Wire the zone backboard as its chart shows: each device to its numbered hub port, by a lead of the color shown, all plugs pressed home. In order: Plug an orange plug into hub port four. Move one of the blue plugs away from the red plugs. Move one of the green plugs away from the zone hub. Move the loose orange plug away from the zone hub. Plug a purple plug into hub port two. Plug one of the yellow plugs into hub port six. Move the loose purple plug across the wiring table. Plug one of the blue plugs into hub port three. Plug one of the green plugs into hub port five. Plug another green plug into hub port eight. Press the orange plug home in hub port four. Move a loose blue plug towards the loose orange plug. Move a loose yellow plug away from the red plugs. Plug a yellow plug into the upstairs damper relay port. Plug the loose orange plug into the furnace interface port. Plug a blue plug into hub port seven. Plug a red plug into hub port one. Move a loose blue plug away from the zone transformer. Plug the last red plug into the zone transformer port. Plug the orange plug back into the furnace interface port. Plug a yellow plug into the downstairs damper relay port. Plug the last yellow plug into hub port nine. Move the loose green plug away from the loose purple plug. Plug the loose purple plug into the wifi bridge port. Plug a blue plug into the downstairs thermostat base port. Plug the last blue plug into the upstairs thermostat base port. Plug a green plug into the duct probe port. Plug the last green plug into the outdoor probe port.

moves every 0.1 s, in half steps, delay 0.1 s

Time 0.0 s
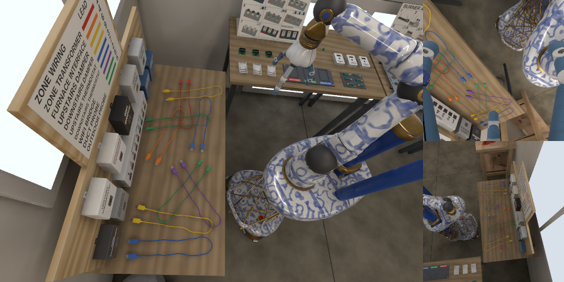C564 R583634384499600500539501408142t500418647i571541647m429541647e651593344

hold
R500478500t500506500i495497500m505497500
R500444500t500512500i490494500m510494500
R500444500t500511500i490494500m510494500
R498472500t500509499i491495499m509495499
Rt500506500i491495500m509495500
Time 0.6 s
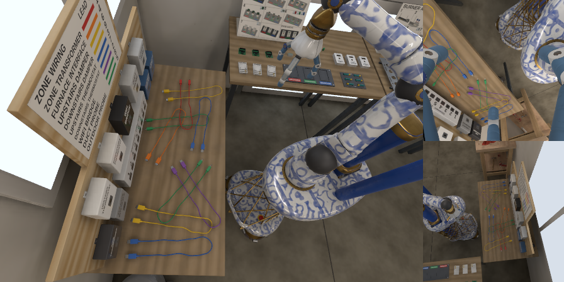C564 R583626384499600501539501408123t500430647i560535647m440535647e648591344

Rt500505500i490495500m510495500
Rt500506500i490494500m510494500
R500498500t500507500i490494500m510494500
R500486500t500508500i490494500m510494500e500486500
R500470500t500508500i490494500m510494500e500470500
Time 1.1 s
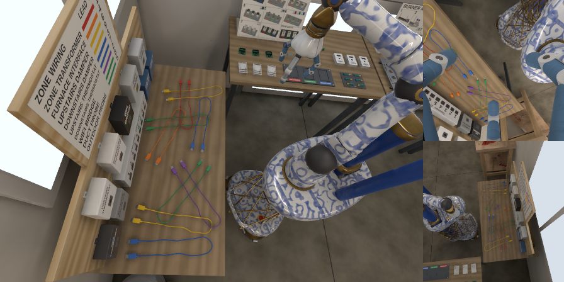C564 R583625384499600500539501408094t500440647i545526647m454526647e648591344

R500460500t500508500i490494500m510494500e502458500
R500462500t500508500i490494500m510494500e502460500
R500472500t500508500i489494500m511494500e502470500
Rt500511500i489494500m511494500
Rt500512500i490494500m510494500
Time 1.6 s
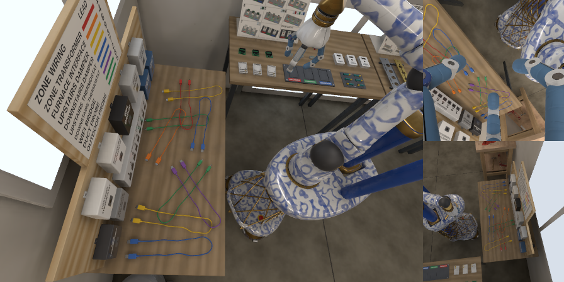C564 R583616384499600500539501408062t500453647i530517647m470517647e648582344

Rt500512500i495497500m505497500
Rt500512500i496498500m504498500
Rt500509500
Rt500506498i490494496m510494496
Rt500502500i499499500m501499500 B501497493
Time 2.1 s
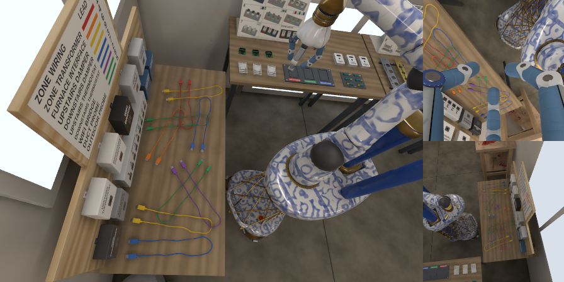C564 R583616384499600500539501408037t500471647i522513647m478513647e648582344

Rt500503499i497498499m503498499 B502491479
Rt500509497i491495496m509495496 B503484463
Rt500502501i503502501m497502501 B503478449
B504474438
Rt500497502 B504471431
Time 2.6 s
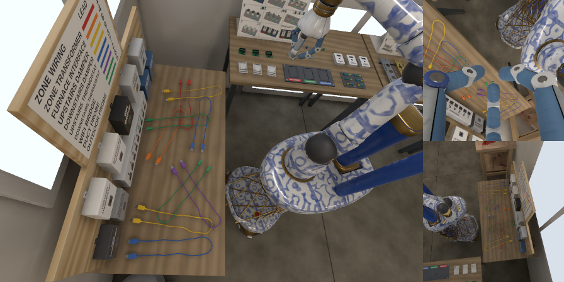C564 R586616397499600501527501404025t500477646i516510645m484510645e646582348

B505470429
B504471431
B504474438
B504478448
B503483460
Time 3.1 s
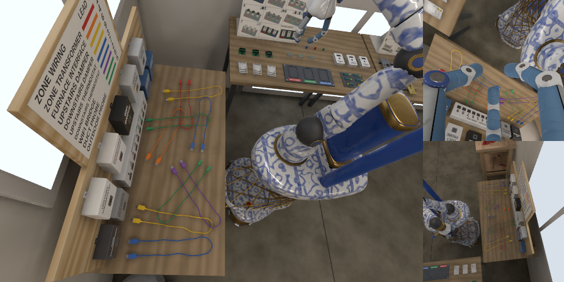C564 R598616420499600501503501400033t500475647i521512647m479512647e644582358

B502490477
hold
hold
hold
hold
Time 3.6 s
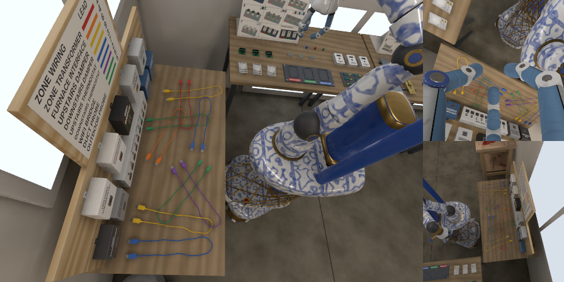C564 R601616425500600501498501400033t500475647i521512647m479512647e643582361

hold
hold
hold
R494500503502502500500
R486500504504506498500
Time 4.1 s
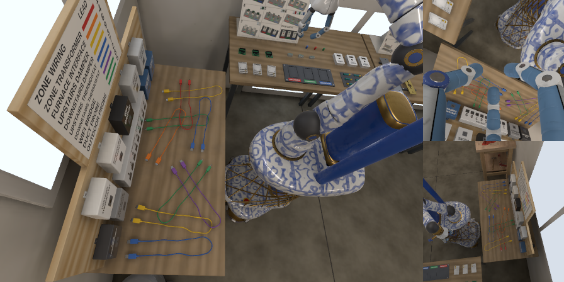C564 R601616425500600501498501400033t500475647i521512647m479512647e643582361

R477502507508512497500e486494502
R465502512510518497500e484494502
R457504513514522496500e476492503
R445506514518524498500e470490499
R433506515520528500500e464488498
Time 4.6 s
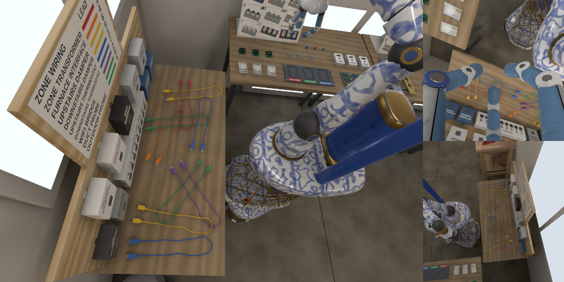C564 R592617428503600509483510402034t500475647i521512647m479513647e639581361

R423508517522532502500e458486499
R411512516527536503500e453486497
R401514513531538507500e449488496
R390518508532538513500e445490494
R382522503532538519500e441492490
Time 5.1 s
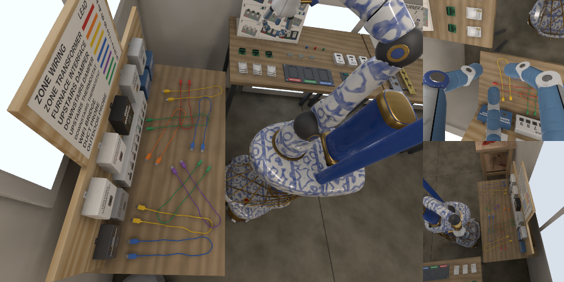C564 R570620432507595530454530417034t500475647i521513647m479513647e627577360

R373528496533538523500e436492489
R366534487531536529500
R356542476530534535500
R353552462527532541500
R352560450521528546500
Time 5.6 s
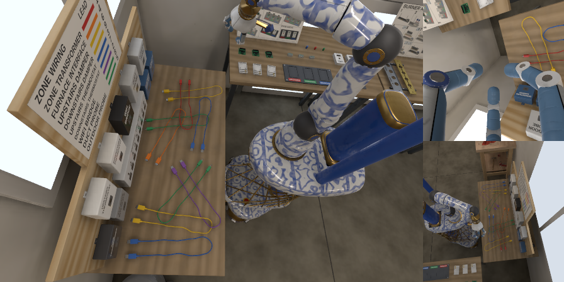C564 R534629429500585553422533447034t500475647i521513647m479513647e608575356

R354570436516524551500
R359580423508520551500
R367592410500518554500
R377600403492516553500
R390608395484514552500e436524469
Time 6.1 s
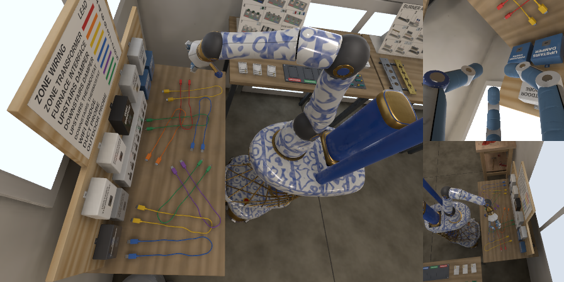C564 R496650410477575562405497468034t500475647i521513647m479513647e587578349

R406614394477510549500e441526476
R422622394471508545500e443528480
R438624396464506538500e444528484
R453626399457502533500e447530494
R465622403451500526500e450530506
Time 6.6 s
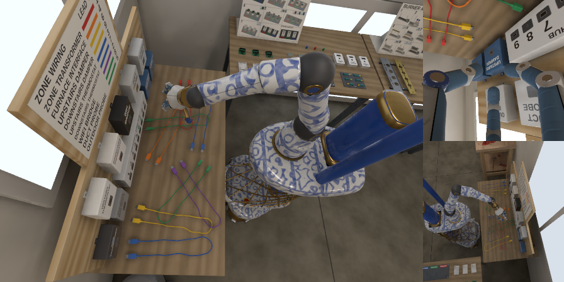C564 R474681382454575548412456484034t500475647i521513647m479513647e570586341

R478618406444498518500e452530517
R486606411439496513500e455528529
R497592418434492505500
R506572429432490500500e466526554
R510546449437488495500e473524561
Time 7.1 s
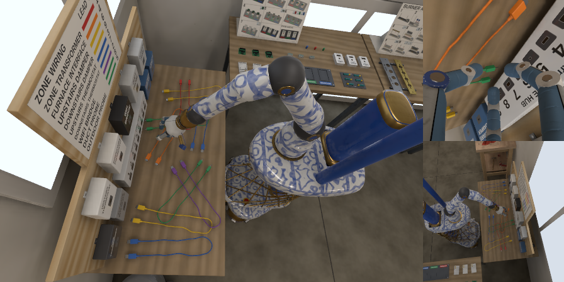C564 R469709357444583505418444510034t500475647i521513647m479513647e557594345

R514526466445486492500e479520563
R518512484453484491500e485518560
R520502496459484492500e490516553
R521496506467486492500e495514547
R521492510475488491500e496510541
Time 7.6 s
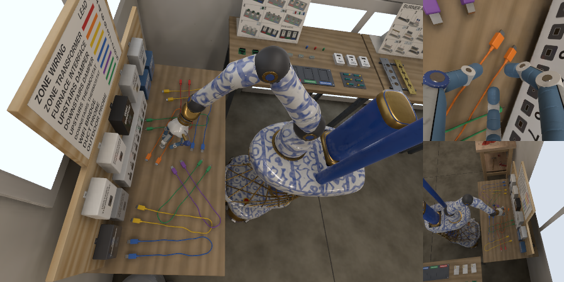C564 R474715350452580463412457522034t500475647i521513647m479513647e552599360

R519494510481492492500e498508532
R515494508485494494500e499508524
R511496507490494497500
R506498503494496499500
hold
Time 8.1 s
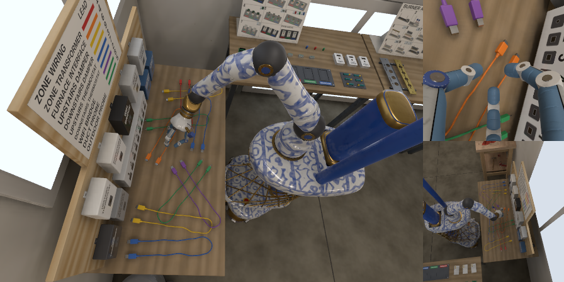C564 R478713351459576450409465521034t500475647i521513647m479513647e552601367

hold
R485492494
R470488485498498500500
R451490475489490507500
R438498471477480515500
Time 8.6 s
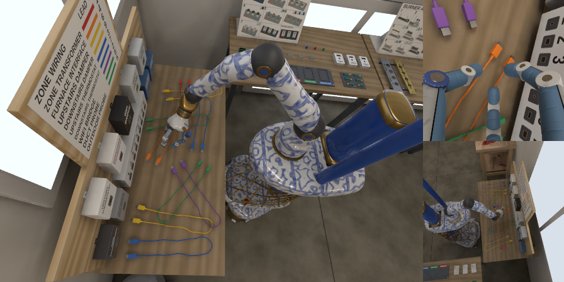C564 R474712349460575447408466520034t500475647i521513647m479513647e551602366

R432508469468472518500
R434518469464470518500
R447530476466474516500
R462540484471478513500
R479540492483488508500
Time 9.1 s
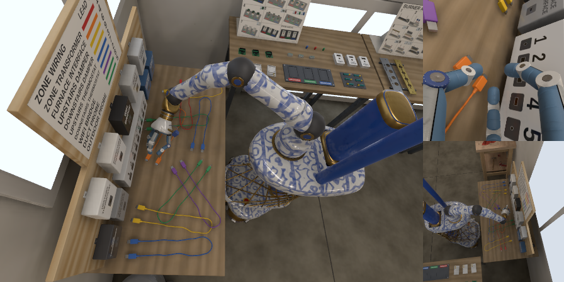C564 R459716341468552421410458509034t500475647i521513647m479513647e538624375

R492534497
R498518498
hold
hold
hold
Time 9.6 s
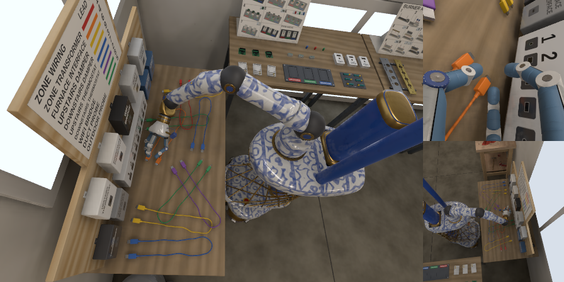C564 R457721340469548417410456508034t500475647i521513647m479513647e534636377

hold
hold
R492508505t500502499i498498499m502498499
R485516508498500502500t500507498i492495497m508495497
R483524508498502502500t500502499i497498499m503498499
R487528508t500506498i492496497m508496497
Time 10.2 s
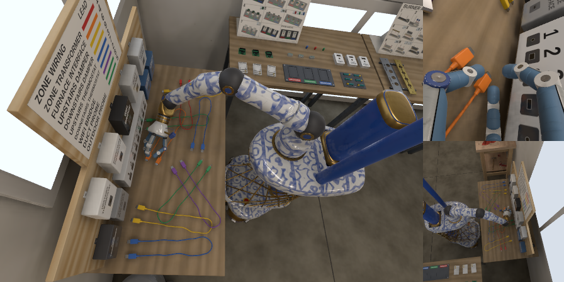C564 R455724341469547417411456508024t500479645i517510645m483510645e533639377

R492526505t500502501i499500501m501500501
R496520500t500507502i499499502m501499502
R500512500t500496501i500500502m495502502
R500508500t500495500i497498501
Rt500500499i499499500m499497500
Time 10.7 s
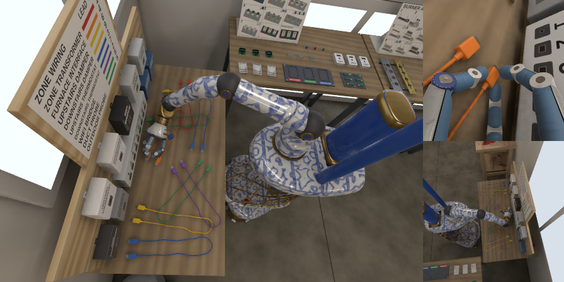C564 R453728342468546417411455509019t500483646i515509647m486511646e532645378

R500508500t500511497i488493493m510491495
Rt500519492i479488485m519485487
Rt500522489i476486482m524481482
Ri485492489m522479482
hold
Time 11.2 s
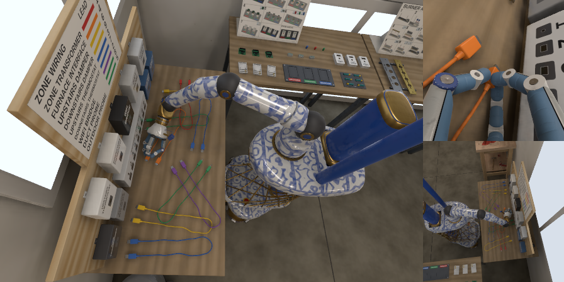C564 R453729342468546417411455509006t500488645i504502641m490512645e532645378

hold
Rm522478481
R500500500
R500492500
R500480500
R500472500t500517490i489494492m518479484
R500478500t500513493i494498496m513481488
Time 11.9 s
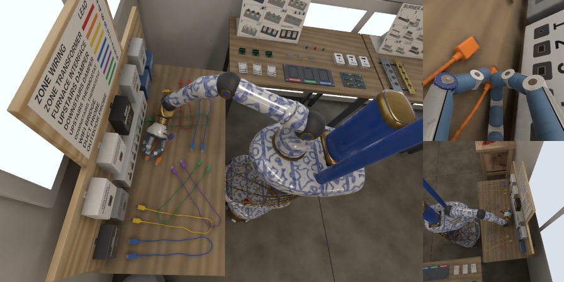C564 R453727342468547417411456509005t500487645i503502640m490512645e532644378

hold
Ri494498497
Ri495499497
hold
Rt500515492m513481488
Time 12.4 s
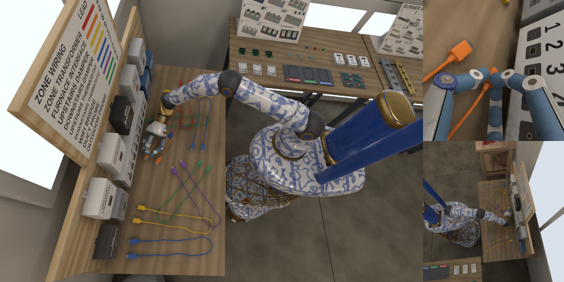C564 R453724342468547417411455509006t500486646i503501640m489511645e533641377

hold
R500500502
hold
Rm513480488
hold
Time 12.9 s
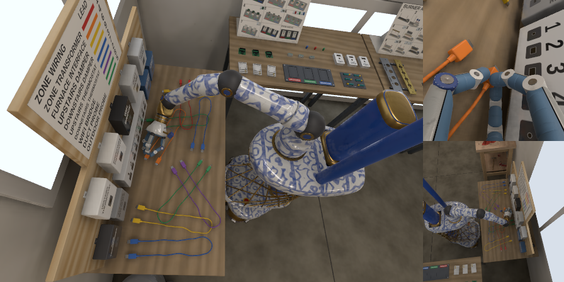C564 R453724342468547417411456509006t500486646i503501640m489510645e533642377

hold
R504480500i496500499m513480488
R506462499500504500500e513460507
R506466499500522500500
R506480497498542500500
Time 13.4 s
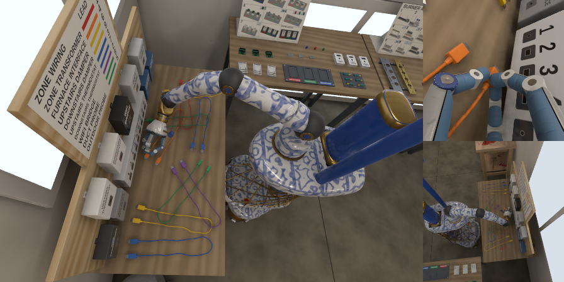C564 R454721342467547418411455510006t500486646i502502640m488510645e534638378

R506488497498552498500
R506492497498554498500t499518490i496498497m516478485
R506492497498556498500t499517491i497499498m515478486
R506492495498556498500t499519489i495498497m517477484
R504494496498554498500t499521487i493497495m520476481
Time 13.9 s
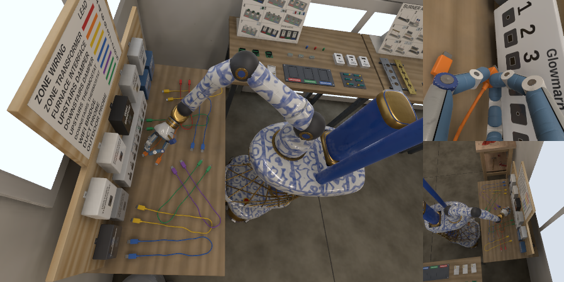C564 R454717342435545439424457549005t500486646i502502640m488510645e541622380

R502494496498554500500t499522486i492496494m521476480
R500494498498556500500t499522487i493496495
R500492498498556502500t499522487
R498490498498556502500t499522487m520476480
R494490499500554502500
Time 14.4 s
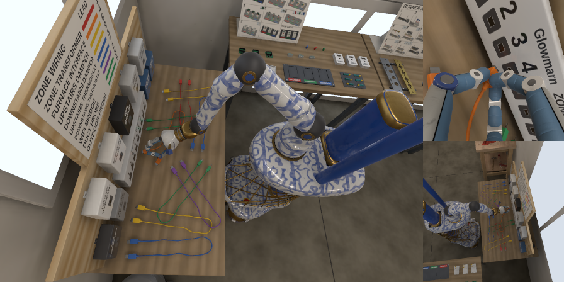C564 R454716342414544475456460580005t500486646i502502640m488510645e542614368

R486488498500538502500
R478488500500518502500
R482490502t499519489i497498498m518476483
Rt499517491i499500500m515477485
R498496498500502502500t499516491i502501501m514479486
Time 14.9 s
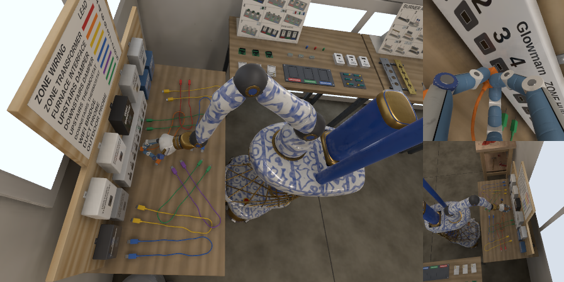C564 R451713342410544498479460589005t500486646i502502640m488510645e541612356

Rt499517490m515479486
Rt499517490
hold
Rt499514493i497498498m513484490
R498500500502500498500t499511494i499499499m510487492
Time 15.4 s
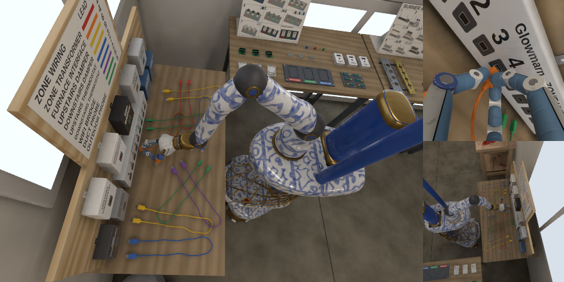C564 R451713342410543499480460590007t500486646i503502641m488510645e541612355

R495502507504498496500t499511494i503501501m509485492
R493504511504498496500t499513493i500499500m511483490
R493504509t499515492i495497496m514483489
R492502503t499512494i498499499m510486492
R492498501t499511495i503502502m508485493
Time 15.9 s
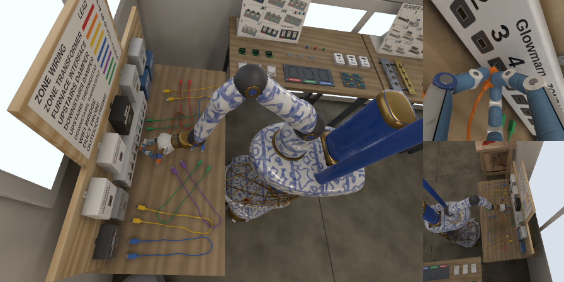C564 R450714344411546499478459589006t500486646i503502640m489510645e541613355

R492498501t499514493i500500501m511483490
Rt499517491i494496496m515482488
Rt499519489i490494492m517481485
Rt499520488i491495493m519479484
Rt499522487i489494492m521478481
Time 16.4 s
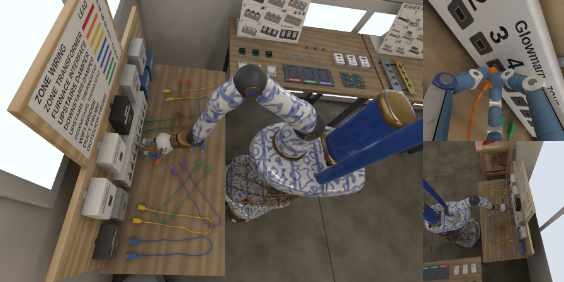C564 R449714344411546499478459588006t500486646i503501640m489510645e540613355

Rt499522487m522477481
R494500501t499522487
R490500501t499522487
R486502500
R484502500t499521487m521478481
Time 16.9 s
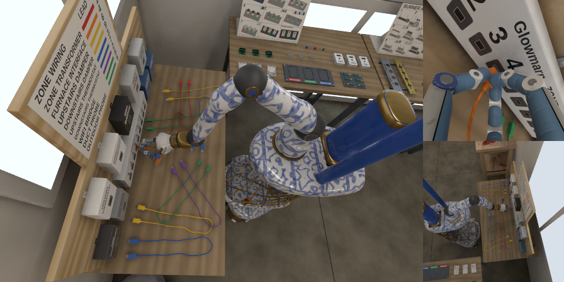C564 R448714344411546499478459588005t500486645i502501640m488510645e540613355

R482500500t499522488i490495493m521478482
R480500500t499521488
R480502500
Rt499521488i491495493
R488502501i488493490m524484482
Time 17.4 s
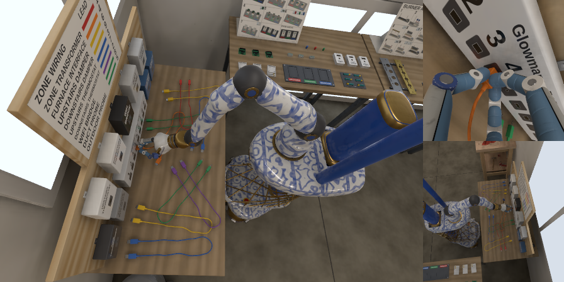C564 R447714344411546499478459588005t500486645i502501639m488509645e540613355

hold
Rt500520489i488493491m523484484
R492502501t500510496i494497496m511492494
R498500500t500499500i500499500m500499500
R502500500i501500500m499500500
Rt500499500i502501500m499500500
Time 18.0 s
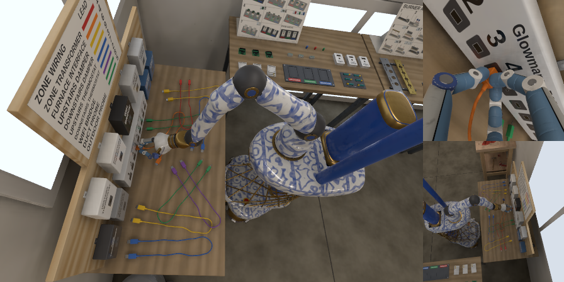C564 R447714344411546499478459589007t500484646i502501640m487511645e540613355

R508490501t500499500i502502500m498500500
R524476501t500497499i503502500m497501499
R547464505500490500500t500492500i511507504m492502500
R568460511502476498500i514508505m494501501
R580466517502462496500i513507506e553452563
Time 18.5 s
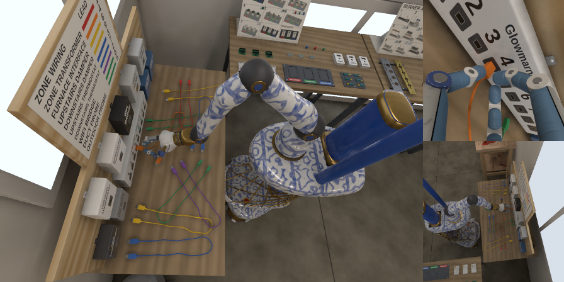C564 R454708344411546495474458587020t500478646i509505641m482512645e544608357

R585480519502448496500i509505503m498500501e553464583
R589494518500442496500i505503502
R589502520500440496500
R587504523502438498500
R587506523502438498500
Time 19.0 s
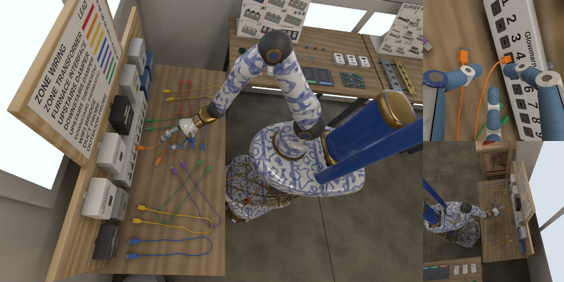C564 R477705348424549458437458565033t500475646i520512646m479512646e557600377

R587506523502438496500e525504547
R589506522504438496500
R589508522504438498500
R587510523504440498500
R585518523504438498500
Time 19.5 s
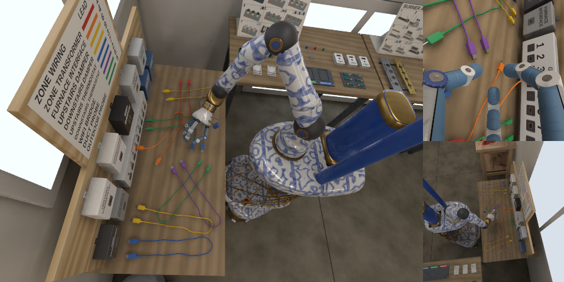C564 R500706354456552427413457522033t500475646i521512646m479512646e563601389

R579528519504440498500
R562542515502450498500
R544554511502464498500
R527556505502478498500
R512546503
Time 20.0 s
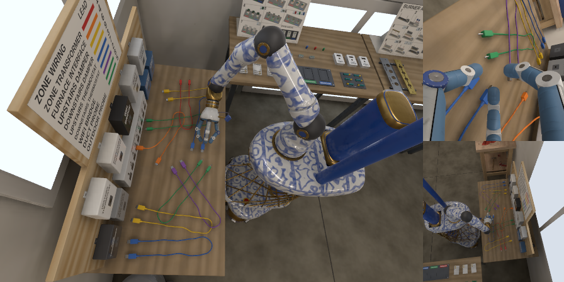C564 R518717358490554417411457483033t500475646i521512646m479512646e558608393

R504528500
hold
hold
R498502500
R490508501t500501500i498499500m502499500
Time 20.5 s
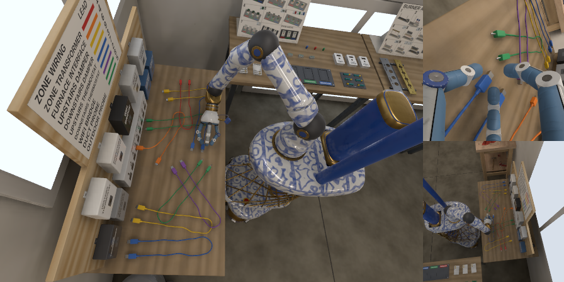C564 R519722358492555417411458481033t500475646i521512646m479512646e555613395

R484516502t500508497i489494495m511494495
R484524500t500501500i499499500m501499500
R488526499500502500500t500506498i492495497m508495497
R492524501t500498502i503502503m497501503e493522511
R496520500t500504502i500500502m500499502e497516510
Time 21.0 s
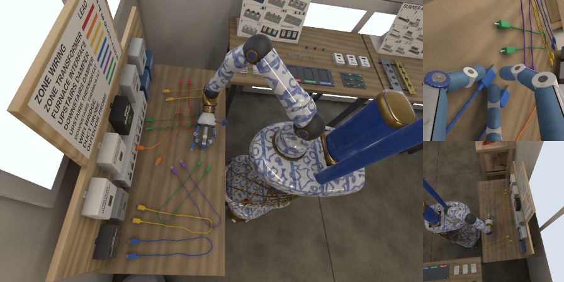C564 R515727358491555417411458482019t500480645i514508644m486509644e552618395

R500514500t500507502i500500502m495502502
Rt500503501i497498501
R498506500t500496500i496498500
R498506500t500505498i492495496m507492497
Rt500514493i483490488m517487490
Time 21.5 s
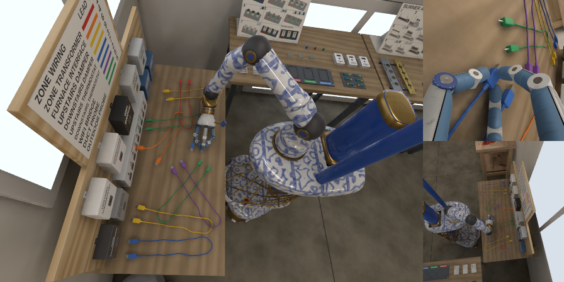C564 R515729358491554417411458482017t500485645i513507647m485512645e552620397

Rt500522488i476486481m526482482
Ri482490486m524481482
Ri484491488m523480482
hold
hold
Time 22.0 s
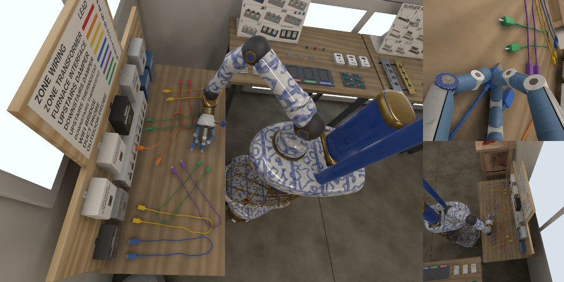C564 R515729358491554417411458482007t500488645i504503641m488512645e552621397

R500498500
R500492500
R500480500i485492489m523479482
R500472500t500517490i489494492m520480484
R500478500t500513493i494498496m515483488
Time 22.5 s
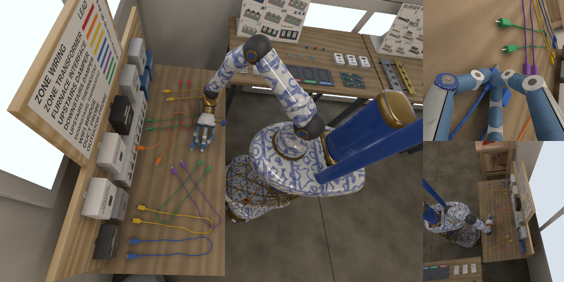C564 R515726358491555417411458482006t500488645i503502640m487511645e552619396

hold
Rm516482488
hold
R500496500
R501480506
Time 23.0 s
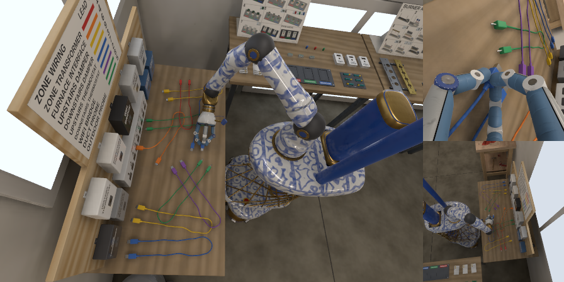C564 R515725358491555417411458482006t500487645i503502640m487511645e553617395

R504458514i494499497m515481488
R504434522500508500500
R505416528500518500500t500515492i493498496m517480486
R507406531498534500500t500517490i491497494m520479483e573424486
R509406531498548500500t500519488i489495492m522478481
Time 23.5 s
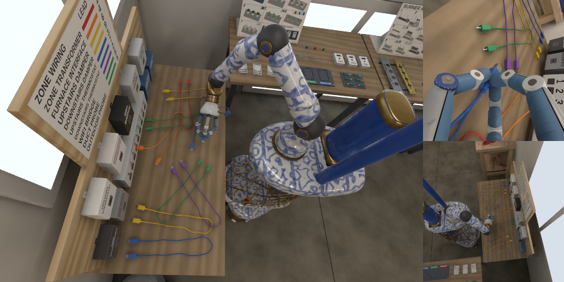C564 R516709363483555418410458490006t500487646i502502640m487510645e560606392

R511410531496556500500t500520488i488495492m523477480
R509416531496558500500t499518490i492496495m520478483
R508424537496558500500t499519489i490496494m522478481
R509430543498556500500t499518489i492497495m520478482
R512438553498556500500t499515492i496499498m517480486
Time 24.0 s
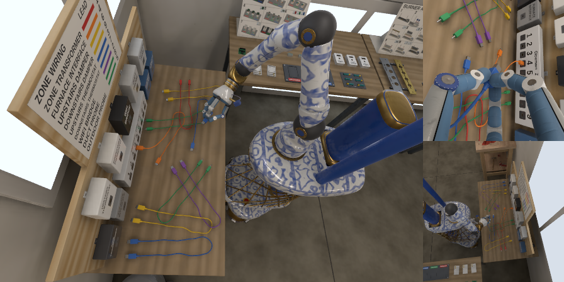C564 R517687373445554436417458537005t500487645i502502640m487510645e582587382

R513446561498558500500t499514492i498500499m515481487
R511458567498556502500t499515492i497499499m517480486
R512468573498556502500
R513482579498558502500t499515492i498500500m515480487
R513492581500558502500t499517491i496499498m518479485
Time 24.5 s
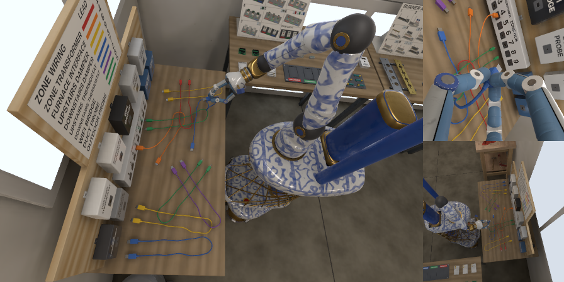C564 R520675391419552472447458574006t500487646i502502640m486510645e598578369

R513500581500558500500t499519489i494498496m520478482
R511506581500558500500t499521487i492496494m522478480
R511510581500558502500t499520488i493497496m522478481
R511510581500558502500t499520488i494497496m521478482
R511512581502560500500t499521487m521478481
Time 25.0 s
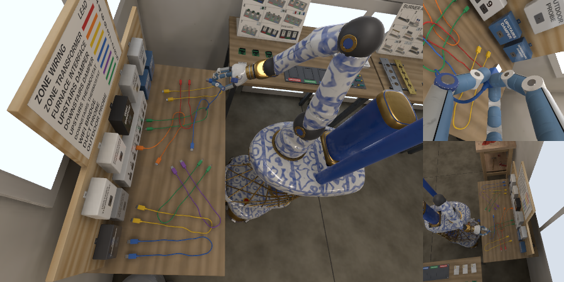C564 R523675414415550515492459591006t500487646i502502640m487510645e601577365

R511514581502560500500
R509518580502560500500
R509524580502560500500t499521487m521477481
R508534576502558500500t499521487
R508542572502558500500t499521487
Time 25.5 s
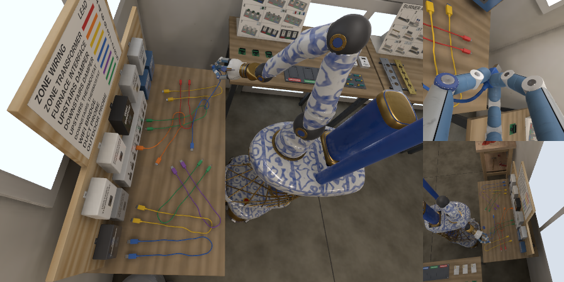C564 R526680437434550556540460582006t500487646i502502640m487510645e595578368

R505550568504560500500t499521487
R503556564504560500500
R502564556504558500500t499521487i495497497
R501570548504558500500e394568526
R499574542504560500500t499521487e396578524
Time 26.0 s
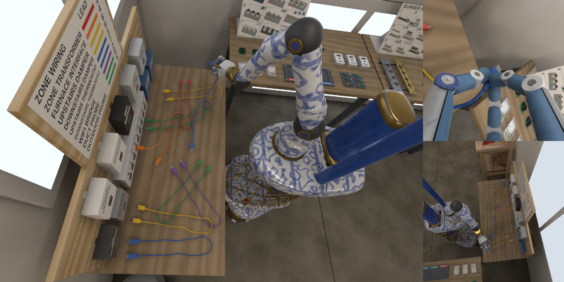C564 R528695455471548582576460551006t500487646i502502640m487510645e573589376

R498580536504558498500t499521487i496497497
R498586532504552498500t499520488
R499588530502544500500t499520488
R499582528502530500500t499521487i497498498m521477480
R501570524502516500500t499521487
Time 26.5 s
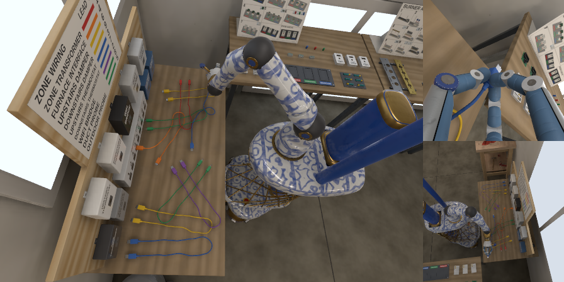C564 R530716464511547588591459511006t500487646i502502640m487510645e549611383

R502552518500506500500t499520487
R501538512t498521487
R501526508t498519489i500499500m519478483
R500516502t499513493i503501501m515488490
R500506500t500504498i501500500m504494497
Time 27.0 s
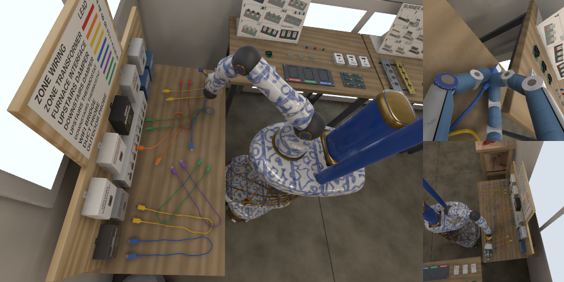C564 R530728468515547587591459506006t500487645i502502640m487510645e544624388

Rt500499500m499499500
Rt500499500i499500500m498499500
R500500500t500499500i501501500m498500500
Rt500498500i502502500m498500500
Rt500494500i508505502m495502500
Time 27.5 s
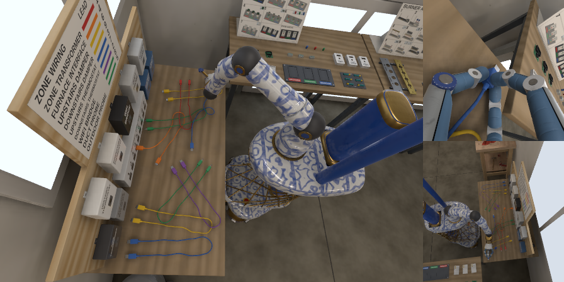C564 R530728468515547587591459506010t500484646i504503641m485512646e543624388

Rt500491500i513507504m491503500
Rt500493500i513507504m490503501
Ri510505503m489502501
Ri506503502m489502502
Ri504502502m489501502
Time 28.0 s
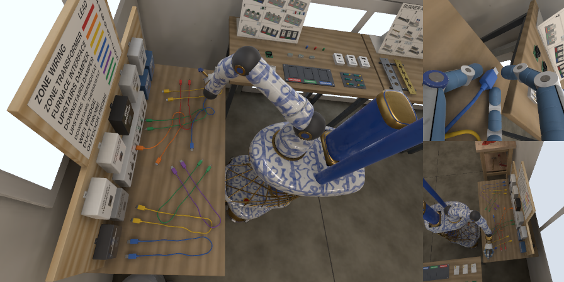C564 R530728468515547587591459506031t500475646i518511645m480514645e543624388

hold
R500502500m489500503
hold
R502500500m489499502
R502496500
R502488500m490498501
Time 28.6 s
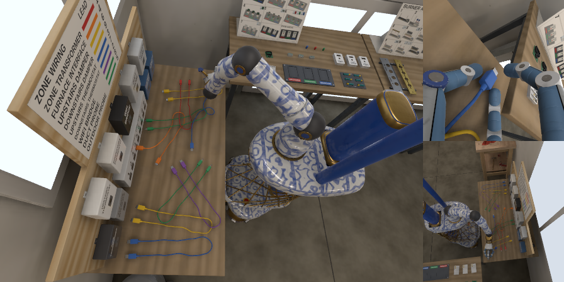C564 R530727468515547587591459507036t500475646i521512647m476515647e544624388

R498482498
R486472498m496499501
R474468499m505500500
R480478500m510500499
Rm510499499
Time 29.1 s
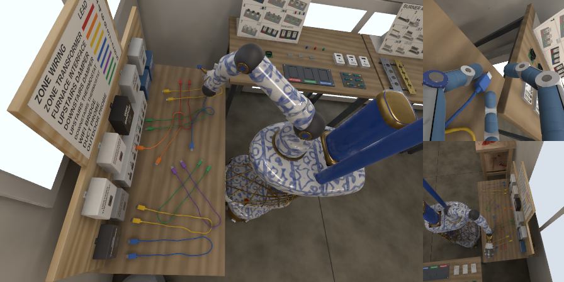C564 R527722468515547587591459507040t500475646i521512647m468513648e545620386

R498498500
hold
R500496500t500502501i499499500m503499500
R498480496t500502499i496498498m505498498
R491464489t500508497i488493495m512493495
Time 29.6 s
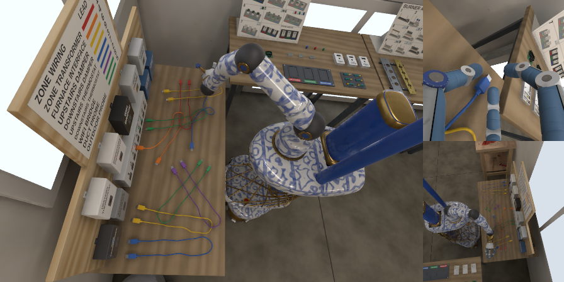C564 R526720468515547587591459506033t500475646i521512647m478512647e545619386

R471458471501496508500t500501500i500500501m500499500
R453460453502492518500i503502502m497502502
R439472438502486532500m495503502
R432486429499480544500
R432496429493478549500e516472484
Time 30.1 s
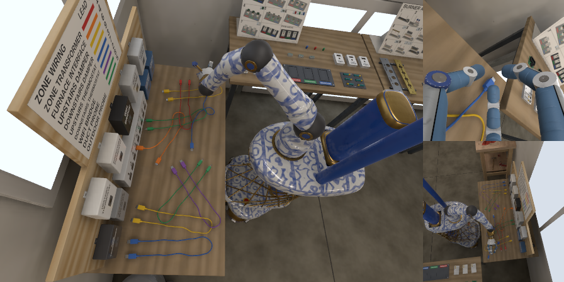C564 R517711458503547588595471512028t500478646i519511646m481511646e548611379

R434498431488476552500
R432498433483476550500
R432498431479476549500
R432498431475476545500
R432498433471476544500
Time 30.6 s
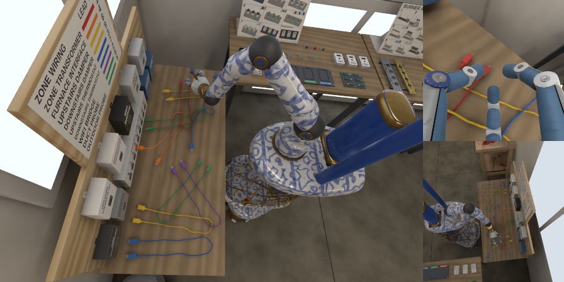C564 R498710439464550579593517532029t500478646i519511647m481511646e552605377

R430498433466476542500
R430498433462476538500
R432498435459476533500
R430498435457478529500
R430498435454478523500
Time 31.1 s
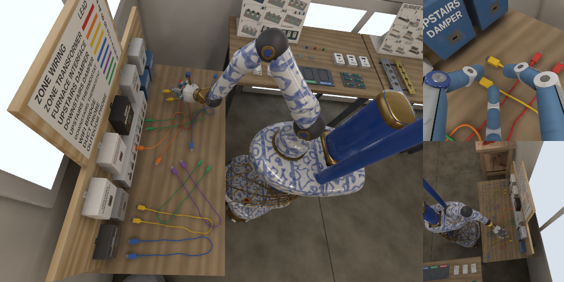C564 R479709420433552552573558536029t500478646i519511647m481511646e557604385

R428496433450476522500
R428496433449476516500
R429500437449478512500
R433512441453480507500
R440524446458482505500
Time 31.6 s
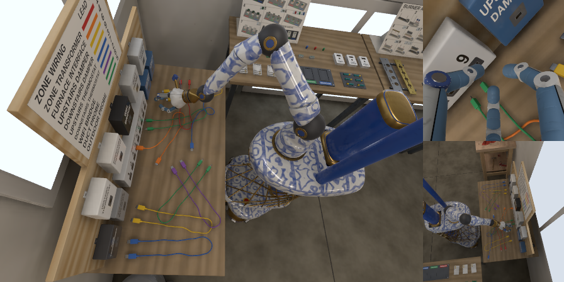C564 R460709401418555515557580517029t500478646i519511647m481511646e561611399

R455540461472486501500
R473550477484492500500
R489548491492496501500
R496538498
R498520502
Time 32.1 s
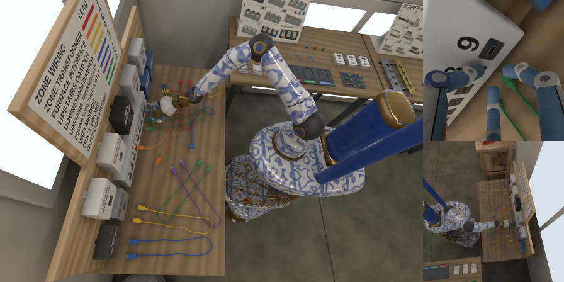C564 R450719391417556494555583504029t500478646i519511647m481511646e559628410

R500506500
hold
hold
R499516492
R498530484t500502500i498498500m502499500
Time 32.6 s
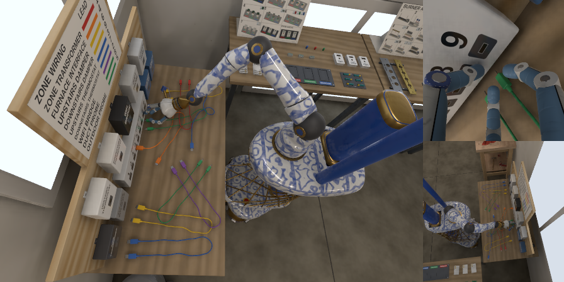C564 R449722392417555494555583504029t500478646i519511647m481511646e559631411

R498534486t500504500i496497500m504498500
R499528494t500504500i496497500
R500518498t500504500i495498500m504498500
Rt500504500i495499500m504499500
R498508500t500504500i495500500m504500501
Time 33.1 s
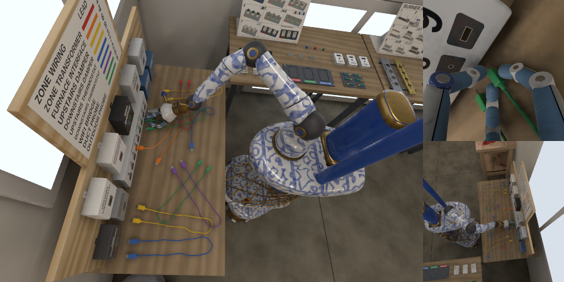C564 R449729389417555494555584504018t500482646i515506646m484506646e556637411

Rt500504500i495500500m504501501
Rt500504501i500503501m499504501
Rt500504500
Rt500505500
Rt500506500
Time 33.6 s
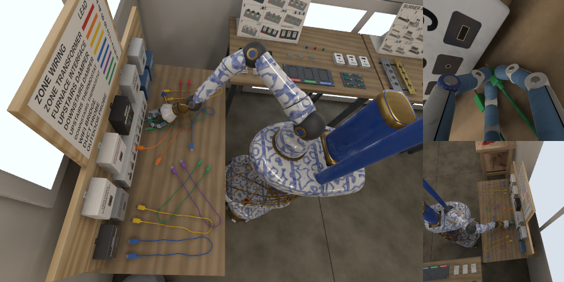C564 R449729389417555494555584504010t500488647i513503646m486504646e556637411

Rt500504498i494500498m505501499
R500504498t500512493i483494491m516494492
R504502500500500500500t500519487i474488482m526489483
R510496499t500521485i472487479m528488480
R516492500t500520487
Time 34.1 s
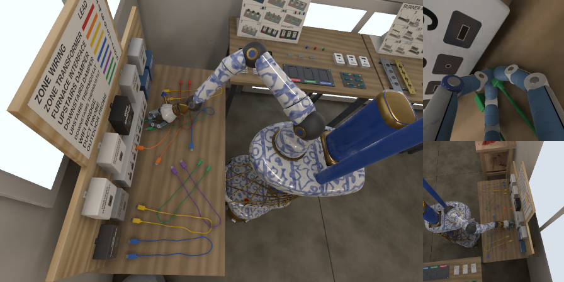C564 R450729389416555494555584504005t500493645i511503645m488503645e556637411

R520488500t500517489
R518482500t500515490i472487479
R514478498
R508484499
hold
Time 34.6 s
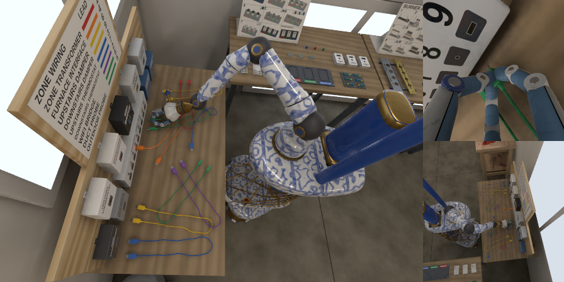C564 R454725389417555494555584504003t500495644i511503645m488504645e559633412

hold
hold
R506478499t500514491i471487478m528488479
R514454498500498500500e517454492
R524428495500490500500
R527410493500478500500
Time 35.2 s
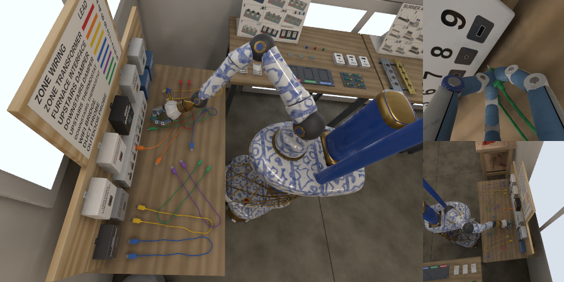C564 R455720389417555494555584504003t500495644i511503645m488504645e561628412

R531400493498460500500
R537398492500446500500
R554406496500440502500
R570418492500438502500t500513492i471488477m529489479
R587442488498438502500
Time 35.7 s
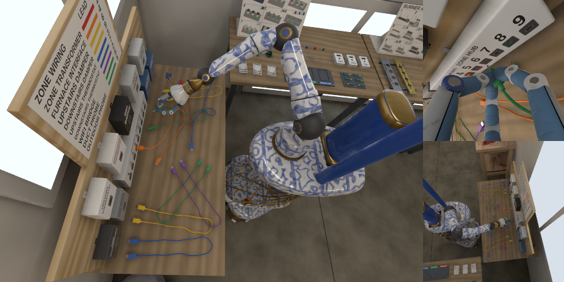C564 R465696386424555466550583524003t500495644i511503645m488504645e584624423

R599466485498438502500
R603488483498436502500e552582532
R604502480496436502500e537576524
R604512480496438500500e524562515
R604518478498438500500e515550510
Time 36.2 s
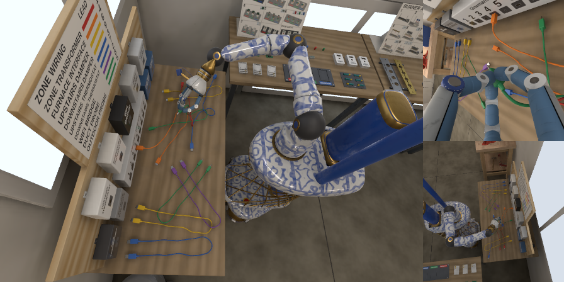C564 R492688381452555431529584546003t500495644i511503645m488504645e602642433

R600532479498436500500t500513493i470489477m530489478e497546506
R592548480498436498500e482544504
R578566481498438498500e468548502
R565582485500438500500e456554499
R551592488500440500500
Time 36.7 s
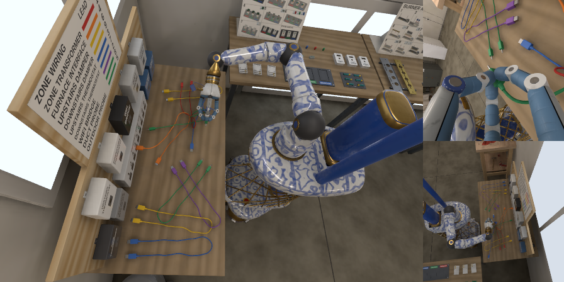C564 R518699375494554416501584554003t500495644i511504645m488504645e602654435

R537596490500446500500e438552489
R529588491500462498500e455552489
R523574491500478498500
R517554494500490500500
R512540497t500512492i469489476m530490477
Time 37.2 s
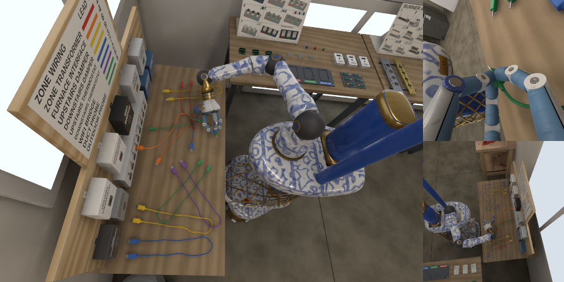C564 R529721373527553419480585549003t500495644i511504645m488504645e590667433

R508526499
R504516500t500509495i476490483m523490484
R500508500t500503499i491497496m509497496
Rt500499500i501500500m499500500
Rt500499500i501501500m499501500
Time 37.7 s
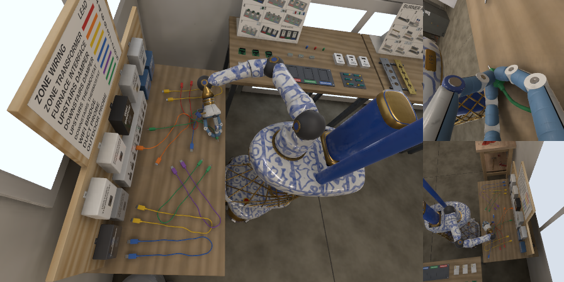C564 R531728372528553420479585549004t500495645i511504646m488504645e590670432

Rt500498499i501501499
Rt500498500m499501500
Rt500492501i504503500m496503500
Rt500487501i508507500m491508500
Rt500488502i508507501m492507501
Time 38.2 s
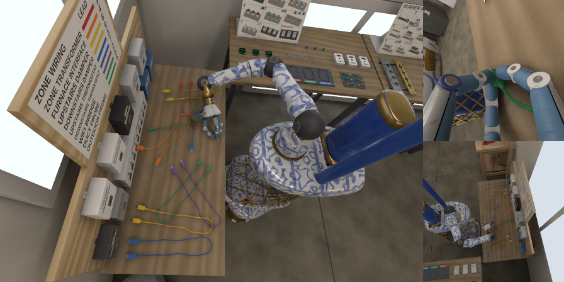C564 R531728372528553420479585549011t500490645i514505645m485506646e590670432

Rt500492501i504504501m495504501
Ri500501501m498503501
R500500500
Ri499500500m498504501
R500498500m498504502
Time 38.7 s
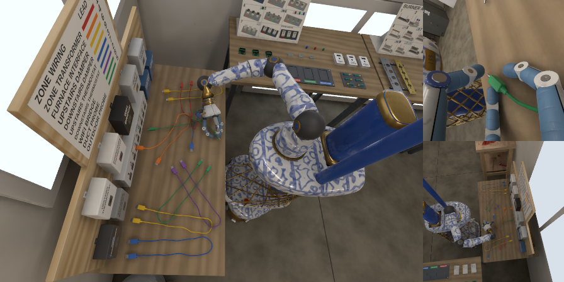C564 R531728372528553420479585549030t500478646i520511647m479510646e590670432

hold
R500496500m498504502
R500494500m498504501
R500486500m498504501
R498478500m499502500
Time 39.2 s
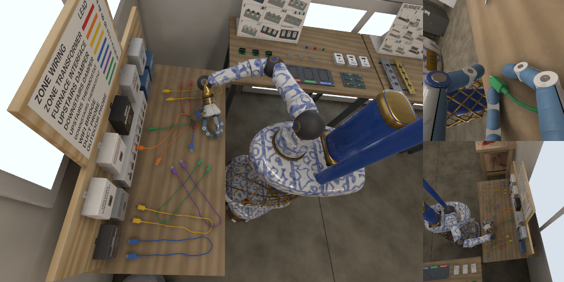C564 R531727372528553420479584549031t500478646i520511647m478513647e590669432

R486470498m501498499e492490499
R475468495m503496499e481492496
R479478496e481492496
Re494496499
hold
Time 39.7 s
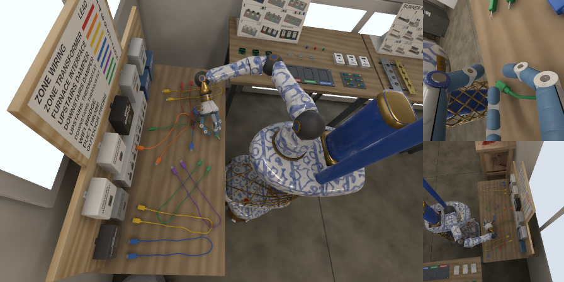C564 R527721372528553420479584549030t500478646i520511647m479512647e588666432

hold
hold
hold
hold
R496482498t500498500i501501500m499501500
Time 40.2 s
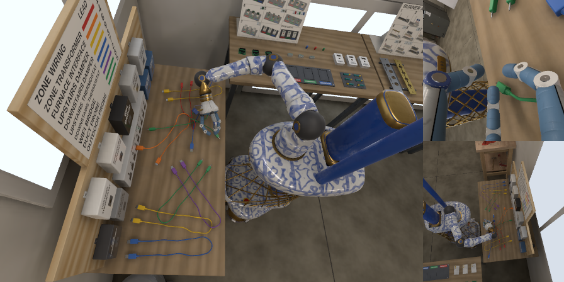C564 R527721372528553420479585549029t500478646i520511647m480511647e588666432

R487464493i502501500
R464456482502506500500t500498500i502501500e477478494
R440460468502514500500e465484490
R417472457504524500500e460492486
R402484450504532502500
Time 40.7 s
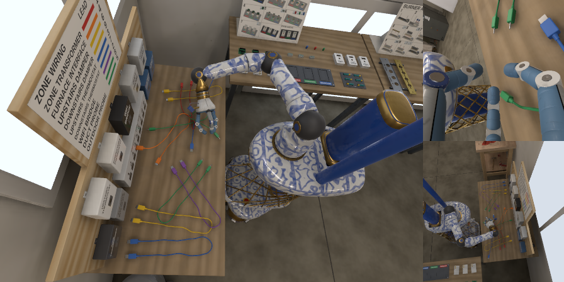C564 R520713368524554419482584551033t500475646i521512647m479512647e583662431

R396492447504536502500
R393494445504538500500e453488479
R395494445506538499500e453490477
R395492445506540499500e451488473
R393492443504540500500
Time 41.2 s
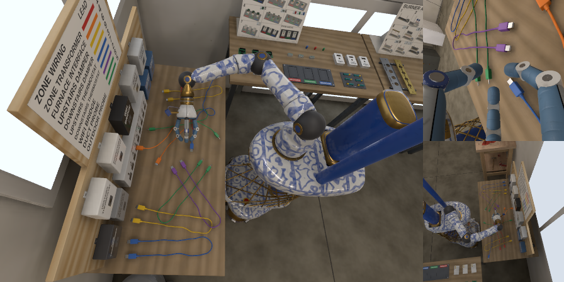C564 R492710354501558418499582558033t500475646i522512647m479512647e570659425

R395498445504538502500
R406510452504536502500
R421526460504532500500e460498468
R445542472504524500500
R466552484502514502500
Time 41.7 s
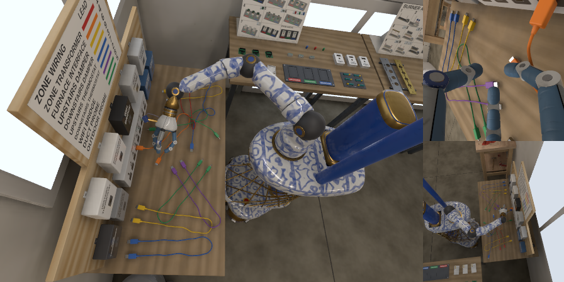C564 R467711341477561424519579558033t500475646i522512647m479512647e556656415

R483548494
R494538499
R498520500
Ri500503501
R500504500i500504501
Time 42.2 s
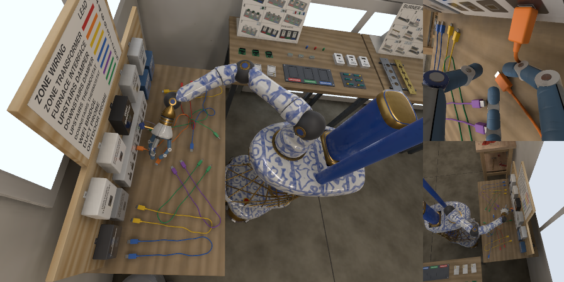C564 R462721339472561426522579558033t500475646i521510646m479512647e553661412

hold
Ri501504501
R504504498i499500500m501499500
R512510497500502500500t500505498i494495497m507496497
R518518496500504498500t500501500i499499500m501499500
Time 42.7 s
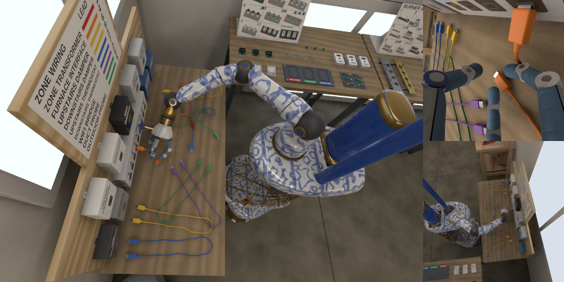C564 R462722339472562426522579558033t500475646i520513647m479512647e553661412

R516524496500504498500t500505498i493497497m506496497
R511526495t500498501i501502501m498501501
R506524497t500502501i498500501m502499501e500520500
R502516500
R500510500t500504501i498499501m503499501
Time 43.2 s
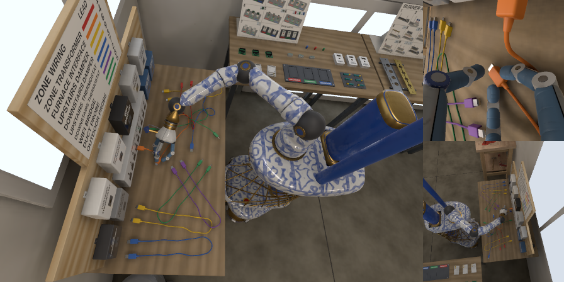C564 R465728338471562427524579557025t500478646i516509646m483510646e554663414

Rt500505500i497499500m504499500
R498506498t500505500i500502501m500502501
Rt500505500
Rt500505500
Ri499502500m502502500
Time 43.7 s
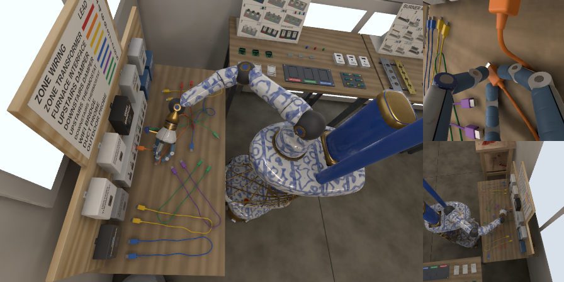C564 R465729338471562427524579557016t500485647i515506646m484506646e554664414

Rt500508496i489496495m512496495
Rt500515491i478490487m523490487
Rt500520487i471486480m530486480
R500498500t500516489
R500494500
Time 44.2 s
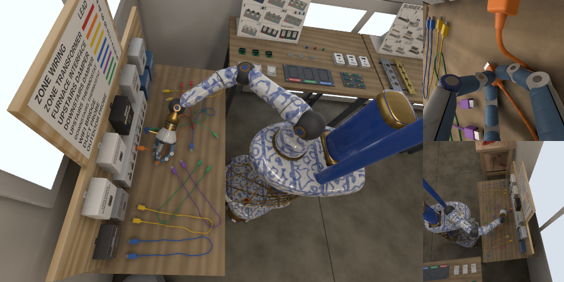C564 R465729338471562427524579557007t500494643i513504645m486504645e554664414

R500488500t500514491
R500476498
R500472498
R500482500
hold
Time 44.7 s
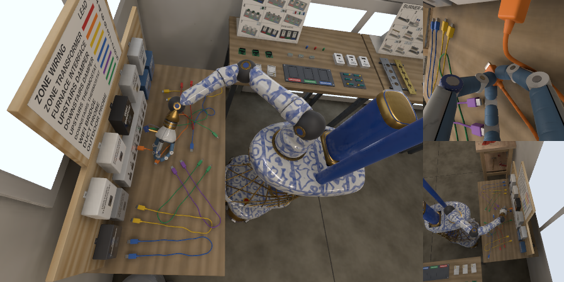C564 R465725338471562427524579557005t500496642i513503645m486503645e554661414

hold
R505480506
R509458511500502500500
R516434516500510500500e531452523
R520418518500520500500
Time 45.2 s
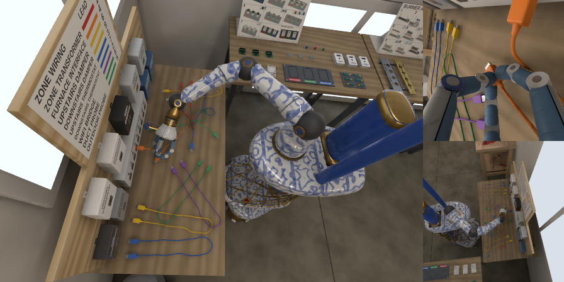C564 R466720339470562427524579557005t500496642i513503645m487503645e556658415

R522412520500536500500
R524418517500550500500
R524424515498554500500
R524428515498556500500
R524432517500556500500
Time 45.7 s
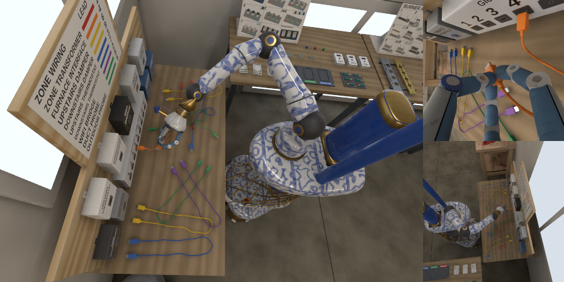C564 R471699344447562442542579545005t500496642i513503645m487503645e569626417

R526432517500556500500
R530434521500556500500
R535440522502558500500e554386351
R545458527502558502500e554410349
R556478530502556502500e549436358
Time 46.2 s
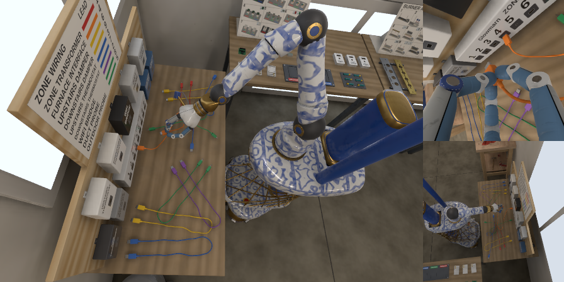C564 R478681350424561476558579518005t500496642i513503645m487504645e582588386

R557490538502556500500e539458381
R555500544502558500500
R554506548502558500500
R550508553502558500500
R548510553502558498500
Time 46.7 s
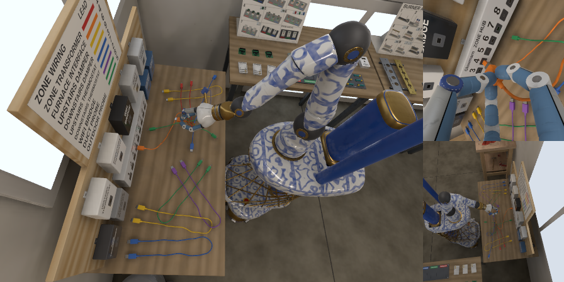C564 R492679362421559516558581487005t500496642i513503645m487504645e592578359

R544512553502558498500
R542516552504556498500
R542520552502556498500
R540526552502558498500
R538532550502558498500
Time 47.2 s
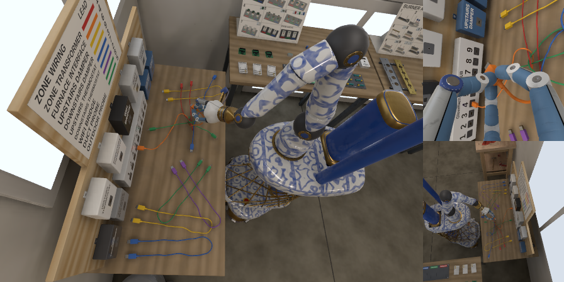C564 R505681378439559554543581460005t500496642i513503645m487504645e589578357

R533540545502558498500
R531544541502558498500
R530552539502556498500
R528558535500556498500e415556536
R526562533500558500500
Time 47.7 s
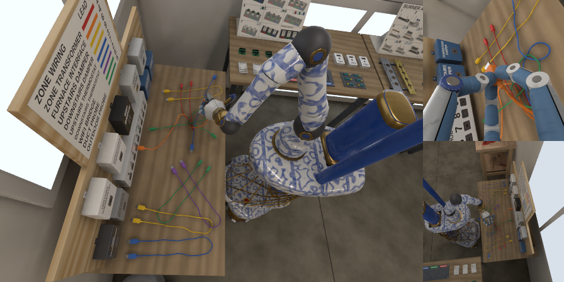C564 R516691391475558577518581445005t500496642i513503645m487504645e571586363

R524564532502558500500
R521564530502556498500
R521566528500554498500
R523572530500552500500
R524574532502548500500e452574536
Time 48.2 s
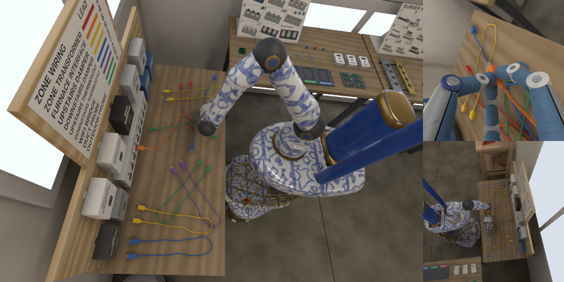C564 R524708400518558580489582443005t500496642i513503645m487504645e551603371

R523568530500532500500e466564536
R523560526500518500500
R520546520
R513532513
R507522507
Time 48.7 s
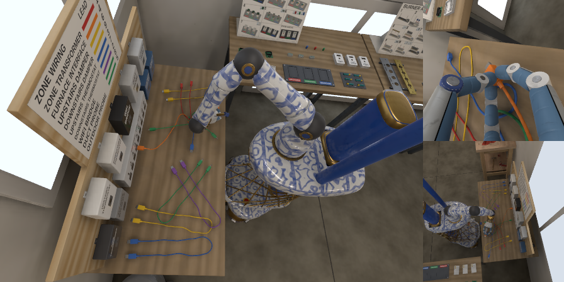C564 R530725407538557573475582449005t500496642i513503645m487504645e542618379

R502514502t500510494i478491486m522491486
Rt500503498i492497496m508497496
Rt500499500i501500500m499500500
Rt500499500i501500500m499500500
Rt500498500i501501500m499501500
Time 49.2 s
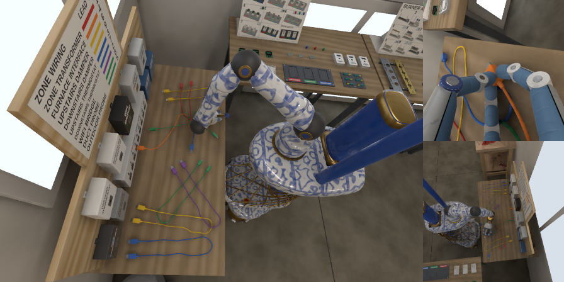C564 R531728408538557573475582449008t500495642i515504646m485504646e541620379

Rt500498500i501501500m499501500
R500500500t500492501i504504500m496504500
Rt500486503i507507500m493507500
Rt500486503m495507500
Ri503504500m496507501
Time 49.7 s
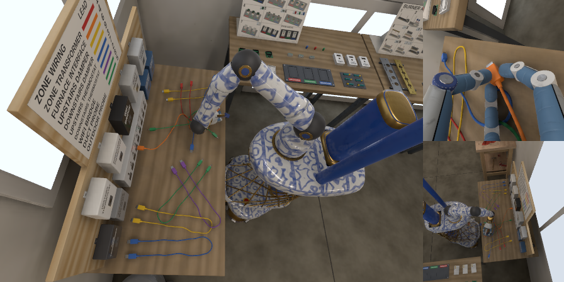C564 R531728408538557573475582449020t500486644i519508646m482506645e541620379

Rt500495502i500502501m496507502
Rm496508502
Rt500498501i500502501m496509503
Rm495510503
R498500500i500503501m495510503
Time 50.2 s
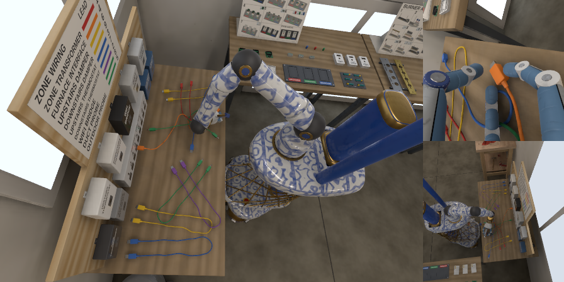C564 R531728408538557573475582449031t500476647i521511646m480508645e541620379

R498498500m495511503
R498494498m495511503
R498488498m494511503
R500480498i500499500
R511472491
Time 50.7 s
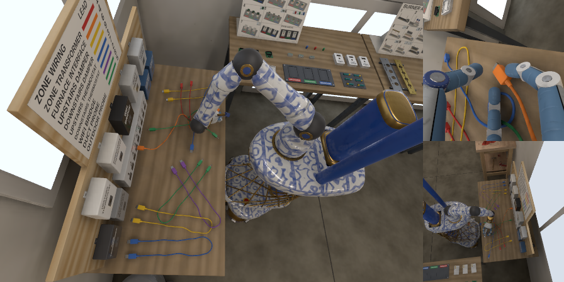C564 R531726408538557573475582449036t500475647i521514647m478516648e542619379

R522468483i500499499m499499500
R517478488m503494499
R506492497500502500500m503493498
Rm503495498
R500500500
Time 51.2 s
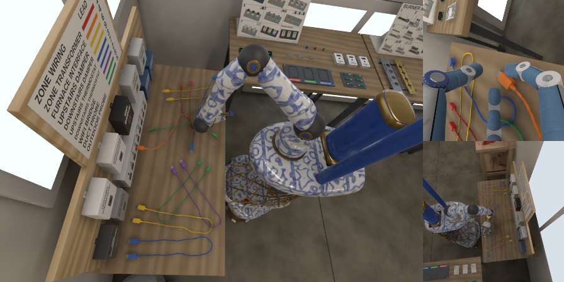C564 R534721406538557573474582449035t500475647i521513646m477514647e545613377

Rm501499500
hold
hold
R497478494
R492458485500498500500
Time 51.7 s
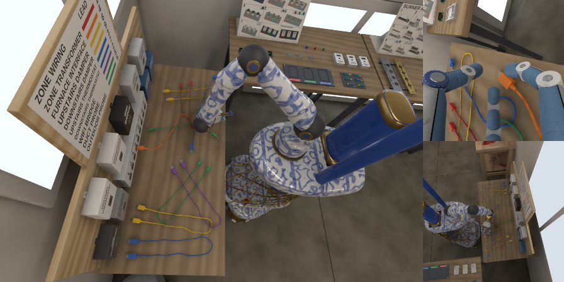C564 R534721406538557573474582449034t500475647i521513646m478513647e545613378

R479452460500492500500e512474479
R462458434502484500500e500484466
R448474409504470500500
R442488394506460497500
R439494388506454497500
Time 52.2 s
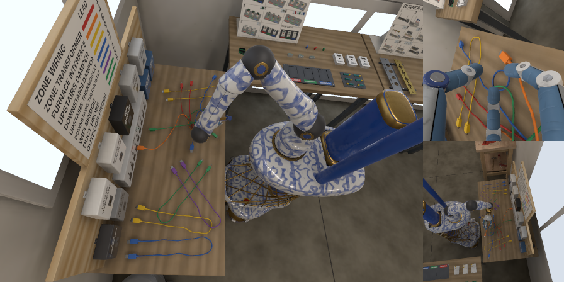C564 R525711390526556579483583446034t500475647i521513646m478513647e546608370

R439496388506454499500e476516430
R441496388504454502500e481518434
R439496386504454502500e484518431
R439496388506454499500e488518431
R440496390506452501500e493518434
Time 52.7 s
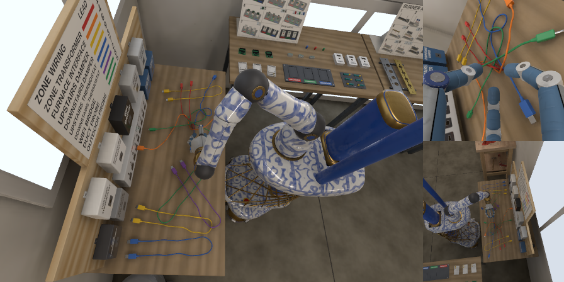C564 R508709359491552585506585448034t500475647i521513646m478513647e541612350

R440496392504452504500e495518438
R440498390504454504500e498518442
R445508399502458502500
R452522413502462502500
R465542439502472502500
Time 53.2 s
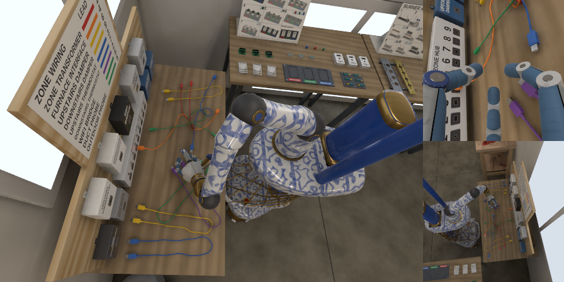C564 R492710331458548577524588458034t500475647i521513646m479513647e539618334

R478554462500482502500
R488552483
R495540494
R498520500
R500508502
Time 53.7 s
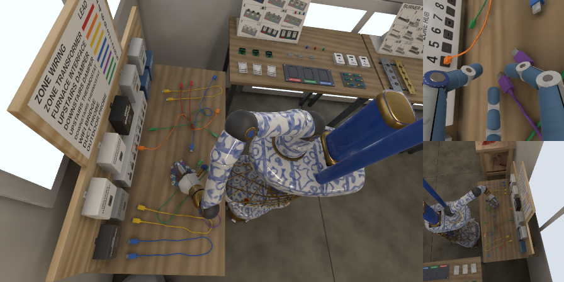C564 R488721323450547573527588462034t500475647i521513646m479513647e536628327

hold
hold
R493506495t500502500i498499500m502499500
R485514492t500504498i496497498m505497498
R485522492500500502500t500502500i499499500m502499500
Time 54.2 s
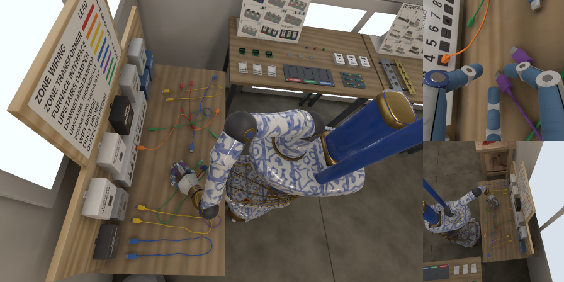C564 R487723323450547572527588461032t500476647i521512646m479512647e536629326

R489526493t500504499i496497499m505497498
R496524496t500510496i488493495m512493494
R498518498t500503501i498499501m503498501
R500510500t500501502i503502502m496502502
R500506500t500500502
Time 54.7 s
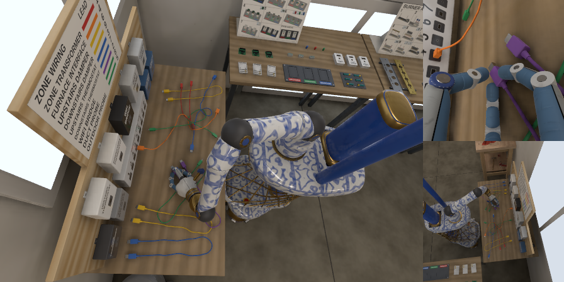C564 R485728321449547573526588461018t500484645i516508645m485507645e535635324

R500504502t500504501
Rt500505500
R500504502t500505500
Rt500507497i491497497m508498497
Rt500514492i481491490m519491490
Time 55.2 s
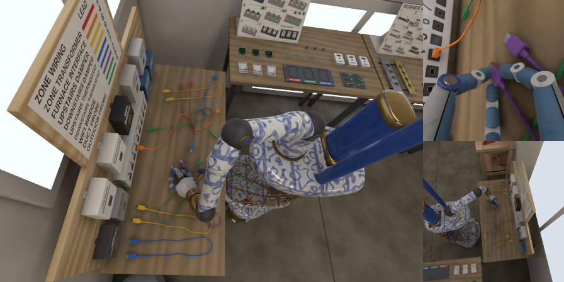C564 R485729321449547572526588461016t500489647i517507646m484507645e534635324

Rt500520486i472486481m528487482
Rt500516489m526488483
Rt500514491
R500496500i474489483
R500488500
R500478500
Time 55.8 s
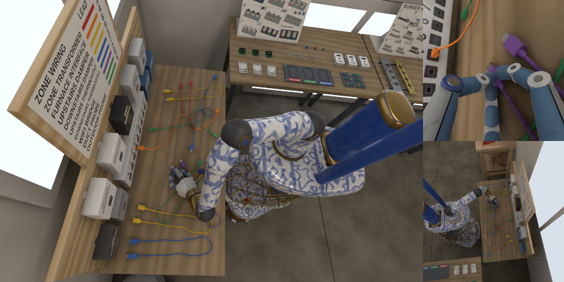C564 R485729322449547572526588461005t500496642i513504644m487504644e534636324

R500472500
R500478500
hold
hold
hold
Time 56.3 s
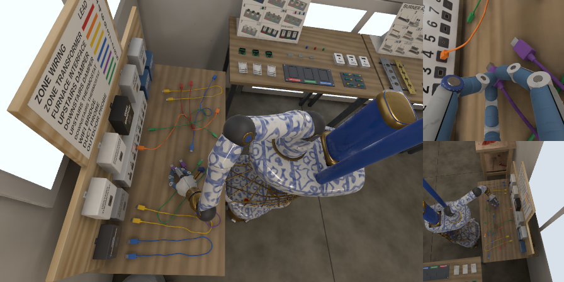C564 R485724321449547572526588461005t500496642i513504644m487504644e535632325

R498480500
R492458501500498500500e506470515
R486440504500482500500e513446529
R480434504502462500500
R470438505502450500500
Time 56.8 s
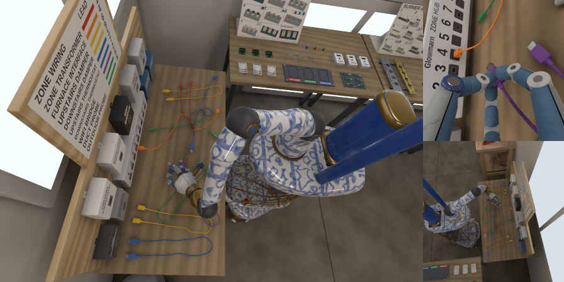C564 R482715322443547567530588464005t500496642i513504644m487504644e537626328

R458452507502446502500
R445478508502444502500
R437500509502442502500
R432516507502442502500
R436522507500444502500
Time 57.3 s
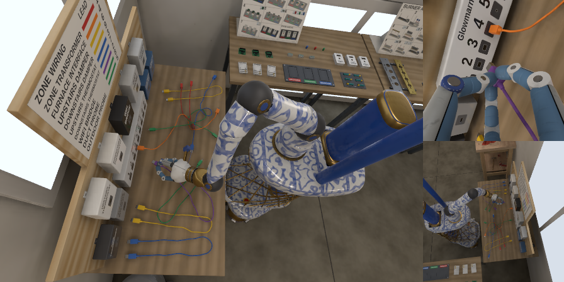C564 R468707322416544533542590485005t500497642i513504644m487504644e542611340

R438528507500448500500
R444530506500458500500
R454526503498474502500
R466520502
R480510502
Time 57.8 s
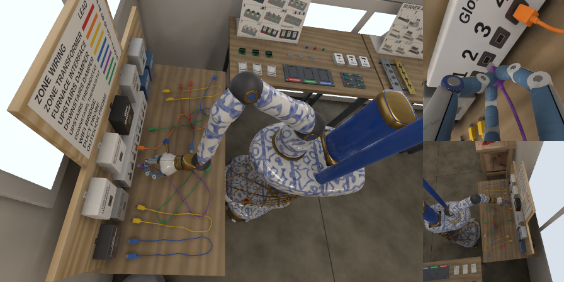C564 R453714322410543503543590501005t500497642i513504644m487504644e538616351

R492504501500498500500
hold
hold
hold
hold
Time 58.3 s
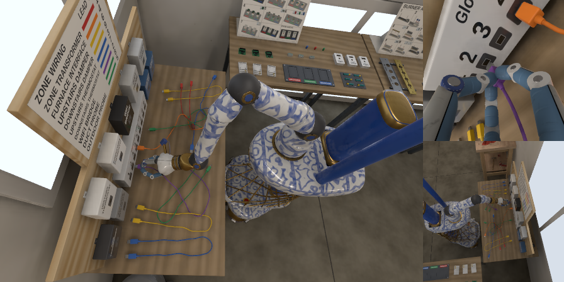C564 R452715322410543502543590501005t500497642i513504644m487504644e537618352

hold
hold
hold
R496496500496500498500
R494492501494500497500
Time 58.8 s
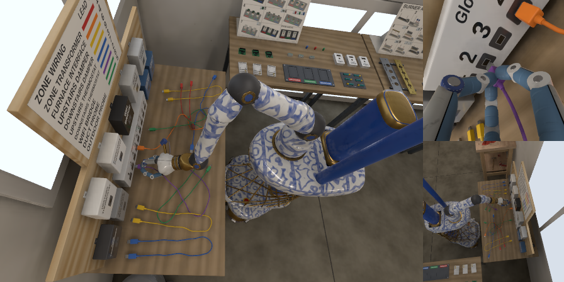C564 R452715322410543502543590501005t500497642i513504644m487504644e537618352

R492494501496500496500
R492498501
R492500499
R492498501
hold
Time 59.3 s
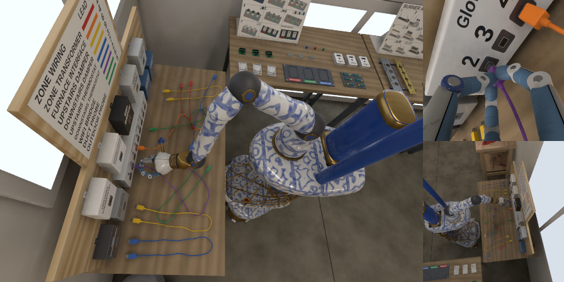C564 R450714322411545501545589498005t500497642i513504644m487504644e537617353

R498500500
hold
hold
hold
R496500500
R492500501
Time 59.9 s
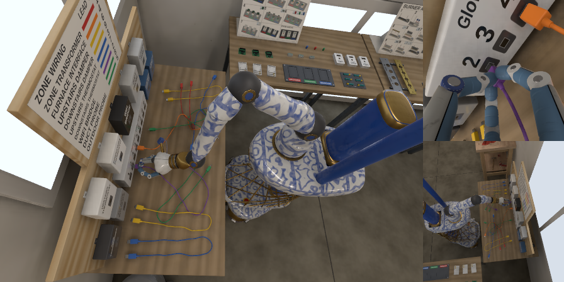C564 R449714322411545501545589498005t500497642i513504644m487504644e537618353

R488500499
R488500499
R486500500
R486500502
R484500502
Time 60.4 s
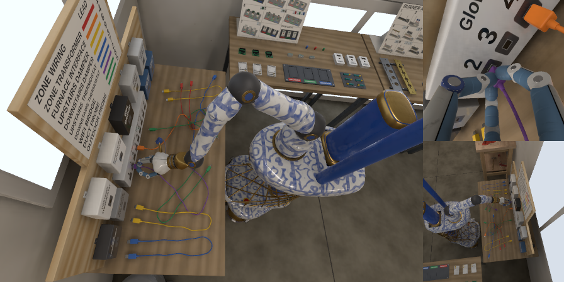C564 R448714322411545501545589498005t500497642i513504644m487504644e537618353

R482500502
hold
R484502502t500511493i474488482m526489483
hold
hold
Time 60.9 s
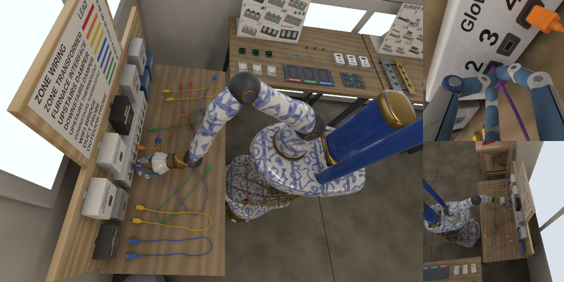C564 R447714322411545501545589498004t500498641i513504644m487504644e537618353

hold
hold
R496500500t500507496i482492490m518492490
R502500500t500502499i495498498m505498498
Rt500499500i501500500m500501500
R502496500i501501500m499501500
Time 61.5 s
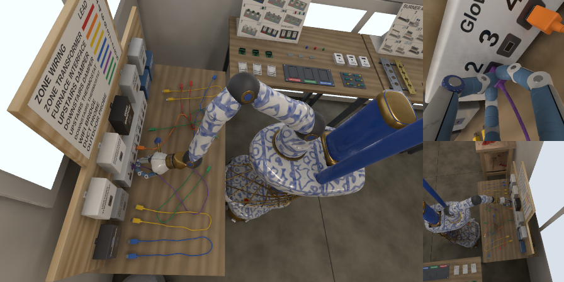C564 R447714322411545501545589498005t500497642i514504645m486504644e537618353

R514484498t500498499i501501499m499501499
R527468491502500500500i501501499m499501499
R538460464502504500500t500488502i505505500m494504500
R539462433500508500500t500484504i506506502m493506502
R523480403500514498500t500485504i504505502m495505502
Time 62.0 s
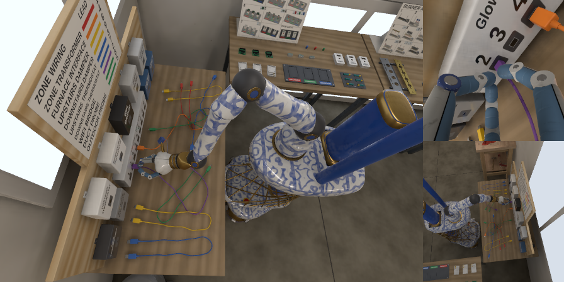C564 R452708319411545502545589499013t500492642i517506644m483506644e540613351

R509500382502516498500t500491503m499503502
R501524381502516498500t500495502i501502501m500502501
R501540397502514498500t500497501
R500550430500510498500
R499556458500508498500
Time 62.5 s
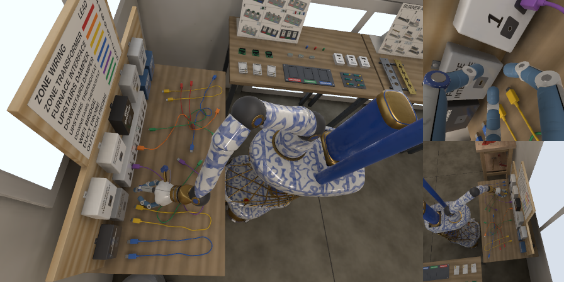C564 R455710292412546513546589493032t500476647i521512647m479512646e539620330

R500550480
R501540494
R502520500
R500506500
hold
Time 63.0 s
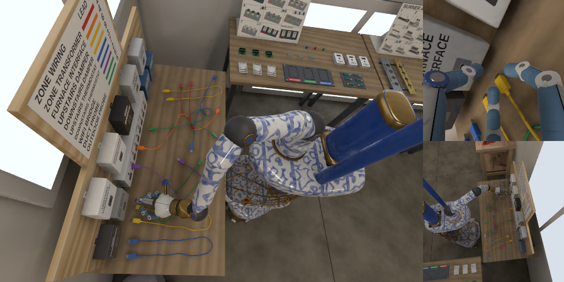C564 R455722286413547517546588491033t500476647i521512647m479512646e536631323

hold
R497506492t500502500i498499500m502499500
R494514483500502500500t500504498i495497498m504498498
R494520481t500502500i498499500m501499500
R496524486498502502500t500504499i495497498m504497498
R497524494t500500501i499500501m500500501
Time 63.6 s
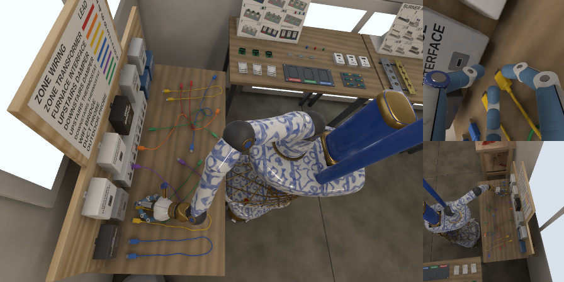C564 R454724284414547517546588491027t500478646i518510646m481511646e536635321

R498518498t500504501i497498501m503499501
R500512500i497499501
Rt500505500i496498500m503499501
R500504500t500506500i495498500m505499500
R500504502t500506500i497500500m505499500
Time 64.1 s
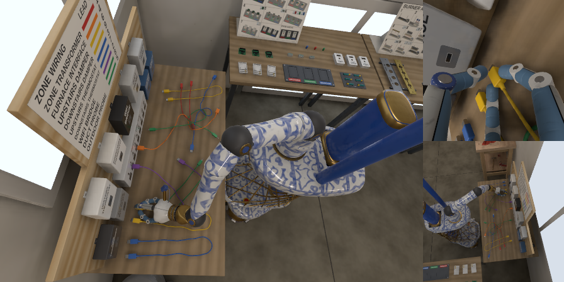C564 R454728283413546517545589490019t500483647i515507647m483507647e535639320

Rt500505500i499501500m501502500
Rt500507496i487495494m513496494
Rt500514491i478489486m523490486
Rt500517488i472486480m528487481
Ri471488478m529488479
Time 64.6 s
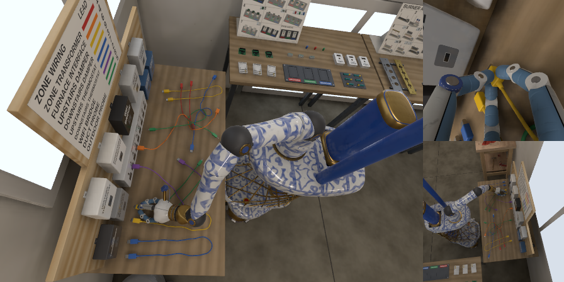C564 R454729283413547517546588490007t500494644i513503646m485504646e535639320

Ri471489479m529489480
R500494500t500512492
R500488500
R500478500
R500472500
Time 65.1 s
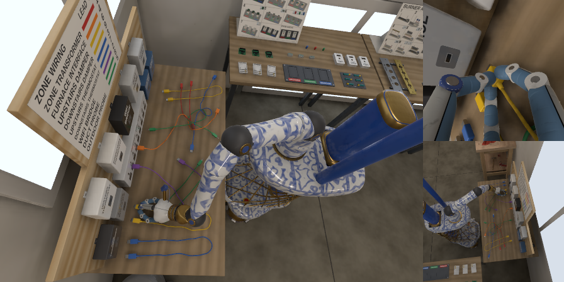C564 R454728283413546517545589490006t500495642i512503646m486503645e535638320

R500480500
hold
R500498500
hold
hold
hold
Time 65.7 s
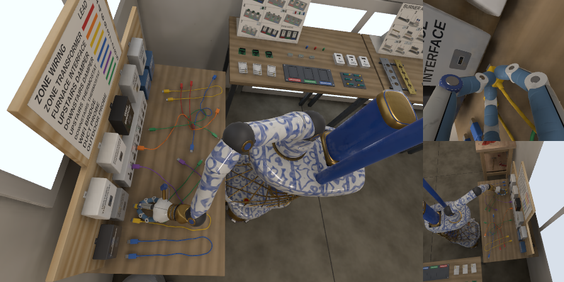C564 R454724283413546517545589490006t500495642i512503646m486503645e536635321

R501480506
R500456514t500511493i470490479m530490480
R500430522
R499412528500498498500
R500394538502496498500
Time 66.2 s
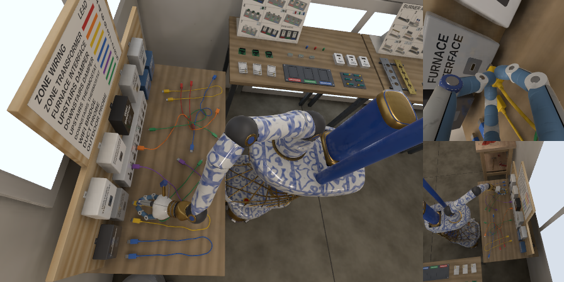C564 R454715285413546517545589490006t500495642i512503646m486503645e537628324

R502388550500494500500
R506398570500494500500
R512416591500494498500
R516448611500494498500
R522476622500494498500
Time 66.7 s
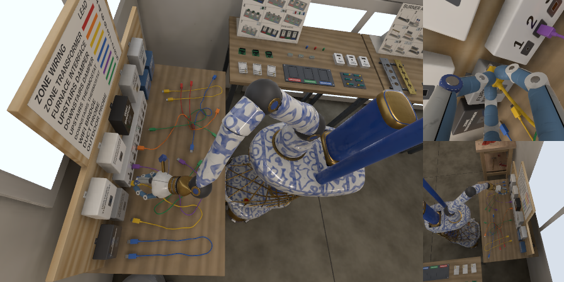C564 R455689301413547512546588493005t500495642i512503646m486503645e548604339

R522498628500494498500
R524510626500492498500t500510494i470491479m531491479
R522518624500492498500
R518524625500494500500
R505540618500494500500i469491478
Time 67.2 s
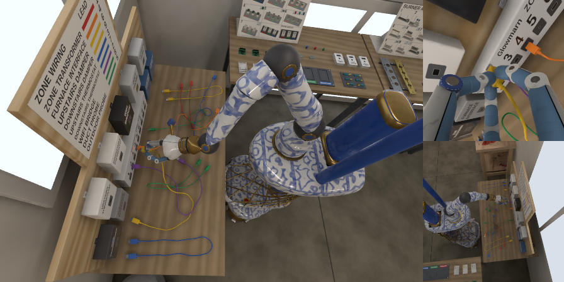C564 R460688333412548506548588496006t500495642i512503646m486503645e557595359

R492556610500492498500
R478568589500492498500
R471572568500494500500e467572582
R469568548e469572568
R472558535t500509494m531491478
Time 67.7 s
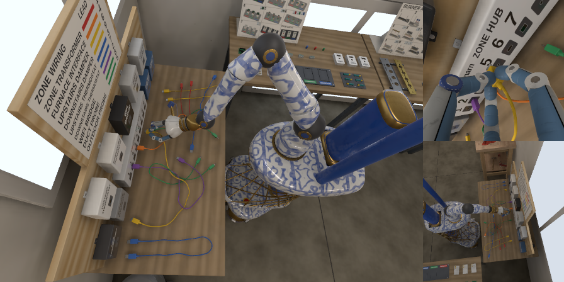C564 R457703359413549501549587499005t500495642i512503646m486503645e553606380

R476544523
R484532516t500509495m532491478
R491516509
R498504502500498500500m531492479
hold
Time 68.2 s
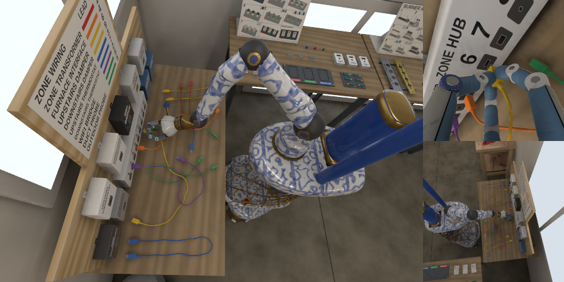C564 R452714366412548501548588499006t500495642i512503646m486503645e548617387

hold
R496500500502502502500
R494500501506502503500
R492500501t500508495m532492478
R492500501
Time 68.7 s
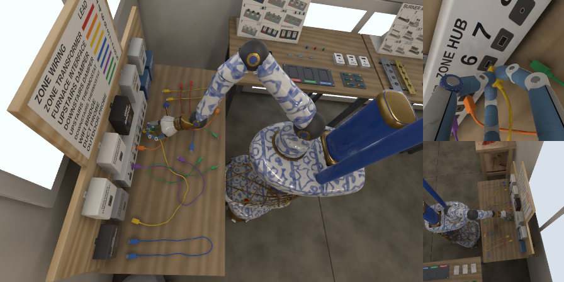C564 R451714366412547502547588501006t500495643i512503646m486503645e547617387

R492500501
R492498499
hold
R496500500
hold
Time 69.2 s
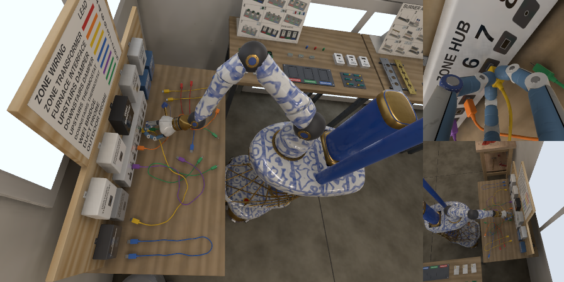C564 R450714366412547503547588502005t500495642i512503646m486504645e546618386

Rt500507496
hold
R492500501
R488500499
R486498500
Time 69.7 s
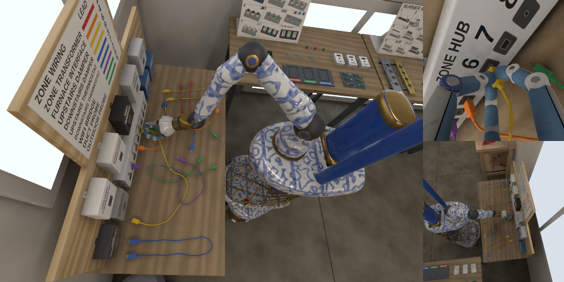C564 R449714366412547503547588502005t500495642i512503646m486504645e546618386

R484500500
R482500500
R482500500t500506497
R482500500
Rm532492478
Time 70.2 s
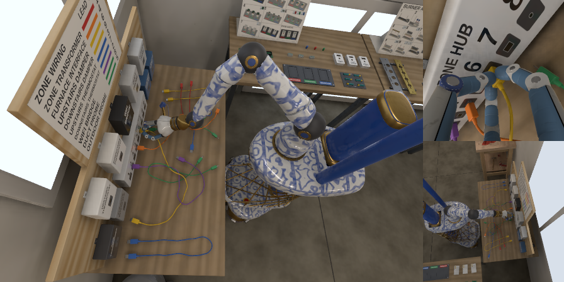C564 R448714366412548503548588502005t500496642i512504645m486504645e546618386

hold
hold
R496500500t500503499i483494491m517494491
R500498500t500499500i499500500m501500500
R500498498i501500500m500501500
R502496498t500499500i501501500m499501500
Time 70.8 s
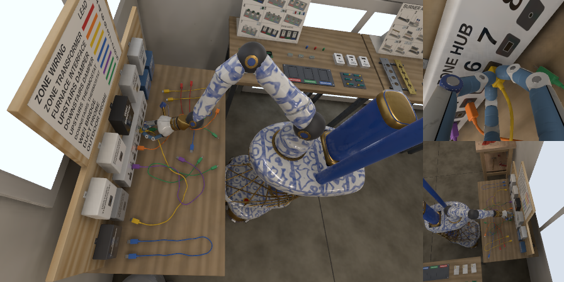C564 R448714366412547503547588502008t500495643i514505646m485505646e546618386

R514486496t500498500i501501499m499501499
R532472494t500497500i501501499m498501499
R557462486500506496500t500487502i506505500m493505500
R576460474499514494500t500485503i506506501m494506501e531430454
R592474456499520490500t500487503m497505501
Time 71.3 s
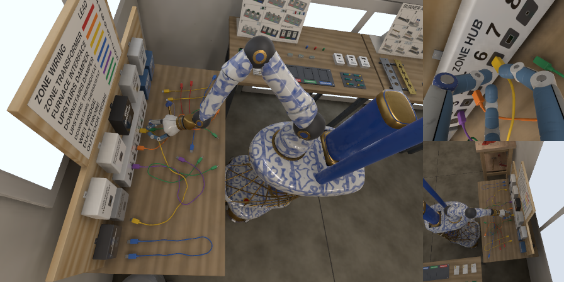C564 R456708364413548505548587500021t500486644i518508646m480508645e550612384

R602488440497526488500t500493502
R605500434497530488500
R603510432497530488500i500501500
R594524437497528488500t500499500i500501500
R579536447497524488500
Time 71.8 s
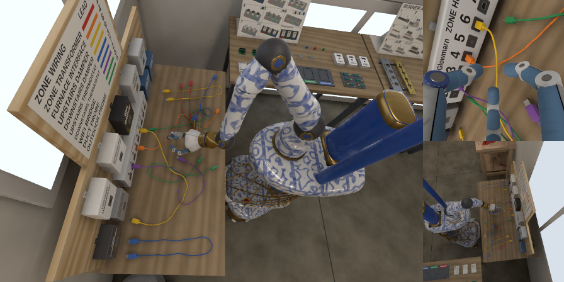C564 R483707348420556522554583485032t500476646i521512647m479512646e554599367

R554550464497518490500
R534556476497514494500
R517552488500508496500
R508540495
R502520500
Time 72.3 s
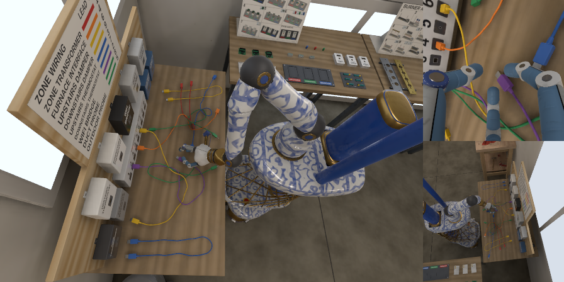C564 R494720341427561530557579476033t500475646i521512647m479512646e545607359

hold
hold
R495508491t500502500i498499500m502499500
R490516481500502500500t500504499i494497498m505497498
R490522479500504500500t500501500i499499500m501500500
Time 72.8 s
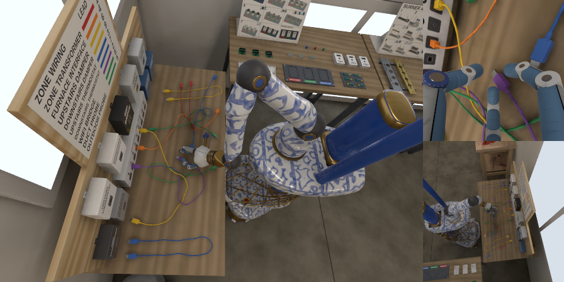C564 R493722340427561531557579476031t500477646i520512647m480511646e542611358

R492524485t500504499i495497498m505498499
R497524492t500510496i487492493m513493494
R500520496t500503501i497498501m502499501
R500512500t500501502i504503502m496502502
R500508500t500499503i505506503
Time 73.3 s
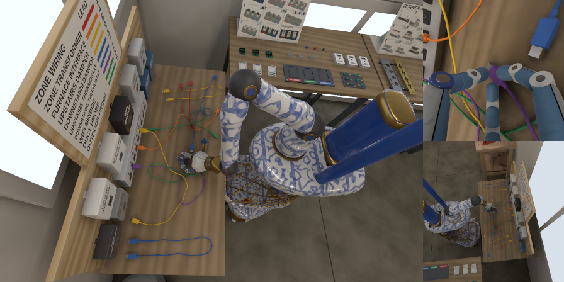C564 R492728337428561532556579475017t500483645i515505645m485507645e538617355

Rt500503501i503504501m497503501
R500502500t500505500
Rt500506500
Rt500505497i494498498m505498498
Rt500513493i483492492m517492492
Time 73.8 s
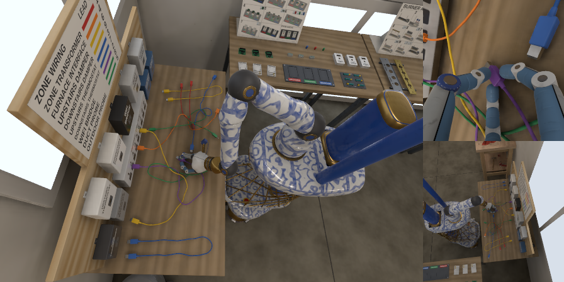C564 R492729337428561532556579475017t500488647i517508646m483508645e537618355

Rt500519488i474487484m526487484
Rt500517489i474487482m526487482
Rt500515490m525488483
R500496500t500514491
R500488500m525489483
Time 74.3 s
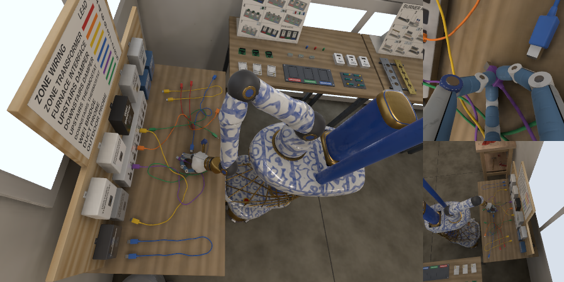C564 R492729337428561532556579475007t500495643i513505644m487505644e537618355

R500478500
R500472502i474489483
R500480502
R500492500
hold
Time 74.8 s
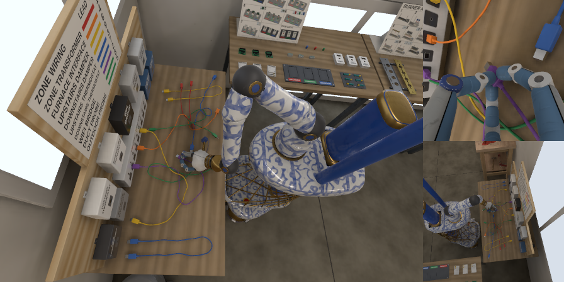C564 R492724337428561532556579475007t500495643i513505644m487505644e540614356

hold
R503478494t500513492m526490483
R505454487500498500500
R508430483500488500500
R510414477500474500500i473490482
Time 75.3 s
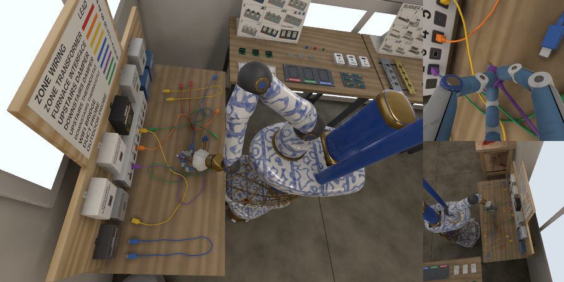C564 R493717335427561530557579476007t500495643i513505644m487505644e543609355

R509408473500460502500
R511408469500448504500
R515420456500442504500
R522434441500440502500
R526456425500440502500
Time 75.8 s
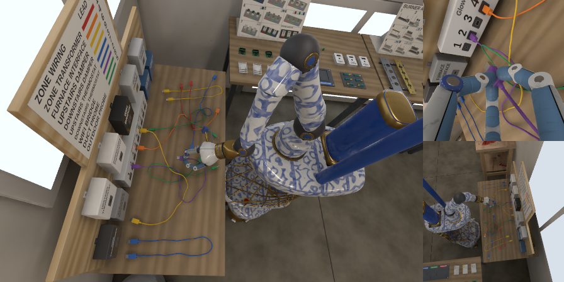C564 R496694325419559498559581501006t500495643i513506644m487505644e566588359

R527478417498440504500t500512493m527490482
R526496411496438504500
R526508409496438502500
R526514409496438502500
R526518409496438502500i472490481
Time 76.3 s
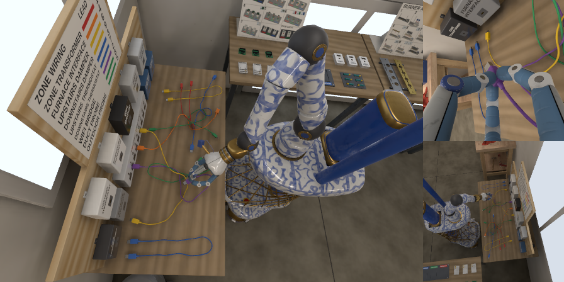C564 R503691301430557457548582531006t500495643i513506644m487506644e572586365

R525530413494438503500
R521544417494438503500
R518560428494438503500
R515570440494438501500
R511582455494440501500
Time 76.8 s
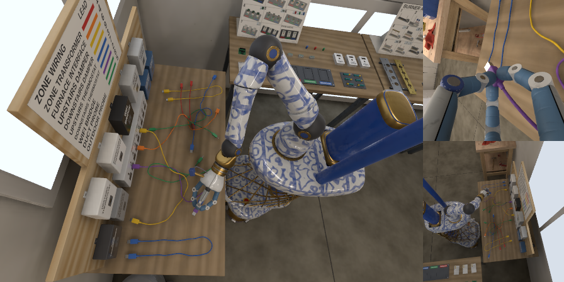C564 R510702279461554425523584549006t500495643i513506644m487506644e552605378

R506588465494446501500t500511493m528491482
R505582475496460500500
R504572479496476500500
R504558483498490500500
R505542487i471491480m528490481
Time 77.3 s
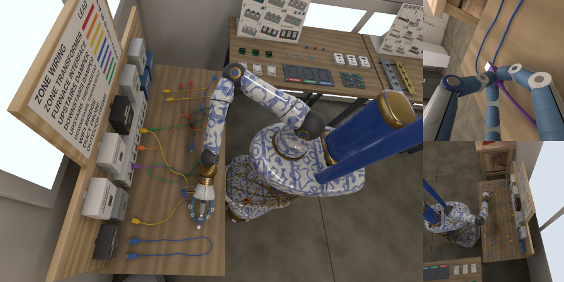C564 R513723271490552415504586551006t500495643i513506644m487506644e538647392

R503528494t500510494
R502516498500500500500t500508496i478491487m521491487
R500506500t500503498i492497496m508497496
R500502500t500499500i501500500m500501500
Ri501501500m499501500
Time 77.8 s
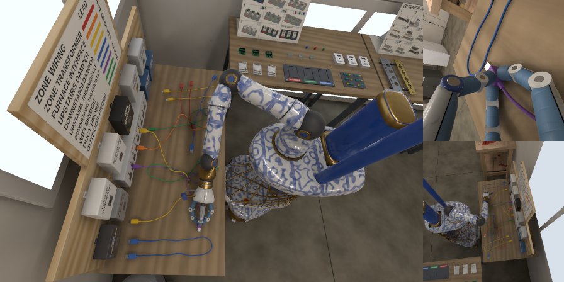C564 R513728270491552415504586551008t500495643i514506645m486506645e537654391

Rt500498500i501501500m499501500
Rt500498500m499501500
Rt500492501i504503500m495503500
Rt500486502i508506500m491506501
Rt500487502i507506501m493505501
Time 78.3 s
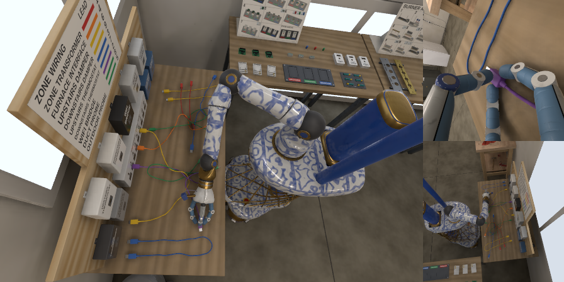C564 R513728270491552415504586552018t500488644i518508645m482509645e536654391

Rt500491502i504504501m495505502
Rt500495501
Rm497505502
Ri501503502
R500500500m496506502
Ri502504502
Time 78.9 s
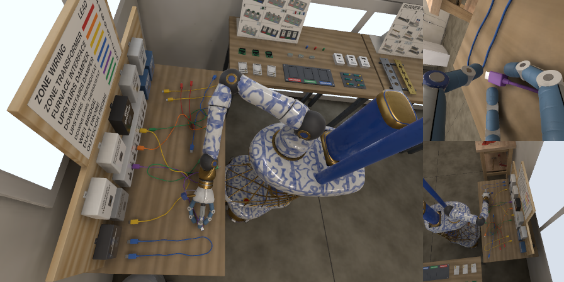C564 R513728270491552415504586551034t500476646i522512646m477511646e536653391

R500498500i502504501m496507501
R500496500
R502488500m497506501
R500480500i502502500
R486470504i499499499m500500501
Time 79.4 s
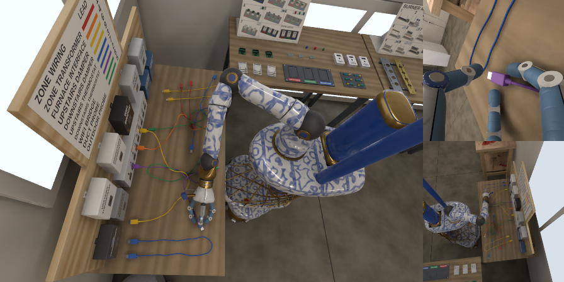C564 R513726270491552415504586552040t500476646i524515647m474517647e537652391

R475466509i498497499m503496499
R481478508m505495499
R492492503m504496499
Ri499499500
hold
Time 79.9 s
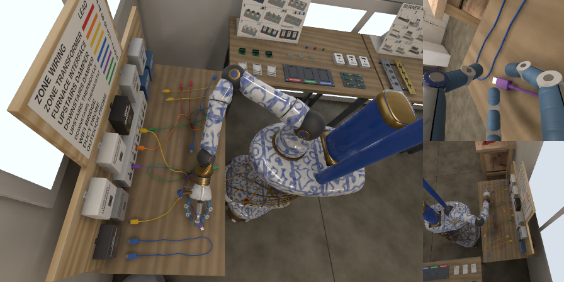C564 R509721271491552415504586552034t500476646i522513646m478513647e538650393

R500496500
R500480504
R498464514e514484519
R494456539e531492547
R491458567e548514571
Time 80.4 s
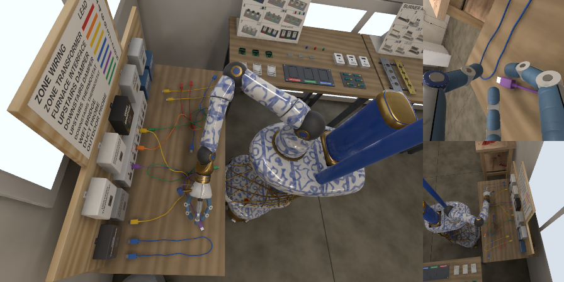C564 R509716273491552415504586552034t500476646i522512646m478513646e539648394

R488470596498498500500e566540589
R486484612e576556590
R485492618e581560582
R483494621496498498500
R483496623
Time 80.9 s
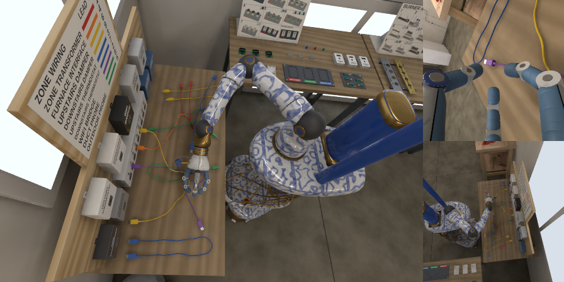C564 R506710301491551414504586551034t500476646i522512646m479513646e556656416

R483496623e576542546
R483496621498498500500
R481496623
R483496623496498498500e549520521
R485500618e538522514
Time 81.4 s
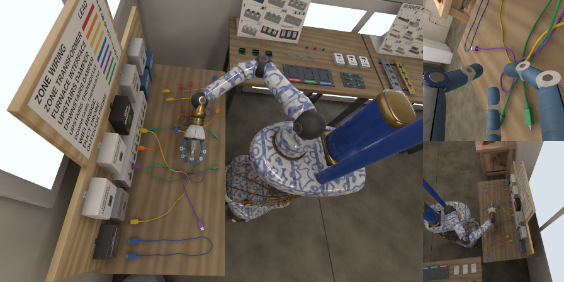C564 R501708333491549413503587549033t500476646i522512646m479513646e575666427

R486512606e525524507
R486526590
R489544564
R494552539498500500500
R498548516
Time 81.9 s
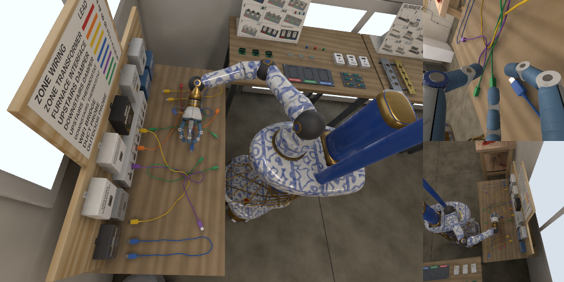C564 R498715356492547412504588547033t500476646i522512646m479513646e582672429

R499538506e495522494
R498522500e496512496
Re498506498
R500500500502500500500
hold
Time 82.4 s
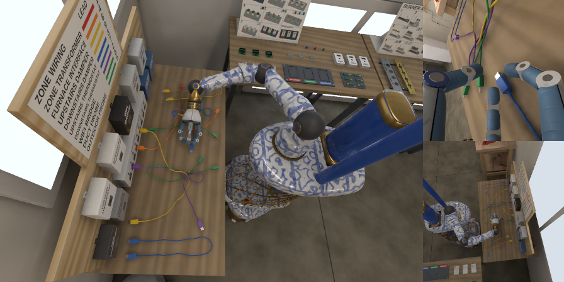C564 R498721358492547412504588546033t500476646i522512646m479513646e581677428

R502500500t500502500i498499500m502499500
R512506497t500504499i494497498m506497498
R520514496500502498500t500501500i499499500m501499500
R520522496t500504499i494497498m506496498
R516528498t500509497i488493495m512493495
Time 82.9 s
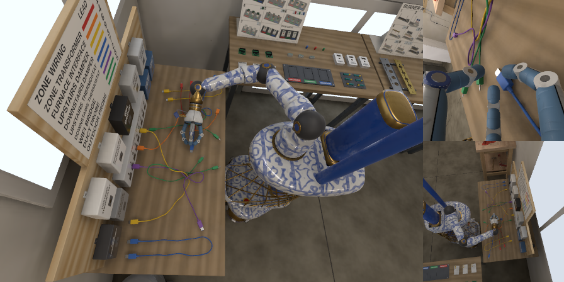C564 R501724357492547412505588547027t500478646i518511646m482511646e583677429

R510526499t500503501i498499501m502499501
R504522500t500501502i500500503m500500503
R502516500t500501502i501502504m499502504e504514498
R500512498t500504500i499504503m497505502
R500508496t500505500i497506503
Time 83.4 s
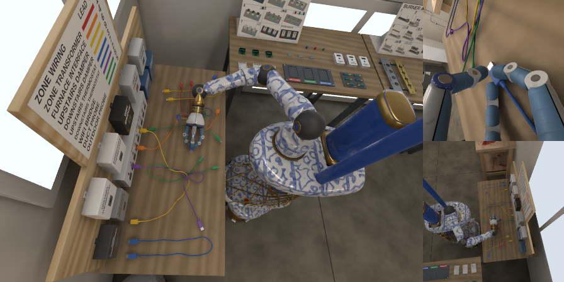C564 R502728358491547412505588547014t500484647i512499644m485507647e585680429

Rt500505500i496507503
Rt500503498i495506500m508497497
R502506498t500510493i486501493m518491491
Rt500518489i477496485m527486483
Rt500516490m525487483
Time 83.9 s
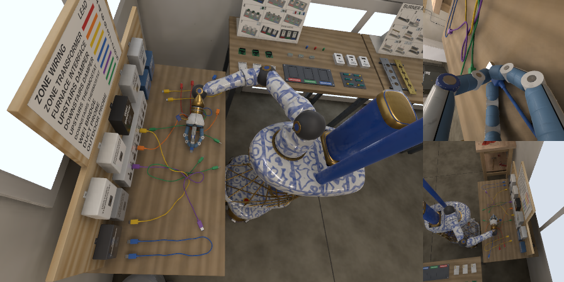C564 R502729357491547412505588547006t500490644i510496642m489504645e585680429

Rt500508496i485501494m514496493
R498504498t500514491i478497487m520493486
R498500498t500516489i476496485m521492484
R498494498
R498482500t500516490m521492485
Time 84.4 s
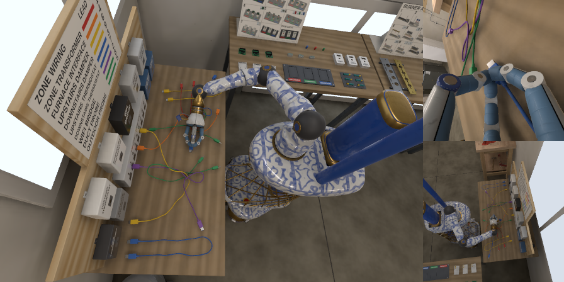C564 R503728357492547412505588547000t500492643i509497642m493500642e585680429

R498474500
R500480500t500498503i501506504m492506505
Rt500501500i495502499m502500500
Rt500495503i503507503m494504504
Rt500499500i499502500m499501501
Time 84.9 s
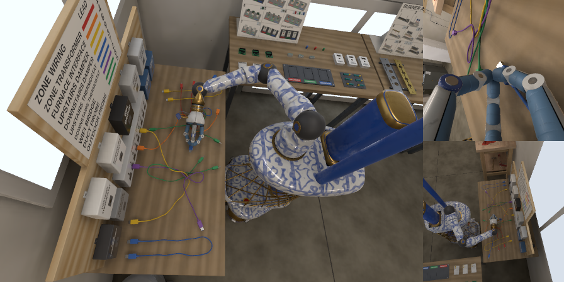C564 R502725357492547412505588547001t500492645i508502644m493504644e585677430

R498498500t500501500i496500499m501499500
R494496503t500498500i501501500m498501500
R488492503t500489501i510506501m491505501
R484490504t500485501i514508502m487508502
R486490504i512507502
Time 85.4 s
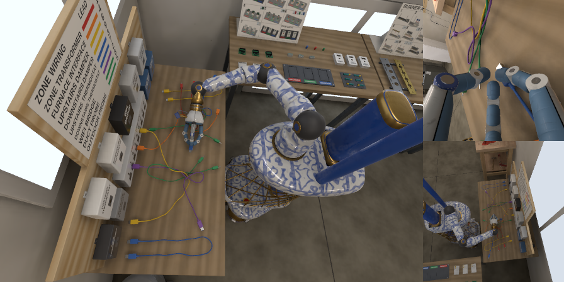C564 R501723358492547412505588547015t500484646i512507645m487507645e584677429

R490492503
R492496503
hold
hold
hold
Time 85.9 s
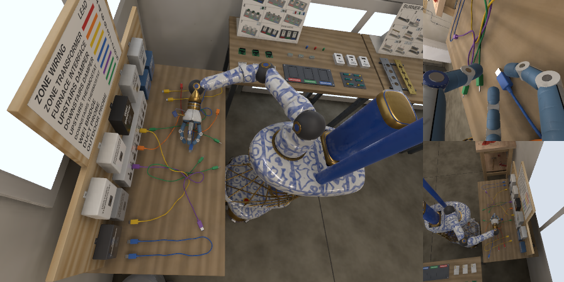C564 R499722358492547412505588547033t500475646i522512647m479512647e582676429

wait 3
R502500498
hold
hold
R506506497510504499500i499499500m501499500
R511512493520508500500t500502500i497498499m503498499
R513516492524508499500t500507498i490494496m510494496
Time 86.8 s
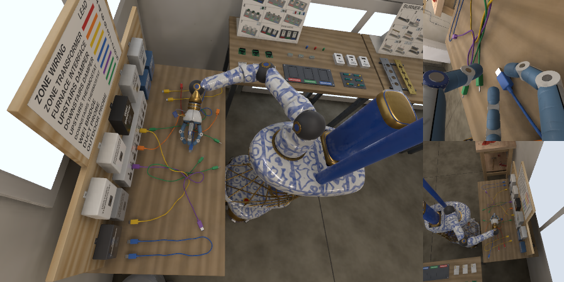C564 R499723358491549414506587549033t500475646i521512647m479512647e582674429

R511520495522508498500t500504500i496498500m503498500e505470506
R506522497t500503501i498499501m502499501e502490502
R502520500504502500500t500502501i499500502m501500502e500500500
R500514500t500504501i497499501m503498501e496504498
R500506500t500505500i496498500m504498500
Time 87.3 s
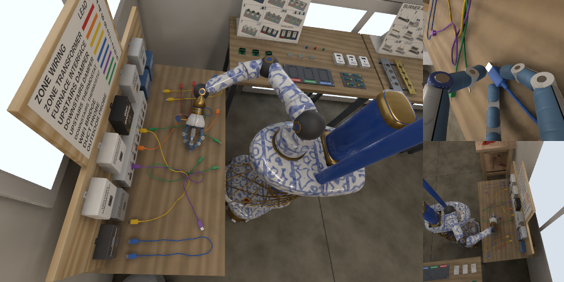C564 R501728357487561422509579560021t500481647i516509647m484509647e584669431

R500504498t500505500i500501500m500502500
R500504498t500506500
Rt500502499i495499498m506500498
Rt500508495i486494493m515494493
Rt500514490i476489486m524489486
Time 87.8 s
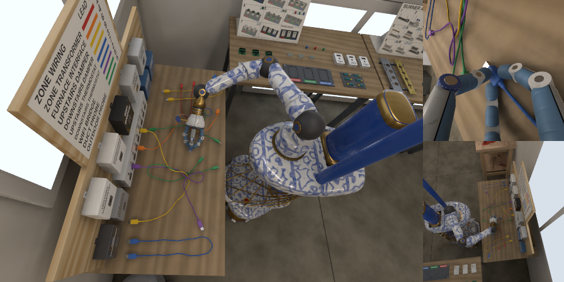C564 R501729357487561422509579561013t500488647i515506646m485506646e584669431

Rt500518488i471487480m529487480
Rt500513492i471488480m529488480
Ri471489480
R501496508t500511494m529489480
R502492516i470489480
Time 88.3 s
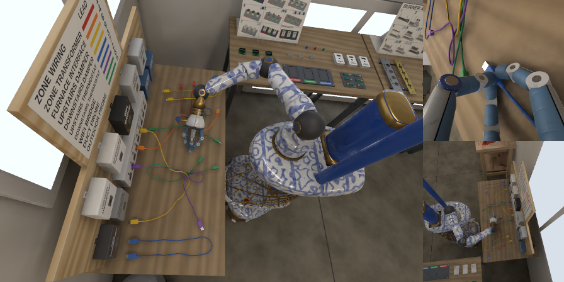C564 R501729357487561422509579561006t500495642i514503645m487503645e584669430

R503490526
R505488530
R505482530
R503478524
R502484514t500510494i470490479m530490479e504496502
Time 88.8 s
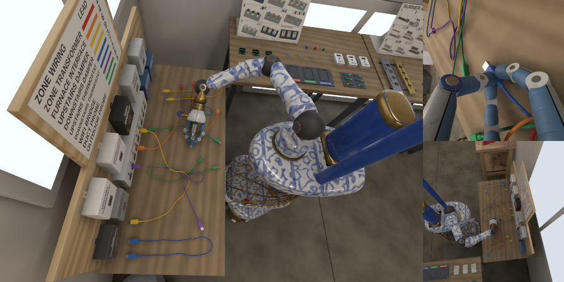C564 R502726363487561422509579560006t500495642i514503646m487503645e586667432

Re500502500
hold
hold
Ri469490478
hold
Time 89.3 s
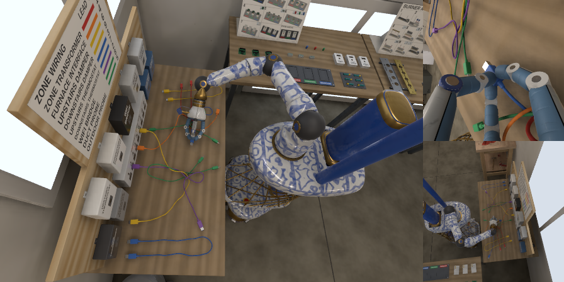C564 R502724365487561422509579561005t500495642i514503646m487503645e587666432

R498486498
R493466495
R487442491500510500500t500509495m531490479e506468503
R485424490500522500500
R482416486498538500500
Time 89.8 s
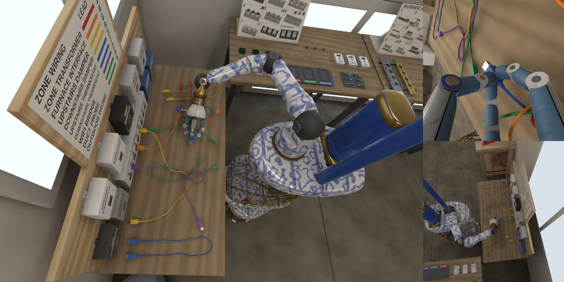C564 R501718364485561422511579560005t500495642i513503646m487503645e587662432

R478418480498550500500i468491478m532490478e539420504
R466430470498556500500e523404493
R455446457498556502500e493382475
R445468444498558502500t500508495m532490477e456352445
R443490436498558500500
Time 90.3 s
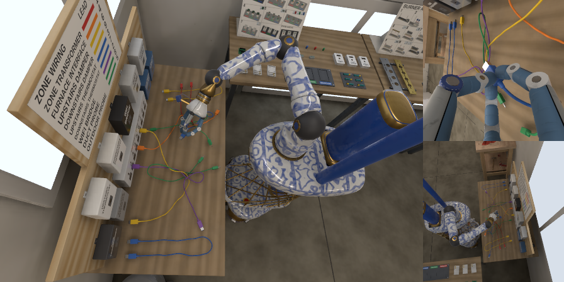C564 R492699357454561436535579550005t500496642i513504646m487504645e592638430

R441506436498556502500t500507496e391324347
R437512441498558504500i468491477e385356316
R432516451502562504500m532491477e390404309
R429522458502562504500e397448318
R428532464504560504500t500506496e406486337
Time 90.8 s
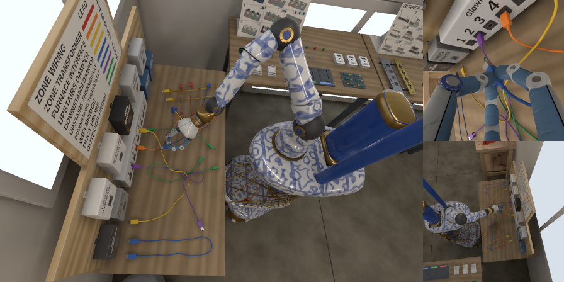C564 R475700342428559465554581525005t500495642i513504646m487504645e566602394

R428540468504560504500e413516355
R437544475506548501500t500506497
R446544482504532500500
R456536489502518500500
R467528492t500506497
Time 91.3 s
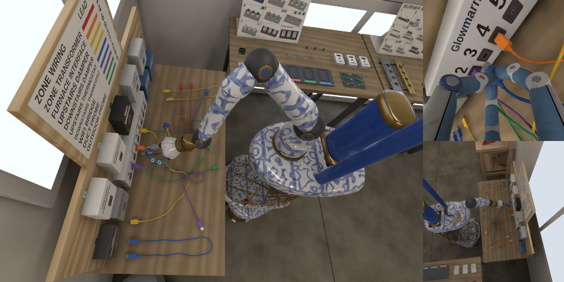C564 R457710335419558499558581501006t500495642i513504646m487504645e546607364

R481518494t500505497
Rt500513491i471487480m529487480
hold
R500500500
hold
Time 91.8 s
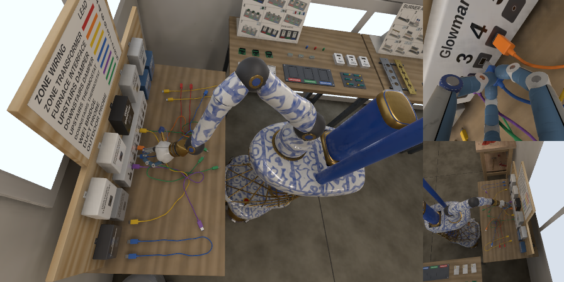C564 R453714334419558502558582499005t500496642i514503646m487503645e542611361

hold
hold
R494500499500504500500
R487500495498506500500
R487500495
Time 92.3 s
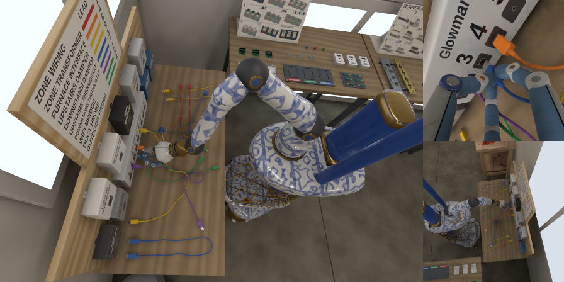C564 R452714334419558503558582499005t500496642i514503646m487503646e542612361

R492500499498502500500
R492500501
R492498501
hold
hold
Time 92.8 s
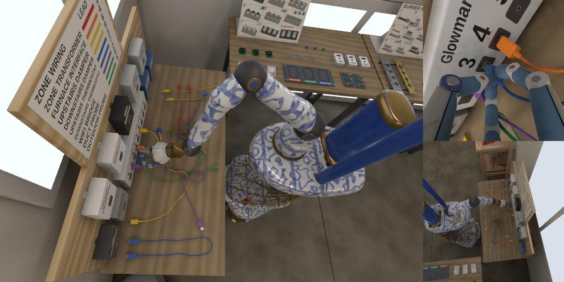C564 R450714333419558504558581496005t500496642i514503646m487503646e541613360

hold
R496500500
R492500501500500502500
R488500501
R488500501
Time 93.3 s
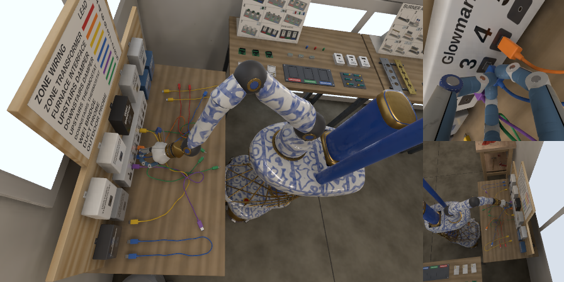C564 R449714333418558503558582497005t500496641i514503646m487504646e541613360

R488500501
R486500502
R484500500
R482500500
R480500502t500510494i470487479
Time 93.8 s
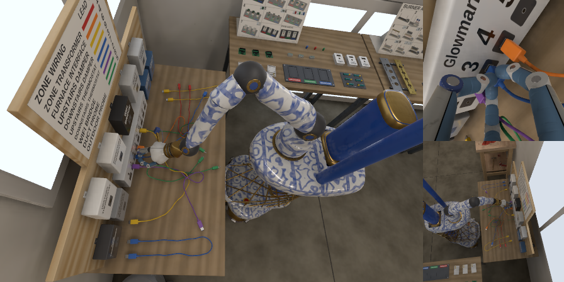C564 R448714333418558503558582496004t500497641i514503646m487504646e540614359

R482502502
hold
hold
hold
hold
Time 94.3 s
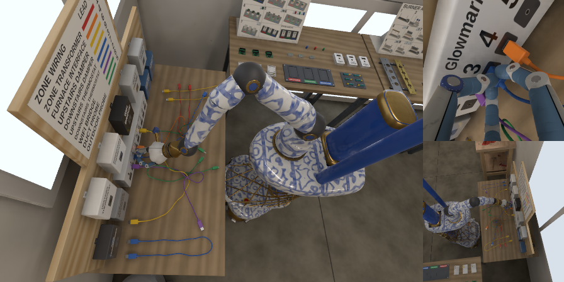C564 R446714333418558503558582496004t500498640i514503646m487504646e540614359

hold
R494500501t500506496i477491486m522490486
R498500500t500502499i493497497m507497497
R498500500t500499500i501500500m500501500
R500498502t500499500i501501500m499501500
R514486500t500498500i501501500m499501500
R530472499500496500500t500497500i501501499m499501499
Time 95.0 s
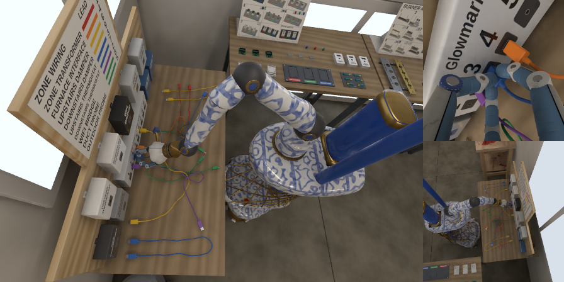C564 R447714333418557504557582496008t500497641i516504646m485505646e540614359

R548464499500482500500t500491502i505504500m496503500
R556466500500464498500t500487504i504505500m495505500
R554476500500450498500t500487505i503505501
R546486499498444498500t500491503i501504500
R540492498498440498500t500495502m500502501
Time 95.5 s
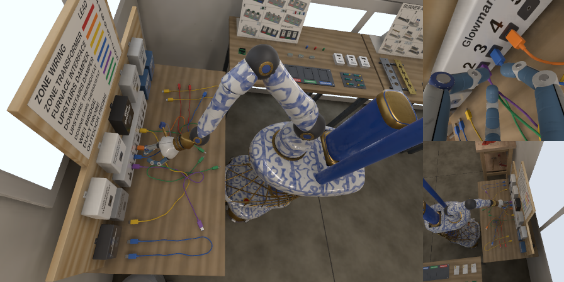C564 R458706332420558486557582510024t500483645i519509646m481509646e549605370

R540494500498440498500t500497501
R538496500498440498500
R538498500498438500500
R536498502500438500500
R534498502500440500500
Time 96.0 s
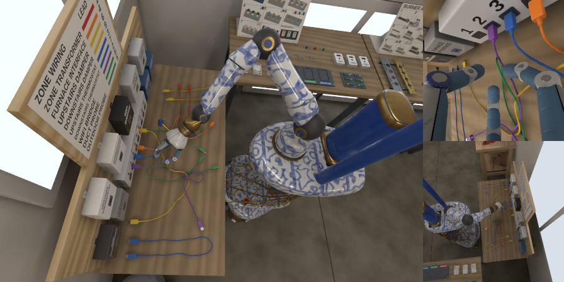C564 R470705331439559448546580538029t500478647i520511646m481511647e559617402

R534498502498440500500
R534500502498440500500
R536500500498440500500e497602525
R536502496500440500500e482580504
R536502498500440498500e473558489
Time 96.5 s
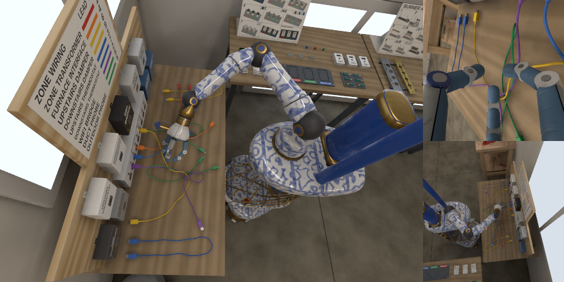C564 R480705330473560425520580557029t500478647i520511646m481511647e563645419

R536502496500440498500e461544476
R536502496500442498500e458534470
R536502496500440500500e454526463
R536504496502440500500
R536504494502440500500
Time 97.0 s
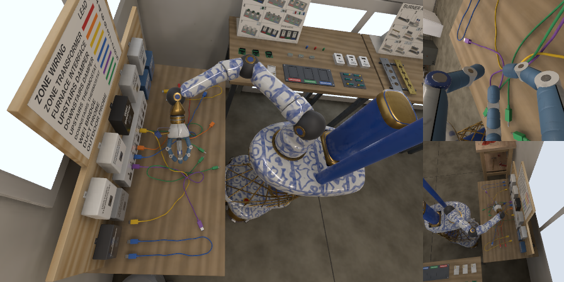C564 R491706330514561422489579560029t500478647i520511646m481511647e554656414

R535502492502440500500
R537502492502442500500e452506445
R537502492502442500500e456506445
R538502494502440500500e457506442
R537502492500440500500
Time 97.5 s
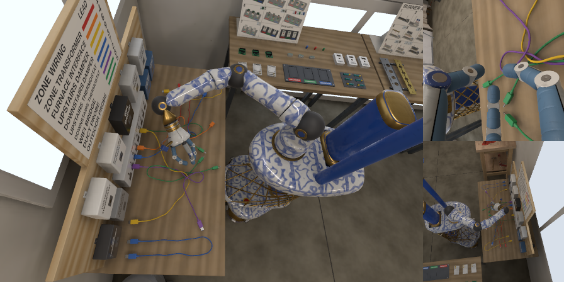C564 R502706329551562440460578547029t500478647i520511646m481511647e543658401

R539504492502440500500
R539502492502440500500e469476441
R541502491502440500500e471456437
R539502492500442500500e475444434
R539504492500442500500e481444434
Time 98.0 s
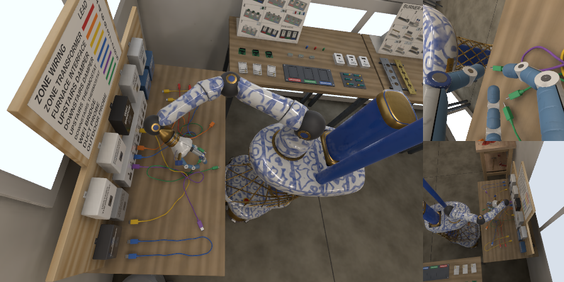C564 R513707328573563475440578520029t500478647i520511646m481511647e534653386

R539508492502442500500e484446429
R539510492502442500500e488448429
R538516494500442502500e493454432
R536524494500444502500e493470438
R532538494500452502500
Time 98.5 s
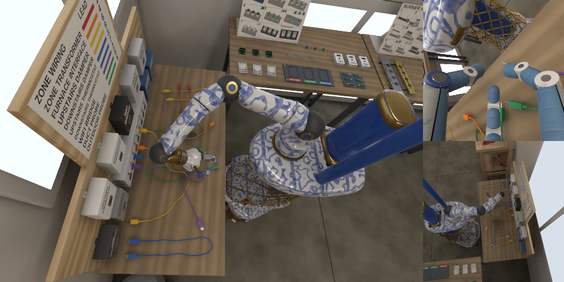C564 R523710327576564515438577487029t500478647i520511646m481511647e531639369

R528548495500462500500
R518548496498480500500
R506536499
R502520500
R500506500500500502500
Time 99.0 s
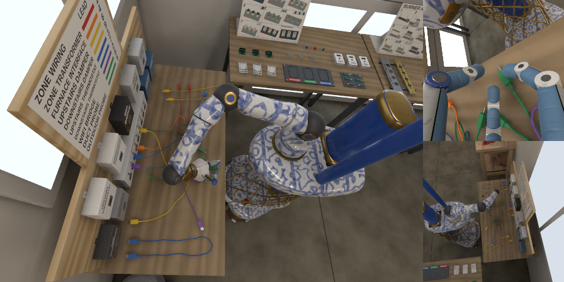C564 R529721326568564535443577470029t500478647i520511646m481511647e529641361

hold
hold
R499508506t500502500i498500501m501499500
R499518512t500503499i497499499m504497498
R500526514500502500500t500507497i492495496m510494495
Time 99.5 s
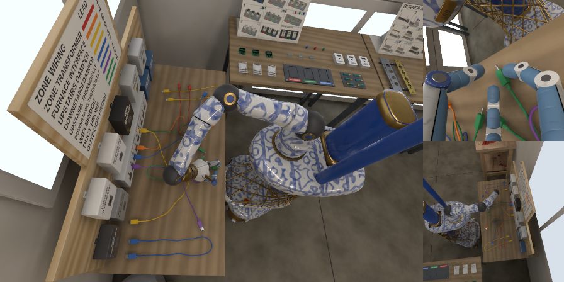C564 R528722327568564535443576470029t500478647i520511646m481511647e529642361

R499528510t500503500i497498500m503499500
R500524504t500502501m501499501
R500518500t500501501i500500502m500500502
R500512500t500503501i497499501m498501501
Rt500504501i496499501
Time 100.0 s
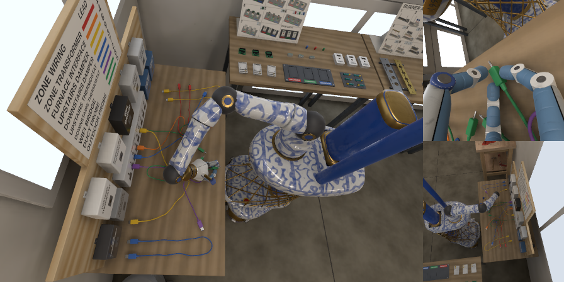C564 R528729329568564535443577471018t500483646i515508646m486508646e528645362

Rt500504501i496500501
R502504502t500506500i500503500m498504501
Rt500506499
Rt500506499i501503500
R500504502t500505497i492498497m506499498
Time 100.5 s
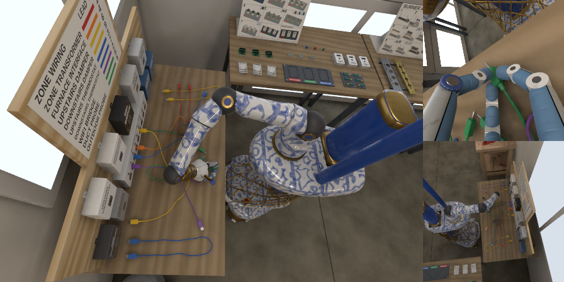C564 R528729329568564535443577471010t500490647i513505646m486506645e528646361

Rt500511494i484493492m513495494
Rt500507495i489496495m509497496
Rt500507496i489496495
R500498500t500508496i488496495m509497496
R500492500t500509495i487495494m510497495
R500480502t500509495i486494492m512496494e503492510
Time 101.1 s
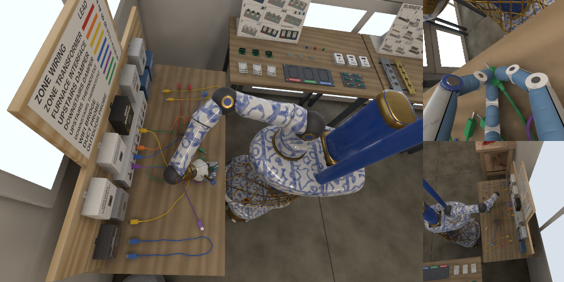C564 R528729329568564535443577471007t500492646i512504646m487505645e528646361

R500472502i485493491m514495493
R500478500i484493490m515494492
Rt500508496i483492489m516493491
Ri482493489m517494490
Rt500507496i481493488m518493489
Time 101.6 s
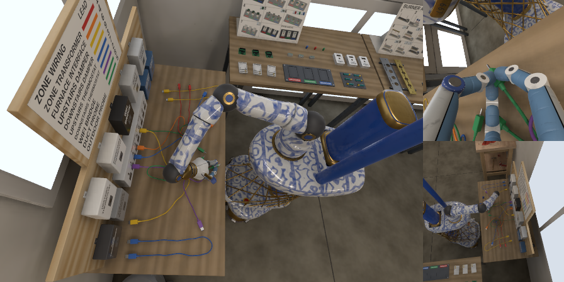C564 R528725329568565535442576471004t500496644i511504645m487505645e529643363

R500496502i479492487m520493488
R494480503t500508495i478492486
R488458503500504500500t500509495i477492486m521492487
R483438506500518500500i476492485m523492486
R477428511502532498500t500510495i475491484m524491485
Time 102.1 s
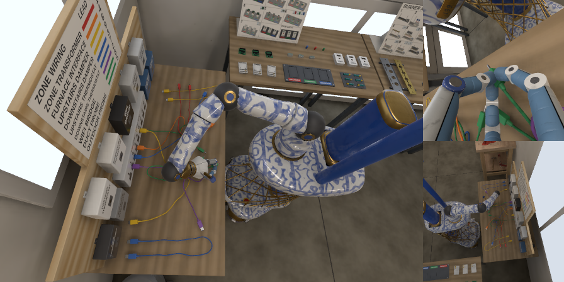C564 R527720329569564534442576471003t500496644i510504645m487505645e529640363

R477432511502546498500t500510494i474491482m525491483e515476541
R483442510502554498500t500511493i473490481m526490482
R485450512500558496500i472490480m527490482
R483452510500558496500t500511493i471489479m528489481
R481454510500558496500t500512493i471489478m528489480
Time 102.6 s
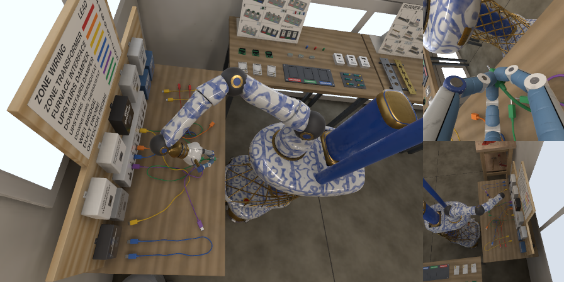C564 R522704331577563504437577497002t500497643i510504645m488505644e534633374

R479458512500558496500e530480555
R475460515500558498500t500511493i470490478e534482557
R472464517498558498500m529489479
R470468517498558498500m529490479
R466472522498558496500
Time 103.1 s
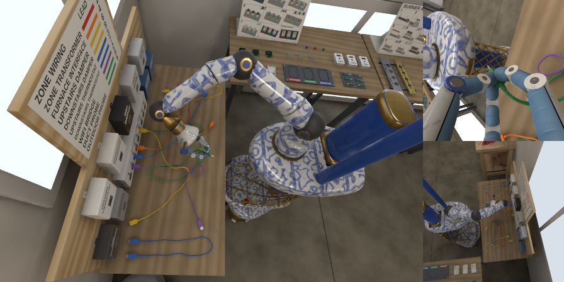C564 R516693333570562464445579529002t500497643i510504645m488505644e542627387

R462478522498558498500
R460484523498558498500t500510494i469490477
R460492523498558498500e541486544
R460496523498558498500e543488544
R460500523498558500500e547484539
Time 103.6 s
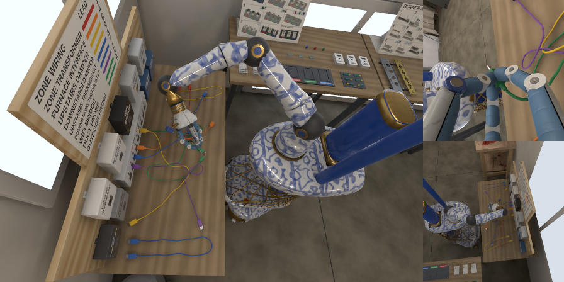C564 R505688338543560432469580551002t500497643i510504645m488506644e552622398

R460504523498558500500e546482533
R460506523498558500500t500509495i468491476m529489478e545482529
R460508523498558500500
R460510521498558502500
R462514518498558502500t500508495m529490479
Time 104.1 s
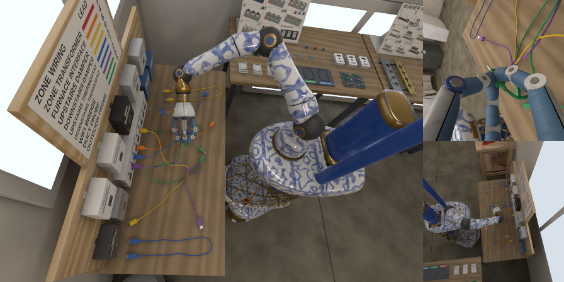C564 R493688343504558418499582558002t500497644i510504645m488505644e563617407

R462514516498560502500
R462516516500560502500
R461518514500558502500t500507496
R461520512500556502500
R463522510498558502500
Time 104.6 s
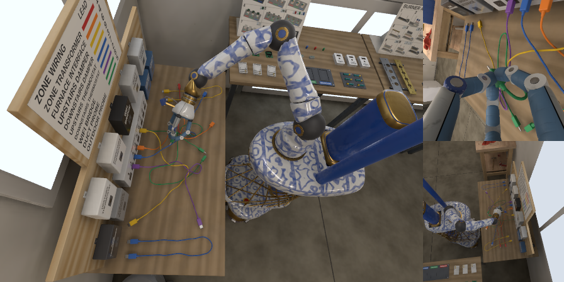C564 R481692348461556427527583549002t500497644i510504645m488505644e572614410

R463524508500558504500
R462524506500558504500i468492476
R462526504500558504500t500506496m530491478e492576541
R464528504500558504500t500506497
R464528502500558504500
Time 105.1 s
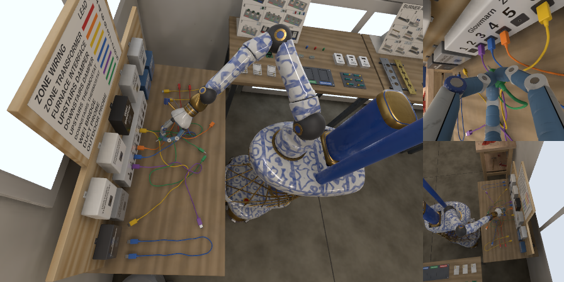C564 R469699352429555456547584528002t500497644i510504645m488505644e573624418

R462532500500558504500
R458536499500556504500t500506497
R454540499502546504500t500505497
R454542499502532504500
R462536500502518502500
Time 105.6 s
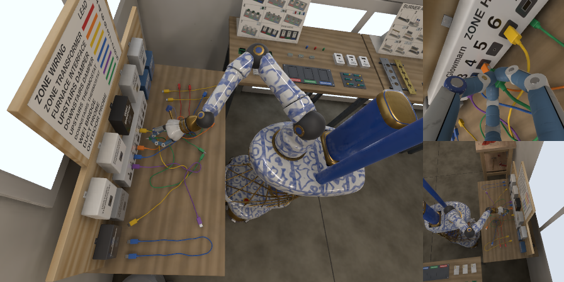C564 R458708354416553494553585502002t500497644i510504645m488505644e560645417

R472526501
R484514500t500504498i468493476
hold
hold
hold
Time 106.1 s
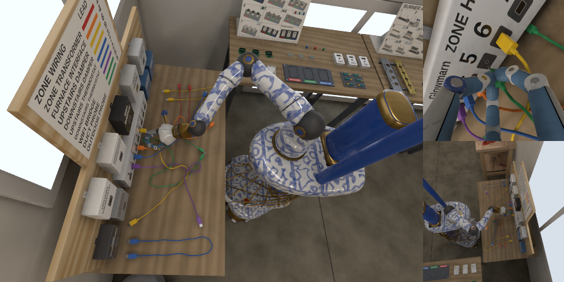C564 R452714355415553502553585499002t500497644i510504645m488505644e554651413

R496498502500502500500i467493476
R494498503502504500500
R492498503m531491477
R494498501i467493475
R492498501
R492500499
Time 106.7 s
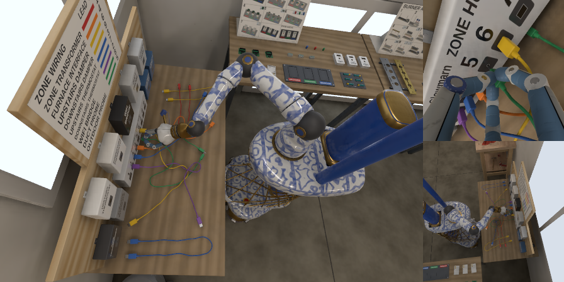C564 R451714356415553504553585499002t500497644i510504645m488505644e553651412

hold
R498500500m531492477
hold
hold
R496500500
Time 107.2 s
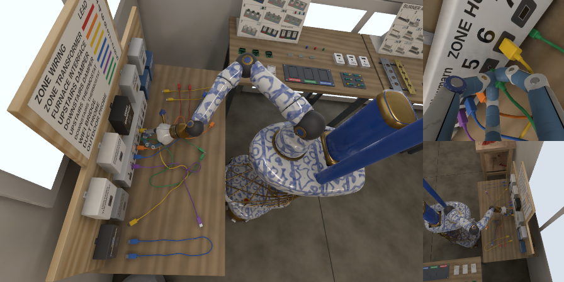C564 R450714356415553504553585499002t500497644i510504645m488505644e552651411

R492500501498500498500
R490500501
R488500499t500503498
R486502500
R486502502
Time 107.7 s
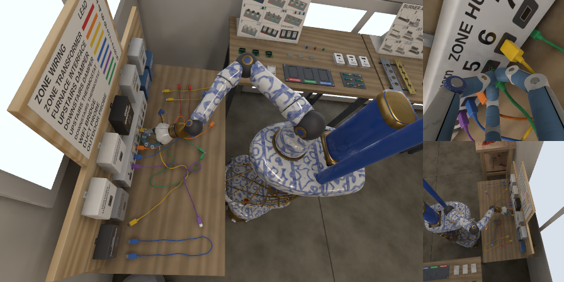C564 R449714356416554503554584498002t500497644i510504645m488506644e552651411

R484502502t500503499
R482502502
hold
R484502502
hold
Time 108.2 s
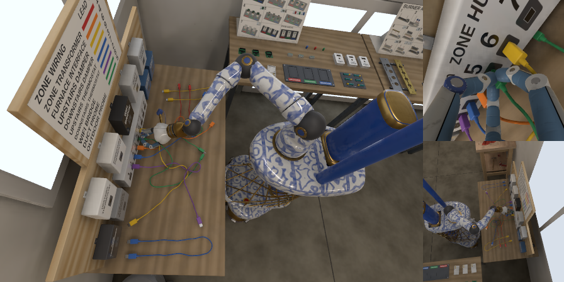C564 R447714356416554503554584498002t500498643i510505645m488506644e551651410

hold
R496500500t500502499i476490483m523490485
R500500500t500501500i490498496m509498496
R500500500t500499500i500501500m500501500
R502496500i501501500m499501500
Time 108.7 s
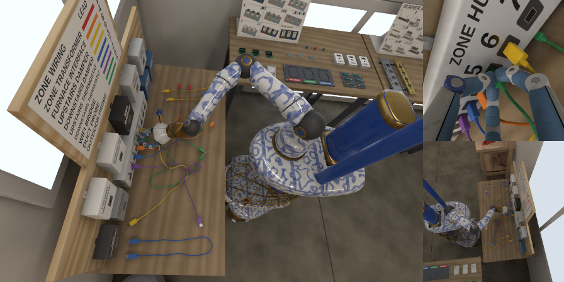C564 R447714356416554503554584498003t500497644i510505645m487506644e551651410

R516486500t500498500i501501500m499501500
R532474502t500496502i499500500m499502501
R544464517500498498500t500501500i492497497m505498499
R542464536499494494500t500507497i487494493m511495495
R529478561501488488500t500509495i487493492m512493493
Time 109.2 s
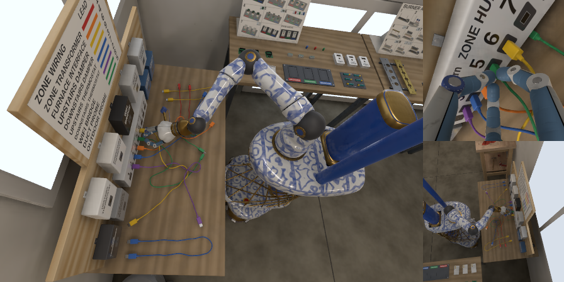C564 R453709357416554503554584498006t500494645i510506645m486508645e555646413

R515496581500484484500t500500502i500499502m498501503
R504516586500482482500m497501504
R494532573500480482500t500500502i500498502m498501503
R485552542500482484500i496497500m502499501
R479568508500484486500i495497500m504498501e458500470
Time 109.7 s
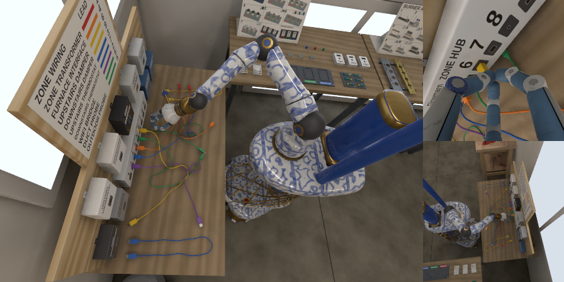C564 R456710375424564492564577507003t500495647i509506647m488507646e566632417

R475570493501490490500i495497499m504498500e455522475
R477558490501496494500m505497500e464542488
R481544492m506497499e475542495
R485530494t500505497i493496496m505497497e483528496
R494514497i492495496m505497496e492514497
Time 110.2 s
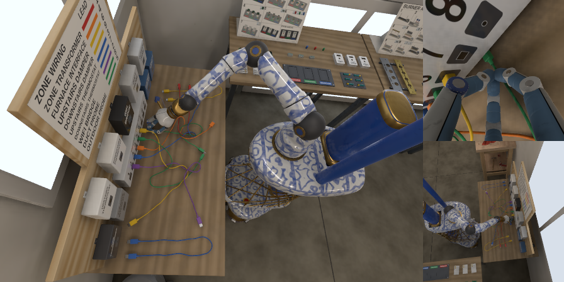C564 R451726375430570486569571513000t500494648i507505648m492505648e557639413

Re498506500
Rt500508497i491494495m507496496
Rt500512494i485491490m512493492
Rt500515492i482489488m516491490
R500502500t500514492
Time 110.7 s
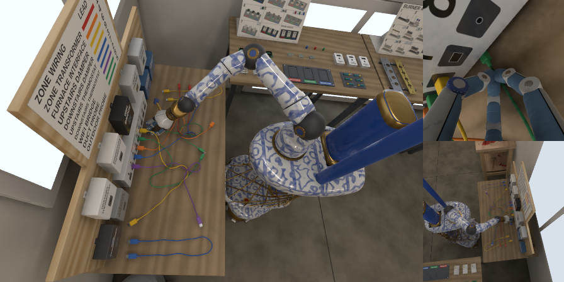C564 R450728375430570486569571513000t500495647i506505648m493505646e556640412

R500506500
R500506500
R500504500
R502506500
R506504501
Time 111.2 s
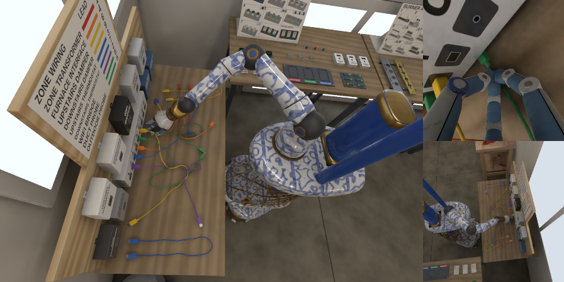C564 R450729375430570486569571513000t500495647i505504647m494504646e556641413

R512504501
R520502502
R527504503
R531504505
R535504504
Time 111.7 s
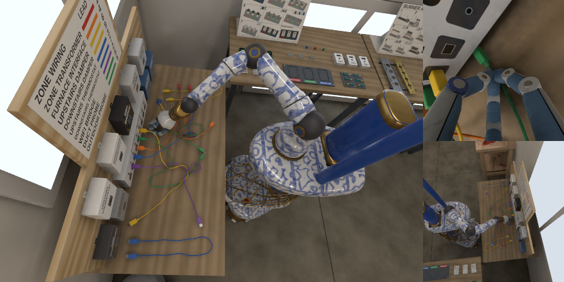C564 R453729375430570487569572513000t500495647i506504647m494504646e559642415

R537504504
R535504506
R533504504
R527504503
R521504504
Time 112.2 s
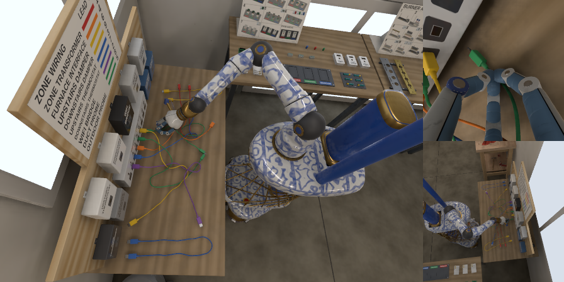C564 R462729376430570486569572513000t500495647i506503647m494504646e566643420

R512504503
hold
hold
hold
hold
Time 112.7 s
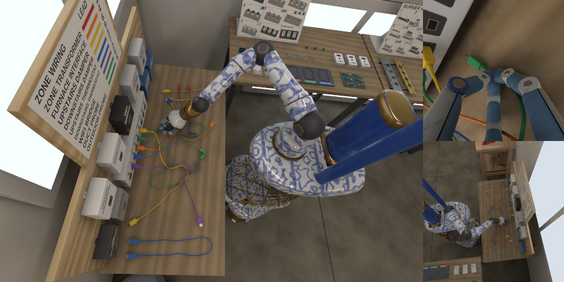C564 R464729377430570486569572513000t500495647i505503647m494504646e568643422

hold
R500490500500500500500
R500480500500498500500t500514492m513492491
R494476501500494502500t500507495i491494492m507495494
R488478501499490506500t500493498i504501497m495502498
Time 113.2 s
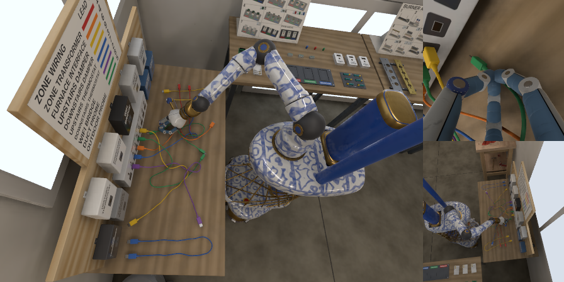C564 R464727377430570486569572513000t500495647i505504647m494504646e568641421

R480484502497488508500t500485499i513506499m488506500
R476490503497486508500t500484500i513507500m488507501
R474494501497486510500t500489501
R474494503497486510500i505503501
R474496505497488508500
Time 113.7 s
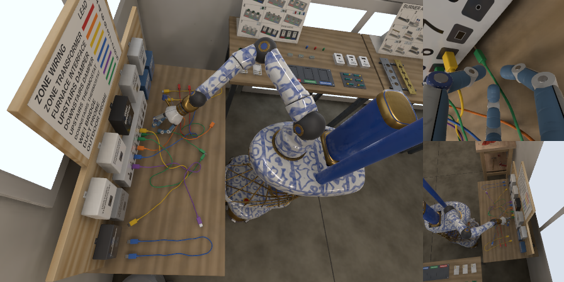C564 R459723377427565477562576519026t500479646i518510646m482510646e567639421

R474496503499490508500
R484498500
R496498500500498502500
hold
hold
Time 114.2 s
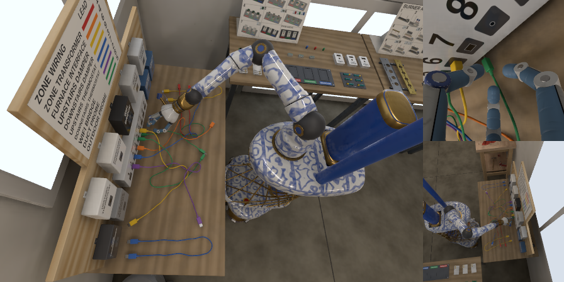C564 R454722377426560471556580522029t500478647i520511647m481511646e565641419

hold
R502504496500502498500t500505500i496497500m503498500
R505506489502504496500
R506508485502506496500t500505500i495497500m503498500
R506508485501508494500t500505500i495498500m504498500
R507508487501508494500t500505500i495498500m504498500
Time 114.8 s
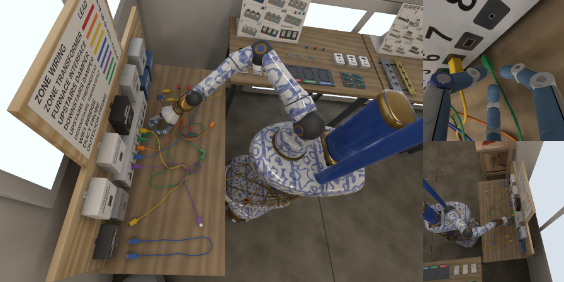C564 R455723375426562473558578521021t500482647i516509647m483510646e565641419

R504508485503508494500t500505500i495497500m504498500
R504508485503508494500t500505500i495497500m504498500
R502510486501508494500t500505500i495497500m504498500
R501512490501508494500t500505500i495497499m504497500
R499512492502506496500t500505500i495497499m504497500
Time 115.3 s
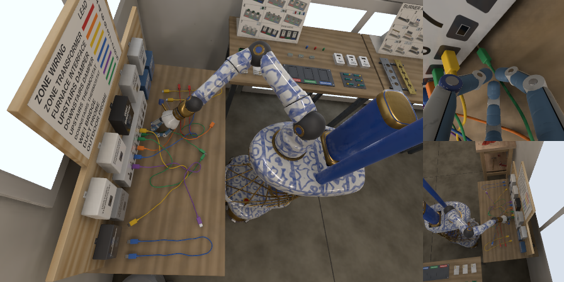C564 R456726372428567480564575518006t500490647i509505647m489507646e562642418

R497508494t500504500m504497500
Rm504497500
Rt500506499i494496499m505497499
Rt500507499m506497499
Rm507496499
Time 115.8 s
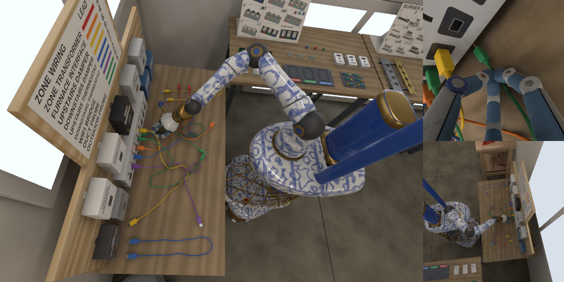C564 R456728371429568482566573517000t500493648i507504648m492504648e561643417

R500504500i494495498
R500506500t500509496i491493495m508495495
R500506500t500513493i484490491m514491491
R500506500500502500500t500518490i479488486m519489487
R502506502500508498500t500519489i479488485m519489486
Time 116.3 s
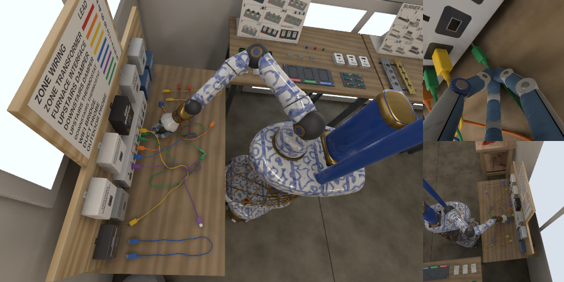C564 R456728371429568482566573517000t500494649i506503649m494504649e561643417

R500504504500516498500
R501504508500524500500m519489487
R501504512500530500500
R500502514500536500500
R500502516500540500500
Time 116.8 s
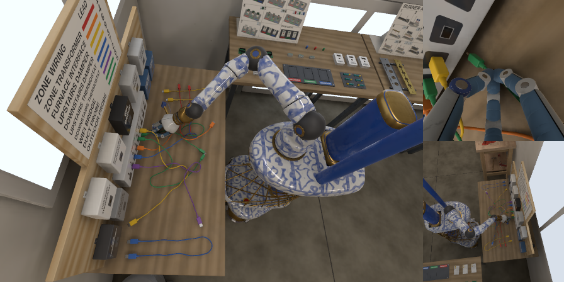C564 R456729372427568493568573506000t500494649i505503649m494503648e561648418

R502504516500542500500
R502504516500540500500
R502504514502542500500
R502504516502542500500
R504502516500542500500
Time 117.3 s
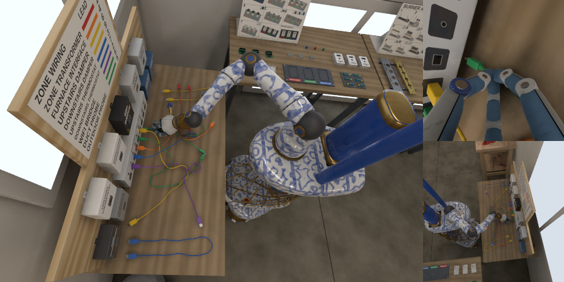C564 R457729377429568519566573481000t500494649i505503649m494503648e556654415

R504502516500542498500
R504502516502542498500
R506502513502540500500
R506502513500542500500
R506502513500542500500
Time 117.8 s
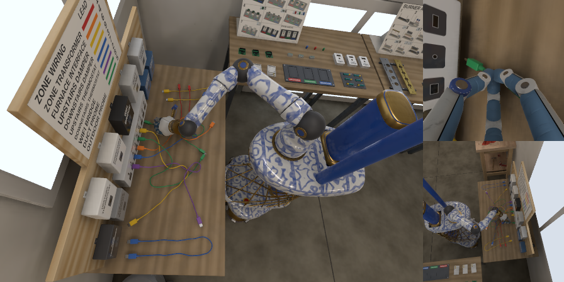C564 R458729382441568543555573459000t500494649i505503649m494504648e549656408

R507504511502538500500
R507502511502532498500
R505502508500524498500
R503502506500518500500
hold
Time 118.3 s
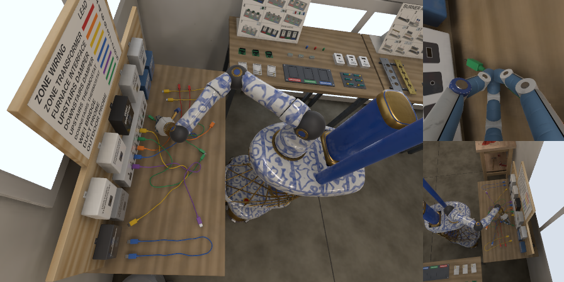C564 R460729385457569559540573445000t500494649i505503649m494504648e543659401

hold
hold
hold
hold
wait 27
R500490500
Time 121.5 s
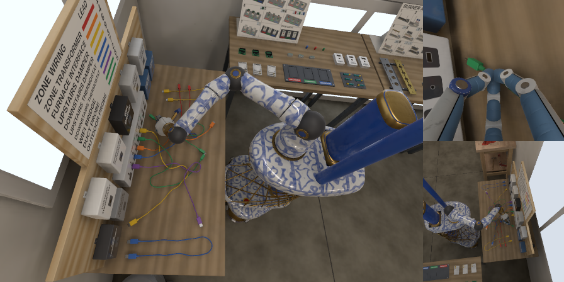C564 R461729385459568561538573443000t500494649i505503649m494504648e542659400

R500482502t500518490i480488486
R500478504504496502500t500510493i488492490m511493491
R499478506507490505500t500494497i503501496m497501496
R495484513509486507500t500485499i513507497m488507498
R492492519511484509500t500485499i514507499m487507500
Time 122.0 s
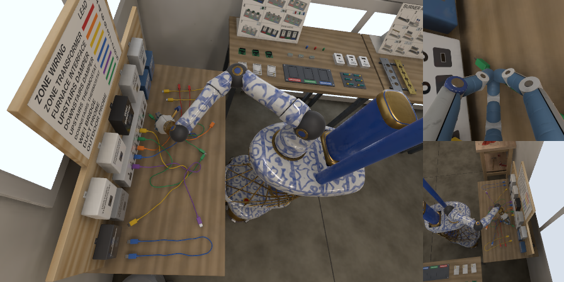C564 R460724386455565561539576447001t500491647i507504646m492504646e543656401

R490496521513482511500t500489500
R490498521513480511500
R490498523513480511500t500498500
R490500523511482511500m499501500
R490500521509484511500
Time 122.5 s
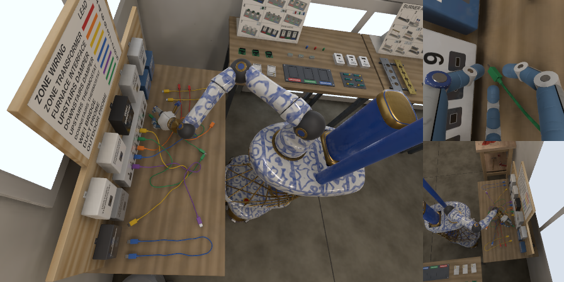C564 R457723392439553559539585464029t500477647i520511646m480511647e547654406

R492500519507488509500
R493498513505492506500
hold
hold
hold
R489504495496506496500t500502500i498499500m502499500
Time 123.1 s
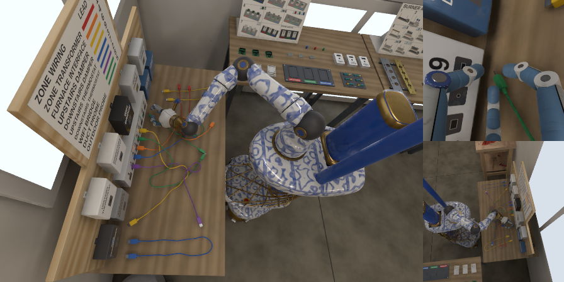C564 R455723395432547556537588470030t500477647i520511646m480512647e550654409

R481510490493510493500t500504499i495498499m505497498
R479518488491510493500t500502500i498499500m502499500
R483524492493510493500t500505499i495497498m506497498
R489522495t500501501i499500501m501500501
R496520498498502498500t500504501i497498501m503498501
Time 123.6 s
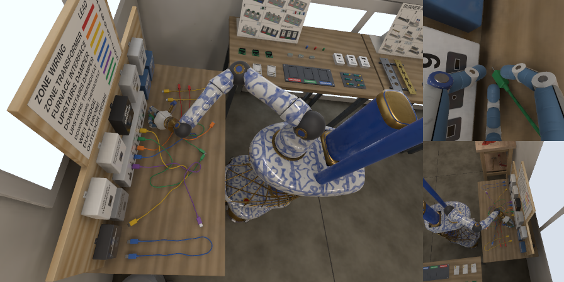C564 R451726394439554558539584463022t500481646i516509646m484509646e545657404

R500512500t500504500i498499501m503498501
Rt500506499i496499500m504499500
R500506502t500506499i495499500m505499500
Rt500505500i500502500m501502500
R500504502t500504500i500503500
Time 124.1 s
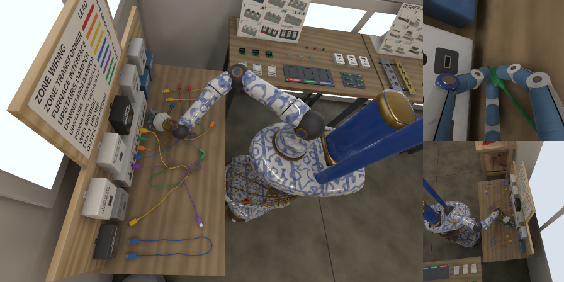C564 R451729393440555558539584462011t500488646i513505646m487505647e545658403

Rt500504500
Rt500503498i493500498m507499497
Rt500511493i483493491m518493490
Rt500519487i473488482m527487481
Rt500520487i472487480m528487480
R502498500
R504490500i473489480m528488480
R506478501
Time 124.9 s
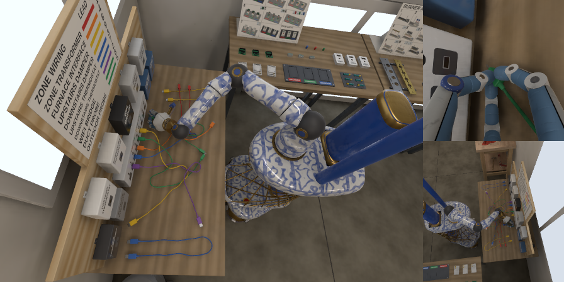C564 R451729393440555558539584462004t500494644i511503645m489503645e545659403

R506470501t500517489
R504480500
R500492500
hold
hold
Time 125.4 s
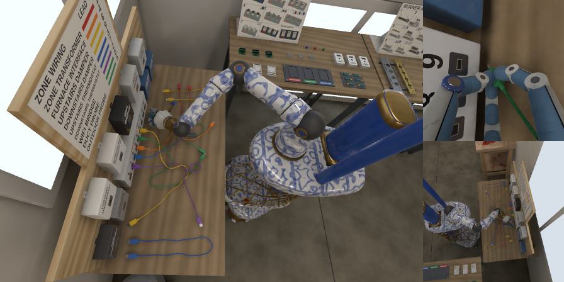C564 R452725393440555558539584462003t500495644i511503645m489503645e546655405

R502480498
R502462498500496500500e509482509
R506458499500478500500
R510464501500460502500i472489479m529488479
R514470498500450502500
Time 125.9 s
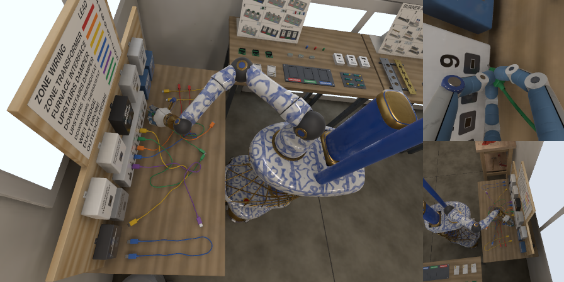C564 R452719393436555554541584464003t500495644i511503645m489503645e549651408

R517476494500446502500
R521486492500446502500
R523494489498446502500
R515500486498444502500t500515490
R502504486498448502500
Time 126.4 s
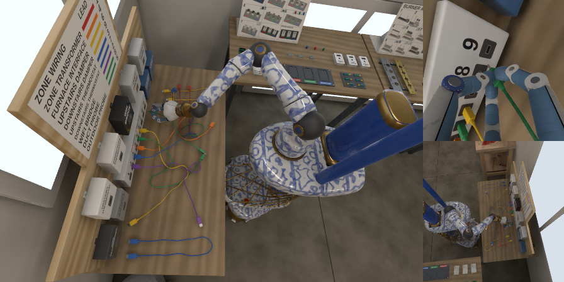C564 R456713390418553520551585487003t500495644i511504645m489503645e566643421

R487506491498466500500
R477506496
R484504498
R494500499
Ri471489479m530489478
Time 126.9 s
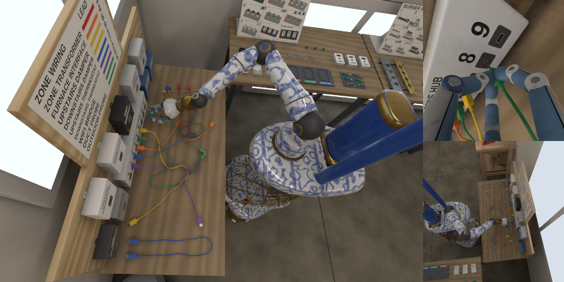C564 R453715388415553499553585499003t500495644i511503645m489503645e569643423

hold
hold
R498500502
R496498502
R494498501
R492498501
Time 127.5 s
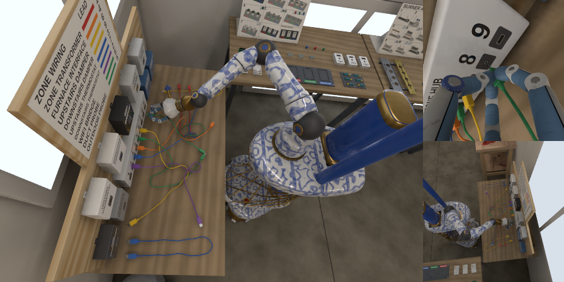C564 R453714388415553499553585499003t500495644i511504645m489504645e569643423

R492500501
R492500501
hold
hold
Rt500514491i470490478m530489478
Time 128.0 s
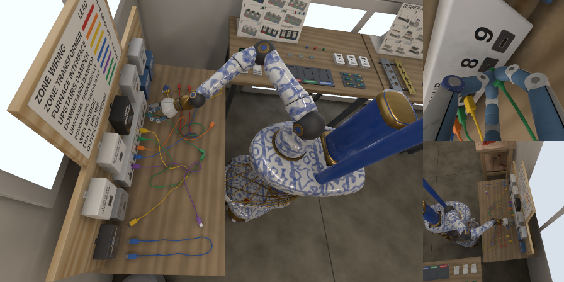C564 R451714388415553499553585499003t500495644i511504645m489504645e568643422

hold
hold
R494500499498500500500
R490500499
R488500499t500514492i471490479m530490479
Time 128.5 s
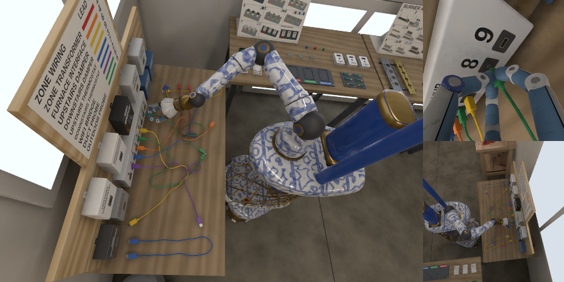C564 R451714388415552499553585498003t500495644i511504645m489504645e568643422

R486500500
R488500499
R486500500
R484502500
R484502502t500511493i470488478m530489478
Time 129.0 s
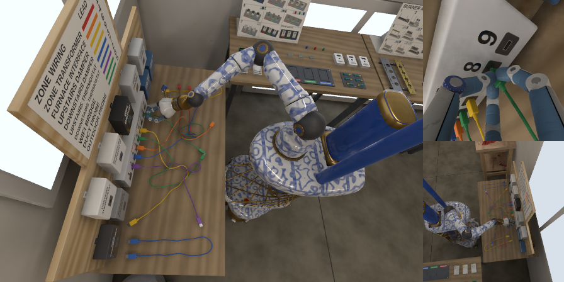C564 R449714388415553498553585498003t500497644i511506645m489505646e566643421

R484502502
hold
hold
R496502498t500509494i473488481m527487481
R500500498t500504498i487495493m514495493
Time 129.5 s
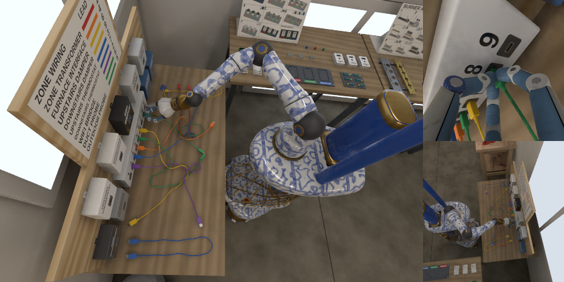C564 R448714388415553498553585498003t500497644i511506645m489505646e566643420

R500500498t500500499i499500500m500501500
R502498500t500500499i501501500m500501500
R518494498t500499500i501501500m499501500
R538486498t500498500i501501499m499501499
R562472499t500496500i502502499m497502499
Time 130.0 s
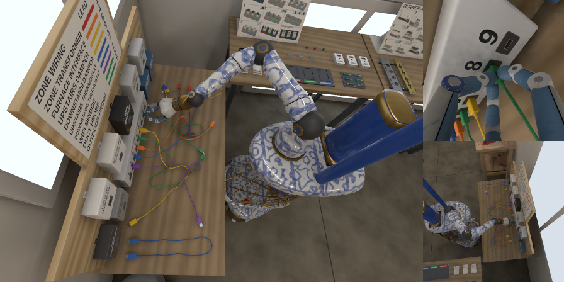C564 R450713388415553499553585498008t500495644i514507646m486506646e567642421

R580464497t500486502i508505500m492506500
R596460497500500502500t500484502i509506501m492506501
R606456494t500487502i506504501m495504501
R611454484500500504500t500493501i502501501
R607456466
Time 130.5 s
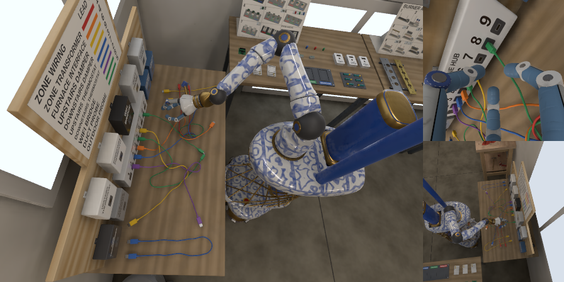C564 R474703387414551499551586498032t500478646i522512646m479512646e585634427

R588464438500500502500
R565472410500500502500t500499500
R532486392500500504500
R503496385500500504500
R468508391500500504500
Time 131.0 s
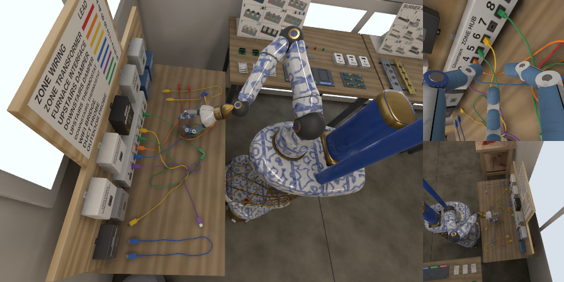C564 R491695366412548500548588498033t500475646i522512647m479512646e591629427

R437518406
R412526431500502502500
R399530461502502504500
R400530485
R405528496500500504500
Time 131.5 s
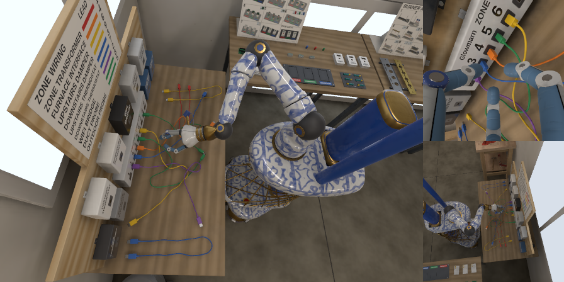C564 R471701348411546501546589499033t500475646i522512647m479512646e560638415

R420524503
R434520503
R450514504
R464508504
R480504502
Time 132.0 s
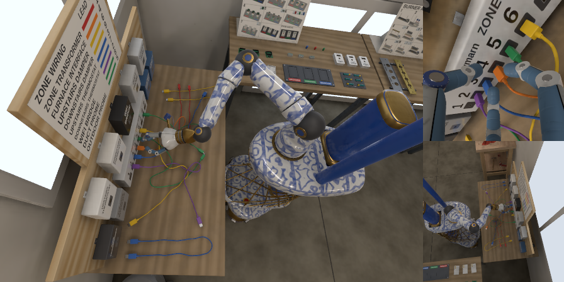C564 R453707347411545501545589499033t500475646i522512647m479512646e551645409

hold
R500500502
hold
hold
hold
R495506492
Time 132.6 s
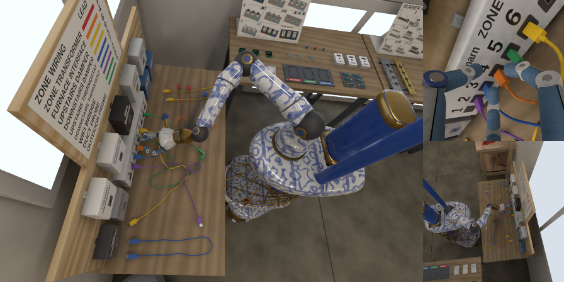C564 R452707348411545501545589499033t500475646i522512647m479512646e550646408

R491514487500502502500
R488520485
R489522489500502504500t500502500i497499500m502499500
R491524493t500504500i495498500m504498500
R494522497
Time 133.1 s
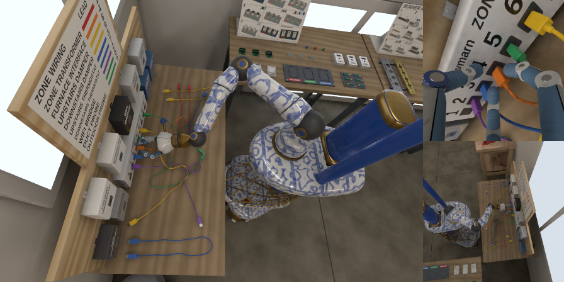C564 R449712345410543503543590498031t500476646i520511647m480512646e547650405

R498516500502500502500t500504500i495498500m504498500
R498508502t500504500i496498500m504498500
R498504500t500504500i496498500m504498500
Rt500504500i496498500m500501500
Rt500504501i500501500
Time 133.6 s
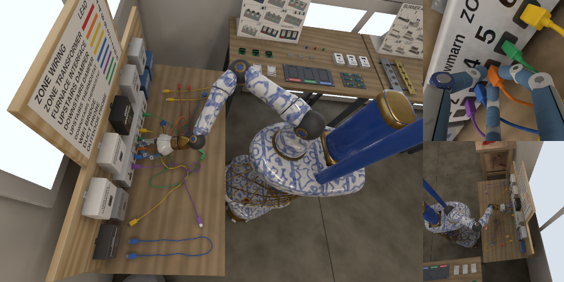C564 R449715345409542503542591499018t500483646i515508647m484508647e546653404

Rt500504501
Rt500505500
Rt500503498i494497498m505498498
Rt500509494i484492492m514493493
Rt500516491i475486485m524487486
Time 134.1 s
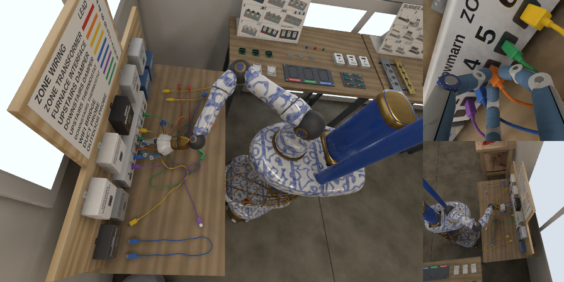C564 R449715345409542503542591499013t500490646i514507647m484508646e546653404

Rt500518489i471485479m529485481
Rm528487481
hold
Rm528487481
hold
R496498500498496496500
R490498501495492494500
R486498502498494496500
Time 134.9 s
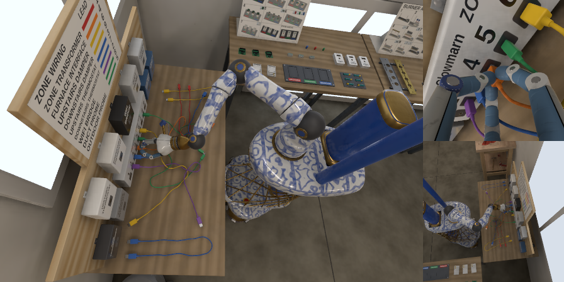C564 R448715345410543502543590499006t500495643i512504646m486505645e546653405

R484500502
R482500502
R482500502
R482502502
hold
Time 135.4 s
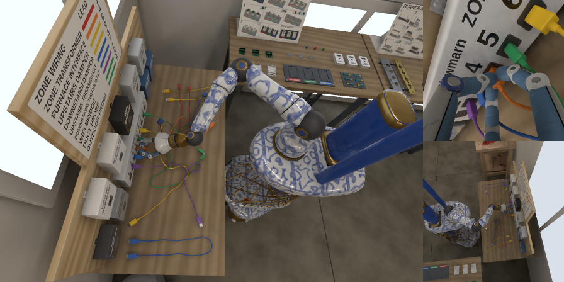C564 R447714345411545499545589499004t500498641i512505645m485505645e546652405

hold
R494500501t500507495i475488483m525489484
R502500500t500496501i488495493m513496493
R502500500t500482505i504504500m499504500
R502496500t500479505i509508501m493508501e502506504
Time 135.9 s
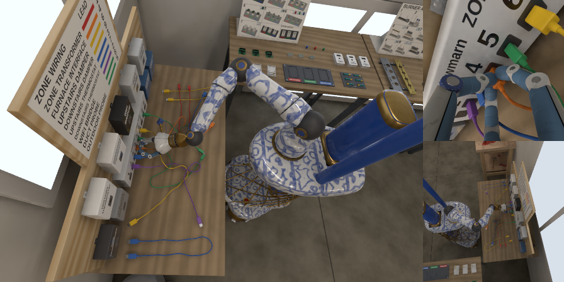C564 R447714345411545499545589499007t500495641i513504646m485504645e546651405

R512484503t500482504i510509501m493509501
R527474507t500492502i509508501m494507501
R546464519506504499500i508506501m497503501
R556460534514508496500m499500500
R560468552529516493500i500500501m501499500
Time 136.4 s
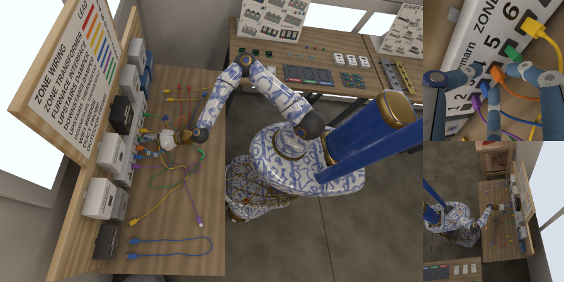C564 R454708348411545502545589501037t500475647i524515647m478514647e550647408

R560480566541522489500i497498500m501499500
R555492574547526485500i497497500
R551500577548528479500
R549502579545530473500
R547502579543528469500e493466473
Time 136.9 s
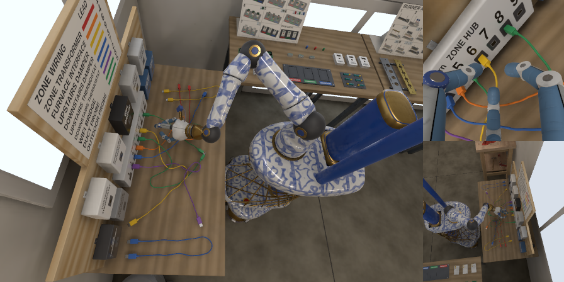C564 R469705367420549536558579522034t500475647i522513647m479513647e552631405

R547502579538528466500
R547502579536528464500
R547502579532526460500
R547502579527526457500e499486488
R547502581523526455500e502492496
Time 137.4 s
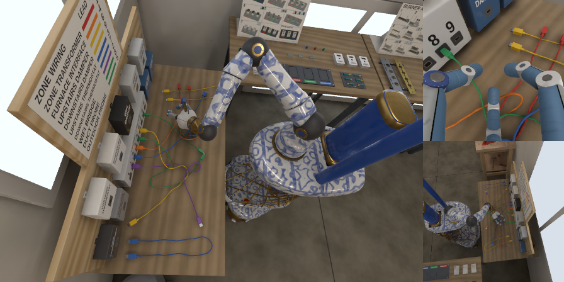C564 R482706388449553567584548526034t500475647i522512647m479513647e551624399

R545502580519526454500e502496500
R545502580513524452500e507498507
R547502581507524451500
R545502582503524453500
R545502580499522454500
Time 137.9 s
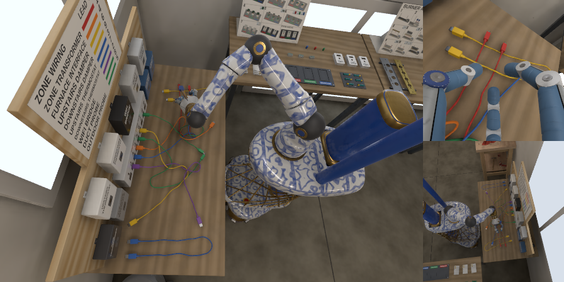C564 R495707410488558581599506510034t500475647i522512647m479513647e553622400

R545504582493520454500e513514523
R545506582489520457500e511522527
R543520576488518461500
R535534565489514469500
R525546544492510481500
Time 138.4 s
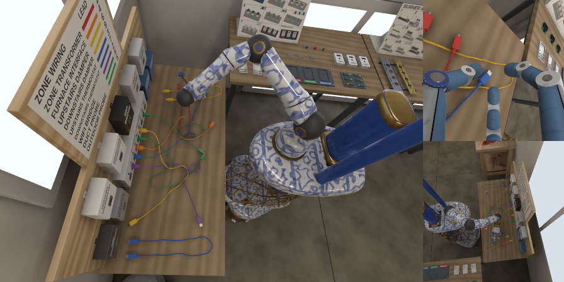C564 R508710431525561575594468495034t500475647i522512647m479513647e556626406

R515550525495506491500
R507544511
R502532504
R500518500
R500506500
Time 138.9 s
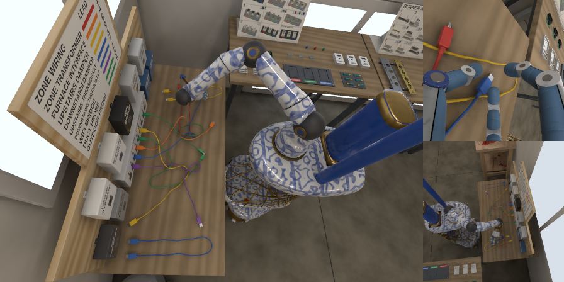C564 R511721436532562572592461492034t500475647i522512647m479513647e554634408

hold
hold
R500484500
R500468500e508484501
R500452500e514476502
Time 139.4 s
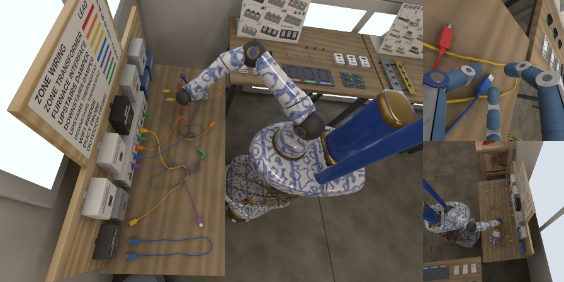C564 R511719436532562572592461492034t500475647i522512647m479513647e554634408

R500446500500500498500
R500444500
R500452500
R500462500
R500472500
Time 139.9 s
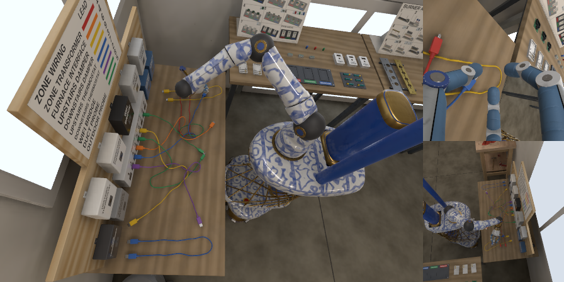C564 R511706436532562572592461493034t500475647i522512647m479513647e558626408

R500484500
hold
hold
hold
B503500500
B511499501
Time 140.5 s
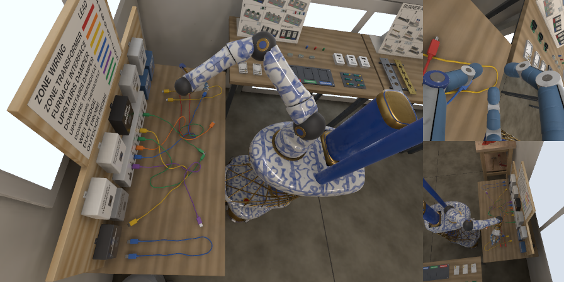C564 R511704436532562572592461493034t500475647i522512647m479513647e559624407

B520498502
B527497503
B529497503
B524498502
B515499501
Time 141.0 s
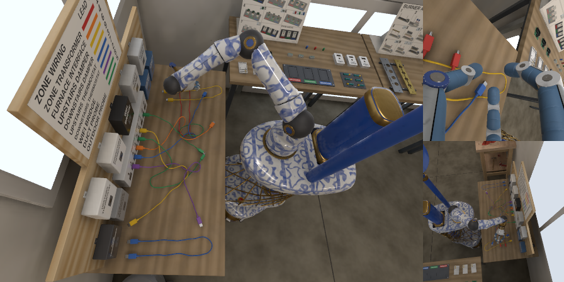C564 R498704436532562572592461493034t500475647i522512647m479513647e548624408

hold
hold
hold
hold
hold
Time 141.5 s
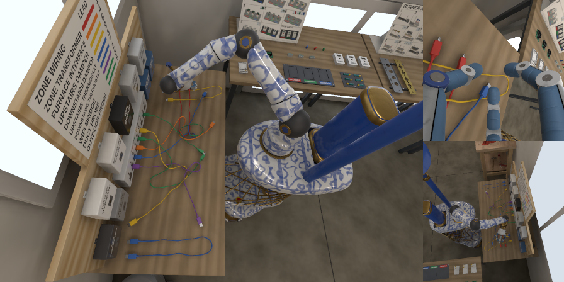C564 R496704436532562572592461493034t500475647i522512647m479513647e544624408

hold
R520506496
R537512490500502504500
R539512492508514517500
R529510493513528531500
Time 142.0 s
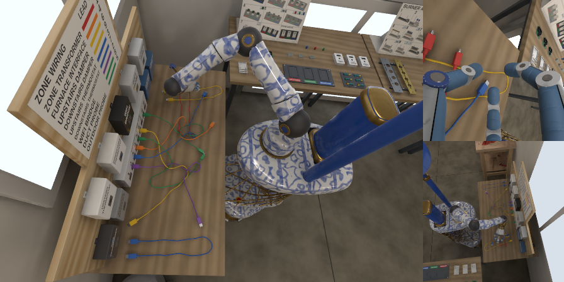C564 R500705435531562572593463492034t500475647i522512647m479513647e546622409

R523510493516536538500
R520508496517536540500e511500509
R520506496517536540500e513500511
R520506496517536540500e511498509
R518506496517534540500e509496505
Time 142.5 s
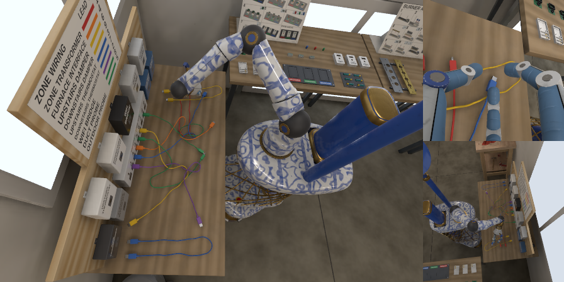C564 R507707434532562572591501459034t500475647i522512647m479513647e549621411

R515506494517534540500e509498505
R518508496517536540500
R518508496517536540500
R518508496517538540500
R516510496517536540500
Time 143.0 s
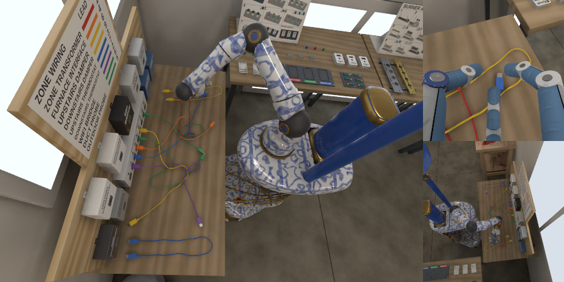C564 R511709433531563571566539436034t500475647i522512647m479513647e551620412

R516512496517536540500e507504507
R516512496517536540500e507506509
R516512496517538540500e505506508
R514512496517536540500e505506508
R512514497517536540500
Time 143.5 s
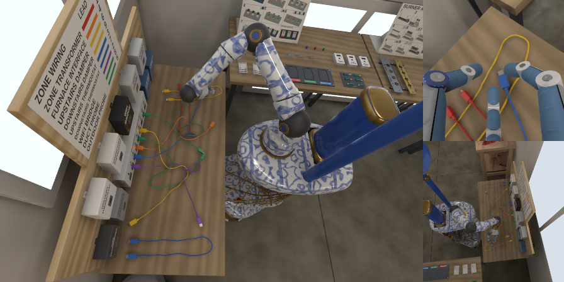C564 R515713432531564570523567429034t500475647i522512647m479513647e553621414

R512516497517536540500
R512520497516538538500
R510524497516534536500
R506528499511522523500
R504528500503508510500e495524509
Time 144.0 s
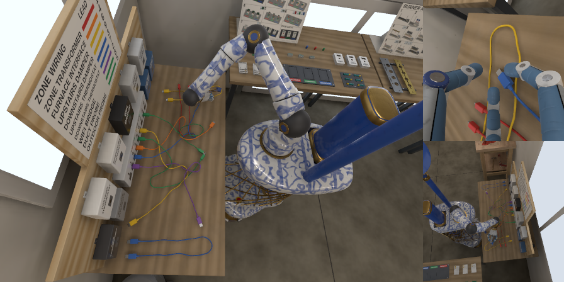C564 R518718431531564570476577440034t500475647i522512647m479513647e553624415

R502520500
hold
hold
hold
R491506505500502500500t500503499i497499499m502499499
R483514510500504500500t500507498i491495497m508495497
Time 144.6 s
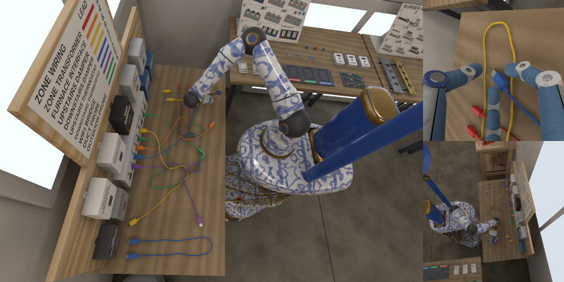C564 R518722431531565570474576441034t500475647i522512647m479513647e552627417

R483522510502504498500t500503499i497498499m502498499
R487524508502504500500t500506498i492496497m508496497
R492524505500502500500t500502501i499500502m500500502
R498520502t500502501i499499502m501500502
R500512500t500502502i504502502m496503502
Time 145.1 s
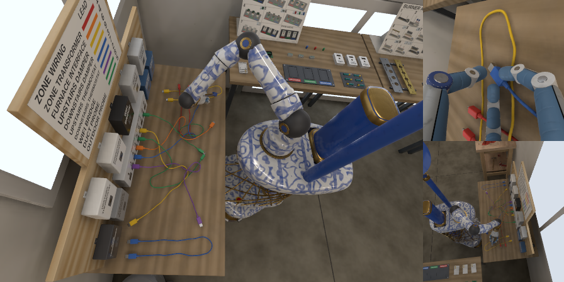C564 R515727433534564569472577442019t500482645i514508645m485509645e548632416

R500506500t500504500
Rt500505500
Rt500505500
R502504500t500503500i500502501m499501501
Rt500508496i489496496m510494496
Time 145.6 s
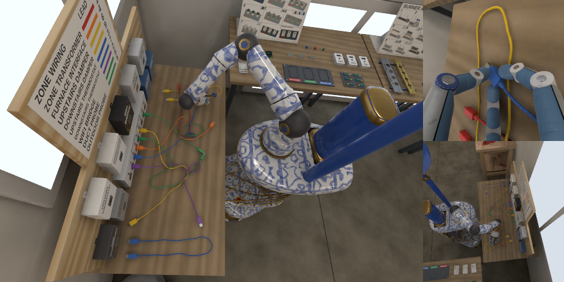C564 R515728433534564569472577442017t500487647i516507645m483510646e548633416

Rt500515491i479490489m521489489
Rt500520487i473487481m528485481
Rt500517489i474488482
R500498500
R500494500
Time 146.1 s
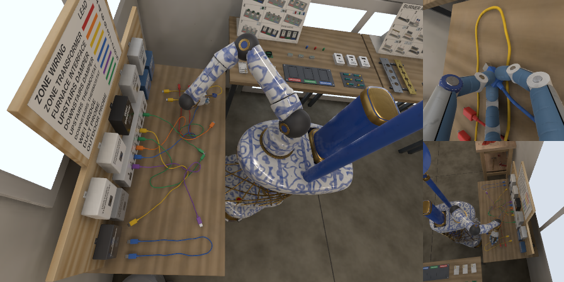C564 R515729433534564569472577442007t500494643i512504644m486506645e548634416

R500490500m526487482
R500478500
R500472500
R500478500
R500492500e504500504
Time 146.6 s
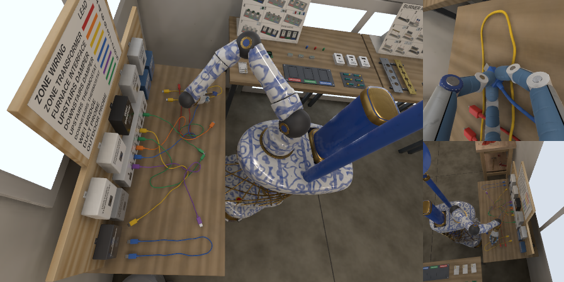C564 R515725433534564569472577442007t500495643i512504644m486506645e549630416

hold
hold
hold
R502482498
R506460495502502500500
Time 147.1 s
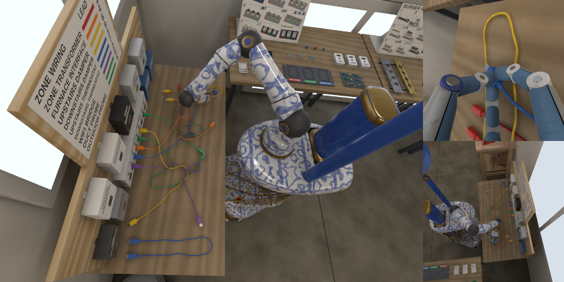C564 R515724433534564569472577442007t500495643i512504644m486506645e550630416

R515442486504506500500
R525436473508512497500
R545456451511518493500
R559486435513522492500e469472457
R556518441511522493500e447476437
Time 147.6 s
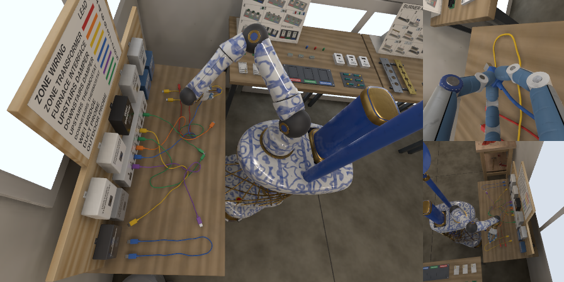C564 R521711427540560569469580448007t500495643i512504644m486506645e551621413

R543542455509518491500e420470392
R529554469507516493500e409474365
R514552478506514497500e420496374
R507546489504510500500e442514412
R504538496500506500500e462520446
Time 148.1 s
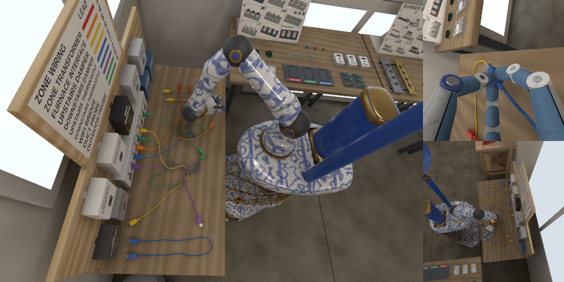C564 R531721416553551568467586460007t500495643i512503644m486506645e532616386

R502528498e479514470
R502520500e486512481
R500510500t500508496i486494493m514493493
Rt500500499i499500500m501500500
Rt500499500i501500500m499500500
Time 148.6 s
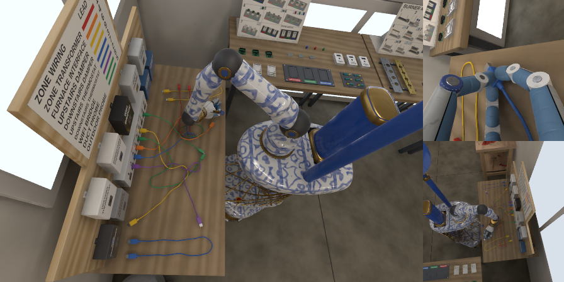C564 R532728416555551566467586462007t500494643i513504644m485506645e526620377

Rt500499499i501501499m499501499
R500500500t500498500i501501499m499501499
Rt500497500i502501499m499501499
Rt500487502i507506501m493505501
Rt500486503i507507502m493506501
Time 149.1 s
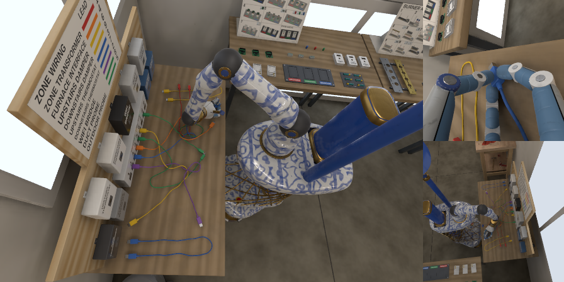C564 R532728415555551566466586461013t500491643i515505644m483508645e526620377

Rt500489502i505506502
Rt500494501i502503501m498503501
Rt500497501
Ri500502501
Rm499503501
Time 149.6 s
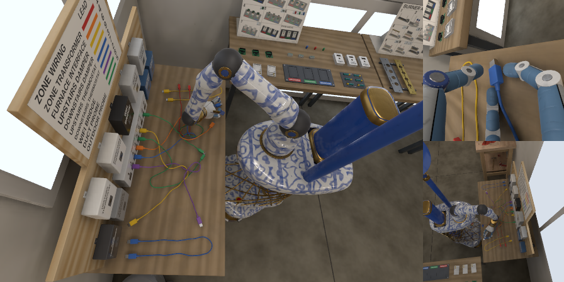C564 R532728415555551566466586461033t500476647i521511646m477512646e526620377

R500500500m498504501
R500498500i501503501
R500496500m498504502
R500490500m498504502
R500482500
R505474493i500499500m501500500
R516468484m503497499
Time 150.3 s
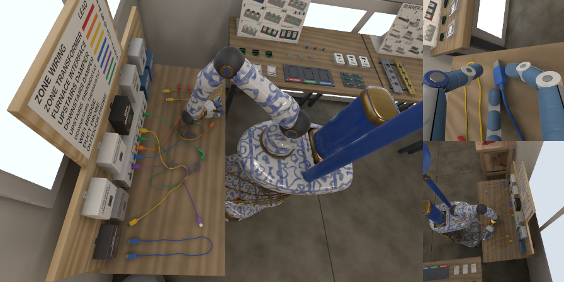C564 R532725415555551566466586461037t500476647i522514647m475516648e527618377

R516472482
R509484489
hold
hold
hold
R496482502
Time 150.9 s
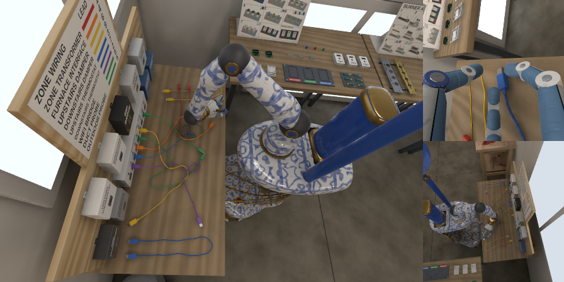C564 R534721412554551566466586461034t500476647i522513647m478513647e530613375

R488462503500496500500
R471456507500482500500
R455460509500466500500
R449474512500454500500
R453486511500448500500e516476484
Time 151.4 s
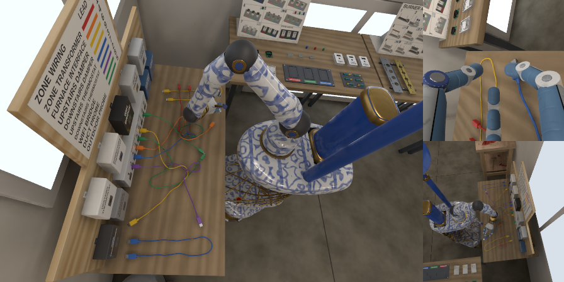C564 R528713414546552572471586457034t500476647i522513647m478513647e534606372

R457492511500444500500e515480488
R457494511500444500500
R457498511498442500500
R455498511498442500500
R457498511498444500500
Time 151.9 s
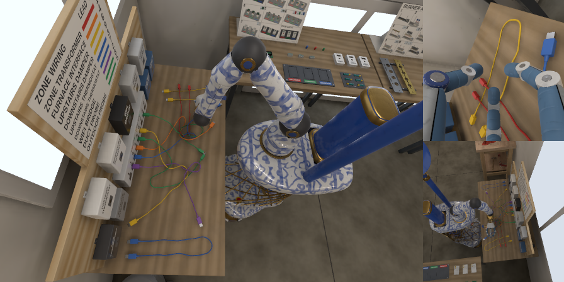C564 R515710417506552585496586448034t500476647i522512647m478513647e538601369

R457498511498444500500
R457498511498442500500
R457498513498442500500
R455498513498442500500e530492549
R455498513498442502500e537496562
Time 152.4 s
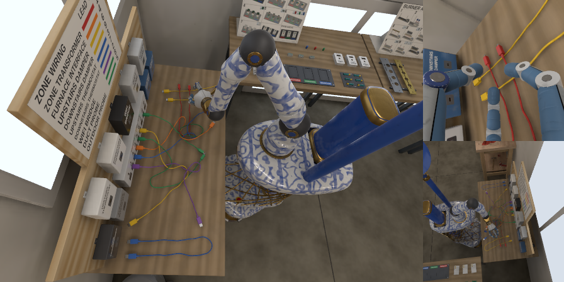C564 R502709420464553577522585452034t500476647i522512647m478513647e543597372

R455498515498442502500e540498566
R455498513498442500500e543500566
R453498515498442500500e548502571
R454500517496442500500e555510578
R454502517496442500500e560520588
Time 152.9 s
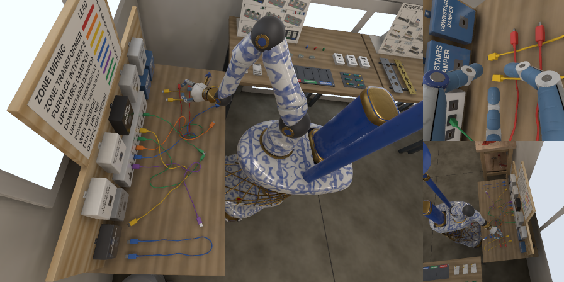C564 R489709423432554549544584469034t500476647i522512647m478513647e553597388

R453506515498440500500e570534601
R457516515498440500500e583556618
R461524514498442502500e599586630
R468534516498450502500e594610622
R473544515500462502500e584626605
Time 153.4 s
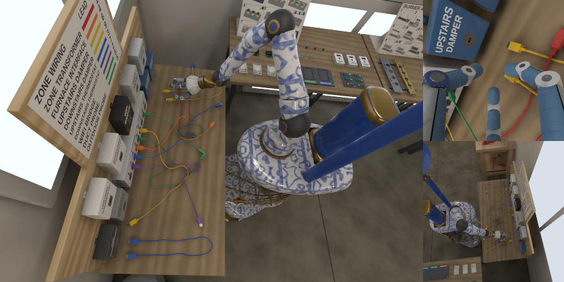C564 R476712425417555509555584494034t500476647i522512647m478513647e570608414

R485544512500480502500e558604572
R495534507e530568539
R500520502e512534517
R500508500e503514506
Re502504502
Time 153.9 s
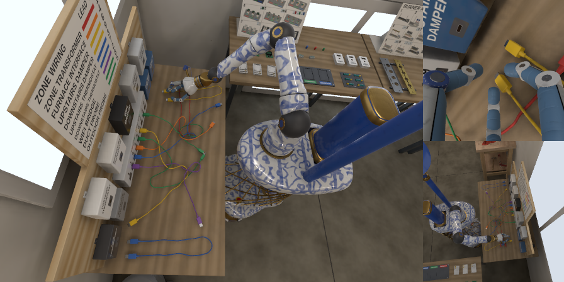C564 R473722427416555495555584504034t500476647i522512647m478513647e582628430

hold
R500500498t500502500i498499500m502498500
R501506492t500504499i494497498m505497498
R500514484t500501500i498499500m502499500
R500522482e497516506
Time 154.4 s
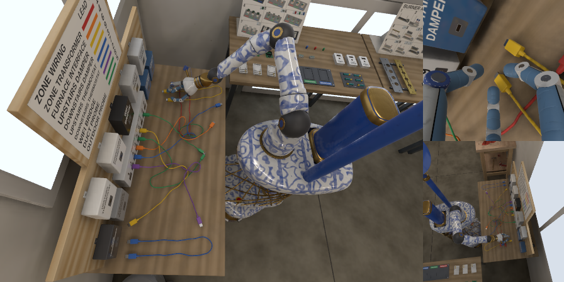C564 R473722426416554495554584503030t500478646i520511647m480512647e581629430

R500524486498498500500t500502500i499499500m501499500e503528512
R501522494t500504500i496497500m504497500e503526510
R502518498t500504500i495497500e503520508
R500512500t500504500i496498500m504498500e503516506
Rt500504500i495497500m505498500e507512505
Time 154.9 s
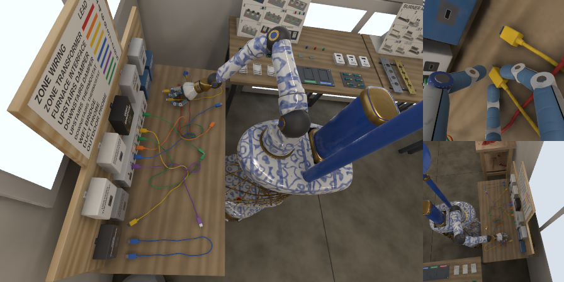C564 R473728423416554494554584503021t500481646i516509647m483509647e581634431

R500504500t500504500i500501500m501501500e509510505
Rt500504501e504510504
Rt500504500e502506502
Rt500501499i496500499m504500499
Rt500507495i487494494m513494494
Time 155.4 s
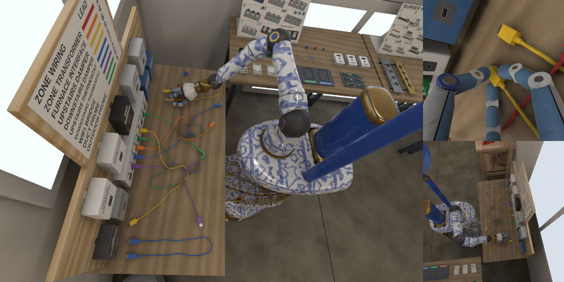C564 R473729423416554494554584503015t500487647i515506646m485507646e582636432

Rt500514491i477489486m523489486
Rt500519488i471486479m529486479
R500498500t500513492e500500500
R500494500i471489480e504498500
R500488500e508498501
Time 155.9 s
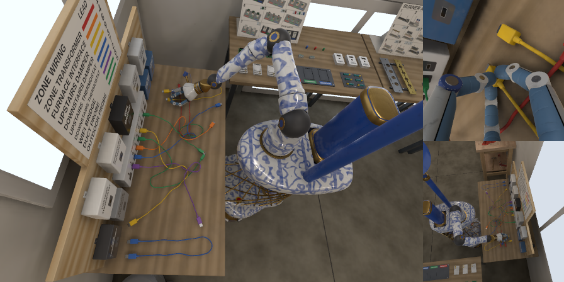C564 R473729423416554494554584503005t500495642i513503645m486504645e582636432

R500478500e514492500
R500472500e518490500
R500480498e512492499
Re504498500
hold
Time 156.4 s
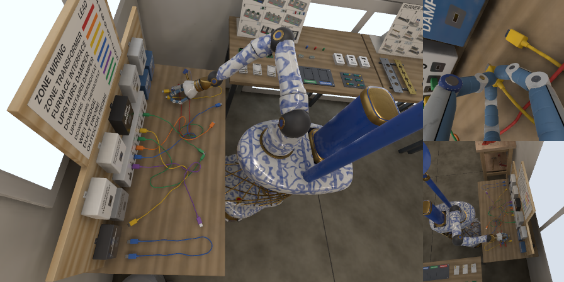C564 R473724423416554494554584503005t500495642i513503645m486503645e585635432

hold
R505480506t500511494i471490480m529490481
R509458509500502500500
R513434513500508500500
R518416516500518498500e514410462
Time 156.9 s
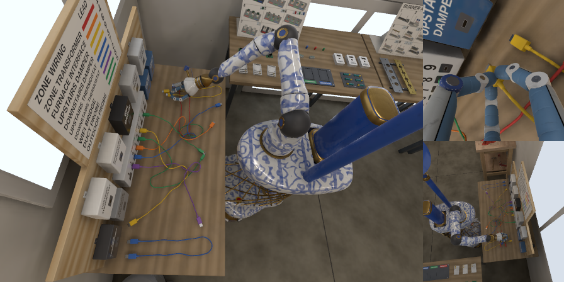C564 R474718424416554495554584502005t500496642i513503645m486504645e587632432

R527402523500532498500e501376434
R538400532500546498500t500510493i470490479m529489479e498366414
R556420550502552498500
R572448568502554498500
R581478582500556500500
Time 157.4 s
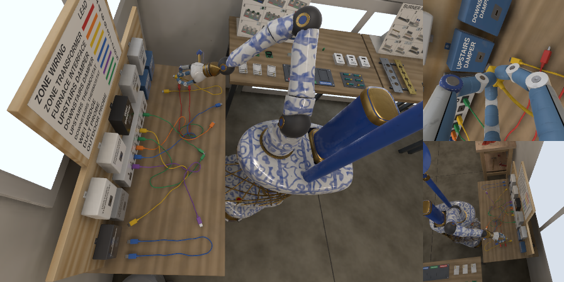C564 R485695435420555524553583484005t500496642i513503645m486504645e590603415

R586502583500556500500
R586520583500554498500t500509494m530490479
R583532581500554498500
R572556572502556498500
R559578560502554498500
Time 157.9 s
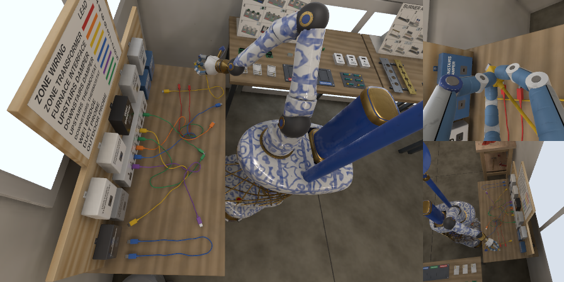C564 R507698457440555558538583460005t500496642i513503645m487504645e589595407

R541592542500550496500
R529594527500542498500i469491479
R518584516502530498500
R513570513502518498500
R511554509t500509495m531491479
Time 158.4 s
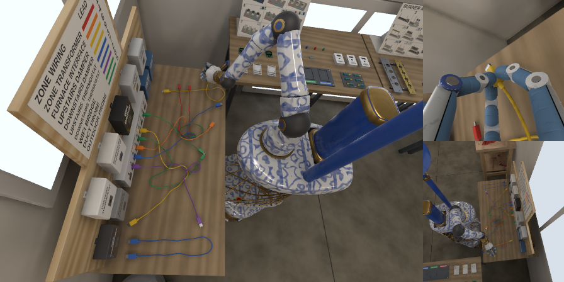C564 R516720466465556575523583449005t500496642i513503645m486504645e577611419

R507540505
R504526504
R502516500t500507496i475493485m524492485
R500506500t500502499i491498496m509497496
R500502500t500499500i501500500m499500500
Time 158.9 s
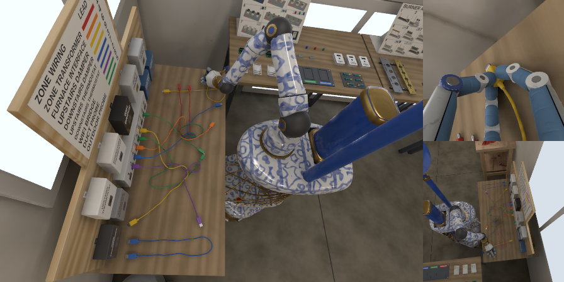C564 R518728467467556576522583449006t500496642i513503645m486504645e574620423

Rt500499500i501500500m499501500
Rt500498500i501501500m499501500
Rt500498499i501501499m499501499
Rt500492501i504503500m496503500
Rt500486503i507507500m493507500
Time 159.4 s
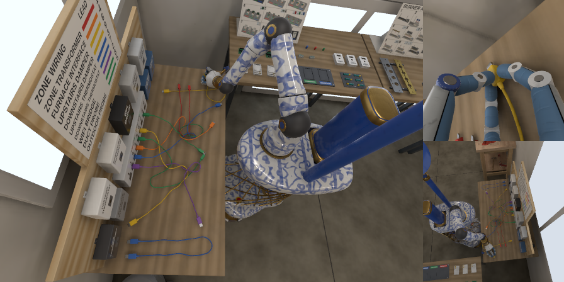C564 R518728468467556576522583449012t500493642i516505646m483506646e574620424

Rt500487504i505506501m494507501
Rt500491503i503505501m496506501
Rt500495501i502505501m497506501
Rt500497501m497507502
Ri503506502m496507502
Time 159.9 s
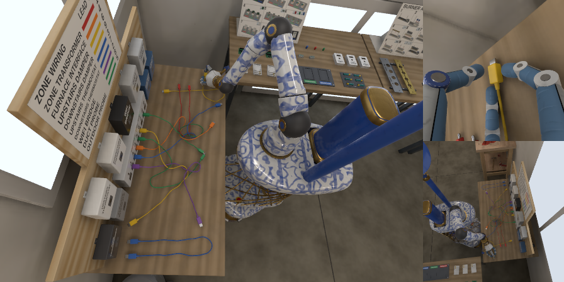C564 R518728468467556576522583449030t500477646i520509646m479509645e574620424

R500502498m496508502
R500502498i503506502
R500500498i503507502m496508503
R500496498
R500490498i503506501m496508502
R502482500i503505501m496507501
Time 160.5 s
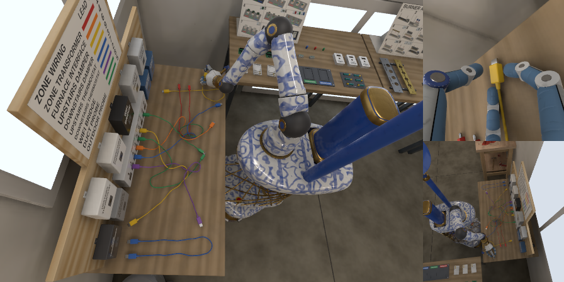C564 R518727468467556576522583449034t500476647i521513647m478513647e574619423

R514472502i501502500
R525468505i499497500m501497500
R521476504i498496499m504494499
Rm504494499
Ri499498499
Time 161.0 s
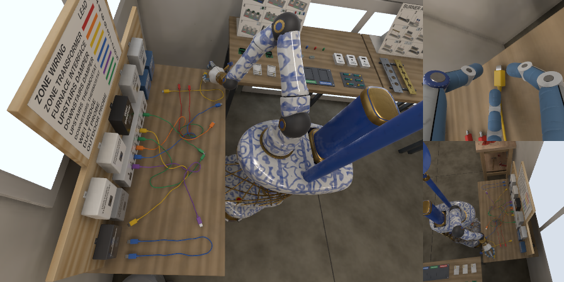C564 R522721468467556576522583449038t500476647i523514647m476516648e578613420

hold
R500496500
R496482500
R492464501498498500500
R486452502498482500500
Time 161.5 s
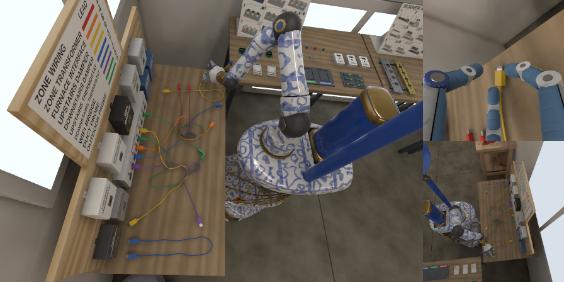C564 R521720468467556576522583449034t500476647i522513646m478513647e578611419

R482452504498464500500
R478458504498452498500
R476464503498446498500
R474470501496444498500e594508512
R472470503496442498500
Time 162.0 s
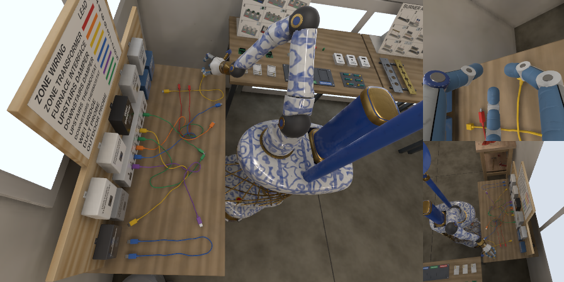C564 R515708468446558561538582457034t500476647i522512646m478513647e590603415

R470470505498442500500
R468472506498444500500
R468474506498444500500
R469472507500444500500
R469472509500444500500
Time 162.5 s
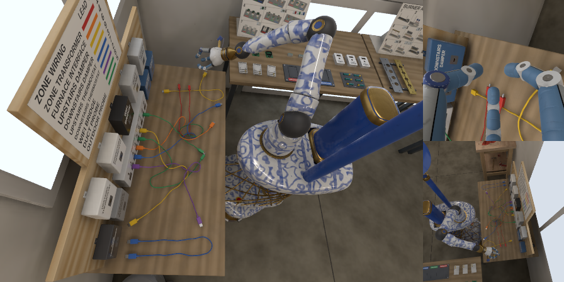C564 R507701468425561527557580479034t500476647i522512646m478513647e613616423

R467472510500444500500
R465472508500450500500
R462472506500456500500
R464476502500474500500
R472482497
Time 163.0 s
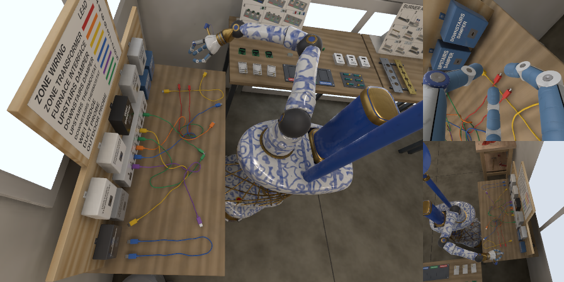C564 R498694469422562491561579507034t500476647i522512646m478513647e615640432

R479488478
R485496459500500500500e506486495
R485504433e513482492
R480508414498498500500
R476510396498496502500
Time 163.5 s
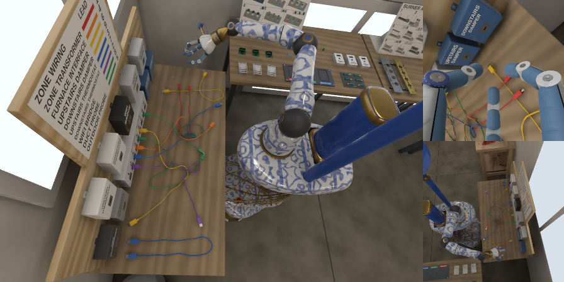C564 R492692461422562488561578510034t500476647i522512646m478513647e612637432

R473510386500494502500
R473510380498492502500e485464490
R472510378498492504500e477470492
R472510378498492504500e469468491
R473510380498490504500
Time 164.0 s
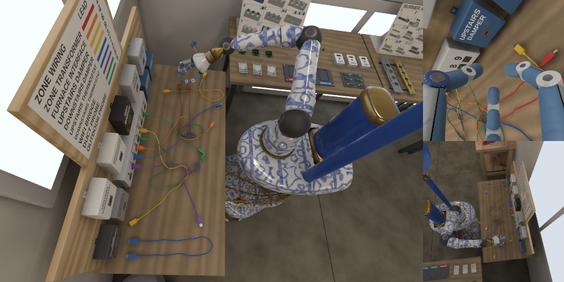C564 R485694431422560484559580512034t500476647i522512646m478513647e609627430

R473510380498490502500
R473510382498490502500
R473510382498490502500
R473510380498492504500
R473510380498492504500
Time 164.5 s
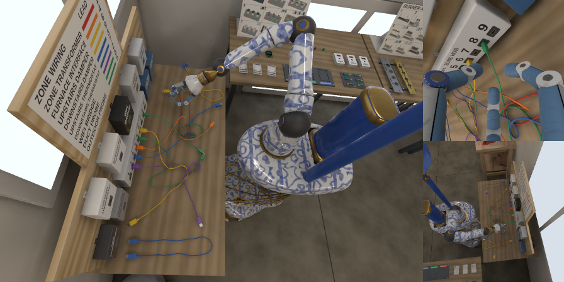C564 R478697399422558476555582516034t500476647i522512646m478513647e594616425

R473510380498490502500e407466460
R473510382498490502500e404470452
R473510380500492504500e404476446
R471510382500492504500e407486446
R473510382498492502500e409492442
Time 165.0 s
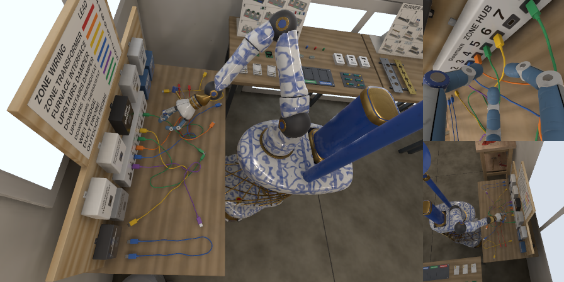C564 R470700367422555470551584519034t500476647i522512646m478513647e569608414

R471508382498492502500
R471508381500492504500
R473510380500490504500
R473510380498490502500
R471510382498492502500e430516427
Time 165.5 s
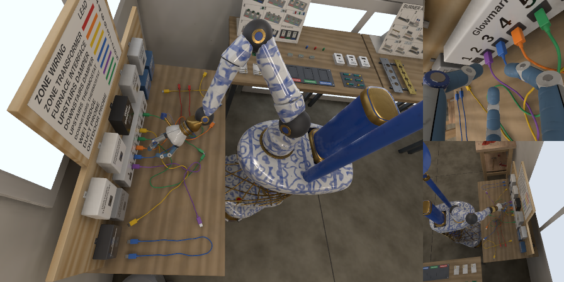C564 R462703334423552463547585523034t500476647i522512646m478513647e546609398

R471510381498492504500e433518423
R473510380498492504500e439522422
R473510382498492502500e445526424
R471510384498492502500e451530423
R471512384498492504500e457534422
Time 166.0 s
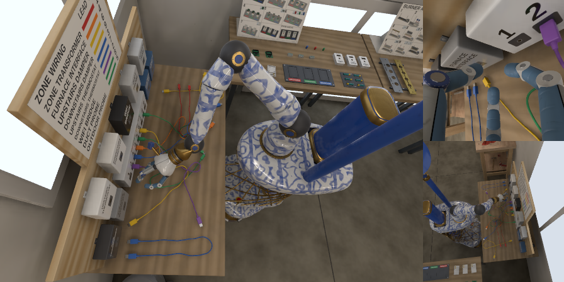C564 R455706302425549456543587525034t500476647i522512646m478513647e530614378

R474522396498494504500
R478536414498496502500
R485548441
R492554465500498500500
R496548486
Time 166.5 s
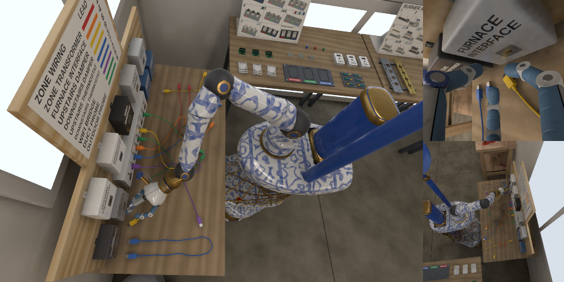C564 R449714277426548452540588526034t500476647i522512646m478513647e519626360

R500536496
R500520500
hold
R500500502
hold
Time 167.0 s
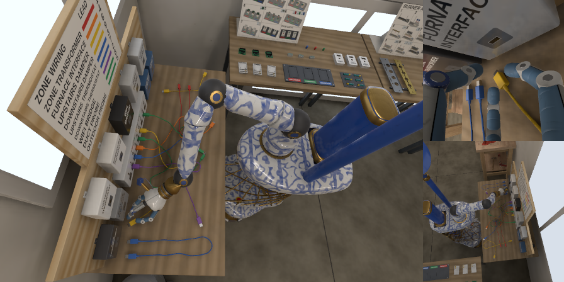C564 R449722275427548451540588526034t500476647i522512646m478513647e516634358

hold
hold
R501506490t500502499i499499499m502499499
R502512480500500502500t500506498i493496498m508495497
R502520478t500502499i499499499m502499499
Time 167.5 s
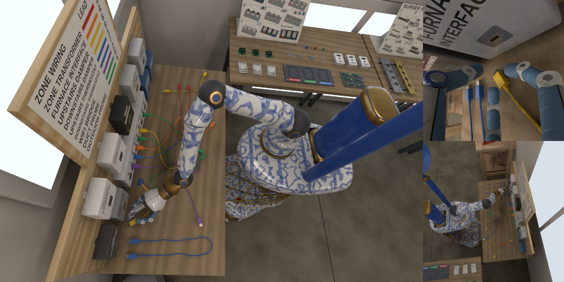C564 R449722274427547451540588526032t500477646i521512646m479512646e516634358

R500524484t500505498i493496497m507496497
R501524492t500499501i501501501m499501501
R500518498t500502502i499500502m501499502
R500512500m496502502e498508496
R500506500t500504501i498499501e500500496
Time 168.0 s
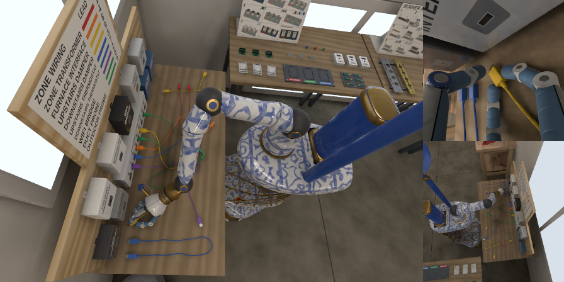C564 R449728271426547452539588526023t500480647i517509646m483509646e514640355

Rt500506499i496499500e500500498
R500504500t500506500m498503501
Rt500506500i495499500
Ri496499500
Ri496499500
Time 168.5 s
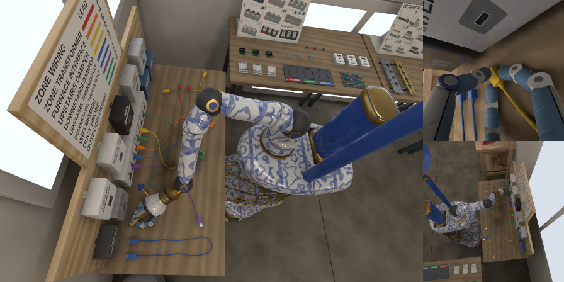C564 R449728271426547451539588526015t500489647i514507647m482507646e514640354

Rt500507496i491496495m509498497
Rt500515491i481490487m520492490
Rt500520486i473486479m528487482
R504496500t500516489m527489482
R508488499t500514491
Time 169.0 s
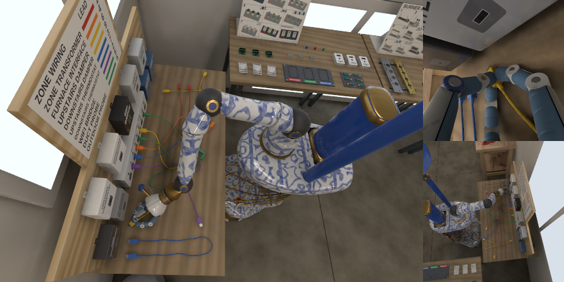C564 R449729271426547451539588526005t500497642i511504645m484505645e514640354

R508478499t500512492
R508472501
R506480501
R502492500
hold
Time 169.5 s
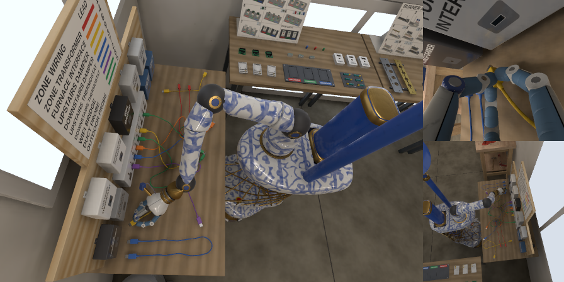C564 R451724271426547452539588526005t500497642i511504645m484505645e515636355

hold
R501478508m527491483
R502456516
R501430526
R500412532500502500500e537418522
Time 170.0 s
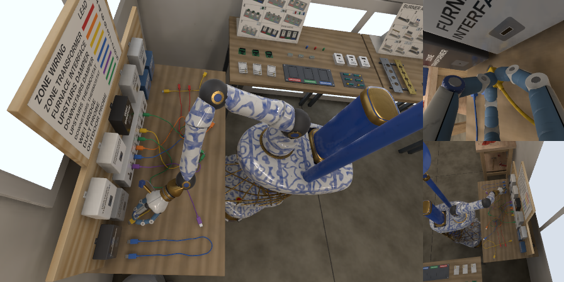C564 R451718273426547452539588526005t500497642i511504645m484505645e517632356

R500396538500504500500e550402517
R502384540500508500500t500512493i473489481m528491482e562396515
R501380546500510500500e574398512
R502382550500512498500e581402509
R505390562500514498500e588410510
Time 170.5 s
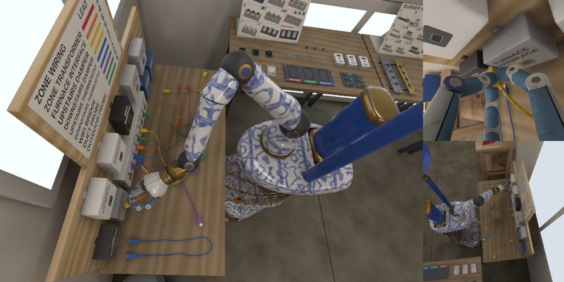C564 R451689284423546456540589523005t500498643i511504645m484505645e531607362

R506398576500514500500e592420514
R510416593502512500500
R514432605500512500500
R515454617500512500500
R516472625500512498500
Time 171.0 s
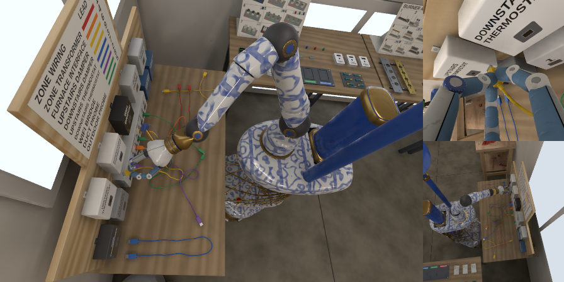C564 R454666307419546465543589518004t500498643i511504645m484505645e554588368

R518490627500512498500t500511493i473489480m529492481
R520502627500514500500t500509494i472490480
R520510627500512500500m529491481
R520510625500512500500
R520510627500512500500i471491480
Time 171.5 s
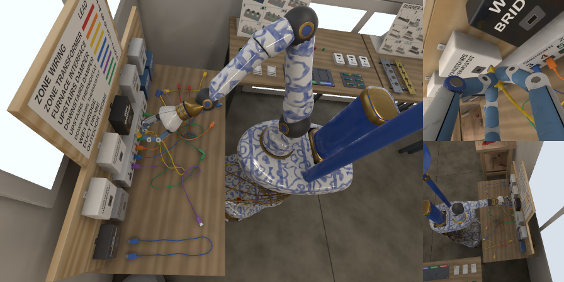C564 R459665341416547474545588514004t500499642i511504645m485506645e569586383

R520510627500512500500e549518563
R520510625500512500500e549522559
R520512623500512500500e549526559
R518516625500512500500e547532559
R516522625500514500500
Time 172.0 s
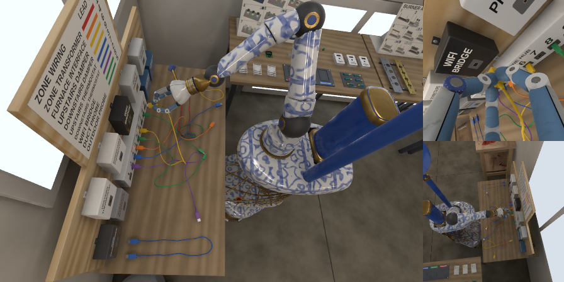C564 R464668374413547484547588509004t500499642i511504645m485506645e582591400

R507534622500514500500
R501546615500512500500t500508495i470491479m530491480
R492562610500512500500
R487574600500514500500
R480586589500514500500
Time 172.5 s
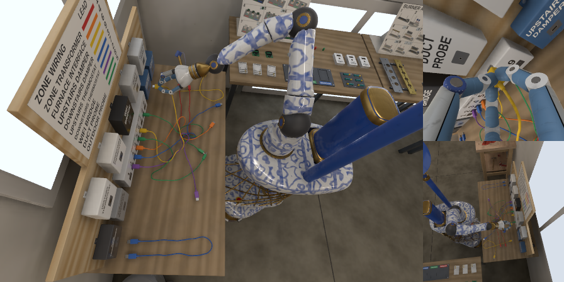C564 R464680406412547493547588503004t500499642i511504645m485506645e588605416

R472592576500512500500
R469592564500510500500t500507495i471492479m530491479e458574535
R469586550500508500500
R474576539
R477564533t501507496m530491480
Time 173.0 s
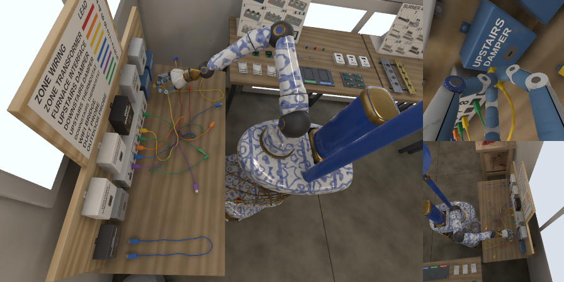C564 R457704424412547500547588499004t500498642i511504645m485505644e580626428

R483546524502502500500
R488532515t501506496
R493516509i470493479
Rt501506497
R500500500t501506497i470492478m530492480
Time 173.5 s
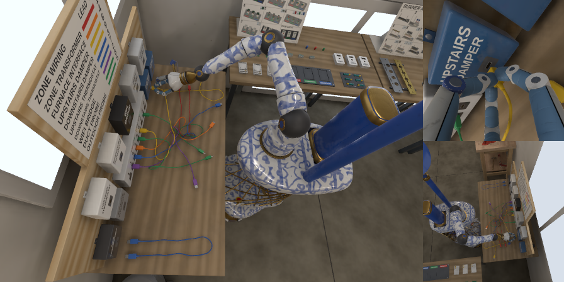C564 R454714429412548501548588499004t500498642i511504645m485505644e576638431

Rt501506497
hold
Rt501506497i470493479
Rt501506497
Rt501505497
R498498498502502500500t501505497
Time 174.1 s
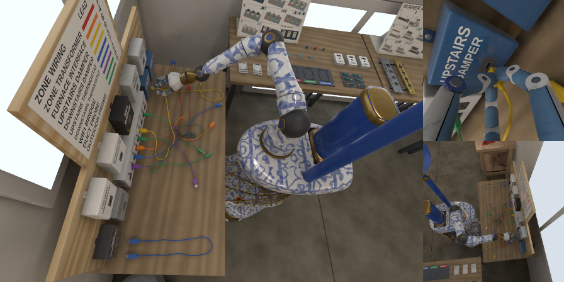C564 R454714429412548502548588499004t500498643i511504645m485505644e576638431

R496498498t501505497
R494500499t501505497
R492500501t501505497
R492500501
R494500501t501504498
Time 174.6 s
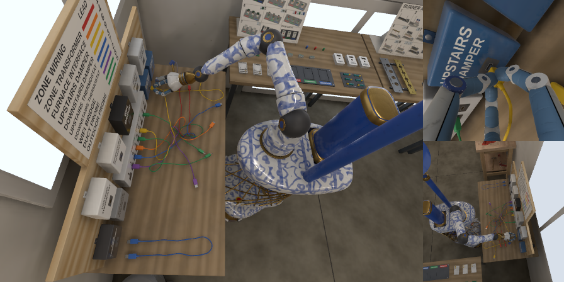C564 R452714429412548503548588499004t500498643i511504645m485505644e574637430

R494500501t501504498i470493479
Rt501504498
Rt501504498
Rt501504498
R494500501t501504498i470494479
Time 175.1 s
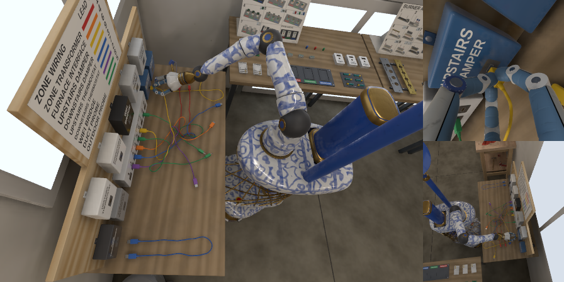C564 R452714429412548503548588499004t500498643i511504645m485505644e573637430

R490500501t501504498
R488500499t501503498m531492479
R486500500t501503498
R484502500t501503499
R482502500t501502499
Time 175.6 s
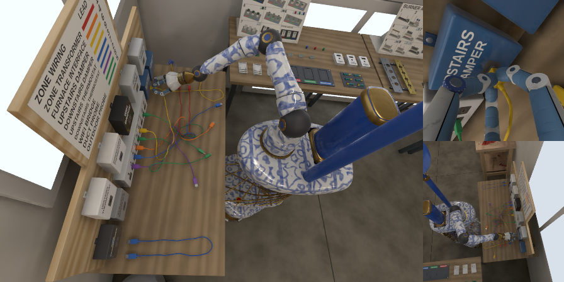C564 R451713429412548503548588499004t500498642i511505644m484506644e573637430

R482502500t501502499
R484502500t501502499m531492479
Rt501501500
Rt501501500
Rt501501500
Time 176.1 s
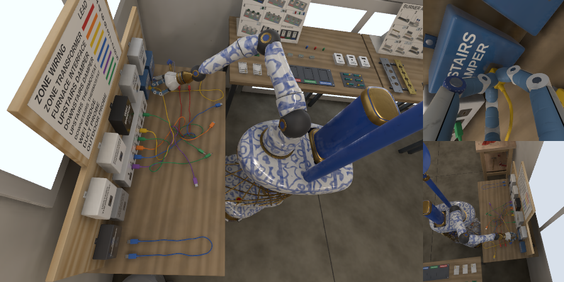C564 R450714429412548503548588499004t500499642i510505644m484506644e571637430

R492502499i481492488m520492488
R498500500t500501500i495499498m506499498
R502500500t500499500i500501500m500501500
R502500500t500498500i500501500m499501500
R506496499i501501500m499501500
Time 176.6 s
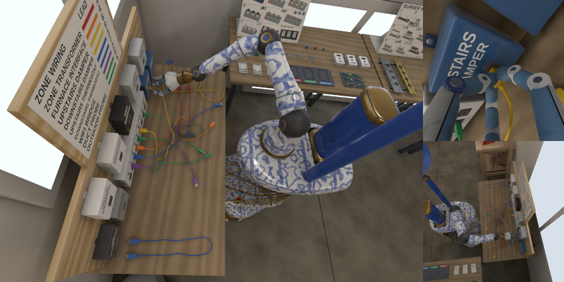C564 R450713429412548503548588499006t500498642i512506645m483506645e572637430

R518482496t500497500m499501500
R535468492500504500500t500489501i506504500m494505500
R556460482500516500500t500483503i509506501m492507501
R567464472500532498500t500484503i507505501m494506501e501394452
R570476464500546498500t500490502m498503501e470392433
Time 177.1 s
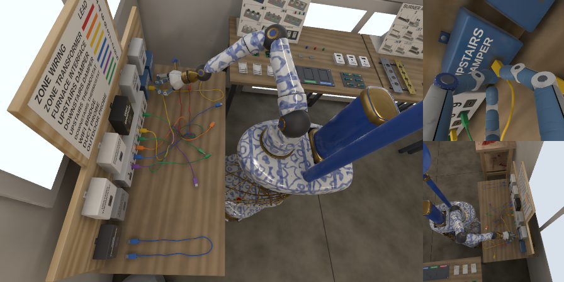C564 R457708427412547507547588497023t500487644i518509645m477511645e576628428

R568488460500554498500t500495502i501501501m501500501e452412429
R566496459500558496500m503499501e443440436
R566502457500560496500
R565504455500560496500t500499500
R563504455500560496500
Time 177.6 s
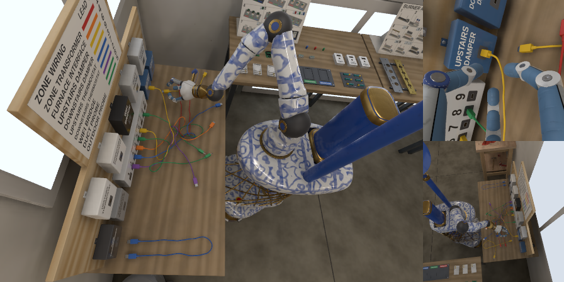C564 R476704418425549545541587474034t500476647i521512647m477513647e566609413

R563504455502560496500
R563504455502560496500
R563504455500562496500
R561504455498562496500
R561504453498560498500
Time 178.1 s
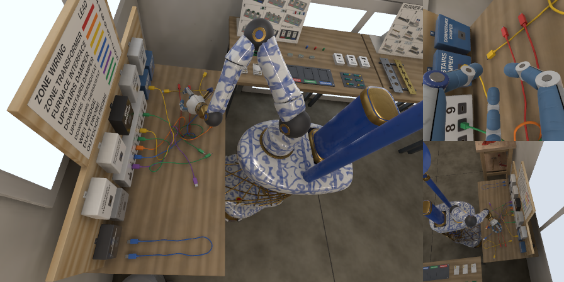C564 R494705407458551575524586455034t500475647i521512647m478513647e549611402

R559504455500560498500
R559504455500562498500e451520461
R558504457498558498500e462498444
R556506462498554498500e470480431
R551506466500548498500e479446386
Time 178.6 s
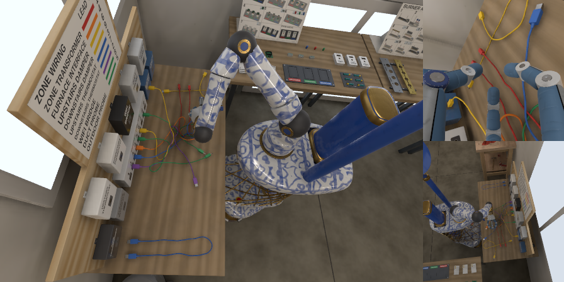C564 R511707396502553585498585447034t500475647i521512647m478513647e537615392

R549512466498550498500e485436349
R550520462496554500500e488458354
R544534465496550502500e481492387
R532548476498536502500e475518416
R519552486498520502500e473528439
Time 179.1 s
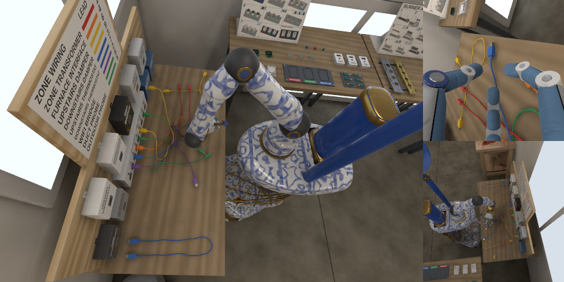C564 R525712387538554575476584452034t500475647i521512647m478513647e532605360

R509546493e479526458
R504530498498502500500e487518477
Re495508491
hold
hold
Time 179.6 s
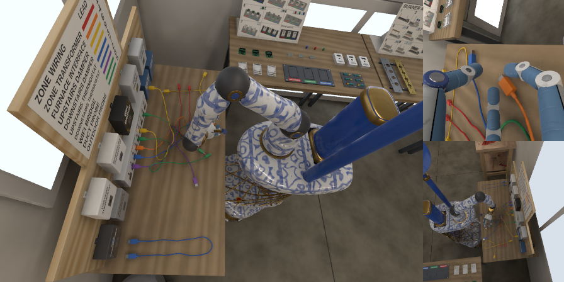C564 R528722385544554571471584454034t500475647i521512647m478513647e527611350

hold
R490508501t500502499i498499499m502499499
R482518500500502500500t500507497i491495496m509495496
R482526500t500502499i498499499m502499499
R486528502t500505498i493496497m507496497
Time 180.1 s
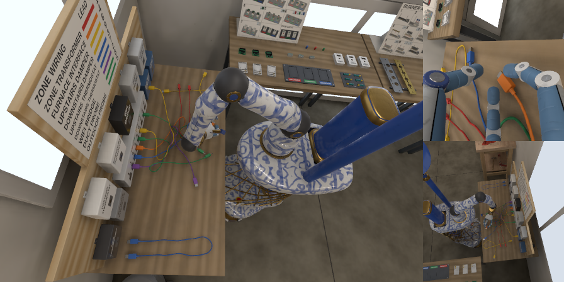C564 R526723385545554571471584454028t500478646i519511646m481511645e526613350

R492524501t500498502i502501502m498501502
R496520500t500501502i500500502m500500502
R500512500t500501502i504503502m496503502
R500506500t500504500m497502501
Rt500505500
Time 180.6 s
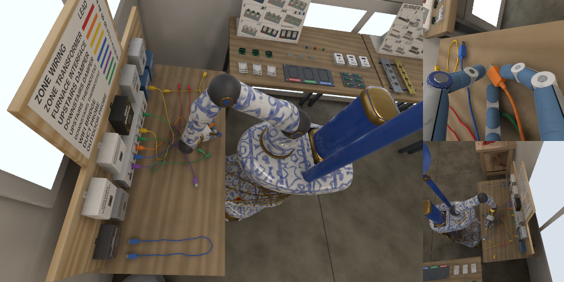C564 R524729385545554571471584454023t500480647i517508646m483508645e523618350

R500504502t500505500
Rt500505500
Rt500505500
Rt500505497i494499498m506499498
R502504500t500513493i483493492m517493492
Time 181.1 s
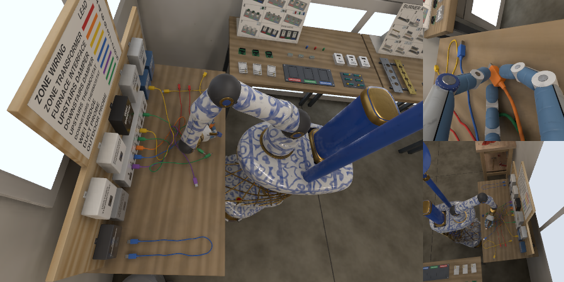C564 R524729385545555571471584454017t500488647i517508645m483507645e523618350

Rt500519488i474487484m526488484
Rt500516490i475488484m525489484
R500496502
R500488502
R500478500
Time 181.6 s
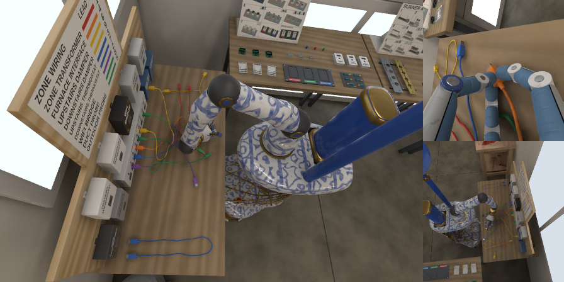C564 R524729385545555571471584454006t500496642i513504644m487504643e523618350

R502472500
R502480500
R500492500
R498498500
hold
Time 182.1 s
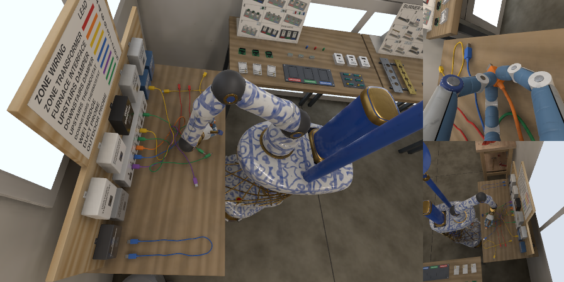C564 R525725385545555571471584454006t500496642i513504644m486504643e525615350

R500496500
R495480494
R491458487
R486432481500496500500
R483412476500488500500
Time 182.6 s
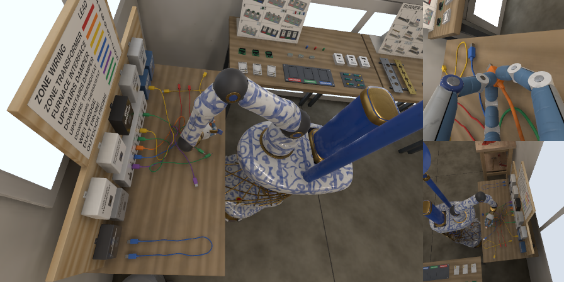C564 R523720383545555571471584454006t500496642i513504644m487504643e527611350

R481396470500474500500
R478384466502460498500
R475382460504452498500
R475384453504448498500
R467394439504448498500
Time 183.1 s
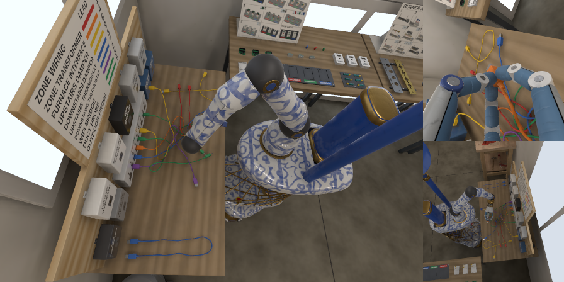C564 R517693375524555580484584447006t500496642i513504644m486504643e546592345

R460406426504446498500
R452428413502446500500
R449448401502446500500
R448472391504446500500
R445492387504446500500
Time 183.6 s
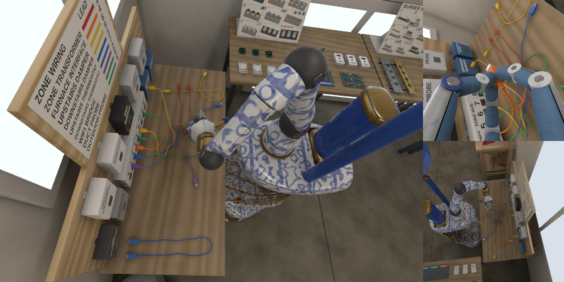C564 R506671354483553583511584448006t500496642i513504644m486504644e564583340

R445506387502446500500
R445514387500446500500
R443522390500446502500e473520477
R442528392500446502500
R438540398500444500500
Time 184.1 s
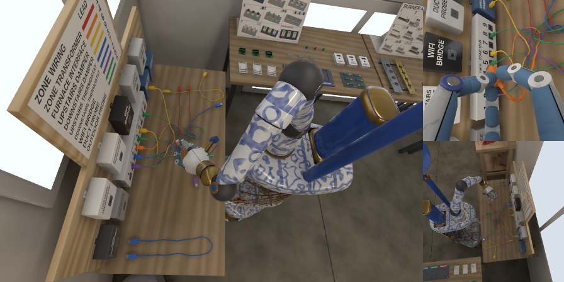C564 R490672324447551567534586461005t500496642i513504644m487505644e559586333

R437550402500444500500
R434562413498444502500
R431572423498444502500
R430584435498444500500
R432590445498444500500
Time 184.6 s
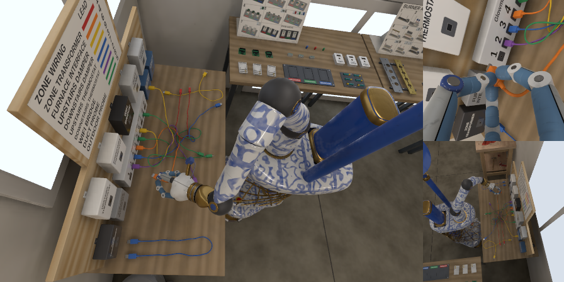C564 R473685299421550535547586482005t500496642i514504644m487505644e549595326

R437590457498454500500
R444586466498464500500
R451574473498476500500i474491483m523488484
R459562478498486500500
R468548483
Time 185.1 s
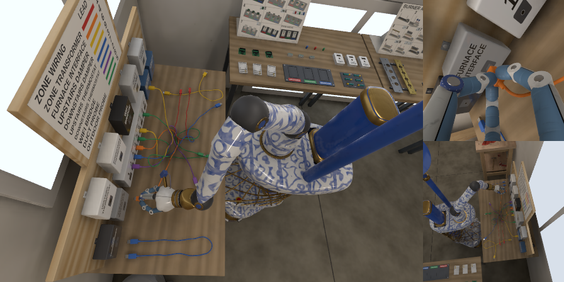C564 R456707286414550506550587500005t500496642i514504644m487505644e535609323

R479534488
R489518495
hold
hold
hold
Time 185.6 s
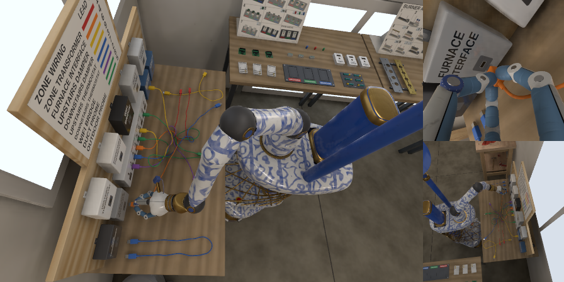C564 R451714283413550503550587500005t500496642i514504644m487505643e531617322

hold
hold
R494500497498500500500
R489500493496502500500
R487500491494504501500
R487498489496506500500
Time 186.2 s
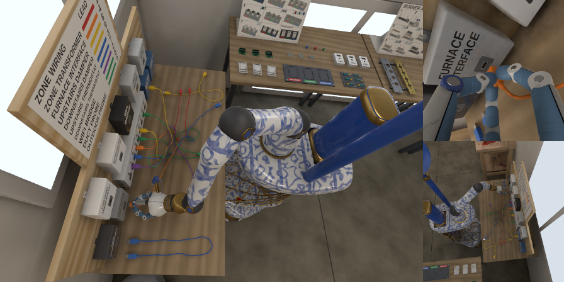C564 R450714283413550503550587498005t500496642i513504644m487505643e530617322

R489498493498504500500
R492500499
R492500501
R492500501
hold
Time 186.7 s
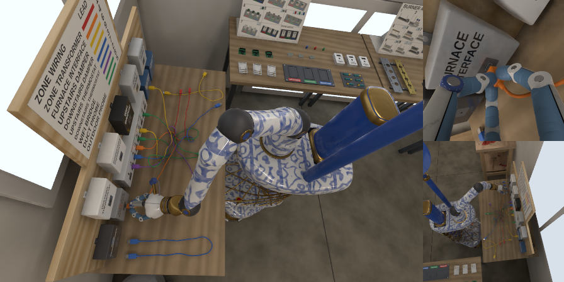C564 R448714282413550504550587496005t500497642i513504644m487505643e529619321

hold
hold
hold
R492498501
R488498499
R486500500
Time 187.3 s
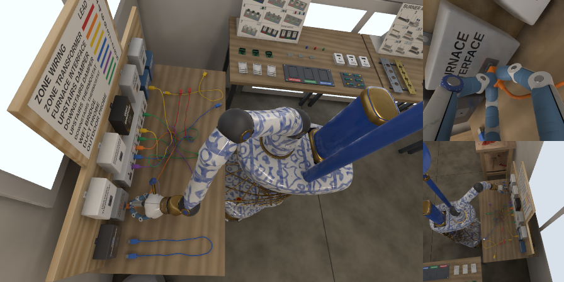C564 R447714282413550504550587496005t500497642i513504644m487505643e529619321

R484500502t500511493m524487484
R482500502
R480500502
R480502502
hold
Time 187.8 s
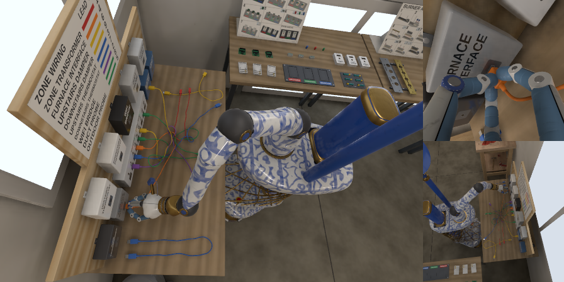C564 R446714281414550504550587496004t500498641i513505644m486504643e529620321

R488502501
Rt500511493i476488484m524490485
Rt500508495i480491488m520492489
R494500501t500503498i492496496m508497496
R500500502t500499500i500501500m500499500
R500500502t500499500i500501500m499500500
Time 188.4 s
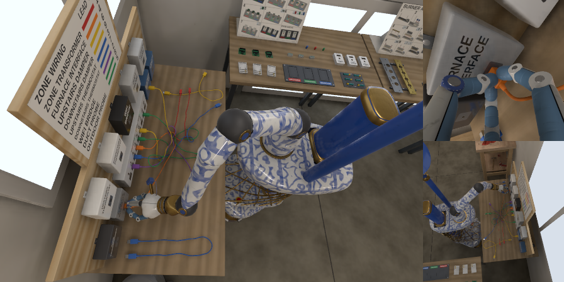C564 R445714282413550504550587496005t500498641i514505644m486504644e529620321

R502498500t500498500i501501500m499501500
R510488499t500498500i501501500m499501500
R521476494t500493501i504503500m496503500
R534466478500498502500t500485504i508506501m493507502
R540464459500494502500t500484504i506506501m494507502
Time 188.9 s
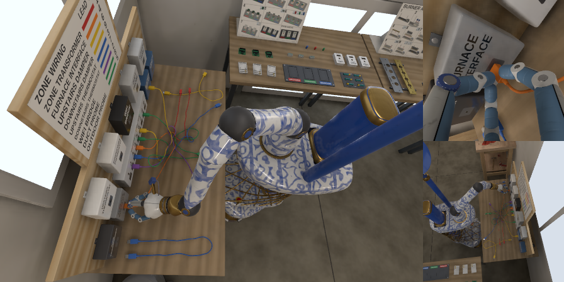C564 R448711281413549504549587496015t500492642i518508645m482506644e530617321

R531484436502492502500t500488504i503504502m497505502
R517506416502490502500t500493502i500501501m500502501
R507528415500488502500
R504538429500488504500
R502546449500492504500
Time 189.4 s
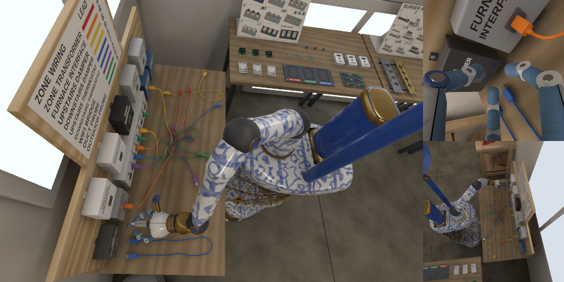C564 R454711262412548497548588501033t500476646i522512646m478512646e533619314

R500548468500494502500
R500542486
R502532496t500499500
R500520498
hold
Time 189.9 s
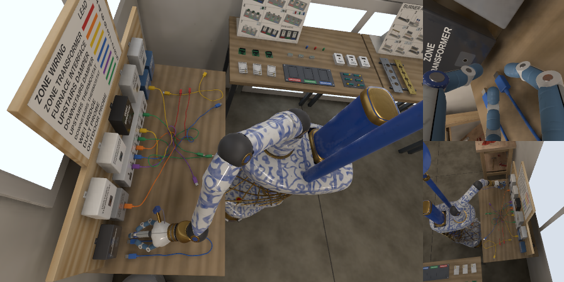C564 R454721256412547494547588503033t500475646i522512646m479512646e531629308

hold
hold
R499506490500502500500m501500500
R496512480500504500500t500506498i493496497m508496497
R495520476500504500500t500502500i498499500m502499500
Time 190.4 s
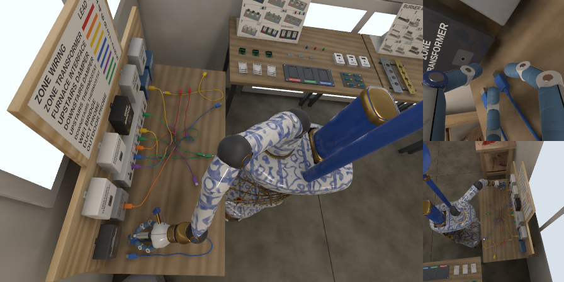C564 R454723254412547495547588502033t500475646i522512646m479512646e531631307

R498524482500504498500t500503499i496498498m504498498
R499522490t500509497i488494495m511493495
R500520498t500503501i498499501m502499501
R500514500i505503503m495503503
Rt500500503
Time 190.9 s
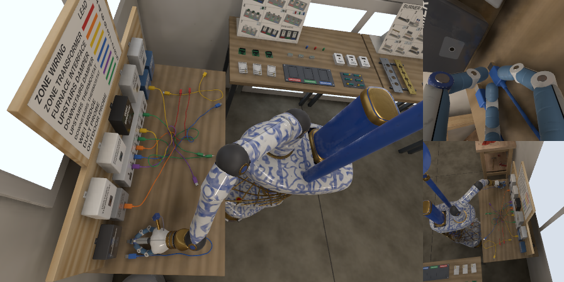C564 R454728251412547497547588501018t500483645i516507645m485507645e531638304

R500504500t500503500
R500506502t500505500m497504501
Rt500505500
Rt500505500
Rt500505497i494499498m506499498
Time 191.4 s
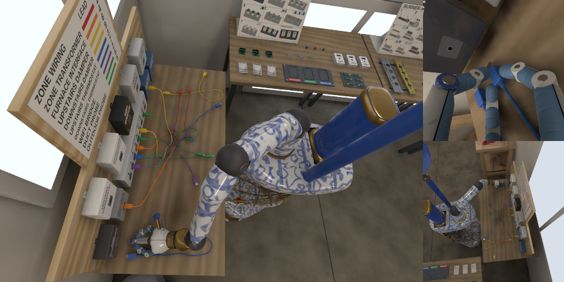C564 R454728251412547497547588501018t500487647i517507646m483507646e531638304

Rt500512493i483493492m518492492
Rt500519488i474488484m527487484
Rt500516490i474489483m526489483
R498496500t500513492
R498490500
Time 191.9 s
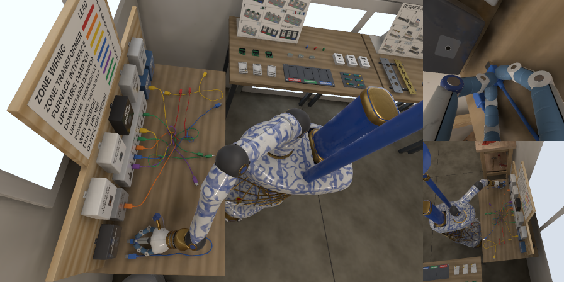C564 R454729251412547497547588501005t500497642i514504644m487503644e531639304

R500478500t500511493
R502470500
R500478500
hold
hold
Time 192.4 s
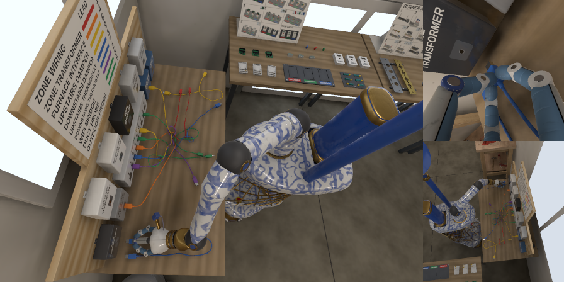C564 R453724251412547497547588501005t500497642i514504644m487503644e531635305

hold
R501478508
R500454516
R501428526i474491484m526491483
R500410532
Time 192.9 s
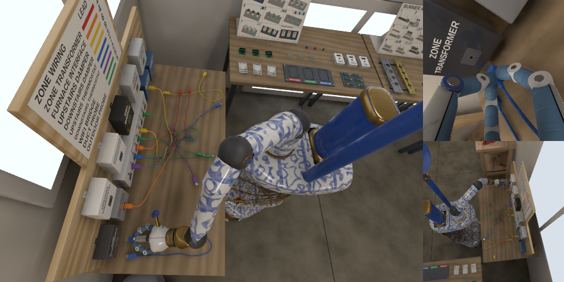C564 R453718253412547497547588501005t500497642i514504644m487503644e532631306

R500394538500502500500
R501384544i474491483m526491482
R502380550
R503384560502502502500i473492483
R506394576
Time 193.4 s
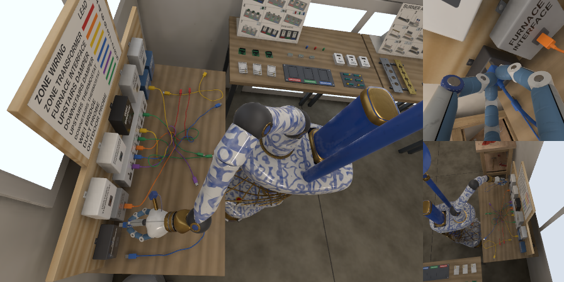C564 R454689265412547497547588501005t500497642i514504644m487504644e538608319

R510408591500504500500
R512432607
R517454619m527491482
R520478627
R522496630500502500500t500510494
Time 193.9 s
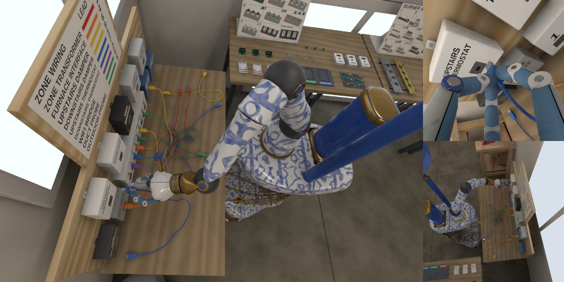C564 R457670291411546498546589501005t500497642i514504644m487504644e553589336

R522508630
R524512630
R524514628500504500500i473492482
R522516628
R516526625
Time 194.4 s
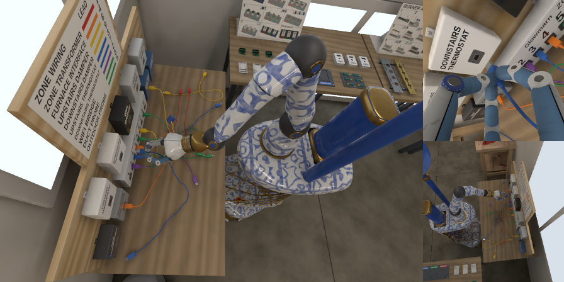C564 R463672325411545499545589500005t500497642i514504644m487504644e564582349

R510538624m527492481
R503554616
R494566607e450536590
R482578595500502500500m528492482e437558624
R475586585e437580640
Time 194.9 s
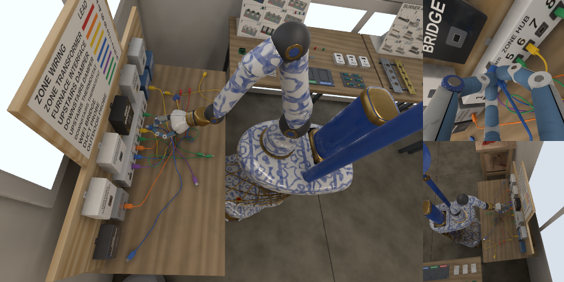C564 R463686356411546500546589500005t500497642i514504644m487504644e559585365

R471590568i472492482e447594635
R468586554t500509494m528492481e454598612
R471574544e464584574
R475564533e471566545
R482550522e477548527
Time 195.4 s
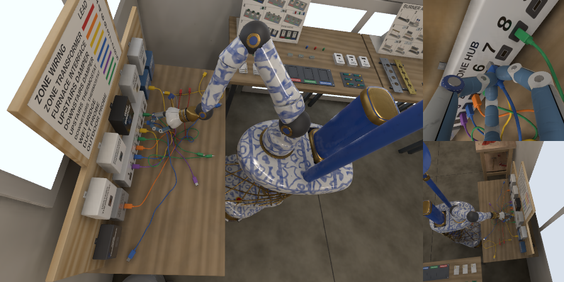C564 R455708373411546501546589499005t500497642i514505644m487504644e546607395

R488534517e484534516
R493518509e493518509
Re498506502
hold
Rt500508495
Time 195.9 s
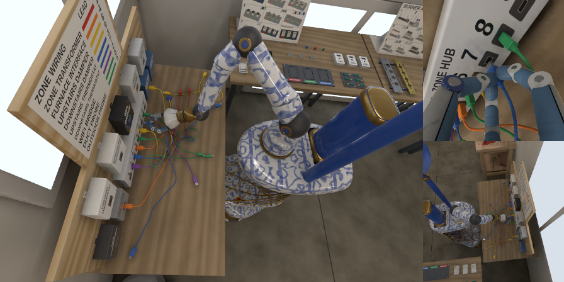C564 R453714376411546501546589500005t500497642i514504644m487504644e542615399

R500500500498500500500i472492481
Rm529492480
R500498502502502502500
R499498506506504503500
R497500506506502503500
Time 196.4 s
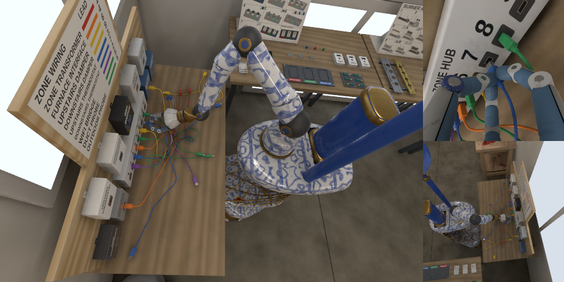C564 R453714376411545502545589500005t500497642i514504644m487504644e542615399

R494500503
R492500501
R492500499i471492481
R494500499
R496498500t500513491i475489483m526489483
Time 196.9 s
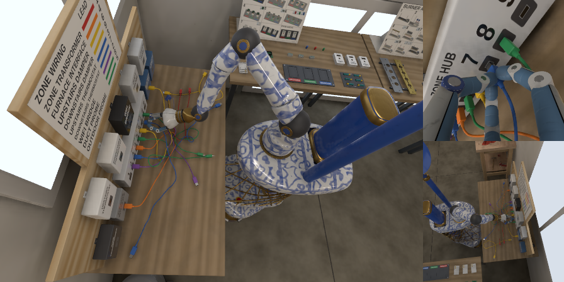C564 R451714376410544503544590501005t500497642i514505644m487504644e541616399

hold
hold
hold
R498500500500502500500
R494500501
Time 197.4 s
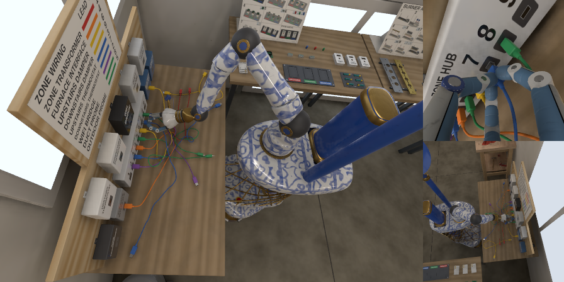C564 R451714376410544503544590501004t500497642i514504644m487504644e541616399

R490500501502502500500
R488500501
R486500502
R486502502
R486500502500500500500
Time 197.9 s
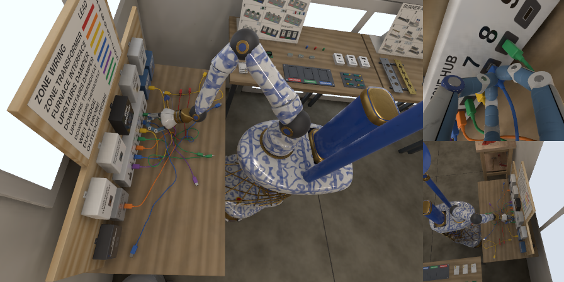C564 R450714376410544505544590501004t500498641i514504644m487504644e540616398

R482500502
R482500502
hold
R486502502t500511493m526489482
hold
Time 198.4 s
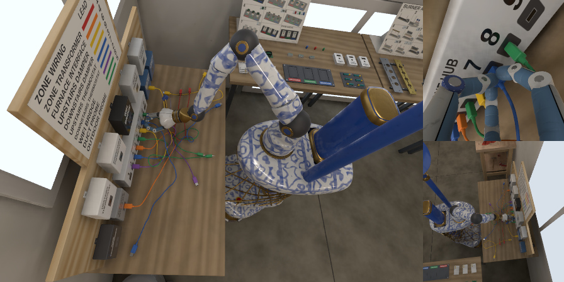C564 R448714376411545504545589502004t500498641i513505644m487504644e540616397

hold
hold
hold
R496500500m526489483
R500500502t500506496i480491488m521492488
R502500502t500493502i492499497m508499497
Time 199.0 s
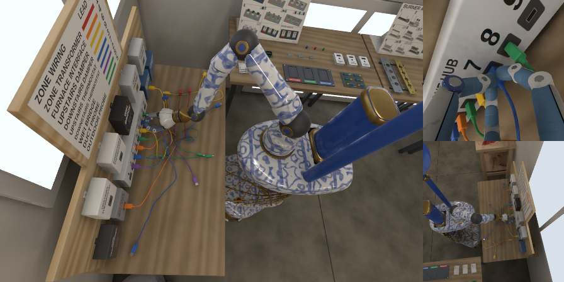C564 R448714376411545504545589502004t500498641i513505644m487504644e540616397

R502498502t500482505i504506502m496506502
R512486501t500480505i506507502m493508502
R527472503500502500500i507508502m494508502
R544462517500512498500t500494501i505504502m496505501e528450481
R554460532500526496500t500499500i501501501m499502500
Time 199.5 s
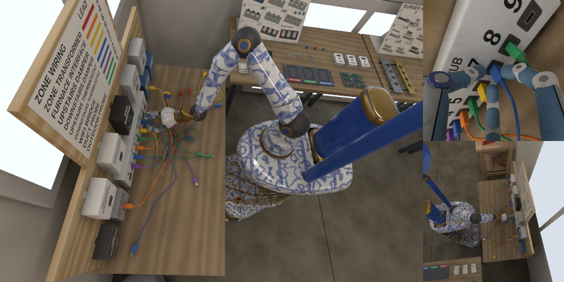C564 R451711377410544505544590501027t500478647i519511646m481510647e542613397

R551470545497540494500m500500499
R546484555497550494500m501499500
R539496564497556494500
R536502566497556492500
R534504567497556492500
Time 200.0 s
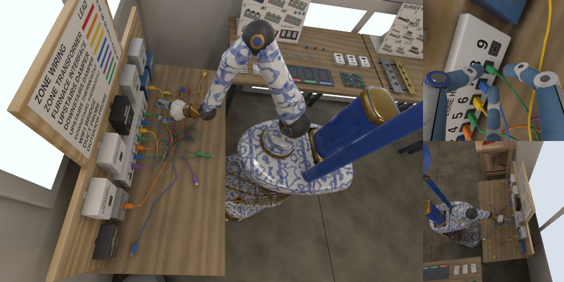C564 R464705390419548534545588483030t500477647i520512647m480512647e546602389

R534504567497556494500
R532504569497558494500
R532506569495558494500
R532506569493556495500
R532506569493556495500
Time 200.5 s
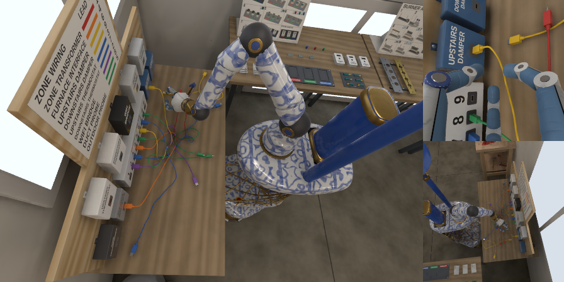C564 R473706409447554566534584459030t500477647i520512647m481511647e544602386

R532506569494556497500
R530510567494556499500
R527522565494556499500
R525536560494552499500
R519548544496540498500
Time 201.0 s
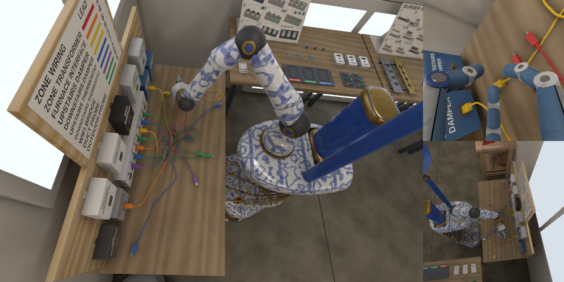C564 R482709427485559579511580441030t500477647i520512647m481511647e541608388

R513552527498524500500e477550525
R507546511498510500500
R505534506
R500518500500500500500
hold
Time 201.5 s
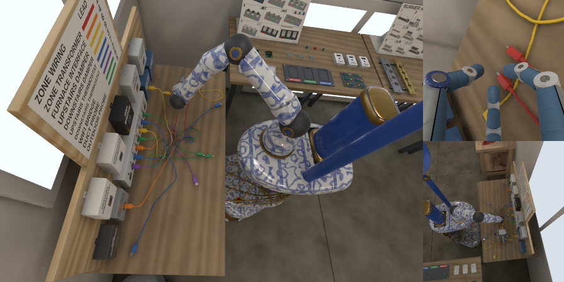C564 R486721434502562578499579438030t500477647i520512647m481511647e535619394

hold
hold
R490514501
R480528502500502500500t500503500i497498500m503498500
R482534500t500505500i495497500m505497500
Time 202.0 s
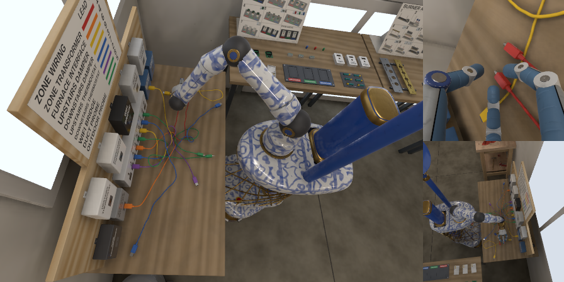C564 R485724434503562579498579438029t500477647i520512647m481511647e534620394

R492530499t500505500i495497500
R498518500t500505500i495497500m505497500
R500508500t500505500i494497500m505498500
R500506502t500505500i493499500m506499500
Rt500505500i492499499m507499499
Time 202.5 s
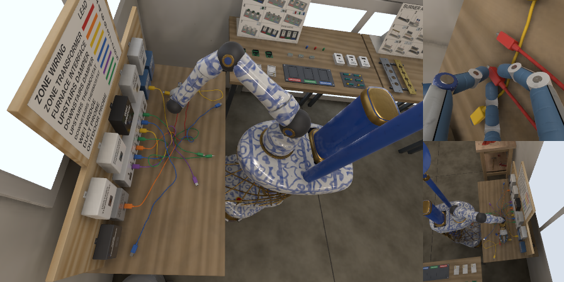C564 R483729434503562579498579438015t500485647i515505648m485505647e531626393

Rt500505500i492499499m508499499
R500504502t500505500i496501499m504502499
Rt500505500m503502499
Rt500504498i489498496m510498496
Rt500513492i478491488m521492488
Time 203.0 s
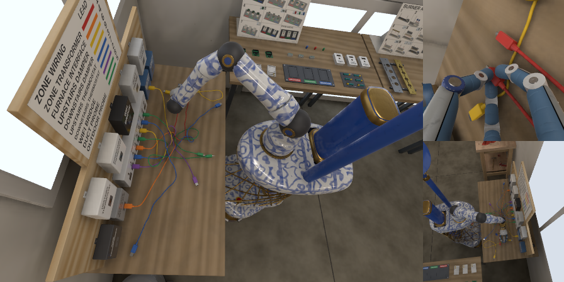C564 R483729434503562579498579438008t500491647i513504648m487504647e531626393

Rt500520486i469486478m530486479
R500498502t500522485i467485475m532485476
R500492502
R500480500
R502470500t500518488
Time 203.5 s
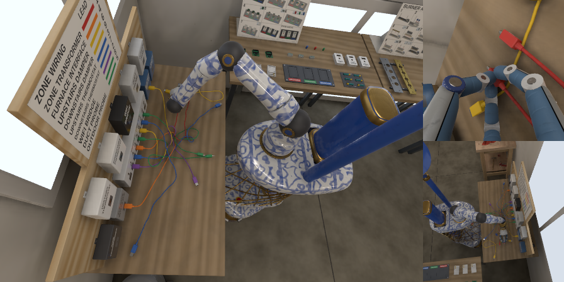C564 R483728435503562579498579438002t500496644i511503647m488503647e531626393

R502478500
hold
hold
hold
R497478492
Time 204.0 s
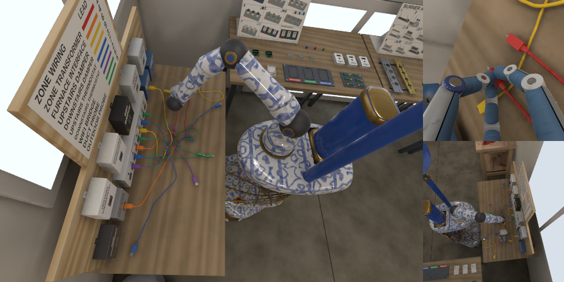C564 R483724434503562579498579438002t500496644i511503647m488503647e532623393

R496454484
R495428476500496500500
R493408471500490500500
R490392463500480500500e550420476
R491382459500472500500e565414473
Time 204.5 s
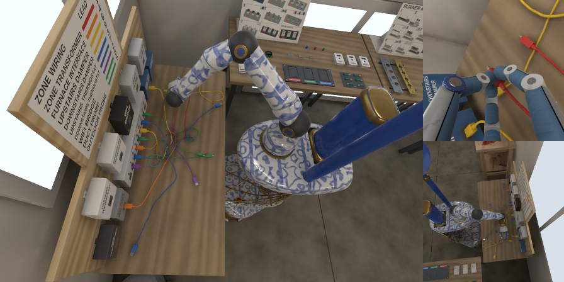C564 R481708429498562579501579438002t500496644i511503647m488503647e537612389

R493380454502466500500e574412464
R492384445502462500500
R488392429500460498500
R489408415500460498500
R489430399500462500500
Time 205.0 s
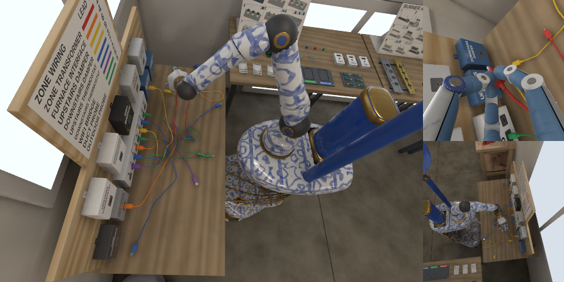C564 R478678413472561574521579443002t500496644i511503647m488503647e556590379

R489450384500460500500
R488474377500460500500
R488494375500460500500e521486470
R488506373498460500500e510494479
R490512372498460500500
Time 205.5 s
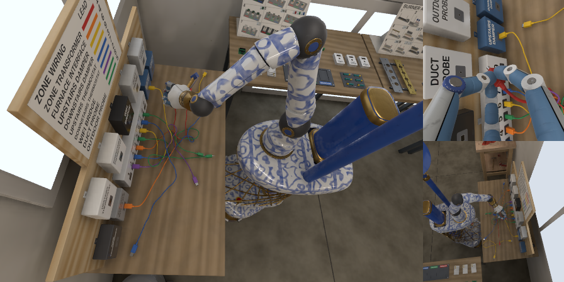C564 R475669381447560560540580455002t500496644i511503647m488503647e568581366

R490518370498460498500
R488522373500460498500
R483530379500460500500
R477542380498458500500
R470556389498458500500e425538510
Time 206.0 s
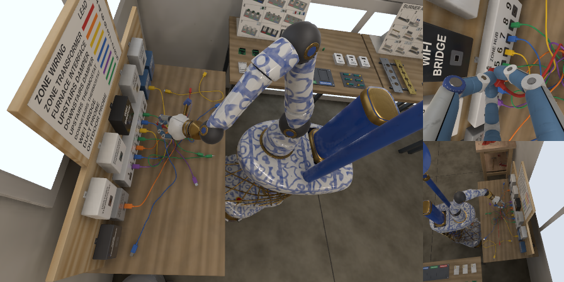C564 R471675347430560538554580472002t500496644i511503647m488503647e564582362

R463568399498458500500e411552514
R456582410498458500500e405564515
R451590423498460500500
R453592437498466502500
R454588451498474502500
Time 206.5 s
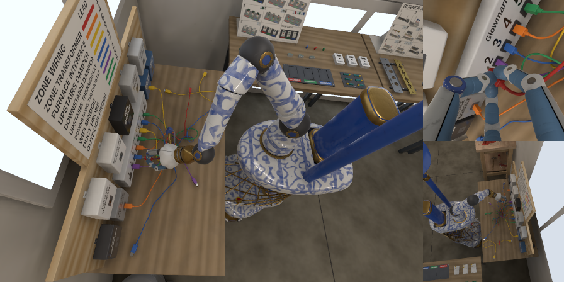C564 R460695322421561511560579493002t500497644i511502647m489503647e541597364

R460576462498482500500
R467564471498490500500
R475548479
R482534484t500515490i467487475
R489518493
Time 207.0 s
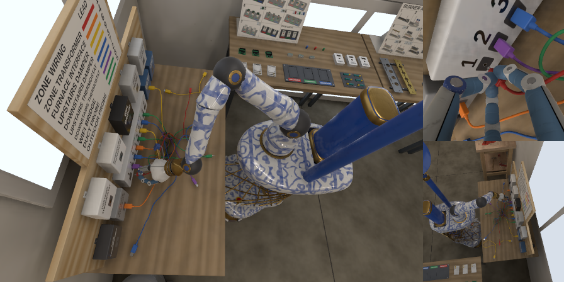C564 R451712313420561502561580499001t500497643i511502647m489504647e526614362

hold
hold
hold
hold
hold
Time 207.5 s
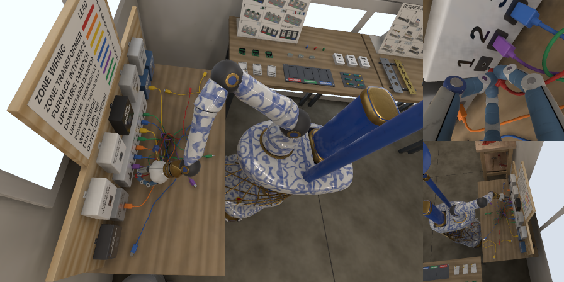C564 R450714312420560502560580499001t500497643i511502647m489504647e524616361

Ri466488474m531484475
hold
R498500498500502500500
R491498493506510501500
R487498489510514501500
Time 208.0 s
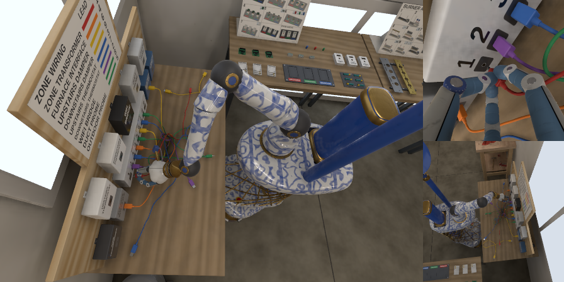C564 R450714312420560503560580498001t500498643i511502647m489504647e524617361

R489498491506510501500
R492498499
R492498501
R492498499t500514491i465489474
hold
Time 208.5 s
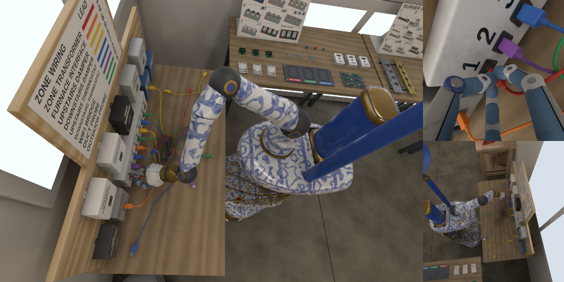C564 R448713311420560510560580498001t500498643i511502647m489504647e523618356

R496500500
hold
hold
hold
R494500501
R490500499
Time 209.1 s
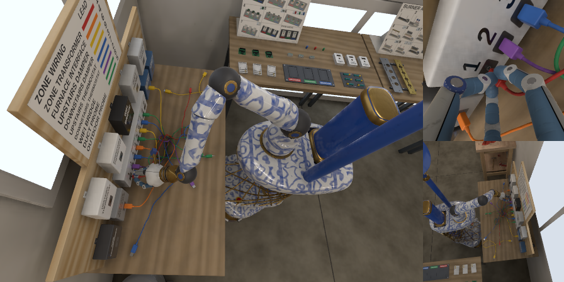C564 R447713311420560510560580498001t500498643i511502647m489504647e523618356

R490500499
R490500499
hold
hold
R498500500
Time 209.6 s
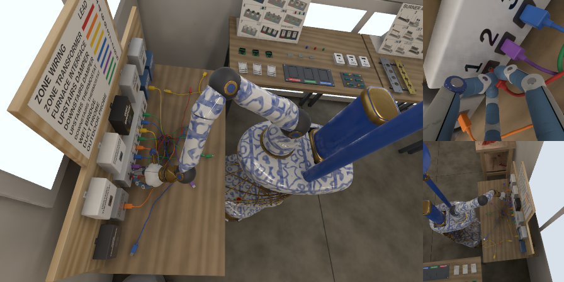C564 R447713311420560510560580498001t500498643i511503647m489504647e523618356

R504500500
R510500499t500513492i465489474m531483475
R514498498
hold
R504498500
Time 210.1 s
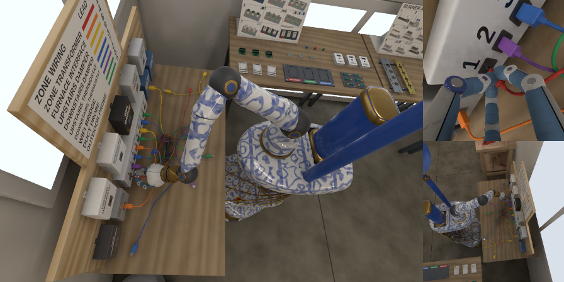C564 R449713311420559510560580498001t500498643i511503647m488503647e523618356

Ri464489473m532484474
hold
hold
R500500500
hold
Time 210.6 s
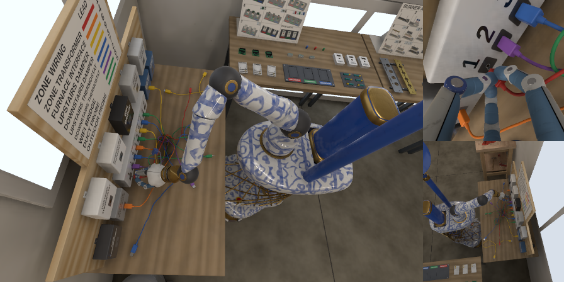C564 R449713311420559510560580498001t500498643i510503647m488502647e523617356

Rm533485475
R500500502
R498502504498496498500
R496502504496494498500
R494500503t500513492i465489473m534486474
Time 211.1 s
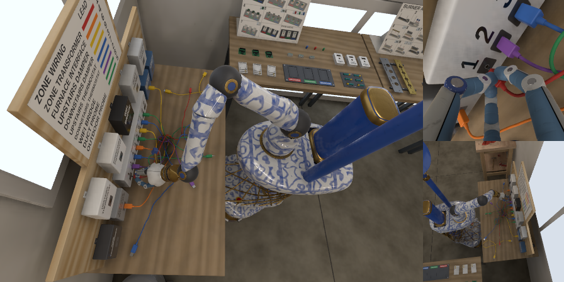C564 R449713312420560508560580498001t500498643i510503647m488502647e523617357

R494500501
R492500499
R492500501
hold
hold
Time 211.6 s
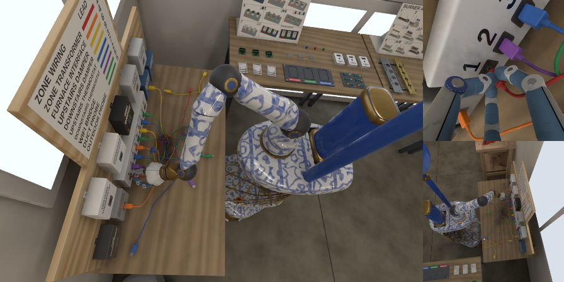C564 R447713312420560507560580498001t500498643i510504647m488503647e523617358

hold
R496502500
R494502501
R490502501t500511492i465488473m534487474
R488502501
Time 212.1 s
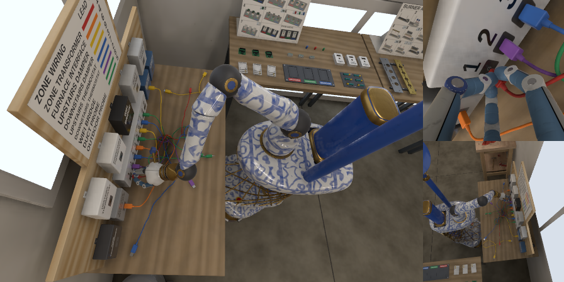C564 R447713312420560507560580498000t500499643i510504647m488503647e523618358

hold
hold
hold
R498500500
R504500500t500510494
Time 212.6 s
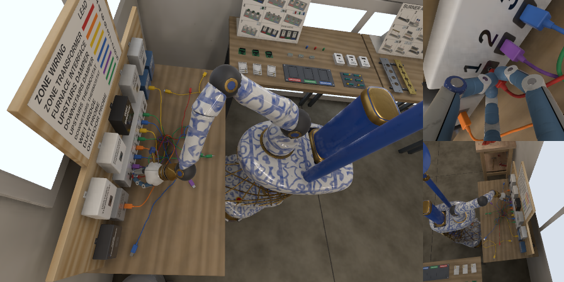C564 R447713312421560507560580498000t500499643i510504647m488503647e523618358

R510500501
R514500500
hold
hold
hold
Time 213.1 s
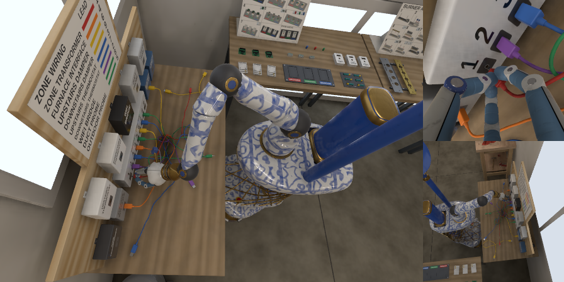C564 R449713312420560507560580498001t500498643i510503647m488503647e524617358

Ri465488473m535488474
hold
hold
R500498500
R500498500498498502500
R498498500498496502500
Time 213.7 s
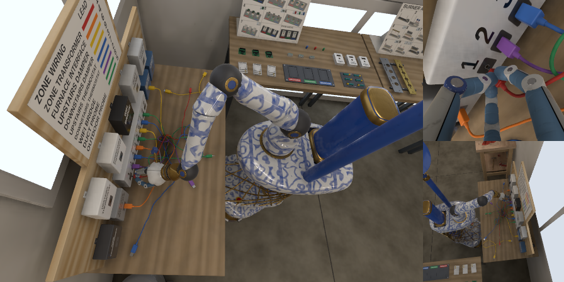C564 R449713312420560507560580498001t500498643i510503647m488503647e524617358

R496500500
R492500499
R492500499
R494498499t500509494
hold
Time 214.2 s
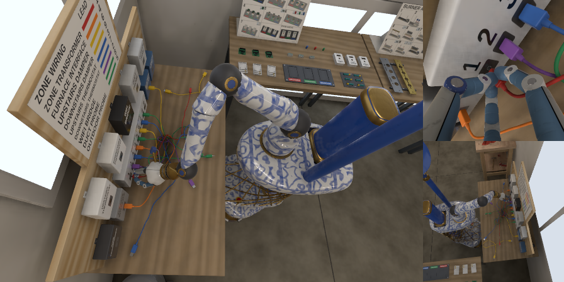C564 R447713312420560505560580499001t500498643i510504647m488503647e523617359

R496500500
Rt500509495i465487472m536488473
hold
hold
R492498499
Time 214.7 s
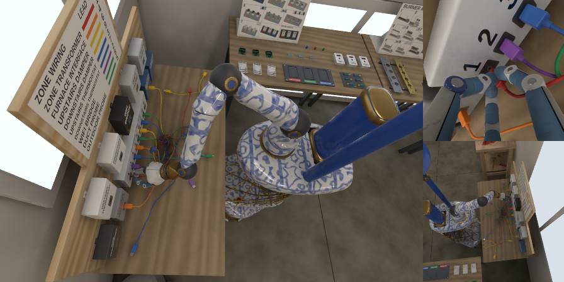C564 R447713312420560505560580499001t500498643i511503647m488503647e523617359

R488498499
R488500501
R488502501
hold
hold
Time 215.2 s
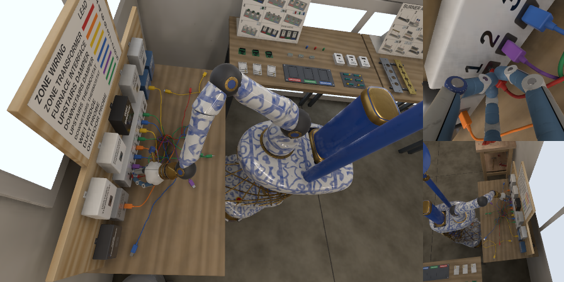C564 R446713312420560505560580499000t500499643i511504647m489504647e523617359

R492500501t500506497i471490480m529490481
R496500500t500502499i489496495m511497495
R496500500500500500500t500499500i501500500m499500500
R496500500t500499500i501500500m499501500
Rt500498500i501500500m499500500
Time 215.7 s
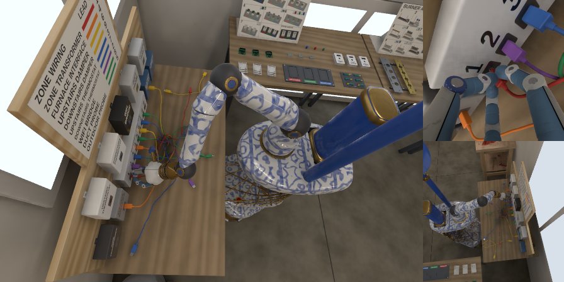C564 R446713312420560505560580499004t500498643i513504648m487505648e523617359

R500500500t500497500i500501499m499501499
R510500499499500506500t500492501i503503499m496503500
R518502500500498514500t500490502i502504498m497503499
R524504499500498518500t500491503i501504498m499503500
R524508499498498520500t500499503i494500499m505500500
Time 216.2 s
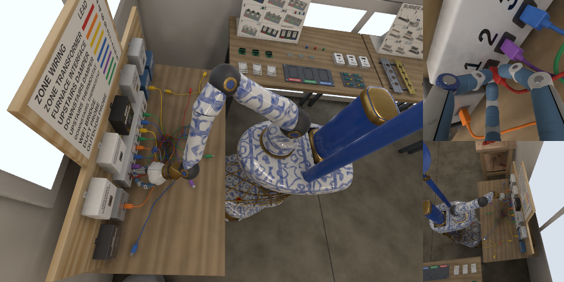C564 R448713312416555504555584499015t500488645i516507647m484507647e523618359

R518514498498498518500i495499500m505499500
R510516499498498516500t500504500m505498499
R504510498499500510500t500502499i499499499m502499499
Rt500505498i494497497m506496497
Rt500508497i489495495m510494495
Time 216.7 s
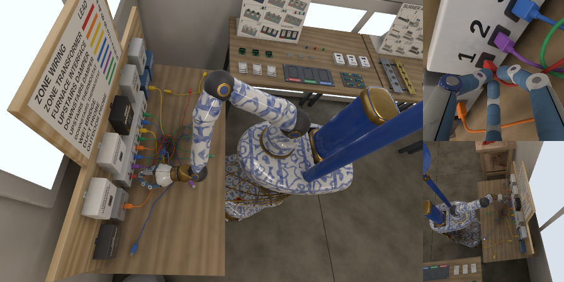C564 R451715311410543503543590498008t500490646i513506646m489506646e520624359

R500498502t500505498i492497497m507496497
R496496500m504498498
R490496501
R482496500t500503499
R474496501m504497498
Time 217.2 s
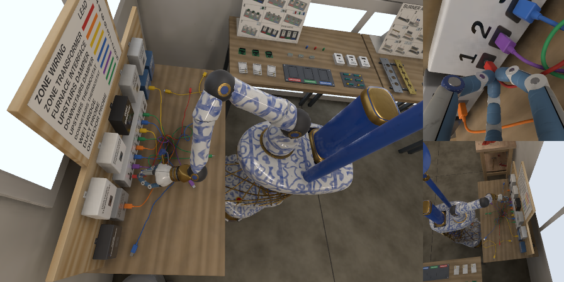C564 R451715311410544503544590498002t500494645i510506646m493505645e520624358

R472496501
R470496501
R472494501
R474494503i492492496
hold
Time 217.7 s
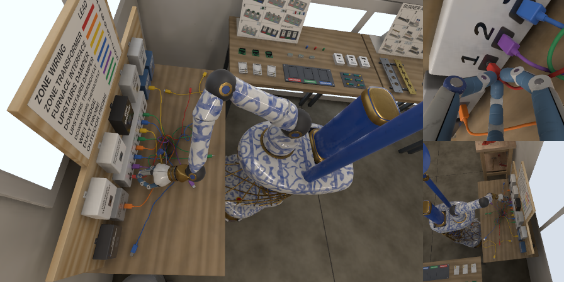C564 R450714311411545503545589498007t500496644i512512647m492511646e520623358

hold
R496502500500500500500
hold
hold
hold
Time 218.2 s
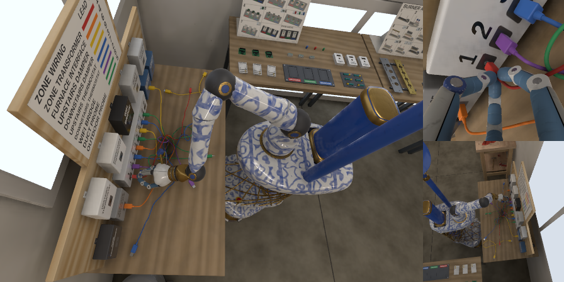C564 R450715311411546503546589498003t500496644i512508647m492507645e521623359

hold
R498500500500500500500
hold
hold
Rt500501499i493497497
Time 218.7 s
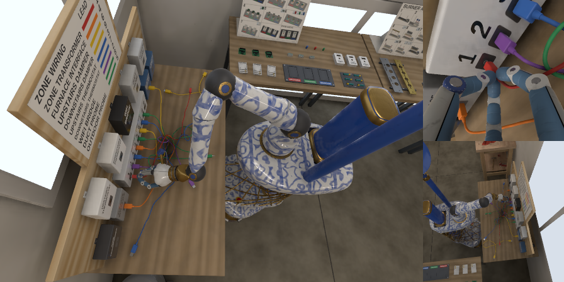C564 R451715311412547503547588498002t500495645i511506646m492505645e521623359

hold
R500500500500500500500
Ri493496496
Ri493497497
hold
R500500500
hold
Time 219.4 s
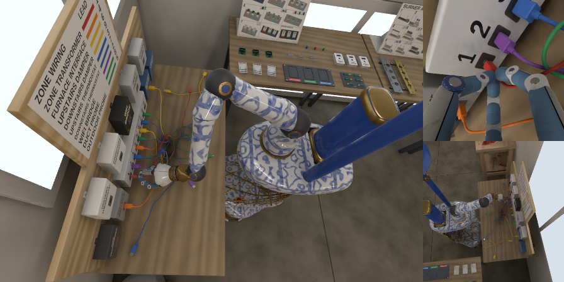C564 R451715311412547503547588498001t500495645i510505646m492504645e521623359

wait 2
R498500500
R492498499500500502500t500499500i497499498m502499499
R486496500t500493502i501502500m497502501
Rt500489502i504503501m494503501
Rm493502501
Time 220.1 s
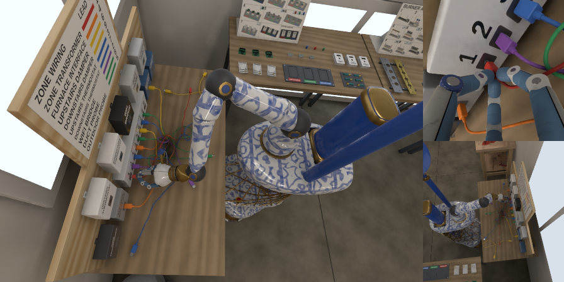C564 R450715311411546503546589499007t500490646i511508646m491507646e521623359

Ri503500500m494502501
hold
Rm499500500
Rm501500500
R504500500500500502500
R508500499i499500500
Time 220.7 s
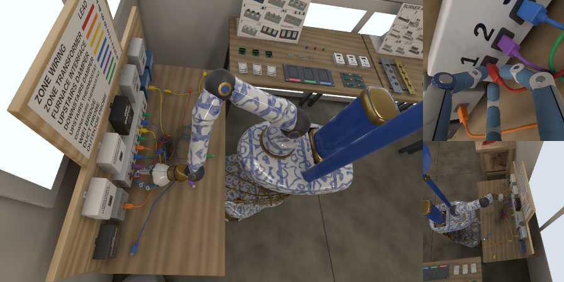C564 R449715311411546503546589498019t500484647i516508647m485509647e520623359

R508502499500500504500
R508504501t500503500i500501500m503498500
R506508503500500504500t500505500i500501500m504497500
R504508504t500505500m504497500
R502506502t500501500i499500500m501499500
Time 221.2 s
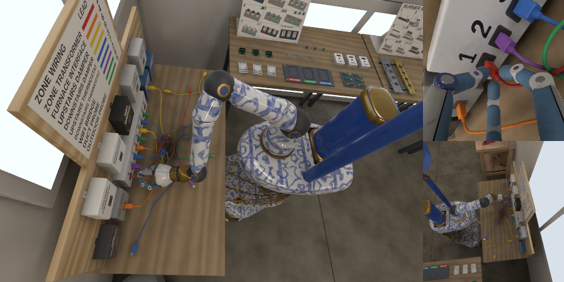C564 R451716311410543503543590499014t500486647i515508646m488507647e520624358

Rt500504498i494497498m505497497
R498498500t500506497i491496497m507496496
R498494498
R494492499i494497497m505497498
R488492499t500504498i493496496m506497497
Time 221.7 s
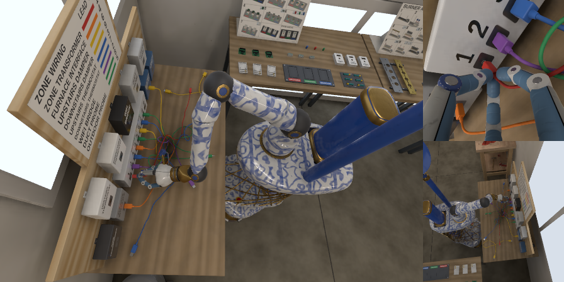C564 R451716312410543503543590499005t500491645i512507646m493504645e520625358

R478494500t500505498i492495496m507496497
R470494501t500502499i494496497m504497498
R468494502
R466494502
R476498503i493495497
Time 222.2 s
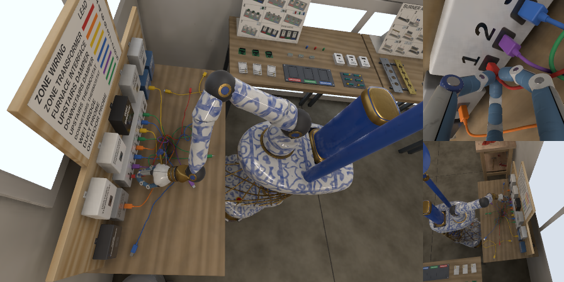C564 R449714311410544503544590499005t500494644i513509646m493507645e520624358

R478496504
R478496504
R478496504
hold
hold
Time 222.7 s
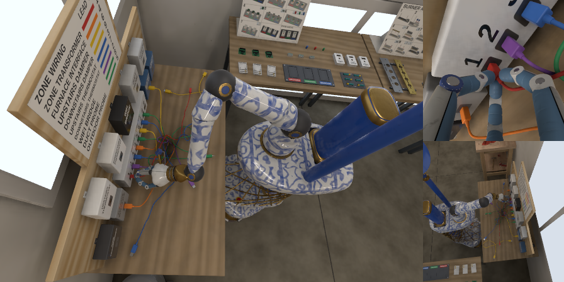C564 R448714311410544503544590499007t500494644i512511646m492509645e520623358

hold
hold
hold
R496502500500500500500
hold
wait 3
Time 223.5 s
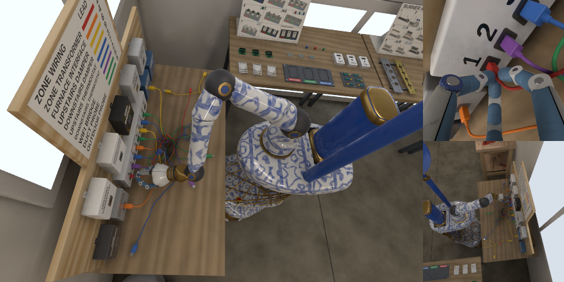C564 R449714311411545503545589499005t500494644i512509646m492507645e520623358

R498500500500500500500
hold
R498500500
hold
R500500500500500500500
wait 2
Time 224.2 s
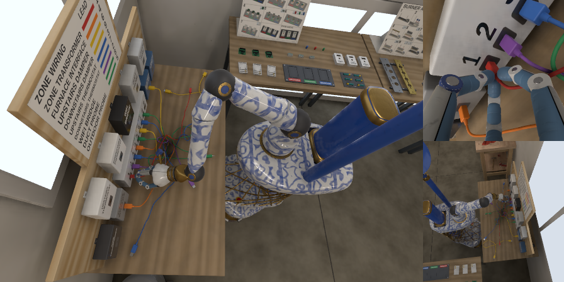C564 R449714311411545503545589499005t500493644i512507646m492506645e520623358

hold
hold
R496498500t500501500i494497497m504497498
R492498501500500502500t500497501i497498499m500499500
R490498501t500493502i501500500m495502501
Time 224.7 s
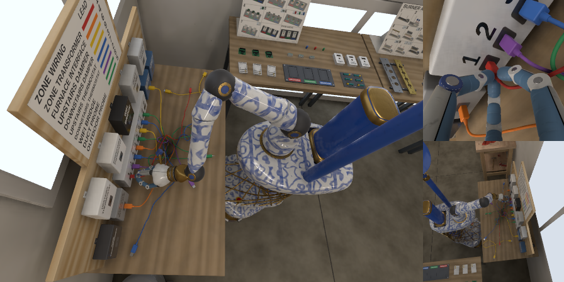C564 R449714311411545503545589499005t500493645i512507646m492505645e520623358

Rt500491502i502500501m494502501
R492498501i502500501m493502501
hold
Ri501499500m498501500
hold
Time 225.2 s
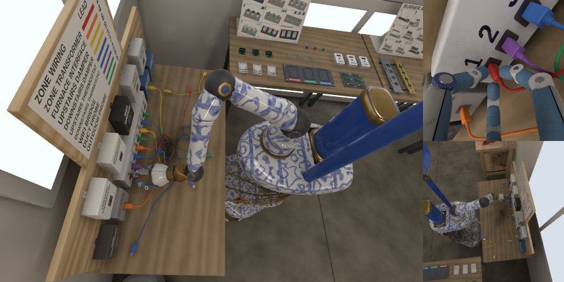C564 R448714311411545503545590499018t500484647i515508647m486508646e520623358

R504500500m501500500
R506500499i499500500
R508500499498500502500i498500500
R510500501
R510502503500500502500t500505500m504498500
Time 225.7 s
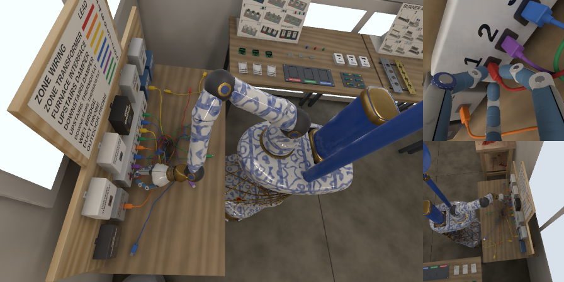C564 R449714311410544503544590499018t500483647i516508647m486508646e520623358

R506504503500500502500i500501500
R502504502t500505500m504497500
R500502502t500501499i497499499m502499499
Rt500505498i492496497m506497497
Rt500502500i496498500m502499500
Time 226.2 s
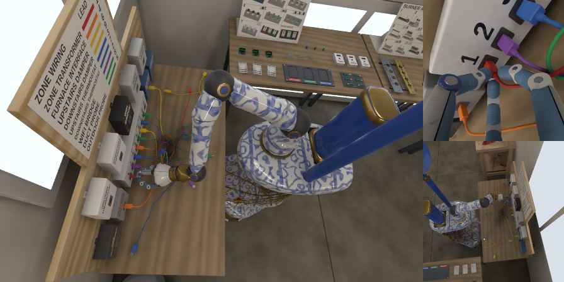C564 R450715311410543503543590499010t500489647i514507647m490506646e520624359

R498498500i497499501m499501501
R492498501t500502499i496499498m503498498
R486500502t500507496i490495494m510494494
R484500500i490494494
R480498500i490494495
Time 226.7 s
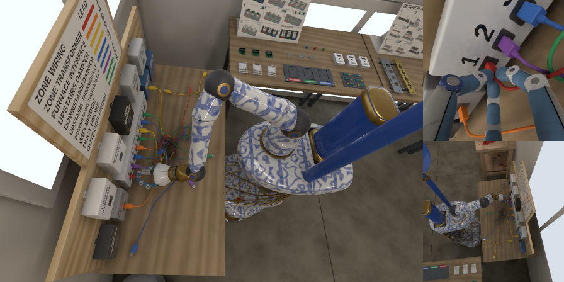C564 R449715311410543503543590499005t500492645i511506646m491505646e520624359

R476498501t500506498i489493494m511493495
R474496503t500506497i487492493m512492494
Rt500502499i492495496m507495497
R476496503
R476496503
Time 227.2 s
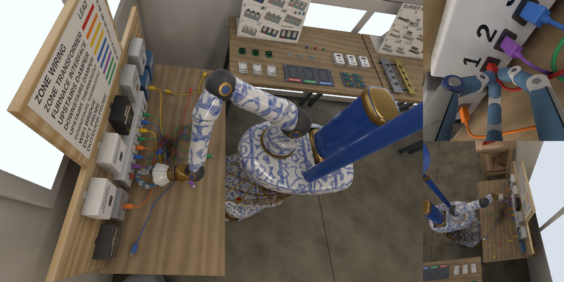C564 R449714311410544502544590499004t500495644i511508647m492507646e520624359

R476496503t500501500
hold
hold
R486498502
R494498501t500496501i495494498m503495498
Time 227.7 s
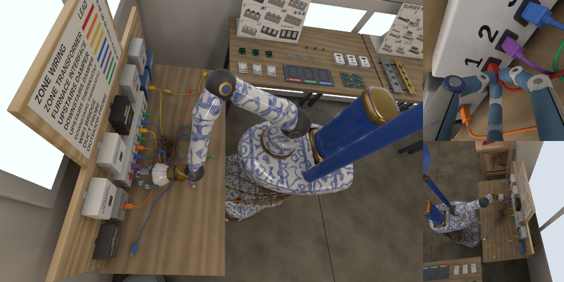C564 R449714311410544503544590499005t500495644i512510647m492509646e520623359

R496498498t500487502i503499499m494500500
R496496498t500482502i509503500m488503500
R508482497t500485501i510504500m487504501
R523470491502498502500i509504501m490504501
R534462478512484501500i504502500m496502500
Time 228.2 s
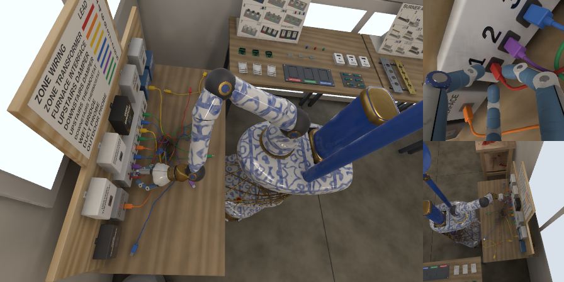C564 R450711311410543503543590499030t500477646i520512646m481511646e521622359

R534464464526470499500i501500500
R526474459534462500500
R513486458536458502500
R505494457537456504500
R502498460537456506500
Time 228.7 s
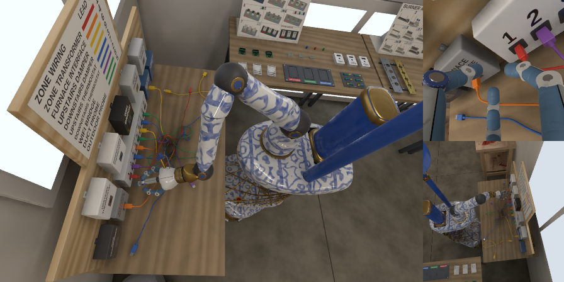C564 R456705300411543487537586535034t500475646i522512647m478512646e526612355

R501500458537454506500
R499500458535454508500
R500502460535454510500
R499504458534456512500
R499502458534456514500
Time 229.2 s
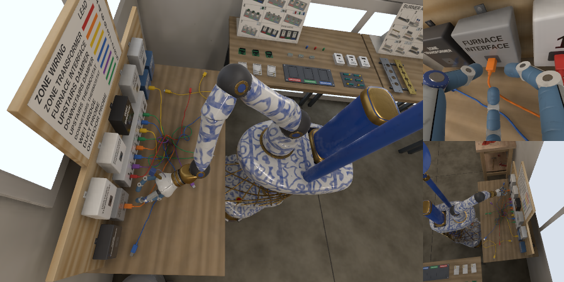C564 R457705289417544466508570571034t500475646i522512647m478512646e528610351

R497502458534454514500
R497502458532454517500
R498502460530454519500
R499502458530454521500
R499502458530454521500
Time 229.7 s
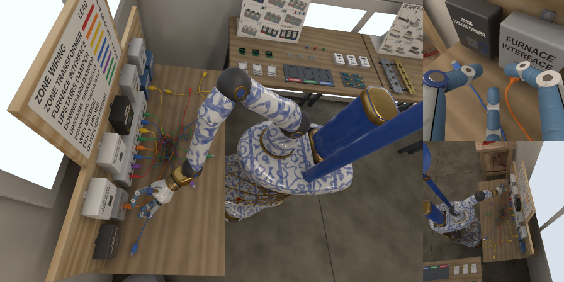C564 R456706277428545447466543584034t500475646i522512647m478512646e528610349

R499502458529454523500
R497502458527454523500
R497502458525454525500e488518497
R497502458523454528500
R497502456523454528500
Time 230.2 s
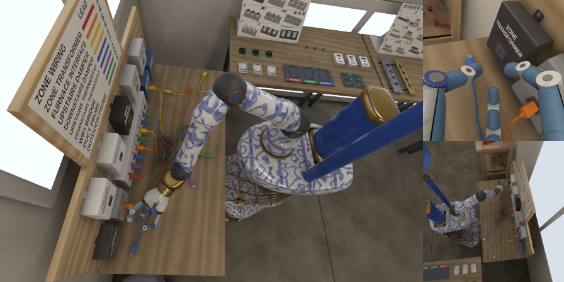C564 R456707265443546432427510568034t500475646i522512647m478512646e525614347

R497504458521454528500
R497506458519454530500
R499510458517454530500
R500518460516454532500e475556511
R496524466514456533500e479552494
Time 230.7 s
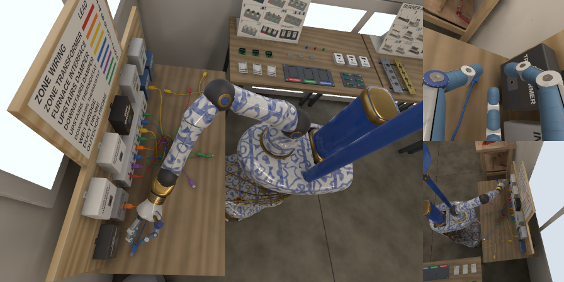C564 R456709253461547421408477532034t500475646i522512647m478512646e520624350

R499538470513460529500
R499550476511468523500
R502548484506480513500
R501536494
R500520500
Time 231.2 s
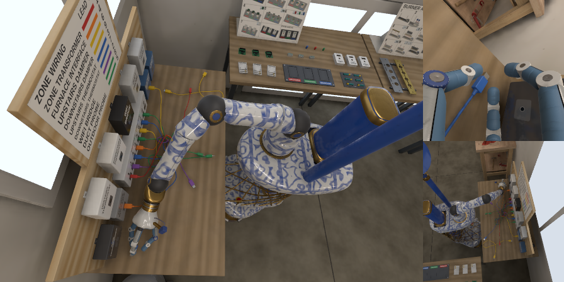C564 R456720247474548416410456503034t500475646i522512647m478512646e516636344

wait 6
R500498500
hold
hold
hold
R490508501i499499500m501500500
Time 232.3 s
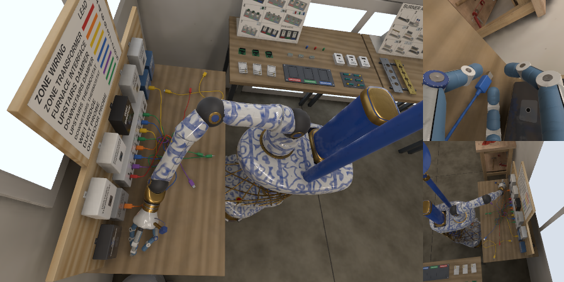C564 R456721247474547416410456504034t500475646i522512647m478512646e515638344

R482516504498500502500t500506498i492496497m507496497
R482524504t500502500i498499500m501499500
R486526504t500503499i496498498m504498499
R492524501t500509497i488493495m511494495
R498520500t500503501i498499501m502499501
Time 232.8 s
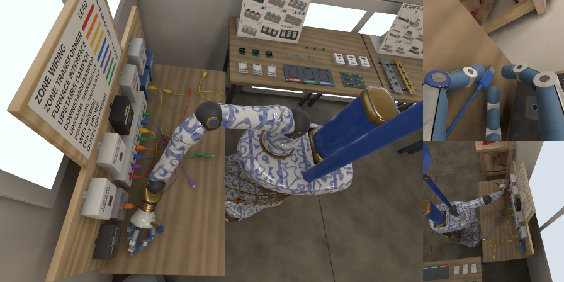C564 R453726247473547416410456504026t500478646i518510645m482511645e514643342

R500512500t500503502i500500503m500500503
R500508500t500495502i502501503m493502503
R500506500i498499501
Rt500507497i491495495m508493495
Rt500516493i481489488m518487489
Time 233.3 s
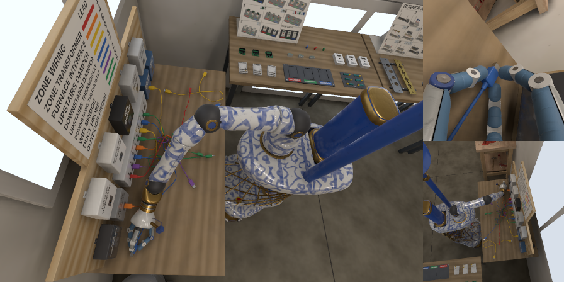C564 R452728247473546416411455504018t500482646i514508646m486511646e514645342

R500506500t500522488i476486481m525483482
Ri483490487m522482483
Rt500519489i485491488
Rm521481483
hold
R500498500
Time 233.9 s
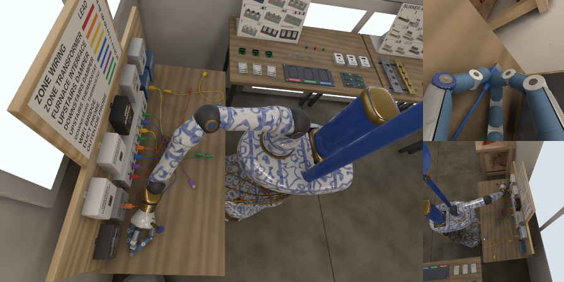C564 R452729247473546416411456504006t500486644i504502641m490511644e514645342

R500492500
R500480500i486492489m521480483
R502472502t500514493i493496495m515483489
R502478502t500512494i494497496m513484490
hold
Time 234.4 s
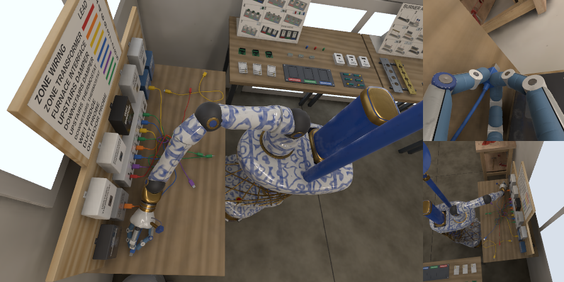C564 R452724248473547416411456504006t500486645i503502640m489511645e514642342

Rt500513493i494498496m513483489
hold
R500496500
R504478500e503484508
R510456499500498500500e507466509
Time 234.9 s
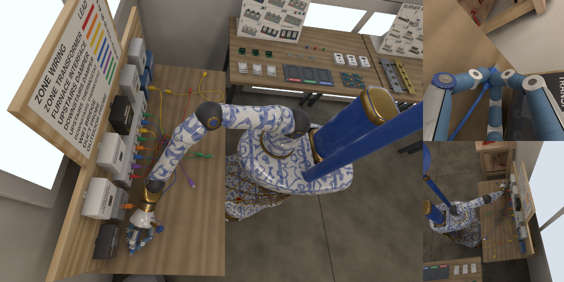C564 R452723247473547416410456504006t500485645i503501640m489510645e515641342

R518432500500492498500t500514493i495499497m513482489e515446506
R534418500498486498500e522430502
R564426499496478496500t500515492i494498497m514481488e525432507
R596448495493472495500t500518490i492497495m517480485e522446514
R614484493493468493500t500520489i489495493m519479483e512470515
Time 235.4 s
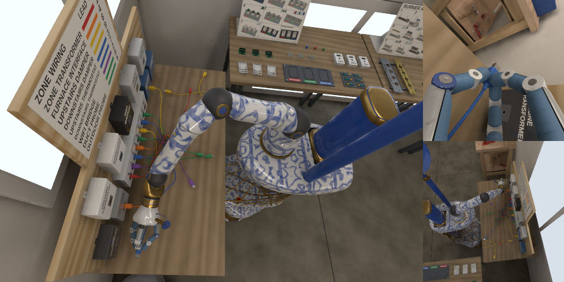C564 R463706247484545412410457495006t500485645i502501640m489510645e519627345

R614518495493468493500t500521488i489495492m521478482e499498512
R596550495495470494500
R572570496495472494500m521478481
R548576497497478494500t499518489i492497495m518479484
R526570499498486496500t499514492i498500499m513481488
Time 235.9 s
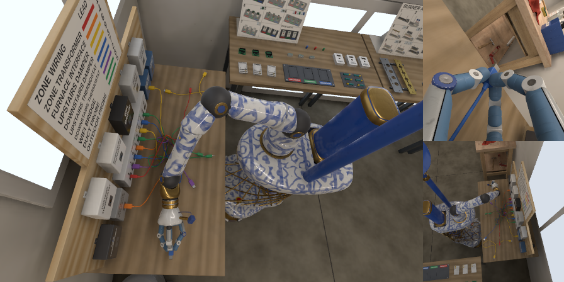C564 R488716246509541409412461474005t500485645i502501640m489509645e518628346

R514554500
R508540501t499515492
R504526500t499515492
R502514500t500512494i498500499m512489492
R500506500t500504498i499500500m504495498
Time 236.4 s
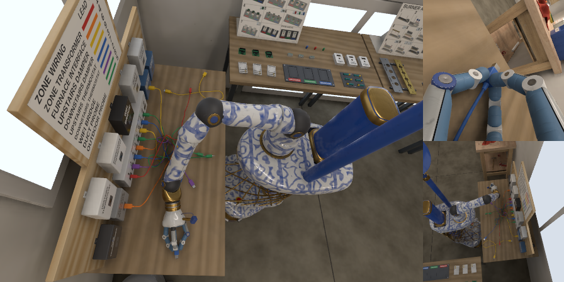C564 R491727246513540409413461470006t500485645i502502640m488509645e515639344

Rt500499500i501500500m499500500
Rt500498500i501501500
Rt500498500i502501500m498500500
Rt500498500i502502500m497500500
Rt500495500i508505502m493502501
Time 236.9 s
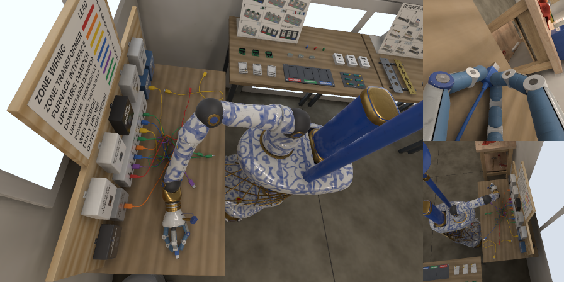C564 R491728246513540409413461470010t500482646i504502641m488511645e515640344

Rt500493500i513507504m489502501
Rt500495501i513507505m487503502
Rt500498501i510505504m486502503
Rm485502503
Ri503502501m485501503
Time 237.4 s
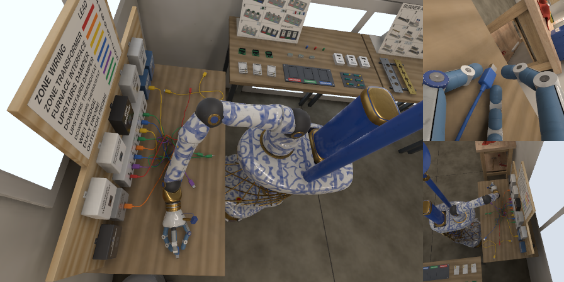C564 R491727246513540409413461470029t500475647i519511646m484513645e515639344

Ri502501501m484501503
R498504502m483501503
R498502502i501501500m483500503
Rm482500503
R496498500e498504502
R496492502m483499502e501496506
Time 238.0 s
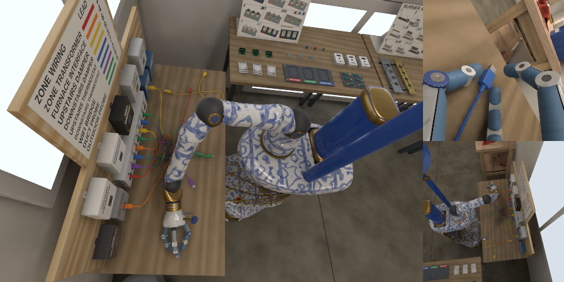C564 R492727246513540409413461470033t500475647i521512647m480514646e515639344

R500484504e503486506
R513474507e507472511
R525468509m494499501e508470513
R519476508m509499499e506480513
Rm513500499
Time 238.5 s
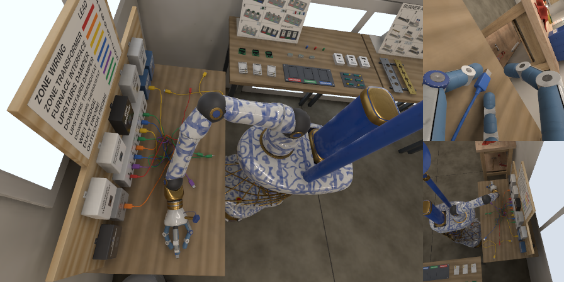C564 R494722247512541409413461471043t500475647i521512646m464513648e516634347

R500498500m512500498
Rm507500499
R498498502t500502500i499499500m504499499
R487486508t500503499i498498499m503499499
R472472517t500508497i491495496m509495496
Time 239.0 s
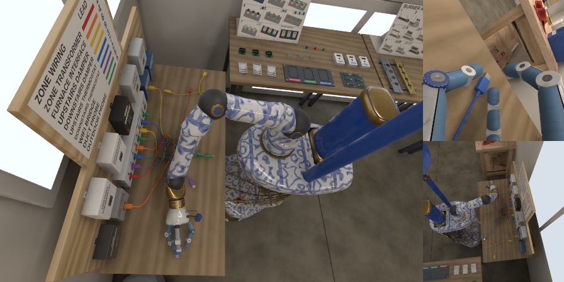C564 R495720247513540409413461470034t500476647i521512646m478513647e516633348

R455456529502506498500t500502500i499499500m501499500
R442444539501514494500t500504498i495497498m506497498
R442442555503528488500t500496501i504502502m497501502
R447444564502540482500i503502502
R459452569502548478500m497502502e530446557
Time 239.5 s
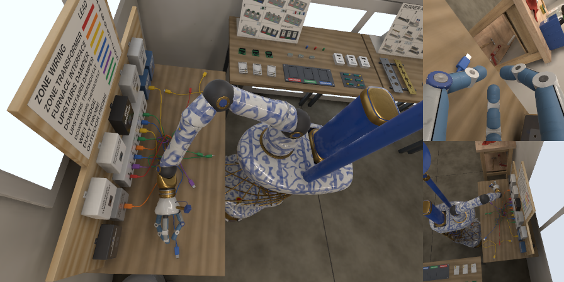C564 R482709256505541409408466480022t500481645i516509645m483510645e520623351

R469464570500550478500t500499501
R482474574500550478500
R490482574498550478500
R496486575496552478500
R500490576494552479500
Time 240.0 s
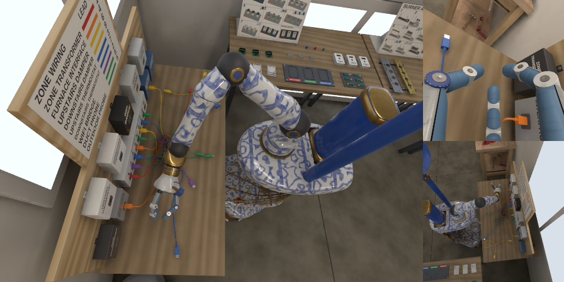C564 R474699275473543414404486523029t500477647i519511647m480511647e529610365

R503492578494552479500
R500492576492552479500
R498492577490552481500
R499492579488552483500
R499492579488554483500
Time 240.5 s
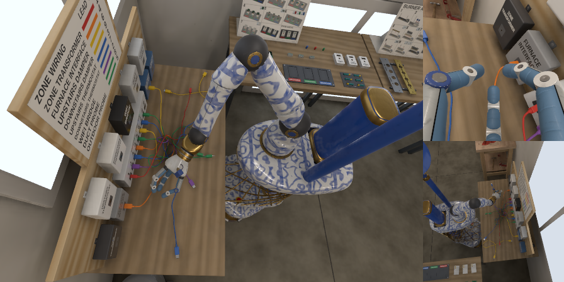C564 R473697296445546430424507565029t500477647i519511647m480512647e539599370

R498492577486554483500
R500490574484552484500
R498490575484552486500
R496490577485554488500
R496490575483554490500e526478479
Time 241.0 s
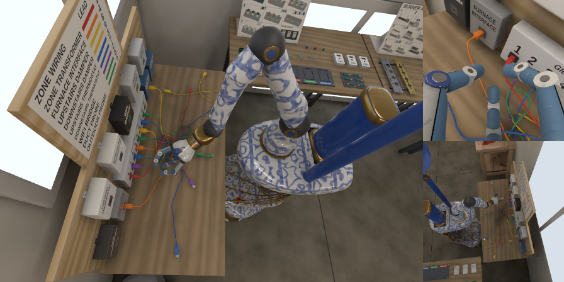C564 R473695317425548456464526590029t500477647i519511647m480512647e548592368

R498490575481554490500
R496490575481554492500
R498492575481556494500
R498494575481556494500
R502496574479554496500
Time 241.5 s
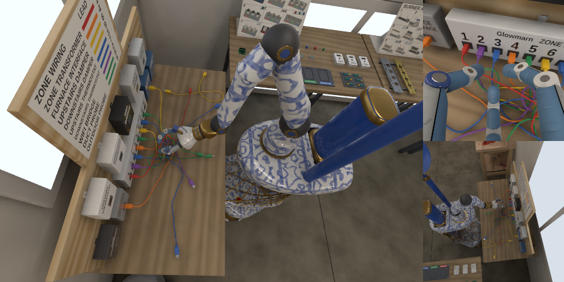C564 R472693339415551487512543589029t500477647i519511647m480512647e554587365

R504496574480554498500
R506498574480554500500
R508502574480556502500
R510504573480556502500
R512506571480554504500
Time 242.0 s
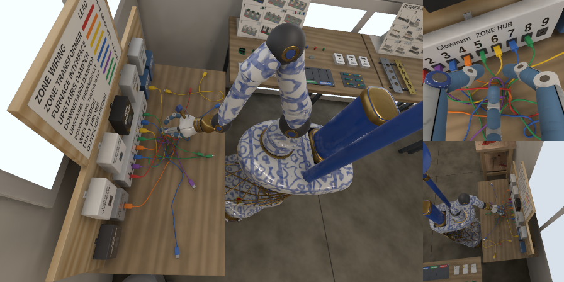C564 R474693360417553519551558563029t500477647i519511647m480512647e556586364

R514508571481554506500
R516512573481556508500
R518512570481556508500
R518512570483556510500
R518512570483556512500
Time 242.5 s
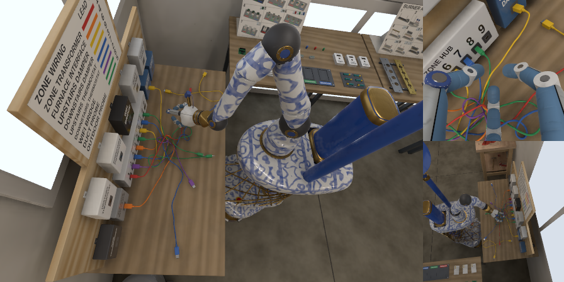C564 R479696380431556546569569520029t500477647i519511647m480512647e554587366

R516512573483556514500
R516512573485556514500
R518514572487556513500
R518514572488556515500
R518512574488556515500
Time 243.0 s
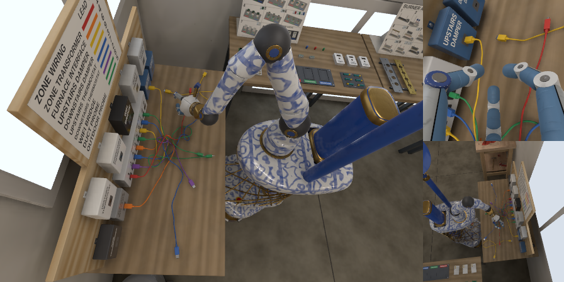C564 R485700400454558567560576475029t500477647i519511647m480512647e550591370

R518512574490554517500
R518514572492554517500
R520518574494554517500
R523524578494554519500e480534540
R525538578496548517500
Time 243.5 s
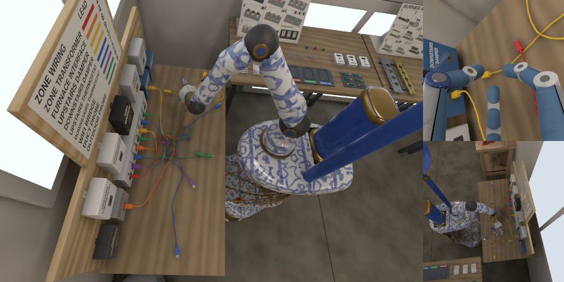C564 R491704420482560578526579445029t500477647i519511647m480512647e545597377

R526550572497538512500
R522556554499524508500
R518556532498512504500
R514548517
R509536507
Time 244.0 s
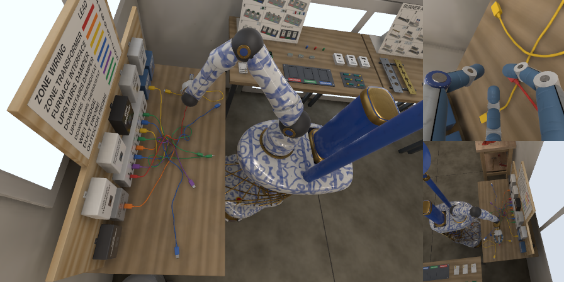C564 R497717436500561579501579439029t500477647i519511647m480512647e539608386

R504520504
hold
hold
hold
R490514501500502502500
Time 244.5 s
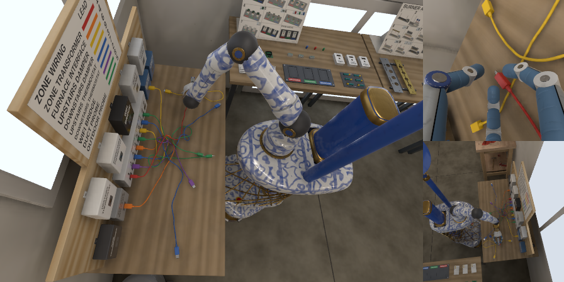C564 R498722438500561579501579439029t500477647i519511647m480512647e537611388

R480528502500506502500t500503500i497498500m503498500
R484532502t500505500i495497500m505497500
R494530501t500505500
R500520500t500505500i495497500m505497500
Rt500505500i495498500m505497500
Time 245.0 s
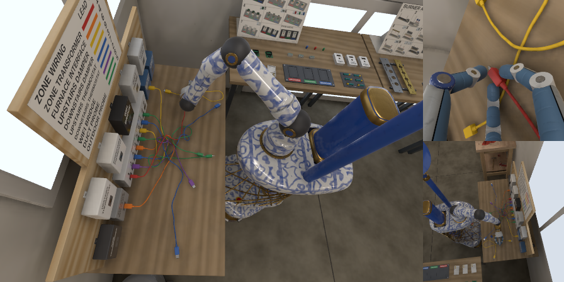C564 R496728438502561579498579439019t500482647i516507647m484508647e533618389

R500506502t500505500i494500500m506499500
R500506502t500505500i493500500m507499500
Rt500505500i492500499m507499499
Rt500505500i496502499m503502499
hold
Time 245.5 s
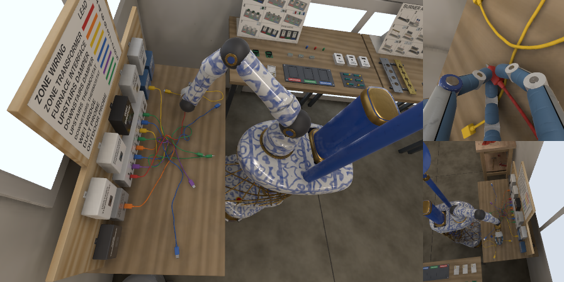C564 R496729438502561579498579439009t500490647i514503648m488504648e532618389

Rt500509495i484495492m515495492
Rt500516489i474489484m525488484
Rt500522485i467485476m532484476
R500498500
R500492500
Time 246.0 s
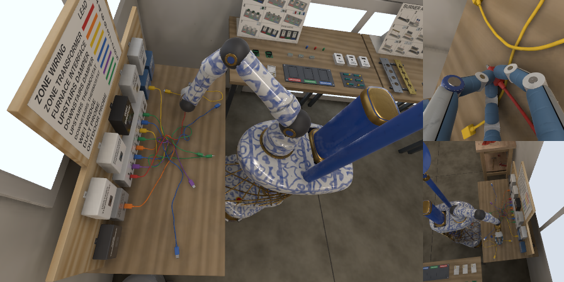C564 R496729438502561579498579439004t500494645i512502646m489503646e532618389

R500480500
R500470500t500518488
R500478500
R500492500
hold
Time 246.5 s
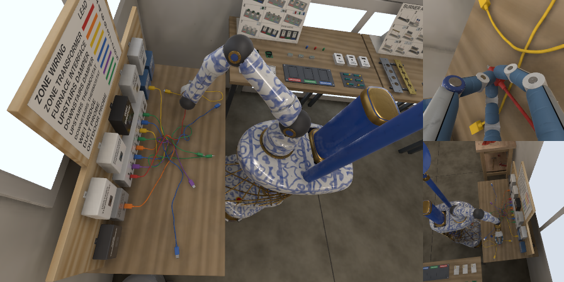C564 R496725438501561579498579439003t500495644i512502647m489503646e534615388

R500498500
R500494498
R499478492
R496458486
R493432477500498500500e530452485
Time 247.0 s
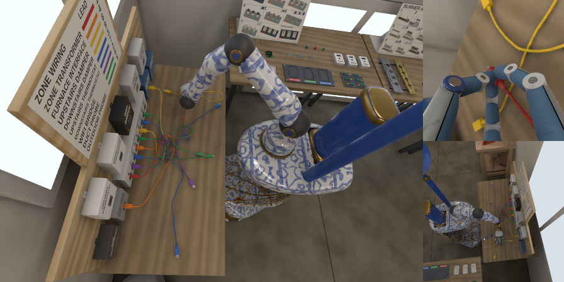C564 R495721437501561579498579439003t500495644i512502647m489503646e535613387

R493410469500496498500
R492392463500490498500
R491382459500484500500
R491378455500478500500
R488380449500474500500
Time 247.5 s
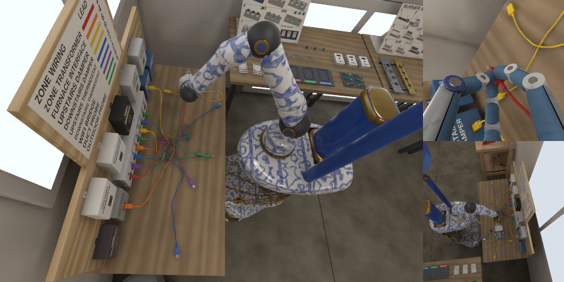C564 R493695427494561579504579439003t500495644i512502647m489503646e547596379

R487390437500474500500
R485398423500472500500
R486418407500472500500
R484436393500472498500
R481456381502472498500
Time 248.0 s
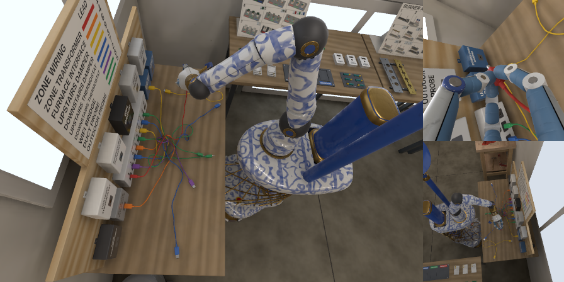C564 R489669407474561575519579442003t500495644i512502647m489503646e568581365

R480474375500472500500
R480492373500472500500
R482502371500472500500e496500484
R482508371500472500500e487502489
R482510371498472500500
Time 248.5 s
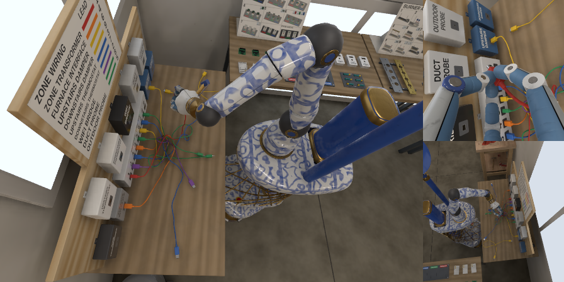C564 R484665373456560566533580450003t500495644i512502647m489503646e573578356

R482510371498470500500
R482508371500470500500
R482508373500472500500
R480508373498472500500
R482510373498470500500
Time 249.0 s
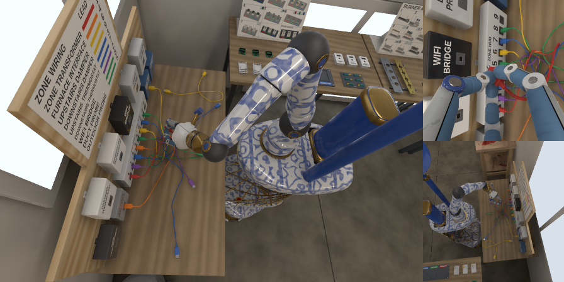C564 R479667339440560553545580460003t500495644i512502647m490503646e566581351

R482510371498470500500e451524477
R482508371500470502500t500514491i467488476e449528473
R480508373500470502500i470490478m529488478e452530467
R480514373498470500500t500512492e454534463
R483514399498476500500t500495505i498506501m501504501
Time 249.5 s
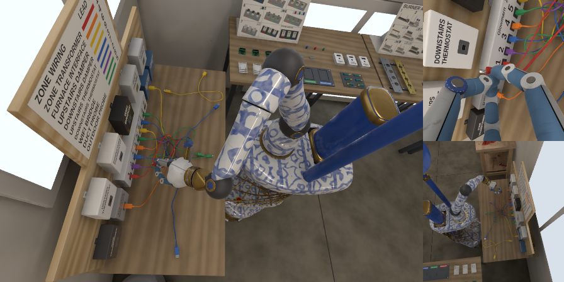C564 R474669304429560536554580473000t500500641i510499645m491502646e553587344

R490508447t500497502i489501496m510498495
Rt500506496i478494487m521491486
Rt500514489i468487476m532485475
Rt500511493i473489481m527488481
Rt500504498i482494489m518493489
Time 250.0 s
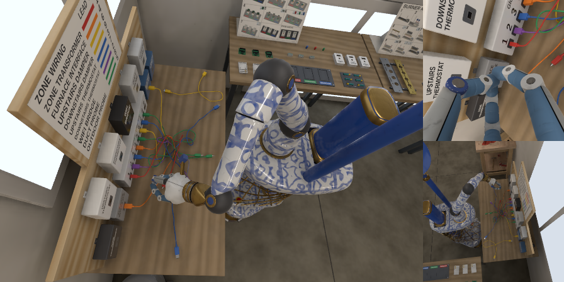C564 R473671294426560530556580477000t500501641i509501646m491502646e548592339

R500500500t500497501i490499495m510498495
Rt500493503i495502499m505501499
hold
Rm505501498
R500504504t500495502i495501498m505501498
R501520510t500489503i500504499m500504499
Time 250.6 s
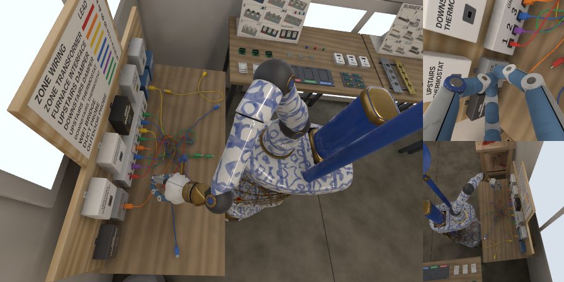C564 R473671294426560529556580477000t500498642i511501647m489503647e548592339

R502538518500496500500t500482503i507508500m493508500
R501554526500480502500t500480503i511510500m489509500
R501560530500462502500i510508501
R503560530500452502500i505505500
R505558528500446502500i501502500m498501500
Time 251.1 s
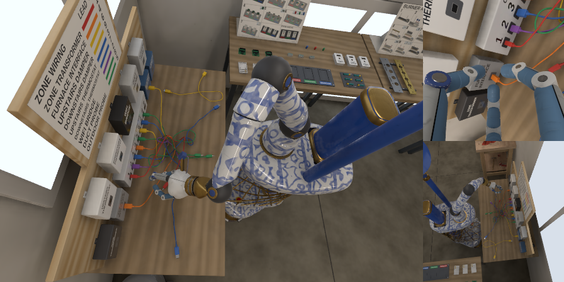C564 R473682298422559519557581485029t500478646i520510647m481511647e547591343

R505558528500444500500
R505556528500444500500t500501501m501500500e480514575
R505556526498444500500
R503558526498442502500i499499500m501499500
R503556526496442502500
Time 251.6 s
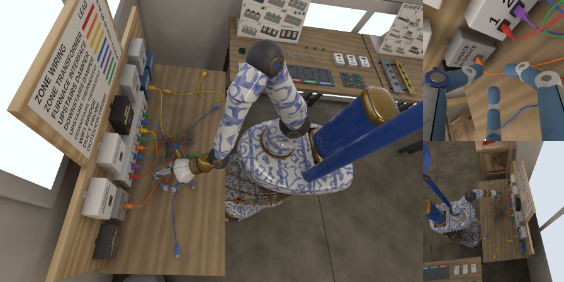C564 R473697304421558481556582514032t500477647i521512647m479512647e544594359

R500554522496442502500
R500554520496442502500
R498556522496446502500
R498556520494454503500
R498554516496464502500
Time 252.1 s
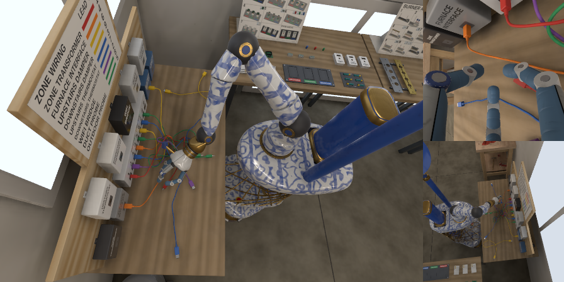C564 R474712309439556444542583538030t500477647i520511647m480511647e536613389

R497544510498480502500
R498530504
R498516500
hold
hold
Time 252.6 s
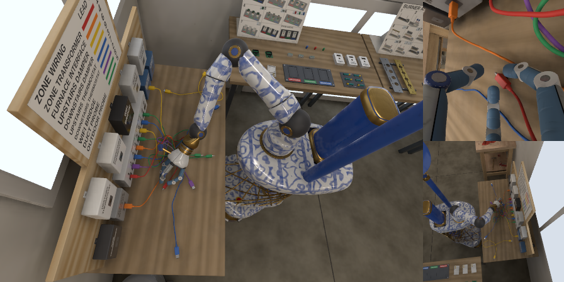C564 R474722312448555434534583543030t500477647i520511647m480511647e535630403

R500498500
R502502498
R509514491498498500500e491510495
R513526487498496500500t500504500i496498500m504498500e485524494
R509530489500496500500t500505500i495497500m505497500
R502526496t500505500i495497500m505497500
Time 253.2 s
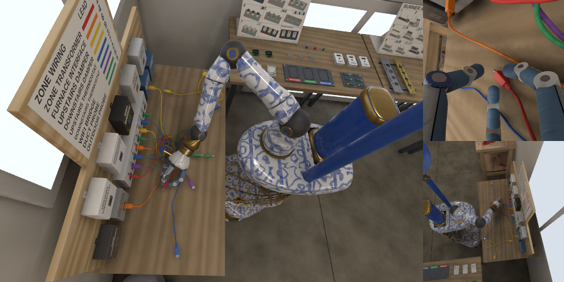C564 R475725310449554433533584543028t500478647i519511647m481511647e534632402

R500516500t500505500i495497500m505497500
R502506500t500505500i495497500m505497500
R502504500t500505500i495498500m506498500
Rt500505500i499501500m502500500
Rt500505500m501501499
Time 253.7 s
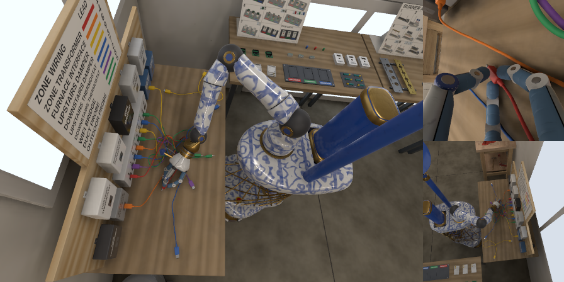C564 R476729310450555433533584544012t500486647i513506647m487506648e532636402

Rt500505500i499502499
Rt500505500
Rt500503499i497501499m504500499
Rt500509494i485494492m515494492
R500500500t500517489i475488484m525488484
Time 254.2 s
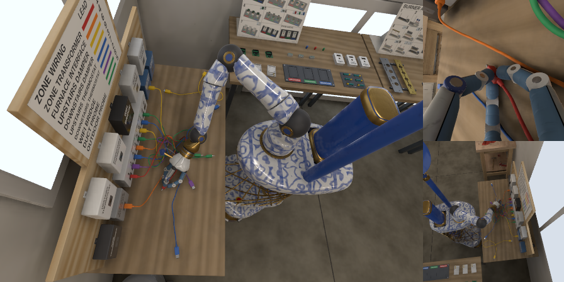C564 R476729309450555433533584544008t500492647i513506647m487506647e532636402

R500496500t500520486i471485478m529485478
R500488500
R500476500t500517488m529486478
R500472500t500516489
R500482502
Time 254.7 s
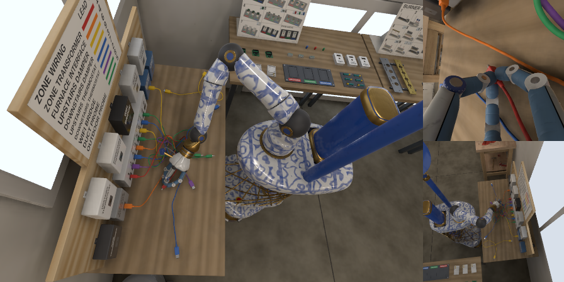C564 R476726309450555433533584544003t500496644i511504646m489504646e533634402

Rt500516490i471487479
hold
hold
R500508500
R500516500t500512492i477490485m523489484
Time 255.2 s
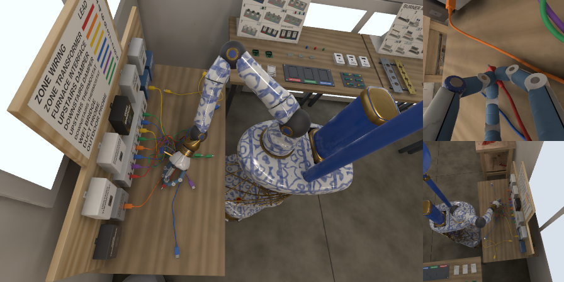C564 R476724310450555433533584544003t500496644i511504646m489504646e534632402

R500518500500500502500t500504498i492496496m509496496
R500514500t500499500i501500500m499500500
Rt500499500i501501500m499501500
Rt500499499i501501499m499501499
R500498500t500498499i501501499m499501499
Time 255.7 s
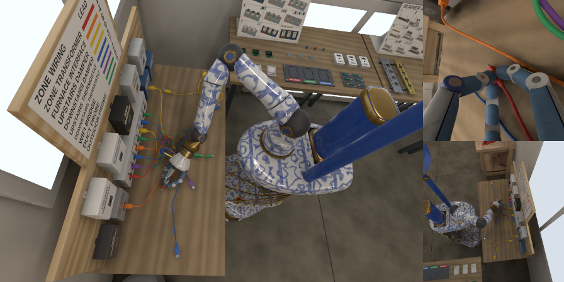C564 R476728309449554433532584544007t500494645i513505646m486505647e533635402

R500496500t500492501i504503500m496503500
R500490500t500486502i508506500m492506500
R498484502t500487502i507506501m494505500
R493482509t500491501i503503500m497503500
R487482513i500501501
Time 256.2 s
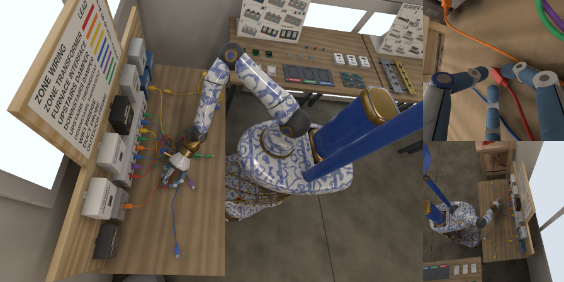C564 R476726310449554433532584544026t500482646i520510646m480510646e533633402

R487484513
R491486509i499500500
R496490504
hold
hold
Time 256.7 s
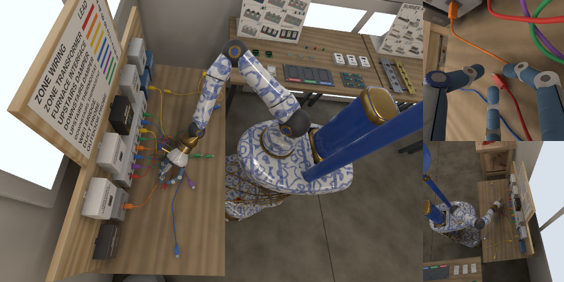C564 R473722312449554433532584544030t500478646i520511647m480511646e536632405

hold
hold
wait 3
R505508491i499500500m501500500
R510516483500498498500t500506498i492496497m507496497
R510522483t500501500i499499500m501500500
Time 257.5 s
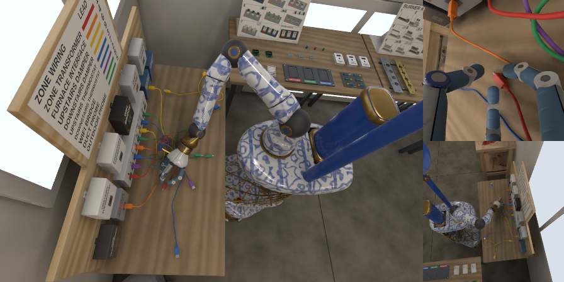C564 R474723311450554433532584544029t500478646i519511646m480511646e536632404

R507524489t500503499i496498498m504498498
R505524493t500509497i489493495m511494495
R502520496t500503501i498499501m502499501
R500512500i503502503m496502503e493504493
Rt500500502i508505503m492505503e497498494
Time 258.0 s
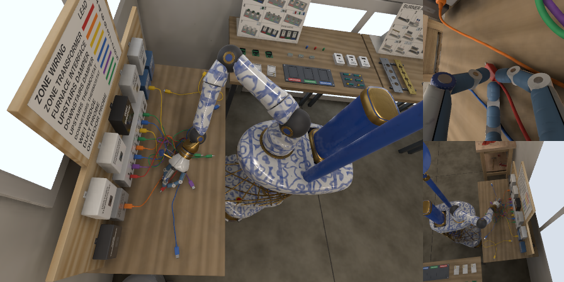C564 R475729309450555432533584544012t500485645i511506644m488507644e532637402

R500504500t500503501i506504502m494504502
Rt500504501
Rt500505500
R500504500t500506500
Rt500506500
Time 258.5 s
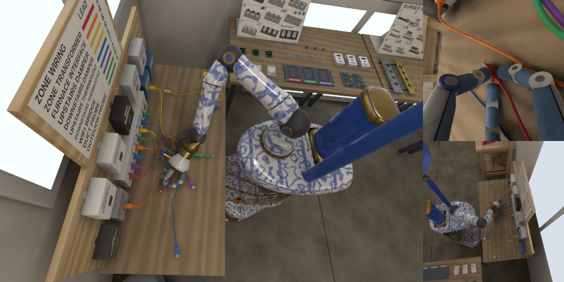C564 R475729309450555433533584544013t500489647i514506645m485506645e532636402

Rt500505500
Rt500506496i494499498m506499498
Rt500507496i493498498
R500500500
R500492500
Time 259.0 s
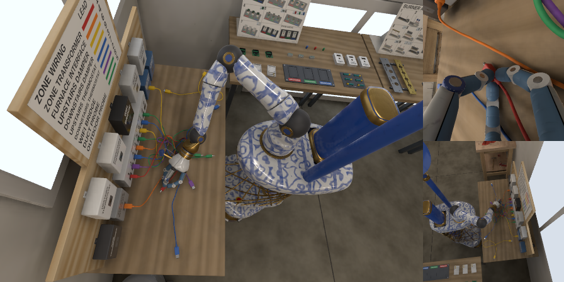C564 R475729309450555433533584544006t500492647i510505644m488506644e532636402

R500480500m503499500
R500472500
R500480500t500503498i498499499m502499499
R500492500t500504498i496498499m504498499
Rt500500502i501500503m499500503
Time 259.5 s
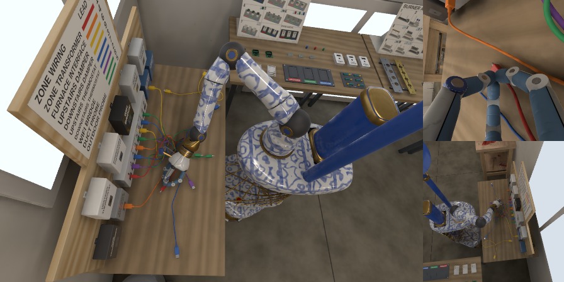C564 R475725309450555433533584544001t500496645i509506644m490506644e534633402

Ri501500503
Rt500500501i499499502m501499502
R498498502t500492499i501500500m500501500
R494494505t500486500i506503500m495503500
R493492509t500484500i510506500m490506500
R491490511t500489500i509505500
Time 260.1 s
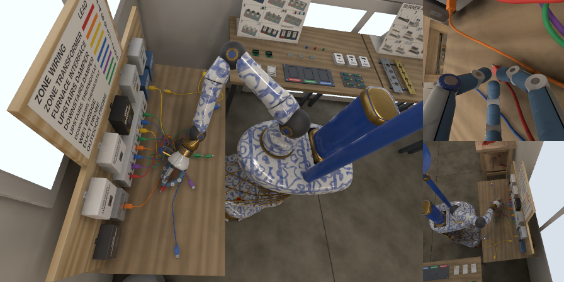C564 R475724309450555433533584544013t500485647i512507647m487507646e534633402

R491490511m495503500
R493492509
R495496507
hold
hold
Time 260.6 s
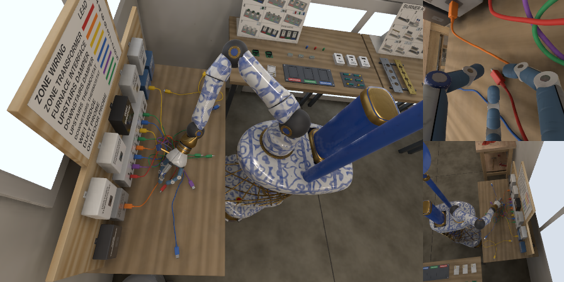C564 R473722312450555433533584544029t500477647i520511647m481511647e536633405

hold
R503504488500506500500t500501500i499499500m501500500
R505512475500510500500t500505498i494497498m506497498
R505520473500510502500t500502500i498499500m501499500
R504524479502510502500t500504499i495497498m505497498
R503524490t500499501i501501501m499501501
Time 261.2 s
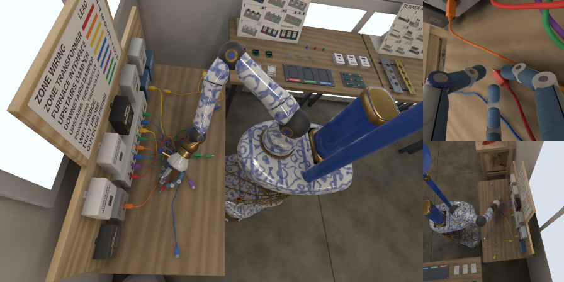C564 R473724308447554435534584542023t500480646i516510646m484510646e532631399

R502522496500502500500
R500512500
R500504500m498501501
Ri502503501m498503501
hold
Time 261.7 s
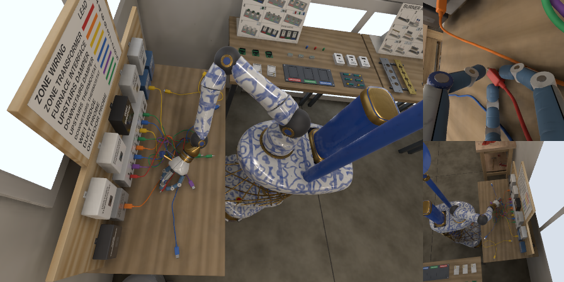C564 R474728307445554437535584541022t500480647i516508646m484508646e529633396

R498502498500498500500i503504501m498504501
R498502496500488498500m497504502
R496502496502482498500t500503500i499502501m501502501
R498504500502486498500t500505500i497500501m503500501
R498506500t500505500i497500501m504500501
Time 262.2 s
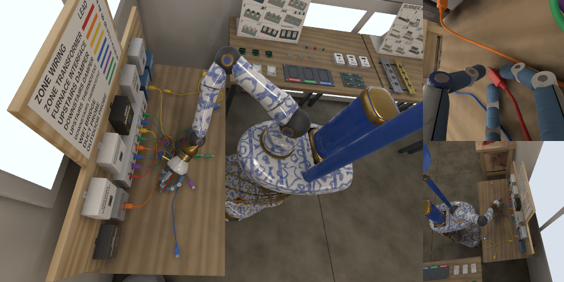C564 R474728306450555433533583544022t500480647i517508646m483508646e530635398

R500508500t500505500i496500501m505499501
Rt500505500i496500501m505500500
Rt500505500i498502501m501502500
R498506498t500505500i500504500
Rt500505500i500504500
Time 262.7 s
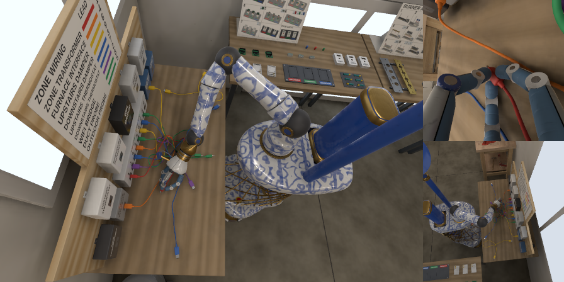C564 R474729306452555432532583545010t500489647i513504647m487504647e530637400

Rt500501499i497502500m503502500
Rt500509494i487496494m513496494
Rt500517489i477490486m523490486
Rt500522485i471487479m529487479
R500502500t500521487i472488480
R500498500
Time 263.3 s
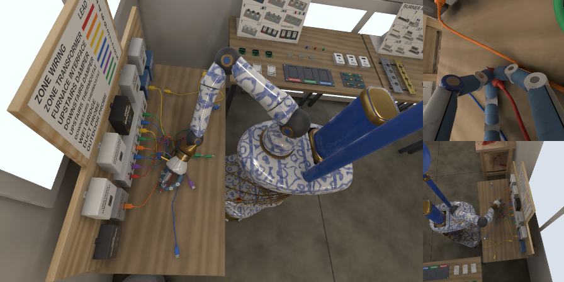C564 R473729306452555432532583545005t500492645i511502645m488503645e530637400

R500492502500500500500t500519488
R500480502
R500472500
R500478498
hold
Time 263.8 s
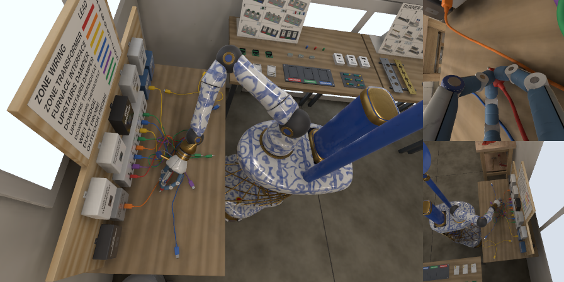C564 R473726306451555432532583545004t500494644i511503645m488503646e531634400

hold
R502500502
R502498500t500517489i472488479m529488478
R501482492500498500500
R500464480e502464480
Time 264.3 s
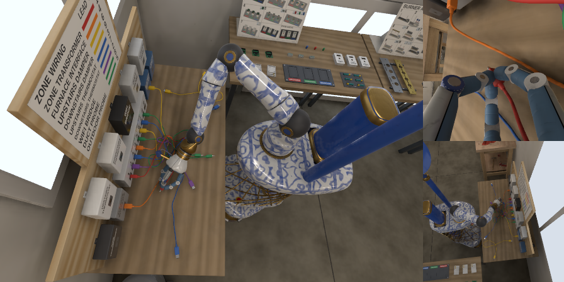C564 R474724306452555432532583545004t500494644i511503645m489503645e532633400

R500452468500498500500e500452468
R499446456500496500500e500450464
R496452448500496500500
R491460439500496500500
R488476431500494500500
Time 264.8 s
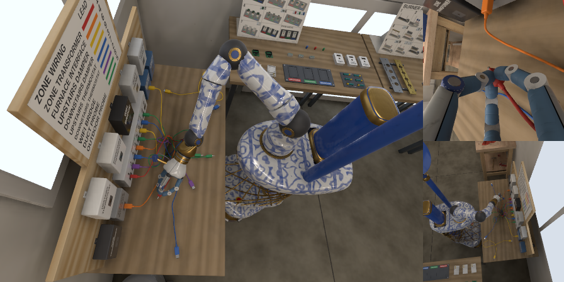C564 R473712295454555431531583546003t500494644i511503645m489503645e532623392

R486488429
R484496429500496500500
R484498427500496500500t500516490i471489479
R484500425500494500500
R484500425
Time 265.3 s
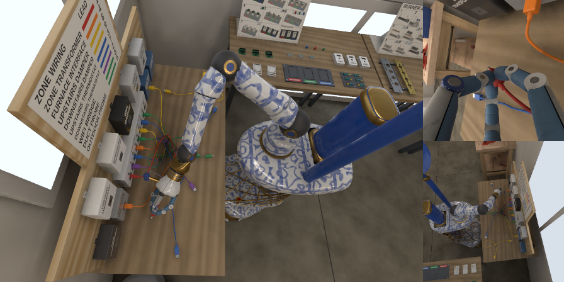C564 R469710276457555429529583547003t500494644i511503645m489503645e525621377

R484500427500496502500
R484500427500496502500
R484500427500496500500
R484500427500496500500m530488478
R484500429
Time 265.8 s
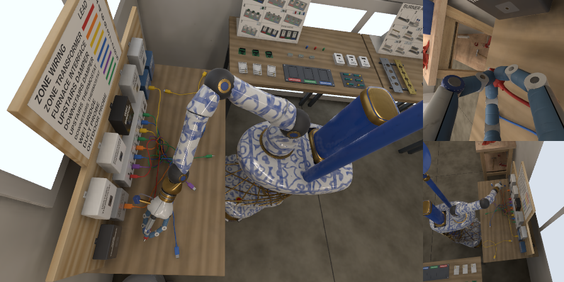C564 R465710257461556427527583549003t500494644i511503645m489503645e520625361

R487500435500498502500
R488500449500498502500
R490500465500502500500
R488502485500518500500e514474444
R484502502500534500500t500515491i470490478m530488477e532450422
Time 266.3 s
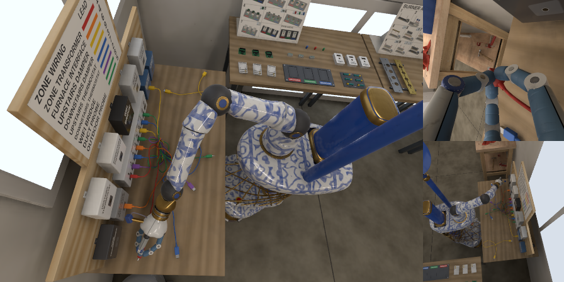C564 R462710243460555427527583549003t500494644i511503645m489504646e518628348

R483500510500544502500e544444407
R483502512500550502500e551452398
R483502512500552504500e555464395
R483502512502552504500e557476395
R483502512502552504500
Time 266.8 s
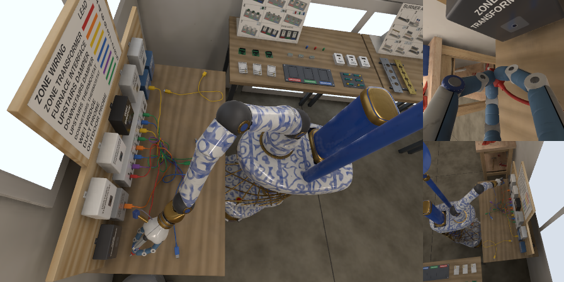C564 R457711245435554447542584534003t500494645i511503645m489504646e528617326

R483502512502552504500
R485504512502554502500
R485504510502552502500
R485506508502552502500
R485508510502550502500t500518488i473487480m528487480
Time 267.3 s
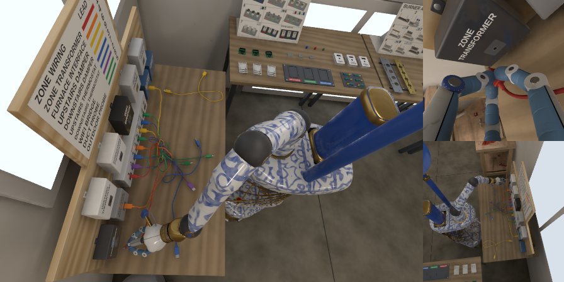C564 R452712248418553480552585513003t500495645i511503645m489504646e540618305

R485512512502542502500
R483512512504530502500
R489508509502518500500
R496504504
hold
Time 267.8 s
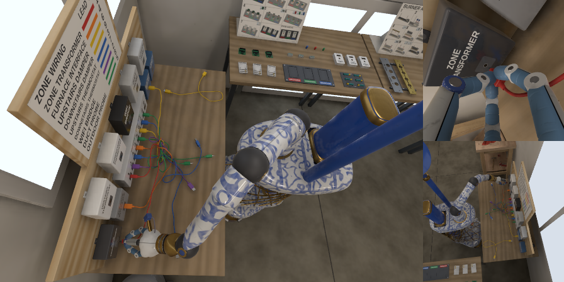C564 R449714251415553504553585499002t500496644i512502645m489504646e541628297

hold
hold
R496498496502502504500
R493496493503506506500
R491498493
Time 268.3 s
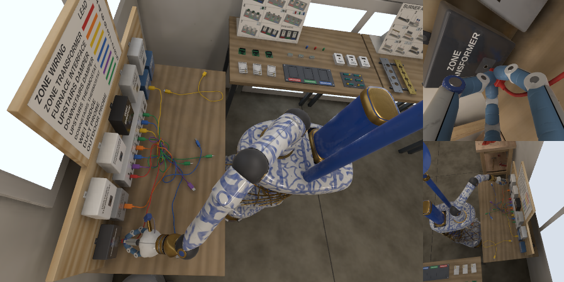C564 R448714251415552506552586499002t500496644i512502645m489504646e541629297

R492498497500502502500
R492500501
R492498501
hold
R496500500
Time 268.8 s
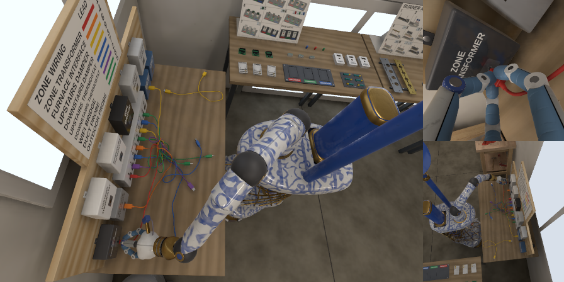C564 R446714250414551508551586499002t500496643i512502645m489504646e540632296

hold
hold
hold
R494500501
R492500501
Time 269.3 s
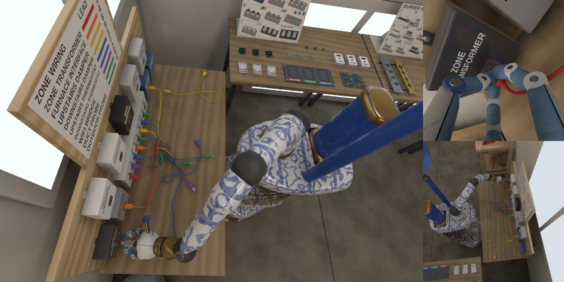C564 R446714250414551508551586499002t500497643i512501645m490506646e540632296

R490502501
R488502501
hold
R490502501
hold
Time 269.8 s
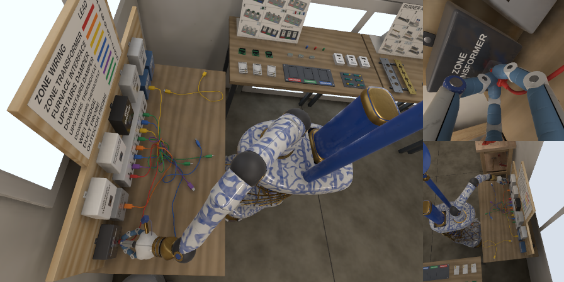C564 R446713250414551508551586499001t500498643i512500645m491507645e540632296

hold
R494502501t500513491i474489482m524484481
R496500500t500504497i482494490m515489489
R496500500t500492502i496502498m502497498
R500500502t500483506i505510503m491503503
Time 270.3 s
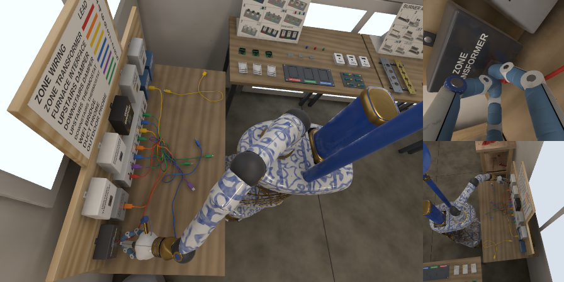C564 R445713250414551508551586499000t500500641i511495643m495505643e540632296

R508500501498498502500t500484506m492503503
R518500500499496506500
R522502502499496508500i500505501
R523504504499496508500t500503500i497503501m502499500
R517508504499496508500t500505500i495501501m504497500
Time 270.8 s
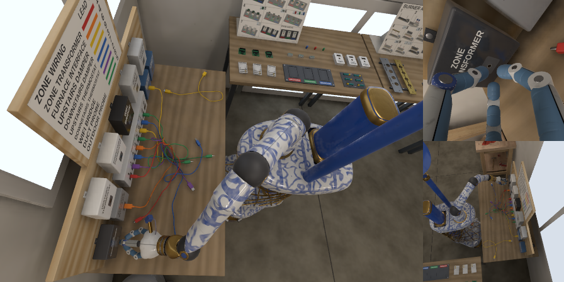C564 R448714250412547505547588499016t500484647i515506646m486508647e542630295

R510510503497496506500t500505500i496499500
R504508504t500502500m502499500
Rt500503498i495497497m505497497
R500498500t500502500i498499500m502499500
R498496500t500502499i497498498m503498498
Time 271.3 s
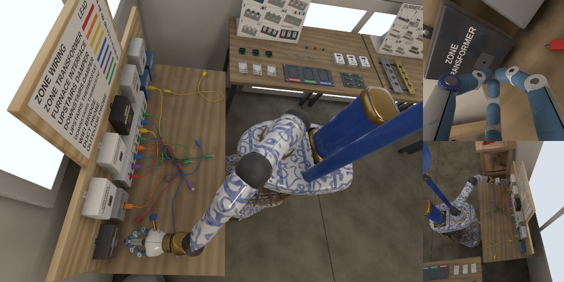C564 R450715251410544502544590499004t500490645i509505645m492505645e543630294

R494496499t500505497i493496496m507496496
R490496499t500500501i500500501m499500501
R484498500t500501500i498499500m502499500
R480500500
R482498500t500499501i501500501m499501501
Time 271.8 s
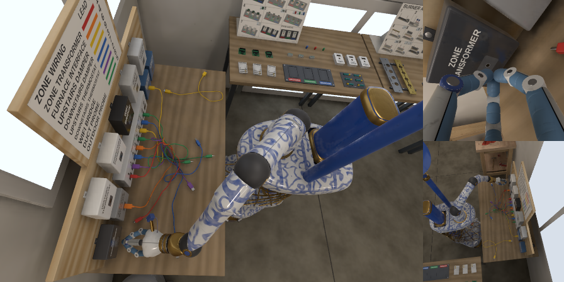C564 R448715250410544502544590499001t500491646i507504646m493504646e542631294

R488496499t500499501m499501501
R494494501
R498496500
R500496500
R500496500
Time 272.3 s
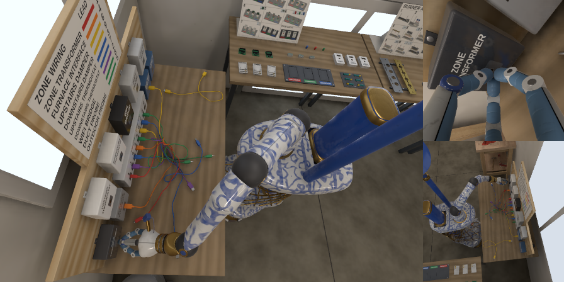C564 R445714250410544502544590499003t500490647i508505647m492505647e541632295

hold
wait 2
Rt500495500i504503500m495503500
R504496502t500489500i509506500m490505500
R514486502t500488500i511506500m489506500
R525472505500498500500e520464500
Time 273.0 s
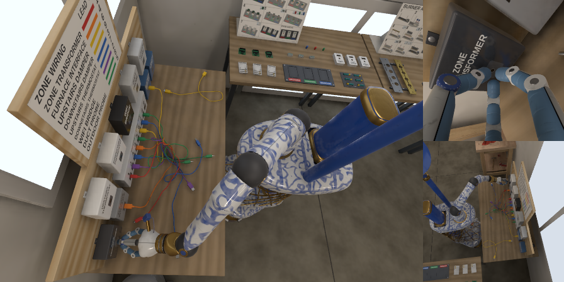C564 R446713250410544502544590499012t500485647i512507647m488507646e541631295

R535464524502486498500
R535466546502472496500
R522486574501462492500
R510512587503454488500e459440605
R502534586502452486500e430470632
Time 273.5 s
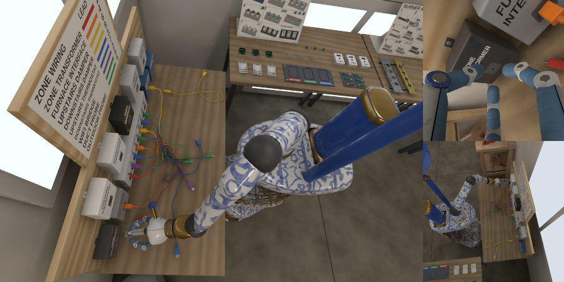C564 R453707259412546487545589508029t500477647i520511647m480511647e545615303

R496542575502452486500e421498644
R498546553501460490500e430520627
R500546534499472494500e442534597
R498544518500484496500i502502501e455538567
R495536511i504506502e469536544
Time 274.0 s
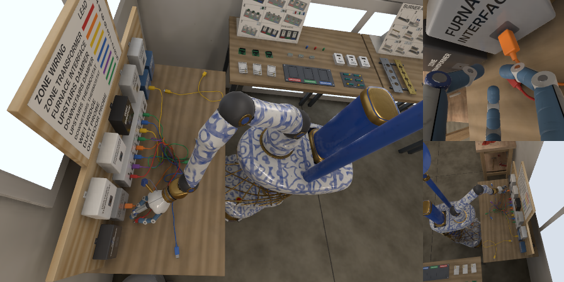C564 R453717274426554460547584527026t500477647i516507645m480511647e528614332

R497522506i506508503e481526524
Ri506507502
Ri504504501
Ri501501500
hold
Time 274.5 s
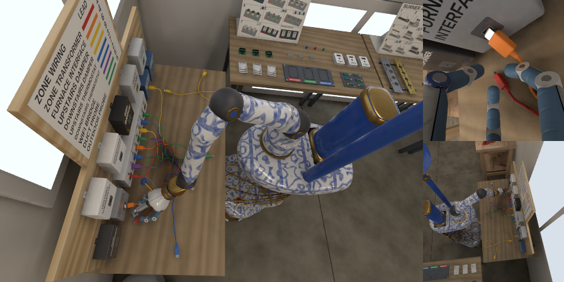C564 R453722276428554458547584528031t500477647i521513647m480511647e524619338

Ri499499500
R500500498t500502500i497497500m502499500
R501506490t500503499i496497498m504498499
R502514484t500508497i490493495m510494496e492518497
R502522484t500501500i499499500m501500500e485526506
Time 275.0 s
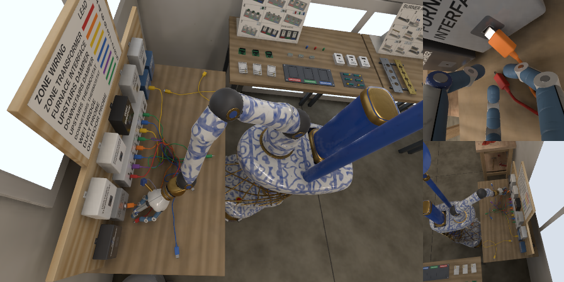C564 R453722275428555457547584528027t500479647i519511647m482510646e524620337

R503524488t500498501m498501501e484528504
R501522494e490522499
R502518498i503502502e494516499
R500510500e496510500
R500506500i502504501e498504500
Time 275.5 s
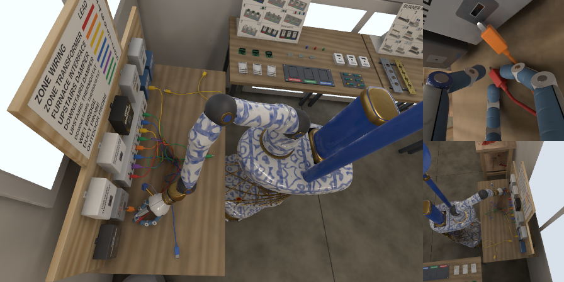C564 R453728272428554458547584528023t500480646i517508646m483509646e521625337

Rm499502501e498504502
Ri502505501
Ri502506501
Rm498503501
Ri502507501m498504501
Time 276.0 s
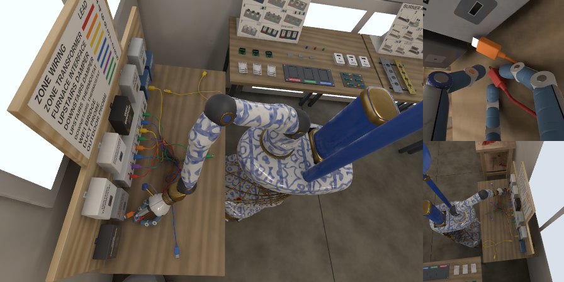C564 R453728272428554458547584528023t500479647i517508646m483508646e521626338

hold
Ri503508502
Rm498504501
Ri503508502
Rm497504502
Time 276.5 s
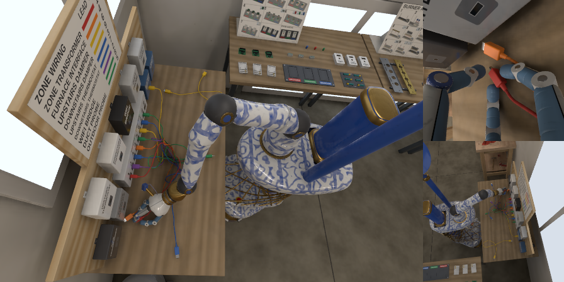C564 R453728272428554458546584528024t500479647i517509646m483509646e521625338

Rt500504500i498502501m502501501
Rt500505500i496499500m503499501
Rt500505500i495499500m504498500
R500504500t500505500i495499500m505498500
Rt500505500i495500500m505498500
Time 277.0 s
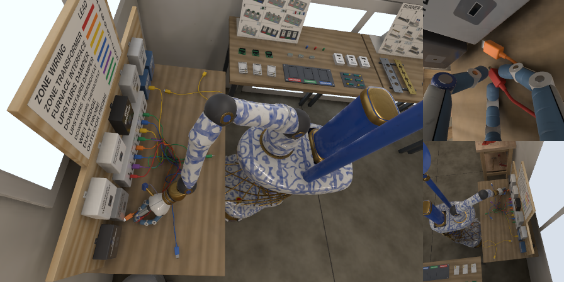C564 R453728273428555458547584528017t500484647i515506647m485507647e521626338

Rt500505500i494500500m505498500
Rt500505500i499502500m500501500
Rt500505500i499502499
Rt500505500
Rt500505500
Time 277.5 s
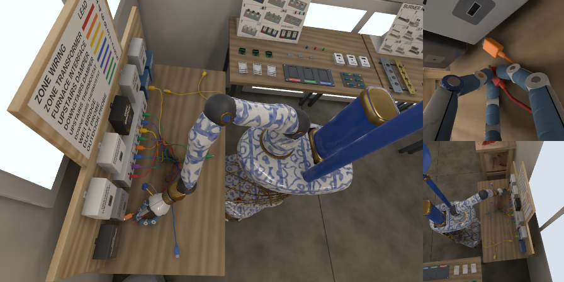C564 R453728273428554458547584528009t500492647i514505647m487506647e521626338

Rt500502499i496501499m504499498
Rt500511493i484494492m516492491
Rt500519488i474488484m526486483
Rt500522485i470486478m529484478
Ri471486479
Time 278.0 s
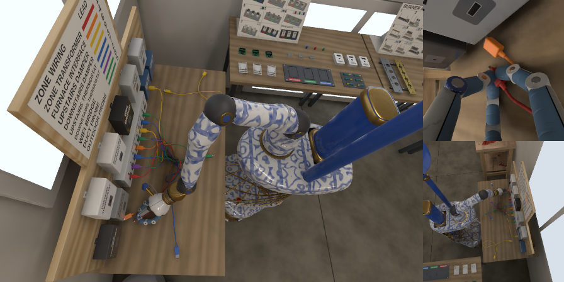C564 R453728273428554458547584528003t500496645i512504646m489505646e521626338

R502504500
hold
R502506500
hold
R500506500500498498500
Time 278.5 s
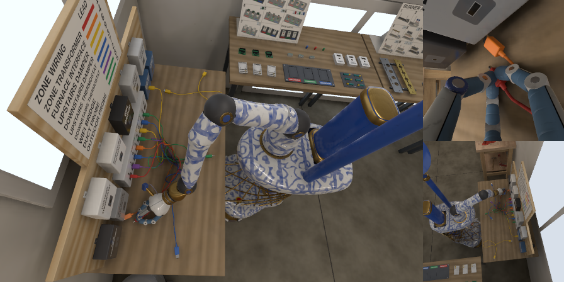C564 R453728272427554457546584528002t500497645i512503646m489504646e520626338

hold
R502506500500500498500
hold
hold
R502504500
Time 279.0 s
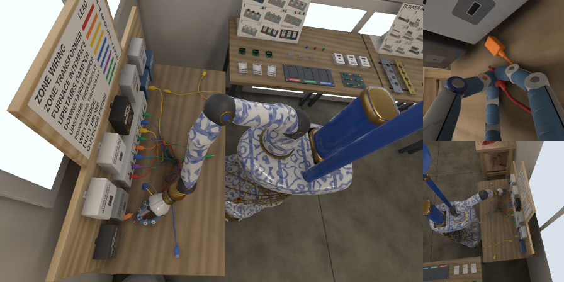C564 R453728272428554457546584528002t500497645i512503646m489504646e520626338

R508502499
R518498496
R526492495
R528486495
R524480497
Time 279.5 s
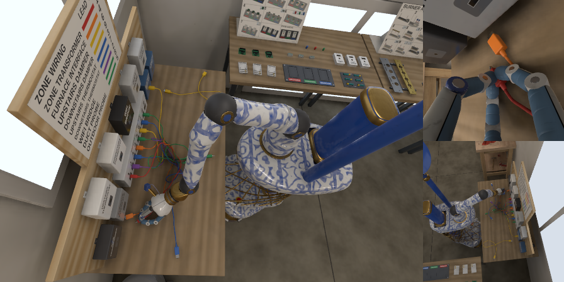C564 R456728272428555457547584528002t500497645i512504646m489505646e521625338

R520480498
R510488499e509484493
R502494498
hold
hold
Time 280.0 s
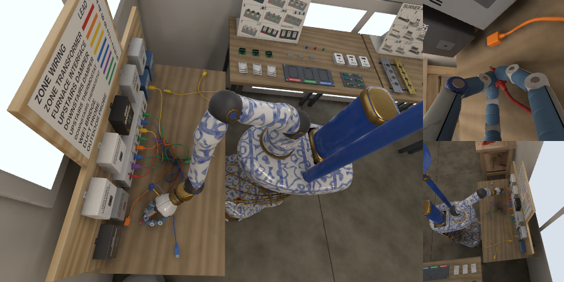C564 R460724271428555457547584528002t500497645i512504646m489505646e523620337

hold
hold
hold
R506498481500492500500
R510494461500482500500
R512492446500472500500
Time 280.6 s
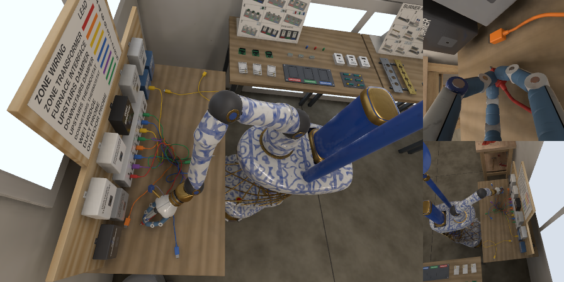C564 R461724268430555454546584530002t500497645i512504646m489505646e523620337

R510492443500466500500
R509494439500460500500
R507492437498458500500e474540541
R503494437498458498500e471552545
R499494438498458498500e473560543
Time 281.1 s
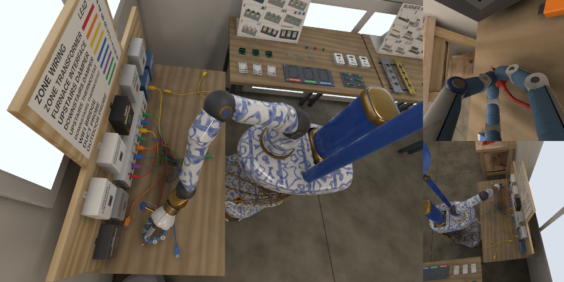C564 R464722252448555435534584543002t500498645i512504646m489505646e520625341

R497494436498458500500e472576537
R495494436498462500500
R493496438498474500500
R493496438498484500500
R495498436
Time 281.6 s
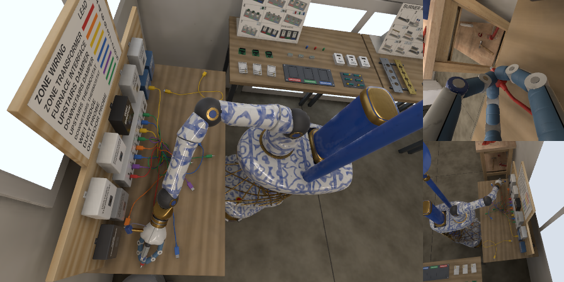C564 R463721235470555422520583551002t500498645i512504646m489505646e514643346

R495498440
R499498452
R500496466
R500498484
hold
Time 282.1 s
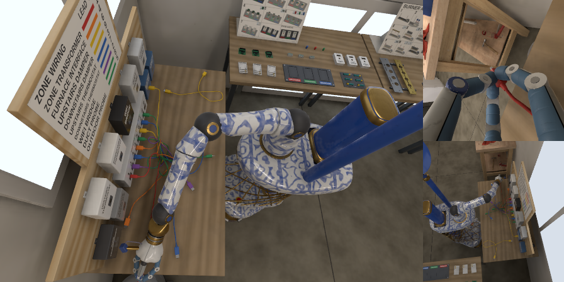C564 R463721223472555421519584551002t500498645i512504646m489505646e514648336

hold
R500502516500508500500
R500504532498516500500
R499506546496524500500
R498508553496530500500
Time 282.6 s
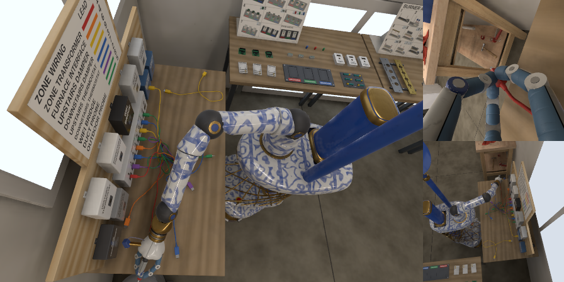C564 R463721227466554423523584549002t500498645i512504646m489505646e515644336

R498506555498532500500
R496506555498532500500e515456490
R498512553498530500500
R497516549498524500500
R500516532
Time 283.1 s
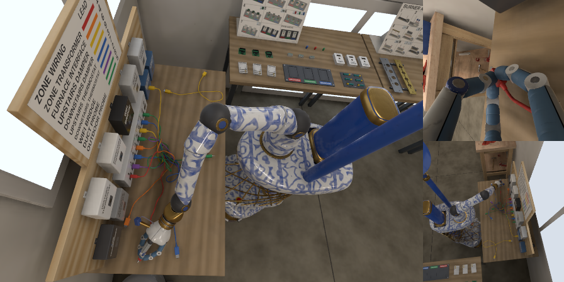C564 R462724241447551433534586538002t500498645i512504646m489505646e518633335

R500516522
R501514510502502500500t500518488i471488479m528484479
R500512502t500514491i477490485m522488485
Rt500505497i492496496m508496496
Rt500499500i501500500m500501500
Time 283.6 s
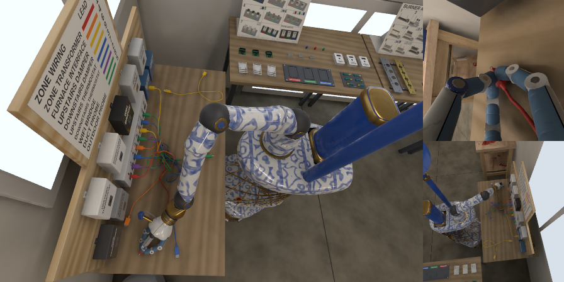C564 R461727245444551435536586537002t500498645i512504646m489505646e518634336

Rt500499500m499501500
Rt500498500i501501500
Ri501501499m499501499
Rt500492500i504504499m496503499
Rt500484501i510508500m490507500
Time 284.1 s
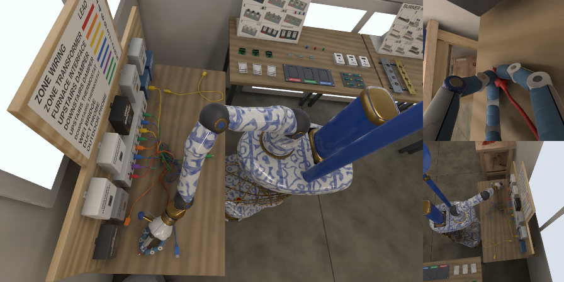C564 R461727245444551435536586537008t500495645i515505646m486507646e518634335

Rt500485501i508507501
Rt500490501i504504501m495503501
Ri500502501m500501501
hold
Ri499502500
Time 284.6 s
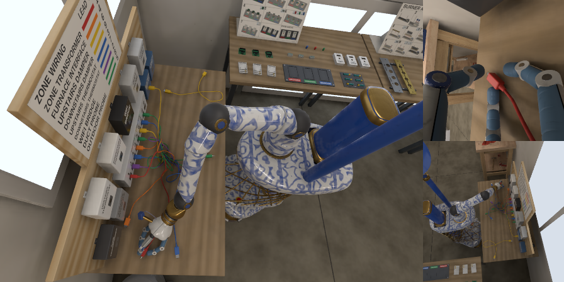C564 R461727245444551435536586537031t500478646i522511646m478512647e518634335

R500500500
R500498500i498503500
R500496500m500501499
R500492500
R500486500
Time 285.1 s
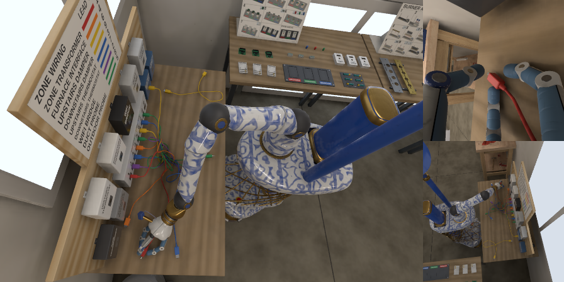C564 R461727245444551435536586537031t500478646i520513646m479512647e518634335

R498478502i500499500m501499500
R491470511i500498500
R486468520
R488478517
hold
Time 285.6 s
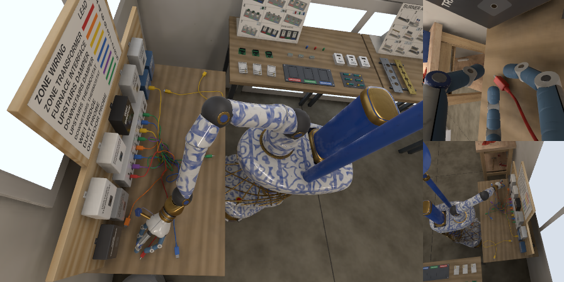C564 R459720248444551435536586537030t500478646i520512646m480512646e519629338

hold
hold
R507508491498490504500t500502500i498499500m502499500
R512518481497480506500t500503499i497498499m503498499
R514526478495476507500t500509496i489494495m511494495
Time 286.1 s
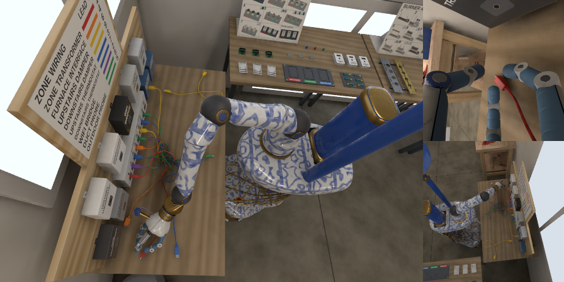C564 R460721247446550432533587538028t500479646i519511646m481511646e518630340

R512528481495476507500t500503500i497498500m503498500
R507526489496484504500t500501502i499499502m501499502e486548520
R504524498t500500503i501500503m499500503e493530507
R502516500t500503501i497498501m502499501
R500508500t500505500i495497500m504498500
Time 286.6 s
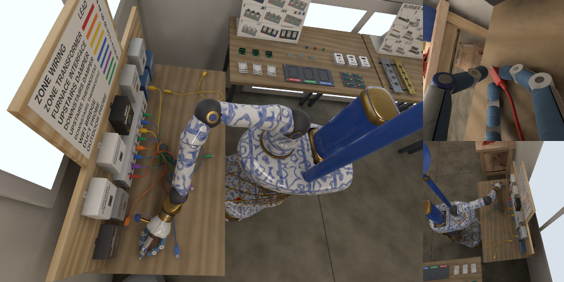C564 R462728243454547425524588540017t500483647i514507647m485508647e514642345

R500504500t500506500i495498500m505498500
R500504500t500506500i499501500m501501500
Rt500506499
Rt500506499
Rt500503498i492498497m508498497
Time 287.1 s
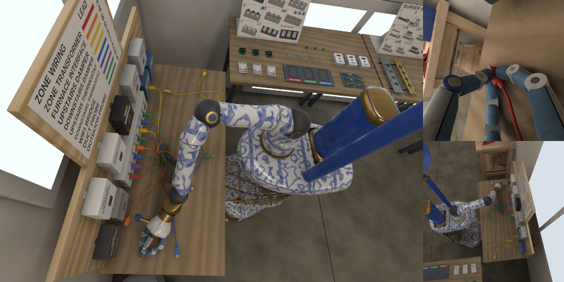C564 R462729243454547425524588540008t500492647i513505647m486505647e514644346

Rt500510493i482492489m518492490
Rt500517488i472486481m527487482
Rt500519487i470485477m530486478
R502496500i471486478
R502490500t500517489
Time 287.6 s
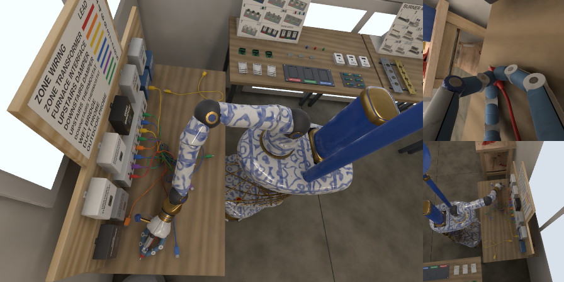C564 R462729243454547425524588540003t500496644i511503646m488503646e514644346

R500478500i471487478
R498470500
R500478500
hold
R500498500
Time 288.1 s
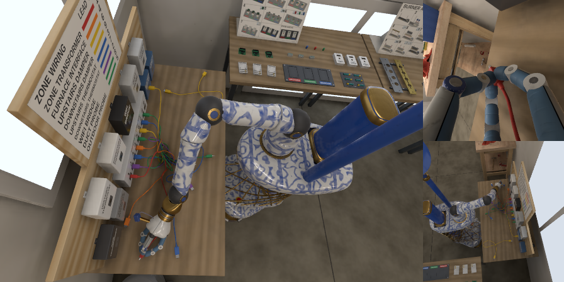C564 R462724243454547425524588540002t500496644i511503646m488503646e515640346

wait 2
Ri470488478m530488478
R498496500500506500500
R494488503500518500500
R492482505500528500500
R492482505500534502500
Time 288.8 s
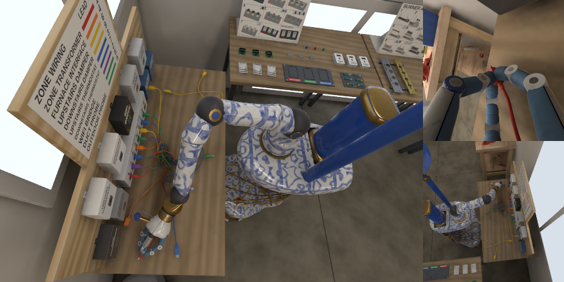C564 R462723244450547427527589538002t500496644i511503646m488504646e516637343

R492484505500536502500t500515490
R492484505500538502500e531462432
R492484505500538502500
R492486505500538502500
R491486505502538500500
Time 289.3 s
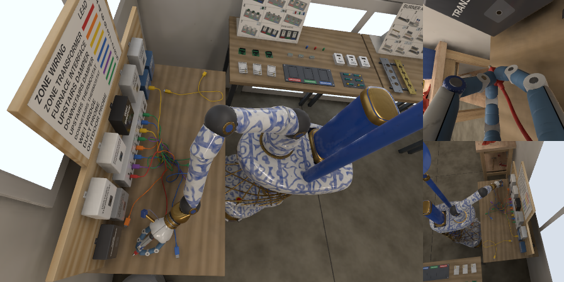C564 R459719245430545445536589527002t500496644i511503646m488503646e522628328

R491488505502538500500
R489488505500538502500
R489488505500538502500i469488477m531488477
R489490505502538502500
R487494506502538502500
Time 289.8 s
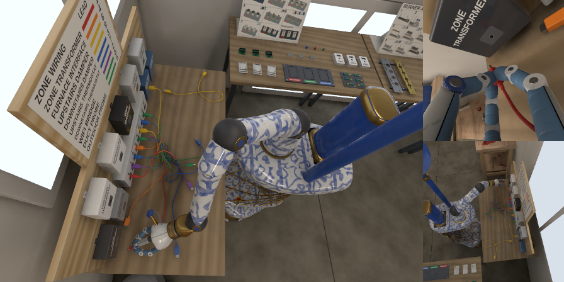C564 R456715247415545471543589514002t500496644i511503646m488504646e527626317

R485496506500538500500
R483496506500538500500
R483496506500530502500
R480498504502516502500t500514491i469489477m531489477
R482498504
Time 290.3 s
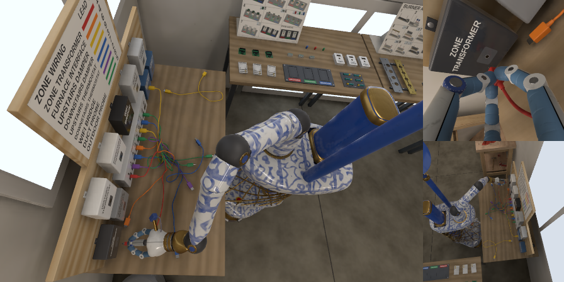C564 R451714250410544499544590500002t500496644i511503646m488504646e530632308

R490498501500502500500
hold
hold
hold
R496498502500498496500
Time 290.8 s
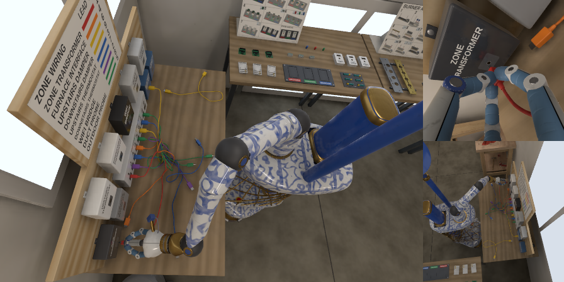C564 R449714250410544501544590499002t500496644i511504646m488504646e530634307

R492498505499498494500t500514492i468489476m532489476
R492498505
R492498503
R492500499
R492500501
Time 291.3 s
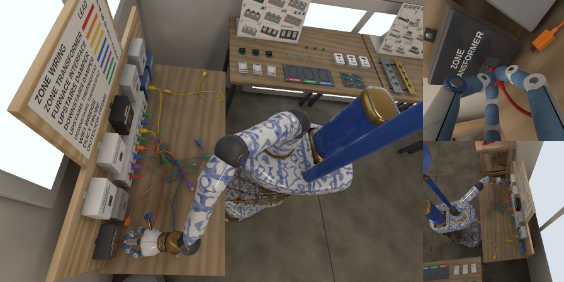C564 R447714251412547501547588499002t500497644i511504646m488504646e529634308

R494500501
hold
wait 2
R494500501t500512492
R490500501
R488500501
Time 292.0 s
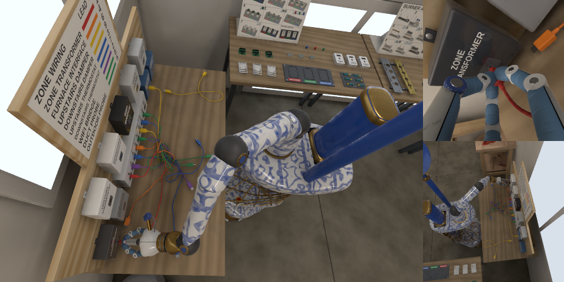C564 R447714251412547500547588499002t500497644i511504646m488504646e529634308

hold
hold
R492502501
hold
Rt500511493
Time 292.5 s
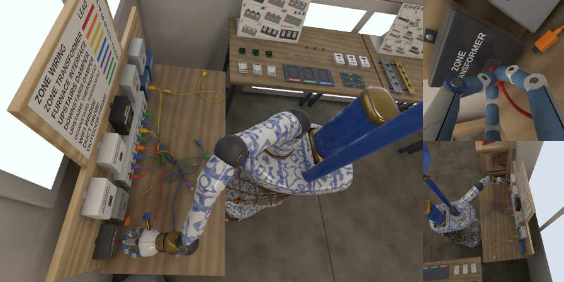C564 R446714251412547500547588499002t500497644i511504646m488504646e529634308

R490500501
R488500501
R486502502
R486502502
R484502502
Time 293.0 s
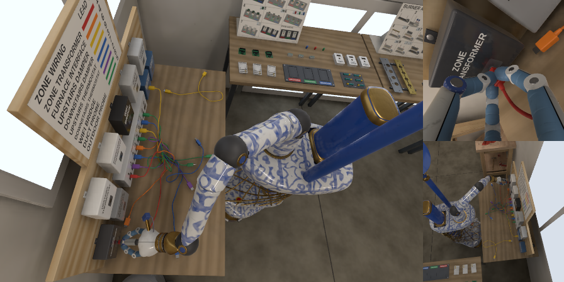C564 R446714251412547500547588499002t500497644i511504646m489504646e529634308

R482502502t500510494m533488475
hold
hold
hold
hold
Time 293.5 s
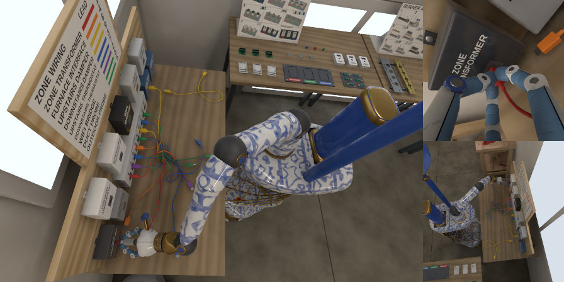C564 R445714251412547500547588499002t500497644i511504646m489504646e529635309

R496500500t500506497i478491486m522491486
R502500502t500502499i494498497m506498497
Rt500499500i500501500m500501500
R502498500i501501500m500501500
R512486501t500498499i501501499m500501499
R527470503t500498499i501501499m499501499
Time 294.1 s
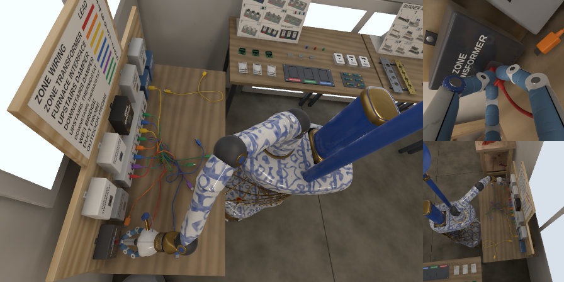C564 R445714251412547501547588499006t500495645i513505647m486505647e529634309

R540456514500502496500t500490501i505504500m495504500
R542456532499506494500t500497503i498501501m502501501
R523480562499510492500m504500501
R504508590501514488500
R493530599500516486500t500505500i495497499m506497499
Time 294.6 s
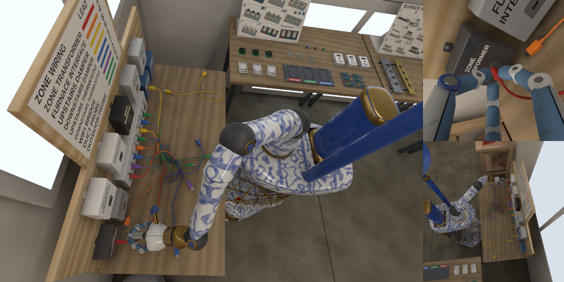C564 R453706258413549503549587497011t500490646i513507647m486508647e531622314

R488540596500516486500t500505500i495497500m505497500
R483550584498516486500m505497500
R479556569499514488500i496497500m505497500
R473554545t500502499i498499499m502499499
R472546521500504496500t500506497i494497496m506496496
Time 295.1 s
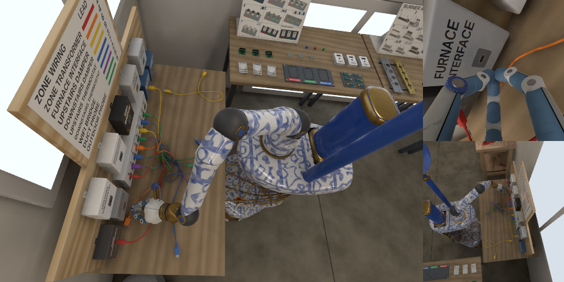C564 R450717281421559514558580489001t500494647i508505648m492505648e526623324

R479538508500502498500
R486528504i495496497
R494514501t500505498
hold
Rt500507497i493495496m507495496
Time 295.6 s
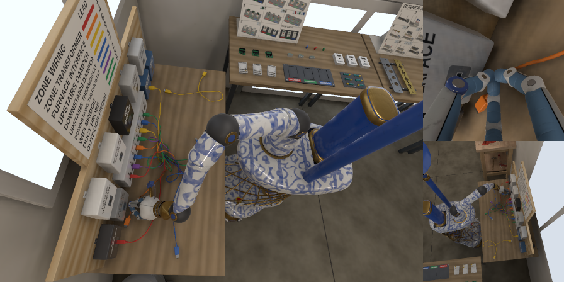C564 R445726284422561515559580488000t500495647i507505647m493505647e523630324

Rt500511495i488492493m512492493
R500500500t500513493i485491491m515491491
R498506500
R496512498m514491490
R496512498
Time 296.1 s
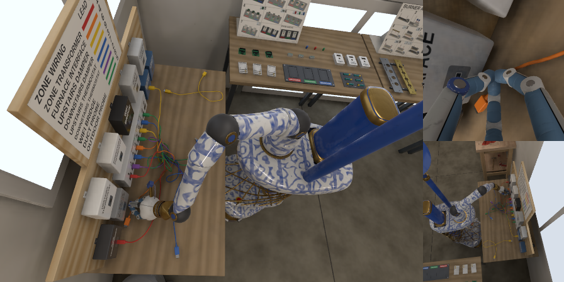C564 R445727284422561515559580488000t500496647i506505647m494505647e523630323

R500506500
R506502501
R512504501
R520502502
R527502503
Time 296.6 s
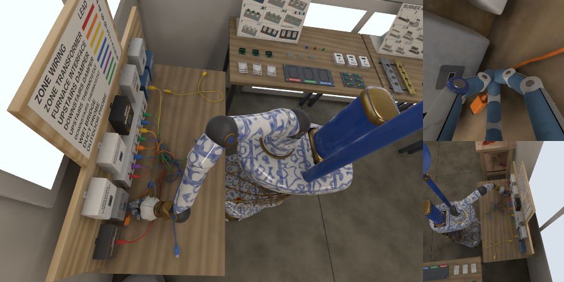C564 R445728284422560515559580488000t500495647i506504646m494504646e522631323

R532502502
R536502502
R539502504
R539502504
R537502504
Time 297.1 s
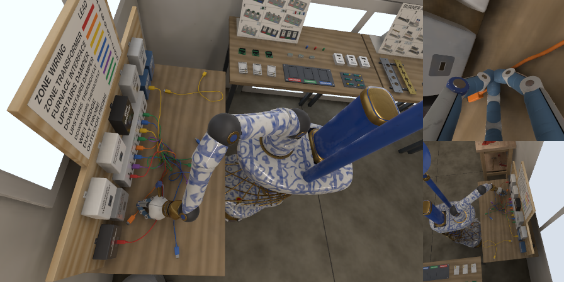C564 R453728284422560515559580488000t500495647i506504646m494504646e524628323

R534502502
R528502503
R523502504
R514502502
hold
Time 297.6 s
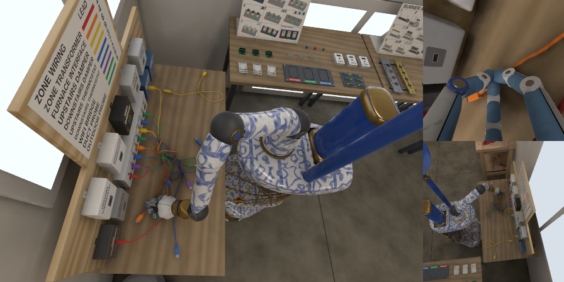C564 R461728285422560515559580488000t500495647i506504646m494504646e525625323

hold
hold
hold
hold
hold
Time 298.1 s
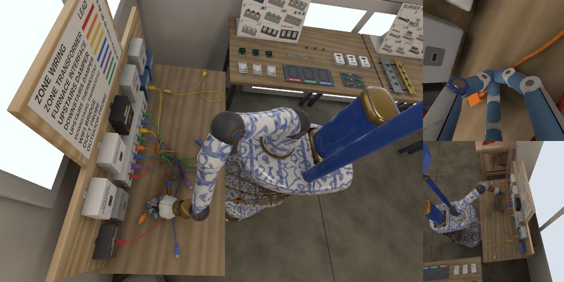C564 R461728285422560515559580488000t500495647i506504646m494504646e525625322

R500480500t500512493i487492491m513492491
R502462500500496500500t500503496i496497495m505497495
R500454500500476500500t500488499i508504499m492504499
R500462502500454498500t500482500i515508500m485508500
R498468502500444498500t500483501
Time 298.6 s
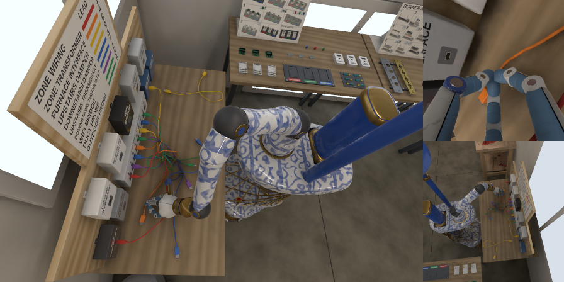C564 R462722285421560510560580492001t500492646i508504645m492505645e527619326

R498472500500442498500
R495474494500440498500
R493476493500440498500
R489484489498440498500
R486494483498440498500
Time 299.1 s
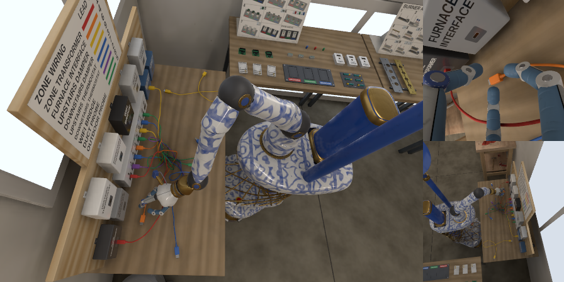C564 R461715283427562470557579524033t500475647i521512646m479512646e529610343

R484504482498440500500
R486512479498440500500
R486518481498440500500
R487522487498446500500
R487526493498464500500
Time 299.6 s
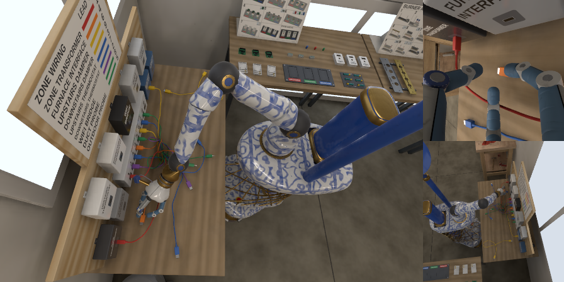C564 R458716277452562438537578550033t500475647i521512646m479512646e522622365

R492528497498484500500
R498520496
hold
hold
hold
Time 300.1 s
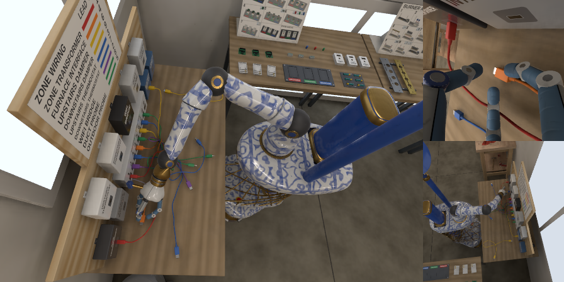C564 R456722276463562431529578555033t500475647i521512646m479512646e518635373

R502480500
R502464500500496504500
R502466502508482517500
R500482500513466529500
R498490498514460535500
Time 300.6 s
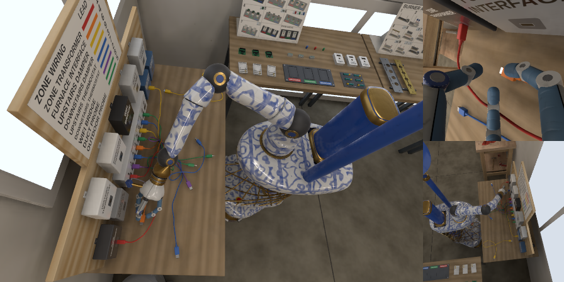C564 R457716276463561430522579558033t500475647i521512646m479512646e520632374

R500494500514458537500
R500494502514458539500
R500494500514460539500
R502494500512460539500
R502494498512460537500
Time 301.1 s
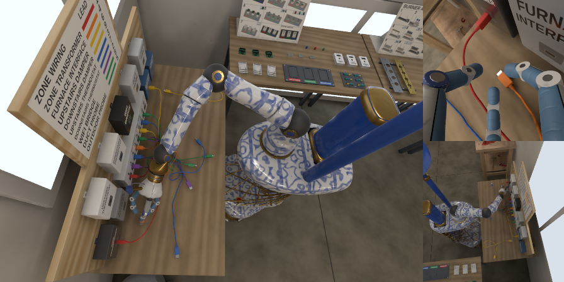C564 R457715276470560426472568567033t500475647i521512646m479512646e519639379

R502498500510460537500e499554526
R504502500510460539500
R502502500508460539500
R504502498508460539500
R502504500509462541500
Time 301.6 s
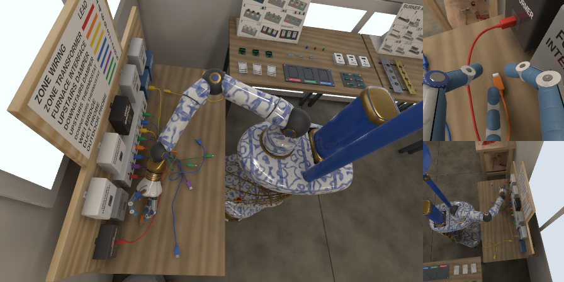C564 R458714275476559422429544555033t500475647i521512646m479512646e519651385

R502506500509462541500
R502506498509460541500
R502504498506460540500e502558502
R500504500504462540500
R502504502505462542500
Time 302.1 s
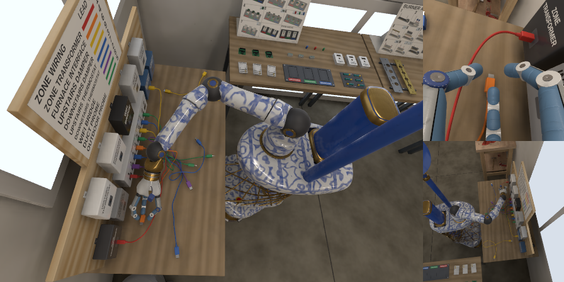C564 R459716275483557420404508526033t500475647i521512646m479512646e520664387

R502506500505462542500
R502506498505462542500
R500506498503462542500
R500508500502464540500
R502516500501476528500e503534492
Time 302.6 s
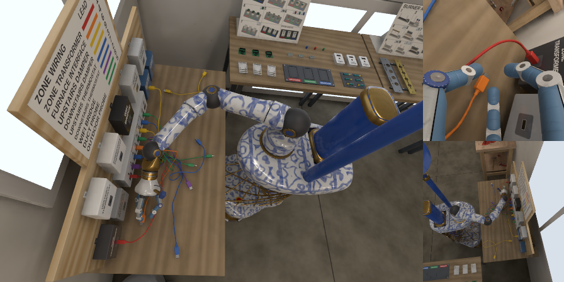C564 R459717275490555417405470491033t500475647i521512646m479512646e520674386

R504522498502490514500
R502518500
R502506500500500500500
hold
R500500500
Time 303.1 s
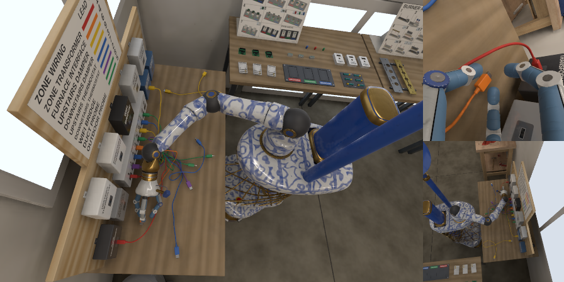C564 R460721275492555417411458481033t500475647i521512646m479512646e521679385

R498502500t500502499i498499500m502499500
R492508499t500505498i496497498m504497498
R484516500t500502500i499499500m501499500
R484526500t500503499i496497498m505497498
R488528501t500508497i489494496m511494496e497502490
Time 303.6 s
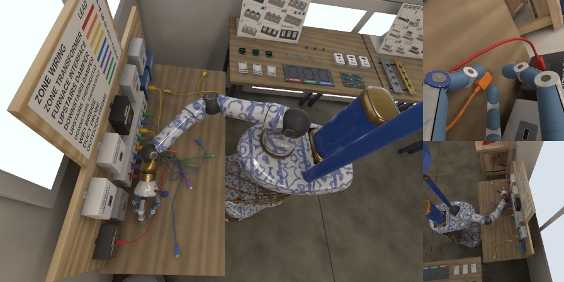C564 R457724275493555417411459480028t500478646i519511646m481511646e521681383

R494526501t500503501i498499501m502499501e497500492
R496520500t500501502i499500503m500500503
R498514500t500495502i501501503m493502503
R500508500i497499501
Rt500504499i494497497m506495497
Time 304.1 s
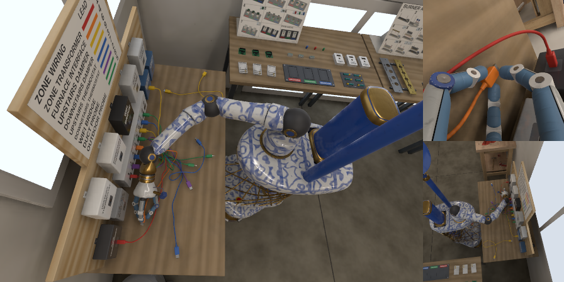C564 R456729275493555417411458481019t500482646i515508647m484510646e520682381

R500506502t500513495i484491490m517489491
Rt500520490i477486482m526484483
R498504500t500520488i480488484m526483481
Rt500520489i484491488
hold
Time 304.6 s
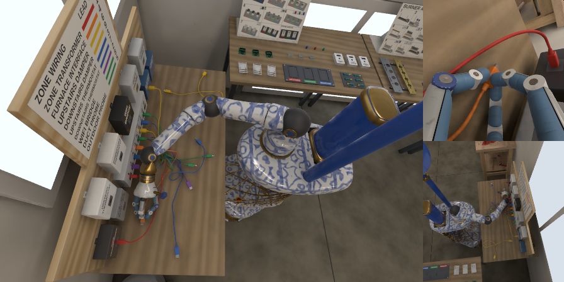C564 R456729275493555417411458481006t500486644i503502640m489510645e520682381

hold
hold
R498498500
R498492500
R500480500
R500472502t500514493i491494494m519485487
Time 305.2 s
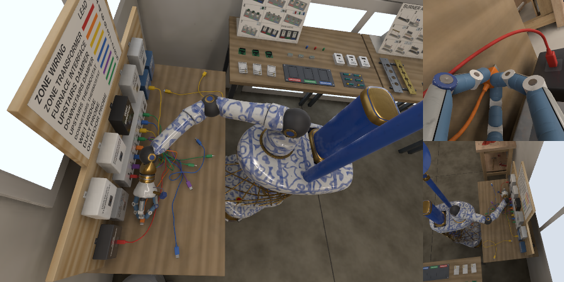C564 R456728275493555417411459481006t500487645i502502640m489511645e520682381

R500478502t500513494i493495495m517486489
Rt500513493
Ri492495494m517485488
hold
R500498500
R500484500
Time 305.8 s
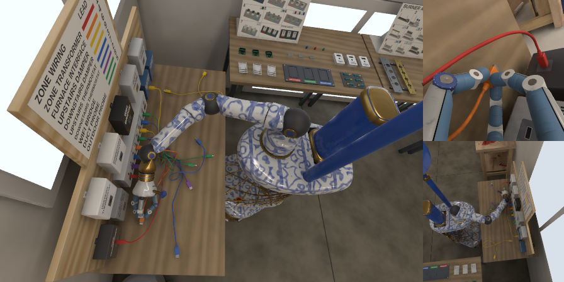C564 R456725275492555417411458481006t500486645i503502640m489511645e520679382

R502464500500504500500
R502460502500520500500
R504470502498542498500
R506480501496548496500
R510488499496542496500t500516491i490494492m519484486
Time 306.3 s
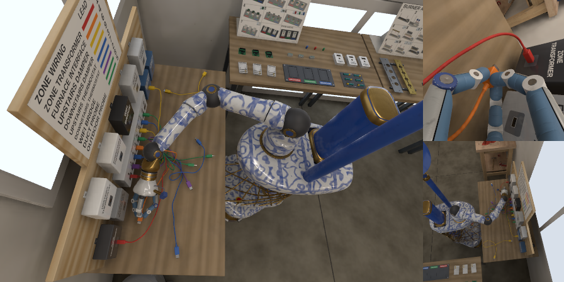C564 R456718275480555419409459494006t500486645i503502640m489511645e520669387

R512496499496534496500t500518490i487493491m522483484
R510496501496536496500t500520488i485491488m524481481e504296369
R503486506496546498500t500521488m525481481e523310326
R493476511498560502500e537358329
R494478515498564502500m524481481e542406350
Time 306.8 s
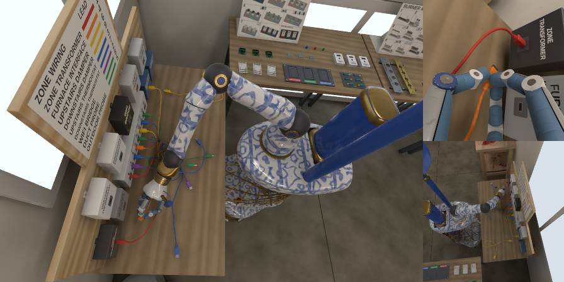C564 R458715275454552428412462529005t500486645i502501640m490511645e521625366

R498488516498564502500e543440364
R499496512498562502500t500520489i486493490m522481482
R501500510500564502500
R497504508500562500500
R494508505498562502500t500519489i487493490m521482483
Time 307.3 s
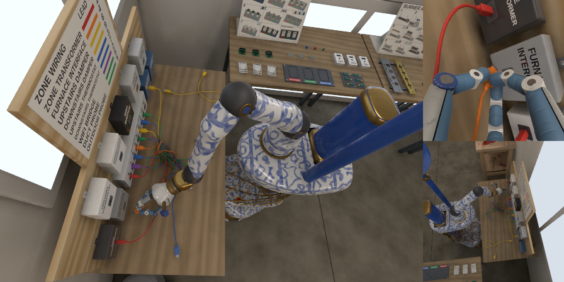C564 R456711280421548462442463572005t500486645i502501640m490511645e531610334

R490510501498562502500t500518490i488494491
R486512498498556502500m520482484
R480514498500536500500i489494492
R478512498502516498500
R486510498t500514492i493497495m515484488
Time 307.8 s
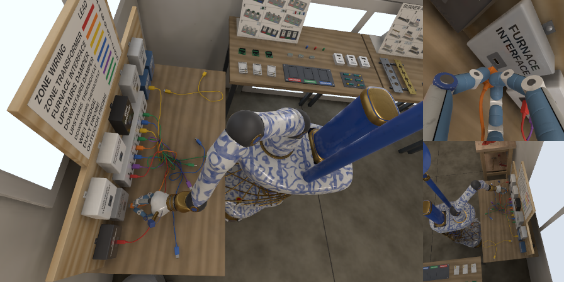C564 R451712282411546501482464592005t500486646i502501640m490511646e534615317

Rt500512494i495498497m513486491
R502502498500500500500
Rm513485490
R500502500
R500504500500502504500
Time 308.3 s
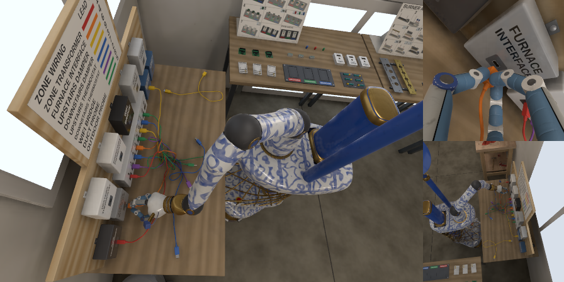C564 R449713282412547503484464592006t500486646i502501641m490511646e534617316

R498504498499502510500
R496502498499502508500t500512494i496499498m512486491
R494502499
R494500501
R492500501
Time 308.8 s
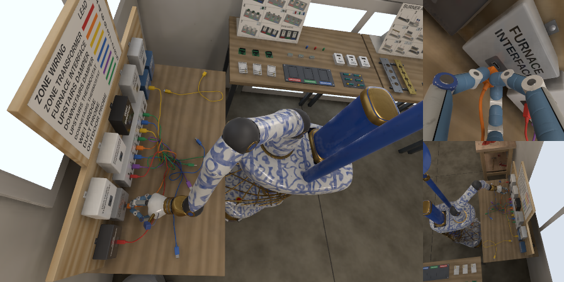C564 R448714281410543504487464592006t500486646i503501641m489511646e533619314

hold
Rt500513493i494498497m514484489
R496500500t500515492i492497495m517483487
Rt500517490i490496493m519482484
Rm519482485
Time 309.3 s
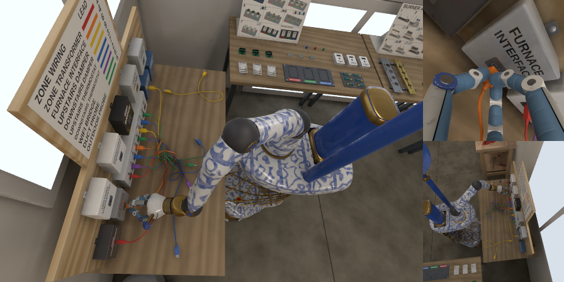C564 R448714281410543504487464592005t500486646i502501640m489511646e533619314

R496500500
R492500501t500518490i489495493m520481484
R488500501t500519489i489494492m521480482
R486500502
R482502502
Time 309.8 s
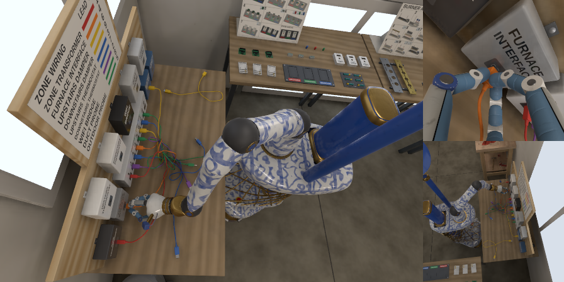C564 R447714281410543504487464592005t500486645i502501640m489510646e533620314

R480502502
R480502502m522480482
Rt500520488i489494492m523480481
Ri487493490m525482481
Rm524482481
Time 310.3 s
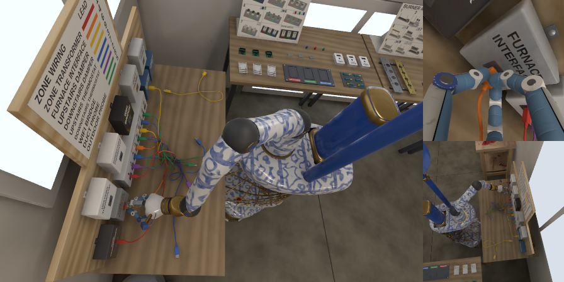C564 R446714281410543504487464592004t500486645i502501639m489510645e532620314

hold
Rt500515492i489494492m519485487
R496502500t500505498i496498498m507495497
R502502502t500499500i501500500m499500500
R502500502t500499500i501501500m499500500
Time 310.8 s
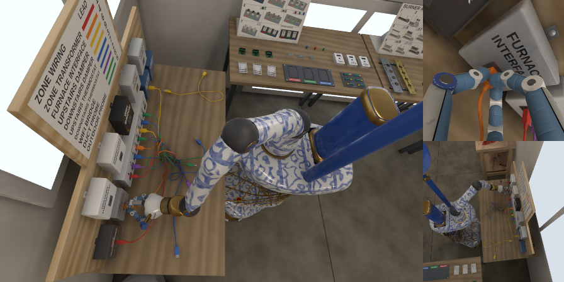C564 R446714281410543504487464592006t500485646i502501640m489511646e532620314

R504498502t500499500i502501500m498500500
R514484502t500498499i502502500m498500499
R529468507t500495500i508505502m495502500
R542454530496502500500t500492500i513507504m493502500
R545448557490506501500t500494501i514508505m493501501
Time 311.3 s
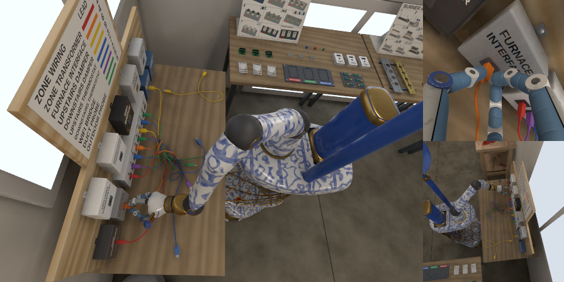C564 R450709283410543504487464592016t500480646i507504641m485513646e534616315

R534450591478514500500i511506505
R524458612466520500500
R516476625458524501500m499499500
R512494629456526503500i502501500
R512502627456528503500
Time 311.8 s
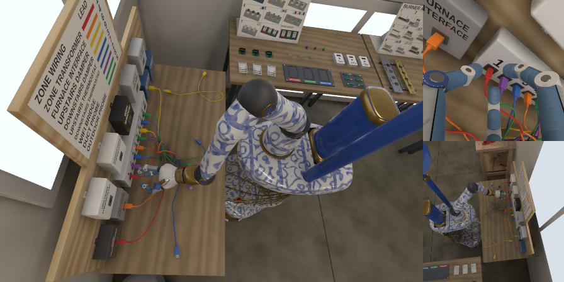C564 R457699309410543505501490600032t500475646i520511646m479513646e540601331

R514504629456528503500i501501500
R512502627456526503500
R512504627454526503500
R512504627454528503500
R512502625456528505500
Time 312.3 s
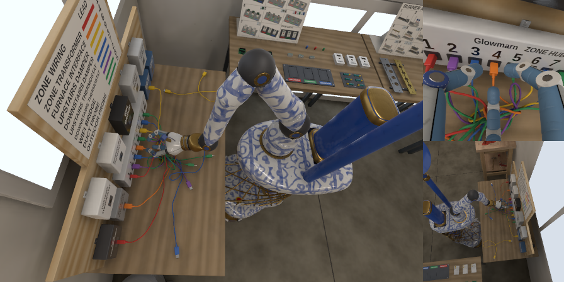C564 R460700343411544509525531592033t500475646i521512646m479512646e540597352

R512502627456526505500
R512504627454526505500
R514504625454526505500
R512504625456528505500
R512512625456528505500
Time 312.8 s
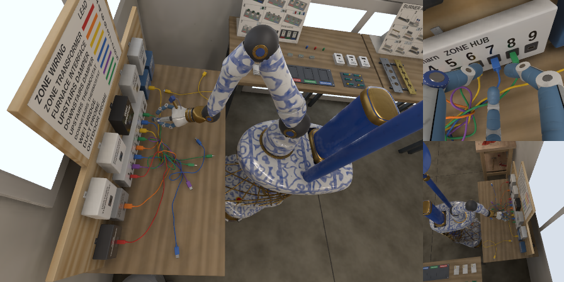C564 R463701377412545513542565563033t500475646i521512646m479512646e545597376

R512520625456526507500
R512526627454526507500
R512526625456528507500
R512518625456528507500e561542596
R511512621458526507500e587552609
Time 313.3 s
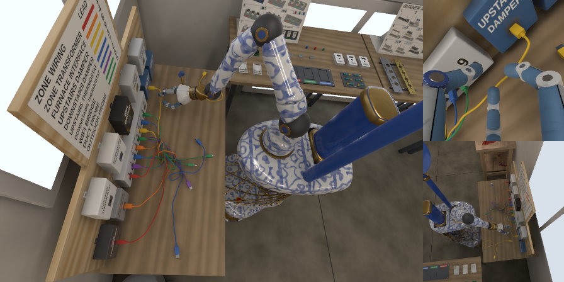C564 R466707411413546517549585520033t500475646i521512646m479512646e555603400

R513516613465522508500e594568608
R511528595475516507500e585584595
R505544568484510504500e565590577
R503552542492504503500e536582554
R500548518
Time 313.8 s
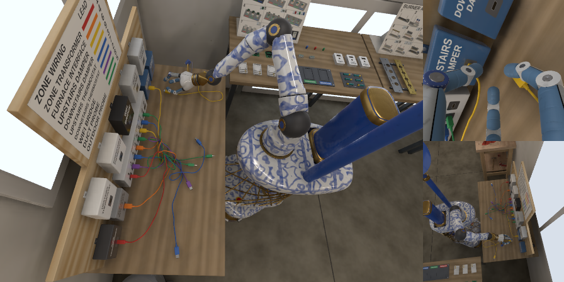C564 R469715436414547519546588491033t500475646i521512646m479512646e575622425

R500538504
R500522498500500500500
R500508500
hold
hold
R499512492
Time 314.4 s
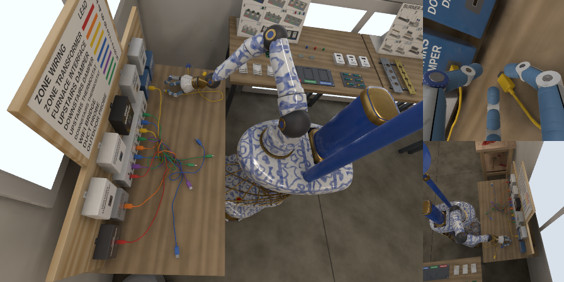C564 R469722438414547519546588490033t500475646i521512646m479512646e576631429

R498526484500498498500t500503500i498499500m502499500
R499530488t500505500i496498500m504498500
R501526494500500500500
R502518498t500505500i496498500m504498500
R500508500t500505500i496498500m504498500
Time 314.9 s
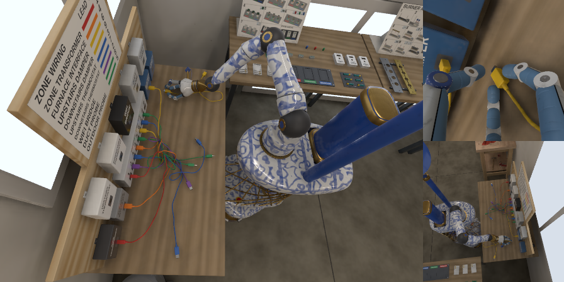C564 R469727436414547518546588490026t500479646i518511646m482511646e574635430

R498506500t500505500i496499500m504498500
Rt500505500i496499500m504499500
Rt500505500i500502500m500502500
Rt500503500i499502500m501501500
Rt500504497i492498496m509497496
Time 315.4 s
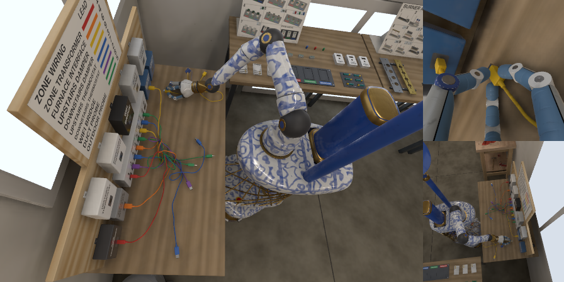C564 R469728436414547518546588490015t500487647i516506646m485507647e574636430

Rt500511493i482492490m518492490
Rt500517489i473487483m527487482
Rt500515490i472488481m528487480
R500494500t500512493
R500488500t500511493m528489481
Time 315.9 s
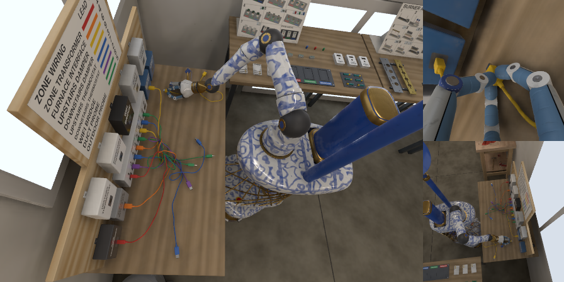C564 R468729436414547518546588490005t500496642i514503645m487503645e574636430

R500478500
R502472500
R502480500
R500492500
hold
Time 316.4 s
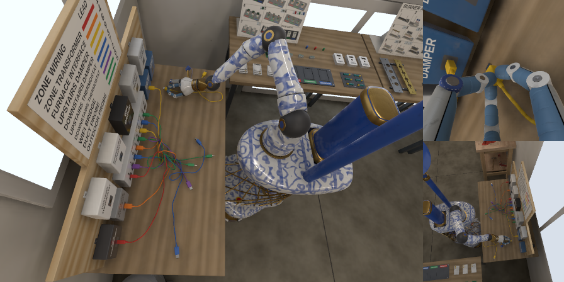C564 R469724436414547518546588490005t500496642i514503645m487503645e575632429

hold
R498478502
R497454508500498500500i472491481m528490480
R493436525500494500500
R485432546500488500500e553498510
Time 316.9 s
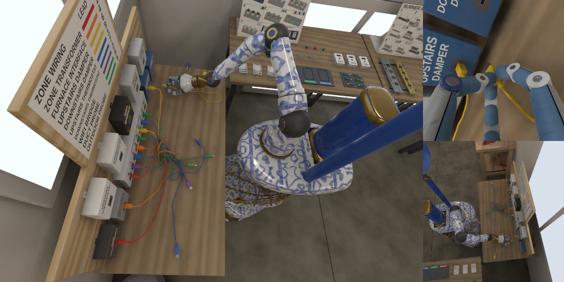C564 R468718437414547517546588491005t500496642i514503645m487503645e577629429

R474454571500484500500e560552530
R467486586500482500500
R460510577500484500500
R456520555500490500500
R457520531
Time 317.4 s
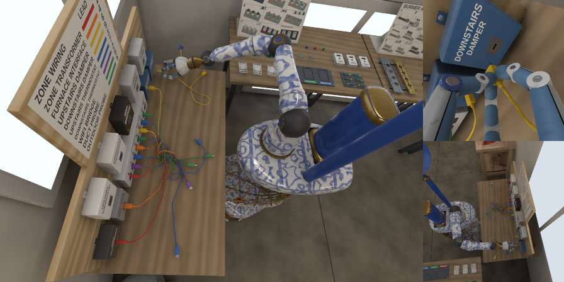C564 R460711455413548506548588497005t500496642i513503645m487503645e587644435

R465518514500498500500t500510494m529491480
R480510504
hold
R498500498500502502500
hold
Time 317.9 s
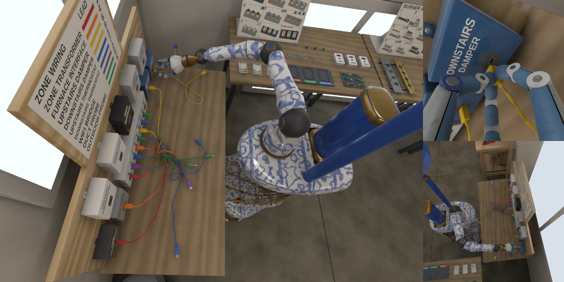C564 R454714457413548504548588498005t500496642i514503645m487503645e582654435

Ri471491481
R500500502
R501500508500498496500
R504500516497496494500t500509494i471492481
R499500512
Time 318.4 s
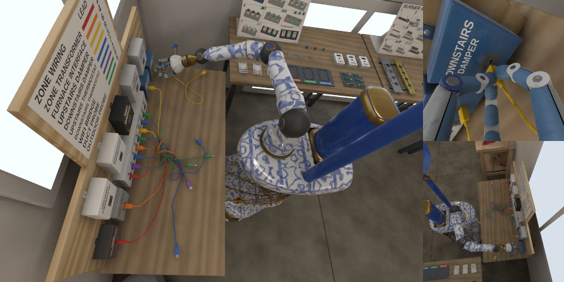C564 R454714458413549504549587497005t500496642i513503645m487503645e582654435

R496500504m530491480
R492500499
R492500501
R494500501i470491480
Rt500508495m530491480
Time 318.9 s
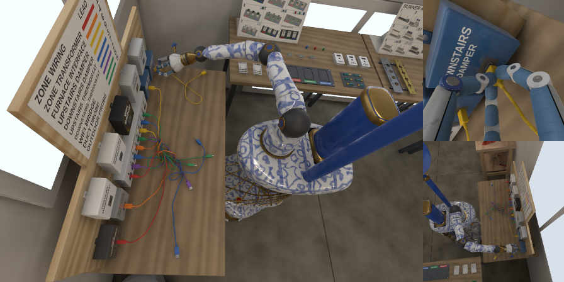C564 R453715460414550502550587497005t500496641i513504645m487504645e581656435

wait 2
R494500499
R490500499m530492480
R486500500
R484500500t500507496i470492481
R482500500i470492480
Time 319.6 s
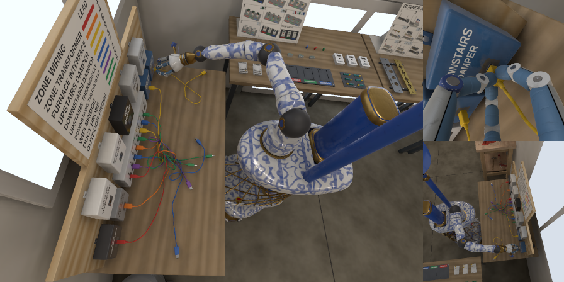C564 R453714460414550502550586497005t500497641i513504645m487504645e580656435

R480502498
R480502498
hold
Rt500510493i474488482m527487481
hold
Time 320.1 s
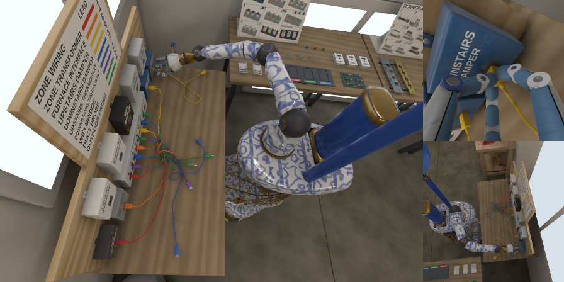C564 R451714460414550502550586497004t500498641i513504644m487504645e578656435

hold
R494500499t500505497i486494492m515493492
R500498500t500500501i499500500m501500500
R500498500t500499500i500501500m499501500
R502498500t500498500i500501500m499501500
R514486498t500498500i501501500m499501500
R532470498500502500500t500497500m499501500
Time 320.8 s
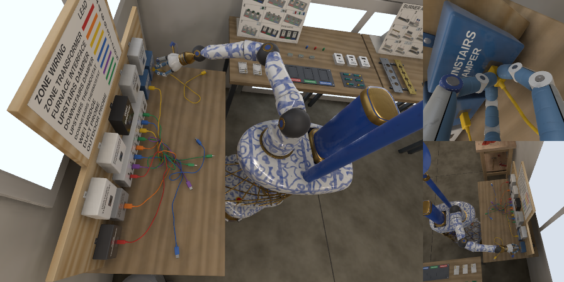C564 R452714459414550502550587497009t500496641i515505645m485506646e579655435

R548464497500518500500t500487503i507506500m493506500
R556470498500538500500t500484504i506506501m495505501
R558478500500552500500t500486504i504505501m496504501e461334440
R555484506500558500500m499502501e442364430
R556492512500562498500t500496501e432396427
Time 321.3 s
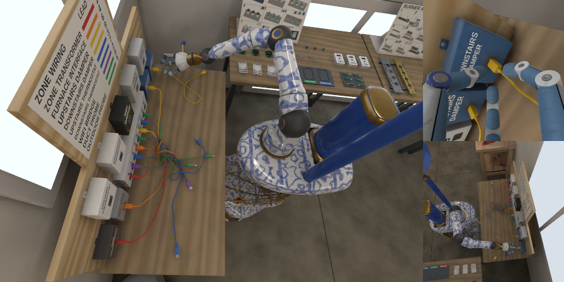C564 R463706459416549522547587486029t500480645i521511646m479511646e580628429

R553496510502562498500e428422430
R551500508502562498500m499501500e428446433
R549502509502564496500t500499501e431466441
R547504509502564496500
R547504507502562498500
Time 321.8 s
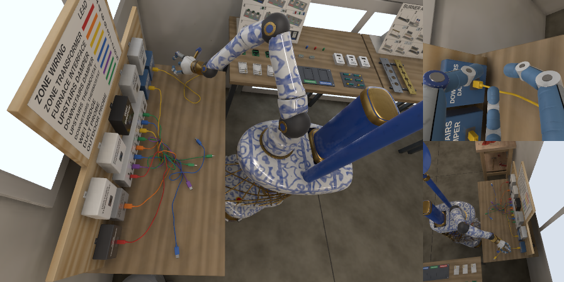C564 R478705463439549562532587463033t500476646i521512646m479512647e565610413

R547504505502562498500
R547504507502562498500
R545504507502562498500
R543504507502562496500
R543506507502562496500
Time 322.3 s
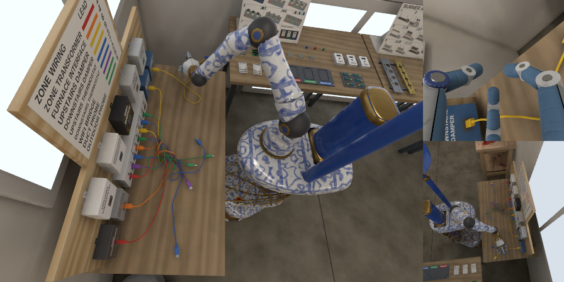C564 R491706466480548585509588452033t500475647i521512646m478512647e553611406

R545508507502562498500
R545510507502562498500
R543514507500562498500
R537522508500562498500
R535530510502560498500
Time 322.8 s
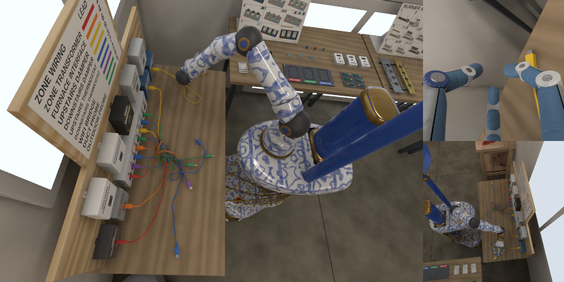C564 R505708468528548583484588455033t500475647i521512646m478512647e544620405

R529542509502552500500
R525552507500542500500
R515550504500524500500
R506538501
R502520498
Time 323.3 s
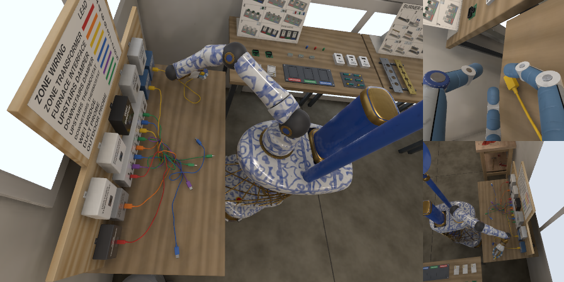C564 R513719470560548564467588465033t500475647i521512646m478512647e537639408

hold
hold
hold
R495506509496510502500t500502499i499500500m502499499
R490514517493522507500t500507498i494497498m508496497
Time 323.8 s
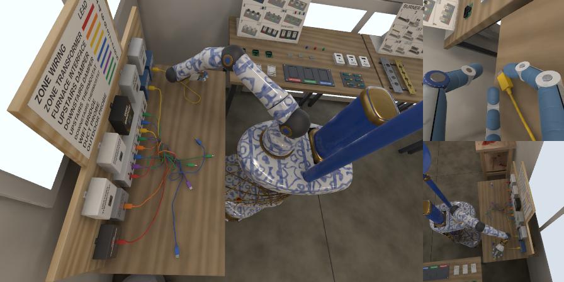C564 R513722470560548564467588466033t500475647i521512646m478512647e536641409

R490522517493526509500t500502499i499500500m502499499
R493524513493522509500t500505498i494496497m507496497
R497524508496514504500t500500501i501500501m499501501
R498522504t500502501i499499501m501499501
R498514500t500502501i499500502m500500502
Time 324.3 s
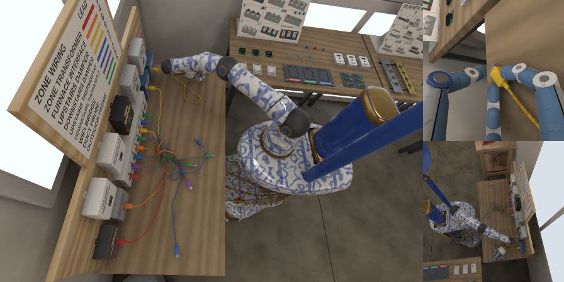C564 R512728473568555549456584468023t500481646i517510645m484510645e534655409

R500506500t500504500i497499501m502499501
Rt500504500i496500501m503500501
R500504500t500504501i496499501m504500501
R500504500t500504500i500502500m500502500
Rt500505500m499503500
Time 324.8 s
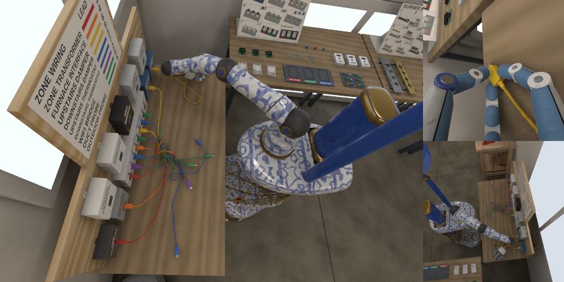C564 R512729472568554549456584468015t500486647i515506647m485506647e533657408

Rt500507496i487496494m512496494
Rt500514491i477490487m522490487
Rt500518487i470486479m529486480
Rt500514490
R500494500t500512492i472488480m529489481
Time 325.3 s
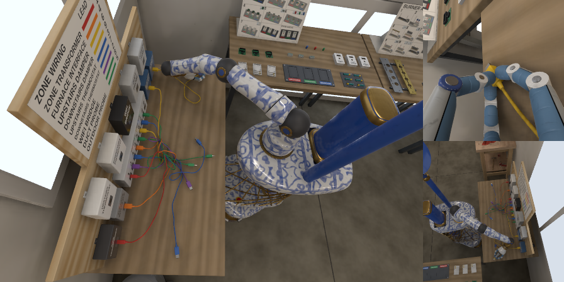C564 R512729473568554549456584468006t500495642i513503645m486503645e533658408

R500488500t500511493m529490481
R500478500
R502472500i471489480
R502478500
hold
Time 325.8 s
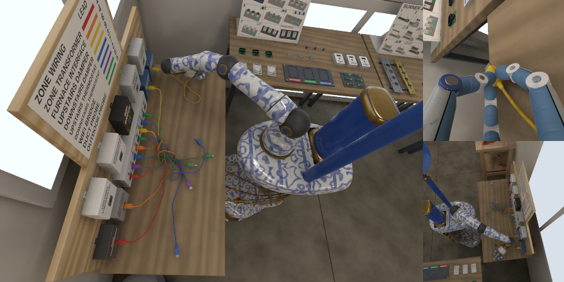C564 R512725473568554550456584468006t500495642i513503645m486503645e534654409

hold
hold
R495480494
R491456489500498500500t500510494m530491480
R486428481500488500500
R483412476500476500500
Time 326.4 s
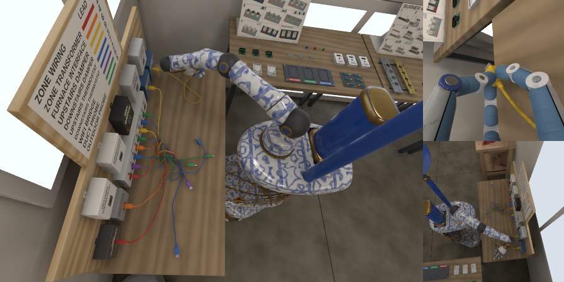C564 R511720472567554550456584468006t500495642i513503645m486503645e534649409

R485406473498462500500
R485408473498450500500i470490479
R485414470500444498500
R482422462500442498500e559390469
R479430454498442498500e561402467
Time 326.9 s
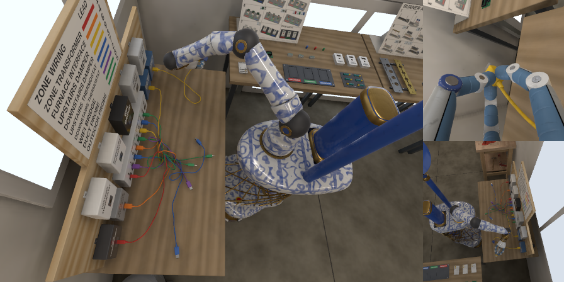C564 R506697465544554571472584454006t500495642i513503645m486503645e544618404

R476438446498442498500t500510495e558412459
R469452435500442498500m531492479e551426454
R466466429500444500500e548440457
R466482425498442500500
R467494423498442498500t500509494i469490478
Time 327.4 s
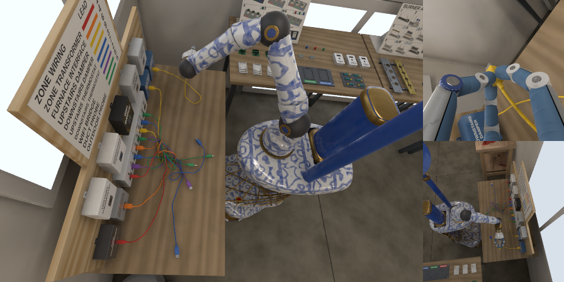C564 R497682450502553585500585447005t500495642i513504645m487503645e558596393

R465504421498442498500m531491479
R463510422500442500500
R463514424500442500500
R462518428498442500500t500508495e520490502
R458526430498440500500
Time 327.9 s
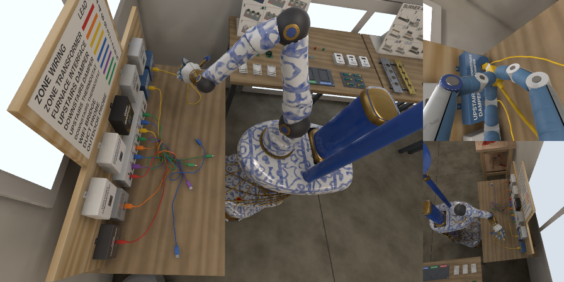C564 R487683429459553574528585455005t500495642i513504645m487503645e566588385

R457532436498440500500
R451538441498440500500t500508496
R450544447498440502500
R449552455498440502500i468490478
R447556462498440502500m532491478
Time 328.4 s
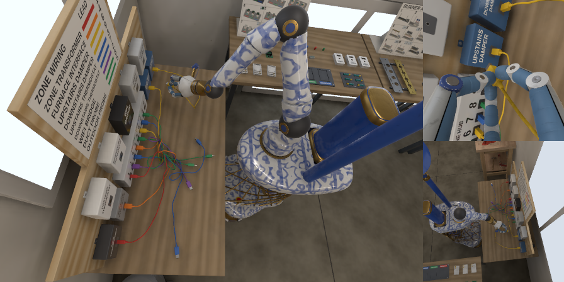C564 R474691411428554543548584476006t500495643i513504645m487503645e567592394

R444562468500442502500
R443566474498446502500t500507496i468490477
R447564480498462502500
R456556485498478502500
R466544488500490502500
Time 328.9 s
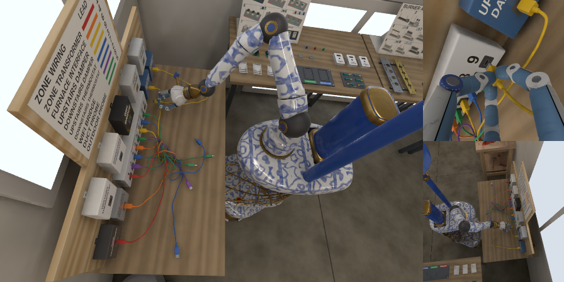C564 R460708401416554506554584500006t500495643i513504645m487503645e564612414

R475532493
R486518498m532492478
Rt500506496
hold
Rt500506497i468491477
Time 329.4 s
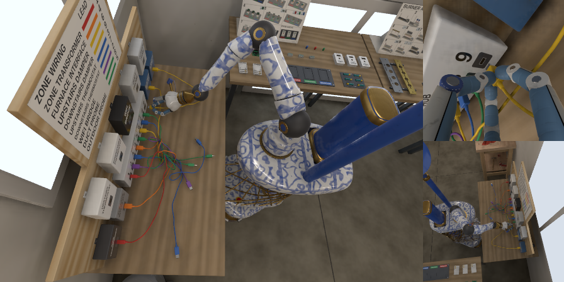C564 R455715399416554502554584503006t500495643i513504645m487504645e558621417

R498500500498500502500
R492496497494502505500
R486494498492504505500
R486496500494504503500i467491477
R488498499
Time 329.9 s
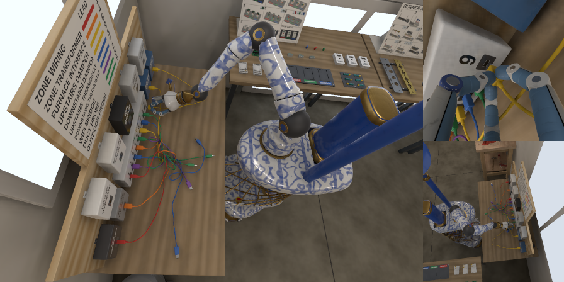C564 R452714399414552501552586499006t500495643i513504645m487503645e559622418

R492500499t500505497
R492500501
hold
Rt500505498
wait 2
R496500498
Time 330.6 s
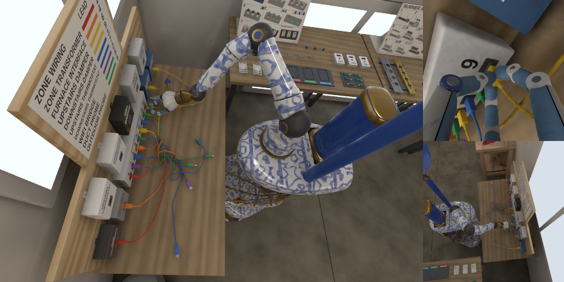C564 R451714399414551502551586498006t500495643i513504645m487504645e558623418

R492500499t500504498
R488500499
R486500500m532492477
R482500502
R482500502i467491476
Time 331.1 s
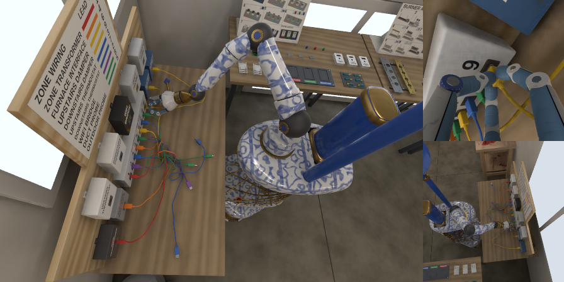C564 R450714399414552502552586498006t500495643i513504645m487504645e557623417

R482502500t500503499
hold
hold
Rt500502499
R490500501500500502500
hold
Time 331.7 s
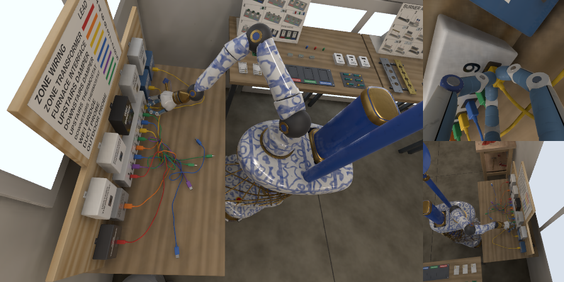C564 R449714399414552502552586498005t500496643i513505645m486505645e556624417

Ri467491476
R492500501t500501500i482494490m517494491
R498500500t500500501i499500500m501500500
R502500500t500499500i501500500m499500500
Rt500498500i501501500m499501500
R506490499t500497499i501501499
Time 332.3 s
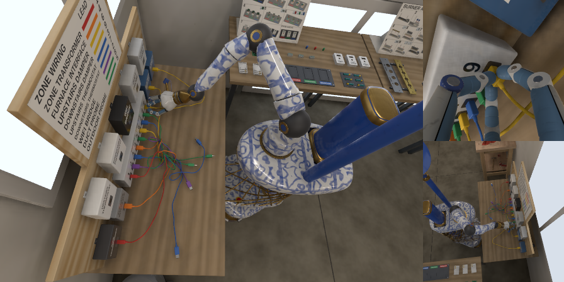C564 R449714399414551502551586498009t500495643i514505646m484505646e556624418

R516474498t500497500i501501499m499501499
R531456493502494496500t500487502i507506500m493506500
R546442481501484490500t500485503i507506501m492507501
R555444468500470482500t500487503i505505501m495505501
R557460455503458473500m499502501
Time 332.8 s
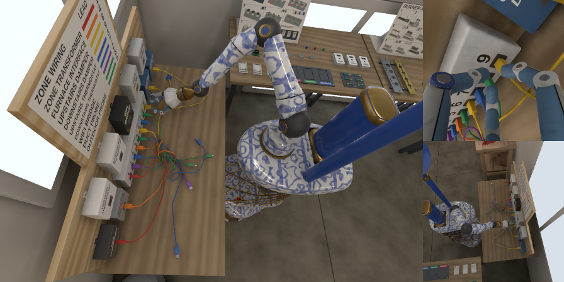C564 R455706397416554498554584501026t500482644i520510646m479510645e563615416

R554480446507452469500t500497501m501501501
R549494436508450467500
R547502432511452469500
R545506433513450470500t500499500
R545506431515450472500e479486474
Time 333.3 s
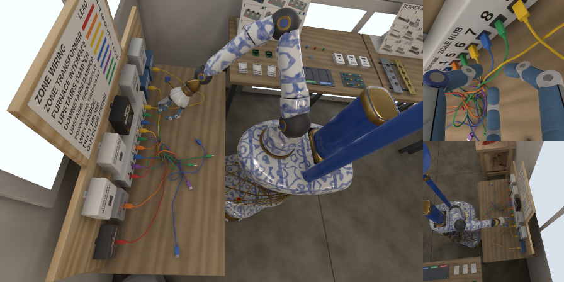C564 R470701381439574473567567531033t500476646i522512646m478512647e570603410

R545506431517450472500
R547506430521450474500
R546508428521450475500
R544508429524452479500
R546506428526450481500e462482444
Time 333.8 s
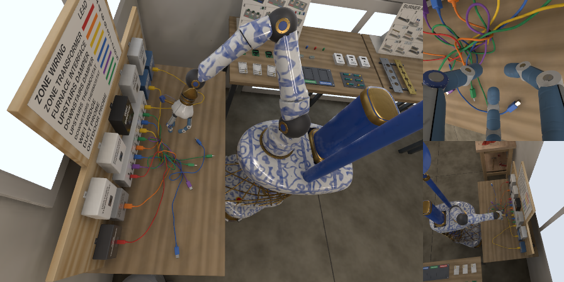C564 R483704362472590467558544569034t500475646i522512646m478512647e563598400

R546506428528452483500e463484442
R545508431529452487500
R547514430529452489500
R545524431529454491500
R538536441526460495500
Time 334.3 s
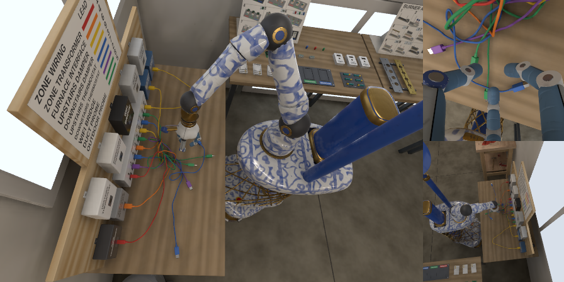C564 R496707344496599485525516596034t500475646i522512646m478512647e554593383

R527548457518472498500
R519550474510486499500e461520472
R509542489
R504528498500498500500
hold
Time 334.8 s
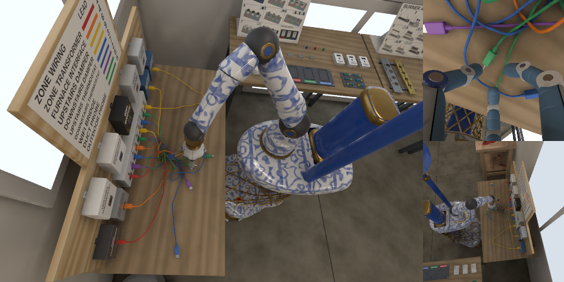C564 R502718334500600499504501600034t500475646i522512646m478512647e544596372

hold
hold
hold
R496512496500502500500
R493522493
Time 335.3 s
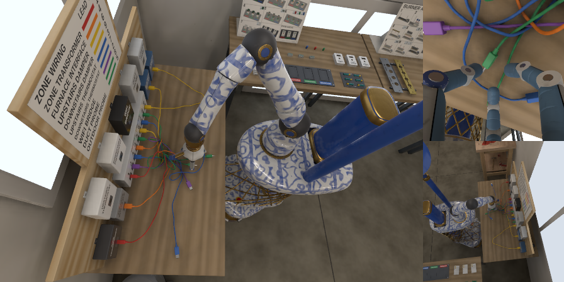C564 R503720334500600498503502600034t500475646i522512646m478512647e544597372

R493528493502502500500
R498528496
R500526496500502502500
R500524498
R500514500
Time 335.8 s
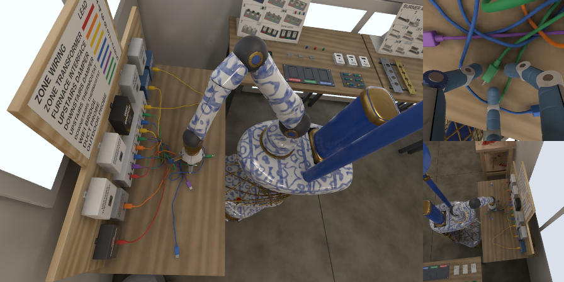C564 R502727333500600499505501600034t500475646i522512646m478512647e538601369

hold
hold
R500500500t500502501i499499501m503498500
Rt500504501i497498501m505497500
Rt500505500i496498500
Rt500506500i495498500m505497500
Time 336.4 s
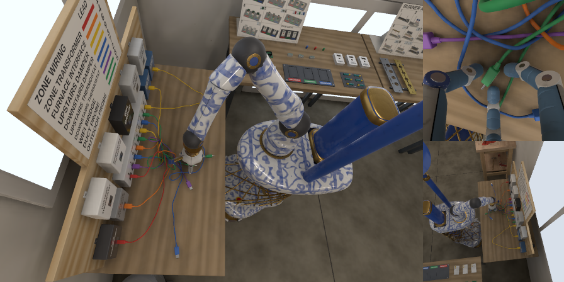C564 R502729333500600499505501600030t500477647i521512647m481511647e537602369

Rt500506500i495498500m505497500
Rt500506500i495497500m505497500
Rt500501499i495497499m501499499
Rt500505498i496497498m505496497
Rt500511495i490494494m512492493
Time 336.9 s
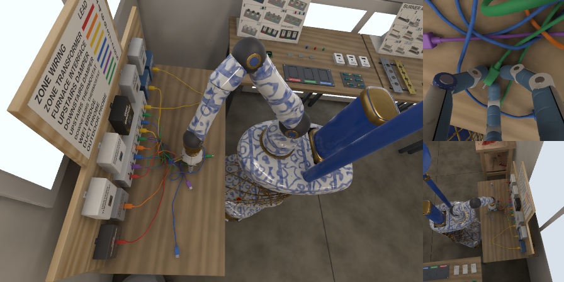C564 R502729333500600499505501600019t500483648i514509647m485509648e537602369

Rt500516492i486491491m518488489
Rt500517491i486490491m518487488
Rt500518491i492490494m511488492
Rt500516492m507487494
Ri493489495
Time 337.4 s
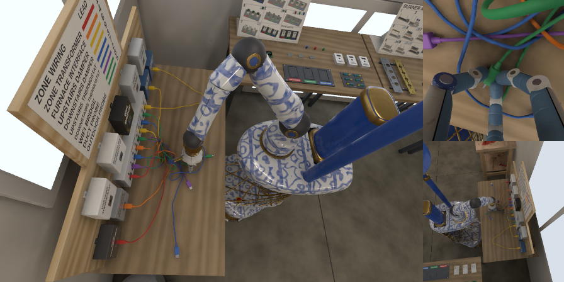C564 R502729333500600499505501600008t500484646i507508643m494508644e537602369

hold
Ri494488494m506486493
hold
Rt500517491i495488494m505485493
hold
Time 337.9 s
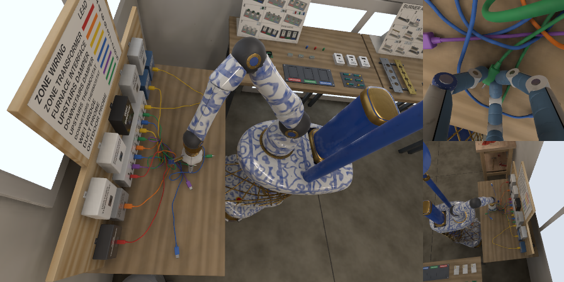C564 R502729333500600499505501600008t500484647i507507644m494507644e537602369

Rt500518491i496488495m504485494
Rt500517492i489491492m512490491
R500496500t500519491i488490491m513489490
R500482502t500520489i486489489m515488488
R500466504t500519490
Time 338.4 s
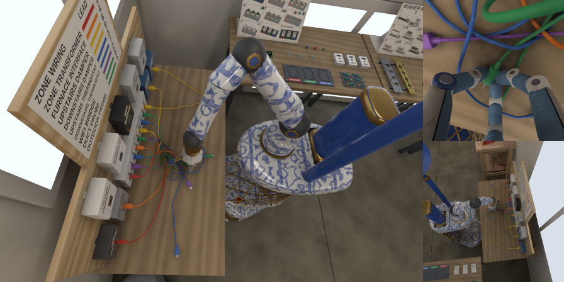C564 R502728333500600499505501600008t500484647i507507644m494508644e538601369

R500450516500498500500i486488489e533478525
R499440528500494498500
R498432540500480498500
R497428549500468500500
R496432559500458500500
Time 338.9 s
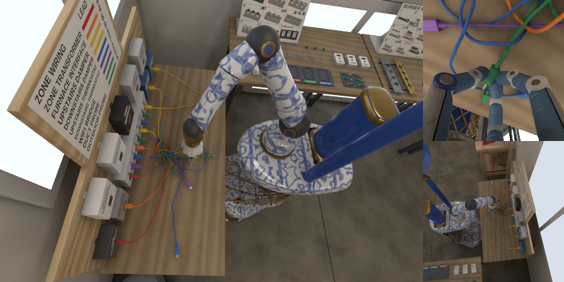C564 R501715338500600499498501600007t500484647i506508643m495508644e547595375

R496440571500454498500e552488549
R493452579500454498500e542498554
R491462585500454498500e538504552
R490474590500454498500e532510553
R490482590500454500500e526518553
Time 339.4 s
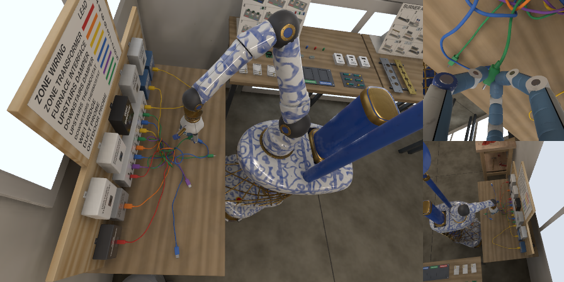C564 R500700357500600499459501591007t500484647i506508643m495508644e560591387

R490488592500454500500
R492490593502454500500
R492494593502452500500
R494502591500454500500e518532552
R498510591500456500500e516538555
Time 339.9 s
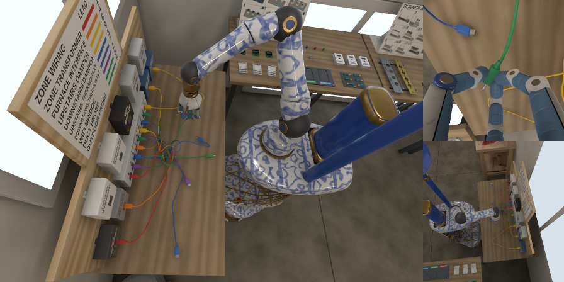C564 R497697382500600499425501566007t500484647i506508643m495508644e567597400

R500516591502458500500e515538549
R501518582502468500500
R502520576502482500500
R503518564502492500500
R502516556
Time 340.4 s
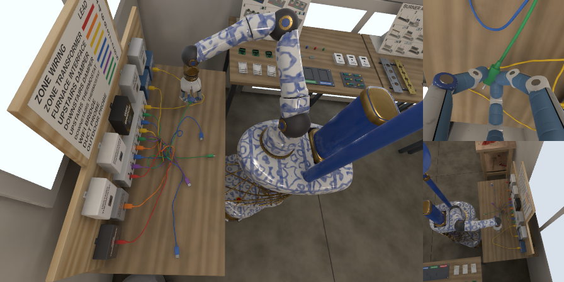C564 R497701404501600499408501539007t500484647i506508643m495508644e571606412

R501512546
R500510538e506518515
R501506528
R500504520
R501502510
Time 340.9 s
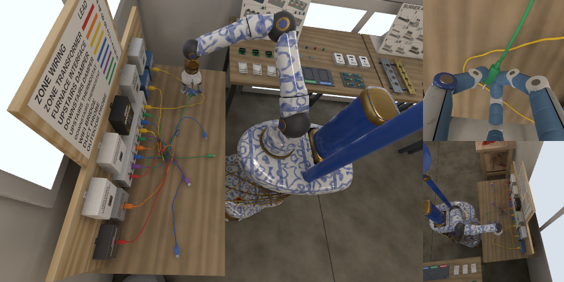C564 R497704416501600500408501538007t500484647i506508643m495508644e572610416

hold
hold
hold
hold
R503514488500492500500
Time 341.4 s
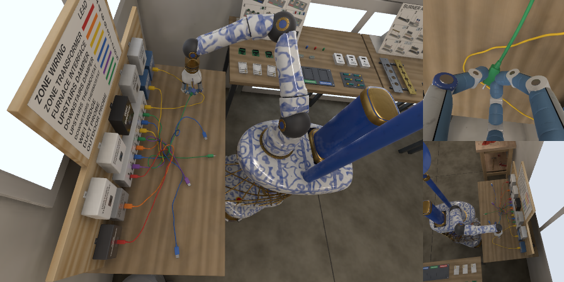C564 R498704417501600500408501538007t500484647i506508643m495508644e572611417

R507528475500484500500
R512542462500470500500
R515552454498460500500
R517556452498456500500e492524515
R515558454498456500500e490528515
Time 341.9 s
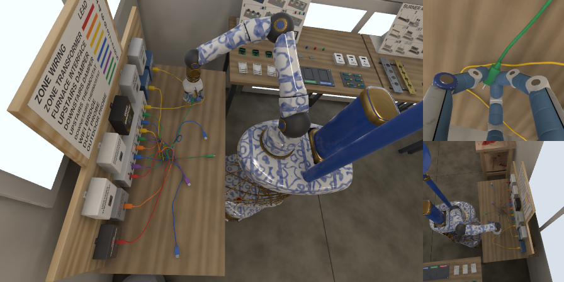C564 R500713410501600500402501519007t500484647i506508643m495508644e571613418

R510556467500466500500e485528512
R506550481500478500500
R503538492
R502526498t500514493i490491492m511490492
R500512500t500505498i496497498m504496498
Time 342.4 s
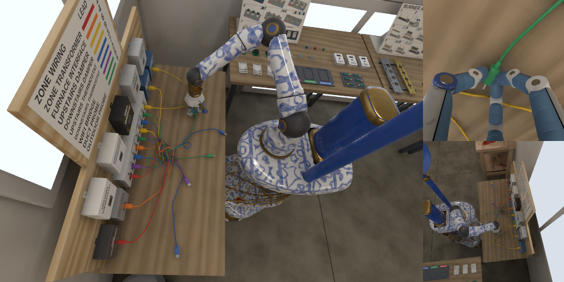C564 R502727403501600500400501493007t500484647i506508643m495508644e567619421

R500504500t500499500i501500500m499500500
Rt500499500i501501500m499501500
Rt500499500i502501500m498501500
Rt500499500i502501500
Rt500495499i505502500m493503500
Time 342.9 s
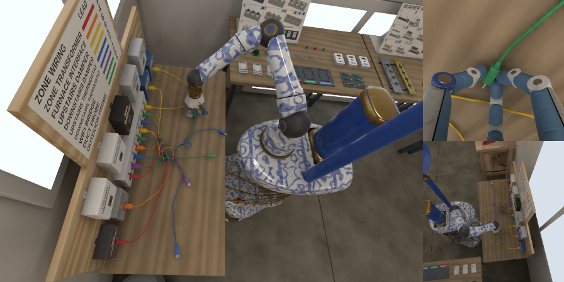C564 R502728403501600500400501493012t500482647i508509644m493509644e567620421

Rt500491499i511504502m488504502
Rt500493499i511503502m488503502
Rt500497500i509502502m491502502
hold
Ri503501501
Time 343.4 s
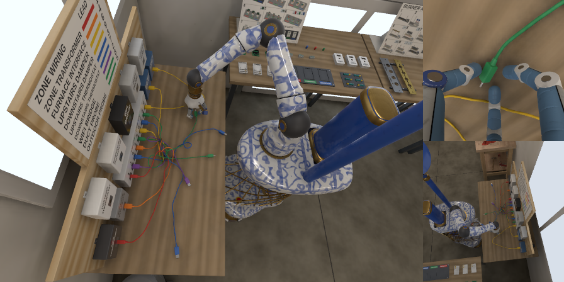C564 R502728403501600500400501494033t500473646i519512646m481513646e567620421

Rm498500500
hold
hold
R500498500
R500494500
R500484500
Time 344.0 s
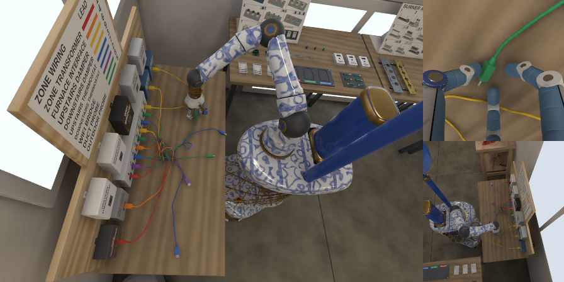C564 R502728403501600500400501494036t500474647i522513647m478513646e567620421

R500472500
R500458500
R500450500
R500456500e516484496
R500470500
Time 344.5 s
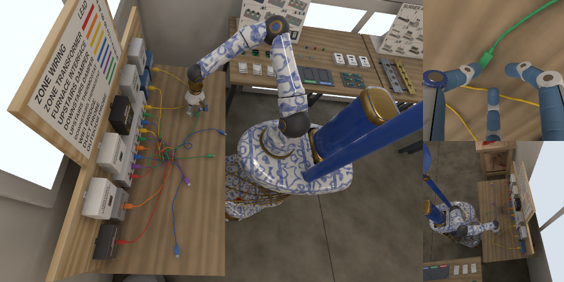C564 R502720403501600500400501494036t500474647i522513647m477513646e570615419

R500486500
hold
hold
hold
R498486486t500502499i498498499m502499499
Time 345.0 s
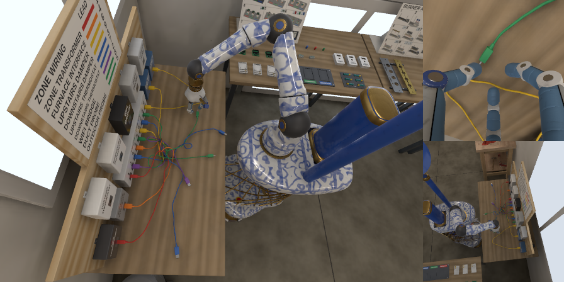C564 R502716403501600500400501494036t500474647i522513647m477513646e571614419

R496474466500500498500t500506498i493496497m507496497
R493474436501508490500t500502499i498499499m502499499
R490484413500520482500t500504499i494497498m505497498
R487490399499532472500t500498501i503502502m497502502e419506461
R486494393496540464500i504502502e407526462
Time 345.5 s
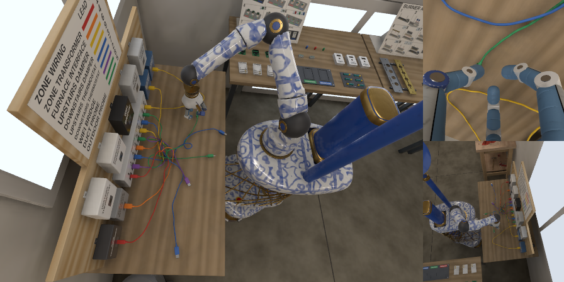C564 R501711388510600500401510503025t500478645i517510645m482510644e565610413

R484496391492544461500e407536462
R486496391490544461500e415542463
R486496391488544463500e426548468
R488498393484544464500e437552473
R488498393480544464500e447552478
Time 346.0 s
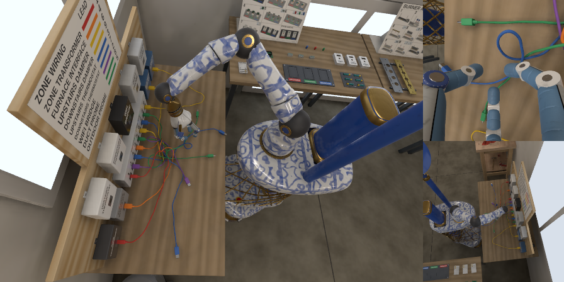C564 R498710358540590482418544538033t500476646i521512647m479513646e542619403

R488498393476544466500e458554487
R488498395475544471500e469552495
R490500394473546473500e478552502
R491510398471544475500e485556510
R492524406470542479500e488564515
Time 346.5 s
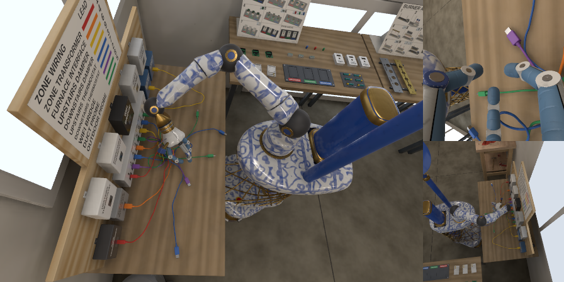C564 R496709329549569446454573551033t500476646i521512647m479513646e531632398

R495542432476532487500e489562513
R497554458485520492500e491556507
R498552478e492546503
R499540492496504502500
R500522500
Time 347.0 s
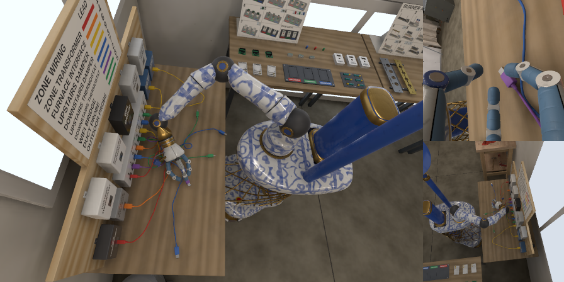C564 R494720315544555429472584547033t500476646i521512647m479513646e527647399

hold
hold
R500500502500500500500
hold
R502502500
R510514501
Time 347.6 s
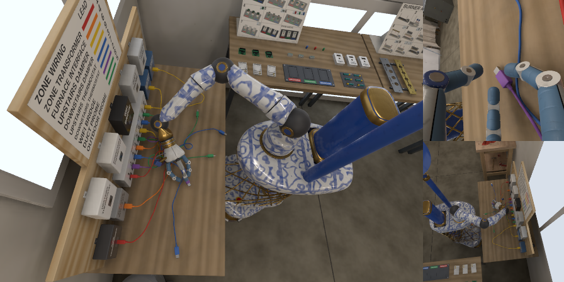C564 R494722315543554428472584547033t500476646i521512647m479513646e527649400

R516526502t500502500i497499500m502498500
R512532503t500504500i496497500m504497500
R506530501i496497500
R502520500t500504501i495497500m504498500
R502510500502500500500t500504500i495500500m504498500
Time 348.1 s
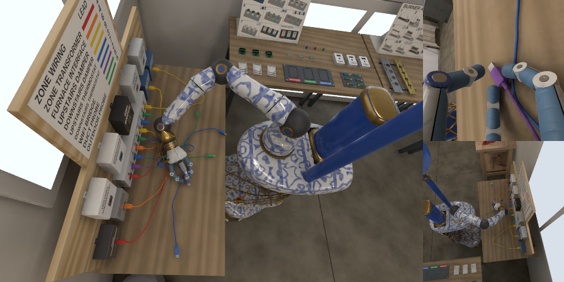C564 R497728315543554428472584546026t500479646i518508646m482510647e528652401

Rt500505500i495502500m504499500
R502506500t500505500i495502501m504499501
Rt500504500i499504501m500502500
Rt500505500
Rt500502499i494503499m506500498
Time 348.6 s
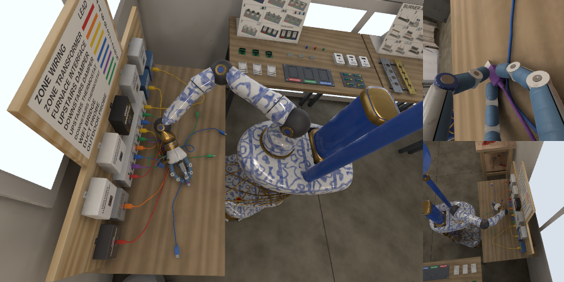C564 R497729315543555428472584547015t500486647i516503646m485506647e527653400

Rt500508496i485497494m515494494
Rt500515491i476492486m524489486
R502500500t500519488i470489480m529486479
R502494500m529487479
R502488500
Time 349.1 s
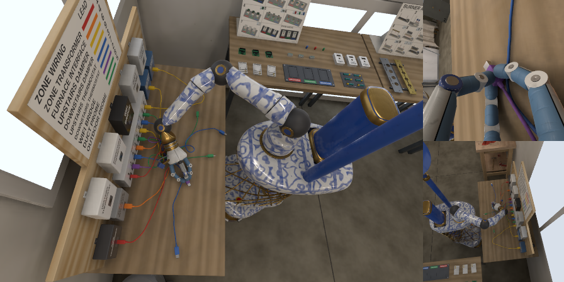C564 R497729315543555428472584547006t500495642i514501645m487504646e527653400

R500478500t500513492
R500472500
R500480500
hold
hold
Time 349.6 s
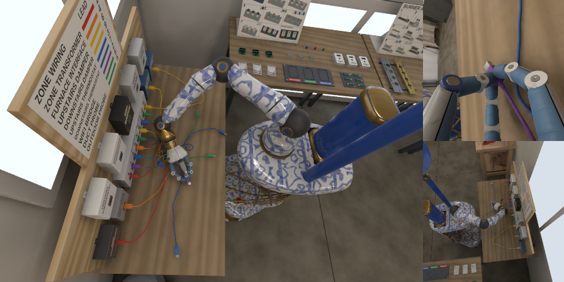C564 R497724315543555428472583547005t500496642i514501645m487504646e528649401

hold
R496478502
R491456507500502498500e511480509
R487434513500516498500e527464525
R488424517500530498500
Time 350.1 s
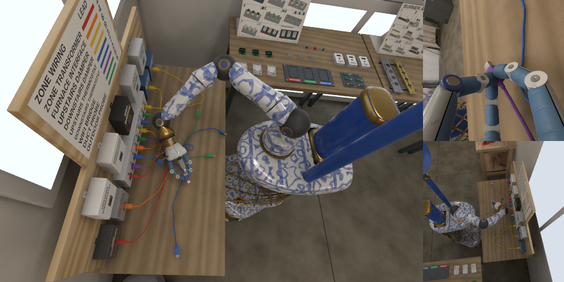C564 R496718316542555427473584548005t500496642i514501645m487504646e529647401

R488420517500544500500
R488428517500554498500
R486434520500556498500
R485434524498558498500e583440539
R483438528498558498500e584444533
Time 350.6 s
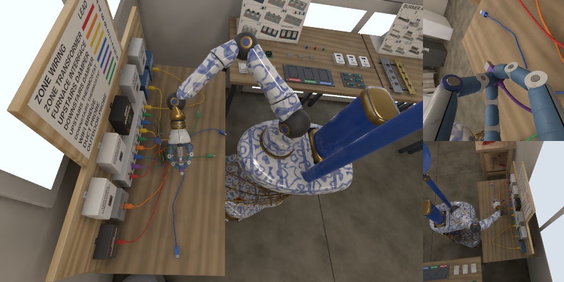C564 R491699321507555417497583555005t500496642i514501645m487505646e545629412

R479442532498558498500e581446521
R476446537498558498500e578446512
R474450539498558498500e573448502
R472454541500556498500e564452495
R471456544500556498500e559452489
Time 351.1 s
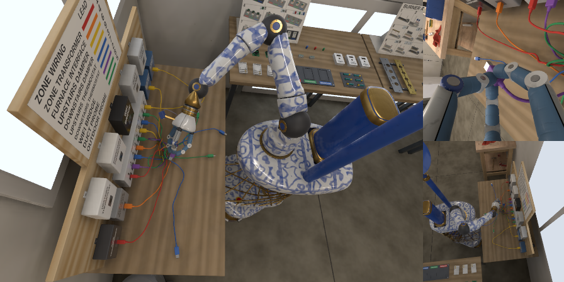C564 R484684330465554424527584547005t500496642i514500645m487505646e566614416

R471456544498558500500
R471458544498558500500
R469458544498558500500
R468458542498558500500
R464460542500558500500
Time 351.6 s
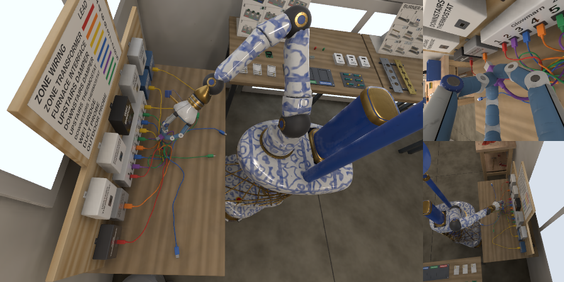C564 R474672343431554451547584526005t500496642i514500645m487505646e579601410

R460466541500558500500
R448478538500558500500
R439494535498556500500i470491481m528485480
R438512525500544502500
R443526514500530502500
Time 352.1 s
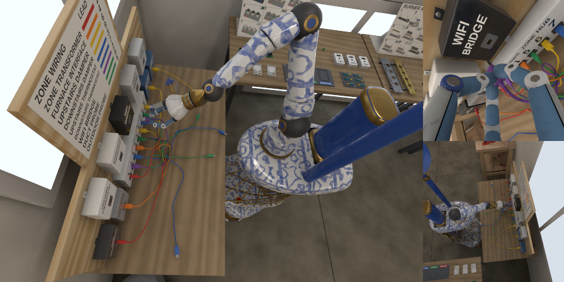C564 R461667354416554489554584498005t500496642i514500645m487505646e576589393

R456530507
R470526501502504500500
R484514500
hold
R500500498
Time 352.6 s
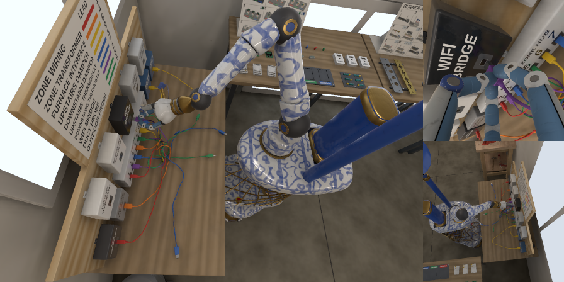C564 R453673356415553497553584493005t500496642i514500645m487504646e563593393

hold
hold
R496498498496502496500
R491496495493504495500
R489496495
R492498497i470492480m528485479
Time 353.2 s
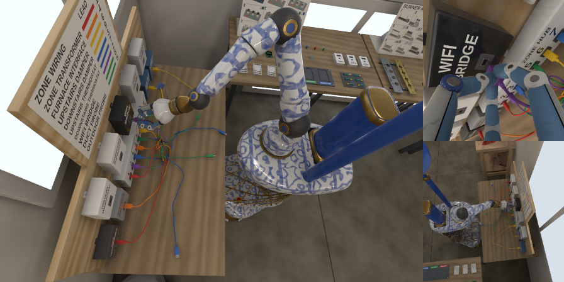C564 R452672355417555497555583490005t500496642i514500645m487504646e563593391

R492500501
R492500501
hold
hold
hold
R494500499
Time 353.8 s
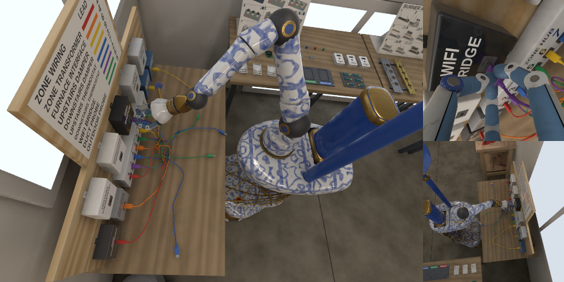C564 R450672355417555497555583490005t500496642i513501645m487504646e561593391

R490500499
R486500500
R486502500
R488502499
R484502500
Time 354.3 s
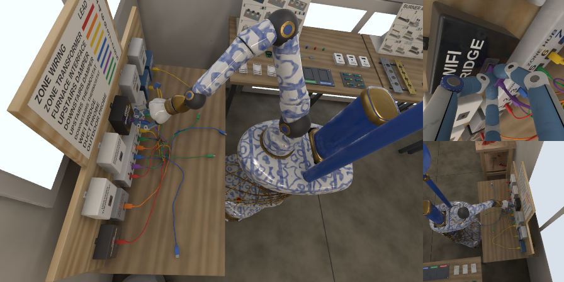C564 R449672355417555497555583490004t500497642i513501645m487505646e560593390

R482502500
R482502500
R482502500t500510493
hold
Rt500511493i471489480m529486479
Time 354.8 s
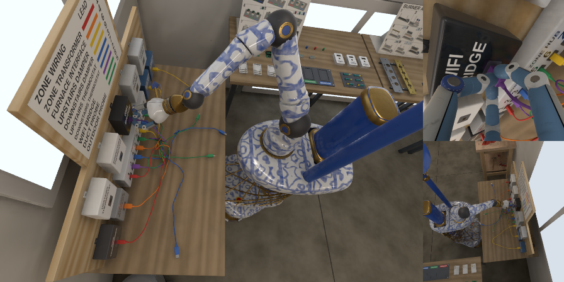C564 R447672355417555497555583490004t500497641i513502645m487505646e559594390

hold
Rt500508495i477491486m522489486
R494502501t500503498i492497496m508496496
R500500500t500499500i500501500m499500500
Rt500498500i500501500m499500500
R502500500t500498500i501501500m499501500
R518494498t500498500i501501500m499501500
R538486494t500492502i504504500m496503500
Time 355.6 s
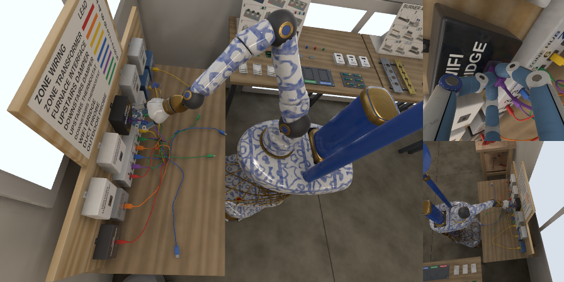C564 R447672355417555497555583490009t500495641i516502646m485506647e560593390

R558482481500494500500t500485504i507509500m493506500
R568486462500486500500t500485504i505509500m494505500
R563506435500472502500t500489502
R550524410502456502500t500494501m499502500
R537536397502448502500t500497501i500501501m500501500
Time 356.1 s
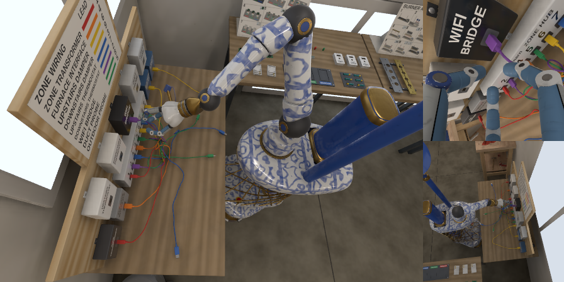C564 R462670346417554489555583496031t500479646i522511646m479511647e569589390

R532540390500444502500
R528542390498442504500i499500500
R526544390498442504500
R526544390500444504500
R528544388500442504500
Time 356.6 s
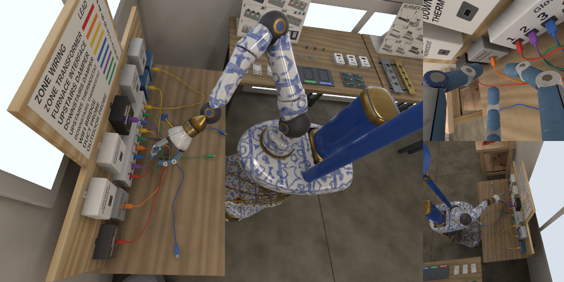C564 R470680318430552452548585523033t500476647i521512647m478512647e557603402

R526542390498442504500
R524544393498442504500
R524544391498444504500
R524544389498444504500
R526544388496444502500
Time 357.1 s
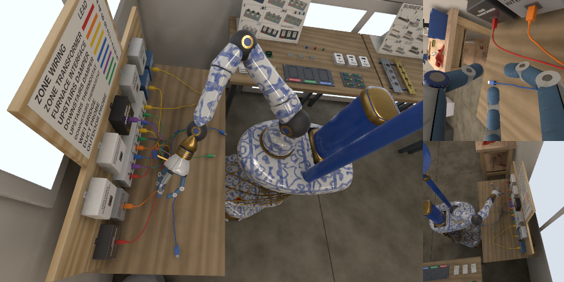C564 R478691288460550423527586543033t500476647i521512646m478512647e537621398

R526544388496444502500
R524546391498444504500
R523546395498446504500e438574410
R520554407496454502500e448582415
R514562428498464502500e461578422
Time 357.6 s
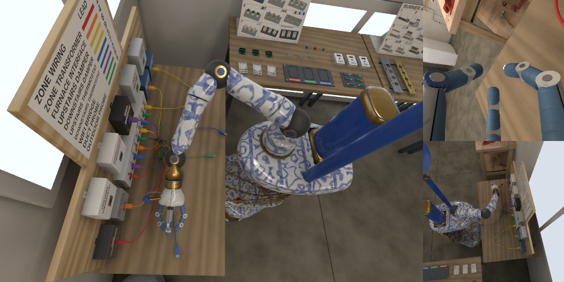C564 R486703259501548412501588548033t500476647i521512646m478512647e519638379

R511564453498478502500e476564442
R507560473498490500500e486554465
R505548487500496500500e492542481
R502536496e497526492
R500518498
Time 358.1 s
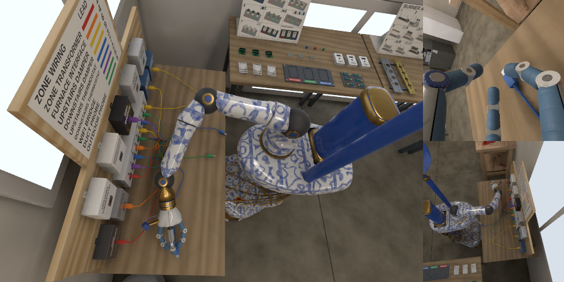C564 R489719247518547414491588546033t500476647i521512646m479512647e513654366

R500506500
hold
hold
hold
R508514499498500500500
R516530496t500503500i498499500m502499500
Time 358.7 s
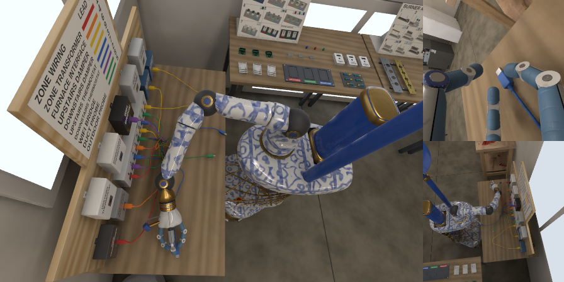C564 R489721247517547414491588547033t500476647i521512646m479512647e513656365

R514536496t500505500i496498500m504498500
R506530499t500505500m504498500
R502518500t500505500i496498500m504498500
R500508500t500505500i496498500m504498500
R500506498t500505500i495500500m505499500
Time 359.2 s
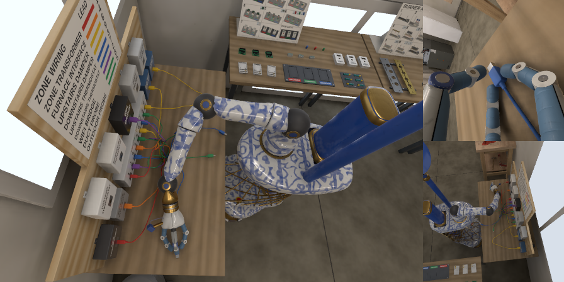C564 R491728246517547413491588546023t500481647i518508646m482508646e513661365

R500506498t500505500i495500500m505500500
Rt500505500i495500500m505500500
Rt500502498i496501498m505500498
Rt500508495i487496493m513496493
Rt500514491i478491486m523491485
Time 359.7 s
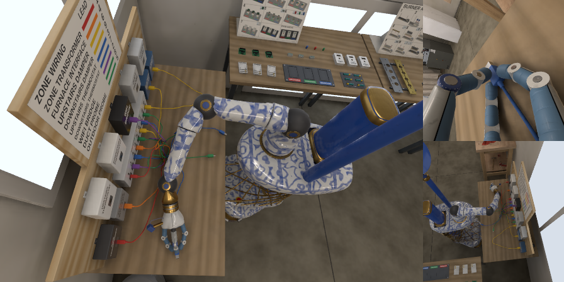C564 R491729246517547413491588546012t500489646i515505646m485505647e513662365

Rt500517489i472488481m528488480
hold
R502494500t500512493
R502488500t500511493
R500478500i473490481
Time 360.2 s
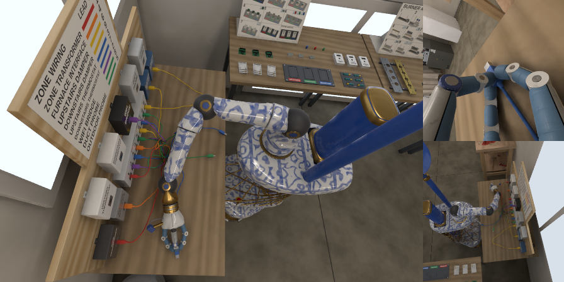C564 R491729246517547413491588546005t500495642i513502645m487503645e513662365

R500472500
R500480500m528490481
hold
R500498500
hold
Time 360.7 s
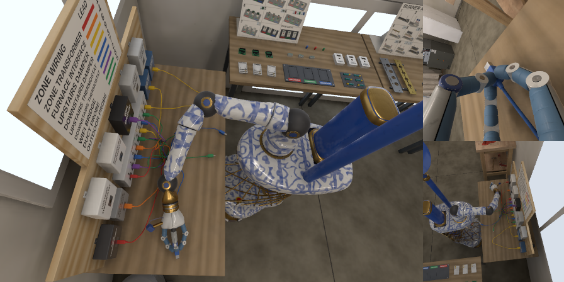C564 R491724246517547413491588546005t500495642i513502645m487503645e513658365

R500496502i472491481
R497480506
R493458513500502500500
R492434519500510500500
R489414523500522500500
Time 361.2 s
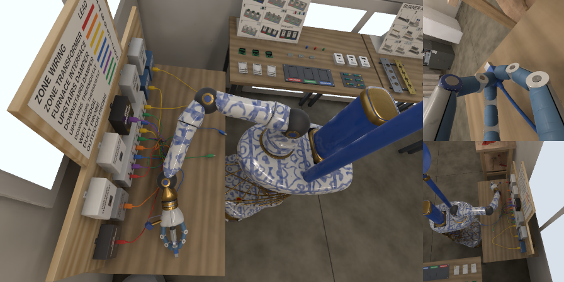C564 R490718248516547413492588546005t500495642i513503645m487503645e513655367

R487402528500536500500
R489400531502548500500
R488404540502556500500
R485408548500558500500t500510494i472492481m529491481
R481418561500558500500
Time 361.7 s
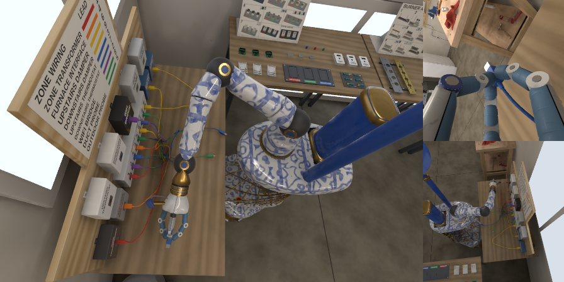C564 R486693257481547414510588546005t500495642i513503645m487503645e522630378

R477428569502558500500i471492481e568400515
R475440579502558500500e571404506
R473448585500558500500m529491481e572414498
R470456590500558500500e569424490
R470460590502558500500
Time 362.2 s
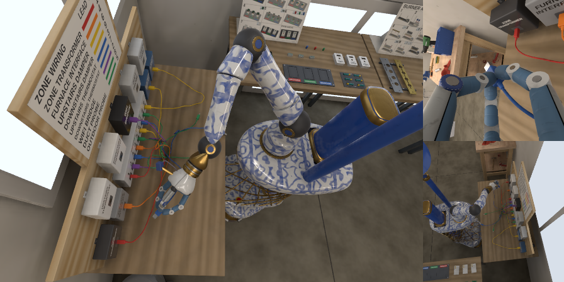C564 R478676278440548436533588535005t500496642i513503645m487503645e540605383

R470462590502558500500i471492480
R468462590502558498500
R464464591500560498500m529492480
R460470589500560500500
R450486580502554500500
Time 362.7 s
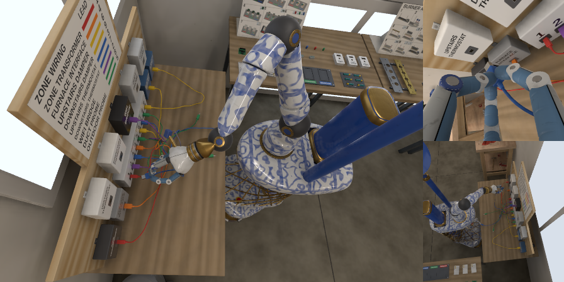C564 R469666303417549474547587513005t500496642i513503645m487503645e557588375

R441500571502548500500
R439518549500534500500t500509495
R445530528500520500500
R455532511
R468526502m530492480
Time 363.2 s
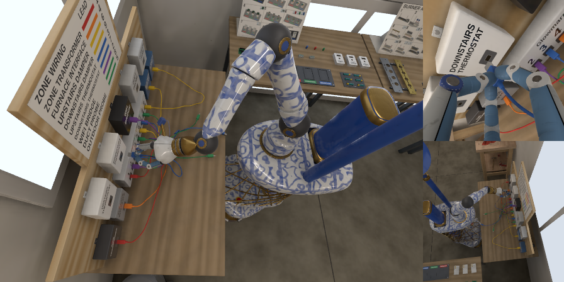C564 R455670318413549501549587498005t500496642i513503645m487503645e551591370

R486514500500500500500i470492479
R496504500
hold
Ri470492480
R498500498t500508495
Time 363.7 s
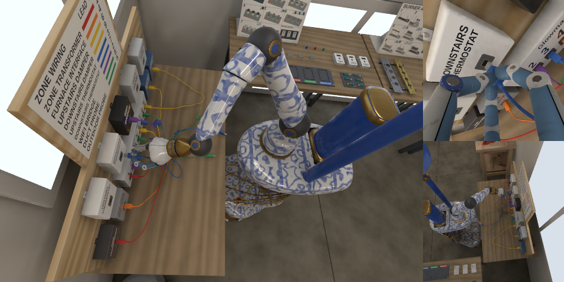C564 R452672318413549502549587498005t500496642i513503645m487503645e546594371

R493500495500502502500
R489502493
R489502493i470492479
R492500499
R494498501
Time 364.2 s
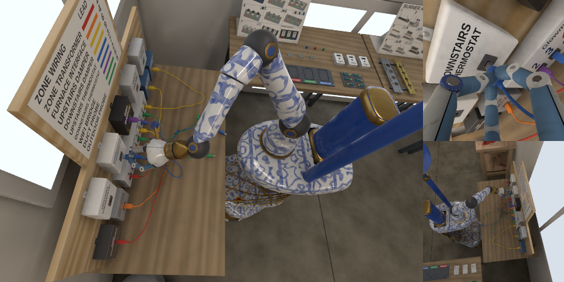C564 R450673317413549502549587498005t500496642i513503645m487503645e544596370

R492498501
hold
Rm530492480
R498500500
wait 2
R494500501500500502500t500507496
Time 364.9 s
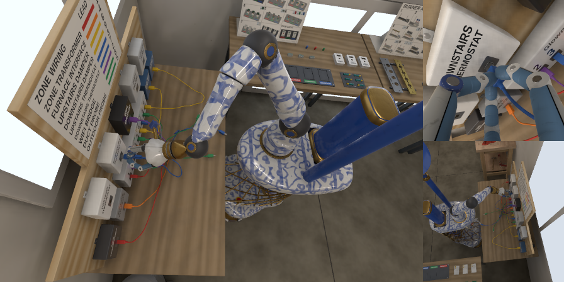C564 R449673317413549502549587498005t500496642i513503645m487504645e544596370

R490500501m530493480
R488500501
R486500502
R488500499
R486502500t500506496i470492479
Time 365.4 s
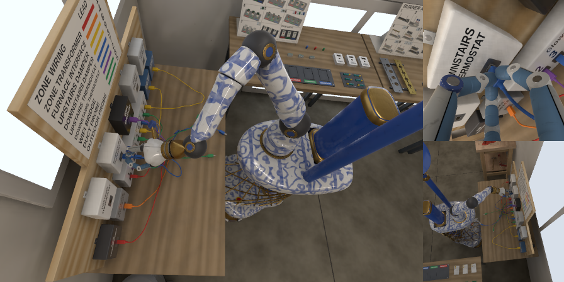C564 R448672317412548502548588498005t500496642i513504645m487504645e543597370

R482502500
R482502502t500505497
R482502502
hold
hold
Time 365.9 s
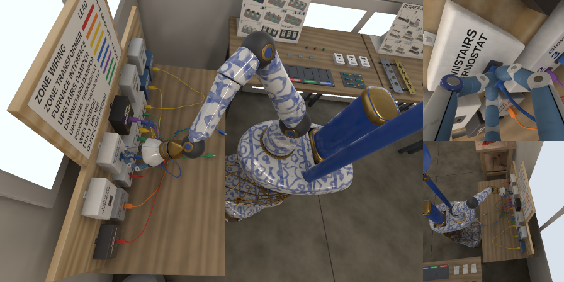C564 R446672317412548502548588498005t500497641i513505644m487505645e542597369

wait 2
Rt500504498i469492480
R492500501t500503499i477493487m521492488
R496500500t500501499i493498497m507498497
R500500500t500499500i501500500m500501500
Rt500499500m499501500
R504498500t500498500i501501500
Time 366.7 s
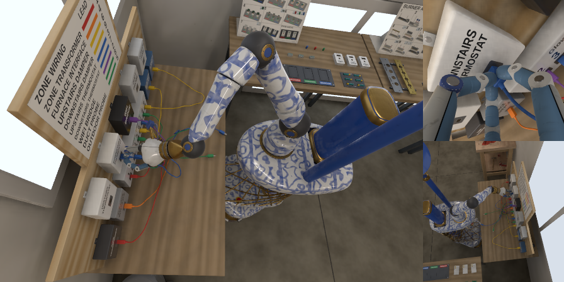C564 R446672317412548502548588498007t500496642i515505645m486505645e542597369

R520492500t500497500i501501500m499501500
R543486503500498500500t500490501i505504500m495504500e531478507
R568484513500488500500t500486503i507507500m492507500e559464520
R579488523500476498500t500486504i505506501m494505501e580456533
R580502533502460498500t500491503i502503501m498503501e587466559
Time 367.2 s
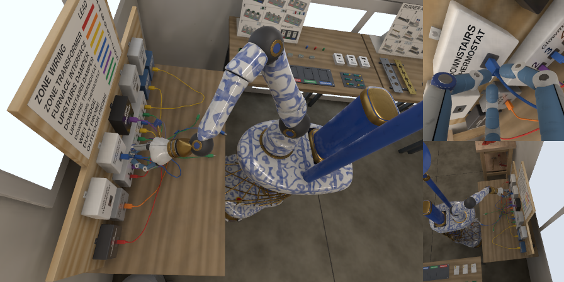C564 R455670318412548499548588500022t500486643i519509645m481509645e549592371

R573516538502448496500t500495502i500501501e579494594
R565526543500442496500t500497501e564528628
R560530548498440496500e559560648
R556530548498440498500
R553528546500440500500
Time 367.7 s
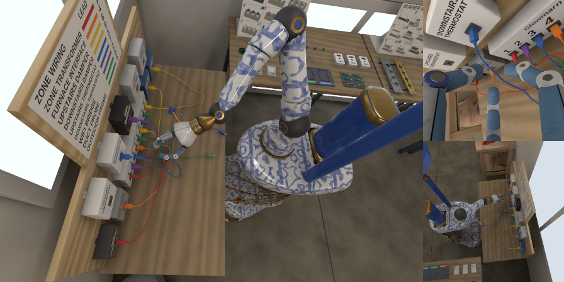C564 R473674327422550463545587521033t500476646i521512646m479512646e568594397

R553528546500440500500
R554530548500440498500
R554530550500440498500
R552530549500442498500
R549532547500442498500
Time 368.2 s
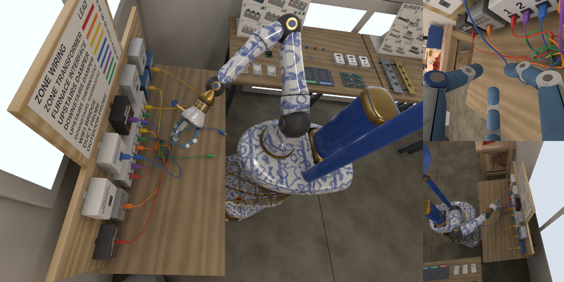C564 R488682339451551429528586542033t500476647i521512646m479512646e581618424

R549532547502440498500e495572531
R552532549502440498500e484564522
R552532549502440498500
R551532545502440500500
R549532545502442500500
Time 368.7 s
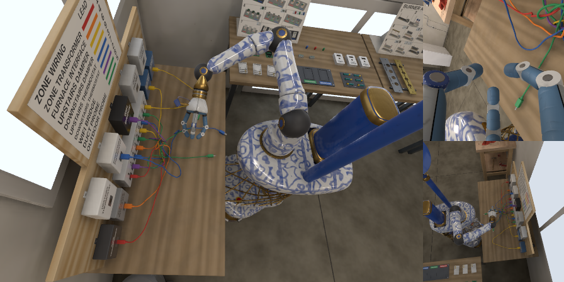C564 R503690351493552415504586552033t500476647i521512646m479512646e581635432

R551530545502442498500e458534499
R551532545502440498500
R551532543502440500500
R551532543502440500500
R551534541502440500500e455524489
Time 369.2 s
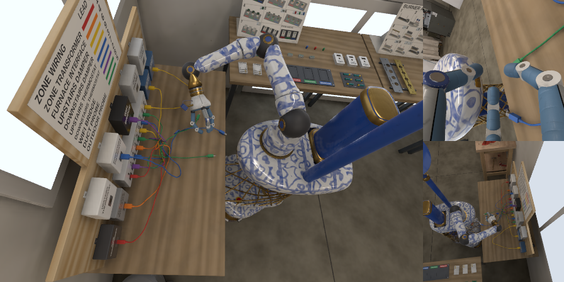C564 R518698363535553423477585548033t500476647i521512646m479512646e571643431

R549538541502440500500e458522489
R546548537502442500500e460524488
R542556532502448500500e467526490
R531560523502464500500e473534493
R520560516502478500500e483530496
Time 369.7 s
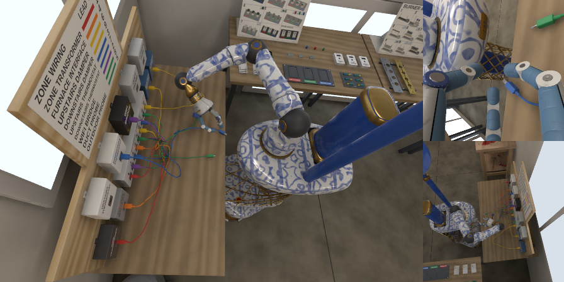C564 R531710373567554449456584531033t500476647i521512646m479512646e562649429

R509552509502488502500e485526496
R502538504e494522499
R502518500e498514500
Re500500500
R500500500
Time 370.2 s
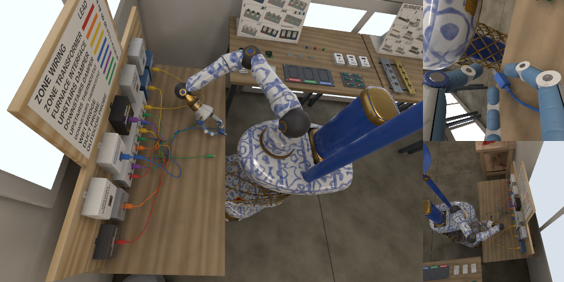C564 R534721376572554457453584527033t500476647i521512646m479512646e559656428

hold
hold
R502500500
R507508505t500502500i499500500m501500500
R513516511500502500500t500506498i493496497m507496497
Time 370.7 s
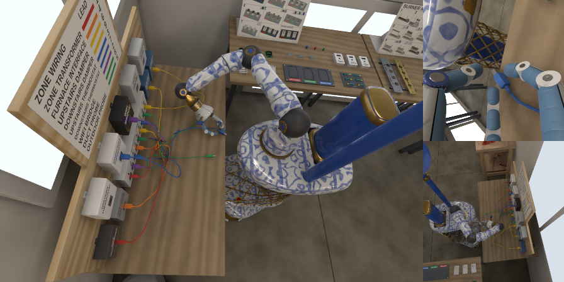C564 R534722376572555457453584528033t500476647i521512646m479512646e559655428

R515524510t500502500i499500500m501499500
R513528509t500504501i498499501m502499501
R507526505i499500502m501499502
R502520502t500504500i497498501m503499501
R500512500502500500500t500506500i496498500m504498500
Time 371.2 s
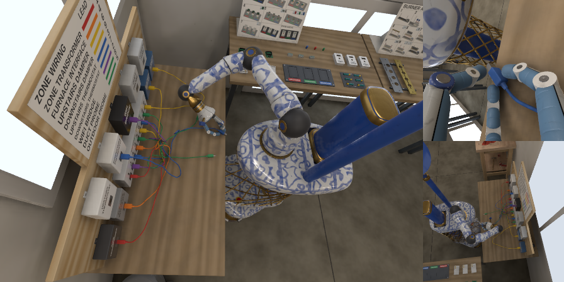C564 R537728378572554456453584528024t500481647i518510647m482510647e561658429

Rt500506500i496498500m505498500
R500504500t500505500i495499500m505499500
R500504500t500506499m505499500
Rt500502499i498501500m501501500
Rt500509495i489496494m512496494
Rt500518489i479490486m522490485
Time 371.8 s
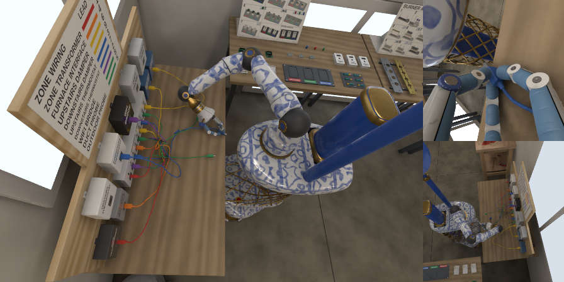C564 R537729378572555457453584528011t500488647i513505646m487505647e561658429

Rt500523486i473486480m528486479
hold
Ri474488481
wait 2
R498496500e504506504
R498490500
R500480500
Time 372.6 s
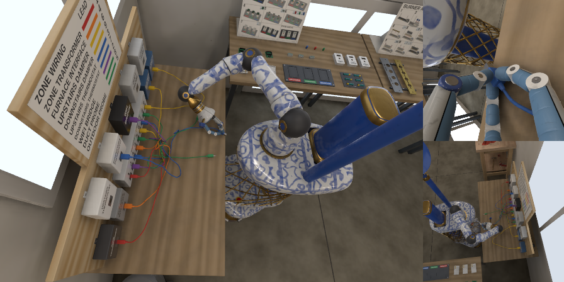C564 R537729378572555457454584529006t500492645i512505645m489505645e561659429

R502472500t500514491i473488481m527488480
R500480500t500510493i475490482m526491482
R500492500
R500498500
hold
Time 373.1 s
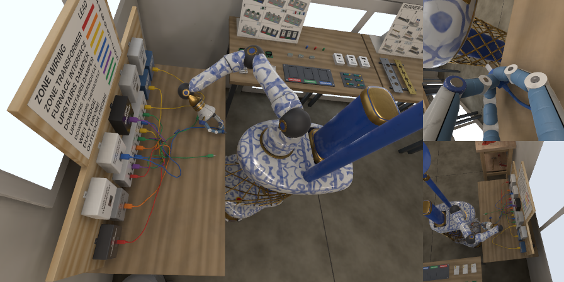C564 R537724378572555457453584529000t500501640i511502644m489500644e562656429

hold
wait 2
R500508500t500505497i481493488m520495488
R500516500t500501499i485495492m515496492
R500518500t500495501i491499495m508499495
R500514500t500484504i503506500m496506500
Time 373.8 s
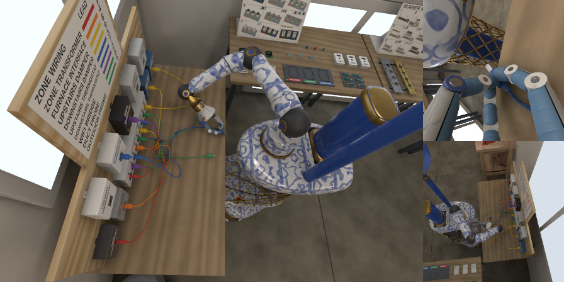C564 R537726378572554457454584528000t500499641i510502644m489500644e561657429

R500508500t500477506i512511503m488511503
Rt500478505i512511503m489514503
R500500500i509507503m491512503
R500496500t500496500i504503501m497505501
R500490500
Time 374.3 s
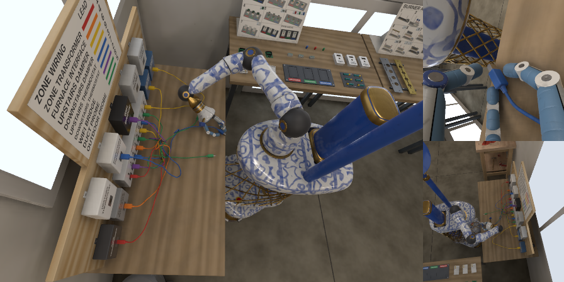C564 R537728378572555457453584529034t500475646i521512647m478512647e561658429

R498484500i501501500
R493482493t500501501i499500500m501499500
R488484485
R488484485e489500495
R491484491
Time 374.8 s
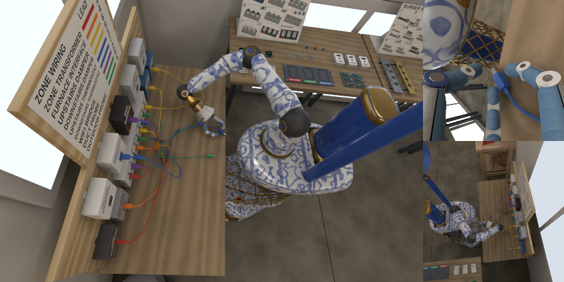C564 R535724376572555457453584529034t500475647i522513647m478512647e560655429

R496488496
hold
hold
hold
R505508508498506500500t500502499i499499499m501499499
R510516517498514500500t500507497i491495496m509495496
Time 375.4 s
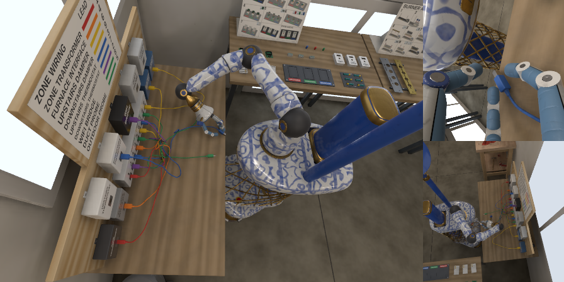C564 R534722375572555457453584529034t500475647i521513647m479512647e559655428

R512522519500516500500t500503500i498498500m502499500
R509526513500514500500t500502499i497498499m503499499
R505524508t500508497i490494496m510494496
R502520504t500503501i498499501m502499501
R500512500i500500502m500500502e502512502
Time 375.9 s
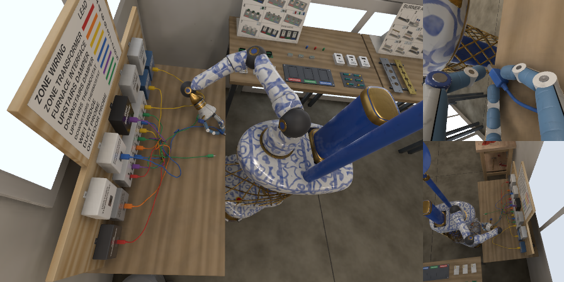C564 R536728379567554449457584533019t500482645i515509644m485509644e565658431

R500506500t500500503i505504503m495504503
R500504500t500504500
Rt500505500i504504501
Rt500505500
Rt500505500
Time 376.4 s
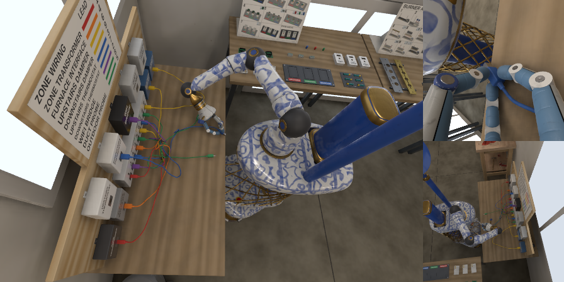C564 R536729379567554449457584533014t500486646i515506645m485506645e565659431

R500504500500502500500t500505497i494499498m506499498
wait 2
Rt500505497i496500499
Rt500506497i495500499m505499498
Rt500507497i494499498m506499498
R500498498t500508496i493498497m507498497
R500490498t500509496i492498496m508497496
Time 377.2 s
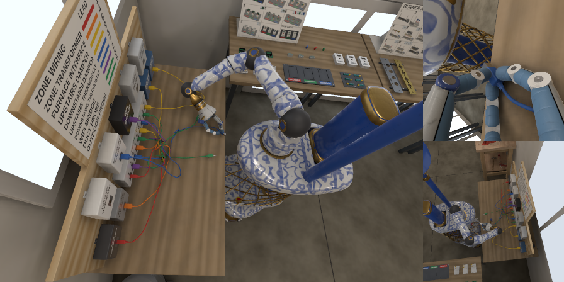C564 R536729379566554448457584533010t500488646i513505644m487505645e565659431

R500480500t500509496i491496496m510496495
R500472500i490495495m511495494
R500478500i488494493m512494493
Rt500506497i487493493m513493493
Ri486493492m514493492
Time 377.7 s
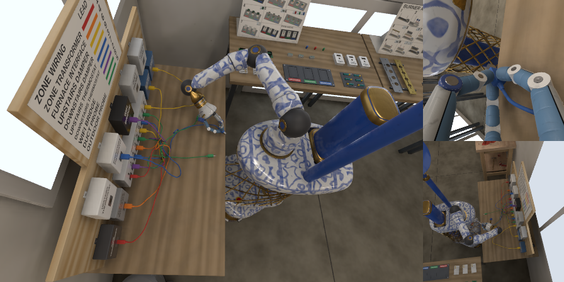C564 R536725379566555448457584533007t500492644i512505645m488505645e566656431

Rt500508496i486493491m515493491
R500498500t500509495i485493490m516493490
R495482494i484492490m517492490
R491460489500498500500t500510494i483492489m518492488e498484498
R486438483498490500500i482491488m519492488e487476493
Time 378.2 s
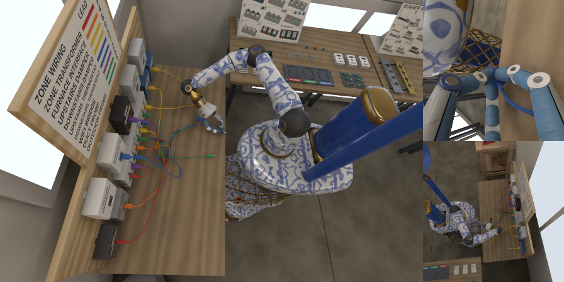C564 R536723378566554448457584533006t500492644i512505644m488505644e566655431

R482422480494480501500t500511494i481491488m520491487e470460483
R477416476488464501500i480490486m521491486e444440466
R477418474482452500500t500512493i479490485m522490485e426426448
R479426476480446498500i478489484m523490484e420424434
R481432478480444498500t500513492i477489484m524489483e425426426
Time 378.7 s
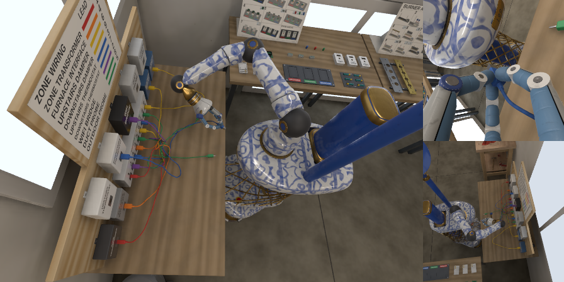C564 R531704373576552462450585515005t500493644i512505644m488504644e555642424

R481436478479444496500t500514492i476489483e433432421
R481438478479444494500t500514491i476488482m525489481e438434412
R481442476481444492500e442410380
R479444472481444492500e448388337
R478444466481446492500e460392303
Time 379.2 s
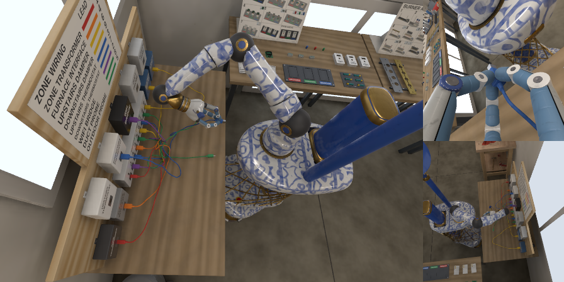C564 R527687369589545496455585473005t500493644i512504644m489504644e538622400

R476446464483446490500e478416285
R474450463485448490500e494446283
R472454461485450490500t500513493i475489482m525489482e508474298
R471460459485448488500e519498309
R469464455486446485500e527514330
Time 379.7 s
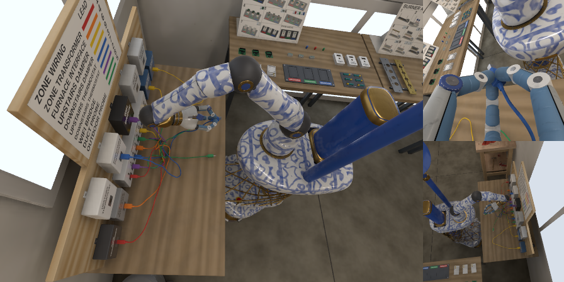C564 R520673360587539531483581444005t500493644i512504644m489504644e533603348

R466468449488444485500e530526356
R466474447490444483500e532526388
R466480445492446481500e527526417
R464486446494446481500e523520437
R464490446496448478500i474489481m526490481e521516451
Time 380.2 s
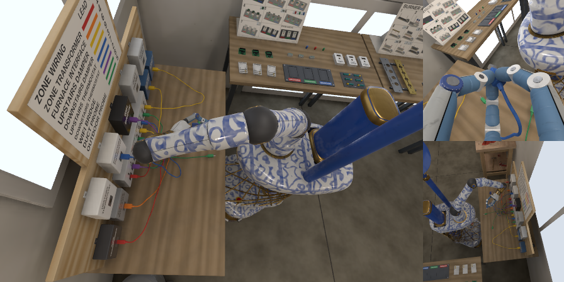C564 R511665347568534565524573436005t500493644i511505644m489504644e541608314

R466494443496448478500
R466498443498448478500
R466500443498448478500
R466500443500448478500
R466500443502448480500
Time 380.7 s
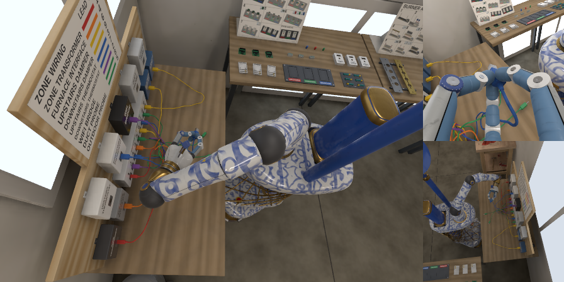C564 R501663333537526589564562455005t500493644i511505644m489505644e546611304

R468500445504448479500
R466500445506450479500
R466500445506450479500t500512493
R466500447508450479500
R468500447510450481500
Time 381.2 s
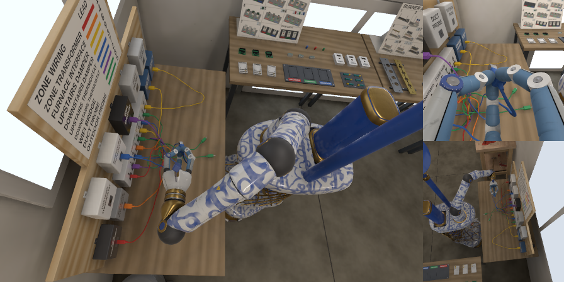C564 R491663318497520598587548493005t500493644i511505644m489505644e552613297

R466500447512450483500
R466500447512450483500
R466500447514450482500e531490489
R466500449514452484500t500511494i473489480m527490481
R464502450517452486500
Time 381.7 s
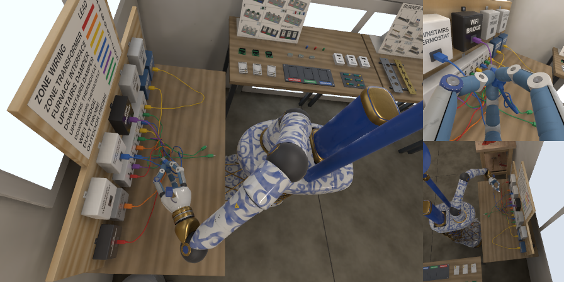C564 R481663303457513590588531537005t500493644i511505644m489505644e559611293

R462506452517450488500
R461508454519450490500
R459510456519452492500
R455512457519452492500
R447520458519456494500
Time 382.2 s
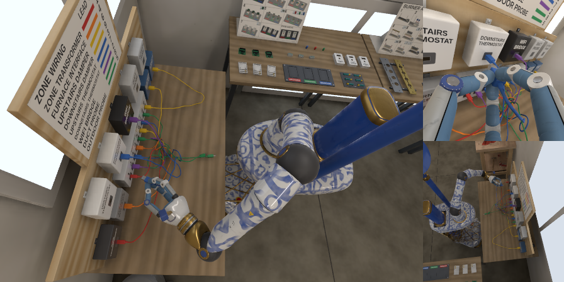C564 R470664289424505565565513575005t500493644i511505644m489505644e563610292

R441528460518460496500
R440536466512470497500
R445538480506482497500
R457532493502492500500i473490479m528490480
R468526500
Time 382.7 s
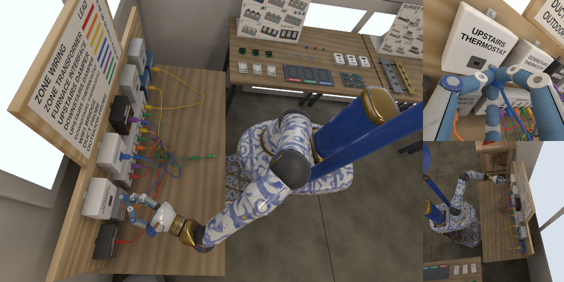C564 R455671278409501541541499591005t500493644i511505644m489505644e560615290

R480516502
hold
hold
Rt500510494i472490479
hold
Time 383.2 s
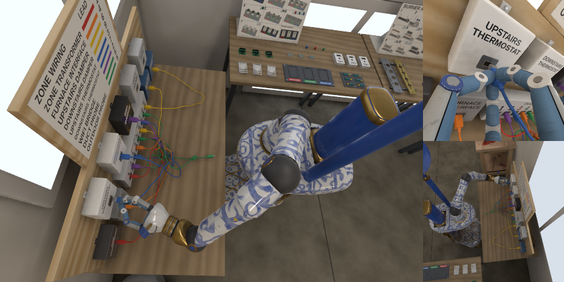C564 R451675277408501540540499592005t500493644i511505643m489505644e557620289

hold
hold
hold
hold
Rt500509495m529490479
R498500500500498500500
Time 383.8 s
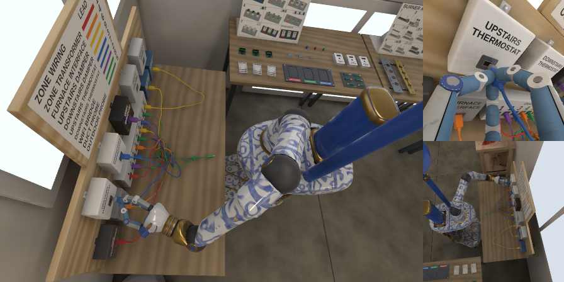C564 R451675278408501539539499592005t500493644i511505643m489505644e557619289

R496502500500490498500
R492504499500486498500
R492502501
R492502501
R492500501
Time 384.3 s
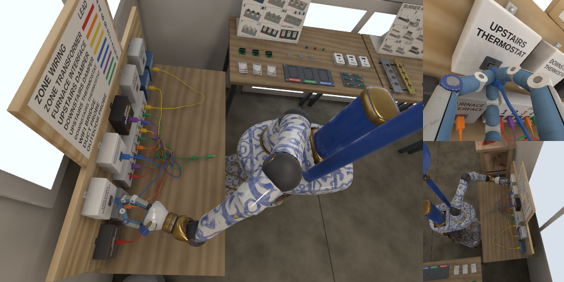C564 R449675277406501533533499594005t500493644i511505643m489505644e557618290

R490500501
hold
hold
hold
R502500502
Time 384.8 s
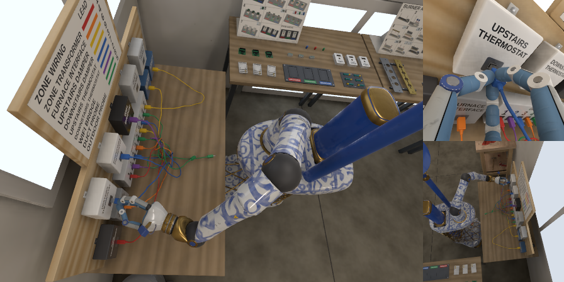C564 R449675277406501533533499594005t500493644i511505643m489505644e557619290

R508500501
R508498499t500508496i471490478m529490478
R506498499
hold
hold
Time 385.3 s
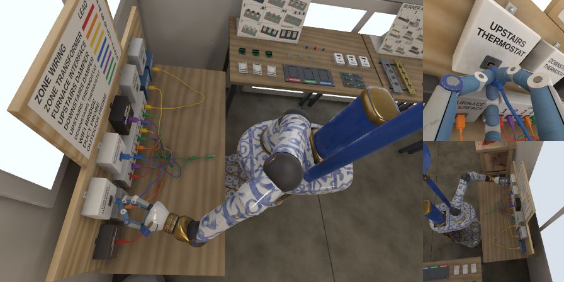C564 R450675277406501533533499594005t500493645i511505643m489504644e557618290

hold
hold
R498500500502498498500
R496500502
R494500503
R494500501
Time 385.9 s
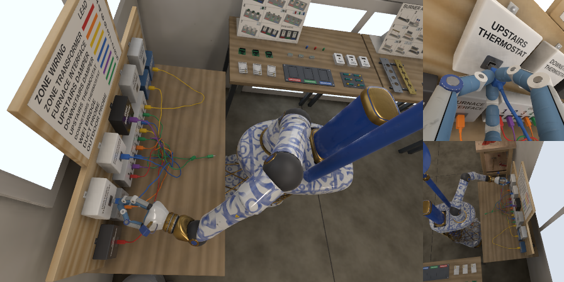C564 R450675277405502532532498595005t500493645i511505643m489504644e557617290

R492500501
R492498501
R494500501m530491477
hold
hold
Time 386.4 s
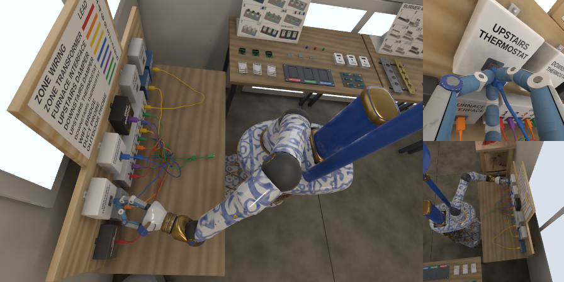C564 R448675277405502533532498595005t500493645i511505643m489504644e557618290

Ri472490479m529491478
R492500503
R490500501m530491478
R488500501i472490478
R486500502i471490478
R486500502
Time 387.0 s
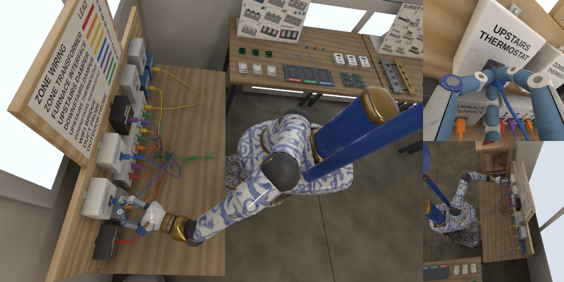C564 R447675277405502533533498595005t500493645i511505643m489504644e556619290

R484502502
R482502504
R480500504
hold
R486500504
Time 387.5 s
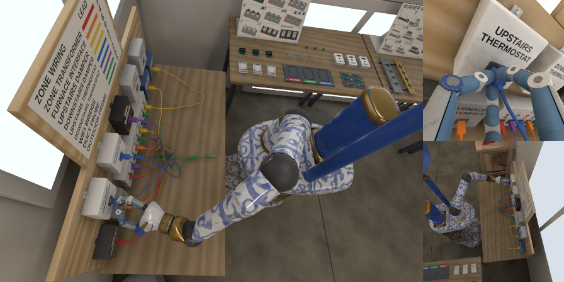C564 R446675276406502533533498594005t500493644i511505643m489504644e555620290

Rt500516489i477489485m523488484
hold
hold
hold
R489500505t500513491i477488484m524490483
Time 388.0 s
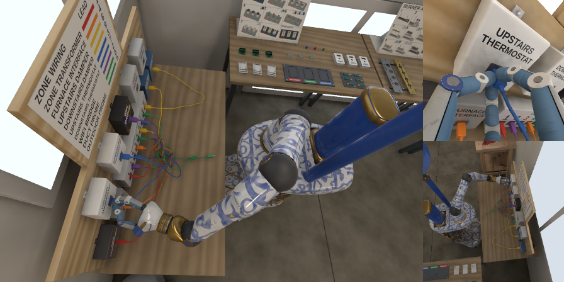C564 R445675276405502533532498595003t500495643i511505643m488504644e555620290

hold
R489500505
R487500506
hold
Rt500512493i476489484m525491484
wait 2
R494500503t500506497i487494493m513495493
R502500500t500500499i499500500m501500500
R502500500t500499500i501500500m499500500
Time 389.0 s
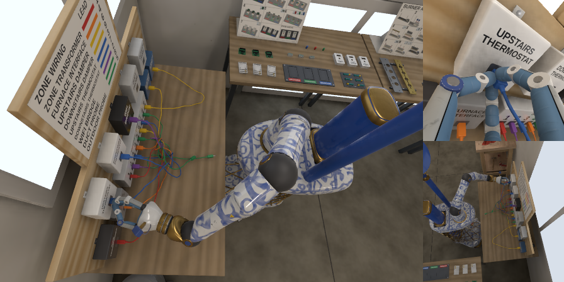C564 R445675276405502532532498595004t500495643i512504644m488504644e555620290

R502500498t500499500i501501500m499501500
R515498488t500499499i501501499m499501499
R532498476t500498499i501501499m499501499
R554498462t500487502i508506501m492506501
R572498458496502498500t500485503i508506502m492507502
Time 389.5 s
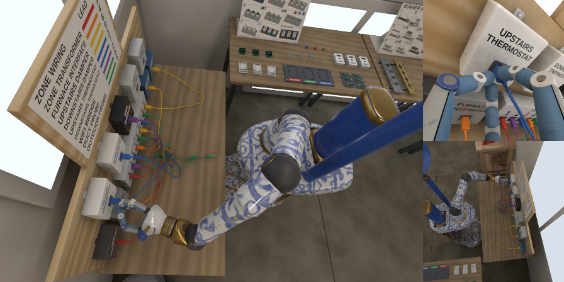C564 R450675273405502532532498595010t500492642i515506643m486505643e557619289

R584500477481506492500t500487503i505505502m494506502
R587504502466512486500t500493502i502503502m498503502
R581506521456518481500
R570510531454520481500t500498501
R559512540454522481500
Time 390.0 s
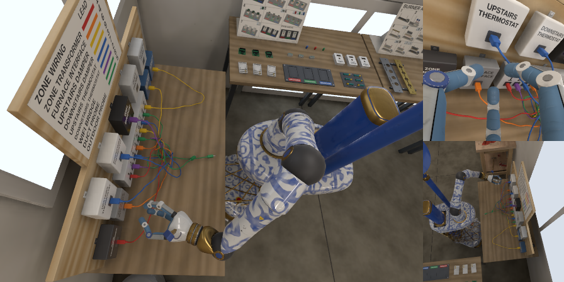C564 R471677271410521537541517590033t500476646i522512646m479512646e566609292

R551514547454526483500
R544516553454528483500m500501500
R538520556456530483500
R533522561456532483500
R529524563456532483500
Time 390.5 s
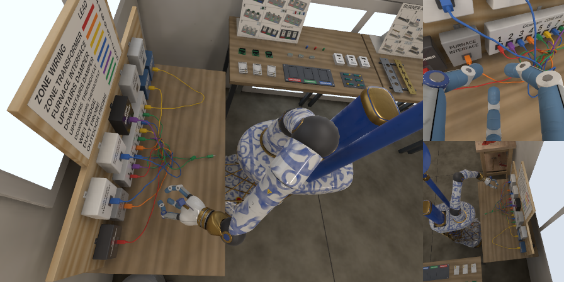C564 R484682284424550541563542566033t500475646i522513647m479513647e569596304

R527524565456534483500
R525524566458536485500
R523524564460538484500
R523524564460538484500
R525522564460540484500
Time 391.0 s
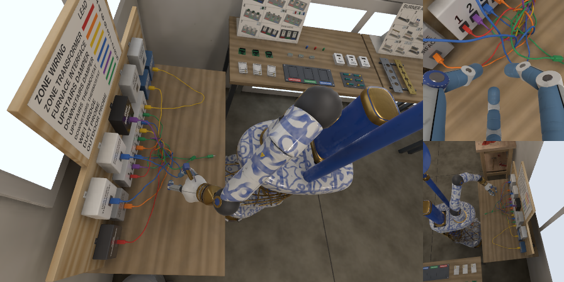C564 R491689301445574538583550524034t500475646i522513647m479513647e568587317

R525522564462542484500
R525524562464542482500
R525526564466542482500
R525526564468544481500
R523526562468544481500
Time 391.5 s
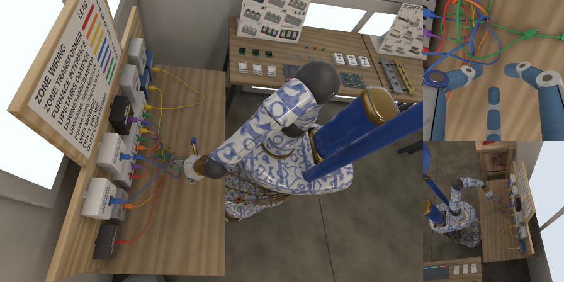C564 R498696318469592526590537476034t500475646i522513647m479513647e568583330

R521534560468546481500
R519540558470546481500
R514550553472544481500
R509558547476542481500
R504560540482532486500
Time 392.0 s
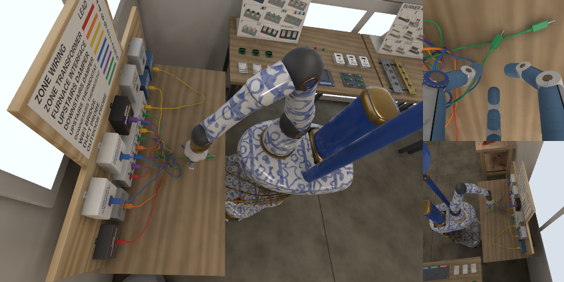C564 R503708332493599507575510434034t500475646i522513647m479513647e561583341

R504556532489518491500
R504544522496508496500
R502534516
R501518508500500500500
R500506504
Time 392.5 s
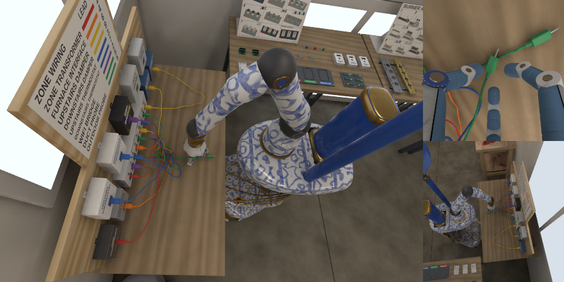C564 R504720339499600501566501425034t500475646i522513647m479513647e550589346

hold
hold
R500514500500488500500
R502528500500480500500
R500534500500484500500
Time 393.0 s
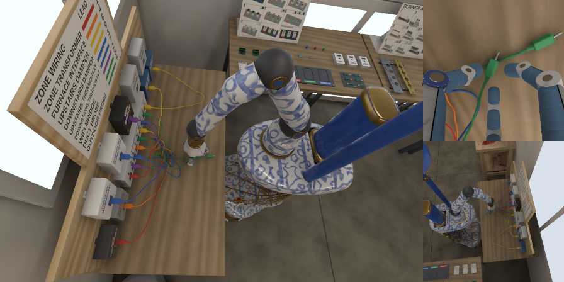C564 R504722339499600501570501429034t500475646i522513647m479513647e548590346

R502532498500492500500
R502520498
hold
hold
Rt500502500i498499500m502498500
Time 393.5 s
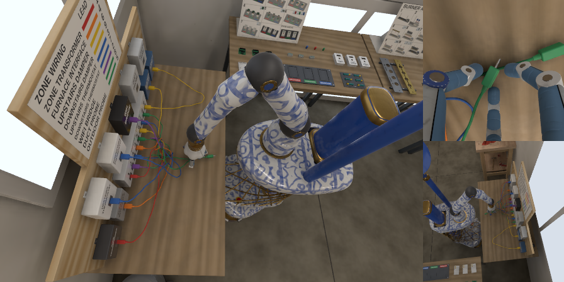C564 R504728339499600501574501433034t500475646i522513647m479513647e543594346

Rt500504500i496498500m504497500
Rt500505500i496498500m504497500
Rt500504500i496497500m504497500
Rt500504500i496497500m504497500
Rt500504500i496497500m505497500
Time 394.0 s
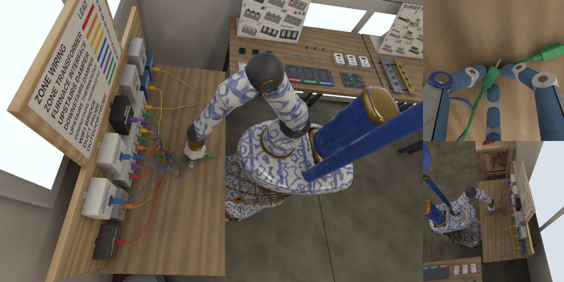C564 R504728339499600501574501433023t500481646i517510647m483509647e544594346

Rt500505500i496498500m505497500
Rt500501499i499499499m502499499
Rt500506497i492495496m508495495
Rt500511494i486491491m513492491
Rt500514493i482489489m516491490
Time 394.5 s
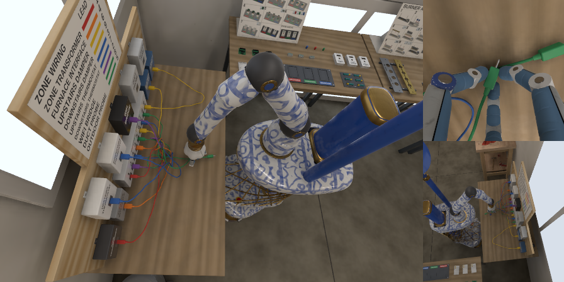C564 R504728339499600501574501433012t500485646i512508646m490506645e544593346

Ri485490490m512493493
Ri487488491m509495495
Rt500512494
hold
Ri488487491
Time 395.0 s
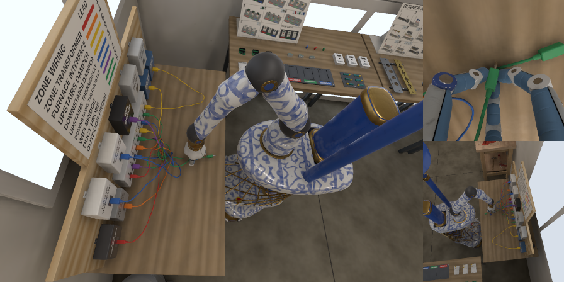C564 R504728339499600501574501433007t500486645i510508644m493504643e544593346

hold
hold
R498484502t500515492i486484489m511494494
R498468504t500516491i486484488m511493493e524482497
R497456512i485483488
R496448521500498500500
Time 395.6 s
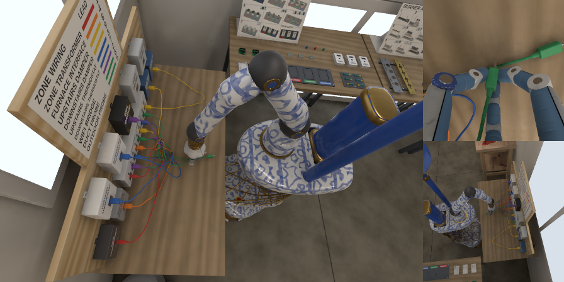C564 R504724339499600501574501433006t500486645i510507644m494504643e546592346

R494444535500492500500
R491442545500484500500i485483487m509494494
R488446552500480498500
R486448556500480498500
R484452558500480500500t501517491i485483487m508494495
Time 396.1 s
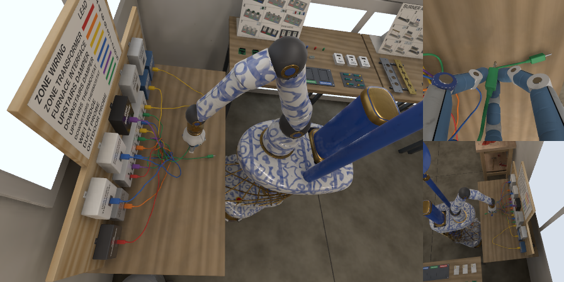C564 R502710349499600500580501440006t500486645i511506645m494504643e556585352

R483456560500480500500
R479460563500480500500
R477464563502480500500
R475466565502480500500t501517490i485482486m507495495
R475466565500480500500
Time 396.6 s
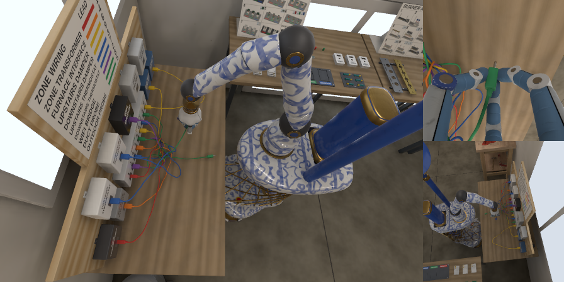C564 R497698365499600500590501456007t500486645i511506645m494504643e560583359

R475468565500480500500
R477468563500482500500t501517491i485481486m506495496e499508542
R476470559500488500500e502510556
R478472559500494500500e502512556
R481476550t501517491m505496497e501512546
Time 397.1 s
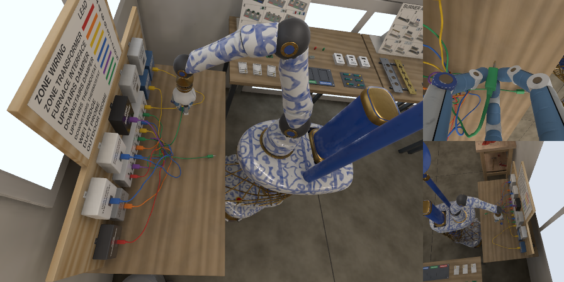C564 R490690382499600500596501471007t500486645i511506645m494503643e560585369

R485478542e502512538
R488482534e501510530
R489486527t501517490i485481486m504496497e501508524
R492490521e500506518
R494494515e499504512
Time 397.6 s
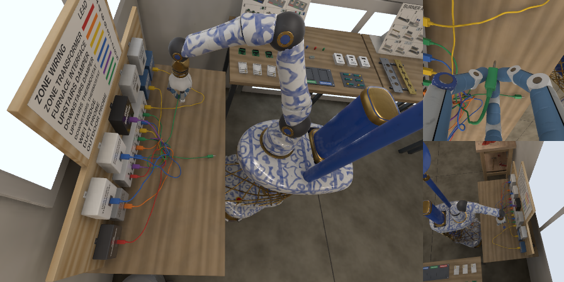C564 R486684393499600500596501472007t500486645i511506645m494504644e560588379

R497496506e501502506
hold
hold
Rt501517490m503496498
R502502500500498500500t501518490
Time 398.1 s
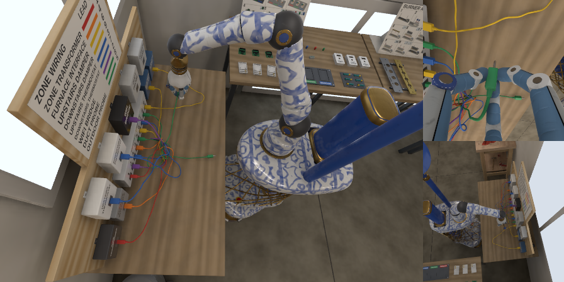C564 R485683394499600500596501472007t500486645i511506645m493504644e560588380

R510516499500496500500t501518490
R520532496500492500500t501518490e510502515
R531550493500484500500t501518490e516508534
R539564492500474500500t501518490e520514550
R545570489500468500500t501518490e518518556
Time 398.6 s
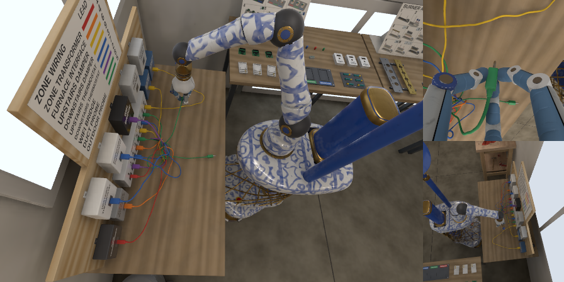C564 R490692393499600500598501481007t500486645i511506645m493503644e561589384

R547574487500466500500t501518490m503497498e516524557
R547576487498466500500t501518489e512528553
R545576487498466500500t501518489m502497498e507530549
R539574486500468500500t502518490e496530541
R530572483500470500500t502518490e487532532
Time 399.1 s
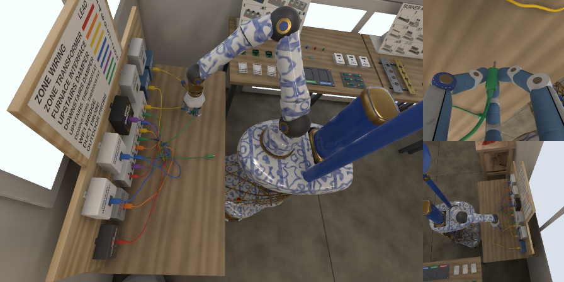C564 R502712390499600500599501512007t500486645i511506645m493503644e564596398

R518562482500480500500t502518490e481532526
R508550483500490502500t502518490e481532524
R505538487t502518490m502497499
R501526490t501513493i487489491m502498499
R499512494500500500500t500505498i496495498m501499500
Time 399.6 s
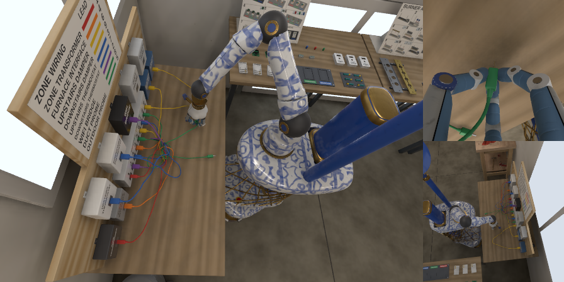C564 R506726387499600500597501524007t500486645i511506645m492503644e560604405

R500504498t500499500i501500500m500500499
Rt500498500i502499500m499501500
Rt500498500i502499500m498501500
Rt500498500i503500500m498502500
Rt500495500i506502500m493504500
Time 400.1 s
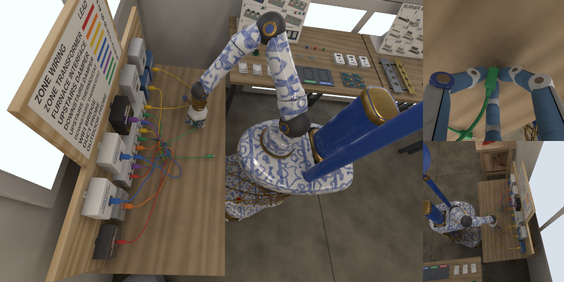C564 R506727386499600500597501524012t500483645i512508645m491504644e559605405

Rt500490500i510505500m489507501
Rt500491501i508504501m489507502
Rt500496501
Rm496503501
Ri501501501m498502501
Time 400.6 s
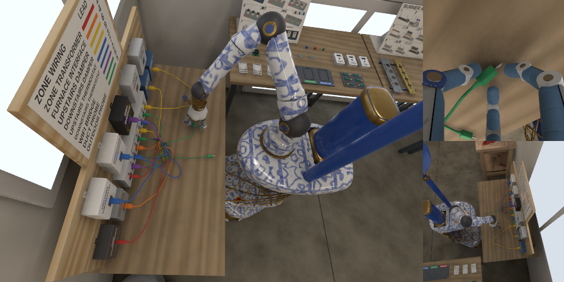C564 R506727386499600500597501524034t500473646i522512646m479511646e559605405

hold
R500498500
R500494500
R500484500
R500472500
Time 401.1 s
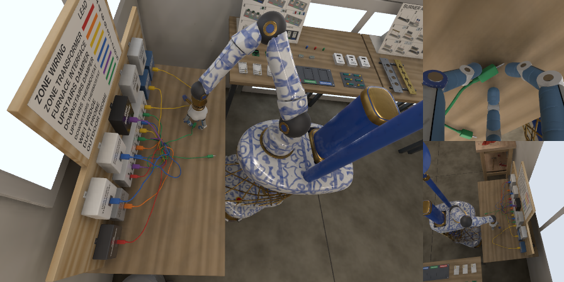C564 R506726386499600500597501524036t500474646i523513647m478513647e559604405

R500458500e529490507
R502450500e536492512
R502458502e529492511
R500472500e519496506
R498486500e509500505
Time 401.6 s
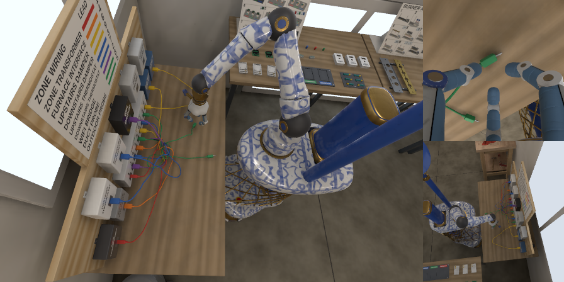C564 R506716386498600500597501524036t500474646i523513647m478513647e566601406

hold
hold
hold
R503498492500504502500i499499500m501499500
R504498483500512504500t500505498i493496497m507496497
R502500486501530510500t500502500i498499500m502499500
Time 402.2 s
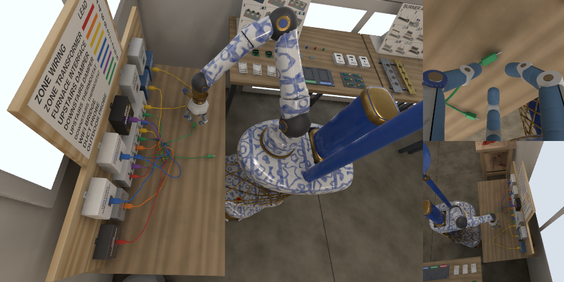C564 R506715385498600500597502523036t500474646i522513647m478513647e567601406

R501502494500546516500t500503499i496498498m504498498
R504502498502554518500t500509497i489494495m511494495
R504502498504558518500t500501500i499500500m501500500
R502502496506558517500t500504499i494496498m506496498
R502502496506556517500t500496503i507504504m493504504
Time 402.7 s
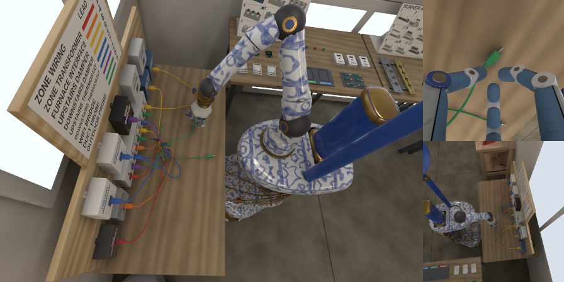C564 R506715384486599505597515483016t500482644i513508643m487508643e567593396

R502502498508556517500t500497502m494503503
R502502496510556517500
R502502496514558515500e472492443
R502502496513558513500
R500504498515556512500
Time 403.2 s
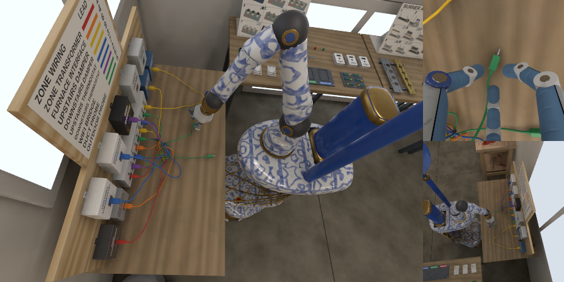C564 R506716383477595522574531440029t500478647i520511647m481511647e561586378

R498504496517556512500
R498502496517556510500
R500502498517558508500
R498504498519556506500
R496504496521556506500
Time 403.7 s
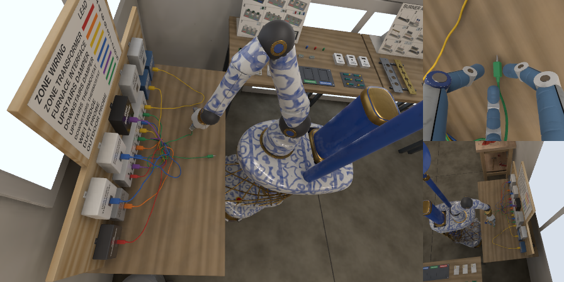C564 R506717383485588545532547418029t500478647i520512647m481511647e552590371

R496504496521556504500
R498504498520556502500e447542490
R498504498520556500500
R496506498518552498500
R498514496514538498500
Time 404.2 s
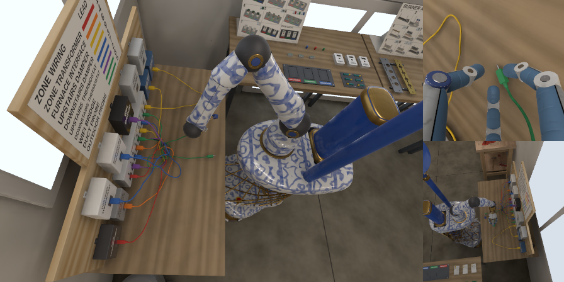C564 R506717382511578561487562423029t500478647i520512647m480511647e538600367

R500520498510522499500
R500514498504510500500
R500506500
hold
hold
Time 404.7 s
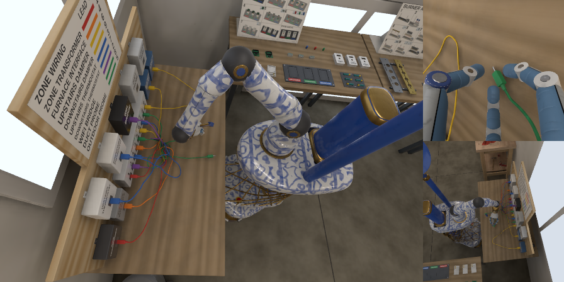C564 R506721382524574563473567431029t500478647i520512647m480511647e531607366

hold
hold
R491506505504508498500t500501499i498499499m501499499
R481516510509516495500t500505498i494496497m506497497
R481526510511518495500t500502500i498499500m502499500
R487528508509516495500t500503499i495497498m505497498
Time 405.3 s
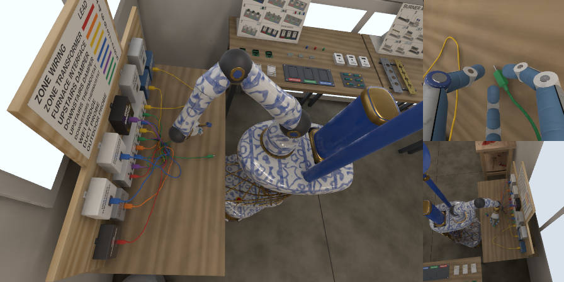C564 R505722383529572563471570435025t500479646i518510646m482510646e528611366

R492524505506510497500t500500501i501500501m499501501
R496522502t500503501i498499501m502499501
R500514500
Rt500504500i497498501m503499501
R500502500t500505500i496498500m499501500
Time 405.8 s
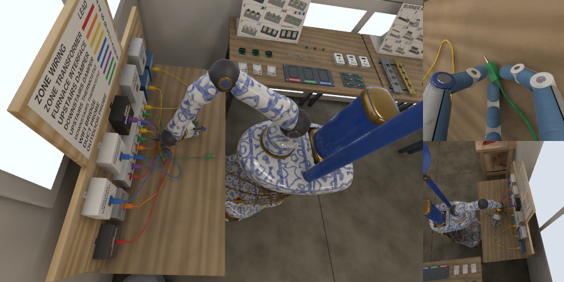C564 R503728384536568564467574441019t500483647i515509647m485508646e523619365

R500502500t500505500i495497500
Rt500505500i495497500m498501500
Rt500505500i495497500
Rt500505500i495497500
Rt500505500i499500499
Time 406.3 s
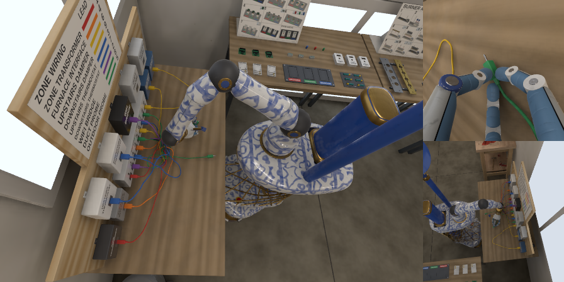C564 R503728384536568564467573441010t500490647i510505647m484508646e523619365

Rt500505497i492496495m507497497
Rt500512492i481489487m518491490
R500496500i482490489m516491492
R500488500t500505498i492495496m506497498
R500478500t500505498i491494495m506497498
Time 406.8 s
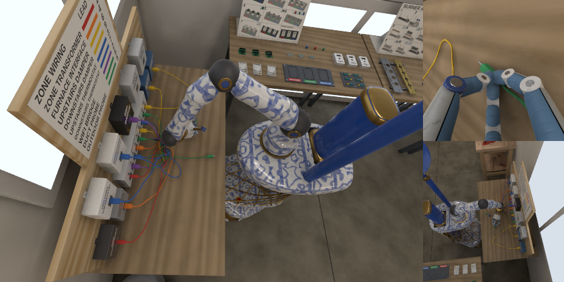C564 R503728384536568564467573440000t500496644i505503645m490505644e523619365

R500472500t500506496i489493493m507497496
R500480500t500508495i488492492m508496495
R500490502t500510495i486491491m509496495
Rt500511495i485490490m510495494
Rt500511494i484489489m511495494
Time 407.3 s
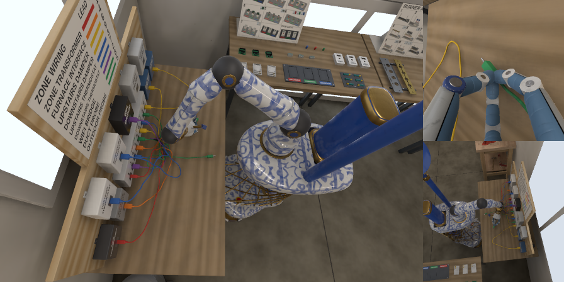C564 R503723384536568564467573440000t500495645i505505646m491504644e525616365

Rt500512493i484488488m511495493
Rt500501501i499497500m498502503
R502498500t500492501i506501500
R506496495t500486500i511504500m493505502
R509494493t500484500i514507500m490506501
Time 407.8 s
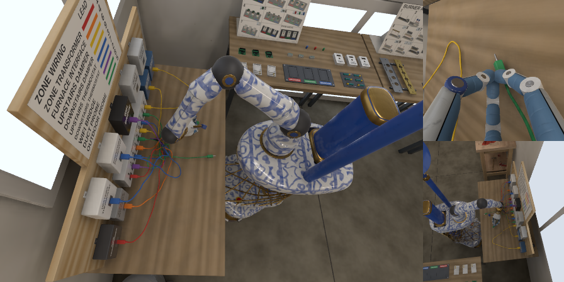C564 R503723384536568564467573440002t500493647i506505647m490505646e525615365

R511492491i511506500
R511492491i506503500
R509492491
R507494493
hold
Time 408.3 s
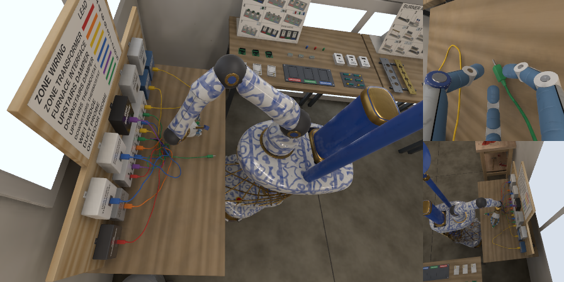C564 R505722382535568564467573440029t500477647i519511646m480511647e526613364

hold
hold
hold
R499506506506512497500t500502499i499499499m502499499
R495512513511524495500t500507498i493496497m508496497
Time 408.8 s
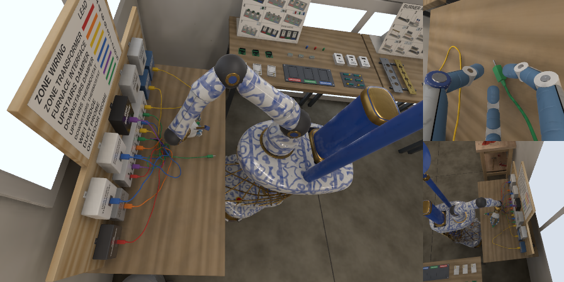C564 R506721382536568564467573440030t500477647i520511646m480511647e527613364

R494516515513530492500t500503499i498499499m503499499
R495516513513532491500t500506498i492496497m508496497
R495518511513530491500t500498501i502501502m497501502
R495520511511526491500t500500501i502501502m499501502
R497522506505516493500t500502501i500500502m501500502
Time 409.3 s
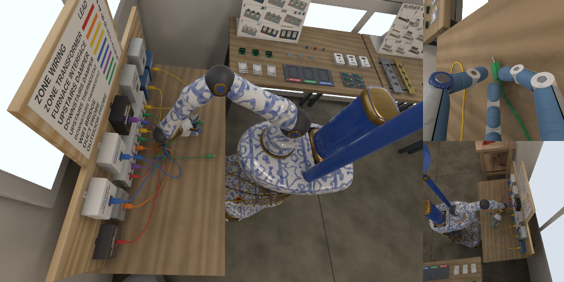C564 R505725385556558559460581458016t500483645i514508644m487508645e520626364

R500524504502506498500i497498501m503498501
R502516502t500504500m504497500
R500508500t500504500i496498500m504499500
R500506500t500504500i495499500m505500500
Rt500504500i495499500m500503500
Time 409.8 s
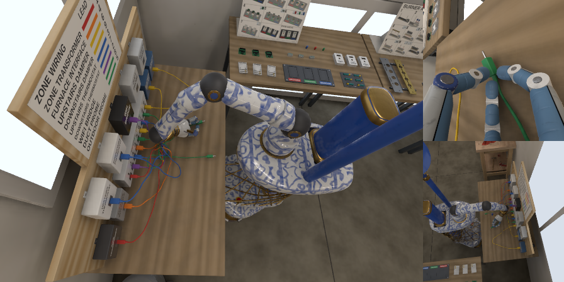C564 R505729385562555556459584464011t500486646i513506646m488504646e517633364

Rt500504501i495499501m499503501
Rt500504500i496499500
Rt500505500i495499500
Rt500502499i498500499m501503501
Rt500506496i492496495m507499497
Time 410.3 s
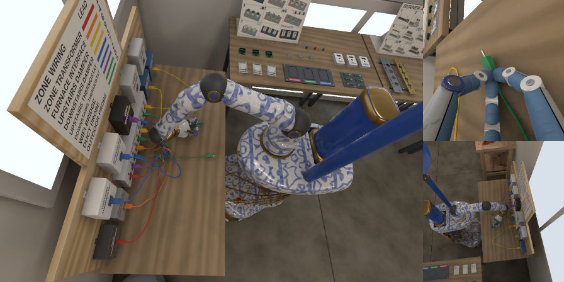C564 R505729385562555556459584464002t500491647i507503647m490503646e517633364

Rt500507496i492495495m508499497
R500498502m508499497
R500490502t500506497i491495495m509498496
R500478500t500507497i491495495m509497496
R500472498i490494494m510496495
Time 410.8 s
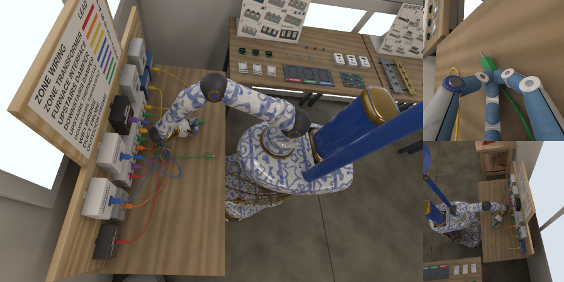C564 R505729386562555556459584464000t500494646i505503646m491503645e517632364

R500478500t500508496i489493493m510495494
Rt500509495i488492492m511495493
Rt500510495i486491491m512494493
Rt500511494i485491490m513494492
R500502500t500512493i484490489m514493491
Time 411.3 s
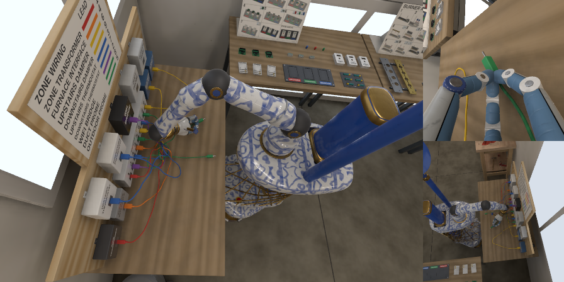C564 R505725386562555556459584463000t500494646i505504646m492503645e518629364

R500510500t500512493i483489488m516493490
R500516500i484490488m515493490
R500516500t500503497i493495494m507497495
R500512500t500490500i507503499m495504500
Rt500484501i514507500m489508501
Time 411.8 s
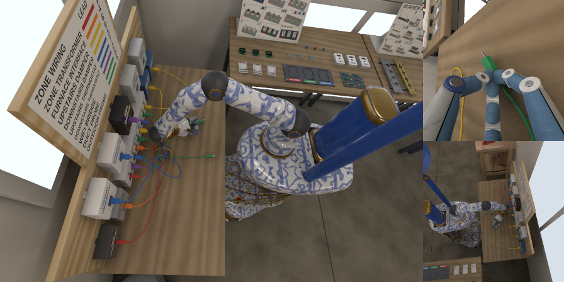C564 R505727386562555556459584463000t500494646i505504646m492503645e518631364

R500500500i514507501m489508502
R500496500t500492501
R500494500t500497500
R500488500
R502484498
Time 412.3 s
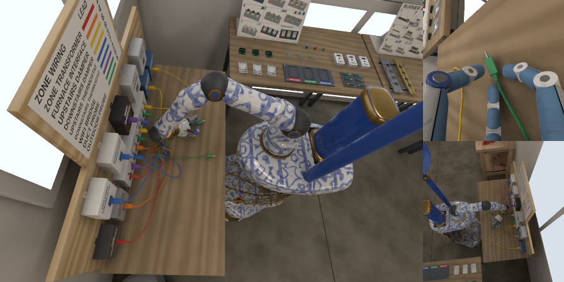C564 R505727385562555556459584463028t500478647i519511646m481511647e518631364

R507482489
R510484483
R510482485
R507484489500500498500
hold
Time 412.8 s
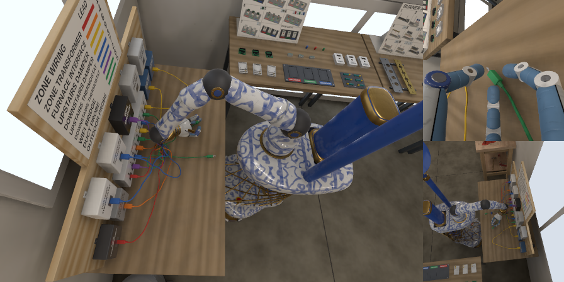C564 R507723383562555556459583463029t500477647i520511646m481511647e519627363

hold
hold
R500506514500496500500m501500500
R499514526500492500500t500505498i495497498m506496497
R497520528500492500500t500502500i499499500m502499500
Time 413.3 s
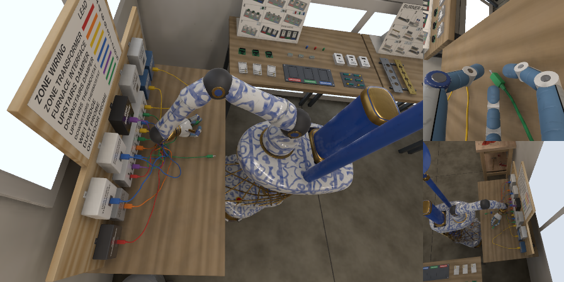C564 R507723383561555557460584463029t500477647i520511646m481511647e519626363

R497524525500492502500t500504499i496498498m505497498
R500526514t500509496i488493494m512493494
R501524506500498500500t500503501i498499501m502499501
R500516502t500501502i501501503m499500503
R500508500t500499503i502501504m498501504
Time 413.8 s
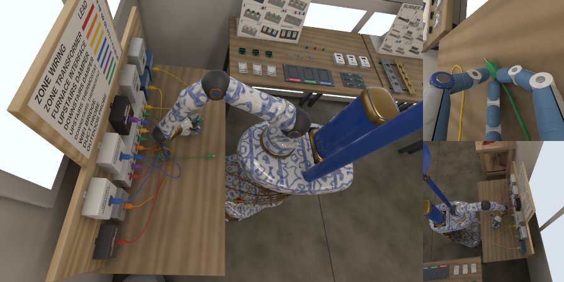C564 R506729388558555560462584461009t500486644i511506643m491505643e518630364

Rt500504501i499501502m502500502
Rt500505500i497501501m503500501
Rt500506500i496500501m504500501
Rt500506500i496500501m505499500
Rt500506500i500503501m500502500
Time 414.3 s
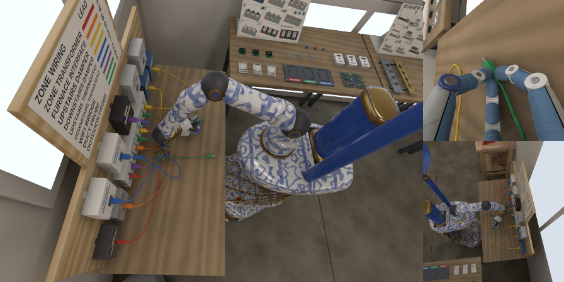C564 R506729388558555560462584461006t500489647i511504646m490503647e518631364

Rt500506496i492498496m508497495
Rm509497495
Rt500507496i491497496m510496496
R500498500
R500492502
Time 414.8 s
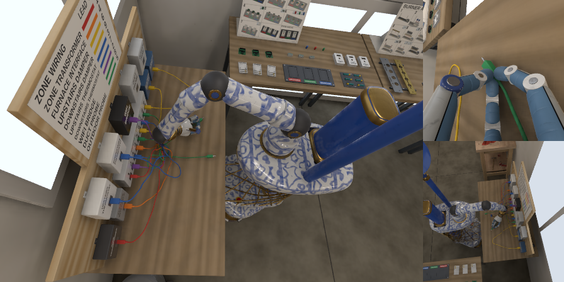C564 R506730388558555560462584461003t500491646i510503646m492503646e518631364

R502480502
R502472500
R500478500t500504498i492496496m508496496
Rt500505497i491496495m509495494
R500498500t500506497i490495495m510495494
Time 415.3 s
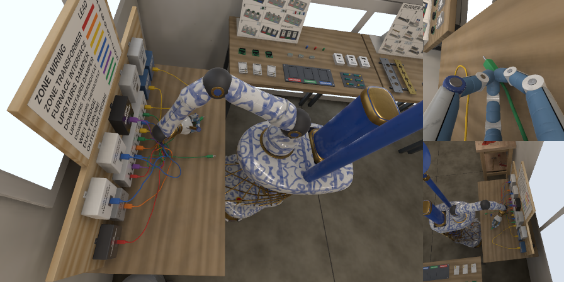C564 R506725388558555560462584461000t500494646i508504646m494503647e519627364

Rt500507496i489495494m512494493
Rt500508496i488494493m513493492
Rt500509495i487493492m514492491
R505500506t500505498i493497496m508496495
R511502511t500501499i497499498m504498497
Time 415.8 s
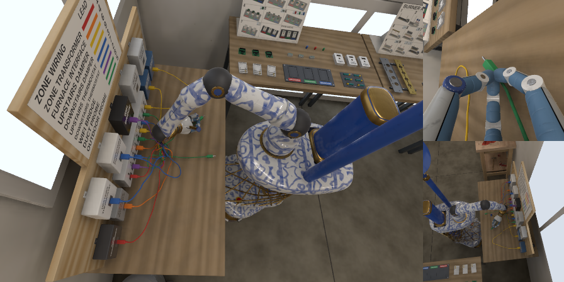C564 R506725388558555560462584461000t500494646i508504646m493503647e519627364

R516504516t500501499
R518508518t500501499m504498498
R518514518
R518516516
R511514511t500499500i499502500m501500499
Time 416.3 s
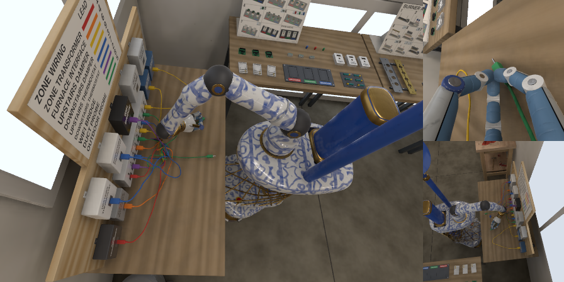C564 R510727392558555560462584461000t500493646i508503645m493504647e520626366

Rt500492500i506507502m494505500
Rt500486500i512511502m489509500
Rt500487500i514512503m488510501
R502504502t500492500i515513504m491507500
Ri513515505m496502500
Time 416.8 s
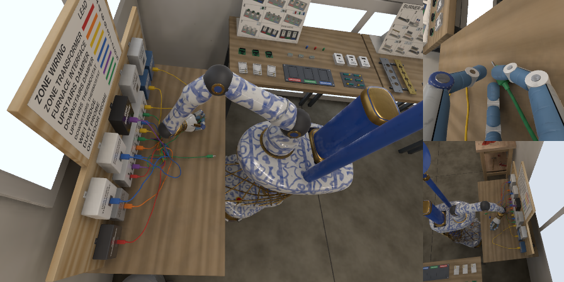C564 R511728394558555560462584461020t500479647i513500642m484510646e520627366

Ri510515505
Rt500501500i501507501m498502501
Ri498504501
R500500500i497504501
Ri497505501m498503502
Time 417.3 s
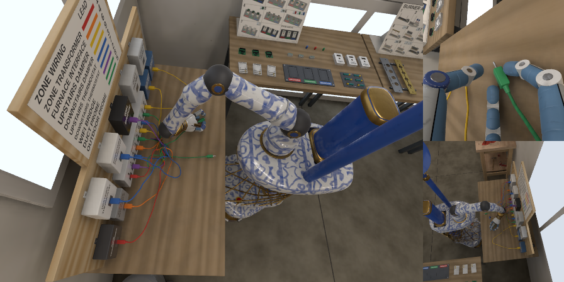C564 R512728394558555560462584461031t500477646i523510646m481510646e520627367

R500498502i497505501
R502490504i497505500
R505482506i497504500
R515482504504502498500i499501500m500500499
R524486499507504493500i500497500m501499499
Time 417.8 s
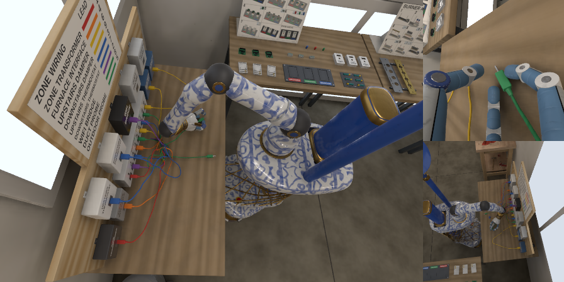C564 R512726394558555560462584461032t500477646i519515647m479513648e521624367

R524488497
R520486498
R514488500i500499500
hold
hold
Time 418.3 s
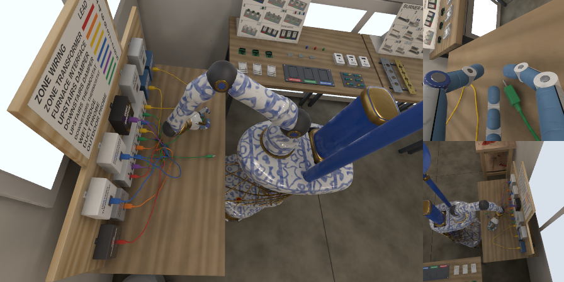C564 R517723394561551561464586464030t500477646i519512647m480512647e522622366

R485504496502504498500t500501500i499498500m501499500
R473510491502506498500t500502499i496497498m503498498
R469518491500508498500t500508497i489493495m510494495
R473522493500508500500t500504500i497499500m503498500
R483524496i499499501
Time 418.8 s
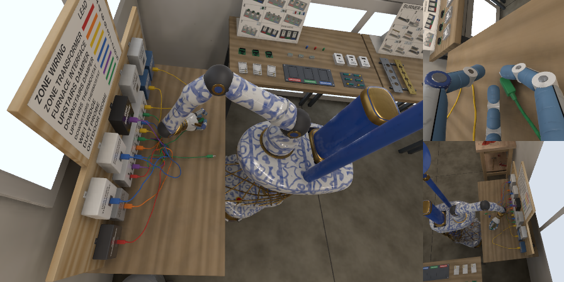C564 R513725393564550559463587466021t500480645i515508645m484510645e520627366

R494524499t500501502i500500503m499500503
R500516500t500503501i498499501m502499501
Rt500504500i501501500m504499500
R500504500t500505500m505500500
Rt500505500i502503500m501502500
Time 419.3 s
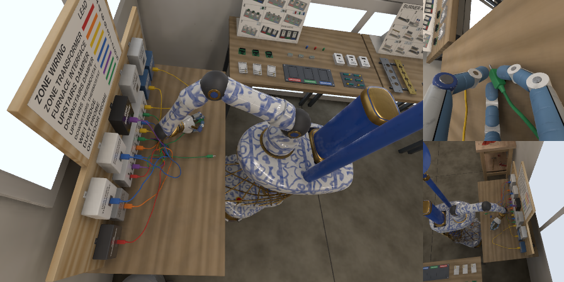C564 R511729392565550557462587467014t500485647i513506647m485506646e518632365

R502504500t500505500
Rt500505500
Rt500505500
Rt500503498i496501499m505500498
Rt500511493i485494492m516494491
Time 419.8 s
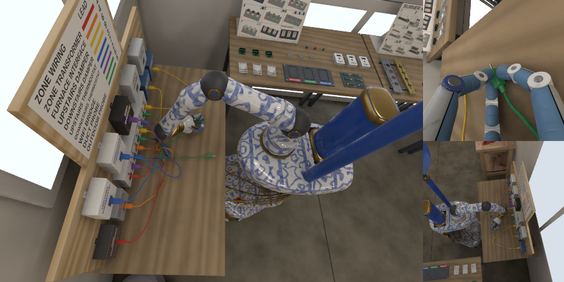C564 R511729392565550557462586467009t500492647i514505645m486505646e518632365

R500502502t500518487i476489484m526488483
R500496502t500520487i474488481m527488481
R500490502t500518488
R500480500
R500472500t500515490i474488481
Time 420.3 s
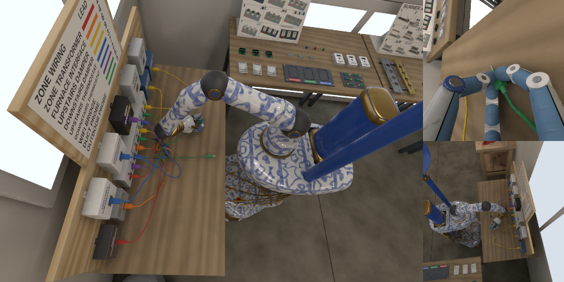C564 R511728392565550557462586467003t500496644i512504644m489504644e518631365

R502478500
hold
hold
hold
R494478501
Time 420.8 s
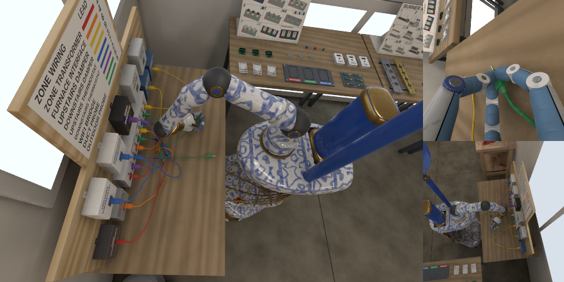C564 R511725392565550557462586467003t500496644i512504644m489504644e519628365

R488454499500496498500e512474503
R484434498500482498500i473489481
R482424498502466500500
R483426496502452500500
R485434496502444500500
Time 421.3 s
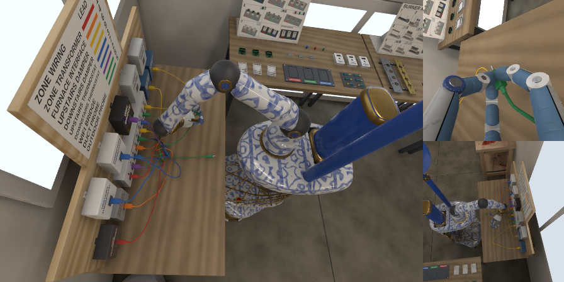C564 R507710392554550568469587461003t500496644i512504644m489504644e523618363

R482442498502440500500
R480444498502440500500i473489480m527489481
R475446497502442500500
R473446497502442500500e555442492
R470448497502442500500
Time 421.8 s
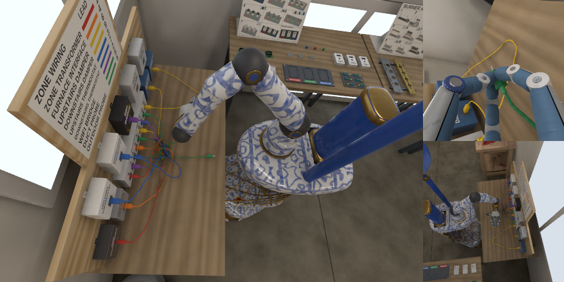C564 R500695392511549587493587452003t500496644i512504644m489504644e537600356

R466452502502440500500t500514491i472489480m527490481
R462456500502440502500
R460458500502440502500
R460458502500440502500
R458458503500442502500
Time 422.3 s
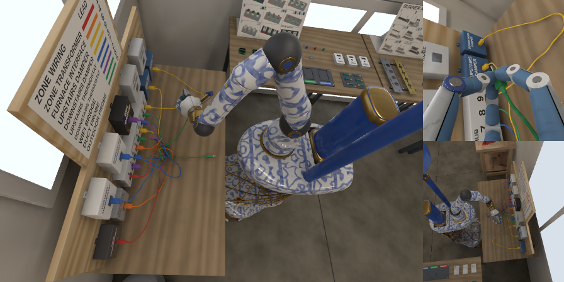C564 R489682392464547581518588457003t500496644i512504644m489504644e553586356

R456458503500440502500
R456460503498440502500
R456460505498440502500
R458462505498442502500
R470474505498458502500
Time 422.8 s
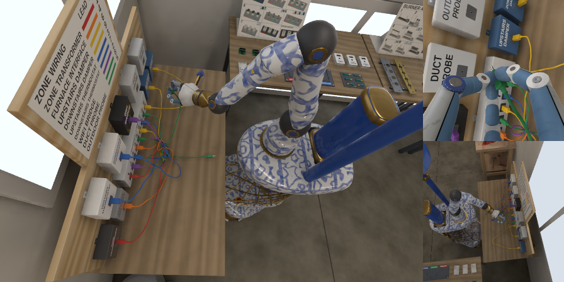C564 R476671391427546551536589473003t500496644i512504644m489504644e571579358

R482486504500476502500t501513492i471490479
R486492502500484502500
R486494502498486502500
R486498504498486500500e503504526
R488500501500486498500i471489479m528491481e509506549
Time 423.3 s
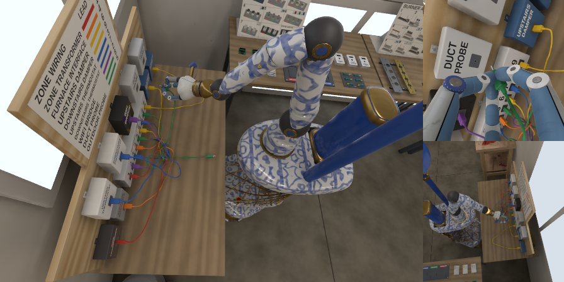C564 R471668391417545534541589481003t500496644i511505644m489504644e575578361

R488496501500486500500e515508567
R488492501500486502500e518512574
R482492500498482502500e523524598
R464496500498466502500e532558659
R448496506498454502500e534596695
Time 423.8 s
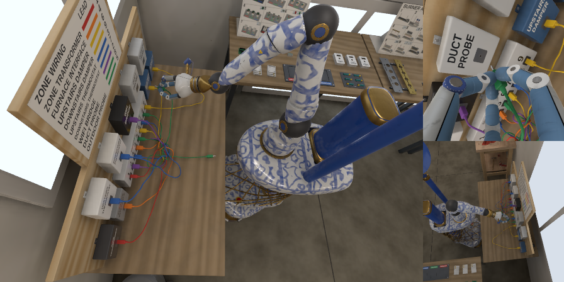C564 R467668391414546522544589487003t500496644i511505644m489504645e578581378

R439504511499454506500e515612673
R440520507499464506500t501512493i471489478m529491480e490606624
R452530499498478502500e474584577
R466530500e475560547
R482518498e483534524
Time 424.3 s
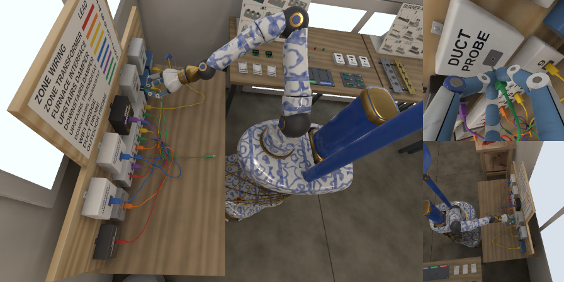C564 R453671392410544495544590499003t500497644i511505644m489504645e579603413

R494508499e493514509
Re498502502
hold
Rt501511493i470488477
hold
hold
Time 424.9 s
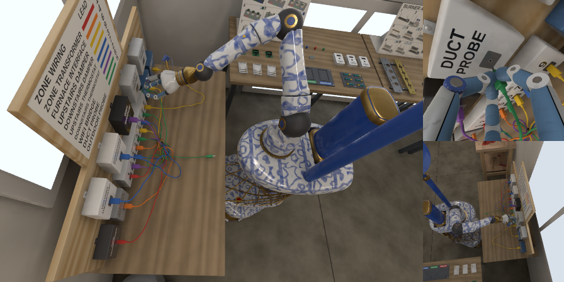C564 R452673392410544495544590499003t500496644i511505644m489504645e577607416

hold
hold
hold
Rt501510494m530492479
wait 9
Rt501509495i470489477
hold
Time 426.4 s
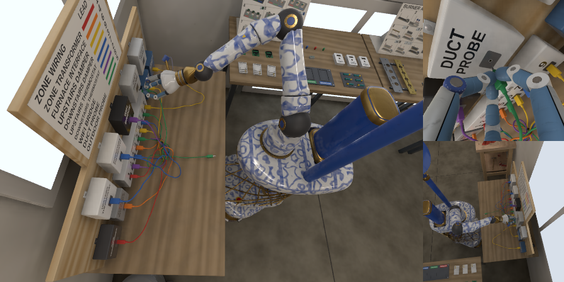C564 R452673392410544495544590499003t500496644i512505644m489504645e577607416

hold
Rm530492479
Rt501509495
Rt501509495
Rt501509495
Rt501509495i470489476
Rt501509495
Rt501509495m530493479
Rt501509495
Rt501508495
Rt501508495
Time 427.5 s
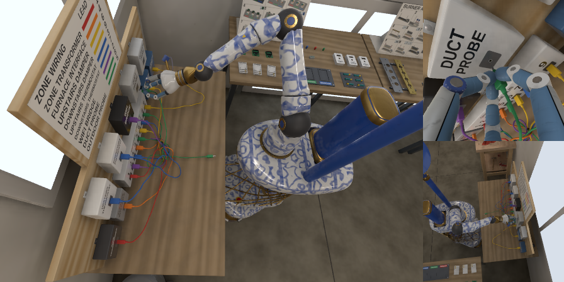C564 R452673392410544495544590499003t500496644i512505644m489504645e577607416

Rm530493480
hold
Rt501508496
Rt501508496
Rm530493479
Rt501508495
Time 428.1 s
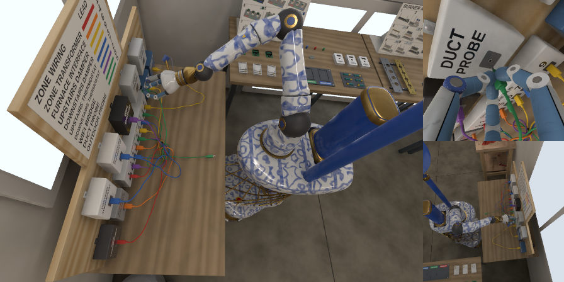C564 R452673392410544495544590499003t500496645i512505644m489504645e577607416

Rt501508495
hold
Rt501507496
Rt501507496
Rt501507496
Rt501507496
Rt501507496i469490476
Rt501507496
Rt501507496
Rt501507496
Rt501507496
Rt501507496
Rt501507497
Rt501507497
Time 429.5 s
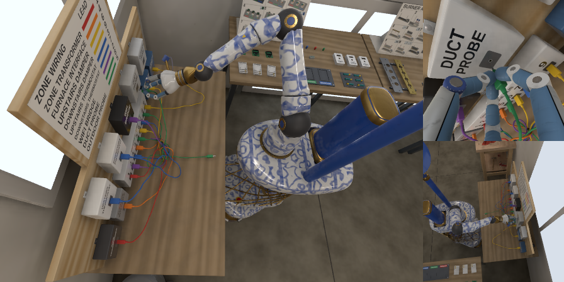C564 R452673392410544495544590499003t500496644i512505644m489504645e577607416

R498498502500498500500t501507496
R497496508498498500500t501507496
R495494511498498500500t501507496
R495496507t501506496
R492498501t501506496e499514510
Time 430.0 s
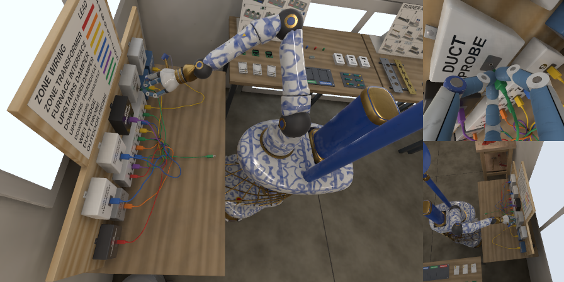C564 R451672393410544494544590499003t500496645i512505644m489504645e577608417

R490500501t501506497e497516510
R492500501t501506497i469490475e497510506
Rt501506497e496504502
Rt501506497
Rt501506497
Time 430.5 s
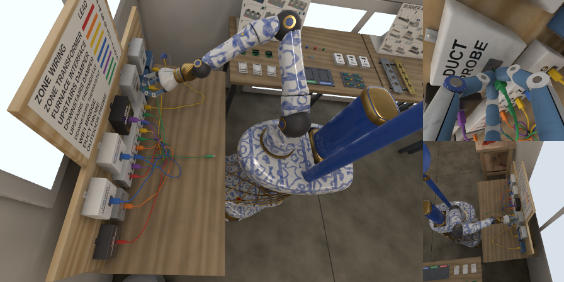C564 R450672393410544494544590499003t500496644i512505644m489504645e576610418

Rt501506497
Rt501506497
R494500499t501506497
R490500497t501506497
R486500498t501506497
R484500498t501506497
R486500498500500502500t501506497e493516509
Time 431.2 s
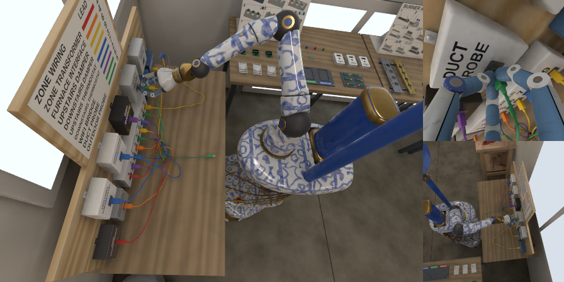C564 R448672393410544494544590499003t500496644i512505644m489504645e575610418

R484502498t501506497m531493479e491520511
R482502498t501505497e489516507
R480502498t501505498i469489476e489512505
R482502498t501505498
Rt500516488i475486483m525487482
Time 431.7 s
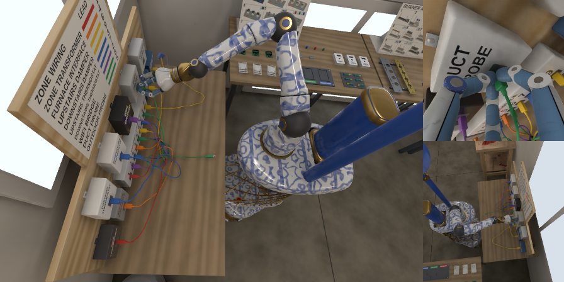C564 R447672393410544494544590499003t500497644i512506644m489505644e574613419

hold
Rt500515489
Rt500512491i475485482m526491482
Rt500511493m525495484
R494504497t500506496i486492492m513496493
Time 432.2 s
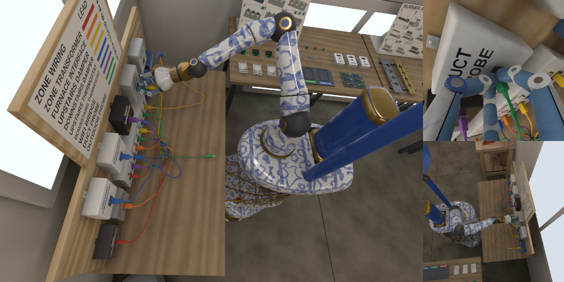C564 R446672393410543494544590499000t500500641i511506644m490499643e574613419

R498502498t500500501i500500501m501500500
R502502498t500499500i501501500m500501500e505512509
Rt500498500i502501500m499501500e503514512
R508494497t500498499i501501499m500501499
R524480499t500497500i502502500m499502499
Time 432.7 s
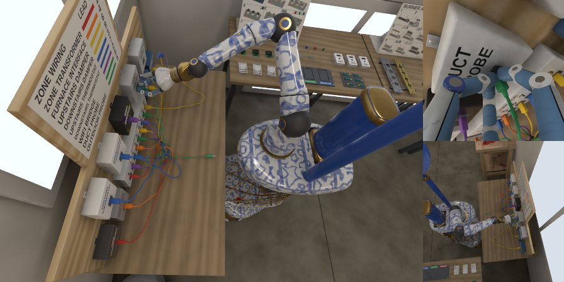C564 R447672393410543494543590499005t500498642i513507644m487500644e574614420

R548468497500504496500t500485503i509506501m494507501
R571462490499512490500t500480504i512508502m491509502
R584476477500524482500t500483503i509505501m493510502
R588502460499536472500t500490502i503502501
R583528449498544464500i499499501m498504501
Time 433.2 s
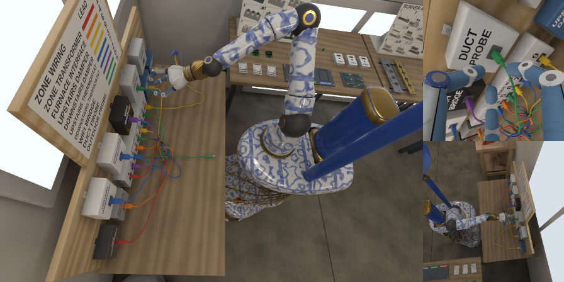C564 R463665390414551504551586493033t500478646i524514646m479510646e585599411

R576544445496548462500m499502501
R572548444492550463500
R570548444488550465500t500499500
R570550442486548465500e468498467
R572552442482546466500e460512506
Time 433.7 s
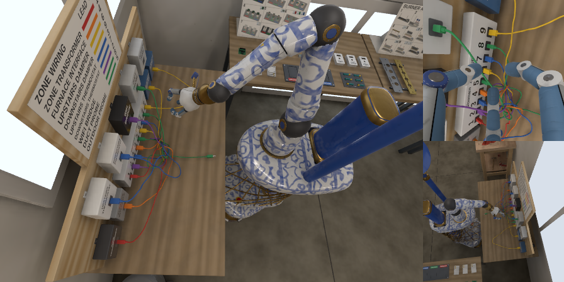C564 R483677376441575530564566461036t500474646i523513647m478513647e581579376

R572554442478546466500e454518519
R570552442476546468500e450520522
R570554442475548473500e452522521
R570554444473548475500
R570552444469546477500
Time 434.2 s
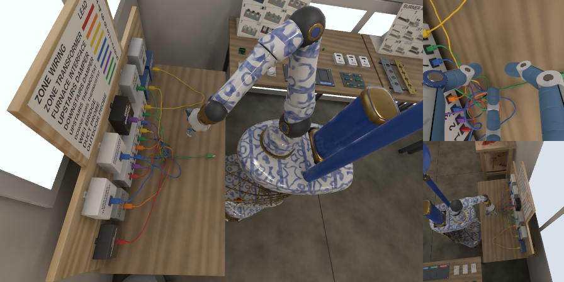C564 R503692361476592530554538425036t500474646i523513647m478513647e571583378

R570552444468546479500
R567558448468546483500
R561566453468544487500
R550570462473534491500
R533566474481522494500
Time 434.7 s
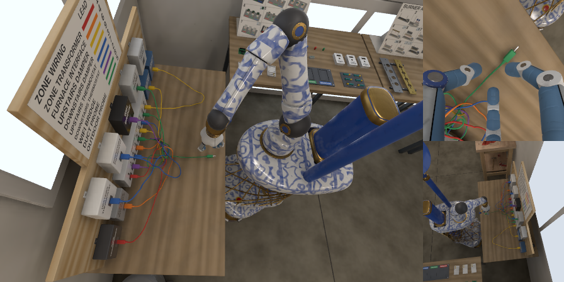C564 R520708347497600508522508403036t500474646i523513647m478513647e563587383

R518558484490510497500
R509544493
R506528497
R502512500
hold
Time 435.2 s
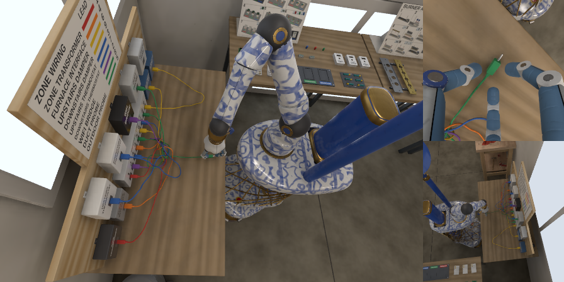C564 R524720344500600502516502401036t500474646i523513647m478513647e554593383

hold
R498512496500504500500e486510504
R495524492498508500500
R495530492498506500500
R499530494500504500500
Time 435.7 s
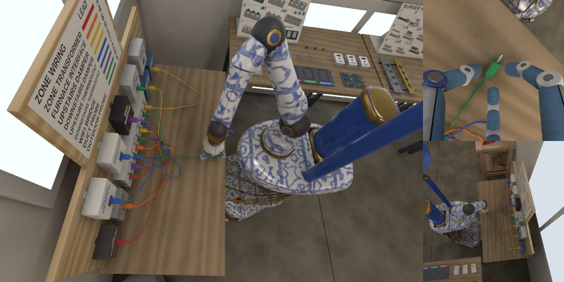C564 R523724343500600501513501401036t500474646i523513647m478513647e551595383

R500526498500504500500
R500518500
R500510500
hold
R500500500
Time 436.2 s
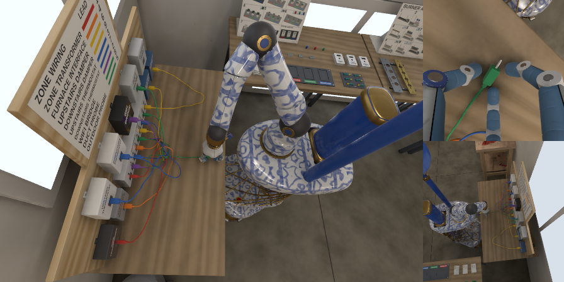C564 R523729342500600501510501401036t500474646i523513647m478513647e545599382

Rt500502500i497499500m503499500
Rt500505500i495498500m505498500
Ri495498500m505497500
Rt500505500i495497500m505497500
Rt500505500i495497500m505497500
Rt500505500i495497500m505497500
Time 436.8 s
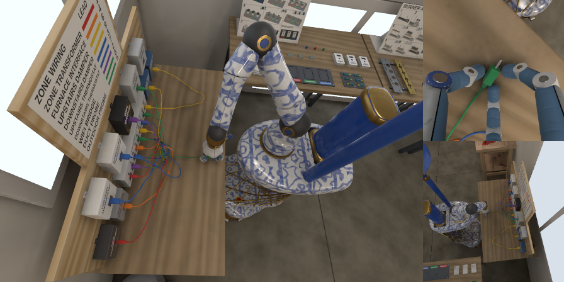C564 R523729343500600501511501401025t500479646i518511647m483510647e545599382

Rt500505500i495497500m505497500
Rt500501500i498498499m502499499
Rt500506497i492494495m508495495
Rt500512494i486491491m514491491
Rt500516491i484489489m516489489
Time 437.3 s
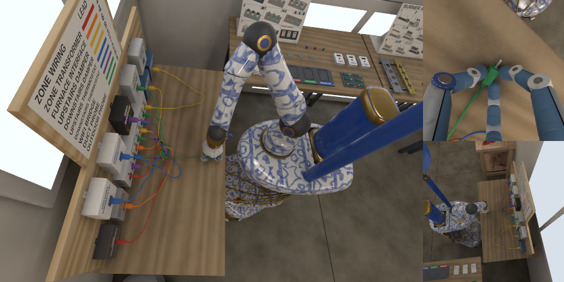C564 R523729343500600501511501401015t500482647i512508646m488508646e545599382

Rt500515492i487490491m513490491
Rt500516492
Rt500515493
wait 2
R500498500
R500494500
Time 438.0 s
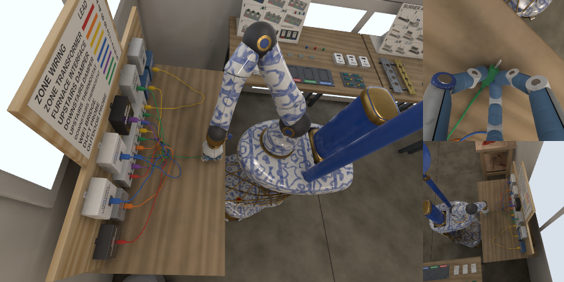C564 R523729343500600501511501401008t500483646i506507643m494507643e545599382

R500486500
R500476500
R500470502
R500480500
R500492500
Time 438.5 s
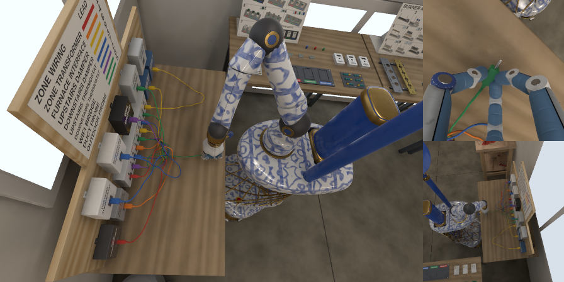C564 R523724343500600501510501401008t500483646i506507643m494507643e549596382

hold
hold
R508494515500498500500
R516488532500496500500
R524484552500486500500
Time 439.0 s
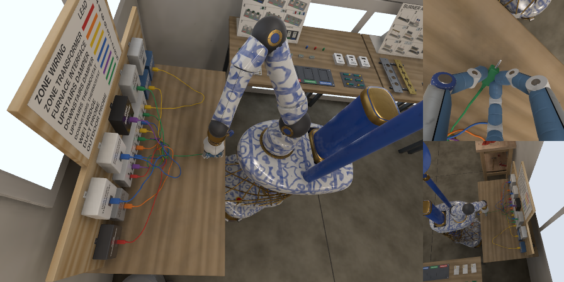C564 R524723345500600501512501401008t500483646i506507643m494507643e551595383

R525486564500474500500
R520490574500466500500e558496550
R515494579500464500500e557504556
R511496581500464500500i489489492m511489492
R509498582500462500500
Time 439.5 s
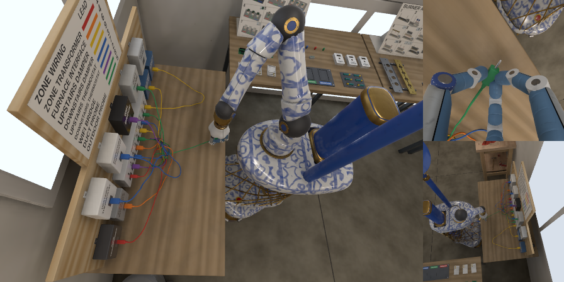C564 R529720363499600500537500407008t500483646i506507643m494507643e566592394

R507498580502462500500
R507498580502462500500
R508498572502466500500
R507498562500472500500e544516533
R506498550500482500500e535514524
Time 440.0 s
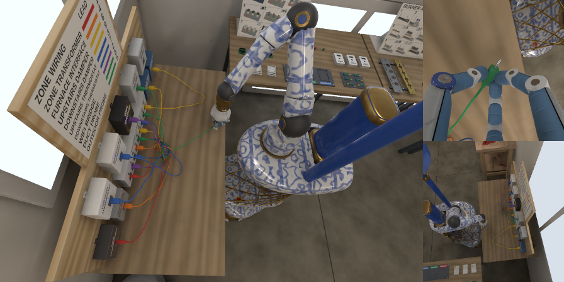C564 R531719384499600500565501424007t500483647i506507643m494507643e580595405

R504500538502492500500e524508513
R502500520502496500500
hold
hold
hold
R500500522500498500500
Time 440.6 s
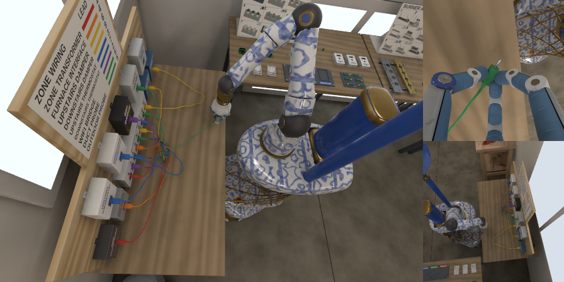C564 R532719390499600501570501428007t500483647i506507643m494507643e585598409

R499500544500494500500
R498500559500490500500
R499498563502486500500
R499500564502486500500
R499500564500486500500
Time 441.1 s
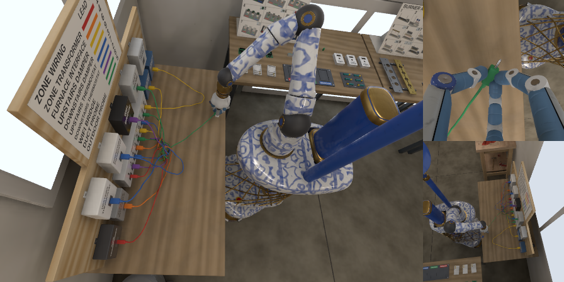C564 R532719401499600501574501433007t500483647i506507643m494507643e590601413

R499500564500486500500
R499498563502486500500
R500500552502490500500e518520518
R500500538502494500500t500516492i490489492m510488492
R500500522
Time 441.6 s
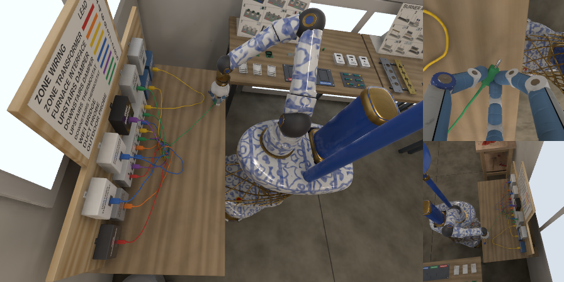C564 R532719418500600500582501443007t500483647i506507643m494507643e596607419

hold
Ri489491492m511490492
hold
hold
R499500512500498502500
R499500528
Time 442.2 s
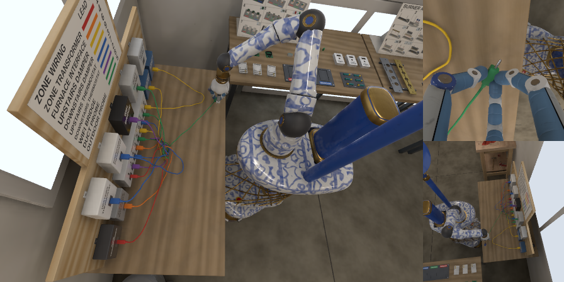C564 R532719421500600501582501443007t500483646i506507643m494507644e597607419

R500502540498496500500
R501502546500494500500
R501502546500494500500
R501502546500494500500
R501502546500494500500
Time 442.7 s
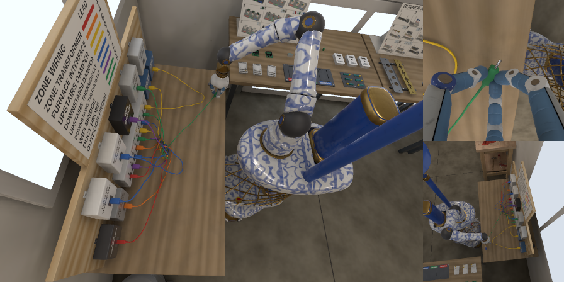C564 R532720430499600500585501447007t500483646i506507643m494507644e599611422

R501502546500494502500
R503502542
R502502536502496500500e507520511
R501500524e503514508
R499500510e500504502
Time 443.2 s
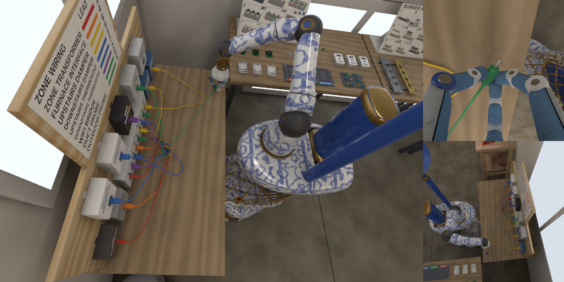C564 R532720442499600500587501451007t500483646i506507643m494507644e601616425

hold
hold
hold
R497510490
R494520479
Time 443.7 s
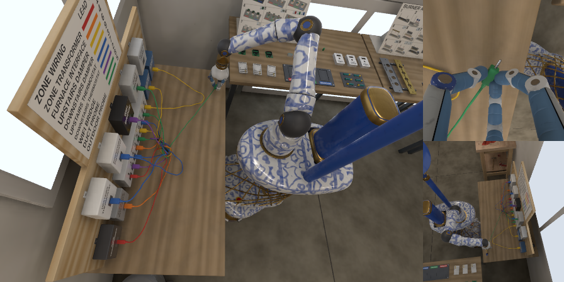C564 R532720443499600501587501451007t500483646i506507643m494507644e601617426

R491528475
R494528479
R496526486
R499520494t500512494i491493494m509493494
R500512498498500500500t500504498i497497498m503497498
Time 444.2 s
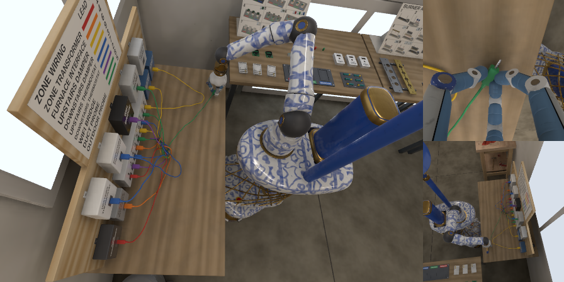C564 R530727438499600501587501451007t500483646i506507643m494507644e597619427

Rt500499500i501500500m499500500
Rt500499500i501501500m499501500
Rt500499500i502501500m498501500
Rt500498500i502501500m498501500
Rt500495500i507503501m493503501
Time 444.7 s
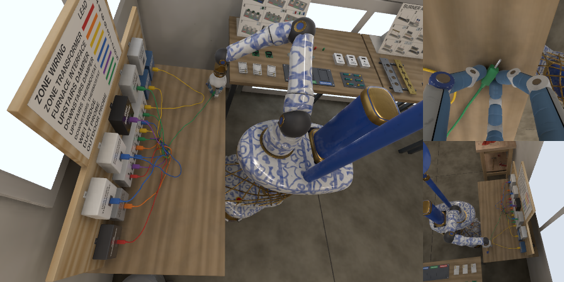C564 R530729438499600500587501451012t500480647i508508644m493508644e597620427

Rt500494500i510504502m490504502
Rt500497500i510503502m490503502
Rm493502502
Ri504501501m496501501
hold
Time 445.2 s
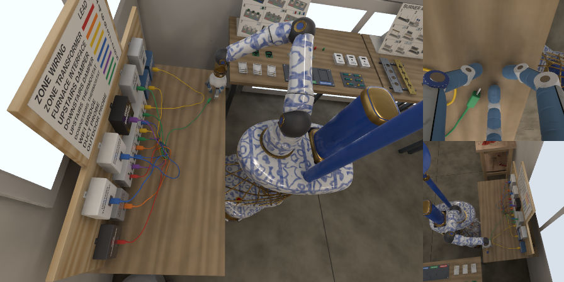C564 R530729438499600500587501451030t500475647i519512646m482512646e597620427

Rm498500500
R500498500
R500494500i501500500
R500484500
R500474500
R500464500
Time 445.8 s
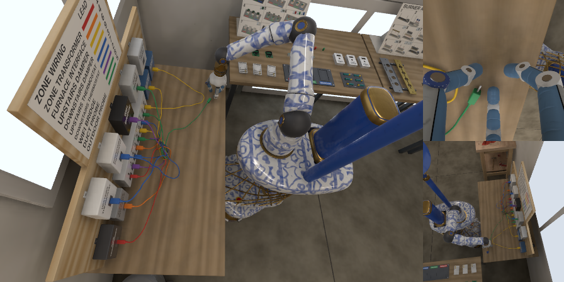C564 R530726438499600500587501451033t500475647i521512646m479512646e598619427

R500458500
R500472500
hold
hold
R500500500
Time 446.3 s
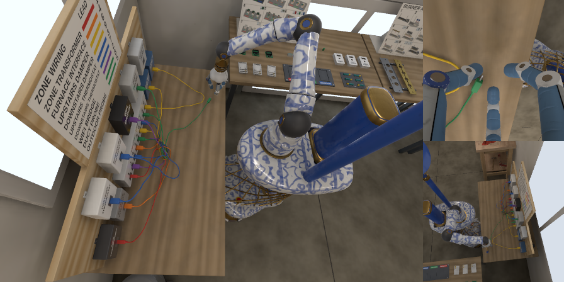C564 R530720438499600500587501451033t500475647i521512646m479512647e599615424

R500496498t500502499i499499500m501499500
R500480496t500505499i496498499m504498499
R497466494500502502500t500502500i499499500m501499500
R497468488501516510500t500503499i496498499m504498499e525478485
R496476484502532520500t500499500i501500500m499501500
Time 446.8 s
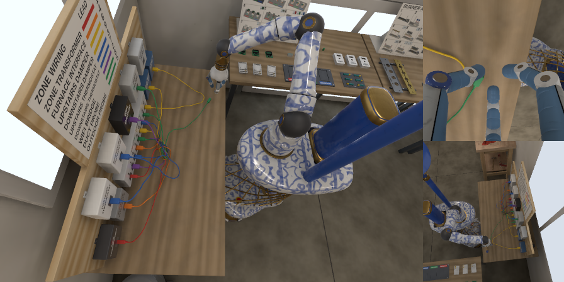C564 R530715437497600500586503450028t500478646i519511646m481511646e600613423

R498486482503540526500
R498494484507542527500i502501501m498501501
R496498484511544527500
R496500482515542525500
R496500482516540520500e448434433
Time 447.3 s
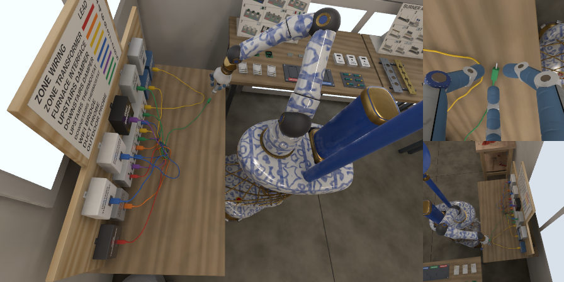C564 R528713433477596512559524423030t500478646i520511647m480511647e605602414

R498500480518540518500e443448444
R498502480522542514500e459478472
R496504480524544513500e473506509
R490504485528544513500
R488504485531544509500
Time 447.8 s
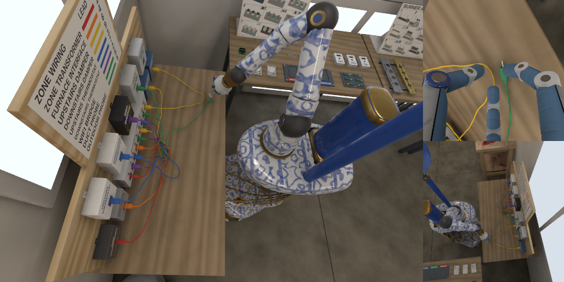C564 R527713429473588540523546415030t500478646i520511647m480511647e594593405

R488506485532546502500
R490506485532548498500
R491508487532548494500
R492510487531548491500e378564505
R491510487531550487500e381570497
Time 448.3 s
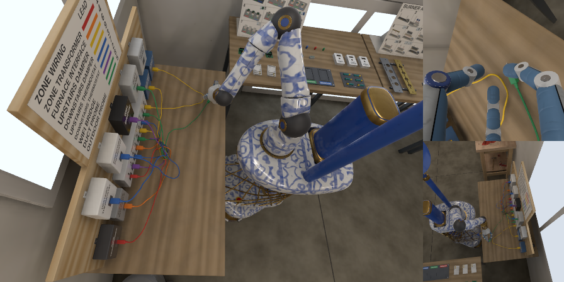C564 R525715426494572569490568428030t500478646i520511647m480511647e572604411

R491512487528550483500e386576488
R491516489526550479500e395578481
R493522491524548477500e407582480
R495526491514534482500e436568487
R497528492505514491500
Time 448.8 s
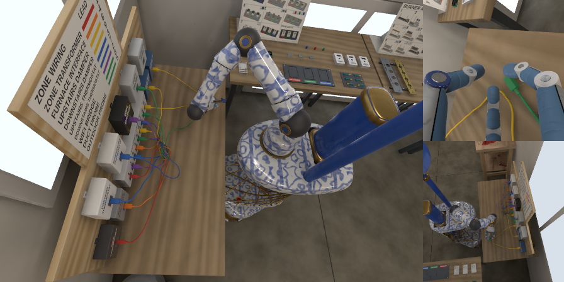C564 R524719423537552577476585453030t500478646i520511647m480511647e545623409

R502520496
R502510498500500500500
R500502500
hold
hold
hold
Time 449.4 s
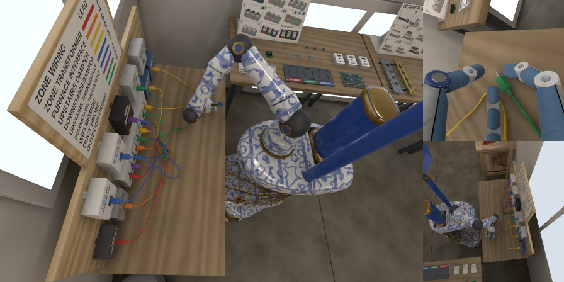C564 R524722422540551576476586455030t500478646i520511647m480511647e540629408

R493506507492500505500i499499499m501499499
R487514513483500508500t500504498i493496497m507496497
R487520513481502510500t500501500i498499500m502499500
R491524511483502510500t500503499i496498498m504498498
R494524505489500505500t500509496i489494494m512494494
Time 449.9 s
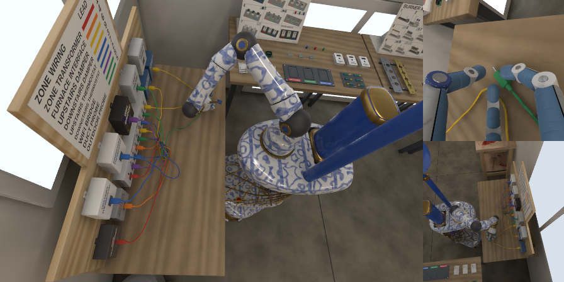C564 R522726424538561570471580447023t500480646i517509646m483509646e544628410

R498520502t500502501i498499501m502499501
R500512500t500500502i505503503m495503503
R502506500t500499503
Rt500503501e503508506
R500506502t500504500
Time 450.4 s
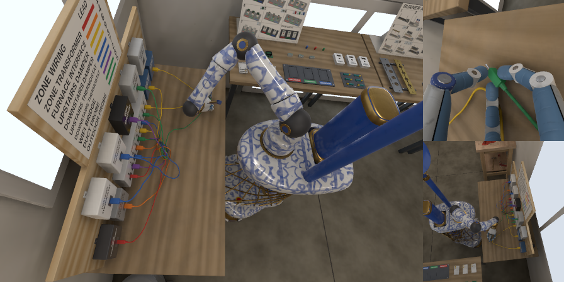C564 R521729424537564568470577444016t500483646i515506645m486506645e544629412

R500506502500500500500t500505500
Rt500505500
Rt500505500
Rt500505500
Rt500506497i495500499m505500499
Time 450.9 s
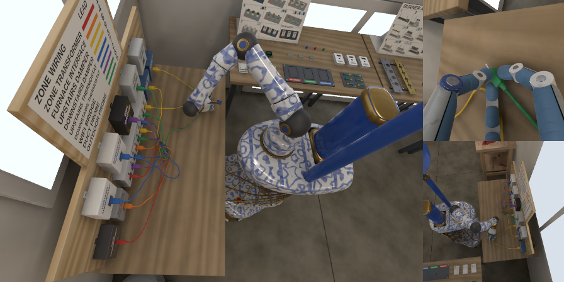C564 R521729424536564568470577444011t500490647i515506645m486506645e545630413

R500504502i494499499
R500500502t500505497m505499499
R500494500m505500499
R500482500t500506498i494498498m506499498
R502472500t500506497i493497497m507498497
R502478500t500505497i492496496m508496496
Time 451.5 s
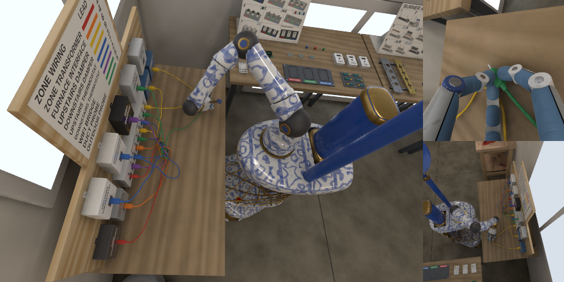C564 R521727424536564568470577444006t500495645i513507645m488506645e545628412

Rt500505497i491496495m509496495
Rt500506497i490495495m510495495
Ri489494494m511495494
Rt500507496i488494493m512494493
Rt500508496i487494493m513494493
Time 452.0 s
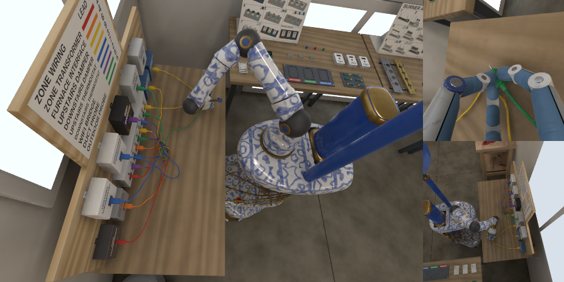C564 R521725424537564568470577444005t500496644i513506645m488506645e546626412

Rt500508495i486493492m514493492
R506500495504500498500t500509494i485493491m515493491
R513504491508502497500t500509494i484492490m516492490
R517508486509504495500t500510494i483491490m517492490
R519510486511504495500t500510494i483491489m518491489
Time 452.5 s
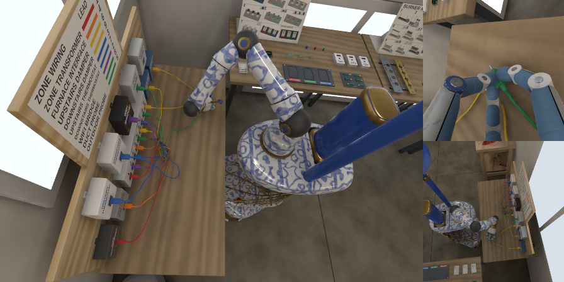C564 R523725423538561570471580447003t500497644i512506645m489505645e545627411

R515512486509502495500t500511493i482490488m519491488
R511512491506500495500t500510494i482491490m518491489
R506510495504500498500t500505497i492496496m508496496e494516503
Rt500499500i500501500m499500500
Rt500499500i501501500m499501500
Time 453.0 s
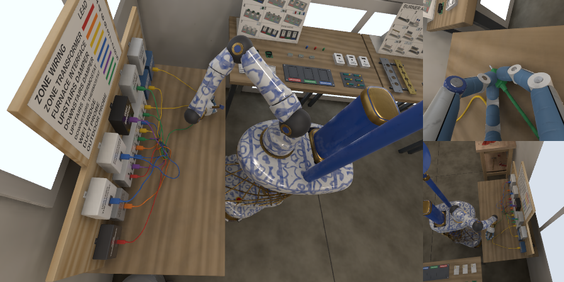C564 R526728421541555573473584452004t500497644i513506645m488505645e541631410

Rt500498500i501501500m499501500
Rt500498500i501501500m499501500
Rt500496500i503502500m497502500
Rt500486501i508505500m492505500
Rt500485502i507505501m493505501
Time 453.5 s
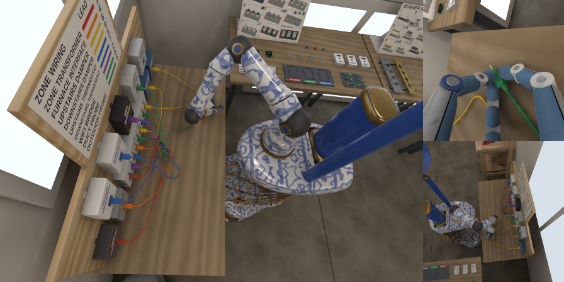C564 R526728421541555573473584452012t500492644i516508645m485507645e541632410

Rt500488502i504503501m496504501
Rm500501501
Ri501501501
R500498500
R500494500i501502501
R500494500504500498500t500499500
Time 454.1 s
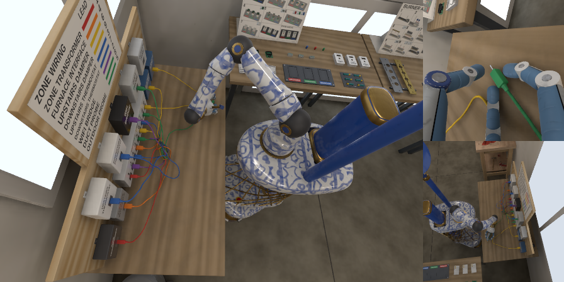C564 R526728421541555573473584452030t500478646i521511646m480511646e541632410

R500494500506500495500i499500500
R500494500508500495500i499499500
hold
hold
hold
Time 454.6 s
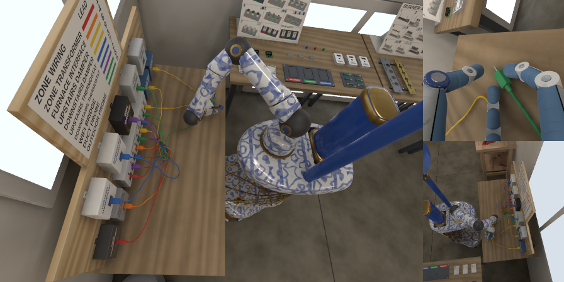C564 R526726421542551575475586456030t500477646i520512647m480511646e539632408

R500506498500502500500t500502500i498499500m502499500
R498512498502504500500t500505498i493496497m507496497
R498514498502504500500t500501500i498499500m501499500
R498514498t500503499i494497498m505497498
R500510500500502500500t500509496i488493494m512493494
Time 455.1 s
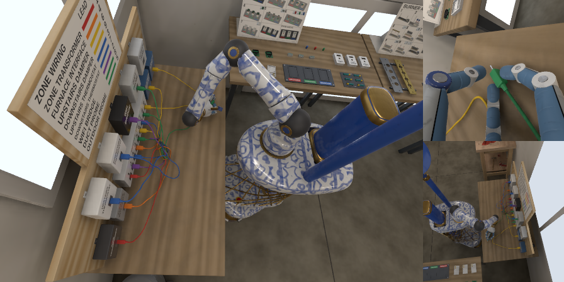C564 R526728421544550575474587458021t500480645i516508645m484508645e538634408

Rt500514494i483492491m517492491
Rt500496502i505506503m495506503
Ri507509505m492509505
Rt500492505i506510505m493510505
R500502500t500502501i503506502m497506502
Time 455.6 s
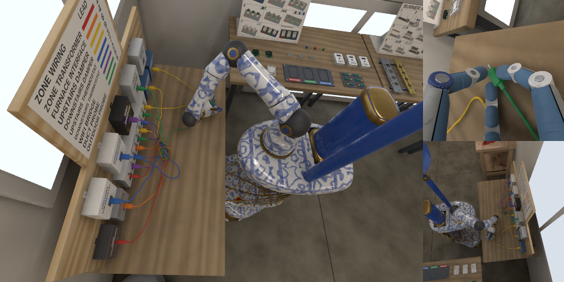C564 R526729421545550574474587458018t500481646i515505645m485505645e537635408

Rt500504500i502504501m499504501
R500504500500498498500t500505500i501504501
Rt500504500
R502506500t500504500
Rt500505500
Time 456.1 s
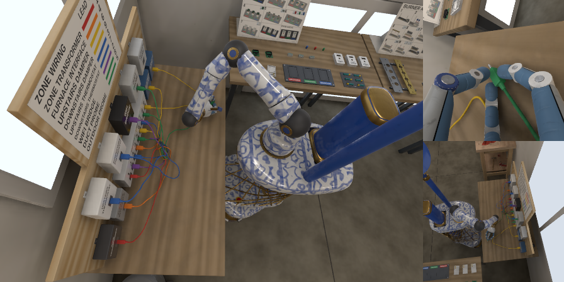C564 R526729421545550575475587457014t500487646i515506646m485505645e537635408

Rt500504500
Rt500504500
Rt500505500
hold
R500506500t500502498i496501499m504502499
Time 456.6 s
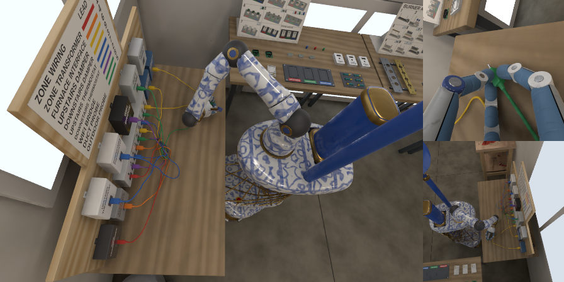C564 R526729421545550575475587457010t500493647i515505646m484505645e537635408

Rt500504497i493500498m507500498
R502502500t500505497i492499498m508500498
R502496500t500506497
R500486500t500507497i493499498m507500498e499476488
R500474500i492497496m508497496e500462482
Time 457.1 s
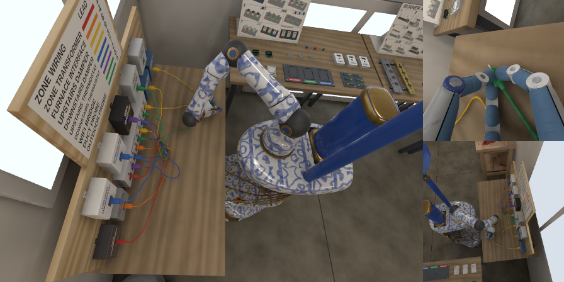C564 R526729420545550575475587457006t500495645i512505646m487505645e537635407

R500474500i491495495m509495495e503468488
Rt500504498i489494494m511494494
Rt500505497i489494493m512494494
Ri488493492m512494493
Rt500507496i487493492m513494492
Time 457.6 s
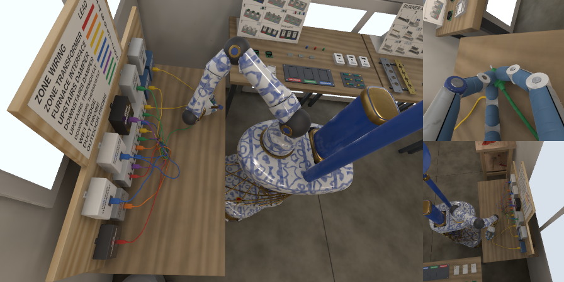C564 R526725421544550575475587457004t500496645i512505645m488504645e537629405

R498486500i486493492m514494492
R492466501t500508495i485493491m515493491
R488444499500492500500t500509495i484492490m516493490
R482426500500478500500i483492489m517492490e528436485
R476422501502462500500t500510494i482491488m518491488e536428482
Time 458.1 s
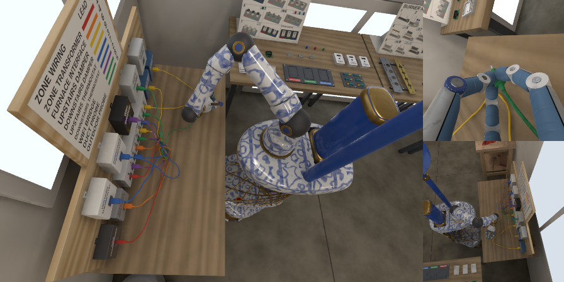C564 R524716421541550576477587456003t500497644i512504645m488504645e539624404

R472430503502450500500i481490487m519491488e540428479
R466438504502446498500t500511494i480490487m520490487e540432477
R460444504504444500500t500511493i479490486m521490486e544436479
R454450505504442500500t500512492i478489485m522490485e548444481
R451456507502442500500t500513492i477489484m523489484e555448484
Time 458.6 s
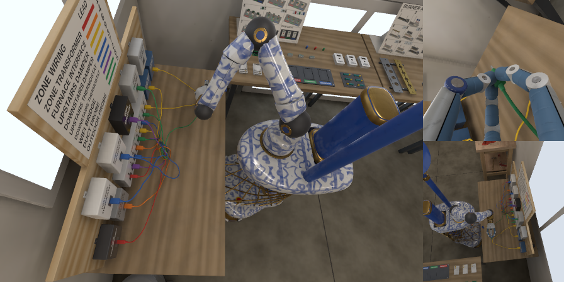C564 R514699422502548588499588452002t500497644i511504645m488504644e550606398

R447460508502442500500t500513492i477488483m524489483e557450488
R445462510502442502500t500514491i476488482m524488482e561454489
R443464510500442502500i475487481m525488481e563458489
R443464512500442502500t500515490i474487480m526487480e567462491
R443464512500442504500e568470495
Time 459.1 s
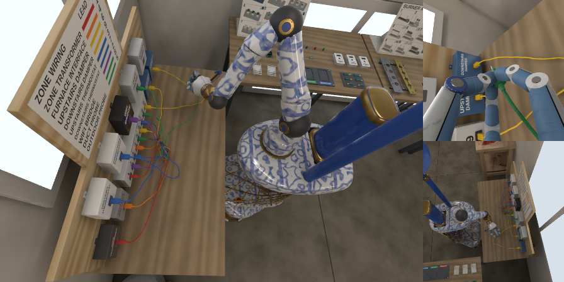C564 R498688424458546578523589460002t500497644i511504644m488504644e565593395

R441464513500442504500e566476501
R441462513500442502500e563486509
R441466513498440502500e573508542
R439470513498440502500e598558606
R437468517498440504500t500514491e608602639
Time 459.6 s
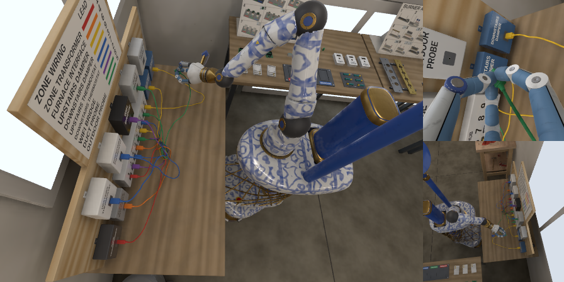C564 R481679426424545546539589477002t500497644i511504644m488503644e581589397

R454468519499456508500e580590604
R477480513501478506500e542552552
R494494503e516522520
R500500500498498502500e507510509
R500500502e505506506
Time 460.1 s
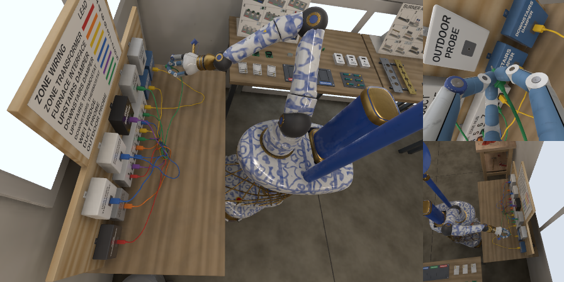C564 R473674427414544526542590488002t500497644i511504644m488503644e596604416

Re502504502
R500500500500500502500
hold
hold
R488496503500494500500
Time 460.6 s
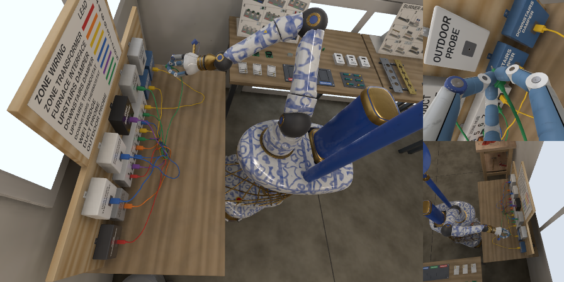C564 R473674428413543526541590487002t500497644i511504644m488503644e596605417

R473492509500486502500t500513492i473488479m527488480
R458488517498476502500
R448488518498468502500
R445490514498466504500
R447494512498470504500
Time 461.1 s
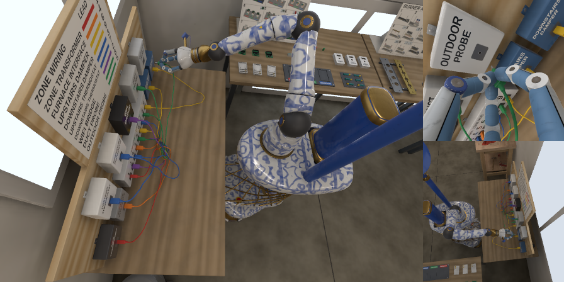C564 R463672430410542509542591494002t500497644i511504644m488503644e595611422

R457498509498478504500
R466500504
R478498500
hold
hold
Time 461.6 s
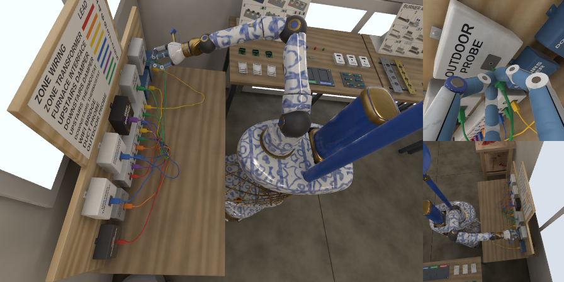C564 R454672431408540497540592499002t500497644i511504644m488503644e588618426

hold
hold
Rt500512493i473487479m528488479
R500500500
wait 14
Rt500511493m528489478
hold
hold
hold
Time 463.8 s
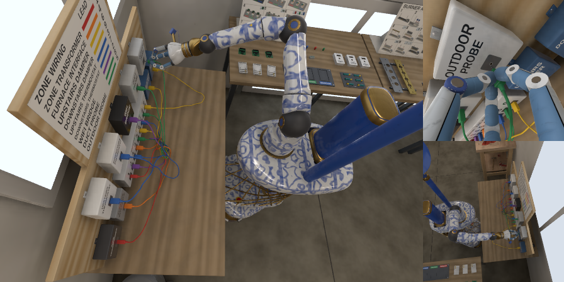C564 R454672431408540497540592499002t500497644i511504644m488503644e588618426

hold
hold
hold
hold
hold
hold
Rt500511494i472487478m529489478
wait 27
Rt500510494i472487477m530490477
hold
hold
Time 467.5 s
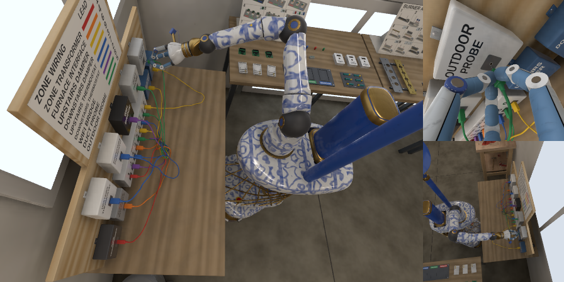C564 R454672431408540497540592499002t500497645i511503644m488503644e588618426

hold
hold
hold
hold
hold
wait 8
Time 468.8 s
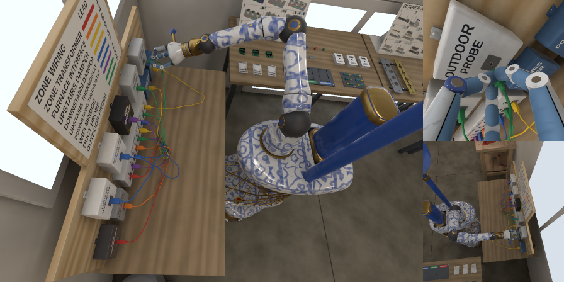C564 R454672431408540497540592499002t500497644i511503644m489503644e588618426

R500500500
R498502502500498502500i471488476m530489476
R496502502
R494500503
R492500499
R492500499
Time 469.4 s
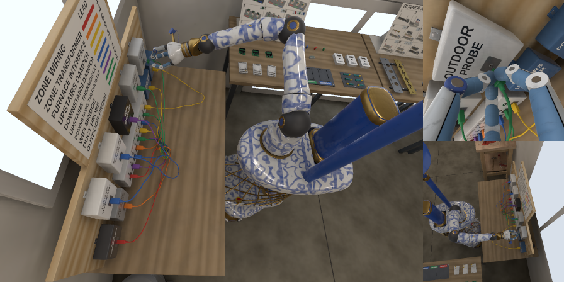C564 R453672431408539497539592499002t500497644i511503644m489503644e587620427

hold
hold
R498500500
hold
hold
R494500499502502500500
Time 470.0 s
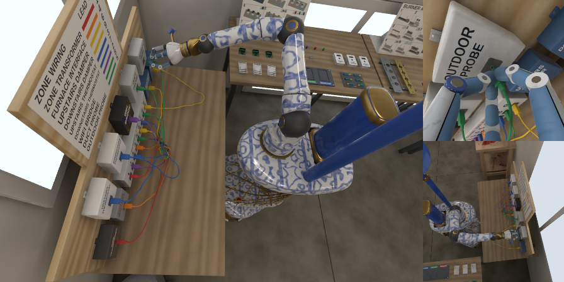C564 R453672431408539497539592499002t500497644i511503644m489503644e586620427

R490500499
R488500499
R486500502
R486500500
R484500500
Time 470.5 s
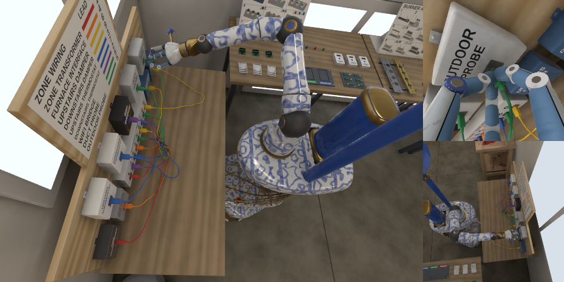C564 R451672431408539498539592499002t500497644i511503644m489503644e585620426

R482500500
R480502500
hold
Rt500517489i476488484m524489484
R496502500500500500500
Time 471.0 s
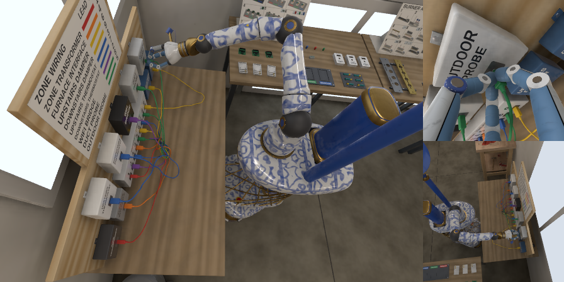C564 R451672431408539498539592499001t500498644i511504643m488504643e584619426

hold
hold
Rt500515489i475487482m525488483
R492502499
hold
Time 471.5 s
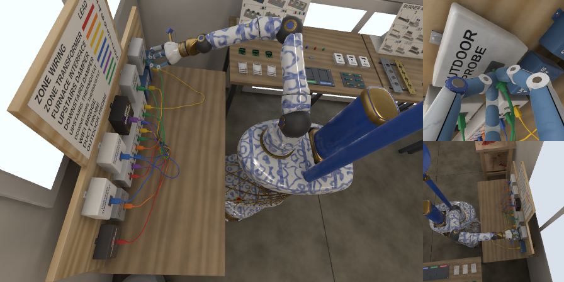C564 R451672431408540498540592499001t500499643i511505644m488504644e584619426

hold
R492502499
R490500499
R488500499
R486502500
R486502500
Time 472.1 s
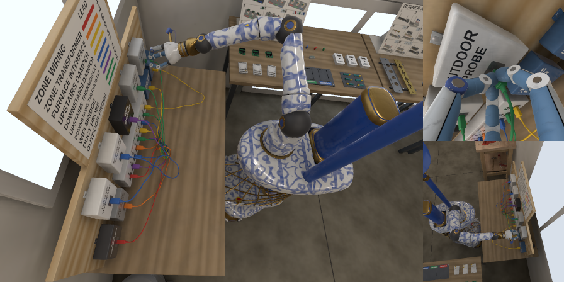C564 R450672431408540498540592499001t500499643i511505644m488505644e584619426

hold
hold
R490502499t500511493i479489487m521490487
R492502499t500504498i492496496m509496496
Rt500499500i500500501m500500501
R494502499t500499500i501501500m499501500
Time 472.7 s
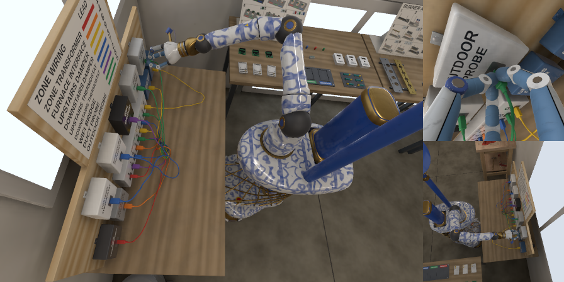C564 R450672431408540498540592499002t500499643i512505644m488505644e584619426

R504502500500502500500t500498500
R516500500500504498500t500498499i501501499m499502499
R524500499502504496500t500498499
R524504497502504496500t500494504i500502502m498504502
R518508498502504496500m497504502
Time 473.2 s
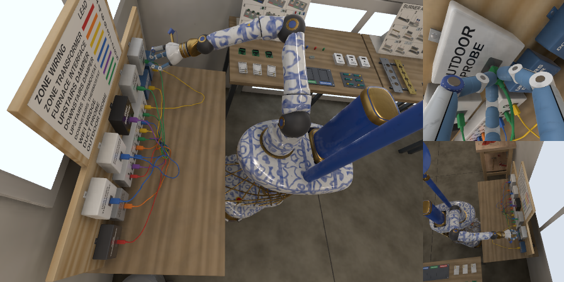C564 R453672431409541500541591499008t500496643i514506644m485506644e585617425

R510508501502504496500t500496503i499500502e504494498
Ri497498501
Ri496498500
Rt500501499
R498500498t500505498i495498497m505497498
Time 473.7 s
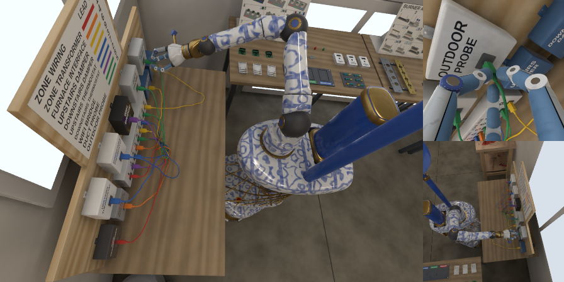C564 R455674431410543502543590499013t500490647i511506647m482510646e587616424

R494500499t500507497i495497496m507496497
R490500499
R484500500i497498498
R476500499
R474500499
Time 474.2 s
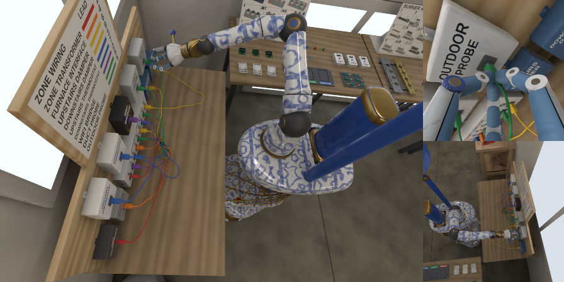C564 R454673431410543502543590499004t500495645i508506645m488508644e585615424

R472500501
R478500498
R490498499t500502499i493498497m507498498
Ri491498496m508499497
R496498498t500503499i490497496m509498497
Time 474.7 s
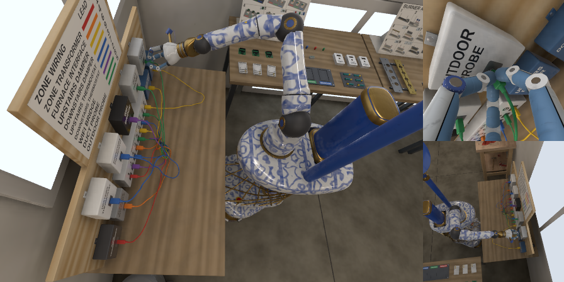C564 R450672431410543502543590499005t500496644i510505645m485508645e582615423

Rt500503499i489496495m510497496
Rt500504498i487495494m511496495
Ri486495493m512495494
Rm513495494
R500500500
hold
Ri486496492m513496493
hold
Rt500503499i488496494m512497495
R498500500t500501499i495499498m505499498
R496500500t500499500i501500500m499500500
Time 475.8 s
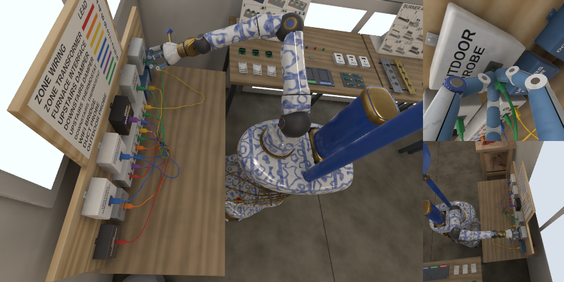C564 R450672431410543502543590499004t500497644i510505645m486508645e582614423

Ri501501500m499500500
Rt500498500i501501500m499501500
Rt500497500i502501500m499501500
Rt500497500i502501500m498502500
hold
Rt500494501m499501500
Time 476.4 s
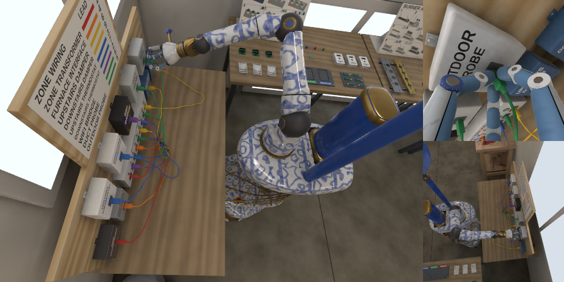C564 R450672431410543502543590499011t500493644i513507646m483510645e582615423

Rt500492502m500500501
R502500500t500493502i500501501m501499501
R508500499t500496502i501501501m502499501
R516500498t500498501m503498500
R522500498
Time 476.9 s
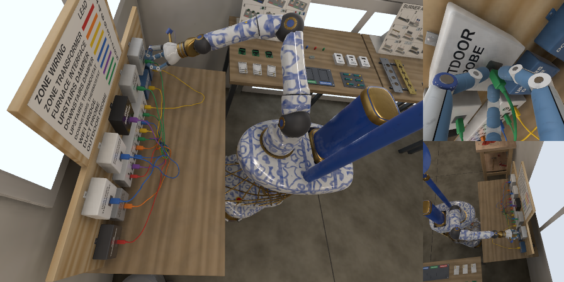C564 R451672431410543502543590499018t500485646i514508647m483510647e582615423

R526502497t500501500i499499500
R520504498t500505500i496498500m504498500
R512506499m504498500
R504506500t500504500i495498500m504498500
Rt500502500i497498500m504498500
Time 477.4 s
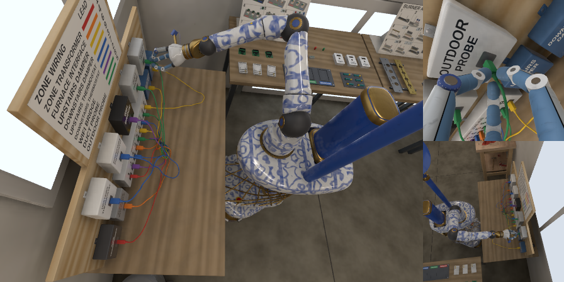C564 R456673431410543502543590499009t500489647i511506647m488507647e587615424

Rt500502499i497498498m503498499
R498498500t500506497i493496496m507496496
R494498501t500507497i492496496m507496496
R490498501i492496496m508496496
R480500502t500505498i491495495m509495495
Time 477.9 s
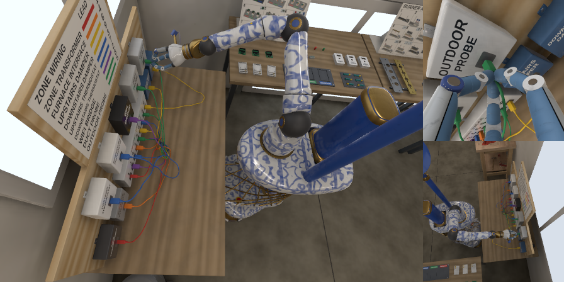C564 R456673431410543502543590499002t500494645i508505646m491506646e587615424

R470500501i490494494m510494494
R468502500t500504498m511492494
R470500499t500499501i493495497m507495497
R474500501t500498501i494496497m506495497
R474500501
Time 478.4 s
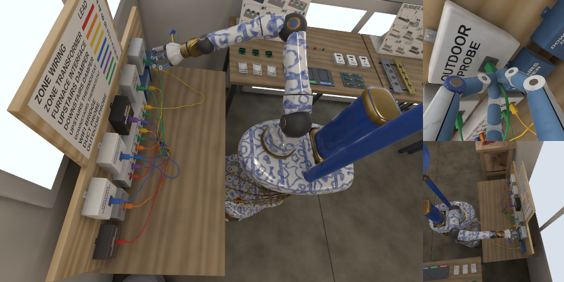C564 R453672431410544502544590498001t500498643i508506646m490508646e584614423

R476500501
R476500499
R476500499
hold
hold
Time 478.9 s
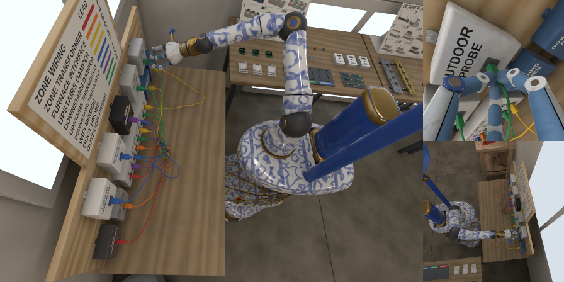C564 R453672431410544502544590498004t500496644i508509646m489510646e583613422

hold
hold
R494504501500500500500
hold
Ri494494497
hold
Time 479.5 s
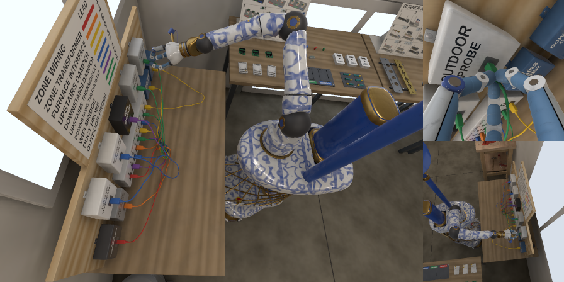C564 R453672431411545502545589498003t500495644i508506646m489507646e583612421

hold
R492500499t500499500i496496497m506496497
Rt500492502i503500499m500499499
R494500501t500484502i510504500m493503500
R498498500t500483502i512506501m490505501
R514494498t500489501i510506502m490505501
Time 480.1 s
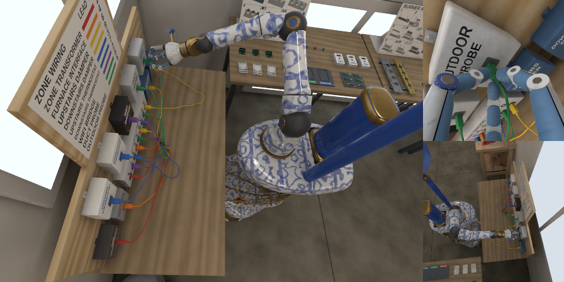C564 R453672431411545502545590498016t500484646i513508645m486508646e584613422

R534486498i506503501m495503500
R554476500i502501500
R568470498
R582470497
R588474496
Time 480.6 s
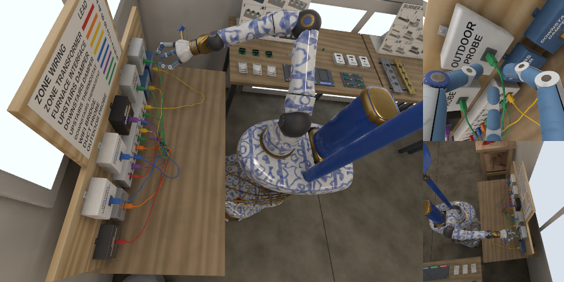C564 R465667431410544503544590499032t500476647i520512646m479512646e594609420

R588478496
R582482497
R570484496e556474464
R558488498e544476465
R542490499e533484472
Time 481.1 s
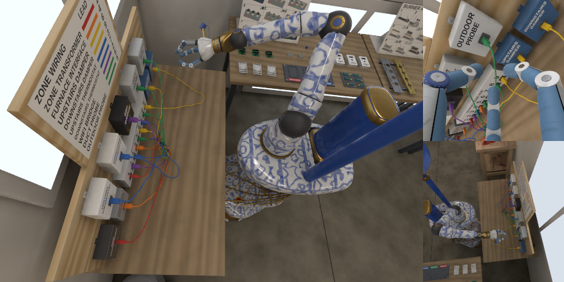C564 R487662430410544503544590499032t500476647i520512646m479512646e615602413

R530494501e524492479
R518496500e513494489
Re504498496
hold
hold
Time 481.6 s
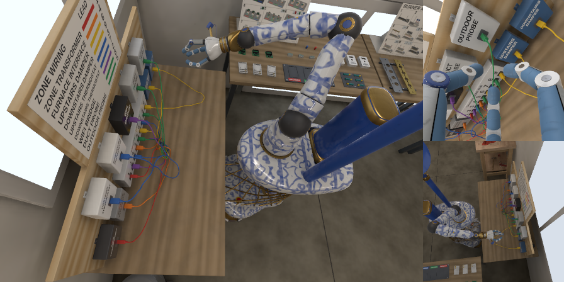C564 R492660430410544502544590499032t500476647i520512646m479512646e620600408

hold
hold
hold
hold
hold
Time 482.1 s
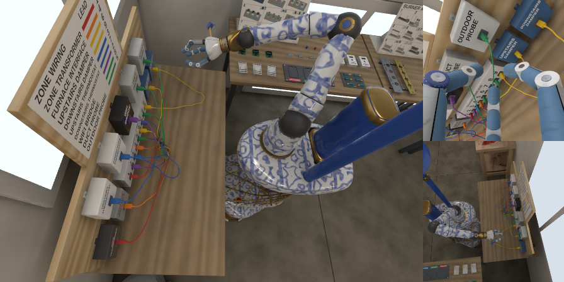C564 R492660430410544502544590499032t500476647i520512646m479512646e620600408

hold
hold
hold
hold
hold
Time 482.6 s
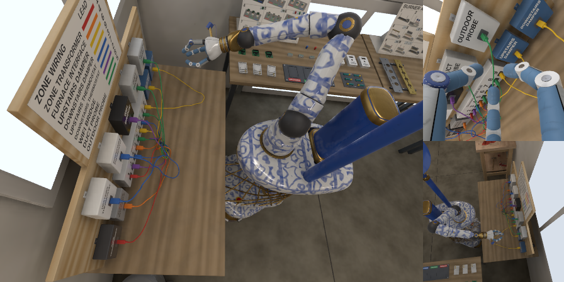C564 R492660430410544502544590499032t500476647i520512646m479512646e620600408

done
